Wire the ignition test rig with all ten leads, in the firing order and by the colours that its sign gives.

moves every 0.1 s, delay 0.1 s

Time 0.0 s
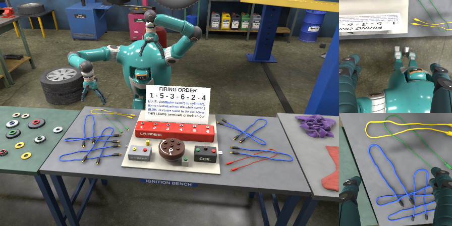C534 R378704584500600500598500480126t500425646i512574647m488574647e339658646 L474643621499600501402499519126t500575645i512426647m488426647e541613635

hold
R500495500 L500496501e497508488
R500486500499500500500e502496501 L500488503499500500500e493516474
R500482500e504494502 L501484501499500501500e494507480
R500488500e505495502 L501488499e498495494
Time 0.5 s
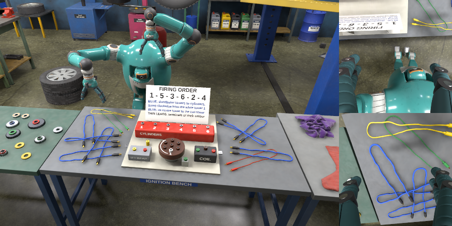C534 R378700584500600499598500480126t500425646i512574647m488574647e339657646 L474639622499600499402500520126t500575645i512426647m488426647e539617629

R500499500501500500500e504502500 L500497498501500500500
R500507500 L499503497
L499502498501500499500
hold
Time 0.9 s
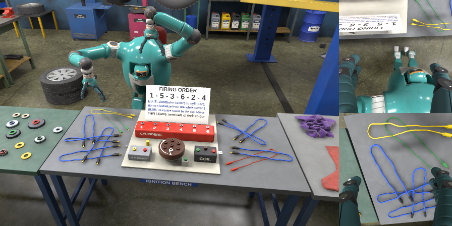C534 R378700584500600500598500480126t500425646i512574647m488574647e341657646 L474638621499600501402499519126t500575645i512426647m488426647e539616628

hold
hold
B505501507
L500500499 B515503521
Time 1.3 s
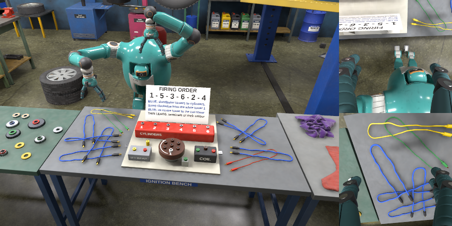C534 R378699584500600500598500480126t500425646i512574647m488574647e341656646 L474638621500600501402500519126t500575645i512426647m488426647e538616628

B526507538
B535510552
B542512562
B544512565
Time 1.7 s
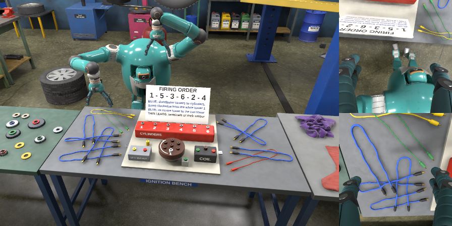C534 R396699562500600500600500493126t500425646i512574647m488574647e349656624 L486638612500600501400500507126t500575645i512426647m488426647e548616627

B544512564
B539511557
B531509546
B521506531
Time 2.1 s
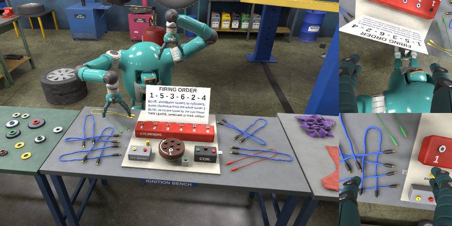C534 R428699535500600500599500512126t500425646i512574647m488574647e370656586 L507638600499600501401499488126t500575645i512426647m488426647e565616627

B509502515
hold
hold
hold
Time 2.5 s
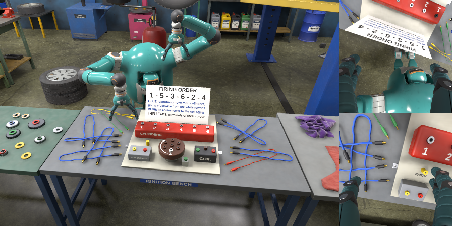C534 R435699530500600500599500516126t500425646i512574647m488574647e379656576 L511638599499600501401499484126t500575645i512426647m488426647e570616628

hold
hold
hold
hold
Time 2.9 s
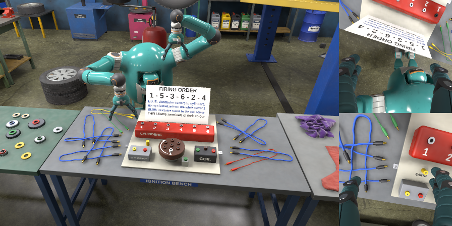C534 R435699530500600500599500516126t500425646i512574647m488574647e378656576 L512638599499600501401500484126t500575645i512426647m488426647e570616628

R498502501500497500500t500507500i500494500m500494500 L502502500499501500500t500493500i500507500m500507500
R497504502500493500500t500512500i500488500m500488500 L506504499498503501500t500488500i500512500m500512500e507501508
R496505504500489500500t500511500i500489500m500489500 L509505498497505502500t500488500i500512500m500512500e512502513
R494505505500486500500t500509499i500490499m500490499 L511506498496506503500t500491500i500511500m500511500e513504513
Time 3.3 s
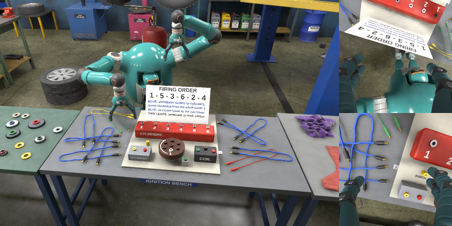C534 R434700531500600500597500523114t500434646i512565647m488565647e377657576 L513639599498600499401498487114t500566646i512435647m488435647e571616629

R493506506500484500500t500507500i500489500m500489500 L513507498495507503500t500493500i500511500m500511500
R493508506500483500500t500506500i500489500m500489500 L514509497494507502500t500495500i500511500m500511500
R493507506500482500500t500506500i500488500m500488500 L514508496493507502500t500495500i500511500m500511500
R492508507500481500500t500506500i500489500m500489500 L515508496493508502500t500494500i500511500m500511500
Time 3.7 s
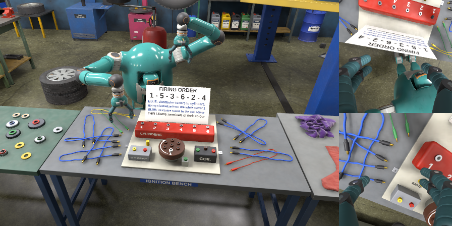C534 R431703534500600499589500546093t500443646i512552647m488552647e373658578 L519642597494599491400494498093t500558646i512448647m488448647e578619635

R492508507500481500500t500507500i500489500m500489500 L515509497494508501500t500492500i500511500m500511500
R492508506500481500500t500508500i500488500m500488500 L515509497494507500500t500491500i500511500m500511500
R492508506500482500500t500509500i500488500m500488500 L515508497493507500500t500491500i500512500m500512500
R492507506500482500500t500509500i500488500m500488500 L515508497493507499500t500491500i500512500m500512500
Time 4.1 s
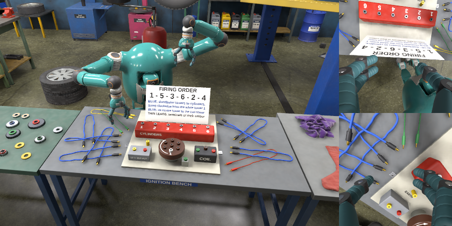C534 R428707537500600499572500570071t500451646i512539647m488539647e368660580 L525646596491598482401493510071t500549646i512461647m488461647e584624641

R492507507500481500500t500509500i500488500m500488500 L515508497493507499500t500491500i500512500m500512500
R492507506500482500500t500509500i500488500m500488500 L514508497493507498500t500491500i500513500m500513500
R493508506500482500500t500511500i500494500m500494500 L513508497493506498500t500489500i500506500m500506500
R493508506500482500500t500512500i500494500m500494500 L511507498494505498500t500488500i500506500m500506500
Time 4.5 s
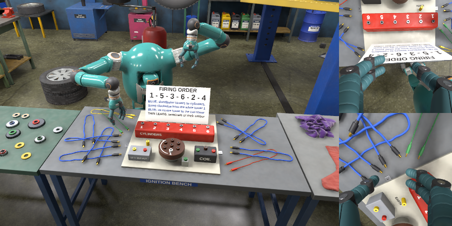C534 R424710540501600499549500587047t500462646i512525647m488525647e364662582 L532650594490596472402496522046t500538646i512475647m488475647e590629648

R492508506500481500500t500512500i500496500m500496500 L509506498496504498500t500487500i500504500m500504500
R492508507500481500500t500506500i500499500m500499500 L506504499497503498500t500497499i500502499m500502499
R492507506500482500500t500510497i500491497m500491497 L503502499t500490497i500509498m500509498
R492509506500482501500t500504500i500499500m500499500 Lt500495500i500501500m500501500
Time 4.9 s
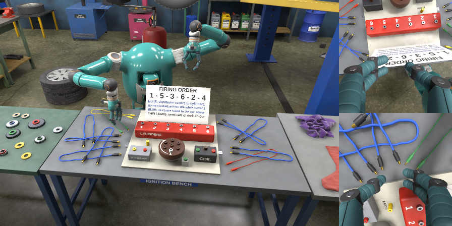C534 R421713543501600499522500597031t500473646i512522647m488522647e360663585 L535652593491594467404501527031t500527646i512479647m488479647e592631653

R492513506500482501500t500508498i500494499m500494499 Lt500491498i500506499m500506499
R492519506501483500500t500516495i500489497m500489497 Lt500483494i500511496m500511496
R494529505501487500500t500500501i500502501m500502501 Lt500500501i500497500m500497500
R497537503500492500500t500496502i500505501m500505501
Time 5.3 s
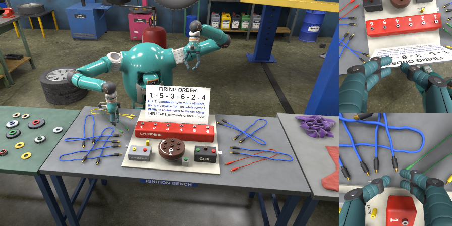C534 R417720545500600500497500600010t500486642i512513645m488513645e356665587 L535652593491594467404500527008t500513642i512488644m488488644e592631653

R499534501500496500500
R500523500 Lt500504501
R500512500 Li500499501m500499501
R500504500
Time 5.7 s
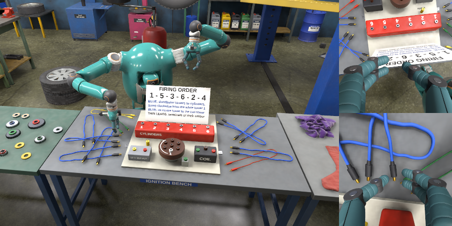C534 R417733546500600500491500600024t500479646i512520646m488520646e356671588 L535652593491594467404500527024t500521646i512480646m488480646e592631653

hold
hold
R498505497499497503500
R497511495499495505500e506500496
R498513496499496503500
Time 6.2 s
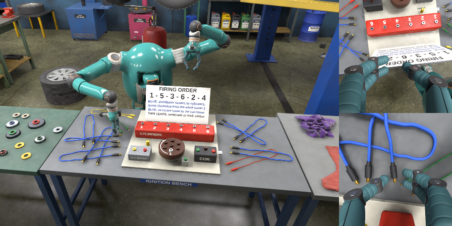C534 R416734545498600500489500599024t500479646i512520646m488520646e356672587 L535652593491594467404500527024t500521645i512480647m488480647e592631653

R499513498
R499513500
R499512500
hold
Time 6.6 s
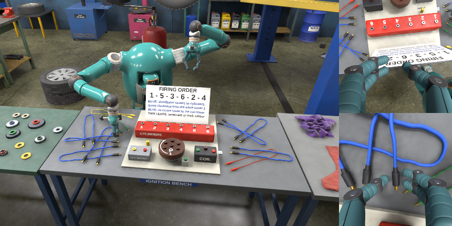C534 R416740544496600499486501599024t500479646i512520646m488520646e357673587 L535652593491594467404500527024t500521645i512480647m488480647e592631653

R500502500
hold
hold
R500501500
R500504500
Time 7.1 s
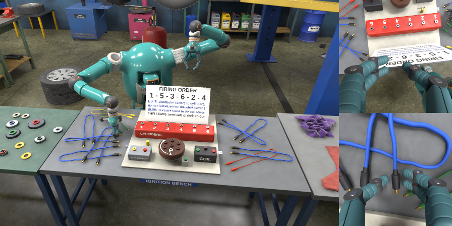C534 R416742544496600499486501599024t500479646i512520646m488520646e357674587 L535652593491594467404500527024t500521645i512480647m488480647e592631653

R500505500
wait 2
Rt500499500
Rm500501501
R500504500t500505500i500495500m500497501
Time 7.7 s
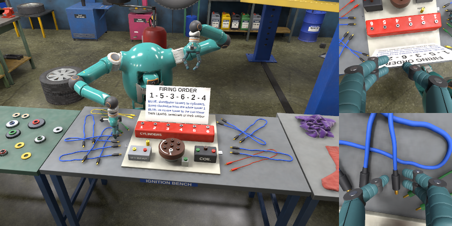C534 R416743544496600499486501599024t500479645i512520646m488520646e357675587 L535652593491594467404500527024t500521645i512480647m488480647e592631653

R500506500
R500507500m500496501
R499508500t500505500i500495500
R499509500t500505500i500495500m500496500
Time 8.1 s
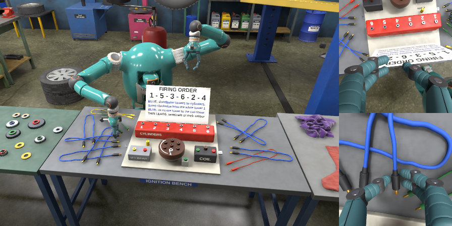C534 R416743544496600499486501599017t500483645i512516646m488519646e357675587 L535652593491594467404500527024t500521645i512480647m488480647e592631653

Rt500505500
Rt500499500i500501500m500496501
Rt500499500m500496501
R499508501
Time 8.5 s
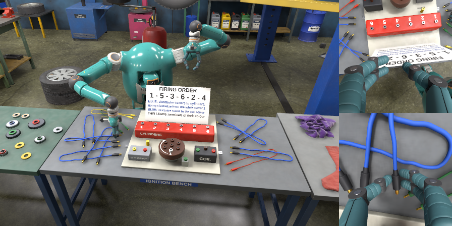C534 R416743544496600498486501599013t500485645i512514647m488516646e357675587 L535652593491594467404500527024t500521645i512480647m488480647e592631653

Rm500496501
R499509500t500507498i500495498m500497499
Rt500520491i500484494m500487495
R499508500t500531482i500475488m500477489
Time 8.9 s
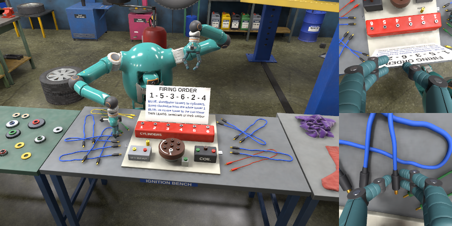C534 R416743544496600498486501599012t500485645i512514646m488515646e357675587 L535652593491594467404500527024t500521645i512480647m488480647e592631653

R499508501t500532480i500474487m500475488
R499508501
R499508501
hold
hold
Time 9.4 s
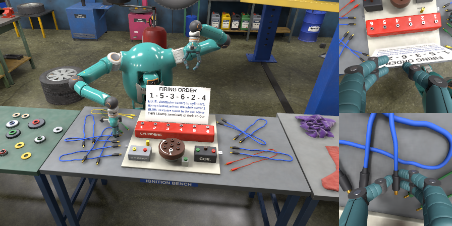C534 R416743544496600498486501599008t500488644i512512645m488513645e357675587 L535652593491594467404500527024t500521645i512480647m488480647e592631653

R499506501
R499505500501500501500
R500504495502500499500
R500504490502500497500
R500504492
R500503497
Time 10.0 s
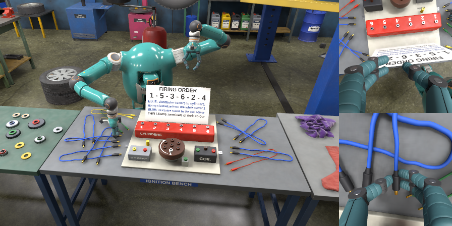C534 R416743542498600500486499599008t500488644i512512645m488514645e358675586 L535652593491594467404500527024t500521645i512480647m488480647e592631653

R500503499500500500500
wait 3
Rt500522488i500482492m500482493
Rt500506497i500495498m500495498
Rt500494501i500505501m500504501
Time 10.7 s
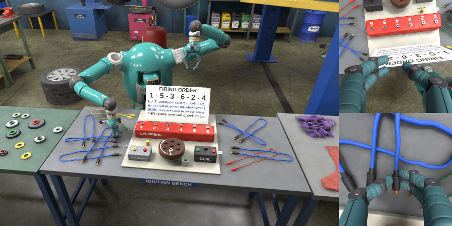C534 R416743541499600501486499599008t500488644i512512646m488514645e358675586 L535652593491594467404501527024t500521645i512480647m488480647e592631653

Rt500492502i500506501m500505501
Rt500492502i500507501m500505502
Rt500493502i500507501m500505502
Rt500493502i500506501m500505502
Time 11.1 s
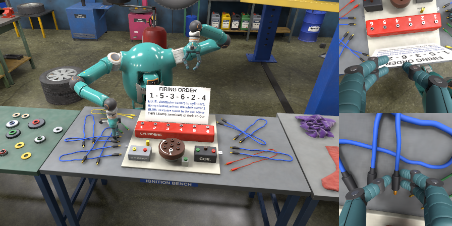C534 R416743541499600500486500599016t500483644i512516646m488516646e358675586 L535652593491594467404500527024t500521645i512480647m488480647e592631653

hold
Ri500503501m500505501
Ri500502501
Rt500501501i500498501m500498501
R499506501t500504500i500496500m500496500
R499508501i500495500
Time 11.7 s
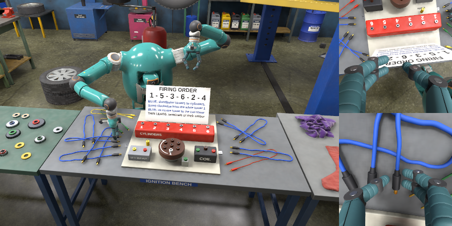C534 R416743541499600500486500599022t500480645i512520647m488519646e358675586 L535652593491594467404500527024t500521645i512480647m488480647e592631653

R499509501t500505500i500494500m500495500
R499509501t500505500i500495500m500495500
R499510501i500495500
Rt500505500i500495500m500495500
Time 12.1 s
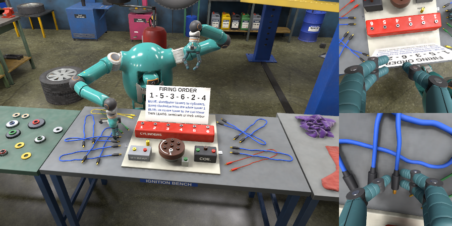C534 R416743541499600500486500599014t500483646i512515647m488514647e358675586 L535652593491594467404500527024t500521645i512480647m488480647e592631653

Rt500501500i500499500m500499500
Rt500513494i500490496m500490496
R499510502t500526486i500480491m500481491
R499509502t500534479i500473486m500473486
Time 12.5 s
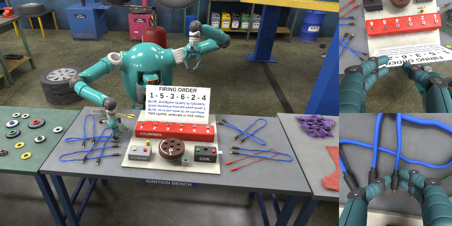C534 R416743540499600499486501599010t500485645i512513646m488512646e358675586 L535652593491594467404500527024t500521645i512480647m488480647e592631653

Rm500474487
Ri500475487
Rm500475487
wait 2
R498500501500500500500
R498490502499501500500
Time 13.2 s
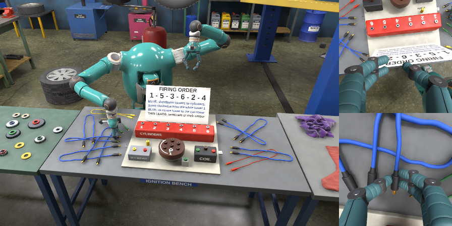C534 R416743541499600500486500599008t500487644i512512646m488511645e358676586 L535652593491594467404500527024t500521645i512480647m488480647e592631653

R497474501496502498500
R496463501492503497500
R493462502489505496500
R492465502487506494500
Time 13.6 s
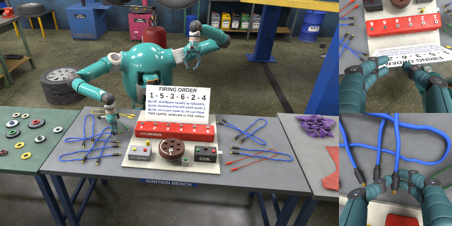C534 R415733541502600494489507599008t500487644i512512646m488511646e354671589 L535652593491594467404500527024t500521645i512480647m488480647e592631653

R491469501485506494500
R491470501485506494500
R491470501485506494500
R490469500485506495500
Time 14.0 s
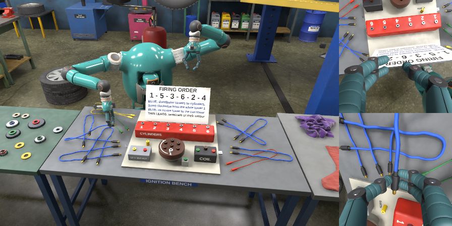C534 R411718541508595471499529596008t500487644i512512646m488511646e344663599 L535652593491594467404500527024t500521645i512480647m488480647e592631653

R488467498484506496500
R487464496484506497500
R485462493484505498500
R483460491484505499500
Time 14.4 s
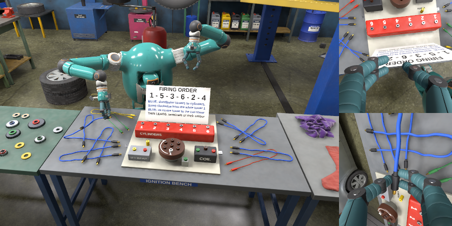C534 R406703540510585448510551585008t500487644i512512646m488511646e337655609 L535652593491594467404500527024t500521645i512480647m488480647e592631653

R483459491484506499500
R483458490483506499500
R483458490483506500500
R484458490484505500500
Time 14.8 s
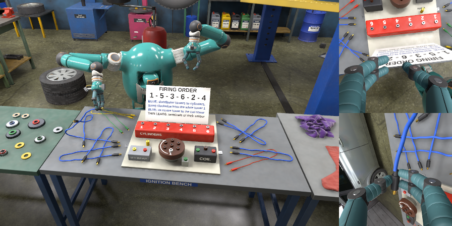C534 R398684536506569428517570569008t500487644i512512646m488511646e333647619 L535652593491594467404500527024t500521645i512480647m488480647e592631653

R486457490484505500500
R488456490483505500500
R492455490482504501500
R495455491483504502500
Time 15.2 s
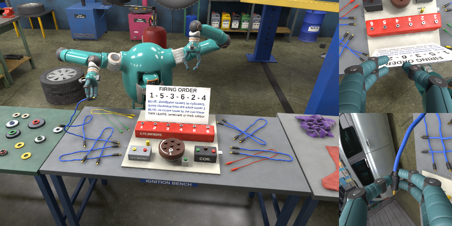C534 R392665531500549413522585548008t500487644i512512646m488511646e332643625 L535652593491594467404500527024t500521645i512480647m488480647e592631653

R497457492484504501500
R497462493486503501500
R498471495489502502500e502498497
R499479496492502501500
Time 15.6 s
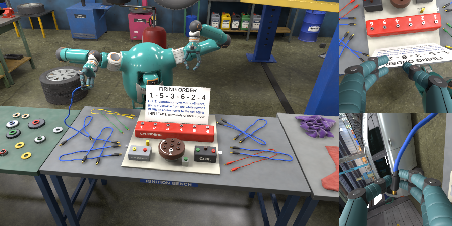C534 R390645527494527404522594525008t500487644i512512646m488511646e332643624 L535652593491594467404500527024t500521645i512480647m488480647e592631653

R500489498
R500497499
hold
hold
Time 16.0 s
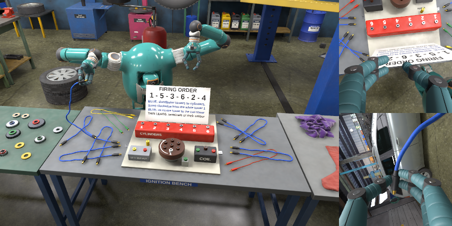C534 R390639526492520402522596518008t500487644i512512646m488511646e333643623 L535652593491594467404500527024t500521645i512480647m488480647e592631653

R499498497499500501500
R497495492
R496492487
R495489484
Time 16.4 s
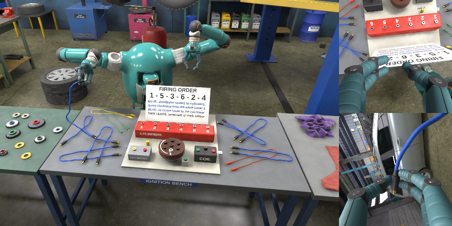C534 R389638525492519402521596517008t500487644i512512646m488511646e333643622 L535652593491594467404500527024t500521645i512480647m488480647e592631653

R493486483
R492483483
R491480485
R490478488
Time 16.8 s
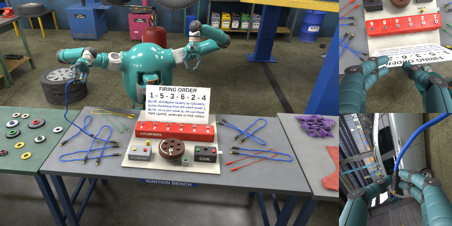C534 R386632517492519402521596517008t500487644i512512646m488511646e335644618 L535652593491594467404501527024t500521645i512480647m488480647e592631653

R489476492
R490475495
R491478496
R491480497
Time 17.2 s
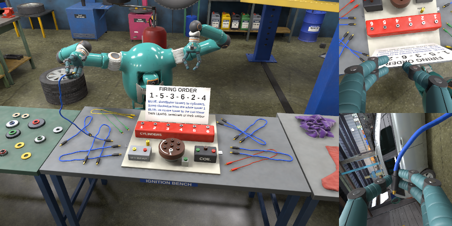C534 R381622513492519402521596517008t500487644i512512646m488511646e336644615 L535652593491594467404501527024t500521645i512480647m488480647e592631653

R493484498
R496489499
R498495500
R499498500
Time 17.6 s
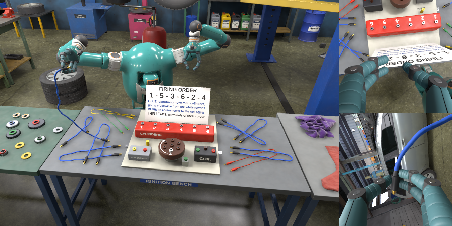C534 R378615512492519402521596517008t500487644i512512646m488511646e337643613 L535652593491594467404500527024t500521645i512480647m488480647e592631653

hold
hold
R494500499
R488500497
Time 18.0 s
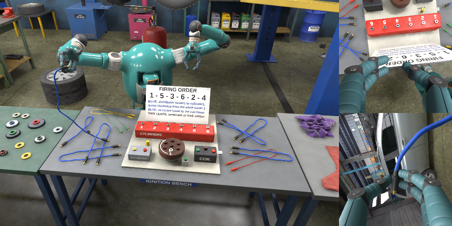C534 R378615512492519402521596517008t500487644i512512646m488511646e337643613 L535652593491594467404500527024t500521645i512480647m488480647e592631653

R482499495
R476499494
R472499493
R470498492
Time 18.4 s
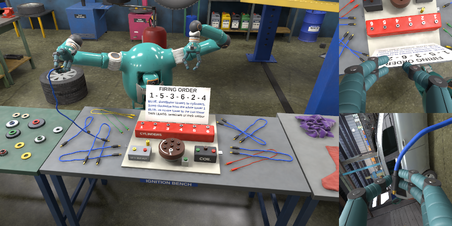C534 R370614510492519402521596517008t500487644i512512646m488511646e335643617 L535652593491594467404500527024t500521645i512480647m488480647e592631653

R468498492
R468498492
R470499493
R475499493
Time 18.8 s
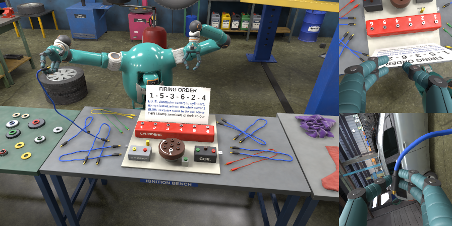C534 R356614507492519402521596517008t500487644i512512646m488511646e334642621 L535652593491594467404500527024t500521645i512480647m488480647e592631653

R481499495
R486500496
R492499498
hold
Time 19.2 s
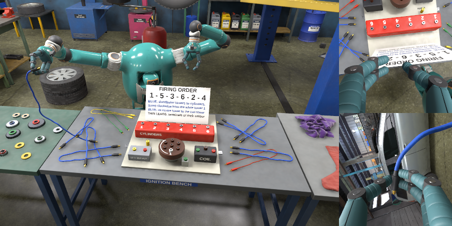C534 R348613505492519402521596517008t500487644i512512646m488511646e333642622 L535652593491594467404500527024t500521645i512480647m488480647e592631653

hold
hold
hold
hold
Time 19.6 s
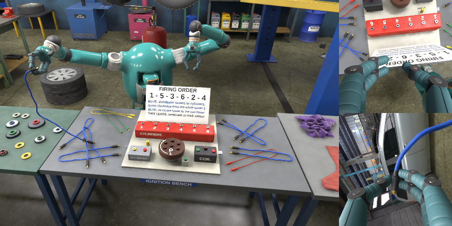C534 R347613505492519402521596517008t500487644i512512646m488511646e333642622 L535652593491594467404500527024t500521645i512480647m488480647e592631653

hold
hold
hold
hold
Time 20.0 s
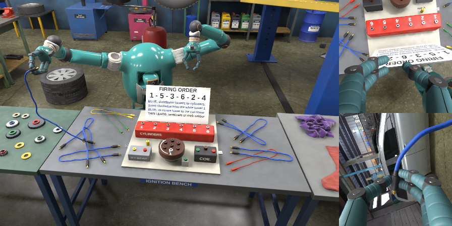C534 R347613505492519402521596517008t500487644i512512646m488511646e333642622 L535652593491594467404500527024t500521645i512480647m488480647e592631653

hold
hold
R502500499 B500500499
R503500498501499500500 B500501497
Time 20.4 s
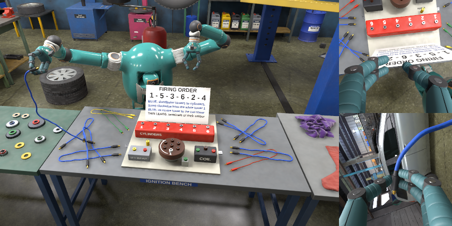C534 R347613505492519402521596517008t500487644i512512646m488511646e333642622 L535652593491594467404500527024t500521645i512480647m488480647e592631653

R504500498 B501501495
R506500497500499500500e501499499 B502501494
R508500495500498500500 B502501493
R509500494500498500500 B502502491
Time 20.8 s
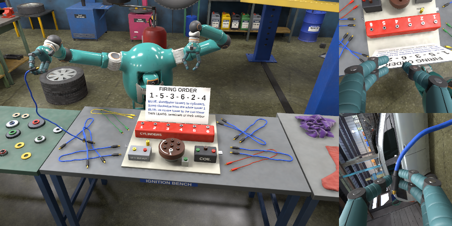C534 R347613505492520402521596518008t500487644i512512646m488511646e334642622 L534652592491594467404500528024t500521645i512480647m488480647e592631651

R510501494500498501500 B502503490
R512499494500497501500 B503503488
R514499493500497500500 B503502487
R513500491500497500500 B504503485
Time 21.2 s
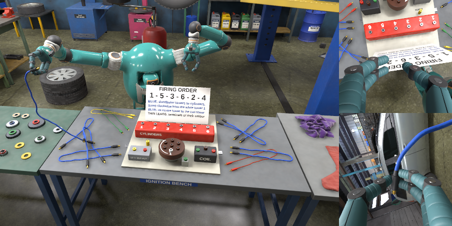C534 R347613505493520402521596518008t500487644i512512646m488511646e334643621 L533652589490594467405501531024t500521645i512480647m488480647e593631646

R514501490500497500500 B504503484
R517500491499497500500 B504504483
R519499490499496500500 B504504482
R519499490500496500500 B505504481
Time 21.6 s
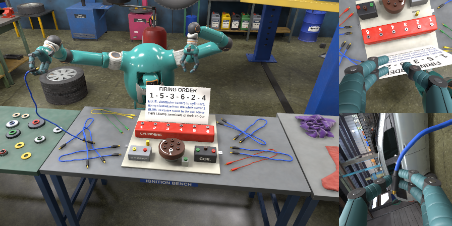C534 R347614504492519402521596517008t500487644i512512646m488511646e335644621 L530652584488594468407501536024t500521645i512480647m488480647e593631638

R520500489500496501500 B505504480
R520501488500496501500 B505504479
R521500488500495500500 B505504478
R522499488500495500500 B506505478
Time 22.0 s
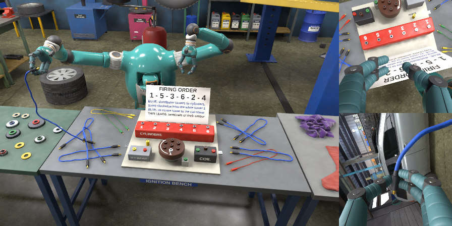C534 R347614504492519402521596517008t500487644i512512646m488511646e337645621 L526652578486594469409501541024t500521645i512480647m488480647e592631628

R522500487500495500500 B506505477
R523500486500495500500 B506505476
R523500487500495500500 B506505476
R523500488500496500500 B506505476
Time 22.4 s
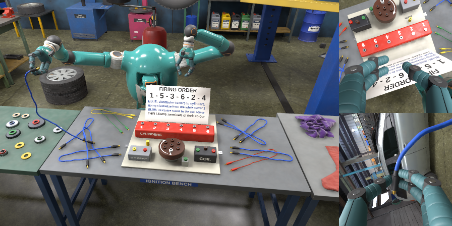C534 R347613504493519402521596518008t500487644i512512646m488511646e339646620 L522652571484594470412500548024t500521645i512480647m488480647e591631617

R524500487500496501500 B505505476
R524499487500495501500e509496486 B505505476
R523500487500495500500 B506505476
R522499488500495500500 B506505476
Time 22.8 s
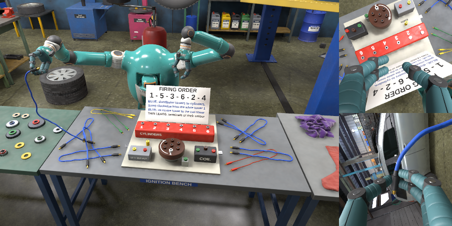C534 R348613504492520402521596518008t500487644i512512646m488511646e341646621 L516652565482594471416501554024t500521645i512480647m488480647e588631605

R523502486500495500500 B506505476
R522500487500495500500 B506504477
R521499488500495500500 B506504478
R521499489500496500500 B505505479
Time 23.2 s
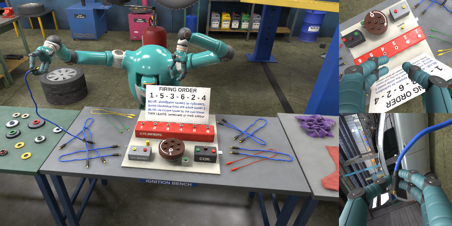C534 R347613504493520402521596518008t500487644i512512646m488511646e343646621 L510652558480594473420500560024t500521645i512480647m488480647e585631594

R520500489500496500500 B505505479
R520500489500496501500 B505504480
R519500489499496501500 B505504480
R517500490500496500500 B504504482
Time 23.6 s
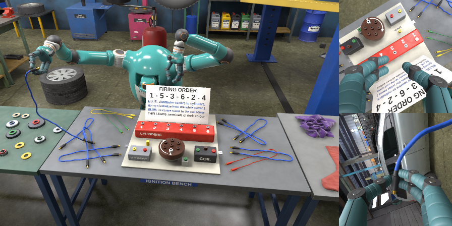C534 R348613504493520402521596518008t500487644i512512646m488511646e345646621 L505652554478594474424500565024t500521645i512480647m488480647e582631584

R516499491500497500500 B504503483
R516499492500497500500 B504503484
R514500492500497500500 B504503485
R513500492500497500500 B503503486
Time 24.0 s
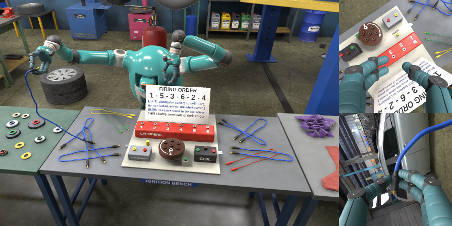C534 R347613504493519402521596518008t500487644i512512646m488511646e346646621 L500652550477594475428501569024t500521645i512480647m488480647e578631576

R512500493500497500500 B503503488
R510499495 B503502489
R509499496500498501500 B502502491
R507500496 B502502492
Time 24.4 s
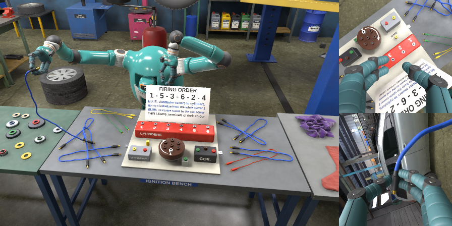C534 R347613504493519402521596518008t500487644i512512646m488511646e347646622 L496652547476594476431500572024t500521645i512480647m488480647e576631570

R506500497500499500500 B501501494
R505500498500499500500 B501501496
R502500499 B501501497
hold
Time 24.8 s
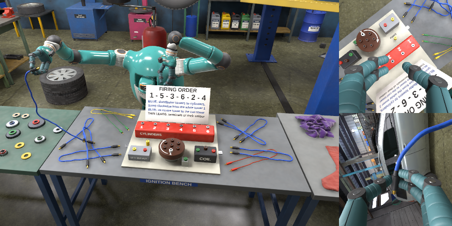C534 R347613504493520402521596518008t500487644i512512646m488511646e348646622 L494652546475594477432500573024t500521645i512480647m488480647e574631567

hold
R500500500
hold
hold
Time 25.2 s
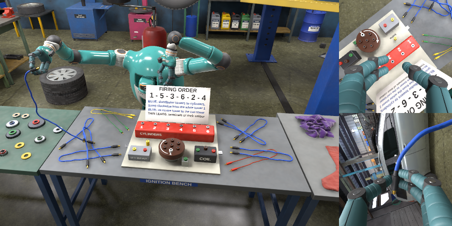C534 R347613504492520402521596518008t500487644i512512646m488511646e348646622 L494652546475594477432500574024t500521645i512480647m488480647e574631567

hold
hold
L492502500501498501500t500506500i500494500m500494500
L483505500503497503500
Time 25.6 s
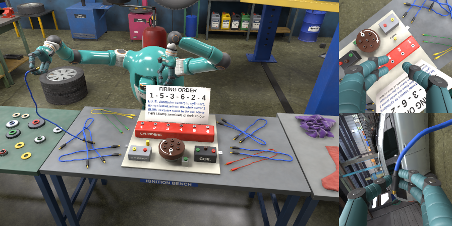C534 R347613504492520402521596518008t500487644i512512646m488511646e348646622 L494652546475594477432500573024t500521645i512480647m488480647e574631567

L474511499505495504500
L466516497506492504500
L459519497506490504500
L455521498507490504500
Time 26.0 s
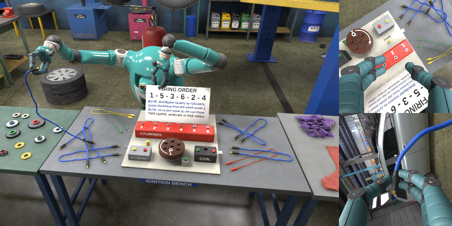C534 R347613504492520402521596518008t500487644i512512646m488511646e348646622 L483657545473594481426492567036t500527646i512474647m488474647e567631561

L454522497507489504500e465499480
L453522497507489504500
L453522498506489503500
L453523498506488502500
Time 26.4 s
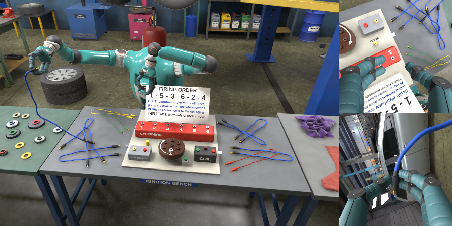C534 R347613504492520402521596518008t500487644i512512646m488511646e348646622 L463666544471595486417482553036t500527645i512474647m488474647e551631552

L453522497505488501500
L453522497505488501500
L453522498504487501500e455503493
L454522498503487500500
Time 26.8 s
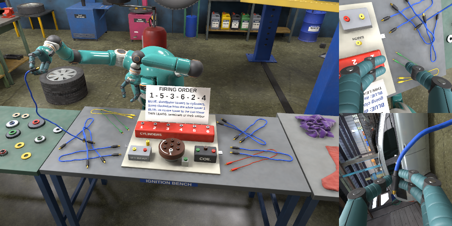C534 R347613504492520402521596518008t500487644i512512646m488511646e348646622 L442676543472595488409478535036t500527645i512474647m488474647e531633545

L453521499502488500500
L453522499501488500500
L453522498500488500500
L454522498499488500500
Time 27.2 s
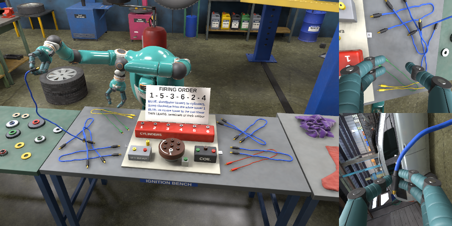C534 R347613504492520402521596518008t500487644i512512646m488511646e348646622 L421686542475596487404478516036t500527645i512474647m488474647e510636545

L454523499499488501500
L453523499498489501500
L453523498497489501500
L454524499497489501500
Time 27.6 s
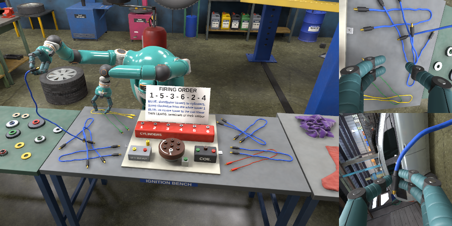C534 R347613504492520402521596518008t500487644i512512646m488511646e348646622 L400696541478596481403478499036t500527645i512474647m488474647e488641550

L457528499496490502500
L462532499496492502500
L473536499497495501500
L483538499498497501500
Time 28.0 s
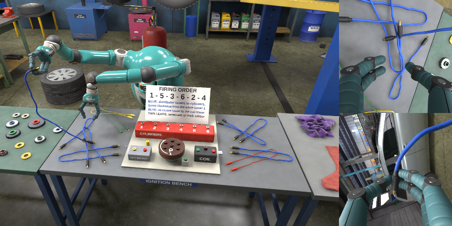C534 R347613504492520402521596518008t500487644i512512646m488511646e348646622 L382708540480594473404475486036t500527645i512474647m488474647e468650562

L492531499
L497523500
L499511500
L500504500
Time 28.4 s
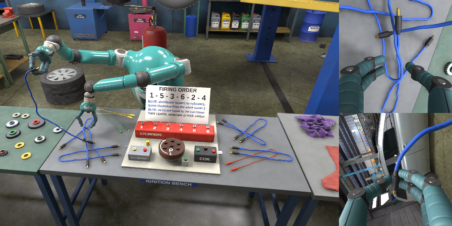C534 R347613504492520402521596518008t500487644i512512646m488511646e348646622 L377721540480593470405474484036t500527645i512474647m488474647e462658566

hold
L501500500500499500500
hold
L500499500
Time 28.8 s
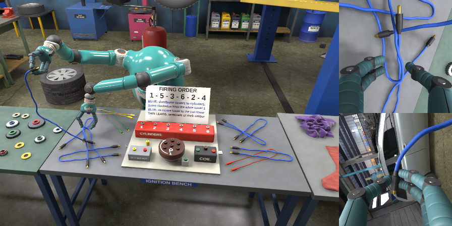C534 R347613504492520402521596518008t500487644i512512646m488511646e348646622 L377723540480593470405474483036t500527645i512474647m488474647e462659566

L499500499t500496500i500505500m500505500
L498506494500499502500t500495500
L498512488499497505500t500495500i500506500m500506500
L498514484499496506500t500496499i500504499m500504499
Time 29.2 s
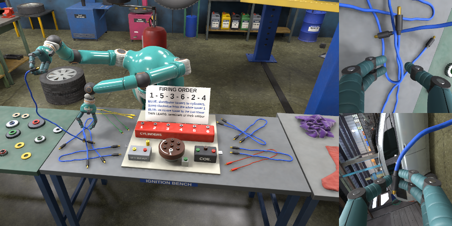C534 R347613504492520402521596518008t500487644i512512646m488511646e348646622 L376723539479593470405473482030t500525645i512477647m488477647e462660566

L498514485499496505500t500488496i500510497m500510497
L496515489500497503500t500499500i500501500m500501500
L495517492
L495518494
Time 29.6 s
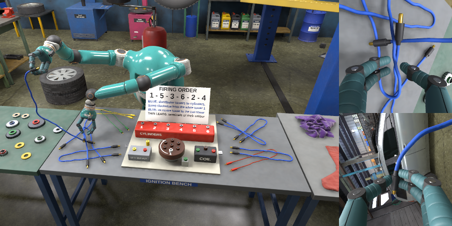C534 R347613504492520402521596518008t500487644i512512646m488511646e348646622 L375730533475591468408467478015t500516643i512484645m488484645e462665566

L496518494
L495517494i500499500m500499500
L495517495
L497511497
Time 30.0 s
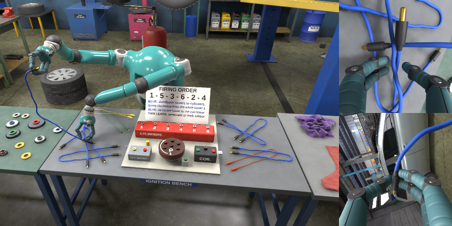C534 R347613504492520402521596518008t500487644i512512646m488511646e348646622 L373737530474591468409466478023t500521645i512481647m488481647e458672571

hold
Lm500498501
hold
Lm500497501
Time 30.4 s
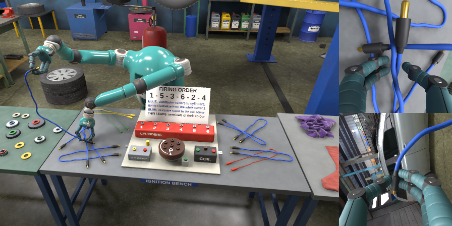C534 R347613504492520402521596518008t500487644i512512646m488511646e348646622 L372740529474591468409466478022t500521645i512480647m488482646e456674575

Lt500496500i500504500m500502501
Li500505500m500503501
Lt500496500m500503501
Lt500496500i500505500m500504500
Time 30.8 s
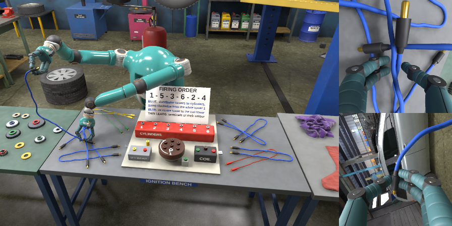C534 R347613504492520402521596518008t500487644i512512646m488511646e348646622 L372740529474591468409466478018t500518645i512483647m488484646e456674575

Lt500496500i500505500m500504500
Lt500496500i500505500m500504500
Lt500496500i500505500m500504500
Lt500496500i500505500m500504500
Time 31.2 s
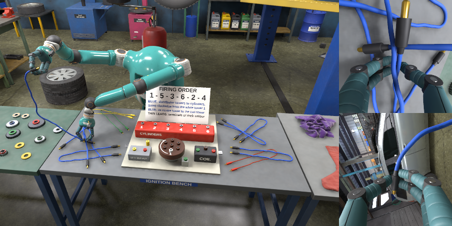C534 R347613504492520402521596518008t500487644i512512646m488511646e348646622 L372740529474591468409466478008t500514645i512488647m488488646e456674575

Lt500496500i500505500m500504500
Lt500496500i500505500m500504500
Lt500496500m500504500
Lt500499500i500501500m500501500
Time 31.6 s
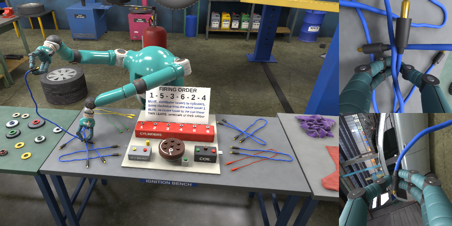C534 R347613504492520402521596518008t500487644i512512646m488511646e348646622 L372740529474591468409466478000t500509645i512494647m488493646e456674575

Lt500496498i500504498m500503499
Lt500493497i500507497m500505498
Lt500491496i500508497m500507497
Lt500495498i500505498m500504498
Lt500498499i500502499m500501499
L500499500t500495498i500505498m500504499
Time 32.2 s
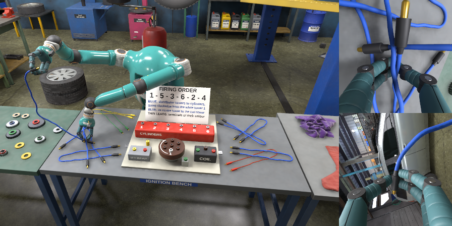C534 R347613504492520402521596518008t500487644i512512646m488511646e348646622 L372740529474591468409466478000t500505644i512497646m488497645e456674575

R498500500 L500497500t500493497i500506497m500505498
R494500501 L501493500
R491500501 L501489500
R488499501 L501485500m500505498
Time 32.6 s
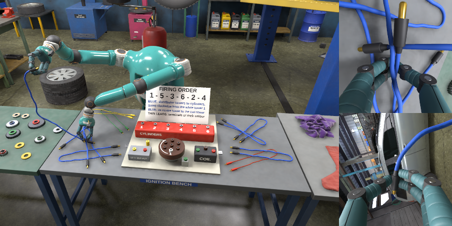C534 R346613504492520402521596518008t500487644i512512646m488511646e348646622 L372738529474591468409466478000t500504644i512498646m488497646e456673574

R487500501 L503483500
R485500502 L505481500
R485500502 L508483501
R485499502 L511484501
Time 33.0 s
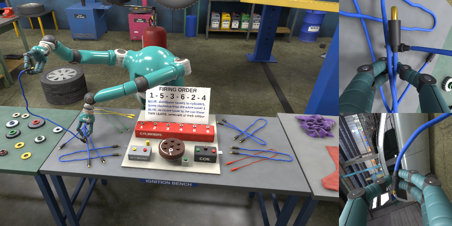C534 R340613505493520402521596518008t500487644i512512646m488511646e348646622 L374731529474591468409466478000t500504644i512497646m488499645e459668569

R486500501 L514488501
R488500501 L513491502
R491500501 L511494502t500494497
R493500501 L508496501
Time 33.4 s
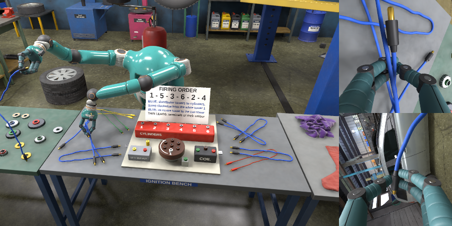C534 R334613506493520402521596518008t500487644i512512646m488511646e347646623 L379726530474591468409466478000t500504644i512497646m488499645e467662561

hold
hold
hold
hold
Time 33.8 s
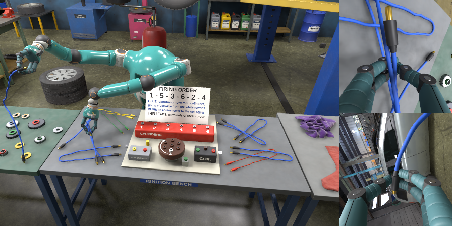C534 R332613506492520402521596518008t500487644i512512646m488511646e347646623 L381725530474591468409466477000t500504644i512497646m488499645e469660559

hold
hold
hold
hold
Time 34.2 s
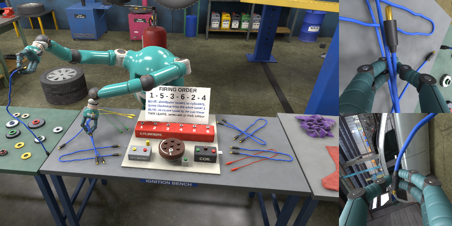C534 R332613506492520402521596518008t500487644i512512646m488511646e347646623 L381725530474591468409466477000t500504644i512497646m488499645e469660559

hold
hold
hold
hold
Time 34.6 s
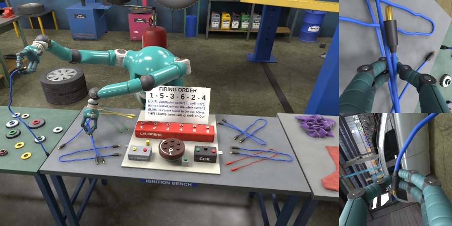C534 R332613506492520402521596518008t500487644i512512646m488511646e347646623 L381725530474591468409466477000t500504644i512497646m488499645e469660559

hold
hold
hold
hold
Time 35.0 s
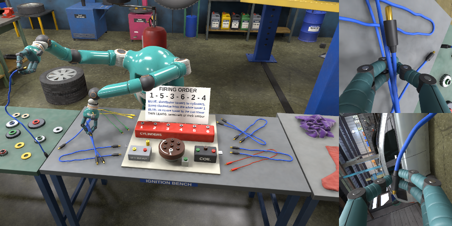C534 R332613506492520402521596518008t500487644i512512646m488511646e347646623 L381725530474591468409466477000t500504644i512497646m488499645e469660559

hold
hold
R501493501 L499501501
R502486502 L498504501
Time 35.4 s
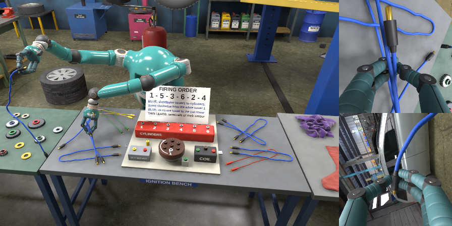C534 R332613506492520402521596518008t500487644i512512646m488511646e347646623 L381725530474591468409466477000t500504644i512497646m488499645e469660559

R503478502 L497507501
R503473503 L496509502
R505468505 L495510502
R506466507 L495511502
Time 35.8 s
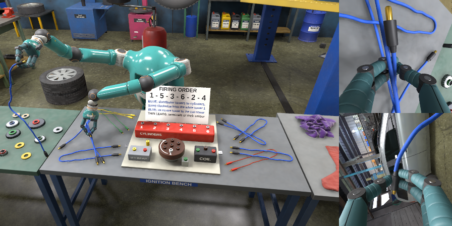C534 R334605507493520402521596518008t500487644i512512646m488511646e351640621 L380728530475591468409467477000t500504644i512497646m488499645e467662561

R508466510 L495512502
R510468513 L495512502
R511472516 L495511502
R511478517 L495509502
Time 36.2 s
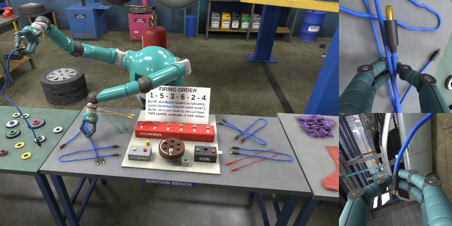C534 R337590511493520402521596518008t500487644i512512646m488511646e355631620 L377733531475591468408467478000t500504644i512497646m488499645e464666563

R508484514 L496507501
R506489510 L497505501
R504495505 L499503500
hold
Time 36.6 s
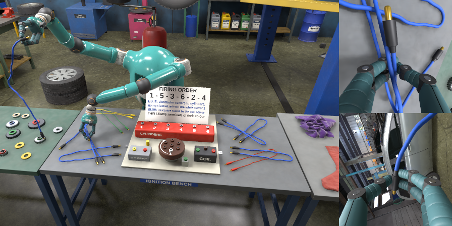C534 R341583517492520402521596518008t500487644i512512646m488511646e356627622 L376736532474591468409466478000t500504644i512497646m488499645e462669566

hold
hold
hold
hold
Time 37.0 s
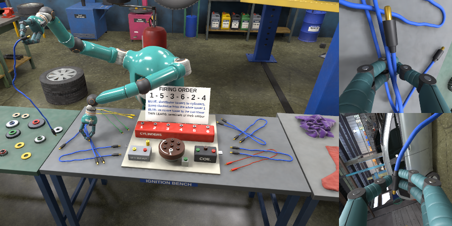C534 R341582518492520402521596518008t500487644i512512646m488511646e356627622 L376737532474591468409466478000t500504644i512497646m488499645e462669566

hold
Lt500498498i500503498m500499499
Lt500508500i500492500m500489501
Lt500518502i500482501m500480502
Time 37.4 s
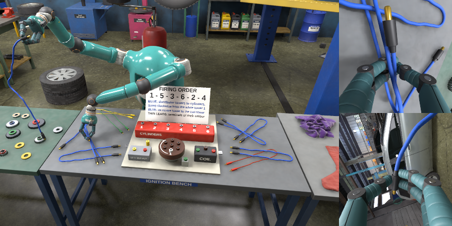C534 R341582517493520402521596518008t500487644i512512646m488511646e356627622 L376737532474591468409466478000t500504644i512497646m488499645e462669566

Lt500519502i500481501m500480502
Li500485501
Li500492500
Li500497500
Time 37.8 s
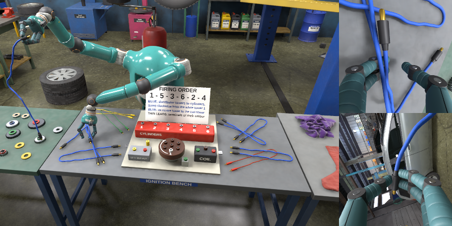C534 R341582517493520402521596518008t500487644i512512646m488511646e356627622 L376737532474591468409466478025t500522645i512480647m488480646e462669566

hold
hold
hold
hold
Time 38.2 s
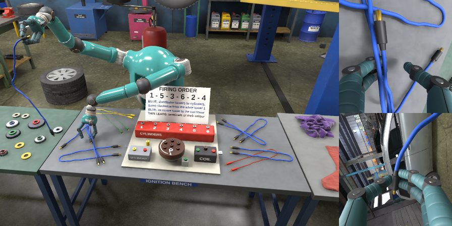C534 R341582517493520402521596518008t500487644i512512646m488511646e356627622 L376737532474591468409466478030t500524645i512476647m488477646e462669566

hold
hold
hold
hold
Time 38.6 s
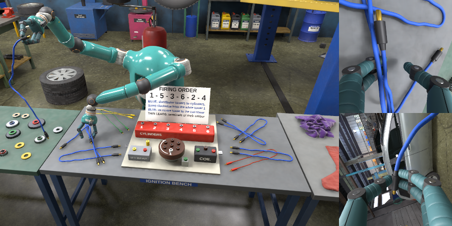C534 R341582517493520402521596518008t500487644i512512646m488511646e356627622 L376737532474591468409466478030t500524645i512476647m488477646e462669566

hold
hold
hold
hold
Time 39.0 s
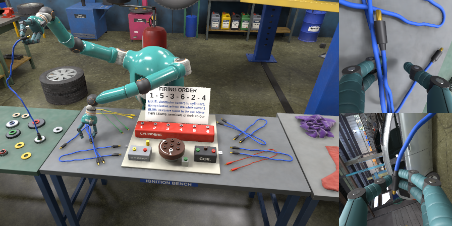C534 R341582517493520402521596518008t500487644i512512646m488511646e356627622 L376737532474591468409466478030t500524645i512476647m488477646e462669566

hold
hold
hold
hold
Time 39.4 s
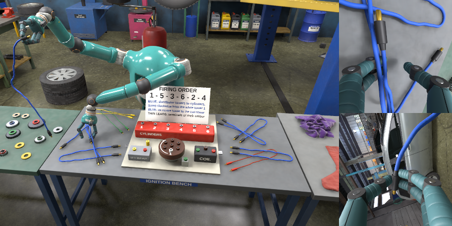C534 R341582517493520402521596518008t500487644i512512646m488511646e356627622 L376737532474591468409466478030t500524645i512476647m488477646e462669566

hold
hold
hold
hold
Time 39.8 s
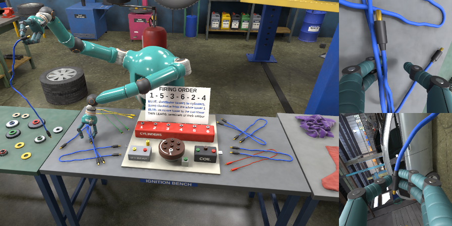C534 R341582517493520402521596518008t500487644i512512646m488511646e356627622 L376737532474591468409466478030t500524645i512476647m488477646e462669566

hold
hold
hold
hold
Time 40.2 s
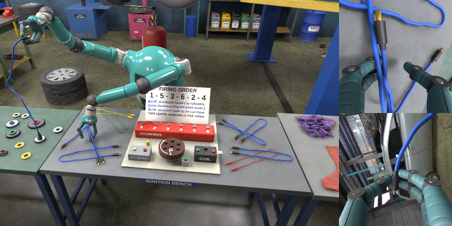C534 R341582517493520402521596518008t500487644i512512646m488511646e356627622 L376737532474591468409466478030t500524645i512476647m488477646e462669566

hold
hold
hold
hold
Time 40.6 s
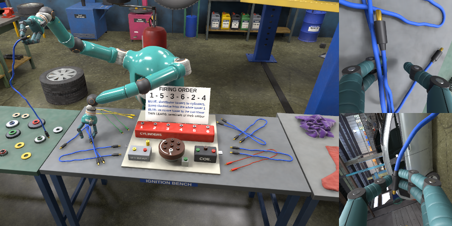C534 R341582517493520402521596518008t500487644i512512646m488511646e356627622 L376737532474591468409466478030t500524645i512476647m488477646e462669566

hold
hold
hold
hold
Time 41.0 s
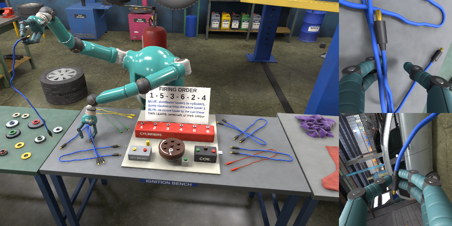C534 R341582517493520402521596518008t500487644i512512646m488511646e356627622 L376737532474591468409466478030t500524645i512476647m488477646e462669566

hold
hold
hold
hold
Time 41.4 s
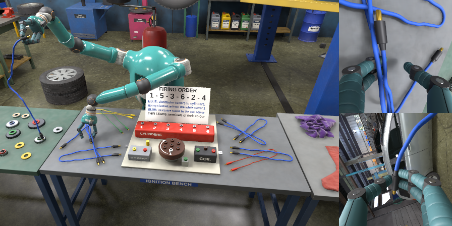C534 R341582517493520402521596518008t500487644i512512646m488511646e356627622 L376737532474591468409466478030t500524645i512476647m488477646e462669566

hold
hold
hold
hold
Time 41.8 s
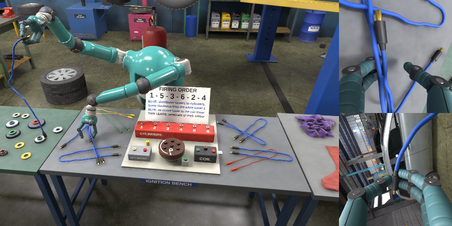C534 R341582517493520402521596518008t500487644i512512646m488511646e356627622 L376737532474591468409466478030t500524645i512476647m488477646e462669566

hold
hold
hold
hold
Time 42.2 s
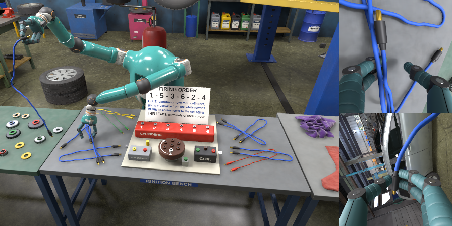C534 R341582517493520402521596518008t500487644i512512646m488511646e356627622 L376737532474591468409466478030t500524645i512476647m488477646e462669566

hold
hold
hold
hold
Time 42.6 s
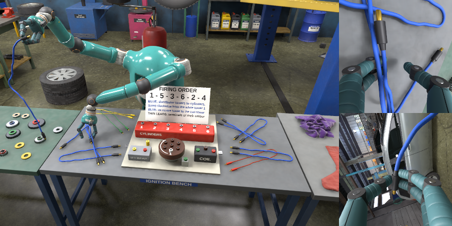C534 R341582517493520402521596518008t500487644i512512646m488511646e356627622 L376737532474591468409466478030t500524645i512476647m488477646e462669566

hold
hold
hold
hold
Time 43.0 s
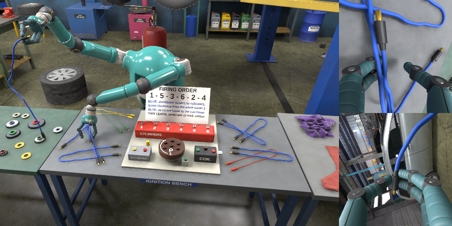C534 R341582517493520402521596518008t500487644i512512646m488511646e356627622 L376737532474591468409466478030t500524645i512476647m488477646e462669566

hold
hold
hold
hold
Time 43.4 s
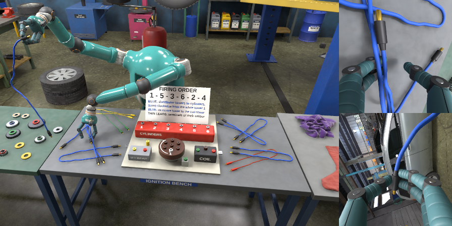C534 R341582517493520402521596518008t500487644i512512646m488511646e356627622 L376737532474591468409466478030t500524645i512476647m488477646e462669566

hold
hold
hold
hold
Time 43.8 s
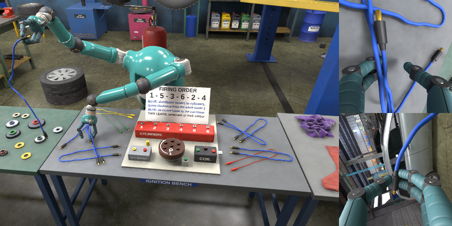C534 R341582517493520402521596518008t500487644i512512646m488511646e356627622 L376737532474591468409466478030t500524645i512476647m488477646e462669566

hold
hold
Lt500501500m500499500
L502500501500500498500t500510500i500491500m500490500
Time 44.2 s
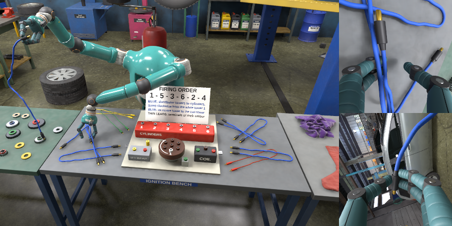C534 R341582517493520402521596518008t500487644i512512646m488511646e356627622 L376737532474591468409466478030t500524645i512476647m488477646e462669566

L505499502501499496500t500515500i500486500m500485500
L509498502502498494500i500485500
L511497502503498492500i500488499
L514496503503498491500i500495500
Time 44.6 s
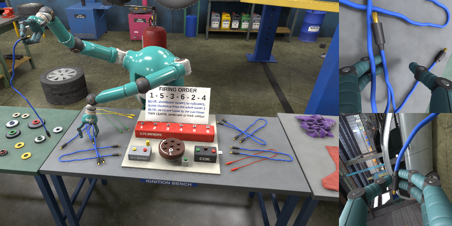C534 R341582517493520402521596518008t500487644i512512646m488511646e356627622 L378736532480593469407472476053t500536645i512465647m488465647e461669567

L517494504503498490500i500499500
L518490504503498491500i500502500
L518486505502498494500
L515487504501499496500
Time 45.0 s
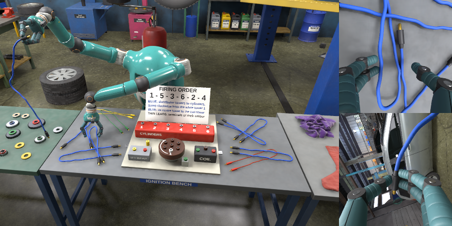C534 R341582517493520402521596518008t500487644i512512646m488511646e356627622 L385734534494596473405486472060t500539645i512460647m488462646e460666568

L510490502
L505494501
hold
hold
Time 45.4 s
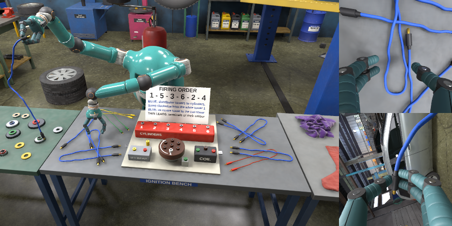C534 R341582517493520402521596518008t500487644i512512646m488511646e356627622 L390729535497596473405489471059t500539645i512461646m488462646e464662564

hold
hold
hold
hold
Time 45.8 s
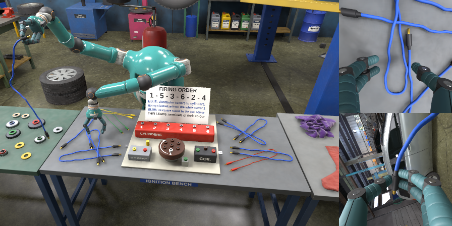C534 R341582517493520402521596518008t500487644i512512646m488511646e356627622 L390729535497596474405489471059t500539645i512461646m488462646e464662564

hold
hold
hold
hold
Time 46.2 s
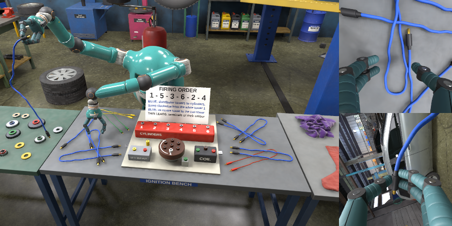C534 R341582517493520402521596518008t500487644i512512646m488511646e356627622 L390729535497596474405489471059t500539645i512461646m488462646e464662564

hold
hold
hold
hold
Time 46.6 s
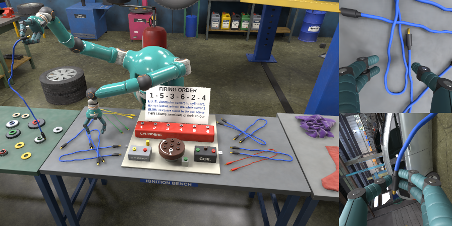C534 R341582517493520402521596518008t500487644i512512646m488511646e356627622 L390729535497596474405489471059t500539645i512461646m488462646e464662564

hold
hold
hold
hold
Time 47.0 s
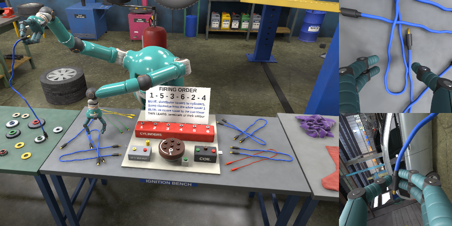C534 R341582517493520402521596518008t500487644i512512646m488511646e356627622 L390729535497596474405489471059t500539645i512461646m488462646e464662564

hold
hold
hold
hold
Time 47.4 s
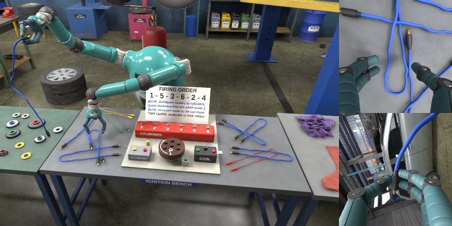C534 R341582517493520402521596518008t500487644i512512646m488511646e356627622 L390729535497596474405489471059t500539645i512461646m488462646e464662564

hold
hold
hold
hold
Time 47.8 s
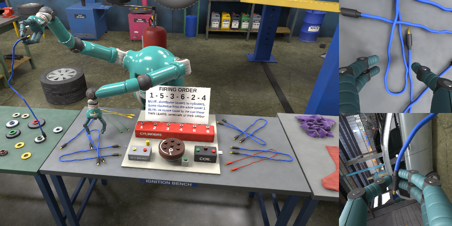C534 R341582517493520402521596518008t500487644i512512646m488511646e356627622 L390729535497596474405489471059t500539645i512461646m488462646e464662564

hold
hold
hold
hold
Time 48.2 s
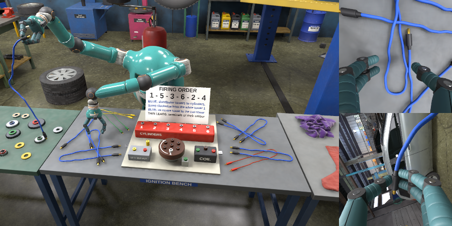C534 R341582517493520402521596518008t500487644i512512646m488511646e356627622 L390729535497596474405489471059t500539645i512461646m488462646e464662564

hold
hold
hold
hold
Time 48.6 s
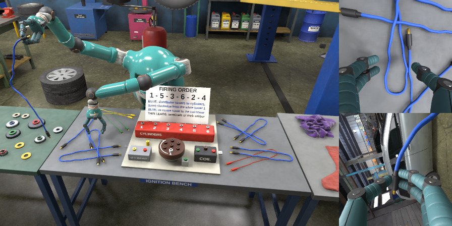C534 R341582517493520402521596518008t500487644i512512646m488511646e356627622 L390729535497596474405489471059t500539645i512461646m488462646e464662564

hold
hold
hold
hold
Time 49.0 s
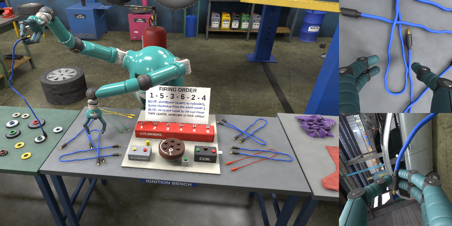C534 R341582517493520402521596518008t500487644i512512646m488511646e356627622 L390729535497596474405489471059t500539645i512461646m488462646e464662564

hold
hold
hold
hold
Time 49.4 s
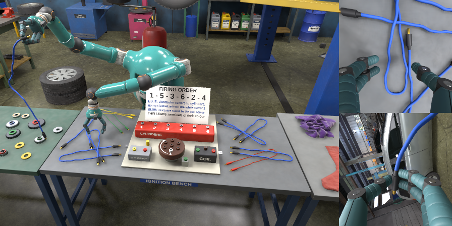C534 R341582517493520402521596518008t500487644i512512646m488511646e356627622 L390729535497596474405489471059t500539645i512461646m488462646e464662564

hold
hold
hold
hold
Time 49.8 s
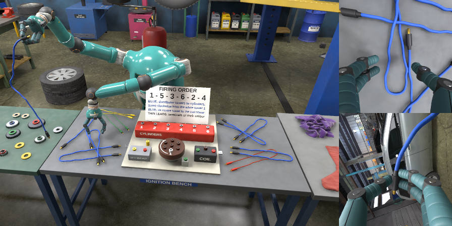C534 R341582517493520402521596518008t500487644i512512646m488511646e356627622 L390729535497596474405489471059t500539645i512461646m488462646e464662564

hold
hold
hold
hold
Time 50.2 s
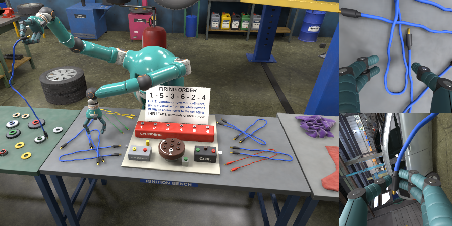C534 R341582517493520402521596518008t500487644i512512646m488511646e356627622 L390729535497596474405489471059t500539645i512461646m488462646e464662564

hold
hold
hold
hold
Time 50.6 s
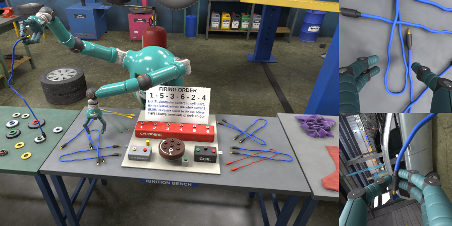C534 R341582517493520402521596518008t500487644i512512646m488511646e356627622 L390729535497596474405489471059t500539645i512461646m488462646e464662564

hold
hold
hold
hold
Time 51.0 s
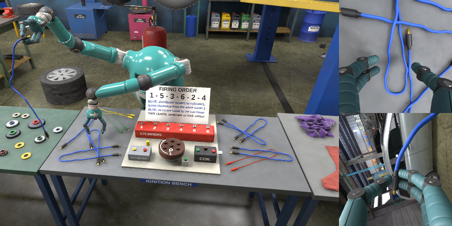C534 R341582517493520402521596518008t500487644i512512646m488511646e356627622 L390729535497596474405489471059t500539645i512461646m488462646e464662564

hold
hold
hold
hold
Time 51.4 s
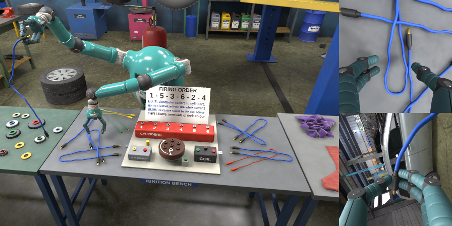C534 R341582517493520402521596518008t500487644i512512646m488511646e356627622 L390729535497596474405489471059t500539645i512461646m488462646e464662564

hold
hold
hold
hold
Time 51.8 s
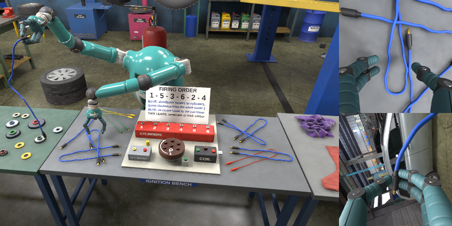C534 R341582517493520402521596518008t500487644i512512646m488511646e356627622 L390729535497596474405489471059t500539645i512461646m488462646e464662564

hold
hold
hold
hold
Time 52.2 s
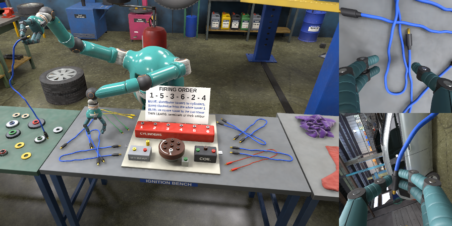C534 R341582517493520402521596518008t500487644i512512646m488511646e356627622 L390729535497596474405489471059t500539645i512461646m488462646e464662564

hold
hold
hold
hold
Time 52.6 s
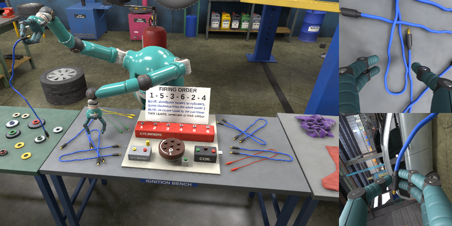C534 R341582517493520402521596518008t500487644i512512646m488511646e356627622 L390729535497596474405489471059t500539645i512461646m488462646e464662564

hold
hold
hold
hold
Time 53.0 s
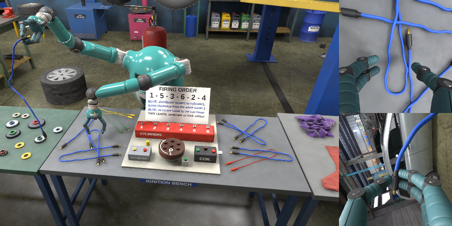C534 R341582517493520402521596518008t500487644i512512646m488511646e356627622 L390729535497596474405489471059t500539645i512461646m488462646e464662564

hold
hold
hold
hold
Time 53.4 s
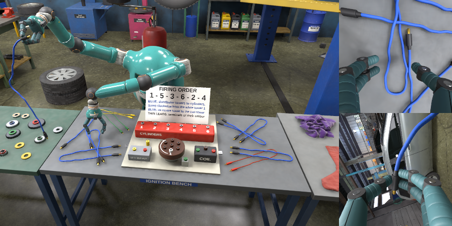C534 R341582517493520402521596518008t500487644i512512646m488511646e356627622 L390729535497596474405489471059t500539645i512461646m488462646e464662564

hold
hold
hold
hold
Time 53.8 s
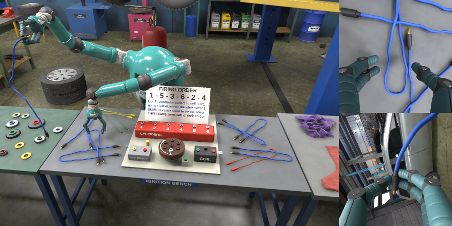C534 R341582517493520402521596518008t500487644i512512646m488511646e356627622 L390729535497596474405489471059t500539645i512461646m488462646e464662564

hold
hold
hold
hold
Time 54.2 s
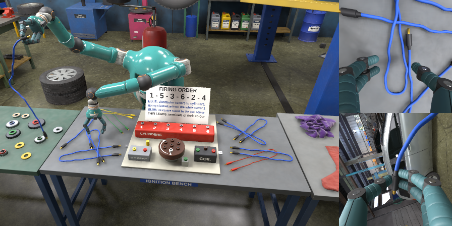C534 R341582517493520402521596518008t500487644i512512646m488511646e356627622 L390729535497596474405489471059t500539645i512461646m488462646e464662564

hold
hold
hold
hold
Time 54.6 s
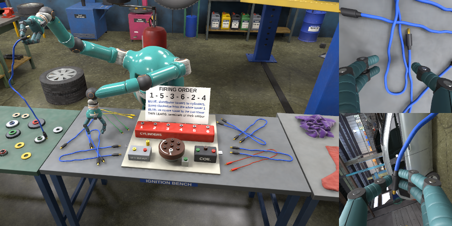C534 R341582517493520402521596518008t500487644i512512646m488511646e356627622 L390729535497596474405489471059t500539645i512461646m488462646e464662564

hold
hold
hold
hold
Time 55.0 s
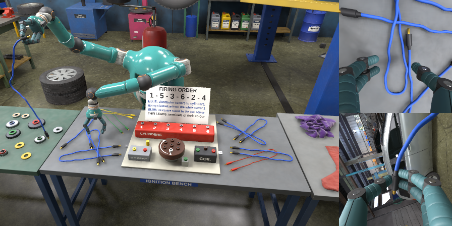C534 R341582517493520402521596518008t500487644i512512646m488511646e356627622 L390729535497596474405489471059t500539645i512461646m488462646e464662564

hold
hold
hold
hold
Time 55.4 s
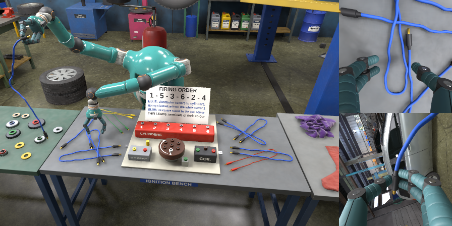C534 R341582517493520402521596518008t500487644i512512646m488511646e356627622 L390729535497596474405489471059t500539645i512461646m488462646e464662564

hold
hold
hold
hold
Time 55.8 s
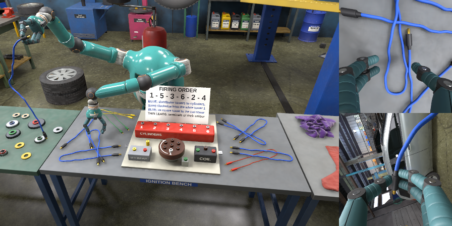C534 R341582517493520402521596518008t500487644i512512646m488511646e356627622 L390729535497596474405489471059t500539645i512461646m488462646e464662564

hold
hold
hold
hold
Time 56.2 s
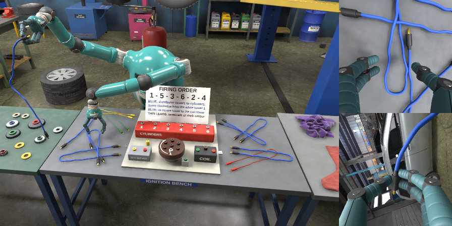C534 R341582517493520402521596518008t500487644i512512646m488511646e356627622 L390729535497596474405489471059t500539645i512461646m488462646e464662564

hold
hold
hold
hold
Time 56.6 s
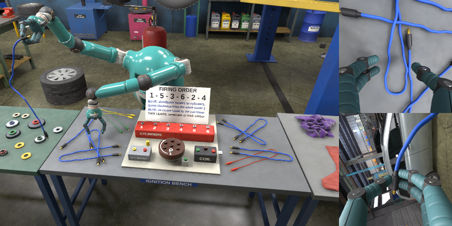C534 R341582517493520402521596518008t500487644i512512646m488511646e356627622 L390729535497596474405489471059t500539645i512461646m488462646e464662564

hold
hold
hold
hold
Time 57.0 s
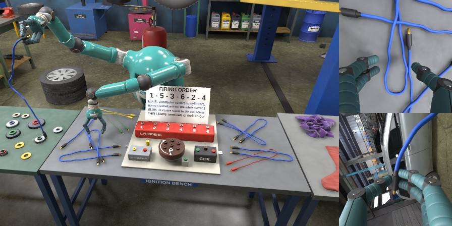C534 R341582517493520402521596518008t500487644i512512646m488511646e356627622 L390729535497596474405489471059t500539645i512461646m488462646e464662564

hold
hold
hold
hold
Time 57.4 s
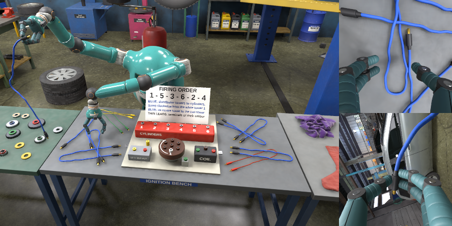C534 R341582517493520402521596518008t500487644i512512646m488511646e356627622 L390729535497596474405489471059t500539645i512461646m488462646e464662564

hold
R504500502 L502495501t500498500i500502500m500502500
R508501504 L504488501t500489500i500511500m500511500
R513502506 L507481501t500488500i500512500m500512500
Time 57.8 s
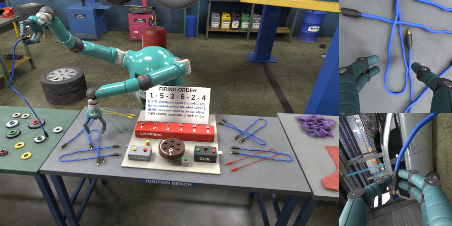C534 R342582518493520402521596518008t500487644i512512646m488511646e355627623 L390729535497596474405489471059t500539645i512462646m488462646e465661563

R517503507 L510477501t500488500i500512500m500512500
R520503508 L513473501t500496500i500504500m500503500
R523504508 L515471501501501500500t500490497i500507498m500507498
R523504509 L517471500501501501500t500497500i500503500m500503500
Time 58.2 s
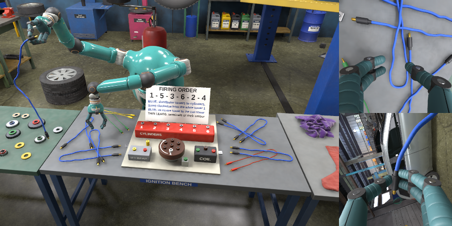C534 R349583521492519402521596517008t500487644i512512646m488511646e352629625 L394719536497596474405489470034t500526645i512474647m488475647e470654559

R523504509 L520473498500501501500t500497500i500504500m500504500
R523503509 L523476496500502501500i500503501m500502501
R523503509 L525479496501503501500t500488497i500509498m500509498e530482487
R523503509 L527480495501503502500t500499500i500502500m500501500
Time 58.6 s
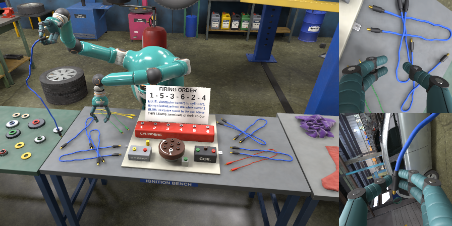C534 R359585524492519402521596517008t500487644i512512646m488511646e350630628 L403707535495596474405488473027t500522645i512478646m488478646e480646553

R523502509 L528481493500503502500t500492497i500506498m500506498
R523503509 L528482493500503502500t500506502i500497501m500497501
R523504509 L528483493500503502500
R523504509 L529483493499503501500
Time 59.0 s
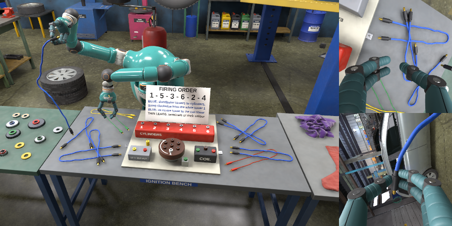C534 R370586528492519402521596517008t500487644i512512646m488511646e350630629 L415699533491596475404485477016t500516643i512483645m488483645e495640547

R523503509 L529483493499502501500t500502501
R523503509 L529483493499502502500
R523503509 L528484493498503502500
R524503509 L528484493497503502500
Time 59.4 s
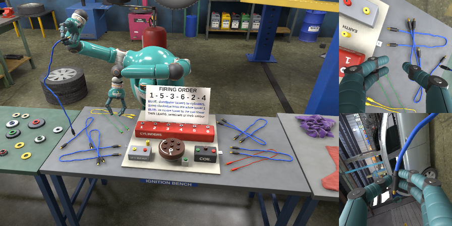C534 R380588532492519402521596517008t500487644i512512646m488511646e350629629 L428692530487596474404482481024t500521646i512480646m488480646e510636545

R524503509 L529483494497503502500
R523503509 L529483494497503501500e533490504
R523504509 L529484493497502501500
R523504509 L528484493497502501500
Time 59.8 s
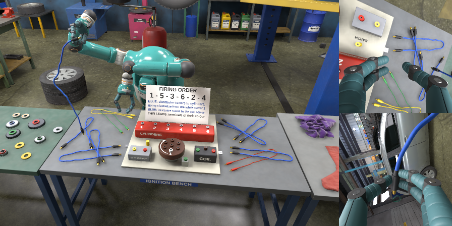C534 R390589536492519402521596517008t500487644i512512646m488511646e352628628 L440684527483594471403478487024t500521646i512480646m488480646e525633545

R523505508 L529485493496502501500
R523504509 L529483493496502501500
R522505509 L528483494496502500500
R522508509 L528483494495502500500
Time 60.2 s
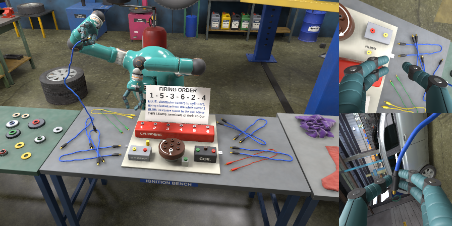C534 R400591540492519402521596518008t500487644i512512646m488511646e354626626 L453677524480592466404475491024t500521646i512480646m488480646e539631548

R521511508 L528483494494502500500
R519514507 L528484494494502499500
R516516505e503498498 L528484494494502499500
R513520504 L528484493494501499500
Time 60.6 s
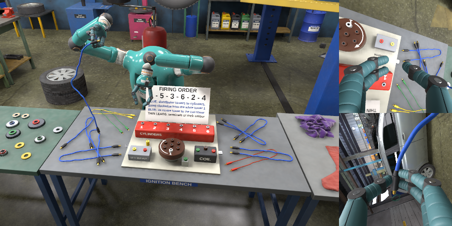C534 R410596543492519402521596517008t500487644i512512646m488511646e356625624 L466670521479589459403475496024t500521646i512480646m488480646e551630552

R511522504 L529483494494501499500
R508523502 L528484494494501498500
R507523502 L528484494494501498500
R507524502 L528483494493501498500
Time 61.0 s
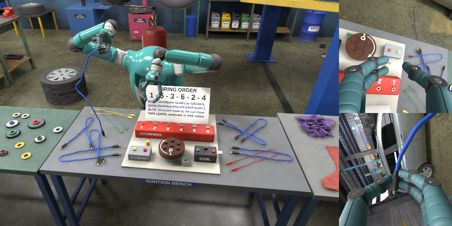C534 R415605545492519402521596517008t500487644i512512646m488511646e356627623 L478662518479585452403476500024t500521646i512480646m488480646e562630558

R508523501 L528483494493500497500
R508524501 L528484494493500497500
R508524501 L528484493493500497500
R508523500 L528484493493500496500
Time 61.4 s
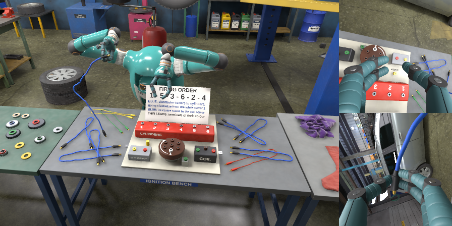C534 R418616545492519402521596518008t500487644i512512646m488511646e355630620 L491655515481580444402480504024t500521646i512480646m488480646e571631564

R508523500 L528484494493500495500
R510523500e504504493 L528484494492500495500
R511522500 L528483494492499495500
R511522499 L528483495493499495500
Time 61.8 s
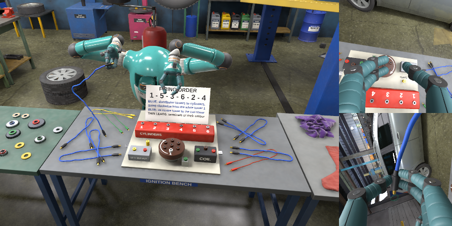C534 R422626545492520402521596518008t500487644i512512646m488511646e356634617 L503648512486575435401487506024t500521646i512480646m488480646e578632570

R511523499 L527484494493499494500
R511520499 L525486494493499494500
R510518499 L522487495494499495500
R508513499 L518489497495499496500
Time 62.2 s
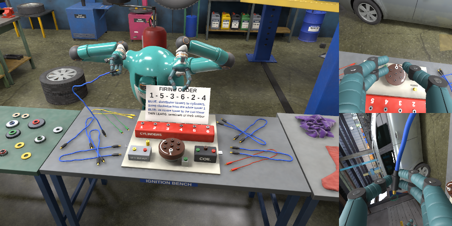C534 R427636545492520402521596518008t500487644i512512646m488511646e359637612 L515641509493568427400495506024t500521646i512480646m488480646e582634574

R505509500 L512493498497499497500
R502505500 L506496498498499499500
hold
L500500500
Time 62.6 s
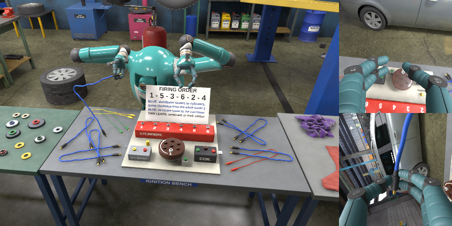C534 R429640544492520402521596518008t500487644i512512646m488511646e361639609 L521637508496564423400500505024t500521646i512480646m488480646e584634577

hold
hold
hold
hold
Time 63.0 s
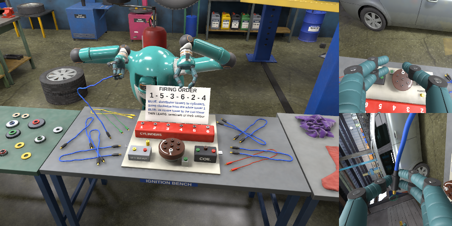C534 R429640544492520402521596518008t500487644i512512646m488511646e361639609 L521637508496564423400500504024t500521646i512480646m488480646e584634577

hold
hold
hold
hold
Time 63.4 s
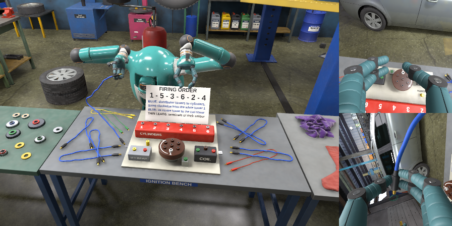C534 R429640544492520402521596518008t500487644i512512646m488511646e361639609 L521637508496564423400500504024t500521646i512480646m488480646e584634577

hold
hold
hold
hold
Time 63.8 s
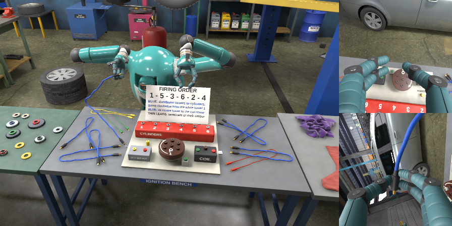C534 R429640544492520402521596518008t500487644i512512646m488511646e361639609 L521637508496564423400500504024t500521646i512480646m488480646e584634577

hold
hold
hold
R501500500e502516491
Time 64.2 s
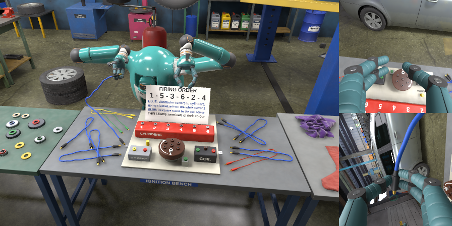C534 R429640544492520402521596518008t500487644i512512646m488511646e361639609 L521637508496564423400500504024t500521646i512480646m488480646e584634577

Re506532483
Re508538481
Re511537483
R500500500e514539483
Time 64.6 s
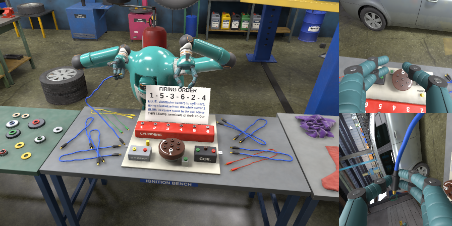C534 R430640544493520402521596518008t500487644i512512646m488511646e363650604 L521637508496564423400500504024t500521646i512480646m488480646e584634577

Re517537484
Re518535486
hold
hold
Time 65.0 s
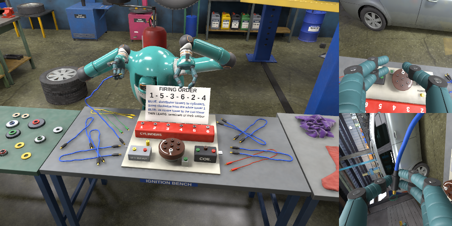C534 R430640544493520402521596518008t500487644i512512646m488511646e370666597 L521637508496564423400500504024t500521646i512480646m488480646e584634577

R499500500
hold
R500500500
R500502499
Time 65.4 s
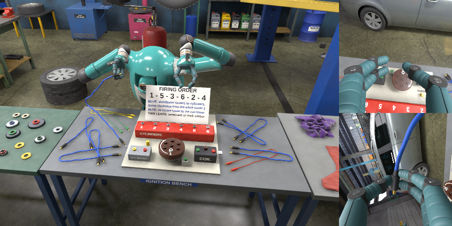C534 R429640544492520402521596518008t500487644i512512646m488511646e370667597 L521637508496564423400500505024t500521646i512480646m488480646e584634577

R498508494501498503500e490502506
R496514488502495506500e481498513
R493513483503493508500e477494516
R491510480504492510500e479497516
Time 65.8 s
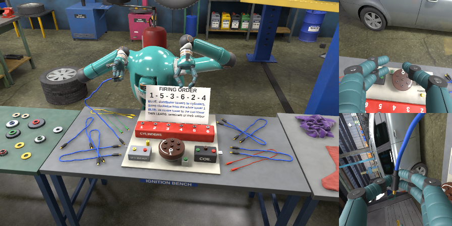C534 R429643542495521402516597520008t500487644i512512646m488511646e366667599 L521637508496564423400500505024t500521646i512480646m488480646e584634577

R491509479504490512500e484501514
R492509478504489513500e485500513
R492512479504489513500
R494509481503489513500
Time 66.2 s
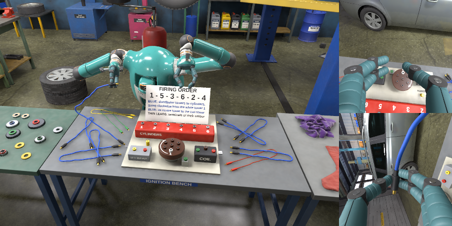C534 R425648532504527404496596527008t500487644i512512646m488511646e358666606 L521637508496564423400500504024t500521646i512480646m488480646e584635577

R495510482502488513500
R496511483501488512500
R497512483501488512500
R497512484501487513500
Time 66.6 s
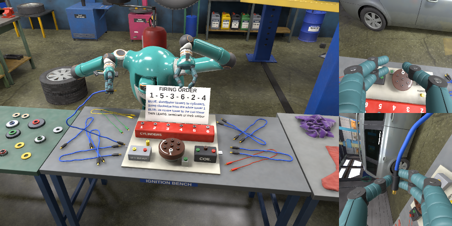C534 R423653524515533407473592528008t500487644i512512646m488511646e354666610 L521637508496564423400500504024t500521646i512480646m488480646e584635577

R498511485500487512500
R499512485500486512500
R500513486499486512500
R501512486498486511500
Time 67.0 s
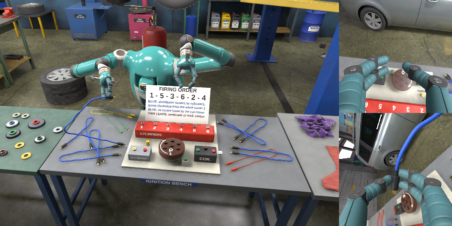C534 R422659517527538411451585521008t500487644i512512646m488511646e353666611 L521637508496564423400500504024t500521646i512480646m488480646e584635577

R501513487497486510500
R502513488496486510500
R503514489495486510500
R504513490494486509500
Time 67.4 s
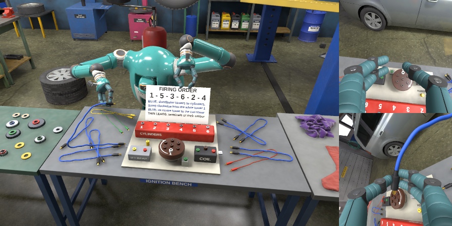C534 R423664511539540417435576506008t500487644i512512646m488511646e353667612 L521637508496564423400500504024t500521646i512480646m488480646e584635577

R505515490493487509500e502504499
R506515491492487508500
R507515492491487508500
R508516494490487508500
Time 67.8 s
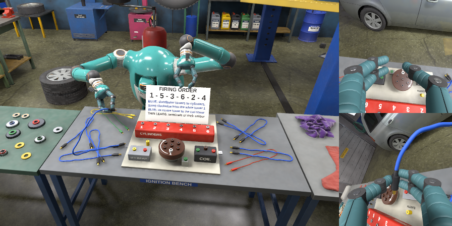C534 R425670507551538422427566484008t500487644i512512646m488511646e354669611 L521637508496564423400500505024t500521646i512480646m488480646e584634577

R510515495489488507500
R511516496488488506500
R513517498487489506500
R514517499486491506500
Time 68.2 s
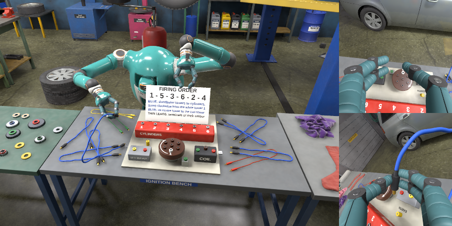C534 R430677505561532428426554461008t500487644i512512646m488511646e356676609 L521637508496564423400500505024t500521646i512480646m488480646e584634577

R516517501485492506500
R518518503485492505500
R520518504484494505500
R522518506483496505500
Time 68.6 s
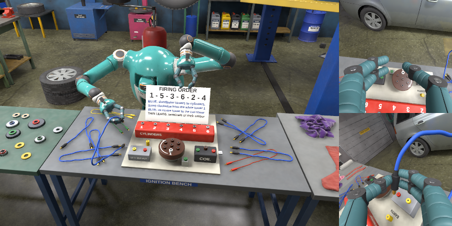C534 R437685505568522430428537441008t500487644i512512646m488511646e359686609 L521637508496564423400500504024t500521646i512480646m488480646e584634577

R525518510483497505500
R527519513484498505500
R527517515485500504500
R526514516487500503500
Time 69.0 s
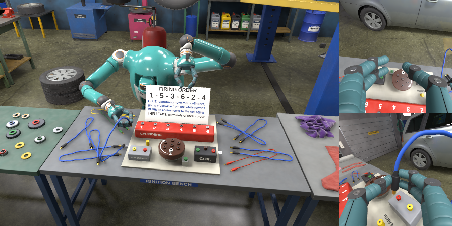C534 R448693509570510430429515431008t500487644i512512646m488511646e363696610 L521637508496564423400500504024t500521646i512480646m488480646e584634577

R521511513489501503500
R514506509492501502500
R506504504
hold
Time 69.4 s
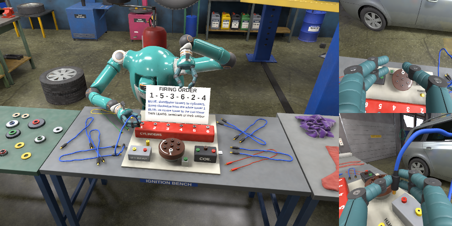C534 R457698514569502428428501431008t500487644i512512646m488511646e370710613 L521637508496564423400500504024t500521646i512480646m488480646e584634577

R500500500
hold
hold
B498500500
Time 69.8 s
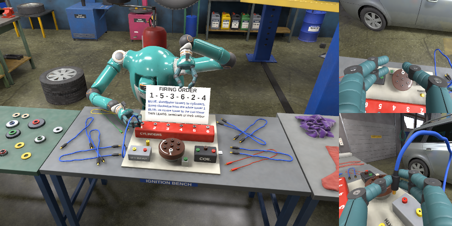C534 R457698515569502428428500431008t500487644i512512646m488511646e370711613 L521637508496564423400500504024t500521646i512480646m488480646e584634577

B489501500
B475503501
B461504501
B450505501
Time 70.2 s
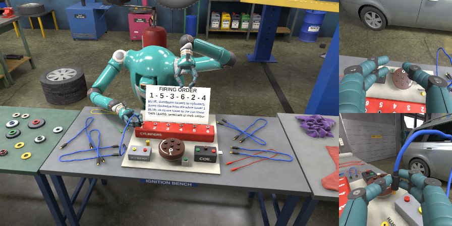C534 R459699518570502428428501430008t500487644i512512646m488511646e373711618 L523638511497565424400500504024t500521646i512480646m488480646e587634581

B444506501
B444506501
B450506501
B460505501
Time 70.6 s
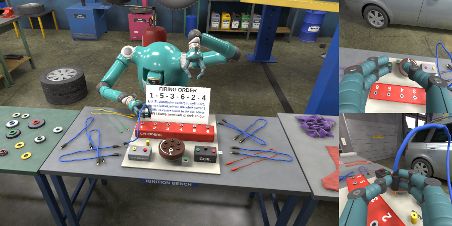C534 R471698540570502428428500430008t500487644i512512646m488511646e384711638 L535637533497564423400500504024t500521646i512480646m488480646e598634602

B474503501
B489501500
hold
hold
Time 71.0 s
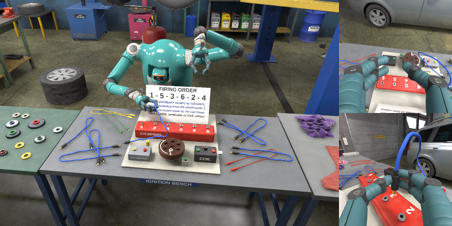C534 R478698552570502428428500430008t500487644i512512646m488511646e391711649 L542637546497564423400499504024t500521646i512480646m488480646e605634614

hold
hold
hold
hold
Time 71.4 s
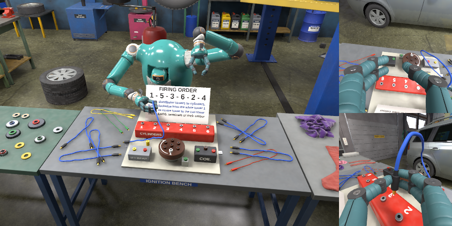C534 R478698550570502428428500430008t500487644i512512646m488511646e390711648 L541637544497564423400500504024t500521646i512480646m488480646e604634613

hold
hold
hold
hold
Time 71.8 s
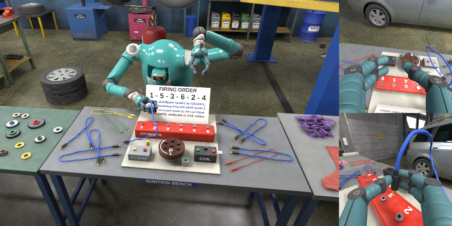C534 R478698550570502428428500430008t500487644i512512646m488511646e390711648 L541637544497564423400500504024t500521646i512480646m488480646e605634613

hold
hold
hold
hold
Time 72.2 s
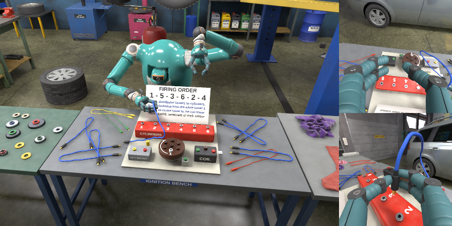C534 R478698550570502428428500430008t500487644i512512646m488511646e390711649 L541637544497564423400500504024t500521646i512480646m488480646e605634613

R500506500
R501514500500501500500
R502522499
R503525497
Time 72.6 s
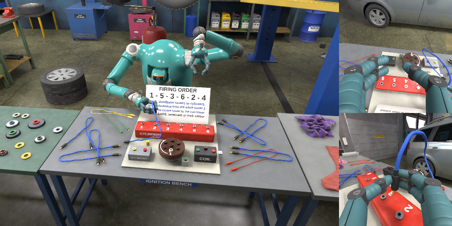C534 R478701550569502428428500431008t500487644i512512646m488511646e391712649 L541637544497564423400500504024t500521646i512480646m488480646e605634613

R502523497
R502516498
R501509499
hold
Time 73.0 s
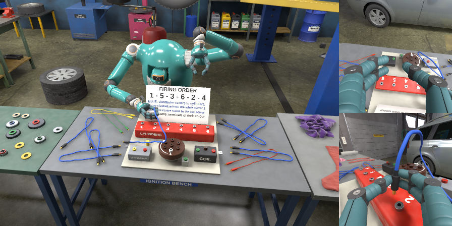C534 R479710549569502428428500431008t500487644i512512646m488511646e392713649 L542637544497564423400500504024t500521646i512480646m488480646e605634613

hold
hold
R497500501495501506500
R494501502490500510500
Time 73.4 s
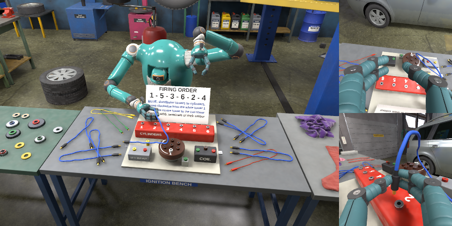C534 R479711549569502428428500431008t500487644i512512646m488511646e392713649 L542637544497564423400500504024t500521646i512480646m488480646e605634613

R495501501492500507500
hold
hold
hold
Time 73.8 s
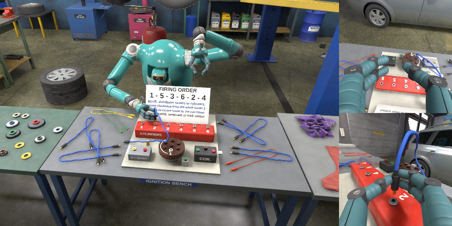C534 R477711550569502427428486432008t500487644i512512646m488511646e390713650 L541637544497564423400500504024t500521646i512480646m488480646e605634613

hold
hold
R500503500
R500507500
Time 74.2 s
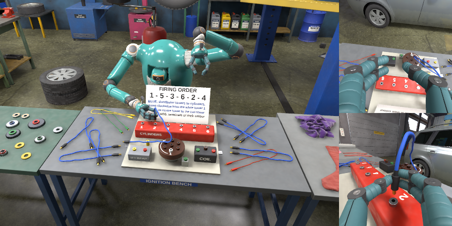C534 R477711550569502427428486432008t500487644i512512646m488511646e390713650 L542637544497564423400500504024t500521646i512480646m488480646e605634613

R500509500501499501500
R500509500
R500507500
R500507500
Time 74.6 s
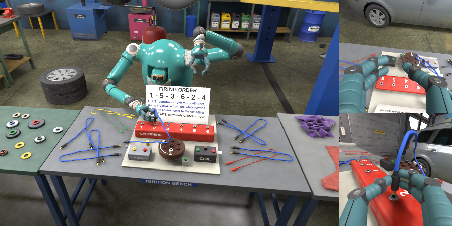C534 R477715549569503428429487431008t500487644i512512646m488511646e390711649 L542637544497564423400500504024t500521646i512480646m488480646e605634613

R500505500
R500505500
R500506500
R500508500
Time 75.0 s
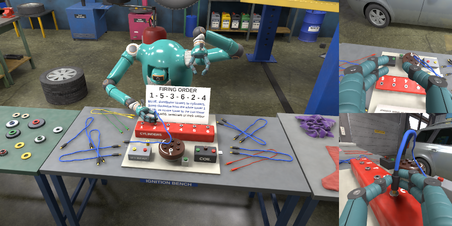C534 R477717549569502428429486431008t500487644i512512646m488511646e390711649 L542637544497564423400500504024t500521646i512480646m488480646e605634613

hold
hold
hold
R499510500
R499514500
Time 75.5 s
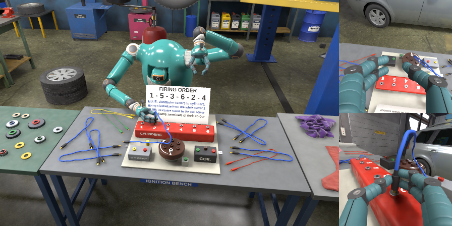C534 R477718549569502428429486431008t500487644i512512646m488512646e390711649 L541637544497564423400500504024t500521646i512480646m488480646e605634613

R500514500
R500517500
hold
R499516500
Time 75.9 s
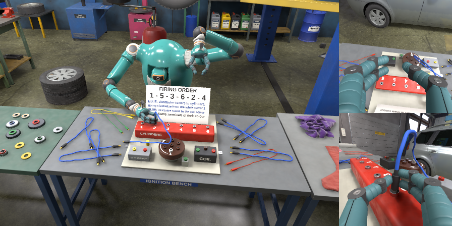C534 R477719549569500428429486431008t500487644i512512646m488512646e390711649 L541637544497564423400500504024t500521646i512480646m488480646e605634613

hold
hold
R499520501
R498524501
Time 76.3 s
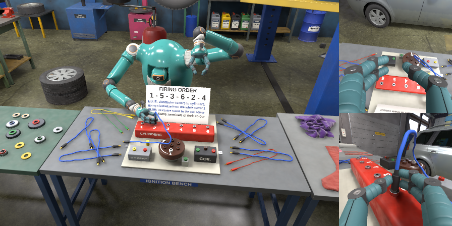C534 R477719549569500428429486431008t500487644i512513646m488512646e390711649 L541637544497564423400500504024t500521646i512480646m488480646e605634613

hold
hold
hold
R499515500
R499509500
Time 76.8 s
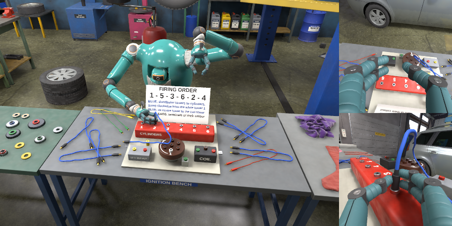C534 R477720550570499428429486431008t500487644i512513646m488512646e390711649 L542637544497564423400500504024t500521646i512480646m488480646e605634613

R499503500
R500499500
R500498500
hold
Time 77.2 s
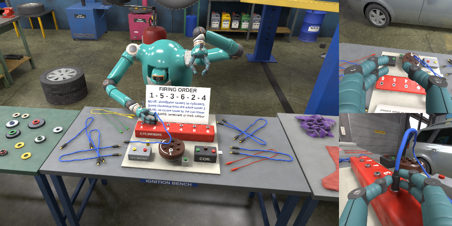C534 R477720550569503428429486431008t500487644i512512646m488512646e390712649 L542637544497564423400500504024t500521646i512480646m488480646e605634613

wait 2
Rt500530481
Rt500523487i500482491m500482491
Rt500506497i500497498m500497498
Rt500493501i500507500m500507500
Rt500491502i500508501m500509501
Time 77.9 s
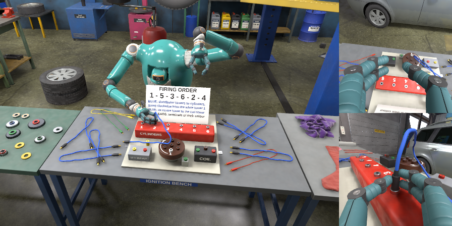C534 R477720550569503428429486431010t500486644i512513646m488513646e390712650 L542637544497564423400500504024t500521646i512480646m488480646e605634613

Rt500491502i500509501m500509501
Rt500495501i500505501m500505501
Rt500499500i500501500m500501500
hold
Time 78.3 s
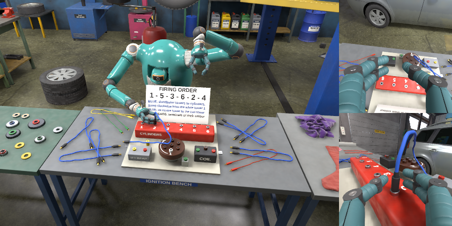C534 R477719550569503428429486431027t500478646i512521647m488521647e390712649 L542637544497564423400500504024t500521646i512480646m488480646e605634613

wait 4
R500501499
hold
hold
hold
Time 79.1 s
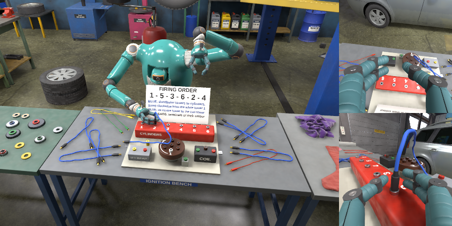C534 R477719549569503428429486431026t500478646i512521646m488521647e390711649 L542637544497564423400500504024t500521646i512480646m488480646e605634613

R496494505
R491486509
R485478514
R482472518
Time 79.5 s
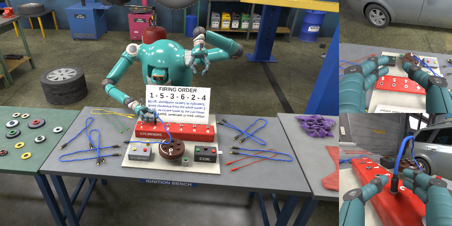C534 R474715552569503428429486431026t500478646i512521646m488521647e388712651 L542637544497564423400500504024t500521646i512480646m488480646e605634613

R477468521501500501500
R474468524502500502500
R469476526505501505500
R465488526509502509500e466472523
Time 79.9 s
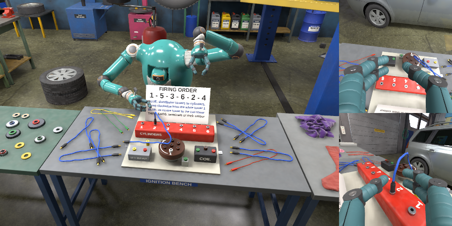C534 R464702562569507428429486431026t500478646i512521646m488521647e378710660 L542637544497564423400499504024t500521646i512480646m488480646e605634613

R464498523511502511500
R466504520512503512500
R468508518513503512500
R468508518514503512500
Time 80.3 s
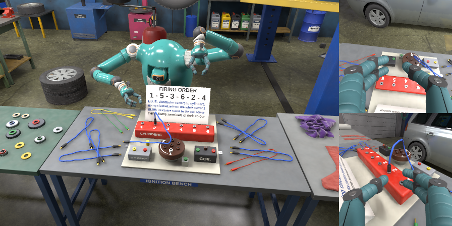C534 R448702572562530428428486432026t500478646i512521646m488521647e365696669 L541637544497564423400500504024t500521646i512480646m488480646e605634613

R468508518514502512500
R468508518514502512500
R467509518514503511500
R467509518514503511500
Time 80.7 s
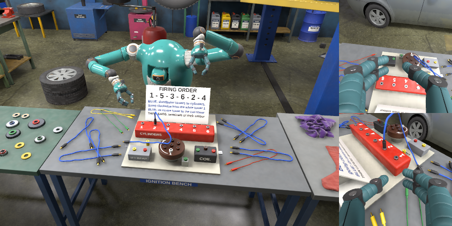C534 R434706581552555435427488432026t500478646i512521646m488521647e358682676 L542637544497564423400500504024t500521646i512480646m488480646e605634613

R467509518514503511500
R467509518514503511500
R466510518515503510500
R465510518515504509500
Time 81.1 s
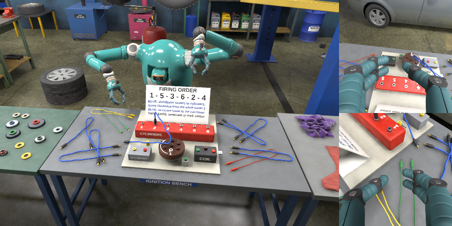C534 R419711590539575446426491434026t500478646i512521646m488521647e355672682 L542637544497564423400500504024t500521646i512480646m488480646e605634613

R464510518516504509500
R465510519516503509500
R467509517515503508500e499488503
R470509515513503507500
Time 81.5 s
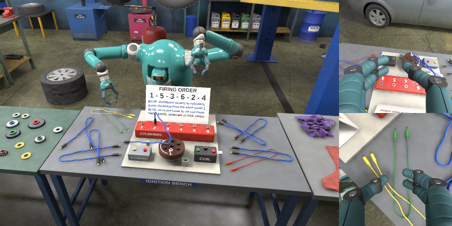C534 R403715599526590465423497436026t500478646i512521646m488521647e354666685 L542637544497564423400500504024t500521646i512480646m488480646e605634613

R476507512510502505500
R484504509507501503500
R492502504504501502500
R498501501
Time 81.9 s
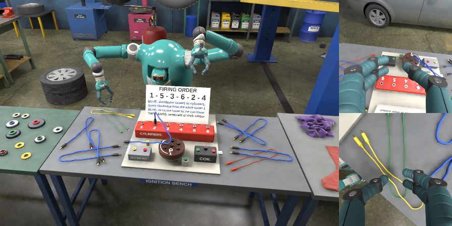C534 R394718604519595477421501438026t500478646i512521646m488521647e354664686 L541637544497564423400500504024t500521646i512480646m488480646e604635613

hold
hold
B501500501
B504498507
B509495520
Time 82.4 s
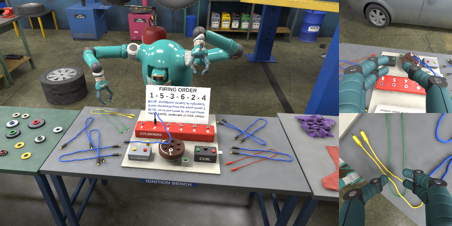C534 R393718604519596477421501439026t500478646i512521646m488521647e354664686 L542637544497564423400500504024t500521646i512480646m488480646e604635613

B516493534
B523490547
R499501498 B528488557
B532486565
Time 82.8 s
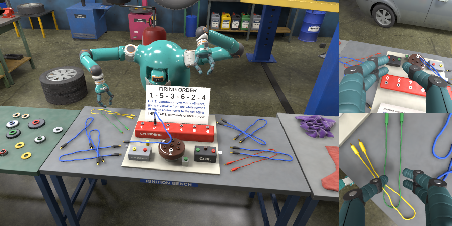C534 R397718590521596479427500431026t500478646i512521646m488521647e350664668 L551637545504564423400499494024t500521646i512480646m488480646e606635619

B534486569
B536485573
B535486572
B533486568
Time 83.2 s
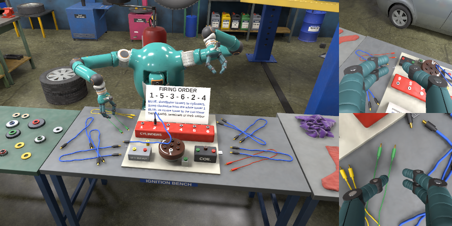C534 R410718560525596484443501418026t500478646i512521646m488521647e347664626 L569637548520564426404500474024t500521646i512480646m488480646e608635632

B529488560
B525489552
B520491542
B514494529
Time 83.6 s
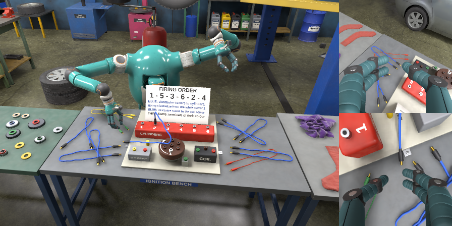C534 R427718536527596489460501408026t500478646i512521646m488521647e353664589 L586637554534564431410500456024t500521646i512480646m488480646e608635645

B507497514
hold
hold
hold
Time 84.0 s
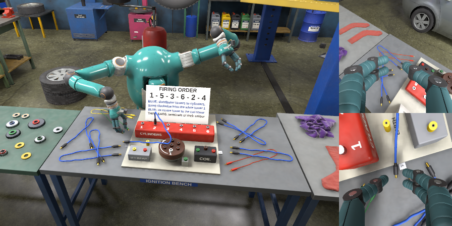C534 R433718529528596490465501406026t500478646i512521646m488521647e356664578 L590637556537564433413500451024t500521646i512480646m488480646e607635648

hold
hold
hold
hold
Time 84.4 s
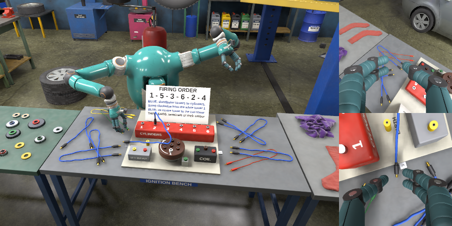C534 R432718529528596490465501406026t500478646i512521646m488521647e356664579 L590637556537564433413500451024t500521646i512480646m488480646e608635648

R501507500
R501516499
R502526499
R502532499
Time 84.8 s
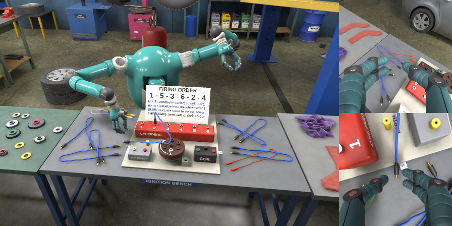C534 R433722529528596490465501406026t500478646i512521646m488521647e356665578 L590637556537564433413500451024t500521646i512480646m488480646e607635648

R501529500
R501520500499500500500
R501510500
hold
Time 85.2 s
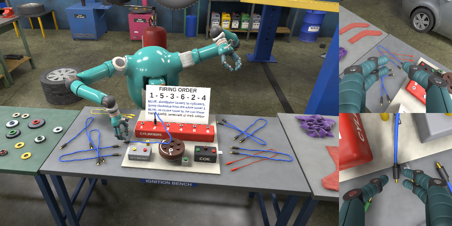C534 R433733529528596490465500406026t500478646i512521646m488521647e357671578 L590637556537564433413500451024t500521646i512480646m488480646e607635648

hold
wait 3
R500499500
hold
hold
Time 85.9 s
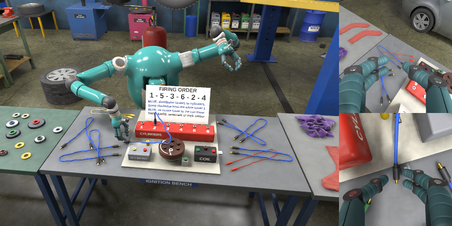C534 R433734529528596489465500406026t500478646i512521646m488521647e356671578 L590637556537564433413500451024t500521646i512480646m488480646e607635648

hold
R501505499
R503510498501501501500
R504512498
R504512498
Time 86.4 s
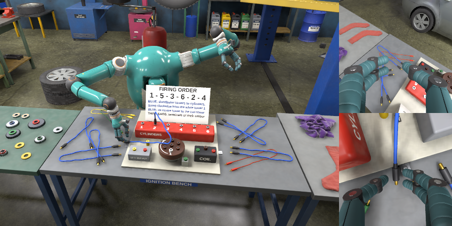C534 R434736529527596490464500407026t500478646i512521646m488521647e357672577 L590637556537564433413500451024t500521646i512480646m488480646e607635648

R503512499
R503511499
R502507499
hold
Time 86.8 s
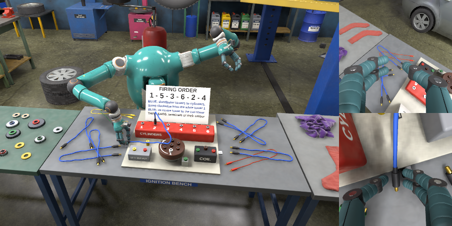C534 R435741528527596490464500407026t500478646i512521646m488521647e359675576 L590637556537564433413500451024t500521646i512480646m488480646e607635648

R500501501
hold
Ri500501501
hold
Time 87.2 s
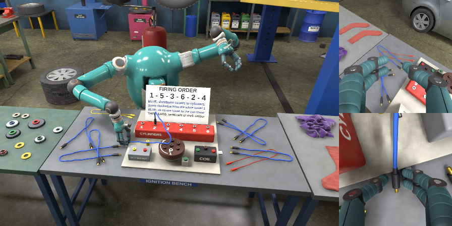C534 R436741528527596490464500407025t500478646i512520646m488521647e359675576 L590637556537564433413500451024t500521646i512480646m488480646e607635648

Rt500504500i500497501m500496500
Rt500505500i500496500m500495500
Rt500505500i500495500
Rt500505500i500495500m500495500
Rt500505500i500495500m500495500
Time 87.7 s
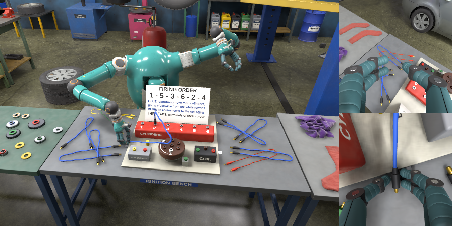C534 R435742528527596490464500407016t500483646i512516647m488517647e359675576 L590637556537564433413500451024t500521646i512480646m488480646e607635648

Rt500505500i500495500m500495500
Rt500499500i500500499m500494500
Rt500503499i500497499m500497499
Rt500507497i500495498m500495498
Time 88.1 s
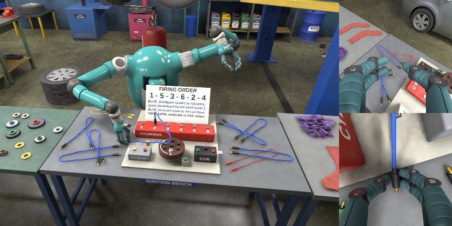C534 R435741528527596490464500407014t500484646i512514647m488515648e359675576 L590637556537564433413500451024t500521646i512480646m488480646e607635648

Rt500509497i500494498
Ri500494498
Rm500495498
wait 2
Rt500504499i500497499m500497499
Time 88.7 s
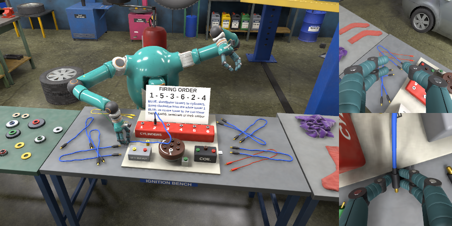C534 R435742528527596490464500407012t500485646i512514647m488514647e359675576 L590637556537564433413500451024t500521646i512480646m488480646e607635648

Rt500501500i500499500m500500501
Rt500498500i500502500m500502500
Rt500497500i500503500m500503500
Rt500496500i500504500m500505500
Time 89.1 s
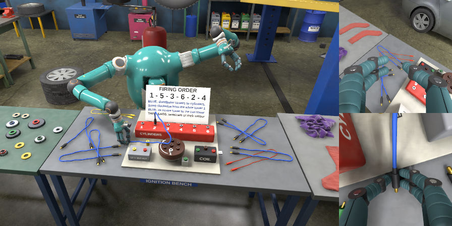C534 R435741528527596490464500407014t500484646i512515647m488515647e359675576 L590637556537564433413500451024t500521646i512480646m488480646e607635648

hold
Rm500505501
Ri500502500
Rm500504500
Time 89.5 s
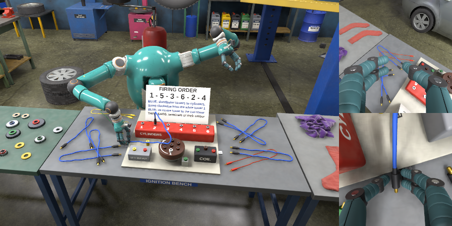C534 R436741528527596490464500407021t500480646i512518647m488519647e359675576 L590637556537564433413500451024t500521646i512480646m488480646e607635648

Ri500501500
hold
Ri500501500m500500501
Rm500499500
Rm500498500
hold
Rm500498500
hold
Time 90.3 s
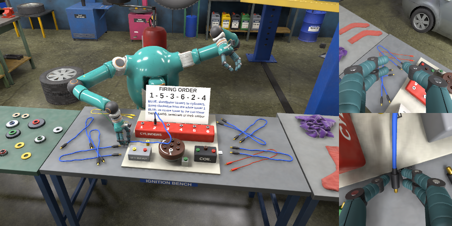C534 R436741528527596490464500407022t500480646i512519647m488520647e359675576 L590637556537564433413500451024t500521646i512480646m488480646e607635648

R500501500
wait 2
R501504500
R501506500i500501501
R501506500i500502501
hold
Ri500504501m500502501
hold
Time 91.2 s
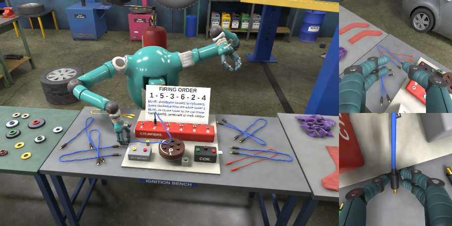C534 R436742528526596489464499407020t500480646i512517646m488518646e359676576 L590637556537564433413500451024t500521646i512480646m488480646e607634648

Rt500506499i500498501m500497501
Rt500507499i500497501
Rt500507499i500497501
Rt500501500i500501501m500496501
R502506502i500501500
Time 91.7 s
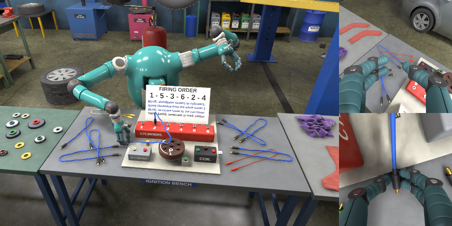C534 R435742527526596489464499407014t500485646i512515647m488517646e359676575 L590637556537564433413500451024t500521646i512480646m488480646e607635648

Rm500495500
hold
hold
hold
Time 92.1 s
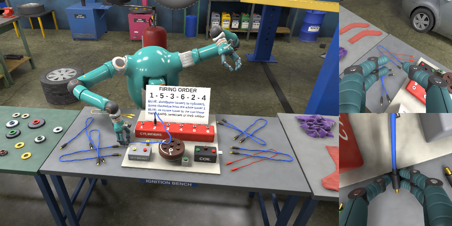C534 R435742527526596489464499407014t500484646i512515646m488516646e359676575 L590637556537564433413500451024t500521646i512480646m488480646e607635648

Rm500498500
Rt500505498i500498499
Rt500508497i500496499m500495499
hold
Ri500495499
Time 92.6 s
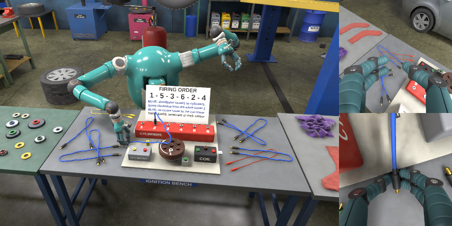C534 R435742527526596489464499407013t500486645i512515646m488516646e359676575 L590637556537564433413500451024t500521646i512480646m488480646e607635648

hold
hold
R500500500500500500500
hold
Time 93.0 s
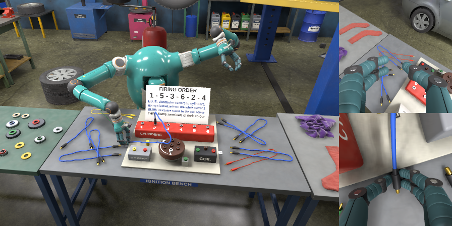C534 R435742527526596489464499407012t500486645i512515646m488516646e359676575 L590637556537564433413500451024t500521646i512480646m488480646e607635648

hold
hold
Rt500505498
Rt500502499i500498499m500498499
Rt500499500i500501500m500501500
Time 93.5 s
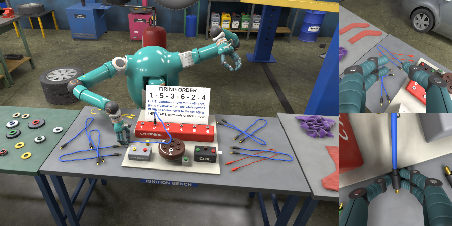C534 R435742527526596489464499407012t500486645i512515646m488516646e359676575 L590637556537564433413500451024t500521646i512480646m488480646e607635648

Rt500498500i500502500m500502500
Rt500497500i500503500m500504500
Ri500504500
Rm500503500
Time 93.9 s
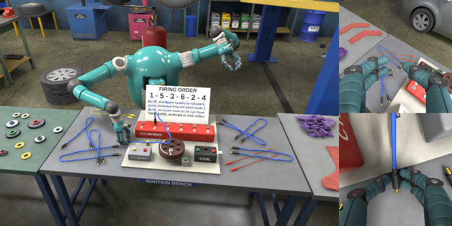C534 R436742527526596489464499407017t500483646i512516646m488518646e359676575 L590637556537564433413500451024t500521646i512480646m488480646e607635648

Rm500500501
Ri500503501m500499500
Ri500504501
hold
Ri500504501
hold
Ri500504501
R501505500i500505502
R503510501501500499500
R503511502
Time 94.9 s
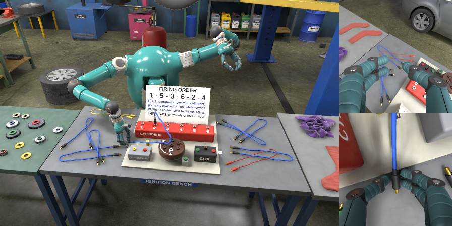C534 R436742527526596488464498407018t500482646i512517645m488518646e359676575 L590637556537564433413500451024t500521646i512480646m488480646e607634648

Ri500507503
hold
Ri500508503m500499502
Rt500502500i500506503m500501502
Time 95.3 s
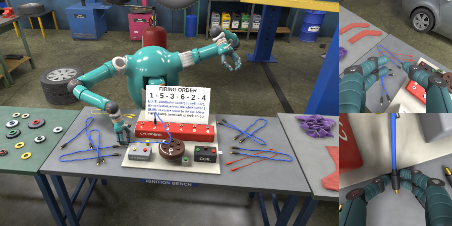C534 R436742527527596487464498407018t500482646i512516645m488519645e359676576 L590637556537564433413500451024t500521646i512480646m488480646e607634648

Rt500505500i500499502m500497501
R503511502t500505500i500498502
Rt500505500i500498501
Rt500500499i500503501m500498501
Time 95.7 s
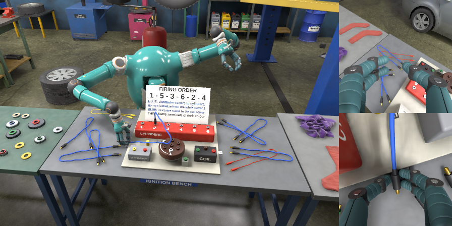C534 R435742527526596487463498407013t500485646i512514645m488517645e359676576 L590637556537564433413500451024t500521646i512480646m488480646e607635648

Rt500500499m500498501
hold
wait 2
R503510504503499499500
Rt500510496i500497499m500496499
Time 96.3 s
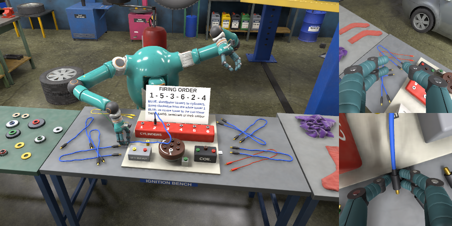C534 R436742527526596487463497407014t500484646i512514645m488517645e359676575 L590637556537564433413500451024t500521646i512480646m488480646e607635648

Rt500523489i500486495m500485495
Rt500532480i500477490m500476490
Rt500531480i500476490m500475490
hold
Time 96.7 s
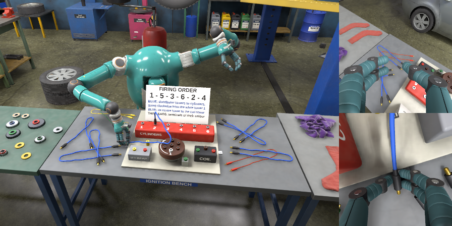C534 R436742527526596488464498407010t500489644i512514644m488517645e359676575 L590637556537564433413500451024t500521646i512480646m488480646e607635648

hold
R503501503
R502490503
R502474500501500499500
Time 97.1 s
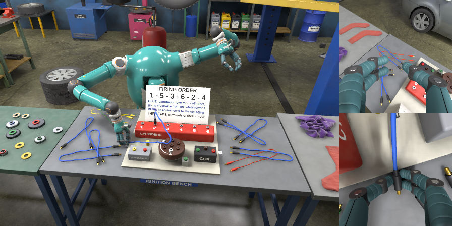C534 R436742527526596489464499407009t500490643i512515645m488517645e359676575 L590637556537564433413500451024t500521646i512480646m488480646e607635648

R501460498499501498500i500475488
R500454496497503496500
R501451494495505493500
R502453492492507490500
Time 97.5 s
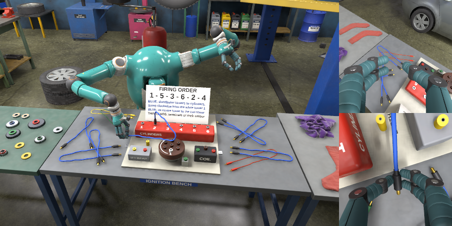C534 R436727526529595486462498408009t500490643i512515646m488516645e358669577 L590637556537564433413499451024t500521646i512480646m488480646e608635648

R503457491491508488500
R504461491490508487500
R505464491490508487500
R505468491490507486500e489487516
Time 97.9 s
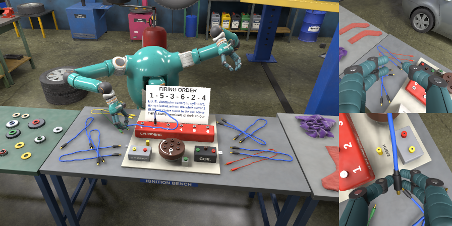C534 R438707522542586470451493413009t500490643i512515646m488516645e352662583 L590637556537564433413500451024t500521646i512480646m488480646e607635648

R504471490489506486500
R504476491490505487500
R504482492492503488500
R503487493493502490500
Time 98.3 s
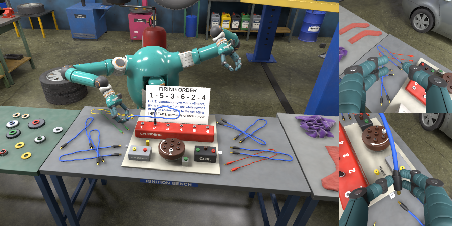C534 R440693518554570453441491420009t500490643i512515646m488516645e348658589 L590637556537564433413500451024t500521646i512480646m488480646e607634648

R502491495495502493500
R501496498498501496500
hold
Rt500528482i500474487m500475488
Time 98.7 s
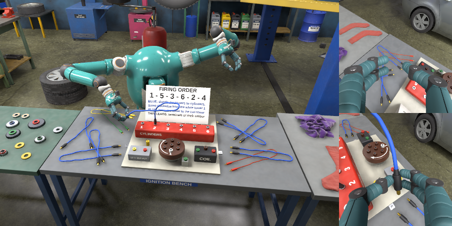C534 R441689516559560446438491422009t500490643i512515646m488516645e347657592 L590637556537564433413500451024t500521646i512480646m488480646e607635648

hold
hold
hold
hold
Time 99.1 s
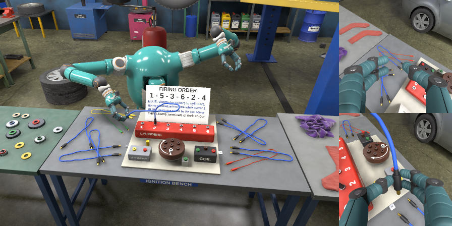C534 R441689516560560447438492422009t500489643i512515645m488516645e347657592 L590637556537564433413500451024t500521646i512480646m488480646e607635648

B500501503
B502506514
B505513532
R503500499 B507519548
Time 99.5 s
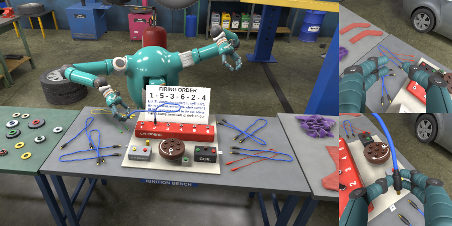C534 R444689515561560448440492421009t500489643i512515645m488516645e349657589 L592637558539564434414500450024t500521646i512480646m488480646e609634650

B508523558
B508524561
B507523558
B506519548
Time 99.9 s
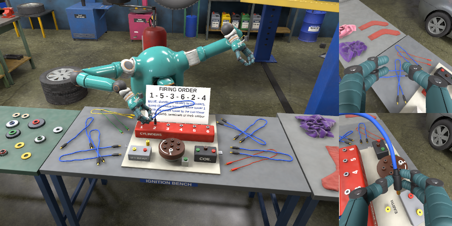C534 R479689511568560459454492412009t500489643i512515645m488516645e372657568 L618637578549564441423500436024t500521646i512480646m488480646e618635672

B504513533
B502506515
hold
hold
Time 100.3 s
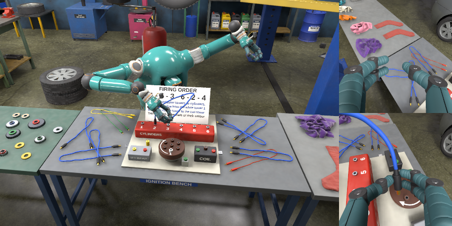C534 R501689512572560466463491407009t500489643i512515645m488516645e389657557 L633638593555564446430499428024t500521646i512480646m488480646e622635686

hold
hold
hold
hold
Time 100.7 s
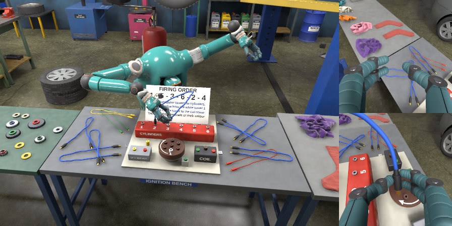C534 R500689512572560466463492407009t500489643i512515645m488516645e388657558 L631637593555564446430500428024t500521646i512480646m488480646e622635686

hold
hold
hold
R501499498499500497500
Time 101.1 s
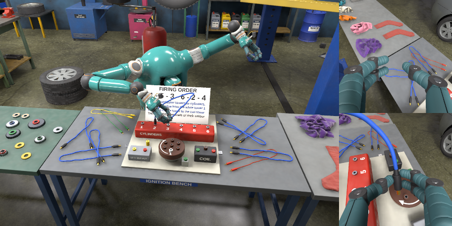C534 R500689512572560466463492407009t500489643i512515645m488516645e388657558 L631637593555564446430500428024t500521646i512480646m488480646e622635686

R502498496498501494500
R503498495497501491500t500528483i500474486
R505499495497500488500
R506501493497499486500
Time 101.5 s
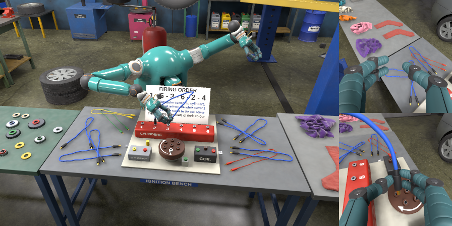C534 R501688510578551463462492408009t500489643i512515645m488516645e387658559 L631637593555564446430500428024t500521646i512480646m488480646e622635686

R507504491496498485500
R507508491497497485500
R507511491497497485500e502514497
R506514490497498486500e506502493
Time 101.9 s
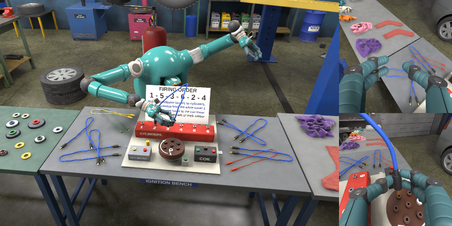C534 R504690506588530464464496407009t500489643i512515645m488516645e386663559 L631637593555564446430500428024t500521646i512480646m488480646e622635686

R506514493498497488500e510496492
R506515494499496490500e510504491
R508524494499495491500e511519490
R509528494499496492500
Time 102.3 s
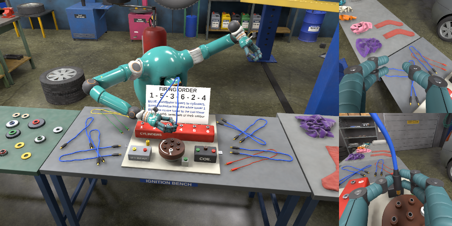C534 R507696503594513468468499405009t500489643i512515645m488516645e389665556 L631637593555564446430500428024t500521646i512480646m488480646e622635686

R508529495500497495500
R505519496499499497500
R503509499
R501503500
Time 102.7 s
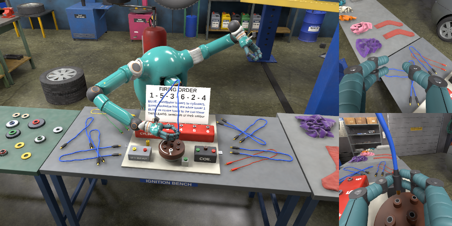C534 R510707501596506472472500404009t500489643i512515645m488516645e395674552 L631637593555564446430500428024t500521646i512480646m488480646e622635686

R500500500
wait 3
R500499500
hold
R500499500
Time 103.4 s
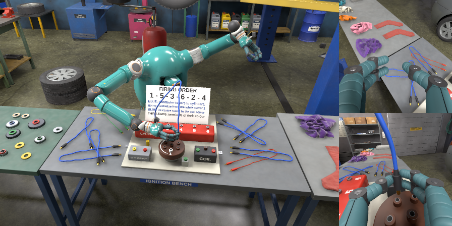C534 R510707501596506471471500404009t500489643i512515645m488516645e395675552 L631637593555564446430500428024t500521646i512480646m488480646e622635686

hold
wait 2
R502505500502500499500
R503510500504500499500
R504512500504500499500
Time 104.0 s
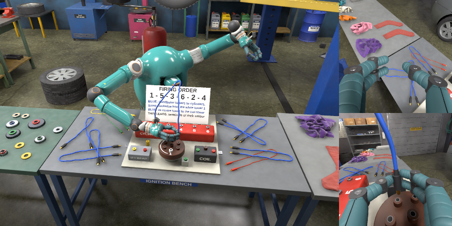C534 R511708501596506472472502404009t500489643i512515645m488516645e395675552 L631637593555564446430500428024t500521646i512480646m488480646e622635686

R503511499504500499500
R502510500
R500506500t500527484
R499505500
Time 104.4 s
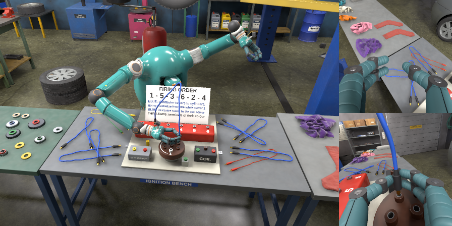C534 R512713501596506472472506404009t500489643i512515645m488516645e397678551 L631637593555564446430500428024t500521646i512480646m488480646e622635686

R500506500
R500506500
R499507500
R499507500
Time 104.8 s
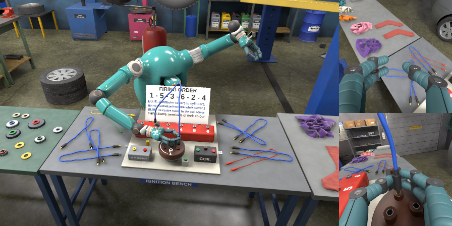C534 R512714501596505472472506404009t500489644i512514645m488516645e397679551 L631637593555564446430500428024t500521646i512480646m488480646e622634686

hold
hold
R500506500
R500509500
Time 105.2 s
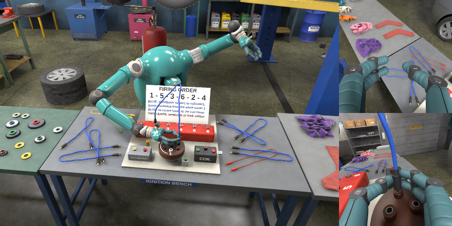C534 R512715501596505472472506404009t500489644i512514645m488516645e397680551 L631637593555564446430500428024t500521646i512480646m488480646e622635686

R499511500
R499513500
R499515500
R499517500
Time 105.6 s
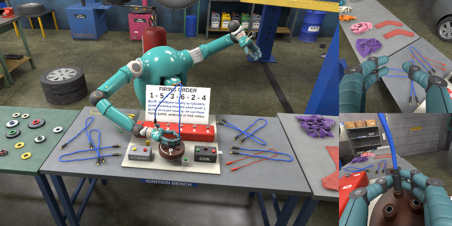C534 R512715501596504472472505404009t500489644i512514645m488516645e398681551 L631637593555564446430500428024t500521646i512480646m488480646e622634686

R499517500t500529481i500476489m500476489
hold
R500510500
R500506500
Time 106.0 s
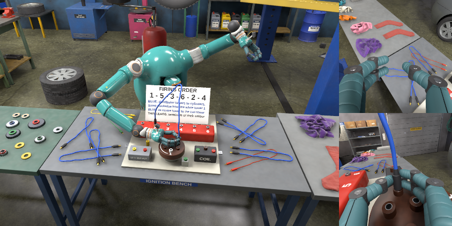C534 R512716501596504472472505404009t500489644i512515645m488516645e398682551 L631637593555564446430500428024t500521646i512480646m488480646e622635686

R500502499
R500499499
R500499500
hold
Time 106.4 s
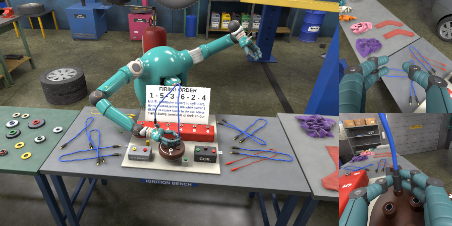C534 R512716501596506472472506404009t500489643i512515645m488516645e397681551 L631637593555564446430500428024t500521646i512480646m488480646e622635686

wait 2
Rt500523487i500481492m500481492
Rt500508497i500493498m500493498
Rt500499500i500501500m500501500
Rt500498500i500502500m500502500
R501499500t500497500i500503500m500503500
hold
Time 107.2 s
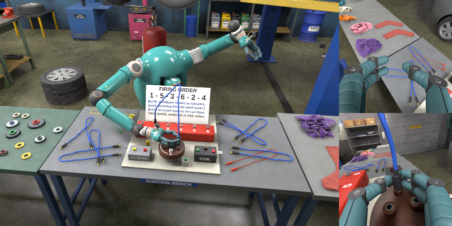C534 R511716501596506472472506404014t500487644i512517646m488519646e397680551 L631637593555564446430500428024t500521646i512480646m488480646e622635686

hold
Rt500497500m500499500
Rt500495500m500499500
Rt500495501i500501501m500500501
Rt500496501i500502501
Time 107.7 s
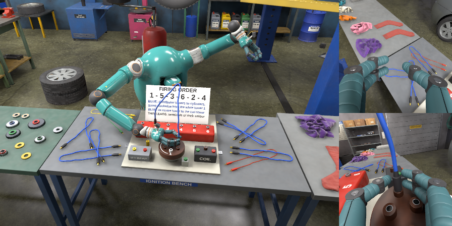C534 R512716501596506472472506404019t500483644i512518646m488519646e397680551 L631637593555564446430500428024t500521646i512480646m488480646e622635686

hold
hold
hold
R494494501
R486487503
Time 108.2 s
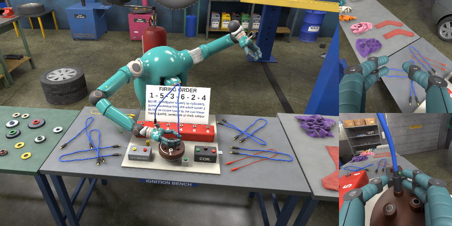C534 R511716501596506472472506404024t500479645i512520647m488520647e397680551 L631637593555564446430500428024t500521646i512480646m488480646e622635686

R478479506
R473474508
R468470508502501500500
R465469509505502500500
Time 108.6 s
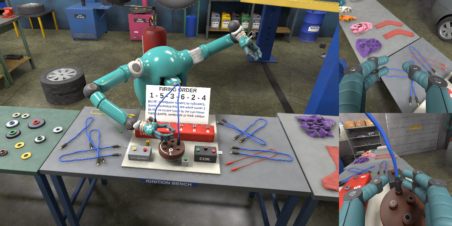C534 R501706504596506472471507404024t500479645i512520647m488520647e390671555 L631637593555564446430500428024t500521646i512480646m488480646e622635686

R466474508509505500500
R470481506513508501500
R475487504515509501500
R479490502516510500500
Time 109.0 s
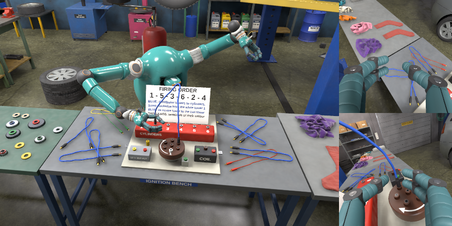C534 R487695507593512464462521410024t500479645i512520647m488520647e380655566 L631637593555564446430500428024t500521646i512480646m488480646e622635686

R481492502516510500500
R482493502515510499500
R482493502514510499500
R483493502514510499500
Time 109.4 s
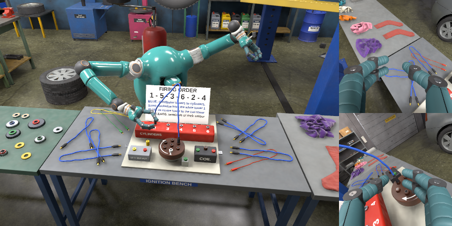C534 R478692508586521454449541424024t500479645i512520647m488520647e377645574 L631637593555564446430500428024t500521646i512480646m488480646e622635686

R483493501515510499500
R482493501515511498500
R483493501514511498500
R483494501514511498500
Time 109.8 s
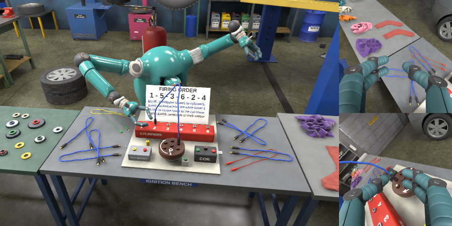C534 R470689509579530446440558445024t500479645i512520647m488520647e376636583 L631637593555564446430500428024t500521646i512480646m488480646e622635686

R483495502514512497500e498487518
R482495502513512497500e499487518
R483495502513512497500
R483496501513512497500
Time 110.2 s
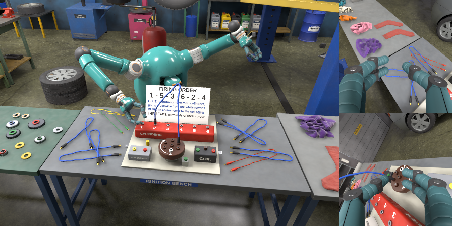C534 R462687509570538440435570469024t500479645i512520647m488520647e375630591 L631637593555564446430500428024t500521646i512480646m488480646e622634686

R483497501513512497500
R483496501513512496500
R483497501513512496500
R483497501512513496500
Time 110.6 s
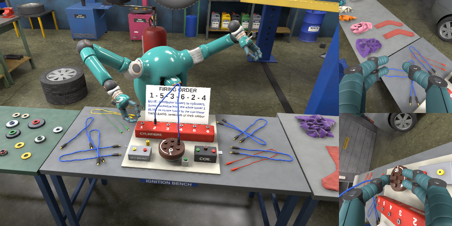C534 R455685510561547436436577496024t500479645i512520647m488520647e378622597 L631637593555564446430500428024t500521646i512480646m488480646e622634686

R483498501512513496500
R484498501512513496500
R483499501512513496500
R483500501512513496500
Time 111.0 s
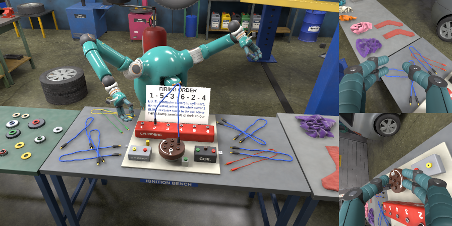C534 R447684510551555434443579522024t500479645i512520647m488520647e382615603 L631637593555564446430500428024t500521646i512480646m488480646e622634686

R483500501511514495500
R484500501511514495500
R484500501511513496500e506494507
R484501500510513496500e499500506
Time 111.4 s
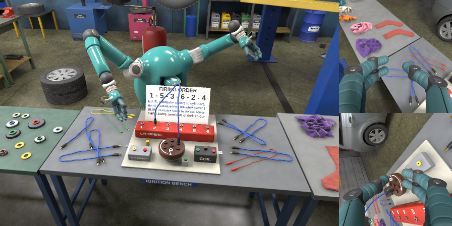C534 R440685511542563435457577546024t500479645i512520647m488520647e387610606 L631637593555564446430500428024t500521646i512480646m488480646e622634686

R489501500506509498500e498501503
R496500500502503499500e500500501
Re501500500
hold
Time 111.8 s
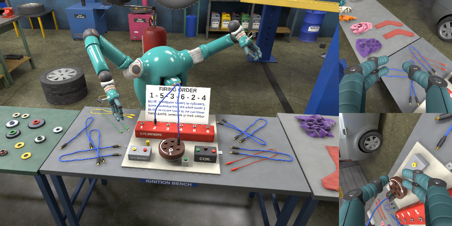C534 R436685511537566435464575556024t500479645i512520647m488520647e386610608 L631637593555564446430500428024t500521646i512480646m488480646e622634686

hold
R494501501504506498500e498501501
R487502501509512496500e497502503
R483503500510515495500e497502502
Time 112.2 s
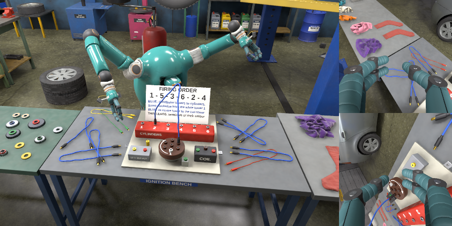C534 R434685511535568436469573561024t500479645i512520647m488520647e386610608 L631637593555564446430500428024t500521646i512480646m488480646e622635686

R483504501510515495500e498501502
R484503501510515495500e500500501
R484505501510515496500e501500499
R483505500509515496500e501499499
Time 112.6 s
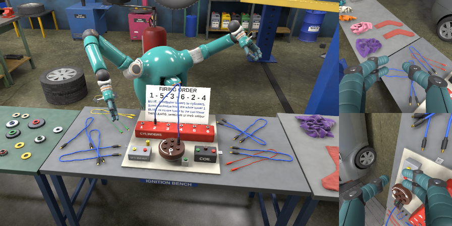C534 R426687512526575440491564576024t500479645i512520647m488520647e385611609 L631637593555564446430500428024t500521646i512480646m488480646e622634686

R484505500509515496500e499501498
R484506501509515496500e497503498
R484506501509515495500e496505497
R483506500509515495500e494507497
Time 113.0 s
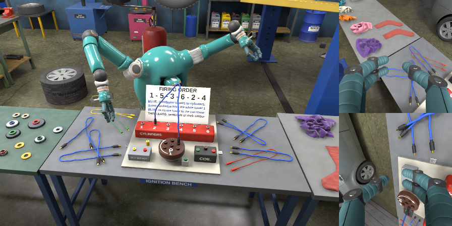C534 R419690513519582445513553584024t500479645i512520647m488520647e385611608 L631637593555564446430500428024t500521646i512480646m488480646e622635686

R483507500508516496500e491510496
R483508501508516497500e490511495
R484508501508516496500e494508494
R484509500508516496500
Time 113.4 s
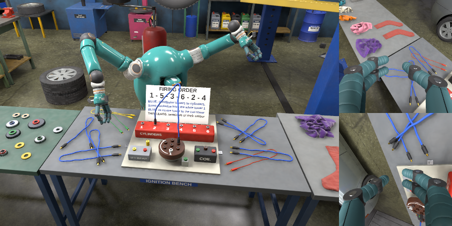C534 R411693513512587452537541584024t500479645i512520647m488520647e381615607 L631637593555564446430500428024t500521646i512480646m488480646e622634686

R483510501508516496500
R483509500508516497500
R483510500508516497500
R483510501508516497500
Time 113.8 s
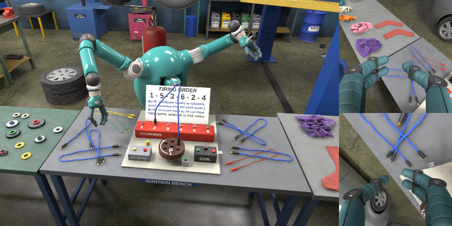C534 R404697514507592461559528576024t500479645i512520647m488520647e381616604 L631637593555564446430500428024t500521646i512480646m488480646e622635686

R483510501507516497500
R483511500507516497500
R483512500507516497500
R483512501507517498500
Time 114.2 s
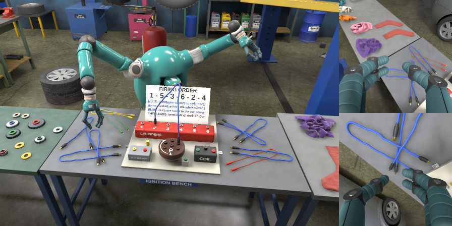C534 R396702514503595470577517561024t500479645i512520647m488520647e382617599 L631637593555564446430500428024t500521646i512480646m488480646e622635686

R482512501508517498500
R482512500507516498500
R483513500507516498500
R483513501507517498500
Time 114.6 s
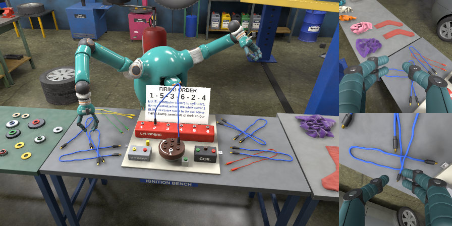C534 R388707515500598480591508541024t500479645i512520647m488520647e382619594 L631637593555564446430500428024t500521646i512480646m488480646e622635686

R482513501507517498500
R482513500507516499500
R482514500507516499500
R484513501506515499500
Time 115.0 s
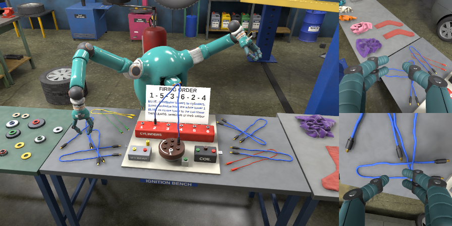C534 R380713515500600491598502517024t500479645i512520647m488520647e381623589 L631637593555564446430500428024t500521646i512480646m488480646e622635686

R486511501505514500500
R488508500505511500500
R492506500503507500500
R496504500501504500500
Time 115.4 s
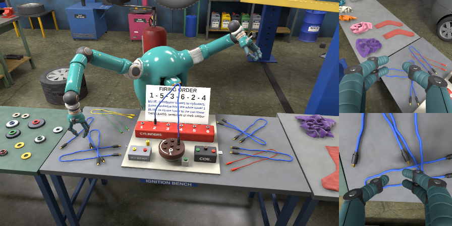C534 R374718516500600499600500498024t500479645i512520647m488520647e380628584 L631637593555564446430500428024t500521646i512480646m488480646e622635686

hold
hold
hold
B499498504
B496494518
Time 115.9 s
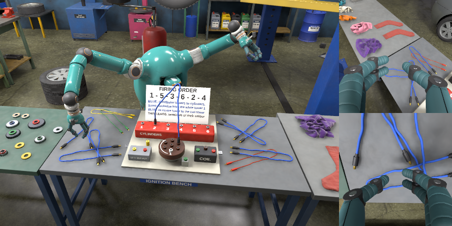C534 R374718516500600499600500496024t500479645i512520647m488520647e380629584 L631637593555564446430500428024t500521646i512480646m488480646e622635686

B492488535
Rm500501500 B488483550
B486479559
B486479560
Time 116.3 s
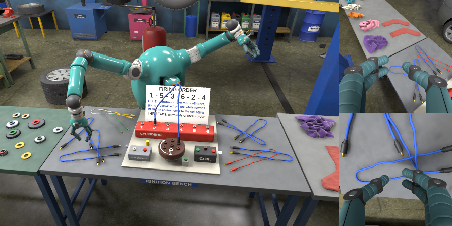C534 R383718506500600499600500506024t500479645i512520647m488520647e382629574 L632637607560564452438500422024t500521646i512480646m488480646e613635699

B487481554
B490486542
B495492525
hold
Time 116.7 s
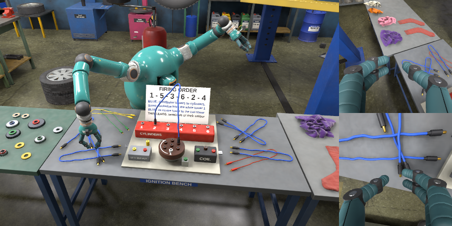C534 R398718492500600499598500522024t500479645i512520647m488521647e387629559 L627637632567564462451500413024t500521646i512480646m488480646e595635720

hold
hold
hold
hold
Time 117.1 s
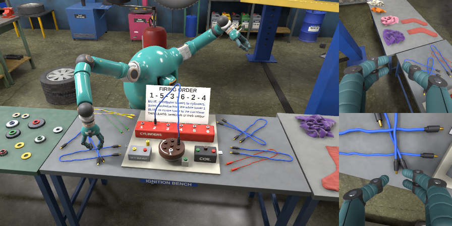C534 R401718490500600499597500523024t500479645i512520647m488521647e388629557 L628637634567564463452500412024t500521646i512480646m488480646e593635721

hold
hold
R500508501
R500517502
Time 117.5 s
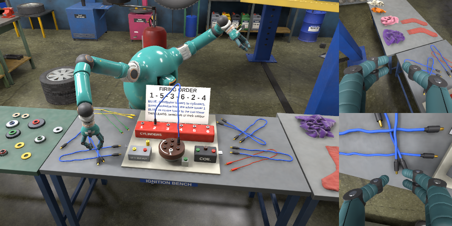C534 R400718491500600499597500523024t500479645i512520647m488521647e388629557 L627637634567564463452500412024t500521646i512480646m488480646e593635721

R500527501
R500532500
R500529500
R501520500500500500500
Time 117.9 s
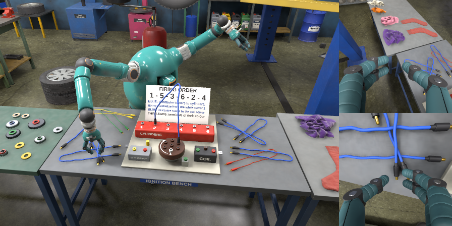C534 R400729491500600500597500523024t500479645i512520647m488521647e387634555 L627637634567564463452500412024t500521646i512480646m488480646e593635721

R500510500
hold
R500500500
hold
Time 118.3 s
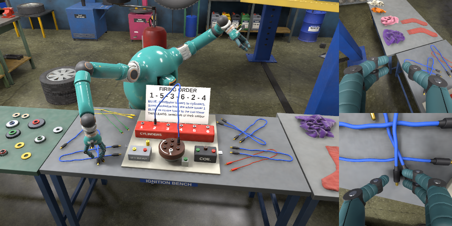C534 R400734491500600500597500523024t500479645i512520647m488521647e387637553 L627637634567564463452500412024t500521646i512480646m488480646e593635721

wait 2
R495504498505501501500
R491508496509502502500
R493510497507501501500
R497508499
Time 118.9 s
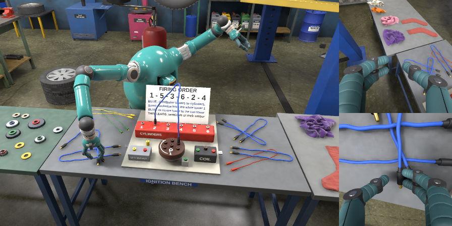C534 R398737490499600508598500522024t500479645i512520647m488521647e386642550 L627637634567564463452500412024t500521646i512480646m488480646e593635721

R501506497
R503506494
R505505496
R507503500m500499500
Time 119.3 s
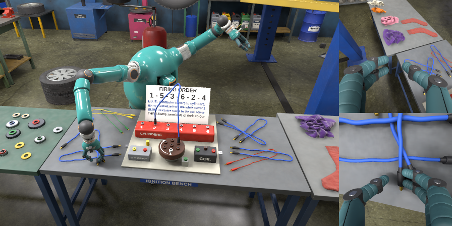C534 R398739489499600509598499522024t500479645i512520646m488521647e386646548 L627637635567564463452500412024t500521646i512480646m488480646e593635721

R507502501
R506502501
R506502501i500501500
R505502501
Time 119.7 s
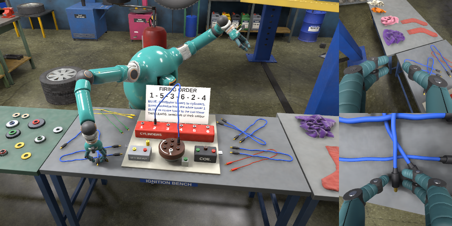C534 R401740489499600509598500522024t500479645i512520646m488520647e386647548 L627637635567564463452500412024t500521646i512480646m488480646e593635721

R501504501
R498505500i500502501
R497504500
hold
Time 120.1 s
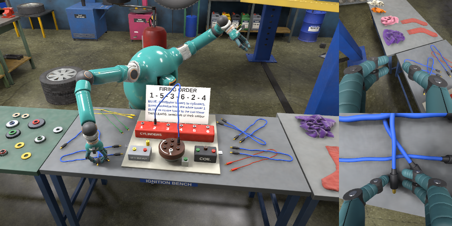C534 R402742489499600508598499522024t500479645i512520647m488520647e386648548 L627637635567564463452500412024t500521646i512480646m488480646e593635721

hold
Rt500503500i500496500m500496500
Rt500504500i500494500m500495500
Rm500495500
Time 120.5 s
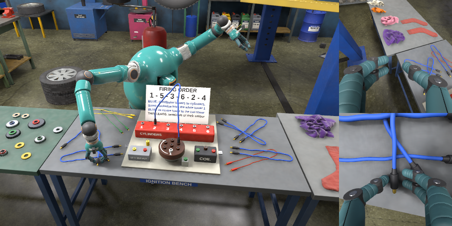C534 R402742489499600508598499522022t500480645i512519647m488519647e386648548 L627637635567564463452500412024t500521646i512480646m488480646e593635721

Rt500504500i500494500m500495500
Rt500504500i500494500m500495500
Rt500502500m500495500
R499504501t500499500i500500499m500495500
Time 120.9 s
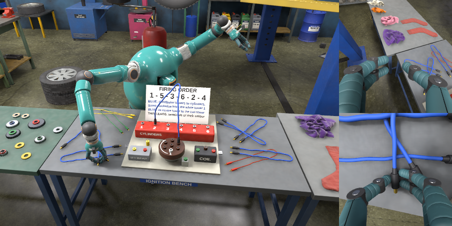C534 R402742489499600508598499522013t500484645i512514648m488515646e386648548 L627637635567564463452500412024t500521646i512480646m488480646e593635721

R499506501t500501500i500497499m500500501
R498508501t500514494i500488495m500491496
R498508501501501501500t500527486i500478490m500482492
R498509501t500535479i500471485m500474487
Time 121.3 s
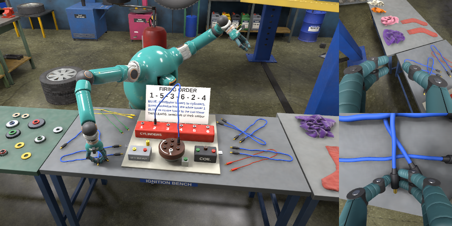C534 R401742489499600508598499522011t500484645i512512647m488512646e386648548 L627637635567564463452499412024t500521646i512480646m488480646e593635721

hold
R499509501m500476488
Rt500532480
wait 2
R499507501
R497506501
R490505499499500500500
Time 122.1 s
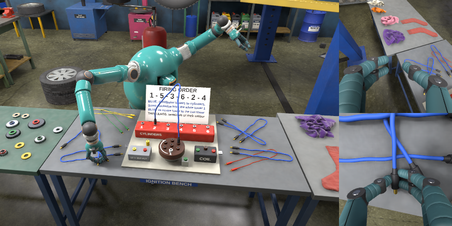C534 R401742489499600508598500521009t500486644i512512647m488512645e386648548 L627637635567564463452499412024t500521646i512480646m488480646e593635721

R482505498497500500500
R478505497496500500500
R477506497495500500500
R485511498497500500500
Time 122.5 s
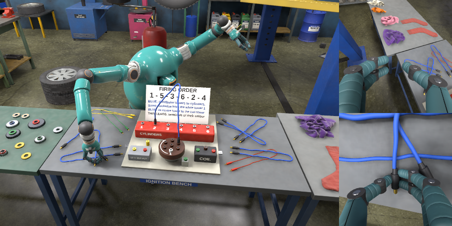C534 R396742488500600504598500521009t500486644i512512647m488512645e386646549 L627637635567564463452499412024t500521646i512480646m488480646e593635721

R492515500
R496516501
R496516501
hold
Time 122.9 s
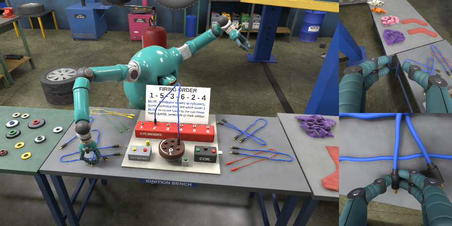C534 R394742487500600500598500521009t500487644i512512646m488512645e386645549 L628638635567564463452499412024t500521646i512480646m488480646e593635722

hold
Rt500525487i500478491m500481492
R496513501t500509497i500492498m500493498
R496511501t500499500i500501500m500501500
R496510501t500498500i500502500m500502500
R497509501t500498500m500502500
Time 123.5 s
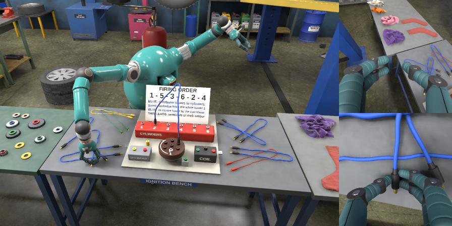C534 R393742487500600501598500521011t500486644i512514646m488514645e386645549 L628637635567564463452499412024t500521646i512480646m488480646e593635721

hold
Ri500501501
Rt500498501
Rm500501501
Rt500497501
hold
Rt500500501i500499501m500500501
Rt500515494i500489496m500489496
R498509501t500526486i500479491m500480491
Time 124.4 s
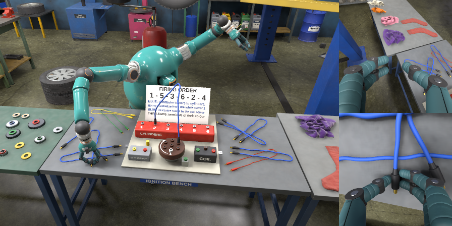C534 R393742487500600500598500521013t500484643i512515645m488514645e386645549 L627637635567564463452499412024t500521646i512480646m488480646e593635721

R498510501t500530483i500476489m500477489
Ri500476489m500477489
Rt500527484
hold
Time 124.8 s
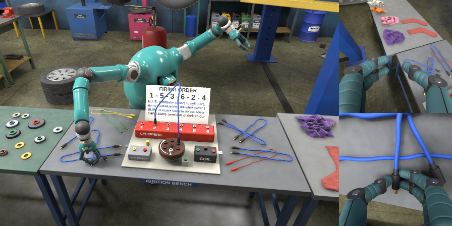C534 R393743487500600500598500521009t500488643i512514644m488513644e386645549 L627637635567564463452499412024t500521646i512480646m488480646e593635721

hold
R499501502
R501492504503501501500
R506482508506504501500
R512475512509506502500
R516481516512508502500
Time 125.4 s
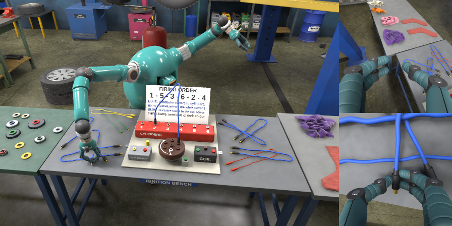C534 R394739489500600505598499519009t500487643i512514645m488513644e386643550 L627637634567564463452500412024t500521646i512480646m488480646e593635721

R518490518514509502500
R519495519516510502500
R519496519516510501500
R519497519515509500500
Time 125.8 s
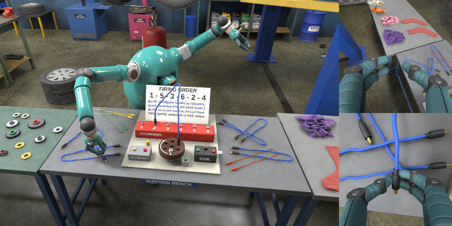C534 R402733497499597525600500505009t500487643i512514645m488513644e387645548 L627637634567564463452500412024t500521646i512480646m488480646e593635721

R518497519515509500500
R518496520515510500500
R516496521515510499500
R513495522515510498500
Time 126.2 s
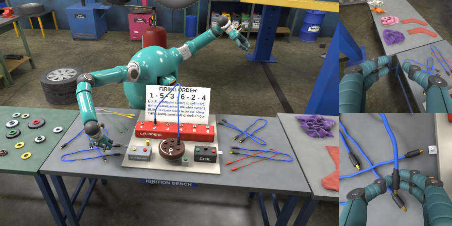C534 R410731506504589546600500490009t500487643i512514645m488513644e387652546 L627637635567564463452500412024t500521646i512480646m488480646e593635721

R511494524515510497500
R509493526515510497500
R506493527515509497500
R505492528515509496500
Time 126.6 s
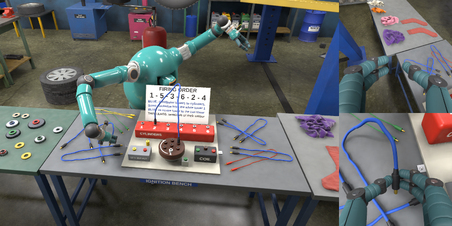C534 R416728517516576563597500475009t500487643i512514645m488513644e387653546 L627637634567564463452500412024t500521646i512480646m488480646e593635721

R505492528515510495500
R505492528515510495500
R505492529514510494500
R506492528514510494500
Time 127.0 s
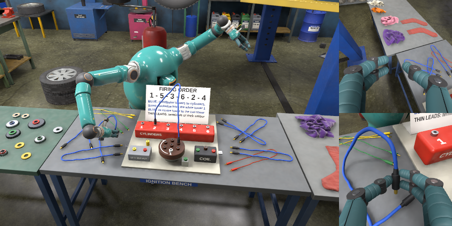C534 R419724530531559575592500462009t500487643i512514645m488513644e386650547 L627637634567564463452500412024t500521646i512480646m488480646e593635721

R506491527514510494500
R509491526513510493500
R513490523513510492500i500475488
R523488516513509492500
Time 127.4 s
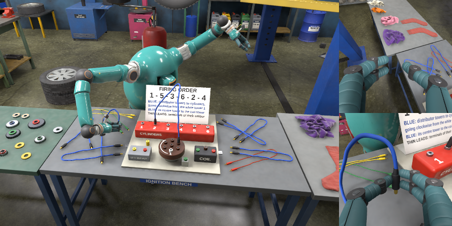C534 R423720542548539579585500448009t500487643i512514645m488513645e386646549 L627637634567564463452500412024t500521646i512480646m488480646e593635721

R534486509512509492500
R542486502511509492500
R545488499510508493500
R544492502508507494500
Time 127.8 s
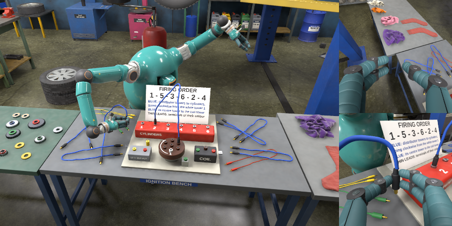C534 R437714546562518576577500437009t500487643i512514645m488513645e385647549 L627637635567564463452500412024t500521646i512480646m488480646e593635721

R539498506506505495500
R529502508503503497500
R519504508502502498500
R510502505
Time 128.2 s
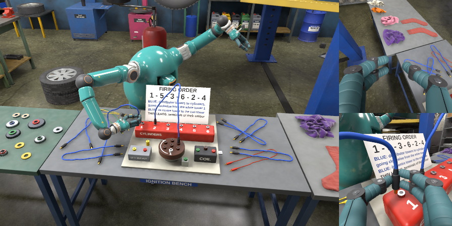C534 R454712548568506573573501431009t500487643i512514645m488513645e385653547 L627637634567564463452500412024t500521646i512480646m488480646e593635721

R503501502500501500500
R500500500
hold
hold
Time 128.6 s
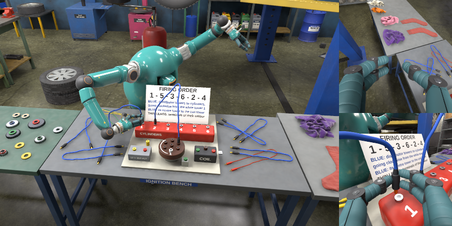C534 R456712549570505572572501430009t500487643i512514645m488513645e385654547 L627637634567564463452500412024t500521646i512480646m488480646e593635721

hold
hold
hold
R501503500499500499500
R503506500499500498500
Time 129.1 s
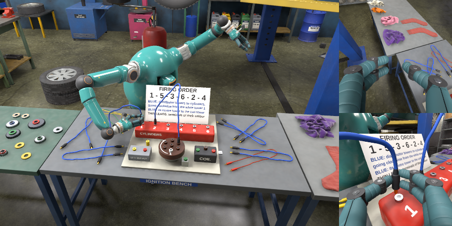C534 R456712549570505572572501430009t500487643i512514645m488513645e385654547 L627637634567564463452500412024t500521646i512480646m488480646e593635721

R504507500499500497500
R503507501498500497500
R502507501
R501506500
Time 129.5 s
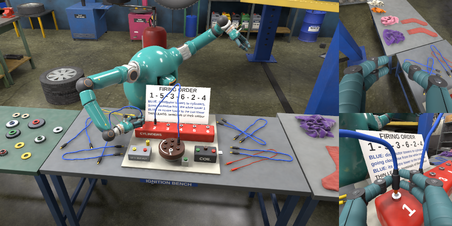C534 R458715550570504572572496430009t500487643i512514645m488513645e385658546 L627637634567564463452500412024t500521646i512480646m488480646e593635721

R500506500
R500505500
R500506500
R500508500
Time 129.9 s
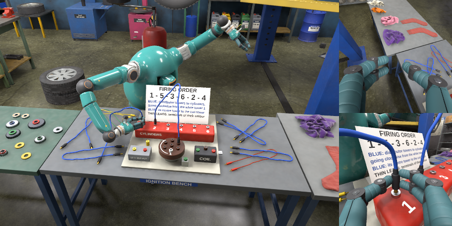C534 R458717550570503572572495431009t500487643i512514645m488513645e385660546 L627637635567564463452500412024t500521646i512480646m488480646e593635721

hold
hold
hold
hold
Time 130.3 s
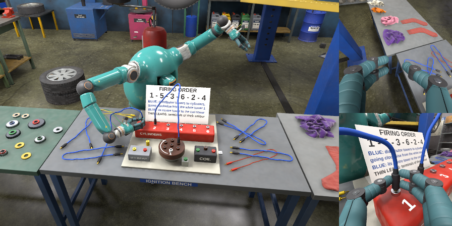C534 R458719550570503572572495431009t500487643i512514645m488513645e385662546 L627637635567564463452500412024t500521646i512480646m488480646e593635721

hold
R500507500
R500510500
R499512500
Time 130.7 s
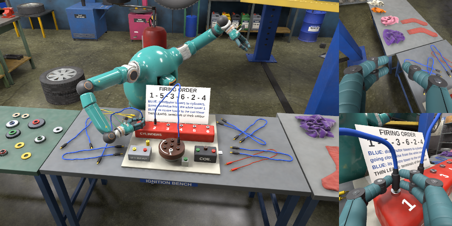C534 R458719550570503572572495431009t500487643i512514645m488513645e385662546 L627637635567564463452500412024t500521646i512480646m488480646e593635721

R499513500i500476488
R500513500
hold
R500504500
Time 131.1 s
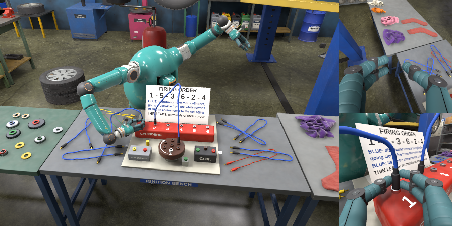C534 R458720550569502572572495431009t500487643i512514645m488513645e385664545 L627637635567564463452500412024t500521646i512480646m488480646e593635721

R500499500
R500499500
hold
hold
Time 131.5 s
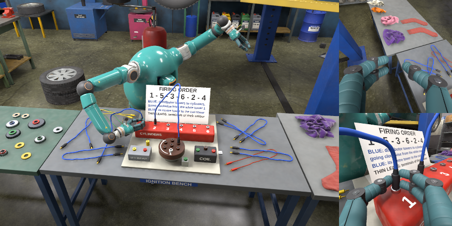C534 R458720549570504572572496430009t500487643i512514645m488513645e385662546 L627637634567564463452500412024t500521646i512480646m488480646e593635721

hold
Rt500521488i500482492m500482492
Rt500508497i500494498m500494498
Rt500499500i500501500m500501500
Rt500498500i500502500m500502500
R501499501t500498500i500502500m500502500
hold
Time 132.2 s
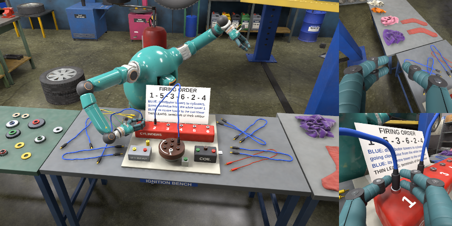C534 R458720549570504572572496430014t500485643i512516645m488515645e385662546 L627637634567564463452500412024t500521646i512480646m488480646e593635721

hold
hold
R496494495
R491487491
R486479486
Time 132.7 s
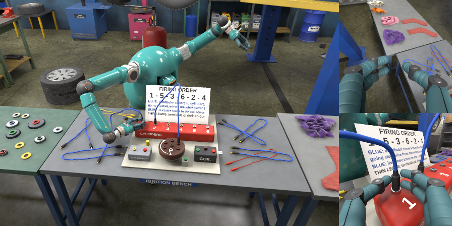C534 R457718549570504572572496430015t500484643i512517646m488516645e385661546 L627637634567564463452500412024t500521646i512480646m488480646e593635721

R483472482t500498501i500502501m500502501
R480467479499499500500t500496502i500503501m500503501
R477466477498498501500t500496502m500504501
R477474478494495502500t500496501i500502500
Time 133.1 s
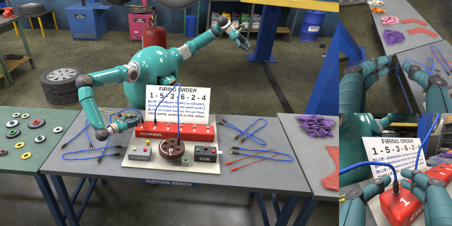C534 R450707541569505572572495431018t500483644i512518646m488517646e385652547 L627637635567564463452500412024t500521646i512480646m488480646e593635721

R479485481490491504500
R483495484488489505500i500501500
R487502488488490506500
R488505489487490506500
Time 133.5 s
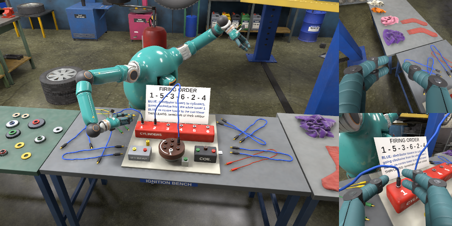C534 R440699533560519578580491440024t500479645i512520646m488520646e386649548 L627637635567564463452500412024t500521646i512480646m488480646e593635721

R488506488485491505500
R487507488485492505500
R487507487485492506500
R486507485485492506500
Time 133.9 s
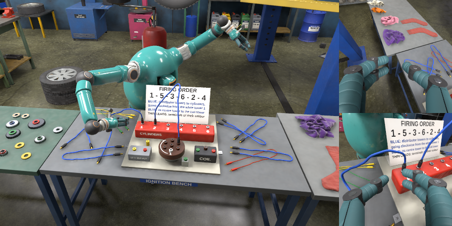C534 R434702528547540579588487454024t500479645i512520646m488520646e387649547 L627637635567564463452500412024t500521646i512480646m488480646e593635721

R486508483484493505500
R485509483484494505500
R485509483484495506500
R485509481484496506500
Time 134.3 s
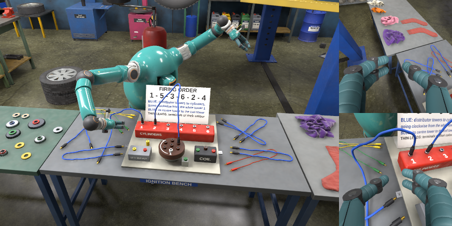C534 R428706521534561571593486467024t500479645i512520646m488520646e387647547 L627637634567564463452500412024t500521646i512480646m488480646e593635721

R484510479483496506500
R483510479483497506500
R482510479483497506500
R482510479484498507500
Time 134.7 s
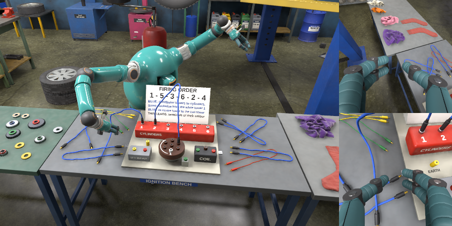C534 R420711512524580555596488476024t500479645i512520646m488520646e387644549 L627637634567564463452500412024t500521646i512480646m488480646e593635721

R481510478483499507500
R481509478483499507500
R480509479484500507500
R480513479484500508500e498492506
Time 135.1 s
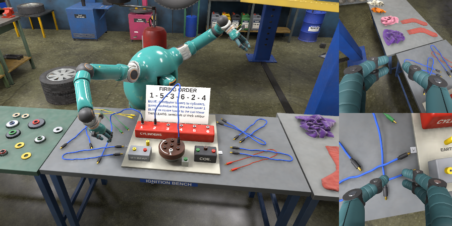C534 R411715501513593533598493481024t500479645i512520646m488520646e388638551 L627637634567564463452500412024t500521646i512480646m488480646e593635721

R480520479484500508500
R487528485489501505500
R492535492494501503500
R496531497497500501500
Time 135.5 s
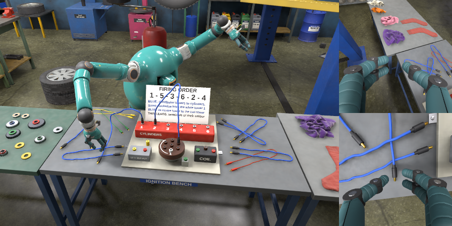C534 R403724493503599513598499481024t500479645i512520646m488520646e387637552 L627637635567564463452500412024t500521646i512480646m488480646e593634722

R499522499
R500511500499500500500
hold
hold
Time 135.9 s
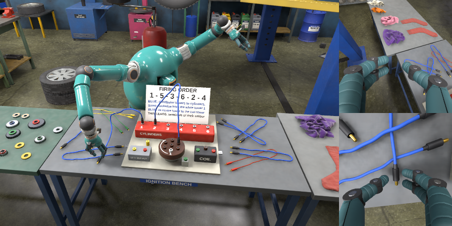C534 R402734492503599510598499481024t500479645i512520646m488520646e387642550 L627637634567564463452500412024t500521646i512480646m488480646e593634722

hold
R507506503496500501500
R514511505493499502500
R511510505495499502500
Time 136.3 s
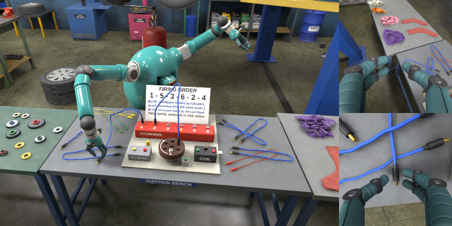C534 R403735492502600508598500481024t500479645i512520646m488520646e387640551 L627637634567564463452500412024t500521646i512480646m488480646e593634722

R504508501
R499507496
R497506493
R496504495
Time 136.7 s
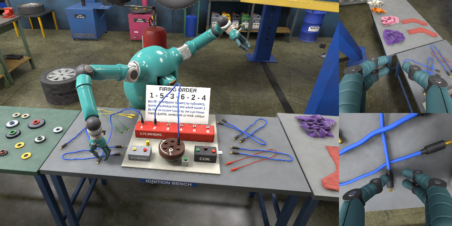C534 R406739493500600503598501482024t500479645i512520646m488520646e387641550 L627637635567564463452500412024t500521646i512480646m488480646e593634722

R493503499
R491503501t500500501
R491504501
R496505501
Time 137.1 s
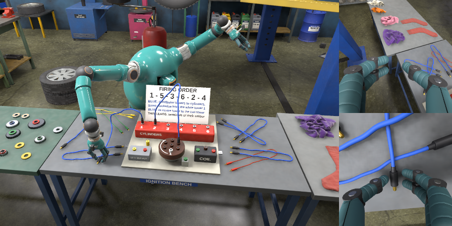C534 R403741492500600503598501482024t500479645i512520646m488520646e387642550 L627637634567564463452500412024t500521646i512480646m488480646e593634722

R502505500
hold
R502503500500500499500
Rt500500499
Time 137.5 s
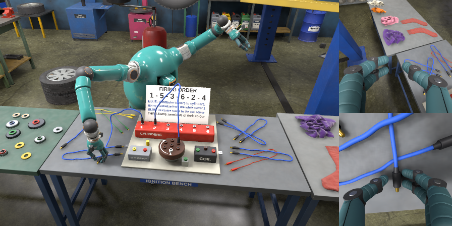C534 R402742492500600503598501482025t500478646i512520646m488520646e386643550 L627637635567564463452500412024t500521646i512480646m488480646e593634722

Rt500501499
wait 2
Rm500502501
R501504500
R501505500
Rm500503501
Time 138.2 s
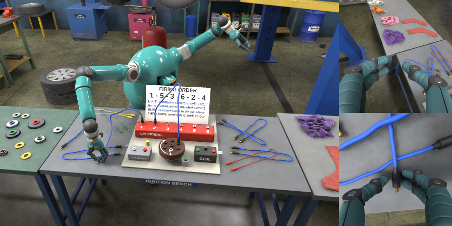C534 R402742492500600503598500482024t500478645i512520646m488519646e386643550 L627637635567564463452500412024t500521646i512480646m488480646e593634722

Rt500501501m500503502
hold
R501506501m500504502
hold
Rt500505500i500497500m500498501
Ri500496500m500496500
R501508500t500506500i500496500
Rt500505500i500496500m500495500
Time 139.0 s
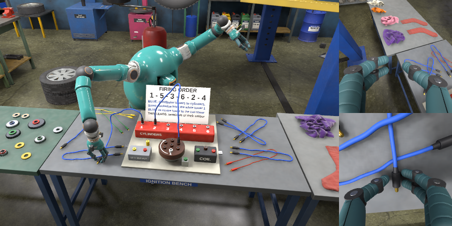C534 R402742492500600502598500482020t500481646i512518646m488518646e386643550 L627637635567564463452499412024t500521646i512480646m488480646e593634722

R501509501t500505500i500496500
Rt500505500i500496500m500496500
Rt500503500i500501500m500496500
Rt500501500i500501500m500496500
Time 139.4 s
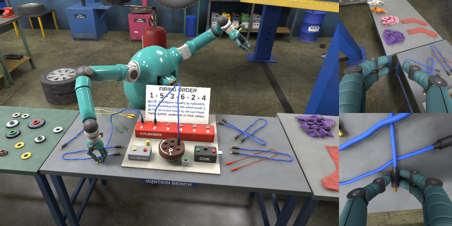C534 R402742492499600502598501482014t500484646i512515647m488514646e386643550 L627637635567564463452499412024t500521646i512480646m488480646e593634722

Rt500508497i500494498m500496498
Rt500521490i500483493m500486494
Rt500533481i500474488m500477488
Rt500534479i500474487m500475487
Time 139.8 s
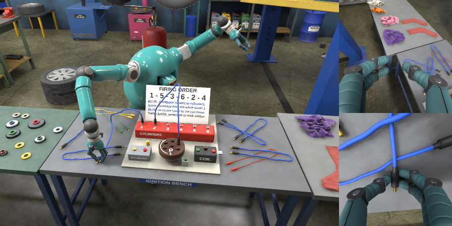C534 R402742491499600502598501482011t500485645i512513646m488512646e386643550 L627637635567564463452499412024t500521646i512480646m488480646e593634721

R501509501t500533480
hold
R501509501
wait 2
R505501502503501499500
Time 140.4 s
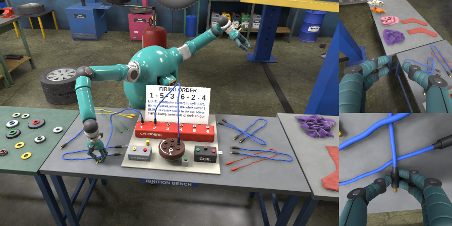C534 R402742491500600502598501482009t500486644i512513646m488512645e386643550 L627637635567564463452499412024t500521646i512480646m488480646e593634722

R509494504505503499500
R515488505507506498500
R519485506510509497500
R522487507512510497500
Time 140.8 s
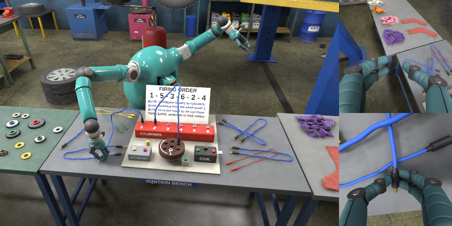C534 R406740493502600509597500477009t500486644i512513646m488512645e387644549 L627637634567564463452500412024t500521646i512480646m488480646e593635721

R524489506513511496500
R525489506513512495500
R524486506513512495500
R524483505512511495500
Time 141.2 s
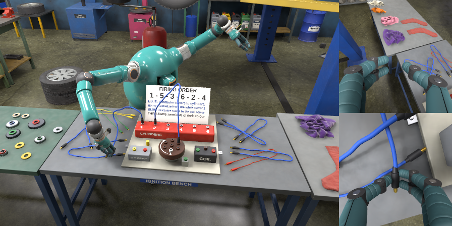C534 R416734496511596526592500461009t500486644i512513646m488512645e387650546 L627637634567564463452500412024t500521646i512480646m488480646e593634722

R524482504512511494500t500532481i500474486
R525481504512512493500
R524482505512511493500
R523481504511511492500
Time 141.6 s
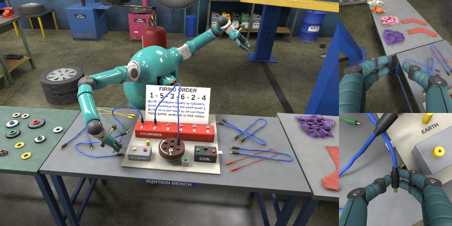C534 R428726498526588540584500446009t500486644i512513646m488512645e389656543 L627637634567564463452500412024t500521646i512480646m488480646e593634722

R523481504510512492500
R524483503510512492500
R525485502511512491500
R525487499510512490500
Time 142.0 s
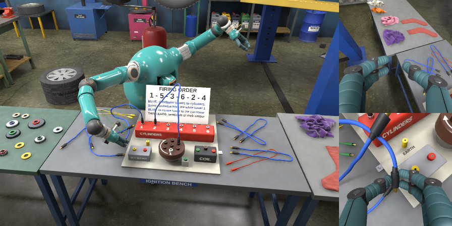C534 R438718500543577546573500432009t500486644i512513646m488512645e390658542 L627637635567564463452500412024t500521646i512480646m488480646e593634722

R525489496509512490500
R526493493509511490500
R526495491508511489500
R527496490508512489500
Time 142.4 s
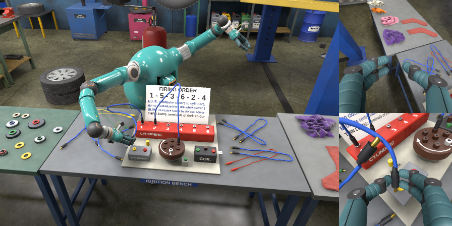C534 R450712499562562547560500420009t500486644i512513646m488512645e392662541 L627637635567564463452500412024t500521646i512480646m488480646e593634722

R527496490508512489500
R527496491507512488500
R527496491506512488500
R526496491505512488500
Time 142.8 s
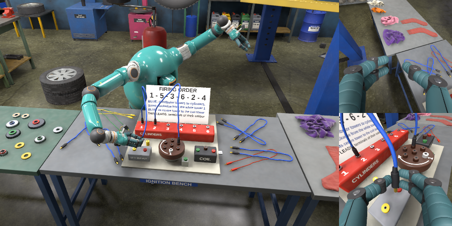C534 R463710494580545541545501411009t500486644i512513646m488512645e393668539 L627637634567564463452500412024t500521646i512480646m488480646e593634722

R527496491505512488500
R527496490504512488500
R528496491504512487500
R530497492504512487500
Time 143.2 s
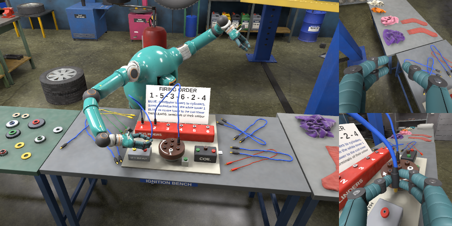C534 R475708489592526528529500404009t500486644i512513646m488512645e393673540 L627637635567564463452500412024t500521646i512480646m488480646e593634722

R534499493503512488500
R537502495502509491500
R538504498501506493500
R532504501
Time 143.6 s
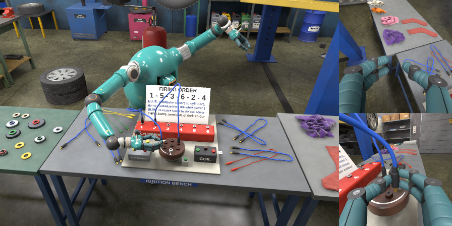C534 R490707486599508513513501401009t500486644i512513646m488512645e395681539 L627637635567564463452500412024t500521646i512480646m488480646e593634721

R522504502500502499500
R511502501
Rt500531482i500473486
R500500500
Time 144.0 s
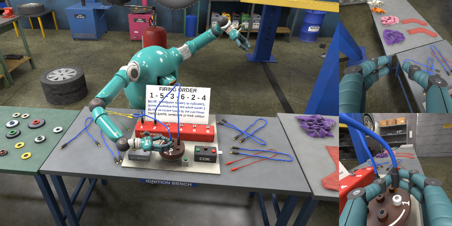C534 R500708486599505510510501400009t500486644i512513646m488512645e399686538 L627637635567564463452500412024t500521646i512480646m488480646e593634721

hold
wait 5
R501504500
R501508500499500501500
R501510500498500501500
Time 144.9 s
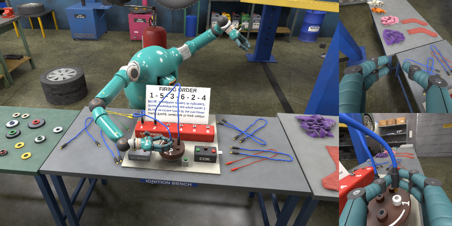C534 R500709486599505510510501400009t500486644i512513646m488512645e399686538 L627637635567564463452500412024t500521646i512480646m488480646e593634722

R501510499
R501508500499500500500
R501506500
R500506500
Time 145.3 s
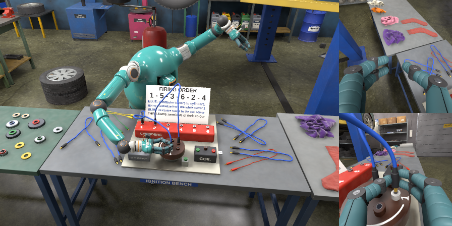C534 R501713486599506510510498400009t500486644i512513646m488512645e400688538 L627637634567564463452500412024t500521646i512480646m488480646e593634722

R500506500
R500507500
R501508500
R501508500
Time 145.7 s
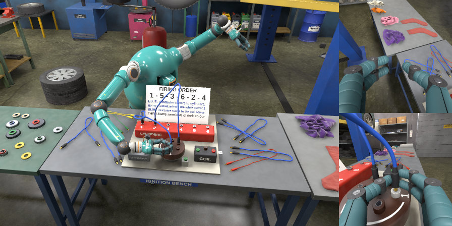C534 R500715486599505510510498401009t500486644i512513646m488512645e401690538 L627637635567564463452500412024t500521646i512480646m488480646e593634722

hold
hold
hold
R500507500
R500510500
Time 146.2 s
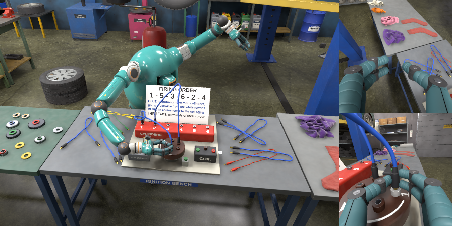C534 R501716486599505510510498401009t500486644i512513646m488512645e401690538 L627637635567564463452500412024t500521646i512480646m488480646e593634722

R501512500
R501514500
R500516500501500502500
R500518500t500532480i500474487
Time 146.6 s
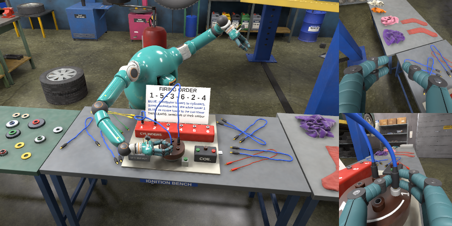C534 R501716486599504510510497401009t500486644i512513646m488512645e402691538 L627637635567564463452499412024t500521646i512480646m488480646e593634722

R500519500
R501515500
R501511500
R501507500
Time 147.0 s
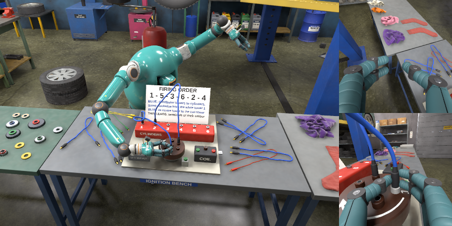C534 R500717486599504510510498401009t500486644i512513646m488512645e402692538 L627637635567564463452499412024t500521646i512480646m488480646e593634722

R501503500
R501500500
R501499500
hold
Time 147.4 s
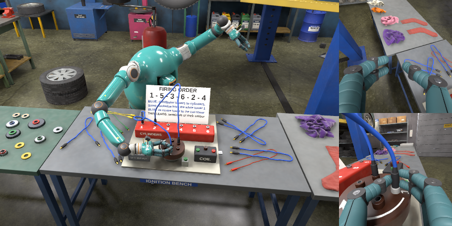C534 R500717486599506510510498401009t500486644i512513646m488512645e401691538 L627637635567564463452500412024t500521646i512480646m488480646e593635721

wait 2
Rt500525486i500480491m500481491
Rt500509497i500493498m500493498
Rt500499500i500501500m500501500
Rt500498500i500502500m500502500
Rt500497500i500503500m500503500
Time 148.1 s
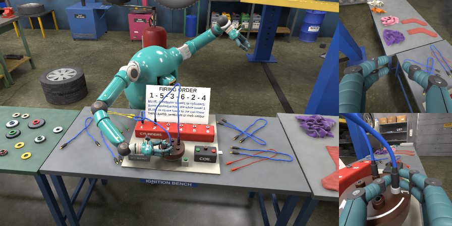C534 R500717486599506510510498400012t500484645i512514646m488514646e401690538 L627637634567564463452500412024t500521646i512480646m488480646e593634721

Rt500497500i500503500m500503500
hold
hold
Rt500499500i500503500m500503500
Rt500498500
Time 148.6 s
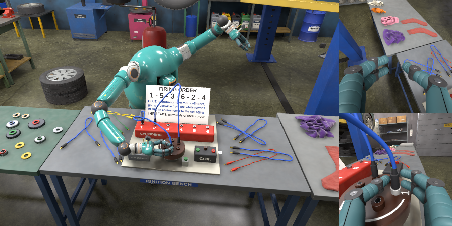C534 R501717486599506510510499401019t500481645i512517646m488517646e401690538 L627637635567564463452500412024t500521646i512480646m488480646e593634722

Rt500498501
Rm500502501
hold
Ri500501500
hold
R500501500
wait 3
Lt500503501i500497501m500497501
Lt500516504i500485504m500484504
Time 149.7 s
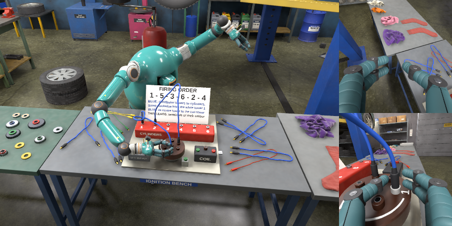C534 R501717486599506510510499400024t500479646i512520646m488521647e401690538 L627637635567564463452500412024t500521646i512480646m488480646e593634722

Lt500531504i500466504m500466504
Lt500544500i500458501m500458501
Lt500539496i500461496m500461496
Li500475495
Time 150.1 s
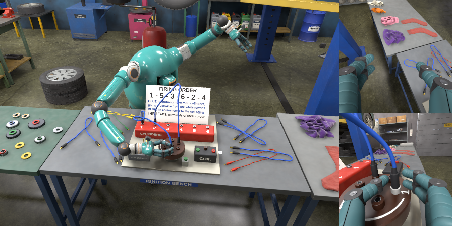C534 R501717486599506510510499400024t500479646i512520646m488521647e401690538 L627637635567564463452500412095t500557650i512444651m488444651e593634722

Lt500513497
Lm500495499
hold
Lt500499500i500499500
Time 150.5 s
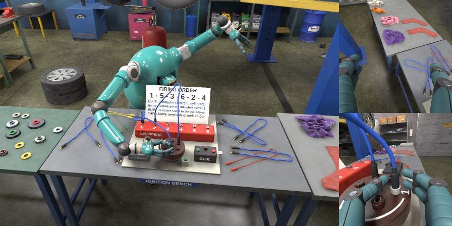C534 R501717486599506510510499400024t500479646i512520646m488521647e401690538 L627637635567564463452500412126t500576646i512427646m488426647e593634722

R497497498499500500500 Lt500491500i500509500m500509500
R491492494498500500500 Lt500487500i500513500m500512500
R485485487496500499500 Lm500511500
R482479481493499499500 Lt500491499i500511499m500510499
R481475477489499499500 Lt500493500i500512500m500511500
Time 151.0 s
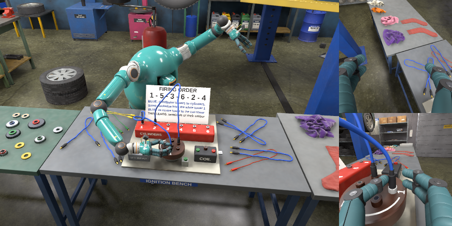C534 R497714483599506509510495401024t500479646i512520646m488521647e401688538 L627637635567564463452500412109t500564646i512438647m488437647e593634722

R481475476484499498500 Lt500494500i500512500m500511500
R479476477482499498500 Lt500494500i500513499m500511500
R473475478482499498500 Lt500493500i500512495m500511498
R466474483483499498500 Lt500493500i500513490m500511494
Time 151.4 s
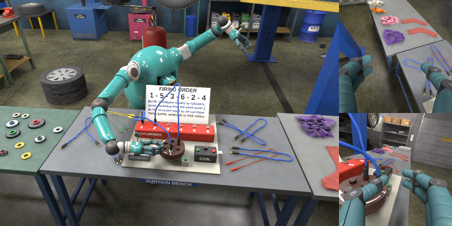C534 R488703473599506510511473404024t500479646i512520646m488521647e403684535 L627637634567564463452500412089t500556646i512452646m488449647e593634722

R460474490486499498500 Lt500492500i500513486m500512488
R456474498490500499500 Lt500491498i500511489m500512486
R455475506494500499500 Lt500491493i500510493m500511489
R457477511497499499500 Lt500491490i500509497m500510494
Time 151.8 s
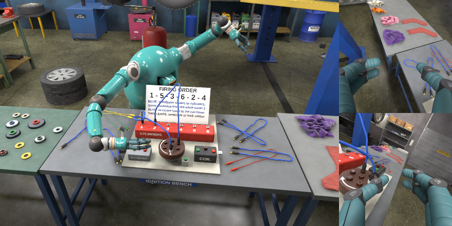C534 R471691468599506509511453412024t500479646i512520646m488521647e400678536 L627637634567564463452500412063t500547646i512469633m488465636e593634722

R461480513 Lt500490487i500506499m500510498
R469484513500500500500 Lt500489489i500505500
R477488510 Lt500490493i500505500
R486492506 Lt500492497i500505500m500505500
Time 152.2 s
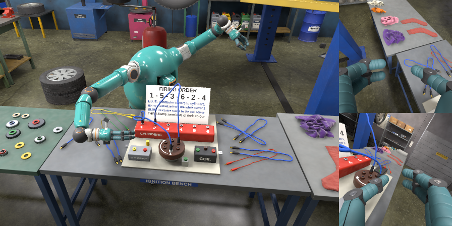C534 R454682474599506509511451414024t500479646i512520646m488521647e389669542 L627637634567564463452500412040t500534632i512477630m488477630e593634722

R495497503 Lt500494499
Lt500495500
Lm500501500
Lt500492497i500505498m500505498
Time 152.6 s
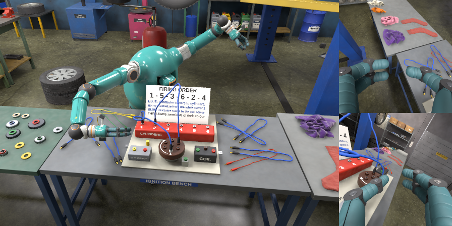C534 R451680476599506510511451414024t500479646i512520646m488521647e387666544 L627637634567564463452500412027t500525629i512481630m488481630e593634722

Lt500499500i500501500m500501500
Lt500493498i500505498m500505498 B500500498
Lt500499502i500498501m500498501 B499500493
B497501486
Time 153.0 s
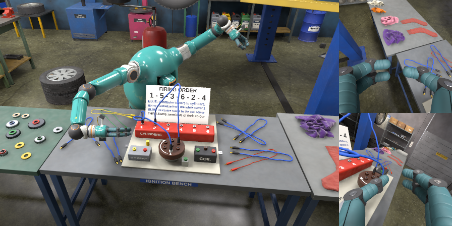C534 R450680476599506510511451414024t500479646i512520646m488521647e387666544 L627637634567564463452500412019t500521628i512484630m488484630e593634721

R499500500 B496501479
Li500498501 B494501471
B493501464
B492502458
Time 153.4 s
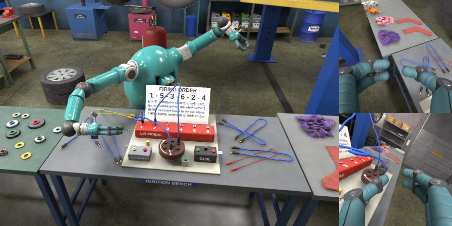C534 R438680479600506503506451413024t500479646i512520646m488521647e379666551 L625637626565564459447500415020t500519630i512482630m488482630e596634715

B491502452
B489502446
B488502440
B487503435
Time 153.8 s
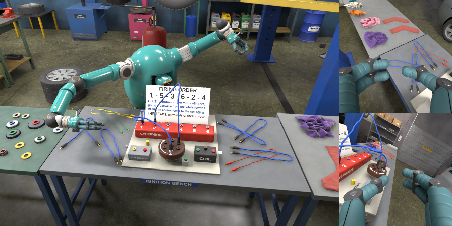C534 R410680489599506489493451413024t500479646i512520646m488521647e363666569 L617637608558564450435500424020t500519630i512482631m488482630e601634700

B487503431
B486503428
B485504424
B485504421
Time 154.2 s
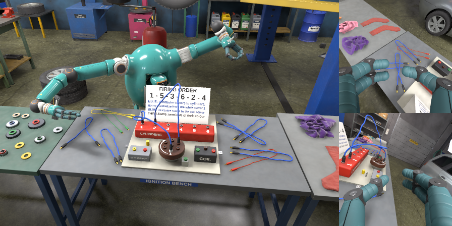C534 R374680512595506468475451416024t500479646i512520646m488521647e344666600 L600637584546564439421500439020t500519630i512482631m488482630e604634678

B485504419
B484503419
B484503418
B484504418
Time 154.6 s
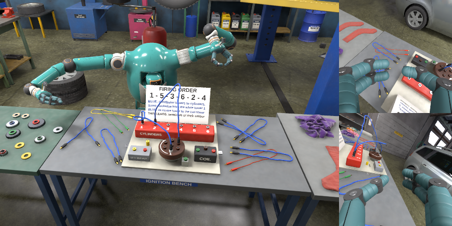C534 R338680547584506446455451425024t500479646i512520646m488521647e331666640 L575637562530564430408500461020t500519630i512482631m488482630e602634651

B484504419
B485504421
B485504422
B486503425
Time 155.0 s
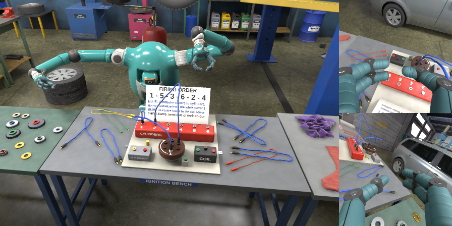C534 R312680591568506427438451439024t500479646i512520646m488521647e328666682 L545637546511564424401500485020t500519630i512482631m488482630e594634626

B486503428
B487503432
B488503436
B489502442
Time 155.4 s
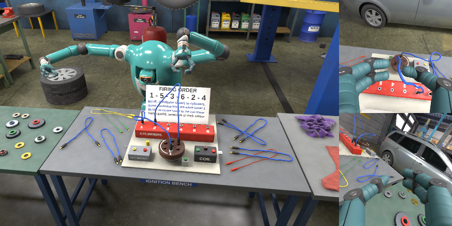C534 R298680634550506413426451454024t500479646i512520646m488521647e334666720 L515637538494564424400500507020t500519630i512482631m488482630e581634605

B490502447
B491502453
B492502459
B493501466
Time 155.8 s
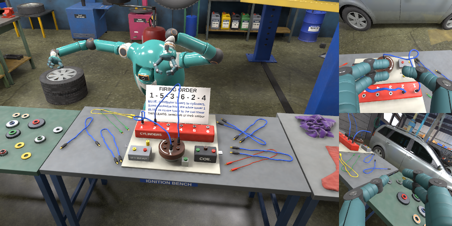C534 R294680667535506406419451467024t500479646i512520646m488521647e344666746 L493637537482564426403500523020t500519630i512482631m488482630e568634592

B495501473
B496501481
B497500488
hold
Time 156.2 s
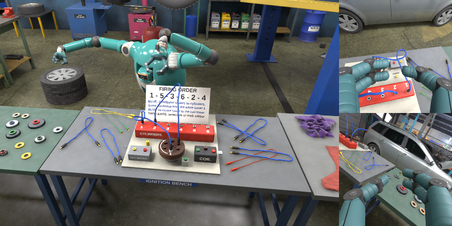C534 R294680685527506404417451474024t500479646i512520646m488521647e351666759 L481637538475564427405500532020t500519630i512482631m488482630e561634586

hold
hold
hold
hold
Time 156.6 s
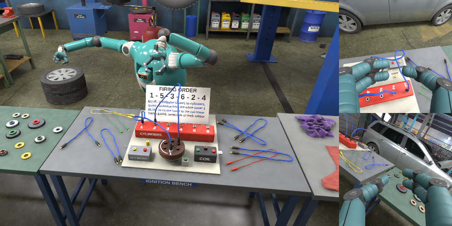C534 R294680686526506404417451475024t500479646i512520646m488521647e351666760 L480637538475564428405500533020t500519630i512482631m488482630e560634586

hold
hold
hold
R502499500497502500500 L498505504501502498500
R504497500494503500500 L495510508501505496500
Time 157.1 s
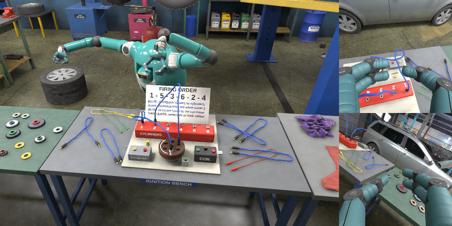C534 R294680686525505403417451475024t500479646i512520646m488521647e351666760 L480637538475564428406500533020t500519630i512482631m488482630e560634586

R506495501491505501500 L491515512502508494500
R508495500488507501500 L489520515503509492500
R510494500486509500500 L487525517503511491500
R510493500486510499500 L486526518503512491500
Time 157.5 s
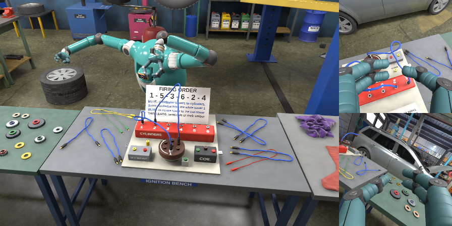C534 R297678686517491402416447490024t500479646i512520646m488521647e355662766 L476645544473569433411508544020t500519630i512482631m488482630e560635586

R510493499486510498500 L486527519504513490500
R511494499485511497500 L486528520504513490500
R512493500485511495500 L484529520504513490500
R513491500486511494500 L484528520504514490500
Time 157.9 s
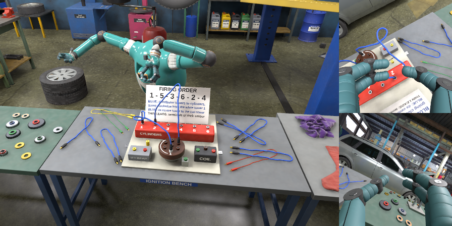C534 R302674685501469405414451516024t500479646i512520646m488521647e360659772 L470657553472577442423518561020t500519630i512482631m488482630e558635584

R513490499487511493500 L484529521505514490500
R514490499488511492500 L485528520505513491500
R515490498489510491500 L485528520505513491500e485498492
R515489498489509489500 L484528520505514491500
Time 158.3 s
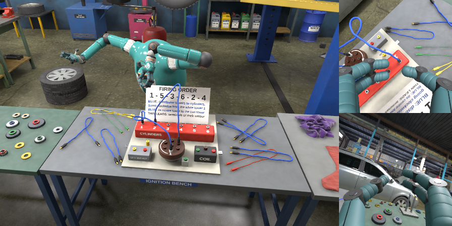C534 R307669685480452414414466539024t500479646i512520646m488521647e368668783 L463670562473584454441523577020t500519630i512482631m488482630e552635580

R516488498490508487500 L483529521505514491500
R517486498492508485500 L484530521505514491500
R518485498495506484500e521521513 L484529520505514492500
R519484499497504483500e520512513 L484529520505514492500
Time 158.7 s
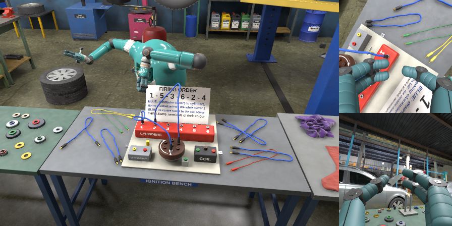C534 R314663684459447425416490553024t500479646i512520646m488521647e376680789 L456683572476591465462524589020t500519630i512482631m488482630e543635575

R520482499500501482500 L483529521505514492500
R521481499503498483500 L483529521506513492500
R521481499506495484500 L483530522506514492500
R520482499509493486500 L483530521506514492500
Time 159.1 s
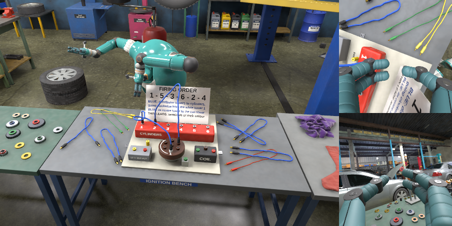C534 R323656684447461425416511553024t500479646i512520646m488521647e385679795 L448696581482596477484520597020t500519630i512482631m488482630e530638570

R519482499512491489500 L483530521506514492500e467510492
R517482499513489492500 L483530522506514493500e467511494
R516483500513489496500 L482531522506514493500e465514495
R515484500514489498500 L482534522507514493500
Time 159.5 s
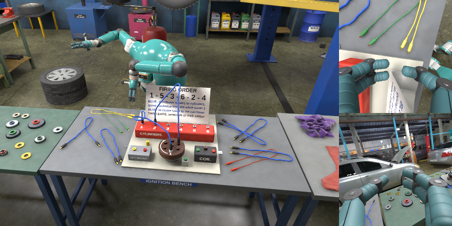C534 R331648683455484412411516543024t500479646i512520646m488521647e392662800 L441710591491599489508512599020t500519630i512482631m488482630e516643567

R513485500515489500500 L484537520506512494500
R512486499515490502500e495501498 L486539517505510495500
R511488499514491503500e488507495 L490540512504507497500
R509490499512492503500e486507493 L494538506502504499500
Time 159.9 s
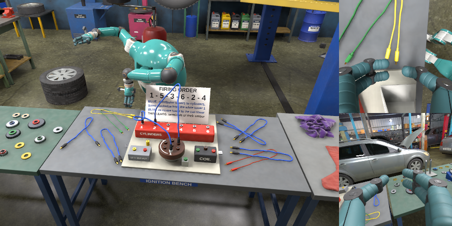C534 R338643682469505405405507532024t500479646i512520646m488521647e394659801 L435727600499600498525502597020t500519630i512482631m488482630e500652566

R507493499510493502500e487505494 L498531503501502499500
R505495499507495502500e489503494 L500523501
R503496500504497501500e494501497 L500511500
hold
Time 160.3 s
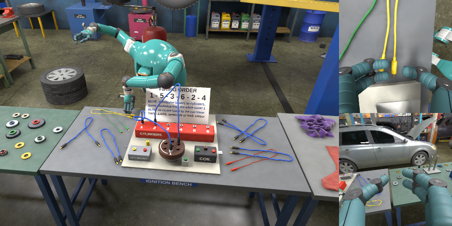C534 R341640682477517404403500523024t500479646i512520646m488521647e388661798 L434739601501600500528500596020t500519630i512482631m488482630e496660566

hold
hold
L500500500t500502506
Lt500497507
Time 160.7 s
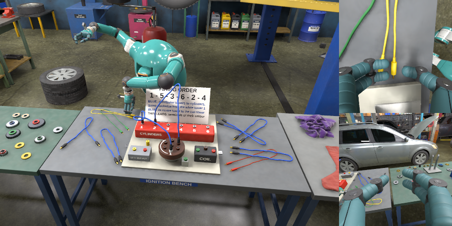C534 R341640682478517404403500523024t500479646i512520646m488521647e388661798 L434739601500600500528500596020t500519630i512482631m488482630e496661566

Lt500496506
Lt500497504
hold
Lt500500502
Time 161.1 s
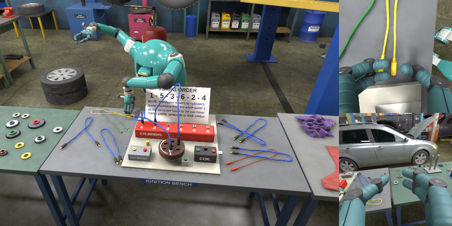C534 R341640682478517404403500523024t500479646i512520646m488521647e388661798 L434739601500600500528500596018t500517638i512482631m488482630e496661566

Lt500500501
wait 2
L499500492
L497500484500500501500
L497501481
L498501483
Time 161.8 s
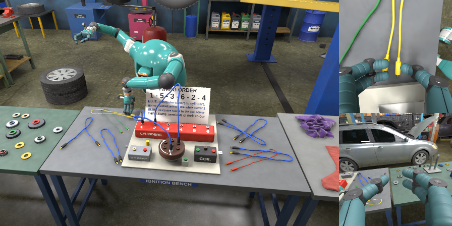C534 R341640682478517404403500523024t500479646i512520646m488521647e388661798 L433739597500600500528500596018t500517639i512482631m488482630e497661565

L498505490
L500508497
L503507499500500500500
L506504498
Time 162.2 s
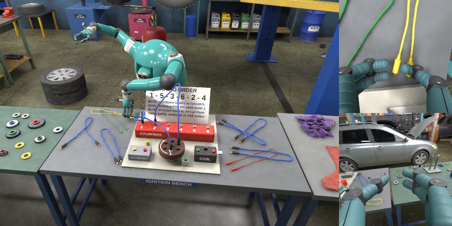C534 R341640682478517404403500523024t500479646i512520646m488521647e388661798 L433741593499600500528500596018t500517639i512482631m488482630e499662565

L508502498
L507502498
L502503499
L497503501
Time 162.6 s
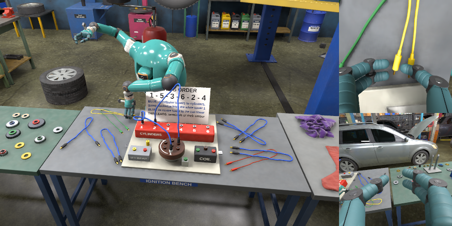C534 R341640682478517404403500523024t500479646i512520646m488521647e388661798 L436743592499600500528500596018t500517639i512482631m488482630e502663564

L495503502
L495504501t500498496
L495503496t500501497
L494502491t500504497e498498501
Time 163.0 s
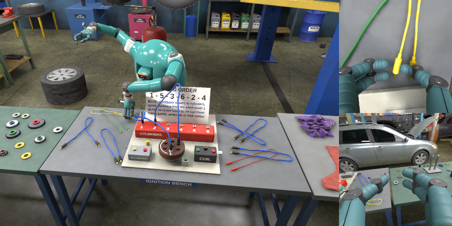C534 R341640682478517404403500523024t500479646i512520646m488521647e388661798 L434744592499600500528500596017t500516638i512482631m488482630e500664565

L493501488t500501498e498497501
L494500488t500500502
L495501488t500499503
L494500489t500498503
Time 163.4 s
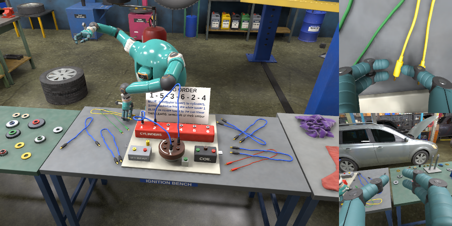C534 R341640682478517404403500523024t500479646i512520646m488521647e388660798 L431745588499600500528500596018t500517635i512482631m488482630e499664565

L496500493t500497501
Lt500498501
Lt500501501
hold
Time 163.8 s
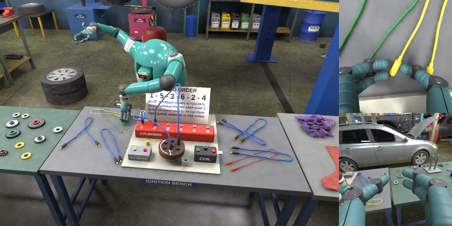C534 R341640682478517404403500523024t500479646i512520646m488521647e388660798 L430745584499600500528500596016t500515638i512482631m488482630e498664565

L500499500t500501494i500502500m500501500
L500492500t500503491i500499500m500499500
L501485502t500503492
L506486514i500499500m500499500
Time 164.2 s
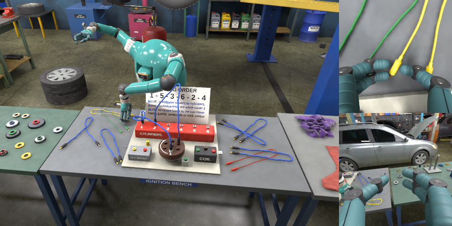C534 R341640682478517404403500523024t500479646i512520646m488521647e388660798 L430743584499600500528500596017t500517633i512482631m488482630e498663565

L510492527
L512496533
L512497532
L507498519
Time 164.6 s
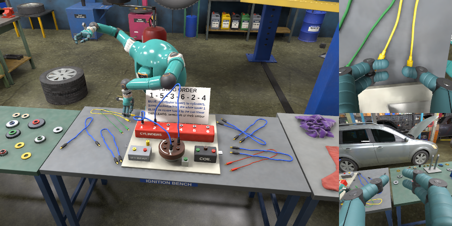C534 R341640682478517404403500523024t500479646i512520646m488521647e388660798 L433739594499600500528500596021t500519629i512481631m488481630e499661565

L502499507501500500500
L500500501
hold
L500502499
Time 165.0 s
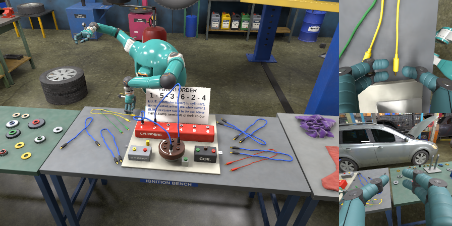C534 R341640682478517404403500523024t500479646i512520646m488521647e388660798 L435738599499600500528500596021t500519629i512481631m488481630e499661565

L500508500500499500500
L500514501
L500515500e497506500
L500513500e497504500
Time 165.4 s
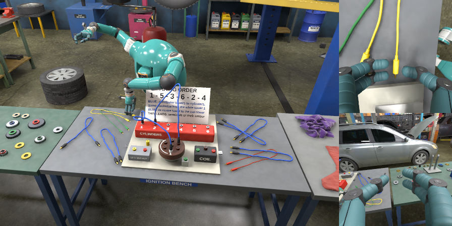C534 R341640682478517404403500523024t500479646i512520646m488521647e388660798 L435742599499600500527500596021t500519629i512481631m488481630e499663565

L499511500
L499510500
L500507500
hold
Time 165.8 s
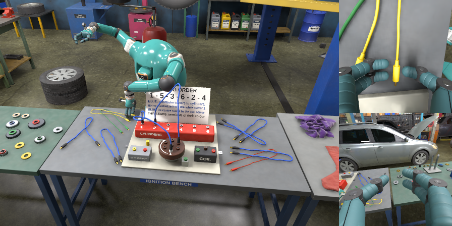C534 R341640682478517404403500523024t500479646i512520646m488521647e388661798 L435747599499600500527500596021t500519629i512481631m488481630e497665565

hold
Lt500495500i500505500m500504500
hold
Lt500495500i500505500
Lt500497500i500505500m500504500
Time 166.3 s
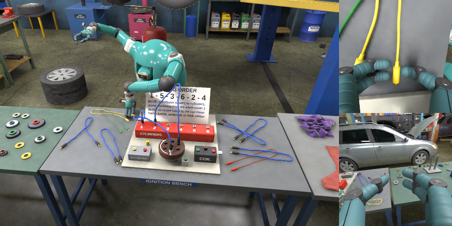C534 R341640682478517404403500523024t500479646i512520646m488521647e388661798 L435747599499600500527500596015t500516629i512485630m488484630e497665565

Li500505501m500504501
L500502500t500498501m500504501
Lt500502500i500505500m500501500
Lt500498498i500502498m500502499
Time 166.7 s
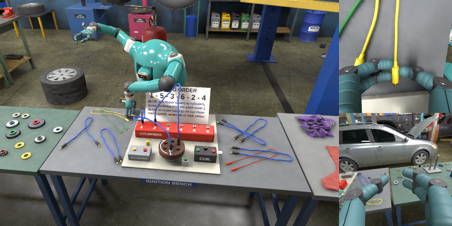C534 R341640682478517404403500523024t500479646i512520646m488521647e388661798 L435747599499600500527500596008t500514629i512490631m488488630e497665565

Lt500490493i500508495m500508496
L501501501t500482488i500513491m500513492
L501501501t500481487i500516490m500516491
hold
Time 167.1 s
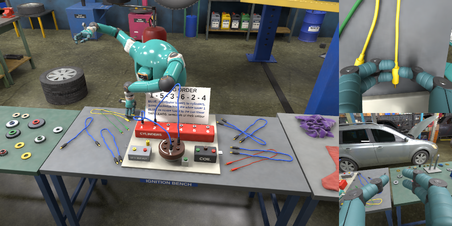C534 R341640682478517404403500523024t500479646i512520646m488521647e388661798 L435748599499600500527500596004t500512627i512492629m488489629e497665565

L500502500t500482488
hold
Lm500516491
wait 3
L500494500
L501484500
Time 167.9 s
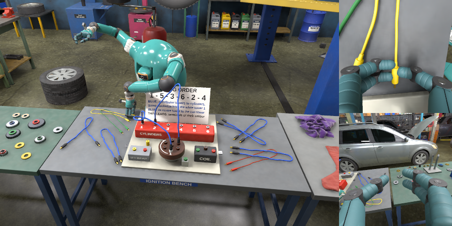C534 R341640682478517404403500523024t500479646i512520646m488521647e388661798 L435748599499600500527500596003t500511627i512492629m488489629e497666565

L500473499
L500466499
L500462500
L500463500
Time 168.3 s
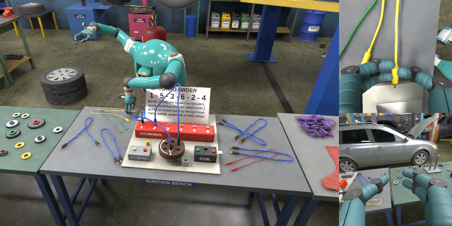C534 R341640682478517404403500523024t500479646i512520646m488521647e388661798 L435737599499600500527500596003t500511628i512492629m488489629e499660565

L500471499
L501480500
L500489500e501491501
hold
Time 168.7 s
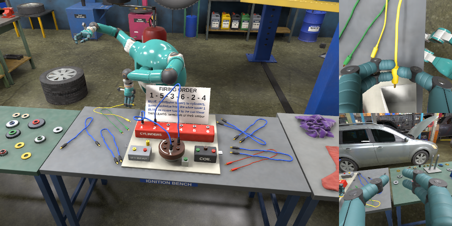C534 R341640682478517404403500523024t500479646i512520646m488521647e388661798 L435724599499600500527500596003t500511628i512492629m488489629e501653566

hold
hold
B503501496
B511503485
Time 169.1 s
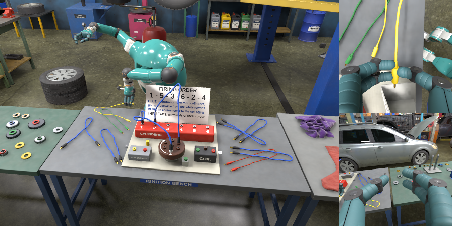C534 R341640682477517404403500523024t500479646i512520646m488521647e388661798 L435723599499600500527500596003t500511628i512492629m488489629e501652566

B522505469
B533507454
B543508442
B548509435
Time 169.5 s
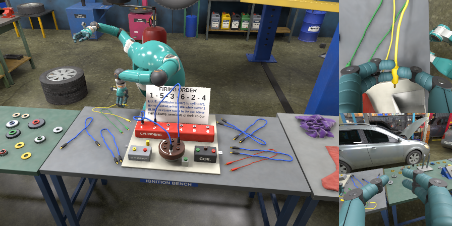C534 R335640687467517407406500533024t500479646i512520646m488521647e393661797 L420723595499600500537500593003t500511628i512492629m488489629e486652556

B549509433
B548509434
B544508439
L500500500 B536507449
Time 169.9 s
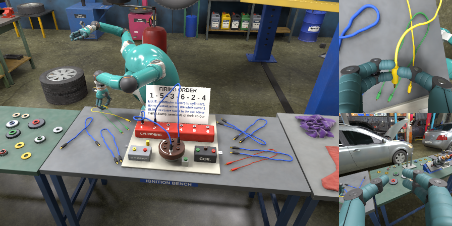C534 R325640697449517416414500552024t500479646i512520646m488521647e404661793 L390723589499600501555500583003t500511628i512492629m488489629e447652539

B526505462
B515503479
hold
hold
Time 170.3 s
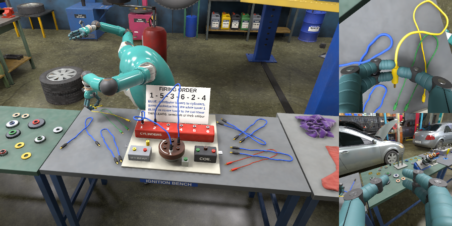C534 R321640703441518421420500560024t500479646i512520646m488521647e411661790 L374723589500600501563499577003t500511628i512492629m488489629e422652533

hold
hold
hold
hold
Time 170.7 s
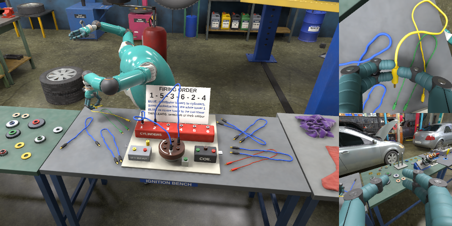C534 R322640703441517421420500560024t500479646i512520646m488521647e411661791 L375723590499600501563500578003t500511628i512492629m488489629e422652533

hold
L502499499499497499500
L503498497498494498500
L505498494498491497500
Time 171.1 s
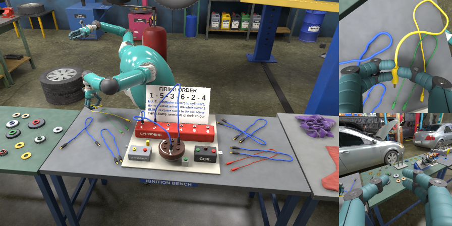C534 R321640703441517421420500560024t500479646i512520646m488521647e411661791 L376723589500600500561500580003t500511628i512492629m488489629e422651533

L507499492497488496500
L508499490496486495500
L509499489496484494500
L509499489495483494500
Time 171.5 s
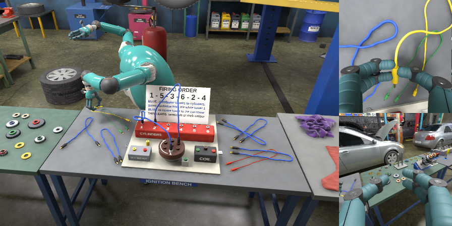C534 R321640703441517421420500560024t500479646i512520646m488521647e411661791 L379722585507600496545501590003t500511628i512492629m488489629e423650533

L510499489495483494500
L510499489495484494500
L509499489495484494500
L509499489494484494500
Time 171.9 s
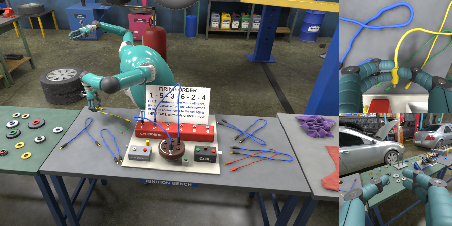C534 R321640703441517421420500560024t500479646i512520646m488521647e411661791 L384722580518598491520505598003t500511628i512492629m488489629e423649532

L509500488494484495500e501495501
L510500489494484495500
L510499489493484495500
L509499489493484495500
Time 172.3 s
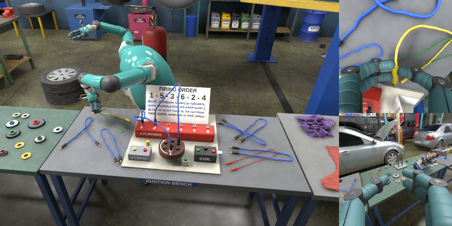C534 R321640703441517421420500560024t500479646i512520646m488521647e411661791 L388721575528595488496513599003t500511628i512492629m488489629e424648532

L509499489493484495500
L510500489492484495500
L510500489492484496500
L509499489492485496500
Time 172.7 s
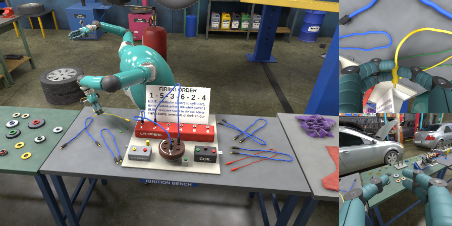C534 R321640703441517421420500560024t500479646i512520646m488521647e411661791 L393721570538591485474526593003t500511628i512492629m488489629e425647532

L509499488492485495500
L509499489492485495500
L510500489491485496500
L509500489491485496500
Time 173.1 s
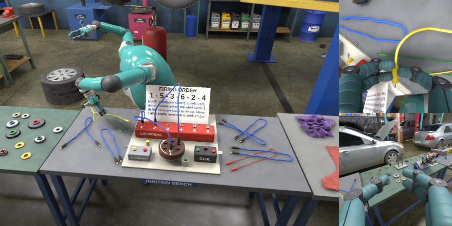C534 R321640703441517421420500560024t500479646i512520646m488521647e411661791 L397720565547587484455539581003t500511628i512492629m488489629e425647532

L509499489491485496500e502495500
L510499488490485496500
L509499488490486496500
L510500489490486496500
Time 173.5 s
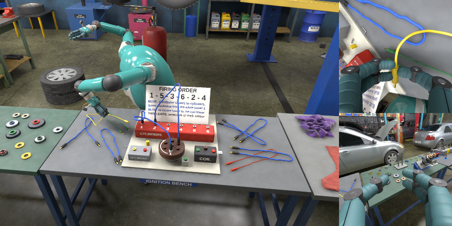C534 R321640703441517421420500560024t500479646i512520646m488521647e411661791 L401720560556581484441553562003t500511628i512492629m488489629e427646531

L510500489490486496500
L510499488490486496500
L509499488489486496500
L509500489489486495500e499494502
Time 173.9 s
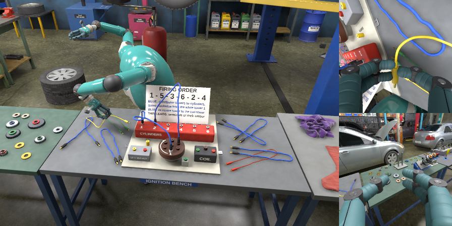C534 R321640703441517421420500560024t500479646i512520646m488521647e411661791 L406720555564575485434564539003t500511628i512492629m488489629e428646531

L510500489489487495500e498489504
L510499489488487496500
L509499489489488497500
L506500493494493498500
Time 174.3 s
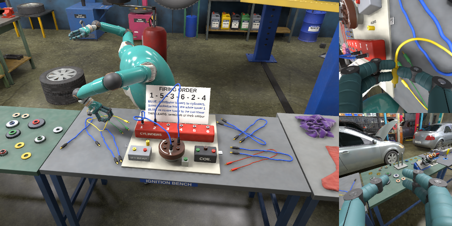C534 R321640703441517421420500560024t500479646i512520646m488521647e411661791 L410719550572568486433573513003t500511628i512492629m488489629e428644531

L502500498498498499500
hold
hold
hold
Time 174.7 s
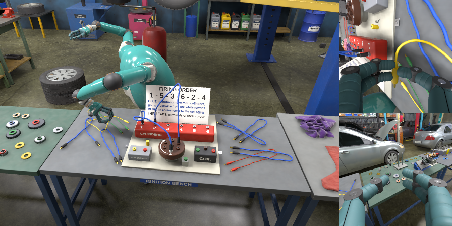C534 R321640703441517421420500560024t500479646i512520646m488521647e411661791 L411719549573567487433574507003t500511628i512492629m488489629e428644531

hold
L504500495495494498500
L508500490490489496500
L510500488488487496500
L510499488487487496500
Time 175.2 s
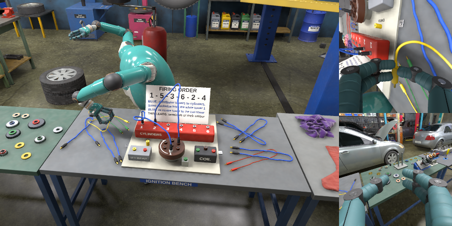C534 R321640703441517421420500560024t500479646i512520646m488521647e411661791 L413719547576564488435576496003t500511628i512492629m488489629e428644531

L510499488487488496500
L510499488487488495500
L510500488488488495500
L510500488487489496500
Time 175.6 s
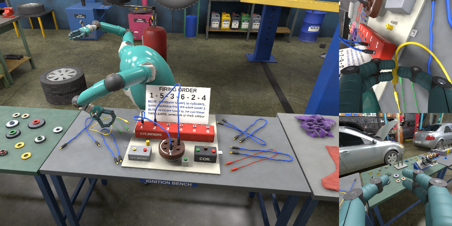C534 R321640703441517421420500560024t500479646i512520646m488521647e411661791 L418718542582557491444577469003t500511628i512492629m488489629e430645530

L510499488486489496500
L509499488487489495500
L510500489487489495500e500500500
L510500489486489495500e500500500
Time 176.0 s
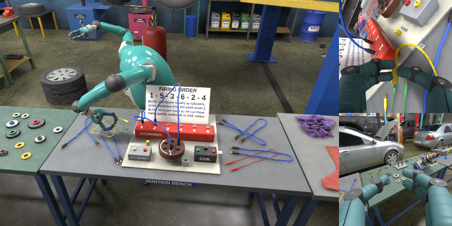C534 R321640703441517421420500560024t500479646i512520646m488521647e411661791 L422718536587550496456572446003t500511628i512492629m488489629e431646529

L510499488486490495500e501501499
L510500488487490495500e501502499
L510499488487490495500
L510499488486490495500
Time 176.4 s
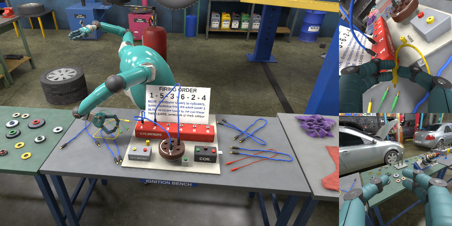C534 R321640703441518421420500560024t500479646i512520646m488521647e411661791 L427718531591542501472561426003t500511628i512492629m488489629e431646529

L510501488486490494500
L510500488486490494500
L511500488485491494500
L511499488485491494500e499501500
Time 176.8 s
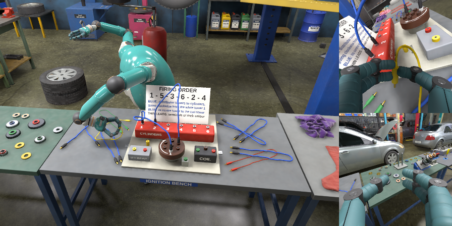C534 R321640703441517421420500560024t500479646i512520646m488521647e411661791 L431717526593535507489545411003t500511628i512492629m488489629e432647528

L510499488486492494500e496499502
L510499488486492494500e498500501
L511500488486491494500e498503500
L514501489486492494500e500501500
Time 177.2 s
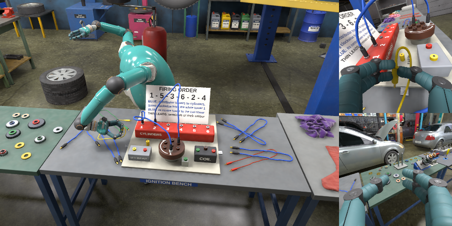C534 R321640703441517421420500560024t500479646i512520646m488521647e411661791 L436717521595529512505524403003t500511628i512492629m488489629e431648529

L523502492486493494500
L533504495488493495500e521501491
L542506501493496497500e535501487
L547508506497498499500e542500487
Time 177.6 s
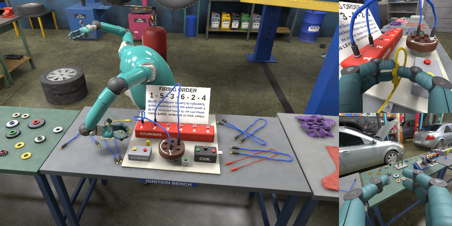C534 R321640703441517421420500560024t500479646i512520646m488521647e411661791 L446717517595523519518503402003t500511628i512492629m488489629e435648527

L546507508e541499490
L539506508499500500500e534501493
L530505506e530503495
L521504504e523503497
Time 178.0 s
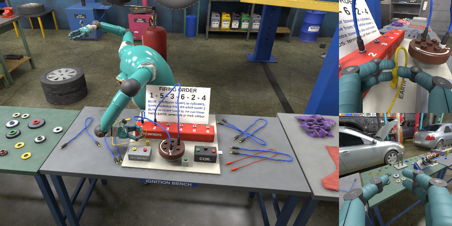C534 R321640703441517421420500560024t500479646i512520646m488521647e411661791 L466721520595523520520500402003t500511628i512492629m488489629e453648522

L512502502e514503498
hold
hold
hold
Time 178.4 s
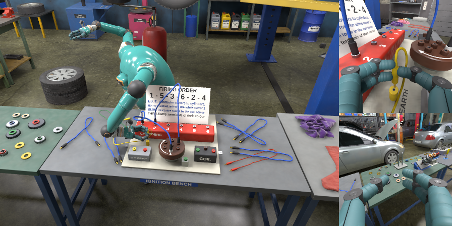C534 R321640703441518421420500560024t500479646i512520646m488521647e410661790 L472722522595523519520500402003t500511628i512492629m488489629e459650521

hold
L503505501501500500500
L505509501
L505511501502500500500
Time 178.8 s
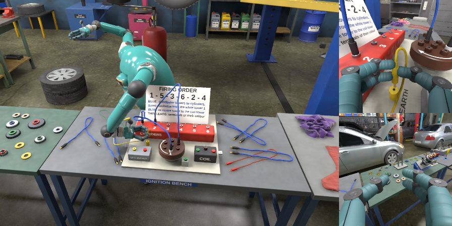C534 R321640703441517421420500560024t500479646i512520646m488521647e410661790 L472723522595523520520500402003t500511628i512492629m488489629e459650521

L505511501
L502509501
L500506500
L498505500
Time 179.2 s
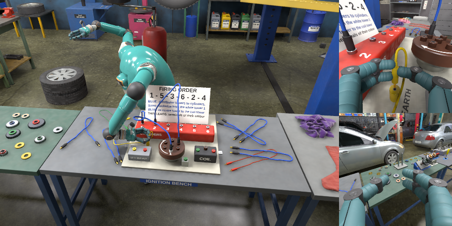C534 R321640703441517421420500560024t500479646i512520646m488521647e410661790 L474727522595522520520502402003t500511628i512492629m488489629e458652520

L499506500
L499507500
L498508500501500501500
L498508499t500481487i500517490m500517491
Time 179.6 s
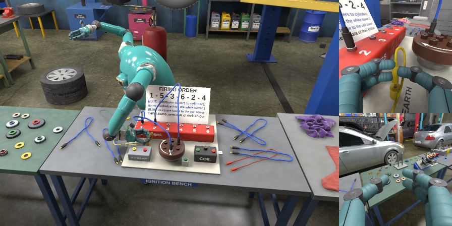C534 R321640704441517421420500560024t500479646i512520646m488521647e410661790 L474728522596522520520501402003t500511628i512492630m488490629e457653520

hold
L498508499500501501500
hold
hold
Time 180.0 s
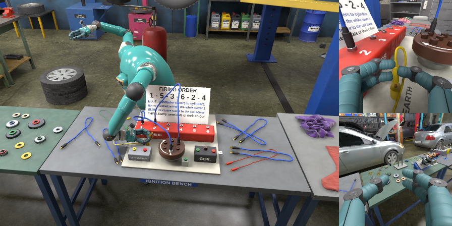C534 R321640704441517421420500560024t500479646i512520646m488521647e410661790 L474729522596522520520502402003t500511628i512492630m488490630e457653520

L496508498
L495508498
L494508498
L493508498
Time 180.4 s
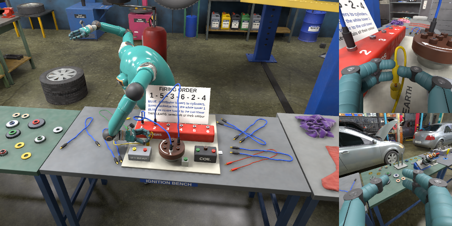C534 R321640704441517421420500560024t500479646i512520646m488521647e410661790 L473729522596522520520502402003t500511629i512492630m488490630e456654520

L492508497t500480485i500518489m500517489
L492508497
hold
L494508498
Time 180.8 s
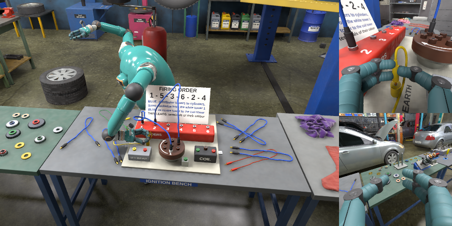C534 R322640704441517421420500560024t500479646i512520646m488521647e410661790 L472728522596521520520502402002t500511629i512492630m488490631e455654520

hold
L495508498
L495509498
L495511498
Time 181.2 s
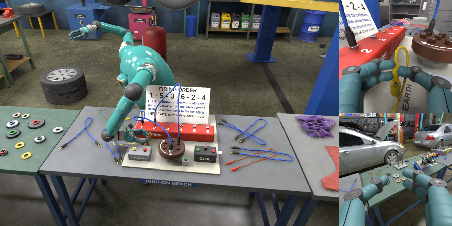C534 R322640704441517421420500560024t500479646i512520646m488521647e410661790 L472728522596521520520502402002t500511630i512492630m488490631e455654520

L495514498
hold
L495514498
hold
hold
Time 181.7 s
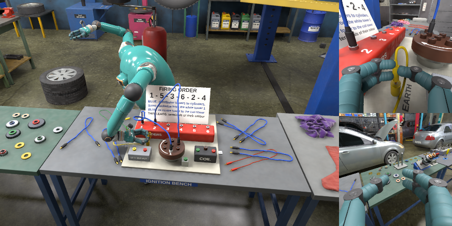C534 R322640704441517421420500560024t500479646i512520646m488521647e410661790 L472729522596520520520502402002t500511630i512492630m488490631e454655521

L500502498500500500500
hold
R500499498 L499502498
hold
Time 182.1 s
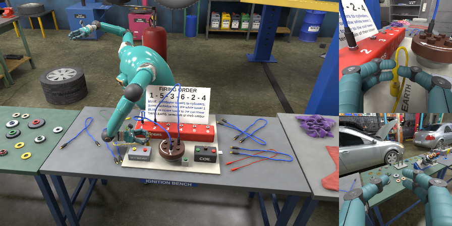C534 R321640703441518421420500560024t500479646i512520646m488521647e410661790 L472728521596520520520502402002t500511630i512493630m488490631e454654520

hold
L499500499
L499499499
Lt500479484i500518489m500518488
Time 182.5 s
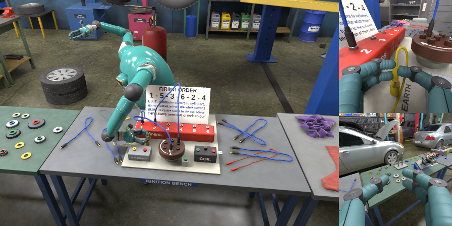C534 R321640703441517421420500560024t500479646i512520646m488521647e410661790 L472728521596520520520502402002t500511630i512493630m488490631e454654521

hold
hold
L499500499t500482487i500516491m500516490
L499501499t500485490i500513493m500514492
L498502500t500488492i500510495m500511494
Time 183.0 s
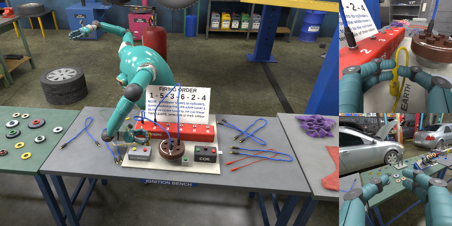C534 R321640703441517421420500560024t500479646i512520646m488521647e410661790 L472728521596520520520502402002t500511630i512493630m488490632e454654521

L497502500t500490493i500509495m500510494
L497503499t500491494i500508496m500508495
Lt500492495i500507497
L498503500m500507496
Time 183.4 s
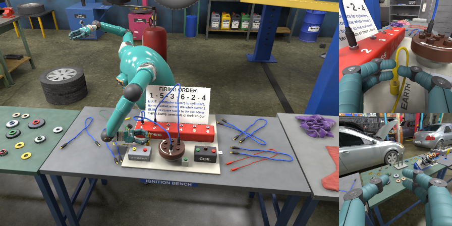C534 R321640703441517421420500560024t500479646i512520646m488521647e410661790 L471728521596520520520502402003t500511630i512493631m488490632e454655521

Lt500493495i500506497
Lt500493496
Lm500506496
Li500505497
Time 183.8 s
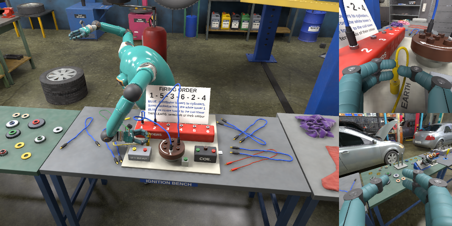C534 R321640703441517421420500560024t500479646i512520646m488521647e410661790 L471728521596520520520502402003t500512631i512493631m488490632e454655521

L499501499t500496497i500502498m500503497
L499500499t500501498i500496499m500498498
Lt500505499i500492499m500495498
L500500500t500506500i500492500m500495499
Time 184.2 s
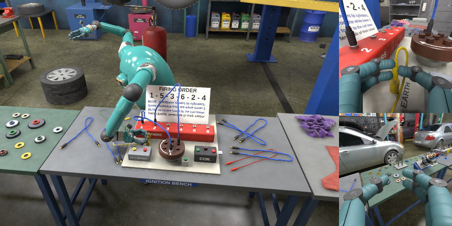C534 R321640703441517421420500560024t500479646i512520646m488521647e410661790 L471728521596520520520502402005t500512630i512491630m488488631e454655521

L504500501499500502500t500505500i500492500m500495500
L508500502497499503500t500502500i500496501m500498501
Li500499500
L502501500500500501500
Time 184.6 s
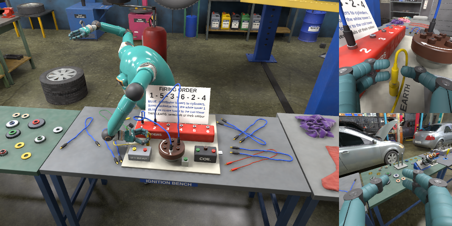C534 R321640703441517421420500560024t500479646i512520646m488521647e410661790 L473728521595523520520500402017t500517629i512483631m488484631e456653520

hold
hold
L499501500
L497502500
hold
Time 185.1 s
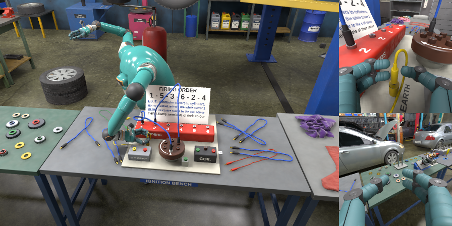C534 R321640703441517421420500560024t500479646i512520646m488521647e410661790 L473729521595524520520500402017t500517630i512483630m488484631e457653520

hold
hold
Lt500495500i500504500m500505500
Li500505500
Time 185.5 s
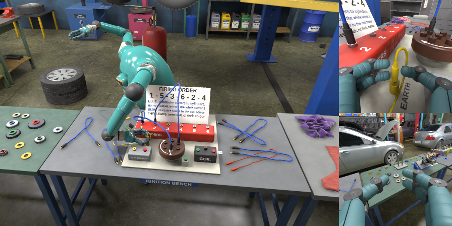C534 R321640703441517421420500560024t500479646i512520646m488521647e410661790 L472729521595524520520500402017t500517630i512483630m488484631e456654520

Lt500495500i500505500m500506500
Lt500499500i500505500m500501499
Lt500502500i500505500
Lt500501499i500501500m500502499
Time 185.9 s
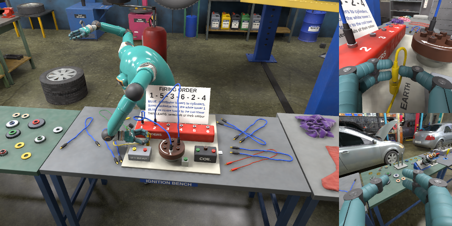C534 R321640703441517421420500560024t500479646i512520646m488521647e410661790 L472729521595524520520500402008t500513630i512488631m488487632e456654520

Lt500492495i500506496m500508496
Lt500484490i500511493m500514493
Li500511493
Lt500485490i500511493m500514492
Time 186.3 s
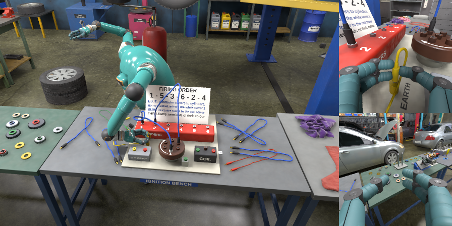C534 R321640703441517421420500560024t500479646i512520646m488521647e410661790 L472729521595524520520500402005t500512628i512491630m488489630e456654520

Lt500484489i500513492m500516491
Lt500482487i500515491m500517490
Lt500482487m500518490
hold
Lt500482487
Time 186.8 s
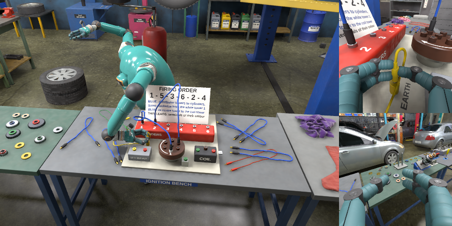C534 R321640703441517421420500560024t500479646i512520646m488521647e410661790 L472729521595524520520500402004t500511628i512491629m488489630e456654520

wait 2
L500503499
L499505499
L499508500
L500510499
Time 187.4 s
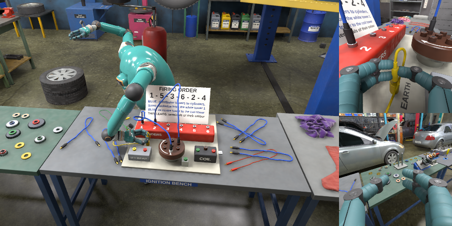C534 R321640704441517421420500560024t500479646i512520646m488521647e410661790 L472729521595523520520500402004t500511628i512491629m488489630e455654520

hold
hold
hold
hold
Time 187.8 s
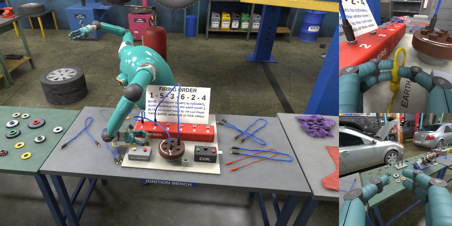C534 R321640703441517421420500560024t500479646i512520646m488521647e410661790 L472731521595523520520500402003t500511628i512491629m488489631e455655520

L500502499
L500499499
hold
Li500516490m500519488
hold
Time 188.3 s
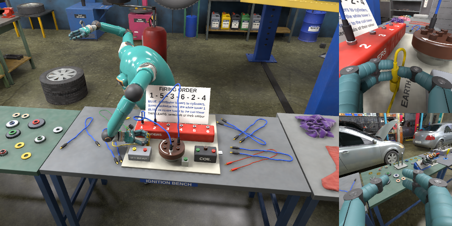C534 R321640703441517421420500560024t500479646i512520646m488521647e410661790 L472731521595524520520501402003t500511628i512491629m488489631e455655520

hold
Lt500482487
Lt500487491i500510494m500513492
Lt500499498i500499499m500502497
Lt500508502i500492501m500493500
Lt500509502i500491501m500492500
Lt500509502i500491501m500493500
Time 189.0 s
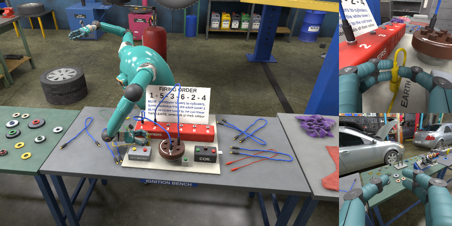C534 R321640703441517421420500560024t500479646i512520646m488521647e410661790 L472731521595524520520500402008t500513628i512488630m488487631e455655520

Lt500504501i500495501m500496500
Lt500501500i500499500m500499500
hold
Lm500501500
hold
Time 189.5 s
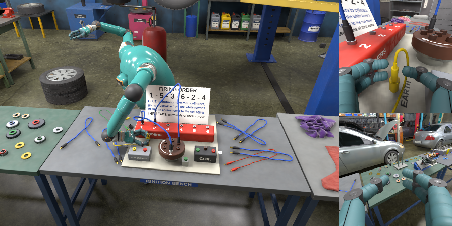C534 R321640703441517421420500560024t500479646i512520646m488521647e410661790 L472731521595524520520500402021t500520630i512481631m488481631e455655520

hold
L494493502
L486486503
L476482504
L468480505
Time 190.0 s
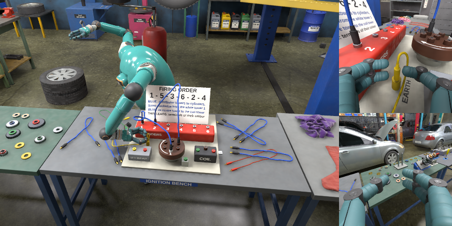C534 R321640703441517421420500560024t500479646i512520646m488521647e410661790 L468727522595524520520500402021t500520630i512481631m488482631e455653521

L459480506e474492506
L453483506e462491510
L450486506502501501500e455491514
L452489507505503502500e457493516
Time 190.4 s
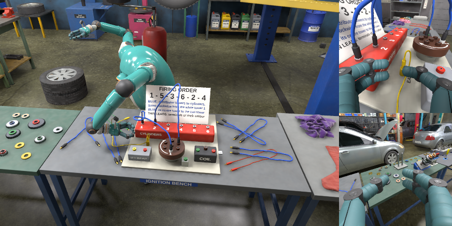C534 R321640703441517421420500560024t500479646i512520646m488521647e411661790 L449719525595524520520501402021t500520630i512481631m488482631e444650523

L464492507509505505500e473493512
L478496508512507508500e489494506
L487499507514508509500
L491500507514508509500
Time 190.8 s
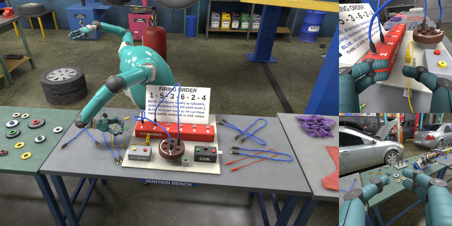C534 R321640703441517421420500560024t500479646i512520646m488521647e410661790 L434716528594531515510517402021t500520630i512481631m488482631e432646529

L493502507514508509500
L493501507514508509500
L494500506513509509500
L494500506513509509500
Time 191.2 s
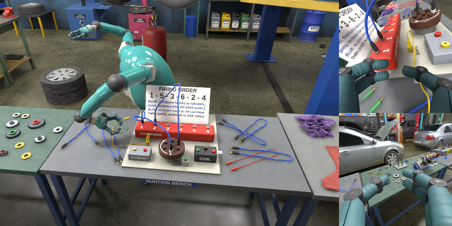C534 R321640703441517421420500560024t500479646i512520646m488521647e411661790 L431716531591540511495538407021t500520630i512481631m488482631e433645528

L494501507513509508500
L493501507513510508500
L493501506513510508500
L494500506513511508500
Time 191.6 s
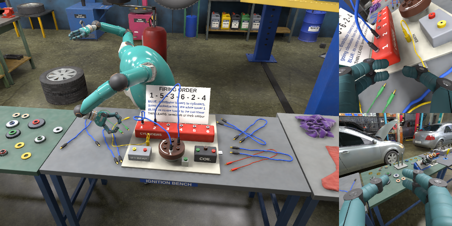C534 R321640703441517421420500560024t500479646i512520646m488521647e410661790 L428717534586550507475553419021t500520630i512481631m488482631e436643528

L494500507512511508500
L494501507512511508500
L494501506512511508500
L493501506512512508500
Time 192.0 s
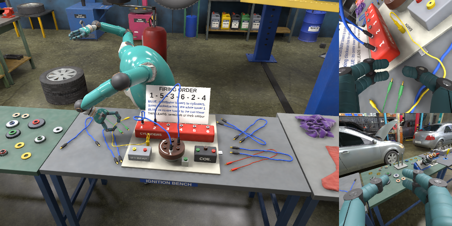C534 R321640703441517421420500560024t500479646i512520646m488521647e410661790 L425718536581559503456563436021t500520630i512481631m488482631e439642527

L494500506511512507500e504495500
L494500507511512507500e503495501
L494501507511512507500
L494501506511513508500
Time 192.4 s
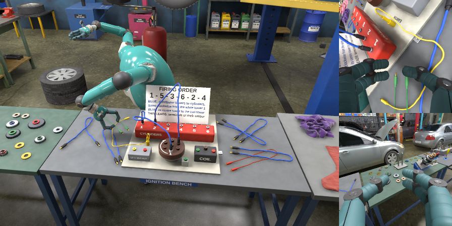C534 R321640703441517421420500560024t500479646i512520646m488521647e410661790 L422718539574568499438566458021t500520630i512481631m488482631e441640527

L495501506511513507500
L494500506510513507500
L494500506510514507500
L494501506510514507500
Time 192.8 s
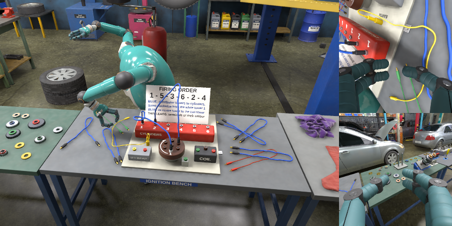C534 R321640703441517421420500560024t500479646i512520646m488521647e411661790 L420719542565576497425564482021t500520630i512481631m488482631e444639526

L494501506509514507500
L494501506509514507500
L494500506509514507500
L495501506509514507500
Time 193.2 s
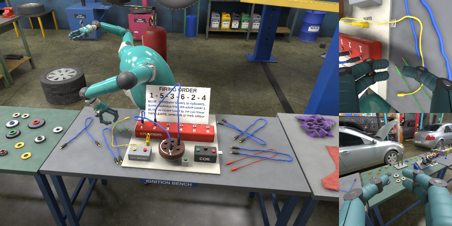C534 R321640703441517421420500560024t500479646i512520646m488521647e410661790 L417719545556583495418556508021t500520630i512481631m488482631e447639525

L494501506508515507500
L494501506508515506500
L494501506508515506500e505498500
L495501506507515507500e507497500
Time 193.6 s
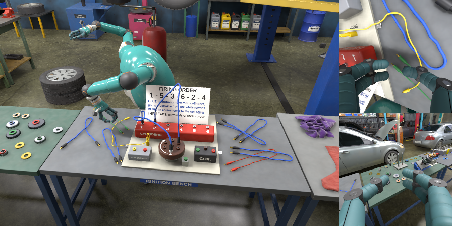C534 R321640703441517421420500560024t500479646i512520646m488521647e410661790 L414720547546589494418545534021t500520630i512481631m488482631e450639525

L495500506507515507500e509498499
L495500506507515507500
L495502506506516507500
L494501505505516507500
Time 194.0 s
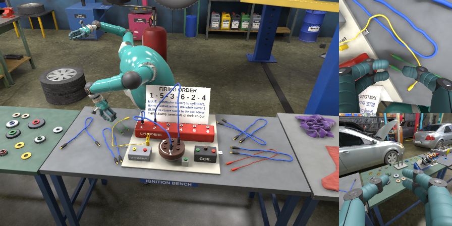C534 R321640703441517421420500560024t500479646i512520646m488521647e411661790 L411720550535594494424532557021t500520630i512481631m488482631e453638525

L494501506506516507500
L495501506506516507500
L495501505505516506500
L495501505504516506500
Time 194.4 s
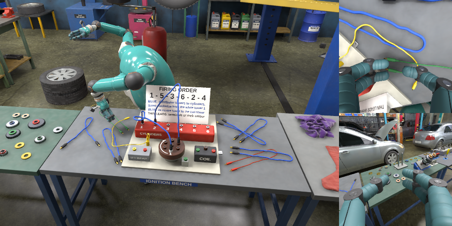C534 R321640703441517421420500560024t500479646i512520646m488521647e411661790 L409721553523597495439519577021t500520630i512481631m488482631e457639524

L494501506504516507500
L495501506504516507500
L495501505504517507500
L495501506503516507500
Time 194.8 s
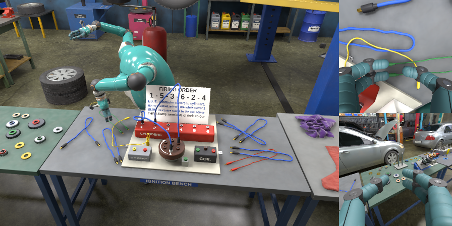C534 R321640703441517421420500560024t500479646i512520646m488521647e411661790 L406721555512599496458508591021t500520630i512481631m488482631e460640523

L495501505503515507500e507499501
L495501504503513506500
L496500503502510505500
L498500503501508503500
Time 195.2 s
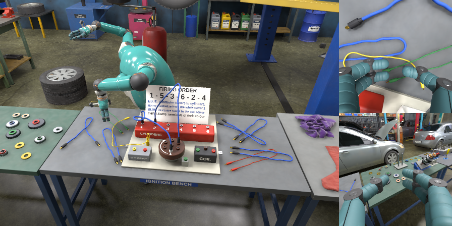C534 R321640703441517421420500560024t500479646i512520646m488521647e410661790 L403722557502600499479501598021t500520630i512481631m488482631e463640523

hold
L500500500500501501500
hold
L500500500
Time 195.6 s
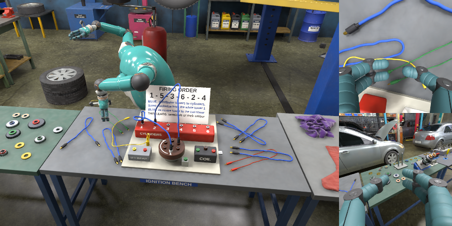C534 R321640703441517421420500560024t500479646i512520646m488521647e410661790 L403722558500600500484500599021t500520630i512481631m488482631e465640523

hold
B498497504
B495490511
B492483518
B489478524
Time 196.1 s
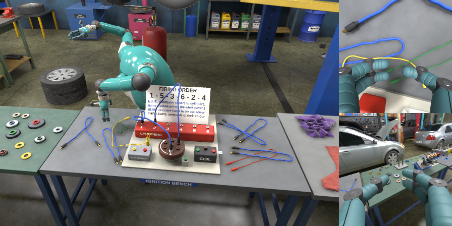C534 R321640702442518420419500558024t500479646i512520646m488521647e409661792 L405722558500600500482500598021t500520630i512481631m488482631e467640525

B487473530
B485469534
B484466537
B484465538
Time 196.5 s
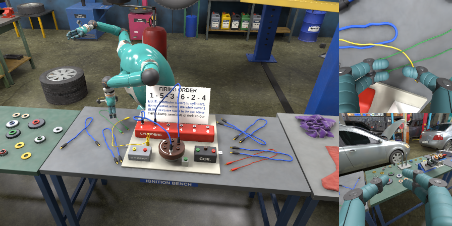C534 R317640704450518415414500551024t500479646i512520646m488521647e397661800 L413722568499600500474500597021t500520630i512481631m488482631e478640540

B484467537
B485469534
B486472531
B488476527
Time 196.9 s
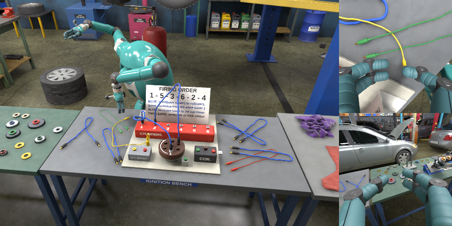C534 R312640705460517410409500541024t500479646i512520646m488521647e380661809 L423722581500600500463500593021t500520630i512481631m488482631e490640560

B491482520
B494488513
B498495506
hold
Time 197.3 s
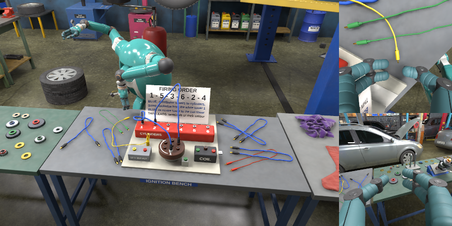C534 R309640706465517408406500535024t500479646i512520646m488521647e370661814 L427722589500600499457500590021t500520630i512481631m488482631e496640572

hold
hold
hold
L500508501
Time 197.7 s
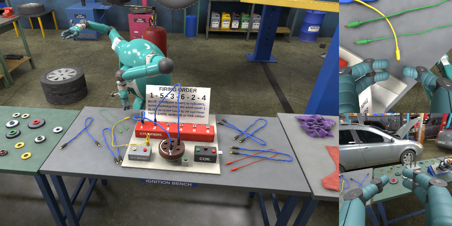C534 R309640705466517408406500535024t500479646i512520646m488521647e370661814 L428722588500600500457500590021t500520630i512481631m488482631e497640572

L500518500
L500527500501500500500
L500532501
L500528502
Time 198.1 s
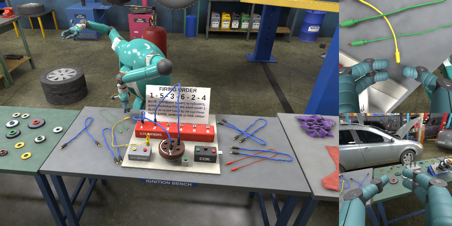C534 R309640705466517408406500535024t500479646i512520646m488521647e370661814 L428729588500600500457500590021t500520630i512481631m488482631e494643571

L500520501
L500510500
L501503500
hold
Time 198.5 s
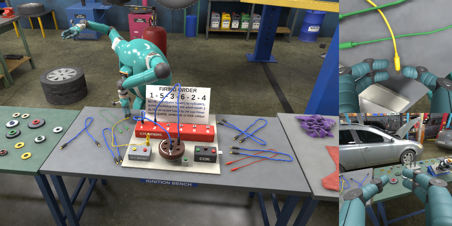C534 R309640705466517408406500535024t500479646i512520646m488521647e370661814 L428738589500600500457500590021t500520630i512481631m488482631e491646569

hold
L499504500500496500500
L498508501500491500500
L499510501500489500500
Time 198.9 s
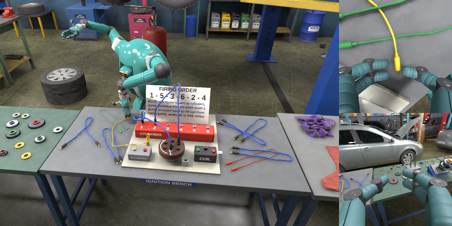C534 R309640705466517408406500535024t500479646i512520646m488521647e370661814 L428739589500600500455500589021t500520630i512481631m488482631e491647569

L499510500500490500500e494500498
L499510500500494500500e492501499
L499510500
L500511500
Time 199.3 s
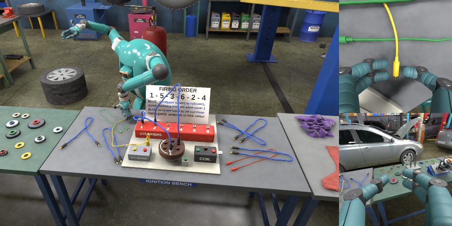C534 R309640705466517408406500535024t500479646i512520646m488521647e370661814 L427743589500600500443500582021t500520630i512481631m488482631e488648568

L500512501
L500507500
L500502500
hold
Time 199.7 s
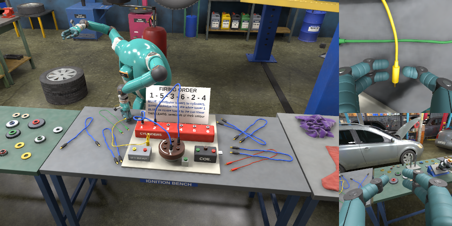C534 R309640705466517408406500535024t500479646i512520646m488521647e370661814 L427747589500600500443500582021t500520629i512481630m488482630e487650568

hold
Lt500496500i500505500m500504500
hold
Lt500496500m500505500
Lt500497500i500505500m500504500
Lt500497500i500504500m500504500
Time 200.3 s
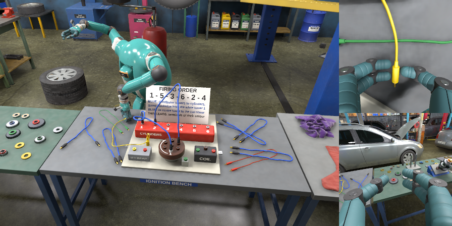C534 R309640705466517408406500535024t500479646i512520646m488521647e370661814 L427747589500600500443500582013t500516629i512486630m488486630e487650568

L500502500t500497500i500504500m500504500
Lt500497501i500504501m500504501
Lt500502501i500501501m500499501
Lt500494496i500505497m500505497
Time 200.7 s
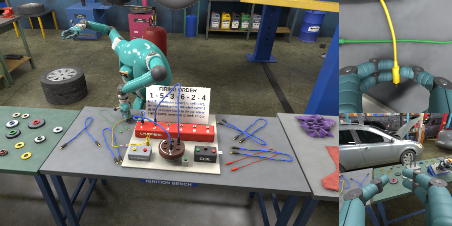C534 R309640705466517408406500535024t500479646i512520646m488521647e370661814 L427747589500600500443500582007t500514629i512490630m488489630e487650568

L501502500t500486490i500511493m500511493
L501501500t500480486i500515490m500516490
Lt500481487i500516491m500516491
L500501500
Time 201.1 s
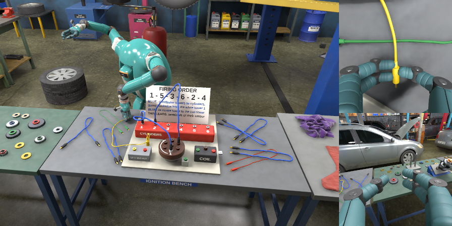C534 R309640705466517408406500535024t500479646i512520646m488521647e370661814 L427748589500600500443500582004t500512627i512491629m488490629e487650568

hold
Lm500517490
L500502500t500482487i500516490
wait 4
L500501500
hold
hold
hold
L501493498500499501500
L501483496499498501500
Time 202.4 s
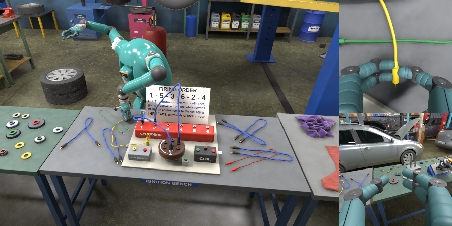C534 R309640705466517408406500535024t500479646i512520646m488521647e370661814 L427747589500600500443500582003t500511628i512492629m488490629e487650568

L501475490497495503500
L502472485495492506500
L503477479493489508500
L503484476491488509500
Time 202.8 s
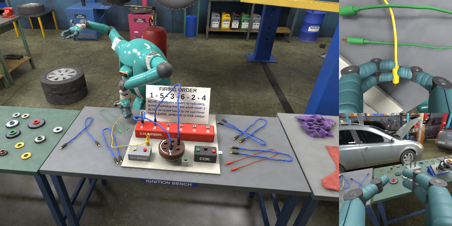C534 R309640705466517408406500535024t500479646i512520646m488521647e370661814 L428736584493600494435500576003t500511628i512492629m488490630e495646570

L503489474491487509500
L503490474491487508500
L503490475490487508500
L503490475489486508500
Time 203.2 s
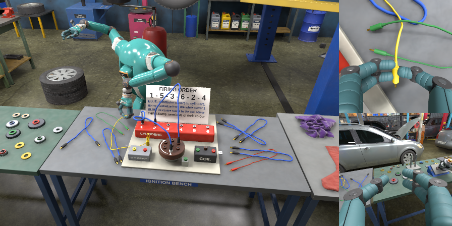C534 R309640705466517408406500535024t500479646i512520646m488521647e370661814 L429731572483596478422500562003t500511628i512492629m488490630e505645574

L503490475489486507500
L502491475489487506500
L502491476489487506500
L501490475489487505500
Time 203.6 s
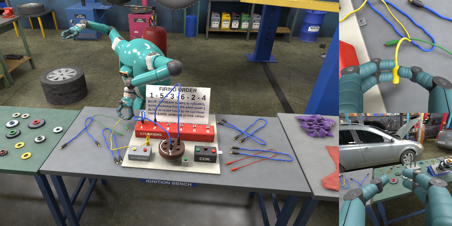C534 R309640705466517408406500535024t500479646i512520646m488521647e370661814 L430727560480589459411501545003t500511628i512492629m488490630e509645576

L500490475488487505500
L500491475488486504500
L500492475488486503500
L499491475487487503500e483500493
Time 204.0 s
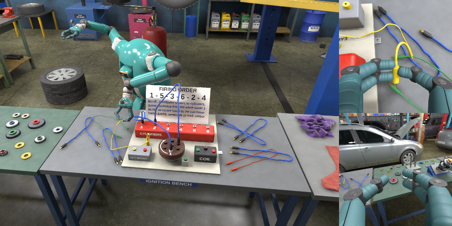C534 R309640705466517408406500535024t500479646i512520646m488521647e370661814 L430722549485578440403501525003t500511628i512492629m488490630e507646575

L498491475487487503500
L499491475487487502500
L500492475488487500500
L500492475488486500500
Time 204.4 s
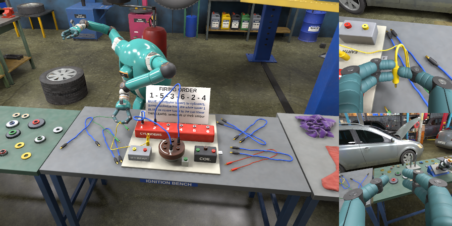C534 R309640705466517408406500535024t500479646i512520646m488521647e370661814 L430718537496565424400500506003t500511628i512492629m488490630e499647571

L501493476487486500500
L504494477487487499500
L508495477488487498500
L512496477488487497500
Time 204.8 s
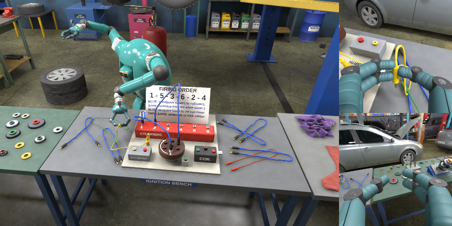C534 R309640705466517408406500535024t500479646i512520646m488521647e370661814 L432714526513549414401500485003t500511628i512492629m488490630e490650568

L515498479488487497500
L516499479488487497500e482506497
L517499479488486496500e482508497
L517498479488486495500e480508497
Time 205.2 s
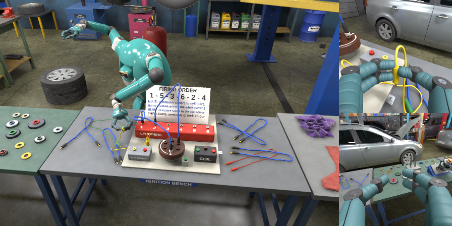C534 R309640705466517408406500535024t500479646i512520646m488521647e370661814 L439713516533531411406500465003t500511628i512492629m488490630e482653567

L518500477489487494500e477505498
L518499475489488494500e476501500
L521502473491489495500e482505500
L522506471494491496500
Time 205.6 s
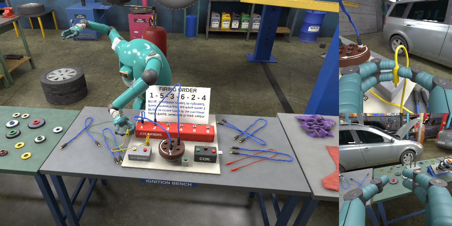C534 R309640705466517408406500535024t500479646i512520646m488521647e370661814 L447711506552512415415500448003t500511628i512492629m488490630e473655566

L519508475496495497500
L513506482498498499500
L507504491
hold
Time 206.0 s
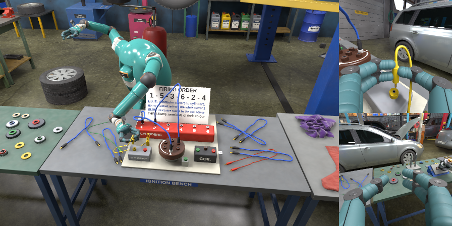C534 R309640705466517408406500535024t500479646i512520646m488521647e370661814 L455714496558506419419500441003t500511628i512492629m488490630e470660566

hold
L500500500
hold
L501504499499500498500
L501509499499500495500
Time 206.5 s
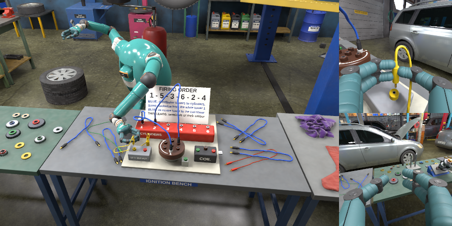C534 R309640705466517408406500535024t500479646i512520646m488521647e370661814 L455714496558506419419500442003t500511628i512492629m488490630e471660566

L501511500499500494500
L501510500498500495500
L501508499499500497500
L500507500
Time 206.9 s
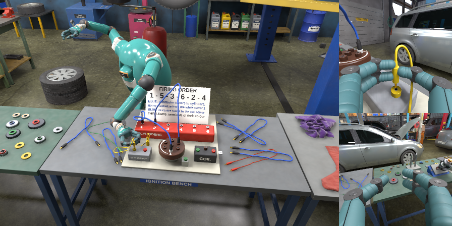C534 R309640705466517408406500535024t500479646i512520646m488521647e370661814 L456718496558499419419505442003t500511628i512492629m488490630e468664566

L500506500
L500507500
L500510500
L500512500
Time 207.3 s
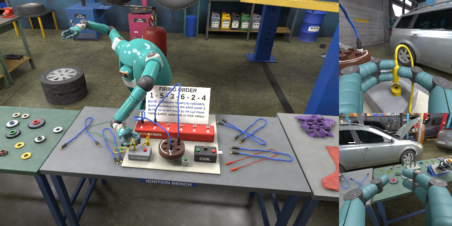C534 R309640706466517408406500535024t500479646i512520646m488521647e370661814 L456719496559498419419505441003t500511628i512492629m488490630e467666566

hold
hold
hold
hold
L499505500
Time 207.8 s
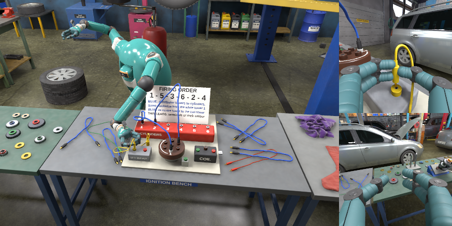C534 R309640706466517408406500535024t500479646i512520646m488521647e370661814 L456719495559498419419504441003t500511628i512492629m488490630e466666566

L499499500
L499497500
L498497501
L498500502
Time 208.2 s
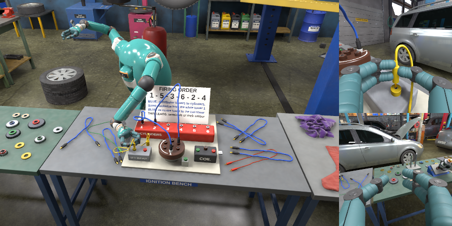C534 R309640705466518408406500535024t500479646i512520646m488521647e370661814 L455718495558500419419506442003t500511628i512492629m488490630e467665565

L499504501
L500506500
L500507500
L500509500
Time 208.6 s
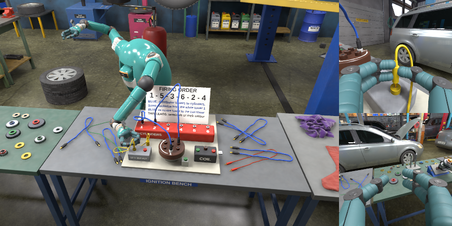C534 R309640706466517408406500535024t500479646i512520646m488521647e370661814 L455719496558499419419505442003t500511628i512492629m488490630e466666566

L500512500
hold
hold
hold
hold
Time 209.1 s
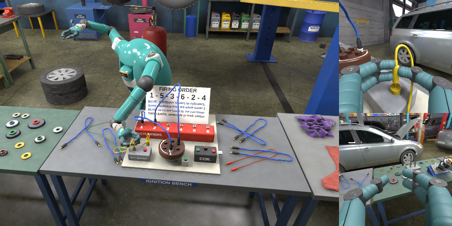C534 R309640706466517408406500535024t500479646i512520646m488521647e370661814 L455719496559498419419504441003t500511628i512492629m488490630e466666566

L500505500
L500498500
L500491500t500481486i500516490m500518490
L500486500
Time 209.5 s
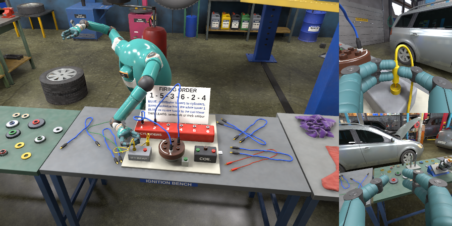C534 R309640705466518408406500535024t500479646i512520646m488521647e370661814 L455718496558500419419506442003t500511628i512492629m488490630e467665566

L500489500
hold
hold
hold
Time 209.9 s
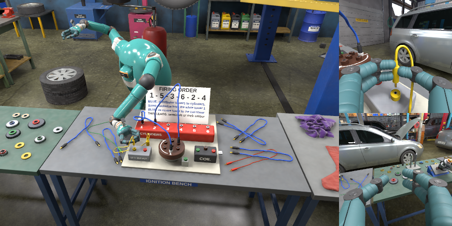C534 R309640705466517408406500535024t500479646i512520646m488521647e370661814 L455715496558500419419505442003t500511628i512492629m488490631e468663566

hold
L500506501499500500500
L500512502498500499500
L500511501
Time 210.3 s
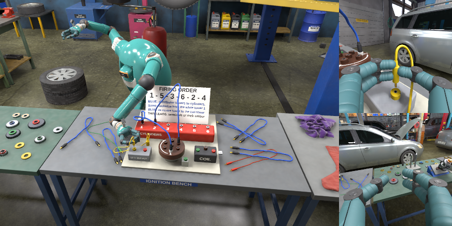C534 R309640705466517408406500535024t500479646i512520646m488521647e370661814 L455716496558499419419505442003t500511628i512492629m488490631e468663566

L500508500
L500506500
L500506501
L500507501
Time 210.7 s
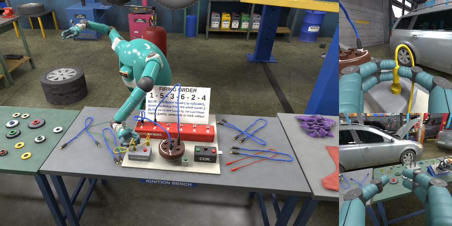C534 R309640705466517408406500535024t500479646i512520646m488521647e370661814 L455719496558497419419505442003t500511629i512492629m488491631e466667566

L500508500
hold
hold
hold
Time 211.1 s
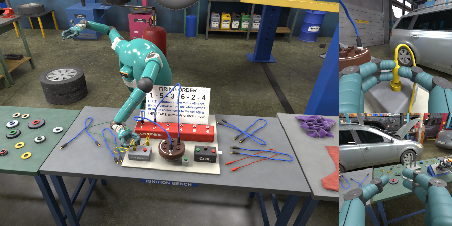C534 R309640705466517408406500535024t500479646i512520646m488521647e370661814 L455721496558497419419505442003t500511629i512492629m488491631e466668566

L500506501
L500509501
L500510500
L501510500
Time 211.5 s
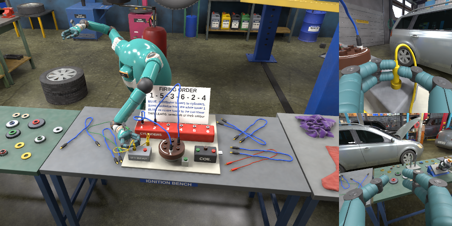C534 R309640705466517408406500535024t500479646i512520646m488521647e370661814 L455722496558497419419505442003t500511629i512492629m488491631e465669566

L501512501501500500500
L501514501
L501515501502500500500
hold
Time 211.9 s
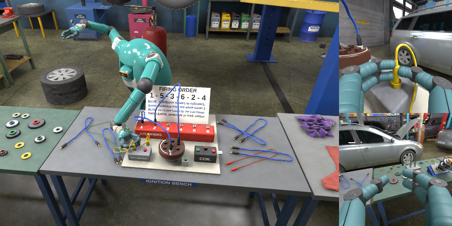C534 R308640706466517408406500535024t500479646i512520646m488521647e370661814 L455722496559496419419503441003t500512629i512493630m488491631e465670566

L501512500
L501508500
L501503500
L501500500
L501499501
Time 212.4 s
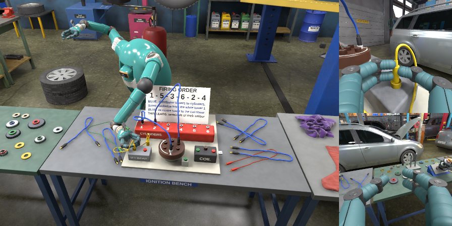C534 R309640705466518408406500535024t500479646i512520646m488521647e370661814 L455722496559497419419504441003t500512629i512493630m488491631e465669566

hold
Lt500479485i500517490m500518488
hold
Lt500480485i500516490
L501499500t500486490i500510493m500512492
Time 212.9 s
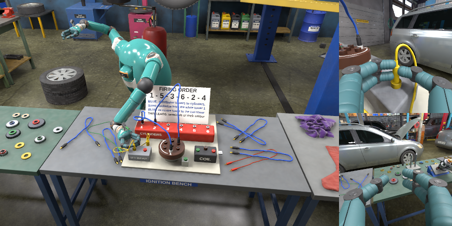C534 R309640705466517408406500535024t500479646i512520646m488521647e370661814 L455722496558498419419505442002t500512629i512493630m488491631e465669566

Lt500498497i500498498m500500497
Lt500507501i500490500m500492499
Lt500509502i500489501m500491500
Lt500509502i500489502m500491501
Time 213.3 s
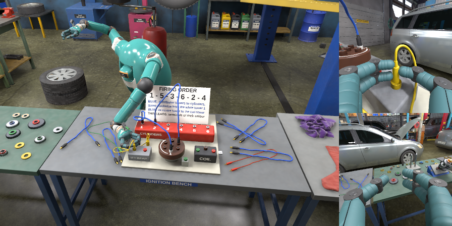C534 R309640705466517408406500535024t500479646i512520646m488521647e370661814 L455722496559497419419505441010t500515629i512488629m488487630e465669566

Lt500504500i500495501m500495501
Lm500499500
Lt500499499
Li500501500
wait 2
L496494505
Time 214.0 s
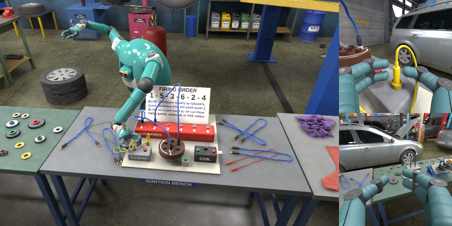C534 R309640705466517408406500535024t500479646i512520646m488521647e370661814 L455722496559498419419505441021t500520629i512482630m488481631e466668566

L492485510
L489475514
L487468518
L484461522e499471502
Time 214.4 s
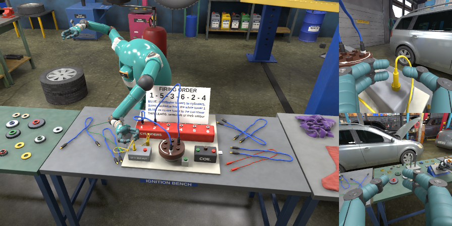C534 R309640705466517408406500535024t500479646i512520646m488521647e370661814 L451714501558498419419505441021t500520629i512482630m488481631e466664566

L482460524501500499500e493467504
L483463524506500496500e495466506
L486469523511499494500e498471506
L491478518514498492500e501478505
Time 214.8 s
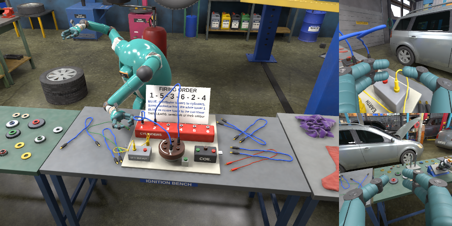C534 R309640705466517408406500535024t500479646i512520646m488521647e370661814 L444697512558501419419511442021t500520629i512482630m488481631e466650567

L495488512516499491500e501484504
L497490509516500492500
L498492509517500492500
L498492509517500492500
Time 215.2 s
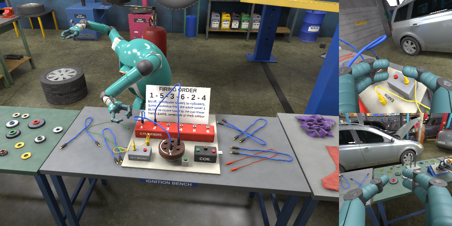C534 R309640705466517408406500535024t500479646i512520646m488521647e370661814 L442692518560513421423535447021t500520629i512482630m488481631e467642569

L498492508517501493500
L498493508516502493500
L498493509516502493500
L498493509516503493500
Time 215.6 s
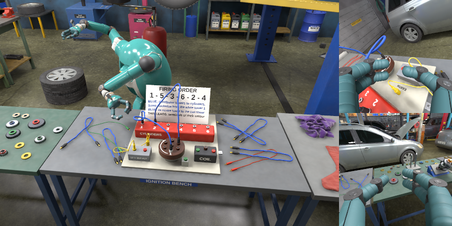C534 R309640705466517408406500535024t500479646i512520646m488521647e370661814 L441689522561526425427556460021t500520629i512482630m488481631e469637571

L498494509517503493500
L498494509517504493500
L498495509517505494500
L498495509516505494500
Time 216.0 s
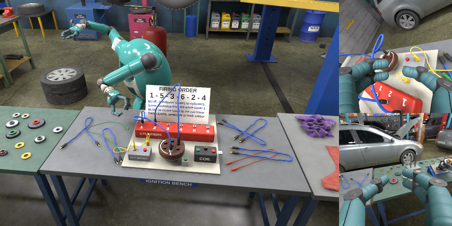C534 R309640705466517408406500535024t500479646i512520646m488521647e370661814 L440687526560539430432571481021t500520629i512482630m488481631e472633572

L498496509516505494500
L498496509517506495500
L499497509516506495500e505489505
L499498509516507495500
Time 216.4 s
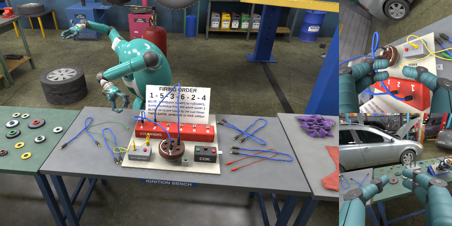C534 R309640705466517408406500535024t500479646i512520646m488521647e370661814 L440685530558551437438578506021t500520629i512482630m488481631e475631573

L498498509516508495500
L498500509516508496500
L498500509516508496500
L498501509516509496500
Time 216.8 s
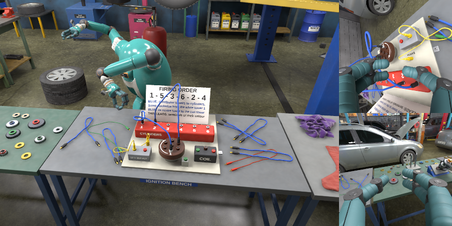C534 R309640705466517408406500535024t500479646i512520646m488521647e370661814 L439685534555562444445577532021t500520629i512482630m488481631e477628574

L498502509515509497500
L498503509515510498500
L499504509515511498500
L499504509514511498500
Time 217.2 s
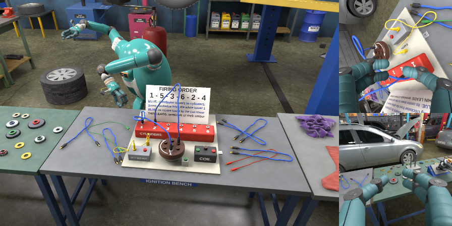C534 R309640705466517408406500535024t500479646i512520646m488521647e370661814 L438686539550572451455569557021t500520629i512482630m488481631e480627575

L498505510514511498500
L498507510514511499500
L499508509514512499500
L499508509513513499500
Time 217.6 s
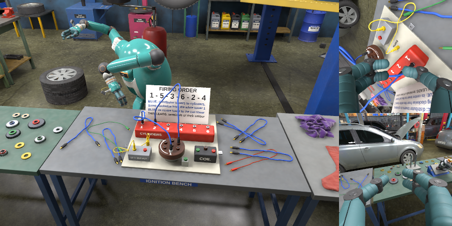C534 R309640705466517408406500535024t500479646i512520646m488521647e370661814 L437689543544580460469555577021t500520629i512482630m488481631e483628575

L498509509513513500500
L498510510513513501500
L498511510512514501500
L499512510512514501500e509502501
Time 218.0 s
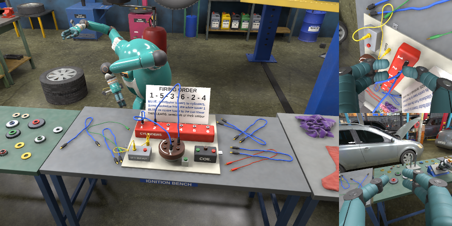C534 R309640705466517408406500535024t500479646i512520646m488521647e370661814 L436694548536588468486539591021t500520629i512482630m488481631e487630574

L499513509512514501500e508502501
L498513509511514502500
L498514510510515503500
L499515510510515503500
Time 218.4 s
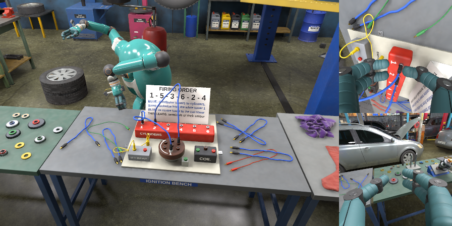C534 R309640705466517408406500535024t500479646i512520646m488521647e370661814 L435700552528593477506522597021t500520629i512482630m488481631e490631574

L499515510510515503500
L498516510509516504500
L499517509509516504500
L499517510508516504500
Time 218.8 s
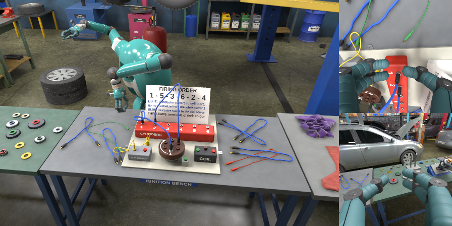C534 R309640705466517408406500535024t500479646i512520646m488521647e370661814 L434707557518597485529509595021t500520629i512482630m488481631e495634574

L499518510508516505500
L498518510507516505500
L498520510507516505500
L498525510506516506500
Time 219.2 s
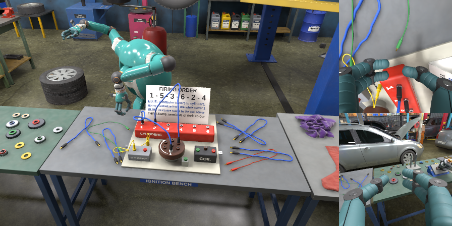C534 R309640705466517408406500535024t500479646i512520646m488521647e370661814 L433715561509599493551502586021t500520629i512482630m488481631e499638574

L499532509506515506500
L499537506504511504500
L499539504502506503500
L499533502
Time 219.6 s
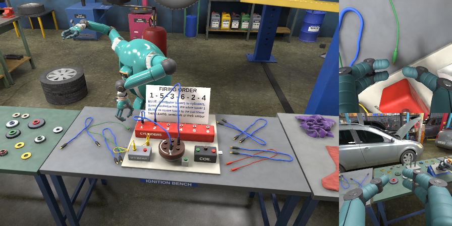C534 R309640705466517408406500535024t500479646i512520646m488521647e370661814 L432730565501600499567500574021t500520629i512482630m488481631e500642573

L500523501501501501500e492502497
L500512500e494501498
L500503500
hold
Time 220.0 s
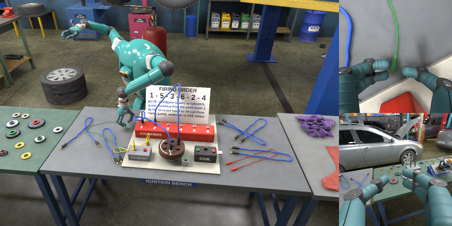C534 R309640705466517408406500535024t500479646i512520646m488521647e370661814 L432738565500600500568500573021t500520629i512482630m488481631e497644571

hold
L499508499500505500500
L499516497501510501500
L499516498501508501500
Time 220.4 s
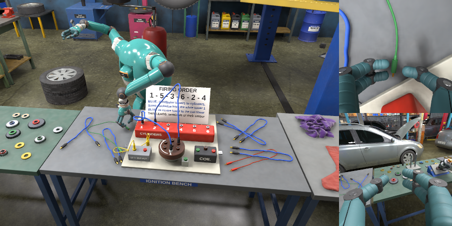C534 R309640705466517408406500535024t500479646i512520646m488521647e370661814 L432741565500600501572500570021t500520629i512482630m488481631e497645571

L500513500501503501500
L500511500
L500510500
L499507501
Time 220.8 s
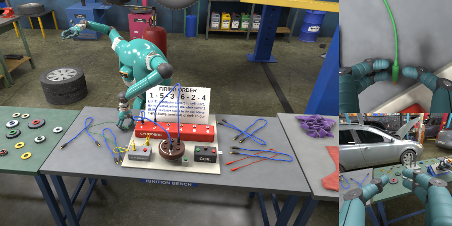C534 R309640705466517408406500535024t500479646i512520646m488521647e370661814 L432746564498600502575500566021t500520629i512482630m488481631e495647570

hold
hold
Lt500496500i500504500m500503500
Li500505500m500504500
Lt500496500
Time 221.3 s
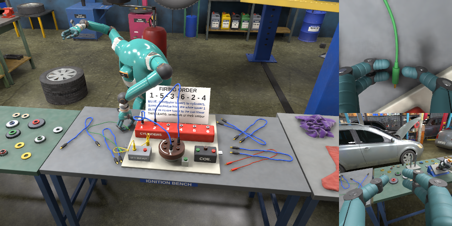C534 R309640705466517408406500535024t500479646i512520646m488521647e370661814 L432747565498600502575500566018t500518629i512483630m488483630e494648570

L501502500t500497500i500505500m500504500
Lt500497501i500505501m500504501
Lt500497501i500505500m500504501
Lt500497501i500505500m500504501
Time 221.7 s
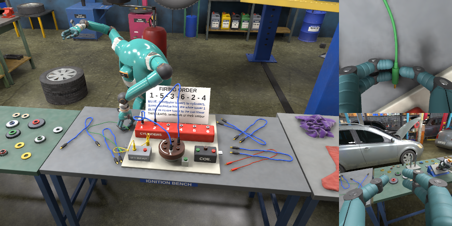C534 R309640705466517408406500535024t500479646i512520646m488521647e370661814 L432747565498600502575500566009t500514629i512489631m488487630e494648570

Lt500502500i500502500m500499500
Lt500493496i500506497m500506497
L501502500t500485490i500513492m500512493
Lt500479486i500517489m500517490
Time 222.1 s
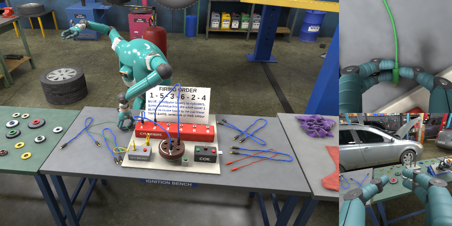C534 R309640705466517408406500535024t500479646i512520646m488521647e370661814 L432747564498600502575500566005t500513628i512492630m488489630e494648570

hold
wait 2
L500502500
Lm500517490
hold
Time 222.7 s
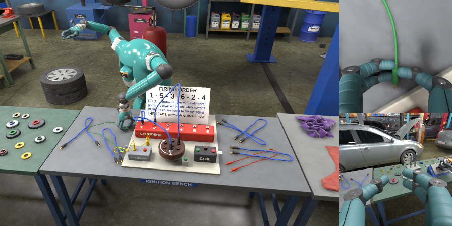C534 R309640705466517408406500535024t500479646i512520646m488521647e370661814 L432747564498600502575500566003t500511628i512492630m488489629e494648570

hold
L501496500
L501489500
L500478500
L500470499501500501500
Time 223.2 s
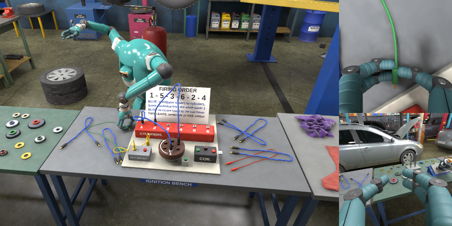C534 R309640705466517408406500535024t500479646i512520646m488521647e370661814 L432745564498600502575500566003t500511628i512492630m488490630e495647570

L500463498502499502500
L500459497504499503500
L501457496506498504500
L501456494507497506500
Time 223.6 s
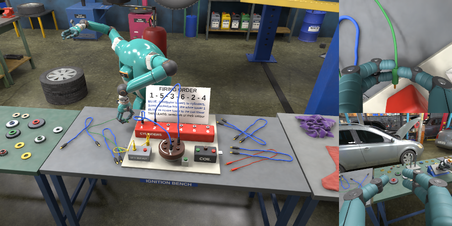C534 R309640705466517408406500535024t500479646i512520646m488521647e370661814 L432730564495600505575500567003t500511628i512492630m488490630e502643573

L500455491508496507500
L500456489508496508500
L500457488508495509500
L500458486509493509500
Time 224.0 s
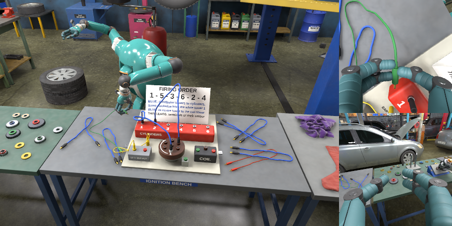C534 R309640705466517408406500535024t500479646i512520646m488521647e370661814 L431710561484597516571500571003t500511628i512492630m488490630e510642577

L499459484509492509500
L499461482508491509500
L499462480507489509500
L499462478507488510500
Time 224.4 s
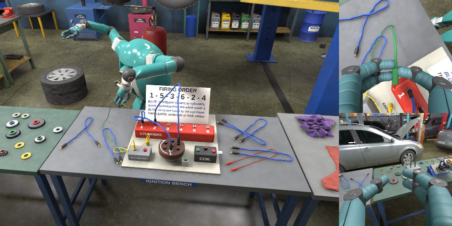C534 R309640705466517408406500535024t500479646i512520646m488521647e370661814 L431692554468591525562500579003t500511628i512492630m488490630e512641579

L499462476507489511500e498495501
L499462475506489511500e496494500
L498462474505488511500
L498463473505488511500
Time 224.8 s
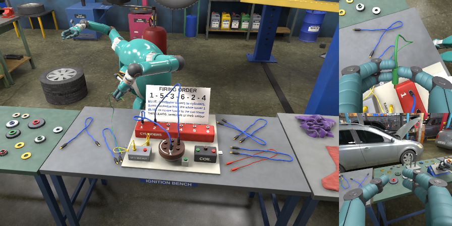C534 R309640705466517408406500535024t500479646i512520646m488521647e370661814 L430674544449582527547500588003t500511628i512492630m488490630e512639579

L498463474505489511500
L498463475505488512500
L498463477504488512500
L498462478503488512500
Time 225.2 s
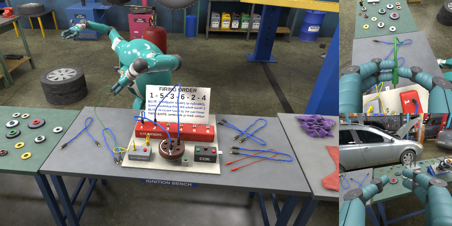C534 R309640705466517408406500535024t500479646i512520646m488521647e370661814 L429657532431569522530500595003t500511628i512492630m488490630e509638578

L497460480502488512500
L497459481501488511500
L497456482501489511500
L496453483501489510500e489488501
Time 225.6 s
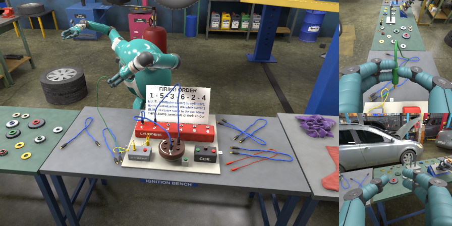C534 R309640705466517408406500535024t500479646i512520646m488521647e370661814 L427639522417555510512500599003t500511628i512492630m488490630e506636578

L494451483500488510500e488485501
L493450484499488510500
L493453485499488509500
L492454485499487509500
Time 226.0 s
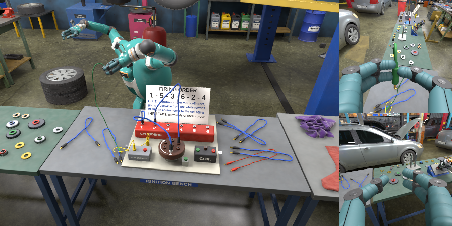C534 R309640705466517408406500535024t500479646i512520646m488521647e370661814 L425617515409542496495500600003t500511628i512492630m488490630e500630578

L492457486498487509500
L492461488498486509500
L492464489498485509500
L492466490497485508500
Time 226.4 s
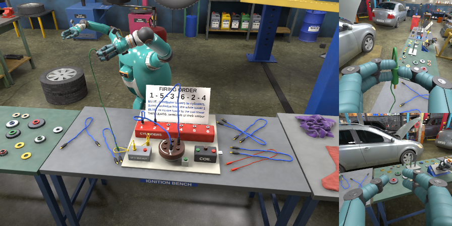C534 R309640705466517408406500535024t500479646i512520646m488521647e370661814 L421598508407530477475500597003t500511628i512492630m488490630e495625579

L492467490496485508500
L492468491496485508500e501490507
L492468492496485508500
L493467492495484508500
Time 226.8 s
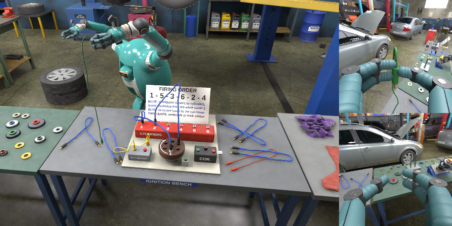C534 R309640705466517408406500535024t500479646i512520646m488521647e370661814 L418583503412517455454500589003t500511628i512492630m488490630e495621581

L494468493495484507500e492493503
L494468495495485507500e489494502
L495469495494485507500e488492503
L496468497494485506500e486491504
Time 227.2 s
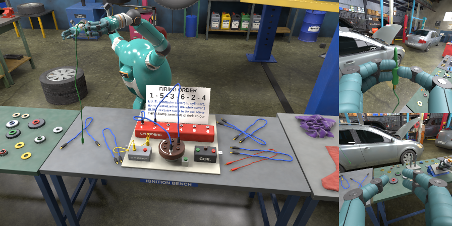C534 R309640705466518408406500535024t500479646i512520646m488521647e370661814 L416569500424504435435500576003t500511628i512492630m488490630e491617583

L497469499494485506500e484492503
L498472499494486505500e485491504
L498476499494488504500
L499479500495490504500
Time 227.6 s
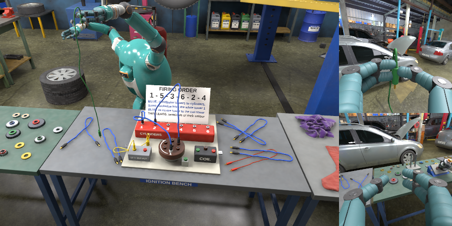C534 R309640705466517408406500535024t500479646i512520646m488521647e370661814 L415555498440492420420500560003t500511628i512492630m488490630e484613584

L500490499
L501496500499498501500
hold
hold
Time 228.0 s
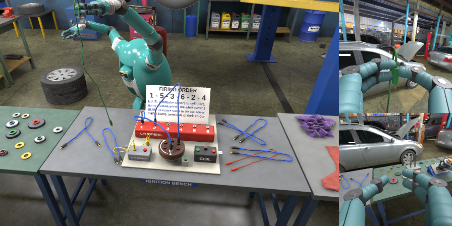C534 R309640705466517408406500535024t500479646i512520646m488521647e370661814 L415549499448486416415500552003t500511628i512492630m488490630e481610586

hold
hold
hold
hold
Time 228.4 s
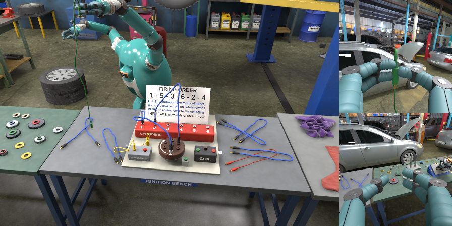C534 R309640705466517408406500535024t500479646i512520646m488521647e370661814 L415549499448486416415500552003t500511628i512492630m488490630e481610586

hold
hold
hold
hold
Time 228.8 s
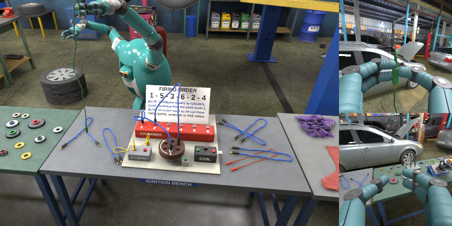C534 R309640705466517408406500535024t500479646i512520646m488521647e370661814 L415549499448486416415500552003t500511628i512492630m488490630e481610586

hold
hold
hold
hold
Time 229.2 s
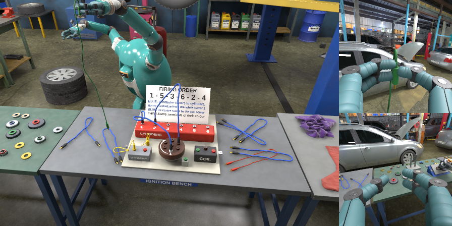C534 R309640705466517408406500535024t500479646i512520646m488521647e370661814 L415549498448486416415500552003t500511628i512492630m488490630e481610586

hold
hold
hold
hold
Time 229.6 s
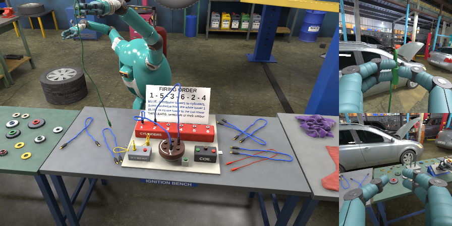C534 R309640705466517408406500535024t500479646i512520646m488521647e370661814 L415549498448486416415500552003t500511628i512492630m488490630e481610586

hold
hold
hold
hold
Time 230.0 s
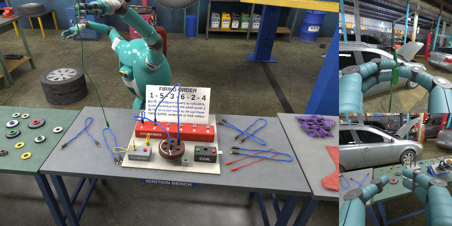C534 R309640705466517408406500535024t500479646i512520646m488521647e370661814 L415549499448486416415500552003t500511628i512492630m488490630e481610586

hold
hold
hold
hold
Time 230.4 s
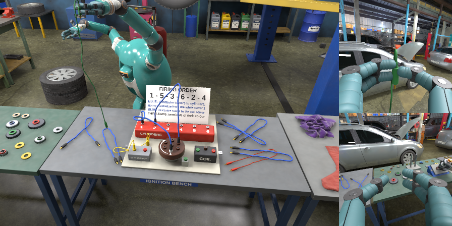C534 R309640705466517408406500535024t500479646i512520646m488521647e370661814 L415549499448486416415500552003t500511628i512492630m488490630e481610586

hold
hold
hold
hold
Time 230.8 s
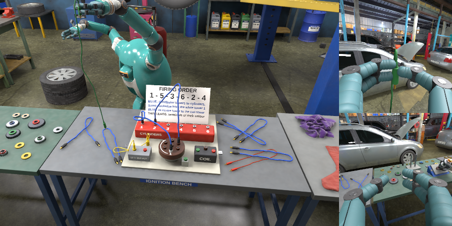C534 R309640705466517408406500535024t500479646i512520646m488521647e370661814 L415549499448486416415500552003t500511628i512493630m488490630e481610586

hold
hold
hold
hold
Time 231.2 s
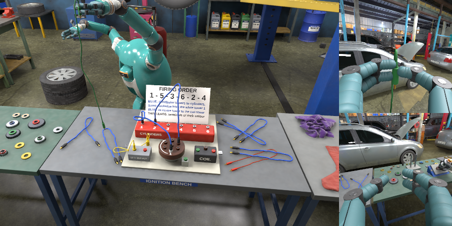C534 R309640705466517408406500535024t500479646i512520646m488521647e370661814 L415549499448486416415500552003t500511628i512493630m488490630e481610586

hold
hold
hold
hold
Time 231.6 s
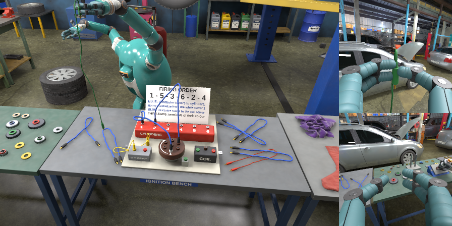C534 R309640705466517408406500535024t500479646i512520646m488521647e370661814 L415549499448486416415500552003t500511628i512493630m488490630e481610586

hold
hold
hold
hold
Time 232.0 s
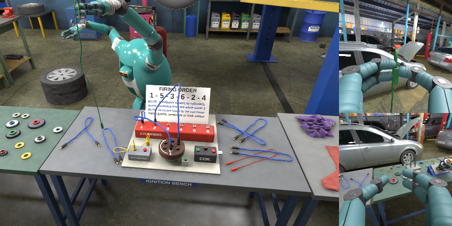C534 R309640705466517408406500535024t500479646i512520646m488521647e370661814 L415549499448486416415500552003t500511628i512493630m488490630e481610586

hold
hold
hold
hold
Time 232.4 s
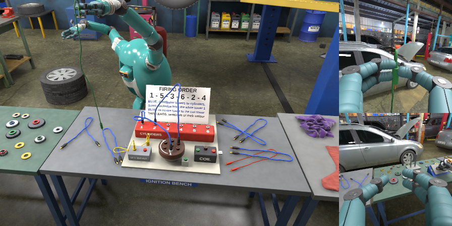C534 R309640705466517408406500535024t500479646i512520646m488521647e370661814 L415549499448486416415500552003t500511628i512493630m488490630e481610586

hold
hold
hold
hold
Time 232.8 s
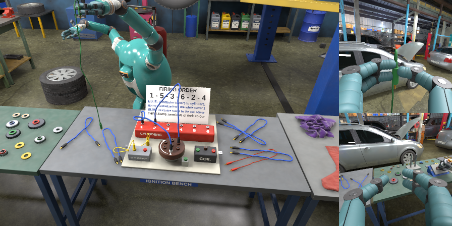C534 R309640705466517408406500535024t500479646i512520646m488521647e370661814 L415549499448486416415500552003t500511628i512493630m488490630e481610586

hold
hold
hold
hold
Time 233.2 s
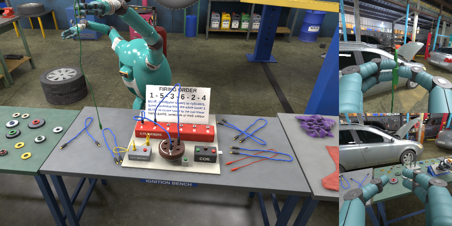C534 R309640705466517408406500535024t500479646i512520646m488521647e370661814 L415549499448486416415500552003t500511628i512493630m488490630e481610586

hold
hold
B499502500
B498505501
L501500499 B496508501
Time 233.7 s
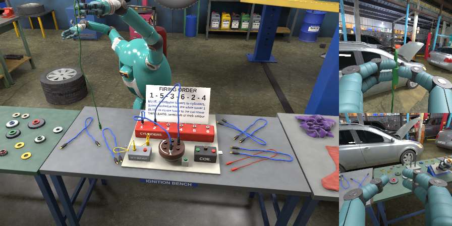C534 R309640705466517408406500535024t500479646i512520646m488521647e370661814 L415549498448486416415500552003t500511628i512493630m488490630e481610586

B494511502
B492514503
B491517503
B489519503
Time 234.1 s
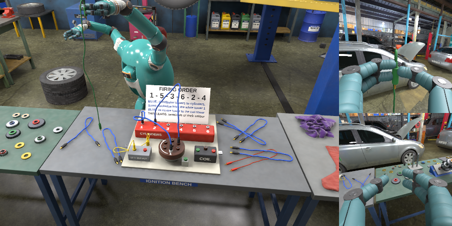C534 R315640702466517407406500534024t500479646i512520646m488521647e374661812 L422549496449486415414500552003t500511628i512493630m488490630e487610584

B488521504
B487524504
B486526504
B484528505
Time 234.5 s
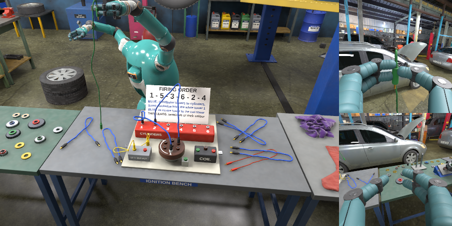C534 R325640697467517407406500533024t500479646i512520646m488521647e383661808 L435549493450486415414500551003t500511628i512493630m488490630e498610582

B483530506
B482532506
B481534506
B481535506
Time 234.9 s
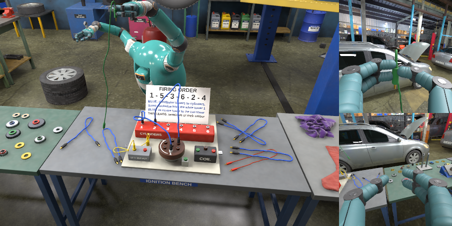C534 R341640691469517406405500531024t500479646i512520646m488521647e396661802 L454549488451486414413500549003t500511628i512493630m488490630e515610578

B480536506
B479537506
B478538507
B479538507
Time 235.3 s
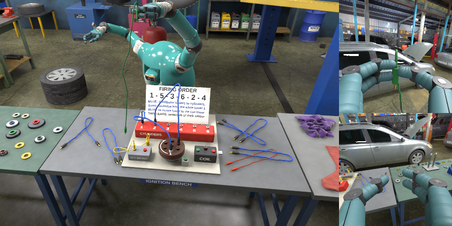C534 R358640683471517406404500530024t500479646i512520646m488521647e412661796 L476549483453486413412500547003t500511628i512493630m488490630e535610574

B479538507
B478539507
B478539507
B479539506
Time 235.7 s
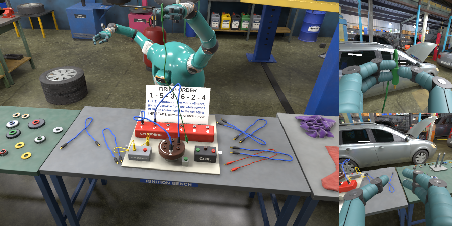C534 R378640676473517405404500527024t500479646i512520646m488521647e428661790 L499549478455486412411500545003t500511628i512493630m488490630e556610570

B479537506
B479537507
B480536507
B481534506
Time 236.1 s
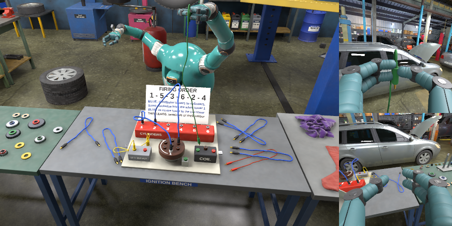C534 R397640669475517405403500526024t500479646i512520646m488521647e445661784 L522549473457486411410500544003t500511628i512493630m488490630e577610567

B481533505
B482532505
B484530505
B485528505
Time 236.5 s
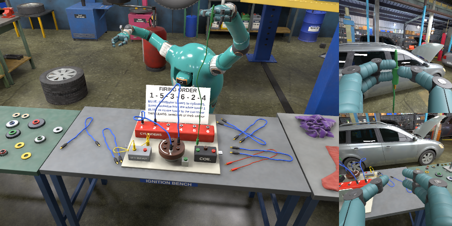C534 R413640663476517404403500524024t500479646i512520646m488521647e460661779 L542549470458486410409500542003t500511628i512493630m488490630e596610565

B485526505
B487523505
B489521504
B490519503
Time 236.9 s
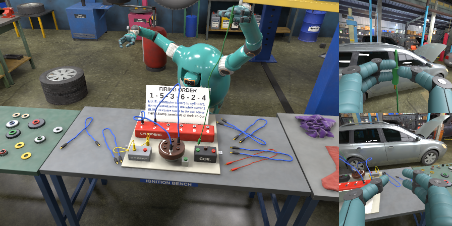C534 R426640659478517404403500522024t500479646i512520646m488521647e471661775 L558549468460486410409500541003t500511628i512493630m488490630e610610563

B491516502
B492513502
B494510502
B496507502
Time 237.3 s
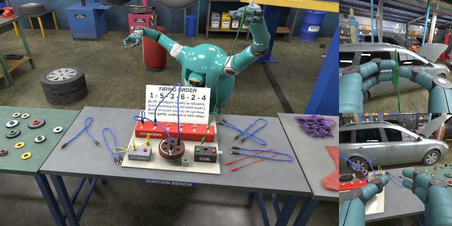C534 R434640657479517404402500522024t500479646i512520646m488521647e479661773 L567549466460486409408500540003t500511628i512493630m488490630e620610562

B498504501
hold
hold
hold
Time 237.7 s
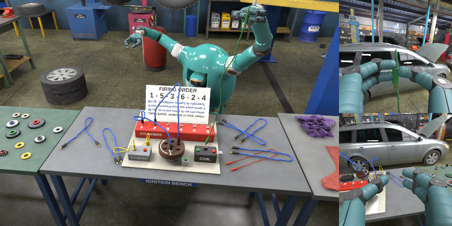C534 R435640656479517404402500522024t500479646i512520646m488521647e481661772 L569549466460486409408500540003t500511628i512493630m488490630e622610562

hold
hold
hold
hold
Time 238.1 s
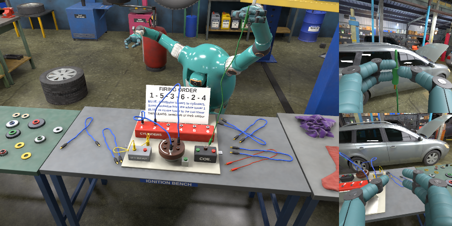C534 R435640656479517404402500522024t500479646i512520646m488521647e481661772 L569549466460486409408500540003t500511628i512493630m488490630e622610562

hold
hold
hold
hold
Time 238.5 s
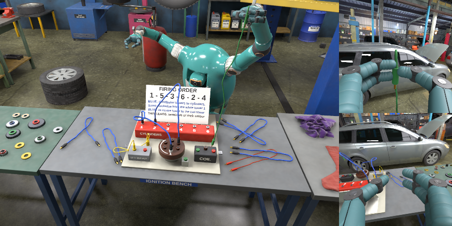C534 R435640656479517404402500522024t500479646i512520646m488521647e481661772 L569549466460486409408500540003t500511628i512493630m488490630e622610562

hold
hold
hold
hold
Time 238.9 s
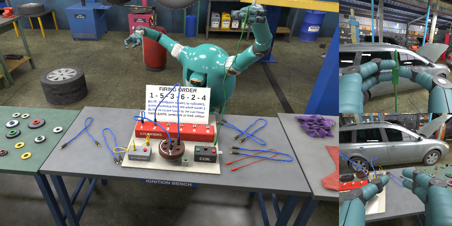C534 R435640656479517404402500522024t500479646i512520646m488521647e481661772 L569549466460486409408500540003t500511628i512493630m488490630e622610562

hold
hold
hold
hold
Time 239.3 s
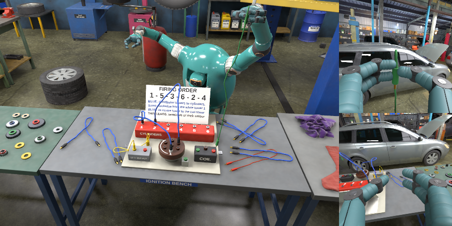C534 R435640656479517404402500522024t500479646i512520646m488521647e481661772 L569549466460486409408500540003t500511628i512493630m488490630e622610562

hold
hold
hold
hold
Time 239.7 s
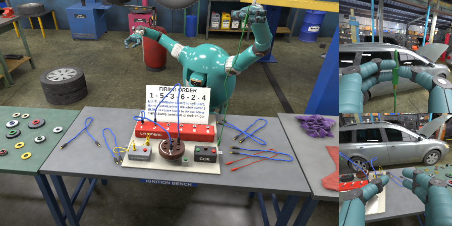C534 R435640656479517404402500522024t500479646i512520646m488521647e481661772 L569549466460486409408500540003t500511628i512493630m488490630e622610562

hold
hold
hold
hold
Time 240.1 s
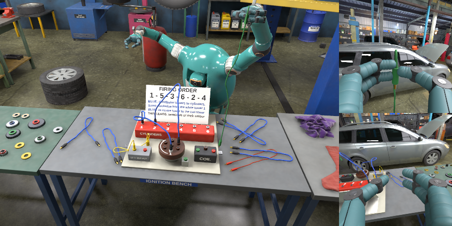C534 R435640656479517404402500522024t500479646i512520646m488521647e481661772 L569549466460486409408500540003t500511628i512493630m488490630e622610562

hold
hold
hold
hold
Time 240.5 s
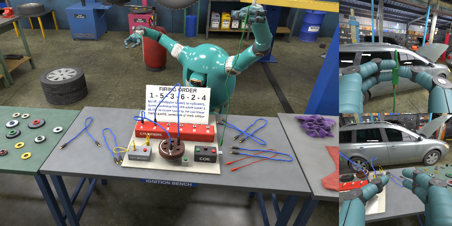C534 R435640656479517404402500522024t500479646i512520646m488521647e481661772 L569549466460486409408500540003t500511628i512493630m488490630e622610562

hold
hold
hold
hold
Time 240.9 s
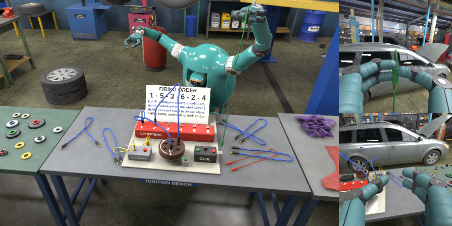C534 R435640656479517404402500522024t500479646i512520646m488521647e481661772 L569549466460486409408500540003t500511628i512493630m488490630e622610562

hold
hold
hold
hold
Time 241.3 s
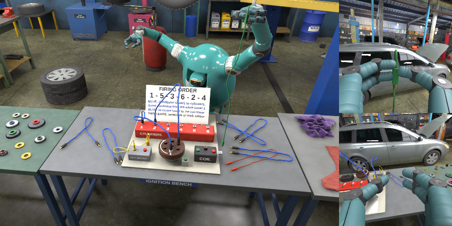C534 R435640656479517404402500522024t500479646i512520646m488521647e481661772 L569549466460486409408500540003t500511628i512493630m488490630e622610562

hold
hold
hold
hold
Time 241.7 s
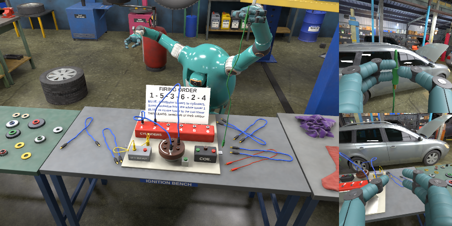C534 R435640656479517404402500522024t500479646i512520646m488521647e481661772 L569549466460486409408500540003t500511628i512493630m488490630e622610562

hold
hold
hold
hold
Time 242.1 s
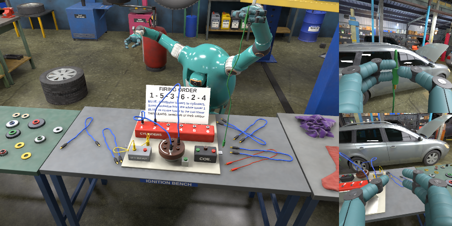C534 R435640656479517404402500522024t500479646i512520646m488521647e481661772 L569549466460486409408500540003t500511628i512493630m488490630e622610562

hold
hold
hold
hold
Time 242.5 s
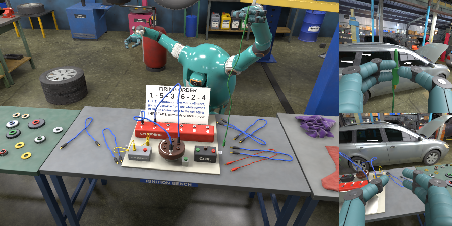C534 R435640656479517404402500522024t500479646i512520646m488521647e481661772 L569549466460486409408500540003t500511628i512493630m488490630e622610562

L502502500499503499500
L505505500498506499500
L509508500498507499500
L511509501498507499500
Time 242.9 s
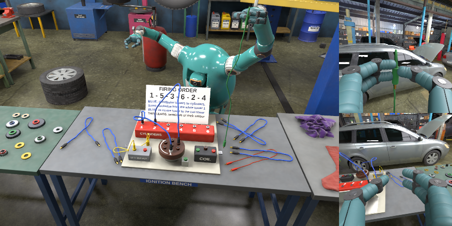C534 R435640656479517404402500522024t500479646i512520646m488521647e481661772 L570550466455485412411502545003t500511628i512493630m488490630e625612561

L513511501498507499500
L515513501498507499500
L518515501498506499500
L520515502498506499500
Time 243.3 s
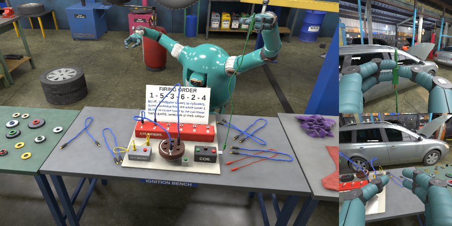C534 R435640656479517404402500522024t500479646i512520646m488521647e481661772 L576556466446483417416504554003t500511628i512493630m488490630e634618560

L523514503498506499500
L526514503499506498500
L529515503499505498500
L532514503499505499500
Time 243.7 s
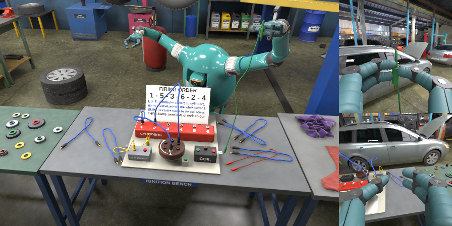C534 R435640656479517404402500522024t500479646i512520646m488521647e481661772 L586562468439482423421507561003t500511628i512493630m488490630e644625560

L534514503499505499500
L536515503499504499500
L536514504500503499500
L536514504501502499500
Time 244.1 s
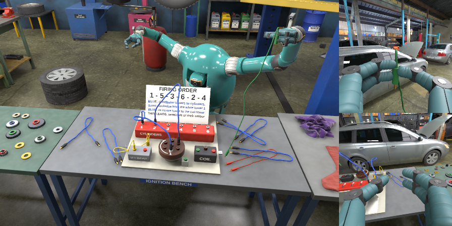C534 R435640656479517404402500522024t500479646i512520646m488521647e481661772 L601569469434482427425509566003t500511628i512493630m488490630e653631562

L535514504502501500500
L533515503502501500500
L530515503502501500500
L528516502503501499500
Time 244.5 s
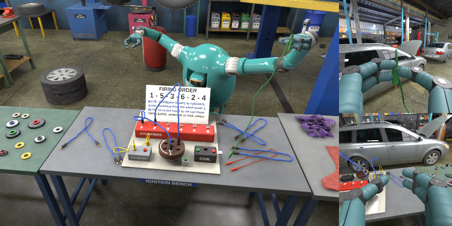C534 R435640656479517404402500522024t500479646i512520646m488521647e481661772 L616576471432484428426508567003t500511628i512493630m488490630e660636566

L525519502503501499500
L522522502503502500500
L518526502503503500500
L514529502503504499500
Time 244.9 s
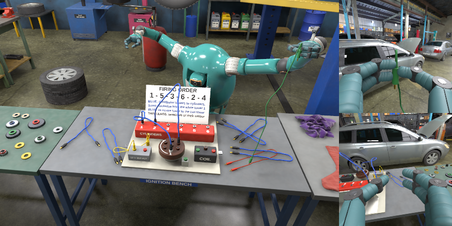C534 R435640656479517404402500522024t500479646i512520646m488521647e481661772 L627585472431487429428505569003t500511628i512493630m488490630e665640569

L509532502503505499500
L504532502503505499500e509513506
L498534502504505499500
L493534503504504498500
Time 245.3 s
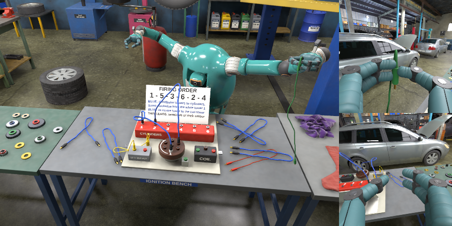C534 R435640656479517404402500522024t500479646i512520646m488521647e481661772 L630599473426491434433502574003t500511628i512493630m488490630e670645573

L488535503505503497500
L483533504505502496500
L479532504506501495500
L477532504506501494500
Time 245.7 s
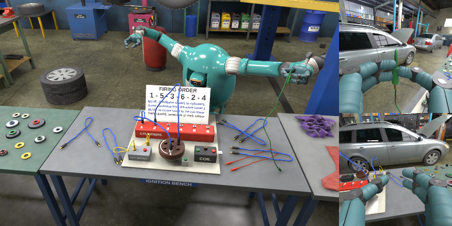C534 R435640656479517404402500522024t500479646i512520646m488521647e481661772 L624614474423499436436500577003t500511628i512493630m488490630e674649577

L473530505506501494500
L470530505506500493500
L467530506506500493500
L464530507506501493500
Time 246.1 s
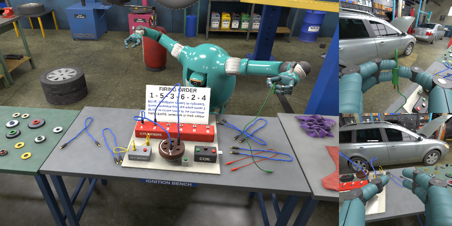C534 R435640656479517404402500522024t500479646i512520646m488521647e481661772 L611628477423513437437499577003t500511628i512493630m488490630e675650579

L462529507506501493500
L461529507505501493500
L460530507505501493500e493495492
L459530508504501494500
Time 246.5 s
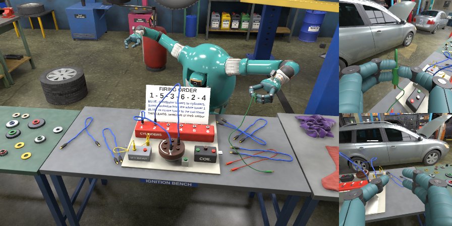C534 R435640656479517404402500522024t500479646i512520646m488521647e481661772 L595642480424526440438499578003t500511628i512493630m488490630e674647578

L460530508503501495500
L460530508502502496500
L460531507500503498500
L461531507499504501500
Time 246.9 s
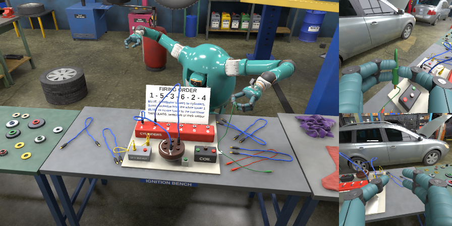C534 R435640656479517404402500522024t500479646i512520646m488521647e481661772 L577655484425534443439501579003t500511628i512493630m488490630e670644573

L462531508498504503500
L465530507497504505500
L471527506497505505500
L478523505498504504500
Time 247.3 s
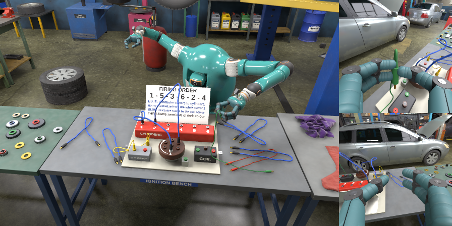C534 R435640656479517404402500522024t500479646i512520646m488521647e481661772 L561668487420528446444501583003t500511628i512493630m488490630e664643567

L480521504498503504500
L479525504497504505500
L477530504497505506500
L478533504497505507500
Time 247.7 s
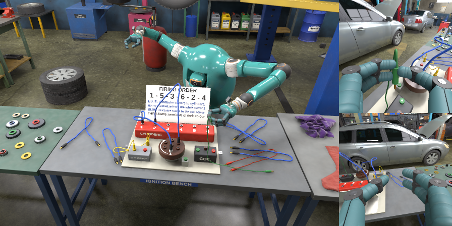C534 R435640656479517404402500522024t500479646i512520646m488521647e481661772 L551679489416520450449501586003t500511628i512493630m488490630e658645561

L481535504497503507500
L484535503497502506500
L486532502498501506500
L489530502498501504500
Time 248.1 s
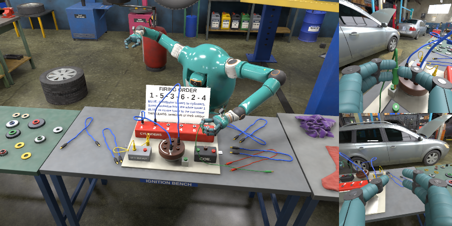C534 R435640656479517404402500522024t500479646i512520646m488521647e481661772 L543693490412509454453500588003t500511628i512493630m488490630e650651553

L492527501499500503500
L495524501
L496522501
L498519500
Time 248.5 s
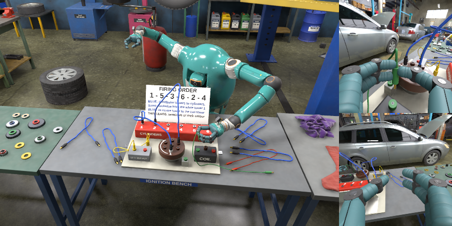C534 R435640656479517404402500522024t500479646i512520646m488521647e481661772 L539705491412505454454500589003t500511628i512493630m488490630e644658548

L499516500
L500509500
hold
hold
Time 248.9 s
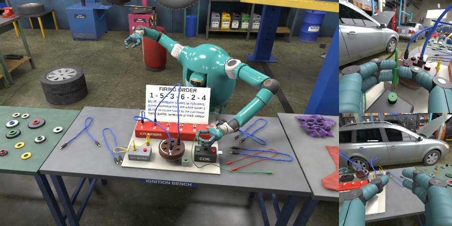C534 R435640656479517404402500522024t500479646i512520646m488521647e481661772 L539711491412505454454500589003t500511628i512493630m488490630e641661547

hold
L499503499499500500500
L499507499
L498510498
L498509498499500500500
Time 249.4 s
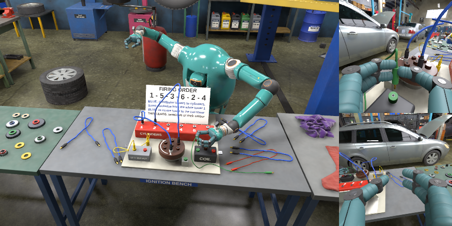C534 R435640656479517404402500522024t500479646i512520646m488521647e481661772 L539712491412505454454501589003t500511628i512493630m488490630e640662546

L499509498
L499509499499500499500
L499508500
L500506500
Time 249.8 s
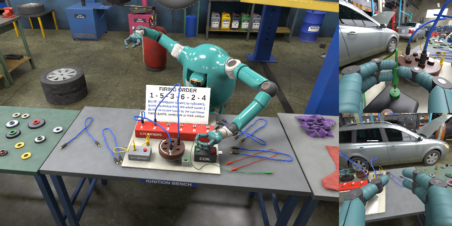C534 R435640656479517404402500522024t500479646i512520646m488521647e481661772 L538716490411505454454502589003t500511628i512493630m488490630e638665545

L501506500
L501506500
L501506500
L501507500
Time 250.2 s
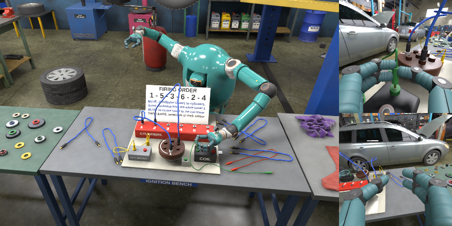C534 R435640656479517404402500522024t500479646i512520646m488521647e481661772 L538718490411505454454503589003t500511628i512493630m488490630e638666545

hold
L501506500
hold
hold
L502505500
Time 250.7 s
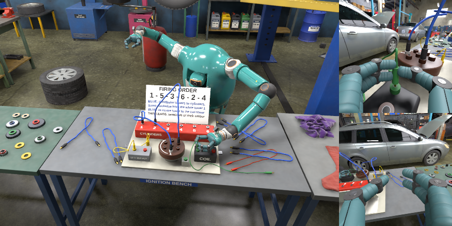C534 R435640656479517404402500522024t500479646i512520646m488521647e481661772 L538719490411504454454503589003t500511628i512493630m488490630e637667545

L503505501
L504505502
L505504502
Lt500481486i500517490m500518489
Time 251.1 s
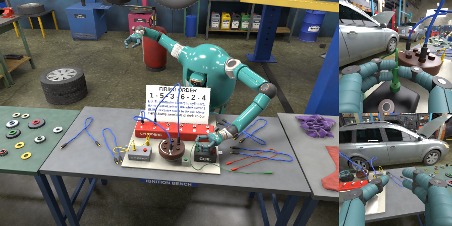C534 R435640656479517404402500522024t500479646i512520646m488521647e481661772 L539720491411505454454503589003t500511628i512493629m488490630e638667545

hold
hold
L502507500
L502511500
L502514501
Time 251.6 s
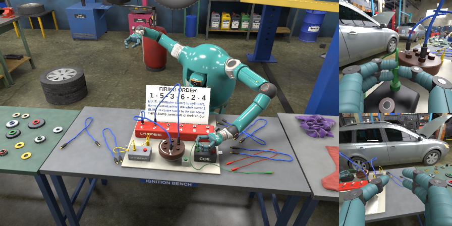C534 R435640656479517404402500522024t500479646i512520646m488521647e481661772 L539720491411504454454503589002t500511629i512493630m488490631e638667545

L502515501
L502514501
hold
hold
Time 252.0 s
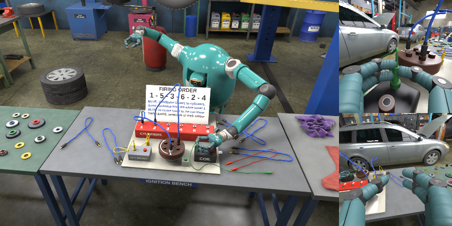C534 R435640657479517404402500522024t500479646i512520646m488521647e481661772 L539721491411503454454503589002t500511629i512493630m488490631e637669545

hold
L502510500
L502506500
L502502500
L502499500e500494500
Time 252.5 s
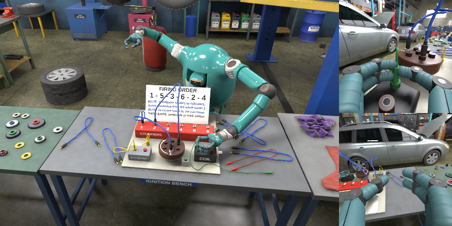C534 R435640656479518404402500522024t500479646i512520646m488521647e481661772 L539721491411504454454503589002t500511629i512493630m488490631e638668545

Lt500479484i500517489
L501499500
hold
hold
Lt500480484
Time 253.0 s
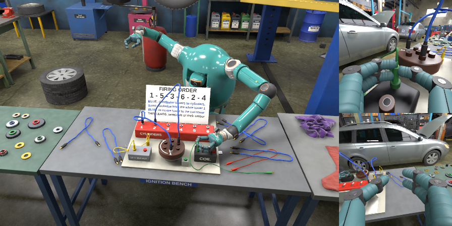C534 R435640656479517404402500522024t500479646i512520646m488521647e481661772 L539721491411505454454502589002t500511629i512493630m488490631e638667545

Lt500486490i500511493m500512492
Lt500498496i500498498m500500497
Lt500507500i500489500m500492499
L501499500t500509501i500488501m500491500
Lt500509502i500489502m500491501
Lt500504501i500495501m500496501
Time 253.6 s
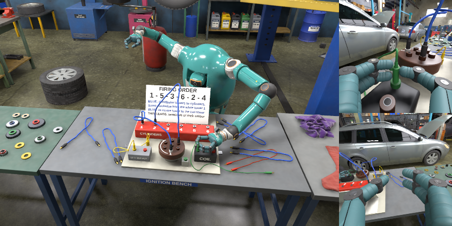C534 R435640656479517404402500522024t500479646i512520646m488521647e481661772 L540720491412505454454503589014t500516629i512486630m488485630e638666545

Li500499500
Lt500499500
hold
Lt500499500
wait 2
L505493503
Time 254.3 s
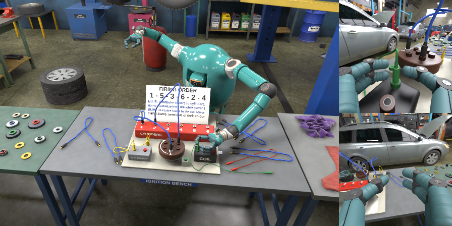C534 R435640656479517404402500522024t500479646i512520646m488521647e481661772 L540720491411505454454502589021t500520630i512481630m488481631e638666545

L511485506
L517476509
L521469511
L525462512500501499500
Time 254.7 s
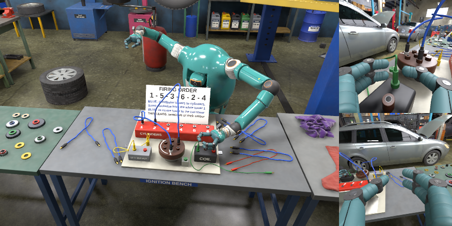C534 R435640656479517404402500522024t500479646i512520646m488521647e481661772 L544715493412505453454502589021t500520630i512481630m488481631e644662548

L527460513499500497500
L530463511499499492500
L529468507499499488500
L525475501498498484500
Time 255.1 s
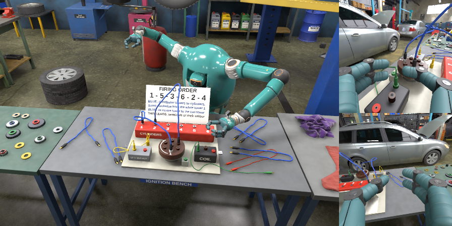C534 R435640656479517404402500522024t500479646i512520646m488521647e481661772 L556698498413510453453505588021t500520630i512481630m488481631e658650559

L519483497498497482500
L516487496499498483500
L514489496500499485500
L514491495500498485500e504491509
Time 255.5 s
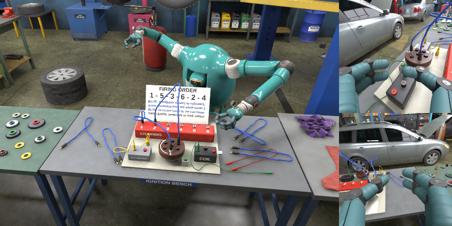C534 R435640656479517404402500522024t500479646i512520646m488521647e481661772 L566690498419530449453519586021t500520630i512481630m488481631e667643570

L516492495501498483500e502490507
L517493495502499482500
L518493495502499482500
L518497494502500481500
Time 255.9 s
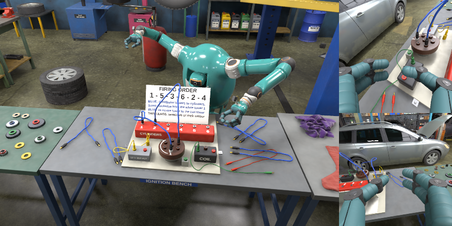C534 R435640656479517404402500522024t500479646i512520646m488521647e481661772 L573686496430549448457529585021t500520630i512481630m488481631e669640573

L518499494503500481500
L518502494504500482500
L519505493505501482500
L519509493506501483500
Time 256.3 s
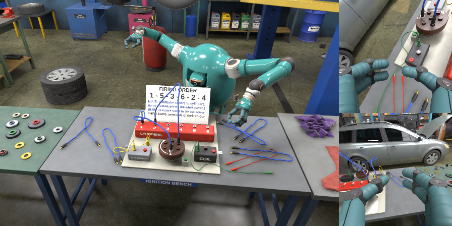C534 R435640656479517404402500522024t500479646i512520646m488521647e481661772 L582686493447569451466536587021t500520630i512481630m488481631e667640572

L520514493507501483500
L520518493508502483500
L520521493509503484500
L521525493510503485500
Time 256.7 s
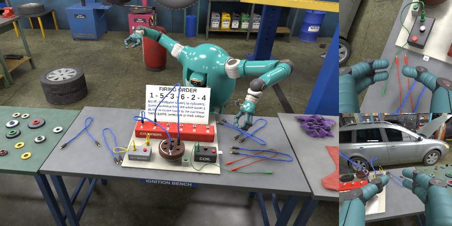C534 R435640656479517404402500522024t500479646i512520646m488521647e481661772 L591692491466585460478534592021t500520630i512481630m488481631e663642566

L521528493511504486500
L521532492512504486500
L521535492513504487500
L520536493513505489500
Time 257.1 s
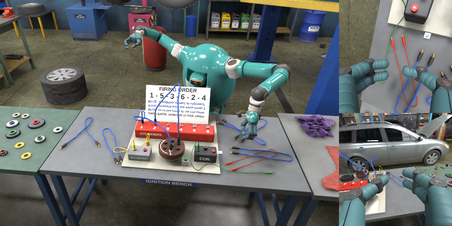C534 R435640656479517404402500522024t500479646i512520646m488521647e481661772 L600704488484596477490522597021t500520630i512481630m488481631e657646559

L518533494512505491500
L515528495510504492500
L511522496507503494500
L507514497505501497500
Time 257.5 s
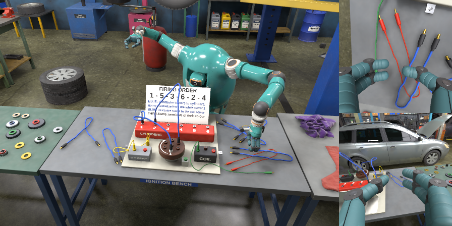C534 R435640656479517404402500522024t500479646i512520646m488521647e481661772 L609719486497600496499504600021t500520630i512481630m488481631e648653551

L504506499502500499500
hold
L500499500
hold
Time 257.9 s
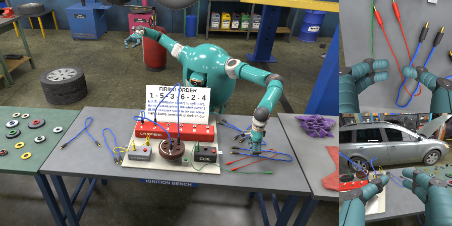C534 R435640656479517404402500522024t500479646i512520646m488521647e481661772 L611722485500600500501500600021t500520630i512481630m488481631e646655550

hold
hold
B500504500
B501511500
B501518500
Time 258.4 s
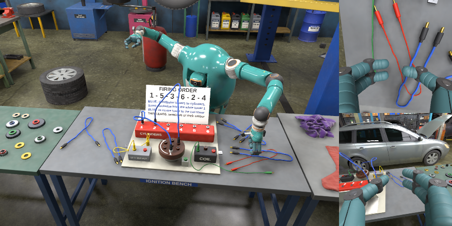C534 R435640656479517404402500522024t500479646i512520646m488521647e481661772 L611722485500600500501500600021t500520630i512481630m488481631e646655549

B501524499
B501529499
B502532499
B502532500
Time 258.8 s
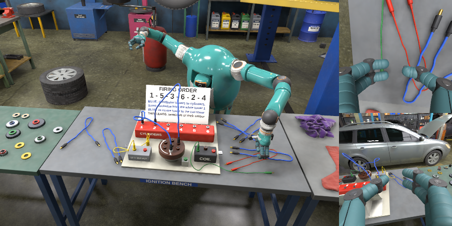C534 R444640648479517404402500522024t500479646i512520646m488521647e489661765 L619722477500600500501500600021t500520630i512481630m488481631e654655543

B502530500
B501527499
B501522499
B501515500
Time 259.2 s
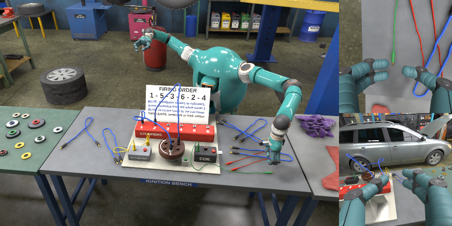C534 R454640640478517404402500522024t500479646i512520646m488521647e499661757 L629722468500600500501500600021t500520630i512481630m488481631e664655534

B500507500
hold
hold
hold
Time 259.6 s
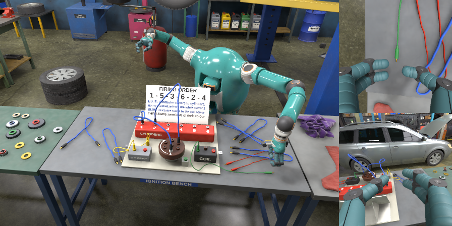C534 R456640638478517404402500522024t500479646i512520646m488521647e502661754 L631722466500600500501500600021t500520630i512481630m488481631e667655531

hold
L500502499
L500508500
L500516500
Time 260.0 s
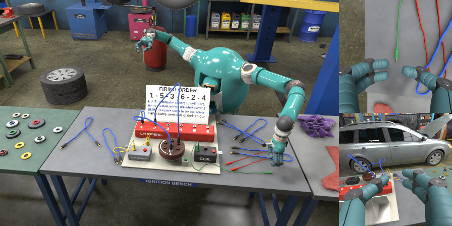C534 R456640638478517404402500522024t500479646i512520646m488521647e502661754 L631723466500600500501500600021t500520630i512481630m488481631e666655531

L500526500
L499533500
L499530501
L500520501
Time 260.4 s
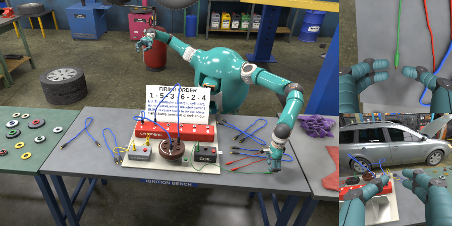C534 R456640638478517404402500522024t500479646i512520646m488521647e502661754 L631735466500600500501500600021t500520630i512481630m488481631e666659530

L500510501
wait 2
L500500500
L500501500
L499506500500500501500
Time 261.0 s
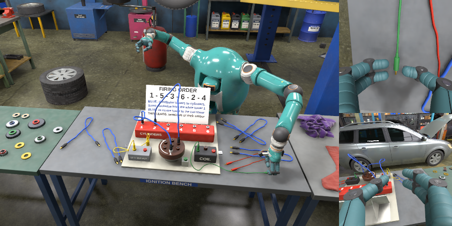C534 R456640638478517404402500522024t500479646i512520646m488521647e502661754 L631738466500600500501500600021t500520630i512481630m488481631e665661530

L497512501
L497514501500500501500
L499513500
L500512500
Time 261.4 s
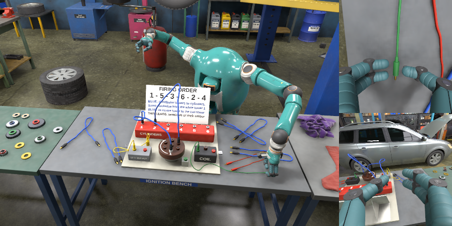C534 R456640638478517404402500522024t500479646i512520646m488521647e502661754 L630743467499600500501500600021t500520630i512481630m488481631e665663529

L500511500
L500506500
hold
hold
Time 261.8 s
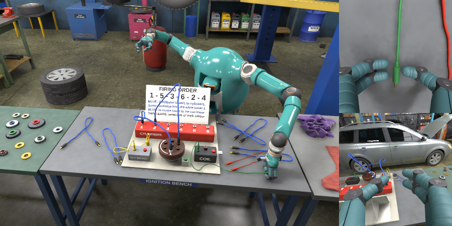C534 R456640638478517404402500522024t500479646i512520646m488521647e502661754 L630747467499600500501500600021t500519630i512481630m488481630e664665529

Lt500495500i500505500m500505500
L500502500
Li500505500
Lt500497500i500505500m500504500
Li500505500m500504500
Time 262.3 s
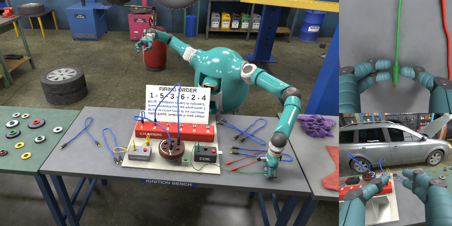C534 R456640638478517404402500522024t500479646i512520646m488521647e502661754 L630747467499600500501500600012t500515629i512486630m488485630e664665529

Lt500497500i500505500m500504500
Lt500502500i500505500m500499500
Lt500501500i500501500m500500501
Lt500493496i500505497m500506498
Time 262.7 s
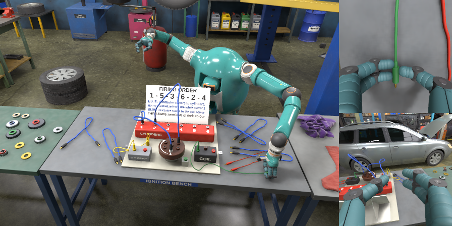C534 R456640638478517404402500522024t500479646i512520646m488521647e502661754 L630747467499600500501500600007t500514629i512490631m488488630e664665529

Lt500484490i500510493m500512493
Lt500480486i500515490m500516490
L500502501t500481487i500516490m500516491
hold
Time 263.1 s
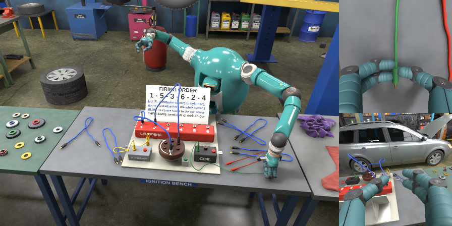C534 R456640638478517404402500522024t500479646i512520646m488521647e502661754 L630747467499600500501500600003t500511627i512491629m488489629e664665529

hold
Lm500517491
Li500516490
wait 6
L501493500
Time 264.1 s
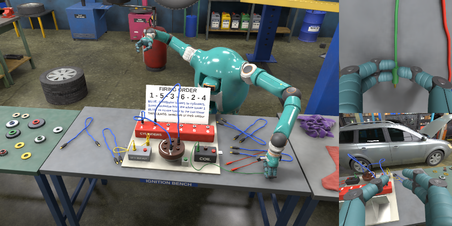C534 R456640638478517404402500522024t500479646i512520646m488521647e502661754 L630747467499600500501500600003t500511628i512492629m488489629e664665529

L501483500500500501500
L501470500498499503500
L502463501497497504500
L505466502496493507500
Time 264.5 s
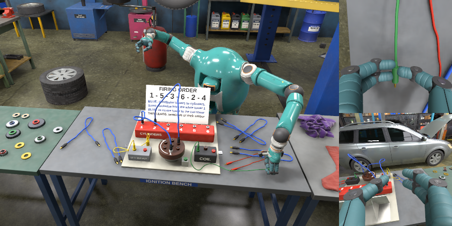C534 R456640638478517404402500522024t500479646i512520646m488521647e502661754 L630738467496600498500502600003t500511628i512492629m488490630e667661530

L506475503494491511500
L506483504492490512500
L506486505491490512500
L506488505490491512500
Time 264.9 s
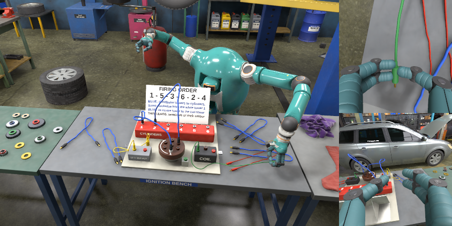C534 R456640638478517404402500522024t500479646i512520646m488521647e502661754 L632728468481597486485511598003t500511628i512492629m488490630e676653538

L506489505490491512500
L506490505490491512500
L506490504489491512500
L505490504489490511500
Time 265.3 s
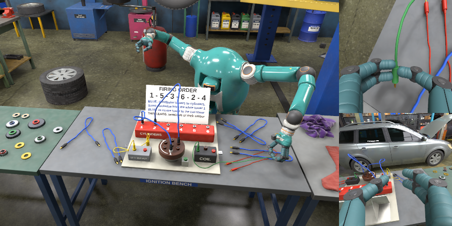C534 R456640638478517404402500522024t500479646i512520646m488521647e502661754 L635723470468589468469522592003t500511628i512492629m488490630e685644548

L505490505489490511500
L505490505490490510500
L506490504491490510500
L505490504492489511500
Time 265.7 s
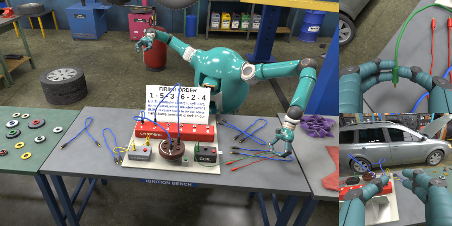C534 R456640638478517404402500522024t500479646i512520646m488521647e502661754 L637718471461577449451530582003t500511628i512492629m488490630e689636557

L505490504494489511500
L504490504495489511500
L504490505495488512500e489480505
L504491505496489513500e489482504
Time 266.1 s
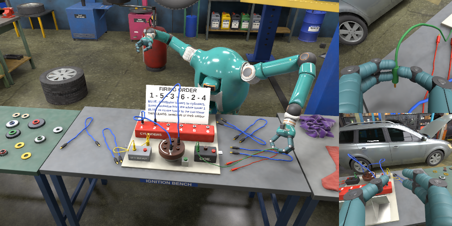C534 R456640638478517404402500522024t500479646i512520646m488521647e502661754 L640713473459564435433527569003t500511628i512492629m488490630e689629562

L504490504495489513500e493488504
L505489504494490513500
L507487504493491512500
L509485505490495513500
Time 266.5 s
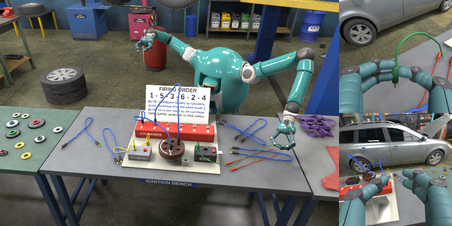C534 R456640638478517404402500522024t500479646i512520646m488521647e502661754 L642708474460550423418518555003t500511628i512492629m488490630e686623564

L511482506488500513500
L512482506488504512500
L512482506488507511500
L512482507490508510500
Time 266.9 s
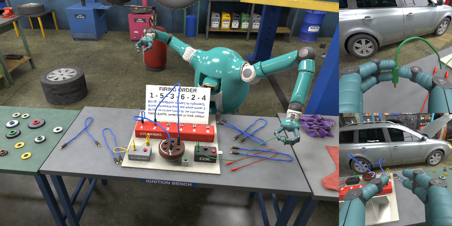C534 R456640638478517404402500522024t500479646i512520646m488521647e502661754 L647699477451528417416511553003t500511628i512492629m488490630e688624568

L512482507492508509500
L512482506494507509500
L511483506496506509500
L510484506498506507500
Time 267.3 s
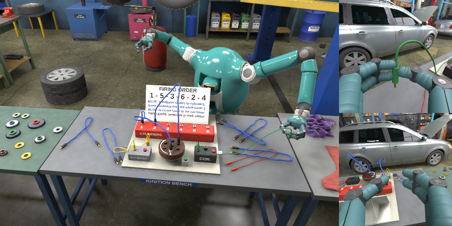C534 R456640638478517404402500522024t500479646i512520646m488521647e502661754 L652691480439511421421506562003t500511628i512492629m488490630e689624569

L510485505500506506500
L508488504503505505500
L505491502504504503500t500481487i500517490m500517490
L503495501503502502500
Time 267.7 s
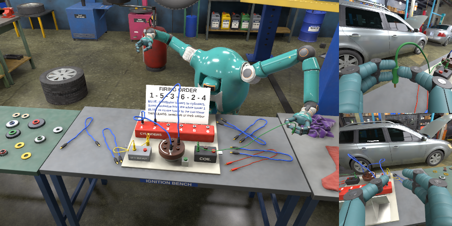C534 R456640638478517404402500522024t500479646i512520646m488521647e502661754 L655685482432507427427498568003t500511628i512492629m488490630e689623570

hold
L500500500500500500500
hold
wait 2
B500500497
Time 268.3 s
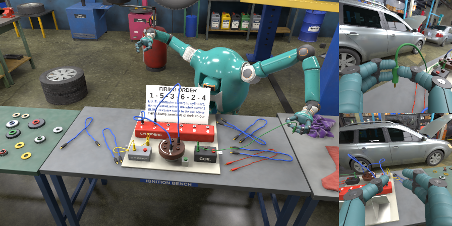C534 R456640638478517404402500522024t500479646i512520646m488521647e502661754 L655684482431508428428496569003t500511629i512492630m488490630e688622571

B500501489
B500502476
B500503464
B500505453
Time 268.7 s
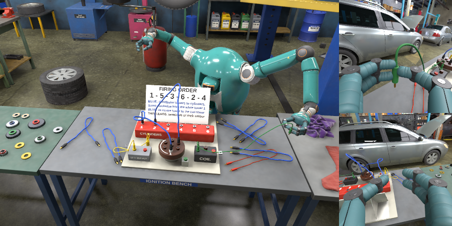C534 R456640645474517405404500527024t500479646i512520646m488521647e506661757 L647684479428508431431496572003t500511629i512492630m488490630e686622567

B501506444
B501506437
B501507430
L500500500 B501507427
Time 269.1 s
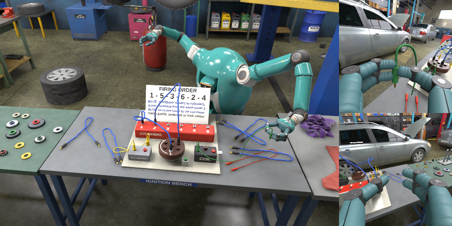C534 R459640667457517411410500544024t500479646i512520646m488521647e527661768 L617684470416508446445496584002t500511629i512492630m488490630e672622551

B501507425
B501508425
B501507429
B501507432
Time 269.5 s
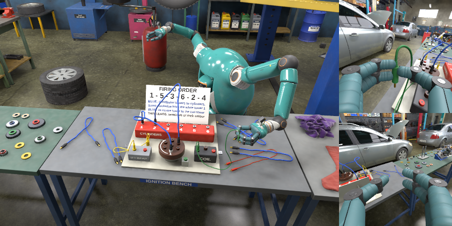C534 R468640695438517424422500563024t500479646i512520646m488521647e557661778 L578684467406508466466496594002t500511629i512492630m488490630e649622533

B500506440
B500505449
B500504458
B500503469
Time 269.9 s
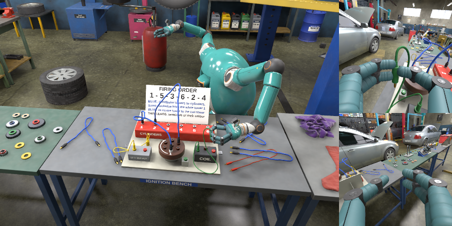C534 R480640715425517436435500576024t500479646i512520646m488521647e583661780 L547684471402508483483496598002t500511629i512492630m488490630e628622523

B500502481
hold
hold
hold
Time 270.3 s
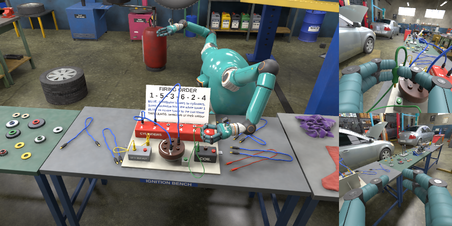C534 R483640720422517439438500579024t500479646i512520646m488521647e593661780 L539684473401508488488496599002t500511629i512492630m488490630e620622520

hold
Lt500480485i500517489m500518489
hold
hold
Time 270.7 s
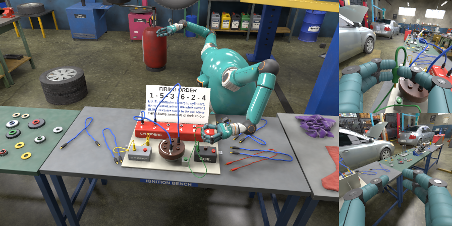C534 R483640719423517439438500579024t500479646i512520646m488521647e592661780 L539684473401508488487496599002t500511629i512492630m488490630e621622520

hold
hold
hold
hold
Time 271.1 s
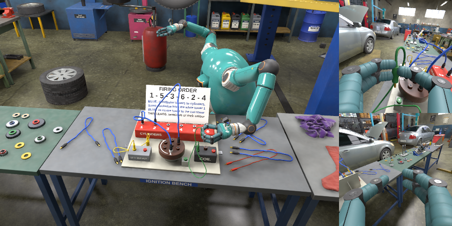C534 R483640720423517439438500579024t500479646i512520646m488521647e592661780 L539684473401508488487496599002t500511629i512492630m488490631e621622520

hold
L498501501504503497500
L496503501507507494500
L494505501506510495500
L492507502505512496500
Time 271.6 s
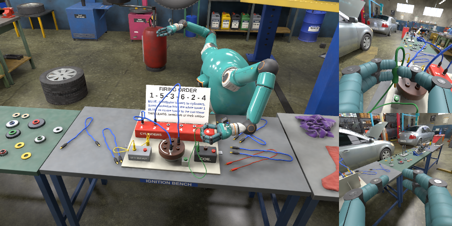C534 R483640720422517439438500579024t500479646i512520646m488521647e592661780 L538685473401513493492492599002t500511629i512492630m488490631e619622520

L491509503503514497500
L491510503500514499500
L491511503499513501500
L490510504498513503500
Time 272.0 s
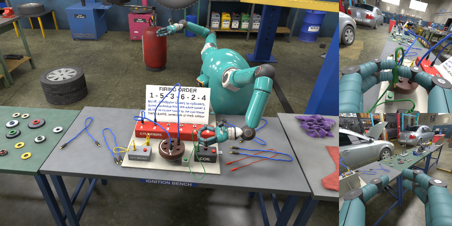C534 R483640720423517439438500579024t500479646i512520646m488521647e592661780 L535689475402517514512487599002t500511629i512492630m488490631e615627515

L490510504497513504500
L490510503497512504500
L490510503498511504500
L490510504498511504500
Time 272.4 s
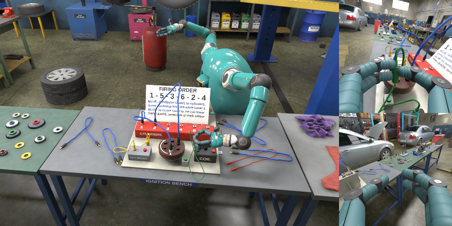C534 R483640720423517439438500579024t500479646i512520646m488521647e592661780 L530693477406513532531492595002t500511629i512492630m488490631e610637508

L490511504498512505500
L490512503498512505500
L490516503499513504500
L490520504500512503500
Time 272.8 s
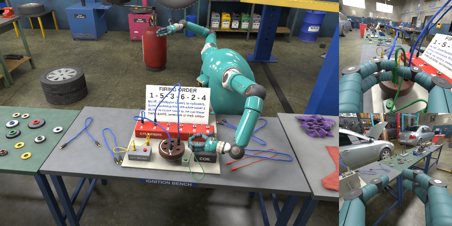C534 R483640720423517439438500579024t500479646i512520646m488521647e592661780 L526698479413509549549497587002t500511629i512492630m488490631e604649504

L491528504500509503500
L494534503500506502500
L496530502
L498522501
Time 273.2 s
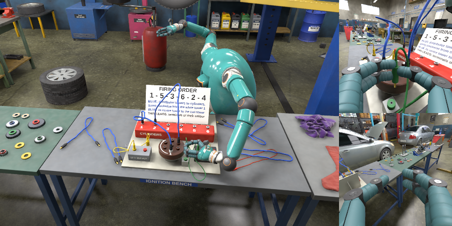C534 R483640720423517439438500579024t500479646i512520646m488521647e592661780 L522710481421505561561500579002t500511629i512492630m488490631e596665501

L500511500
L500504500500500500500
hold
hold
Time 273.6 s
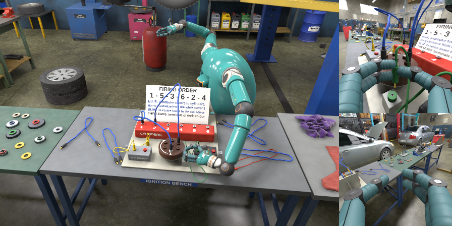C534 R483640720422517439438500579024t500479646i512520646m488521647e592661780 L522716481422505562562500579002t500511629i512492630m488490631e595670500

L499505500499500501500
L497510500498500501500
L497513500498500501500
L497512500
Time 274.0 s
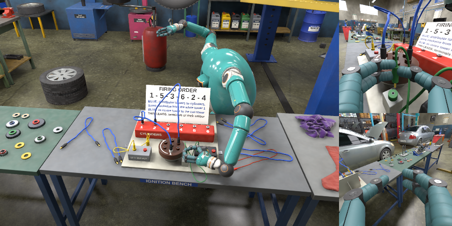C534 R483640720422517439438500579024t500479646i512520646m488521647e592661780 L521718482422505562562501578002t500511629i512492630m488490631e594673501

L499510500499500501500
L500507500
L500506500
L501506499
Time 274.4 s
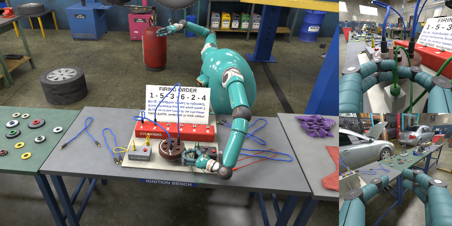C534 R483640720423517439438500579024t500479646i512520646m488521647e592661780 L520722482422505562562504578002t500511629i512492630m488490631e592677501

L502507498
L503507497
L503505497
hold
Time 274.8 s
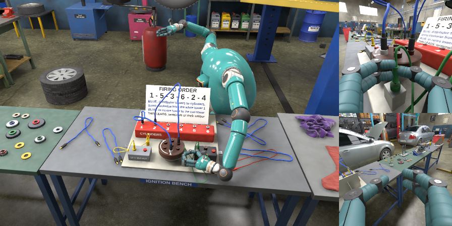C534 R483640720422517439438500579024t500479646i512520646m488521647e592661780 L521724481422505562562504578002t500511629i512492630m488490631e591680501

L502504499
hold
hold
L502506498
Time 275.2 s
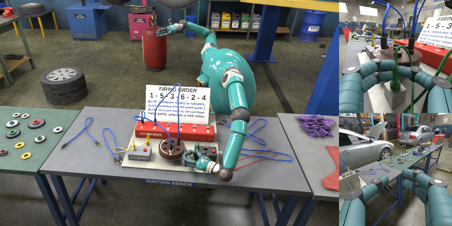C534 R483640720422517439438500579024t500479646i512520646m488521647e592661780 L521724481422505562562504578002t500511629i512492630m488490631e591680501

L502509498
L502511499
L501511499
L501512498
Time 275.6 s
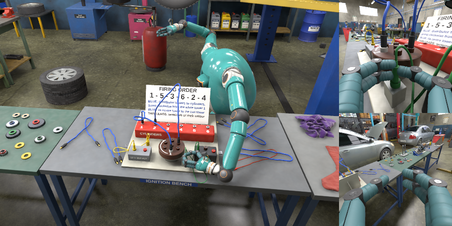C534 R483640720423517439438500579024t500479646i512520646m488521647e592661780 L521726481422504562562504578002t500511629i512492630m488490631e591682502

L501514498
L501515499
hold
L501512499
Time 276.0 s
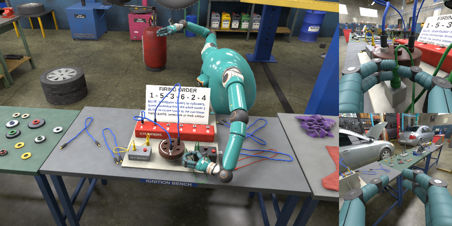C534 R484640720422517439438500579024t500479646i512520646m488521647e592661780 L521726481422504562562505578002t500511629i512492630m488490631e590683502

L501508499
L501503499
L501500499
L501499499
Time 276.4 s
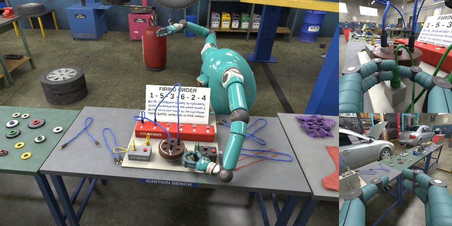C534 R483640720423518439438500579024t500479646i512520646m488521647e592661780 L521726481422505562562504578002t500511629i512493630m488490631e591681502

hold
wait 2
L501499499500500500500
Lt500486489i500511493m500512491
Lt500498496i500499498m500501496
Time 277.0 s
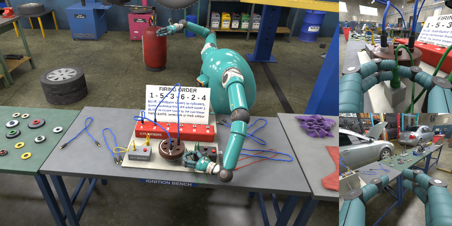C534 R483640720422517439438500579024t500479646i512520646m488521647e592661780 L521725481422505562562503578002t500511629i512493630m488490631e591681501

Lt500507500i500490500m500492499
Lt500509501i500488501m500491500
Lt500509501i500489501m500491500
L500501500t500505501i500495501m500496501
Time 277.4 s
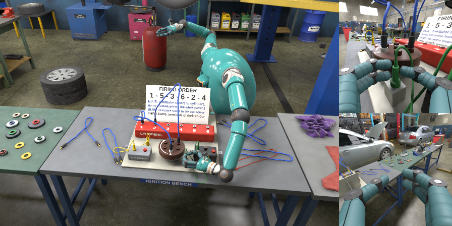C534 R483640720422517439438500579024t500479646i512520646m488521647e592661780 L521725481422505562562504578016t500517629i512484630m488483630e591681501

Li500499500m500499500
Lt500501500m500501500
hold
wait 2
R500503504502499502500 L504493497
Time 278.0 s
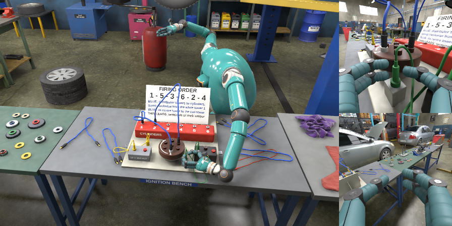C534 R483640720422517439438500579024t500479646i512520646m488521647e592661780 L521725481422505562562503578022t500521629i512481630m488481631e591681501

R499505509503498503500 L509484493t500499500
R499508514505498505500 L513475489
R498511518507497507500 L516468487
R498513521508495507500 L519461485
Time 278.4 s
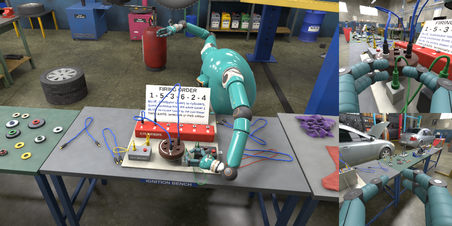C534 R483643724423516438436491577024t500479646i512520646m488521647e592666780 L526717477422505562562503578022t500520629i512481630m488481631e593677501

R498514523509494507500 L521457484501499499500
R497515523510494507500 L522456483502497497500
R497515523510494507500 L521458483503494495500
R497515522511494507500e493512499 L515467488505491492500
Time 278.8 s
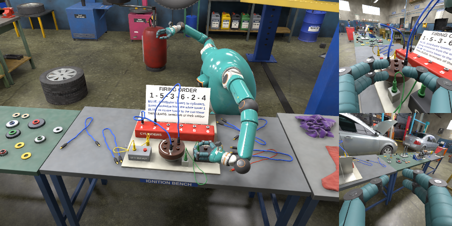C534 R482649734427517434432474568024t500479646i512520646m488521647e589677780 L535698470420507559559500581021t500520629i512481630m488481631e599665501

R497515521511494506500 L509477494507489490500
R496515521511494505500 L506485498508487491500
R496516521512495505500 L504493501508485494500
R496516519512495505500 L503498503507484496500
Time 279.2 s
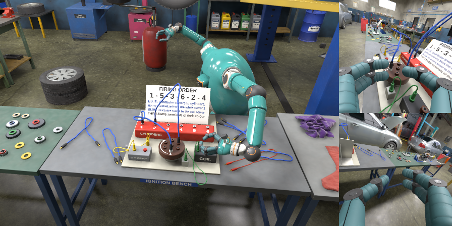C534 R481656744432522430429457556024t500479646i512520646m488521647e586682780 L539689467411512544542485589021t500520629i512481630m488481631e606648504

R496517519512495505500 L503501504507484496500
R495517519512494505500 L503503506506483497500e512474514
R495517518512494504500e491497501 L503504506506483497500
R495517518512495504500 L502503506506484496500
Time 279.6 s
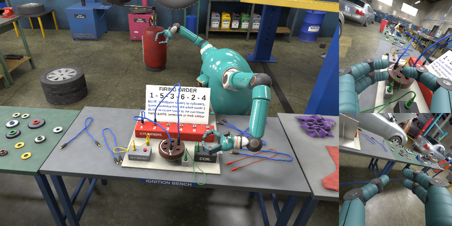C534 R479663752436530429429443541024t500479646i512520646m488521647e581683780 L540690468403513521517474595021t500520629i512481630m488481631e610635510

R495516517511495504500 L502503506505484495500
R494518517512494503500 L501504507505484493500
R493518517512494503500 L500502506506485492500
R493517516512495503500 L498500505507487490500
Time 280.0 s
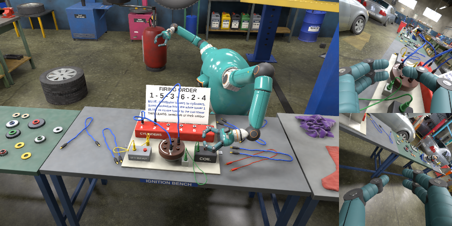C534 R477671760440539430429433523024t500479646i512520646m488521647e577682781 L541691470402520498490465593021t500520629i512481630m488481631e614624516

R493518516512495502500 L496500504507489488500
R492518516513494502500 L495498503508491486500
R492518516512494502500 L494497503508492486500
R492517514511495502500 L494498502507493486500
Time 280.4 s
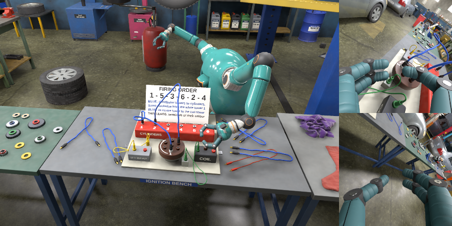C534 R474679767445550433431428504024t500479646i512520646m488521647e571680781 L540691471409539485468459585021t500520629i512481630m488481631e614615525

R493516513510495502500e491491500 L494499502506495487500
R495512510508496501500 L495498502505497490500e496491509
R497509507505497500500 L497498500504497493500e507498504
R498504503503498500500
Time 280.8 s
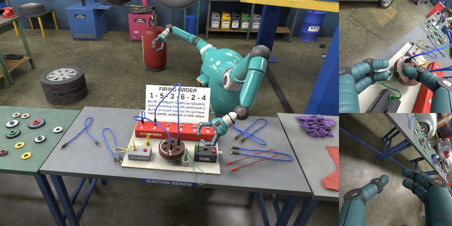C534 R471686772448557436432427490024t500479646i512520646m488521647e567676781 L537690472418555483455458579021t500520629i512481630m488481631e610608530

R499501501 L500499500
R500500500
hold
hold
B501499503
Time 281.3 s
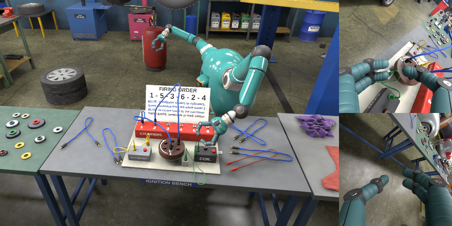C534 R471686773449558437433427487024t500479646i512520646m488521647e566676781 L537690472419556482454458578021t500520629i512481630m488481631e612608531

B502496508
B503493514
B504490519
B506487524
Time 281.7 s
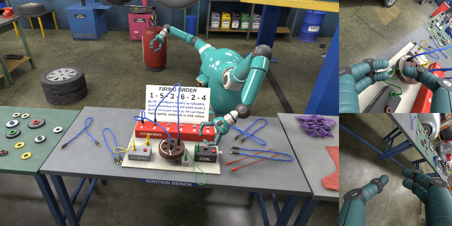C534 R466686771451558435433427485024t500479646i512520646m488521647e562676781 L541690472420556480451458577021t500520629i512481630m488481631e613608532

B507485530
L499500500500500499500 B508482535
B509480540
B511478544
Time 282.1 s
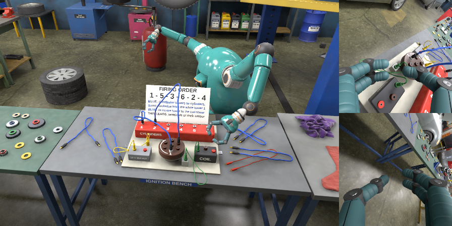C534 R449686764457558431435427479024t500479646i512520646m488521647e545676783 L553690473422557472444458571021t500520629i512481630m488481631e619608540

B512476548
B513473553
B514471557
B516470561
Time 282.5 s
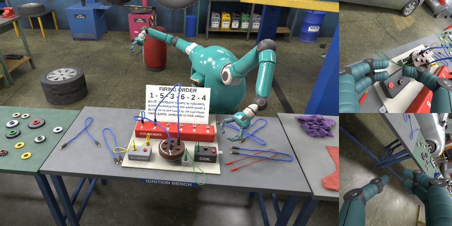C534 R425686749469558425439427469024t500479646i512520646m488521647e518676783 L572690478428557461434458562021t500520629i512481630m488481631e626608553

B517468565
B517467567
B517466569
B518465571
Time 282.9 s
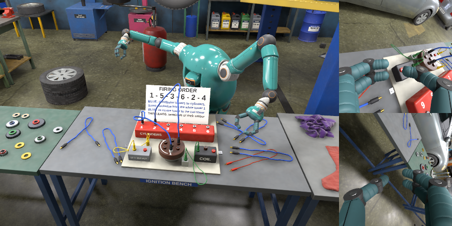C534 R396686724484558420446427458024t500479646i512520646m488521647e481676776 L595690488437557447422458547021t500520629i512481630m488481631e632608572

B519463574
B519463574
B519463575
B519462576
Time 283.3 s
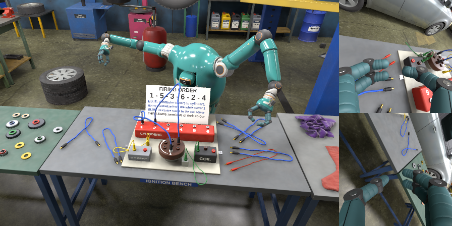C534 R371686690503558419457427446024t500479646i512520646m488521647e442676760 L618690505451557434414458529021t500520629i512481630m488481631e635608595

B520462577
B520462577
B519463575
B519463574
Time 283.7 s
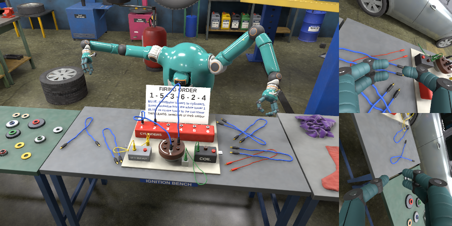C534 R353687650522558422471427438024t500479646i512520646m488521647e407676735 L637690528467557424409458508021t500520629i512481630m488481631e633608619

B519464573
B518465571
B517466569
B517468565
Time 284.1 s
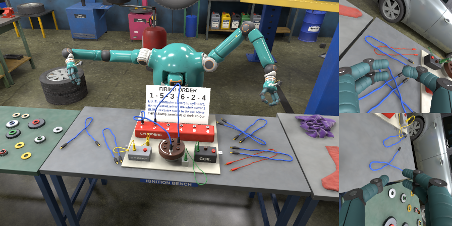C534 R346686608539558428485427433024t500479646i512520646m488521647e379676703 L650690552485557419410458487021t500520629i512481630m488481631e625608641

B516469563
B515470560
B514472556
B513474552
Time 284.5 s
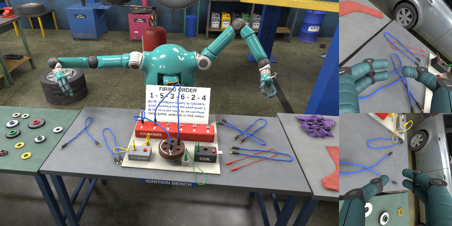C534 R348686572552558437498427431024t500479646i512520646m488521647e361676671 L656690575501557418414458471021t500520629i512481630m488481631e615608658

B511476547
B510478543
B509481538
B508484533
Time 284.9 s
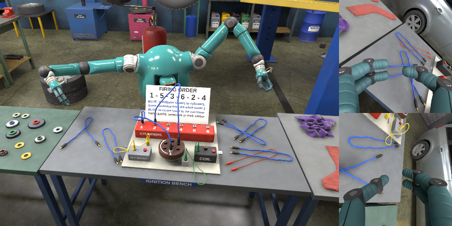C534 R353686546560558445508427432024t500479646i512520646m488521647e352676644 L658690593512557419419458459021t500520629i512481630m488481631e605608670

B507486529
B505488524
B504491518
B503494512
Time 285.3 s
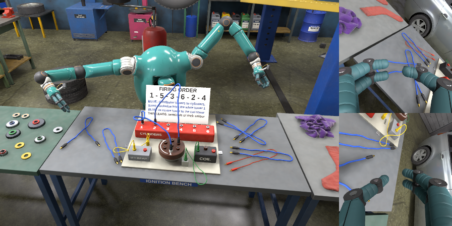C534 R358687531564558450514427433024t500479646i512520646m488521647e349676627 L658690603519557420423458452021t500520629i512481630m488481631e598608676

B501496506
hold
hold
hold
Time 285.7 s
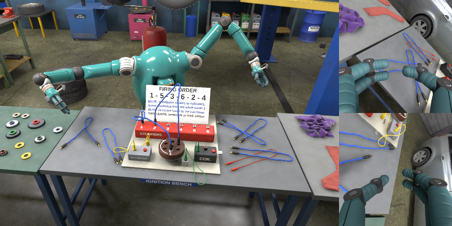C534 R359686529565558451515427433024t500479646i512520646m488521647e348676623 L657690606520557420424458451021t500520629i512481630m488481631e596608678

hold
hold
hold
hold
R496504499500499503500 L500501501500498499500e499502510
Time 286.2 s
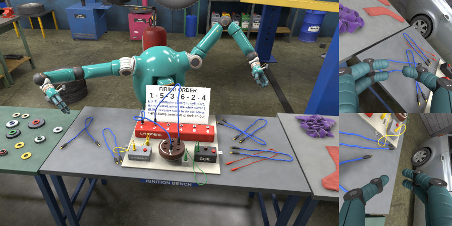C534 R359686529565558451515427433024t500479646i512520646m488521647e348676623 L657690605520557420424458451021t500520629i512481630m488481631e596608677

R492508497500498506500 L499501501500495498500e499505521
R489512495501496509500 L498502502500492497500e499509530
R486516494501495512500 L498502502500490497500e499514535
R487515494501496511500 L499502502500491497500
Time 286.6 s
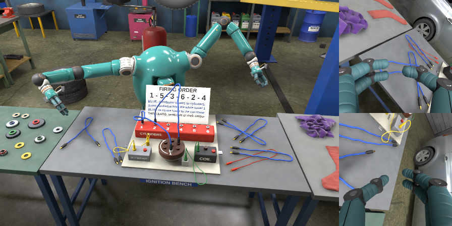C534 R356690528562563454523429433024t500479646i512520646m488521647e348674621 L657691606527556422426460445021t500520629i512481630m488481631e595610686

R490512495501496509500 L499502502501492497500
R491511495500496508500 L500501503501493497500
R492512495500496508500 L499502502501493498500e505535535
R493514495501495509500 L497504502501493498500e505532528
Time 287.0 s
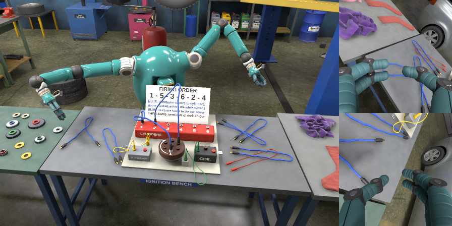C534 R350696526555572458537434435024t500479646i512520646m488521647e349670616 L657692607539555427432463436021t500520629i512481630m488481631e596619699

R493515495501494510500 L498503501501492497500e503520515
R493515494501494510500 L500500501500491496500e503514509
R494517494503493511500 L499501502501489495500
R496517495504491513500 L498502503503487495500
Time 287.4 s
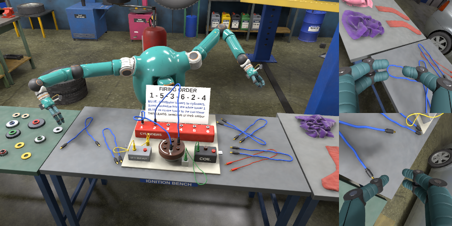C534 R347703523547580464552442438024t500479646i512520646m488521647e350667612 L656694608550555433439466428021t500520629i512481630m488481631e598629708

R497516496505490514500 L498502503504487497500
R498514497506491514500 L498500503505487499500
R498512498507492514500 L497498503506487501500
R499511498508492514500 L496497503508488502500
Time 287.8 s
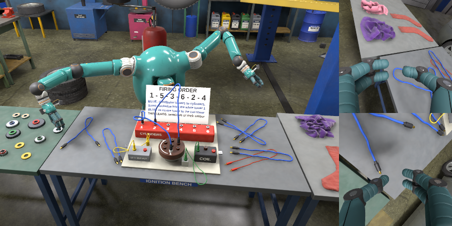C534 R345710522534591477571459442024t500479646i512520646m488521647e353663605 L656695610564555447453473416021t500520629i512481630m488481631e601634707

R499510498508492514500 L496494504509488503500
R499511499507492514500 L495491505509489503500
R499517499507492514500 L493486507509489503500
R500523499507493513500 L491482508509489503500
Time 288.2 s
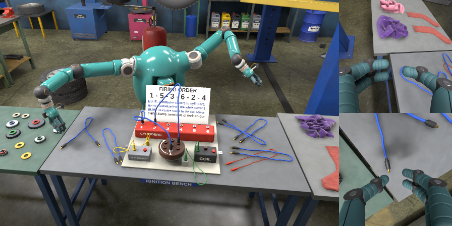C534 R344715522516598491584482448024t500479646i512520646m488521647e356661599 L654692612570563466470483406021t500520629i512481630m488481631e604631702

R501531498506494510500 L490479509509490503500
R500536498503496506500 L490478510509492502500
R500533499501498503500 L492481509507494501500
R500524501 L494486506505495501500
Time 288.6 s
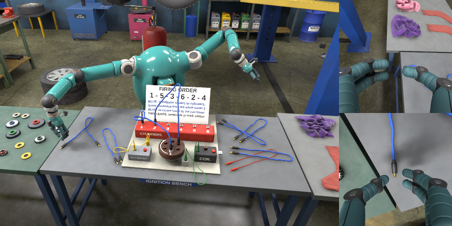C534 R343728521501600500589499455024t500479646i512520646m488521647e357668595 L649683616570570486484496401021t500520629i512481630m488481631e606630698

R500513501 L497492503
hold
L500499501
hold
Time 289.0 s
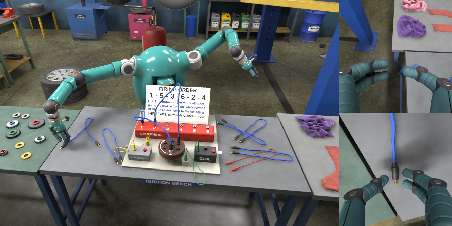C534 R343734522500600500590500456024t500479646i512520646m488521647e357671595 L648679618570571492489500401021t500520629i512481630m488481631e607630697

R500501500 L500500500
R500506500
R500511500499499500500
R500513500
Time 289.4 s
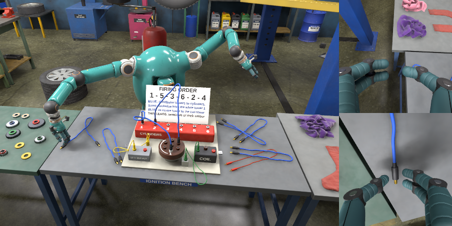C534 R343735522500600500590500456024t500479646i512520646m488521647e357672595 L648679618570571492489500401021t500520629i512481630m488481631e606630697

R500512500
R499512500
R500512501
R500508500
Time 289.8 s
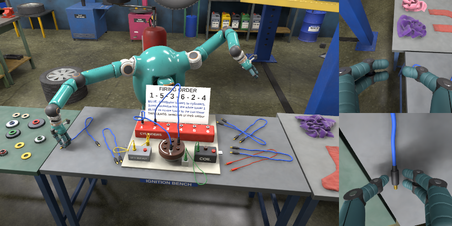C534 R343741522500600499590499456024t500479646i512520646m488521647e357675595 L648679618570571492489500401021t500520629i512481630m488481631e606630697

R500503500t500499500
hold
R500503500500500500500
hold
hold
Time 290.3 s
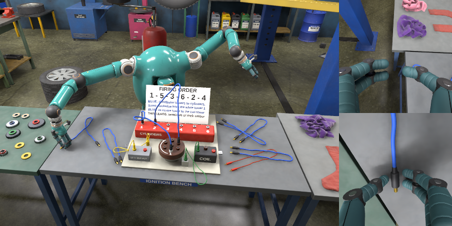C534 R343742522500600499590500456024t500479645i512520646m488520647e357675595 L648679618570571492489500401021t500520629i512481630m488481631e606630697

hold
R500505500
hold
Rt500499501
Rm500501500
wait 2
R500506500t500504500i500496500m500496500
R500507500
R500508500t500504500
R501509500t500504500i500496500m500496500
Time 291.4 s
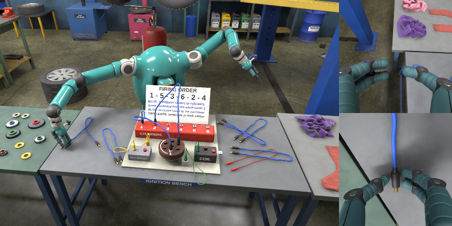C534 R343742522499600499590500456021t500480645i512518646m488518646e357675595 L648679619570571492489500401021t500520629i512481630m488481631e606630697

Rt500504500i500496500m500496500
R501510500t500504500m500496500
Rt500504500i500496500m500496500
Rt500504500i500496500m500496500
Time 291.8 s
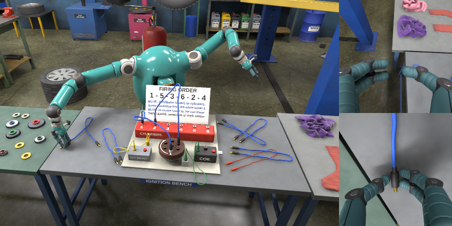C534 R343742522499600499590501456016t500482645i512514646m488514646e357676595 L648679619570571492489500401021t500520629i512481630m488481631e606630697

Rm500496500
Rt500499500i500501500m500498500
Rt500512496i500492497m500492497
Rt500525488i500483492m500482492
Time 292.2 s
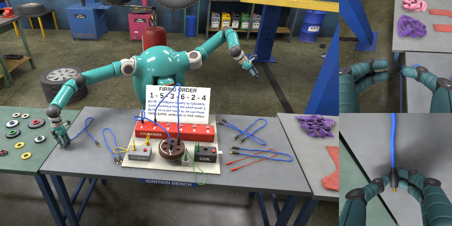C534 R343742522499600499590501456014t500481646i512512646m488512647e357676595 L648679619570571492489500401021t500520629i512481630m488481631e606630697

Rt500535479i500474486m500475486
Rt500533480
Rt500532481i500476487
Rm500476487
R501509500
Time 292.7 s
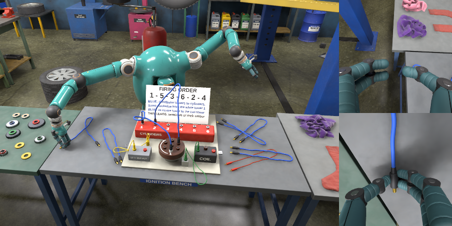C534 R343742522499600499590500456009t500484644i512510645m488510645e357676595 L648679619570571492489500401021t500520629i512481630m488481631e606630697

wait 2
R501500500
R502490499501499499500
R504474498501498500500
R507463498502495501500
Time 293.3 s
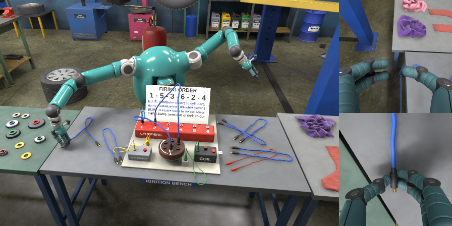C534 R343740521500600500590500457009t500484644i512510645m488510645e357675595 L647679618570571492489500401021t500520629i512481630m488481631e606630697

R512464496505491501500
R517470494507487502500
R520478493508484503500
R521481494508483503500
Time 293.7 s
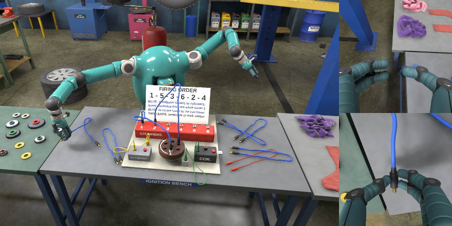C534 R349725520497600507596505472009t500484644i512510645m488510645e359670590 L648679618570571492489500401021t500520629i512481630m488481631e606630697

R521483494508484503500
R520484494507484503500
R519485495507484503500e512496484
R519485495507483503500e512491485
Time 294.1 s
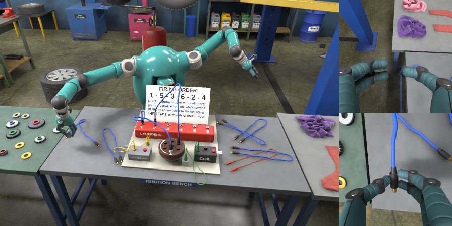C534 R358717517489598517599511498009t500484644i512510645m488510645e365670582 L648679618570571492489500401021t500520629i512481630m488481631e606630697

R518483495506483503500e511490486
R517483495506484503500e511490489
R518484496506484503500e511491488
R517483496506483503500e510487491
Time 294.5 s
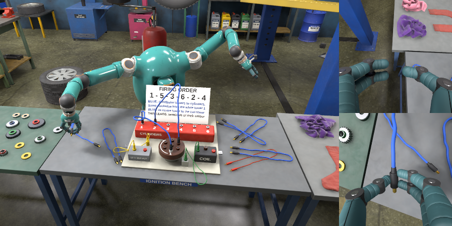C534 R366710515480595522596515524009t500484644i512510645m488510645e370666576 L648679618570571492489500401021t500520629i512481630m488481631e606630697

R517485496506483504500e510483492
R517483496505484504500e510480493
R517484497505484504500e510481493
R518485497505483504500e510482494
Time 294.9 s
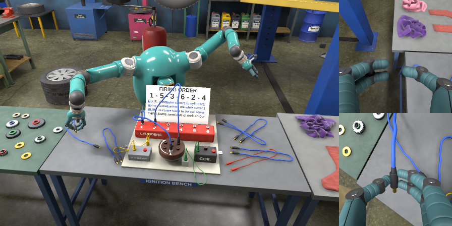C534 R373702513469592523586517549009t500484644i512510645m488510645e374659572 L648679618570571492489500401021t500520629i512481630m488481631e606630697

R518487497505483504500e510483494
R518486497505484504500e511483494
R518488498506484504500e512485493
R518486498505484505500e512483494
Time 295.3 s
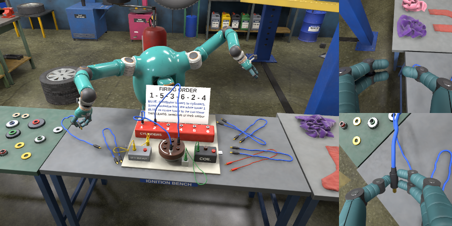C534 R381696512457588521569517570009t500484644i512510645m488510645e379651569 L648679618570571492489500401021t500520629i512481630m488481631e606630697

R519488498505484506500e512484495
R519488497505484505500e512486495
R517489498505486505500e512487495
R515490498504487505500e510489496
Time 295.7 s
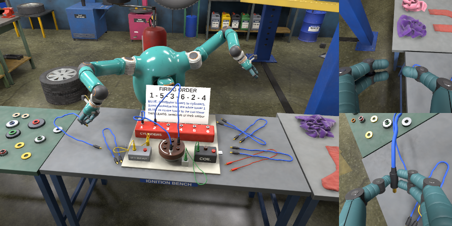C534 R388691511446583516549515586009t500484644i512510645m488510645e384644567 L648679618570571492489500401021t500520629i512481630m488481631e606630697

R512493499503490504500t500531483i500475487e508492496
R508495499502493503500e506496497
R505496499501496502500e503496499
hold
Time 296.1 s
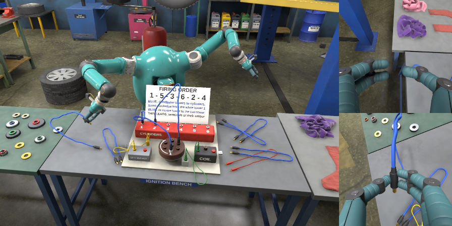C534 R393688510440579511536514592009t500484644i512510645m488510645e387641566 L648679618570571492489500401021t500520629i512481630m488481631e606630697

hold
hold
hold
hold
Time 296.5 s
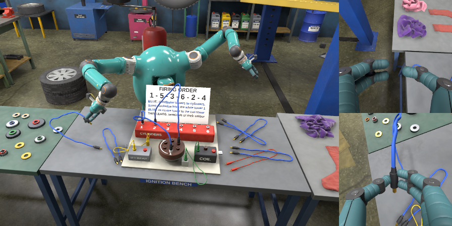C534 R393688510439579511535514593009t500484644i512510645m488510645e388640566 L648679618570571492489500401021t500520629i512481630m488481631e606630697

hold
hold
hold
B500501499
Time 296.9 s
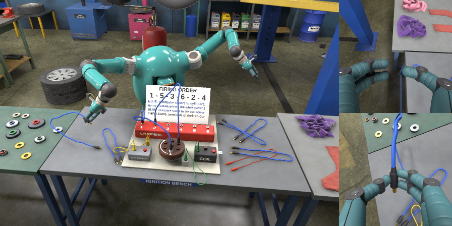C534 R393688510439579511535514592009t500484644i512510645m488510645e388640566 L648679618570571492489500401021t500520629i512481630m488481631e606630697

B500503498
B499506497
B499509496
B499511495
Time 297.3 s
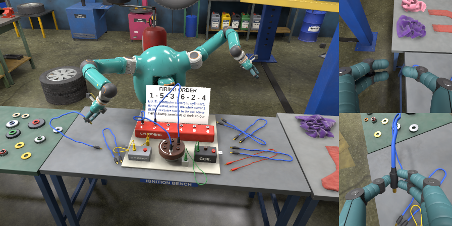C534 R393688511440579512536514592009t500484644i512510645m488510645e388640567 L649679618570571491488500401021t500520629i512481630m488481631e608630697

B498513493
B498516492
B498518490
B498520489
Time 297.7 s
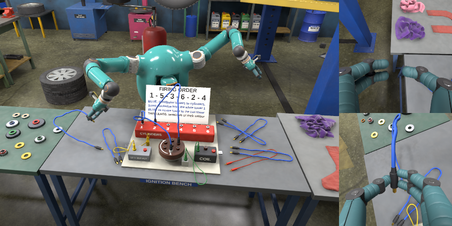C534 R396688516440579513538514591009t500484644i512510645m488510645e392640571 L654679616570571490486500401021t500520629i512481630m488481631e614630696

B497523488
R500500500 B497525488
B497527486
B497528485
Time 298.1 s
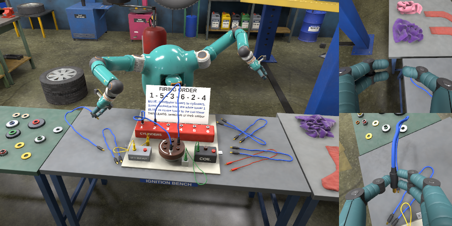C534 R401688523440579515541514590009t500484644i512510645m488510645e398640578 L662679614570571487482500402021t500520629i512481630m488481631e625630695

B497530484
B497532484
B496533483
B496535482
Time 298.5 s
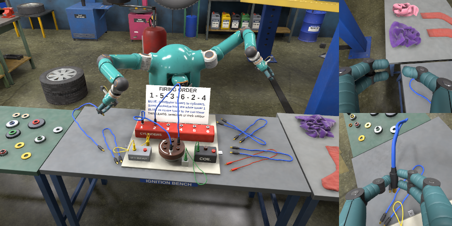C534 R407688531441579518546514588009t500484644i512510645m488510645e407640586 L672679610569571484477500403021t500520629i512481630m488481631e639630693

B496536481
B496537481
B496538481
B496538481
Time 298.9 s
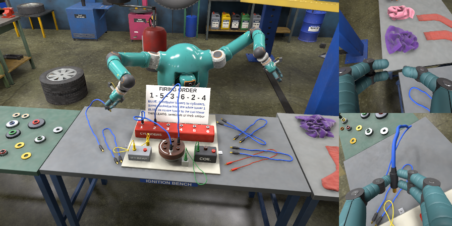C534 R415688542442579521551514585009t500484644i512510645m488510645e418640596 L684679604568571480472500404021t500520629i512481630m488481631e655630689

B496538480
B496539479
B496539479
B496540480
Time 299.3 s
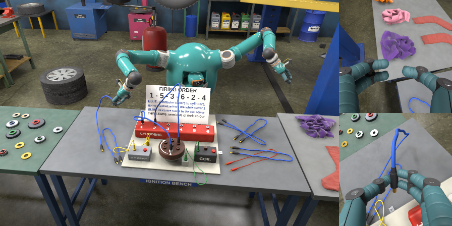C534 R424688552444579525556514582009t500484644i512510645m488510645e430640606 L697679598566571476466500406021t500520629i512481630m488481631e673630684

B496540480
B496539480
B496538480
B496538480
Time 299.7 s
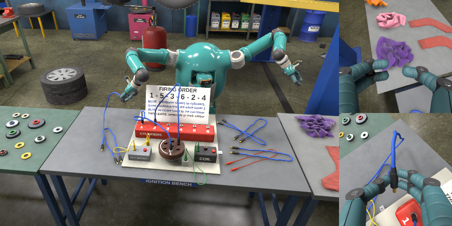C534 R434688562445579528561514578009t500484644i512510645m488510645e444640616 L709679590565571472460500408021t500520629i512481630m488481631e691630678

Ri500474486 B496537480
B496536481
B496535482
B497533483
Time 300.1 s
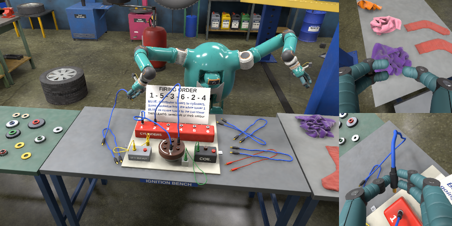C534 R443688571447579532566514574009t500484644i512510645m488510645e457640624 L720679582563571468454500411021t500520629i512481630m488481631e707630671

B497532484
B497530484
B496529485
B497527486
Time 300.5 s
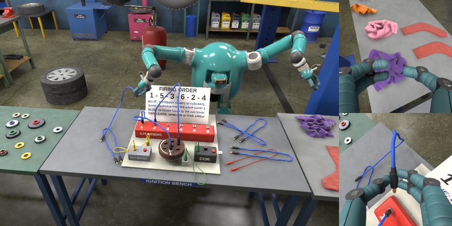C534 R452688577449579534569514571009t500484644i512510645m488510645e468640630 L729679575561571465450500413021t500520629i512481630m488481631e721630664

B497525487
B497523488
B498521489
B498519491
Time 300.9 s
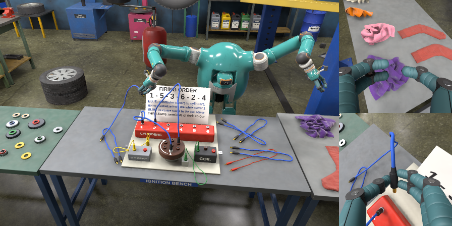C534 R459688582450579536572514568009t500484644i512510645m488510645e478640635 L736679570560571462447500415021t500520629i512481630m488481631e732630659

B498516492
B498513493
B499511494
B499509495
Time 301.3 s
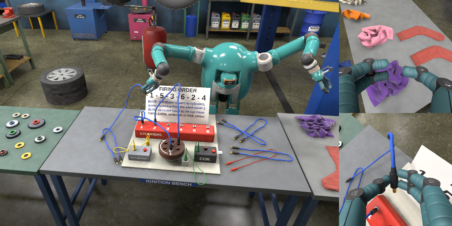C534 R464688585451579537573514566009t500484644i512510645m488510645e484640637 L740679566559571461445500417021t500520629i512481630m488481631e738630655

B499506497
B500503498
hold
hold
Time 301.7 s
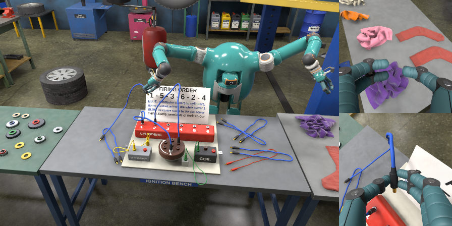C534 R465688587451579538574514566009t500484644i512510645m488510645e486640638 L741679565558571460444500417021t500520629i512481630m488481631e741630653

hold
hold
R504500499501497502500
R508500497501494504500e502495498
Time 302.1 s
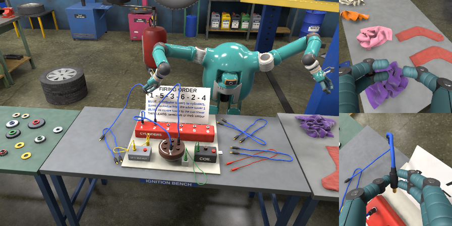C534 R465688586451579538574514566009t500484644i512510645m488510645e486640638 L741679564558571460444500417021t500520629i512481630m488481631e741630653

R513501494501491506500e504492497
R516501493502489507500e507489495 Le500499499
R519503492503487508500e510487493 Le499500499
R521502491503485510500e512486491
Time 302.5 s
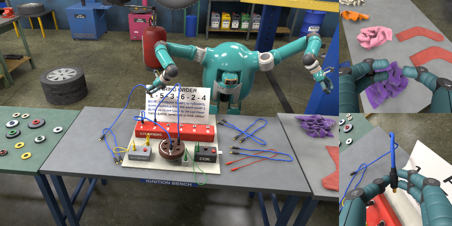C534 R471688584439573531561519577009t500484644i512510645m488510645e488637637 L741679564558571460444500417021t500520629i512481630m488481631e741629653

R522502491503485511500e515484489
R524503492504486511500e519482486
R526503491505488512500e523487479
R527505489506490514500e525494474
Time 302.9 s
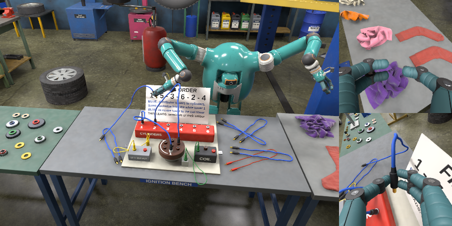C534 R480689579422559520539522589009t500484644i512510645m488510645e495630632 L741679564558571460444500417021t500520629i512481630m488481631e741630653

R526508488506492515500e529500469
R525508486506493515500e535499468
R523509485506492515500e536504468
R521509484506491515500
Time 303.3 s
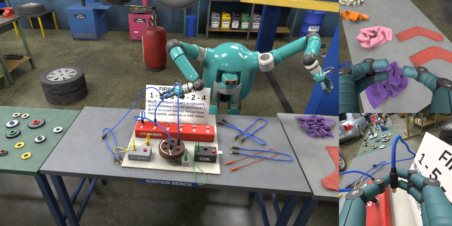C534 R491692573409538513523520595009t500484644i512510645m488510645e508629619 L741679564558571460444500417021t500520629i512481630m488481631e741629653

R517511484505489513500
R513511483505486511500
R511511483505485510500
R509512483505485509500
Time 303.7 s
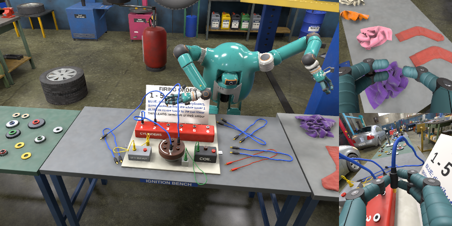C534 R498696565402520498501515599009t500484644i512510645m488510645e519633609 L741679564558571460444500417021t500520629i512481630m488481631e741629653

R508513482506485508500
R507515479507485508500
R504520475506487507500i500474485
R500523472504491505500
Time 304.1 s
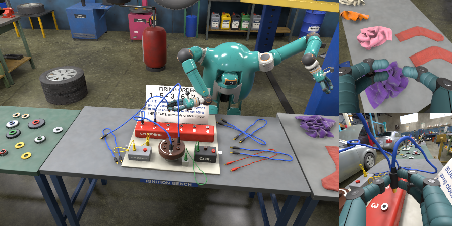C534 R501702556403509478478504597009t500484644i512510645m488510645e525638604 L741679564558571460444500417021t500520629i512481630m488481631e741629653

R498520476502495503500
R497515483501498502500
R498508492
hold
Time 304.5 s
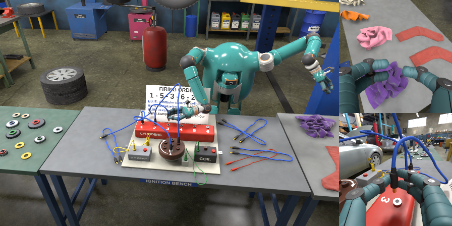C534 R500710547404505472472500596009t500484644i512510645m488510645e529647600 L741679564558571460444500417021t500520629i512481630m488481631e741629653

R500499500500499500500
hold
hold
hold
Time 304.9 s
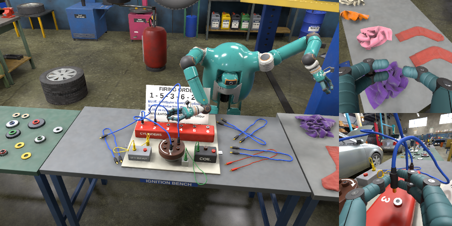C534 R500710547404505471471500596009t500484644i512510645m488510645e529648600 L741679564558571460444500417021t500520629i512481630m488481631e741629653

hold
hold
hold
hold
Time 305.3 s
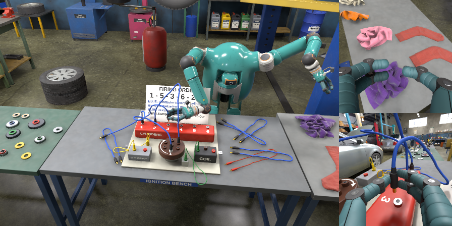C534 R500710546404505471471500596009t500484644i512510645m488510645e529648600 L741679564558571460444500417021t500520629i512481630m488481631e741629653

hold
R500504501
R499508501501500500500
R499510501
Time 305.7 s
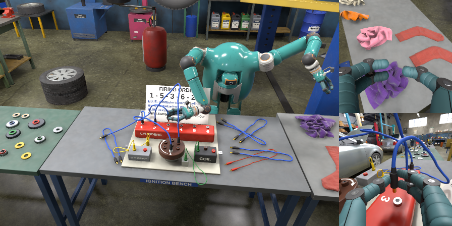C534 R500711547404505471471500596009t500484644i512510645m488510645e529648600 L741679564558571460444500417021t500520629i512481630m488481631e741629653

R499510502501500501500
R499510502501500501500
R499509501501500500500
R499507501501500500500
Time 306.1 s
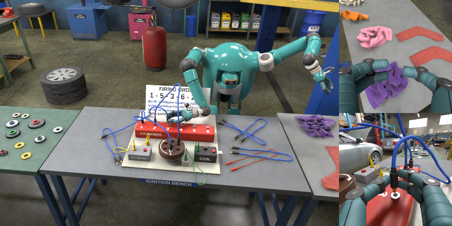C534 R500715547404505471471498596009t500484644i512510645m488510645e529652599 L741679564558571460444500417021t500520629i512481630m488481631e741629653

R500506501
R500506500
R500505500
R500507500
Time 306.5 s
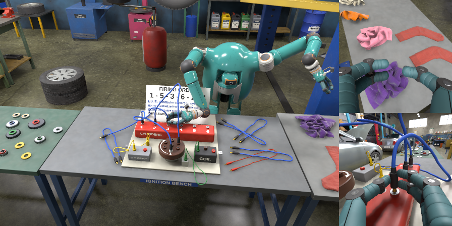C534 R499718548404505471471498596009t500484644i512510645m488510645e529654599 L741679564558571460444500417021t500520629i512481630m488481631e741629653

R500508500
R501508500
R500506500
hold
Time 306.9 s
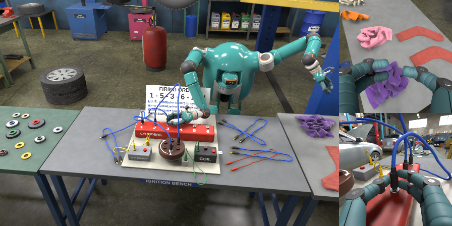C534 R500719548404504471471498596009t500484644i512510645m488510645e530655598 L741679565558571460444500417021t500520629i512481630m488481631e741629653

R500504500
hold
R500507500
R500509500
R500512500
R500514500t500530484i500473484
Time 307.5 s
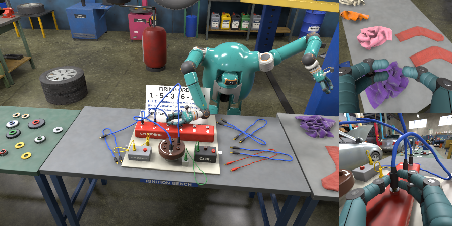C534 R500719548404504472471498596009t500484644i512510645m488510645e530656598 L741679565558571460444500417021t500520629i512481630m488481631e741629653

R500516500t500532481i500476487
R500517500
R499515500
hold
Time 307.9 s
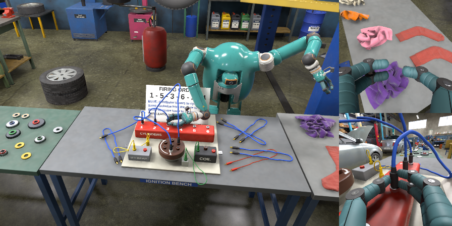C534 R500721548404503472472499596009t500484644i512510645m488510645e530658598 L741679565558571460444500417021t500520629i512481630m488481631e741629653

R499511500
R499507500
R499503500
R499500500
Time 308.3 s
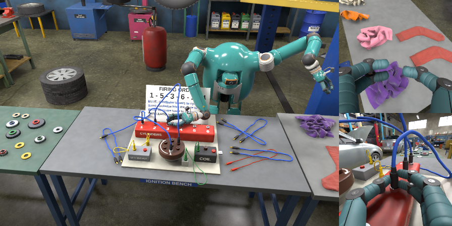C534 R500721548404503471471498596009t500484644i512510645m488510645e530657598 L741680565558571460444500417021t500520629i512481630m488481631e741630653

R499499500
hold
hold
hold
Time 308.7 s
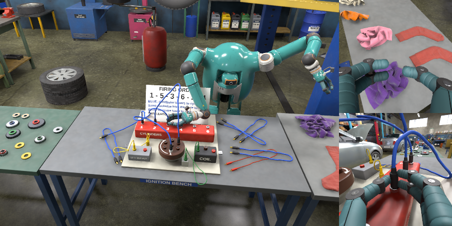C534 R500720548404505471471498596009t500484644i512510645m488510645e530656598 L741679564558571460444500417021t500520629i512481630m488481631e741630653

Rt500525487i500482491m500481491
Rt500509497i500493498m500493498
Rt500499500i500501500m500501500
Rt500498500i500502500m500502500
Rt500497500i500503500m500503500
Ri500503500m500503500
Rt500498500
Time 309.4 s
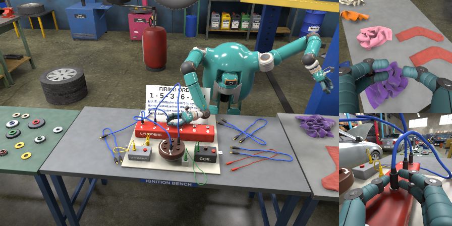C534 R500720548404505471471498596015t500481644i512513646m488513646e530656598 L741679564558571460444500417021t500520629i512481630m488481631e741629653

hold
Ri500504500m500505500
Ri500505500
Rt500500501i500504501m500505501
Ri500503501
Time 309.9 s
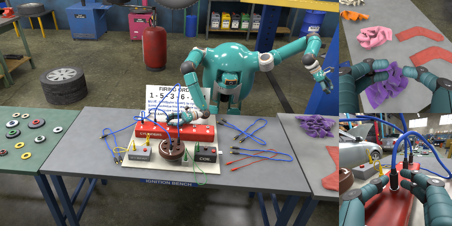C534 R499720548404505471471498596021t500479645i512517646m488517646e530656598 L741679564558571460444500417021t500520629i512481630m488481631e741629653

Rt500499501
Rm500501500
hold
Li500500501
Lt500506506i500494506m500494506
Lt500521515i500477516m500477516
Lt500542518i500458517m500457517
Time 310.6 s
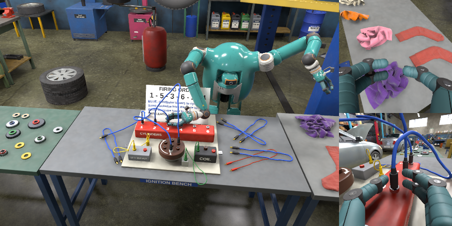C534 R500720548404505471471498596025t500478646i512520647m488520647e530656598 L741679564558571460444500417027t500523633i512478634m488479634e741629653

Lt500546510i500453509m500452509
Lt500532502
Lt500518498i500483498m500483498
hold
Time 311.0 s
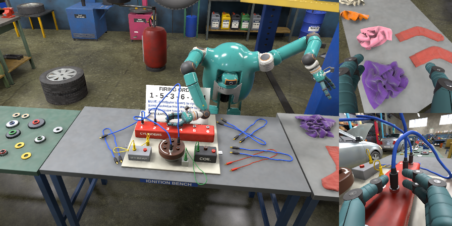C534 R500720548404505471471498596025t500478646i512520647m488520647e530656598 L741679564558571460444500417122t500569647i512430647m488429647e741629653

Lt500504499
R501499500 L499500499t500496500i500504500m500504500
R504495501 L493502496499499502500t500489500i500512500m500512500
R508490502 L485504493499498505500t500489499
R513484504 L475507489498497507500t500490499i500510499m500510499
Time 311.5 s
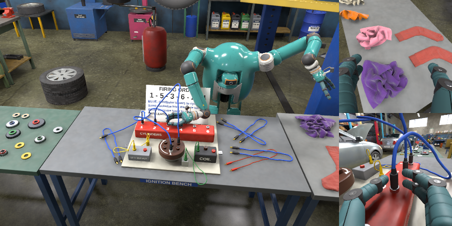C534 R500719548404505471471498596025t500478646i512520647m488520647e530655598 L740679564558571460444499417121t500570646i512432647m488431647e741630652

R517479506 L468509484498497509500t500493499i500510499m500510499
R519474507 L462511481498496511500t500494500i500511500m500511500
R520471508500500499500 L458511479498495512500t500495500i500512500m500512500
R520470508500500498500 L457511479498495512500t500494500i500512500m500512500
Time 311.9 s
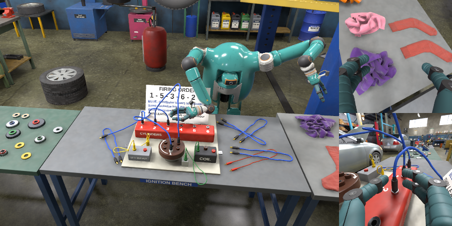C534 R508710550404505471471498596025t500478646i512520647m488520647e531648599 L726683557550577461450489414096t500558646i512445647m488445646e742634638

R519469509501500497500 L457511479499495512500t500493500i500512500m500512500
R517468512501500496500 L457511479500494512500t500492500i500512500m500512500
R515467514501499494500 L456511478501494513500t500491500i500512500m500512500
R510467515501498491500e495460519 L457511478502495512500t500491500i500512500m500512500
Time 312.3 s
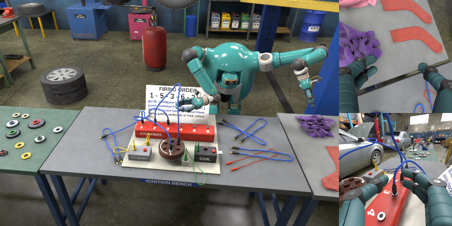C534 R516696554405510470470498595025t500478646i512520647m488520647e532636603 L706688548539585464460480411075t500551646i512459647m488459647e740642618

R505467517501498489500e493456526 L458511479502495511500t500491500i500512500m500512500
R501466519502497488500 L457512479503494511500t500491500i500512500m500512500e478514461
R497470520502497488500 L457513479504494511500t500489500i500507500m500510500e475514463
R493467520501496488500 L456509478504494511500t500488500i500505500m500505500
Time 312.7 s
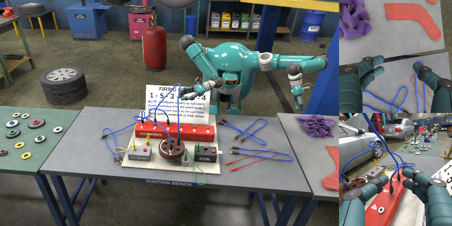C534 R519683562409526467466501594025t500478646i512520647m488520647e527618614 L687694539526592471472478407050t500540646i512473647m488473647e731650599

R489472521503496489500e461485541 L457513479505494510500t500488500i500504500m500504500
R487471519502496490500 L460509480505495509500t500488500m500502500
R486477516502496491500 L465509483505496507500t500492498i500508498m500508498
R489482512502497494500 L473507486504497506500t500497500i500501500m500501500
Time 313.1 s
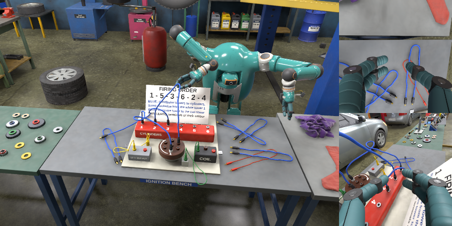C534 R515670571417542462461506592025t500478646i512520647m488520647e511610632 L668698530514597479483482403030t500526646i512479647m488479647e718656584

R492487509502498496500 L481505490503497504500t500498500
R496494504 L491503495m500497501
R499498501 L497501498500500501500
hold
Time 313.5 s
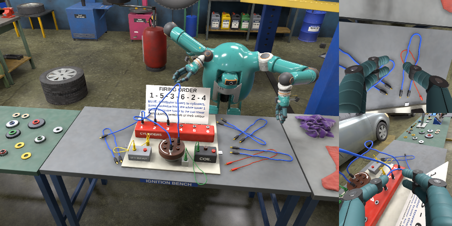C534 R512664575422548460458506590025t500478646i512520647m488520647e504609642 L659701525510598485489486402024t500522645i512480647m488481647e711659579

hold
B501499499
B507495492
B517487479
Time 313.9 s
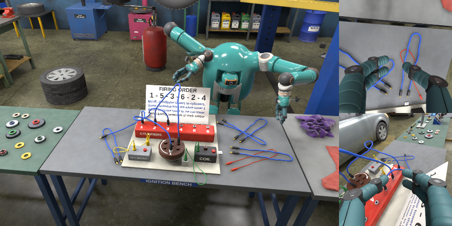C534 R512664575422548460458506590025t500478646i512520647m488520647e504609642 L658701525509598484488486402024t500522645i512480647m488480647e711659579

B527478467
B532473460
B532474461
B525480469
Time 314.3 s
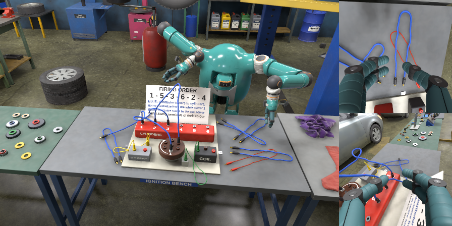C534 R493664576419548467466506594025t500478646i512520647m488520647e490609644 L634701514507598484479486403024t500522645i512480647m488480647e691659563

B514489483
hold
hold
hold
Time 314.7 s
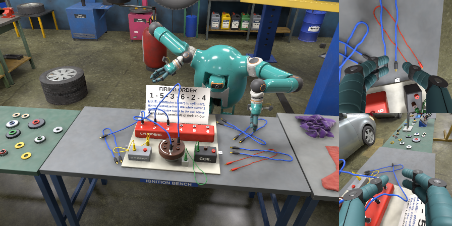C534 R478664578417549472472506596025t500478646i512520647m488520647e481609646 L616701507507598483473486405024t500522645i512480647m488480647e676659552

hold
hold
hold
hold
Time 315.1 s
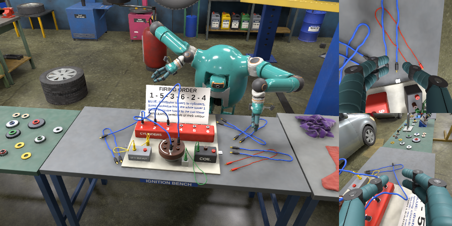C534 R480664578417548472472506596025t500478646i512520647m488520647e482609646 L617701507507598483474486405024t500522645i512480647m488480647e677659553

hold
L500500500
hold
L497502499501500500500
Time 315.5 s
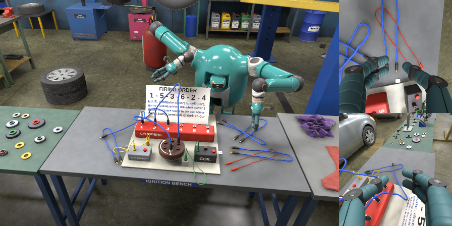C534 R480664578417548472472506596025t500478646i512520647m488520647e482609646 L617701508507598483474485405024t500522645i512480647m488480647e677659553

L492507498502499501500
L485513497503498502500
L479518495505497503500
L475523493506497503500
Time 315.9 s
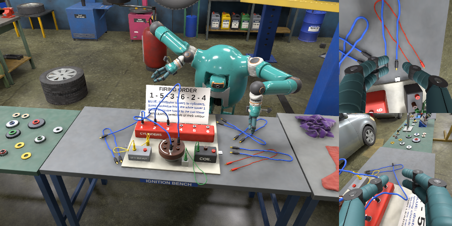C534 R480664578417548472472506596025t500478646i512520647m488520647e482609646 L612705507505599487476489404024t500522645i512480647m488480647e674661551

L473527493507497503500
L475531494506497503500
L479534495505497502500
L485536496504498501500
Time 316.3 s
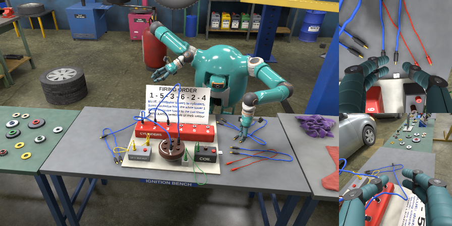C534 R480664578417548472472506596025t500478646i512520647m488520647e482609646 L601717504501600497481497402024t500522645i512480647m488480647e663667548

L491534498502499501500
L495529499
L498522499
L499513500
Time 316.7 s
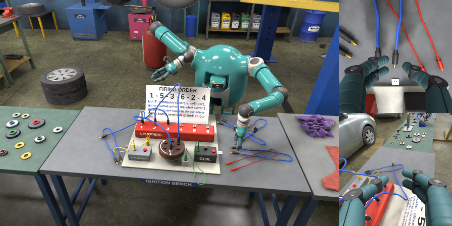C534 R480664578417548472472506596025t500478646i512520647m488520647e482609646 L598731503500600500482500402024t500522645i512480647m488480647e657675547

L500506500
hold
hold
hold
L500507501500502498500
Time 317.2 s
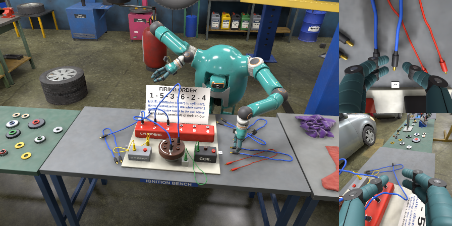C534 R480664578417548472472506596025t500478646i512520647m488520647e482609646 L597733503500600500482500402024t500522645i512480647m488480647e657676548

L499515502500504495500
L499517501
L499513500
L501512500
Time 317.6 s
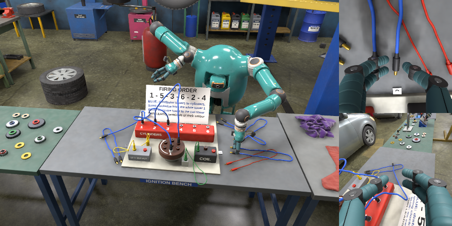C534 R480664578417548472472506596025t500478646i512520647m488520647e482609646 L597738503505600500479501402024t500522645i512480647m488480647e655678548

L501512500
hold
L500502500
hold
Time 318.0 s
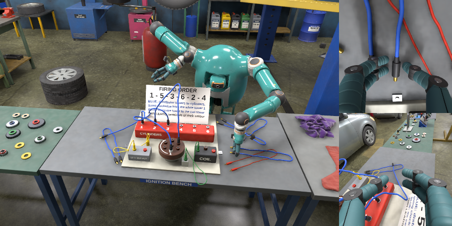C534 R480664578417548472472506596025t500478646i512520647m488520647e482609646 L598742503505600499479500402024t500521645i512480647m488480646e655680548

hold
L500503500
L500504500
L500505500
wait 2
L500506501t500496500i500505500m500504500
L500507501
L500508501t500495500i500505500
L500509501t500495500i500505500m500504500
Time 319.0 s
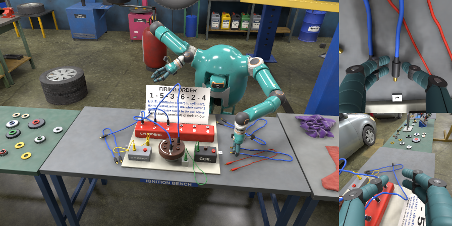C534 R480664578417548472472506596025t500478646i512520647m488520647e482609646 L598743503504600499479500402021t500520645i512483647m488481646e655680548

Li500505500m500504501
L501509501t500495500i500505500
L501510501i500505500m500504501
L501510501t500501500i500500499m500504500
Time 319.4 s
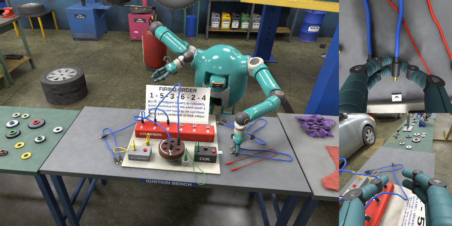C534 R480664579417548472472506596025t500478646i512520647m488520647e482609646 L597743503504600499479499402014t500517646i512487647m488484646e655680548

Lm500505500
Li500499500m500505500
L501509501
Lt500494498i500504499m500503499
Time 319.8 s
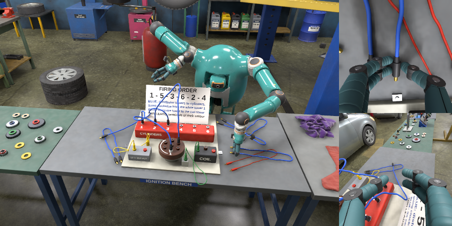C534 R480664579417548472472506596025t500478646i512520647m488520647e482609646 L597743503504600499479500402014t500518645i512487646m488487646e655680548

L501509500t500480492i500514494m500513495
Lt500469483i500523488m500522489
Lt500467481i500525487m500525487
L501509501
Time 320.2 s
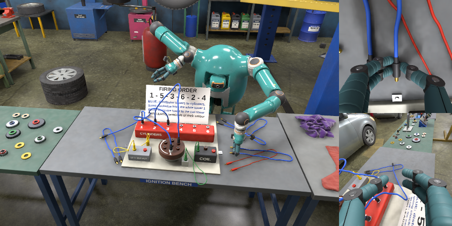C534 R480664578417548472472506596025t500478646i512520647m488520647e482609646 L597743503504600499479500402009t500515644i512489646m488489645e655681548

hold
Li500524487
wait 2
L501500500
L501490500
L499474500500502499500
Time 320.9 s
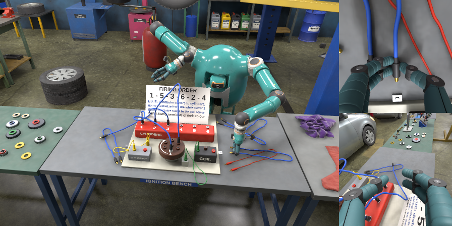C534 R480664578417548472472506596025t500478646i512520647m488520647e482609646 L598743503504600499479500402008t500514644i512490645m488489645e655681548

L498462501499504498500t500474486i500520490m500521490
L496464503498509496500t500478489i500517492m500517492
L493473504498514494500
L491483504498516493500
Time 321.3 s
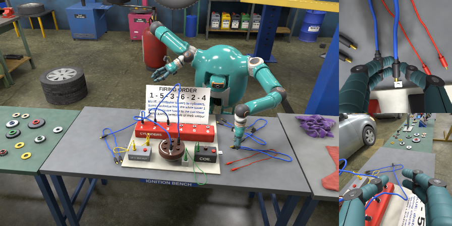C534 R480664578417548472472506596025t500478646i512520647m488520647e482609646 L597729504507600497472499404008t500515644i512489645m488489645e654674547

L490489504498516493500
L492492505497516493500
L492493505496517493500
L492493505496517494500
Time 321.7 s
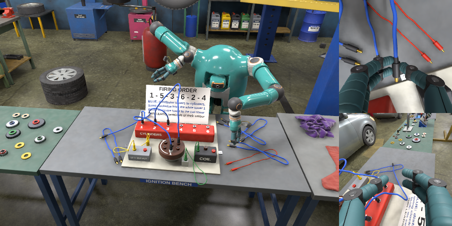C534 R480664578417548472472506596025t500478646i512520647m488520647e482609646 L593723506516598491449500414008t500515644i512489646m488489645e649669546

L492493505496516495500
L492493504495516495500
L492493505495516495500
L492493505494517495500
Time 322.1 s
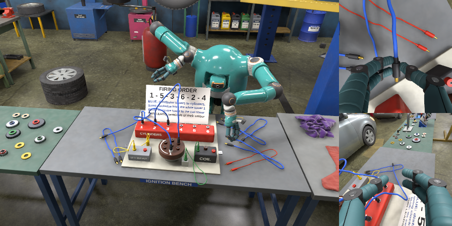C534 R480664578417548472472506596025t500478646i512520647m488520647e482609646 L590720507521596480429500429008t500515644i512489646m488489645e647667546

L493493505494517496500
L493493505494516496500
L493492505494516496500
L492492505494517497500
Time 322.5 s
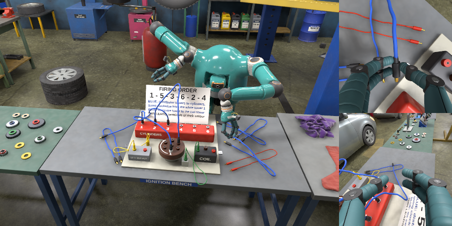C534 R480664578417548472472506596025t500478646i512520647m488520647e482609646 L587716509520592466414500449008t500515644i512489646m488489645e647664546

L492493505493517497500
L493493505493516498500
L493492505493516498500
L494492504493516499500
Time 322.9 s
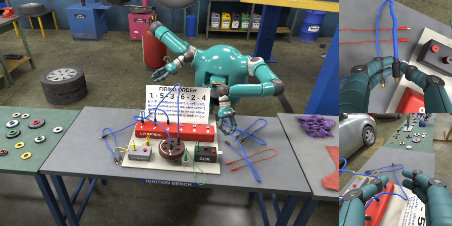C534 R480664578417548472472506596025t500478646i512520647m488520647e482609646 L583713511514587452404501473008t500515644i512489646m488489645e649662546

L493493505493516499500
L494493505493516499500
L493492504493517500500
L494492504492517501500
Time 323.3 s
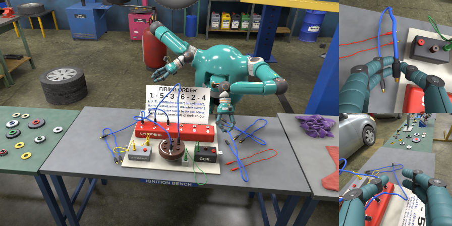C534 R480664578417548472472506596025t500478646i512520647m488520647e482609646 L580709513502581442400501498008t500515644i512489646m488489645e653660547

L494493505492516501500
L494493504493516501500
L494492504493517502500
L494492504493517503500
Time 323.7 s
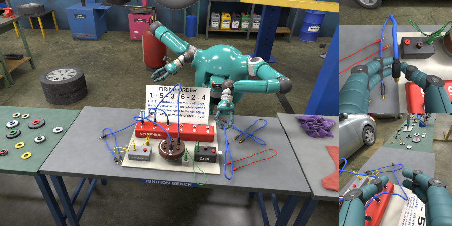C534 R480664578417548472472506596025t500478646i512520647m488520647e482609646 L577706515485574435403501523008t500515644i512489646m488489645e659659548

L494493504494515503500
L496496502496509502500
L499499501
hold
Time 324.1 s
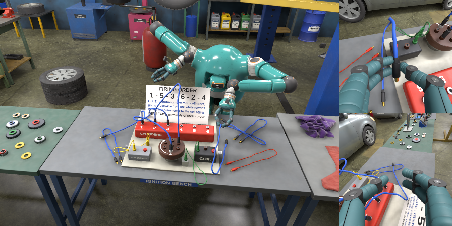C534 R480664578417548472472506596025t500478646i512520647m488520647e482609646 L574703516469568433410500543008t500515644i512489646m488489645e666659549

hold
hold
hold
L500500499
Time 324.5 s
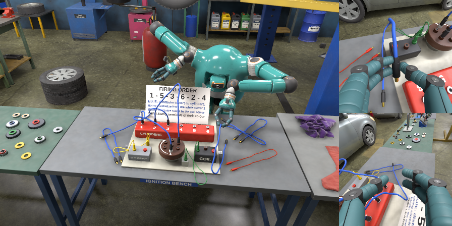C534 R480664578417548472472506596025t500478646i512520647m488520647e482609646 L574703516468568433410500543008t500515644i512489646m488489645e666659549

hold
hold
hold
hold
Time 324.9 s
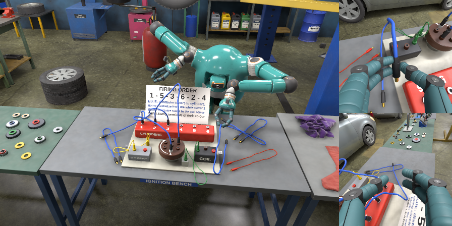C534 R480664578417548472472506596025t500478646i512520647m488520647e482609646 L574703516469568433410500543008t500515644i512489646m488489645e666659549

hold
L498497501497507501500
L495494503494514503500
L494494504493517504500
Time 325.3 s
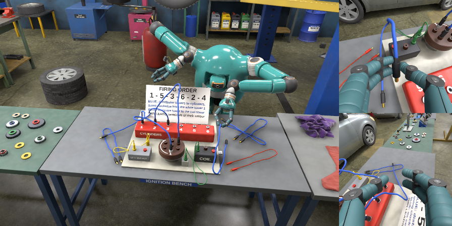C534 R479664578417548472472506596025t500478646i512520647m488520647e482609646 L573703516465567434411500547008t500515644i512489646m488489645e668659550

L492494504494517504500e519498507
L491497504494517505500e517499507
L489499505495517505500
L488502506496517505500
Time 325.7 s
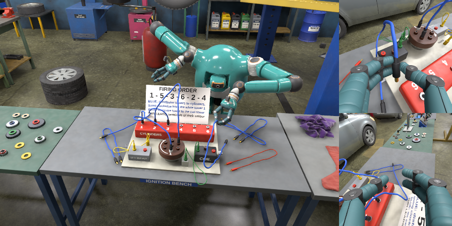C534 R480664578417548472472507596025t500478646i512520647m488520647e482609646 L569700518445558439426500567008t500515644i512489646m488489645e676659552

L488501505495517506500
L487502506496517506500
L487502506496516505500
L486503506497517506500
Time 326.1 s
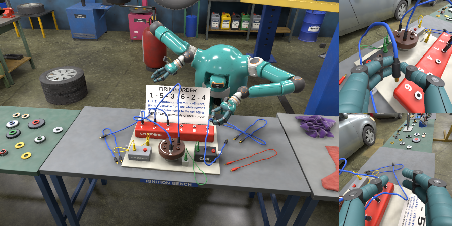C534 R480664578417548472472506596025t500478646i512520647m488520647e482609646 L563701521427549453446500584008t500515644i512489646m488489645e680662554

L486504506497517506500t500476488i500518491m500518492
L486504505498517506500t500473485i500521489m500521490
L485503506498517507500t500470483i500523488m500523489
L485502506498517507500t500471483
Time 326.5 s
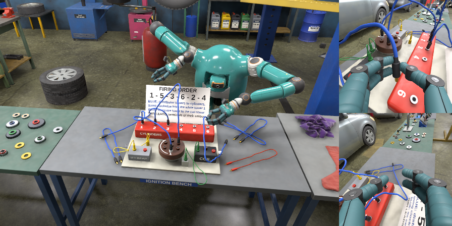C534 R480664578417548472472506596025t500478646i512520647m488520647e482609646 L557703524413541472469500595008t500515644i512489646m488489645e679662554

L485503506499517507500m500523488
L485503505500517507500t500470482i500525487m500525487
L485504506500517507500t500472484i500522489m500522489
L485503506500517507500
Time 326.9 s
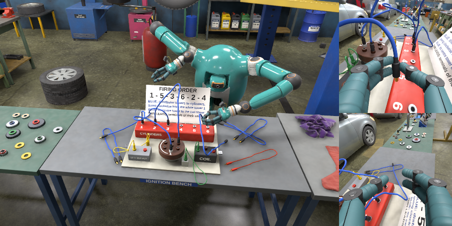C534 R480664578417548472472506596025t500478646i512520647m488520647e482609646 L550704527405531495494499600008t500514644i512489646m488489645e670654551

L486504506501517506500t500477488i500518491m500518492
L485503506501517506500
L485504506501517507500
L485504505502517507500t500473486i500521490m500521490
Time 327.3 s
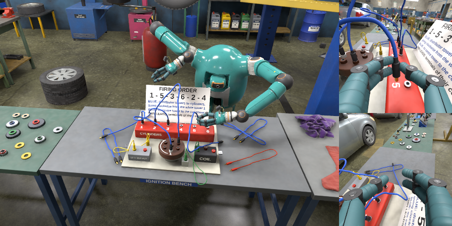C534 R480664578417548472472506596025t500478646i512520647m488520647e482609646 L544705529404521520520499598008t500514644i512489646m488489645e657655548

L484505506503516507500t500471483i500524488m500524488
L480506509503516506500t500469481i500525487m500525487e455522498
L475508512503515506500
L470509516502511505500
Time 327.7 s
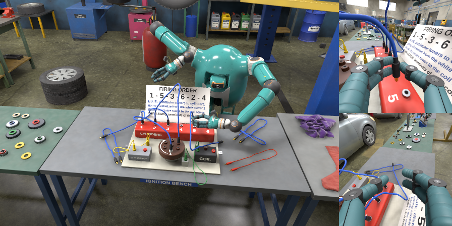C534 R480664578417548472472506596025t500478646i512520647m488520647e482609646 L537707533411511544544499590008t500514644i512489646m488489645e640664546

L470511518501506503500
L475510516
L482507511500501500500t500474486i500521490m500521490
L491504506500500500500t500478489i500517492m500517492
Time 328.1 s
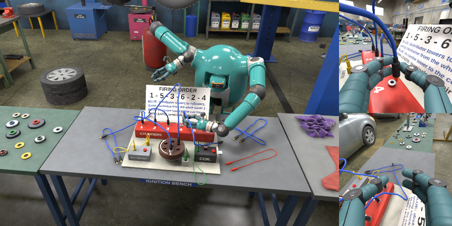C534 R480664578417548472472506596025t500478646i512520647m488520647e482609646 L524711541416506555555499584008t500514644i512489646m488489645e625672549

hold
hold
L500500499
hold
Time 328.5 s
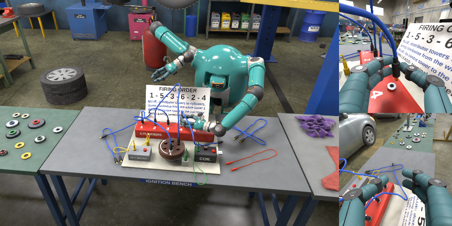C534 R480664578417548472472506596025t500478646i512520647m488520647e482609646 L522712542417506555555499584008t500514644i512489646m488489645e623673550

hold
L498499499495500503500e495497501
L496499497490500505500
hold
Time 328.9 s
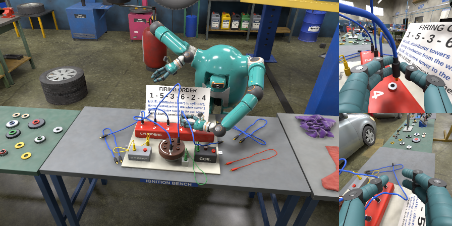C534 R480664578417548472472506596025t500478646i512520647m488520647e482609646 L522712542416506555555503584008t500514644i512489646m488489645e622673550

L499500500498500501500
hold
hold
Lt500476488i500519491m500519491
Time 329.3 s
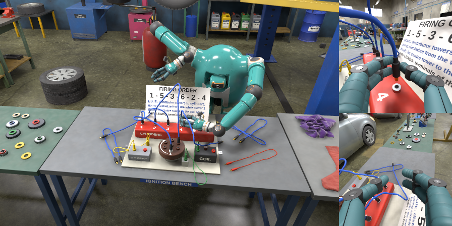C534 R480664578417548472472506596025t500478646i512520647m488520647e482609646 L521712541416507554555510583008t500514644i512489646m488489645e621673550

Lt500473485i500521489m500521489
Lt500474486i500521490m500521490
L499500501t500478489i500517492m500517492
hold
Lt500475486i500520490m500520490
L500499500t500472484i500523489m500523489
Lt500469481i500525487m500525487
L500502500499500500500
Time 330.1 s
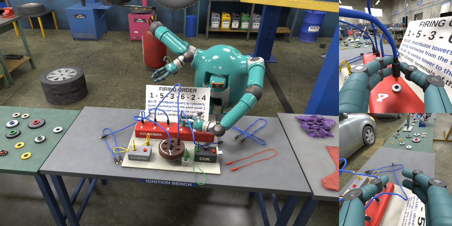C534 R480664578417548472472506596025t500478646i512520647m488520647e482609646 L520712542416507554555509583008t500514644i512489646m488489645e621673550

L500505499
L501507499499500499500t500471483i500523488m500523488
L501508499t500474486i500521490m500521490
L501508500
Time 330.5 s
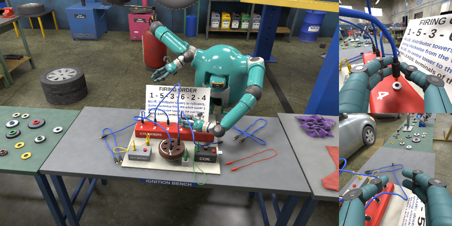C534 R480664578417548472472506596025t500478646i512520647m488520647e482609646 L521713541416507554555510583008t500514644i512489646m488489645e621674550

L500507500499500500500
L500505500t500478489i500517492m500518492
L500505500
L500506500
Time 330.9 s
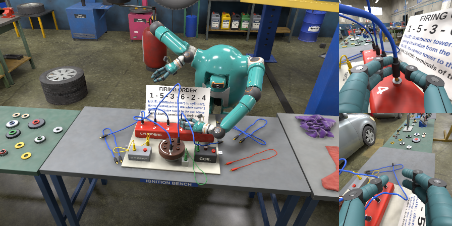C534 R480664578417548472472506596025t500478646i512520647m488520647e482609646 L521716541416508554555511583008t500514644i512489646m488489646e620676551

L500507500t500475486i500520490m500520490
L500507500t500472484i500523489m500523489
Lt500469481i500525487m500525487
L500504500
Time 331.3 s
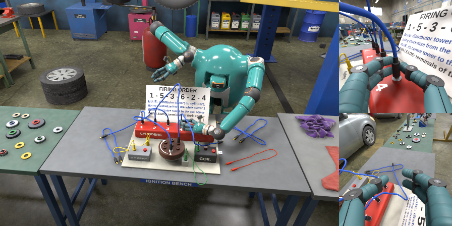C534 R480664578417548472472506596025t500478646i512520647m488520647e482609646 L521718541416508554555511583008t500514644i512489646m488489646e620677551

hold
hold
L500506500
L500509500
L500511500
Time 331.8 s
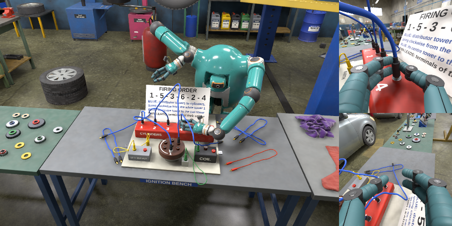C534 R480664578417548472472506596025t500478646i512520647m488520647e482609646 L521718541416507554555511583008t500514644i512489646m488489645e619678551

L500512500
L500512500
L500513500
L500514499
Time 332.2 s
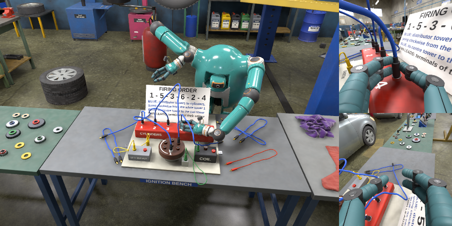C534 R480664579417548472472506596025t500478646i512520647m488520647e482609646 L521719541416507554555511583008t500514644i512489646m488489645e619680552

hold
L500511500
L500507500
L500503500
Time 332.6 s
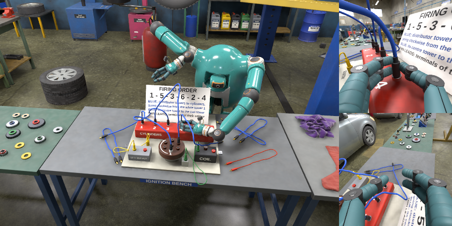C534 R480664579417548472472506596025t500478646i512520647m488520647e482609646 L521719541416507554555511583008t500514644i512489646m488489646e618680552

L500499500
hold
hold
Lt500474486i500521490m500521490
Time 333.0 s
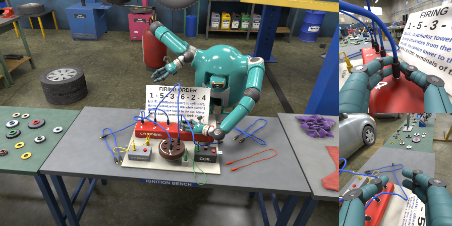C534 R480664578417548472472506596025t500478646i512520647m488520647e482609646 L521719541416508554555511583008t500514644i512489646m488489646e620678551

Lt500478489i500518492m500517492
Lt500479489i500517492
Lt500485493i500511495m500511495
Lt500497499i500500499m500500499
Lt500506502i500492501m500492501
Lt500507502i500491501m500491501
L499500500t500508501i500490501m500491501
Lt500504500i500495500m500496500
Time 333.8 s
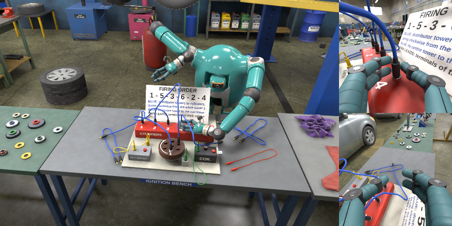C534 R480664578417548472472506596025t500478646i512520647m488520647e482609646 L521719541416508554555511583018t500518645i512484646m488483646e620678551

Lt500501500i500499500m500499500
hold
hold
L505494496
L511486493
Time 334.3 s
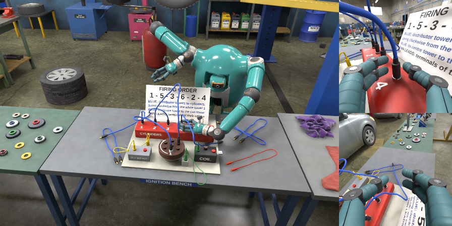C534 R480664578417548472472506596025t500478646i512520647m488520647e482609646 L521719541416508554555511583025t500522646i512479647m488479647e619678552

L517476489
L522470487
L526464484500499500500e524468493
L529464483499497499500
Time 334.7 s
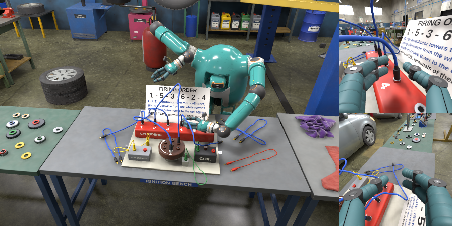C534 R480664578417548472472506596025t500478646i512520647m488520647e482609646 L528709537416508554554511583025t500522646i512480647m488479647e626670549

L531470487498493497500
L532476491497488495500
L529485497497485493500
L525492501498483493500
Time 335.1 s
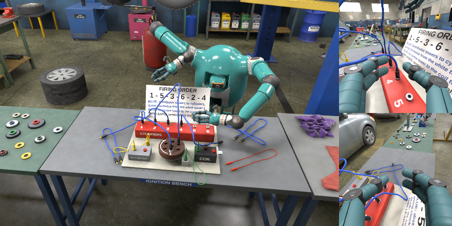C534 R480664578417548472472506596025t500478646i512520647m488520647e482609646 L541696530411513543545511589025t500522646i512480647m488479647e643653547

L523497504499483493500
L522499505499484492500
L518500505501484492500
L515502504503484493500
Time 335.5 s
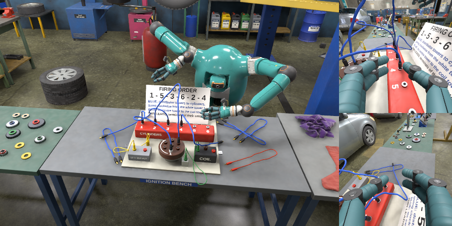C534 R480664578417548472472506596025t500478646i512520647m488520647e482609646 L552694531405524518521509597025t500522646i512480647m488479647e663643551

L511503503504484493500
L509503501505484492500
L509504500506484492500
L510506500507485492500
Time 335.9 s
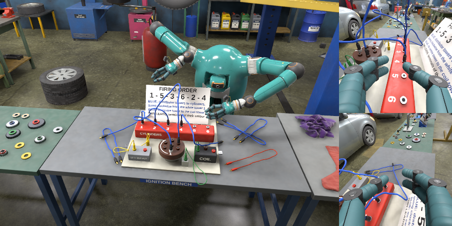C534 R480664578417548472472506596025t500478646i512520647m488520647e482609646 L557695531406534496497502600025t500522646i512480647m488479647e674641555

L513508500507486491500
L514509500507486490500
L515511499508487489500
L515511498508488488500
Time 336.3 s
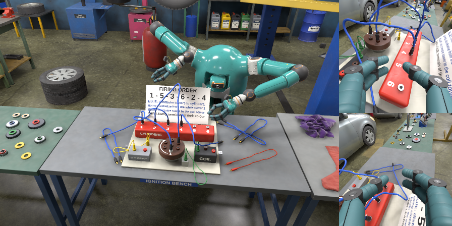C534 R480664578417548472472506596025t500478646i512520647m488520647e482609646 L563699531414547481475494597025t500522646i512480647m488479647e681646557

L515511498508489487500
L516511497508490486500
L516511497508492485500
L515512496509493485500
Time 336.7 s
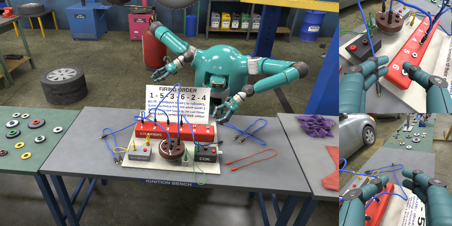C534 R480664578417548472472506596025t500478646i512520647m488520647e482609646 L570704530429565474457489589025t500522646i512480647m488479647e680641558

L515514495509494485500
L515517495510495485500
L514523494511495485500
L513531494511496486500
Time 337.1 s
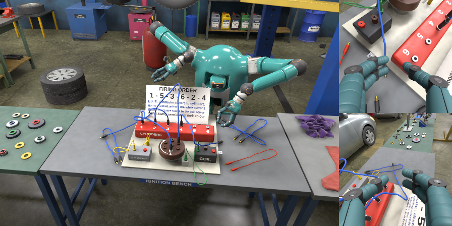C534 R480664578417548472472506596025t500478646i512520647m488520647e482609646 L577711528448583478446488583025t500522646i512480647m488479647e676637557

L509538496507498491500
L505540497504499495500e486512491
L502533498e489511493
L500523500501500499500
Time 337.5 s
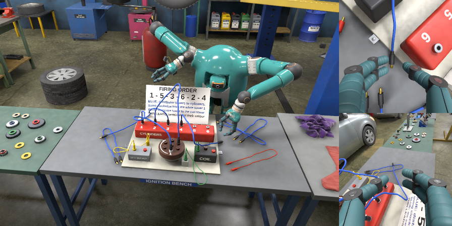C534 R480664578417548472472506596025t500478646i512520647m488520647e482609646 L582726527462592487441486579025t500522646i512480647m488479647e669642553

L500512500
hold
hold
hold
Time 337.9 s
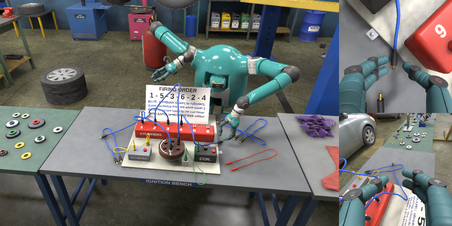C534 R480664578417548472472506596025t500478646i512520647m488520647e482609646 L582733526463592488441486579025t500522646i512480647m488479647e667645552

L498507496504502502500
L495515493507504503500
L495516494505503502500
L495513498
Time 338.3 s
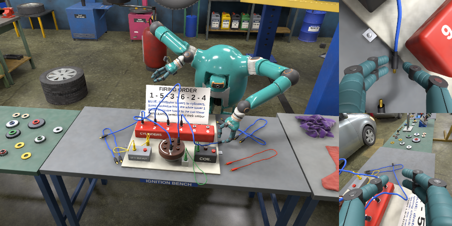C534 R480664578417548472472506596025t500478646i512520647m488520647e482609646 L581737525460592495444480580025t500522646i512480647m488479647e666649551

L495511500
L495511500500500500500
L497507499
hold
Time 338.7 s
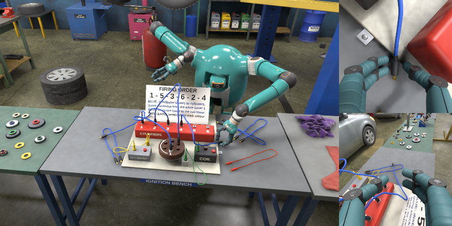C534 R480664578417548472472506596025t500478646i512520647m488520647e482609646 L579741524460591496444479580024t500522646i512480647m488481646e663652549

Lm500498501
Lm500497501
Lt500499500
Lm500497502
Lt500495500i500504500m500501501
Li500505500m500503501
Lt500494500i500505500m500503501
Lt500494499i500505500m500504500
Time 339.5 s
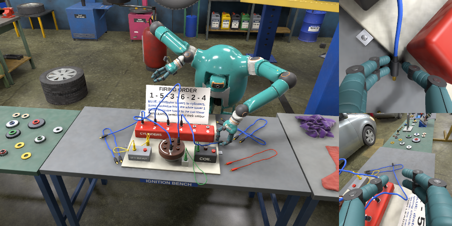C534 R480664578417548472472506596025t500478646i512520647m488520647e482609646 L578741524460591496444479580020t500520646i512483647m488483646e663652549

Lt500494500i500505500m500505500
Lt500494499i500505500m500505500
Lt500494499i500505500m500505500
Lt500493499i500505500m500505500
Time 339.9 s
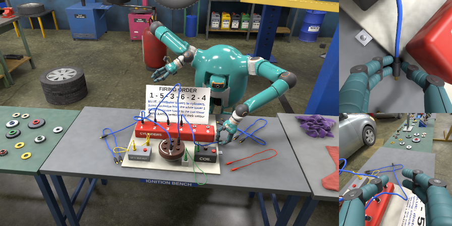C534 R480664578417548472472506596025t500478646i512520647m488520647e482609646 L578741525459591496445479581013t500518646i512488647m488487647e663652549

L501506499t500497499i500501500m500501500
L501507499t500484493i500510495m500510495
L500508499t500471485i500519490m500520490
Lt500463477i500526485m500526485
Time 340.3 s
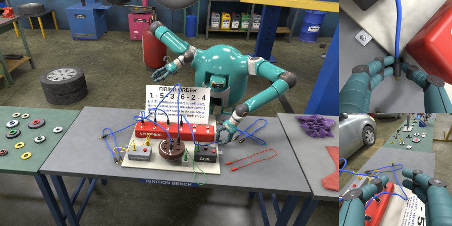C534 R480664579417548472472506596025t500478646i512520647m488520647e482609646 L578741525459591496445478581009t500517646i512491646m488490646e663653549

hold
L501508498t500466479
hold
L501509498
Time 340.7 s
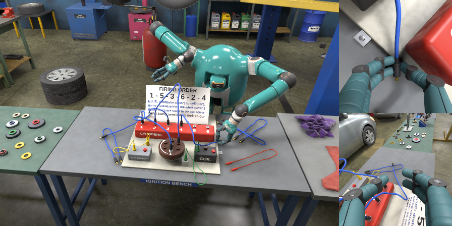C534 R480664579417548472472506596025t500478646i512520647m488520647e482609646 L578741525459591496445478580007t500515644i512491646m488490646e663653549

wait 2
L501500498
L501490498
L500474498498500500500
L500461498497500502500t500471484i500521489m500522489
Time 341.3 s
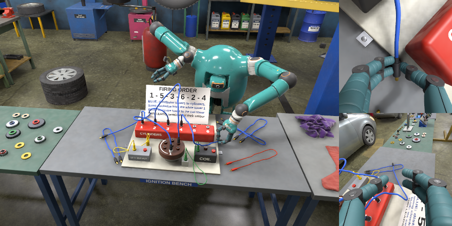C534 R479664578417548472472506596025t500478646i512520647m488520647e482609646 L578738524460591496444479580007t500515644i512491646m488490646e663652549

L502458497494499506500t500476488i500517491m500518491
L502461495490498509500
L501468492488497511500e522485512
L500475491488497513500e520490511
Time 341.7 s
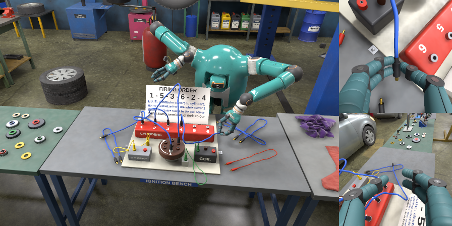C534 R480664578417548472472506596025t500478646i512520647m488520647e482609646 L578720522451586484445483581008t500515644i512490646m488490646e671644553

L500480490489498514500e518498509
L499481488490498514500
L498483487491499515500
L497482486491500516500
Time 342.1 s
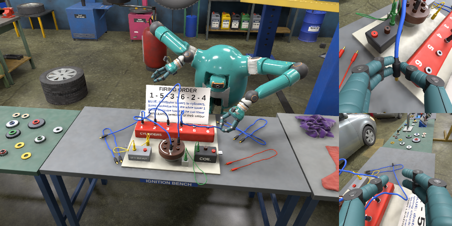C534 R480664578417548472472506596025t500478646i512520647m488520647e482609646 L577711517435570470445485582008t500515644i512490646m488490646e679642557

L498485488491502515500
L498487489491505514500
L498489490492508513500
L496489491492511512500
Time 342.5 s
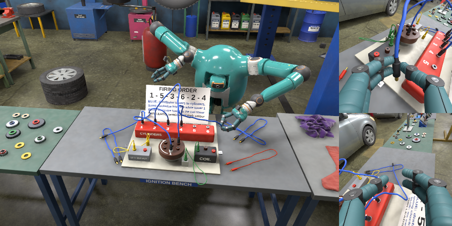C534 R480664578417548472472506596025t500478646i512520647m488520647e482609646 L576704512420549466454484587008t500515644i512490646m488490646e686647559

L495489491492512511500e485482497
L494489492493513511500e484491494
L494491492495514510500e482496492
L492490491495514509500e479500490
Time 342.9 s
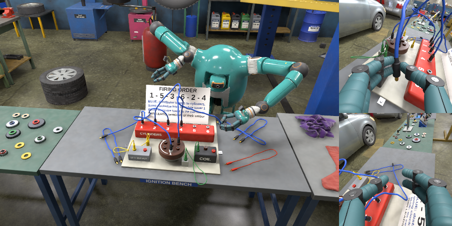C534 R480664578417548472472506596025t500478646i512520647m488520647e482609646 L573699508408532478473488596008t500515644i512490646m488490646e680642558

L491489491495514509500
L490489490496514510500
L490490489497514510500
L490491488497514511500
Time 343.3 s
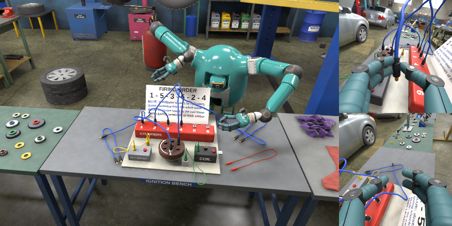C534 R480664578417548472472506596025t500478646i512520647m488520647e482609646 L569694504402518497496493600008t500515644i512490646m488490646e671644553

L490491490497513511500
L490493492497511509500
L491494494498508507500
L494496495499506505500
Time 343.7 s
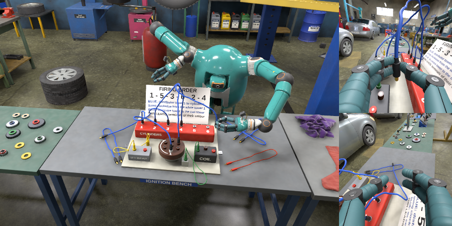C534 R480664578417548472472506596025t500478646i512520647m488520647e482609646 L565690501401505516516499599008t500515644i512490646m488490646e659653548

L497497497499503503500
hold
hold
hold
L501500500
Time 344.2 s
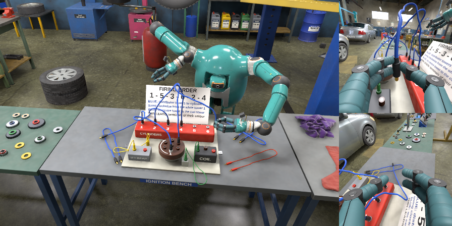C534 R480664578417548472472506596025t500478646i512520647m488520647e482609646 L563689500402502520520500598008t500515644i512490646m488490646e654656547

L502500500 B500500499
L504500500500499501500 B501500497
L506500501 B501501495
L508501500500499500500 B502501493
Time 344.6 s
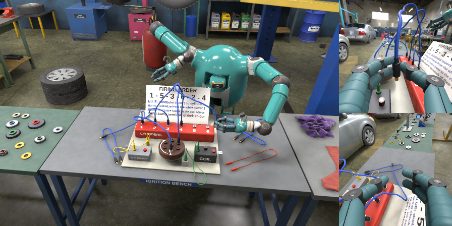C534 R479664579417548473472506596025t500478646i512520647m488520647e481609647 L564688500402501519519500598008t500515644i512490646m488490646e655656547

L510500500500498500500 B502501492
L511499501500498500500 B503500491
L513499502500498500500 B503500489
L515500501500498500500 B504501487
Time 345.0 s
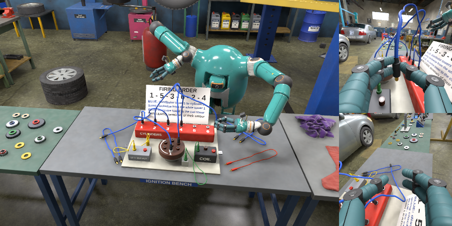C534 R477664581416548475475506597025t500478646i512520647m488520647e481609648 L564688500402501519519500598008t500515644i512490646m488490646e656655545

L517500501500497500500 B504502486
L519500501500497500500 B504501485
L520500502500497500500 B504501484
L520500502500497500500 B505501482
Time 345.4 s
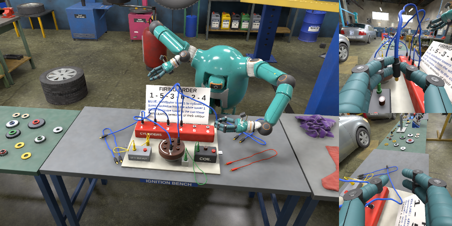C534 R473664584415548479479506598025t500478646i512520647m488520647e480609652 L564689500402501519519500598008t500515644i512490646m488490646e659653543

L522500502500497500500 B506502481
L523500501500496500500 B506502480
L525500501500496500500 B506502479
L526499503500496500500e522492509 B506501479
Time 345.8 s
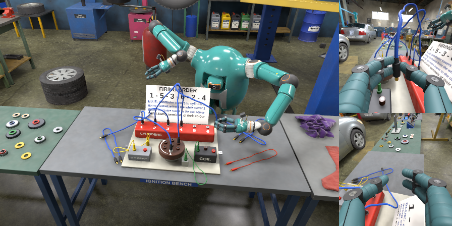C534 R468664589414548484485506599025t500478646i512520647m488520647e479609656 L564689500402501519519500598008t500515644i512490646m488490646e661651539

L526499503500496500500 B506501478
L526499502500496500500 B506502477
L527501502500495500500 B506502477
L529500502500495500500 B507502477
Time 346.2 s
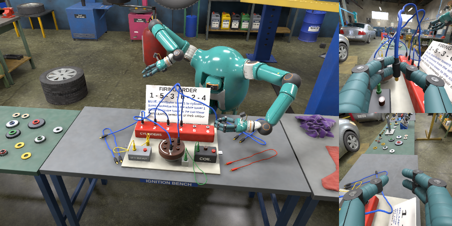C534 R463664596413548490492506599025t500478646i512520647m488520647e479609661 L564689500402501520520500598008t500515644i512490646m488490646e662648536

L528499503500496500500 B507502476
L527500502500496500500 B507501476
L528500502500495500500 B506501476
L529500503500495500500 B507502476
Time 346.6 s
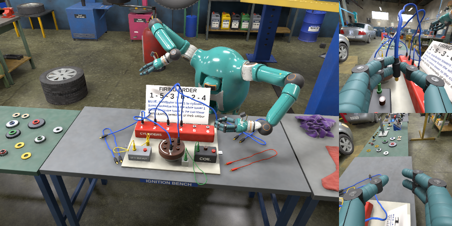C534 R458664603413548496499506600025t500478646i512520647m488520647e478609667 L564689500402501519519500598008t500515644i512490646m488490646e664647533

L529499503500496500500 B507502476
L528500501500496500500 B506502476
L527500502500495500500 B506502477
L527500503500495500500 B507502477
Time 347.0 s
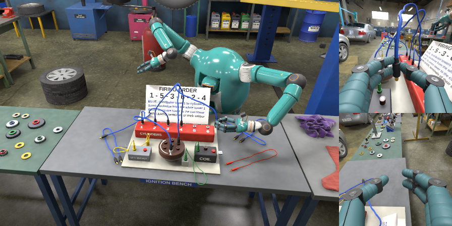C534 R453664610412548503507506600025t500478646i512520647m488520647e478609673 L564689500402501519519500598008t500515644i512490646m488490646e666646531

L526500502500496500500 B506501478
L524500501500496500500 B506501479
L524499502500496500500 B506502480
L524499502500496500500 B506502480
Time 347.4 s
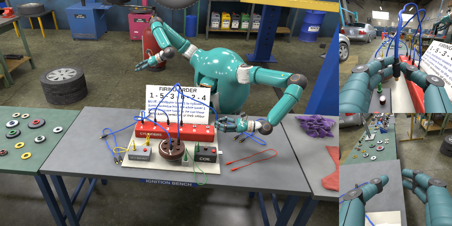C534 R449664617413548509513506599025t500478646i512520647m488520647e479609678 L564689500402501519519500598008t500515644i512490646m488490646e667646531

L522500502500497500500 B505501481
L520500502500497500500 B505501482
L519499502500497500500 B504501484
L518500502500497500500e516503514 B504501485
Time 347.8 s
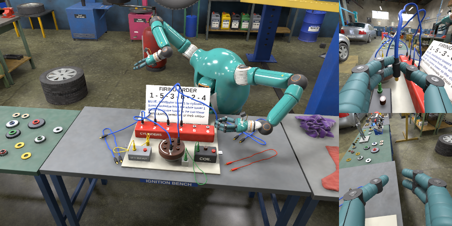C534 R446664623413548514519506598025t500478646i512520647m488520647e479609682 L564689500402501519519500598008t500515644i512490646m488490646e667647530

L516500501500498500500e515504513 B504501487
L514500501500498500500 B504501488
L512500501500498500500 B503501489
L511500501500498500500 B502501490
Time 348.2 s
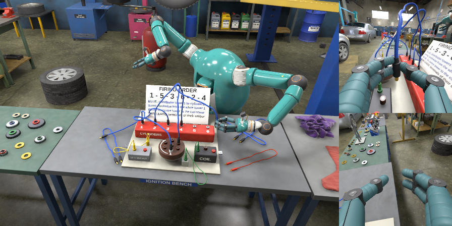C534 R445664628414548517523506597025t500478646i512520647m488520647e480609685 L564689500402501519519500598008t500515644i512490646m488490646e668648531

L510499500 B502501492
L508500500500499501500 B502501494
L505500500 B501500496
L503500500500499500500 B501500497
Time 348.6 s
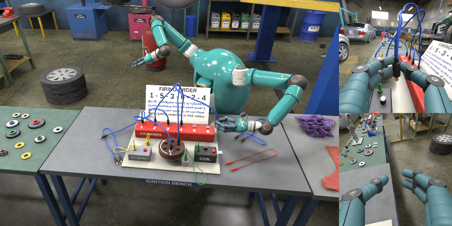C534 R444664630414548519525506597025t500478646i512520647m488520647e481609687 L564689500402501520520500598008t500515644i512490646m488490646e667648531

hold
hold
L500500500
hold
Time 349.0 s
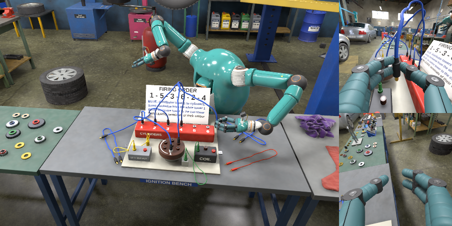C534 R444664630415548519525506597025t500478646i512520647m488520647e481609688 L564689500402501519519500598008t500515644i512490646m488490646e667648531

hold
hold
hold
L492501497500503500500
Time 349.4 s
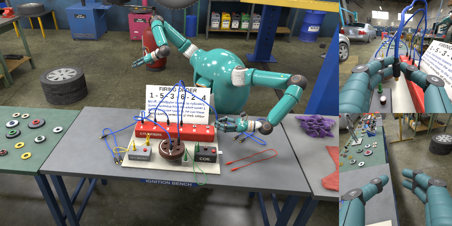C534 R444664631415548519525506597025t500478646i512520647m488520647e481609688 L564689500402501519519500598008t500515644i512490646m488490646e667648532

L484503493500505500500
L474505488500508499500
L467506485500511499500
L461508483500513500500
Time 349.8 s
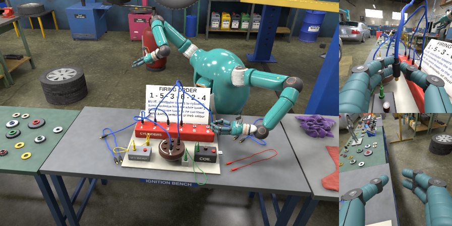C534 R444664631415548519525506597025t500478646i512520647m488520647e481609688 L556690496404502529529500596008t500515644i512490646m488490646e659647524

L457509481500514499500e438509466
L455509481500514499500e436515472
L457511482500513499500t500472485i500521489m500521489
L456512485500513499500t500469483i500523488m500524488
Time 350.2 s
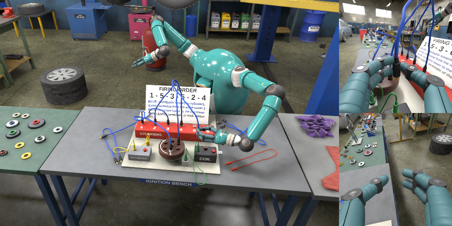C534 R444664630415548519525506597025t500478646i512520647m488520647e481610688 L537694489413504549549500587008t500515644i512490646m488490646e632650510

L456516489500511499500t500472486i500521490m500521490
L461519497500508500500t500470483i500523488m500524488
L469521505500505500500t500467480i500526486m500526486
L479518507t500469482i500524487m500525487
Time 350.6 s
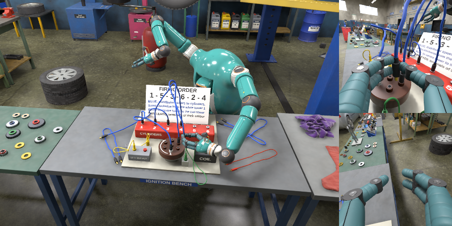C534 R444664630415548519525506597025t500478646i512520647m488520647e481610688 L520701486422505563563500578007t500514644i512490646m488489646e603664506

L486513506500500500500t500474486i500520490m500521490
L493507503t500476488i500518491m500519491
hold
hold
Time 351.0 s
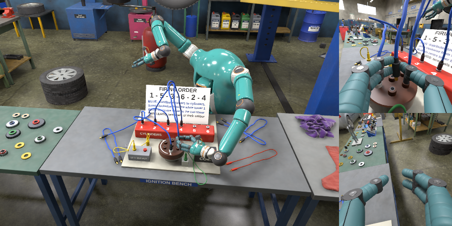C534 R444664631415548519525506597025t500478646i512520647m488520647e481610688 L514706489423505563563500577008t500514644i512490646m488489646e597669507

hold
hold
L499505499498500501500
L499510498496500501500
L499512498495500501500
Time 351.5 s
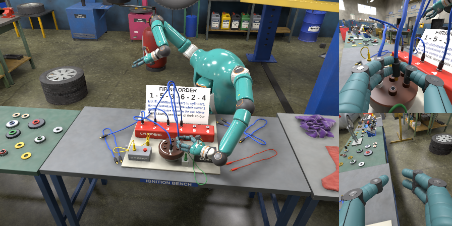C534 R444664631415548519525506597025t500478646i512520647m488520647e481610688 L514706488423506563563501577008t500515645i512490646m488489646e596670507

L499511498495500501500
L499509499497500500500
L499506499
L500506500
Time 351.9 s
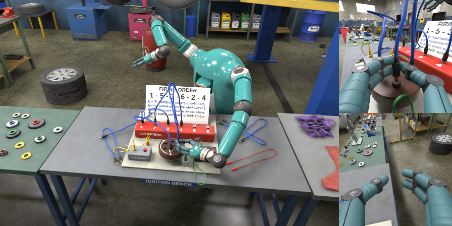C534 R444664631415548519525506597025t500478646i512520647m488520647e481610688 L514711488423509563563507577008t500515645i512490646m488489646e595673507

L500506500
L500507500
L500508500t500473485i500521489m500522489
Lt500470482i500524487m500524487
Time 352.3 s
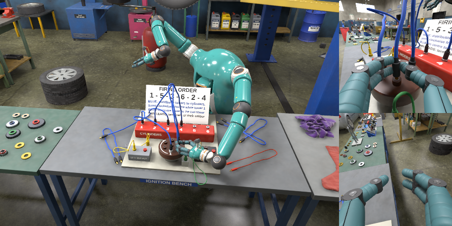C534 R444664631415548519525506597025t500478646i512520647m488520647e481610688 L514713488423509563563507577008t500515645i512490646m488489646e594675508

L500504499t500467480i500526486m500526486
hold
hold
L500506500
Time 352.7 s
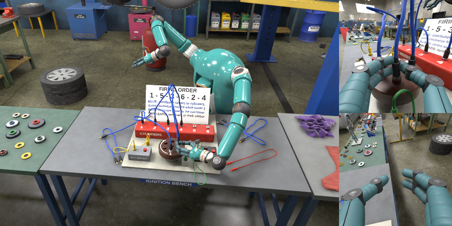C534 R444664631415548519525506597025t500478646i512520647m488520647e481610688 L514714488423509563564507577007t500514644i512490646m488489646e593676508

L500509500
L500512499
L501513499
L501515499
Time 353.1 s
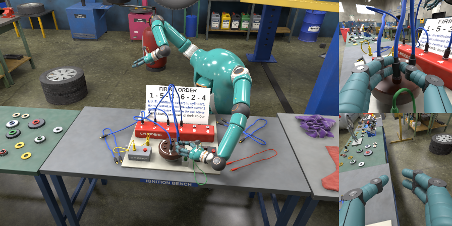C534 R444664631415548519525506597025t500478646i512520647m488520647e481609688 L514714488423508563563508577007t500514644i512490646m488490646e593677508

L500514499
L500515500
hold
L500511499
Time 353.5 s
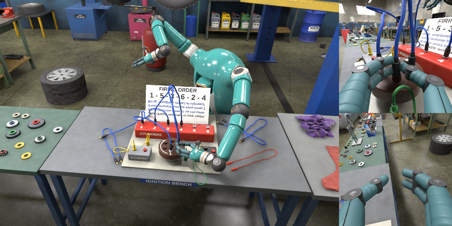C534 R444664631415548519525507597025t500478646i512520647m488520647e481610688 L514715488423507563563509577007t500514644i512490646m488489646e592679509

L500507499
L500503500
L500499500
hold
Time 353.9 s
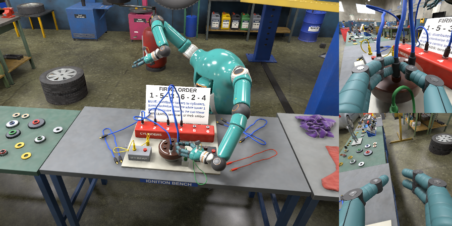C534 R444664631415548519525506597025t500478646i512520647m488520647e481610688 L514715488423509563563507577007t500514644i512490646m488489646e593677508

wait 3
Lt500470482i500524487m500524487
Lt500477488i500516491m500517491
Lt500494497i500501498m500502498
Lt500506500i500491500m500492500
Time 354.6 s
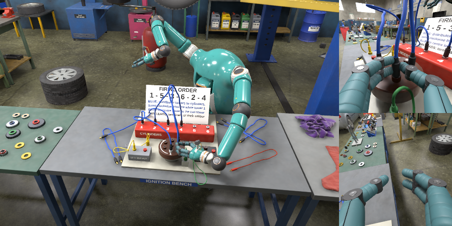C534 R444664631415548519525506597025t500478646i512520647m488520647e481610688 L514715488423509563563507577008t500515645i512490646m488489646e594676508

Lt500508501i500489501m500490500
Lt500508501i500489501m500490500
L500500500t500504501i500494501m500495501
Lt500501500i500499500
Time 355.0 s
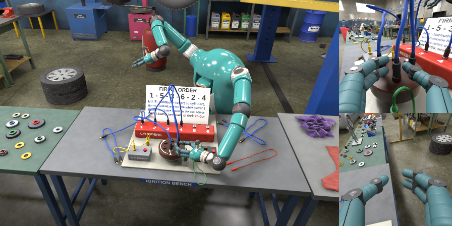C534 R444664631415548519525506597025t500478646i512520647m488520647e481610688 L514715488423509563563507577025t500522645i512479646m488479646e594676508

Lt500499500m500501500
L500501500m500501500
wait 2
L505495496
L510488491
L517480486
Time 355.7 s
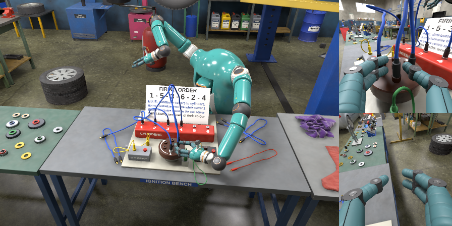C534 R444664631415548519525506597025t500478646i512520647m488520647e481610688 L514714487423509563564507577025t500522645i512479646m488479647e594676508

L522474484
L526469481502499499500
L528468480504498498500
L525474486509496497500e518482498
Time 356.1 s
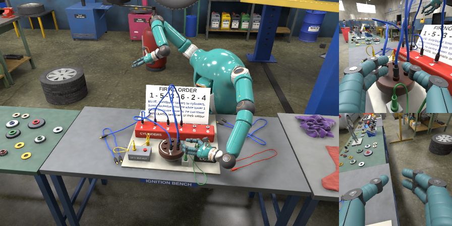C534 R444664631415548519525506597025t500478646i512520647m488520647e481610688 L524703480422509562563506578025t500522645i512479646m488479647e599671506

L520481494513494496500
L516488499515493495500
L513490503515493494500
L511493504516494494500
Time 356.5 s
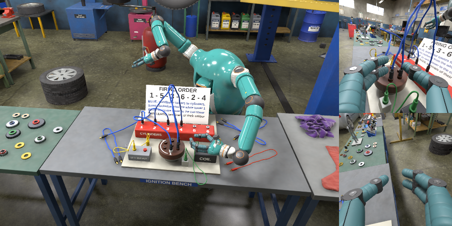C534 R444664631415548519525506597025t500478646i512520647m488520647e481610688 L533694476417504556556488582025t500522645i512479646m488479647e609662506

L510493504516494495500
L510493503516494495500
L510492503515494495500
L511493502515494495500
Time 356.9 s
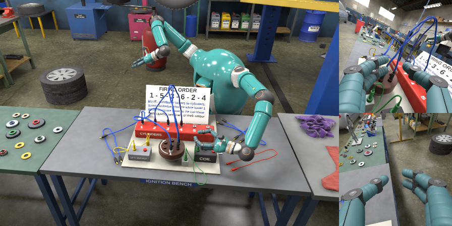C534 R444664631415548519525506597025t500478646i512520647m488520647e481610688 L538690477412498548545463581025t500522645i512479646m488479647e620656507

L511493501515494496500
L512494500516494496500
L513493499516493496500
L513493498515492496500
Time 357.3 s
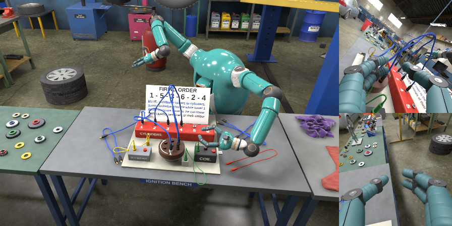C534 R444664631415548519525506597025t500478646i512520647m488520647e481610688 L543688478408493538535442574025t500522645i512479646m488479647e630652509

L513493498515492496500
L512494499515492496500
L509495500514492495500
L506497502514492495500
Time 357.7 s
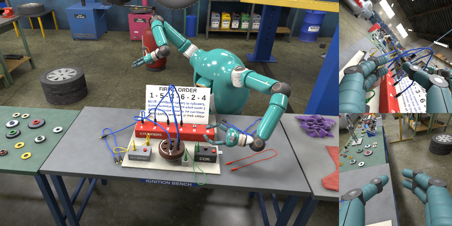C534 R444664631415548519525506597025t500478646i512520647m488520647e481610688 L548685477403492524522424561025t500522645i512479646m488479647e640649513

L502498505514492495500
L498499507515492495500
L496499509515492495500
L495500509515492495500
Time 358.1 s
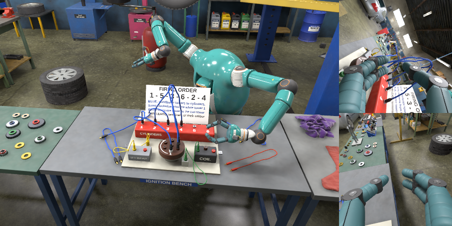C534 R444664631415548519525506597025t500478646i512520647m488520647e481610688 L549684478401495510509411544025t500522645i512479646m488479647e650647518

L495501508515493495500
L495501508515493495500
L495500508515492495500
L495500508515492496500
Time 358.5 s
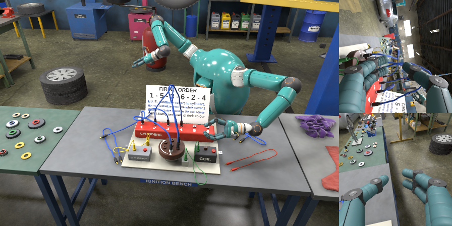C534 R444664631415548519525506597025t500478646i512520647m488520647e481610688 L547684482400502498498403523025t500522645i512479646m488479647e656646522

L496501508515492496500
L496501507515492495500
L496501507514492495500
L496500507514492495500
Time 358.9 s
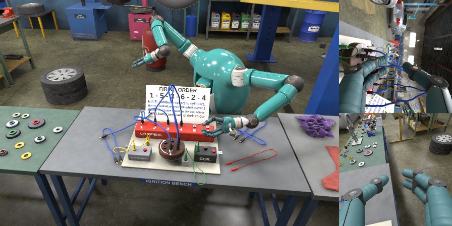C534 R444664631415548519525506597025t500478646i512520647m488520647e481610688 L545685485401510487490401499025t500522645i512479646m488479647e660646526

L496500507515492495500
L496501507515492494500
L496500507514492494500
L497500506513492494500e506515501
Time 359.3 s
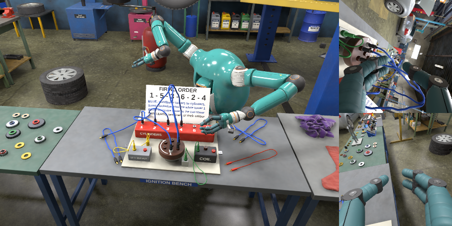C534 R444664631415548519525506597025t500478646i512520647m488520647e481610688 L543685488405522478484405475025t500522645i512479646m488479647e663646528

L497500505511493495500e506518500
L497500504509495496500e501513498
L498501503506496497500e498505498
L499500502503498499500
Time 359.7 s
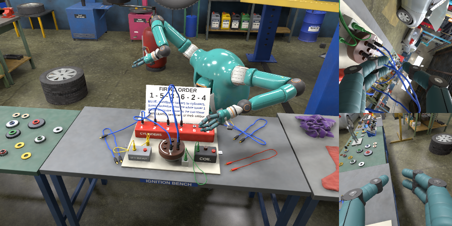C534 R444664631415548519525506597025t500478646i512520647m488520647e481609688 L542686490409533474480412457025t500522645i512479646m488479647e664652528

hold
hold
B500500501
B497503510
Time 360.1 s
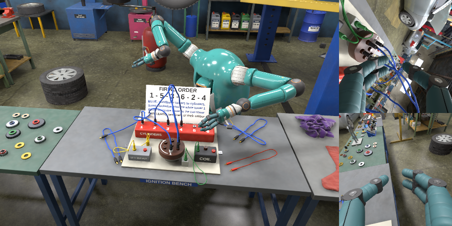C534 R444664630415548519525506597025t500478646i512520647m488520647e481609688 L542686491410535473480414454025t500522645i512479646m488479647e664652528

B492509526
L502499499500500500500 B486515542
B481519555
L503500500 B479521563
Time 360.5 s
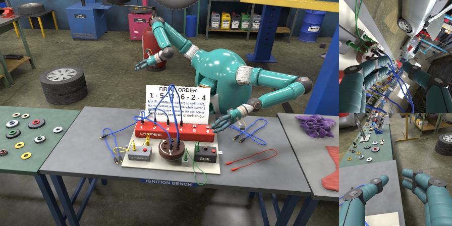C534 R451664616413548511516506598025t500478646i512520647m488520647e482609679 L562686486413535465484414452025t500522645i512479646m488479647e677652532

B480521563
B481519558
B485515546
B490510531
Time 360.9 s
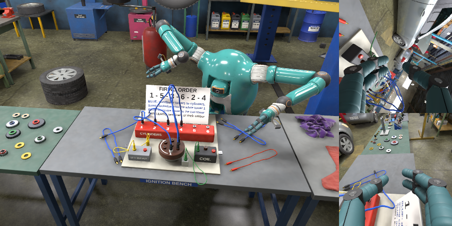C534 R472664590412548495498506600025t500478646i512520647m488520647e490609657 L604686482421535450493414450025t500522645i512479646m488479647e709652550

B496504514
hold
hold
hold
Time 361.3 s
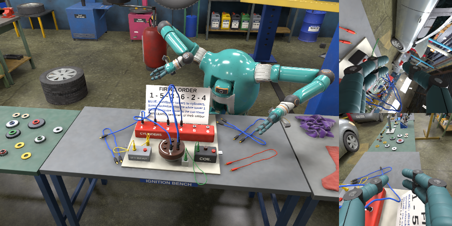C534 R476664585413548492494506600025t500478646i512520647m488520647e493609651 L613686483423535447495414450025t500522645i512479646m488479647e718652556

hold
hold
hold
hold
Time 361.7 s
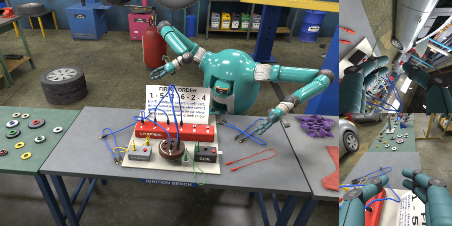C534 R476664585413548492494506600025t500478646i512520647m488520647e493609651 L613686483423535447495414450025t500522645i512479646m488479647e717652556

L498501501503499500500
L497501502506497500500
L494501502509495500500
L493502503511493499500
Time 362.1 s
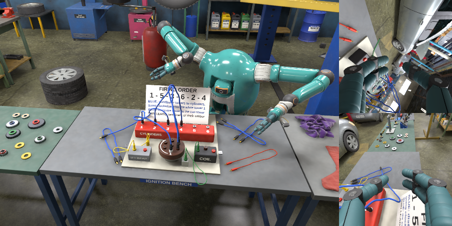C534 R476664585413548492494506600025t500478646i512520647m488520647e493609651 L612686483425538447497417445025t500522645i512479646m488479647e717652555

L491504504513492499500
L490504505515491499500
L490504505516490498500
L490504505515490497500
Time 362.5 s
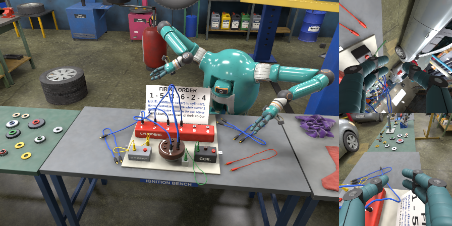C534 R476664585413548492494506600025t500478646i512520647m488520647e493609651 L608688485432551447504430428025t500522645i512479646m488479647e714649551

L491504507515490496500
L492504509515490496500
L494505511514491496500
L495506513514491495500
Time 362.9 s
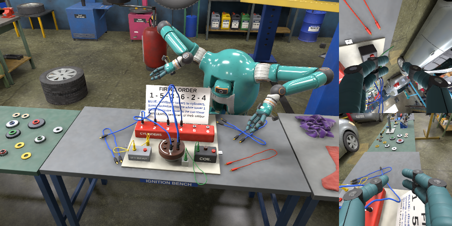C534 R476664585413548492494506600025t500478646i512520647m488520647e493609651 L604690489443566451512448416025t500522645i512479646m488479647e707644544

L496507515515490494500
L497507517514490494500
L498509519513490494500
L498509520513490493500
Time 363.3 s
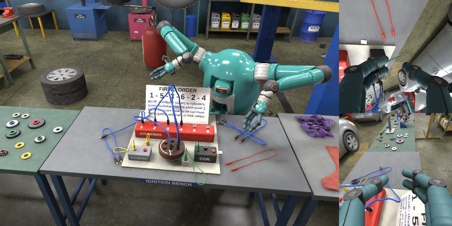C534 R476664585413548492494506600025t500478646i512520647m488520647e493609651 L603694496457580459522465409025t500522645i512479646m488479647e701639540

L498510521513489492500
L499511522513489492500
L500513523513489493500
L500515523513489494500
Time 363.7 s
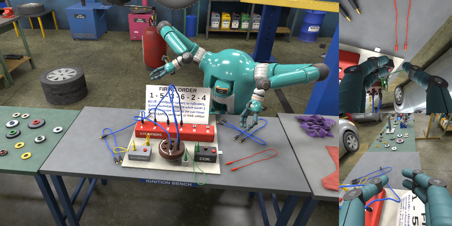C534 R476664585413548492494506600025t500478646i512520647m488520647e493609651 L603698506473591470534480408025t500522645i512479646m488479647e693634535

L500516525513489494500
L500516526513489494500
L501516526512489494500
L501517527511488494500
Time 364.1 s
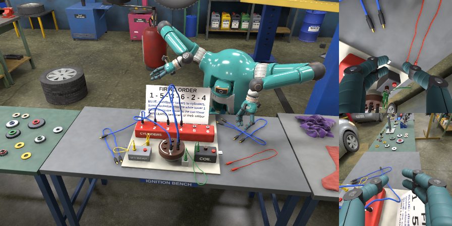C534 R476664585413548492494506600025t500478646i512520647m488520647e493609651 L604705517485598485548493413025t500522645i512479646m488479647e685631532

L501518528511487493500e479493493
L501520529510487493500e477493493
L501525529509487493500
L502532527508487493500
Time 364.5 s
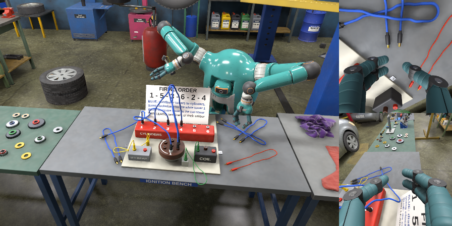C534 R476664585413548492494506600025t500478646i512520647m488520647e493609651 L605714530498600498564500424025t500522645i512479646m488479647e676628529

L501537519505491495500
L500538511503495497500
L500532505
L500523502
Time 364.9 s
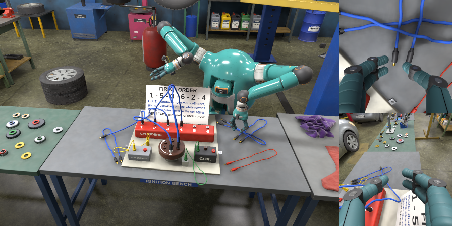C534 R476664585413548492494506600025t500478646i512520647m488520647e493609651 L605730537505600505573500432025t500522645i512479646m488479647e666632524

L500511501e494502498
L500503500
hold
hold
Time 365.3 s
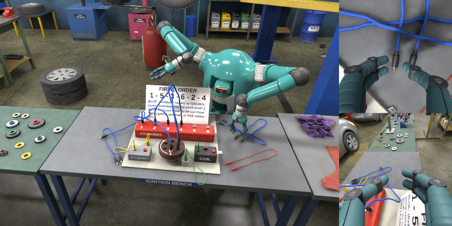C534 R476664585413548492494506600025t500478646i512520647m488520647e493610651 L605734537505600505573500432025t500522645i512479646m488479647e662634522

L500507500500504500500
L501514500500508501500
L501515500500506501500
L501513501
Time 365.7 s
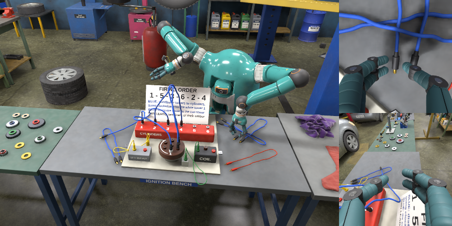C534 R476664585413548492494506600025t500478646i512520647m488520647e493610651 L606738537504600504568500427025t500522645i512479646m488479647e662635521

L500512501
L500511501
L500507500
hold
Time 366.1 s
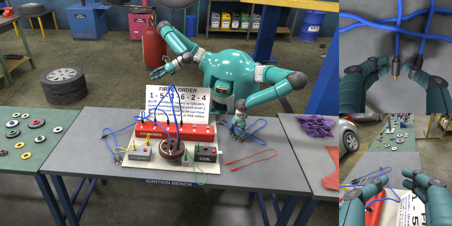C534 R476664585413548492494506600025t500478646i512520647m488520647e493610651 L606743538504600504568500426025t500522645i512479646m488480646e659638520

hold
hold
L501503500t500496500i500505500m500504500
L501505500
Lt500496500
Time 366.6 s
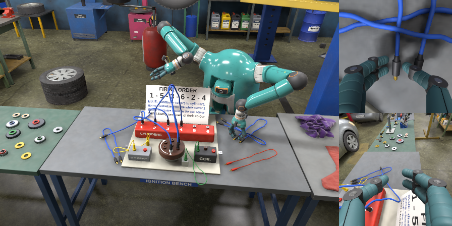C534 R476664585413548492494506600025t500478646i512520647m488520647e493610651 L606743538504600504568500426022t500521645i512481646m488480646e659638520

L501506500t500496500i500505500m500504500
Lt500496500i500505500
L500507501t500496500i500505500m500504500
L500507501t500496500i500505500m500503501
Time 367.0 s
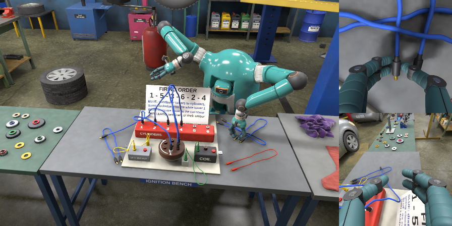C534 R476664585413548492494506600025t500478646i512520647m488520647e493610651 L606743538504600503568499427016t500519645i512487647m488484646e659638520

L500506501i500501500m500503501
Lt500501500m500503501
Li500499500m500504501
L501506500m500504501
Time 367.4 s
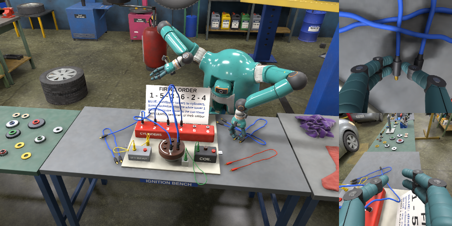C534 R476664585413548492494506600025t500478646i512520647m488520647e493610651 L606743538504600503568500426015t500520645i512488647m488487646e659638520

Lm500504500
Lm500504500
L502507499m500504500
Li500501499m500499500
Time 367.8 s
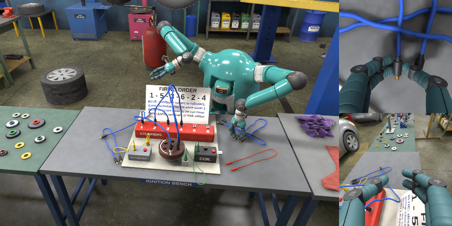C534 R476664585413548492494506600025t500478646i512520647m488520647e493610651 L605743538504600504568500426015t500521645i512487647m488489646e659638520

Lt500487495i500511495m500509496
Lt500474488i500521490m500518491
Lt500466481i500526486m500526486
Lt500468482m500524487
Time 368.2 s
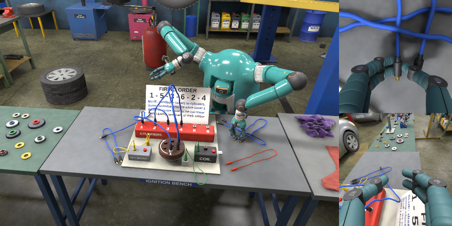C534 R476664585413548492494506600025t500478646i512520647m488520647e493610651 L606743538504600503568500426010t500518644i512491645m488492645e659638520

L501506501t500469483
hold
Lm500523488
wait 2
L497499497
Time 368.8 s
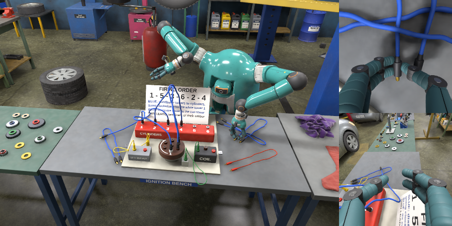C534 R476664585413548492494506600025t500478646i512520647m488520647e493610651 L606743538504600503568500426009t500517643i512491645m488492644e659639520

L493491492501499500500
L486480485500498500500
L481473479500498500500t500474487i500521489m500520490
L475472474500498500500t500479491i500518492m500517493
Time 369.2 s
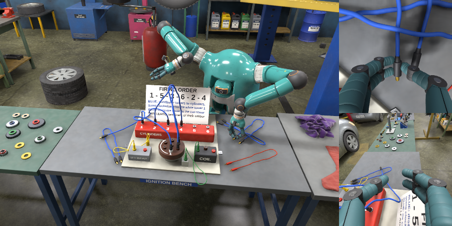C534 R476664585413548492494506600025t500478646i512520647m488520647e493610651 L601737533504600504569500428009t500517643i512491645m488492645e659637520

L471474470500497500500t500475488i500520490m500519491
L469474467500497500500t500472486i500523488m500522489e482492501
L469474467500497500500t500469483i500525486m500524487e479493501
L469474468500495500500e476497500
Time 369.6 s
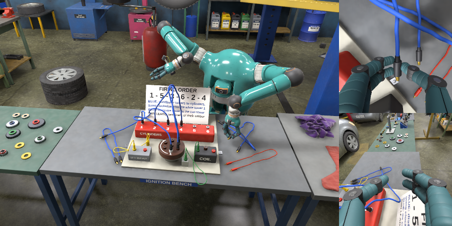C534 R476664585413548492494506600025t500478646i512520647m488520647e493609651 L589725519503600504572500431009t500517644i512490646m488492645e654633521

L471476470502494498500e473501499
L477480476505491496500e472502500
L484485485508488494500
L492489493510487493500
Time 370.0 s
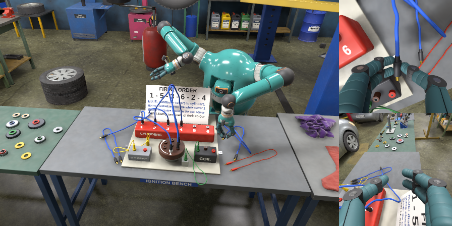C534 R476664585413548492494506600025t500478646i512520647m488520647e493609651 L577715508507599510580501440009t500517644i512490646m488492645e642633521

L497493498511488493500
L499495500511488493500
L499496501512487494500
L499495501512487494500
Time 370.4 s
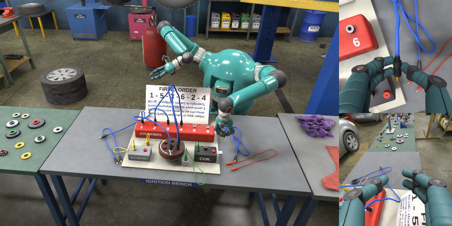C534 R476664585413548492494506600025t500478646i512520647m488520647e493609651 L576711508513595528590500456009t500517644i512490646m488492645e634637521

L500495500512487495500
L500495500512487496500
L500496501513487496500
L500496501513488497500
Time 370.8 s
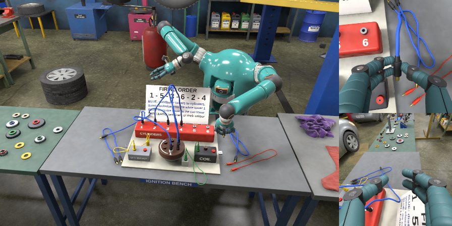C534 R476664585413548492494506600025t500478646i512520647m488520647e493609651 L576709508512587548597500475009t500517644i512490646m488492645e630642520

L500496500513488497500
L500495501513487498500
L500495501514487499500
L501495500514487500500
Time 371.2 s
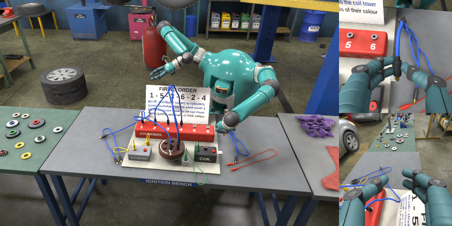C534 R476664585413548492494506600025t500478646i512520647m488520647e493610651 L575706509503576565600500495009t500517644i512490646m488492645e628648519

L500495501513487500500
L501495501513488500500
L501496501513488501500
L501495501513487502500
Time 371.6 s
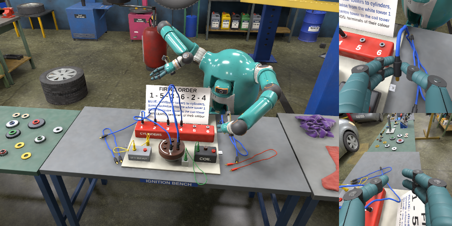C534 R476664585413548492494506600025t500478646i512520647m488520647e493609651 L575704510489561579599500514009t500517644i512490646m488492645e631654517

L501495501513487503500
L500496501513487504500
L499496500512486504500
L498497498510486504500
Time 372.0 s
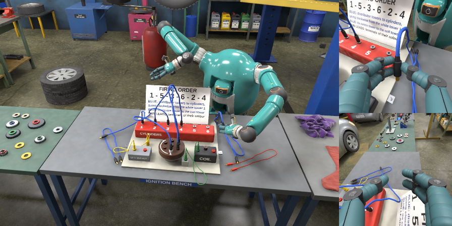C534 R476664585413548492494506600025t500478646i512520647m488520647e493610651 L575702510470544585594500533009t500517644i512490646m488491645e638658515

L496499495509485504500
L493501492508484504500
L491502489507483503500
L490502488506483503500
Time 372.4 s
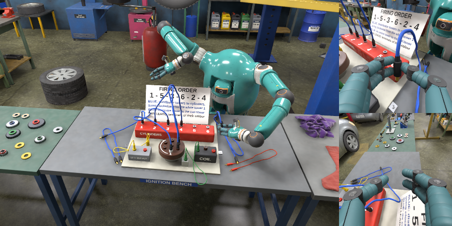C534 R476664585413548492494506600025t500478646i512520647m488520647e493610651 L572701508449531580584500554009t500517644i512490646m488491645e647660515

L490503488505482504500
L490504488505482505500
L490503488504483505500
L489503488504483505500e515502502
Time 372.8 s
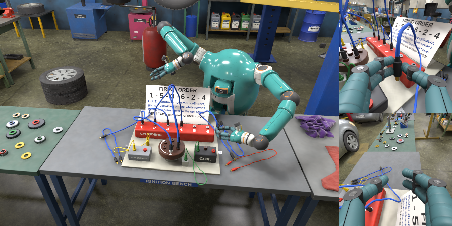C534 R476664585413548492494506600025t500478646i512520647m488520647e493610651 L567703502427521565567500574009t500517644i512490646m488491645e655663515

L489503489504483505500t500475487i500522488m500521489
L489504489504483505500t500480491i500519491m500517492
L488505489503483505500
L485508490502484505500t500478490i500520490m500518491
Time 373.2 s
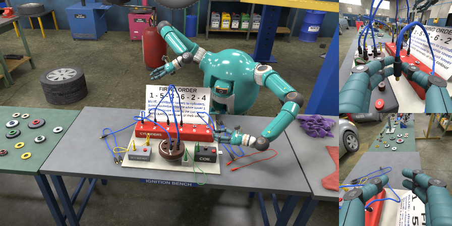C534 R476664585413548492494506600025t500478646i512520647m488520647e493609651 L561704496412512545546499589009t500518644i512490646m488491645e661665515

L483513493502486505500
L484516497502490504500t500475488i500521489m500520490
L487515500501494502500t500472486i500523487m500522488
L492509501
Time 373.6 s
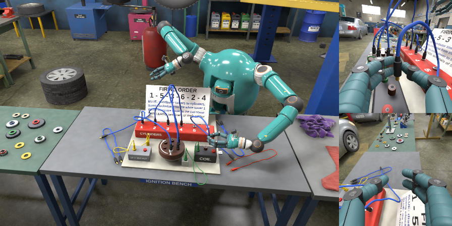C534 R476664585413548492494506600025t500478646i512520647m488520647e493609651 L554710493404506529529499596009t500518644i512491646m488492645e663671516

hold
hold
Lt500475488i500522489m500520490
Lt500479491i500519491m500517492
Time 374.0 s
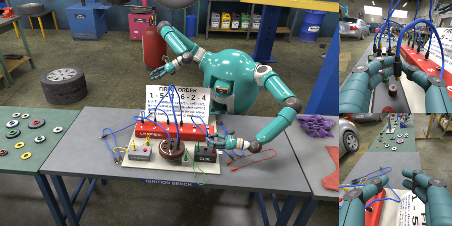C534 R476664585413548492494506600025t500478646i512520647m488520647e493609651 L553711494404505528528499596009t500517644i512491646m488492645e662673516

hold
L500501500
L500505498499500501500
L499509497498500503500
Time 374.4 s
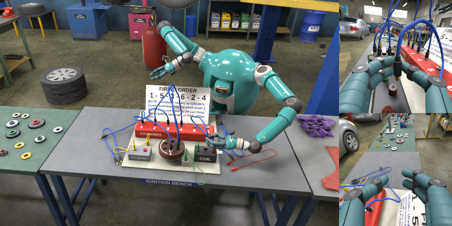C534 R476664585413548492494506600025t500478646i512520647m488520647e493609651 L553712494404505528528500596009t500518644i512491646m488492645e662673516

L499511497498500503500
L499510497497500503500
L499508498
L499506500
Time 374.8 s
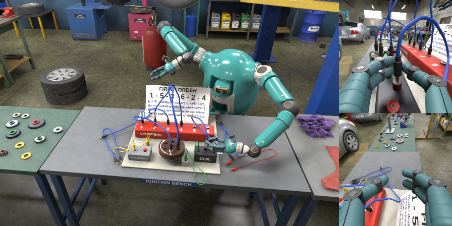C534 R476664585413548492494506600025t500478646i512520647m488520647e493609651 L552716492404502528528505596009t500518644i512491646m488492645e660677516

L500506500
L500506500
L500506500
L500508500t500476489i500519490m500518491
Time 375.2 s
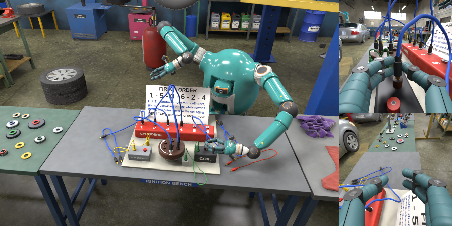C534 R476664585413548492494506600025t500478646i512520647m488520647e493609651 L552718492404502528528505596009t500518644i512491646m488492645e659679516

Lt500473486i500522488m500520489
Lt500470484i500524486m500523488
Lt500469483i500526485m500524487
hold
L501504500
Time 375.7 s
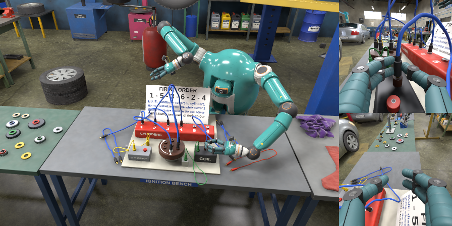C534 R476664585413548492494506600025t500478646i512520647m488520647e493609651 L552719492404502528528505596009t500518644i512491646m488492645e658680516

L501506500
L500509500
L500512500
L501514500
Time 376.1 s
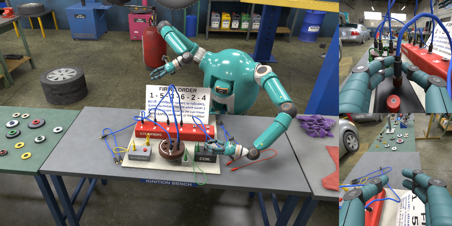C534 R476664585413548492494506600025t500478646i512520647m488520647e493609651 L552719492404501528528505596009t500518644i512491646m488492645e658681516

L501516499
L501517499t500468481i500525486
L501514500
L501514499500499498500
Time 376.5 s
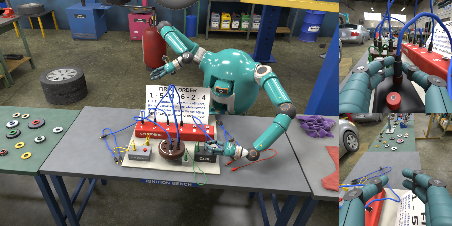C534 R476664585413548492494506600025t500478646i512520647m488520647e493609651 L552721493404500528528505596009t500518644i512491646m488492645e657682516

L501511499
L501506499
L501502499
L501499499
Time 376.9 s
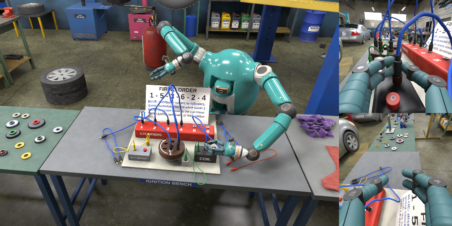C534 R476664585413548492494506600025t500478646i512520647m488520647e493610651 L552721493404501528528505596009t500517644i512491646m488492645e658682516

L501498499
hold
hold
hold
hold
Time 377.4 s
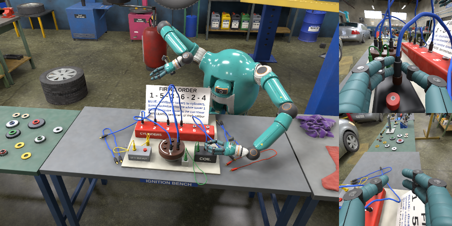C534 R476664585413548492494506600025t500478646i512520647m488520647e493609651 L552720493404502528528505596009t500517644i512491646m488492645e658681516

L500500500
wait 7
Lt500470483i500523487m500523487
Lt500485494i500512495m500512495
Lt500501500i500500501m500500501
Lt500502500i500498500m500498500
Lt500502500i500497500m500497500
Lt500502499i500497499m500497499
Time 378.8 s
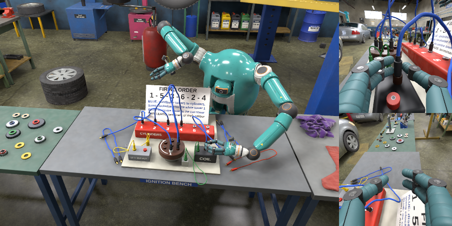C534 R476664585413548492494506600025t500478646i512520647m488520647e493609651 L552720492404502527528505596013t500520644i512489646m488490646e658681516

Lt500502500
Li500498500m500498500
Li500494501m500493501
Lt500499501i500493501m500493501
Lm500494501
Lm500496501
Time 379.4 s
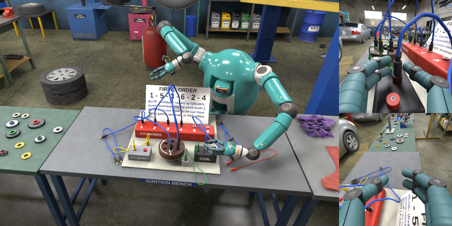C534 R476664585413548492494506600025t500478646i512520647m488520647e493609651 L552720493404502528528505596021t500522645i512483646m488483646e658681516

hold
hold
R502500500499501499500 L503497499
R505501500498503498500 L507491497
R510502501496506496500 L512483496t500501500
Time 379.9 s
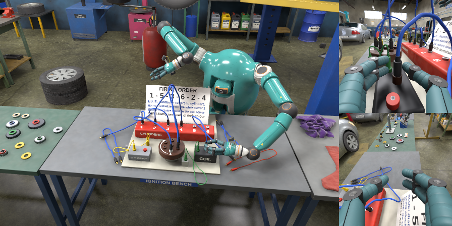C534 R476664585413549492495507600025t500478646i512520647m488520647e493609651 L553720492404502528528505596024t500521645i512480647m488480647e659681516

R514503501494508494500 L517477495
R517503501493509494500 L521472494
R519503501493511493500 L524469494
R519504501492512492500 L526469494500501500500
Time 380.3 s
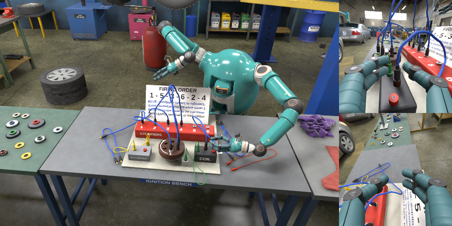C534 R482665586416555497506515599025t500478646i512520647m488520647e495608648 L560710490404502527527505596025t500522645i512480647m488480647e666674516

R519504501492512492500 L527470494
R519504501493513492500 L529472494
R519504501493513492500 L531474494
R519504501493512492500 L533476495
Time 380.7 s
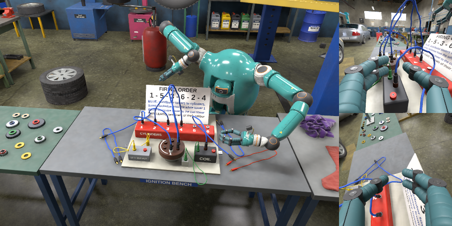C534 R491667586424564505527525593025t500478646i512520647m488520647e497608643 L572697487404502528528505596025t500522645i512480647m488480647e676665519

R519504501493513492500 L534477496
R519504502494513493500e507496494 L534478496
R518504503494513493500e506496496 L535478496
R517504504495513493500e503498497 L533480497
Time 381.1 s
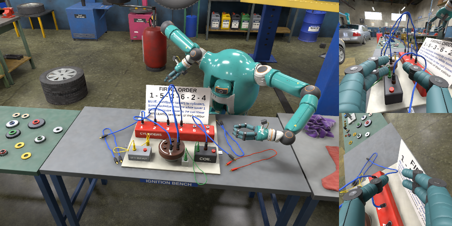C534 R500669587433573512547530583025t500478646i512520647m488520647e500607640 L587687485404502527527504596025t500522645i512480647m488480647e685658524

R515504505496512493500 L529481497499500500500
R512505505497509494500 L524486497
R509503504498507496500 L518488498
R506502502499504497500 L511493499
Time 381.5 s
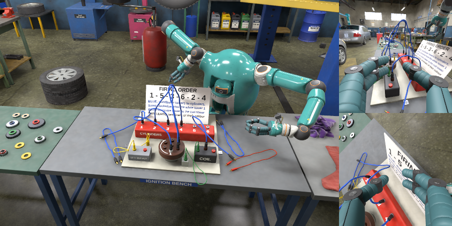C534 R507671589443580518564530571025t500478646i512520647m488520647e500606639 L600679484404502527527505596025t500522645i512480647m488480647e692654528

hold
R500500500
hold
hold
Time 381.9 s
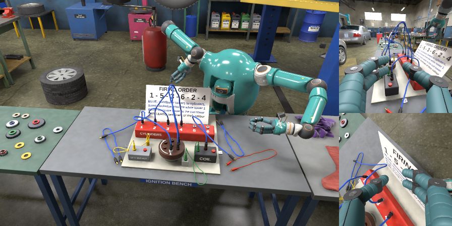C534 R508671589446582519567528568025t500478646i512520647m488520647e500606639 L603677484404502527527505596025t500522645i512480647m488480647e693653529

B500500502
B499498508
B498496517
B498495526
B497493534
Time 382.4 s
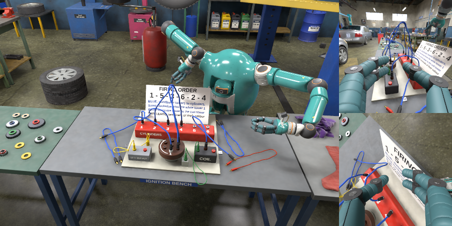C534 R509671587445582518565528570025t500478646i512520647m488520647e500606637 L606677484403502525525505597025t500522645i512480647m488480647e696653532

B496491542
L500500500 B496490549
B495488555
B495487560
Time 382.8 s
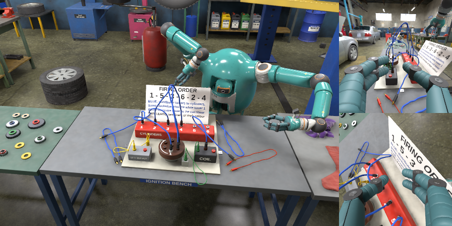C534 R515671579444582511556528578025t500478646i512520647m488520647e499606626 L624677488401502513513505599025t500522645i512480647m488480647e707653547

B495486566
B494485571
B494484575
B494483578
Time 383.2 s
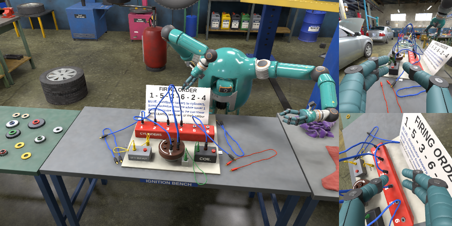C534 R525671566443582499539528587025t500478646i512520647m488520647e501606610 L650677499400502493493505600025t500522645i512480647m488480647e720653574

B494483579
B493483581
B493483581
B494483581
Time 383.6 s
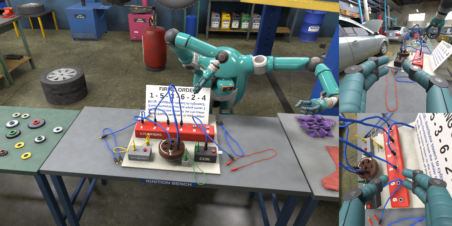C534 R541671554445582485517528594025t500478646i512520647m488520647e507606591 L679677520405502469469505595025t500522645i512480647m488480647e728653609

B494483578
B494484576
B494484573
B494485568
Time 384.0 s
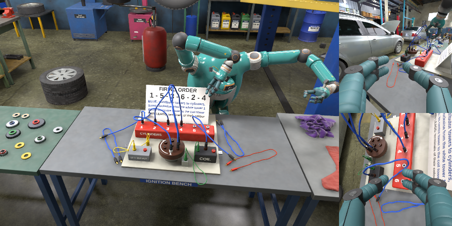C534 R560671547450582472494528596025t500478646i512520647m488520647e518606574 L702677547416502446447505584025t500522645i512480647m488480647e728653645

B494487564
B495488557
B496489551
B497491544
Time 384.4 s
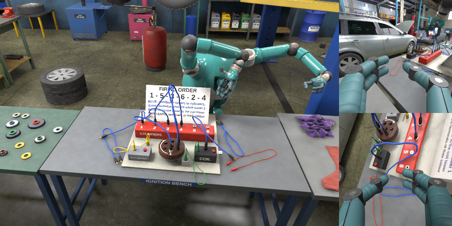C534 R576671545456582463475528593025t500478646i512520647m488520647e529606563 L715677573428502431431505572025t500522645i512480647m488480647e722653674

B497492537
B497494530
B498496522
B499497513
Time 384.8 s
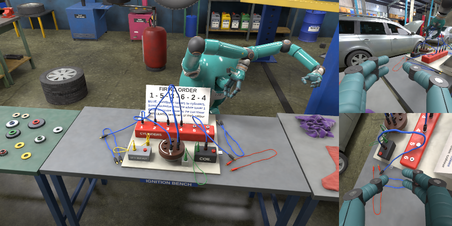C534 R586671544461582458464528589025t500478646i512520647m488520647e537606557 L720677588436502423423505564025t500522645i512480647m488480647e715653690

hold
hold
hold
hold
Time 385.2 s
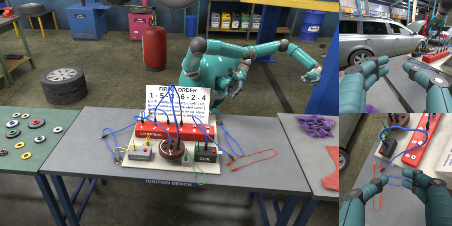C534 R587671544462582457462528588025t500478646i512520647m488520647e539606556 L721677591438502421422505562025t500522645i512480647m488480647e713653693

R501503494501503499500
R502507487501506499500
R503512479502509499500
R504515474503512498500
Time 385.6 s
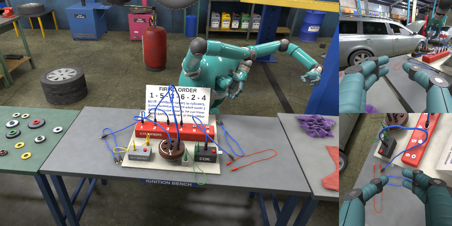C534 R588673542461583460466528590025t500478646i512520647m488520647e539608555 L721677592438502421422505562025t500522645i512480647m488480647e714653693

R504518469504515497500
R503519466504516497500e508515489
R503521465504516497500
R503521466504516497500
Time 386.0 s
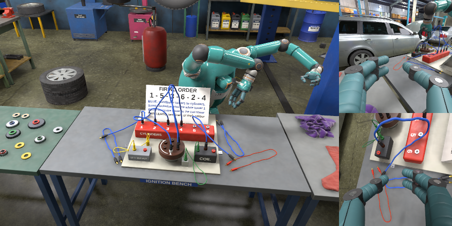C534 R589681529456586474488523597025t500478646i512520647m488520647e542614549 L721677591438502421422505562025t500522645i512480647m488480647e713653693

R502522466505516498500
R502523466505516498500
R502524467505516498500
R501524469505515498500
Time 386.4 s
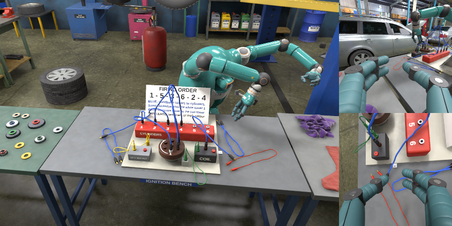C534 R590690514455589492513516598025t500478646i512520647m488520647e547624543 L721677591438502421422505562025t500522645i512480647m488480647e713653693

R500525471504515497500e516524492
R500527473503516497500
R500528476503517496500
R499530478503517496500
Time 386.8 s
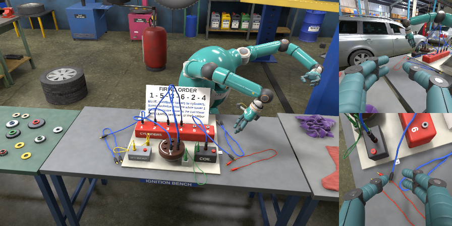C534 R590702502459591509537508593025t500478646i512520647m488520647e555636539 L721677591438502421422505562025t500522645i512480647m488480647e713653693

R498535479502515496500
R498540482502513497500
R499541488501509498500
R499539494500505499500
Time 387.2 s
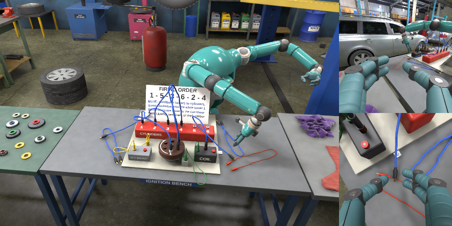C534 R589717493467592522558501582025t500478646i512520647m488520647e561653537 L721677591438502421422505562025t500522645i512480647m488480647e713653693

R499531498500503499500
R499522499e505512501
R500512499e504505502
Re501501501
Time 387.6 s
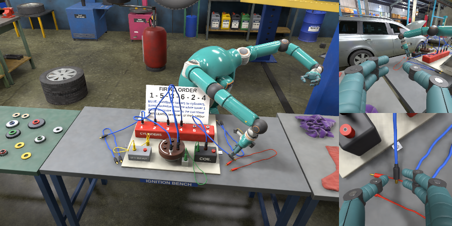C534 R589731491470592525562500578025t500478646i512520647m488520647e564663537 L721677591438502421422505562025t500522645i512480647m488480647e713653693

hold
hold
R499507503498502500500
R497514505497503499500
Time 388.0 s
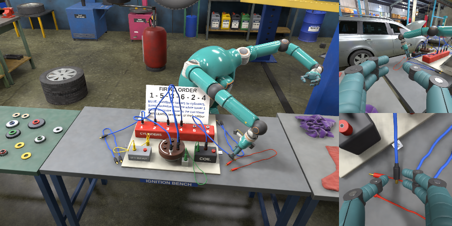C534 R589732491470592524563500578025t500478646i512520647m488520647e565663537 L721677592438502421422505562025t500522645i512480647m488480647e713653693

R496514504498503499500
R496512503
R497511503
R497510503
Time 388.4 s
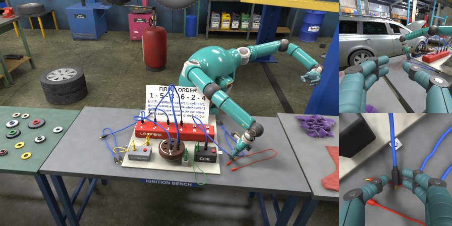C534 R587738493471593523565502576025t500478646i512520647m488520647e559662535 L721677591438502421422505562025t500522645i512480647m488480647e713653693

R498507502
R499502500
hold
hold
hold
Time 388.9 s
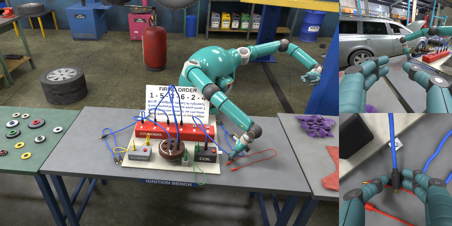C534 R587741494471593523565502576025t500478646i512520647m488520647e558663535 L721677592438502421422505562025t500522645i512480647m488480647e713653693

hold
Rt500504500i500496500m500496500
Rt500505500i500495500m500495500
Rt500505500i500495500m500495500
Rt500505500i500495500m500495500
Rt500505500i500495500m500495500
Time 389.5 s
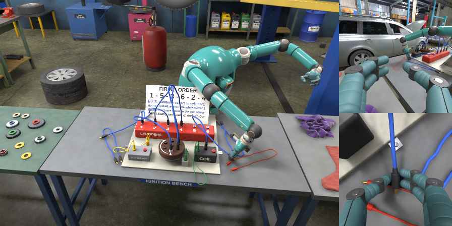C534 R587741494471593523565502576015t500483646i512516647m488516647e558663535 L721677592438502421422505562025t500522645i512480647m488480647e713653693

Rt500501500i500495500m500495500
Rt500503499i500498499m500498499
Rt500506497i500496498m500496498
Rt500509497
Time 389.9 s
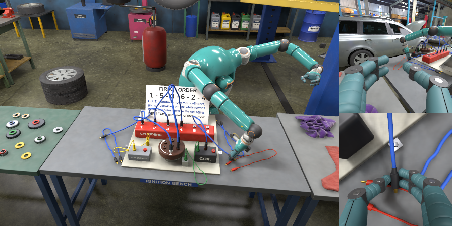C534 R587740494471593523565502576013t500484646i512514647m488514647e558663535 L721677592438502421422505562025t500522645i512480647m488480647e713653693

Rt500509497i500495498m500495498
Rt500508497
Ri500494498m500494498
hold
hold
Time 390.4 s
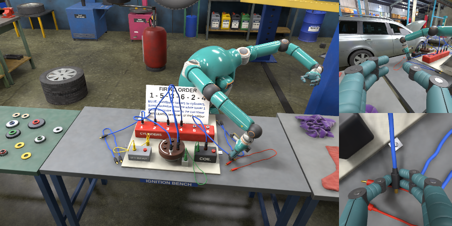C534 R587741494471593523565502576011t500485645i512514647m488514647e558663535 L721677591438502421422505562025t500522645i512480647m488480647e713653693

Rt500515493i500487495m500488495
Rt500526486i500479490m500479490
Rt500534478i500472485m500472485
Rt500533479i500472485
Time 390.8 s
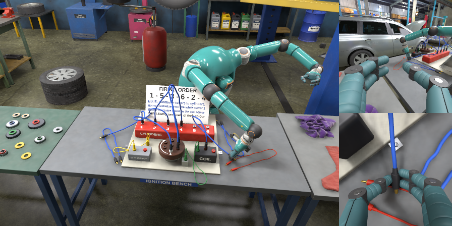C534 R587741494471593523565502576010t500487645i512513646m488513646e558663535 L721677591438502421422505562025t500522645i512480647m488480647e713653693

hold
Rt500532480
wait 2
R500491498
R500481497
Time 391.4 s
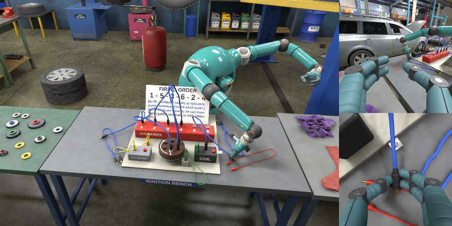C534 R587741494471593523565502576009t500487644i512513646m488513646e558663535 L721677591438502421422505562025t500522645i512480647m488480647e713653693

R500470495500502499500
R500464494500506498500
R501463494498511497500e496480500
R502468495497515497500e494481501
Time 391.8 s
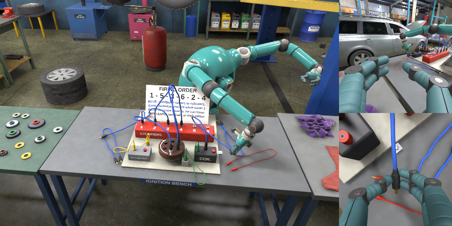C534 R587728492474594523568501573009t500487644i512513646m488513646e557657535 L721677592438502421422505562025t500522645i512480647m488480647e713653693

R502473496497517497500e492484501
R502479497497518497500
R503481497496518498500
R503481497496518498500
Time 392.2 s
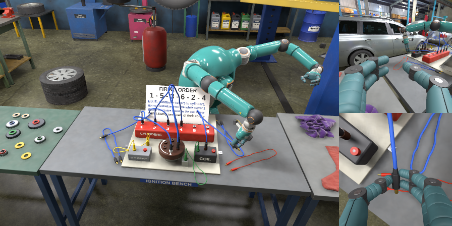C534 R588716490484596524584500554009t500487644i512513646m488513646e553650535 L721677592438502421422505562025t500522645i512480647m488480647e713653693

R503480498495518498500
R502481498495517498500
R503481497495517498500
R503481497495518499500
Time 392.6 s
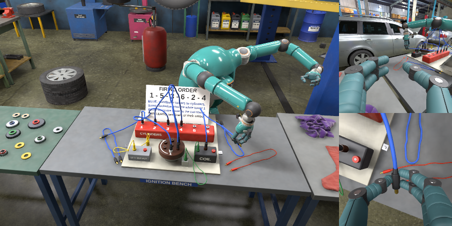C534 R589708489493598520596501529009t500487644i512513646m488513646e548644536 L721677592438502421422505562025t500522645i512480647m488480647e713653693

R503481498495518499500e493484503
R503481498496517499500e495484505
R503481498495517500500
R503482498495518501500
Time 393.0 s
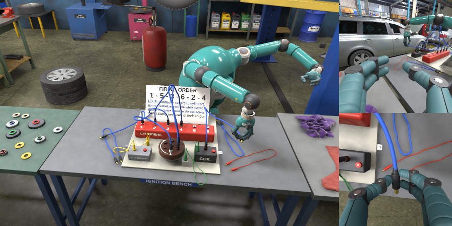C534 R591699487500599514600500502009t500487644i512513646m488513646e545637537 L721677591438502421422505562025t500522645i512480647m488480647e713653693

R503481497495518500500
R504480497495517500500
R503481498495517501500
R503481498496518502500
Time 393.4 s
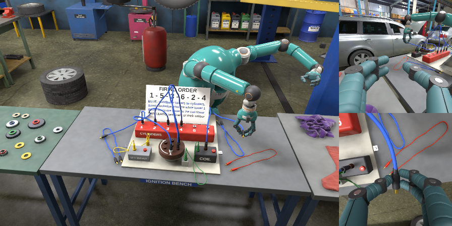C534 R593691486502600506597500476009t500487644i512513646m488513646e543632539 L721677591438502421422505562025t500522645i512480647m488480647e713653693

R503481498496518502500
R505481498495518502500
R505481498495518503500t500531481i500471484e511490507
R504481498496517503500e514490508
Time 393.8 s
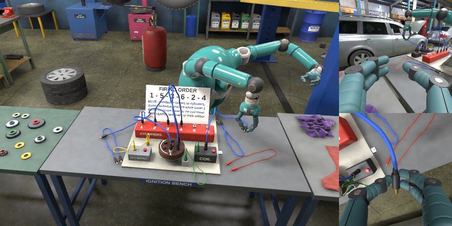C534 R594683485499600499587500450009t500487644i512513646m488513646e545627541 L721677591438502421422505562025t500522645i512480647m488480647e713653693

R503482498497516503500
R503484498497514502500
R502489498497511502500
R502492498498508502500
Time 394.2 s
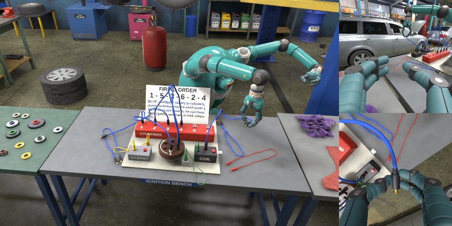C534 R595675484494600494572500431009t500487644i512513646m488513646e551624544 L721677592438502421422505562025t500522645i512480647m488480647e713653693

R502495500499504501500
hold
hold
hold
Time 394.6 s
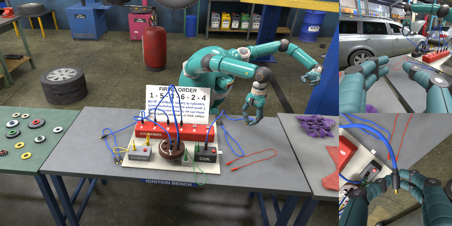C534 R596673484492599493567500426009t500487644i512513646m488513646e553624545 L721677591438502421422505562025t500522645i512480647m488480647e713653693

B500499500
B498497500
B496494500
R498500500 B494491500
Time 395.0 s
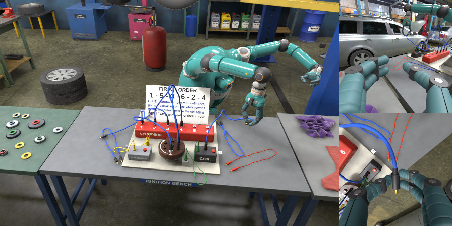C534 R595673483492599493567500426009t500487644i512513646m488513646e553624545 L721677591438502421422505562025t500522645i512480647m488480647e713653693

B492488500
B490485500
B488483500
B487480499
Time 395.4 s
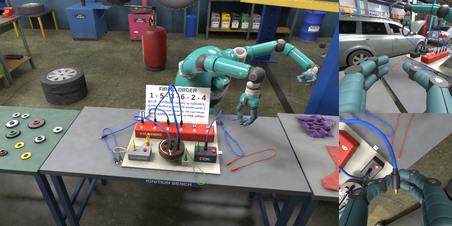C534 R588673484492599493567500426009t500487644i512513646m488513646e546624545 L714677592438502421422505562025t500522645i512480647m488480647e707653693

B485477499
B483475500
B482473500
B481470499
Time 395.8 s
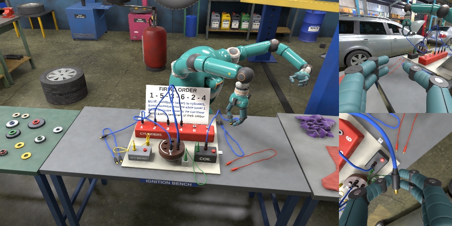C534 R575673484492599493567500426009t500487644i512513646m488513646e534624545 L701677592438502422422505562025t500522645i512480647m488480647e695653693

B479468499
B478467500
B477466500
B477465500
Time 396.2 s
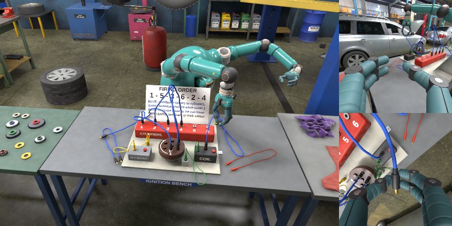C534 R558673484492599493567500425009t500487644i512513646m488513646e518624545 L684677592438502422422505562025t500522645i512480647m488480647e679653693

B476463499
B475462499
B474462499
B474461500
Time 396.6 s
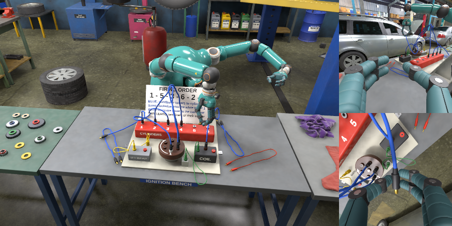C534 R538673484492599493566500425009t500487644i512513646m488513646e498624545 L664677591438502422422505562025t500522645i512480647m488480647e659653693

B474461500
B475461499
B475462499
B475462500
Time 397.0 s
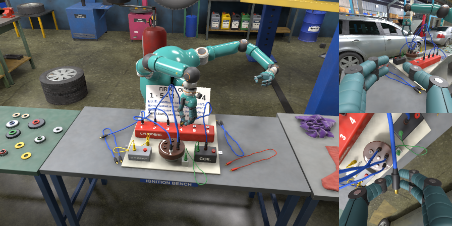C534 R517673485492599493566500425009t500487644i512513646m488513646e477624546 L643677592438502422422505562025t500522645i512480647m488480647e639653693

B476463500
B476464499
Rt500530482m500472485 B477466499
B478467500
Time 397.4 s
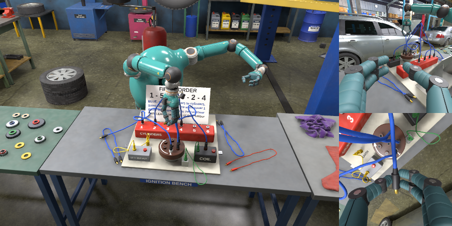C534 R497673485492599493566500425009t500487644i512513646m488513646e457624546 L623677592437502422422505563025t500522645i512480647m488480647e619653693

B479469500
B480470499
B482472499
B484475500
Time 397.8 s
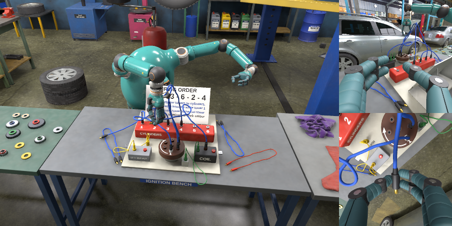C534 R480673485492599493566500425009t500487644i512513646m488513646e440624547 L607677592437502422422505563025t500522645i512480647m488480647e602653694

B485478500
B487480500
B489483500
B490485500
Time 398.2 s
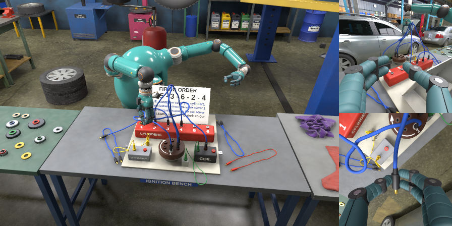C534 R469673486492599493566500425009t500487644i512513646m488513646e428624547 L595677592437502422422505563025t500522645i512480647m488480647e590653694

B492488499
B494491500
B496495500
hold
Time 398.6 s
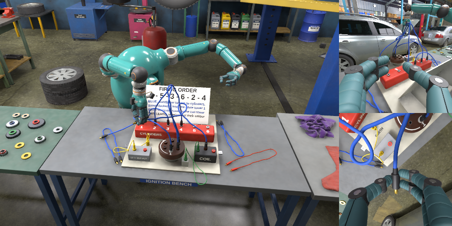C534 R463673486492599493566500425009t500487644i512513646m488513646e421624547 L589677592437502422422505563025t500522645i512480647m488480647e583653694

hold
hold
Ri500470483
hold
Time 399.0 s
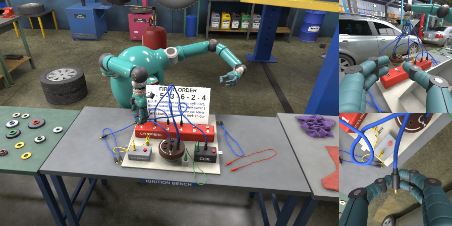C534 R463673486492599493566500425009t500487644i512513646m488513646e421624547 L590677592437502422422505563025t500522645i512480647m488480647e583653694

hold
hold
R500502499501503499500
R500505497501506498500
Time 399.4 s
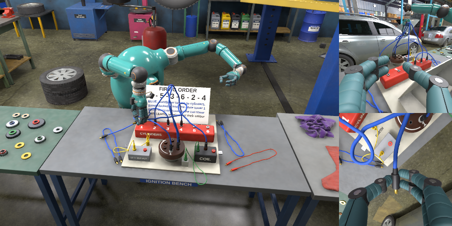C534 R463673486492599493566500424009t500487644i512513646m488513646e421624547 L590677592437502422422505563025t500522645i512480647m488480647e583653694

R501509495502509497500
R502511494503512496500
R502513494503515496500
R501514493503516495500
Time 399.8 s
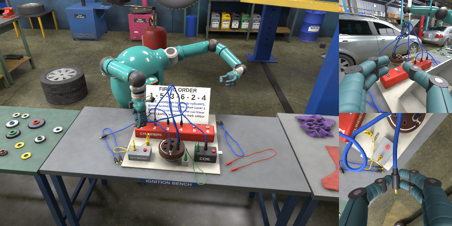C534 R463677484497600498553500415009t500487644i512513646m488513646e422628546 L589677592437502422422505563025t500522645i512480647m488480647e583653694

R501515493503516494500
R501514493502517494500
R501514492502517494500
R501514493502516494500
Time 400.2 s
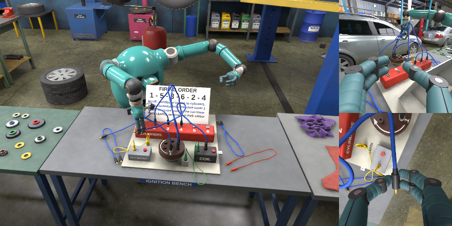C534 R464683481505600501529500404009t500487644i512513646m488513646e422633543 L589677592437502422422505563025t500522645i512480647m488480647e583653694

R501515493501517494500
R501515493501517493500
R501514493500516493500
R501514493500516494500
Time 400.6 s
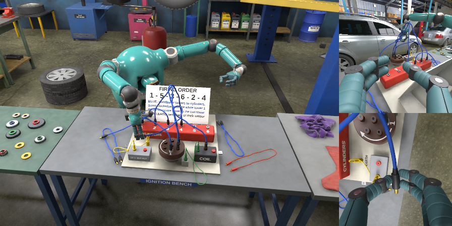C534 R465690477515599501504500400009t500487644i512513646m488513646e418636541 L589677592437502422422505563025t500522645i512480647m488480647e583653694

R502514494500517493500
R502515494499516492500
R502513493498514490500
R503512494497513488500
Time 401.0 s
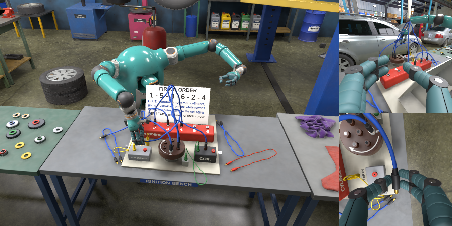C534 R466696474526597495480500402009t500487644i512513646m488513646e411637540 L590677592437502422422505563025t500522645i512480647m488480647e583653694

R504509495496510486500
R505507496495507485500
R505507496495506484500
R506507496495505484500
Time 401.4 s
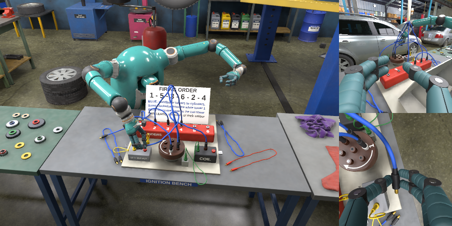C534 R468700472544588484466499406009t500487644i512513646m488513646e399638540 L589677592437502422422505563025t500522645i512480647m488480647e583653694

R506506496494505484500
R506506496493505484500e478506502
R506506497493505483500
R506507497493505484500
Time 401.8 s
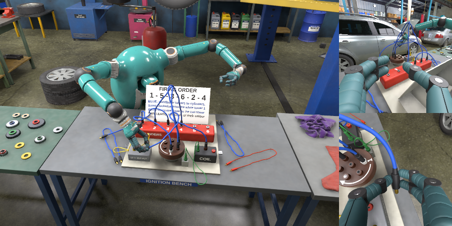C534 R471702470562573471459499409009t500487644i512513646m488513646e388641540 L589677592437502422422505563025t500522645i512480647m488480647e583653694

R506507496493505484500
R507506496492505484500
R507506497492504484500
R508506498492504484500t500530483
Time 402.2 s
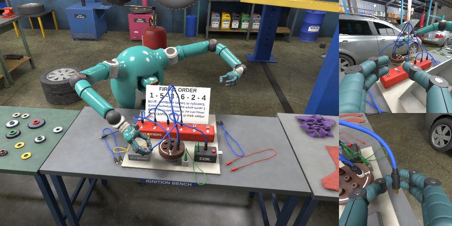C534 R475705468574553459452500412009t500487644i512513646m488513646e381648540 L589677592437502422422505563025t500522645i512480647m488480647e583653694

R510507504492503484500
R513506513492501485500
R514505524493498487500
R516502532495495488500
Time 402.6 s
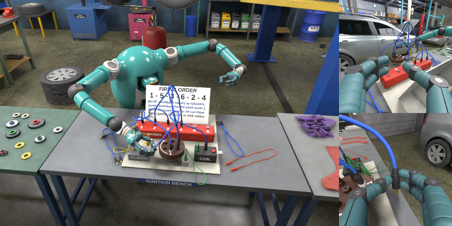C534 R480707471582530452450500414009t500487645i512513646m488513646e374665540 L589677592437502422422505563025t500522645i512480647m488480647e583653694

R516500534496493491500
R516500533496493493500
R516500530497495494500
R516501527498496495500e502514501
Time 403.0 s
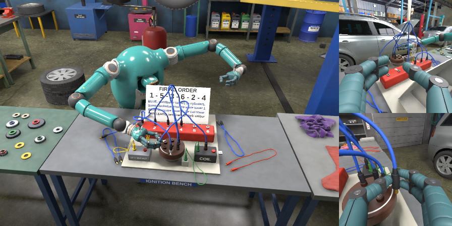C534 R487707486589517458458500409009t500487645i512513646m488513646e370680543 L589677592437502422422505563025t500522645i512480647m488480647e583653694

R517499521498498495500e507506498
R519500517499500496500e511502496
R519498513499501496500e513500495
R517500511499502497500e513500495
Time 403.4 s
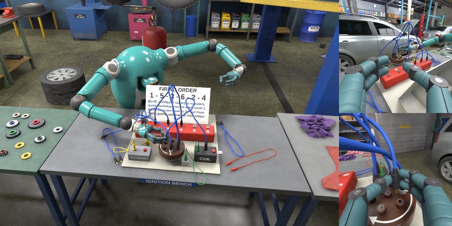C534 R495707494591510460459500409009t500487645i512513646m488513646e373683542 L589677592437502422422505563025t500522645i512480647m488480647e583653694

R516499508499502497500e513499495
R514498505499503498500e513499495
R509500503
hold
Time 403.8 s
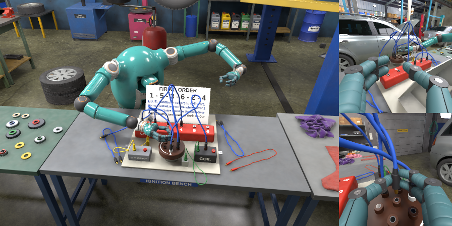C534 R501707497590506456456500410009t500487645i512513646m488513646e379683540 L589677592437502422422505563025t500522645i512480647m488480647e583653694

hold
hold
hold
hold
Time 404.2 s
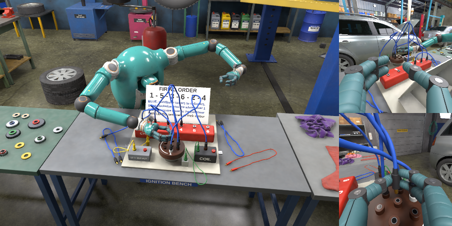C534 R501707497590506456456500410009t500487645i512513646m488513646e379683540 L589677592437502422422505563025t500522645i512480647m488480647e583653694

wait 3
R501505499
R501510499
R502513498499500500500
R502513498
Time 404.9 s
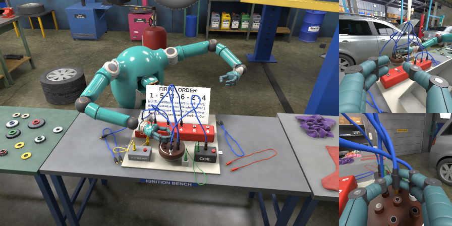C534 R502709497590506456456500410009t500487645i512513646m488513646e380685540 L589677592437502422422505563025t500522645i512480647m488480647e583653694

R501510499
R500507500
R500505500
R500506500
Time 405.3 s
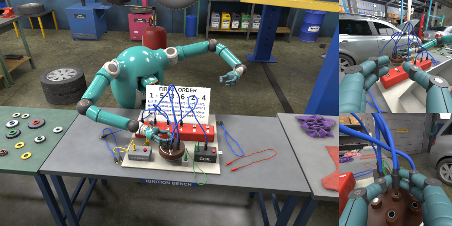C534 R502713496590505456456499410009t500487645i512513646m488513646e380689541 L589677592437502422422505563025t500522645i512480647m488480647e583653694

R500507500
R499507500
hold
R500505500
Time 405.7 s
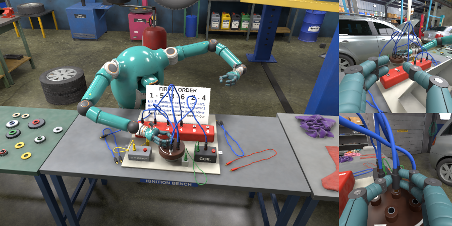C534 R502715497590505456456499410009t500487645i512513646m488513646e380691542 L589677593437502422422505563025t500522645i512480647m488480647e583653694

hold
hold
hold
R500506500
R500508500
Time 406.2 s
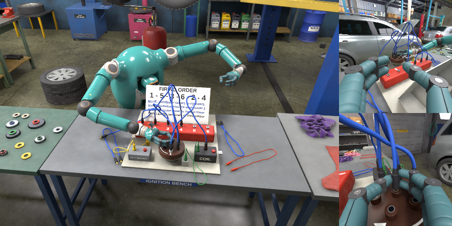C534 R502715497590505456456499410009t500487645i512513646m488513646e380692542 L589677592437502422422505563025t500522645i512480647m488480647e583653694

R500510500
R500512500
R500514500
R500516500
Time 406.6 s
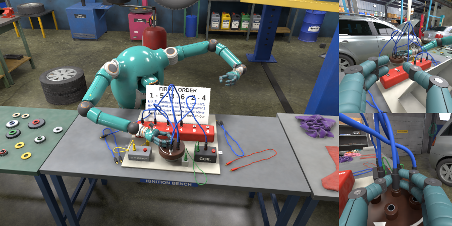C534 R502716497590504456456499410009t500487645i512513646m488513646e381694542 L589677593437502422422505563025t500522645i512480647m488480647e583653694

R500514500
Rt500533479i500473486m500473486
R500510500
R500506500
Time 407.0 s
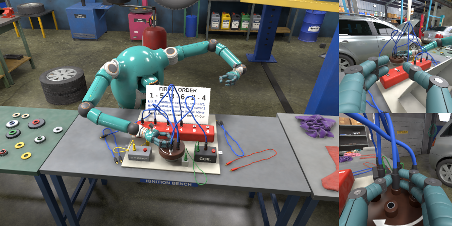C534 R502717497590503456456498410009t500487645i512513646m488513646e381695543 L589677593437502422422505563025t500522645i512480647m488480647e583653694

R500502499
R500498499
hold
R500498500
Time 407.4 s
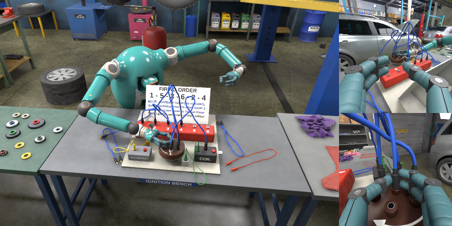C534 R502717497590505456456499410009t500487644i512513646m488513646e380693542 L589677592437502422422505563025t500522645i512480647m488480647e583653694

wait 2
Rt500518491i500486494m500486494
Rt500501500i500499500m500499500
Rt500499500i500501500m500501500
Rt500497500i500502500m500502500
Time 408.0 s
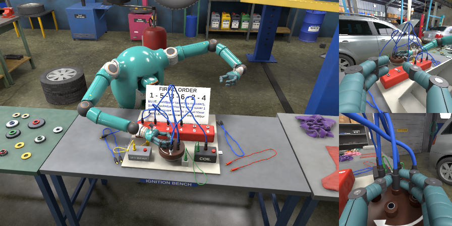C534 R502716497590505456456499410010t500487645i512514646m488514647e380693542 L589677592437502422422505563025t500522645i512480647m488480647e583653694

Rt500497500i500503500m500503500
Rt500495500i500505500m500505500
Rt500495500
R500502500
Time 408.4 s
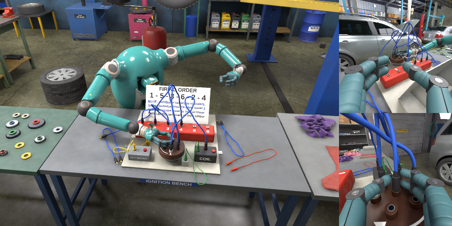C534 R502716497590505456456499410018t500483645i512517646m488517647e380692542 L589677592437502422422505563025t500522645i512480647m488480647e583653694

Rt500498500
Ri500501500
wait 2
R493495502501500501500
R485490505501499502500
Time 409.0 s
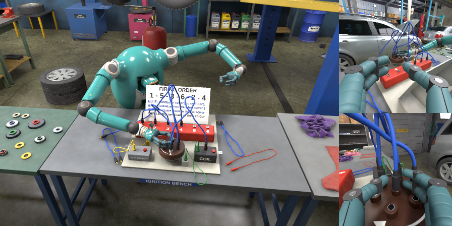C534 R502716497590505456456499410024t500479645i512520646m488520647e380692542 L589677592437502422422505563025t500522645i512480647m488480647e583653694

R475484508501498503500
R467481509502497505500
R460478508503494507500
R456479507504491509500
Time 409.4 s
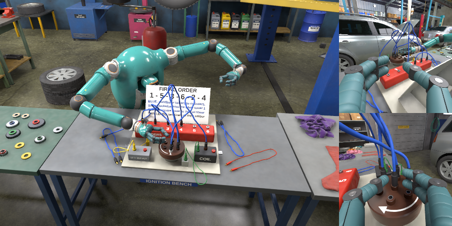C534 R491710500590511458458499409024t500479645i512520646m488520647e370681543 L589677592437502422422505563025t500522645i512480647m488480647e583653694

R456483505504491510500
R460486504503491509500
R460489505503490510500
R454493507503489511500e474491522
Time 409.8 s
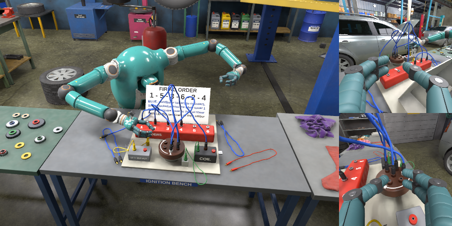C534 R473702503592525471470500405024t500479645i512520646m488520647e353672552 L589677592437502422422505563025t500522645i512480647m488480647e583653694

R451494510502488512500e476485522
R451498512502487512500e480490520
R452502513501486512500e481496519
R452502513500486512500e485501516
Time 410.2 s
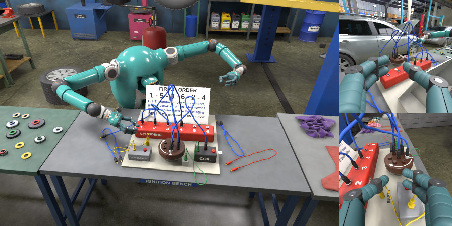C534 R452701508590543489488500401024t500479645i512520646m488520647e343668562 L589677592437502422422505563025t500522645i512480647m488480647e583653694

R452504514500487513500e487503514
R451502513499487513500e488500514
R452506514499487513500
R456505514498487513500
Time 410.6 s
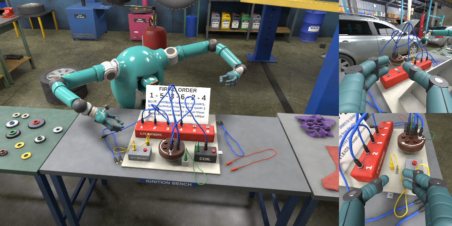C534 R431702515580560506508500400024t500479645i512520646m488520647e336668570 L589677592437502422422505563025t500522645i512480647m488480647e583653694

R461506515498488514500
R469506515497489515500
R477508515496490515500
R484509515495491515500
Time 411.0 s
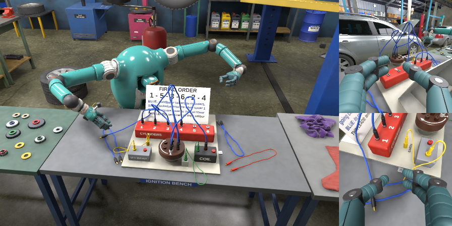C534 R413705523564575517526500403024t500479645i512520646m488520647e333666574 L589677592437502422422505563025t500522645i512480647m488480647e583653694

R489509516494491515500
R491510517494491516500
R491510517494492516500
R491510516493492515500
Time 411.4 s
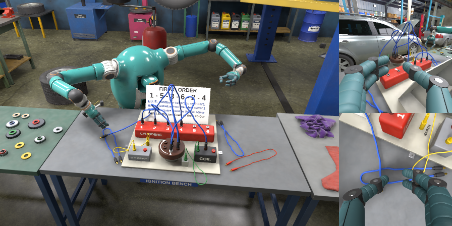C534 R407709530542589518539500408024t500479645i512520646m488520647e333663575 L589677592437502422422505563025t500522645i512480647m488480647e583653694

R491510516492492514500
R491510517492492514500
R491513518492492514500
R492518517492492513500
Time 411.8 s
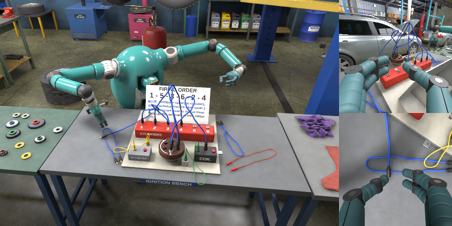C534 R402714537519598510550500413024t500479645i512520646m488520647e332662576 L589677592437502422422505563025t500522645i512480647m488480647e583653694

R493526514493493511500
R495534510495495508500
R497535506497497504500
R499529502
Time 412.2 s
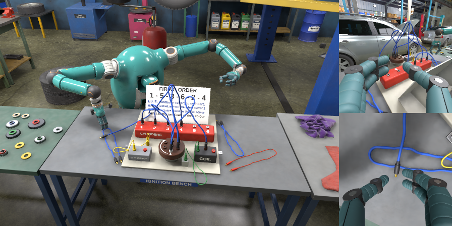C534 R399725543501600501559500419024t500479645i512520646m488520647e332661577 L589677592437502422422505563025t500522645i512480647m488480647e583653694

R500519500500500500500
R500508500
hold
hold
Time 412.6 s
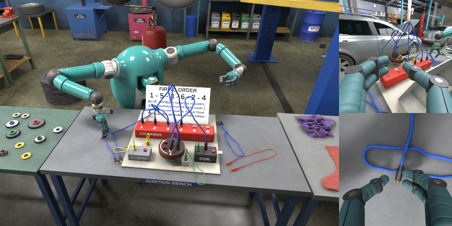C534 R399734544500600500560500420024t500479645i512520646m488520647e333659575 L589677592437502422422505563025t500522645i512480647m488480647e583653694

hold
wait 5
R500502497503506496500
R499504494505511492500
R498505493506513490500e493512510
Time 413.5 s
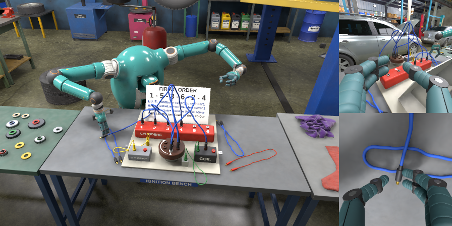C534 R399734543502600502557500418024t500479645i512520646m488520647e332661576 L590677592437502422422505563025t500522645i512480647m488480647e583653694

R499505493506512490500
R500507497504507494500
R502509499
R502513501
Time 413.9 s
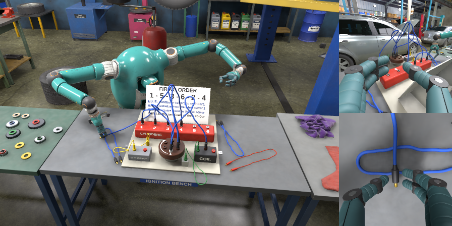C534 R399737541516598508543500410024t500479645i512520646m488520647e330665580 L589677592437502422422505563025t500522645i512480647m488480647e583653694

R502512501
hold
hold
Rt500499501
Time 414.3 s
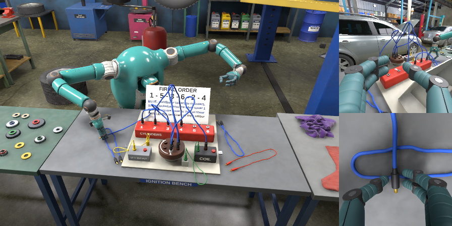C534 R399741541516598508543501410024t500479645i512520646m488520647e331664578 L589677592437502422422505563025t500522645i512480647m488480647e583653694

R500501500
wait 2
Rt500504500i500495500m500494500
hold
Rt500505500
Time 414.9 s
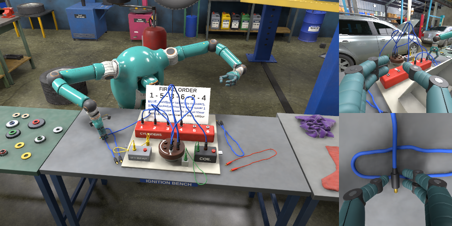C534 R399741541516598508543501410023t500479645i512520646m488520647e331664578 L589677592437502422422505563025t500522645i512480647m488480647e583653694

Rt500505500i500495500m500494500
Rt500501500i500495500m500494500
Ri500495500m500494500
Rt500499500i500495500m500499500
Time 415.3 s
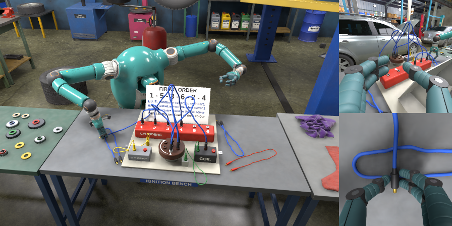C534 R399741541516598509543501410014t500482646i512514647m488513647e331664578 L589677592437502422422505563025t500522645i512480647m488480647e583653694

R500504500t500507497i500495498m500494497
R500505500t500521491i500486493m500484492
R500505500t500533483i500477488m500475487
R501505499t500535480i500475486m500473485
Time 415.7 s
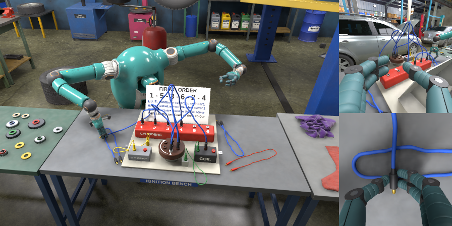C534 R399741541516598509543501410011t500482645i512511646m488510646e331664578 L589677593437502422422505563025t500522645i512480647m488480647e583653694

R501506499
hold
hold
R501506499
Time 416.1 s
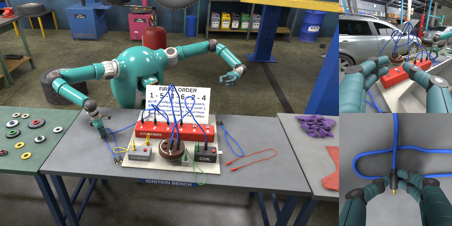C534 R399742542516598509543501410009t500484644i512510646m488509646e331664578 L589677593437502422422505563025t500522645i512480647m488480647e583653694

hold
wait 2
R501498498499501499500
R502488497499501498500
R504476495499502496500
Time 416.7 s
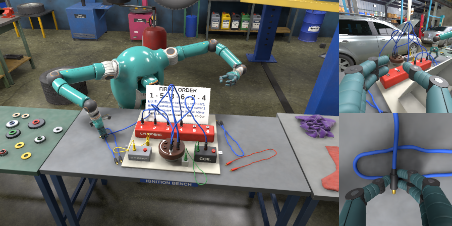C534 R400741541516598509542501409009t500484644i512510646m488509646e331664578 L589677593437502422422505563025t500522645i512480647m488480647e583653694

R506467492500503494500
R511466485503505491500
R516468480505506489500e505494492
R518470476505507487500
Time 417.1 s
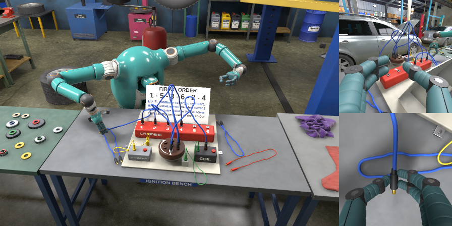C534 R403728537525596509538499407009t500484644i512510646m488509646e330666579 L589677593437502422422505563025t500522645i512480647m488480647e583653694

R519472475504507486500
R519475476504507485500
R520475476504508485500
R521477476504508485500
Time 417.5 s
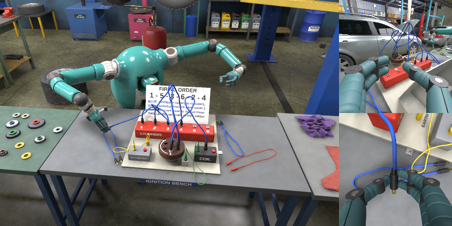C534 R411716527546588511528498404009t500484644i512510646m488509646e333664575 L589677592437502422422505563025t500522645i512480647m488480647e583653694

R522479477504508485500
R524482480503508485500e507496491
R528484483502509485500e506496493
R532488487501510485500
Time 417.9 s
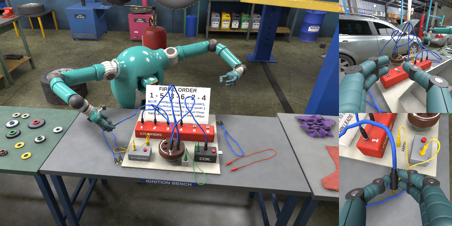C534 R422706517566575509515499401009t500484644i512510646m488509646e337662570 L589677592437502422422505563025t500522645i512480647m488480647e583653694

R536492490501510486500
R538492492501510486500
R539495493500510485500
R541497494499510485500
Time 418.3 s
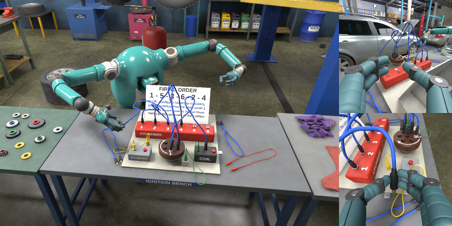C534 R437701511581559499500499400009t500484644i512510646m488509646e339663567 L589677592437502422422505563025t500522645i512480647m488480647e583653694

R542497494499510486500
R542499494499510486500
R543502495498510486500
R543505496497510486500
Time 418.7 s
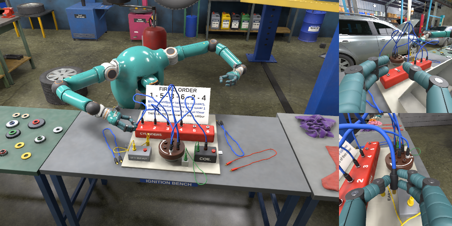C534 R455699508590540486485499401009t500484644i512510646m488509646e343671561 L589677592437502422422505563025t500522645i512480647m488480647e583653694

R543507496497509487500
R540509497497507488500
R535510498497506490500
R530510498498506492500e525497482
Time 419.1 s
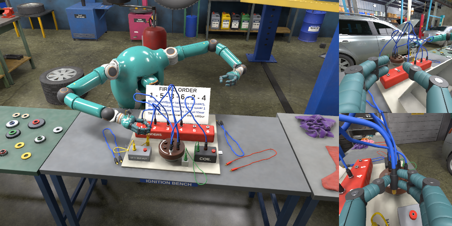C534 R474701505594521472472499404009t500484644i512510646m488509646e353679554 L589677592437502422422505563025t500522645i512480647m488480647e583653694

R527508497498505493500e524503485
R524510497498504494500
R522507497498503495500
R518506498499503496500
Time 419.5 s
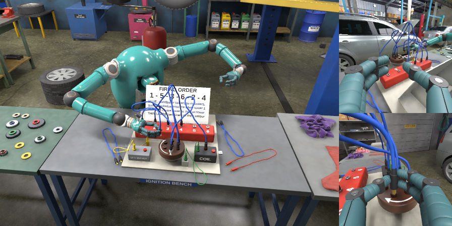C534 R486705503593509465465499407009t500484644i512510646m488509646e363681547 L589677592437502422422505563025t500522645i512480647m488480647e583653694

R515505498499503497500
R509503499
R503501500
hold
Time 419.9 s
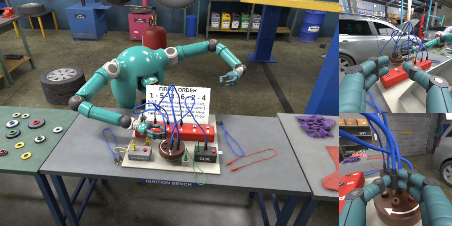C534 R493707502592504461461499408009t500484644i512510646m488509646e370685544 L589677592437502422422505563025t500522645i512480647m488480647e583653694

hold
hold
R501504499499500499500
R501510498497500499500
R501513499497500499500
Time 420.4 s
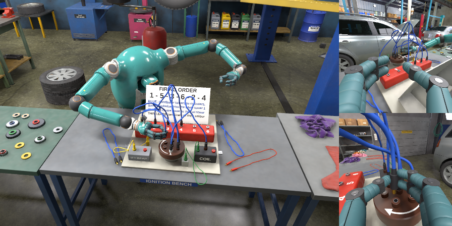C534 R493707502592503461461498408009t500484644i512510646m488509646e370686544 L589677592437502422422505563025t500522645i512480647m488480647e583653694

R501511499497500499500
R501509499498500499500
R500507500
R500506500
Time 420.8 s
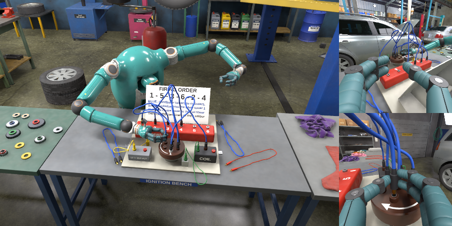C534 R493712502592501461461495408009t500484644i512510646m488509646e371693546 L589677592437502422422505563025t500522645i512480647m488480647e583653694

R500506500
R500507500
R500508500
hold
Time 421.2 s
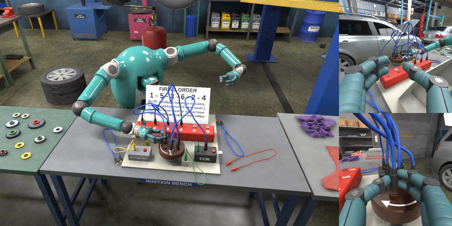C534 R493714502592500461461495408009t500484644i512510646m488509646e371696547 L589677593437502422422505563025t500522645i512480647m488480647e583653694

R500507499
hold
hold
hold
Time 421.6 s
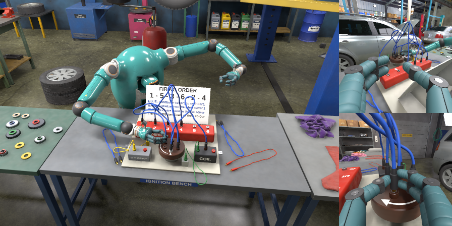C534 R493715502592500461461495408009t500484644i512511646m488509646e371696547 L589677593437502422422505563025t500522645i512480647m488480647e583653694

R500507500
R500511500
R500514499
R500517499
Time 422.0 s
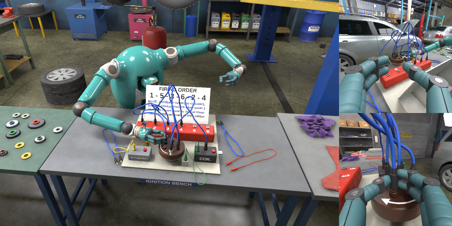C534 R493715502592499461461495408009t500484644i512511646m488509646e371697547 L589677593437502422422505563025t500522645i512480647m488480647e583653694

R500518500
hold
R500513499
R500506499
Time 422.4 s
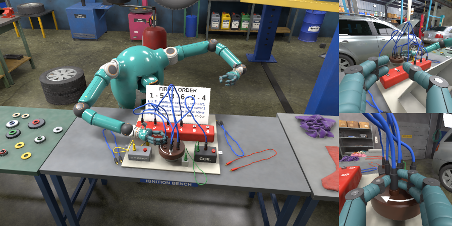C534 R493717502592498461461495408009t500484644i512511646m488509646e371699548 L589677593437502422422505563025t500522645i512480647m488480647e583653694

R501502499
R501499499
R501499499
R501499499
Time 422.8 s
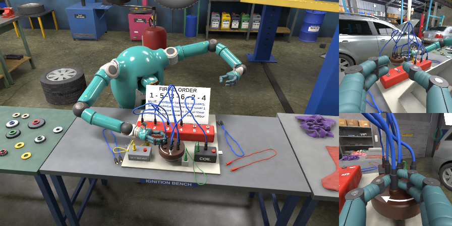C534 R493717502592501461461495408009t500484644i512510646m488509646e371697547 L589677592437502422422505563025t500522645i512480647m488480647e583653694

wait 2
Rt500518492i500487494m500486494
Rt500501500i500499500m500499500
Rt500499500i500501500m500501500
R501499499t500497500i500502500m500502500
Rt500497500i500503500m500503500
Rt500497500i500503500m500503500
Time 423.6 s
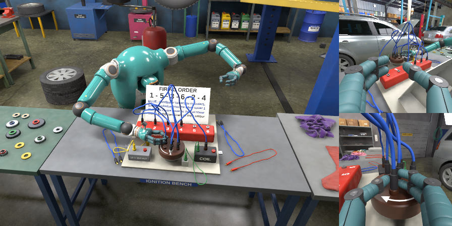C534 R493716502592501461461495408013t500481644i512512646m488511647e371697547 L589677592437502422422505563025t500522645i512480647m488480647e583653694

Ri500503500
Ri500505500m500504500
Rt500500501i500505500m500506500
Rt500501501
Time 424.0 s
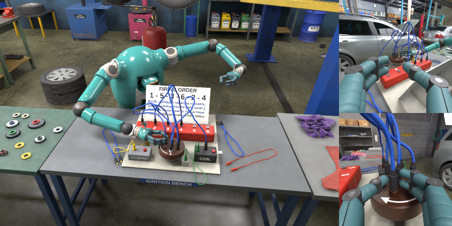C534 R493716502592500461461495408020t500479644i512516646m488515647e371697547 L589677592437502422422505563025t500522645i512480647m488480647e583653694

Rm500504500
Rt500500501
Rt500499500i500501500
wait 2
R492496502501500500500 L498501504500501498500
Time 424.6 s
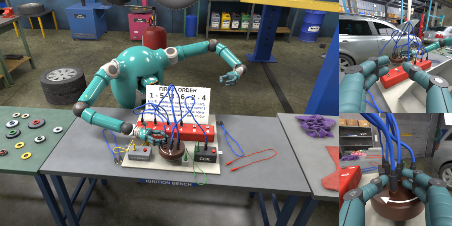C534 R493716502592500461461495408024t500478646i512520646m488520647e371697547 L589677592437502422422505563025t500522645i512480647m488480647e583653694

R483491504502499501500 L496502509500501497500
R474485504503498501500 L498500513499501495500
R467483502503498501500e470477509 L502499515499502493500
R465482498502498501500e471474510 L504498515499503493500
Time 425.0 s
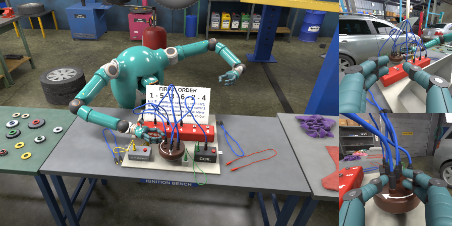C534 R487712503593502462463497407025t500478645i512520646m488520647e364692549 L589677596437504423423509564025t500522645i512480647m488480647e582652696

R467482495502497501500e476467508 L505498514500503494500
R467482493e480458507 L505498514500502493500
R460481492501497500500 L506498517499503492500
R454482492499497500500 L506497519498503491500
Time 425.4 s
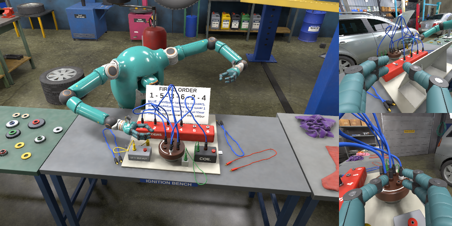C534 R471704501594505465465499406025t500478645i512520646m488520647e353677553 L591677602434511425427517566025t500522645i512480647m488480647e581650699

R453483493495496500500 L505498519499503491500
R456484495490495500500 L505498519499504491500
R466487498486495499500 L506498518499504491500
R475490501483495498500 L506498518499504491500
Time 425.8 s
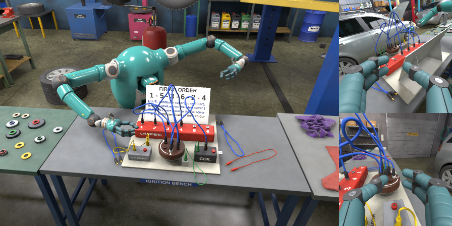C534 R451696499596503471471491405025t500478645i512520646m488520647e346659559 L593676611433518428434528569025t500522645i512480647m488480647e580649702

R480491502482495498500 L506498518499504491500
R481492501483496497500 L505499518499504491500
R482492501483496496500 L505499519499503491500
R482492502482496495500 L505499518500503491500
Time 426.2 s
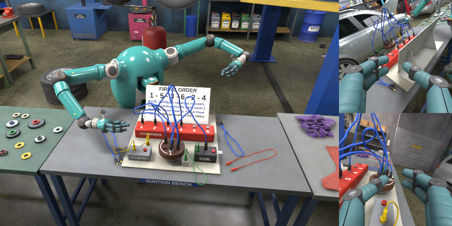C534 R441692500597493478477467408025t500478645i512520646m488520647e345656562 L595675619432526432443538572025t500522645i512480647m488480647e578647705

R483492503483496495500 L505500517500503491500
R484493502483495495500 L505500517500503491500
R485492503483495495500 L505500517500503491500
R487493504483495496500 L504501516500504491500
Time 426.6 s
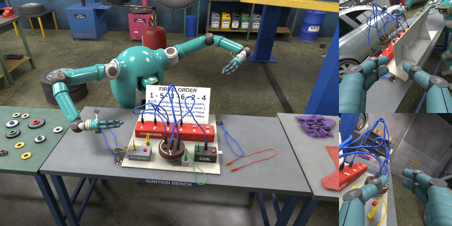C534 R434688501598482488480445419025t500478645i512520646m488520647e344658562 L598675627433535435452546575025t500522645i512480647m488480647e577646708

R488493505483495496500 L504501517500504491500
R489492506483495496500 L504501517500503491500
R491492508483495496500 L503502516500503491500
R493491510483495496500 L503502516500504491500
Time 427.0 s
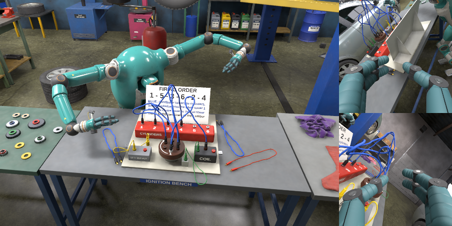C534 R428685504597475501482427434025t500478645i512520646m488520647e345660561 L600676635435544438462552577025t500522645i512480647m488480647e575644711

R495491511483496495500 L503503515500504491500
R497490512482496495500 L504503515500504492500
R498489513483496495500 L503503515500504492500
R500489514483495494500 L503504515500505491500
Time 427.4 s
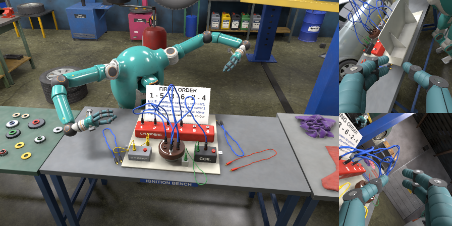C534 R426680509595471515481413455025t500478645i512520646m488520647e345661560 L601677642438553442474556578025t500522645i512480647m488480647e573643714

R500489515483495493500 L502504515500505491500
R500489514484495493500 L502504514499505492500
R501489515484494493500 L502504513499505492500
R502490515484494493500 L502505513500505492500
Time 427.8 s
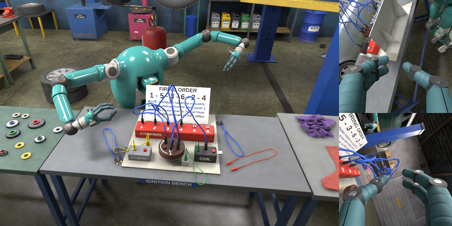C534 R425675516590469530475406476025t500478645i512520646m488520647e345661560 L602679648441560446487560579025t500522645i512480647m488480647e572642716

R501491514485494494500 L502504512500505493500
R501490514485493494500 L502503511500505494500
R502491514484492494500e506501495 L501503508500504496500
R502491514484492494500e506499495 L501502505500502497500
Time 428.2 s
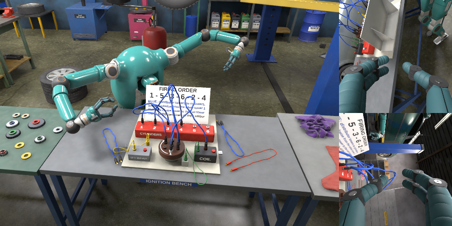C534 R426671523584469546467406497025t500478645i512520646m488520647e346662559 L603681654444566450500561580025t500522645i512480647m488480647e570641718

R502491513485493493500
R502490514485493493500 L500500501
R502493514485493493500
R502491514485493493500
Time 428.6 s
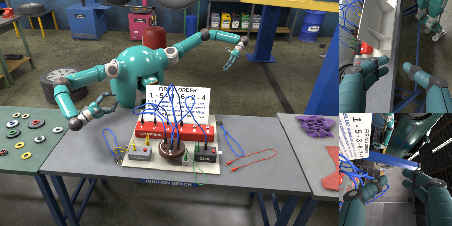C534 R427667530575475561458411515025t500478645i512520646m488520647e349662557 L603682655445568451503561580025t500522645i512480647m488480647e570641719

R502491514485493493500
R501491514485493492500
R501492513486494492500
R502493511489495493500
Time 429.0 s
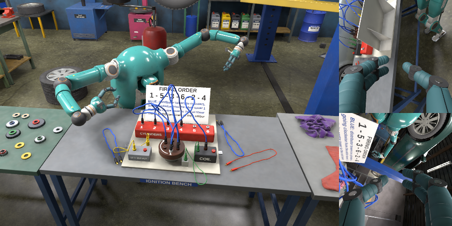C534 R427664536565483574446421529025t500478645i512520646m488520647e350662555 L603682655445568451503561580025t500522645i512480647m488480647e570641719

R502494508492496495500
R501496506494497497500
hold
hold
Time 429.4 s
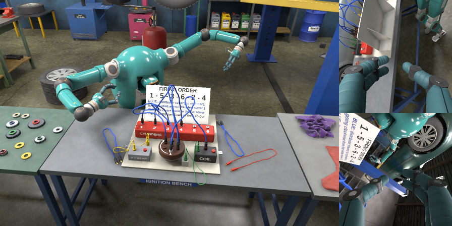C534 R428661540559489580438431536025t500478645i512520646m488520647e351662554 L603682655445568451503561580025t500522645i512480647m488480647e570641719

R499500500500500500500
B500501499
R500500500 B500503497
B500505494
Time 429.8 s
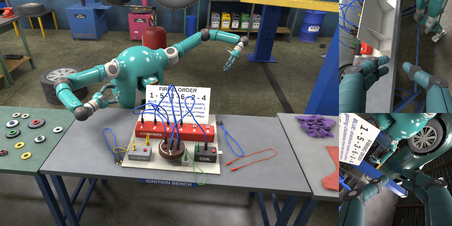C534 R428661540559489580437431536025t500478645i512520646m488520647e351662555 L603681655445568451503561580025t500522645i512480647m488480647e570641719

B501507491
B501509489
B501512486
B501514483
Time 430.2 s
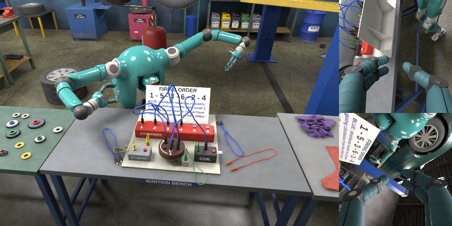C534 R427661542561489579438431538025t500478645i512520646m488520647e351662558 L606681652444568452505561579025t500522645i512480647m488480647e574641717

B501517481
B501519479
B501520476
B502522473
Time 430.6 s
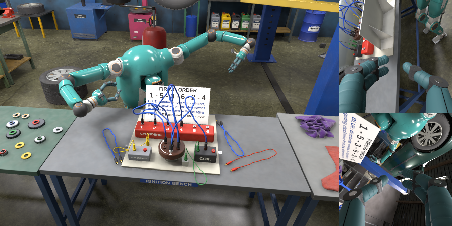C534 R427661547565489575441431541025t500478645i512520646m488520647e352662567 L611681647441568455510560579025t500522645i512480647m488480647e583641713

B502524471
B502526469
B502528467
B502529465
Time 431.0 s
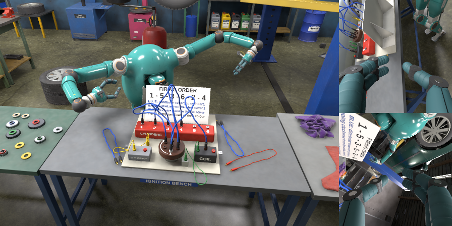C534 R426661554572489569445431546025t500478645i512520646m488520647e353662581 L619681637438568461517560578025t500522645i512480647m488480647e597641705

B502531463
B503532461
B503534460
B503535459
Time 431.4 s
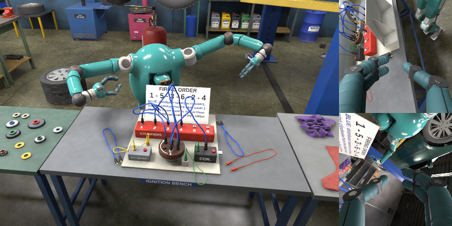C534 R426661563579489560450431552025t500478645i512520646m488520647e357662598 L627681623434568468526560575025t500522645i512480647m488480647e613641694

B503536457
B504537456
B504537456
B503538454
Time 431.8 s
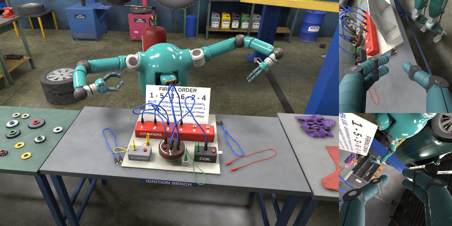C534 R428661573586489550458431559025t500478645i512520646m488520647e364662617 L635681607430568477535560571025t500522645i512480647m488480647e630641678

B503538453
B504539453
B504540454
B504540453
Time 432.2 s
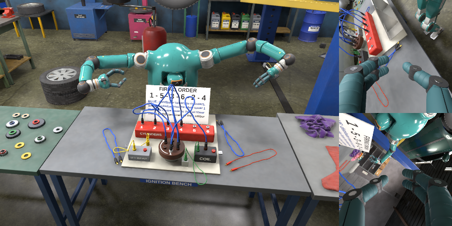C534 R431661584592489537466431564025t500478645i512520646m488520647e374662636 L641681588427568487545561566025t500522645i512480647m488480647e646641659

B503539453
B503539453
B504539454
B504539454
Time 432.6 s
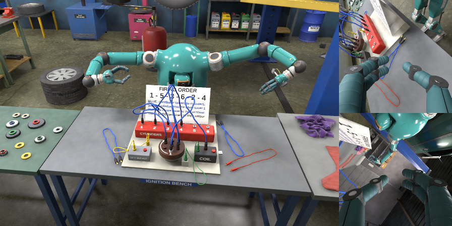C534 R436661594597489523476431568025t500478645i512520646m488520647e387662655 L644681568426568498554560558025t500522645i512480647m488480647e660641638

B503538454
B503537455
B503536456
B503536458
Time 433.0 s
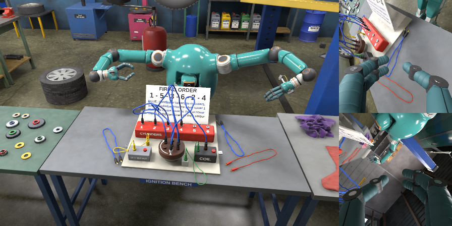C534 R443661604599489509486431571025t500478645i512520646m488520647e402662670 L645682548427568509562560550025t500522645i512480647m488480647e670641615

B503535459
B503533460
B503532461
B503531464
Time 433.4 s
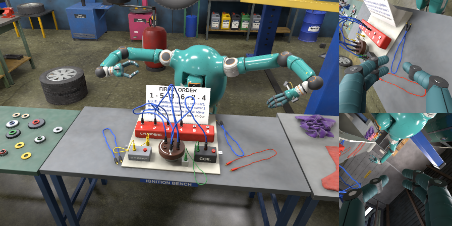C534 R449661611599489496495431572025t500478645i512520646m488520647e418662683 L643682530429568518568560542025t500522645i512480647m488480647e676641593

B503529466
B502528467
B502526469
B502524472
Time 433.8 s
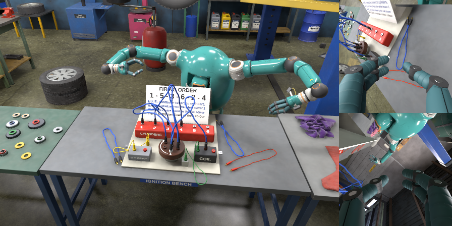C534 R455661617598489486503431572025t500478645i512520646m488520647e432662691 L639682515431568526572560534025t500522645i512480647m488480647e679641574

B501521474
B501520476
B501518478
B501516481
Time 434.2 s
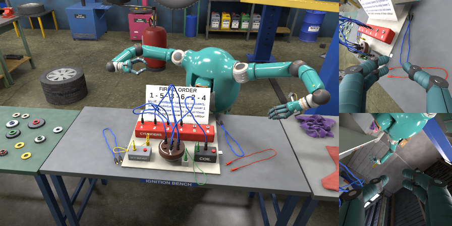C534 R461661621597489478509431572025t500478645i512520646m488520647e444662697 L635682504433568531574560528025t500522645i512480647m488480647e680641560

L500500500 B501514484
B501511486
B501509489
B500507492
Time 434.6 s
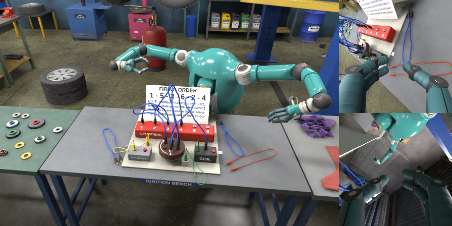C534 R464661623596489473513431571025t500478645i512520646m488520647e451662700 L632682497435568535576561524025t500522645i512480647m488480647e680641551

B500505495
B500502497
hold
hold
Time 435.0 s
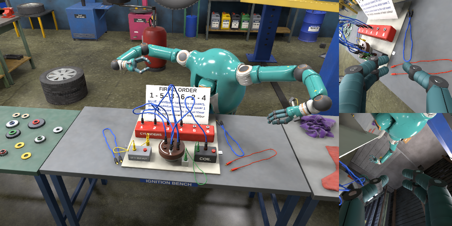C534 R466661623595489471514431571025t500478645i512520646m488520647e454662701 L631682495435568536576561523025t500522645i512480647m488480647e680641548

hold
hold
R506500498498498501500
R513500496495497503500
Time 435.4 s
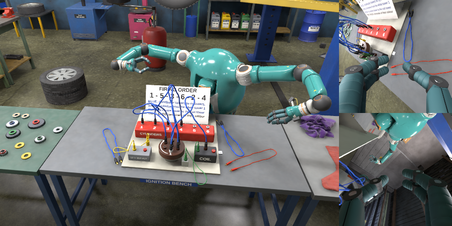C534 R465661624595489471514431571025t500478645i512520646m488520647e453662701 L631682495436568536576561523025t500522645i512480647m488480647e680641548

R520499493492495505500
R526499491490493506500
R531500490488492507500
R534499489486492507500
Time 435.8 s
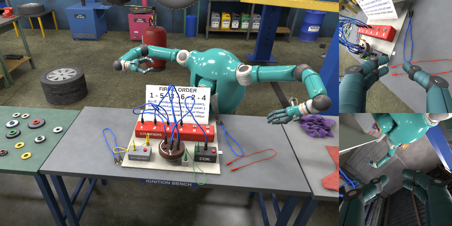C534 R474661621598493479512440579025t500478645i512520646m488520647e452663698 L631681495436568536576561523025t500522645i512480647m488480647e680641548

R535498488486491507500
R535499488487491507500
R535499488487491507500
R535499489486490507500
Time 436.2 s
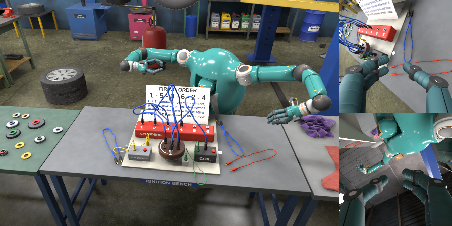C534 R489661616600501494506459591025t500478645i512520646m488520647e450668691 L631681495436568536576560523025t500522645i512480647m488480647e680641548

R535499489486490507500
R535499488487490507500
R537498487488490507500e498503464
R538498486488490508500e499500462
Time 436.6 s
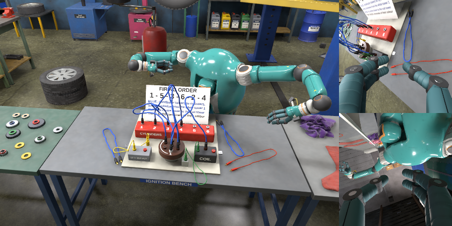C534 R504661611599512508495478597025t500478645i512520646m488520647e448672678 L631681495436568536576560523025t500522645i512480647m488480647e680641548

R537499486488490508500e501499459
R538499486489489509500
R538498486489489509500
R538500485489490509500
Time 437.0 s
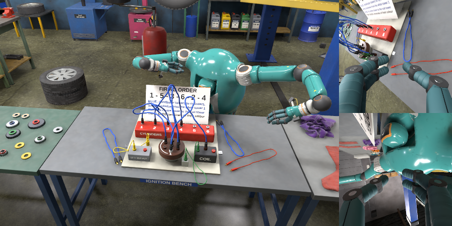C534 R521660605594527521480494598025t500478645i512520646m488520647e448672659 L631682495436568536576560523025t500522645i512480647m488480647e680641548

R537502484489490509500
R536504484489490510500
R533508485489490510500
R532512485489490509500
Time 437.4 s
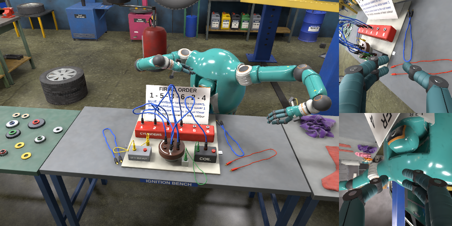C534 R537662598584545530464506593025t500478645i512520646m488520647e454668638 L631682495436568536576560523025t500522645i512480647m488480647e680641548

R529516485489490509500
R528519485489489509500
R526521486488489509500
R524523486488489509500
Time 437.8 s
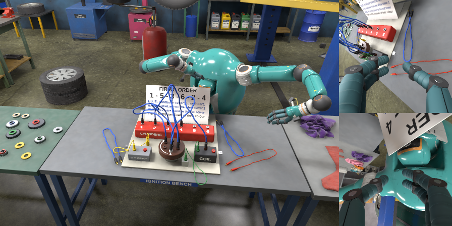C534 R550669591571561535447514584025t500478645i512520646m488520647e464664622 L631681495436568536576560523025t500522645i512480647m488480647e680641548

R521524488489489508500
R520524490489489508500
R520524491489489508500
R520523492489488508500
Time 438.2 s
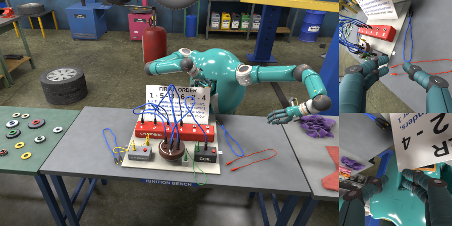C534 R560680586556576534431519570025t500478645i512520646m488520647e474662611 L631682495436568536576560523025t500522645i512480647m488480647e680641548

R519523493489488508500
R518523493489488507500
R518523494489488507500
R518524494489487508500
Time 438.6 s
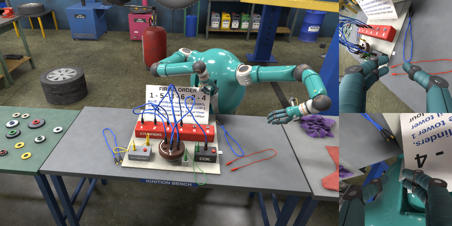C534 R568690582540587530417520553025t500478645i512520646m488520647e484660603 L631682495436568536576561523025t500522645i512480647m488480647e680641548

R518524494489487508500
R519523494489488508500
R518523494489488507500
R518524494490487507500
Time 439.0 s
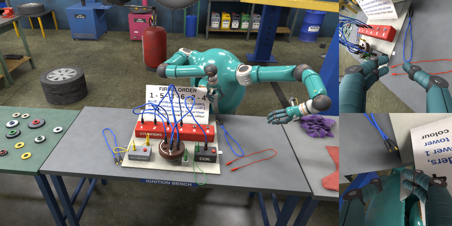C534 R575701579524595521407516532025t500478645i512520646m488520647e495659597 L631682495436568536576560523025t500522645i512480647m488480647e680641548

R518524494490488508500
R519525494489488508500
R518530495489488508500
R516537495490489507500
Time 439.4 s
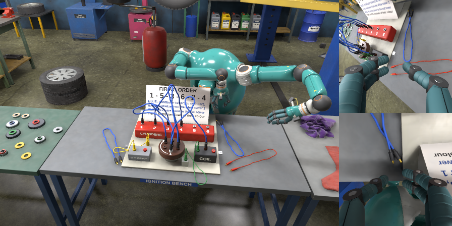C534 R583712576509599510401508512025t500478645i512520646m488520647e507658592 L631682495436568536576560523025t500522645i512480647m488480647e680641548

R511540497493492505500
R506539498497496502500
R502531499499498500500
R501523500499499500500
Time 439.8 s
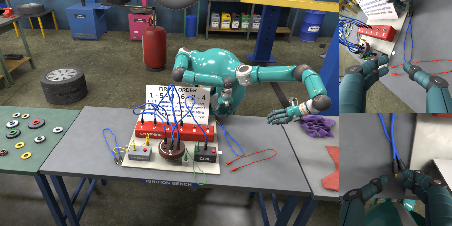C534 R588729574500600500400500499025t500478645i512520646m488520647e516664590 L631682495436568536576561523025t500522645i512480647m488480647e680641548

R500512500
hold
hold
hold
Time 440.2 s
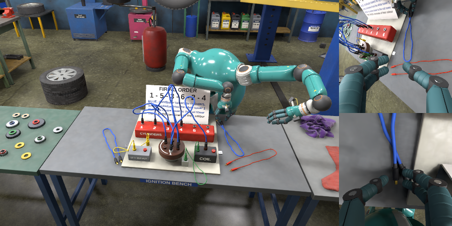C534 R588735574500600499400500498025t500478645i512520646m488520647e516667590 L631681495436568536576561523025t500522645i512480647m488480647e680641548

hold
R506503497496501500500
R511506493493501500500
R509507495495501500500
R503508499
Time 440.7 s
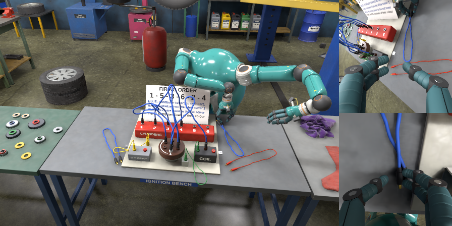C534 R591737572500600493400500499025t500478645i512520646m488520647e518667590 L631681495436568536576561523025t500522645i512480647m488480647e680641548

R500507504
R499506507
R496504505
R493503502
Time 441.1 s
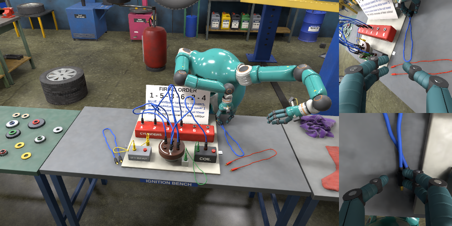C534 R591740574500600493400500500025t500478645i512520646m488520647e519668589 L631681495436568536576561523025t500522645i512480647m488480647e680641548

R495503500i500501501
R499505500
R502507499500500500500i500504502m500503501
R503508499
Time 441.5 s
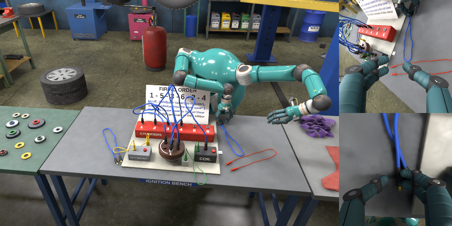C534 R590740574500600492400500499022t500478645i512516645m488518646e518668590 L631681495435568536576561523025t500522645i512480647m488480647e680641548

R502507499i500507503
Rm500503501
Ri500507502m500504501
Ri500506502
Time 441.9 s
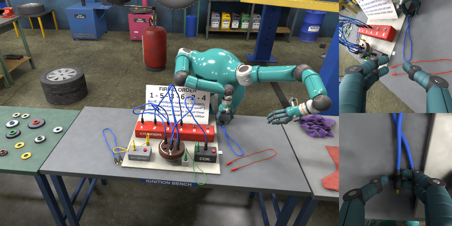C534 R591742573500600492400500499024t500478645i512519647m488519646e519669590 L631682495436568536576561523025t500522645i512480647m488480647e680641548

Ri500506501
Ri500506501
Ri500506501
R498503500i500506501m500503501
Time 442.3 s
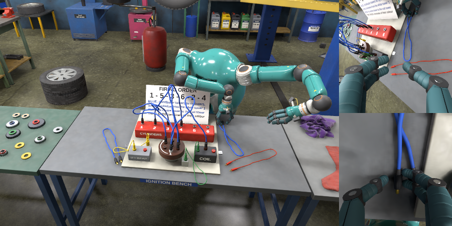C534 R591742573500600492400500499025t500478645i512520647m488520646e519669590 L631682495435568536576561523025t500522645i512480647m488480647e680641548

R498504500
hold
R498504500m500504501
R498504500
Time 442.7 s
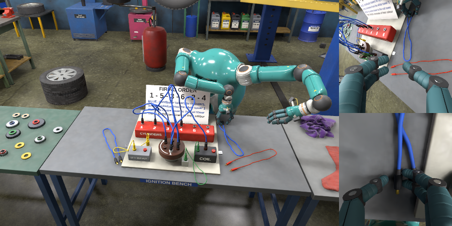C534 R591742573500600492400500499025t500478645i512520647m488520646e519669590 L631682495435568536576561523025t500522645i512480647m488480647e680641548

Ri500506501
hold
hold
hold
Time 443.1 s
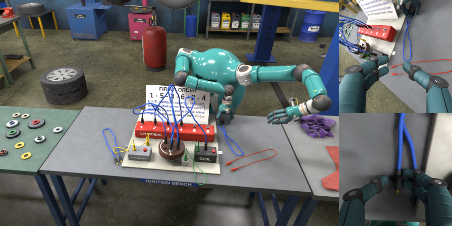C534 R591742573500600492400500499025t500478645i512521647m488519646e519670590 L631682495435568536576561523025t500522645i512480647m488480647e680641548

Rt500505500i500497501m500497501
Ri500496500m500496500
Rt500505500i500495500
Rt500505500i500494499m500496500
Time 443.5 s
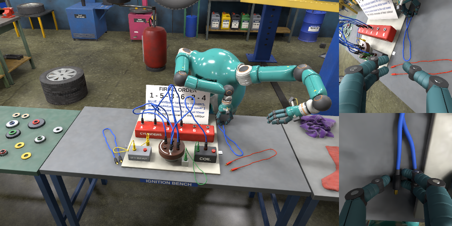C534 R591742573499600492400499499018t500482645i512518647m488516646e519670590 L631681495436568536576561523025t500522645i512480647m488480647e680641548

R500503500t500505500i500495500m500496501
R500505500t500505500i500495500
R500506500t500499500i500498500m500501500
R500507500t500511495i500492496m500493497
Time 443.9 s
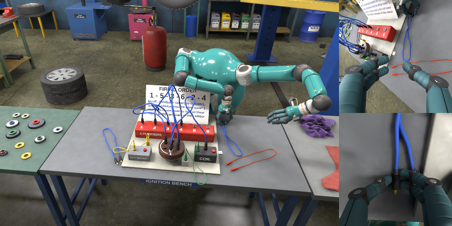C534 R591742573500600492400500499012t500485646i512514647m488514646e519670590 L631681495436568536576561523025t500522645i512480647m488480647e680641548

Rt500523487i500482491m500483492
Rt500534479i500474486m500474487
R499507500t500532480m500475488
hold
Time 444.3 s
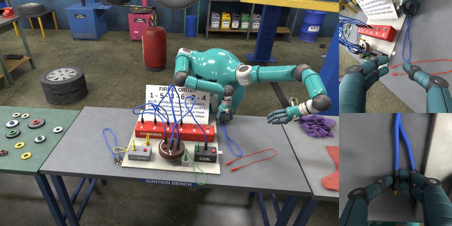C534 R591743573500600492400500499008t500488644i512512646m488513645e519670590 L631682495436568536576561523025t500522645i512480647m488480647e680641548

hold
hold
R500500500
hold
hold
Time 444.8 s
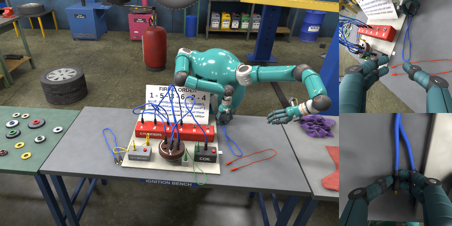C534 R591743573499600493400499500007t500488644i512512646m488513645e519670590 L631682495436568536576560523025t500522645i512480647m488480647e680641548

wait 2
Rt500528484i500478489m500478490
Rt500515493i500488495m500488496
Rt500499500i500501500m500501501
Rt500493502i500506501m500505502
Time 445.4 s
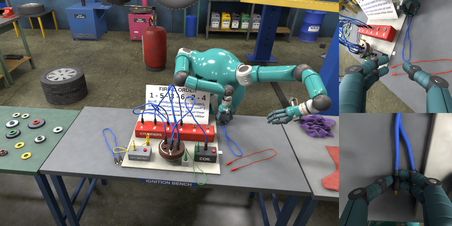C534 R591743573500600492400500499008t500488644i512513646m488513645e519670590 L631681495435568536576561523025t500522645i512480647m488480647e680641548

Rt500492502i500506501m500506502
Rt500493501i500506501m500507502
Rt500494501i500503501m500507502
Ri500503500m500507501
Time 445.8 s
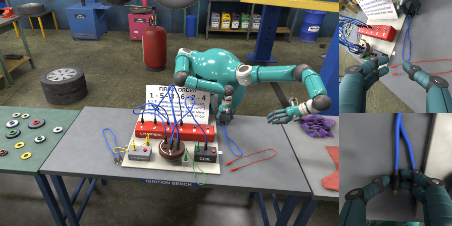C534 R591742573500600492400500500019t500480645i512518646m488516646e519670590 L631681495435568536576561523025t500522645i512480647m488480647e680641548

R499503499504501500500
R498506499510503500500m500506501
R498508499511503500500m500506502
Rt500503499i500499500m500500501
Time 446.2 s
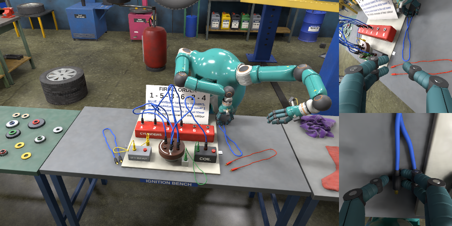C534 R591743573501600501400501502022t500479645i512517646m488519646e519671590 L631681495435568536576561523025t500522645i512480647m488480647e680641548

Rt500508498i500496499m500494499
Rt500514495i500491498m500490497
Rt500515494i500490497m500489496
Rt500509497i500494499m500493498
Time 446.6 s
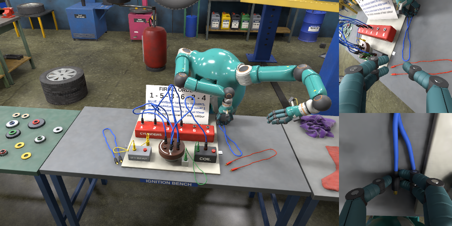C534 R591743573500600504400500503010t500486643i512513644m488514645e520672590 L631682495436568536576560523025t500522645i512480647m488480647e680641548

Rt500502500i500499501m500498500
Rt500497502i500502502m500501501
Rt500507498i500495499m500494498
Rt500519491i500486495m500484494
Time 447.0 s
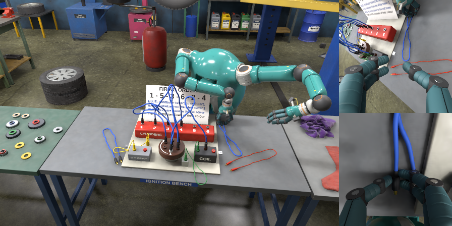C534 R591743573500600504400500503011t500486643i512513644m488514645e520672590 L631681495436568536576561523025t500522645i512480647m488480647e680641548

R499507501t500529483i500478489m500476488
Ri500477489
R500506501t500528483m500476489
hold
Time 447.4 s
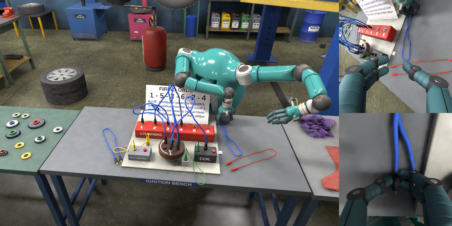C534 R591743573500600504400500503008t500488643i512512644m488513645e520672590 L631681495436568536576561523025t500522645i512480647m488480647e680641548

hold
R500498501501501499500
R499488501500502499500
R499474499499504500500
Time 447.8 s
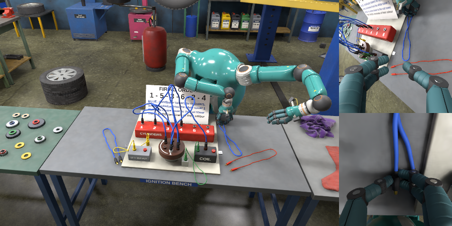C534 R591742573500600505400500504008t500488643i512512644m488513645e520672590 L631682495436568536576560523025t500522645i512480647m488480647e680641548

R499464499498506500500
R499458499497510500500
R499455498495514501500
R499455498495515501500
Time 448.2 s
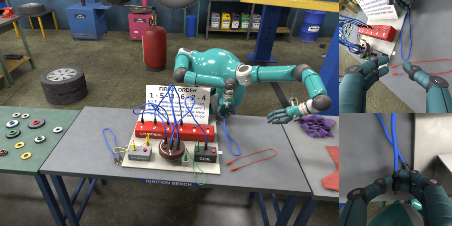C534 R590726573500600500401500516007t500488643i512512644m488513645e518664590 L631681495435568536576561523025t500522645i512480647m488480647e680641548

R498457497495516502500
R498457496494516502500
R497458495493515503500
R495460494492514504500
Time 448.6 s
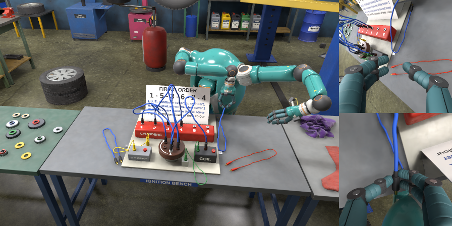C534 R589706571496600491408500539007t500488643i512512644m488513645e518650591 L631681495435568536576561523025t500522645i512480647m488480647e680641548

R493462492491513505500
R491465489490513506500
R489468486489511507500
R487476483488509509500
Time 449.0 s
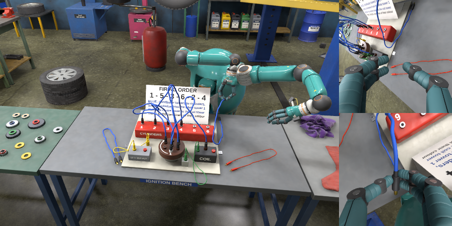C534 R585690567485597479418500557007t500488643i512512644m488513645e521637594 L631681495435568536576561523025t500522645i512480647m488480647e680641548

R484486480488508510500e507476510
R480497476487505510500e504478510
R477506474486503510500e503487506
R475513472486502511500
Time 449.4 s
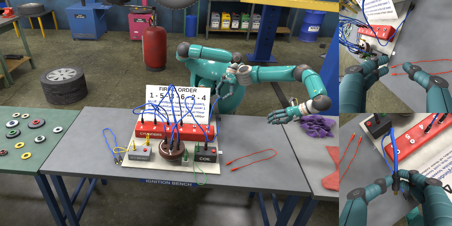C534 R577685557469588464424500565007t500488643i512512645m488513645e524627598 L631681495435568536576561523025t500522645i512480647m488480647e680641548

R475517470487501511500
R475519470487501511500
R474520470487501512500
R473519472487501512500
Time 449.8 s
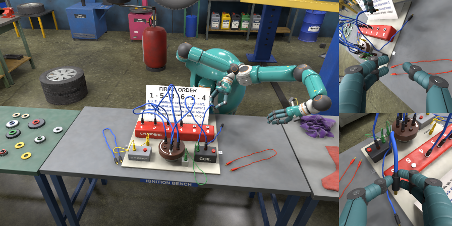C534 R565692544454573449425500567007t500488643i512512645m488513645e525627597 L631682495436568536576561523025t500522645i512480647m488480647e680641548

R471519472486501511500
R468518475487500511500
R464516478487500511500
R459514482488500511500
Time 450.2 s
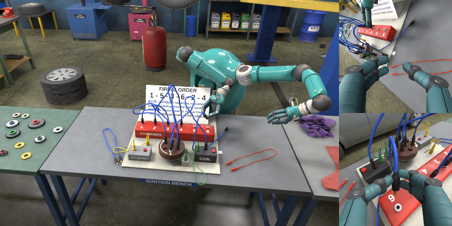C534 R551699532442552437426499568007t500488643i512512645m488513645e526632595 L631681495436568536576561523025t500522645i512480647m488480647e680641548

R456512486489500510500
R455511487489501509500
R454510487489501509500
R456509484491500508500
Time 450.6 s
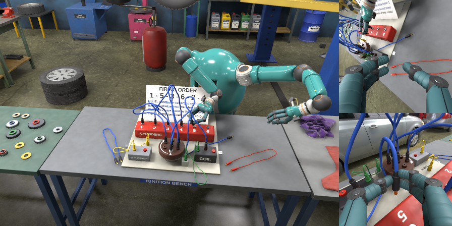C534 R531704525435531431427500568007t500488643i512512645m488513645e521636594 L631681495435568536576561523025t500522645i512480647m488480647e680641548

R458508481492500507500
R463507478493500506500
R470505478495500504500
R476504479497500503500
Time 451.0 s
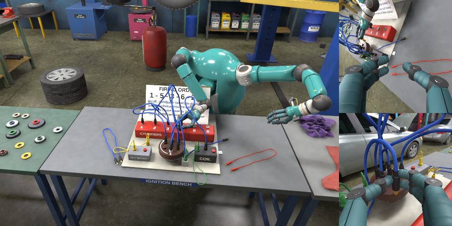C534 R514707517433516428427500568007t500488643i512512645m488513645e516642593 L631681495436568536576561523025t500522645i512480647m488480647e680641548

R481503481498500502500
R485502483498500502500e501508498
R488501486
R494501492
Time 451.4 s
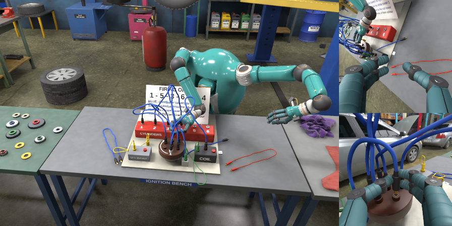C534 R505708509432512428427499568007t500488642i512512645m488513646e514647592 L631681495436568536576561523025t500522645i512480647m488480647e680641548

hold
hold
hold
hold
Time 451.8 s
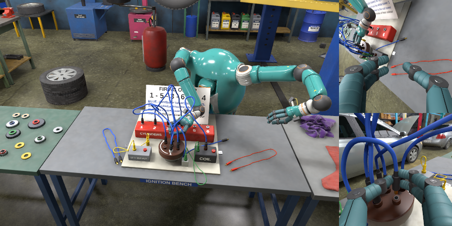C534 R504709508432512428427499568007t500488642i512512645m488513646e514648592 L631681495436568536576561523025t500522645i512480647m488480647e680641548

hold
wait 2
R500504499501500502500
R501508499503500503500
R501509499
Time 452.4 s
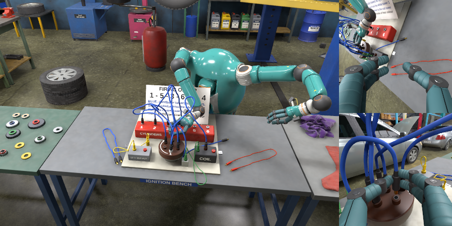C534 R504710508432511428427497568007t500488642i512512645m488513646e514648592 L631681495436568536576561523025t500522645i512480647m488480647e680641548

R500507500501500501500
R500507500
R500506500
R500507500
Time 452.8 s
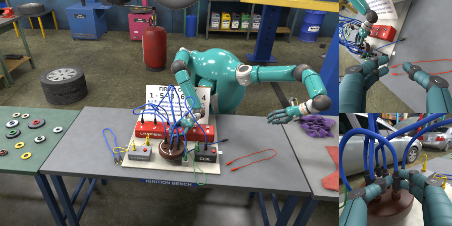C534 R505712507432511428427495568007t500488642i512512645m488514646e515651591 L631681495435568536576561523025t500522645i512480647m488480647e680641548

R500508500
hold
R500507500
hold
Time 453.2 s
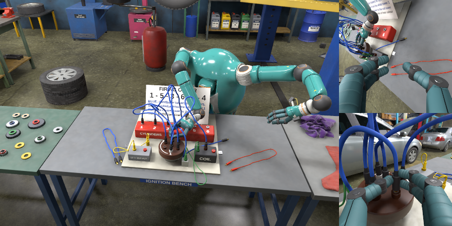C534 R505714508432511428427495568007t500488642i512512645m488514646e515652591 L631682495436568536576561523025t500522645i512480647m488480647e680641548

hold
R500508500
R500513500
R500516500
R500519500
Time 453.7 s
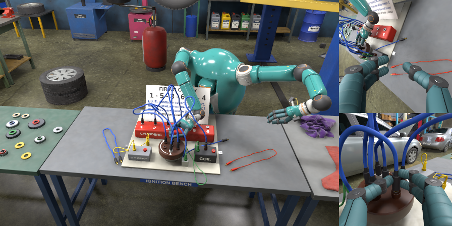C534 R505714507431510428427495568007t500488642i512512645m488514646e516654591 L631681496435568536576561523025t500522645i512480647m488480647e680641548

R500519500
hold
hold
hold
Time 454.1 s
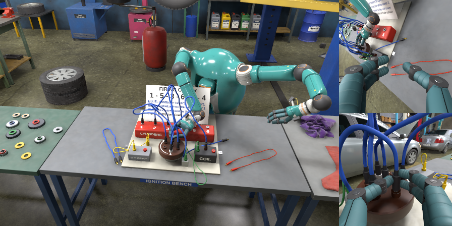C534 R505714508431508428428495569007t500489642i512513645m488514646e516655591 L632682496435568536576561523025t500522645i512480647m488480647e680641548

R501519501
R501520502
R501518502
hold
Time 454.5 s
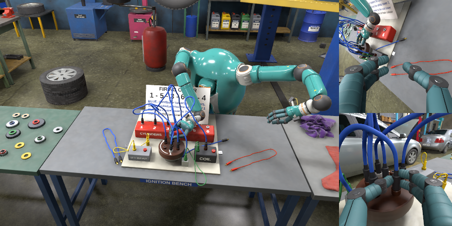C534 R505715508431508428427495569007t500489642i512512645m488514646e516655590 L631682496435568536576561523025t500522645i512480647m488480647e680641548

R500517501
hold
R500516501
R500512501
R499508500
R499503499
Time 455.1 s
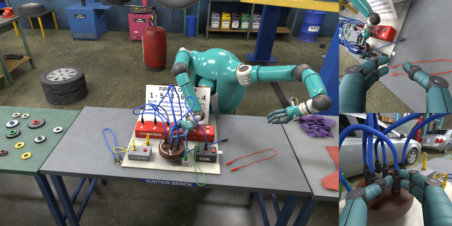C534 R505715508431509428427495569007t500489642i512512645m488514646e516655590 L631682496435568536576561523025t500522645i512480647m488480647e680641548

R499499499
R499499499
hold
hold
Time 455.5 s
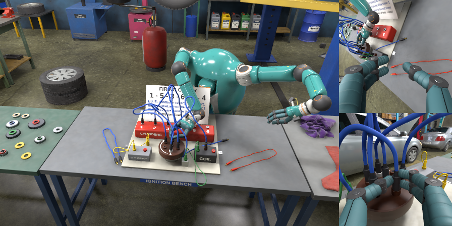C534 R505715508432511428427495568007t500489642i512512645m488514646e515653591 L631681495435568536576561523025t500522645i512480647m488480647e680641548

hold
Rt500527484i500477489m500475487
Rt500519490i500484493m500482491
Rt500503499i500497499m500496498
Rt500492503i500507502m500505501
Rt500490503i500509502m500507501
Rt500489503i500509502m500507501
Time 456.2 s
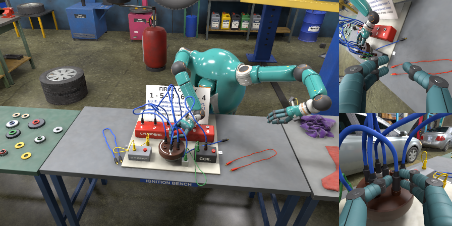C534 R505715508432511428427495568014t500485644i512515646m488516646e515653591 L631681495435568536576561523025t500522645i512480647m488480647e680641548

Rt500494501i500505500m500504500
Rt500495501i500501500m500501500
Rt500496501
hold
Rt500496501
hold
Rt500495501
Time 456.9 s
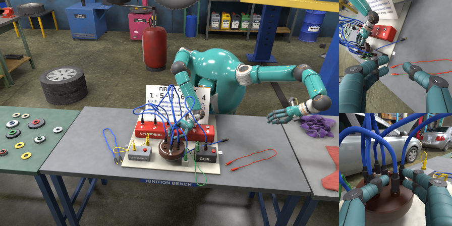C534 R504715508432511428427495568024t500479645i512521647m488521647e515653591 L631681495435568536576561523025t500522645i512480647m488480647e680641548

Li500499500
Rt500495502 Lt500507503i500492502m500492502
Lt500524506i500475505m500475505
Lt500540503i500458502m500462502
Lt500544498i500456498m500455498
Lt500532495i500468495m500467495
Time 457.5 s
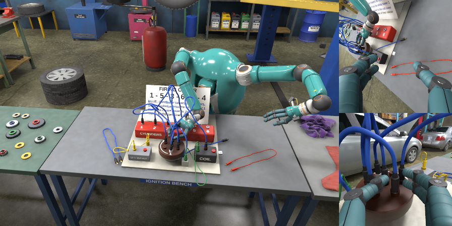C534 R504715508432511428427495568025t500479646i512521647m488521647e515653591 L631681495435568536576561523082t500550651i512450651m488452651e680641548

Rt500495501
hold
hold
R506497504500500499500 L496504498499502498500t500497500i500504500m500503500
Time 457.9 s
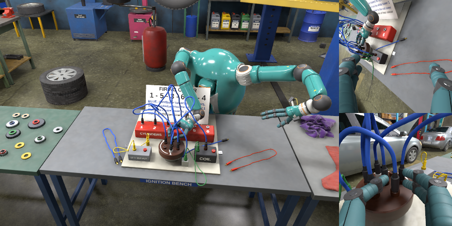C534 R504715508432511428427495568025t500479646i512521647m488521647e515653591 L631681495436568536576561523126t500574646i512427647m488427647e680641548

R512493510 L491508497498505496500t500489500i500512500m500512500
R517488516500500498500t500497500 L486511497497507495500t500489500
R522484522500500496500t500501499 L482514496495509493500t500490499i500511499m500510499
R528482525502500495500t500503499 L478517496494511492500t500493499i500511499m500510499
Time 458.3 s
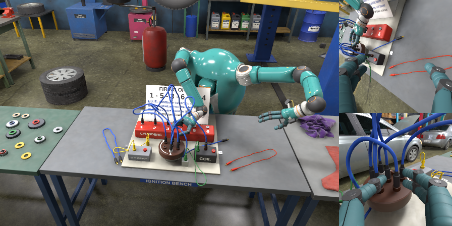C534 R510711513432513428427497568029t500474647i512521647m488521647e516649591 L627685494443573538581556514108t500564646i512438647m488438647e678642545

R534483525504500494500t500504499e509476505 L476519495493512491500t500494500i500511500m500511500
R538484523507500492500e510475506 L477519495493513492500t500495500i500512500m500512500
R539485520510500491500 L478518495492513493500t500494500i500513497m500513498
R541487518511500490500 L477518495492513493500t500493500i500512493m500512494
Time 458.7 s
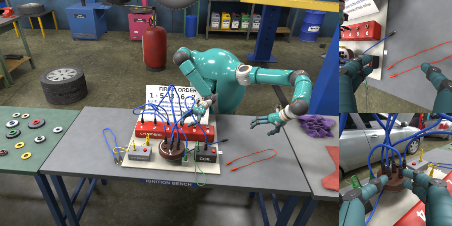C534 R526703524435526429426500568026t500478645i512521647m488521647e518638594 L617694492460583539589546493088t500557646i512451646m488450647e672645538

R540487516512500490500 L478517496492513493500t500492499i500513486m500513488
R539487516513499489500 L478518496491514494500t500491499i500512487m500512486
R536486516513499489500 L479517496491514495500t500491496i500511491m500511490
R531484519512498490500 L479517496491513495500t500490492i500510496m500510495
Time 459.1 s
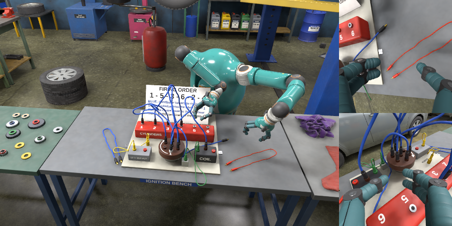C534 R544698531442549435426500567025t500478645i512521647m488521647e521631596 L608702490477591535588534469062t500547645i512468633m488468634e665648531

R528482522512497490500 L479518496490513495500t500490488i500509499m500510498
R523481524513496490500 L480517497491513496500t500488487i500505499m500506499
R520479526513496490500 L480516497491514497500t500490491i500505500m500505500
R517478528513496490500 L480516497490514497500t500492496i500504500m500505500
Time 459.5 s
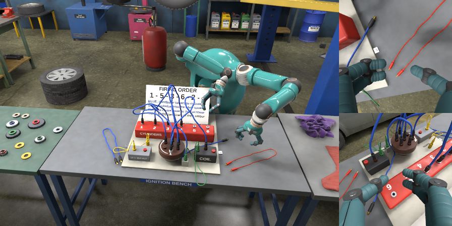C534 R556690541454569444422499563025t500478645i512521647m488521647e519625599 L599709488490596525582523447038t500533632i512477630m488477630e658650527

R516478530513496490500 L480516497490514497500t500494499i500504500m500504500
R513476532513495491500 L481517497491514498500t500495500
R508475533512495492500 L482518497491513499500t500495500i500499500m500500499
R502473535511495493500 L483524497490513499500t500494498i500503498m500503498
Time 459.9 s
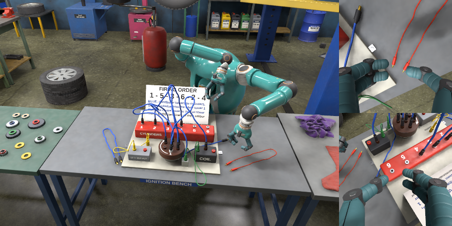C534 R563680555469584455418500557025t500478645i512521647m488521647e512620603 L591717487498599512569511428027t500525629i512481630m488481630e653653523

R498473536511494493500 L483530498491513499500t500497500i500501500m500501500e489508494
R494475534509495495500 L488535499494509499500t500497499i500503499m500502500e491510495
R492478530507496496500 L494536499497504500500t500492497i500507498m500507498e493510496
R494482523506497497500 L498531500499502500500t500498500i500501500m500501500
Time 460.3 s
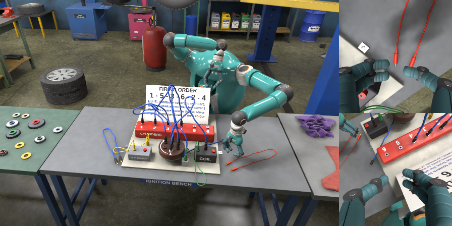C534 R562669571480592465413500550025t500478645i512521647m488521647e503616609 L584730486500600501556501417021t500521629i512483630m488483630e648656521

R495488516504498498500 L500522500499501500500t500500501i500498501m500498501
R498494508502498499500 L500512500
Li500497501
Lt500501501
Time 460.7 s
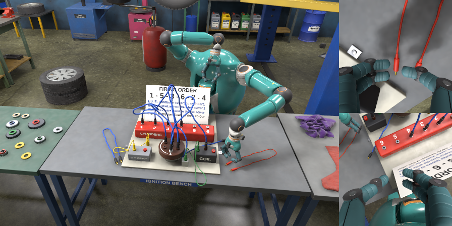C534 R561664577484594469412500547025t500478645i512521647m488521647e498615613 L584738485500600500555500417019t500519629i512483630m488483630e647660520

hold
L500501500
L500506499501500498500
L500513499503500496500
L500514500
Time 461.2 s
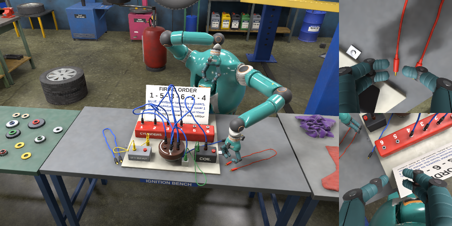C534 R561664577484594469412500547025t500478645i512521647m488521647e498615613 L584739485501600501555500417020t500520630i512482630m488482630e646660519

L500512500
L500512500
L500511501
L500507500
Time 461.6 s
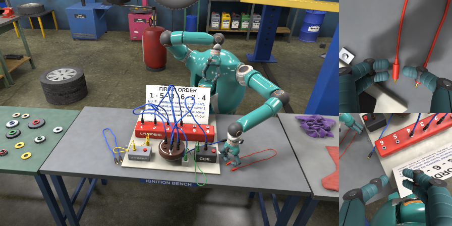C534 R561664577484594469412500547025t500478645i512521647m488521647e498615613 L584745485504600503555500417020t500520630i512482630m488482630e643663519

L500502500
hold
hold
hold
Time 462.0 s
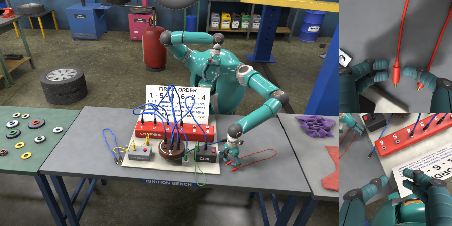C534 R561664577484594469412500547025t500478645i512521647m488521647e498615613 L584747485504600503555500417020t500520629i512482630m488482630e643664518

hold
Lm500499500
L500501500
hold
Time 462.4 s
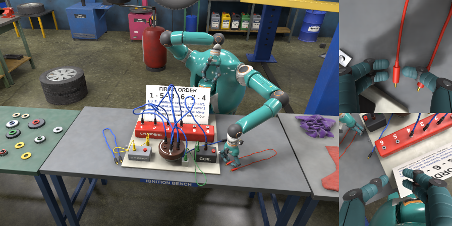C534 R561664577484594469412500547025t500478645i512521647m488521647e498615613 L584747485504600503555500417020t500520629i512482630m488482630e643664518

hold
L500501500
Lt500495500i500505500m500504500
L500502500
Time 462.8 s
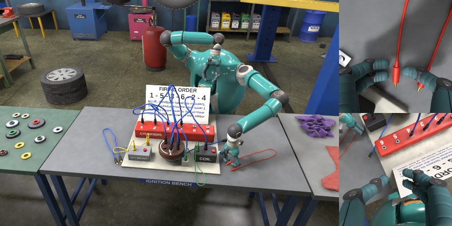C534 R561664577484594469412500547025t500478645i512521647m488521647e498615613 L584747485504600503555500417020t500519629i512482630m488482630e643664518

hold
Lt500497501i500505501m500504501
Lm500504501
Lt500497501i500505500m500504501
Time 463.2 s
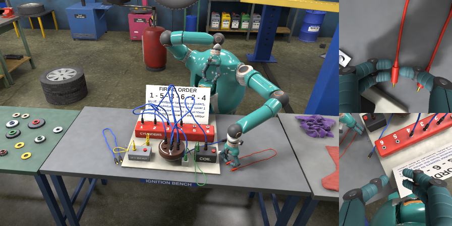C534 R561664577484594469412500547025t500478645i512521647m488521647e498615613 L584747485504600503555500417010t500514629i512488631m488486630e643664518

Lt500502500i500505499m500499500
Lt500501500i500501499m500500501
Lt500493495i500506496m500506497
L501501500t500485491i500511493m500512494
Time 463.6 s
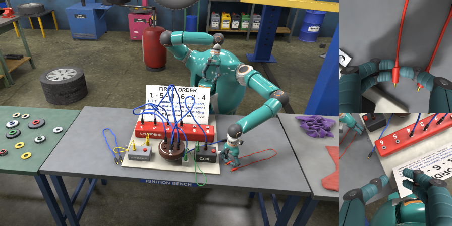C534 R561665577484594469412500547025t500478645i512521647m488521647e498615613 L584747485504600503555500417008t500515629i512491631m488488630e643664518

Lt500480486i500516490m500516490
L501501499t500481487i500516490m500516491
Li500516490
L500502500
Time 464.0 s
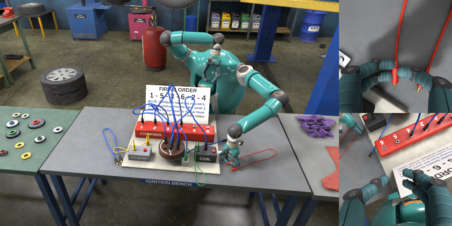C534 R561664577484594469412500547025t500478645i512521647m488521647e498615613 L585747485504600503555500417003t500511628i512492630m488489629e643664518

Lm500517491
Li500517490
hold
hold
L500502500
hold
hold
L500501500
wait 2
L500493500500499500500
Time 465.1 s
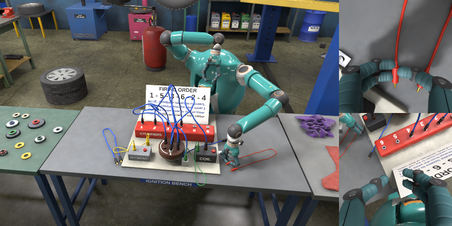C534 R561665577484594469412500547025t500478645i512521647m488521647e498615613 L585747485504600503555500417003t500511628i512492630m488490630e643664518

L500484500500497499500
L500475501501494498500t500481486i500517489m500517489
L500473504502490498500
L501478504503487497500
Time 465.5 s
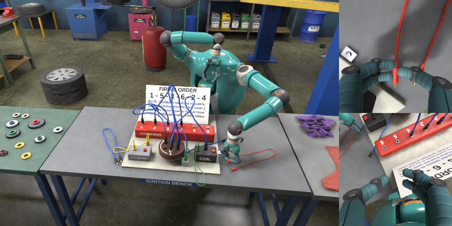C534 R561664577484594469412500547025t500478645i512521647m488521647e498615613 L585741486505600504559500419003t500511628i512492630m488490630e644662519

L501484504504485496500
L501487504504484496500
L501489505504484496500
L501490505505484497500
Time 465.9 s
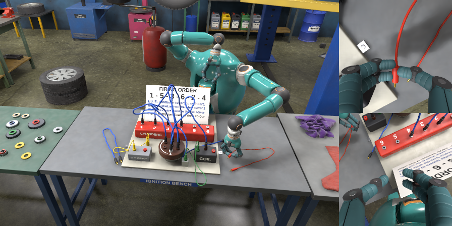C534 R561664577484594469412500547025t500478645i512521647m488521647e498615613 L585733488508599510576500434003t500511628i512492630m488490630e643659519

L501490505505483497500
L501490504505483497500
L501491504505484498500
L502491504505484498500
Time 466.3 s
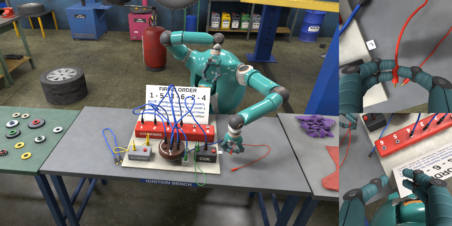C534 R561664577484594469412500547025t500478645i512521647m488521647e498615613 L586728490509598519590500456003t500511628i512492630m488490630e642658518

L502490505505484498500
L502490505505484499500
L502491504506484499500
L502491503507484499500
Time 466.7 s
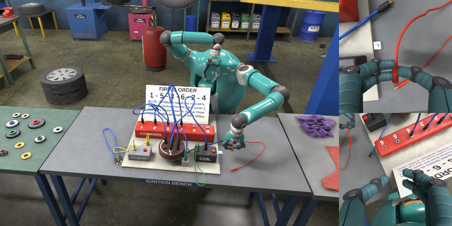C534 R561664577484594469412500547025t500478645i512521647m488521647e498615613 L586724492506596528598500479003t500511628i512492630m488490630e643657519

L501492502507484499500
L501493501508485500500
L501494500510486500500
L500495499511487501500
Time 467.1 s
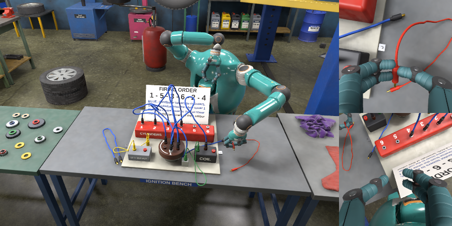C534 R561664577484594469412500547025t500478645i512521647m488521647e498615613 L587720494498592539600500503003t500511628i512492630m488490630e643657519

L500495498511487502500
L500495497511487502500
L500496498511488503500
L500497498511488504500
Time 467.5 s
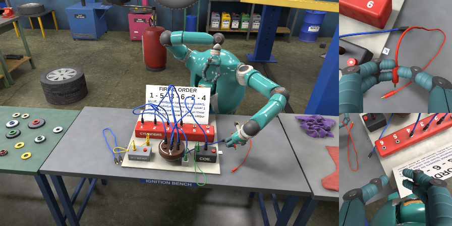C534 R561664577484594469412500547025t500478645i512521647m488521647e498615613 L586717493487584552597500524003t500511628i512492630m488490630e642659518

L500496497511487504500
L500496497511487504500
L500496498511488505500
L500496498511488506500
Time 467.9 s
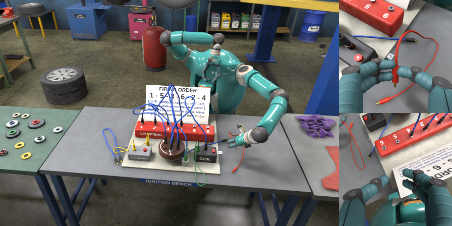C534 R561664577484594469412500547025t500478645i512521647m488521647e498615613 L586715492471573562591500542003t500511628i512492630m488490630e643662518

L501496498510487506500
L501496498510487506500
L500496498510488507500
L499497498509488508500
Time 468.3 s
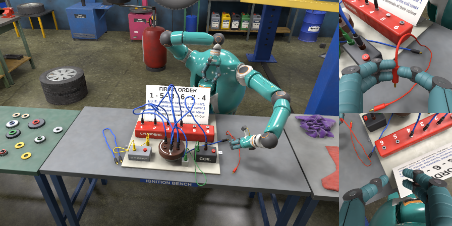C534 R561664577484594469412500547025t500478645i512521647m488521647e498615613 L586713491453560565581500559003t500511628i512492630m488490630e646665519

L498496499509487508500
L496496499509488509500
L492496498509488509500e509502504
L485496497508489510500
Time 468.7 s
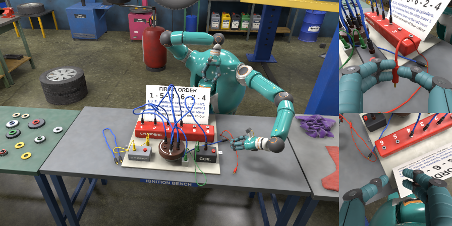C534 R561664577484594469412500547025t500478645i512521647m488521647e498615613 L584711491434544561568500573003t500511628i512492630m488490630e651668521

L479496497508490511500
L473498498509491512500
L469499498508491512500
L467501500507493511500
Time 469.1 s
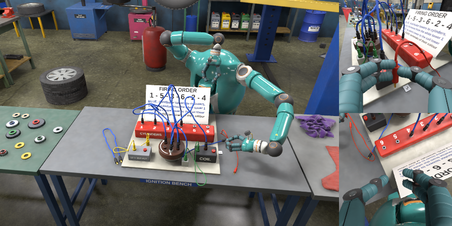C534 R561664577484594469412500547025t500478645i512521647m488521647e498615613 L575709489420524554556500583003t500511628i512492630m488490630e652671521

L470503502506494509500
L475506503505496507500
L481506503503497505500
L490504502
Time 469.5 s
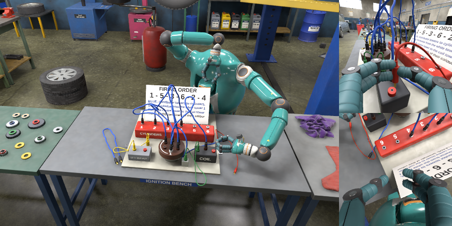C534 R561664577484594469412500547025t500478645i512521647m488521647e498615613 L561710490413508548549500587003t500511628i512492630m488490630e648678521

L497501501500499501500
hold
hold
hold
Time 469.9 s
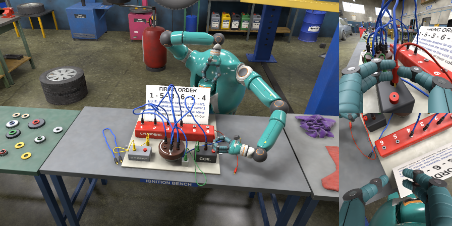C534 R561664577484594469412500547025t500478645i512521647m488521647e498615613 L559711490412505547547500588003t500511628i512492630m488490630e648680521

L500506500500500502500
L501512500501500504500
L501514500502500505500
L501513500501500505500
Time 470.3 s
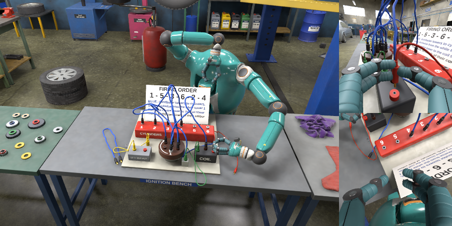C534 R561665577484594469412500547025t500478645i512521647m488521647e498615613 L559714490412501547547501588003t500511628i512492630m488490630e646682521

L500510500501500504500
L500507500
L500506500500500500500
L500506500
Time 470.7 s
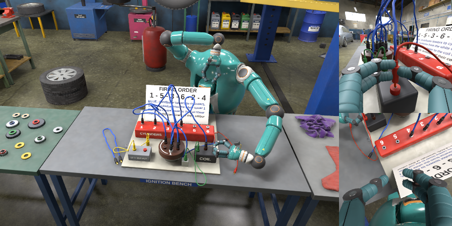C534 R561664577484594469412500547025t500478645i512521647m488521647e498615613 L559718490412497547547502588003t500511628i512492630m488490630e644687521

L500507500
L500508500
L500508500
hold
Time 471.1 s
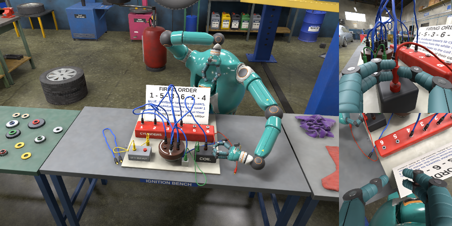C534 R561664577484594469412500547025t500478645i512521647m488521647e498615613 L559720490412497547547502588003t500511628i512492630m488490630e643689521

hold
hold
L500507500
L501509500
L501512500
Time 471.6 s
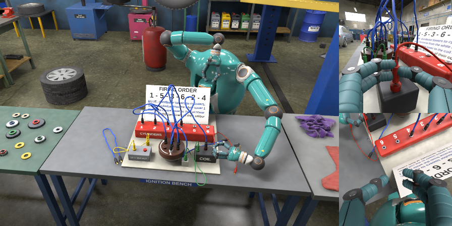C534 R561664577484594469412500547025t500478645i512521647m488521647e498615613 L559720490412497547547503588003t500511628i512492630m488490630e643689521

L500514500
L501516500
L500514500
L500515500
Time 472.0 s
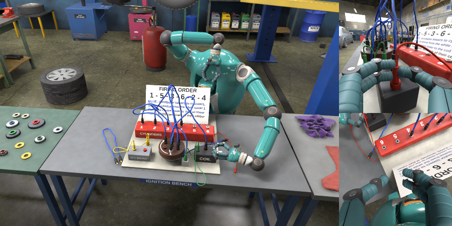C534 R561664577484594469412500547025t500478645i512521647m488521647e498615613 L559721490412496547547503588003t500511628i512492630m488490630e642690521

hold
L501512500
L501508500
L500504500
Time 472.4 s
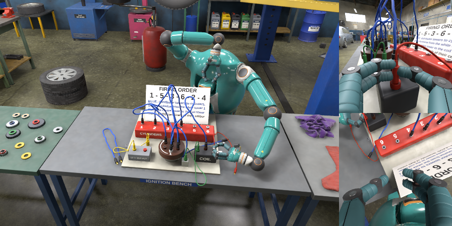C534 R561665577484594469412500547025t500478645i512521647m488521647e498615613 L559721490412496547547503588003t500511628i512492630m488490630e642690521

L500500500
hold
L500500500
hold
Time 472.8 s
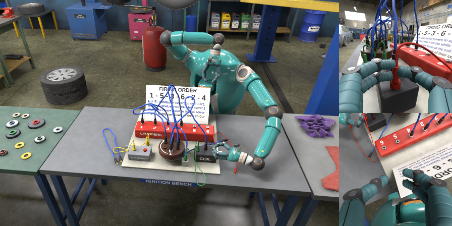C534 R561664577484594469412500547025t500478645i512521647m488521647e498615613 L559721490412497547547502588003t500511628i512492630m488490630e643689521

hold
Lt500481486m500517490
Lt500487491i500511493m500512493
Lt500499498i500499498m500501498
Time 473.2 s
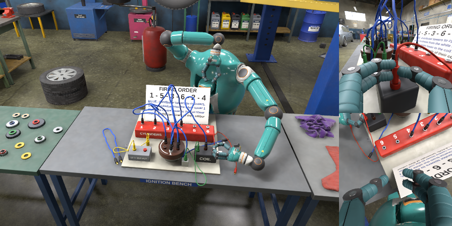C534 R561664577484594469412500547025t500478645i512521647m488521647e498615613 L559721490412497547547502588003t500511628i512492630m488490630e643689521

L500500500t500507501i500490500m500493500
Lt500509501i500489500m500492500
Lt500509502i500489501m500492501
Lt500505501i500495501m500496501
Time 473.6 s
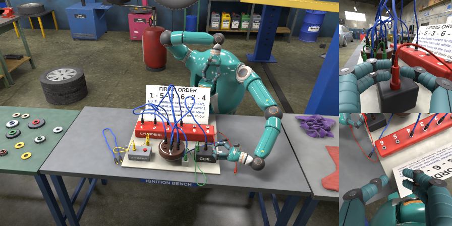C534 R561664577484594469412500547025t500478645i512521647m488521647e498615613 L559721490412497547547502588017t500518629i512484630m488484630e643689521

Lt500501500i500499500
Lt500499500i500501500
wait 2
L507496497500500499500
L515491493499501497500
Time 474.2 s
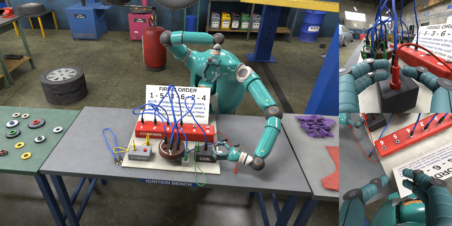C534 R561664577484594469412500547025t500478645i512521647m488521647e498615613 L559721490412497547547502588021t500520630i512481630m488481631e643689521

L524486489498502494500
L529483488496503492500
L529484488493505490500
L524487490490508489500
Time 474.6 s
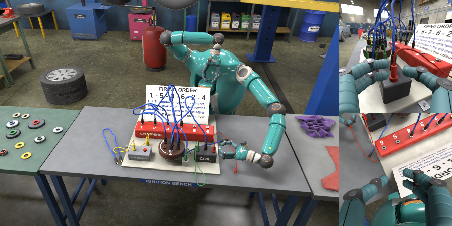C534 R561664577484594469412500547025t500478645i512521647m488521647e498615613 L569716486413506549549501587021t500520630i512481630m488481631e646683521

L517492493489509489500
L511496494488509491500
L507500496487510493500
L505501497487510493500
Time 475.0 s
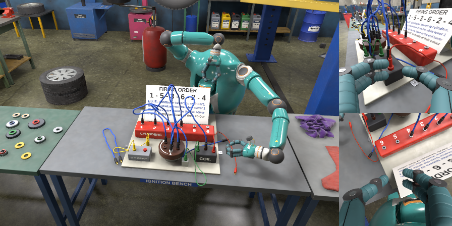C534 R561664577484594469412500547025t500478645i512521647m488521647e498615613 L577712483422527557560507580021t500520630i512481630m488481631e643676519

L504501497486510493500
L504500497486511494500
L504500497487511494500
L504501496487510494500
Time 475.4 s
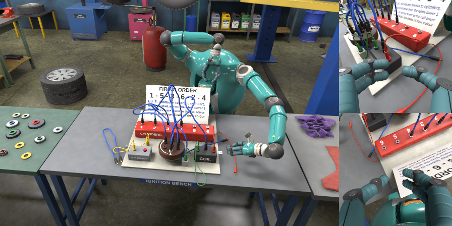C534 R561664577484594469412500547025t500478645i512521647m488521647e498615613 L580712481435546560573515566021t500520630i512481630m488481631e637672517

L504501497486510495500
L504501498486510495500
L504501497486511495500
L503501497487511495500
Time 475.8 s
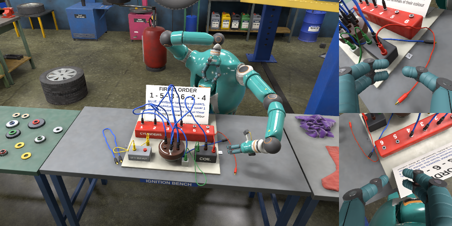C534 R561664577484594469412500547025t500478645i512521647m488521647e498615613 L582713480449564558584521551021t500520630i512481630m488481631e635667516

L503502497487511495500
L503503496486511495500
L503504496486511495500
L503504497487511495500
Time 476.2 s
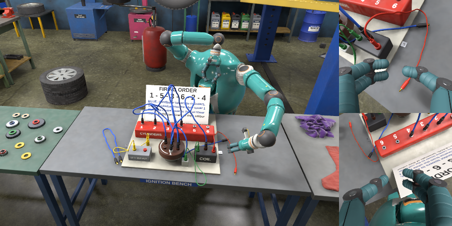C534 R561664577484594469412500547025t500478645i512521647m488521647e498615613 L584714478464578551592523531021t500520630i512481630m488481631e635662517

L503504496487511496500
L503504496486511496500
L503505496486511495500
L503505497487511495500
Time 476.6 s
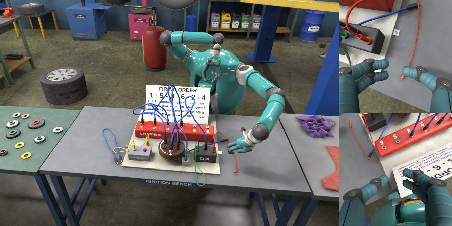C534 R561664577484594469412500547025t500478645i512521647m488521647e498615613 L586717476477589539597520510021t500520630i512481630m488481631e637658517

L503504496487511496500
L503504496487511496500
L503505497487511496500e506490502
L503506497487511496500
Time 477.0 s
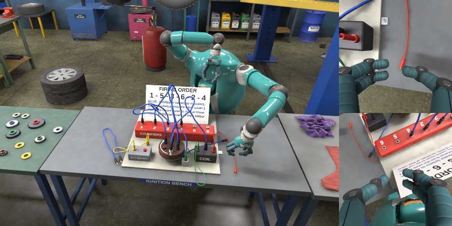C534 R561664577484594469412500547025t500478645i512521647m488521647e498615613 L587719474489597523599513490021t500520630i512481630m488481631e640656518

L503511497487512495500
L503518497488511495500
R500500500 L502529498491508497500
L501535499495504499500
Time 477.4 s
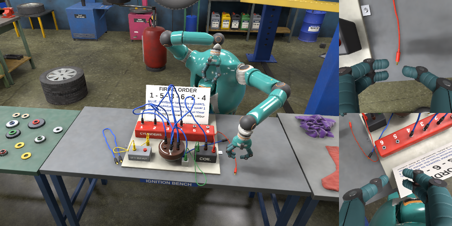C534 R561664577484594469412500547025t500478645i512521647m488521647e498615613 L589724472499600505596503471021t500520630i512481630m488481631e643653520

L501532500498502500500
L500523500499501500500
L500512500
hold
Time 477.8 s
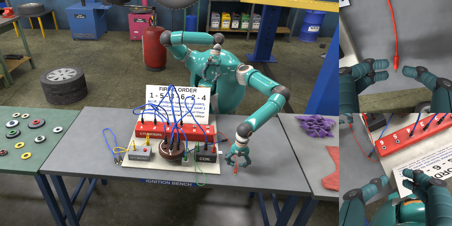C534 R561664577484594469412500547025t500478645i512521647m488521647e498615613 L589737472500600500594500466021t500520630i512481630m488481631e643658519

hold
hold
L501507501
L501514502501499499500
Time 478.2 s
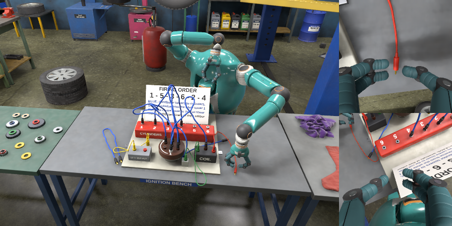C534 R561664577484594469412500547025t500478645i512521647m488521647e498615613 L589738472500600500594500467021t500520630i512481630m488481631e643658519

L501516501
L500513500
L500512500
L500510500
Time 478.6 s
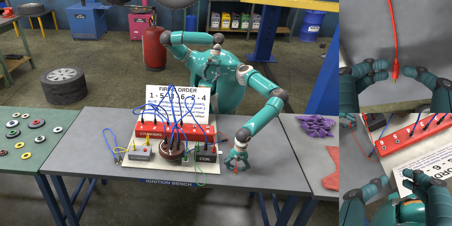C534 R561664577484594469412500547025t500478645i512521647m488521647e498615613 L590745472501600501594499467021t500520630i512481630m488481631e642661518

L500507500
hold
hold
Lt500495500i500505500m500505500
hold
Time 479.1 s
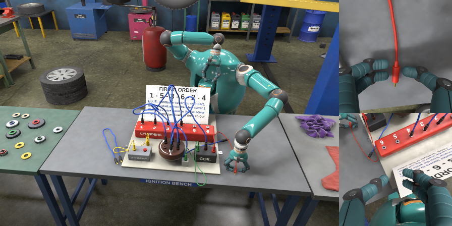C534 R561664577484594469412500547025t500478645i512521647m488521647e498615613 L590747472501600500594499467021t500520629i512481630m488481631e641662518

Li500505500m500505500
Lt500497500i500505500m500505500
Li500505500m500505500
Lt500497500i500505500m500505500
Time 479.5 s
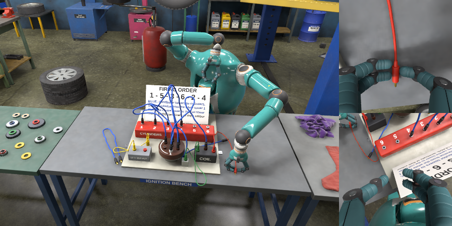C534 R561664577484594469412500547025t500478645i512521647m488521647e498615613 L590747472501600500594499467011t500515629i512487630m488487630e641662518

L500502501t500502500i500505500m500500501
Lt500497498i500502499m500502499
Lt500489493i500508495m500508495
L501502500t500481487i500513491m500514491
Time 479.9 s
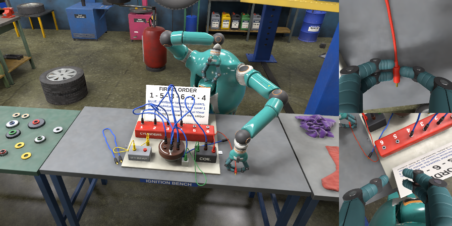C534 R561664577484594469412500547025t500478645i512521647m488521647e498615613 L590747472501600500595499467007t500515629i512491631m488490630e641662518

Lt500480486i500516490m500517490
hold
Lt500482488
hold
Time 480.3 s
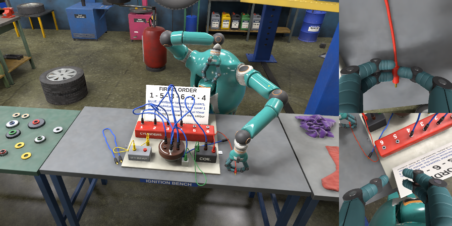C534 R561664577484594469412500547025t500478645i512521647m488521647e498615613 L590747472501600500594499467003t500511628i512492629m488490629e641662518

L500502500i500516490
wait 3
R500496500500500501500 L500497500500500501500
R501488501499500501500e504493501 L500487499e506501504
R502481502e504489502 L499477498499500501500e506500507
R502480502e504488505 L500478499e502498509
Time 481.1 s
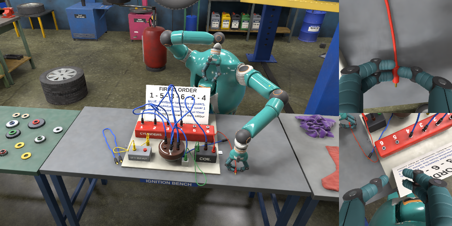C534 R561662577483594469412500547025t500478645i512521647m488521647e499614613 L590745472500600500594500467003t500511628i512492629m488490630e643662519

R499490499e501496502 L501493502e498505507
R497500496502500499500e498505498 L502505502502500499500e497511504
Re497508496 L502509502e498511500
L500503500500500499500
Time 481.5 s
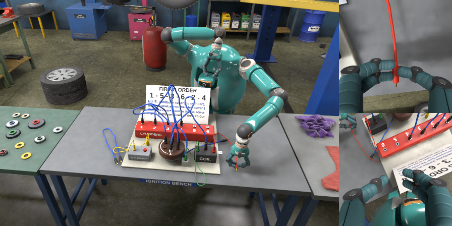C534 R561657577484594469412500547025t500478645i512521647m488521647e500611614 L590739472500600501594500467003t500511628i512492629m488490630e643664522

hold
L500497500
hold
hold
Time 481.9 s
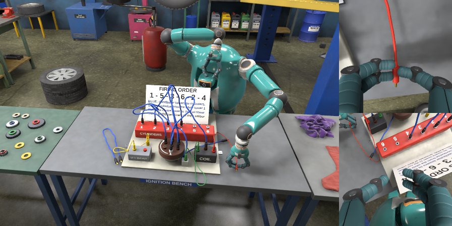C534 R561657577484594470412500547025t500478645i512521647m488521647e499612614 L590740473501600501594499467003t500511628i512492629m488490630e643665521

hold
hold
hold
L501491499500501500500
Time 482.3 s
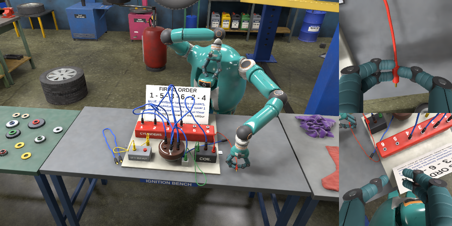C534 R561657577484594470412500547025t500478645i512521647m488521647e499612614 L590740472501600501594500467003t500511628i512492629m488490630e643665521

L501481498501504500500
R500500500 L503474497501509500500
L505473495501513499500
L506476494502515499500
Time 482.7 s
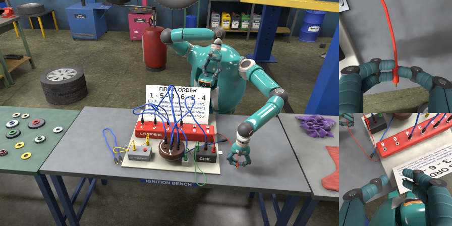C534 R561657577484594470412500547025t500478645i512521647m488521647e499612614 L591733472501600502592500461003t500511628i512492629m488490630e643662521

L505480493503517498500
L506482493503518498500
L506483493502519498500
L507484493501518498500
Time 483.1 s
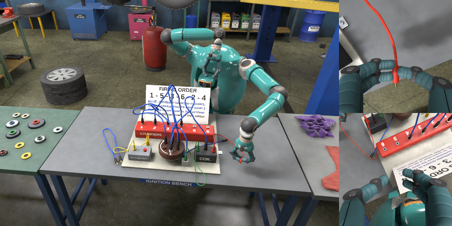C534 R561657577484594470412500547025t500478645i512521647m488521647e499612614 L593724469504600505579500439003t500511628i512492629m488490630e641659521

L506483493502518498500
L506483493502518498500
L506484493501518497500
L506484494501518497500
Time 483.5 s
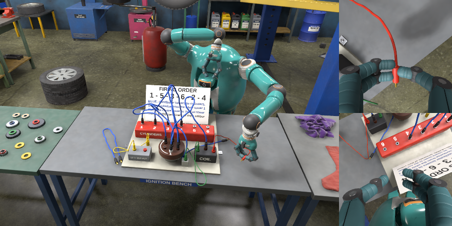C534 R561657577484594470412500547025t500478645i512521647m488521647e499612614 L596716466508599506559500419003t500511628i512492629m488490630e638656520

L506483494501519497500
L506483493501518497500
L506483493501518497500
L506483493501518497500
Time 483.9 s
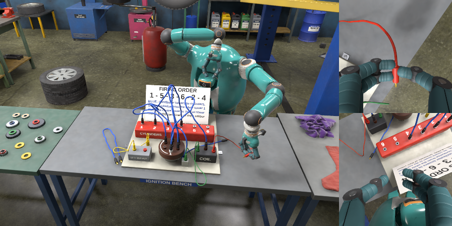C534 R561657577484594470412500547025t500478645i512521647m488521647e499612614 L599709463514599505535500406003t500511628i512492629m488490630e635653520

L507483494500518497500
L506483494500519497500
L507484494500518497500
L506484494500518497500
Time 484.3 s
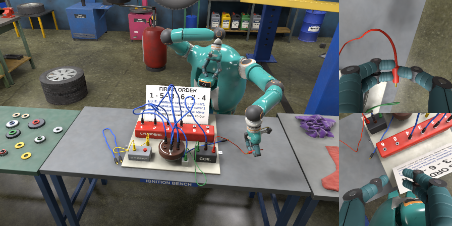C534 R561657577484594470412500547025t500478645i512521647m488521647e499612614 L602701460519598501507500400003t500511628i512492629m488490630e634650520

L506483493500518497500
L506483493499518498500
L507483494499518498500
L507483494499518497500
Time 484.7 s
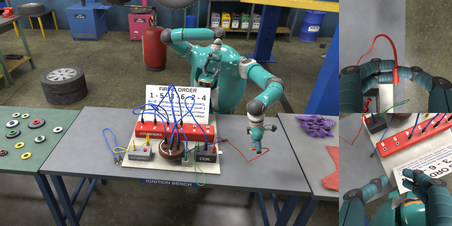C534 R561657577484594470412500547025t500478645i512521647m488521647e499612614 L605694457522597495480500402003t500511628i512492629m488490630e634646521

L506483494499518497500
L506483494499518497500
L506483494498518497500
L507483494498519498500
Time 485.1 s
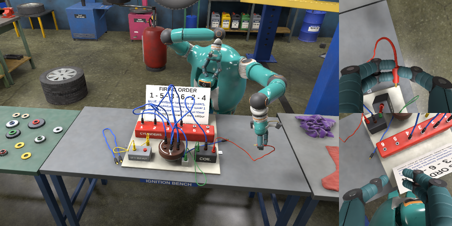C534 R561657577484594470412500547025t500478645i512521647m488521647e499612614 L608686454524596487454500411003t500511628i512492629m488490630e636643522

L507483494498518498500
L506484494498516498500
L505487495498514498500
L504489496499512499500
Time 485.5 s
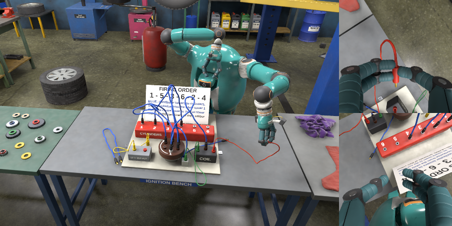C534 R561657577484594470412500547025t500478645i512521647m488521647e499612614 L611679451523595478432500427003t500511628i512492629m488490630e640640523

L503492497499508499500
L501496499499504499500
L500499500
hold
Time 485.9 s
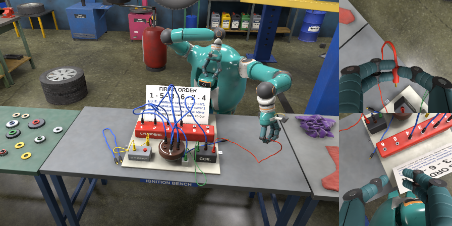C534 R561657577484594470412500547025t500478645i512521647m488521647e499612614 L612676450521594474423500437003t500511628i512492629m488490630e642638524

hold
hold
hold
hold
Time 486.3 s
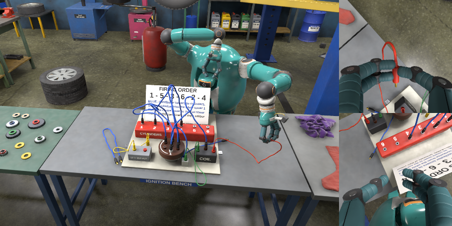C534 R561657577484594470412500547025t500478645i512521647m488521647e499612614 L612676450521594474423500437003t500511628i512492629m488490630e642638524

hold
L501500500
L503500500 B501499499
L507500501 B501498497
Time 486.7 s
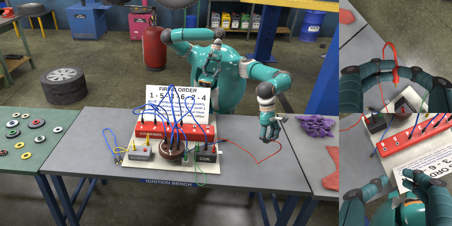C534 R561657577484594470412500547025t500478645i512521647m488521647e499612614 L612676450521594474423500437003t500511628i512492629m488490630e642638524

L510500501500499500500 B502497496
L513500501 B503496494
L516500501500498500500 B504495493
L519500501 B504494491
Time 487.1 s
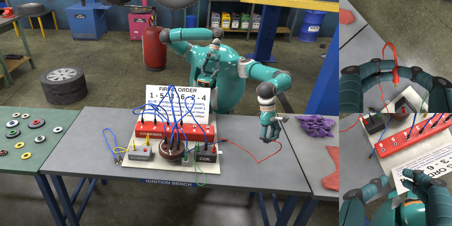C534 R558657577483594470412500548025t500478645i512521647m488521647e498612615 L612676450521594474422500437003t500511628i512492629m488490630e643638524

L523499502500498500500 B505493490
L526499503500498500500 B506492488
L528500503500497500500 B506492487
L530500502500497500500 B506491486
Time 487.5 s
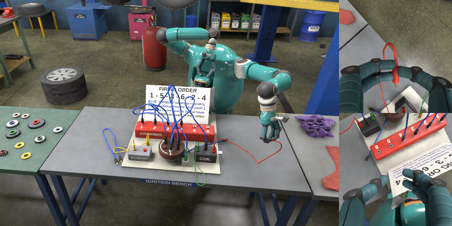C534 R552657578482594471414500551025t500478645i512521647m488521647e493612618 L612676450521594474422500437003t500511628i512492629m488490630e642638525

L533500502500497500500 B507490485
L536499503500497500500 B508489484
L537499504500497500500 B508488483
L539500504500496500500 B509488482
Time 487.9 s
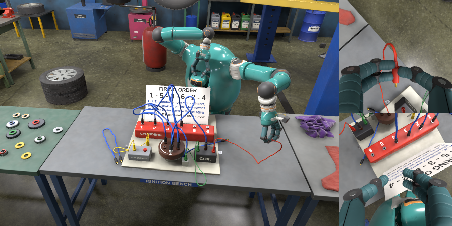C534 R543657580481594471416500555025t500478645i512521647m488521647e486612623 L613676450521594474423500437003t500511628i512492629m488490630e640637526

L540499504500496500500 B509488482
L542500503500496500500 B509487481
L543500504500496500500 B509487481
L544499504500496499500 B509487480
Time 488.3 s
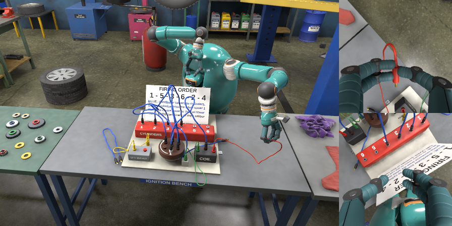C534 R533657583479594473420500560025t500478645i512521647m488521647e478612629 L613676450521594474423500436003t500511628i512492629m488490630e637636529

L544499504500496499500 B509487480
L544500504500496500500 B510486480
L544500504500496500500 B510486480
L543500504500496500500 B509486480
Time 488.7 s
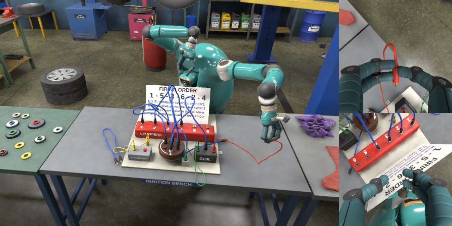C534 R522657587478594474424500565025t500478645i512521647m488521647e470612636 L613676450521594474423500436003t500511628i512492629m488490630e632634532

L543500504500496500500 B509487480
L543499504500496500500 B509487481
L542500503500496500500 B509487482
L539500503500497500500e511499508 B509488482
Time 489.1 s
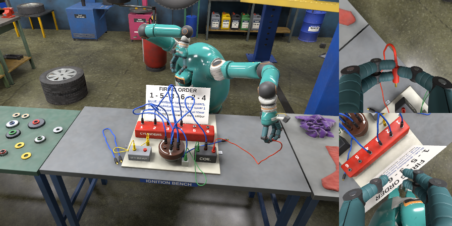C534 R511657592476594475428500569025t500478645i512521647m488521647e463612643 L614676450521594474423500436003t500511628i512492629m488490630e624631535

L537499504500497499500e511501508 B508489483
L536500503500497500500 B508489484
L535500503500496500500 B507490485
L531500503500497500500 B507490485
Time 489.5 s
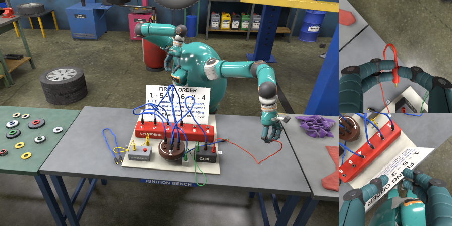C534 R502657596475594477431500573025t500478645i512521647m488521647e456612650 L614676450521594474423500437003t500511628i512492629m488490630e617631538

L529500503500498500500 B506491486
L526500502500497499500 B506492488
L523500501 B505493490
L521500501500498500500 B505494491
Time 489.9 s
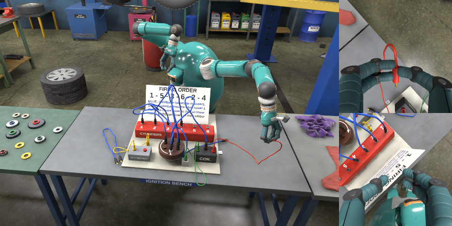C534 R495657600474594478434500575025t500478645i512521647m488521647e452612656 L613676450521594474423500436003t500511628i512492629m488490630e610630539

L518500502 B504495492
L513500501500499500500 B503496493
L510500501500499500500 B502497495
L507500500 B502498497
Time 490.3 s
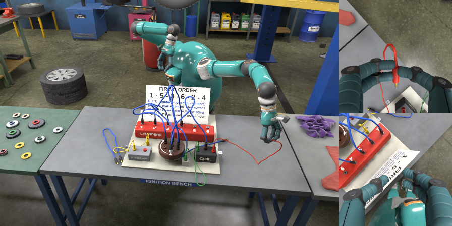C534 R492657602474594478436500577025t500478645i512521647m488521647e449612660 L613676450521594474423500437003t500511628i512492629m488490630e605630539

L504500500 B501498499
hold
hold
hold
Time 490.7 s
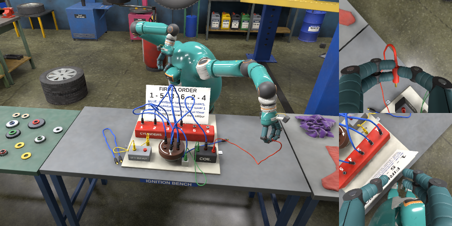C534 R491657603473594478436500577025t500478645i512521647m488521647e448612660 L613676451521594474423500437003t500511628i512492629m488490630e604630539

hold
hold
hold
hold
hold
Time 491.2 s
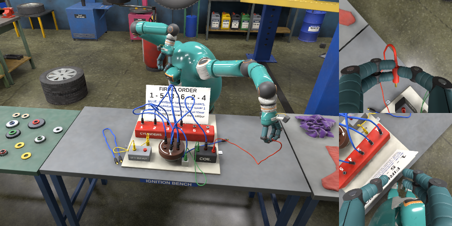C534 R491657602473594478436500577025t500478645i512521647m488521647e448612660 L613676450521594474423500437003t500511628i512492629m488490630e604630539

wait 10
B502498500
B507494499
B512490498
B516486497
B520483496
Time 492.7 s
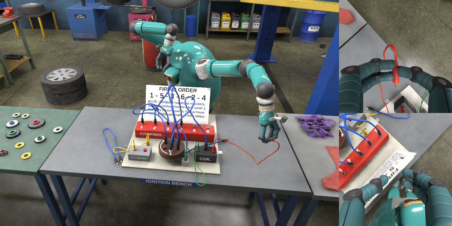C534 R488657603473594478437500577025t500478645i512521647m488521647e445612661 L610676451521594474422500437003t500511628i512492629m488490630e600630540

B523480495
B527477495
B530473495
B534470494
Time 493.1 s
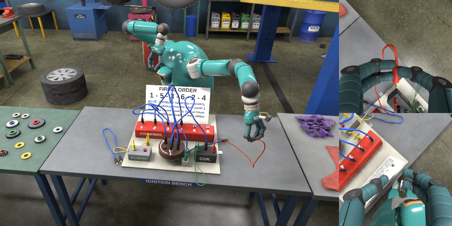C534 R474657607473594479438500578025t500478645i512521647m488521647e432612666 L594676453520594474422500438003t500511628i512492629m488490630e586630542

B536468493
B538467492
B540465492
B542463492
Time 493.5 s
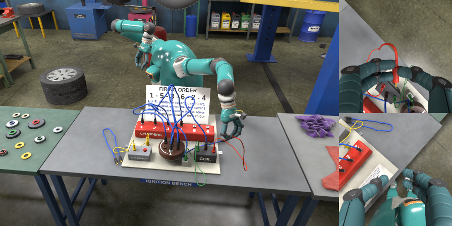C534 R452657613473594479439500579025t500478645i512521647m488521647e412612673 L569676457520594473420500440003t500511628i512492629m488490630e563630546

B543462492
B543462492
B544462492
B544462492
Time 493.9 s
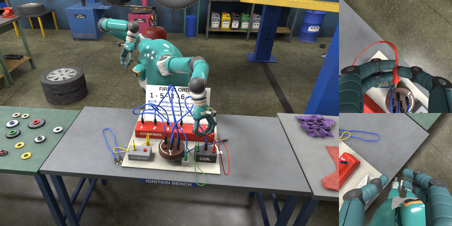C534 R426657621472594480441500581025t500478645i512521647m488521647e388612681 L539676462519594473419500442003t500511628i512492629m488490630e535630551

B543463492
B542463492
B539465493
B538467493
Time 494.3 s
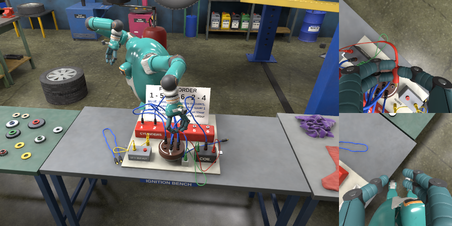C534 R401657629472594481443500582025t500478645i512521647m488521647e364612691 L509676467519594472417500444003t500511628i512492629m488490630e508630557

B535470493
B532472494
B530474495
B526477495
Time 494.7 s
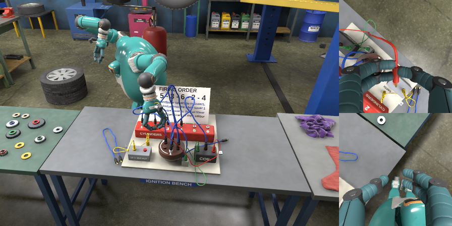C534 R380657637471594481445500584025t500478645i512521647m488521647e344612699 L485676472518594472416500445003t500511628i512492629m488490630e486630562

B522480495
B518484496
B515488498
B510492499
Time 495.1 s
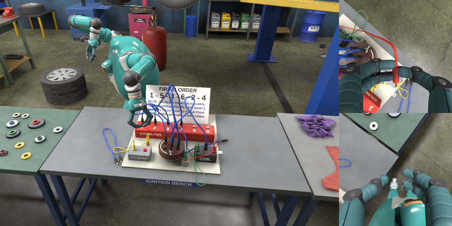C534 R366657642471594482446500584025t500478645i512521647m488521647e331612705 L469675476518594472415500447003t500511628i512492629m488490630e471630566

B505495499
hold
hold
hold
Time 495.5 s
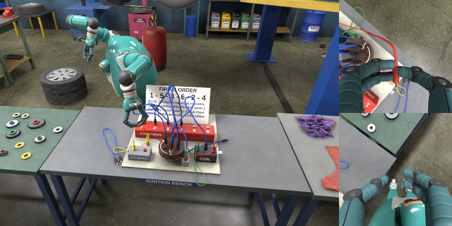C534 R362657644471594482446500584025t500478645i512521647m488521647e328612706 L465676477518594472415500447003t500511628i512492629m488490630e467630567

hold
hold
hold
hold
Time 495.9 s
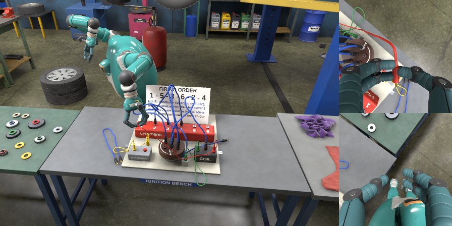C534 R363657643471594482446500584025t500478645i512521647m488521647e328612706 L465676477518594472415500447003t500511628i512492629m488490630e467630567

hold
hold
hold
L501505499498498499500
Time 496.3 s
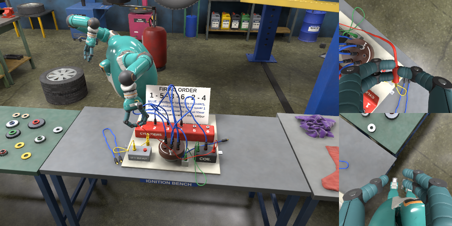C534 R363657643471594482446500584025t500478645i512521647m488521647e328612706 L465676477518594472415500447003t500511628i512492629m488490630e467630567

L502511497496495497500
L503518495494493495500
L503523494493491494500
L504527493492489493500
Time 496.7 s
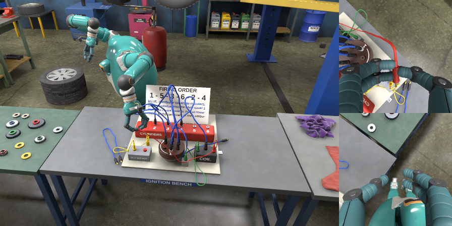C534 R363657643471594482446500584025t500478645i512521647m488521647e328612706 L467682476525591467420500440003t500511628i512492629m488490630e468629567

L504530493491488492500
L504531493490487492500
L504530493491487491500
L504527495492488490500
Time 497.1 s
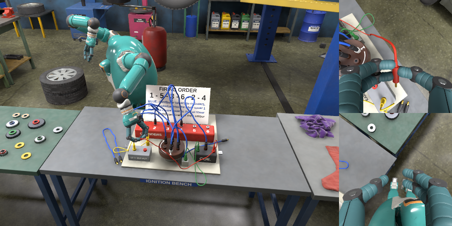C534 R363657643471594482446500584025t500478645i512521647m488521647e328612706 L469694472543582461433500426003t500511628i512492629m488490630e465630565

L502524499492488489500
L501516506492489488500
L500510511492489488500
L499504515492490487500
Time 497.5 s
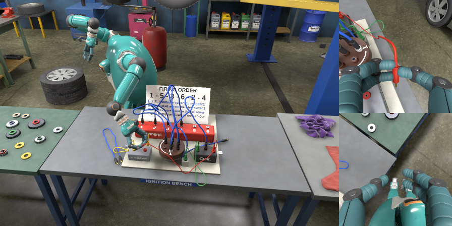C534 R363657643471594482446500584025t500478645i512521647m488521647e328612706 L470702473562568461446501416003t500511628i512492629m488490630e458634561

L497502518492491486500
L497500519492491486500
L498499519493490486500
L498500520494490486500
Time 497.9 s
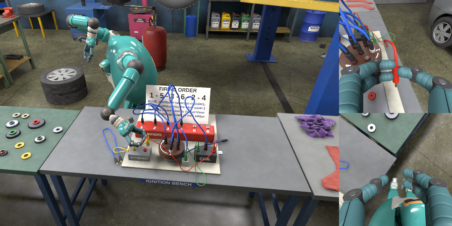C534 R363657643471594482446500584025t500478645i512521647m488521647e328612706 L470703481580548464459500409003t500511628i512492629m488490630e455637559

L498502520495491486500
L499505519496491485500
L499509517496491485500
L501517515496492486500
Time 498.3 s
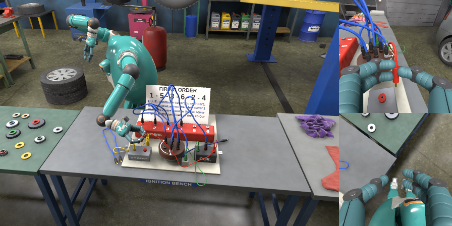C534 R363657643471594482446500584025t500478645i512521647m488521647e328612706 L469703490593527473472500404003t500511628i512492629m488490630e449642556

L504524513497493487500e476526492
L504524509498495490500
L502519506499496493500
L502511504
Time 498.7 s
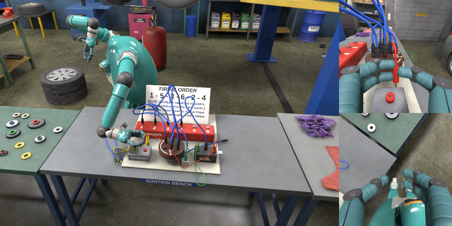C534 R363657643471594482446500584025t500478645i512521647m488521647e328612706 L470712494598508481481500402003t500511628i512492629m488490630e439653552

hold
hold
hold
L500505500501500499500
L501510501503500498500
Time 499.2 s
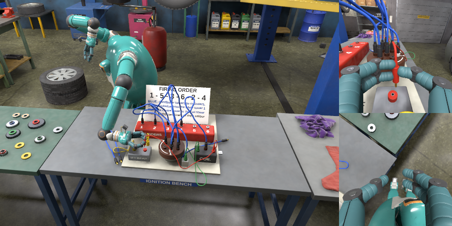C534 R363657643471594482446500584025t500478645i512521647m488521647e328612706 L471713495598507482482500402003t500511628i512492629m488490630e437656552

L501512502504501498500
L501511502504501498500
L500509502
L500506501
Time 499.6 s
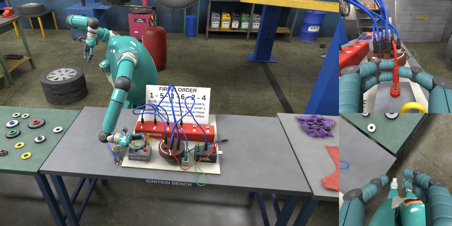C534 R363657643471594482446500584025t500478645i512521647m488521647e328612706 L471718496598505482481506402003t500511628i512492629m488490630e436660551

L500505500
L500506500
L499507500
L498508501
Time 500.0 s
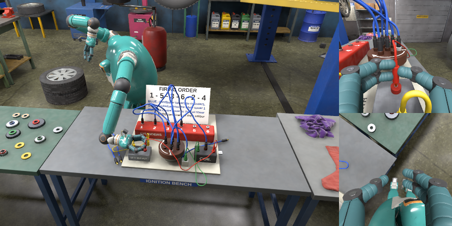C534 R363657644471594482446500584025t500478645i512521647m488521647e328612706 L471720496598504482481506402003t500511628i512492630m488490630e435662551

L498507501
Lt500481487i500517490m500517490
L498505500
hold
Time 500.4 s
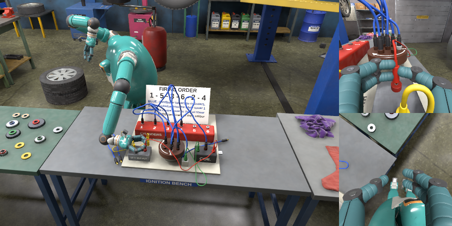C534 R363657644471594482446500584025t500478645i512521647m488521647e328612706 L471721496598504482482505402003t500511628i512492630m488491630e434663551

L499506500
L499509500
L499513500
L498517500
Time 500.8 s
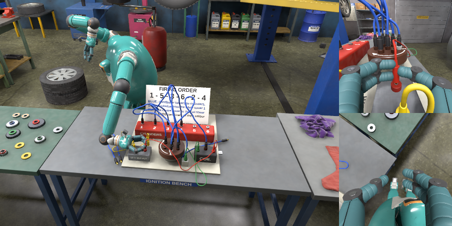C534 R363657644471594482446500584025t500478645i512521647m488521647e328612706 L470721496598504482482505402003t500511629i512492630m488491630e434664551

L498520500
L498521500
hold
L498518499
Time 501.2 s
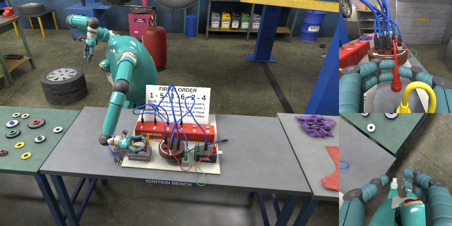C534 R362657645471594481446500584025t500478645i512521647m488521647e328612706 L471721496598502482482504402003t500511628i512492630m488491630e433665551

L498514499
L498510499
L498506499
hold
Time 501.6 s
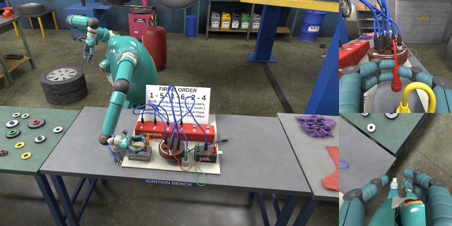C534 R362657644471594482446500584025t500478645i512521647m488521647e328612706 L471721496598504482482505402003t500511628i512492630m488491630e434664551

L499506500
hold
hold
L499508500
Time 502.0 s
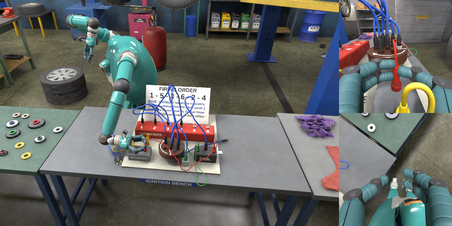C534 R363657644471594482446500584025t500478645i512521647m488521647e328612706 L470721496598504482482505402003t500511629i512492630m488491630e434663551

L498509499
L496511500
L494512500
L494513500t500480485m500518489
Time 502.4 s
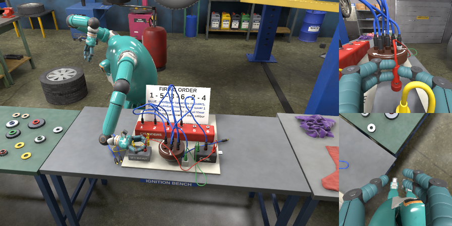C534 R363657644471594482446500584025t500478645i512521647m488521647e328612706 L470721496598503482482505402003t500511629i512492630m488491630e434664551

L495513500
L498513502
L502509503
L504509501
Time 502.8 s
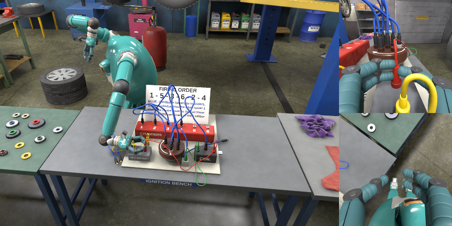C534 R362657644471594482446500584025t500478645i512521647m488521647e328612706 L470722496598503482481505402002t500512629i512492630m488491631e433665551

L504510498
L502510497
L500509496
L500505497
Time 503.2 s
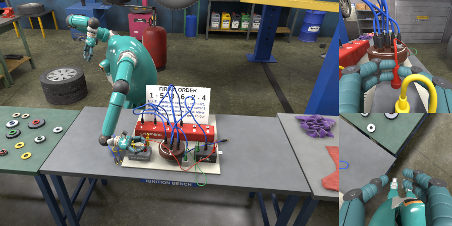C534 R362657644471594482446500584025t500478645i512521647m488521647e328612706 L470722496598503482482505402002t500511629i512492630m488491631e433666551

L500502500
L501501500
hold
hold
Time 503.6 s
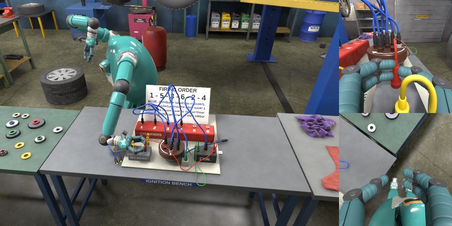C534 R363657643471594482446500584025t500478645i512521647m488521647e328612706 L470722496598504482481506402002t500511629i512492630m488491631e434664551

Lt500480485
Lt500486490i500511493m500512492
Lt500498497i500499498m500500497
Lt500507501i500490500m500492499
Lt500509502i500489501m500491500
Lt500509502i500489502m500491500
Lt500505500i500495501m500495500
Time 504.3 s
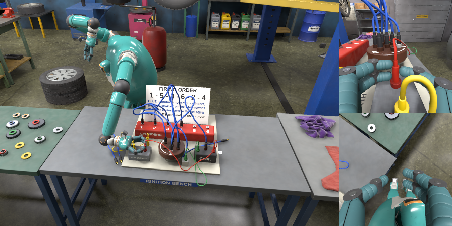C534 R363657643471594482446500584025t500478645i512521647m488521647e328612706 L470722496598505482481506402014t500516629i512486630m488485630e434664551

Lt500501499i500499500m500499500
hold
Lt500499500i500501500
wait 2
R501499506499502498500e500493509 L499491500
R501498513498505496500e498488519 L497482500
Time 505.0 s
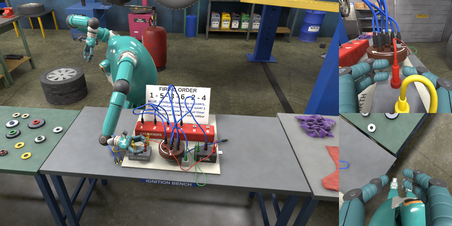C534 R363657643471594482446500584025t500478645i512521647m488521647e328612706 L470722496598505481481506402021t500520629i512481631m488481630e434664551

R496499523497508493500e490493529 L494471501
R490502530496510491500 L491464501500501501500
R487501536495512490500 L484458501501503505500
R486501539496513489500 L478458502502505508500
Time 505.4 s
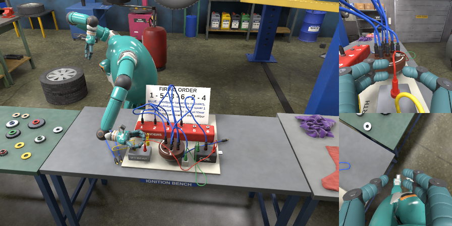C534 R361657653478595480456509590025t500478645i512521647m488521647e324610718 L468711496598506481481506402021t500520629i512481631m488481630e438655552

R486501540497514488500 L476466503503506510500
R486501540497515489500 L476476503504507512500
R486502539497515489500 L476483503505508514500
R487502538498515489500 L478487503505509514500
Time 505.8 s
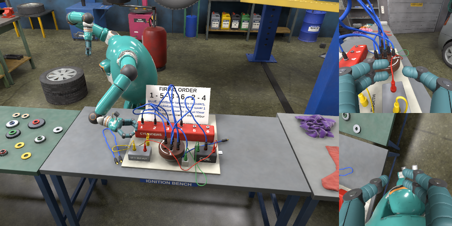C534 R356657670489597477479520596025t500478645i512521647m488521647e316615740 L458697497594522473471507405021t500520629i512482631m488481630e447642555

R487501538499515489500 L479489503505509514500
R487501538500515489500 L479489503505508514500
R487502538500515489500 L479489503504508514500
R487503538500515489500 L479489503504508514500
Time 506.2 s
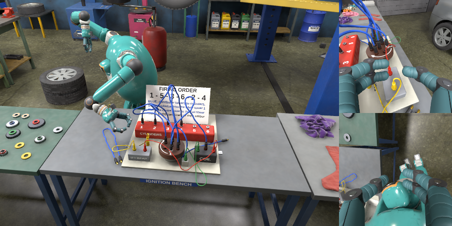C534 R351658687500597475505525597025t500478645i512521647m488521647e316622764 L448693499582544464457507410021t500520629i512482631m488481630e454635559

R487503538501514490500 L479489505505508514500
R487504539501514489500 L479488507506508514500
R488505540501515489500 L478488512507507514500
R489506540501515489500 L479487518508506513500e513499507
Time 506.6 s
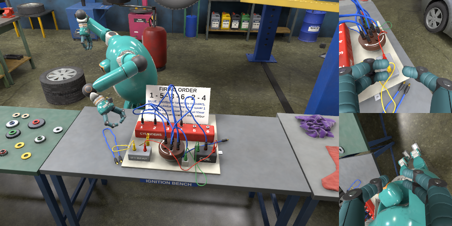C534 R345659704511596474531522593025t500478645i512521647m488521647e325629788 L438688501566563459445503416021t500520629i512482631m488481630e460632562

R490507540501514488500 L479486524510505513500e512501506
R490508541501514488500 L478486529511504513500
R490508541502514489500 L478485532511504512500
R489509541502514489500 L478485534512503511500
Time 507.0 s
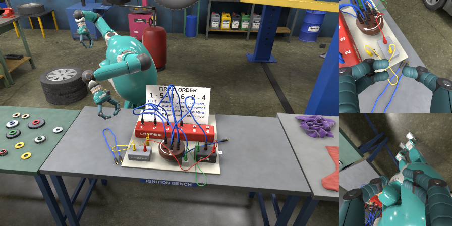C534 R341662722521593471553514583025t500478645i512521647m488521647e347630808 L427683511548581465438502421021t500520629i512482631m488481630e466631565

R489510541502514489500 L478485534513503512500
R490510542503515489500 L478486535513503512500
R491509542503515489500e533494506 L478486535512503512500
R491510541503514489500e526496504 L478486535512503511500
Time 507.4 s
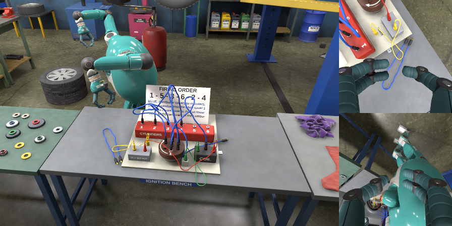C534 R337666741531589467572501569025t500478645i512521647m488521647e368626815 L417676527530593479433505426021t500520629i512482631m488481630e468631567

R491511542503515490500e522495502 L477485535513503512500
R492511542503515490500 L477486535513503512500
R493512542503516491500 L478486535512503512500
R494514542503516492500 L478487535512504511500
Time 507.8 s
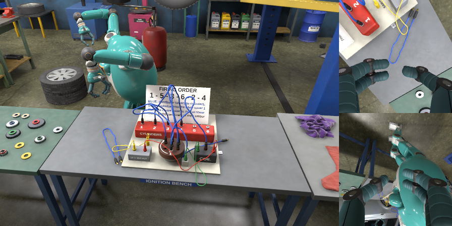C534 R334670759537585462585486551025t500478645i512521647m488521647e378624816 L407670543512599495429505430021t500520629i512482631m488481630e468632567

R495514542503516493500 L477486535512504512500
R496515541504516494500 L477487535513503512500
R497516541505517495500 L478487535513503512500
R497516541505518495500e507499499 L478487535513503512500
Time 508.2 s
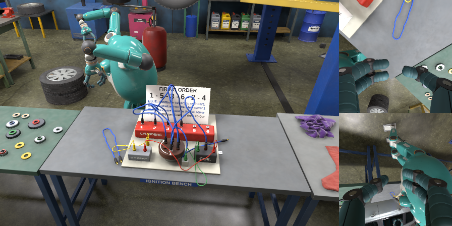C534 R332677778536582456593474528025t500478645i512521647m488521647e384621815 L396664559495599513424505435021t500520629i512482631m488481630e467632566

R497516541505517496500 L478486535512503512500
R497516540506516496500 L478487535512504512500
R497515538507515497500 L479488532512504511500
R497514533506513497500 L481490528510503510500
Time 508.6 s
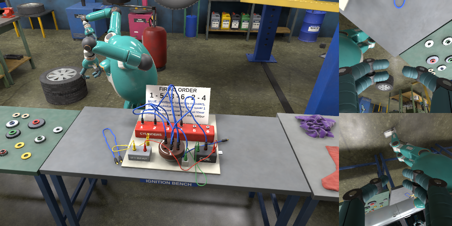C534 R331684796530583453594467501025t500478645i512521647m488521647e386620814 L386658575478592532421502439021t500520629i512482631m488481630e467632566

R498510526505510498500 L486492522508502508500
R499507519504507499500 L490494516506501505500
R499504510503504499500 L495497508503501503500
hold
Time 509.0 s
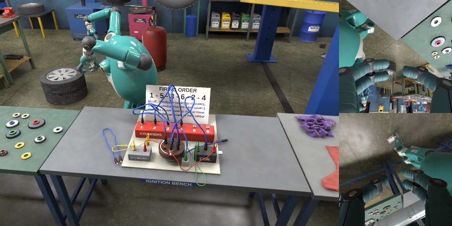C534 R330689808525586455592464483025t500478645i512521647m488521647e384620814 L379654586469585543419500442021t500520629i512482631m488481630e466632565

hold
hold
L500500500
hold
B500501502
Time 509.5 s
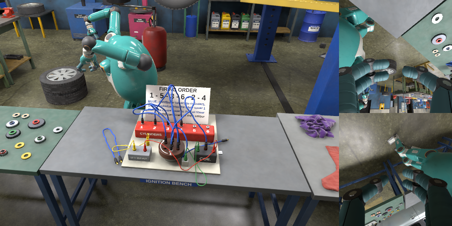C534 R330689809525586456591464482025t500478645i512521647m488521647e384620814 L379653586469584544418500443021t500520629i512482631m488481630e466632565

B499503509
B499506520
B498509531
R501499499 B497511541
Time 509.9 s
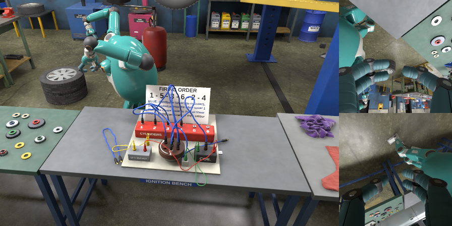C534 R327689805527586456592464484025t500478645i512521647m488521647e381620812 L382653584467584543420500440021t500520629i512482631m488481630e470632566

B496514549
B496516557
B495518563
B495520570
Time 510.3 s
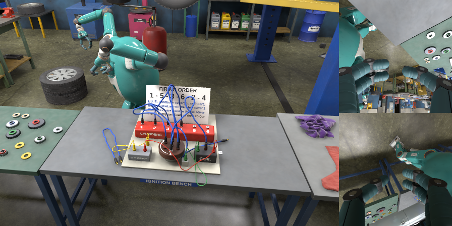C534 R315689786533586461593464498025t500478645i512521647m488521647e368620800 L402653575461584538429500429021t500520629i512482631m488481630e492632570

B494521574
B494521577
B494522578
B494522578
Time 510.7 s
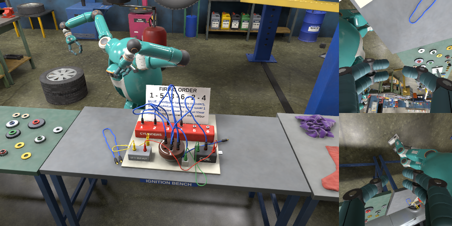C534 R303689753541586469591463519025t500478645i512521647m488521647e351620779 L435653567454584528447500415021t500520629i512482631m488481630e523632582

B493522578
B494521575
B495520570
B495518564
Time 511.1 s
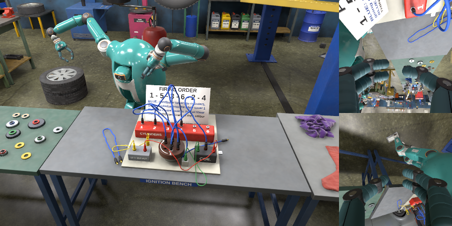C534 R298689717547586480584463540025t500478645i512521647m488521647e338620753 L470653567448584517469500405021t500520629i512482631m488481630e553632602

B495516558
B496514550
B497512542
B498509532
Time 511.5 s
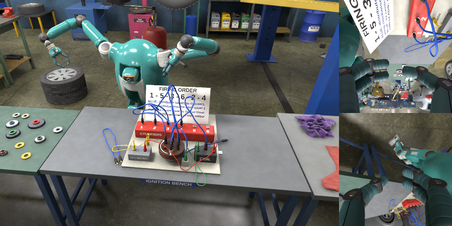C534 R301689689550586488576464554025t500478645i512521647m488521647e333620732 L496653573446584507486500401021t500520629i512482631m488481630e571632622

B499506522
B499503512
B500501505
B501500506
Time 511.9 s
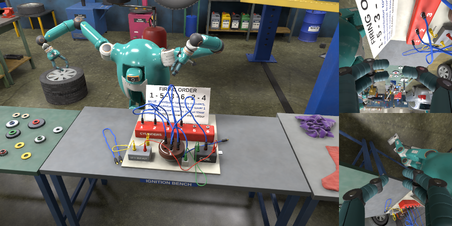C534 R303689678550586492571464560025t500478645i512521647m488521647e332620723 L507653576446584503494500400021t500520629i512482631m488481630e578632631

B501500513
B501500522
B502501529
B502501536
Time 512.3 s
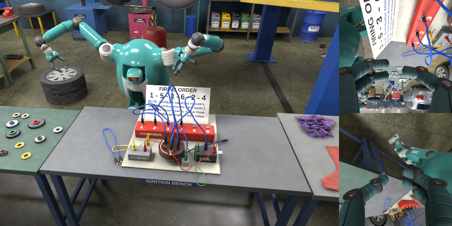C534 R303689672551586494569464562025t500478645i512521647m488521647e330620718 L510653578446584501497500400021t500520629i512482631m488481630e579632636

B503501542
B503500548
B504500554
B504501560
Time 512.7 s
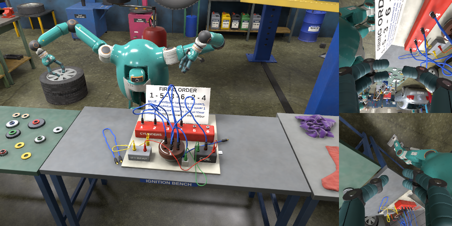C534 R304689652551586500561464571025t500478645i512521647m488521647e326620702 L522653585446584494510500400021t500520629i512482631m488481630e582632651

B504501565
B504501570
B505501573
B505501575
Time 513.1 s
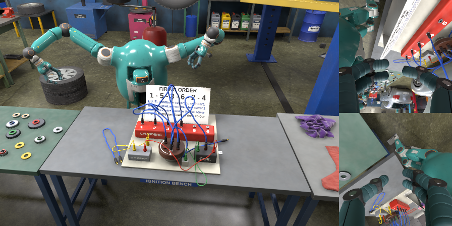C534 R311689622550586510546464581025t500478645i512521647m488521647e322620675 L537653600448584484529500404021t500520629i512482631m488481630e584632676

B505501578
B505502580
B505502582
B505501582
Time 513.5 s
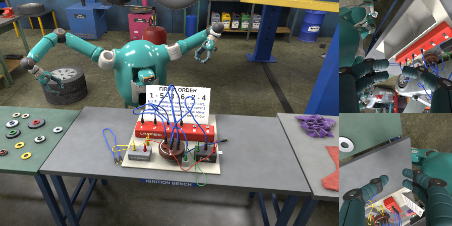C534 R327689588546586522525463590025t500478645i512521647m488521647e325620643 L552653621454584472551500414021t500520629i512482631m488481630e579632706

B505501583
B505501581
B505501579
B505501578
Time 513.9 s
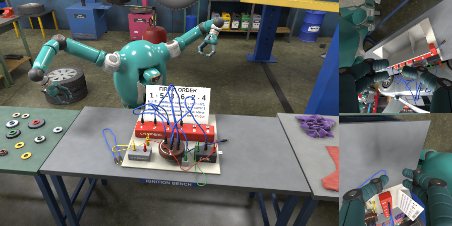C534 R352689558539586533502463593025t500478645i512521647m488521647e337620610 L562653646462584461571500430021t500520629i512482631m488481630e567632736

R500500500 B505501575
B505501573
B505501569
B504501563
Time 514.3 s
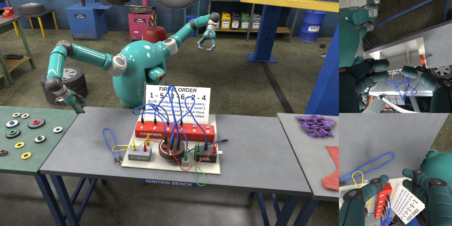C534 R381689536530586541480463591025t500478645i512521647m488521647e355620583 L565653671472584453586500448021t500520629i512482631m488481630e549632759

B504501558
B503501553
B503501548
B503500541
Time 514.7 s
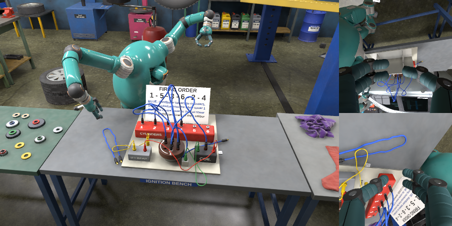C534 R407689525522586546464463586025t500478645i512521647m488521647e372620566 L563653690481584449594500465021t500520629i512482631m488481630e531632774

B502500535
B502500528
B501500521
B501500513
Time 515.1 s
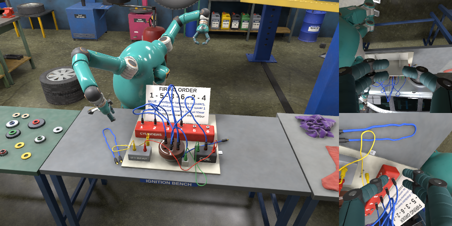C534 R424689520517586548454463581025t500478645i512521647m488521647e385620557 L561653702487584447597500475021t500520629i512482631m488481630e520632781

B500500506
hold
hold
hold
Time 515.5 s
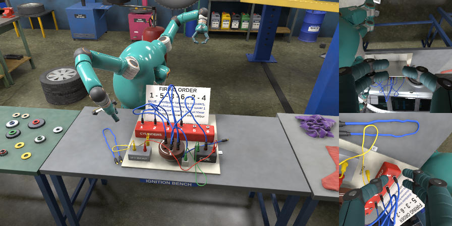C534 R428689519516586549452464580025t500478645i512521647m488521647e387620555 L560653704488584447598500478021t500520629i512482631m488481630e517632783

hold
R500502497500503501500
R500505493500506502500
R500508489500509503500
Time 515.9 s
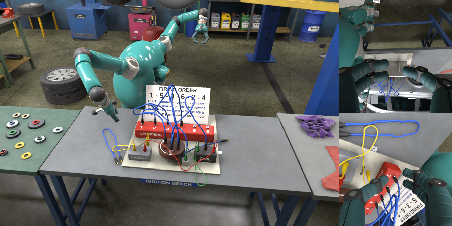C534 R427689519516586548454463581025t500478645i512521647m488521647e387620555 L560653704488584447598500478021t500520629i512482631m488481630e517632783

R500510487500512503500
R499512486500514504500
R498513484499516505500
R498514483498516505500
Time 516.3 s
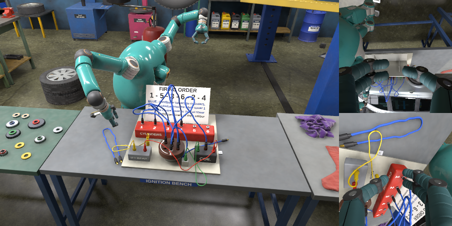C534 R427693513520587545470461587025t500478645i512521647m488521647e389620553 L560653704488584447597500478021t500520629i512482631m488481630e517632783

R499514484498516505500
R499513484498516506500
R499513484498516506500
R499513484497516506500
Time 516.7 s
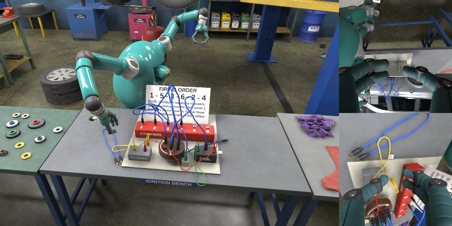C534 R427700506523590538496462592025t500478645i512521647m488521647e392621550 L560653704488584447598500478021t500520629i512482631m488481630e517632783

R498514485497516506500
R499513486497516506500
R499513487497516506500
R499512488497515507500
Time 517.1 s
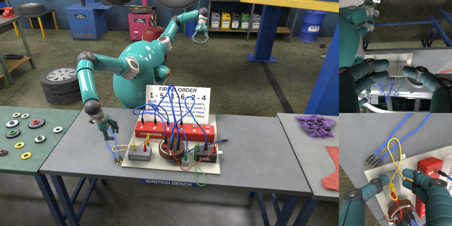C534 R426706499523593529523466591025t500478645i512521647m488521647e394622548 L560653704488584447598500478021t500520629i512482631m488481630e517632783

R499512489497515507500
R499511491496515507500e501501499
R499510492496515507500
R500509494496515507500
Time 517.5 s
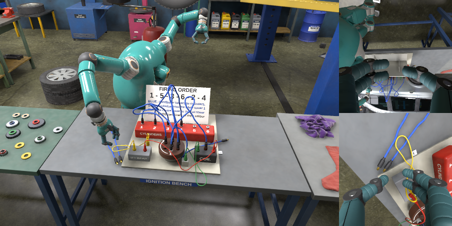C534 R425711493519596519547474585025t500478645i512521647m488521647e396622546 L560653704488584447598500478021t500520629i512482631m488481630e517632783

R501508496497515507500
R501506497497516507500
R501506498497516507500
R501506499497515506500
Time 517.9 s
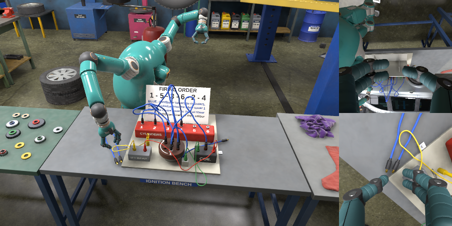C534 R425714491512599511568484572025t500478645i512521647m488521647e397621546 L560653704488584447598500478021t500520629i512482631m488481630e517632783

R501507499496515506500
R501512500496516506500
R500519501496515506500
R500529501497511504500
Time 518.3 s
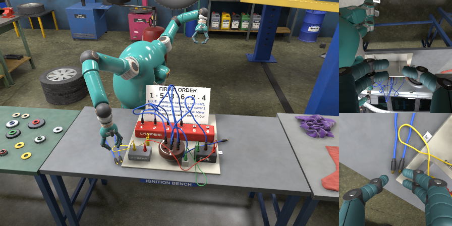C534 R425718490504600504584495554025t500478645i512521647m488521647e399619546 L560653704488584447598500478021t500520629i512482631m488481630e517632783

R500535501498506502500
R500532500499503501500
R500522500
R499511500
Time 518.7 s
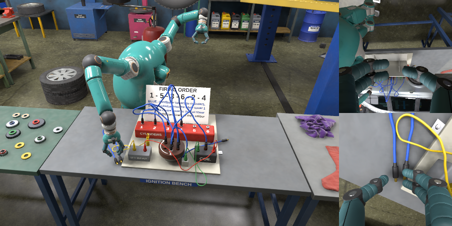C534 R425732490500600500590500545025t500478645i512521647m488521647e402624541 L560653704488584447598500478021t500520629i512482631m488481630e517632783

hold
hold
hold
hold
R496505501
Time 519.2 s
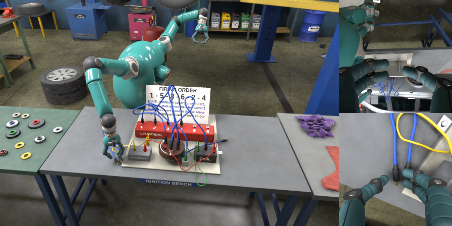C534 R425735490500600500590500544025t500478645i512521647m488521647e403625540 L560653704488584447598500478021t500520629i512482631m488481630e517632783

R492510502499500499500
R493511501
R497509500499500500500
R501509498
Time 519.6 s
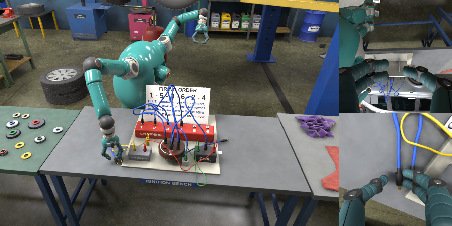C534 R423738491501600499590500544025t500478645i512521647m488521647e403626540 L560653704488584447598500478021t500520629i512482631m488481630e517632783

R502509497
R502508495
R502508495
hold
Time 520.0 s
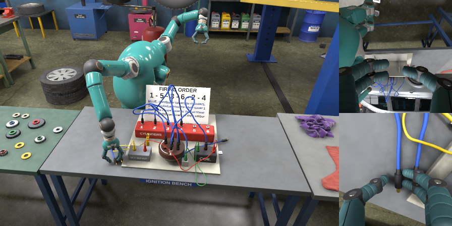C534 R423741489500600499590500544025t500478645i512521647m488519646e404629538 L560653704488584447598500478021t500520629i512482631m488481630e517632783

hold
R502503500m500504501
Rm500505501
hold
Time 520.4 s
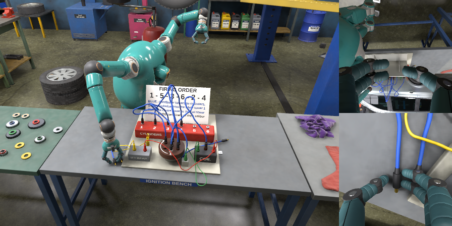C534 R423742489501600499590500544023t500478645i512520646m488517646e404630537 L560653704488584447598500478021t500520629i512482631m488481630e517632783

Rm500506501
Rt500504500i500497500m500500501
R502505500i500496500m500498501
R502506500t500505500
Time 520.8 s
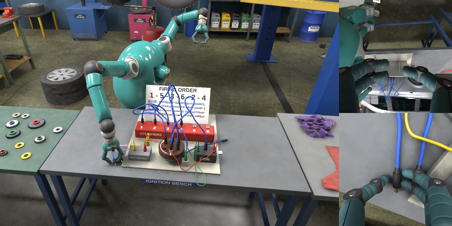C534 R423742489500600499590500544023t500479645i512520646m488518646e404630537 L560653705488584447598500478021t500520629i512482631m488481630e517632783

R502507501t500504500i500496500m500497500
Rt500504500i500496500m500496500
R502508501t500504500m500496500
Rt500504500i500496500m500496500
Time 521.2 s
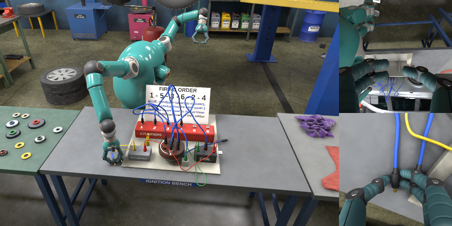C534 R423742489500600498590501544016t500482645i512516646m488514646e404630537 L560653705488584447598500478021t500520629i512482631m488481630e517632783

Rt500499500m500496500
R502509501t500505498i500497499m500496499
Rt500519491i500487495m500487494
R501508501t500531483i500478489m500478488
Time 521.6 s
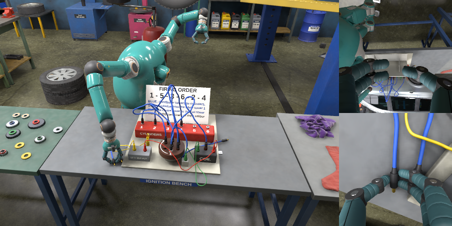C534 R424742489500600498590501544013t500482645i512513646m488511646e404630537 L560654705488584447598500478021t500520629i512482631m488481630e517632783

Rt500533480i500475487m500475486
R501508501t500532482i500476488
hold
Rt500531482
hold
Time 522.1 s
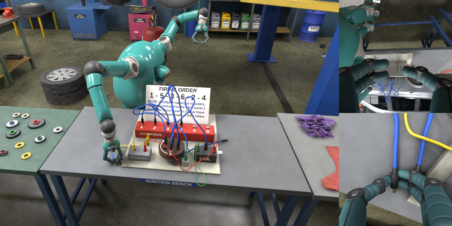C534 R424742489500600498590501544009t500485644i512512645m488510645e404630537 L560653705488584447598500478021t500520629i512482631m488481630e517632783

hold
R500499501501500500500
R501489501502501500500
R501474500502504501500
R501463500503508502500
R502460501506511502500
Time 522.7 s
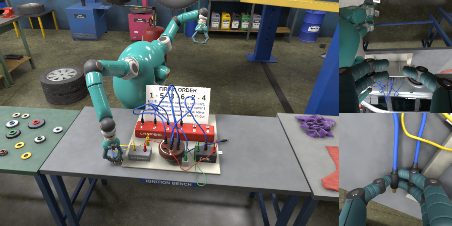C534 R424737489500600501591500542009t500485644i512512645m488510645e404627539 L560653704488584447598500478021t500520629i512482631m488481630e517632783

R503461501508514502500
R503464500509515502500
R503466500509515502500
R503467501509515502500
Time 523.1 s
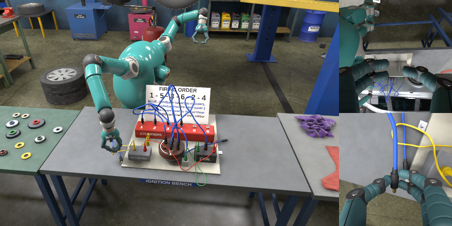C534 R425720490498599511597499523009t500485644i512512645m488510645e403623542 L560653704488584447598500478021t500520629i512482631m488481630e517632783

R503468501509516502500
R506472501509515501500
R508477500510515500500
R512483498511514499500
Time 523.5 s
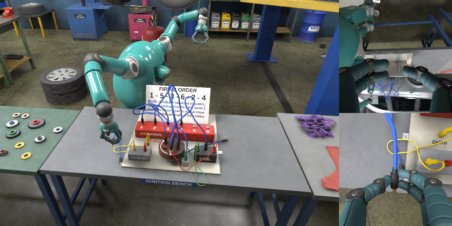C534 R427706490500597524600500500009t500485644i512512645m488510645e404622541 L560653704488584447598500478021t500520629i512482631m488481630e517632783

R517489497511514499500
R519494497511514499500
R521496497511513498500
R522497497511513497500
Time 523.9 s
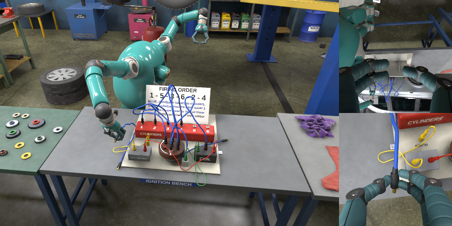C534 R434700490509592539598500478009t500485644i512512645m488510645e407630536 L560653704488584447598500478021t500520629i512482631m488481630e517632783

R522498497511513496500
R522498497511513496500
R522498497510514496500
R522498496510514495500
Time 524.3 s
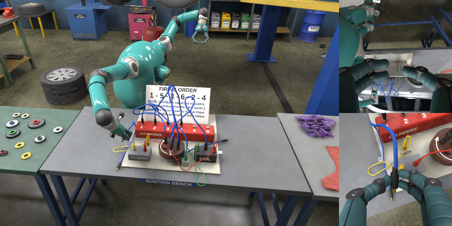C534 R444699489523583550591500459009t500485643i512512645m488510645e411640530 L560653704488584447598500478021t500520629i512482631m488481630e517632783

R522498497510513494500
R522498497510513494500t500530483i500475487
R521498497509514493500
R521499498509514492500
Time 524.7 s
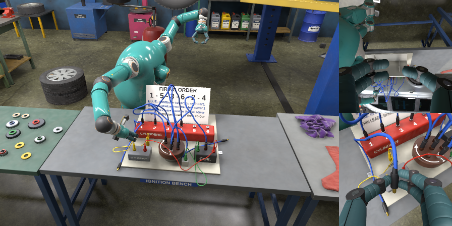C534 R454697487540573556581500441009t500485644i512512645m488510645e416648527 L560653704488584447598500478021t500520629i512482631m488481630e517632783

R521499498510513492500
R521501498510511491500
R521503499510510490500
R520504500510508488500
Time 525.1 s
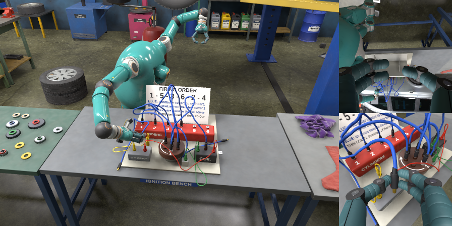C534 R464697486559558556568500427009t500485644i512512645m488510645e417653526 L560653704488584447598500478021t500520629i512482631m488481630e517632783

R519504500510507487500
R519506501511506487500
R519507501511506487500
R521508502510506486500
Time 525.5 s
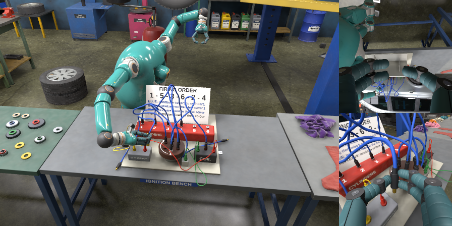C534 R473698486574537556560500420009t500485644i512512645m488510645e418661526 L560653704488584447598500478021t500520629i512482631m488481630e517632783

R522508504509505487500
R522510506508504489500e504513502
R522512508506504491500
R520512508504503493500
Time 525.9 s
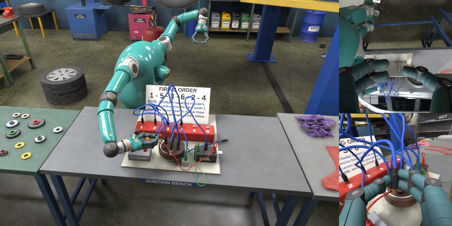C534 R483702488583514553554500416009t500485644i512512645m488510645e420669526 L560653704488584447598500478021t500520629i512482631m488481630e517632783

R517512508503502496500
R514511507502501498500
R510510506501500499500
R506507504
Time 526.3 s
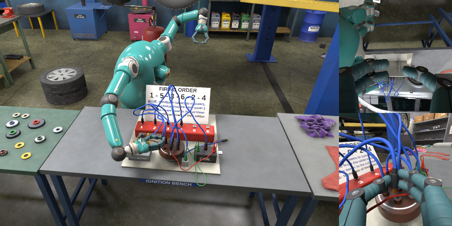C534 R490707491586505551551501414009t500485644i512512645m488510645e421673526 L560653704488584447597500478021t500520629i512482631m488481630e517632783

R502502501
hold
hold
R501503499499500498500
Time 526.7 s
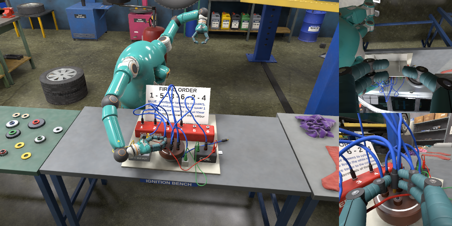C534 R492708492586505551551501414009t500485644i512512645m488510645e421674526 L560653704488584447597500478021t500520629i512482631m488481630e517632783

R502507499497500497500
R502509499497500496500
R501508499497500496500t500531481i500476488m500476487
R501508500
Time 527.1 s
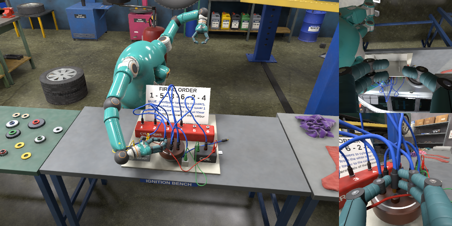C534 R493711491586503551551495414009t500485644i512512645m488510645e424677526 L560653704488584447598500478021t500520629i512482631m488481630e517632783

R501506499
R500506500
R500506500
R500507500
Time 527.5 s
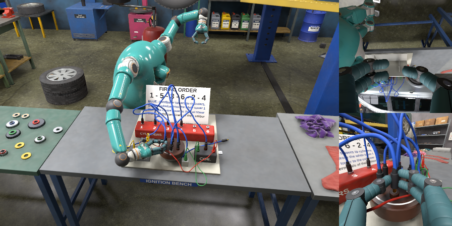C534 R493714491586502551551493414009t500486643i512512645m488511645e426681527 L560653704488584447598500478021t500520629i512482631m488481630e517632783

R500507500
R500506500
hold
hold
R500506500
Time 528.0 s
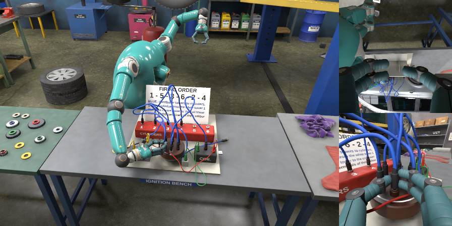C534 R493715491586502551551493414009t500486643i512512645m488511645e428683527 L560653705488584447598500478021t500520629i512482631m488481630e517632783

R500509500
R501511500
R501512500
R501512500
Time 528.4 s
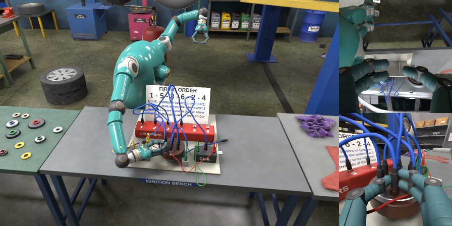C534 R493716491586502551551493414009t500486643i512512645m488511645e429685527 L560653705488584447598500478021t500520629i512482631m488481630e517632783

R501513500
R501514500
hold
R501510500
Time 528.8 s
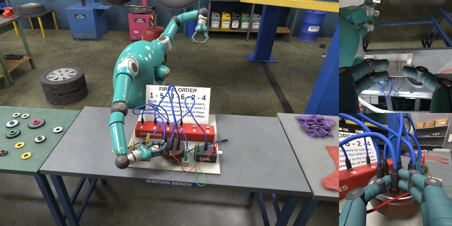C534 R492717491586501551551492414009t500486643i512512645m488511645e432687528 L559654705488584447598500478021t500520629i512482631m488481630e517632783

R501506500
R501502500
R501499500
R501498500
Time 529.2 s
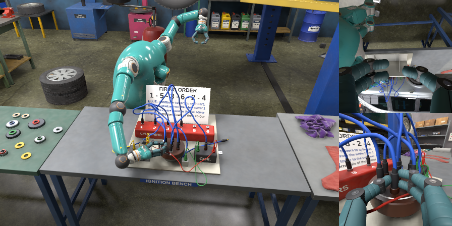C534 R492717491586502551551493415009t500486643i512512645m488511645e429685527 L560654705488584447597500478021t500520629i512482631m488481630e517632783

hold
hold
hold
Rt500530482i500477488m500476487
Rt500523489i500483493m500483492
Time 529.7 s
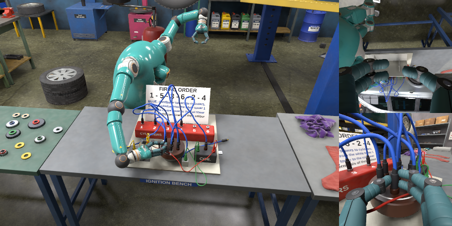C534 R492716491586503551551493415009t500486643i512512645m488511645e428683527 L560653704488584447598499478021t500520629i512482631m488481630e517632783

Rt500507498i500497498m500498498
Rt500494502i500507501m500508501
Rt500493502i500508501m500510501
Rt500492502i500508501m500510501
Rt500494501i500504501m500505501
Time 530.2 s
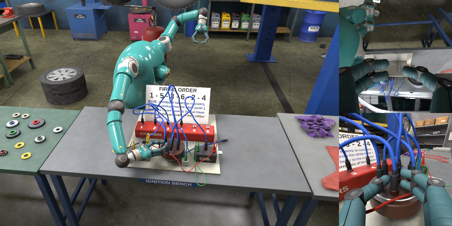C534 R493716491586502551551493414021t500480645i512518646m488518646e428683527 L560653704488584447598499478021t500520629i512482631m488481630e517632783

Rm500501500
hold
hold
Rt500501500
R499500499
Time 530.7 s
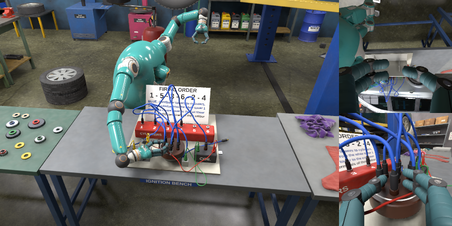C534 R493716491586502551551493414028t500476646i512521647m488521646e428683527 L560653704488584447598500478021t500520629i512482631m488481630e517632783

R493496497501500501500
R486490493501501503500t500501500
R478483489501501506500t500501500
R472478488500501508500t500501500
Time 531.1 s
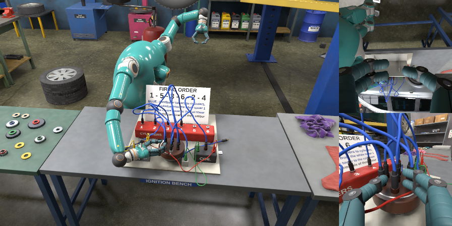C534 R489713489586505551551496414026t500477646i512521647m488521646e426682527 L560653704488584447597500478021t500520629i512482631m488481630e517632783

R468474489497502511500
R466472492494502513500
R468477498492502514500
R473486504492501515500
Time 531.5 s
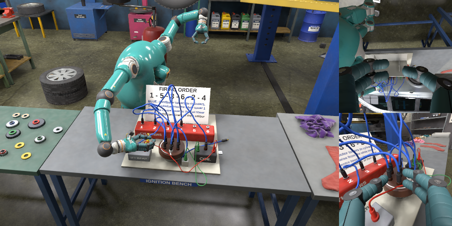C534 R474702485585523547549500413026t500478646i512521647m488521646e416666526 L560653704488584447597500478021t500520629i512482631m488481630e517632783

R476491507492501516500
R477493509491502516500
R477494510491502516500
R477496511492501516500
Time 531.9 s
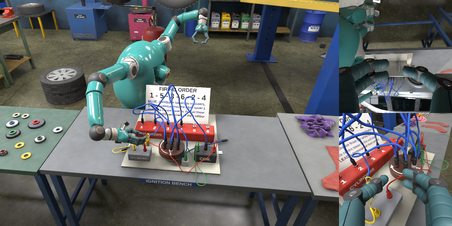C534 R464699488578548540546500411026t500478646i512521647m488521646e408643531 L560653704488584447598500478021t500520629i512482631m488481630e517632783

R478500511492501516500
R477503512492501516500
R476506514492501516500
R476509515492502516500
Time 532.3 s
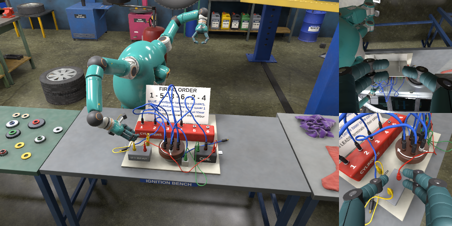C534 R453700493564570532544500410026t500478646i512521647m488521646e409624538 L560653704488584447598500478021t500520629i512482631m488481630e517632783

R476511516492502516500
R476512516492501516500
R476514517493501516500
R477516516493502516500
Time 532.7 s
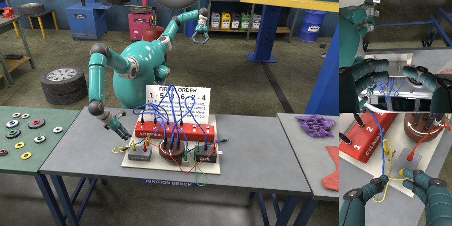C534 R442705500546586521542500409026t500478646i512521647m488521646e414610546 L560653704488584447598500478021t500520629i512482631m488481630e517632783

R479520515493502515500
R482523513494501513500e507493505
R487522510496501510500
R492518506498501507500
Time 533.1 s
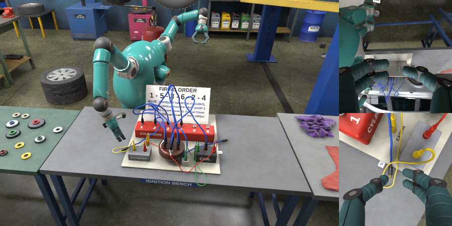C534 R433714506527596511539500408026t500478646i512521647m488521646e418604551 L560653704488584447598500478021t500520629i512482631m488481630e517632783

R496511503499501504500
R499503501
hold
hold
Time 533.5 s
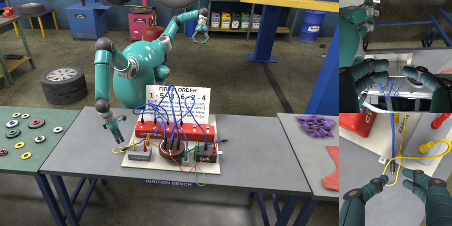C534 R431718508522597509538500408026t500478646i512521647m488521646e420605550 L560653704488584447598500478021t500520629i512482631m488481630e517632783

R507505508495504496500t500501500i500499500
R515511516490509493500t500506498i500495499m500496499
R517512519488511492500t500502500i500498500m500498500
R517512518489510493500t500507498i500495499m500495499
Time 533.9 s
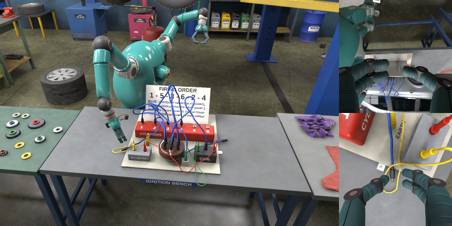C534 R436721512529596498530489405021t500481645i512519646m488519646e416603552 L560653704488584447598500478021t500520629i512482631m488481630e517632783

R517514514493507496500t500499500i500500501m500500501
R517515508496503498500i500501500
R518515504497501499500t500497501
R518515503497501499500i500501500
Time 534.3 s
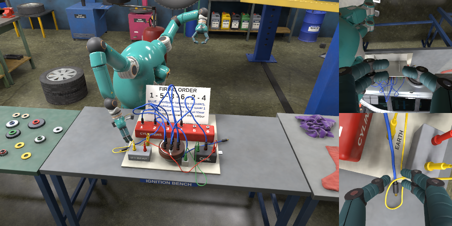C534 R443727516534593485520477405020t500481645i512518647m488518647e408605554 L560653704488584447598500478021t500520629i512482631m488481630e517632783

R512513503
R505511501
R503510500
R503510500
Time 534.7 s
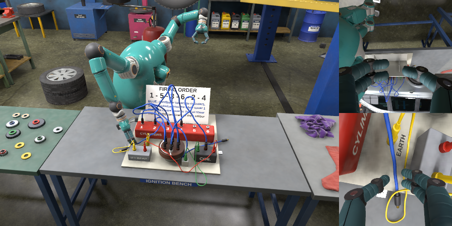C534 R448733517534592483520475405021t500480645i512519647m488518647e406611549 L560653704488584447597500478021t500520629i512482631m488481630e517632783

R504513500m500501500
R503513498
R501507498m500504501
Rm500507502
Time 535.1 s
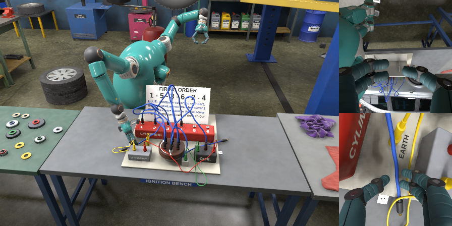C534 R449737518534592483520475405019t500480645i512519647m488514645e404615546 L560653704488584447597500478021t500520629i512482631m488481630e517632783

hold
Rm500508502
hold
Rm500509501
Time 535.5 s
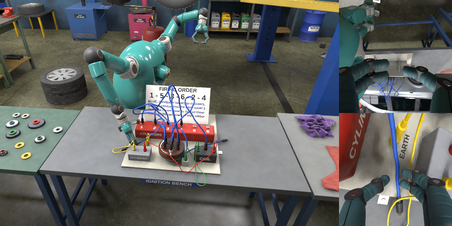C534 R449737518534592483520475405019t500480645i512519647m488515646e404615546 L560653705488584447598500478021t500520629i512482631m488481630e517632783

R499501497500500500500
R496501498498500499500m500509501
R492502499497501499500m500510502
R487503497497502499500
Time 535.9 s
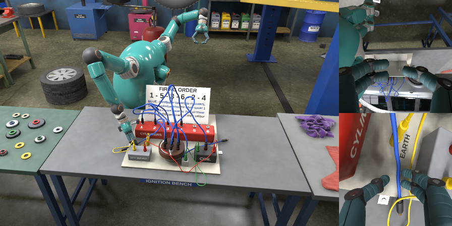C534 R449737519535592481519473406021t500480645i512519647m488517646e402616547 L560653704488584447598500478021t500520629i512482631m488481630e517632783

R483503494497501499500
R483502493
R485503494501500500500m500501500
R486503494504499502500t500498501m500496499
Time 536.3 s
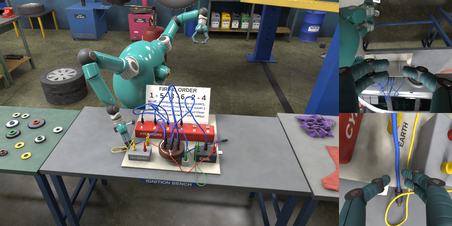C534 R442738517536590477518470406022t500482645i512518647m488525648e395618550 L560653704488584447598500478021t500520629i512482631m488481630e517632783

R486504491506498503500m500494499
R489505490508498503500t500496501
R490506491509497503500t500496501m500496499
R489507493508498502500t500496502
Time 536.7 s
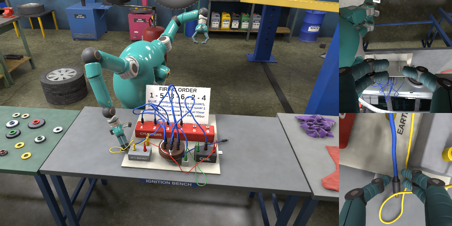C534 R437739514533593487521479405020t500482645i512518647m488520647e401616547 L560653704488584447598500478021t500520629i512482631m488481630e517632783

R489506494506499501500t500499501m500498500
R493504497t500501500m500499500
hold
hold
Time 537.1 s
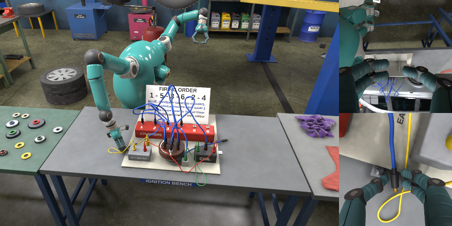C534 R434740512532594494524486404021t500479646i512518646m488518646e405617544 L560653705488584447598500478021t500520629i512482631m488481630e517632783

Rm500500501
hold
R500503501497501500500
R501504502494502499500i500502501
R501504502496502499500m500501500
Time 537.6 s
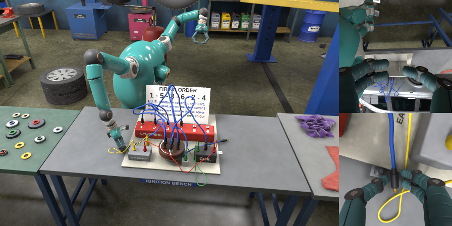C534 R434741512533594490523482404020t500480646i512518646m488517647e404617544 L560653704488584447597500478021t500520629i512482631m488481630e517632783

hold
hold
Rm500501500
Rt500505500i500498501m500496500
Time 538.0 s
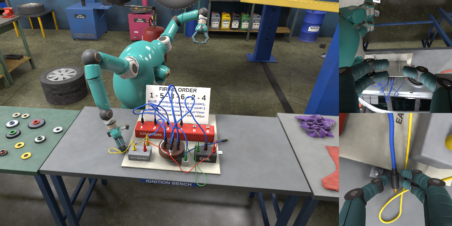C534 R434741512533593487521480404021t500480646i512518646m488518647e401618546 L560653704488584447598500478021t500520629i512482631m488481630e517632783

Rt500506500i500496501m500495500
hold
Rt500506500i500495500m500495500
Rt500500499i500495500m500499500
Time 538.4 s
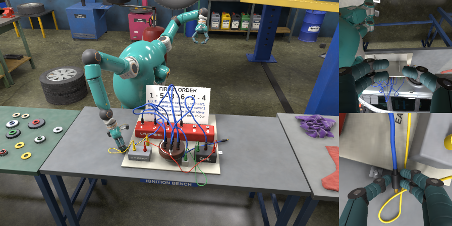C534 R434741512533593487521479404014t500485646i512516647m488515647e401618546 L560653704488584447598500478021t500520629i512482631m488481630e517632783

Ri500497500
Rt500515493i500489496m500488495
Rt500528486i500479491m500478490
Rt500535478i500471485m500471485
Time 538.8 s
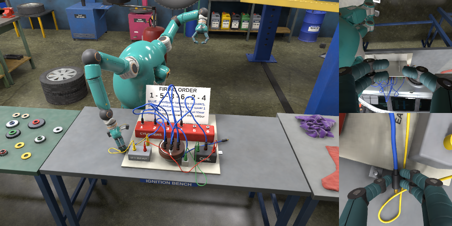C534 R434741512533593487521479404010t500487645i512515647m488514647e401618546 L560653704488584447598500478021t500520629i512482631m488481630e517632783

Rt500533479i500472486
hold
hold
R500494502501499500500
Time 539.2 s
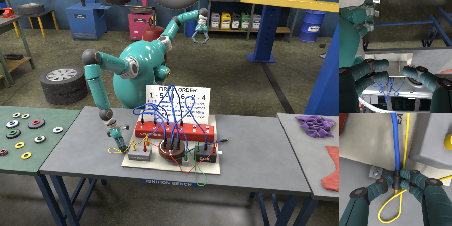C534 R434741512533593487521479404008t500490644i512515646m488514647e401618546 L560653704488584447598500478021t500520629i512482631m488481630e517632783

R499484501502498499500
R496471497504496497500
R494463495506494495500t500527484i500476489m500475488
R492463493509491494500t500524487i500479491m500477490e503487510
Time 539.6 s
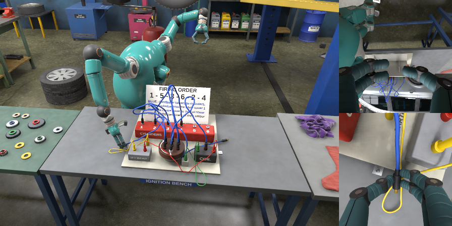C534 R434732512537593493525483405008t500490644i512515646m488514647e403613549 L560653704488584447598500478021t500520629i512482631m488481630e517632783

R490466492511489493500
R488469491512488493500t500527484i500476489m500475488
R488471490512486493500t500530481i500473487m500472486
R486474489509484496500t500532479i500472486m500471485
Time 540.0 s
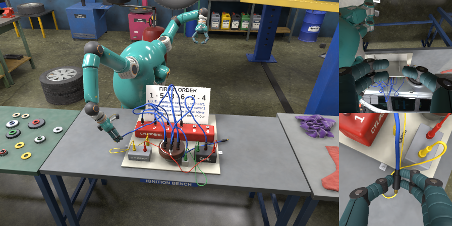C534 R429717509545588514540494408008t500489644i512515646m488514647e404609551 L560653704488584447598500478021t500520629i512482631m488481630e517632783

R484478487505484500500
R484482486502483503500t500527484i500476489m500475488
R483486485498483505500t500523488i500480492m500479491
R482489485496483505500i500480491
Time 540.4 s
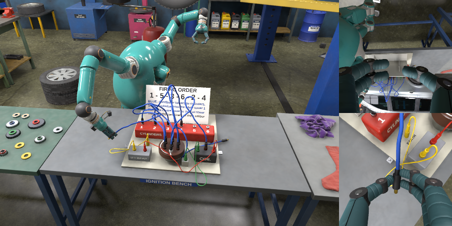C534 R422707503538587530561500421008t500489644i512515646m488514647e405614547 L560653704488584447598500478021t500520629i512482631m488481630e517632783

R482490485495483505500
R483491486494483505500
R483491486493484505500
R483490486493484505500
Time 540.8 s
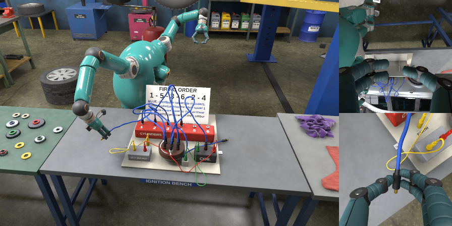C534 R414703497523592531579500439008t500489644i512515647m488514647e406615545 L560653704488584447598500478021t500520629i512482631m488481630e517632783

R482490486493483504500
R482490485492483504500
R483490485492484503500
R484491487493485503500
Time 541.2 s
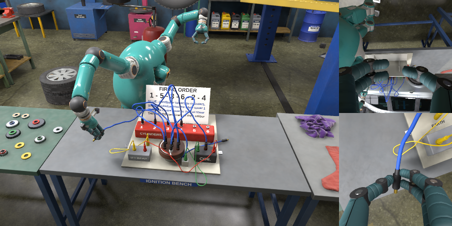C534 R405698490510597524592500461008t500489644i512515647m488514647e406615545 L560653704488584447598500478021t500520629i512482631m488481630e517632783

R485492489494486502500
R488494491495489501500
R492496494496493501500
R496498497498496501500
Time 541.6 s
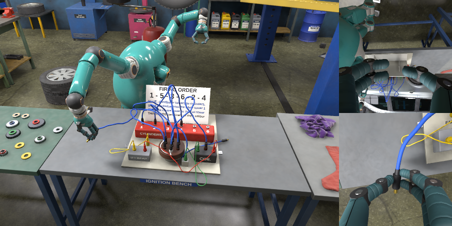C534 R399695486504598517598500479008t500489644i512515647m488514647e406614546 L560653704488584447598500478021t500520629i512482631m488481630e517632783

Rt500525486i500478490m500477490
Rt500528483i500476488m500475487
Rt500530481i500473487m500472486
Rt500532479i500472486m500471485
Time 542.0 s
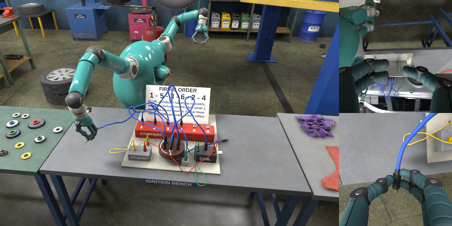C534 R399695485503599516598501481008t500489644i512515647m488514647e406614546 L560653704488584447598500478021t500520629i512482631m488481630e517632783

hold
B504501501
B511503503
B520505506
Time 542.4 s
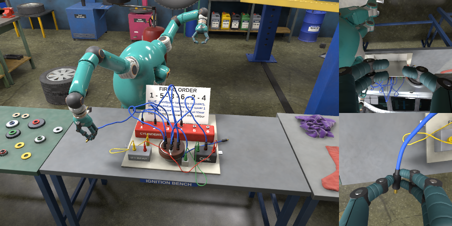C534 R400695485503599516598500481008t500490644i512515647m488514647e407614546 L560653704489584447598499478021t500520629i512482631m488481630e517632783

B528508508
B535510510
B542512511
B548513513
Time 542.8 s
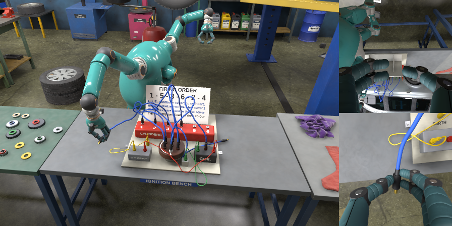C534 R418695481502599516599500484008t500490644i512515647m488514647e421614543 L573653705490584447598499481021t500520629i512482631m488481630e526632782

B553515515
B558517517
B561518517
B564518518
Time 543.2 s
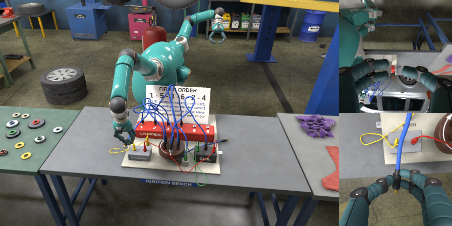C534 R452695475501599516599500488008t500490644i512515647m488514647e450614537 L596653706493584446599499485021t500520629i512482631m488481630e544632781

B566519519
B566519519
B566519518
B565518518
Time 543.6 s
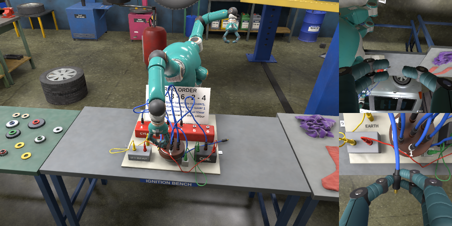C534 R493695470500599516600501494008t500490644i512515647m488514647e487614532 L623653708496584446600500491021t500520629i512482631m488481630e567632781

B563518518
B560517517
B556516516
B552515515
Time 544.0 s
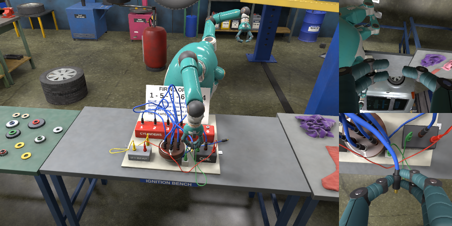C534 R531695468499599516600501500008t500490644i512514646m488514647e523614529 L649653713498584446600500496021t500520629i512482631m488481630e589632782

B545513513
B539511511
B532509509
B525507507
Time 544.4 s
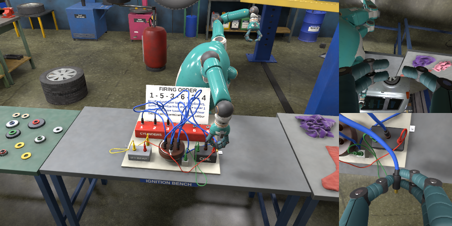C534 R559695467499599516600501504008t500490644i512514646m488514647e549614528 L667654716500584446600500500021t500520629i512482631m488481630e605632783

B517504505
B509502502
R498500500500501499500
R498500500
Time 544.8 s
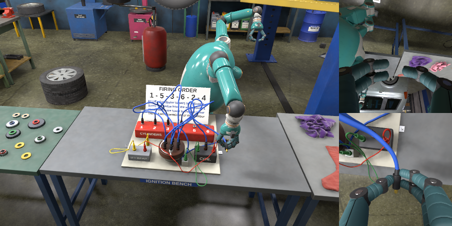C534 R568695467498599516600501505008t500490644i512514646m488514647e560614528 L673653718501584446600500501021t500520629i512482631m488481630e612632784

hold
hold
hold
hold
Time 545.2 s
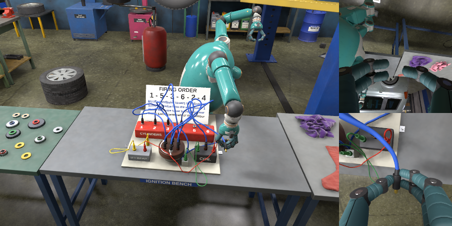C534 R567695467499599516600500504008t500490644i512514647m488514647e559614528 L672653718501584446600500501021t500520629i512482631m488481630e612632784

hold
hold
hold
hold
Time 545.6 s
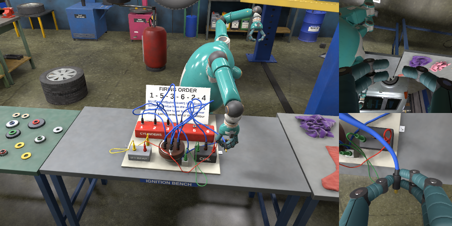C534 R567695467499599516600500504008t500490644i512514647m488514647e559614528 L672653718501584446600500501021t500520629i512482631m488481630e612632784

hold
hold
R500500504502499500500
R499500508505497500500
R499500512508494501500
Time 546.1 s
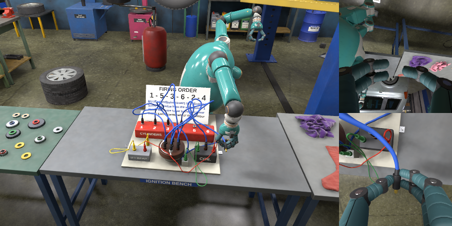C534 R567695468499598518600500505008t500490644i512514647m488514647e559614528 L672653718501584446600500501021t500520629i512482631m488481630e612632784

R499501515510492502500
R498501518512491502500
R498500520513491502500
R498501522513490503500
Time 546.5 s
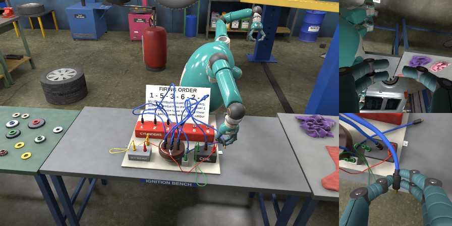C534 R566695475495595531599500516008t500490644i512514647m488514647e560616526 L672653718501584446600500501021t500520629i512482631m488481630e612632784

R498501522513490504500
R498501522513490504500
R499501522514490505500
R498502522513490505500
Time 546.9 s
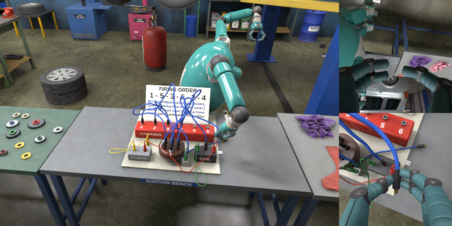C534 R565695485484586548595500532008t500490644i512514647m488514647e561618525 L672653718501584446600500501021t500520629i512482631m488481630e612632784

R497502523513490505500
R496503526513491506500t500528483i500475488m500474487
R495504528513491507500
R495505529512491508500t500524486i500479490m500477489
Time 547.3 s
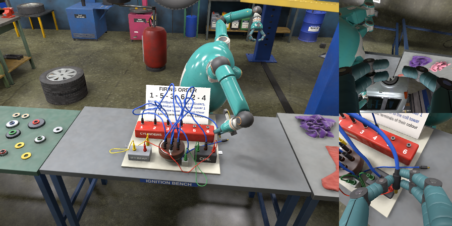C534 R564696495469574560589500546008t500490644i512514647m488514647e562619524 L672653718501584446600500501021t500520629i512482631m488481630e612632784

R494506529512491508500t500524487m500478490
R493507529512491508500t500523487i500480491m500479490
R493507530511491508500
R493507531511491509500
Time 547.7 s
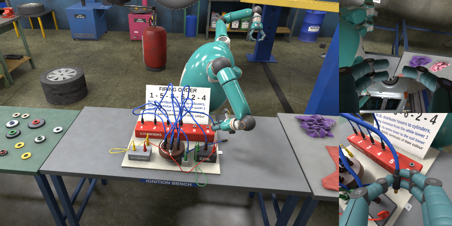C534 R561698508452557567581500558008t500489644i512514647m488514647e563620523 L672653718501584446600500501021t500520629i512482631m488481630e612632784

R492507531511491509500
R490508529511491509500
R488508528510491510500
R484510527510491511500t500524486i500479490m500477489
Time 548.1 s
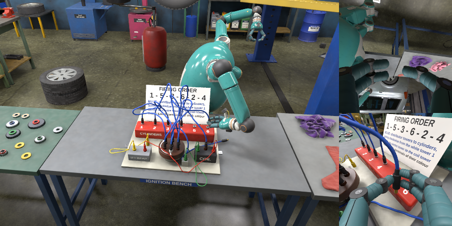C534 R557701522436538567572500569008t500489644i512515647m488514647e564623521 L672653718501584446600500501021t500520629i512482631m488481630e612632784

R481511525509492510500t500527484i500476489m500475488
R479511522508494509500t500530481i500474487m500472486
R480511519506495508500t500532479i500473486m500471485
R482510516505496507500
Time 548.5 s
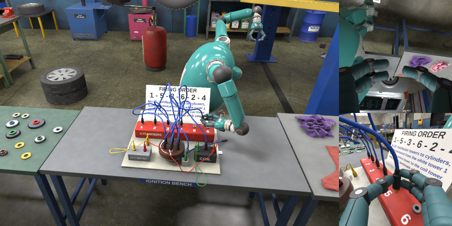C534 R549705533424518562563500578008t500489644i512514647m488514647e564630518 L672653718501584446600500501021t500520629i512482631m488481630e612632784

R484508513504497505500
R486507511503497504500
R489506510502498503500
R493504505
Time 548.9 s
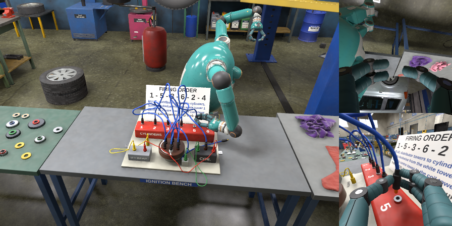C534 R541709539419507558559499581008t500490644i512514646m488514647e564636516 L672653718501584446600500501021t500520629i512482631m488481630e612632784

hold
hold
hold
hold
R501505500501500499500
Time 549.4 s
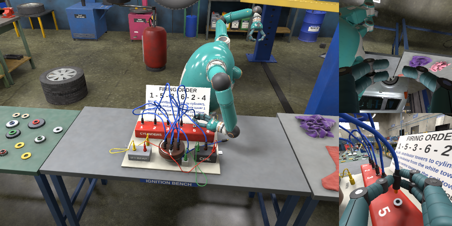C534 R539710540419505558558499581008t500490644i512514646m488514647e564637515 L672653718501584446600500501021t500520629i512482631m488481630e612632784

R502509500503500498500
R502511499504500497500
R501511499504500497500
R500509500
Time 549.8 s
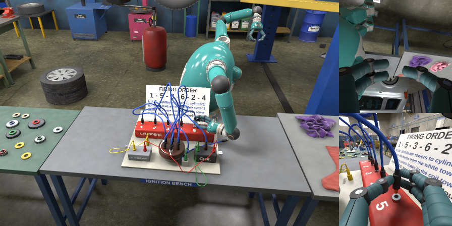C534 R540714540419505558558493581008t500490644i512514646m488514647e563640514 L672653718501584446600500501021t500520629i512482631m488481630e612632784

R500506500
R500505500500500500500
R500505500
R500506500
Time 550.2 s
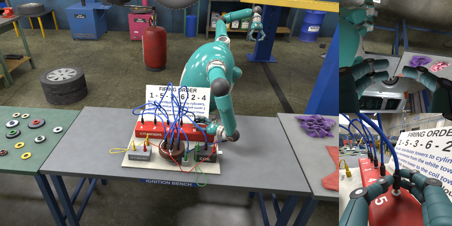C534 R540716540419505558558491581008t500490644i512514647m488514647e563643514 L672653718501584446600500501021t500520629i512482631m488481630e612632784

R501507500
hold
R500503500
hold
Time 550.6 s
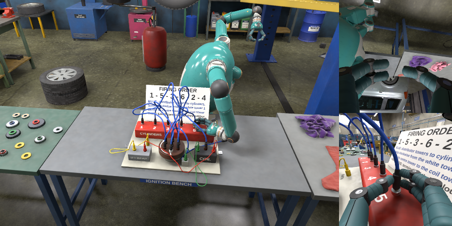C534 R540718540419505558558492581008t500490644i512514647m488514647e563646513 L672653718501584446600500501021t500520629i512482631m488481630e612632784

hold
R500505500
R500509500
R500511500
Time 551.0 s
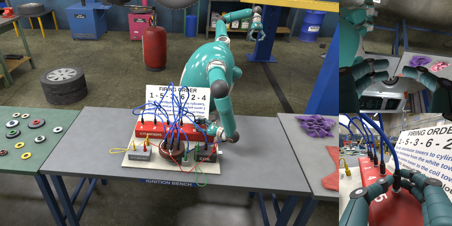C534 R540718540419504558558492581008t500490644i512515647m488514647e563646513 L672653718501584446600500501021t500520629i512482631m488481630e612632784

R500510500
R500510500
R500509500
R500504500
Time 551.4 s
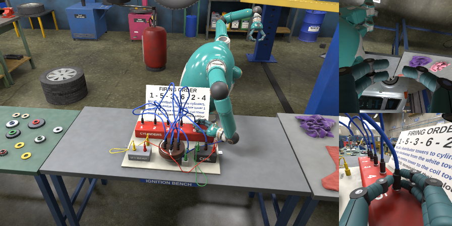C534 R540720540419503558558492581008t500490644i512515647m488514647e562648513 L672654718501584446600500501021t500520629i512482631m488481630e612632784

R500498500
R500498500
hold
hold
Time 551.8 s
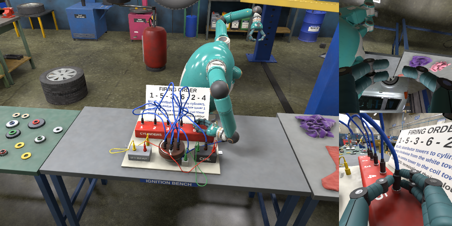C534 R540719540419505558558491581008t500490644i512514646m488514647e563646513 L672653718501584446600500501021t500520629i512482631m488481630e612632784

Rt500524486i500479491m500477490
Rt500509496i500493497m500492497
Rt500499500i500501500m500501500
Rt500498500i500502500m500502500
R500499501t500497500i500503500m500503500
R500499501t500497500i500504500m500504500
Rt500493500i500504500m500504499
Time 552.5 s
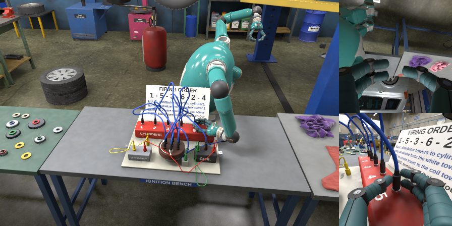C534 R540719540419505558558492581014t500486645i512517647m488517647e563646513 L672653718501584446600500501021t500520629i512482631m488481630e612632784

Rt500492501
Rt500494501i500501500
hold
hold
hold
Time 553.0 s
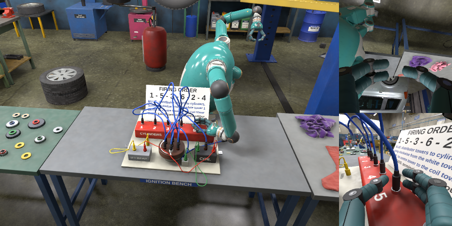C534 R540719540419505558558492581025t500478645i512520647m488521646e563646513 L672653718501584446600500501021t500520629i512482631m488481630e612632784

R507497495498498499500
R515493490495497498500
R521490486492496496500
R524489485490494494500
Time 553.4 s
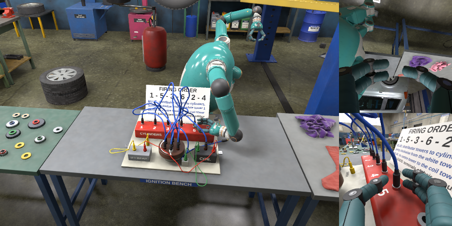C534 R544717537417510555555495583025t500478645i512520647m488521646e563644513 L672653718501584446600500501021t500520629i512482631m488481630e612632784

R523489485490492491500
R520490487492491488500
R519490489493490486500
R518492490494490486500
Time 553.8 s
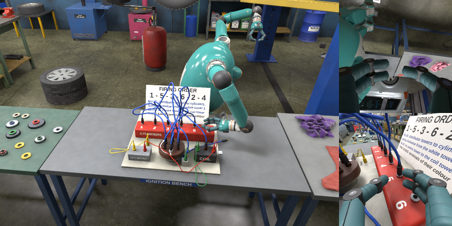C534 R554713530414530542544499590025t500478645i512520647m488521646e565634516 L672653718501584446600500501021t500520629i512482631m488481630e612632784

R517494492495490486500
R517497494495489486500e495482509
R518499497496489486500
R518502499497488487500
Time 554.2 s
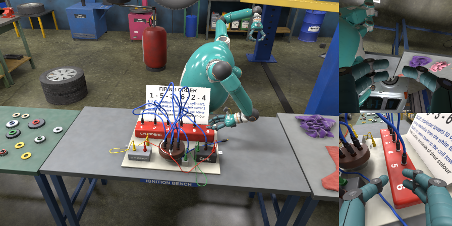C534 R562711527418551525528499596025t500478645i512520647m488521646e564624521 L672653718501584446600500501021t500520629i512482631m488481630e612632784

R518504501497488487500
R519505502498488486500
R519505502499488486500
R518506501499488487500
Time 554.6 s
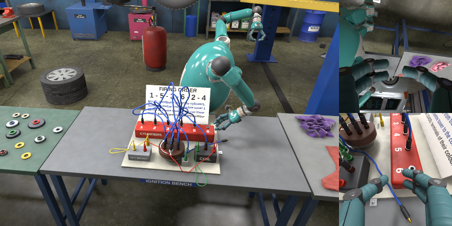C534 R570713527427568508510499600025t500478645i512520647m488521646e563619523 L672653718501584446600500501021t500520629i512482631m488481630e612632784

R518506501500488487500
R518506501501488486500
R516508502501488486500
R514510503502488486500
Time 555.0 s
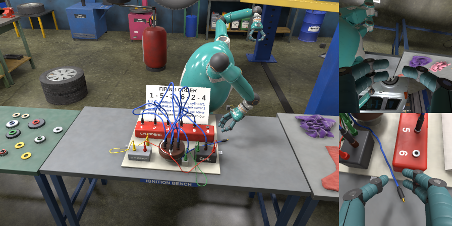C534 R578716527442581495491499600025t500478645i512520647m488521646e561616526 L672653718501584446600500501021t500520629i512482631m488481630e612632784

R511514504503489486500
R507517505503489486500
R505519506504489486500
R504520506504490486500
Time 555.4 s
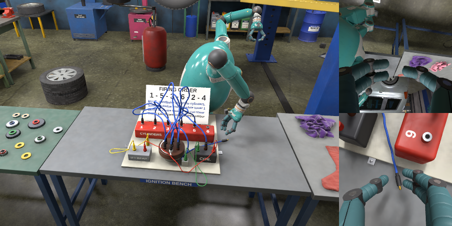C534 R583723528462592490473499596025t500478645i512520647m488521646e559612529 L672653718501584446600500501021t500520629i512482631m488481630e612632784

R503518505504492488500
R502513503503494491500e508492505
R502511502503495493500e525485509
R502510503503495494500e532485509
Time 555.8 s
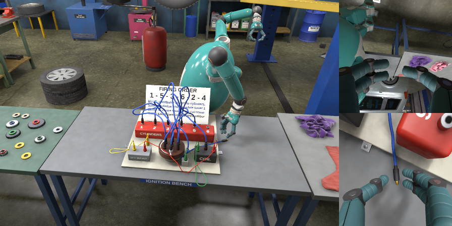C534 R585730530478597491462500592025t500478645i512520647m488521646e559610531 L672653718501584446600500501021t500520629i512482631m488481630e612632784

R502509503502496494500e527490507
R501505502501497496500e516495504
hold
R500500500
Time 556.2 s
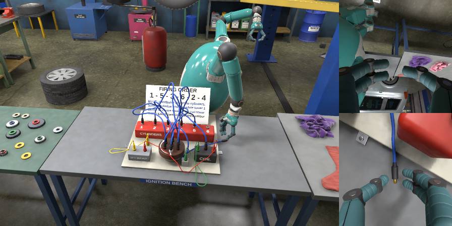C534 R586734531485599493456500590025t500478645i512520647m488521646e571605534 L672653718501584446600500501021t500520629i512482631m488481630e612632784

hold
R500501500
R499505499501502498500
R497511497502503496500
R496514497502503497500
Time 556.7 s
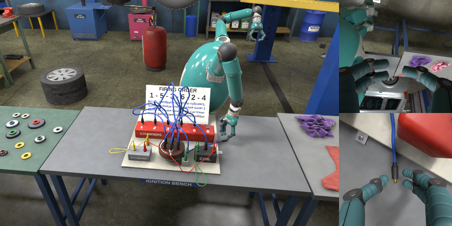C534 R586735531486599493458500591025t500478645i512520647m488521646e571606533 L672653718501584446600500501021t500520629i512482631m488481630e612632784

R498513498
R499512499
R499512499
R499508500
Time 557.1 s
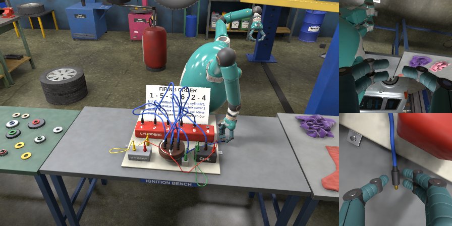C534 R585740530489599496460500592025t500478645i512520647m488521646e569611529 L672653718501584446600500501021t500520629i512482631m488481630e612632784

hold
Rm500500501
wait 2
R500502499
R500503499t500501500
hold
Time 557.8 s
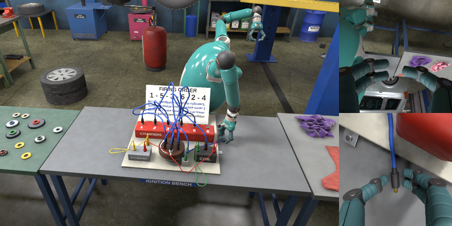C534 R584742530489599496460500592025t500478645i512520647m488520646e569613527 L672653718501584446600500501021t500520629i512482631m488481630e612632784

Rm500501502
Rm500502502
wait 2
Rt500505500i500495500m500497501
R500504499m500496501
R500505499t500505500i500495500
R500505498t500505500i500494500m500496501
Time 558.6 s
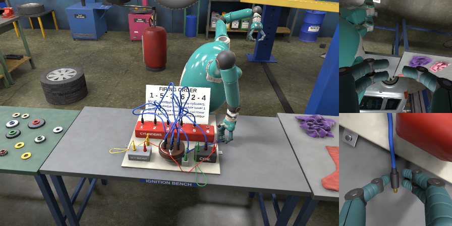C534 R584742531489599496460499592019t500482645i512518647m488519646e569613527 L672653718501584446600500501021t500520629i512482631m488481630e612632784

Rt500505500i500494500
Rt500505500i500494500m500496501
Rt500510496i500492497m500493498
Rt500522488i500482491m500483493
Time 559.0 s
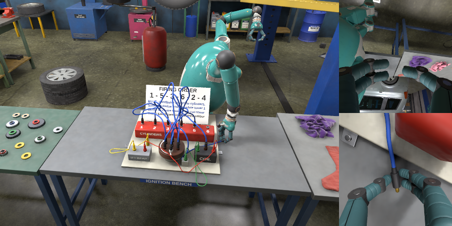C534 R584742531489599496460499592014t500485646i512514648m488518646e569613527 L672654718501584446600500501021t500520629i512482631m488481630e612632784

Rt500533479i500473485m500475488
R500504499i500473485
Ri500472484m500476489
R500504499
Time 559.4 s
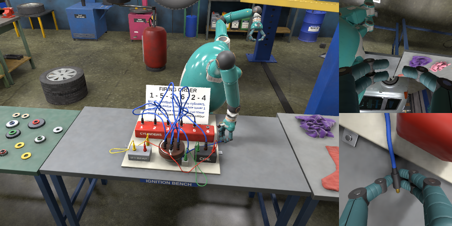C534 R584742530489599495460500592009t500488644i512513647m488515645e569614527 L672653718501584446600500501021t500520629i512482631m488481630e612632784

R500505499i500472485m500476490
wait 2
R500497498499501503500
R501489497497502506500
R501483497496503509500
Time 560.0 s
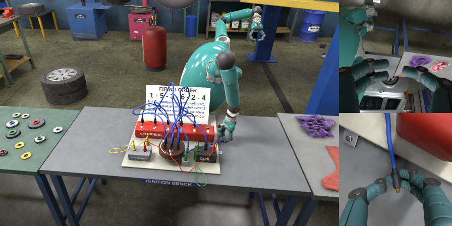C534 R584742530487599495460500592009t500488644i512513647m488515645e569613527 L672654718501584446600500501021t500520629i512482631m488481630e612632784

R501480498495504511500t500526485i500475487m500480491
R501483498495506513500t500522489i500479490m500483494
R500487498495508514500
R499491499496509515500m500483493
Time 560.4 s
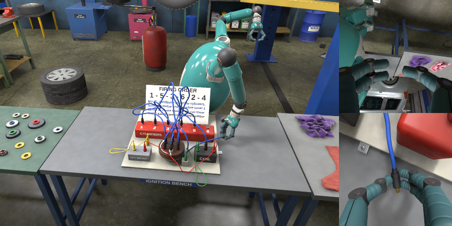C534 R584734529471595490467500594009t500487644i512513647m488515645e570611529 L672653718501584446600500501021t500520629i512482631m488481630e612632784

R500492499496508515500
R500491499496508515500e502525484
R499491499496508515500e499530483
R499492499497509516500e492540479
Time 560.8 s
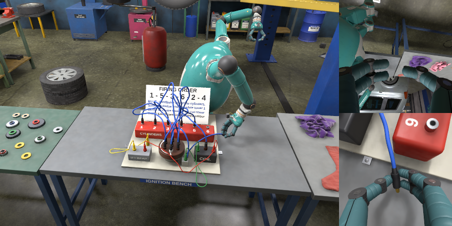C534 R584730528449586489479500598010t500487645i512513647m488515646e571619523 L672653718501584446600500501021t500520629i512482631m488481630e612632784

R499493498498509516500t500524487i500478489m500482492
R499492497498508516500t500527485i500476488m500479491
R498491498498508516500t500530481i500473485m500477489
R498491498499508516500t500531480i500472484m500476488e495549490
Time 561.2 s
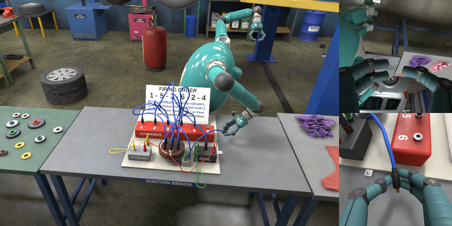C534 R583726528430571495493499600009t500487644i512513647m488515645e566640514 L672653718501584446600500501021t500520629i512482631m488481630e612632784

R499492499500508516500e508529495 Le500500500
R499493500500506514500t500531481e516510497 Le500500500
R498494500500505512500t500529483i500473486m500477490e518497499 Le500500500
R497494500500504511500t500523487i500478489m500482492e517492500 Le501500500
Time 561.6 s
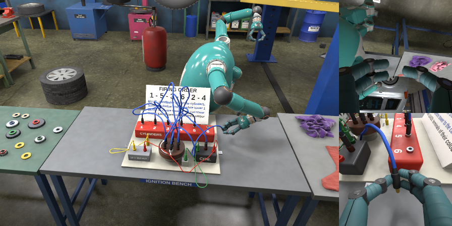C534 R582722528416554504505499600009t500488644i512513647m488515645e568654511 L672653718501584446600500501021t500520629i512482631m488481630e612632784

R494493501500504511500t500522489i500479490m500483493e516491500 Le501500500
R491491503500504511500e515490500
R489491504501504511500t500522489e513490501
R486489506501503512500e511490502 Le499499500
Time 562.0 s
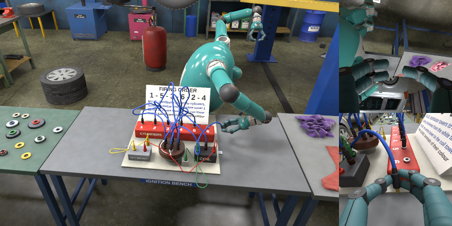C534 R579718529409539510511500599010t500487644i512513647m488515645e575650511 L672653718501584446600500501021t500520629i512482631m488481630e612632784

R482486508501503514500e509490501
R478488509502503514500e507493501
R476492510502504513500t500524487i500478489m500482492e504497500
R477493511502505511500t500527485i500476488m500479491
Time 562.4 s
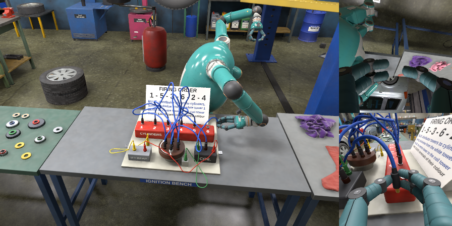C534 R572713532403521516516500599010t500487645i512513647m488515645e579646512 L672653718501584446600500501021t500520629i512482631m488481630e612632784

R479496510501505508500t500530482i500473486m500477489
R482498509501504506500t500531481i500472485m500476488
R484501508501504505500
R489502506500503503500
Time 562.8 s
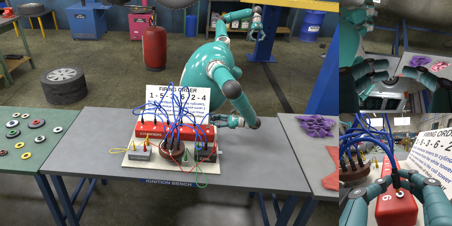C534 R563711537403508523523500597009t500487644i512512647m488515645e577646512 L672653718501584446600500501021t500520629i512482631m488481630e612632784

R495501502500502501500
hold
Rt500526486i500476488m500479491
Rt500525486i500477488m500481491
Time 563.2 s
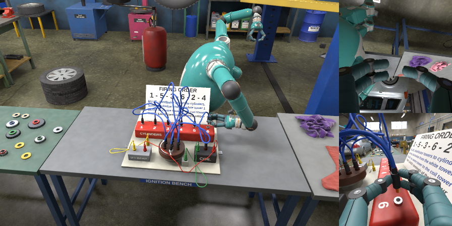C534 R560711538404505526526500597009t500487644i512512647m488515645e576646512 L672653718501584446600500501021t500520629i512482631m488481630e612632784

Rt500528484i500474487m500478490
Rt500523488i500479489m500482492
Rt500525486i500477488m500480491
hold
R500503501498500501500t500522489i500479490m500483493
R500508502496500502500
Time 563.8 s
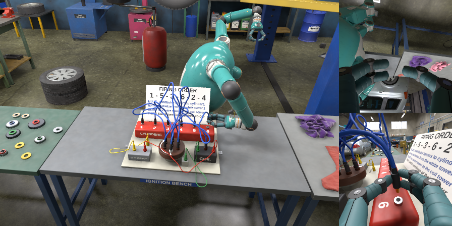C534 R560711538404505526526500597009t500487644i512513647m488515645e576646512 L672653718501584446600500501021t500520629i512482631m488481630e612632784

R501511502495500503500
R501511502494500503500
R500509501
R500507500
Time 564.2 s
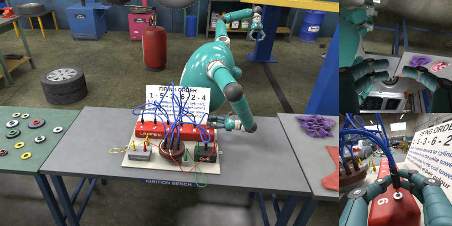C534 R560715539403503526526508596010t500487645i512512647m488515645e580650512 L672653718501584446600500501021t500520629i512482631m488481630e612632784

R500506500
R500505500
R500505500t500524487i500478489m500482492
R500507500t500527485i500476487m500479490
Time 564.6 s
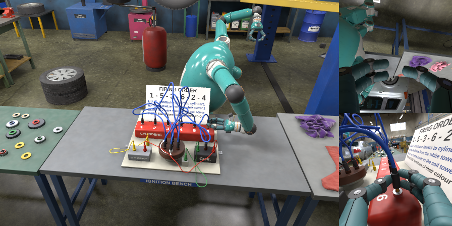C534 R560718539403503526526509596010t500487645i512512647m488515645e582651511 L672653718501584446600500501021t500520629i512482631m488481630e612632784

R500506500t500530483i500473486m500477489
Rt500531481i500472485m500476488
hold
hold
R500505500
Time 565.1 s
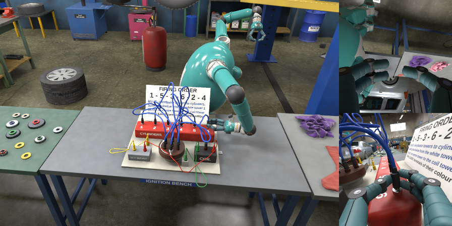C534 R560719539403502526526509596009t500487644i512512646m488514645e583652511 L672653718501584446600500501021t500520629i512482631m488481630e612632784

R500508500
R500511500
R500511500t500532480i500473486
R500510500
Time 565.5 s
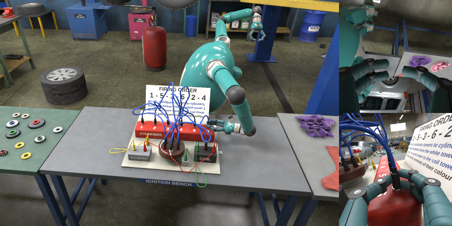C534 R560721539403502526526509596009t500487644i512512646m488514645e584654511 L672653718501584446600500501021t500520629i512482631m488481630e612632784

R500509500
R500504500
R500498500
R500498500
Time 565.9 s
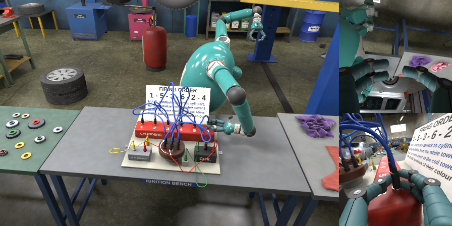C534 R560720539403502526526509596009t500487644i512512646m488514645e584654511 L672654718501584446600500501021t500520629i512482631m488481630e612632784

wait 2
Rt500525486i500479490m500481492
Rt500509496i500492497m500493498
Rt500499500i500501500m500501500
Rt500498500i500502500m500502500
Rt500497500i500503500m500503500
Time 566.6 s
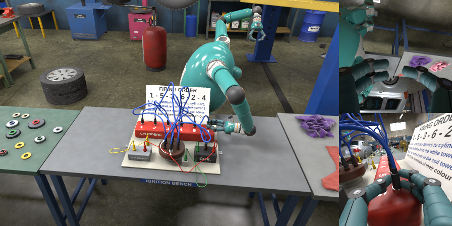C534 R560720539403503526526509596011t500486645i512513647m488515646e583653511 L672653718501584446600500501021t500520629i512482631m488481630e612632784

Rt500497500i500504500m500504500
Rt500497500
Rm500500499
R500500500t500498500i500503500m500499500
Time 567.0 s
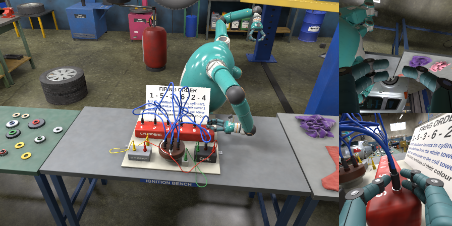C534 R560720539403503526526509596019t500482645i512517647m488519646e583653511 L672653718501584446600500501021t500520629i512482631m488481630e612632784

Rt500498501m500500501
Rm500501501
Rt500498501
Rt500499500
Rt500499500
hold
R501500500t500496500i500504500m500504501
R508497498501500498500t500488500i500512500m500513501
R518494495502501495500t500480500i500520500m500521501
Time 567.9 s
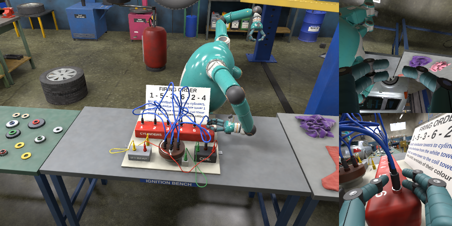C534 R560720539403503526526509596025t500478646i512521647m488520646e583653511 L672653718501584446600500501021t500520629i512482631m488481630e612632784

R528491491503502492500t500481500i500519500m500520500
R535489488502503488500
R538486486500503485500m500506499
R539484485498504484500
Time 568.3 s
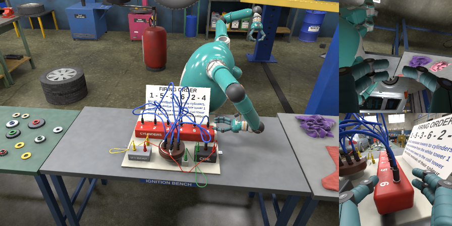C534 R571717535405514529529503596065t500458646i512540647m488541647e582649512 L672653718501584446600500501021t500520629i512482631m488481630e612632784

R538483485496504484500
R536483485494504483500
R535482484494504483500
R534482484494504484500
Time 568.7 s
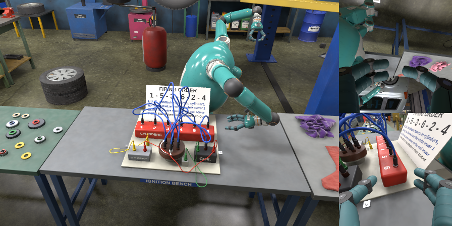C534 R588710529414540532535500594069t500456646i512542647m488543647e579642513 L672653718501584446600500501021t500520629i512482631m488481630e612632784

R534482483493504484500
R533482483493504484500
R530482484493503485500
R526484486494502486500
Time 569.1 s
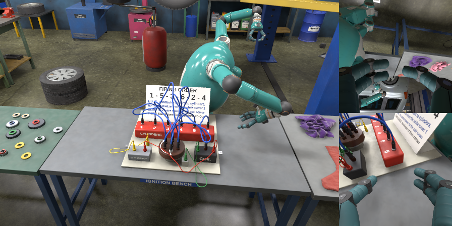C534 R604702521429563532541500591069t500456646i512542647m488543647e577639514 L672653718501584446600500501021t500520629i512482631m488481630e612632784

R521488489495502489500
R514492492497502493500
R508496496
R503499499499500499500
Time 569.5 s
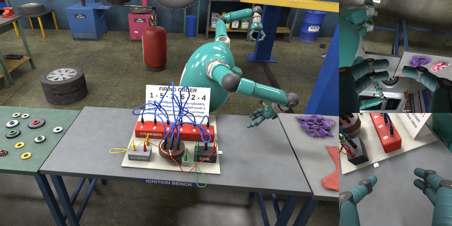C534 R613697516441576529544500590069t500456646i512542647m488543647e576637514 L672653718501584446600500501021t500520629i512482631m488481630e612632784

hold
hold
hold
hold
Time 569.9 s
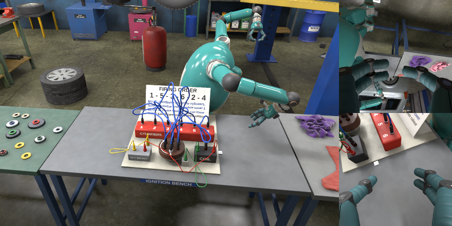C534 R614697515442577528544500590069t500456646i512542647m488543647e576637514 L672653718501584446600500501021t500520629i512482631m488481630e612632784

hold
hold
hold
hold
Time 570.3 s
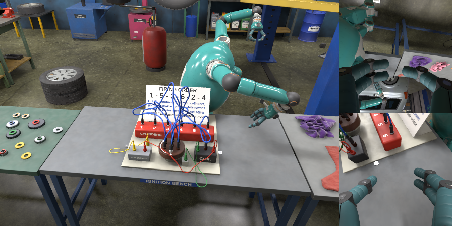C534 R614697515442577528544500590069t500456646i512542647m488543647e576637514 L672653718501584446600500501021t500520629i512482631m488481630e612632784

hold
hold
hold
hold
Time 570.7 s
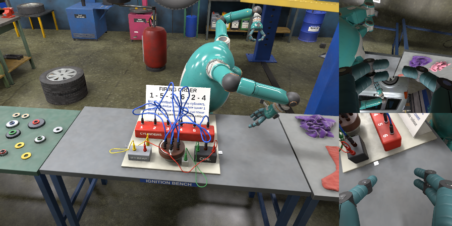C534 R614697515442577528544500590069t500456646i512542647m488543647e576637514 L672653718501584446600500501021t500520629i512482631m488481630e612632784

done
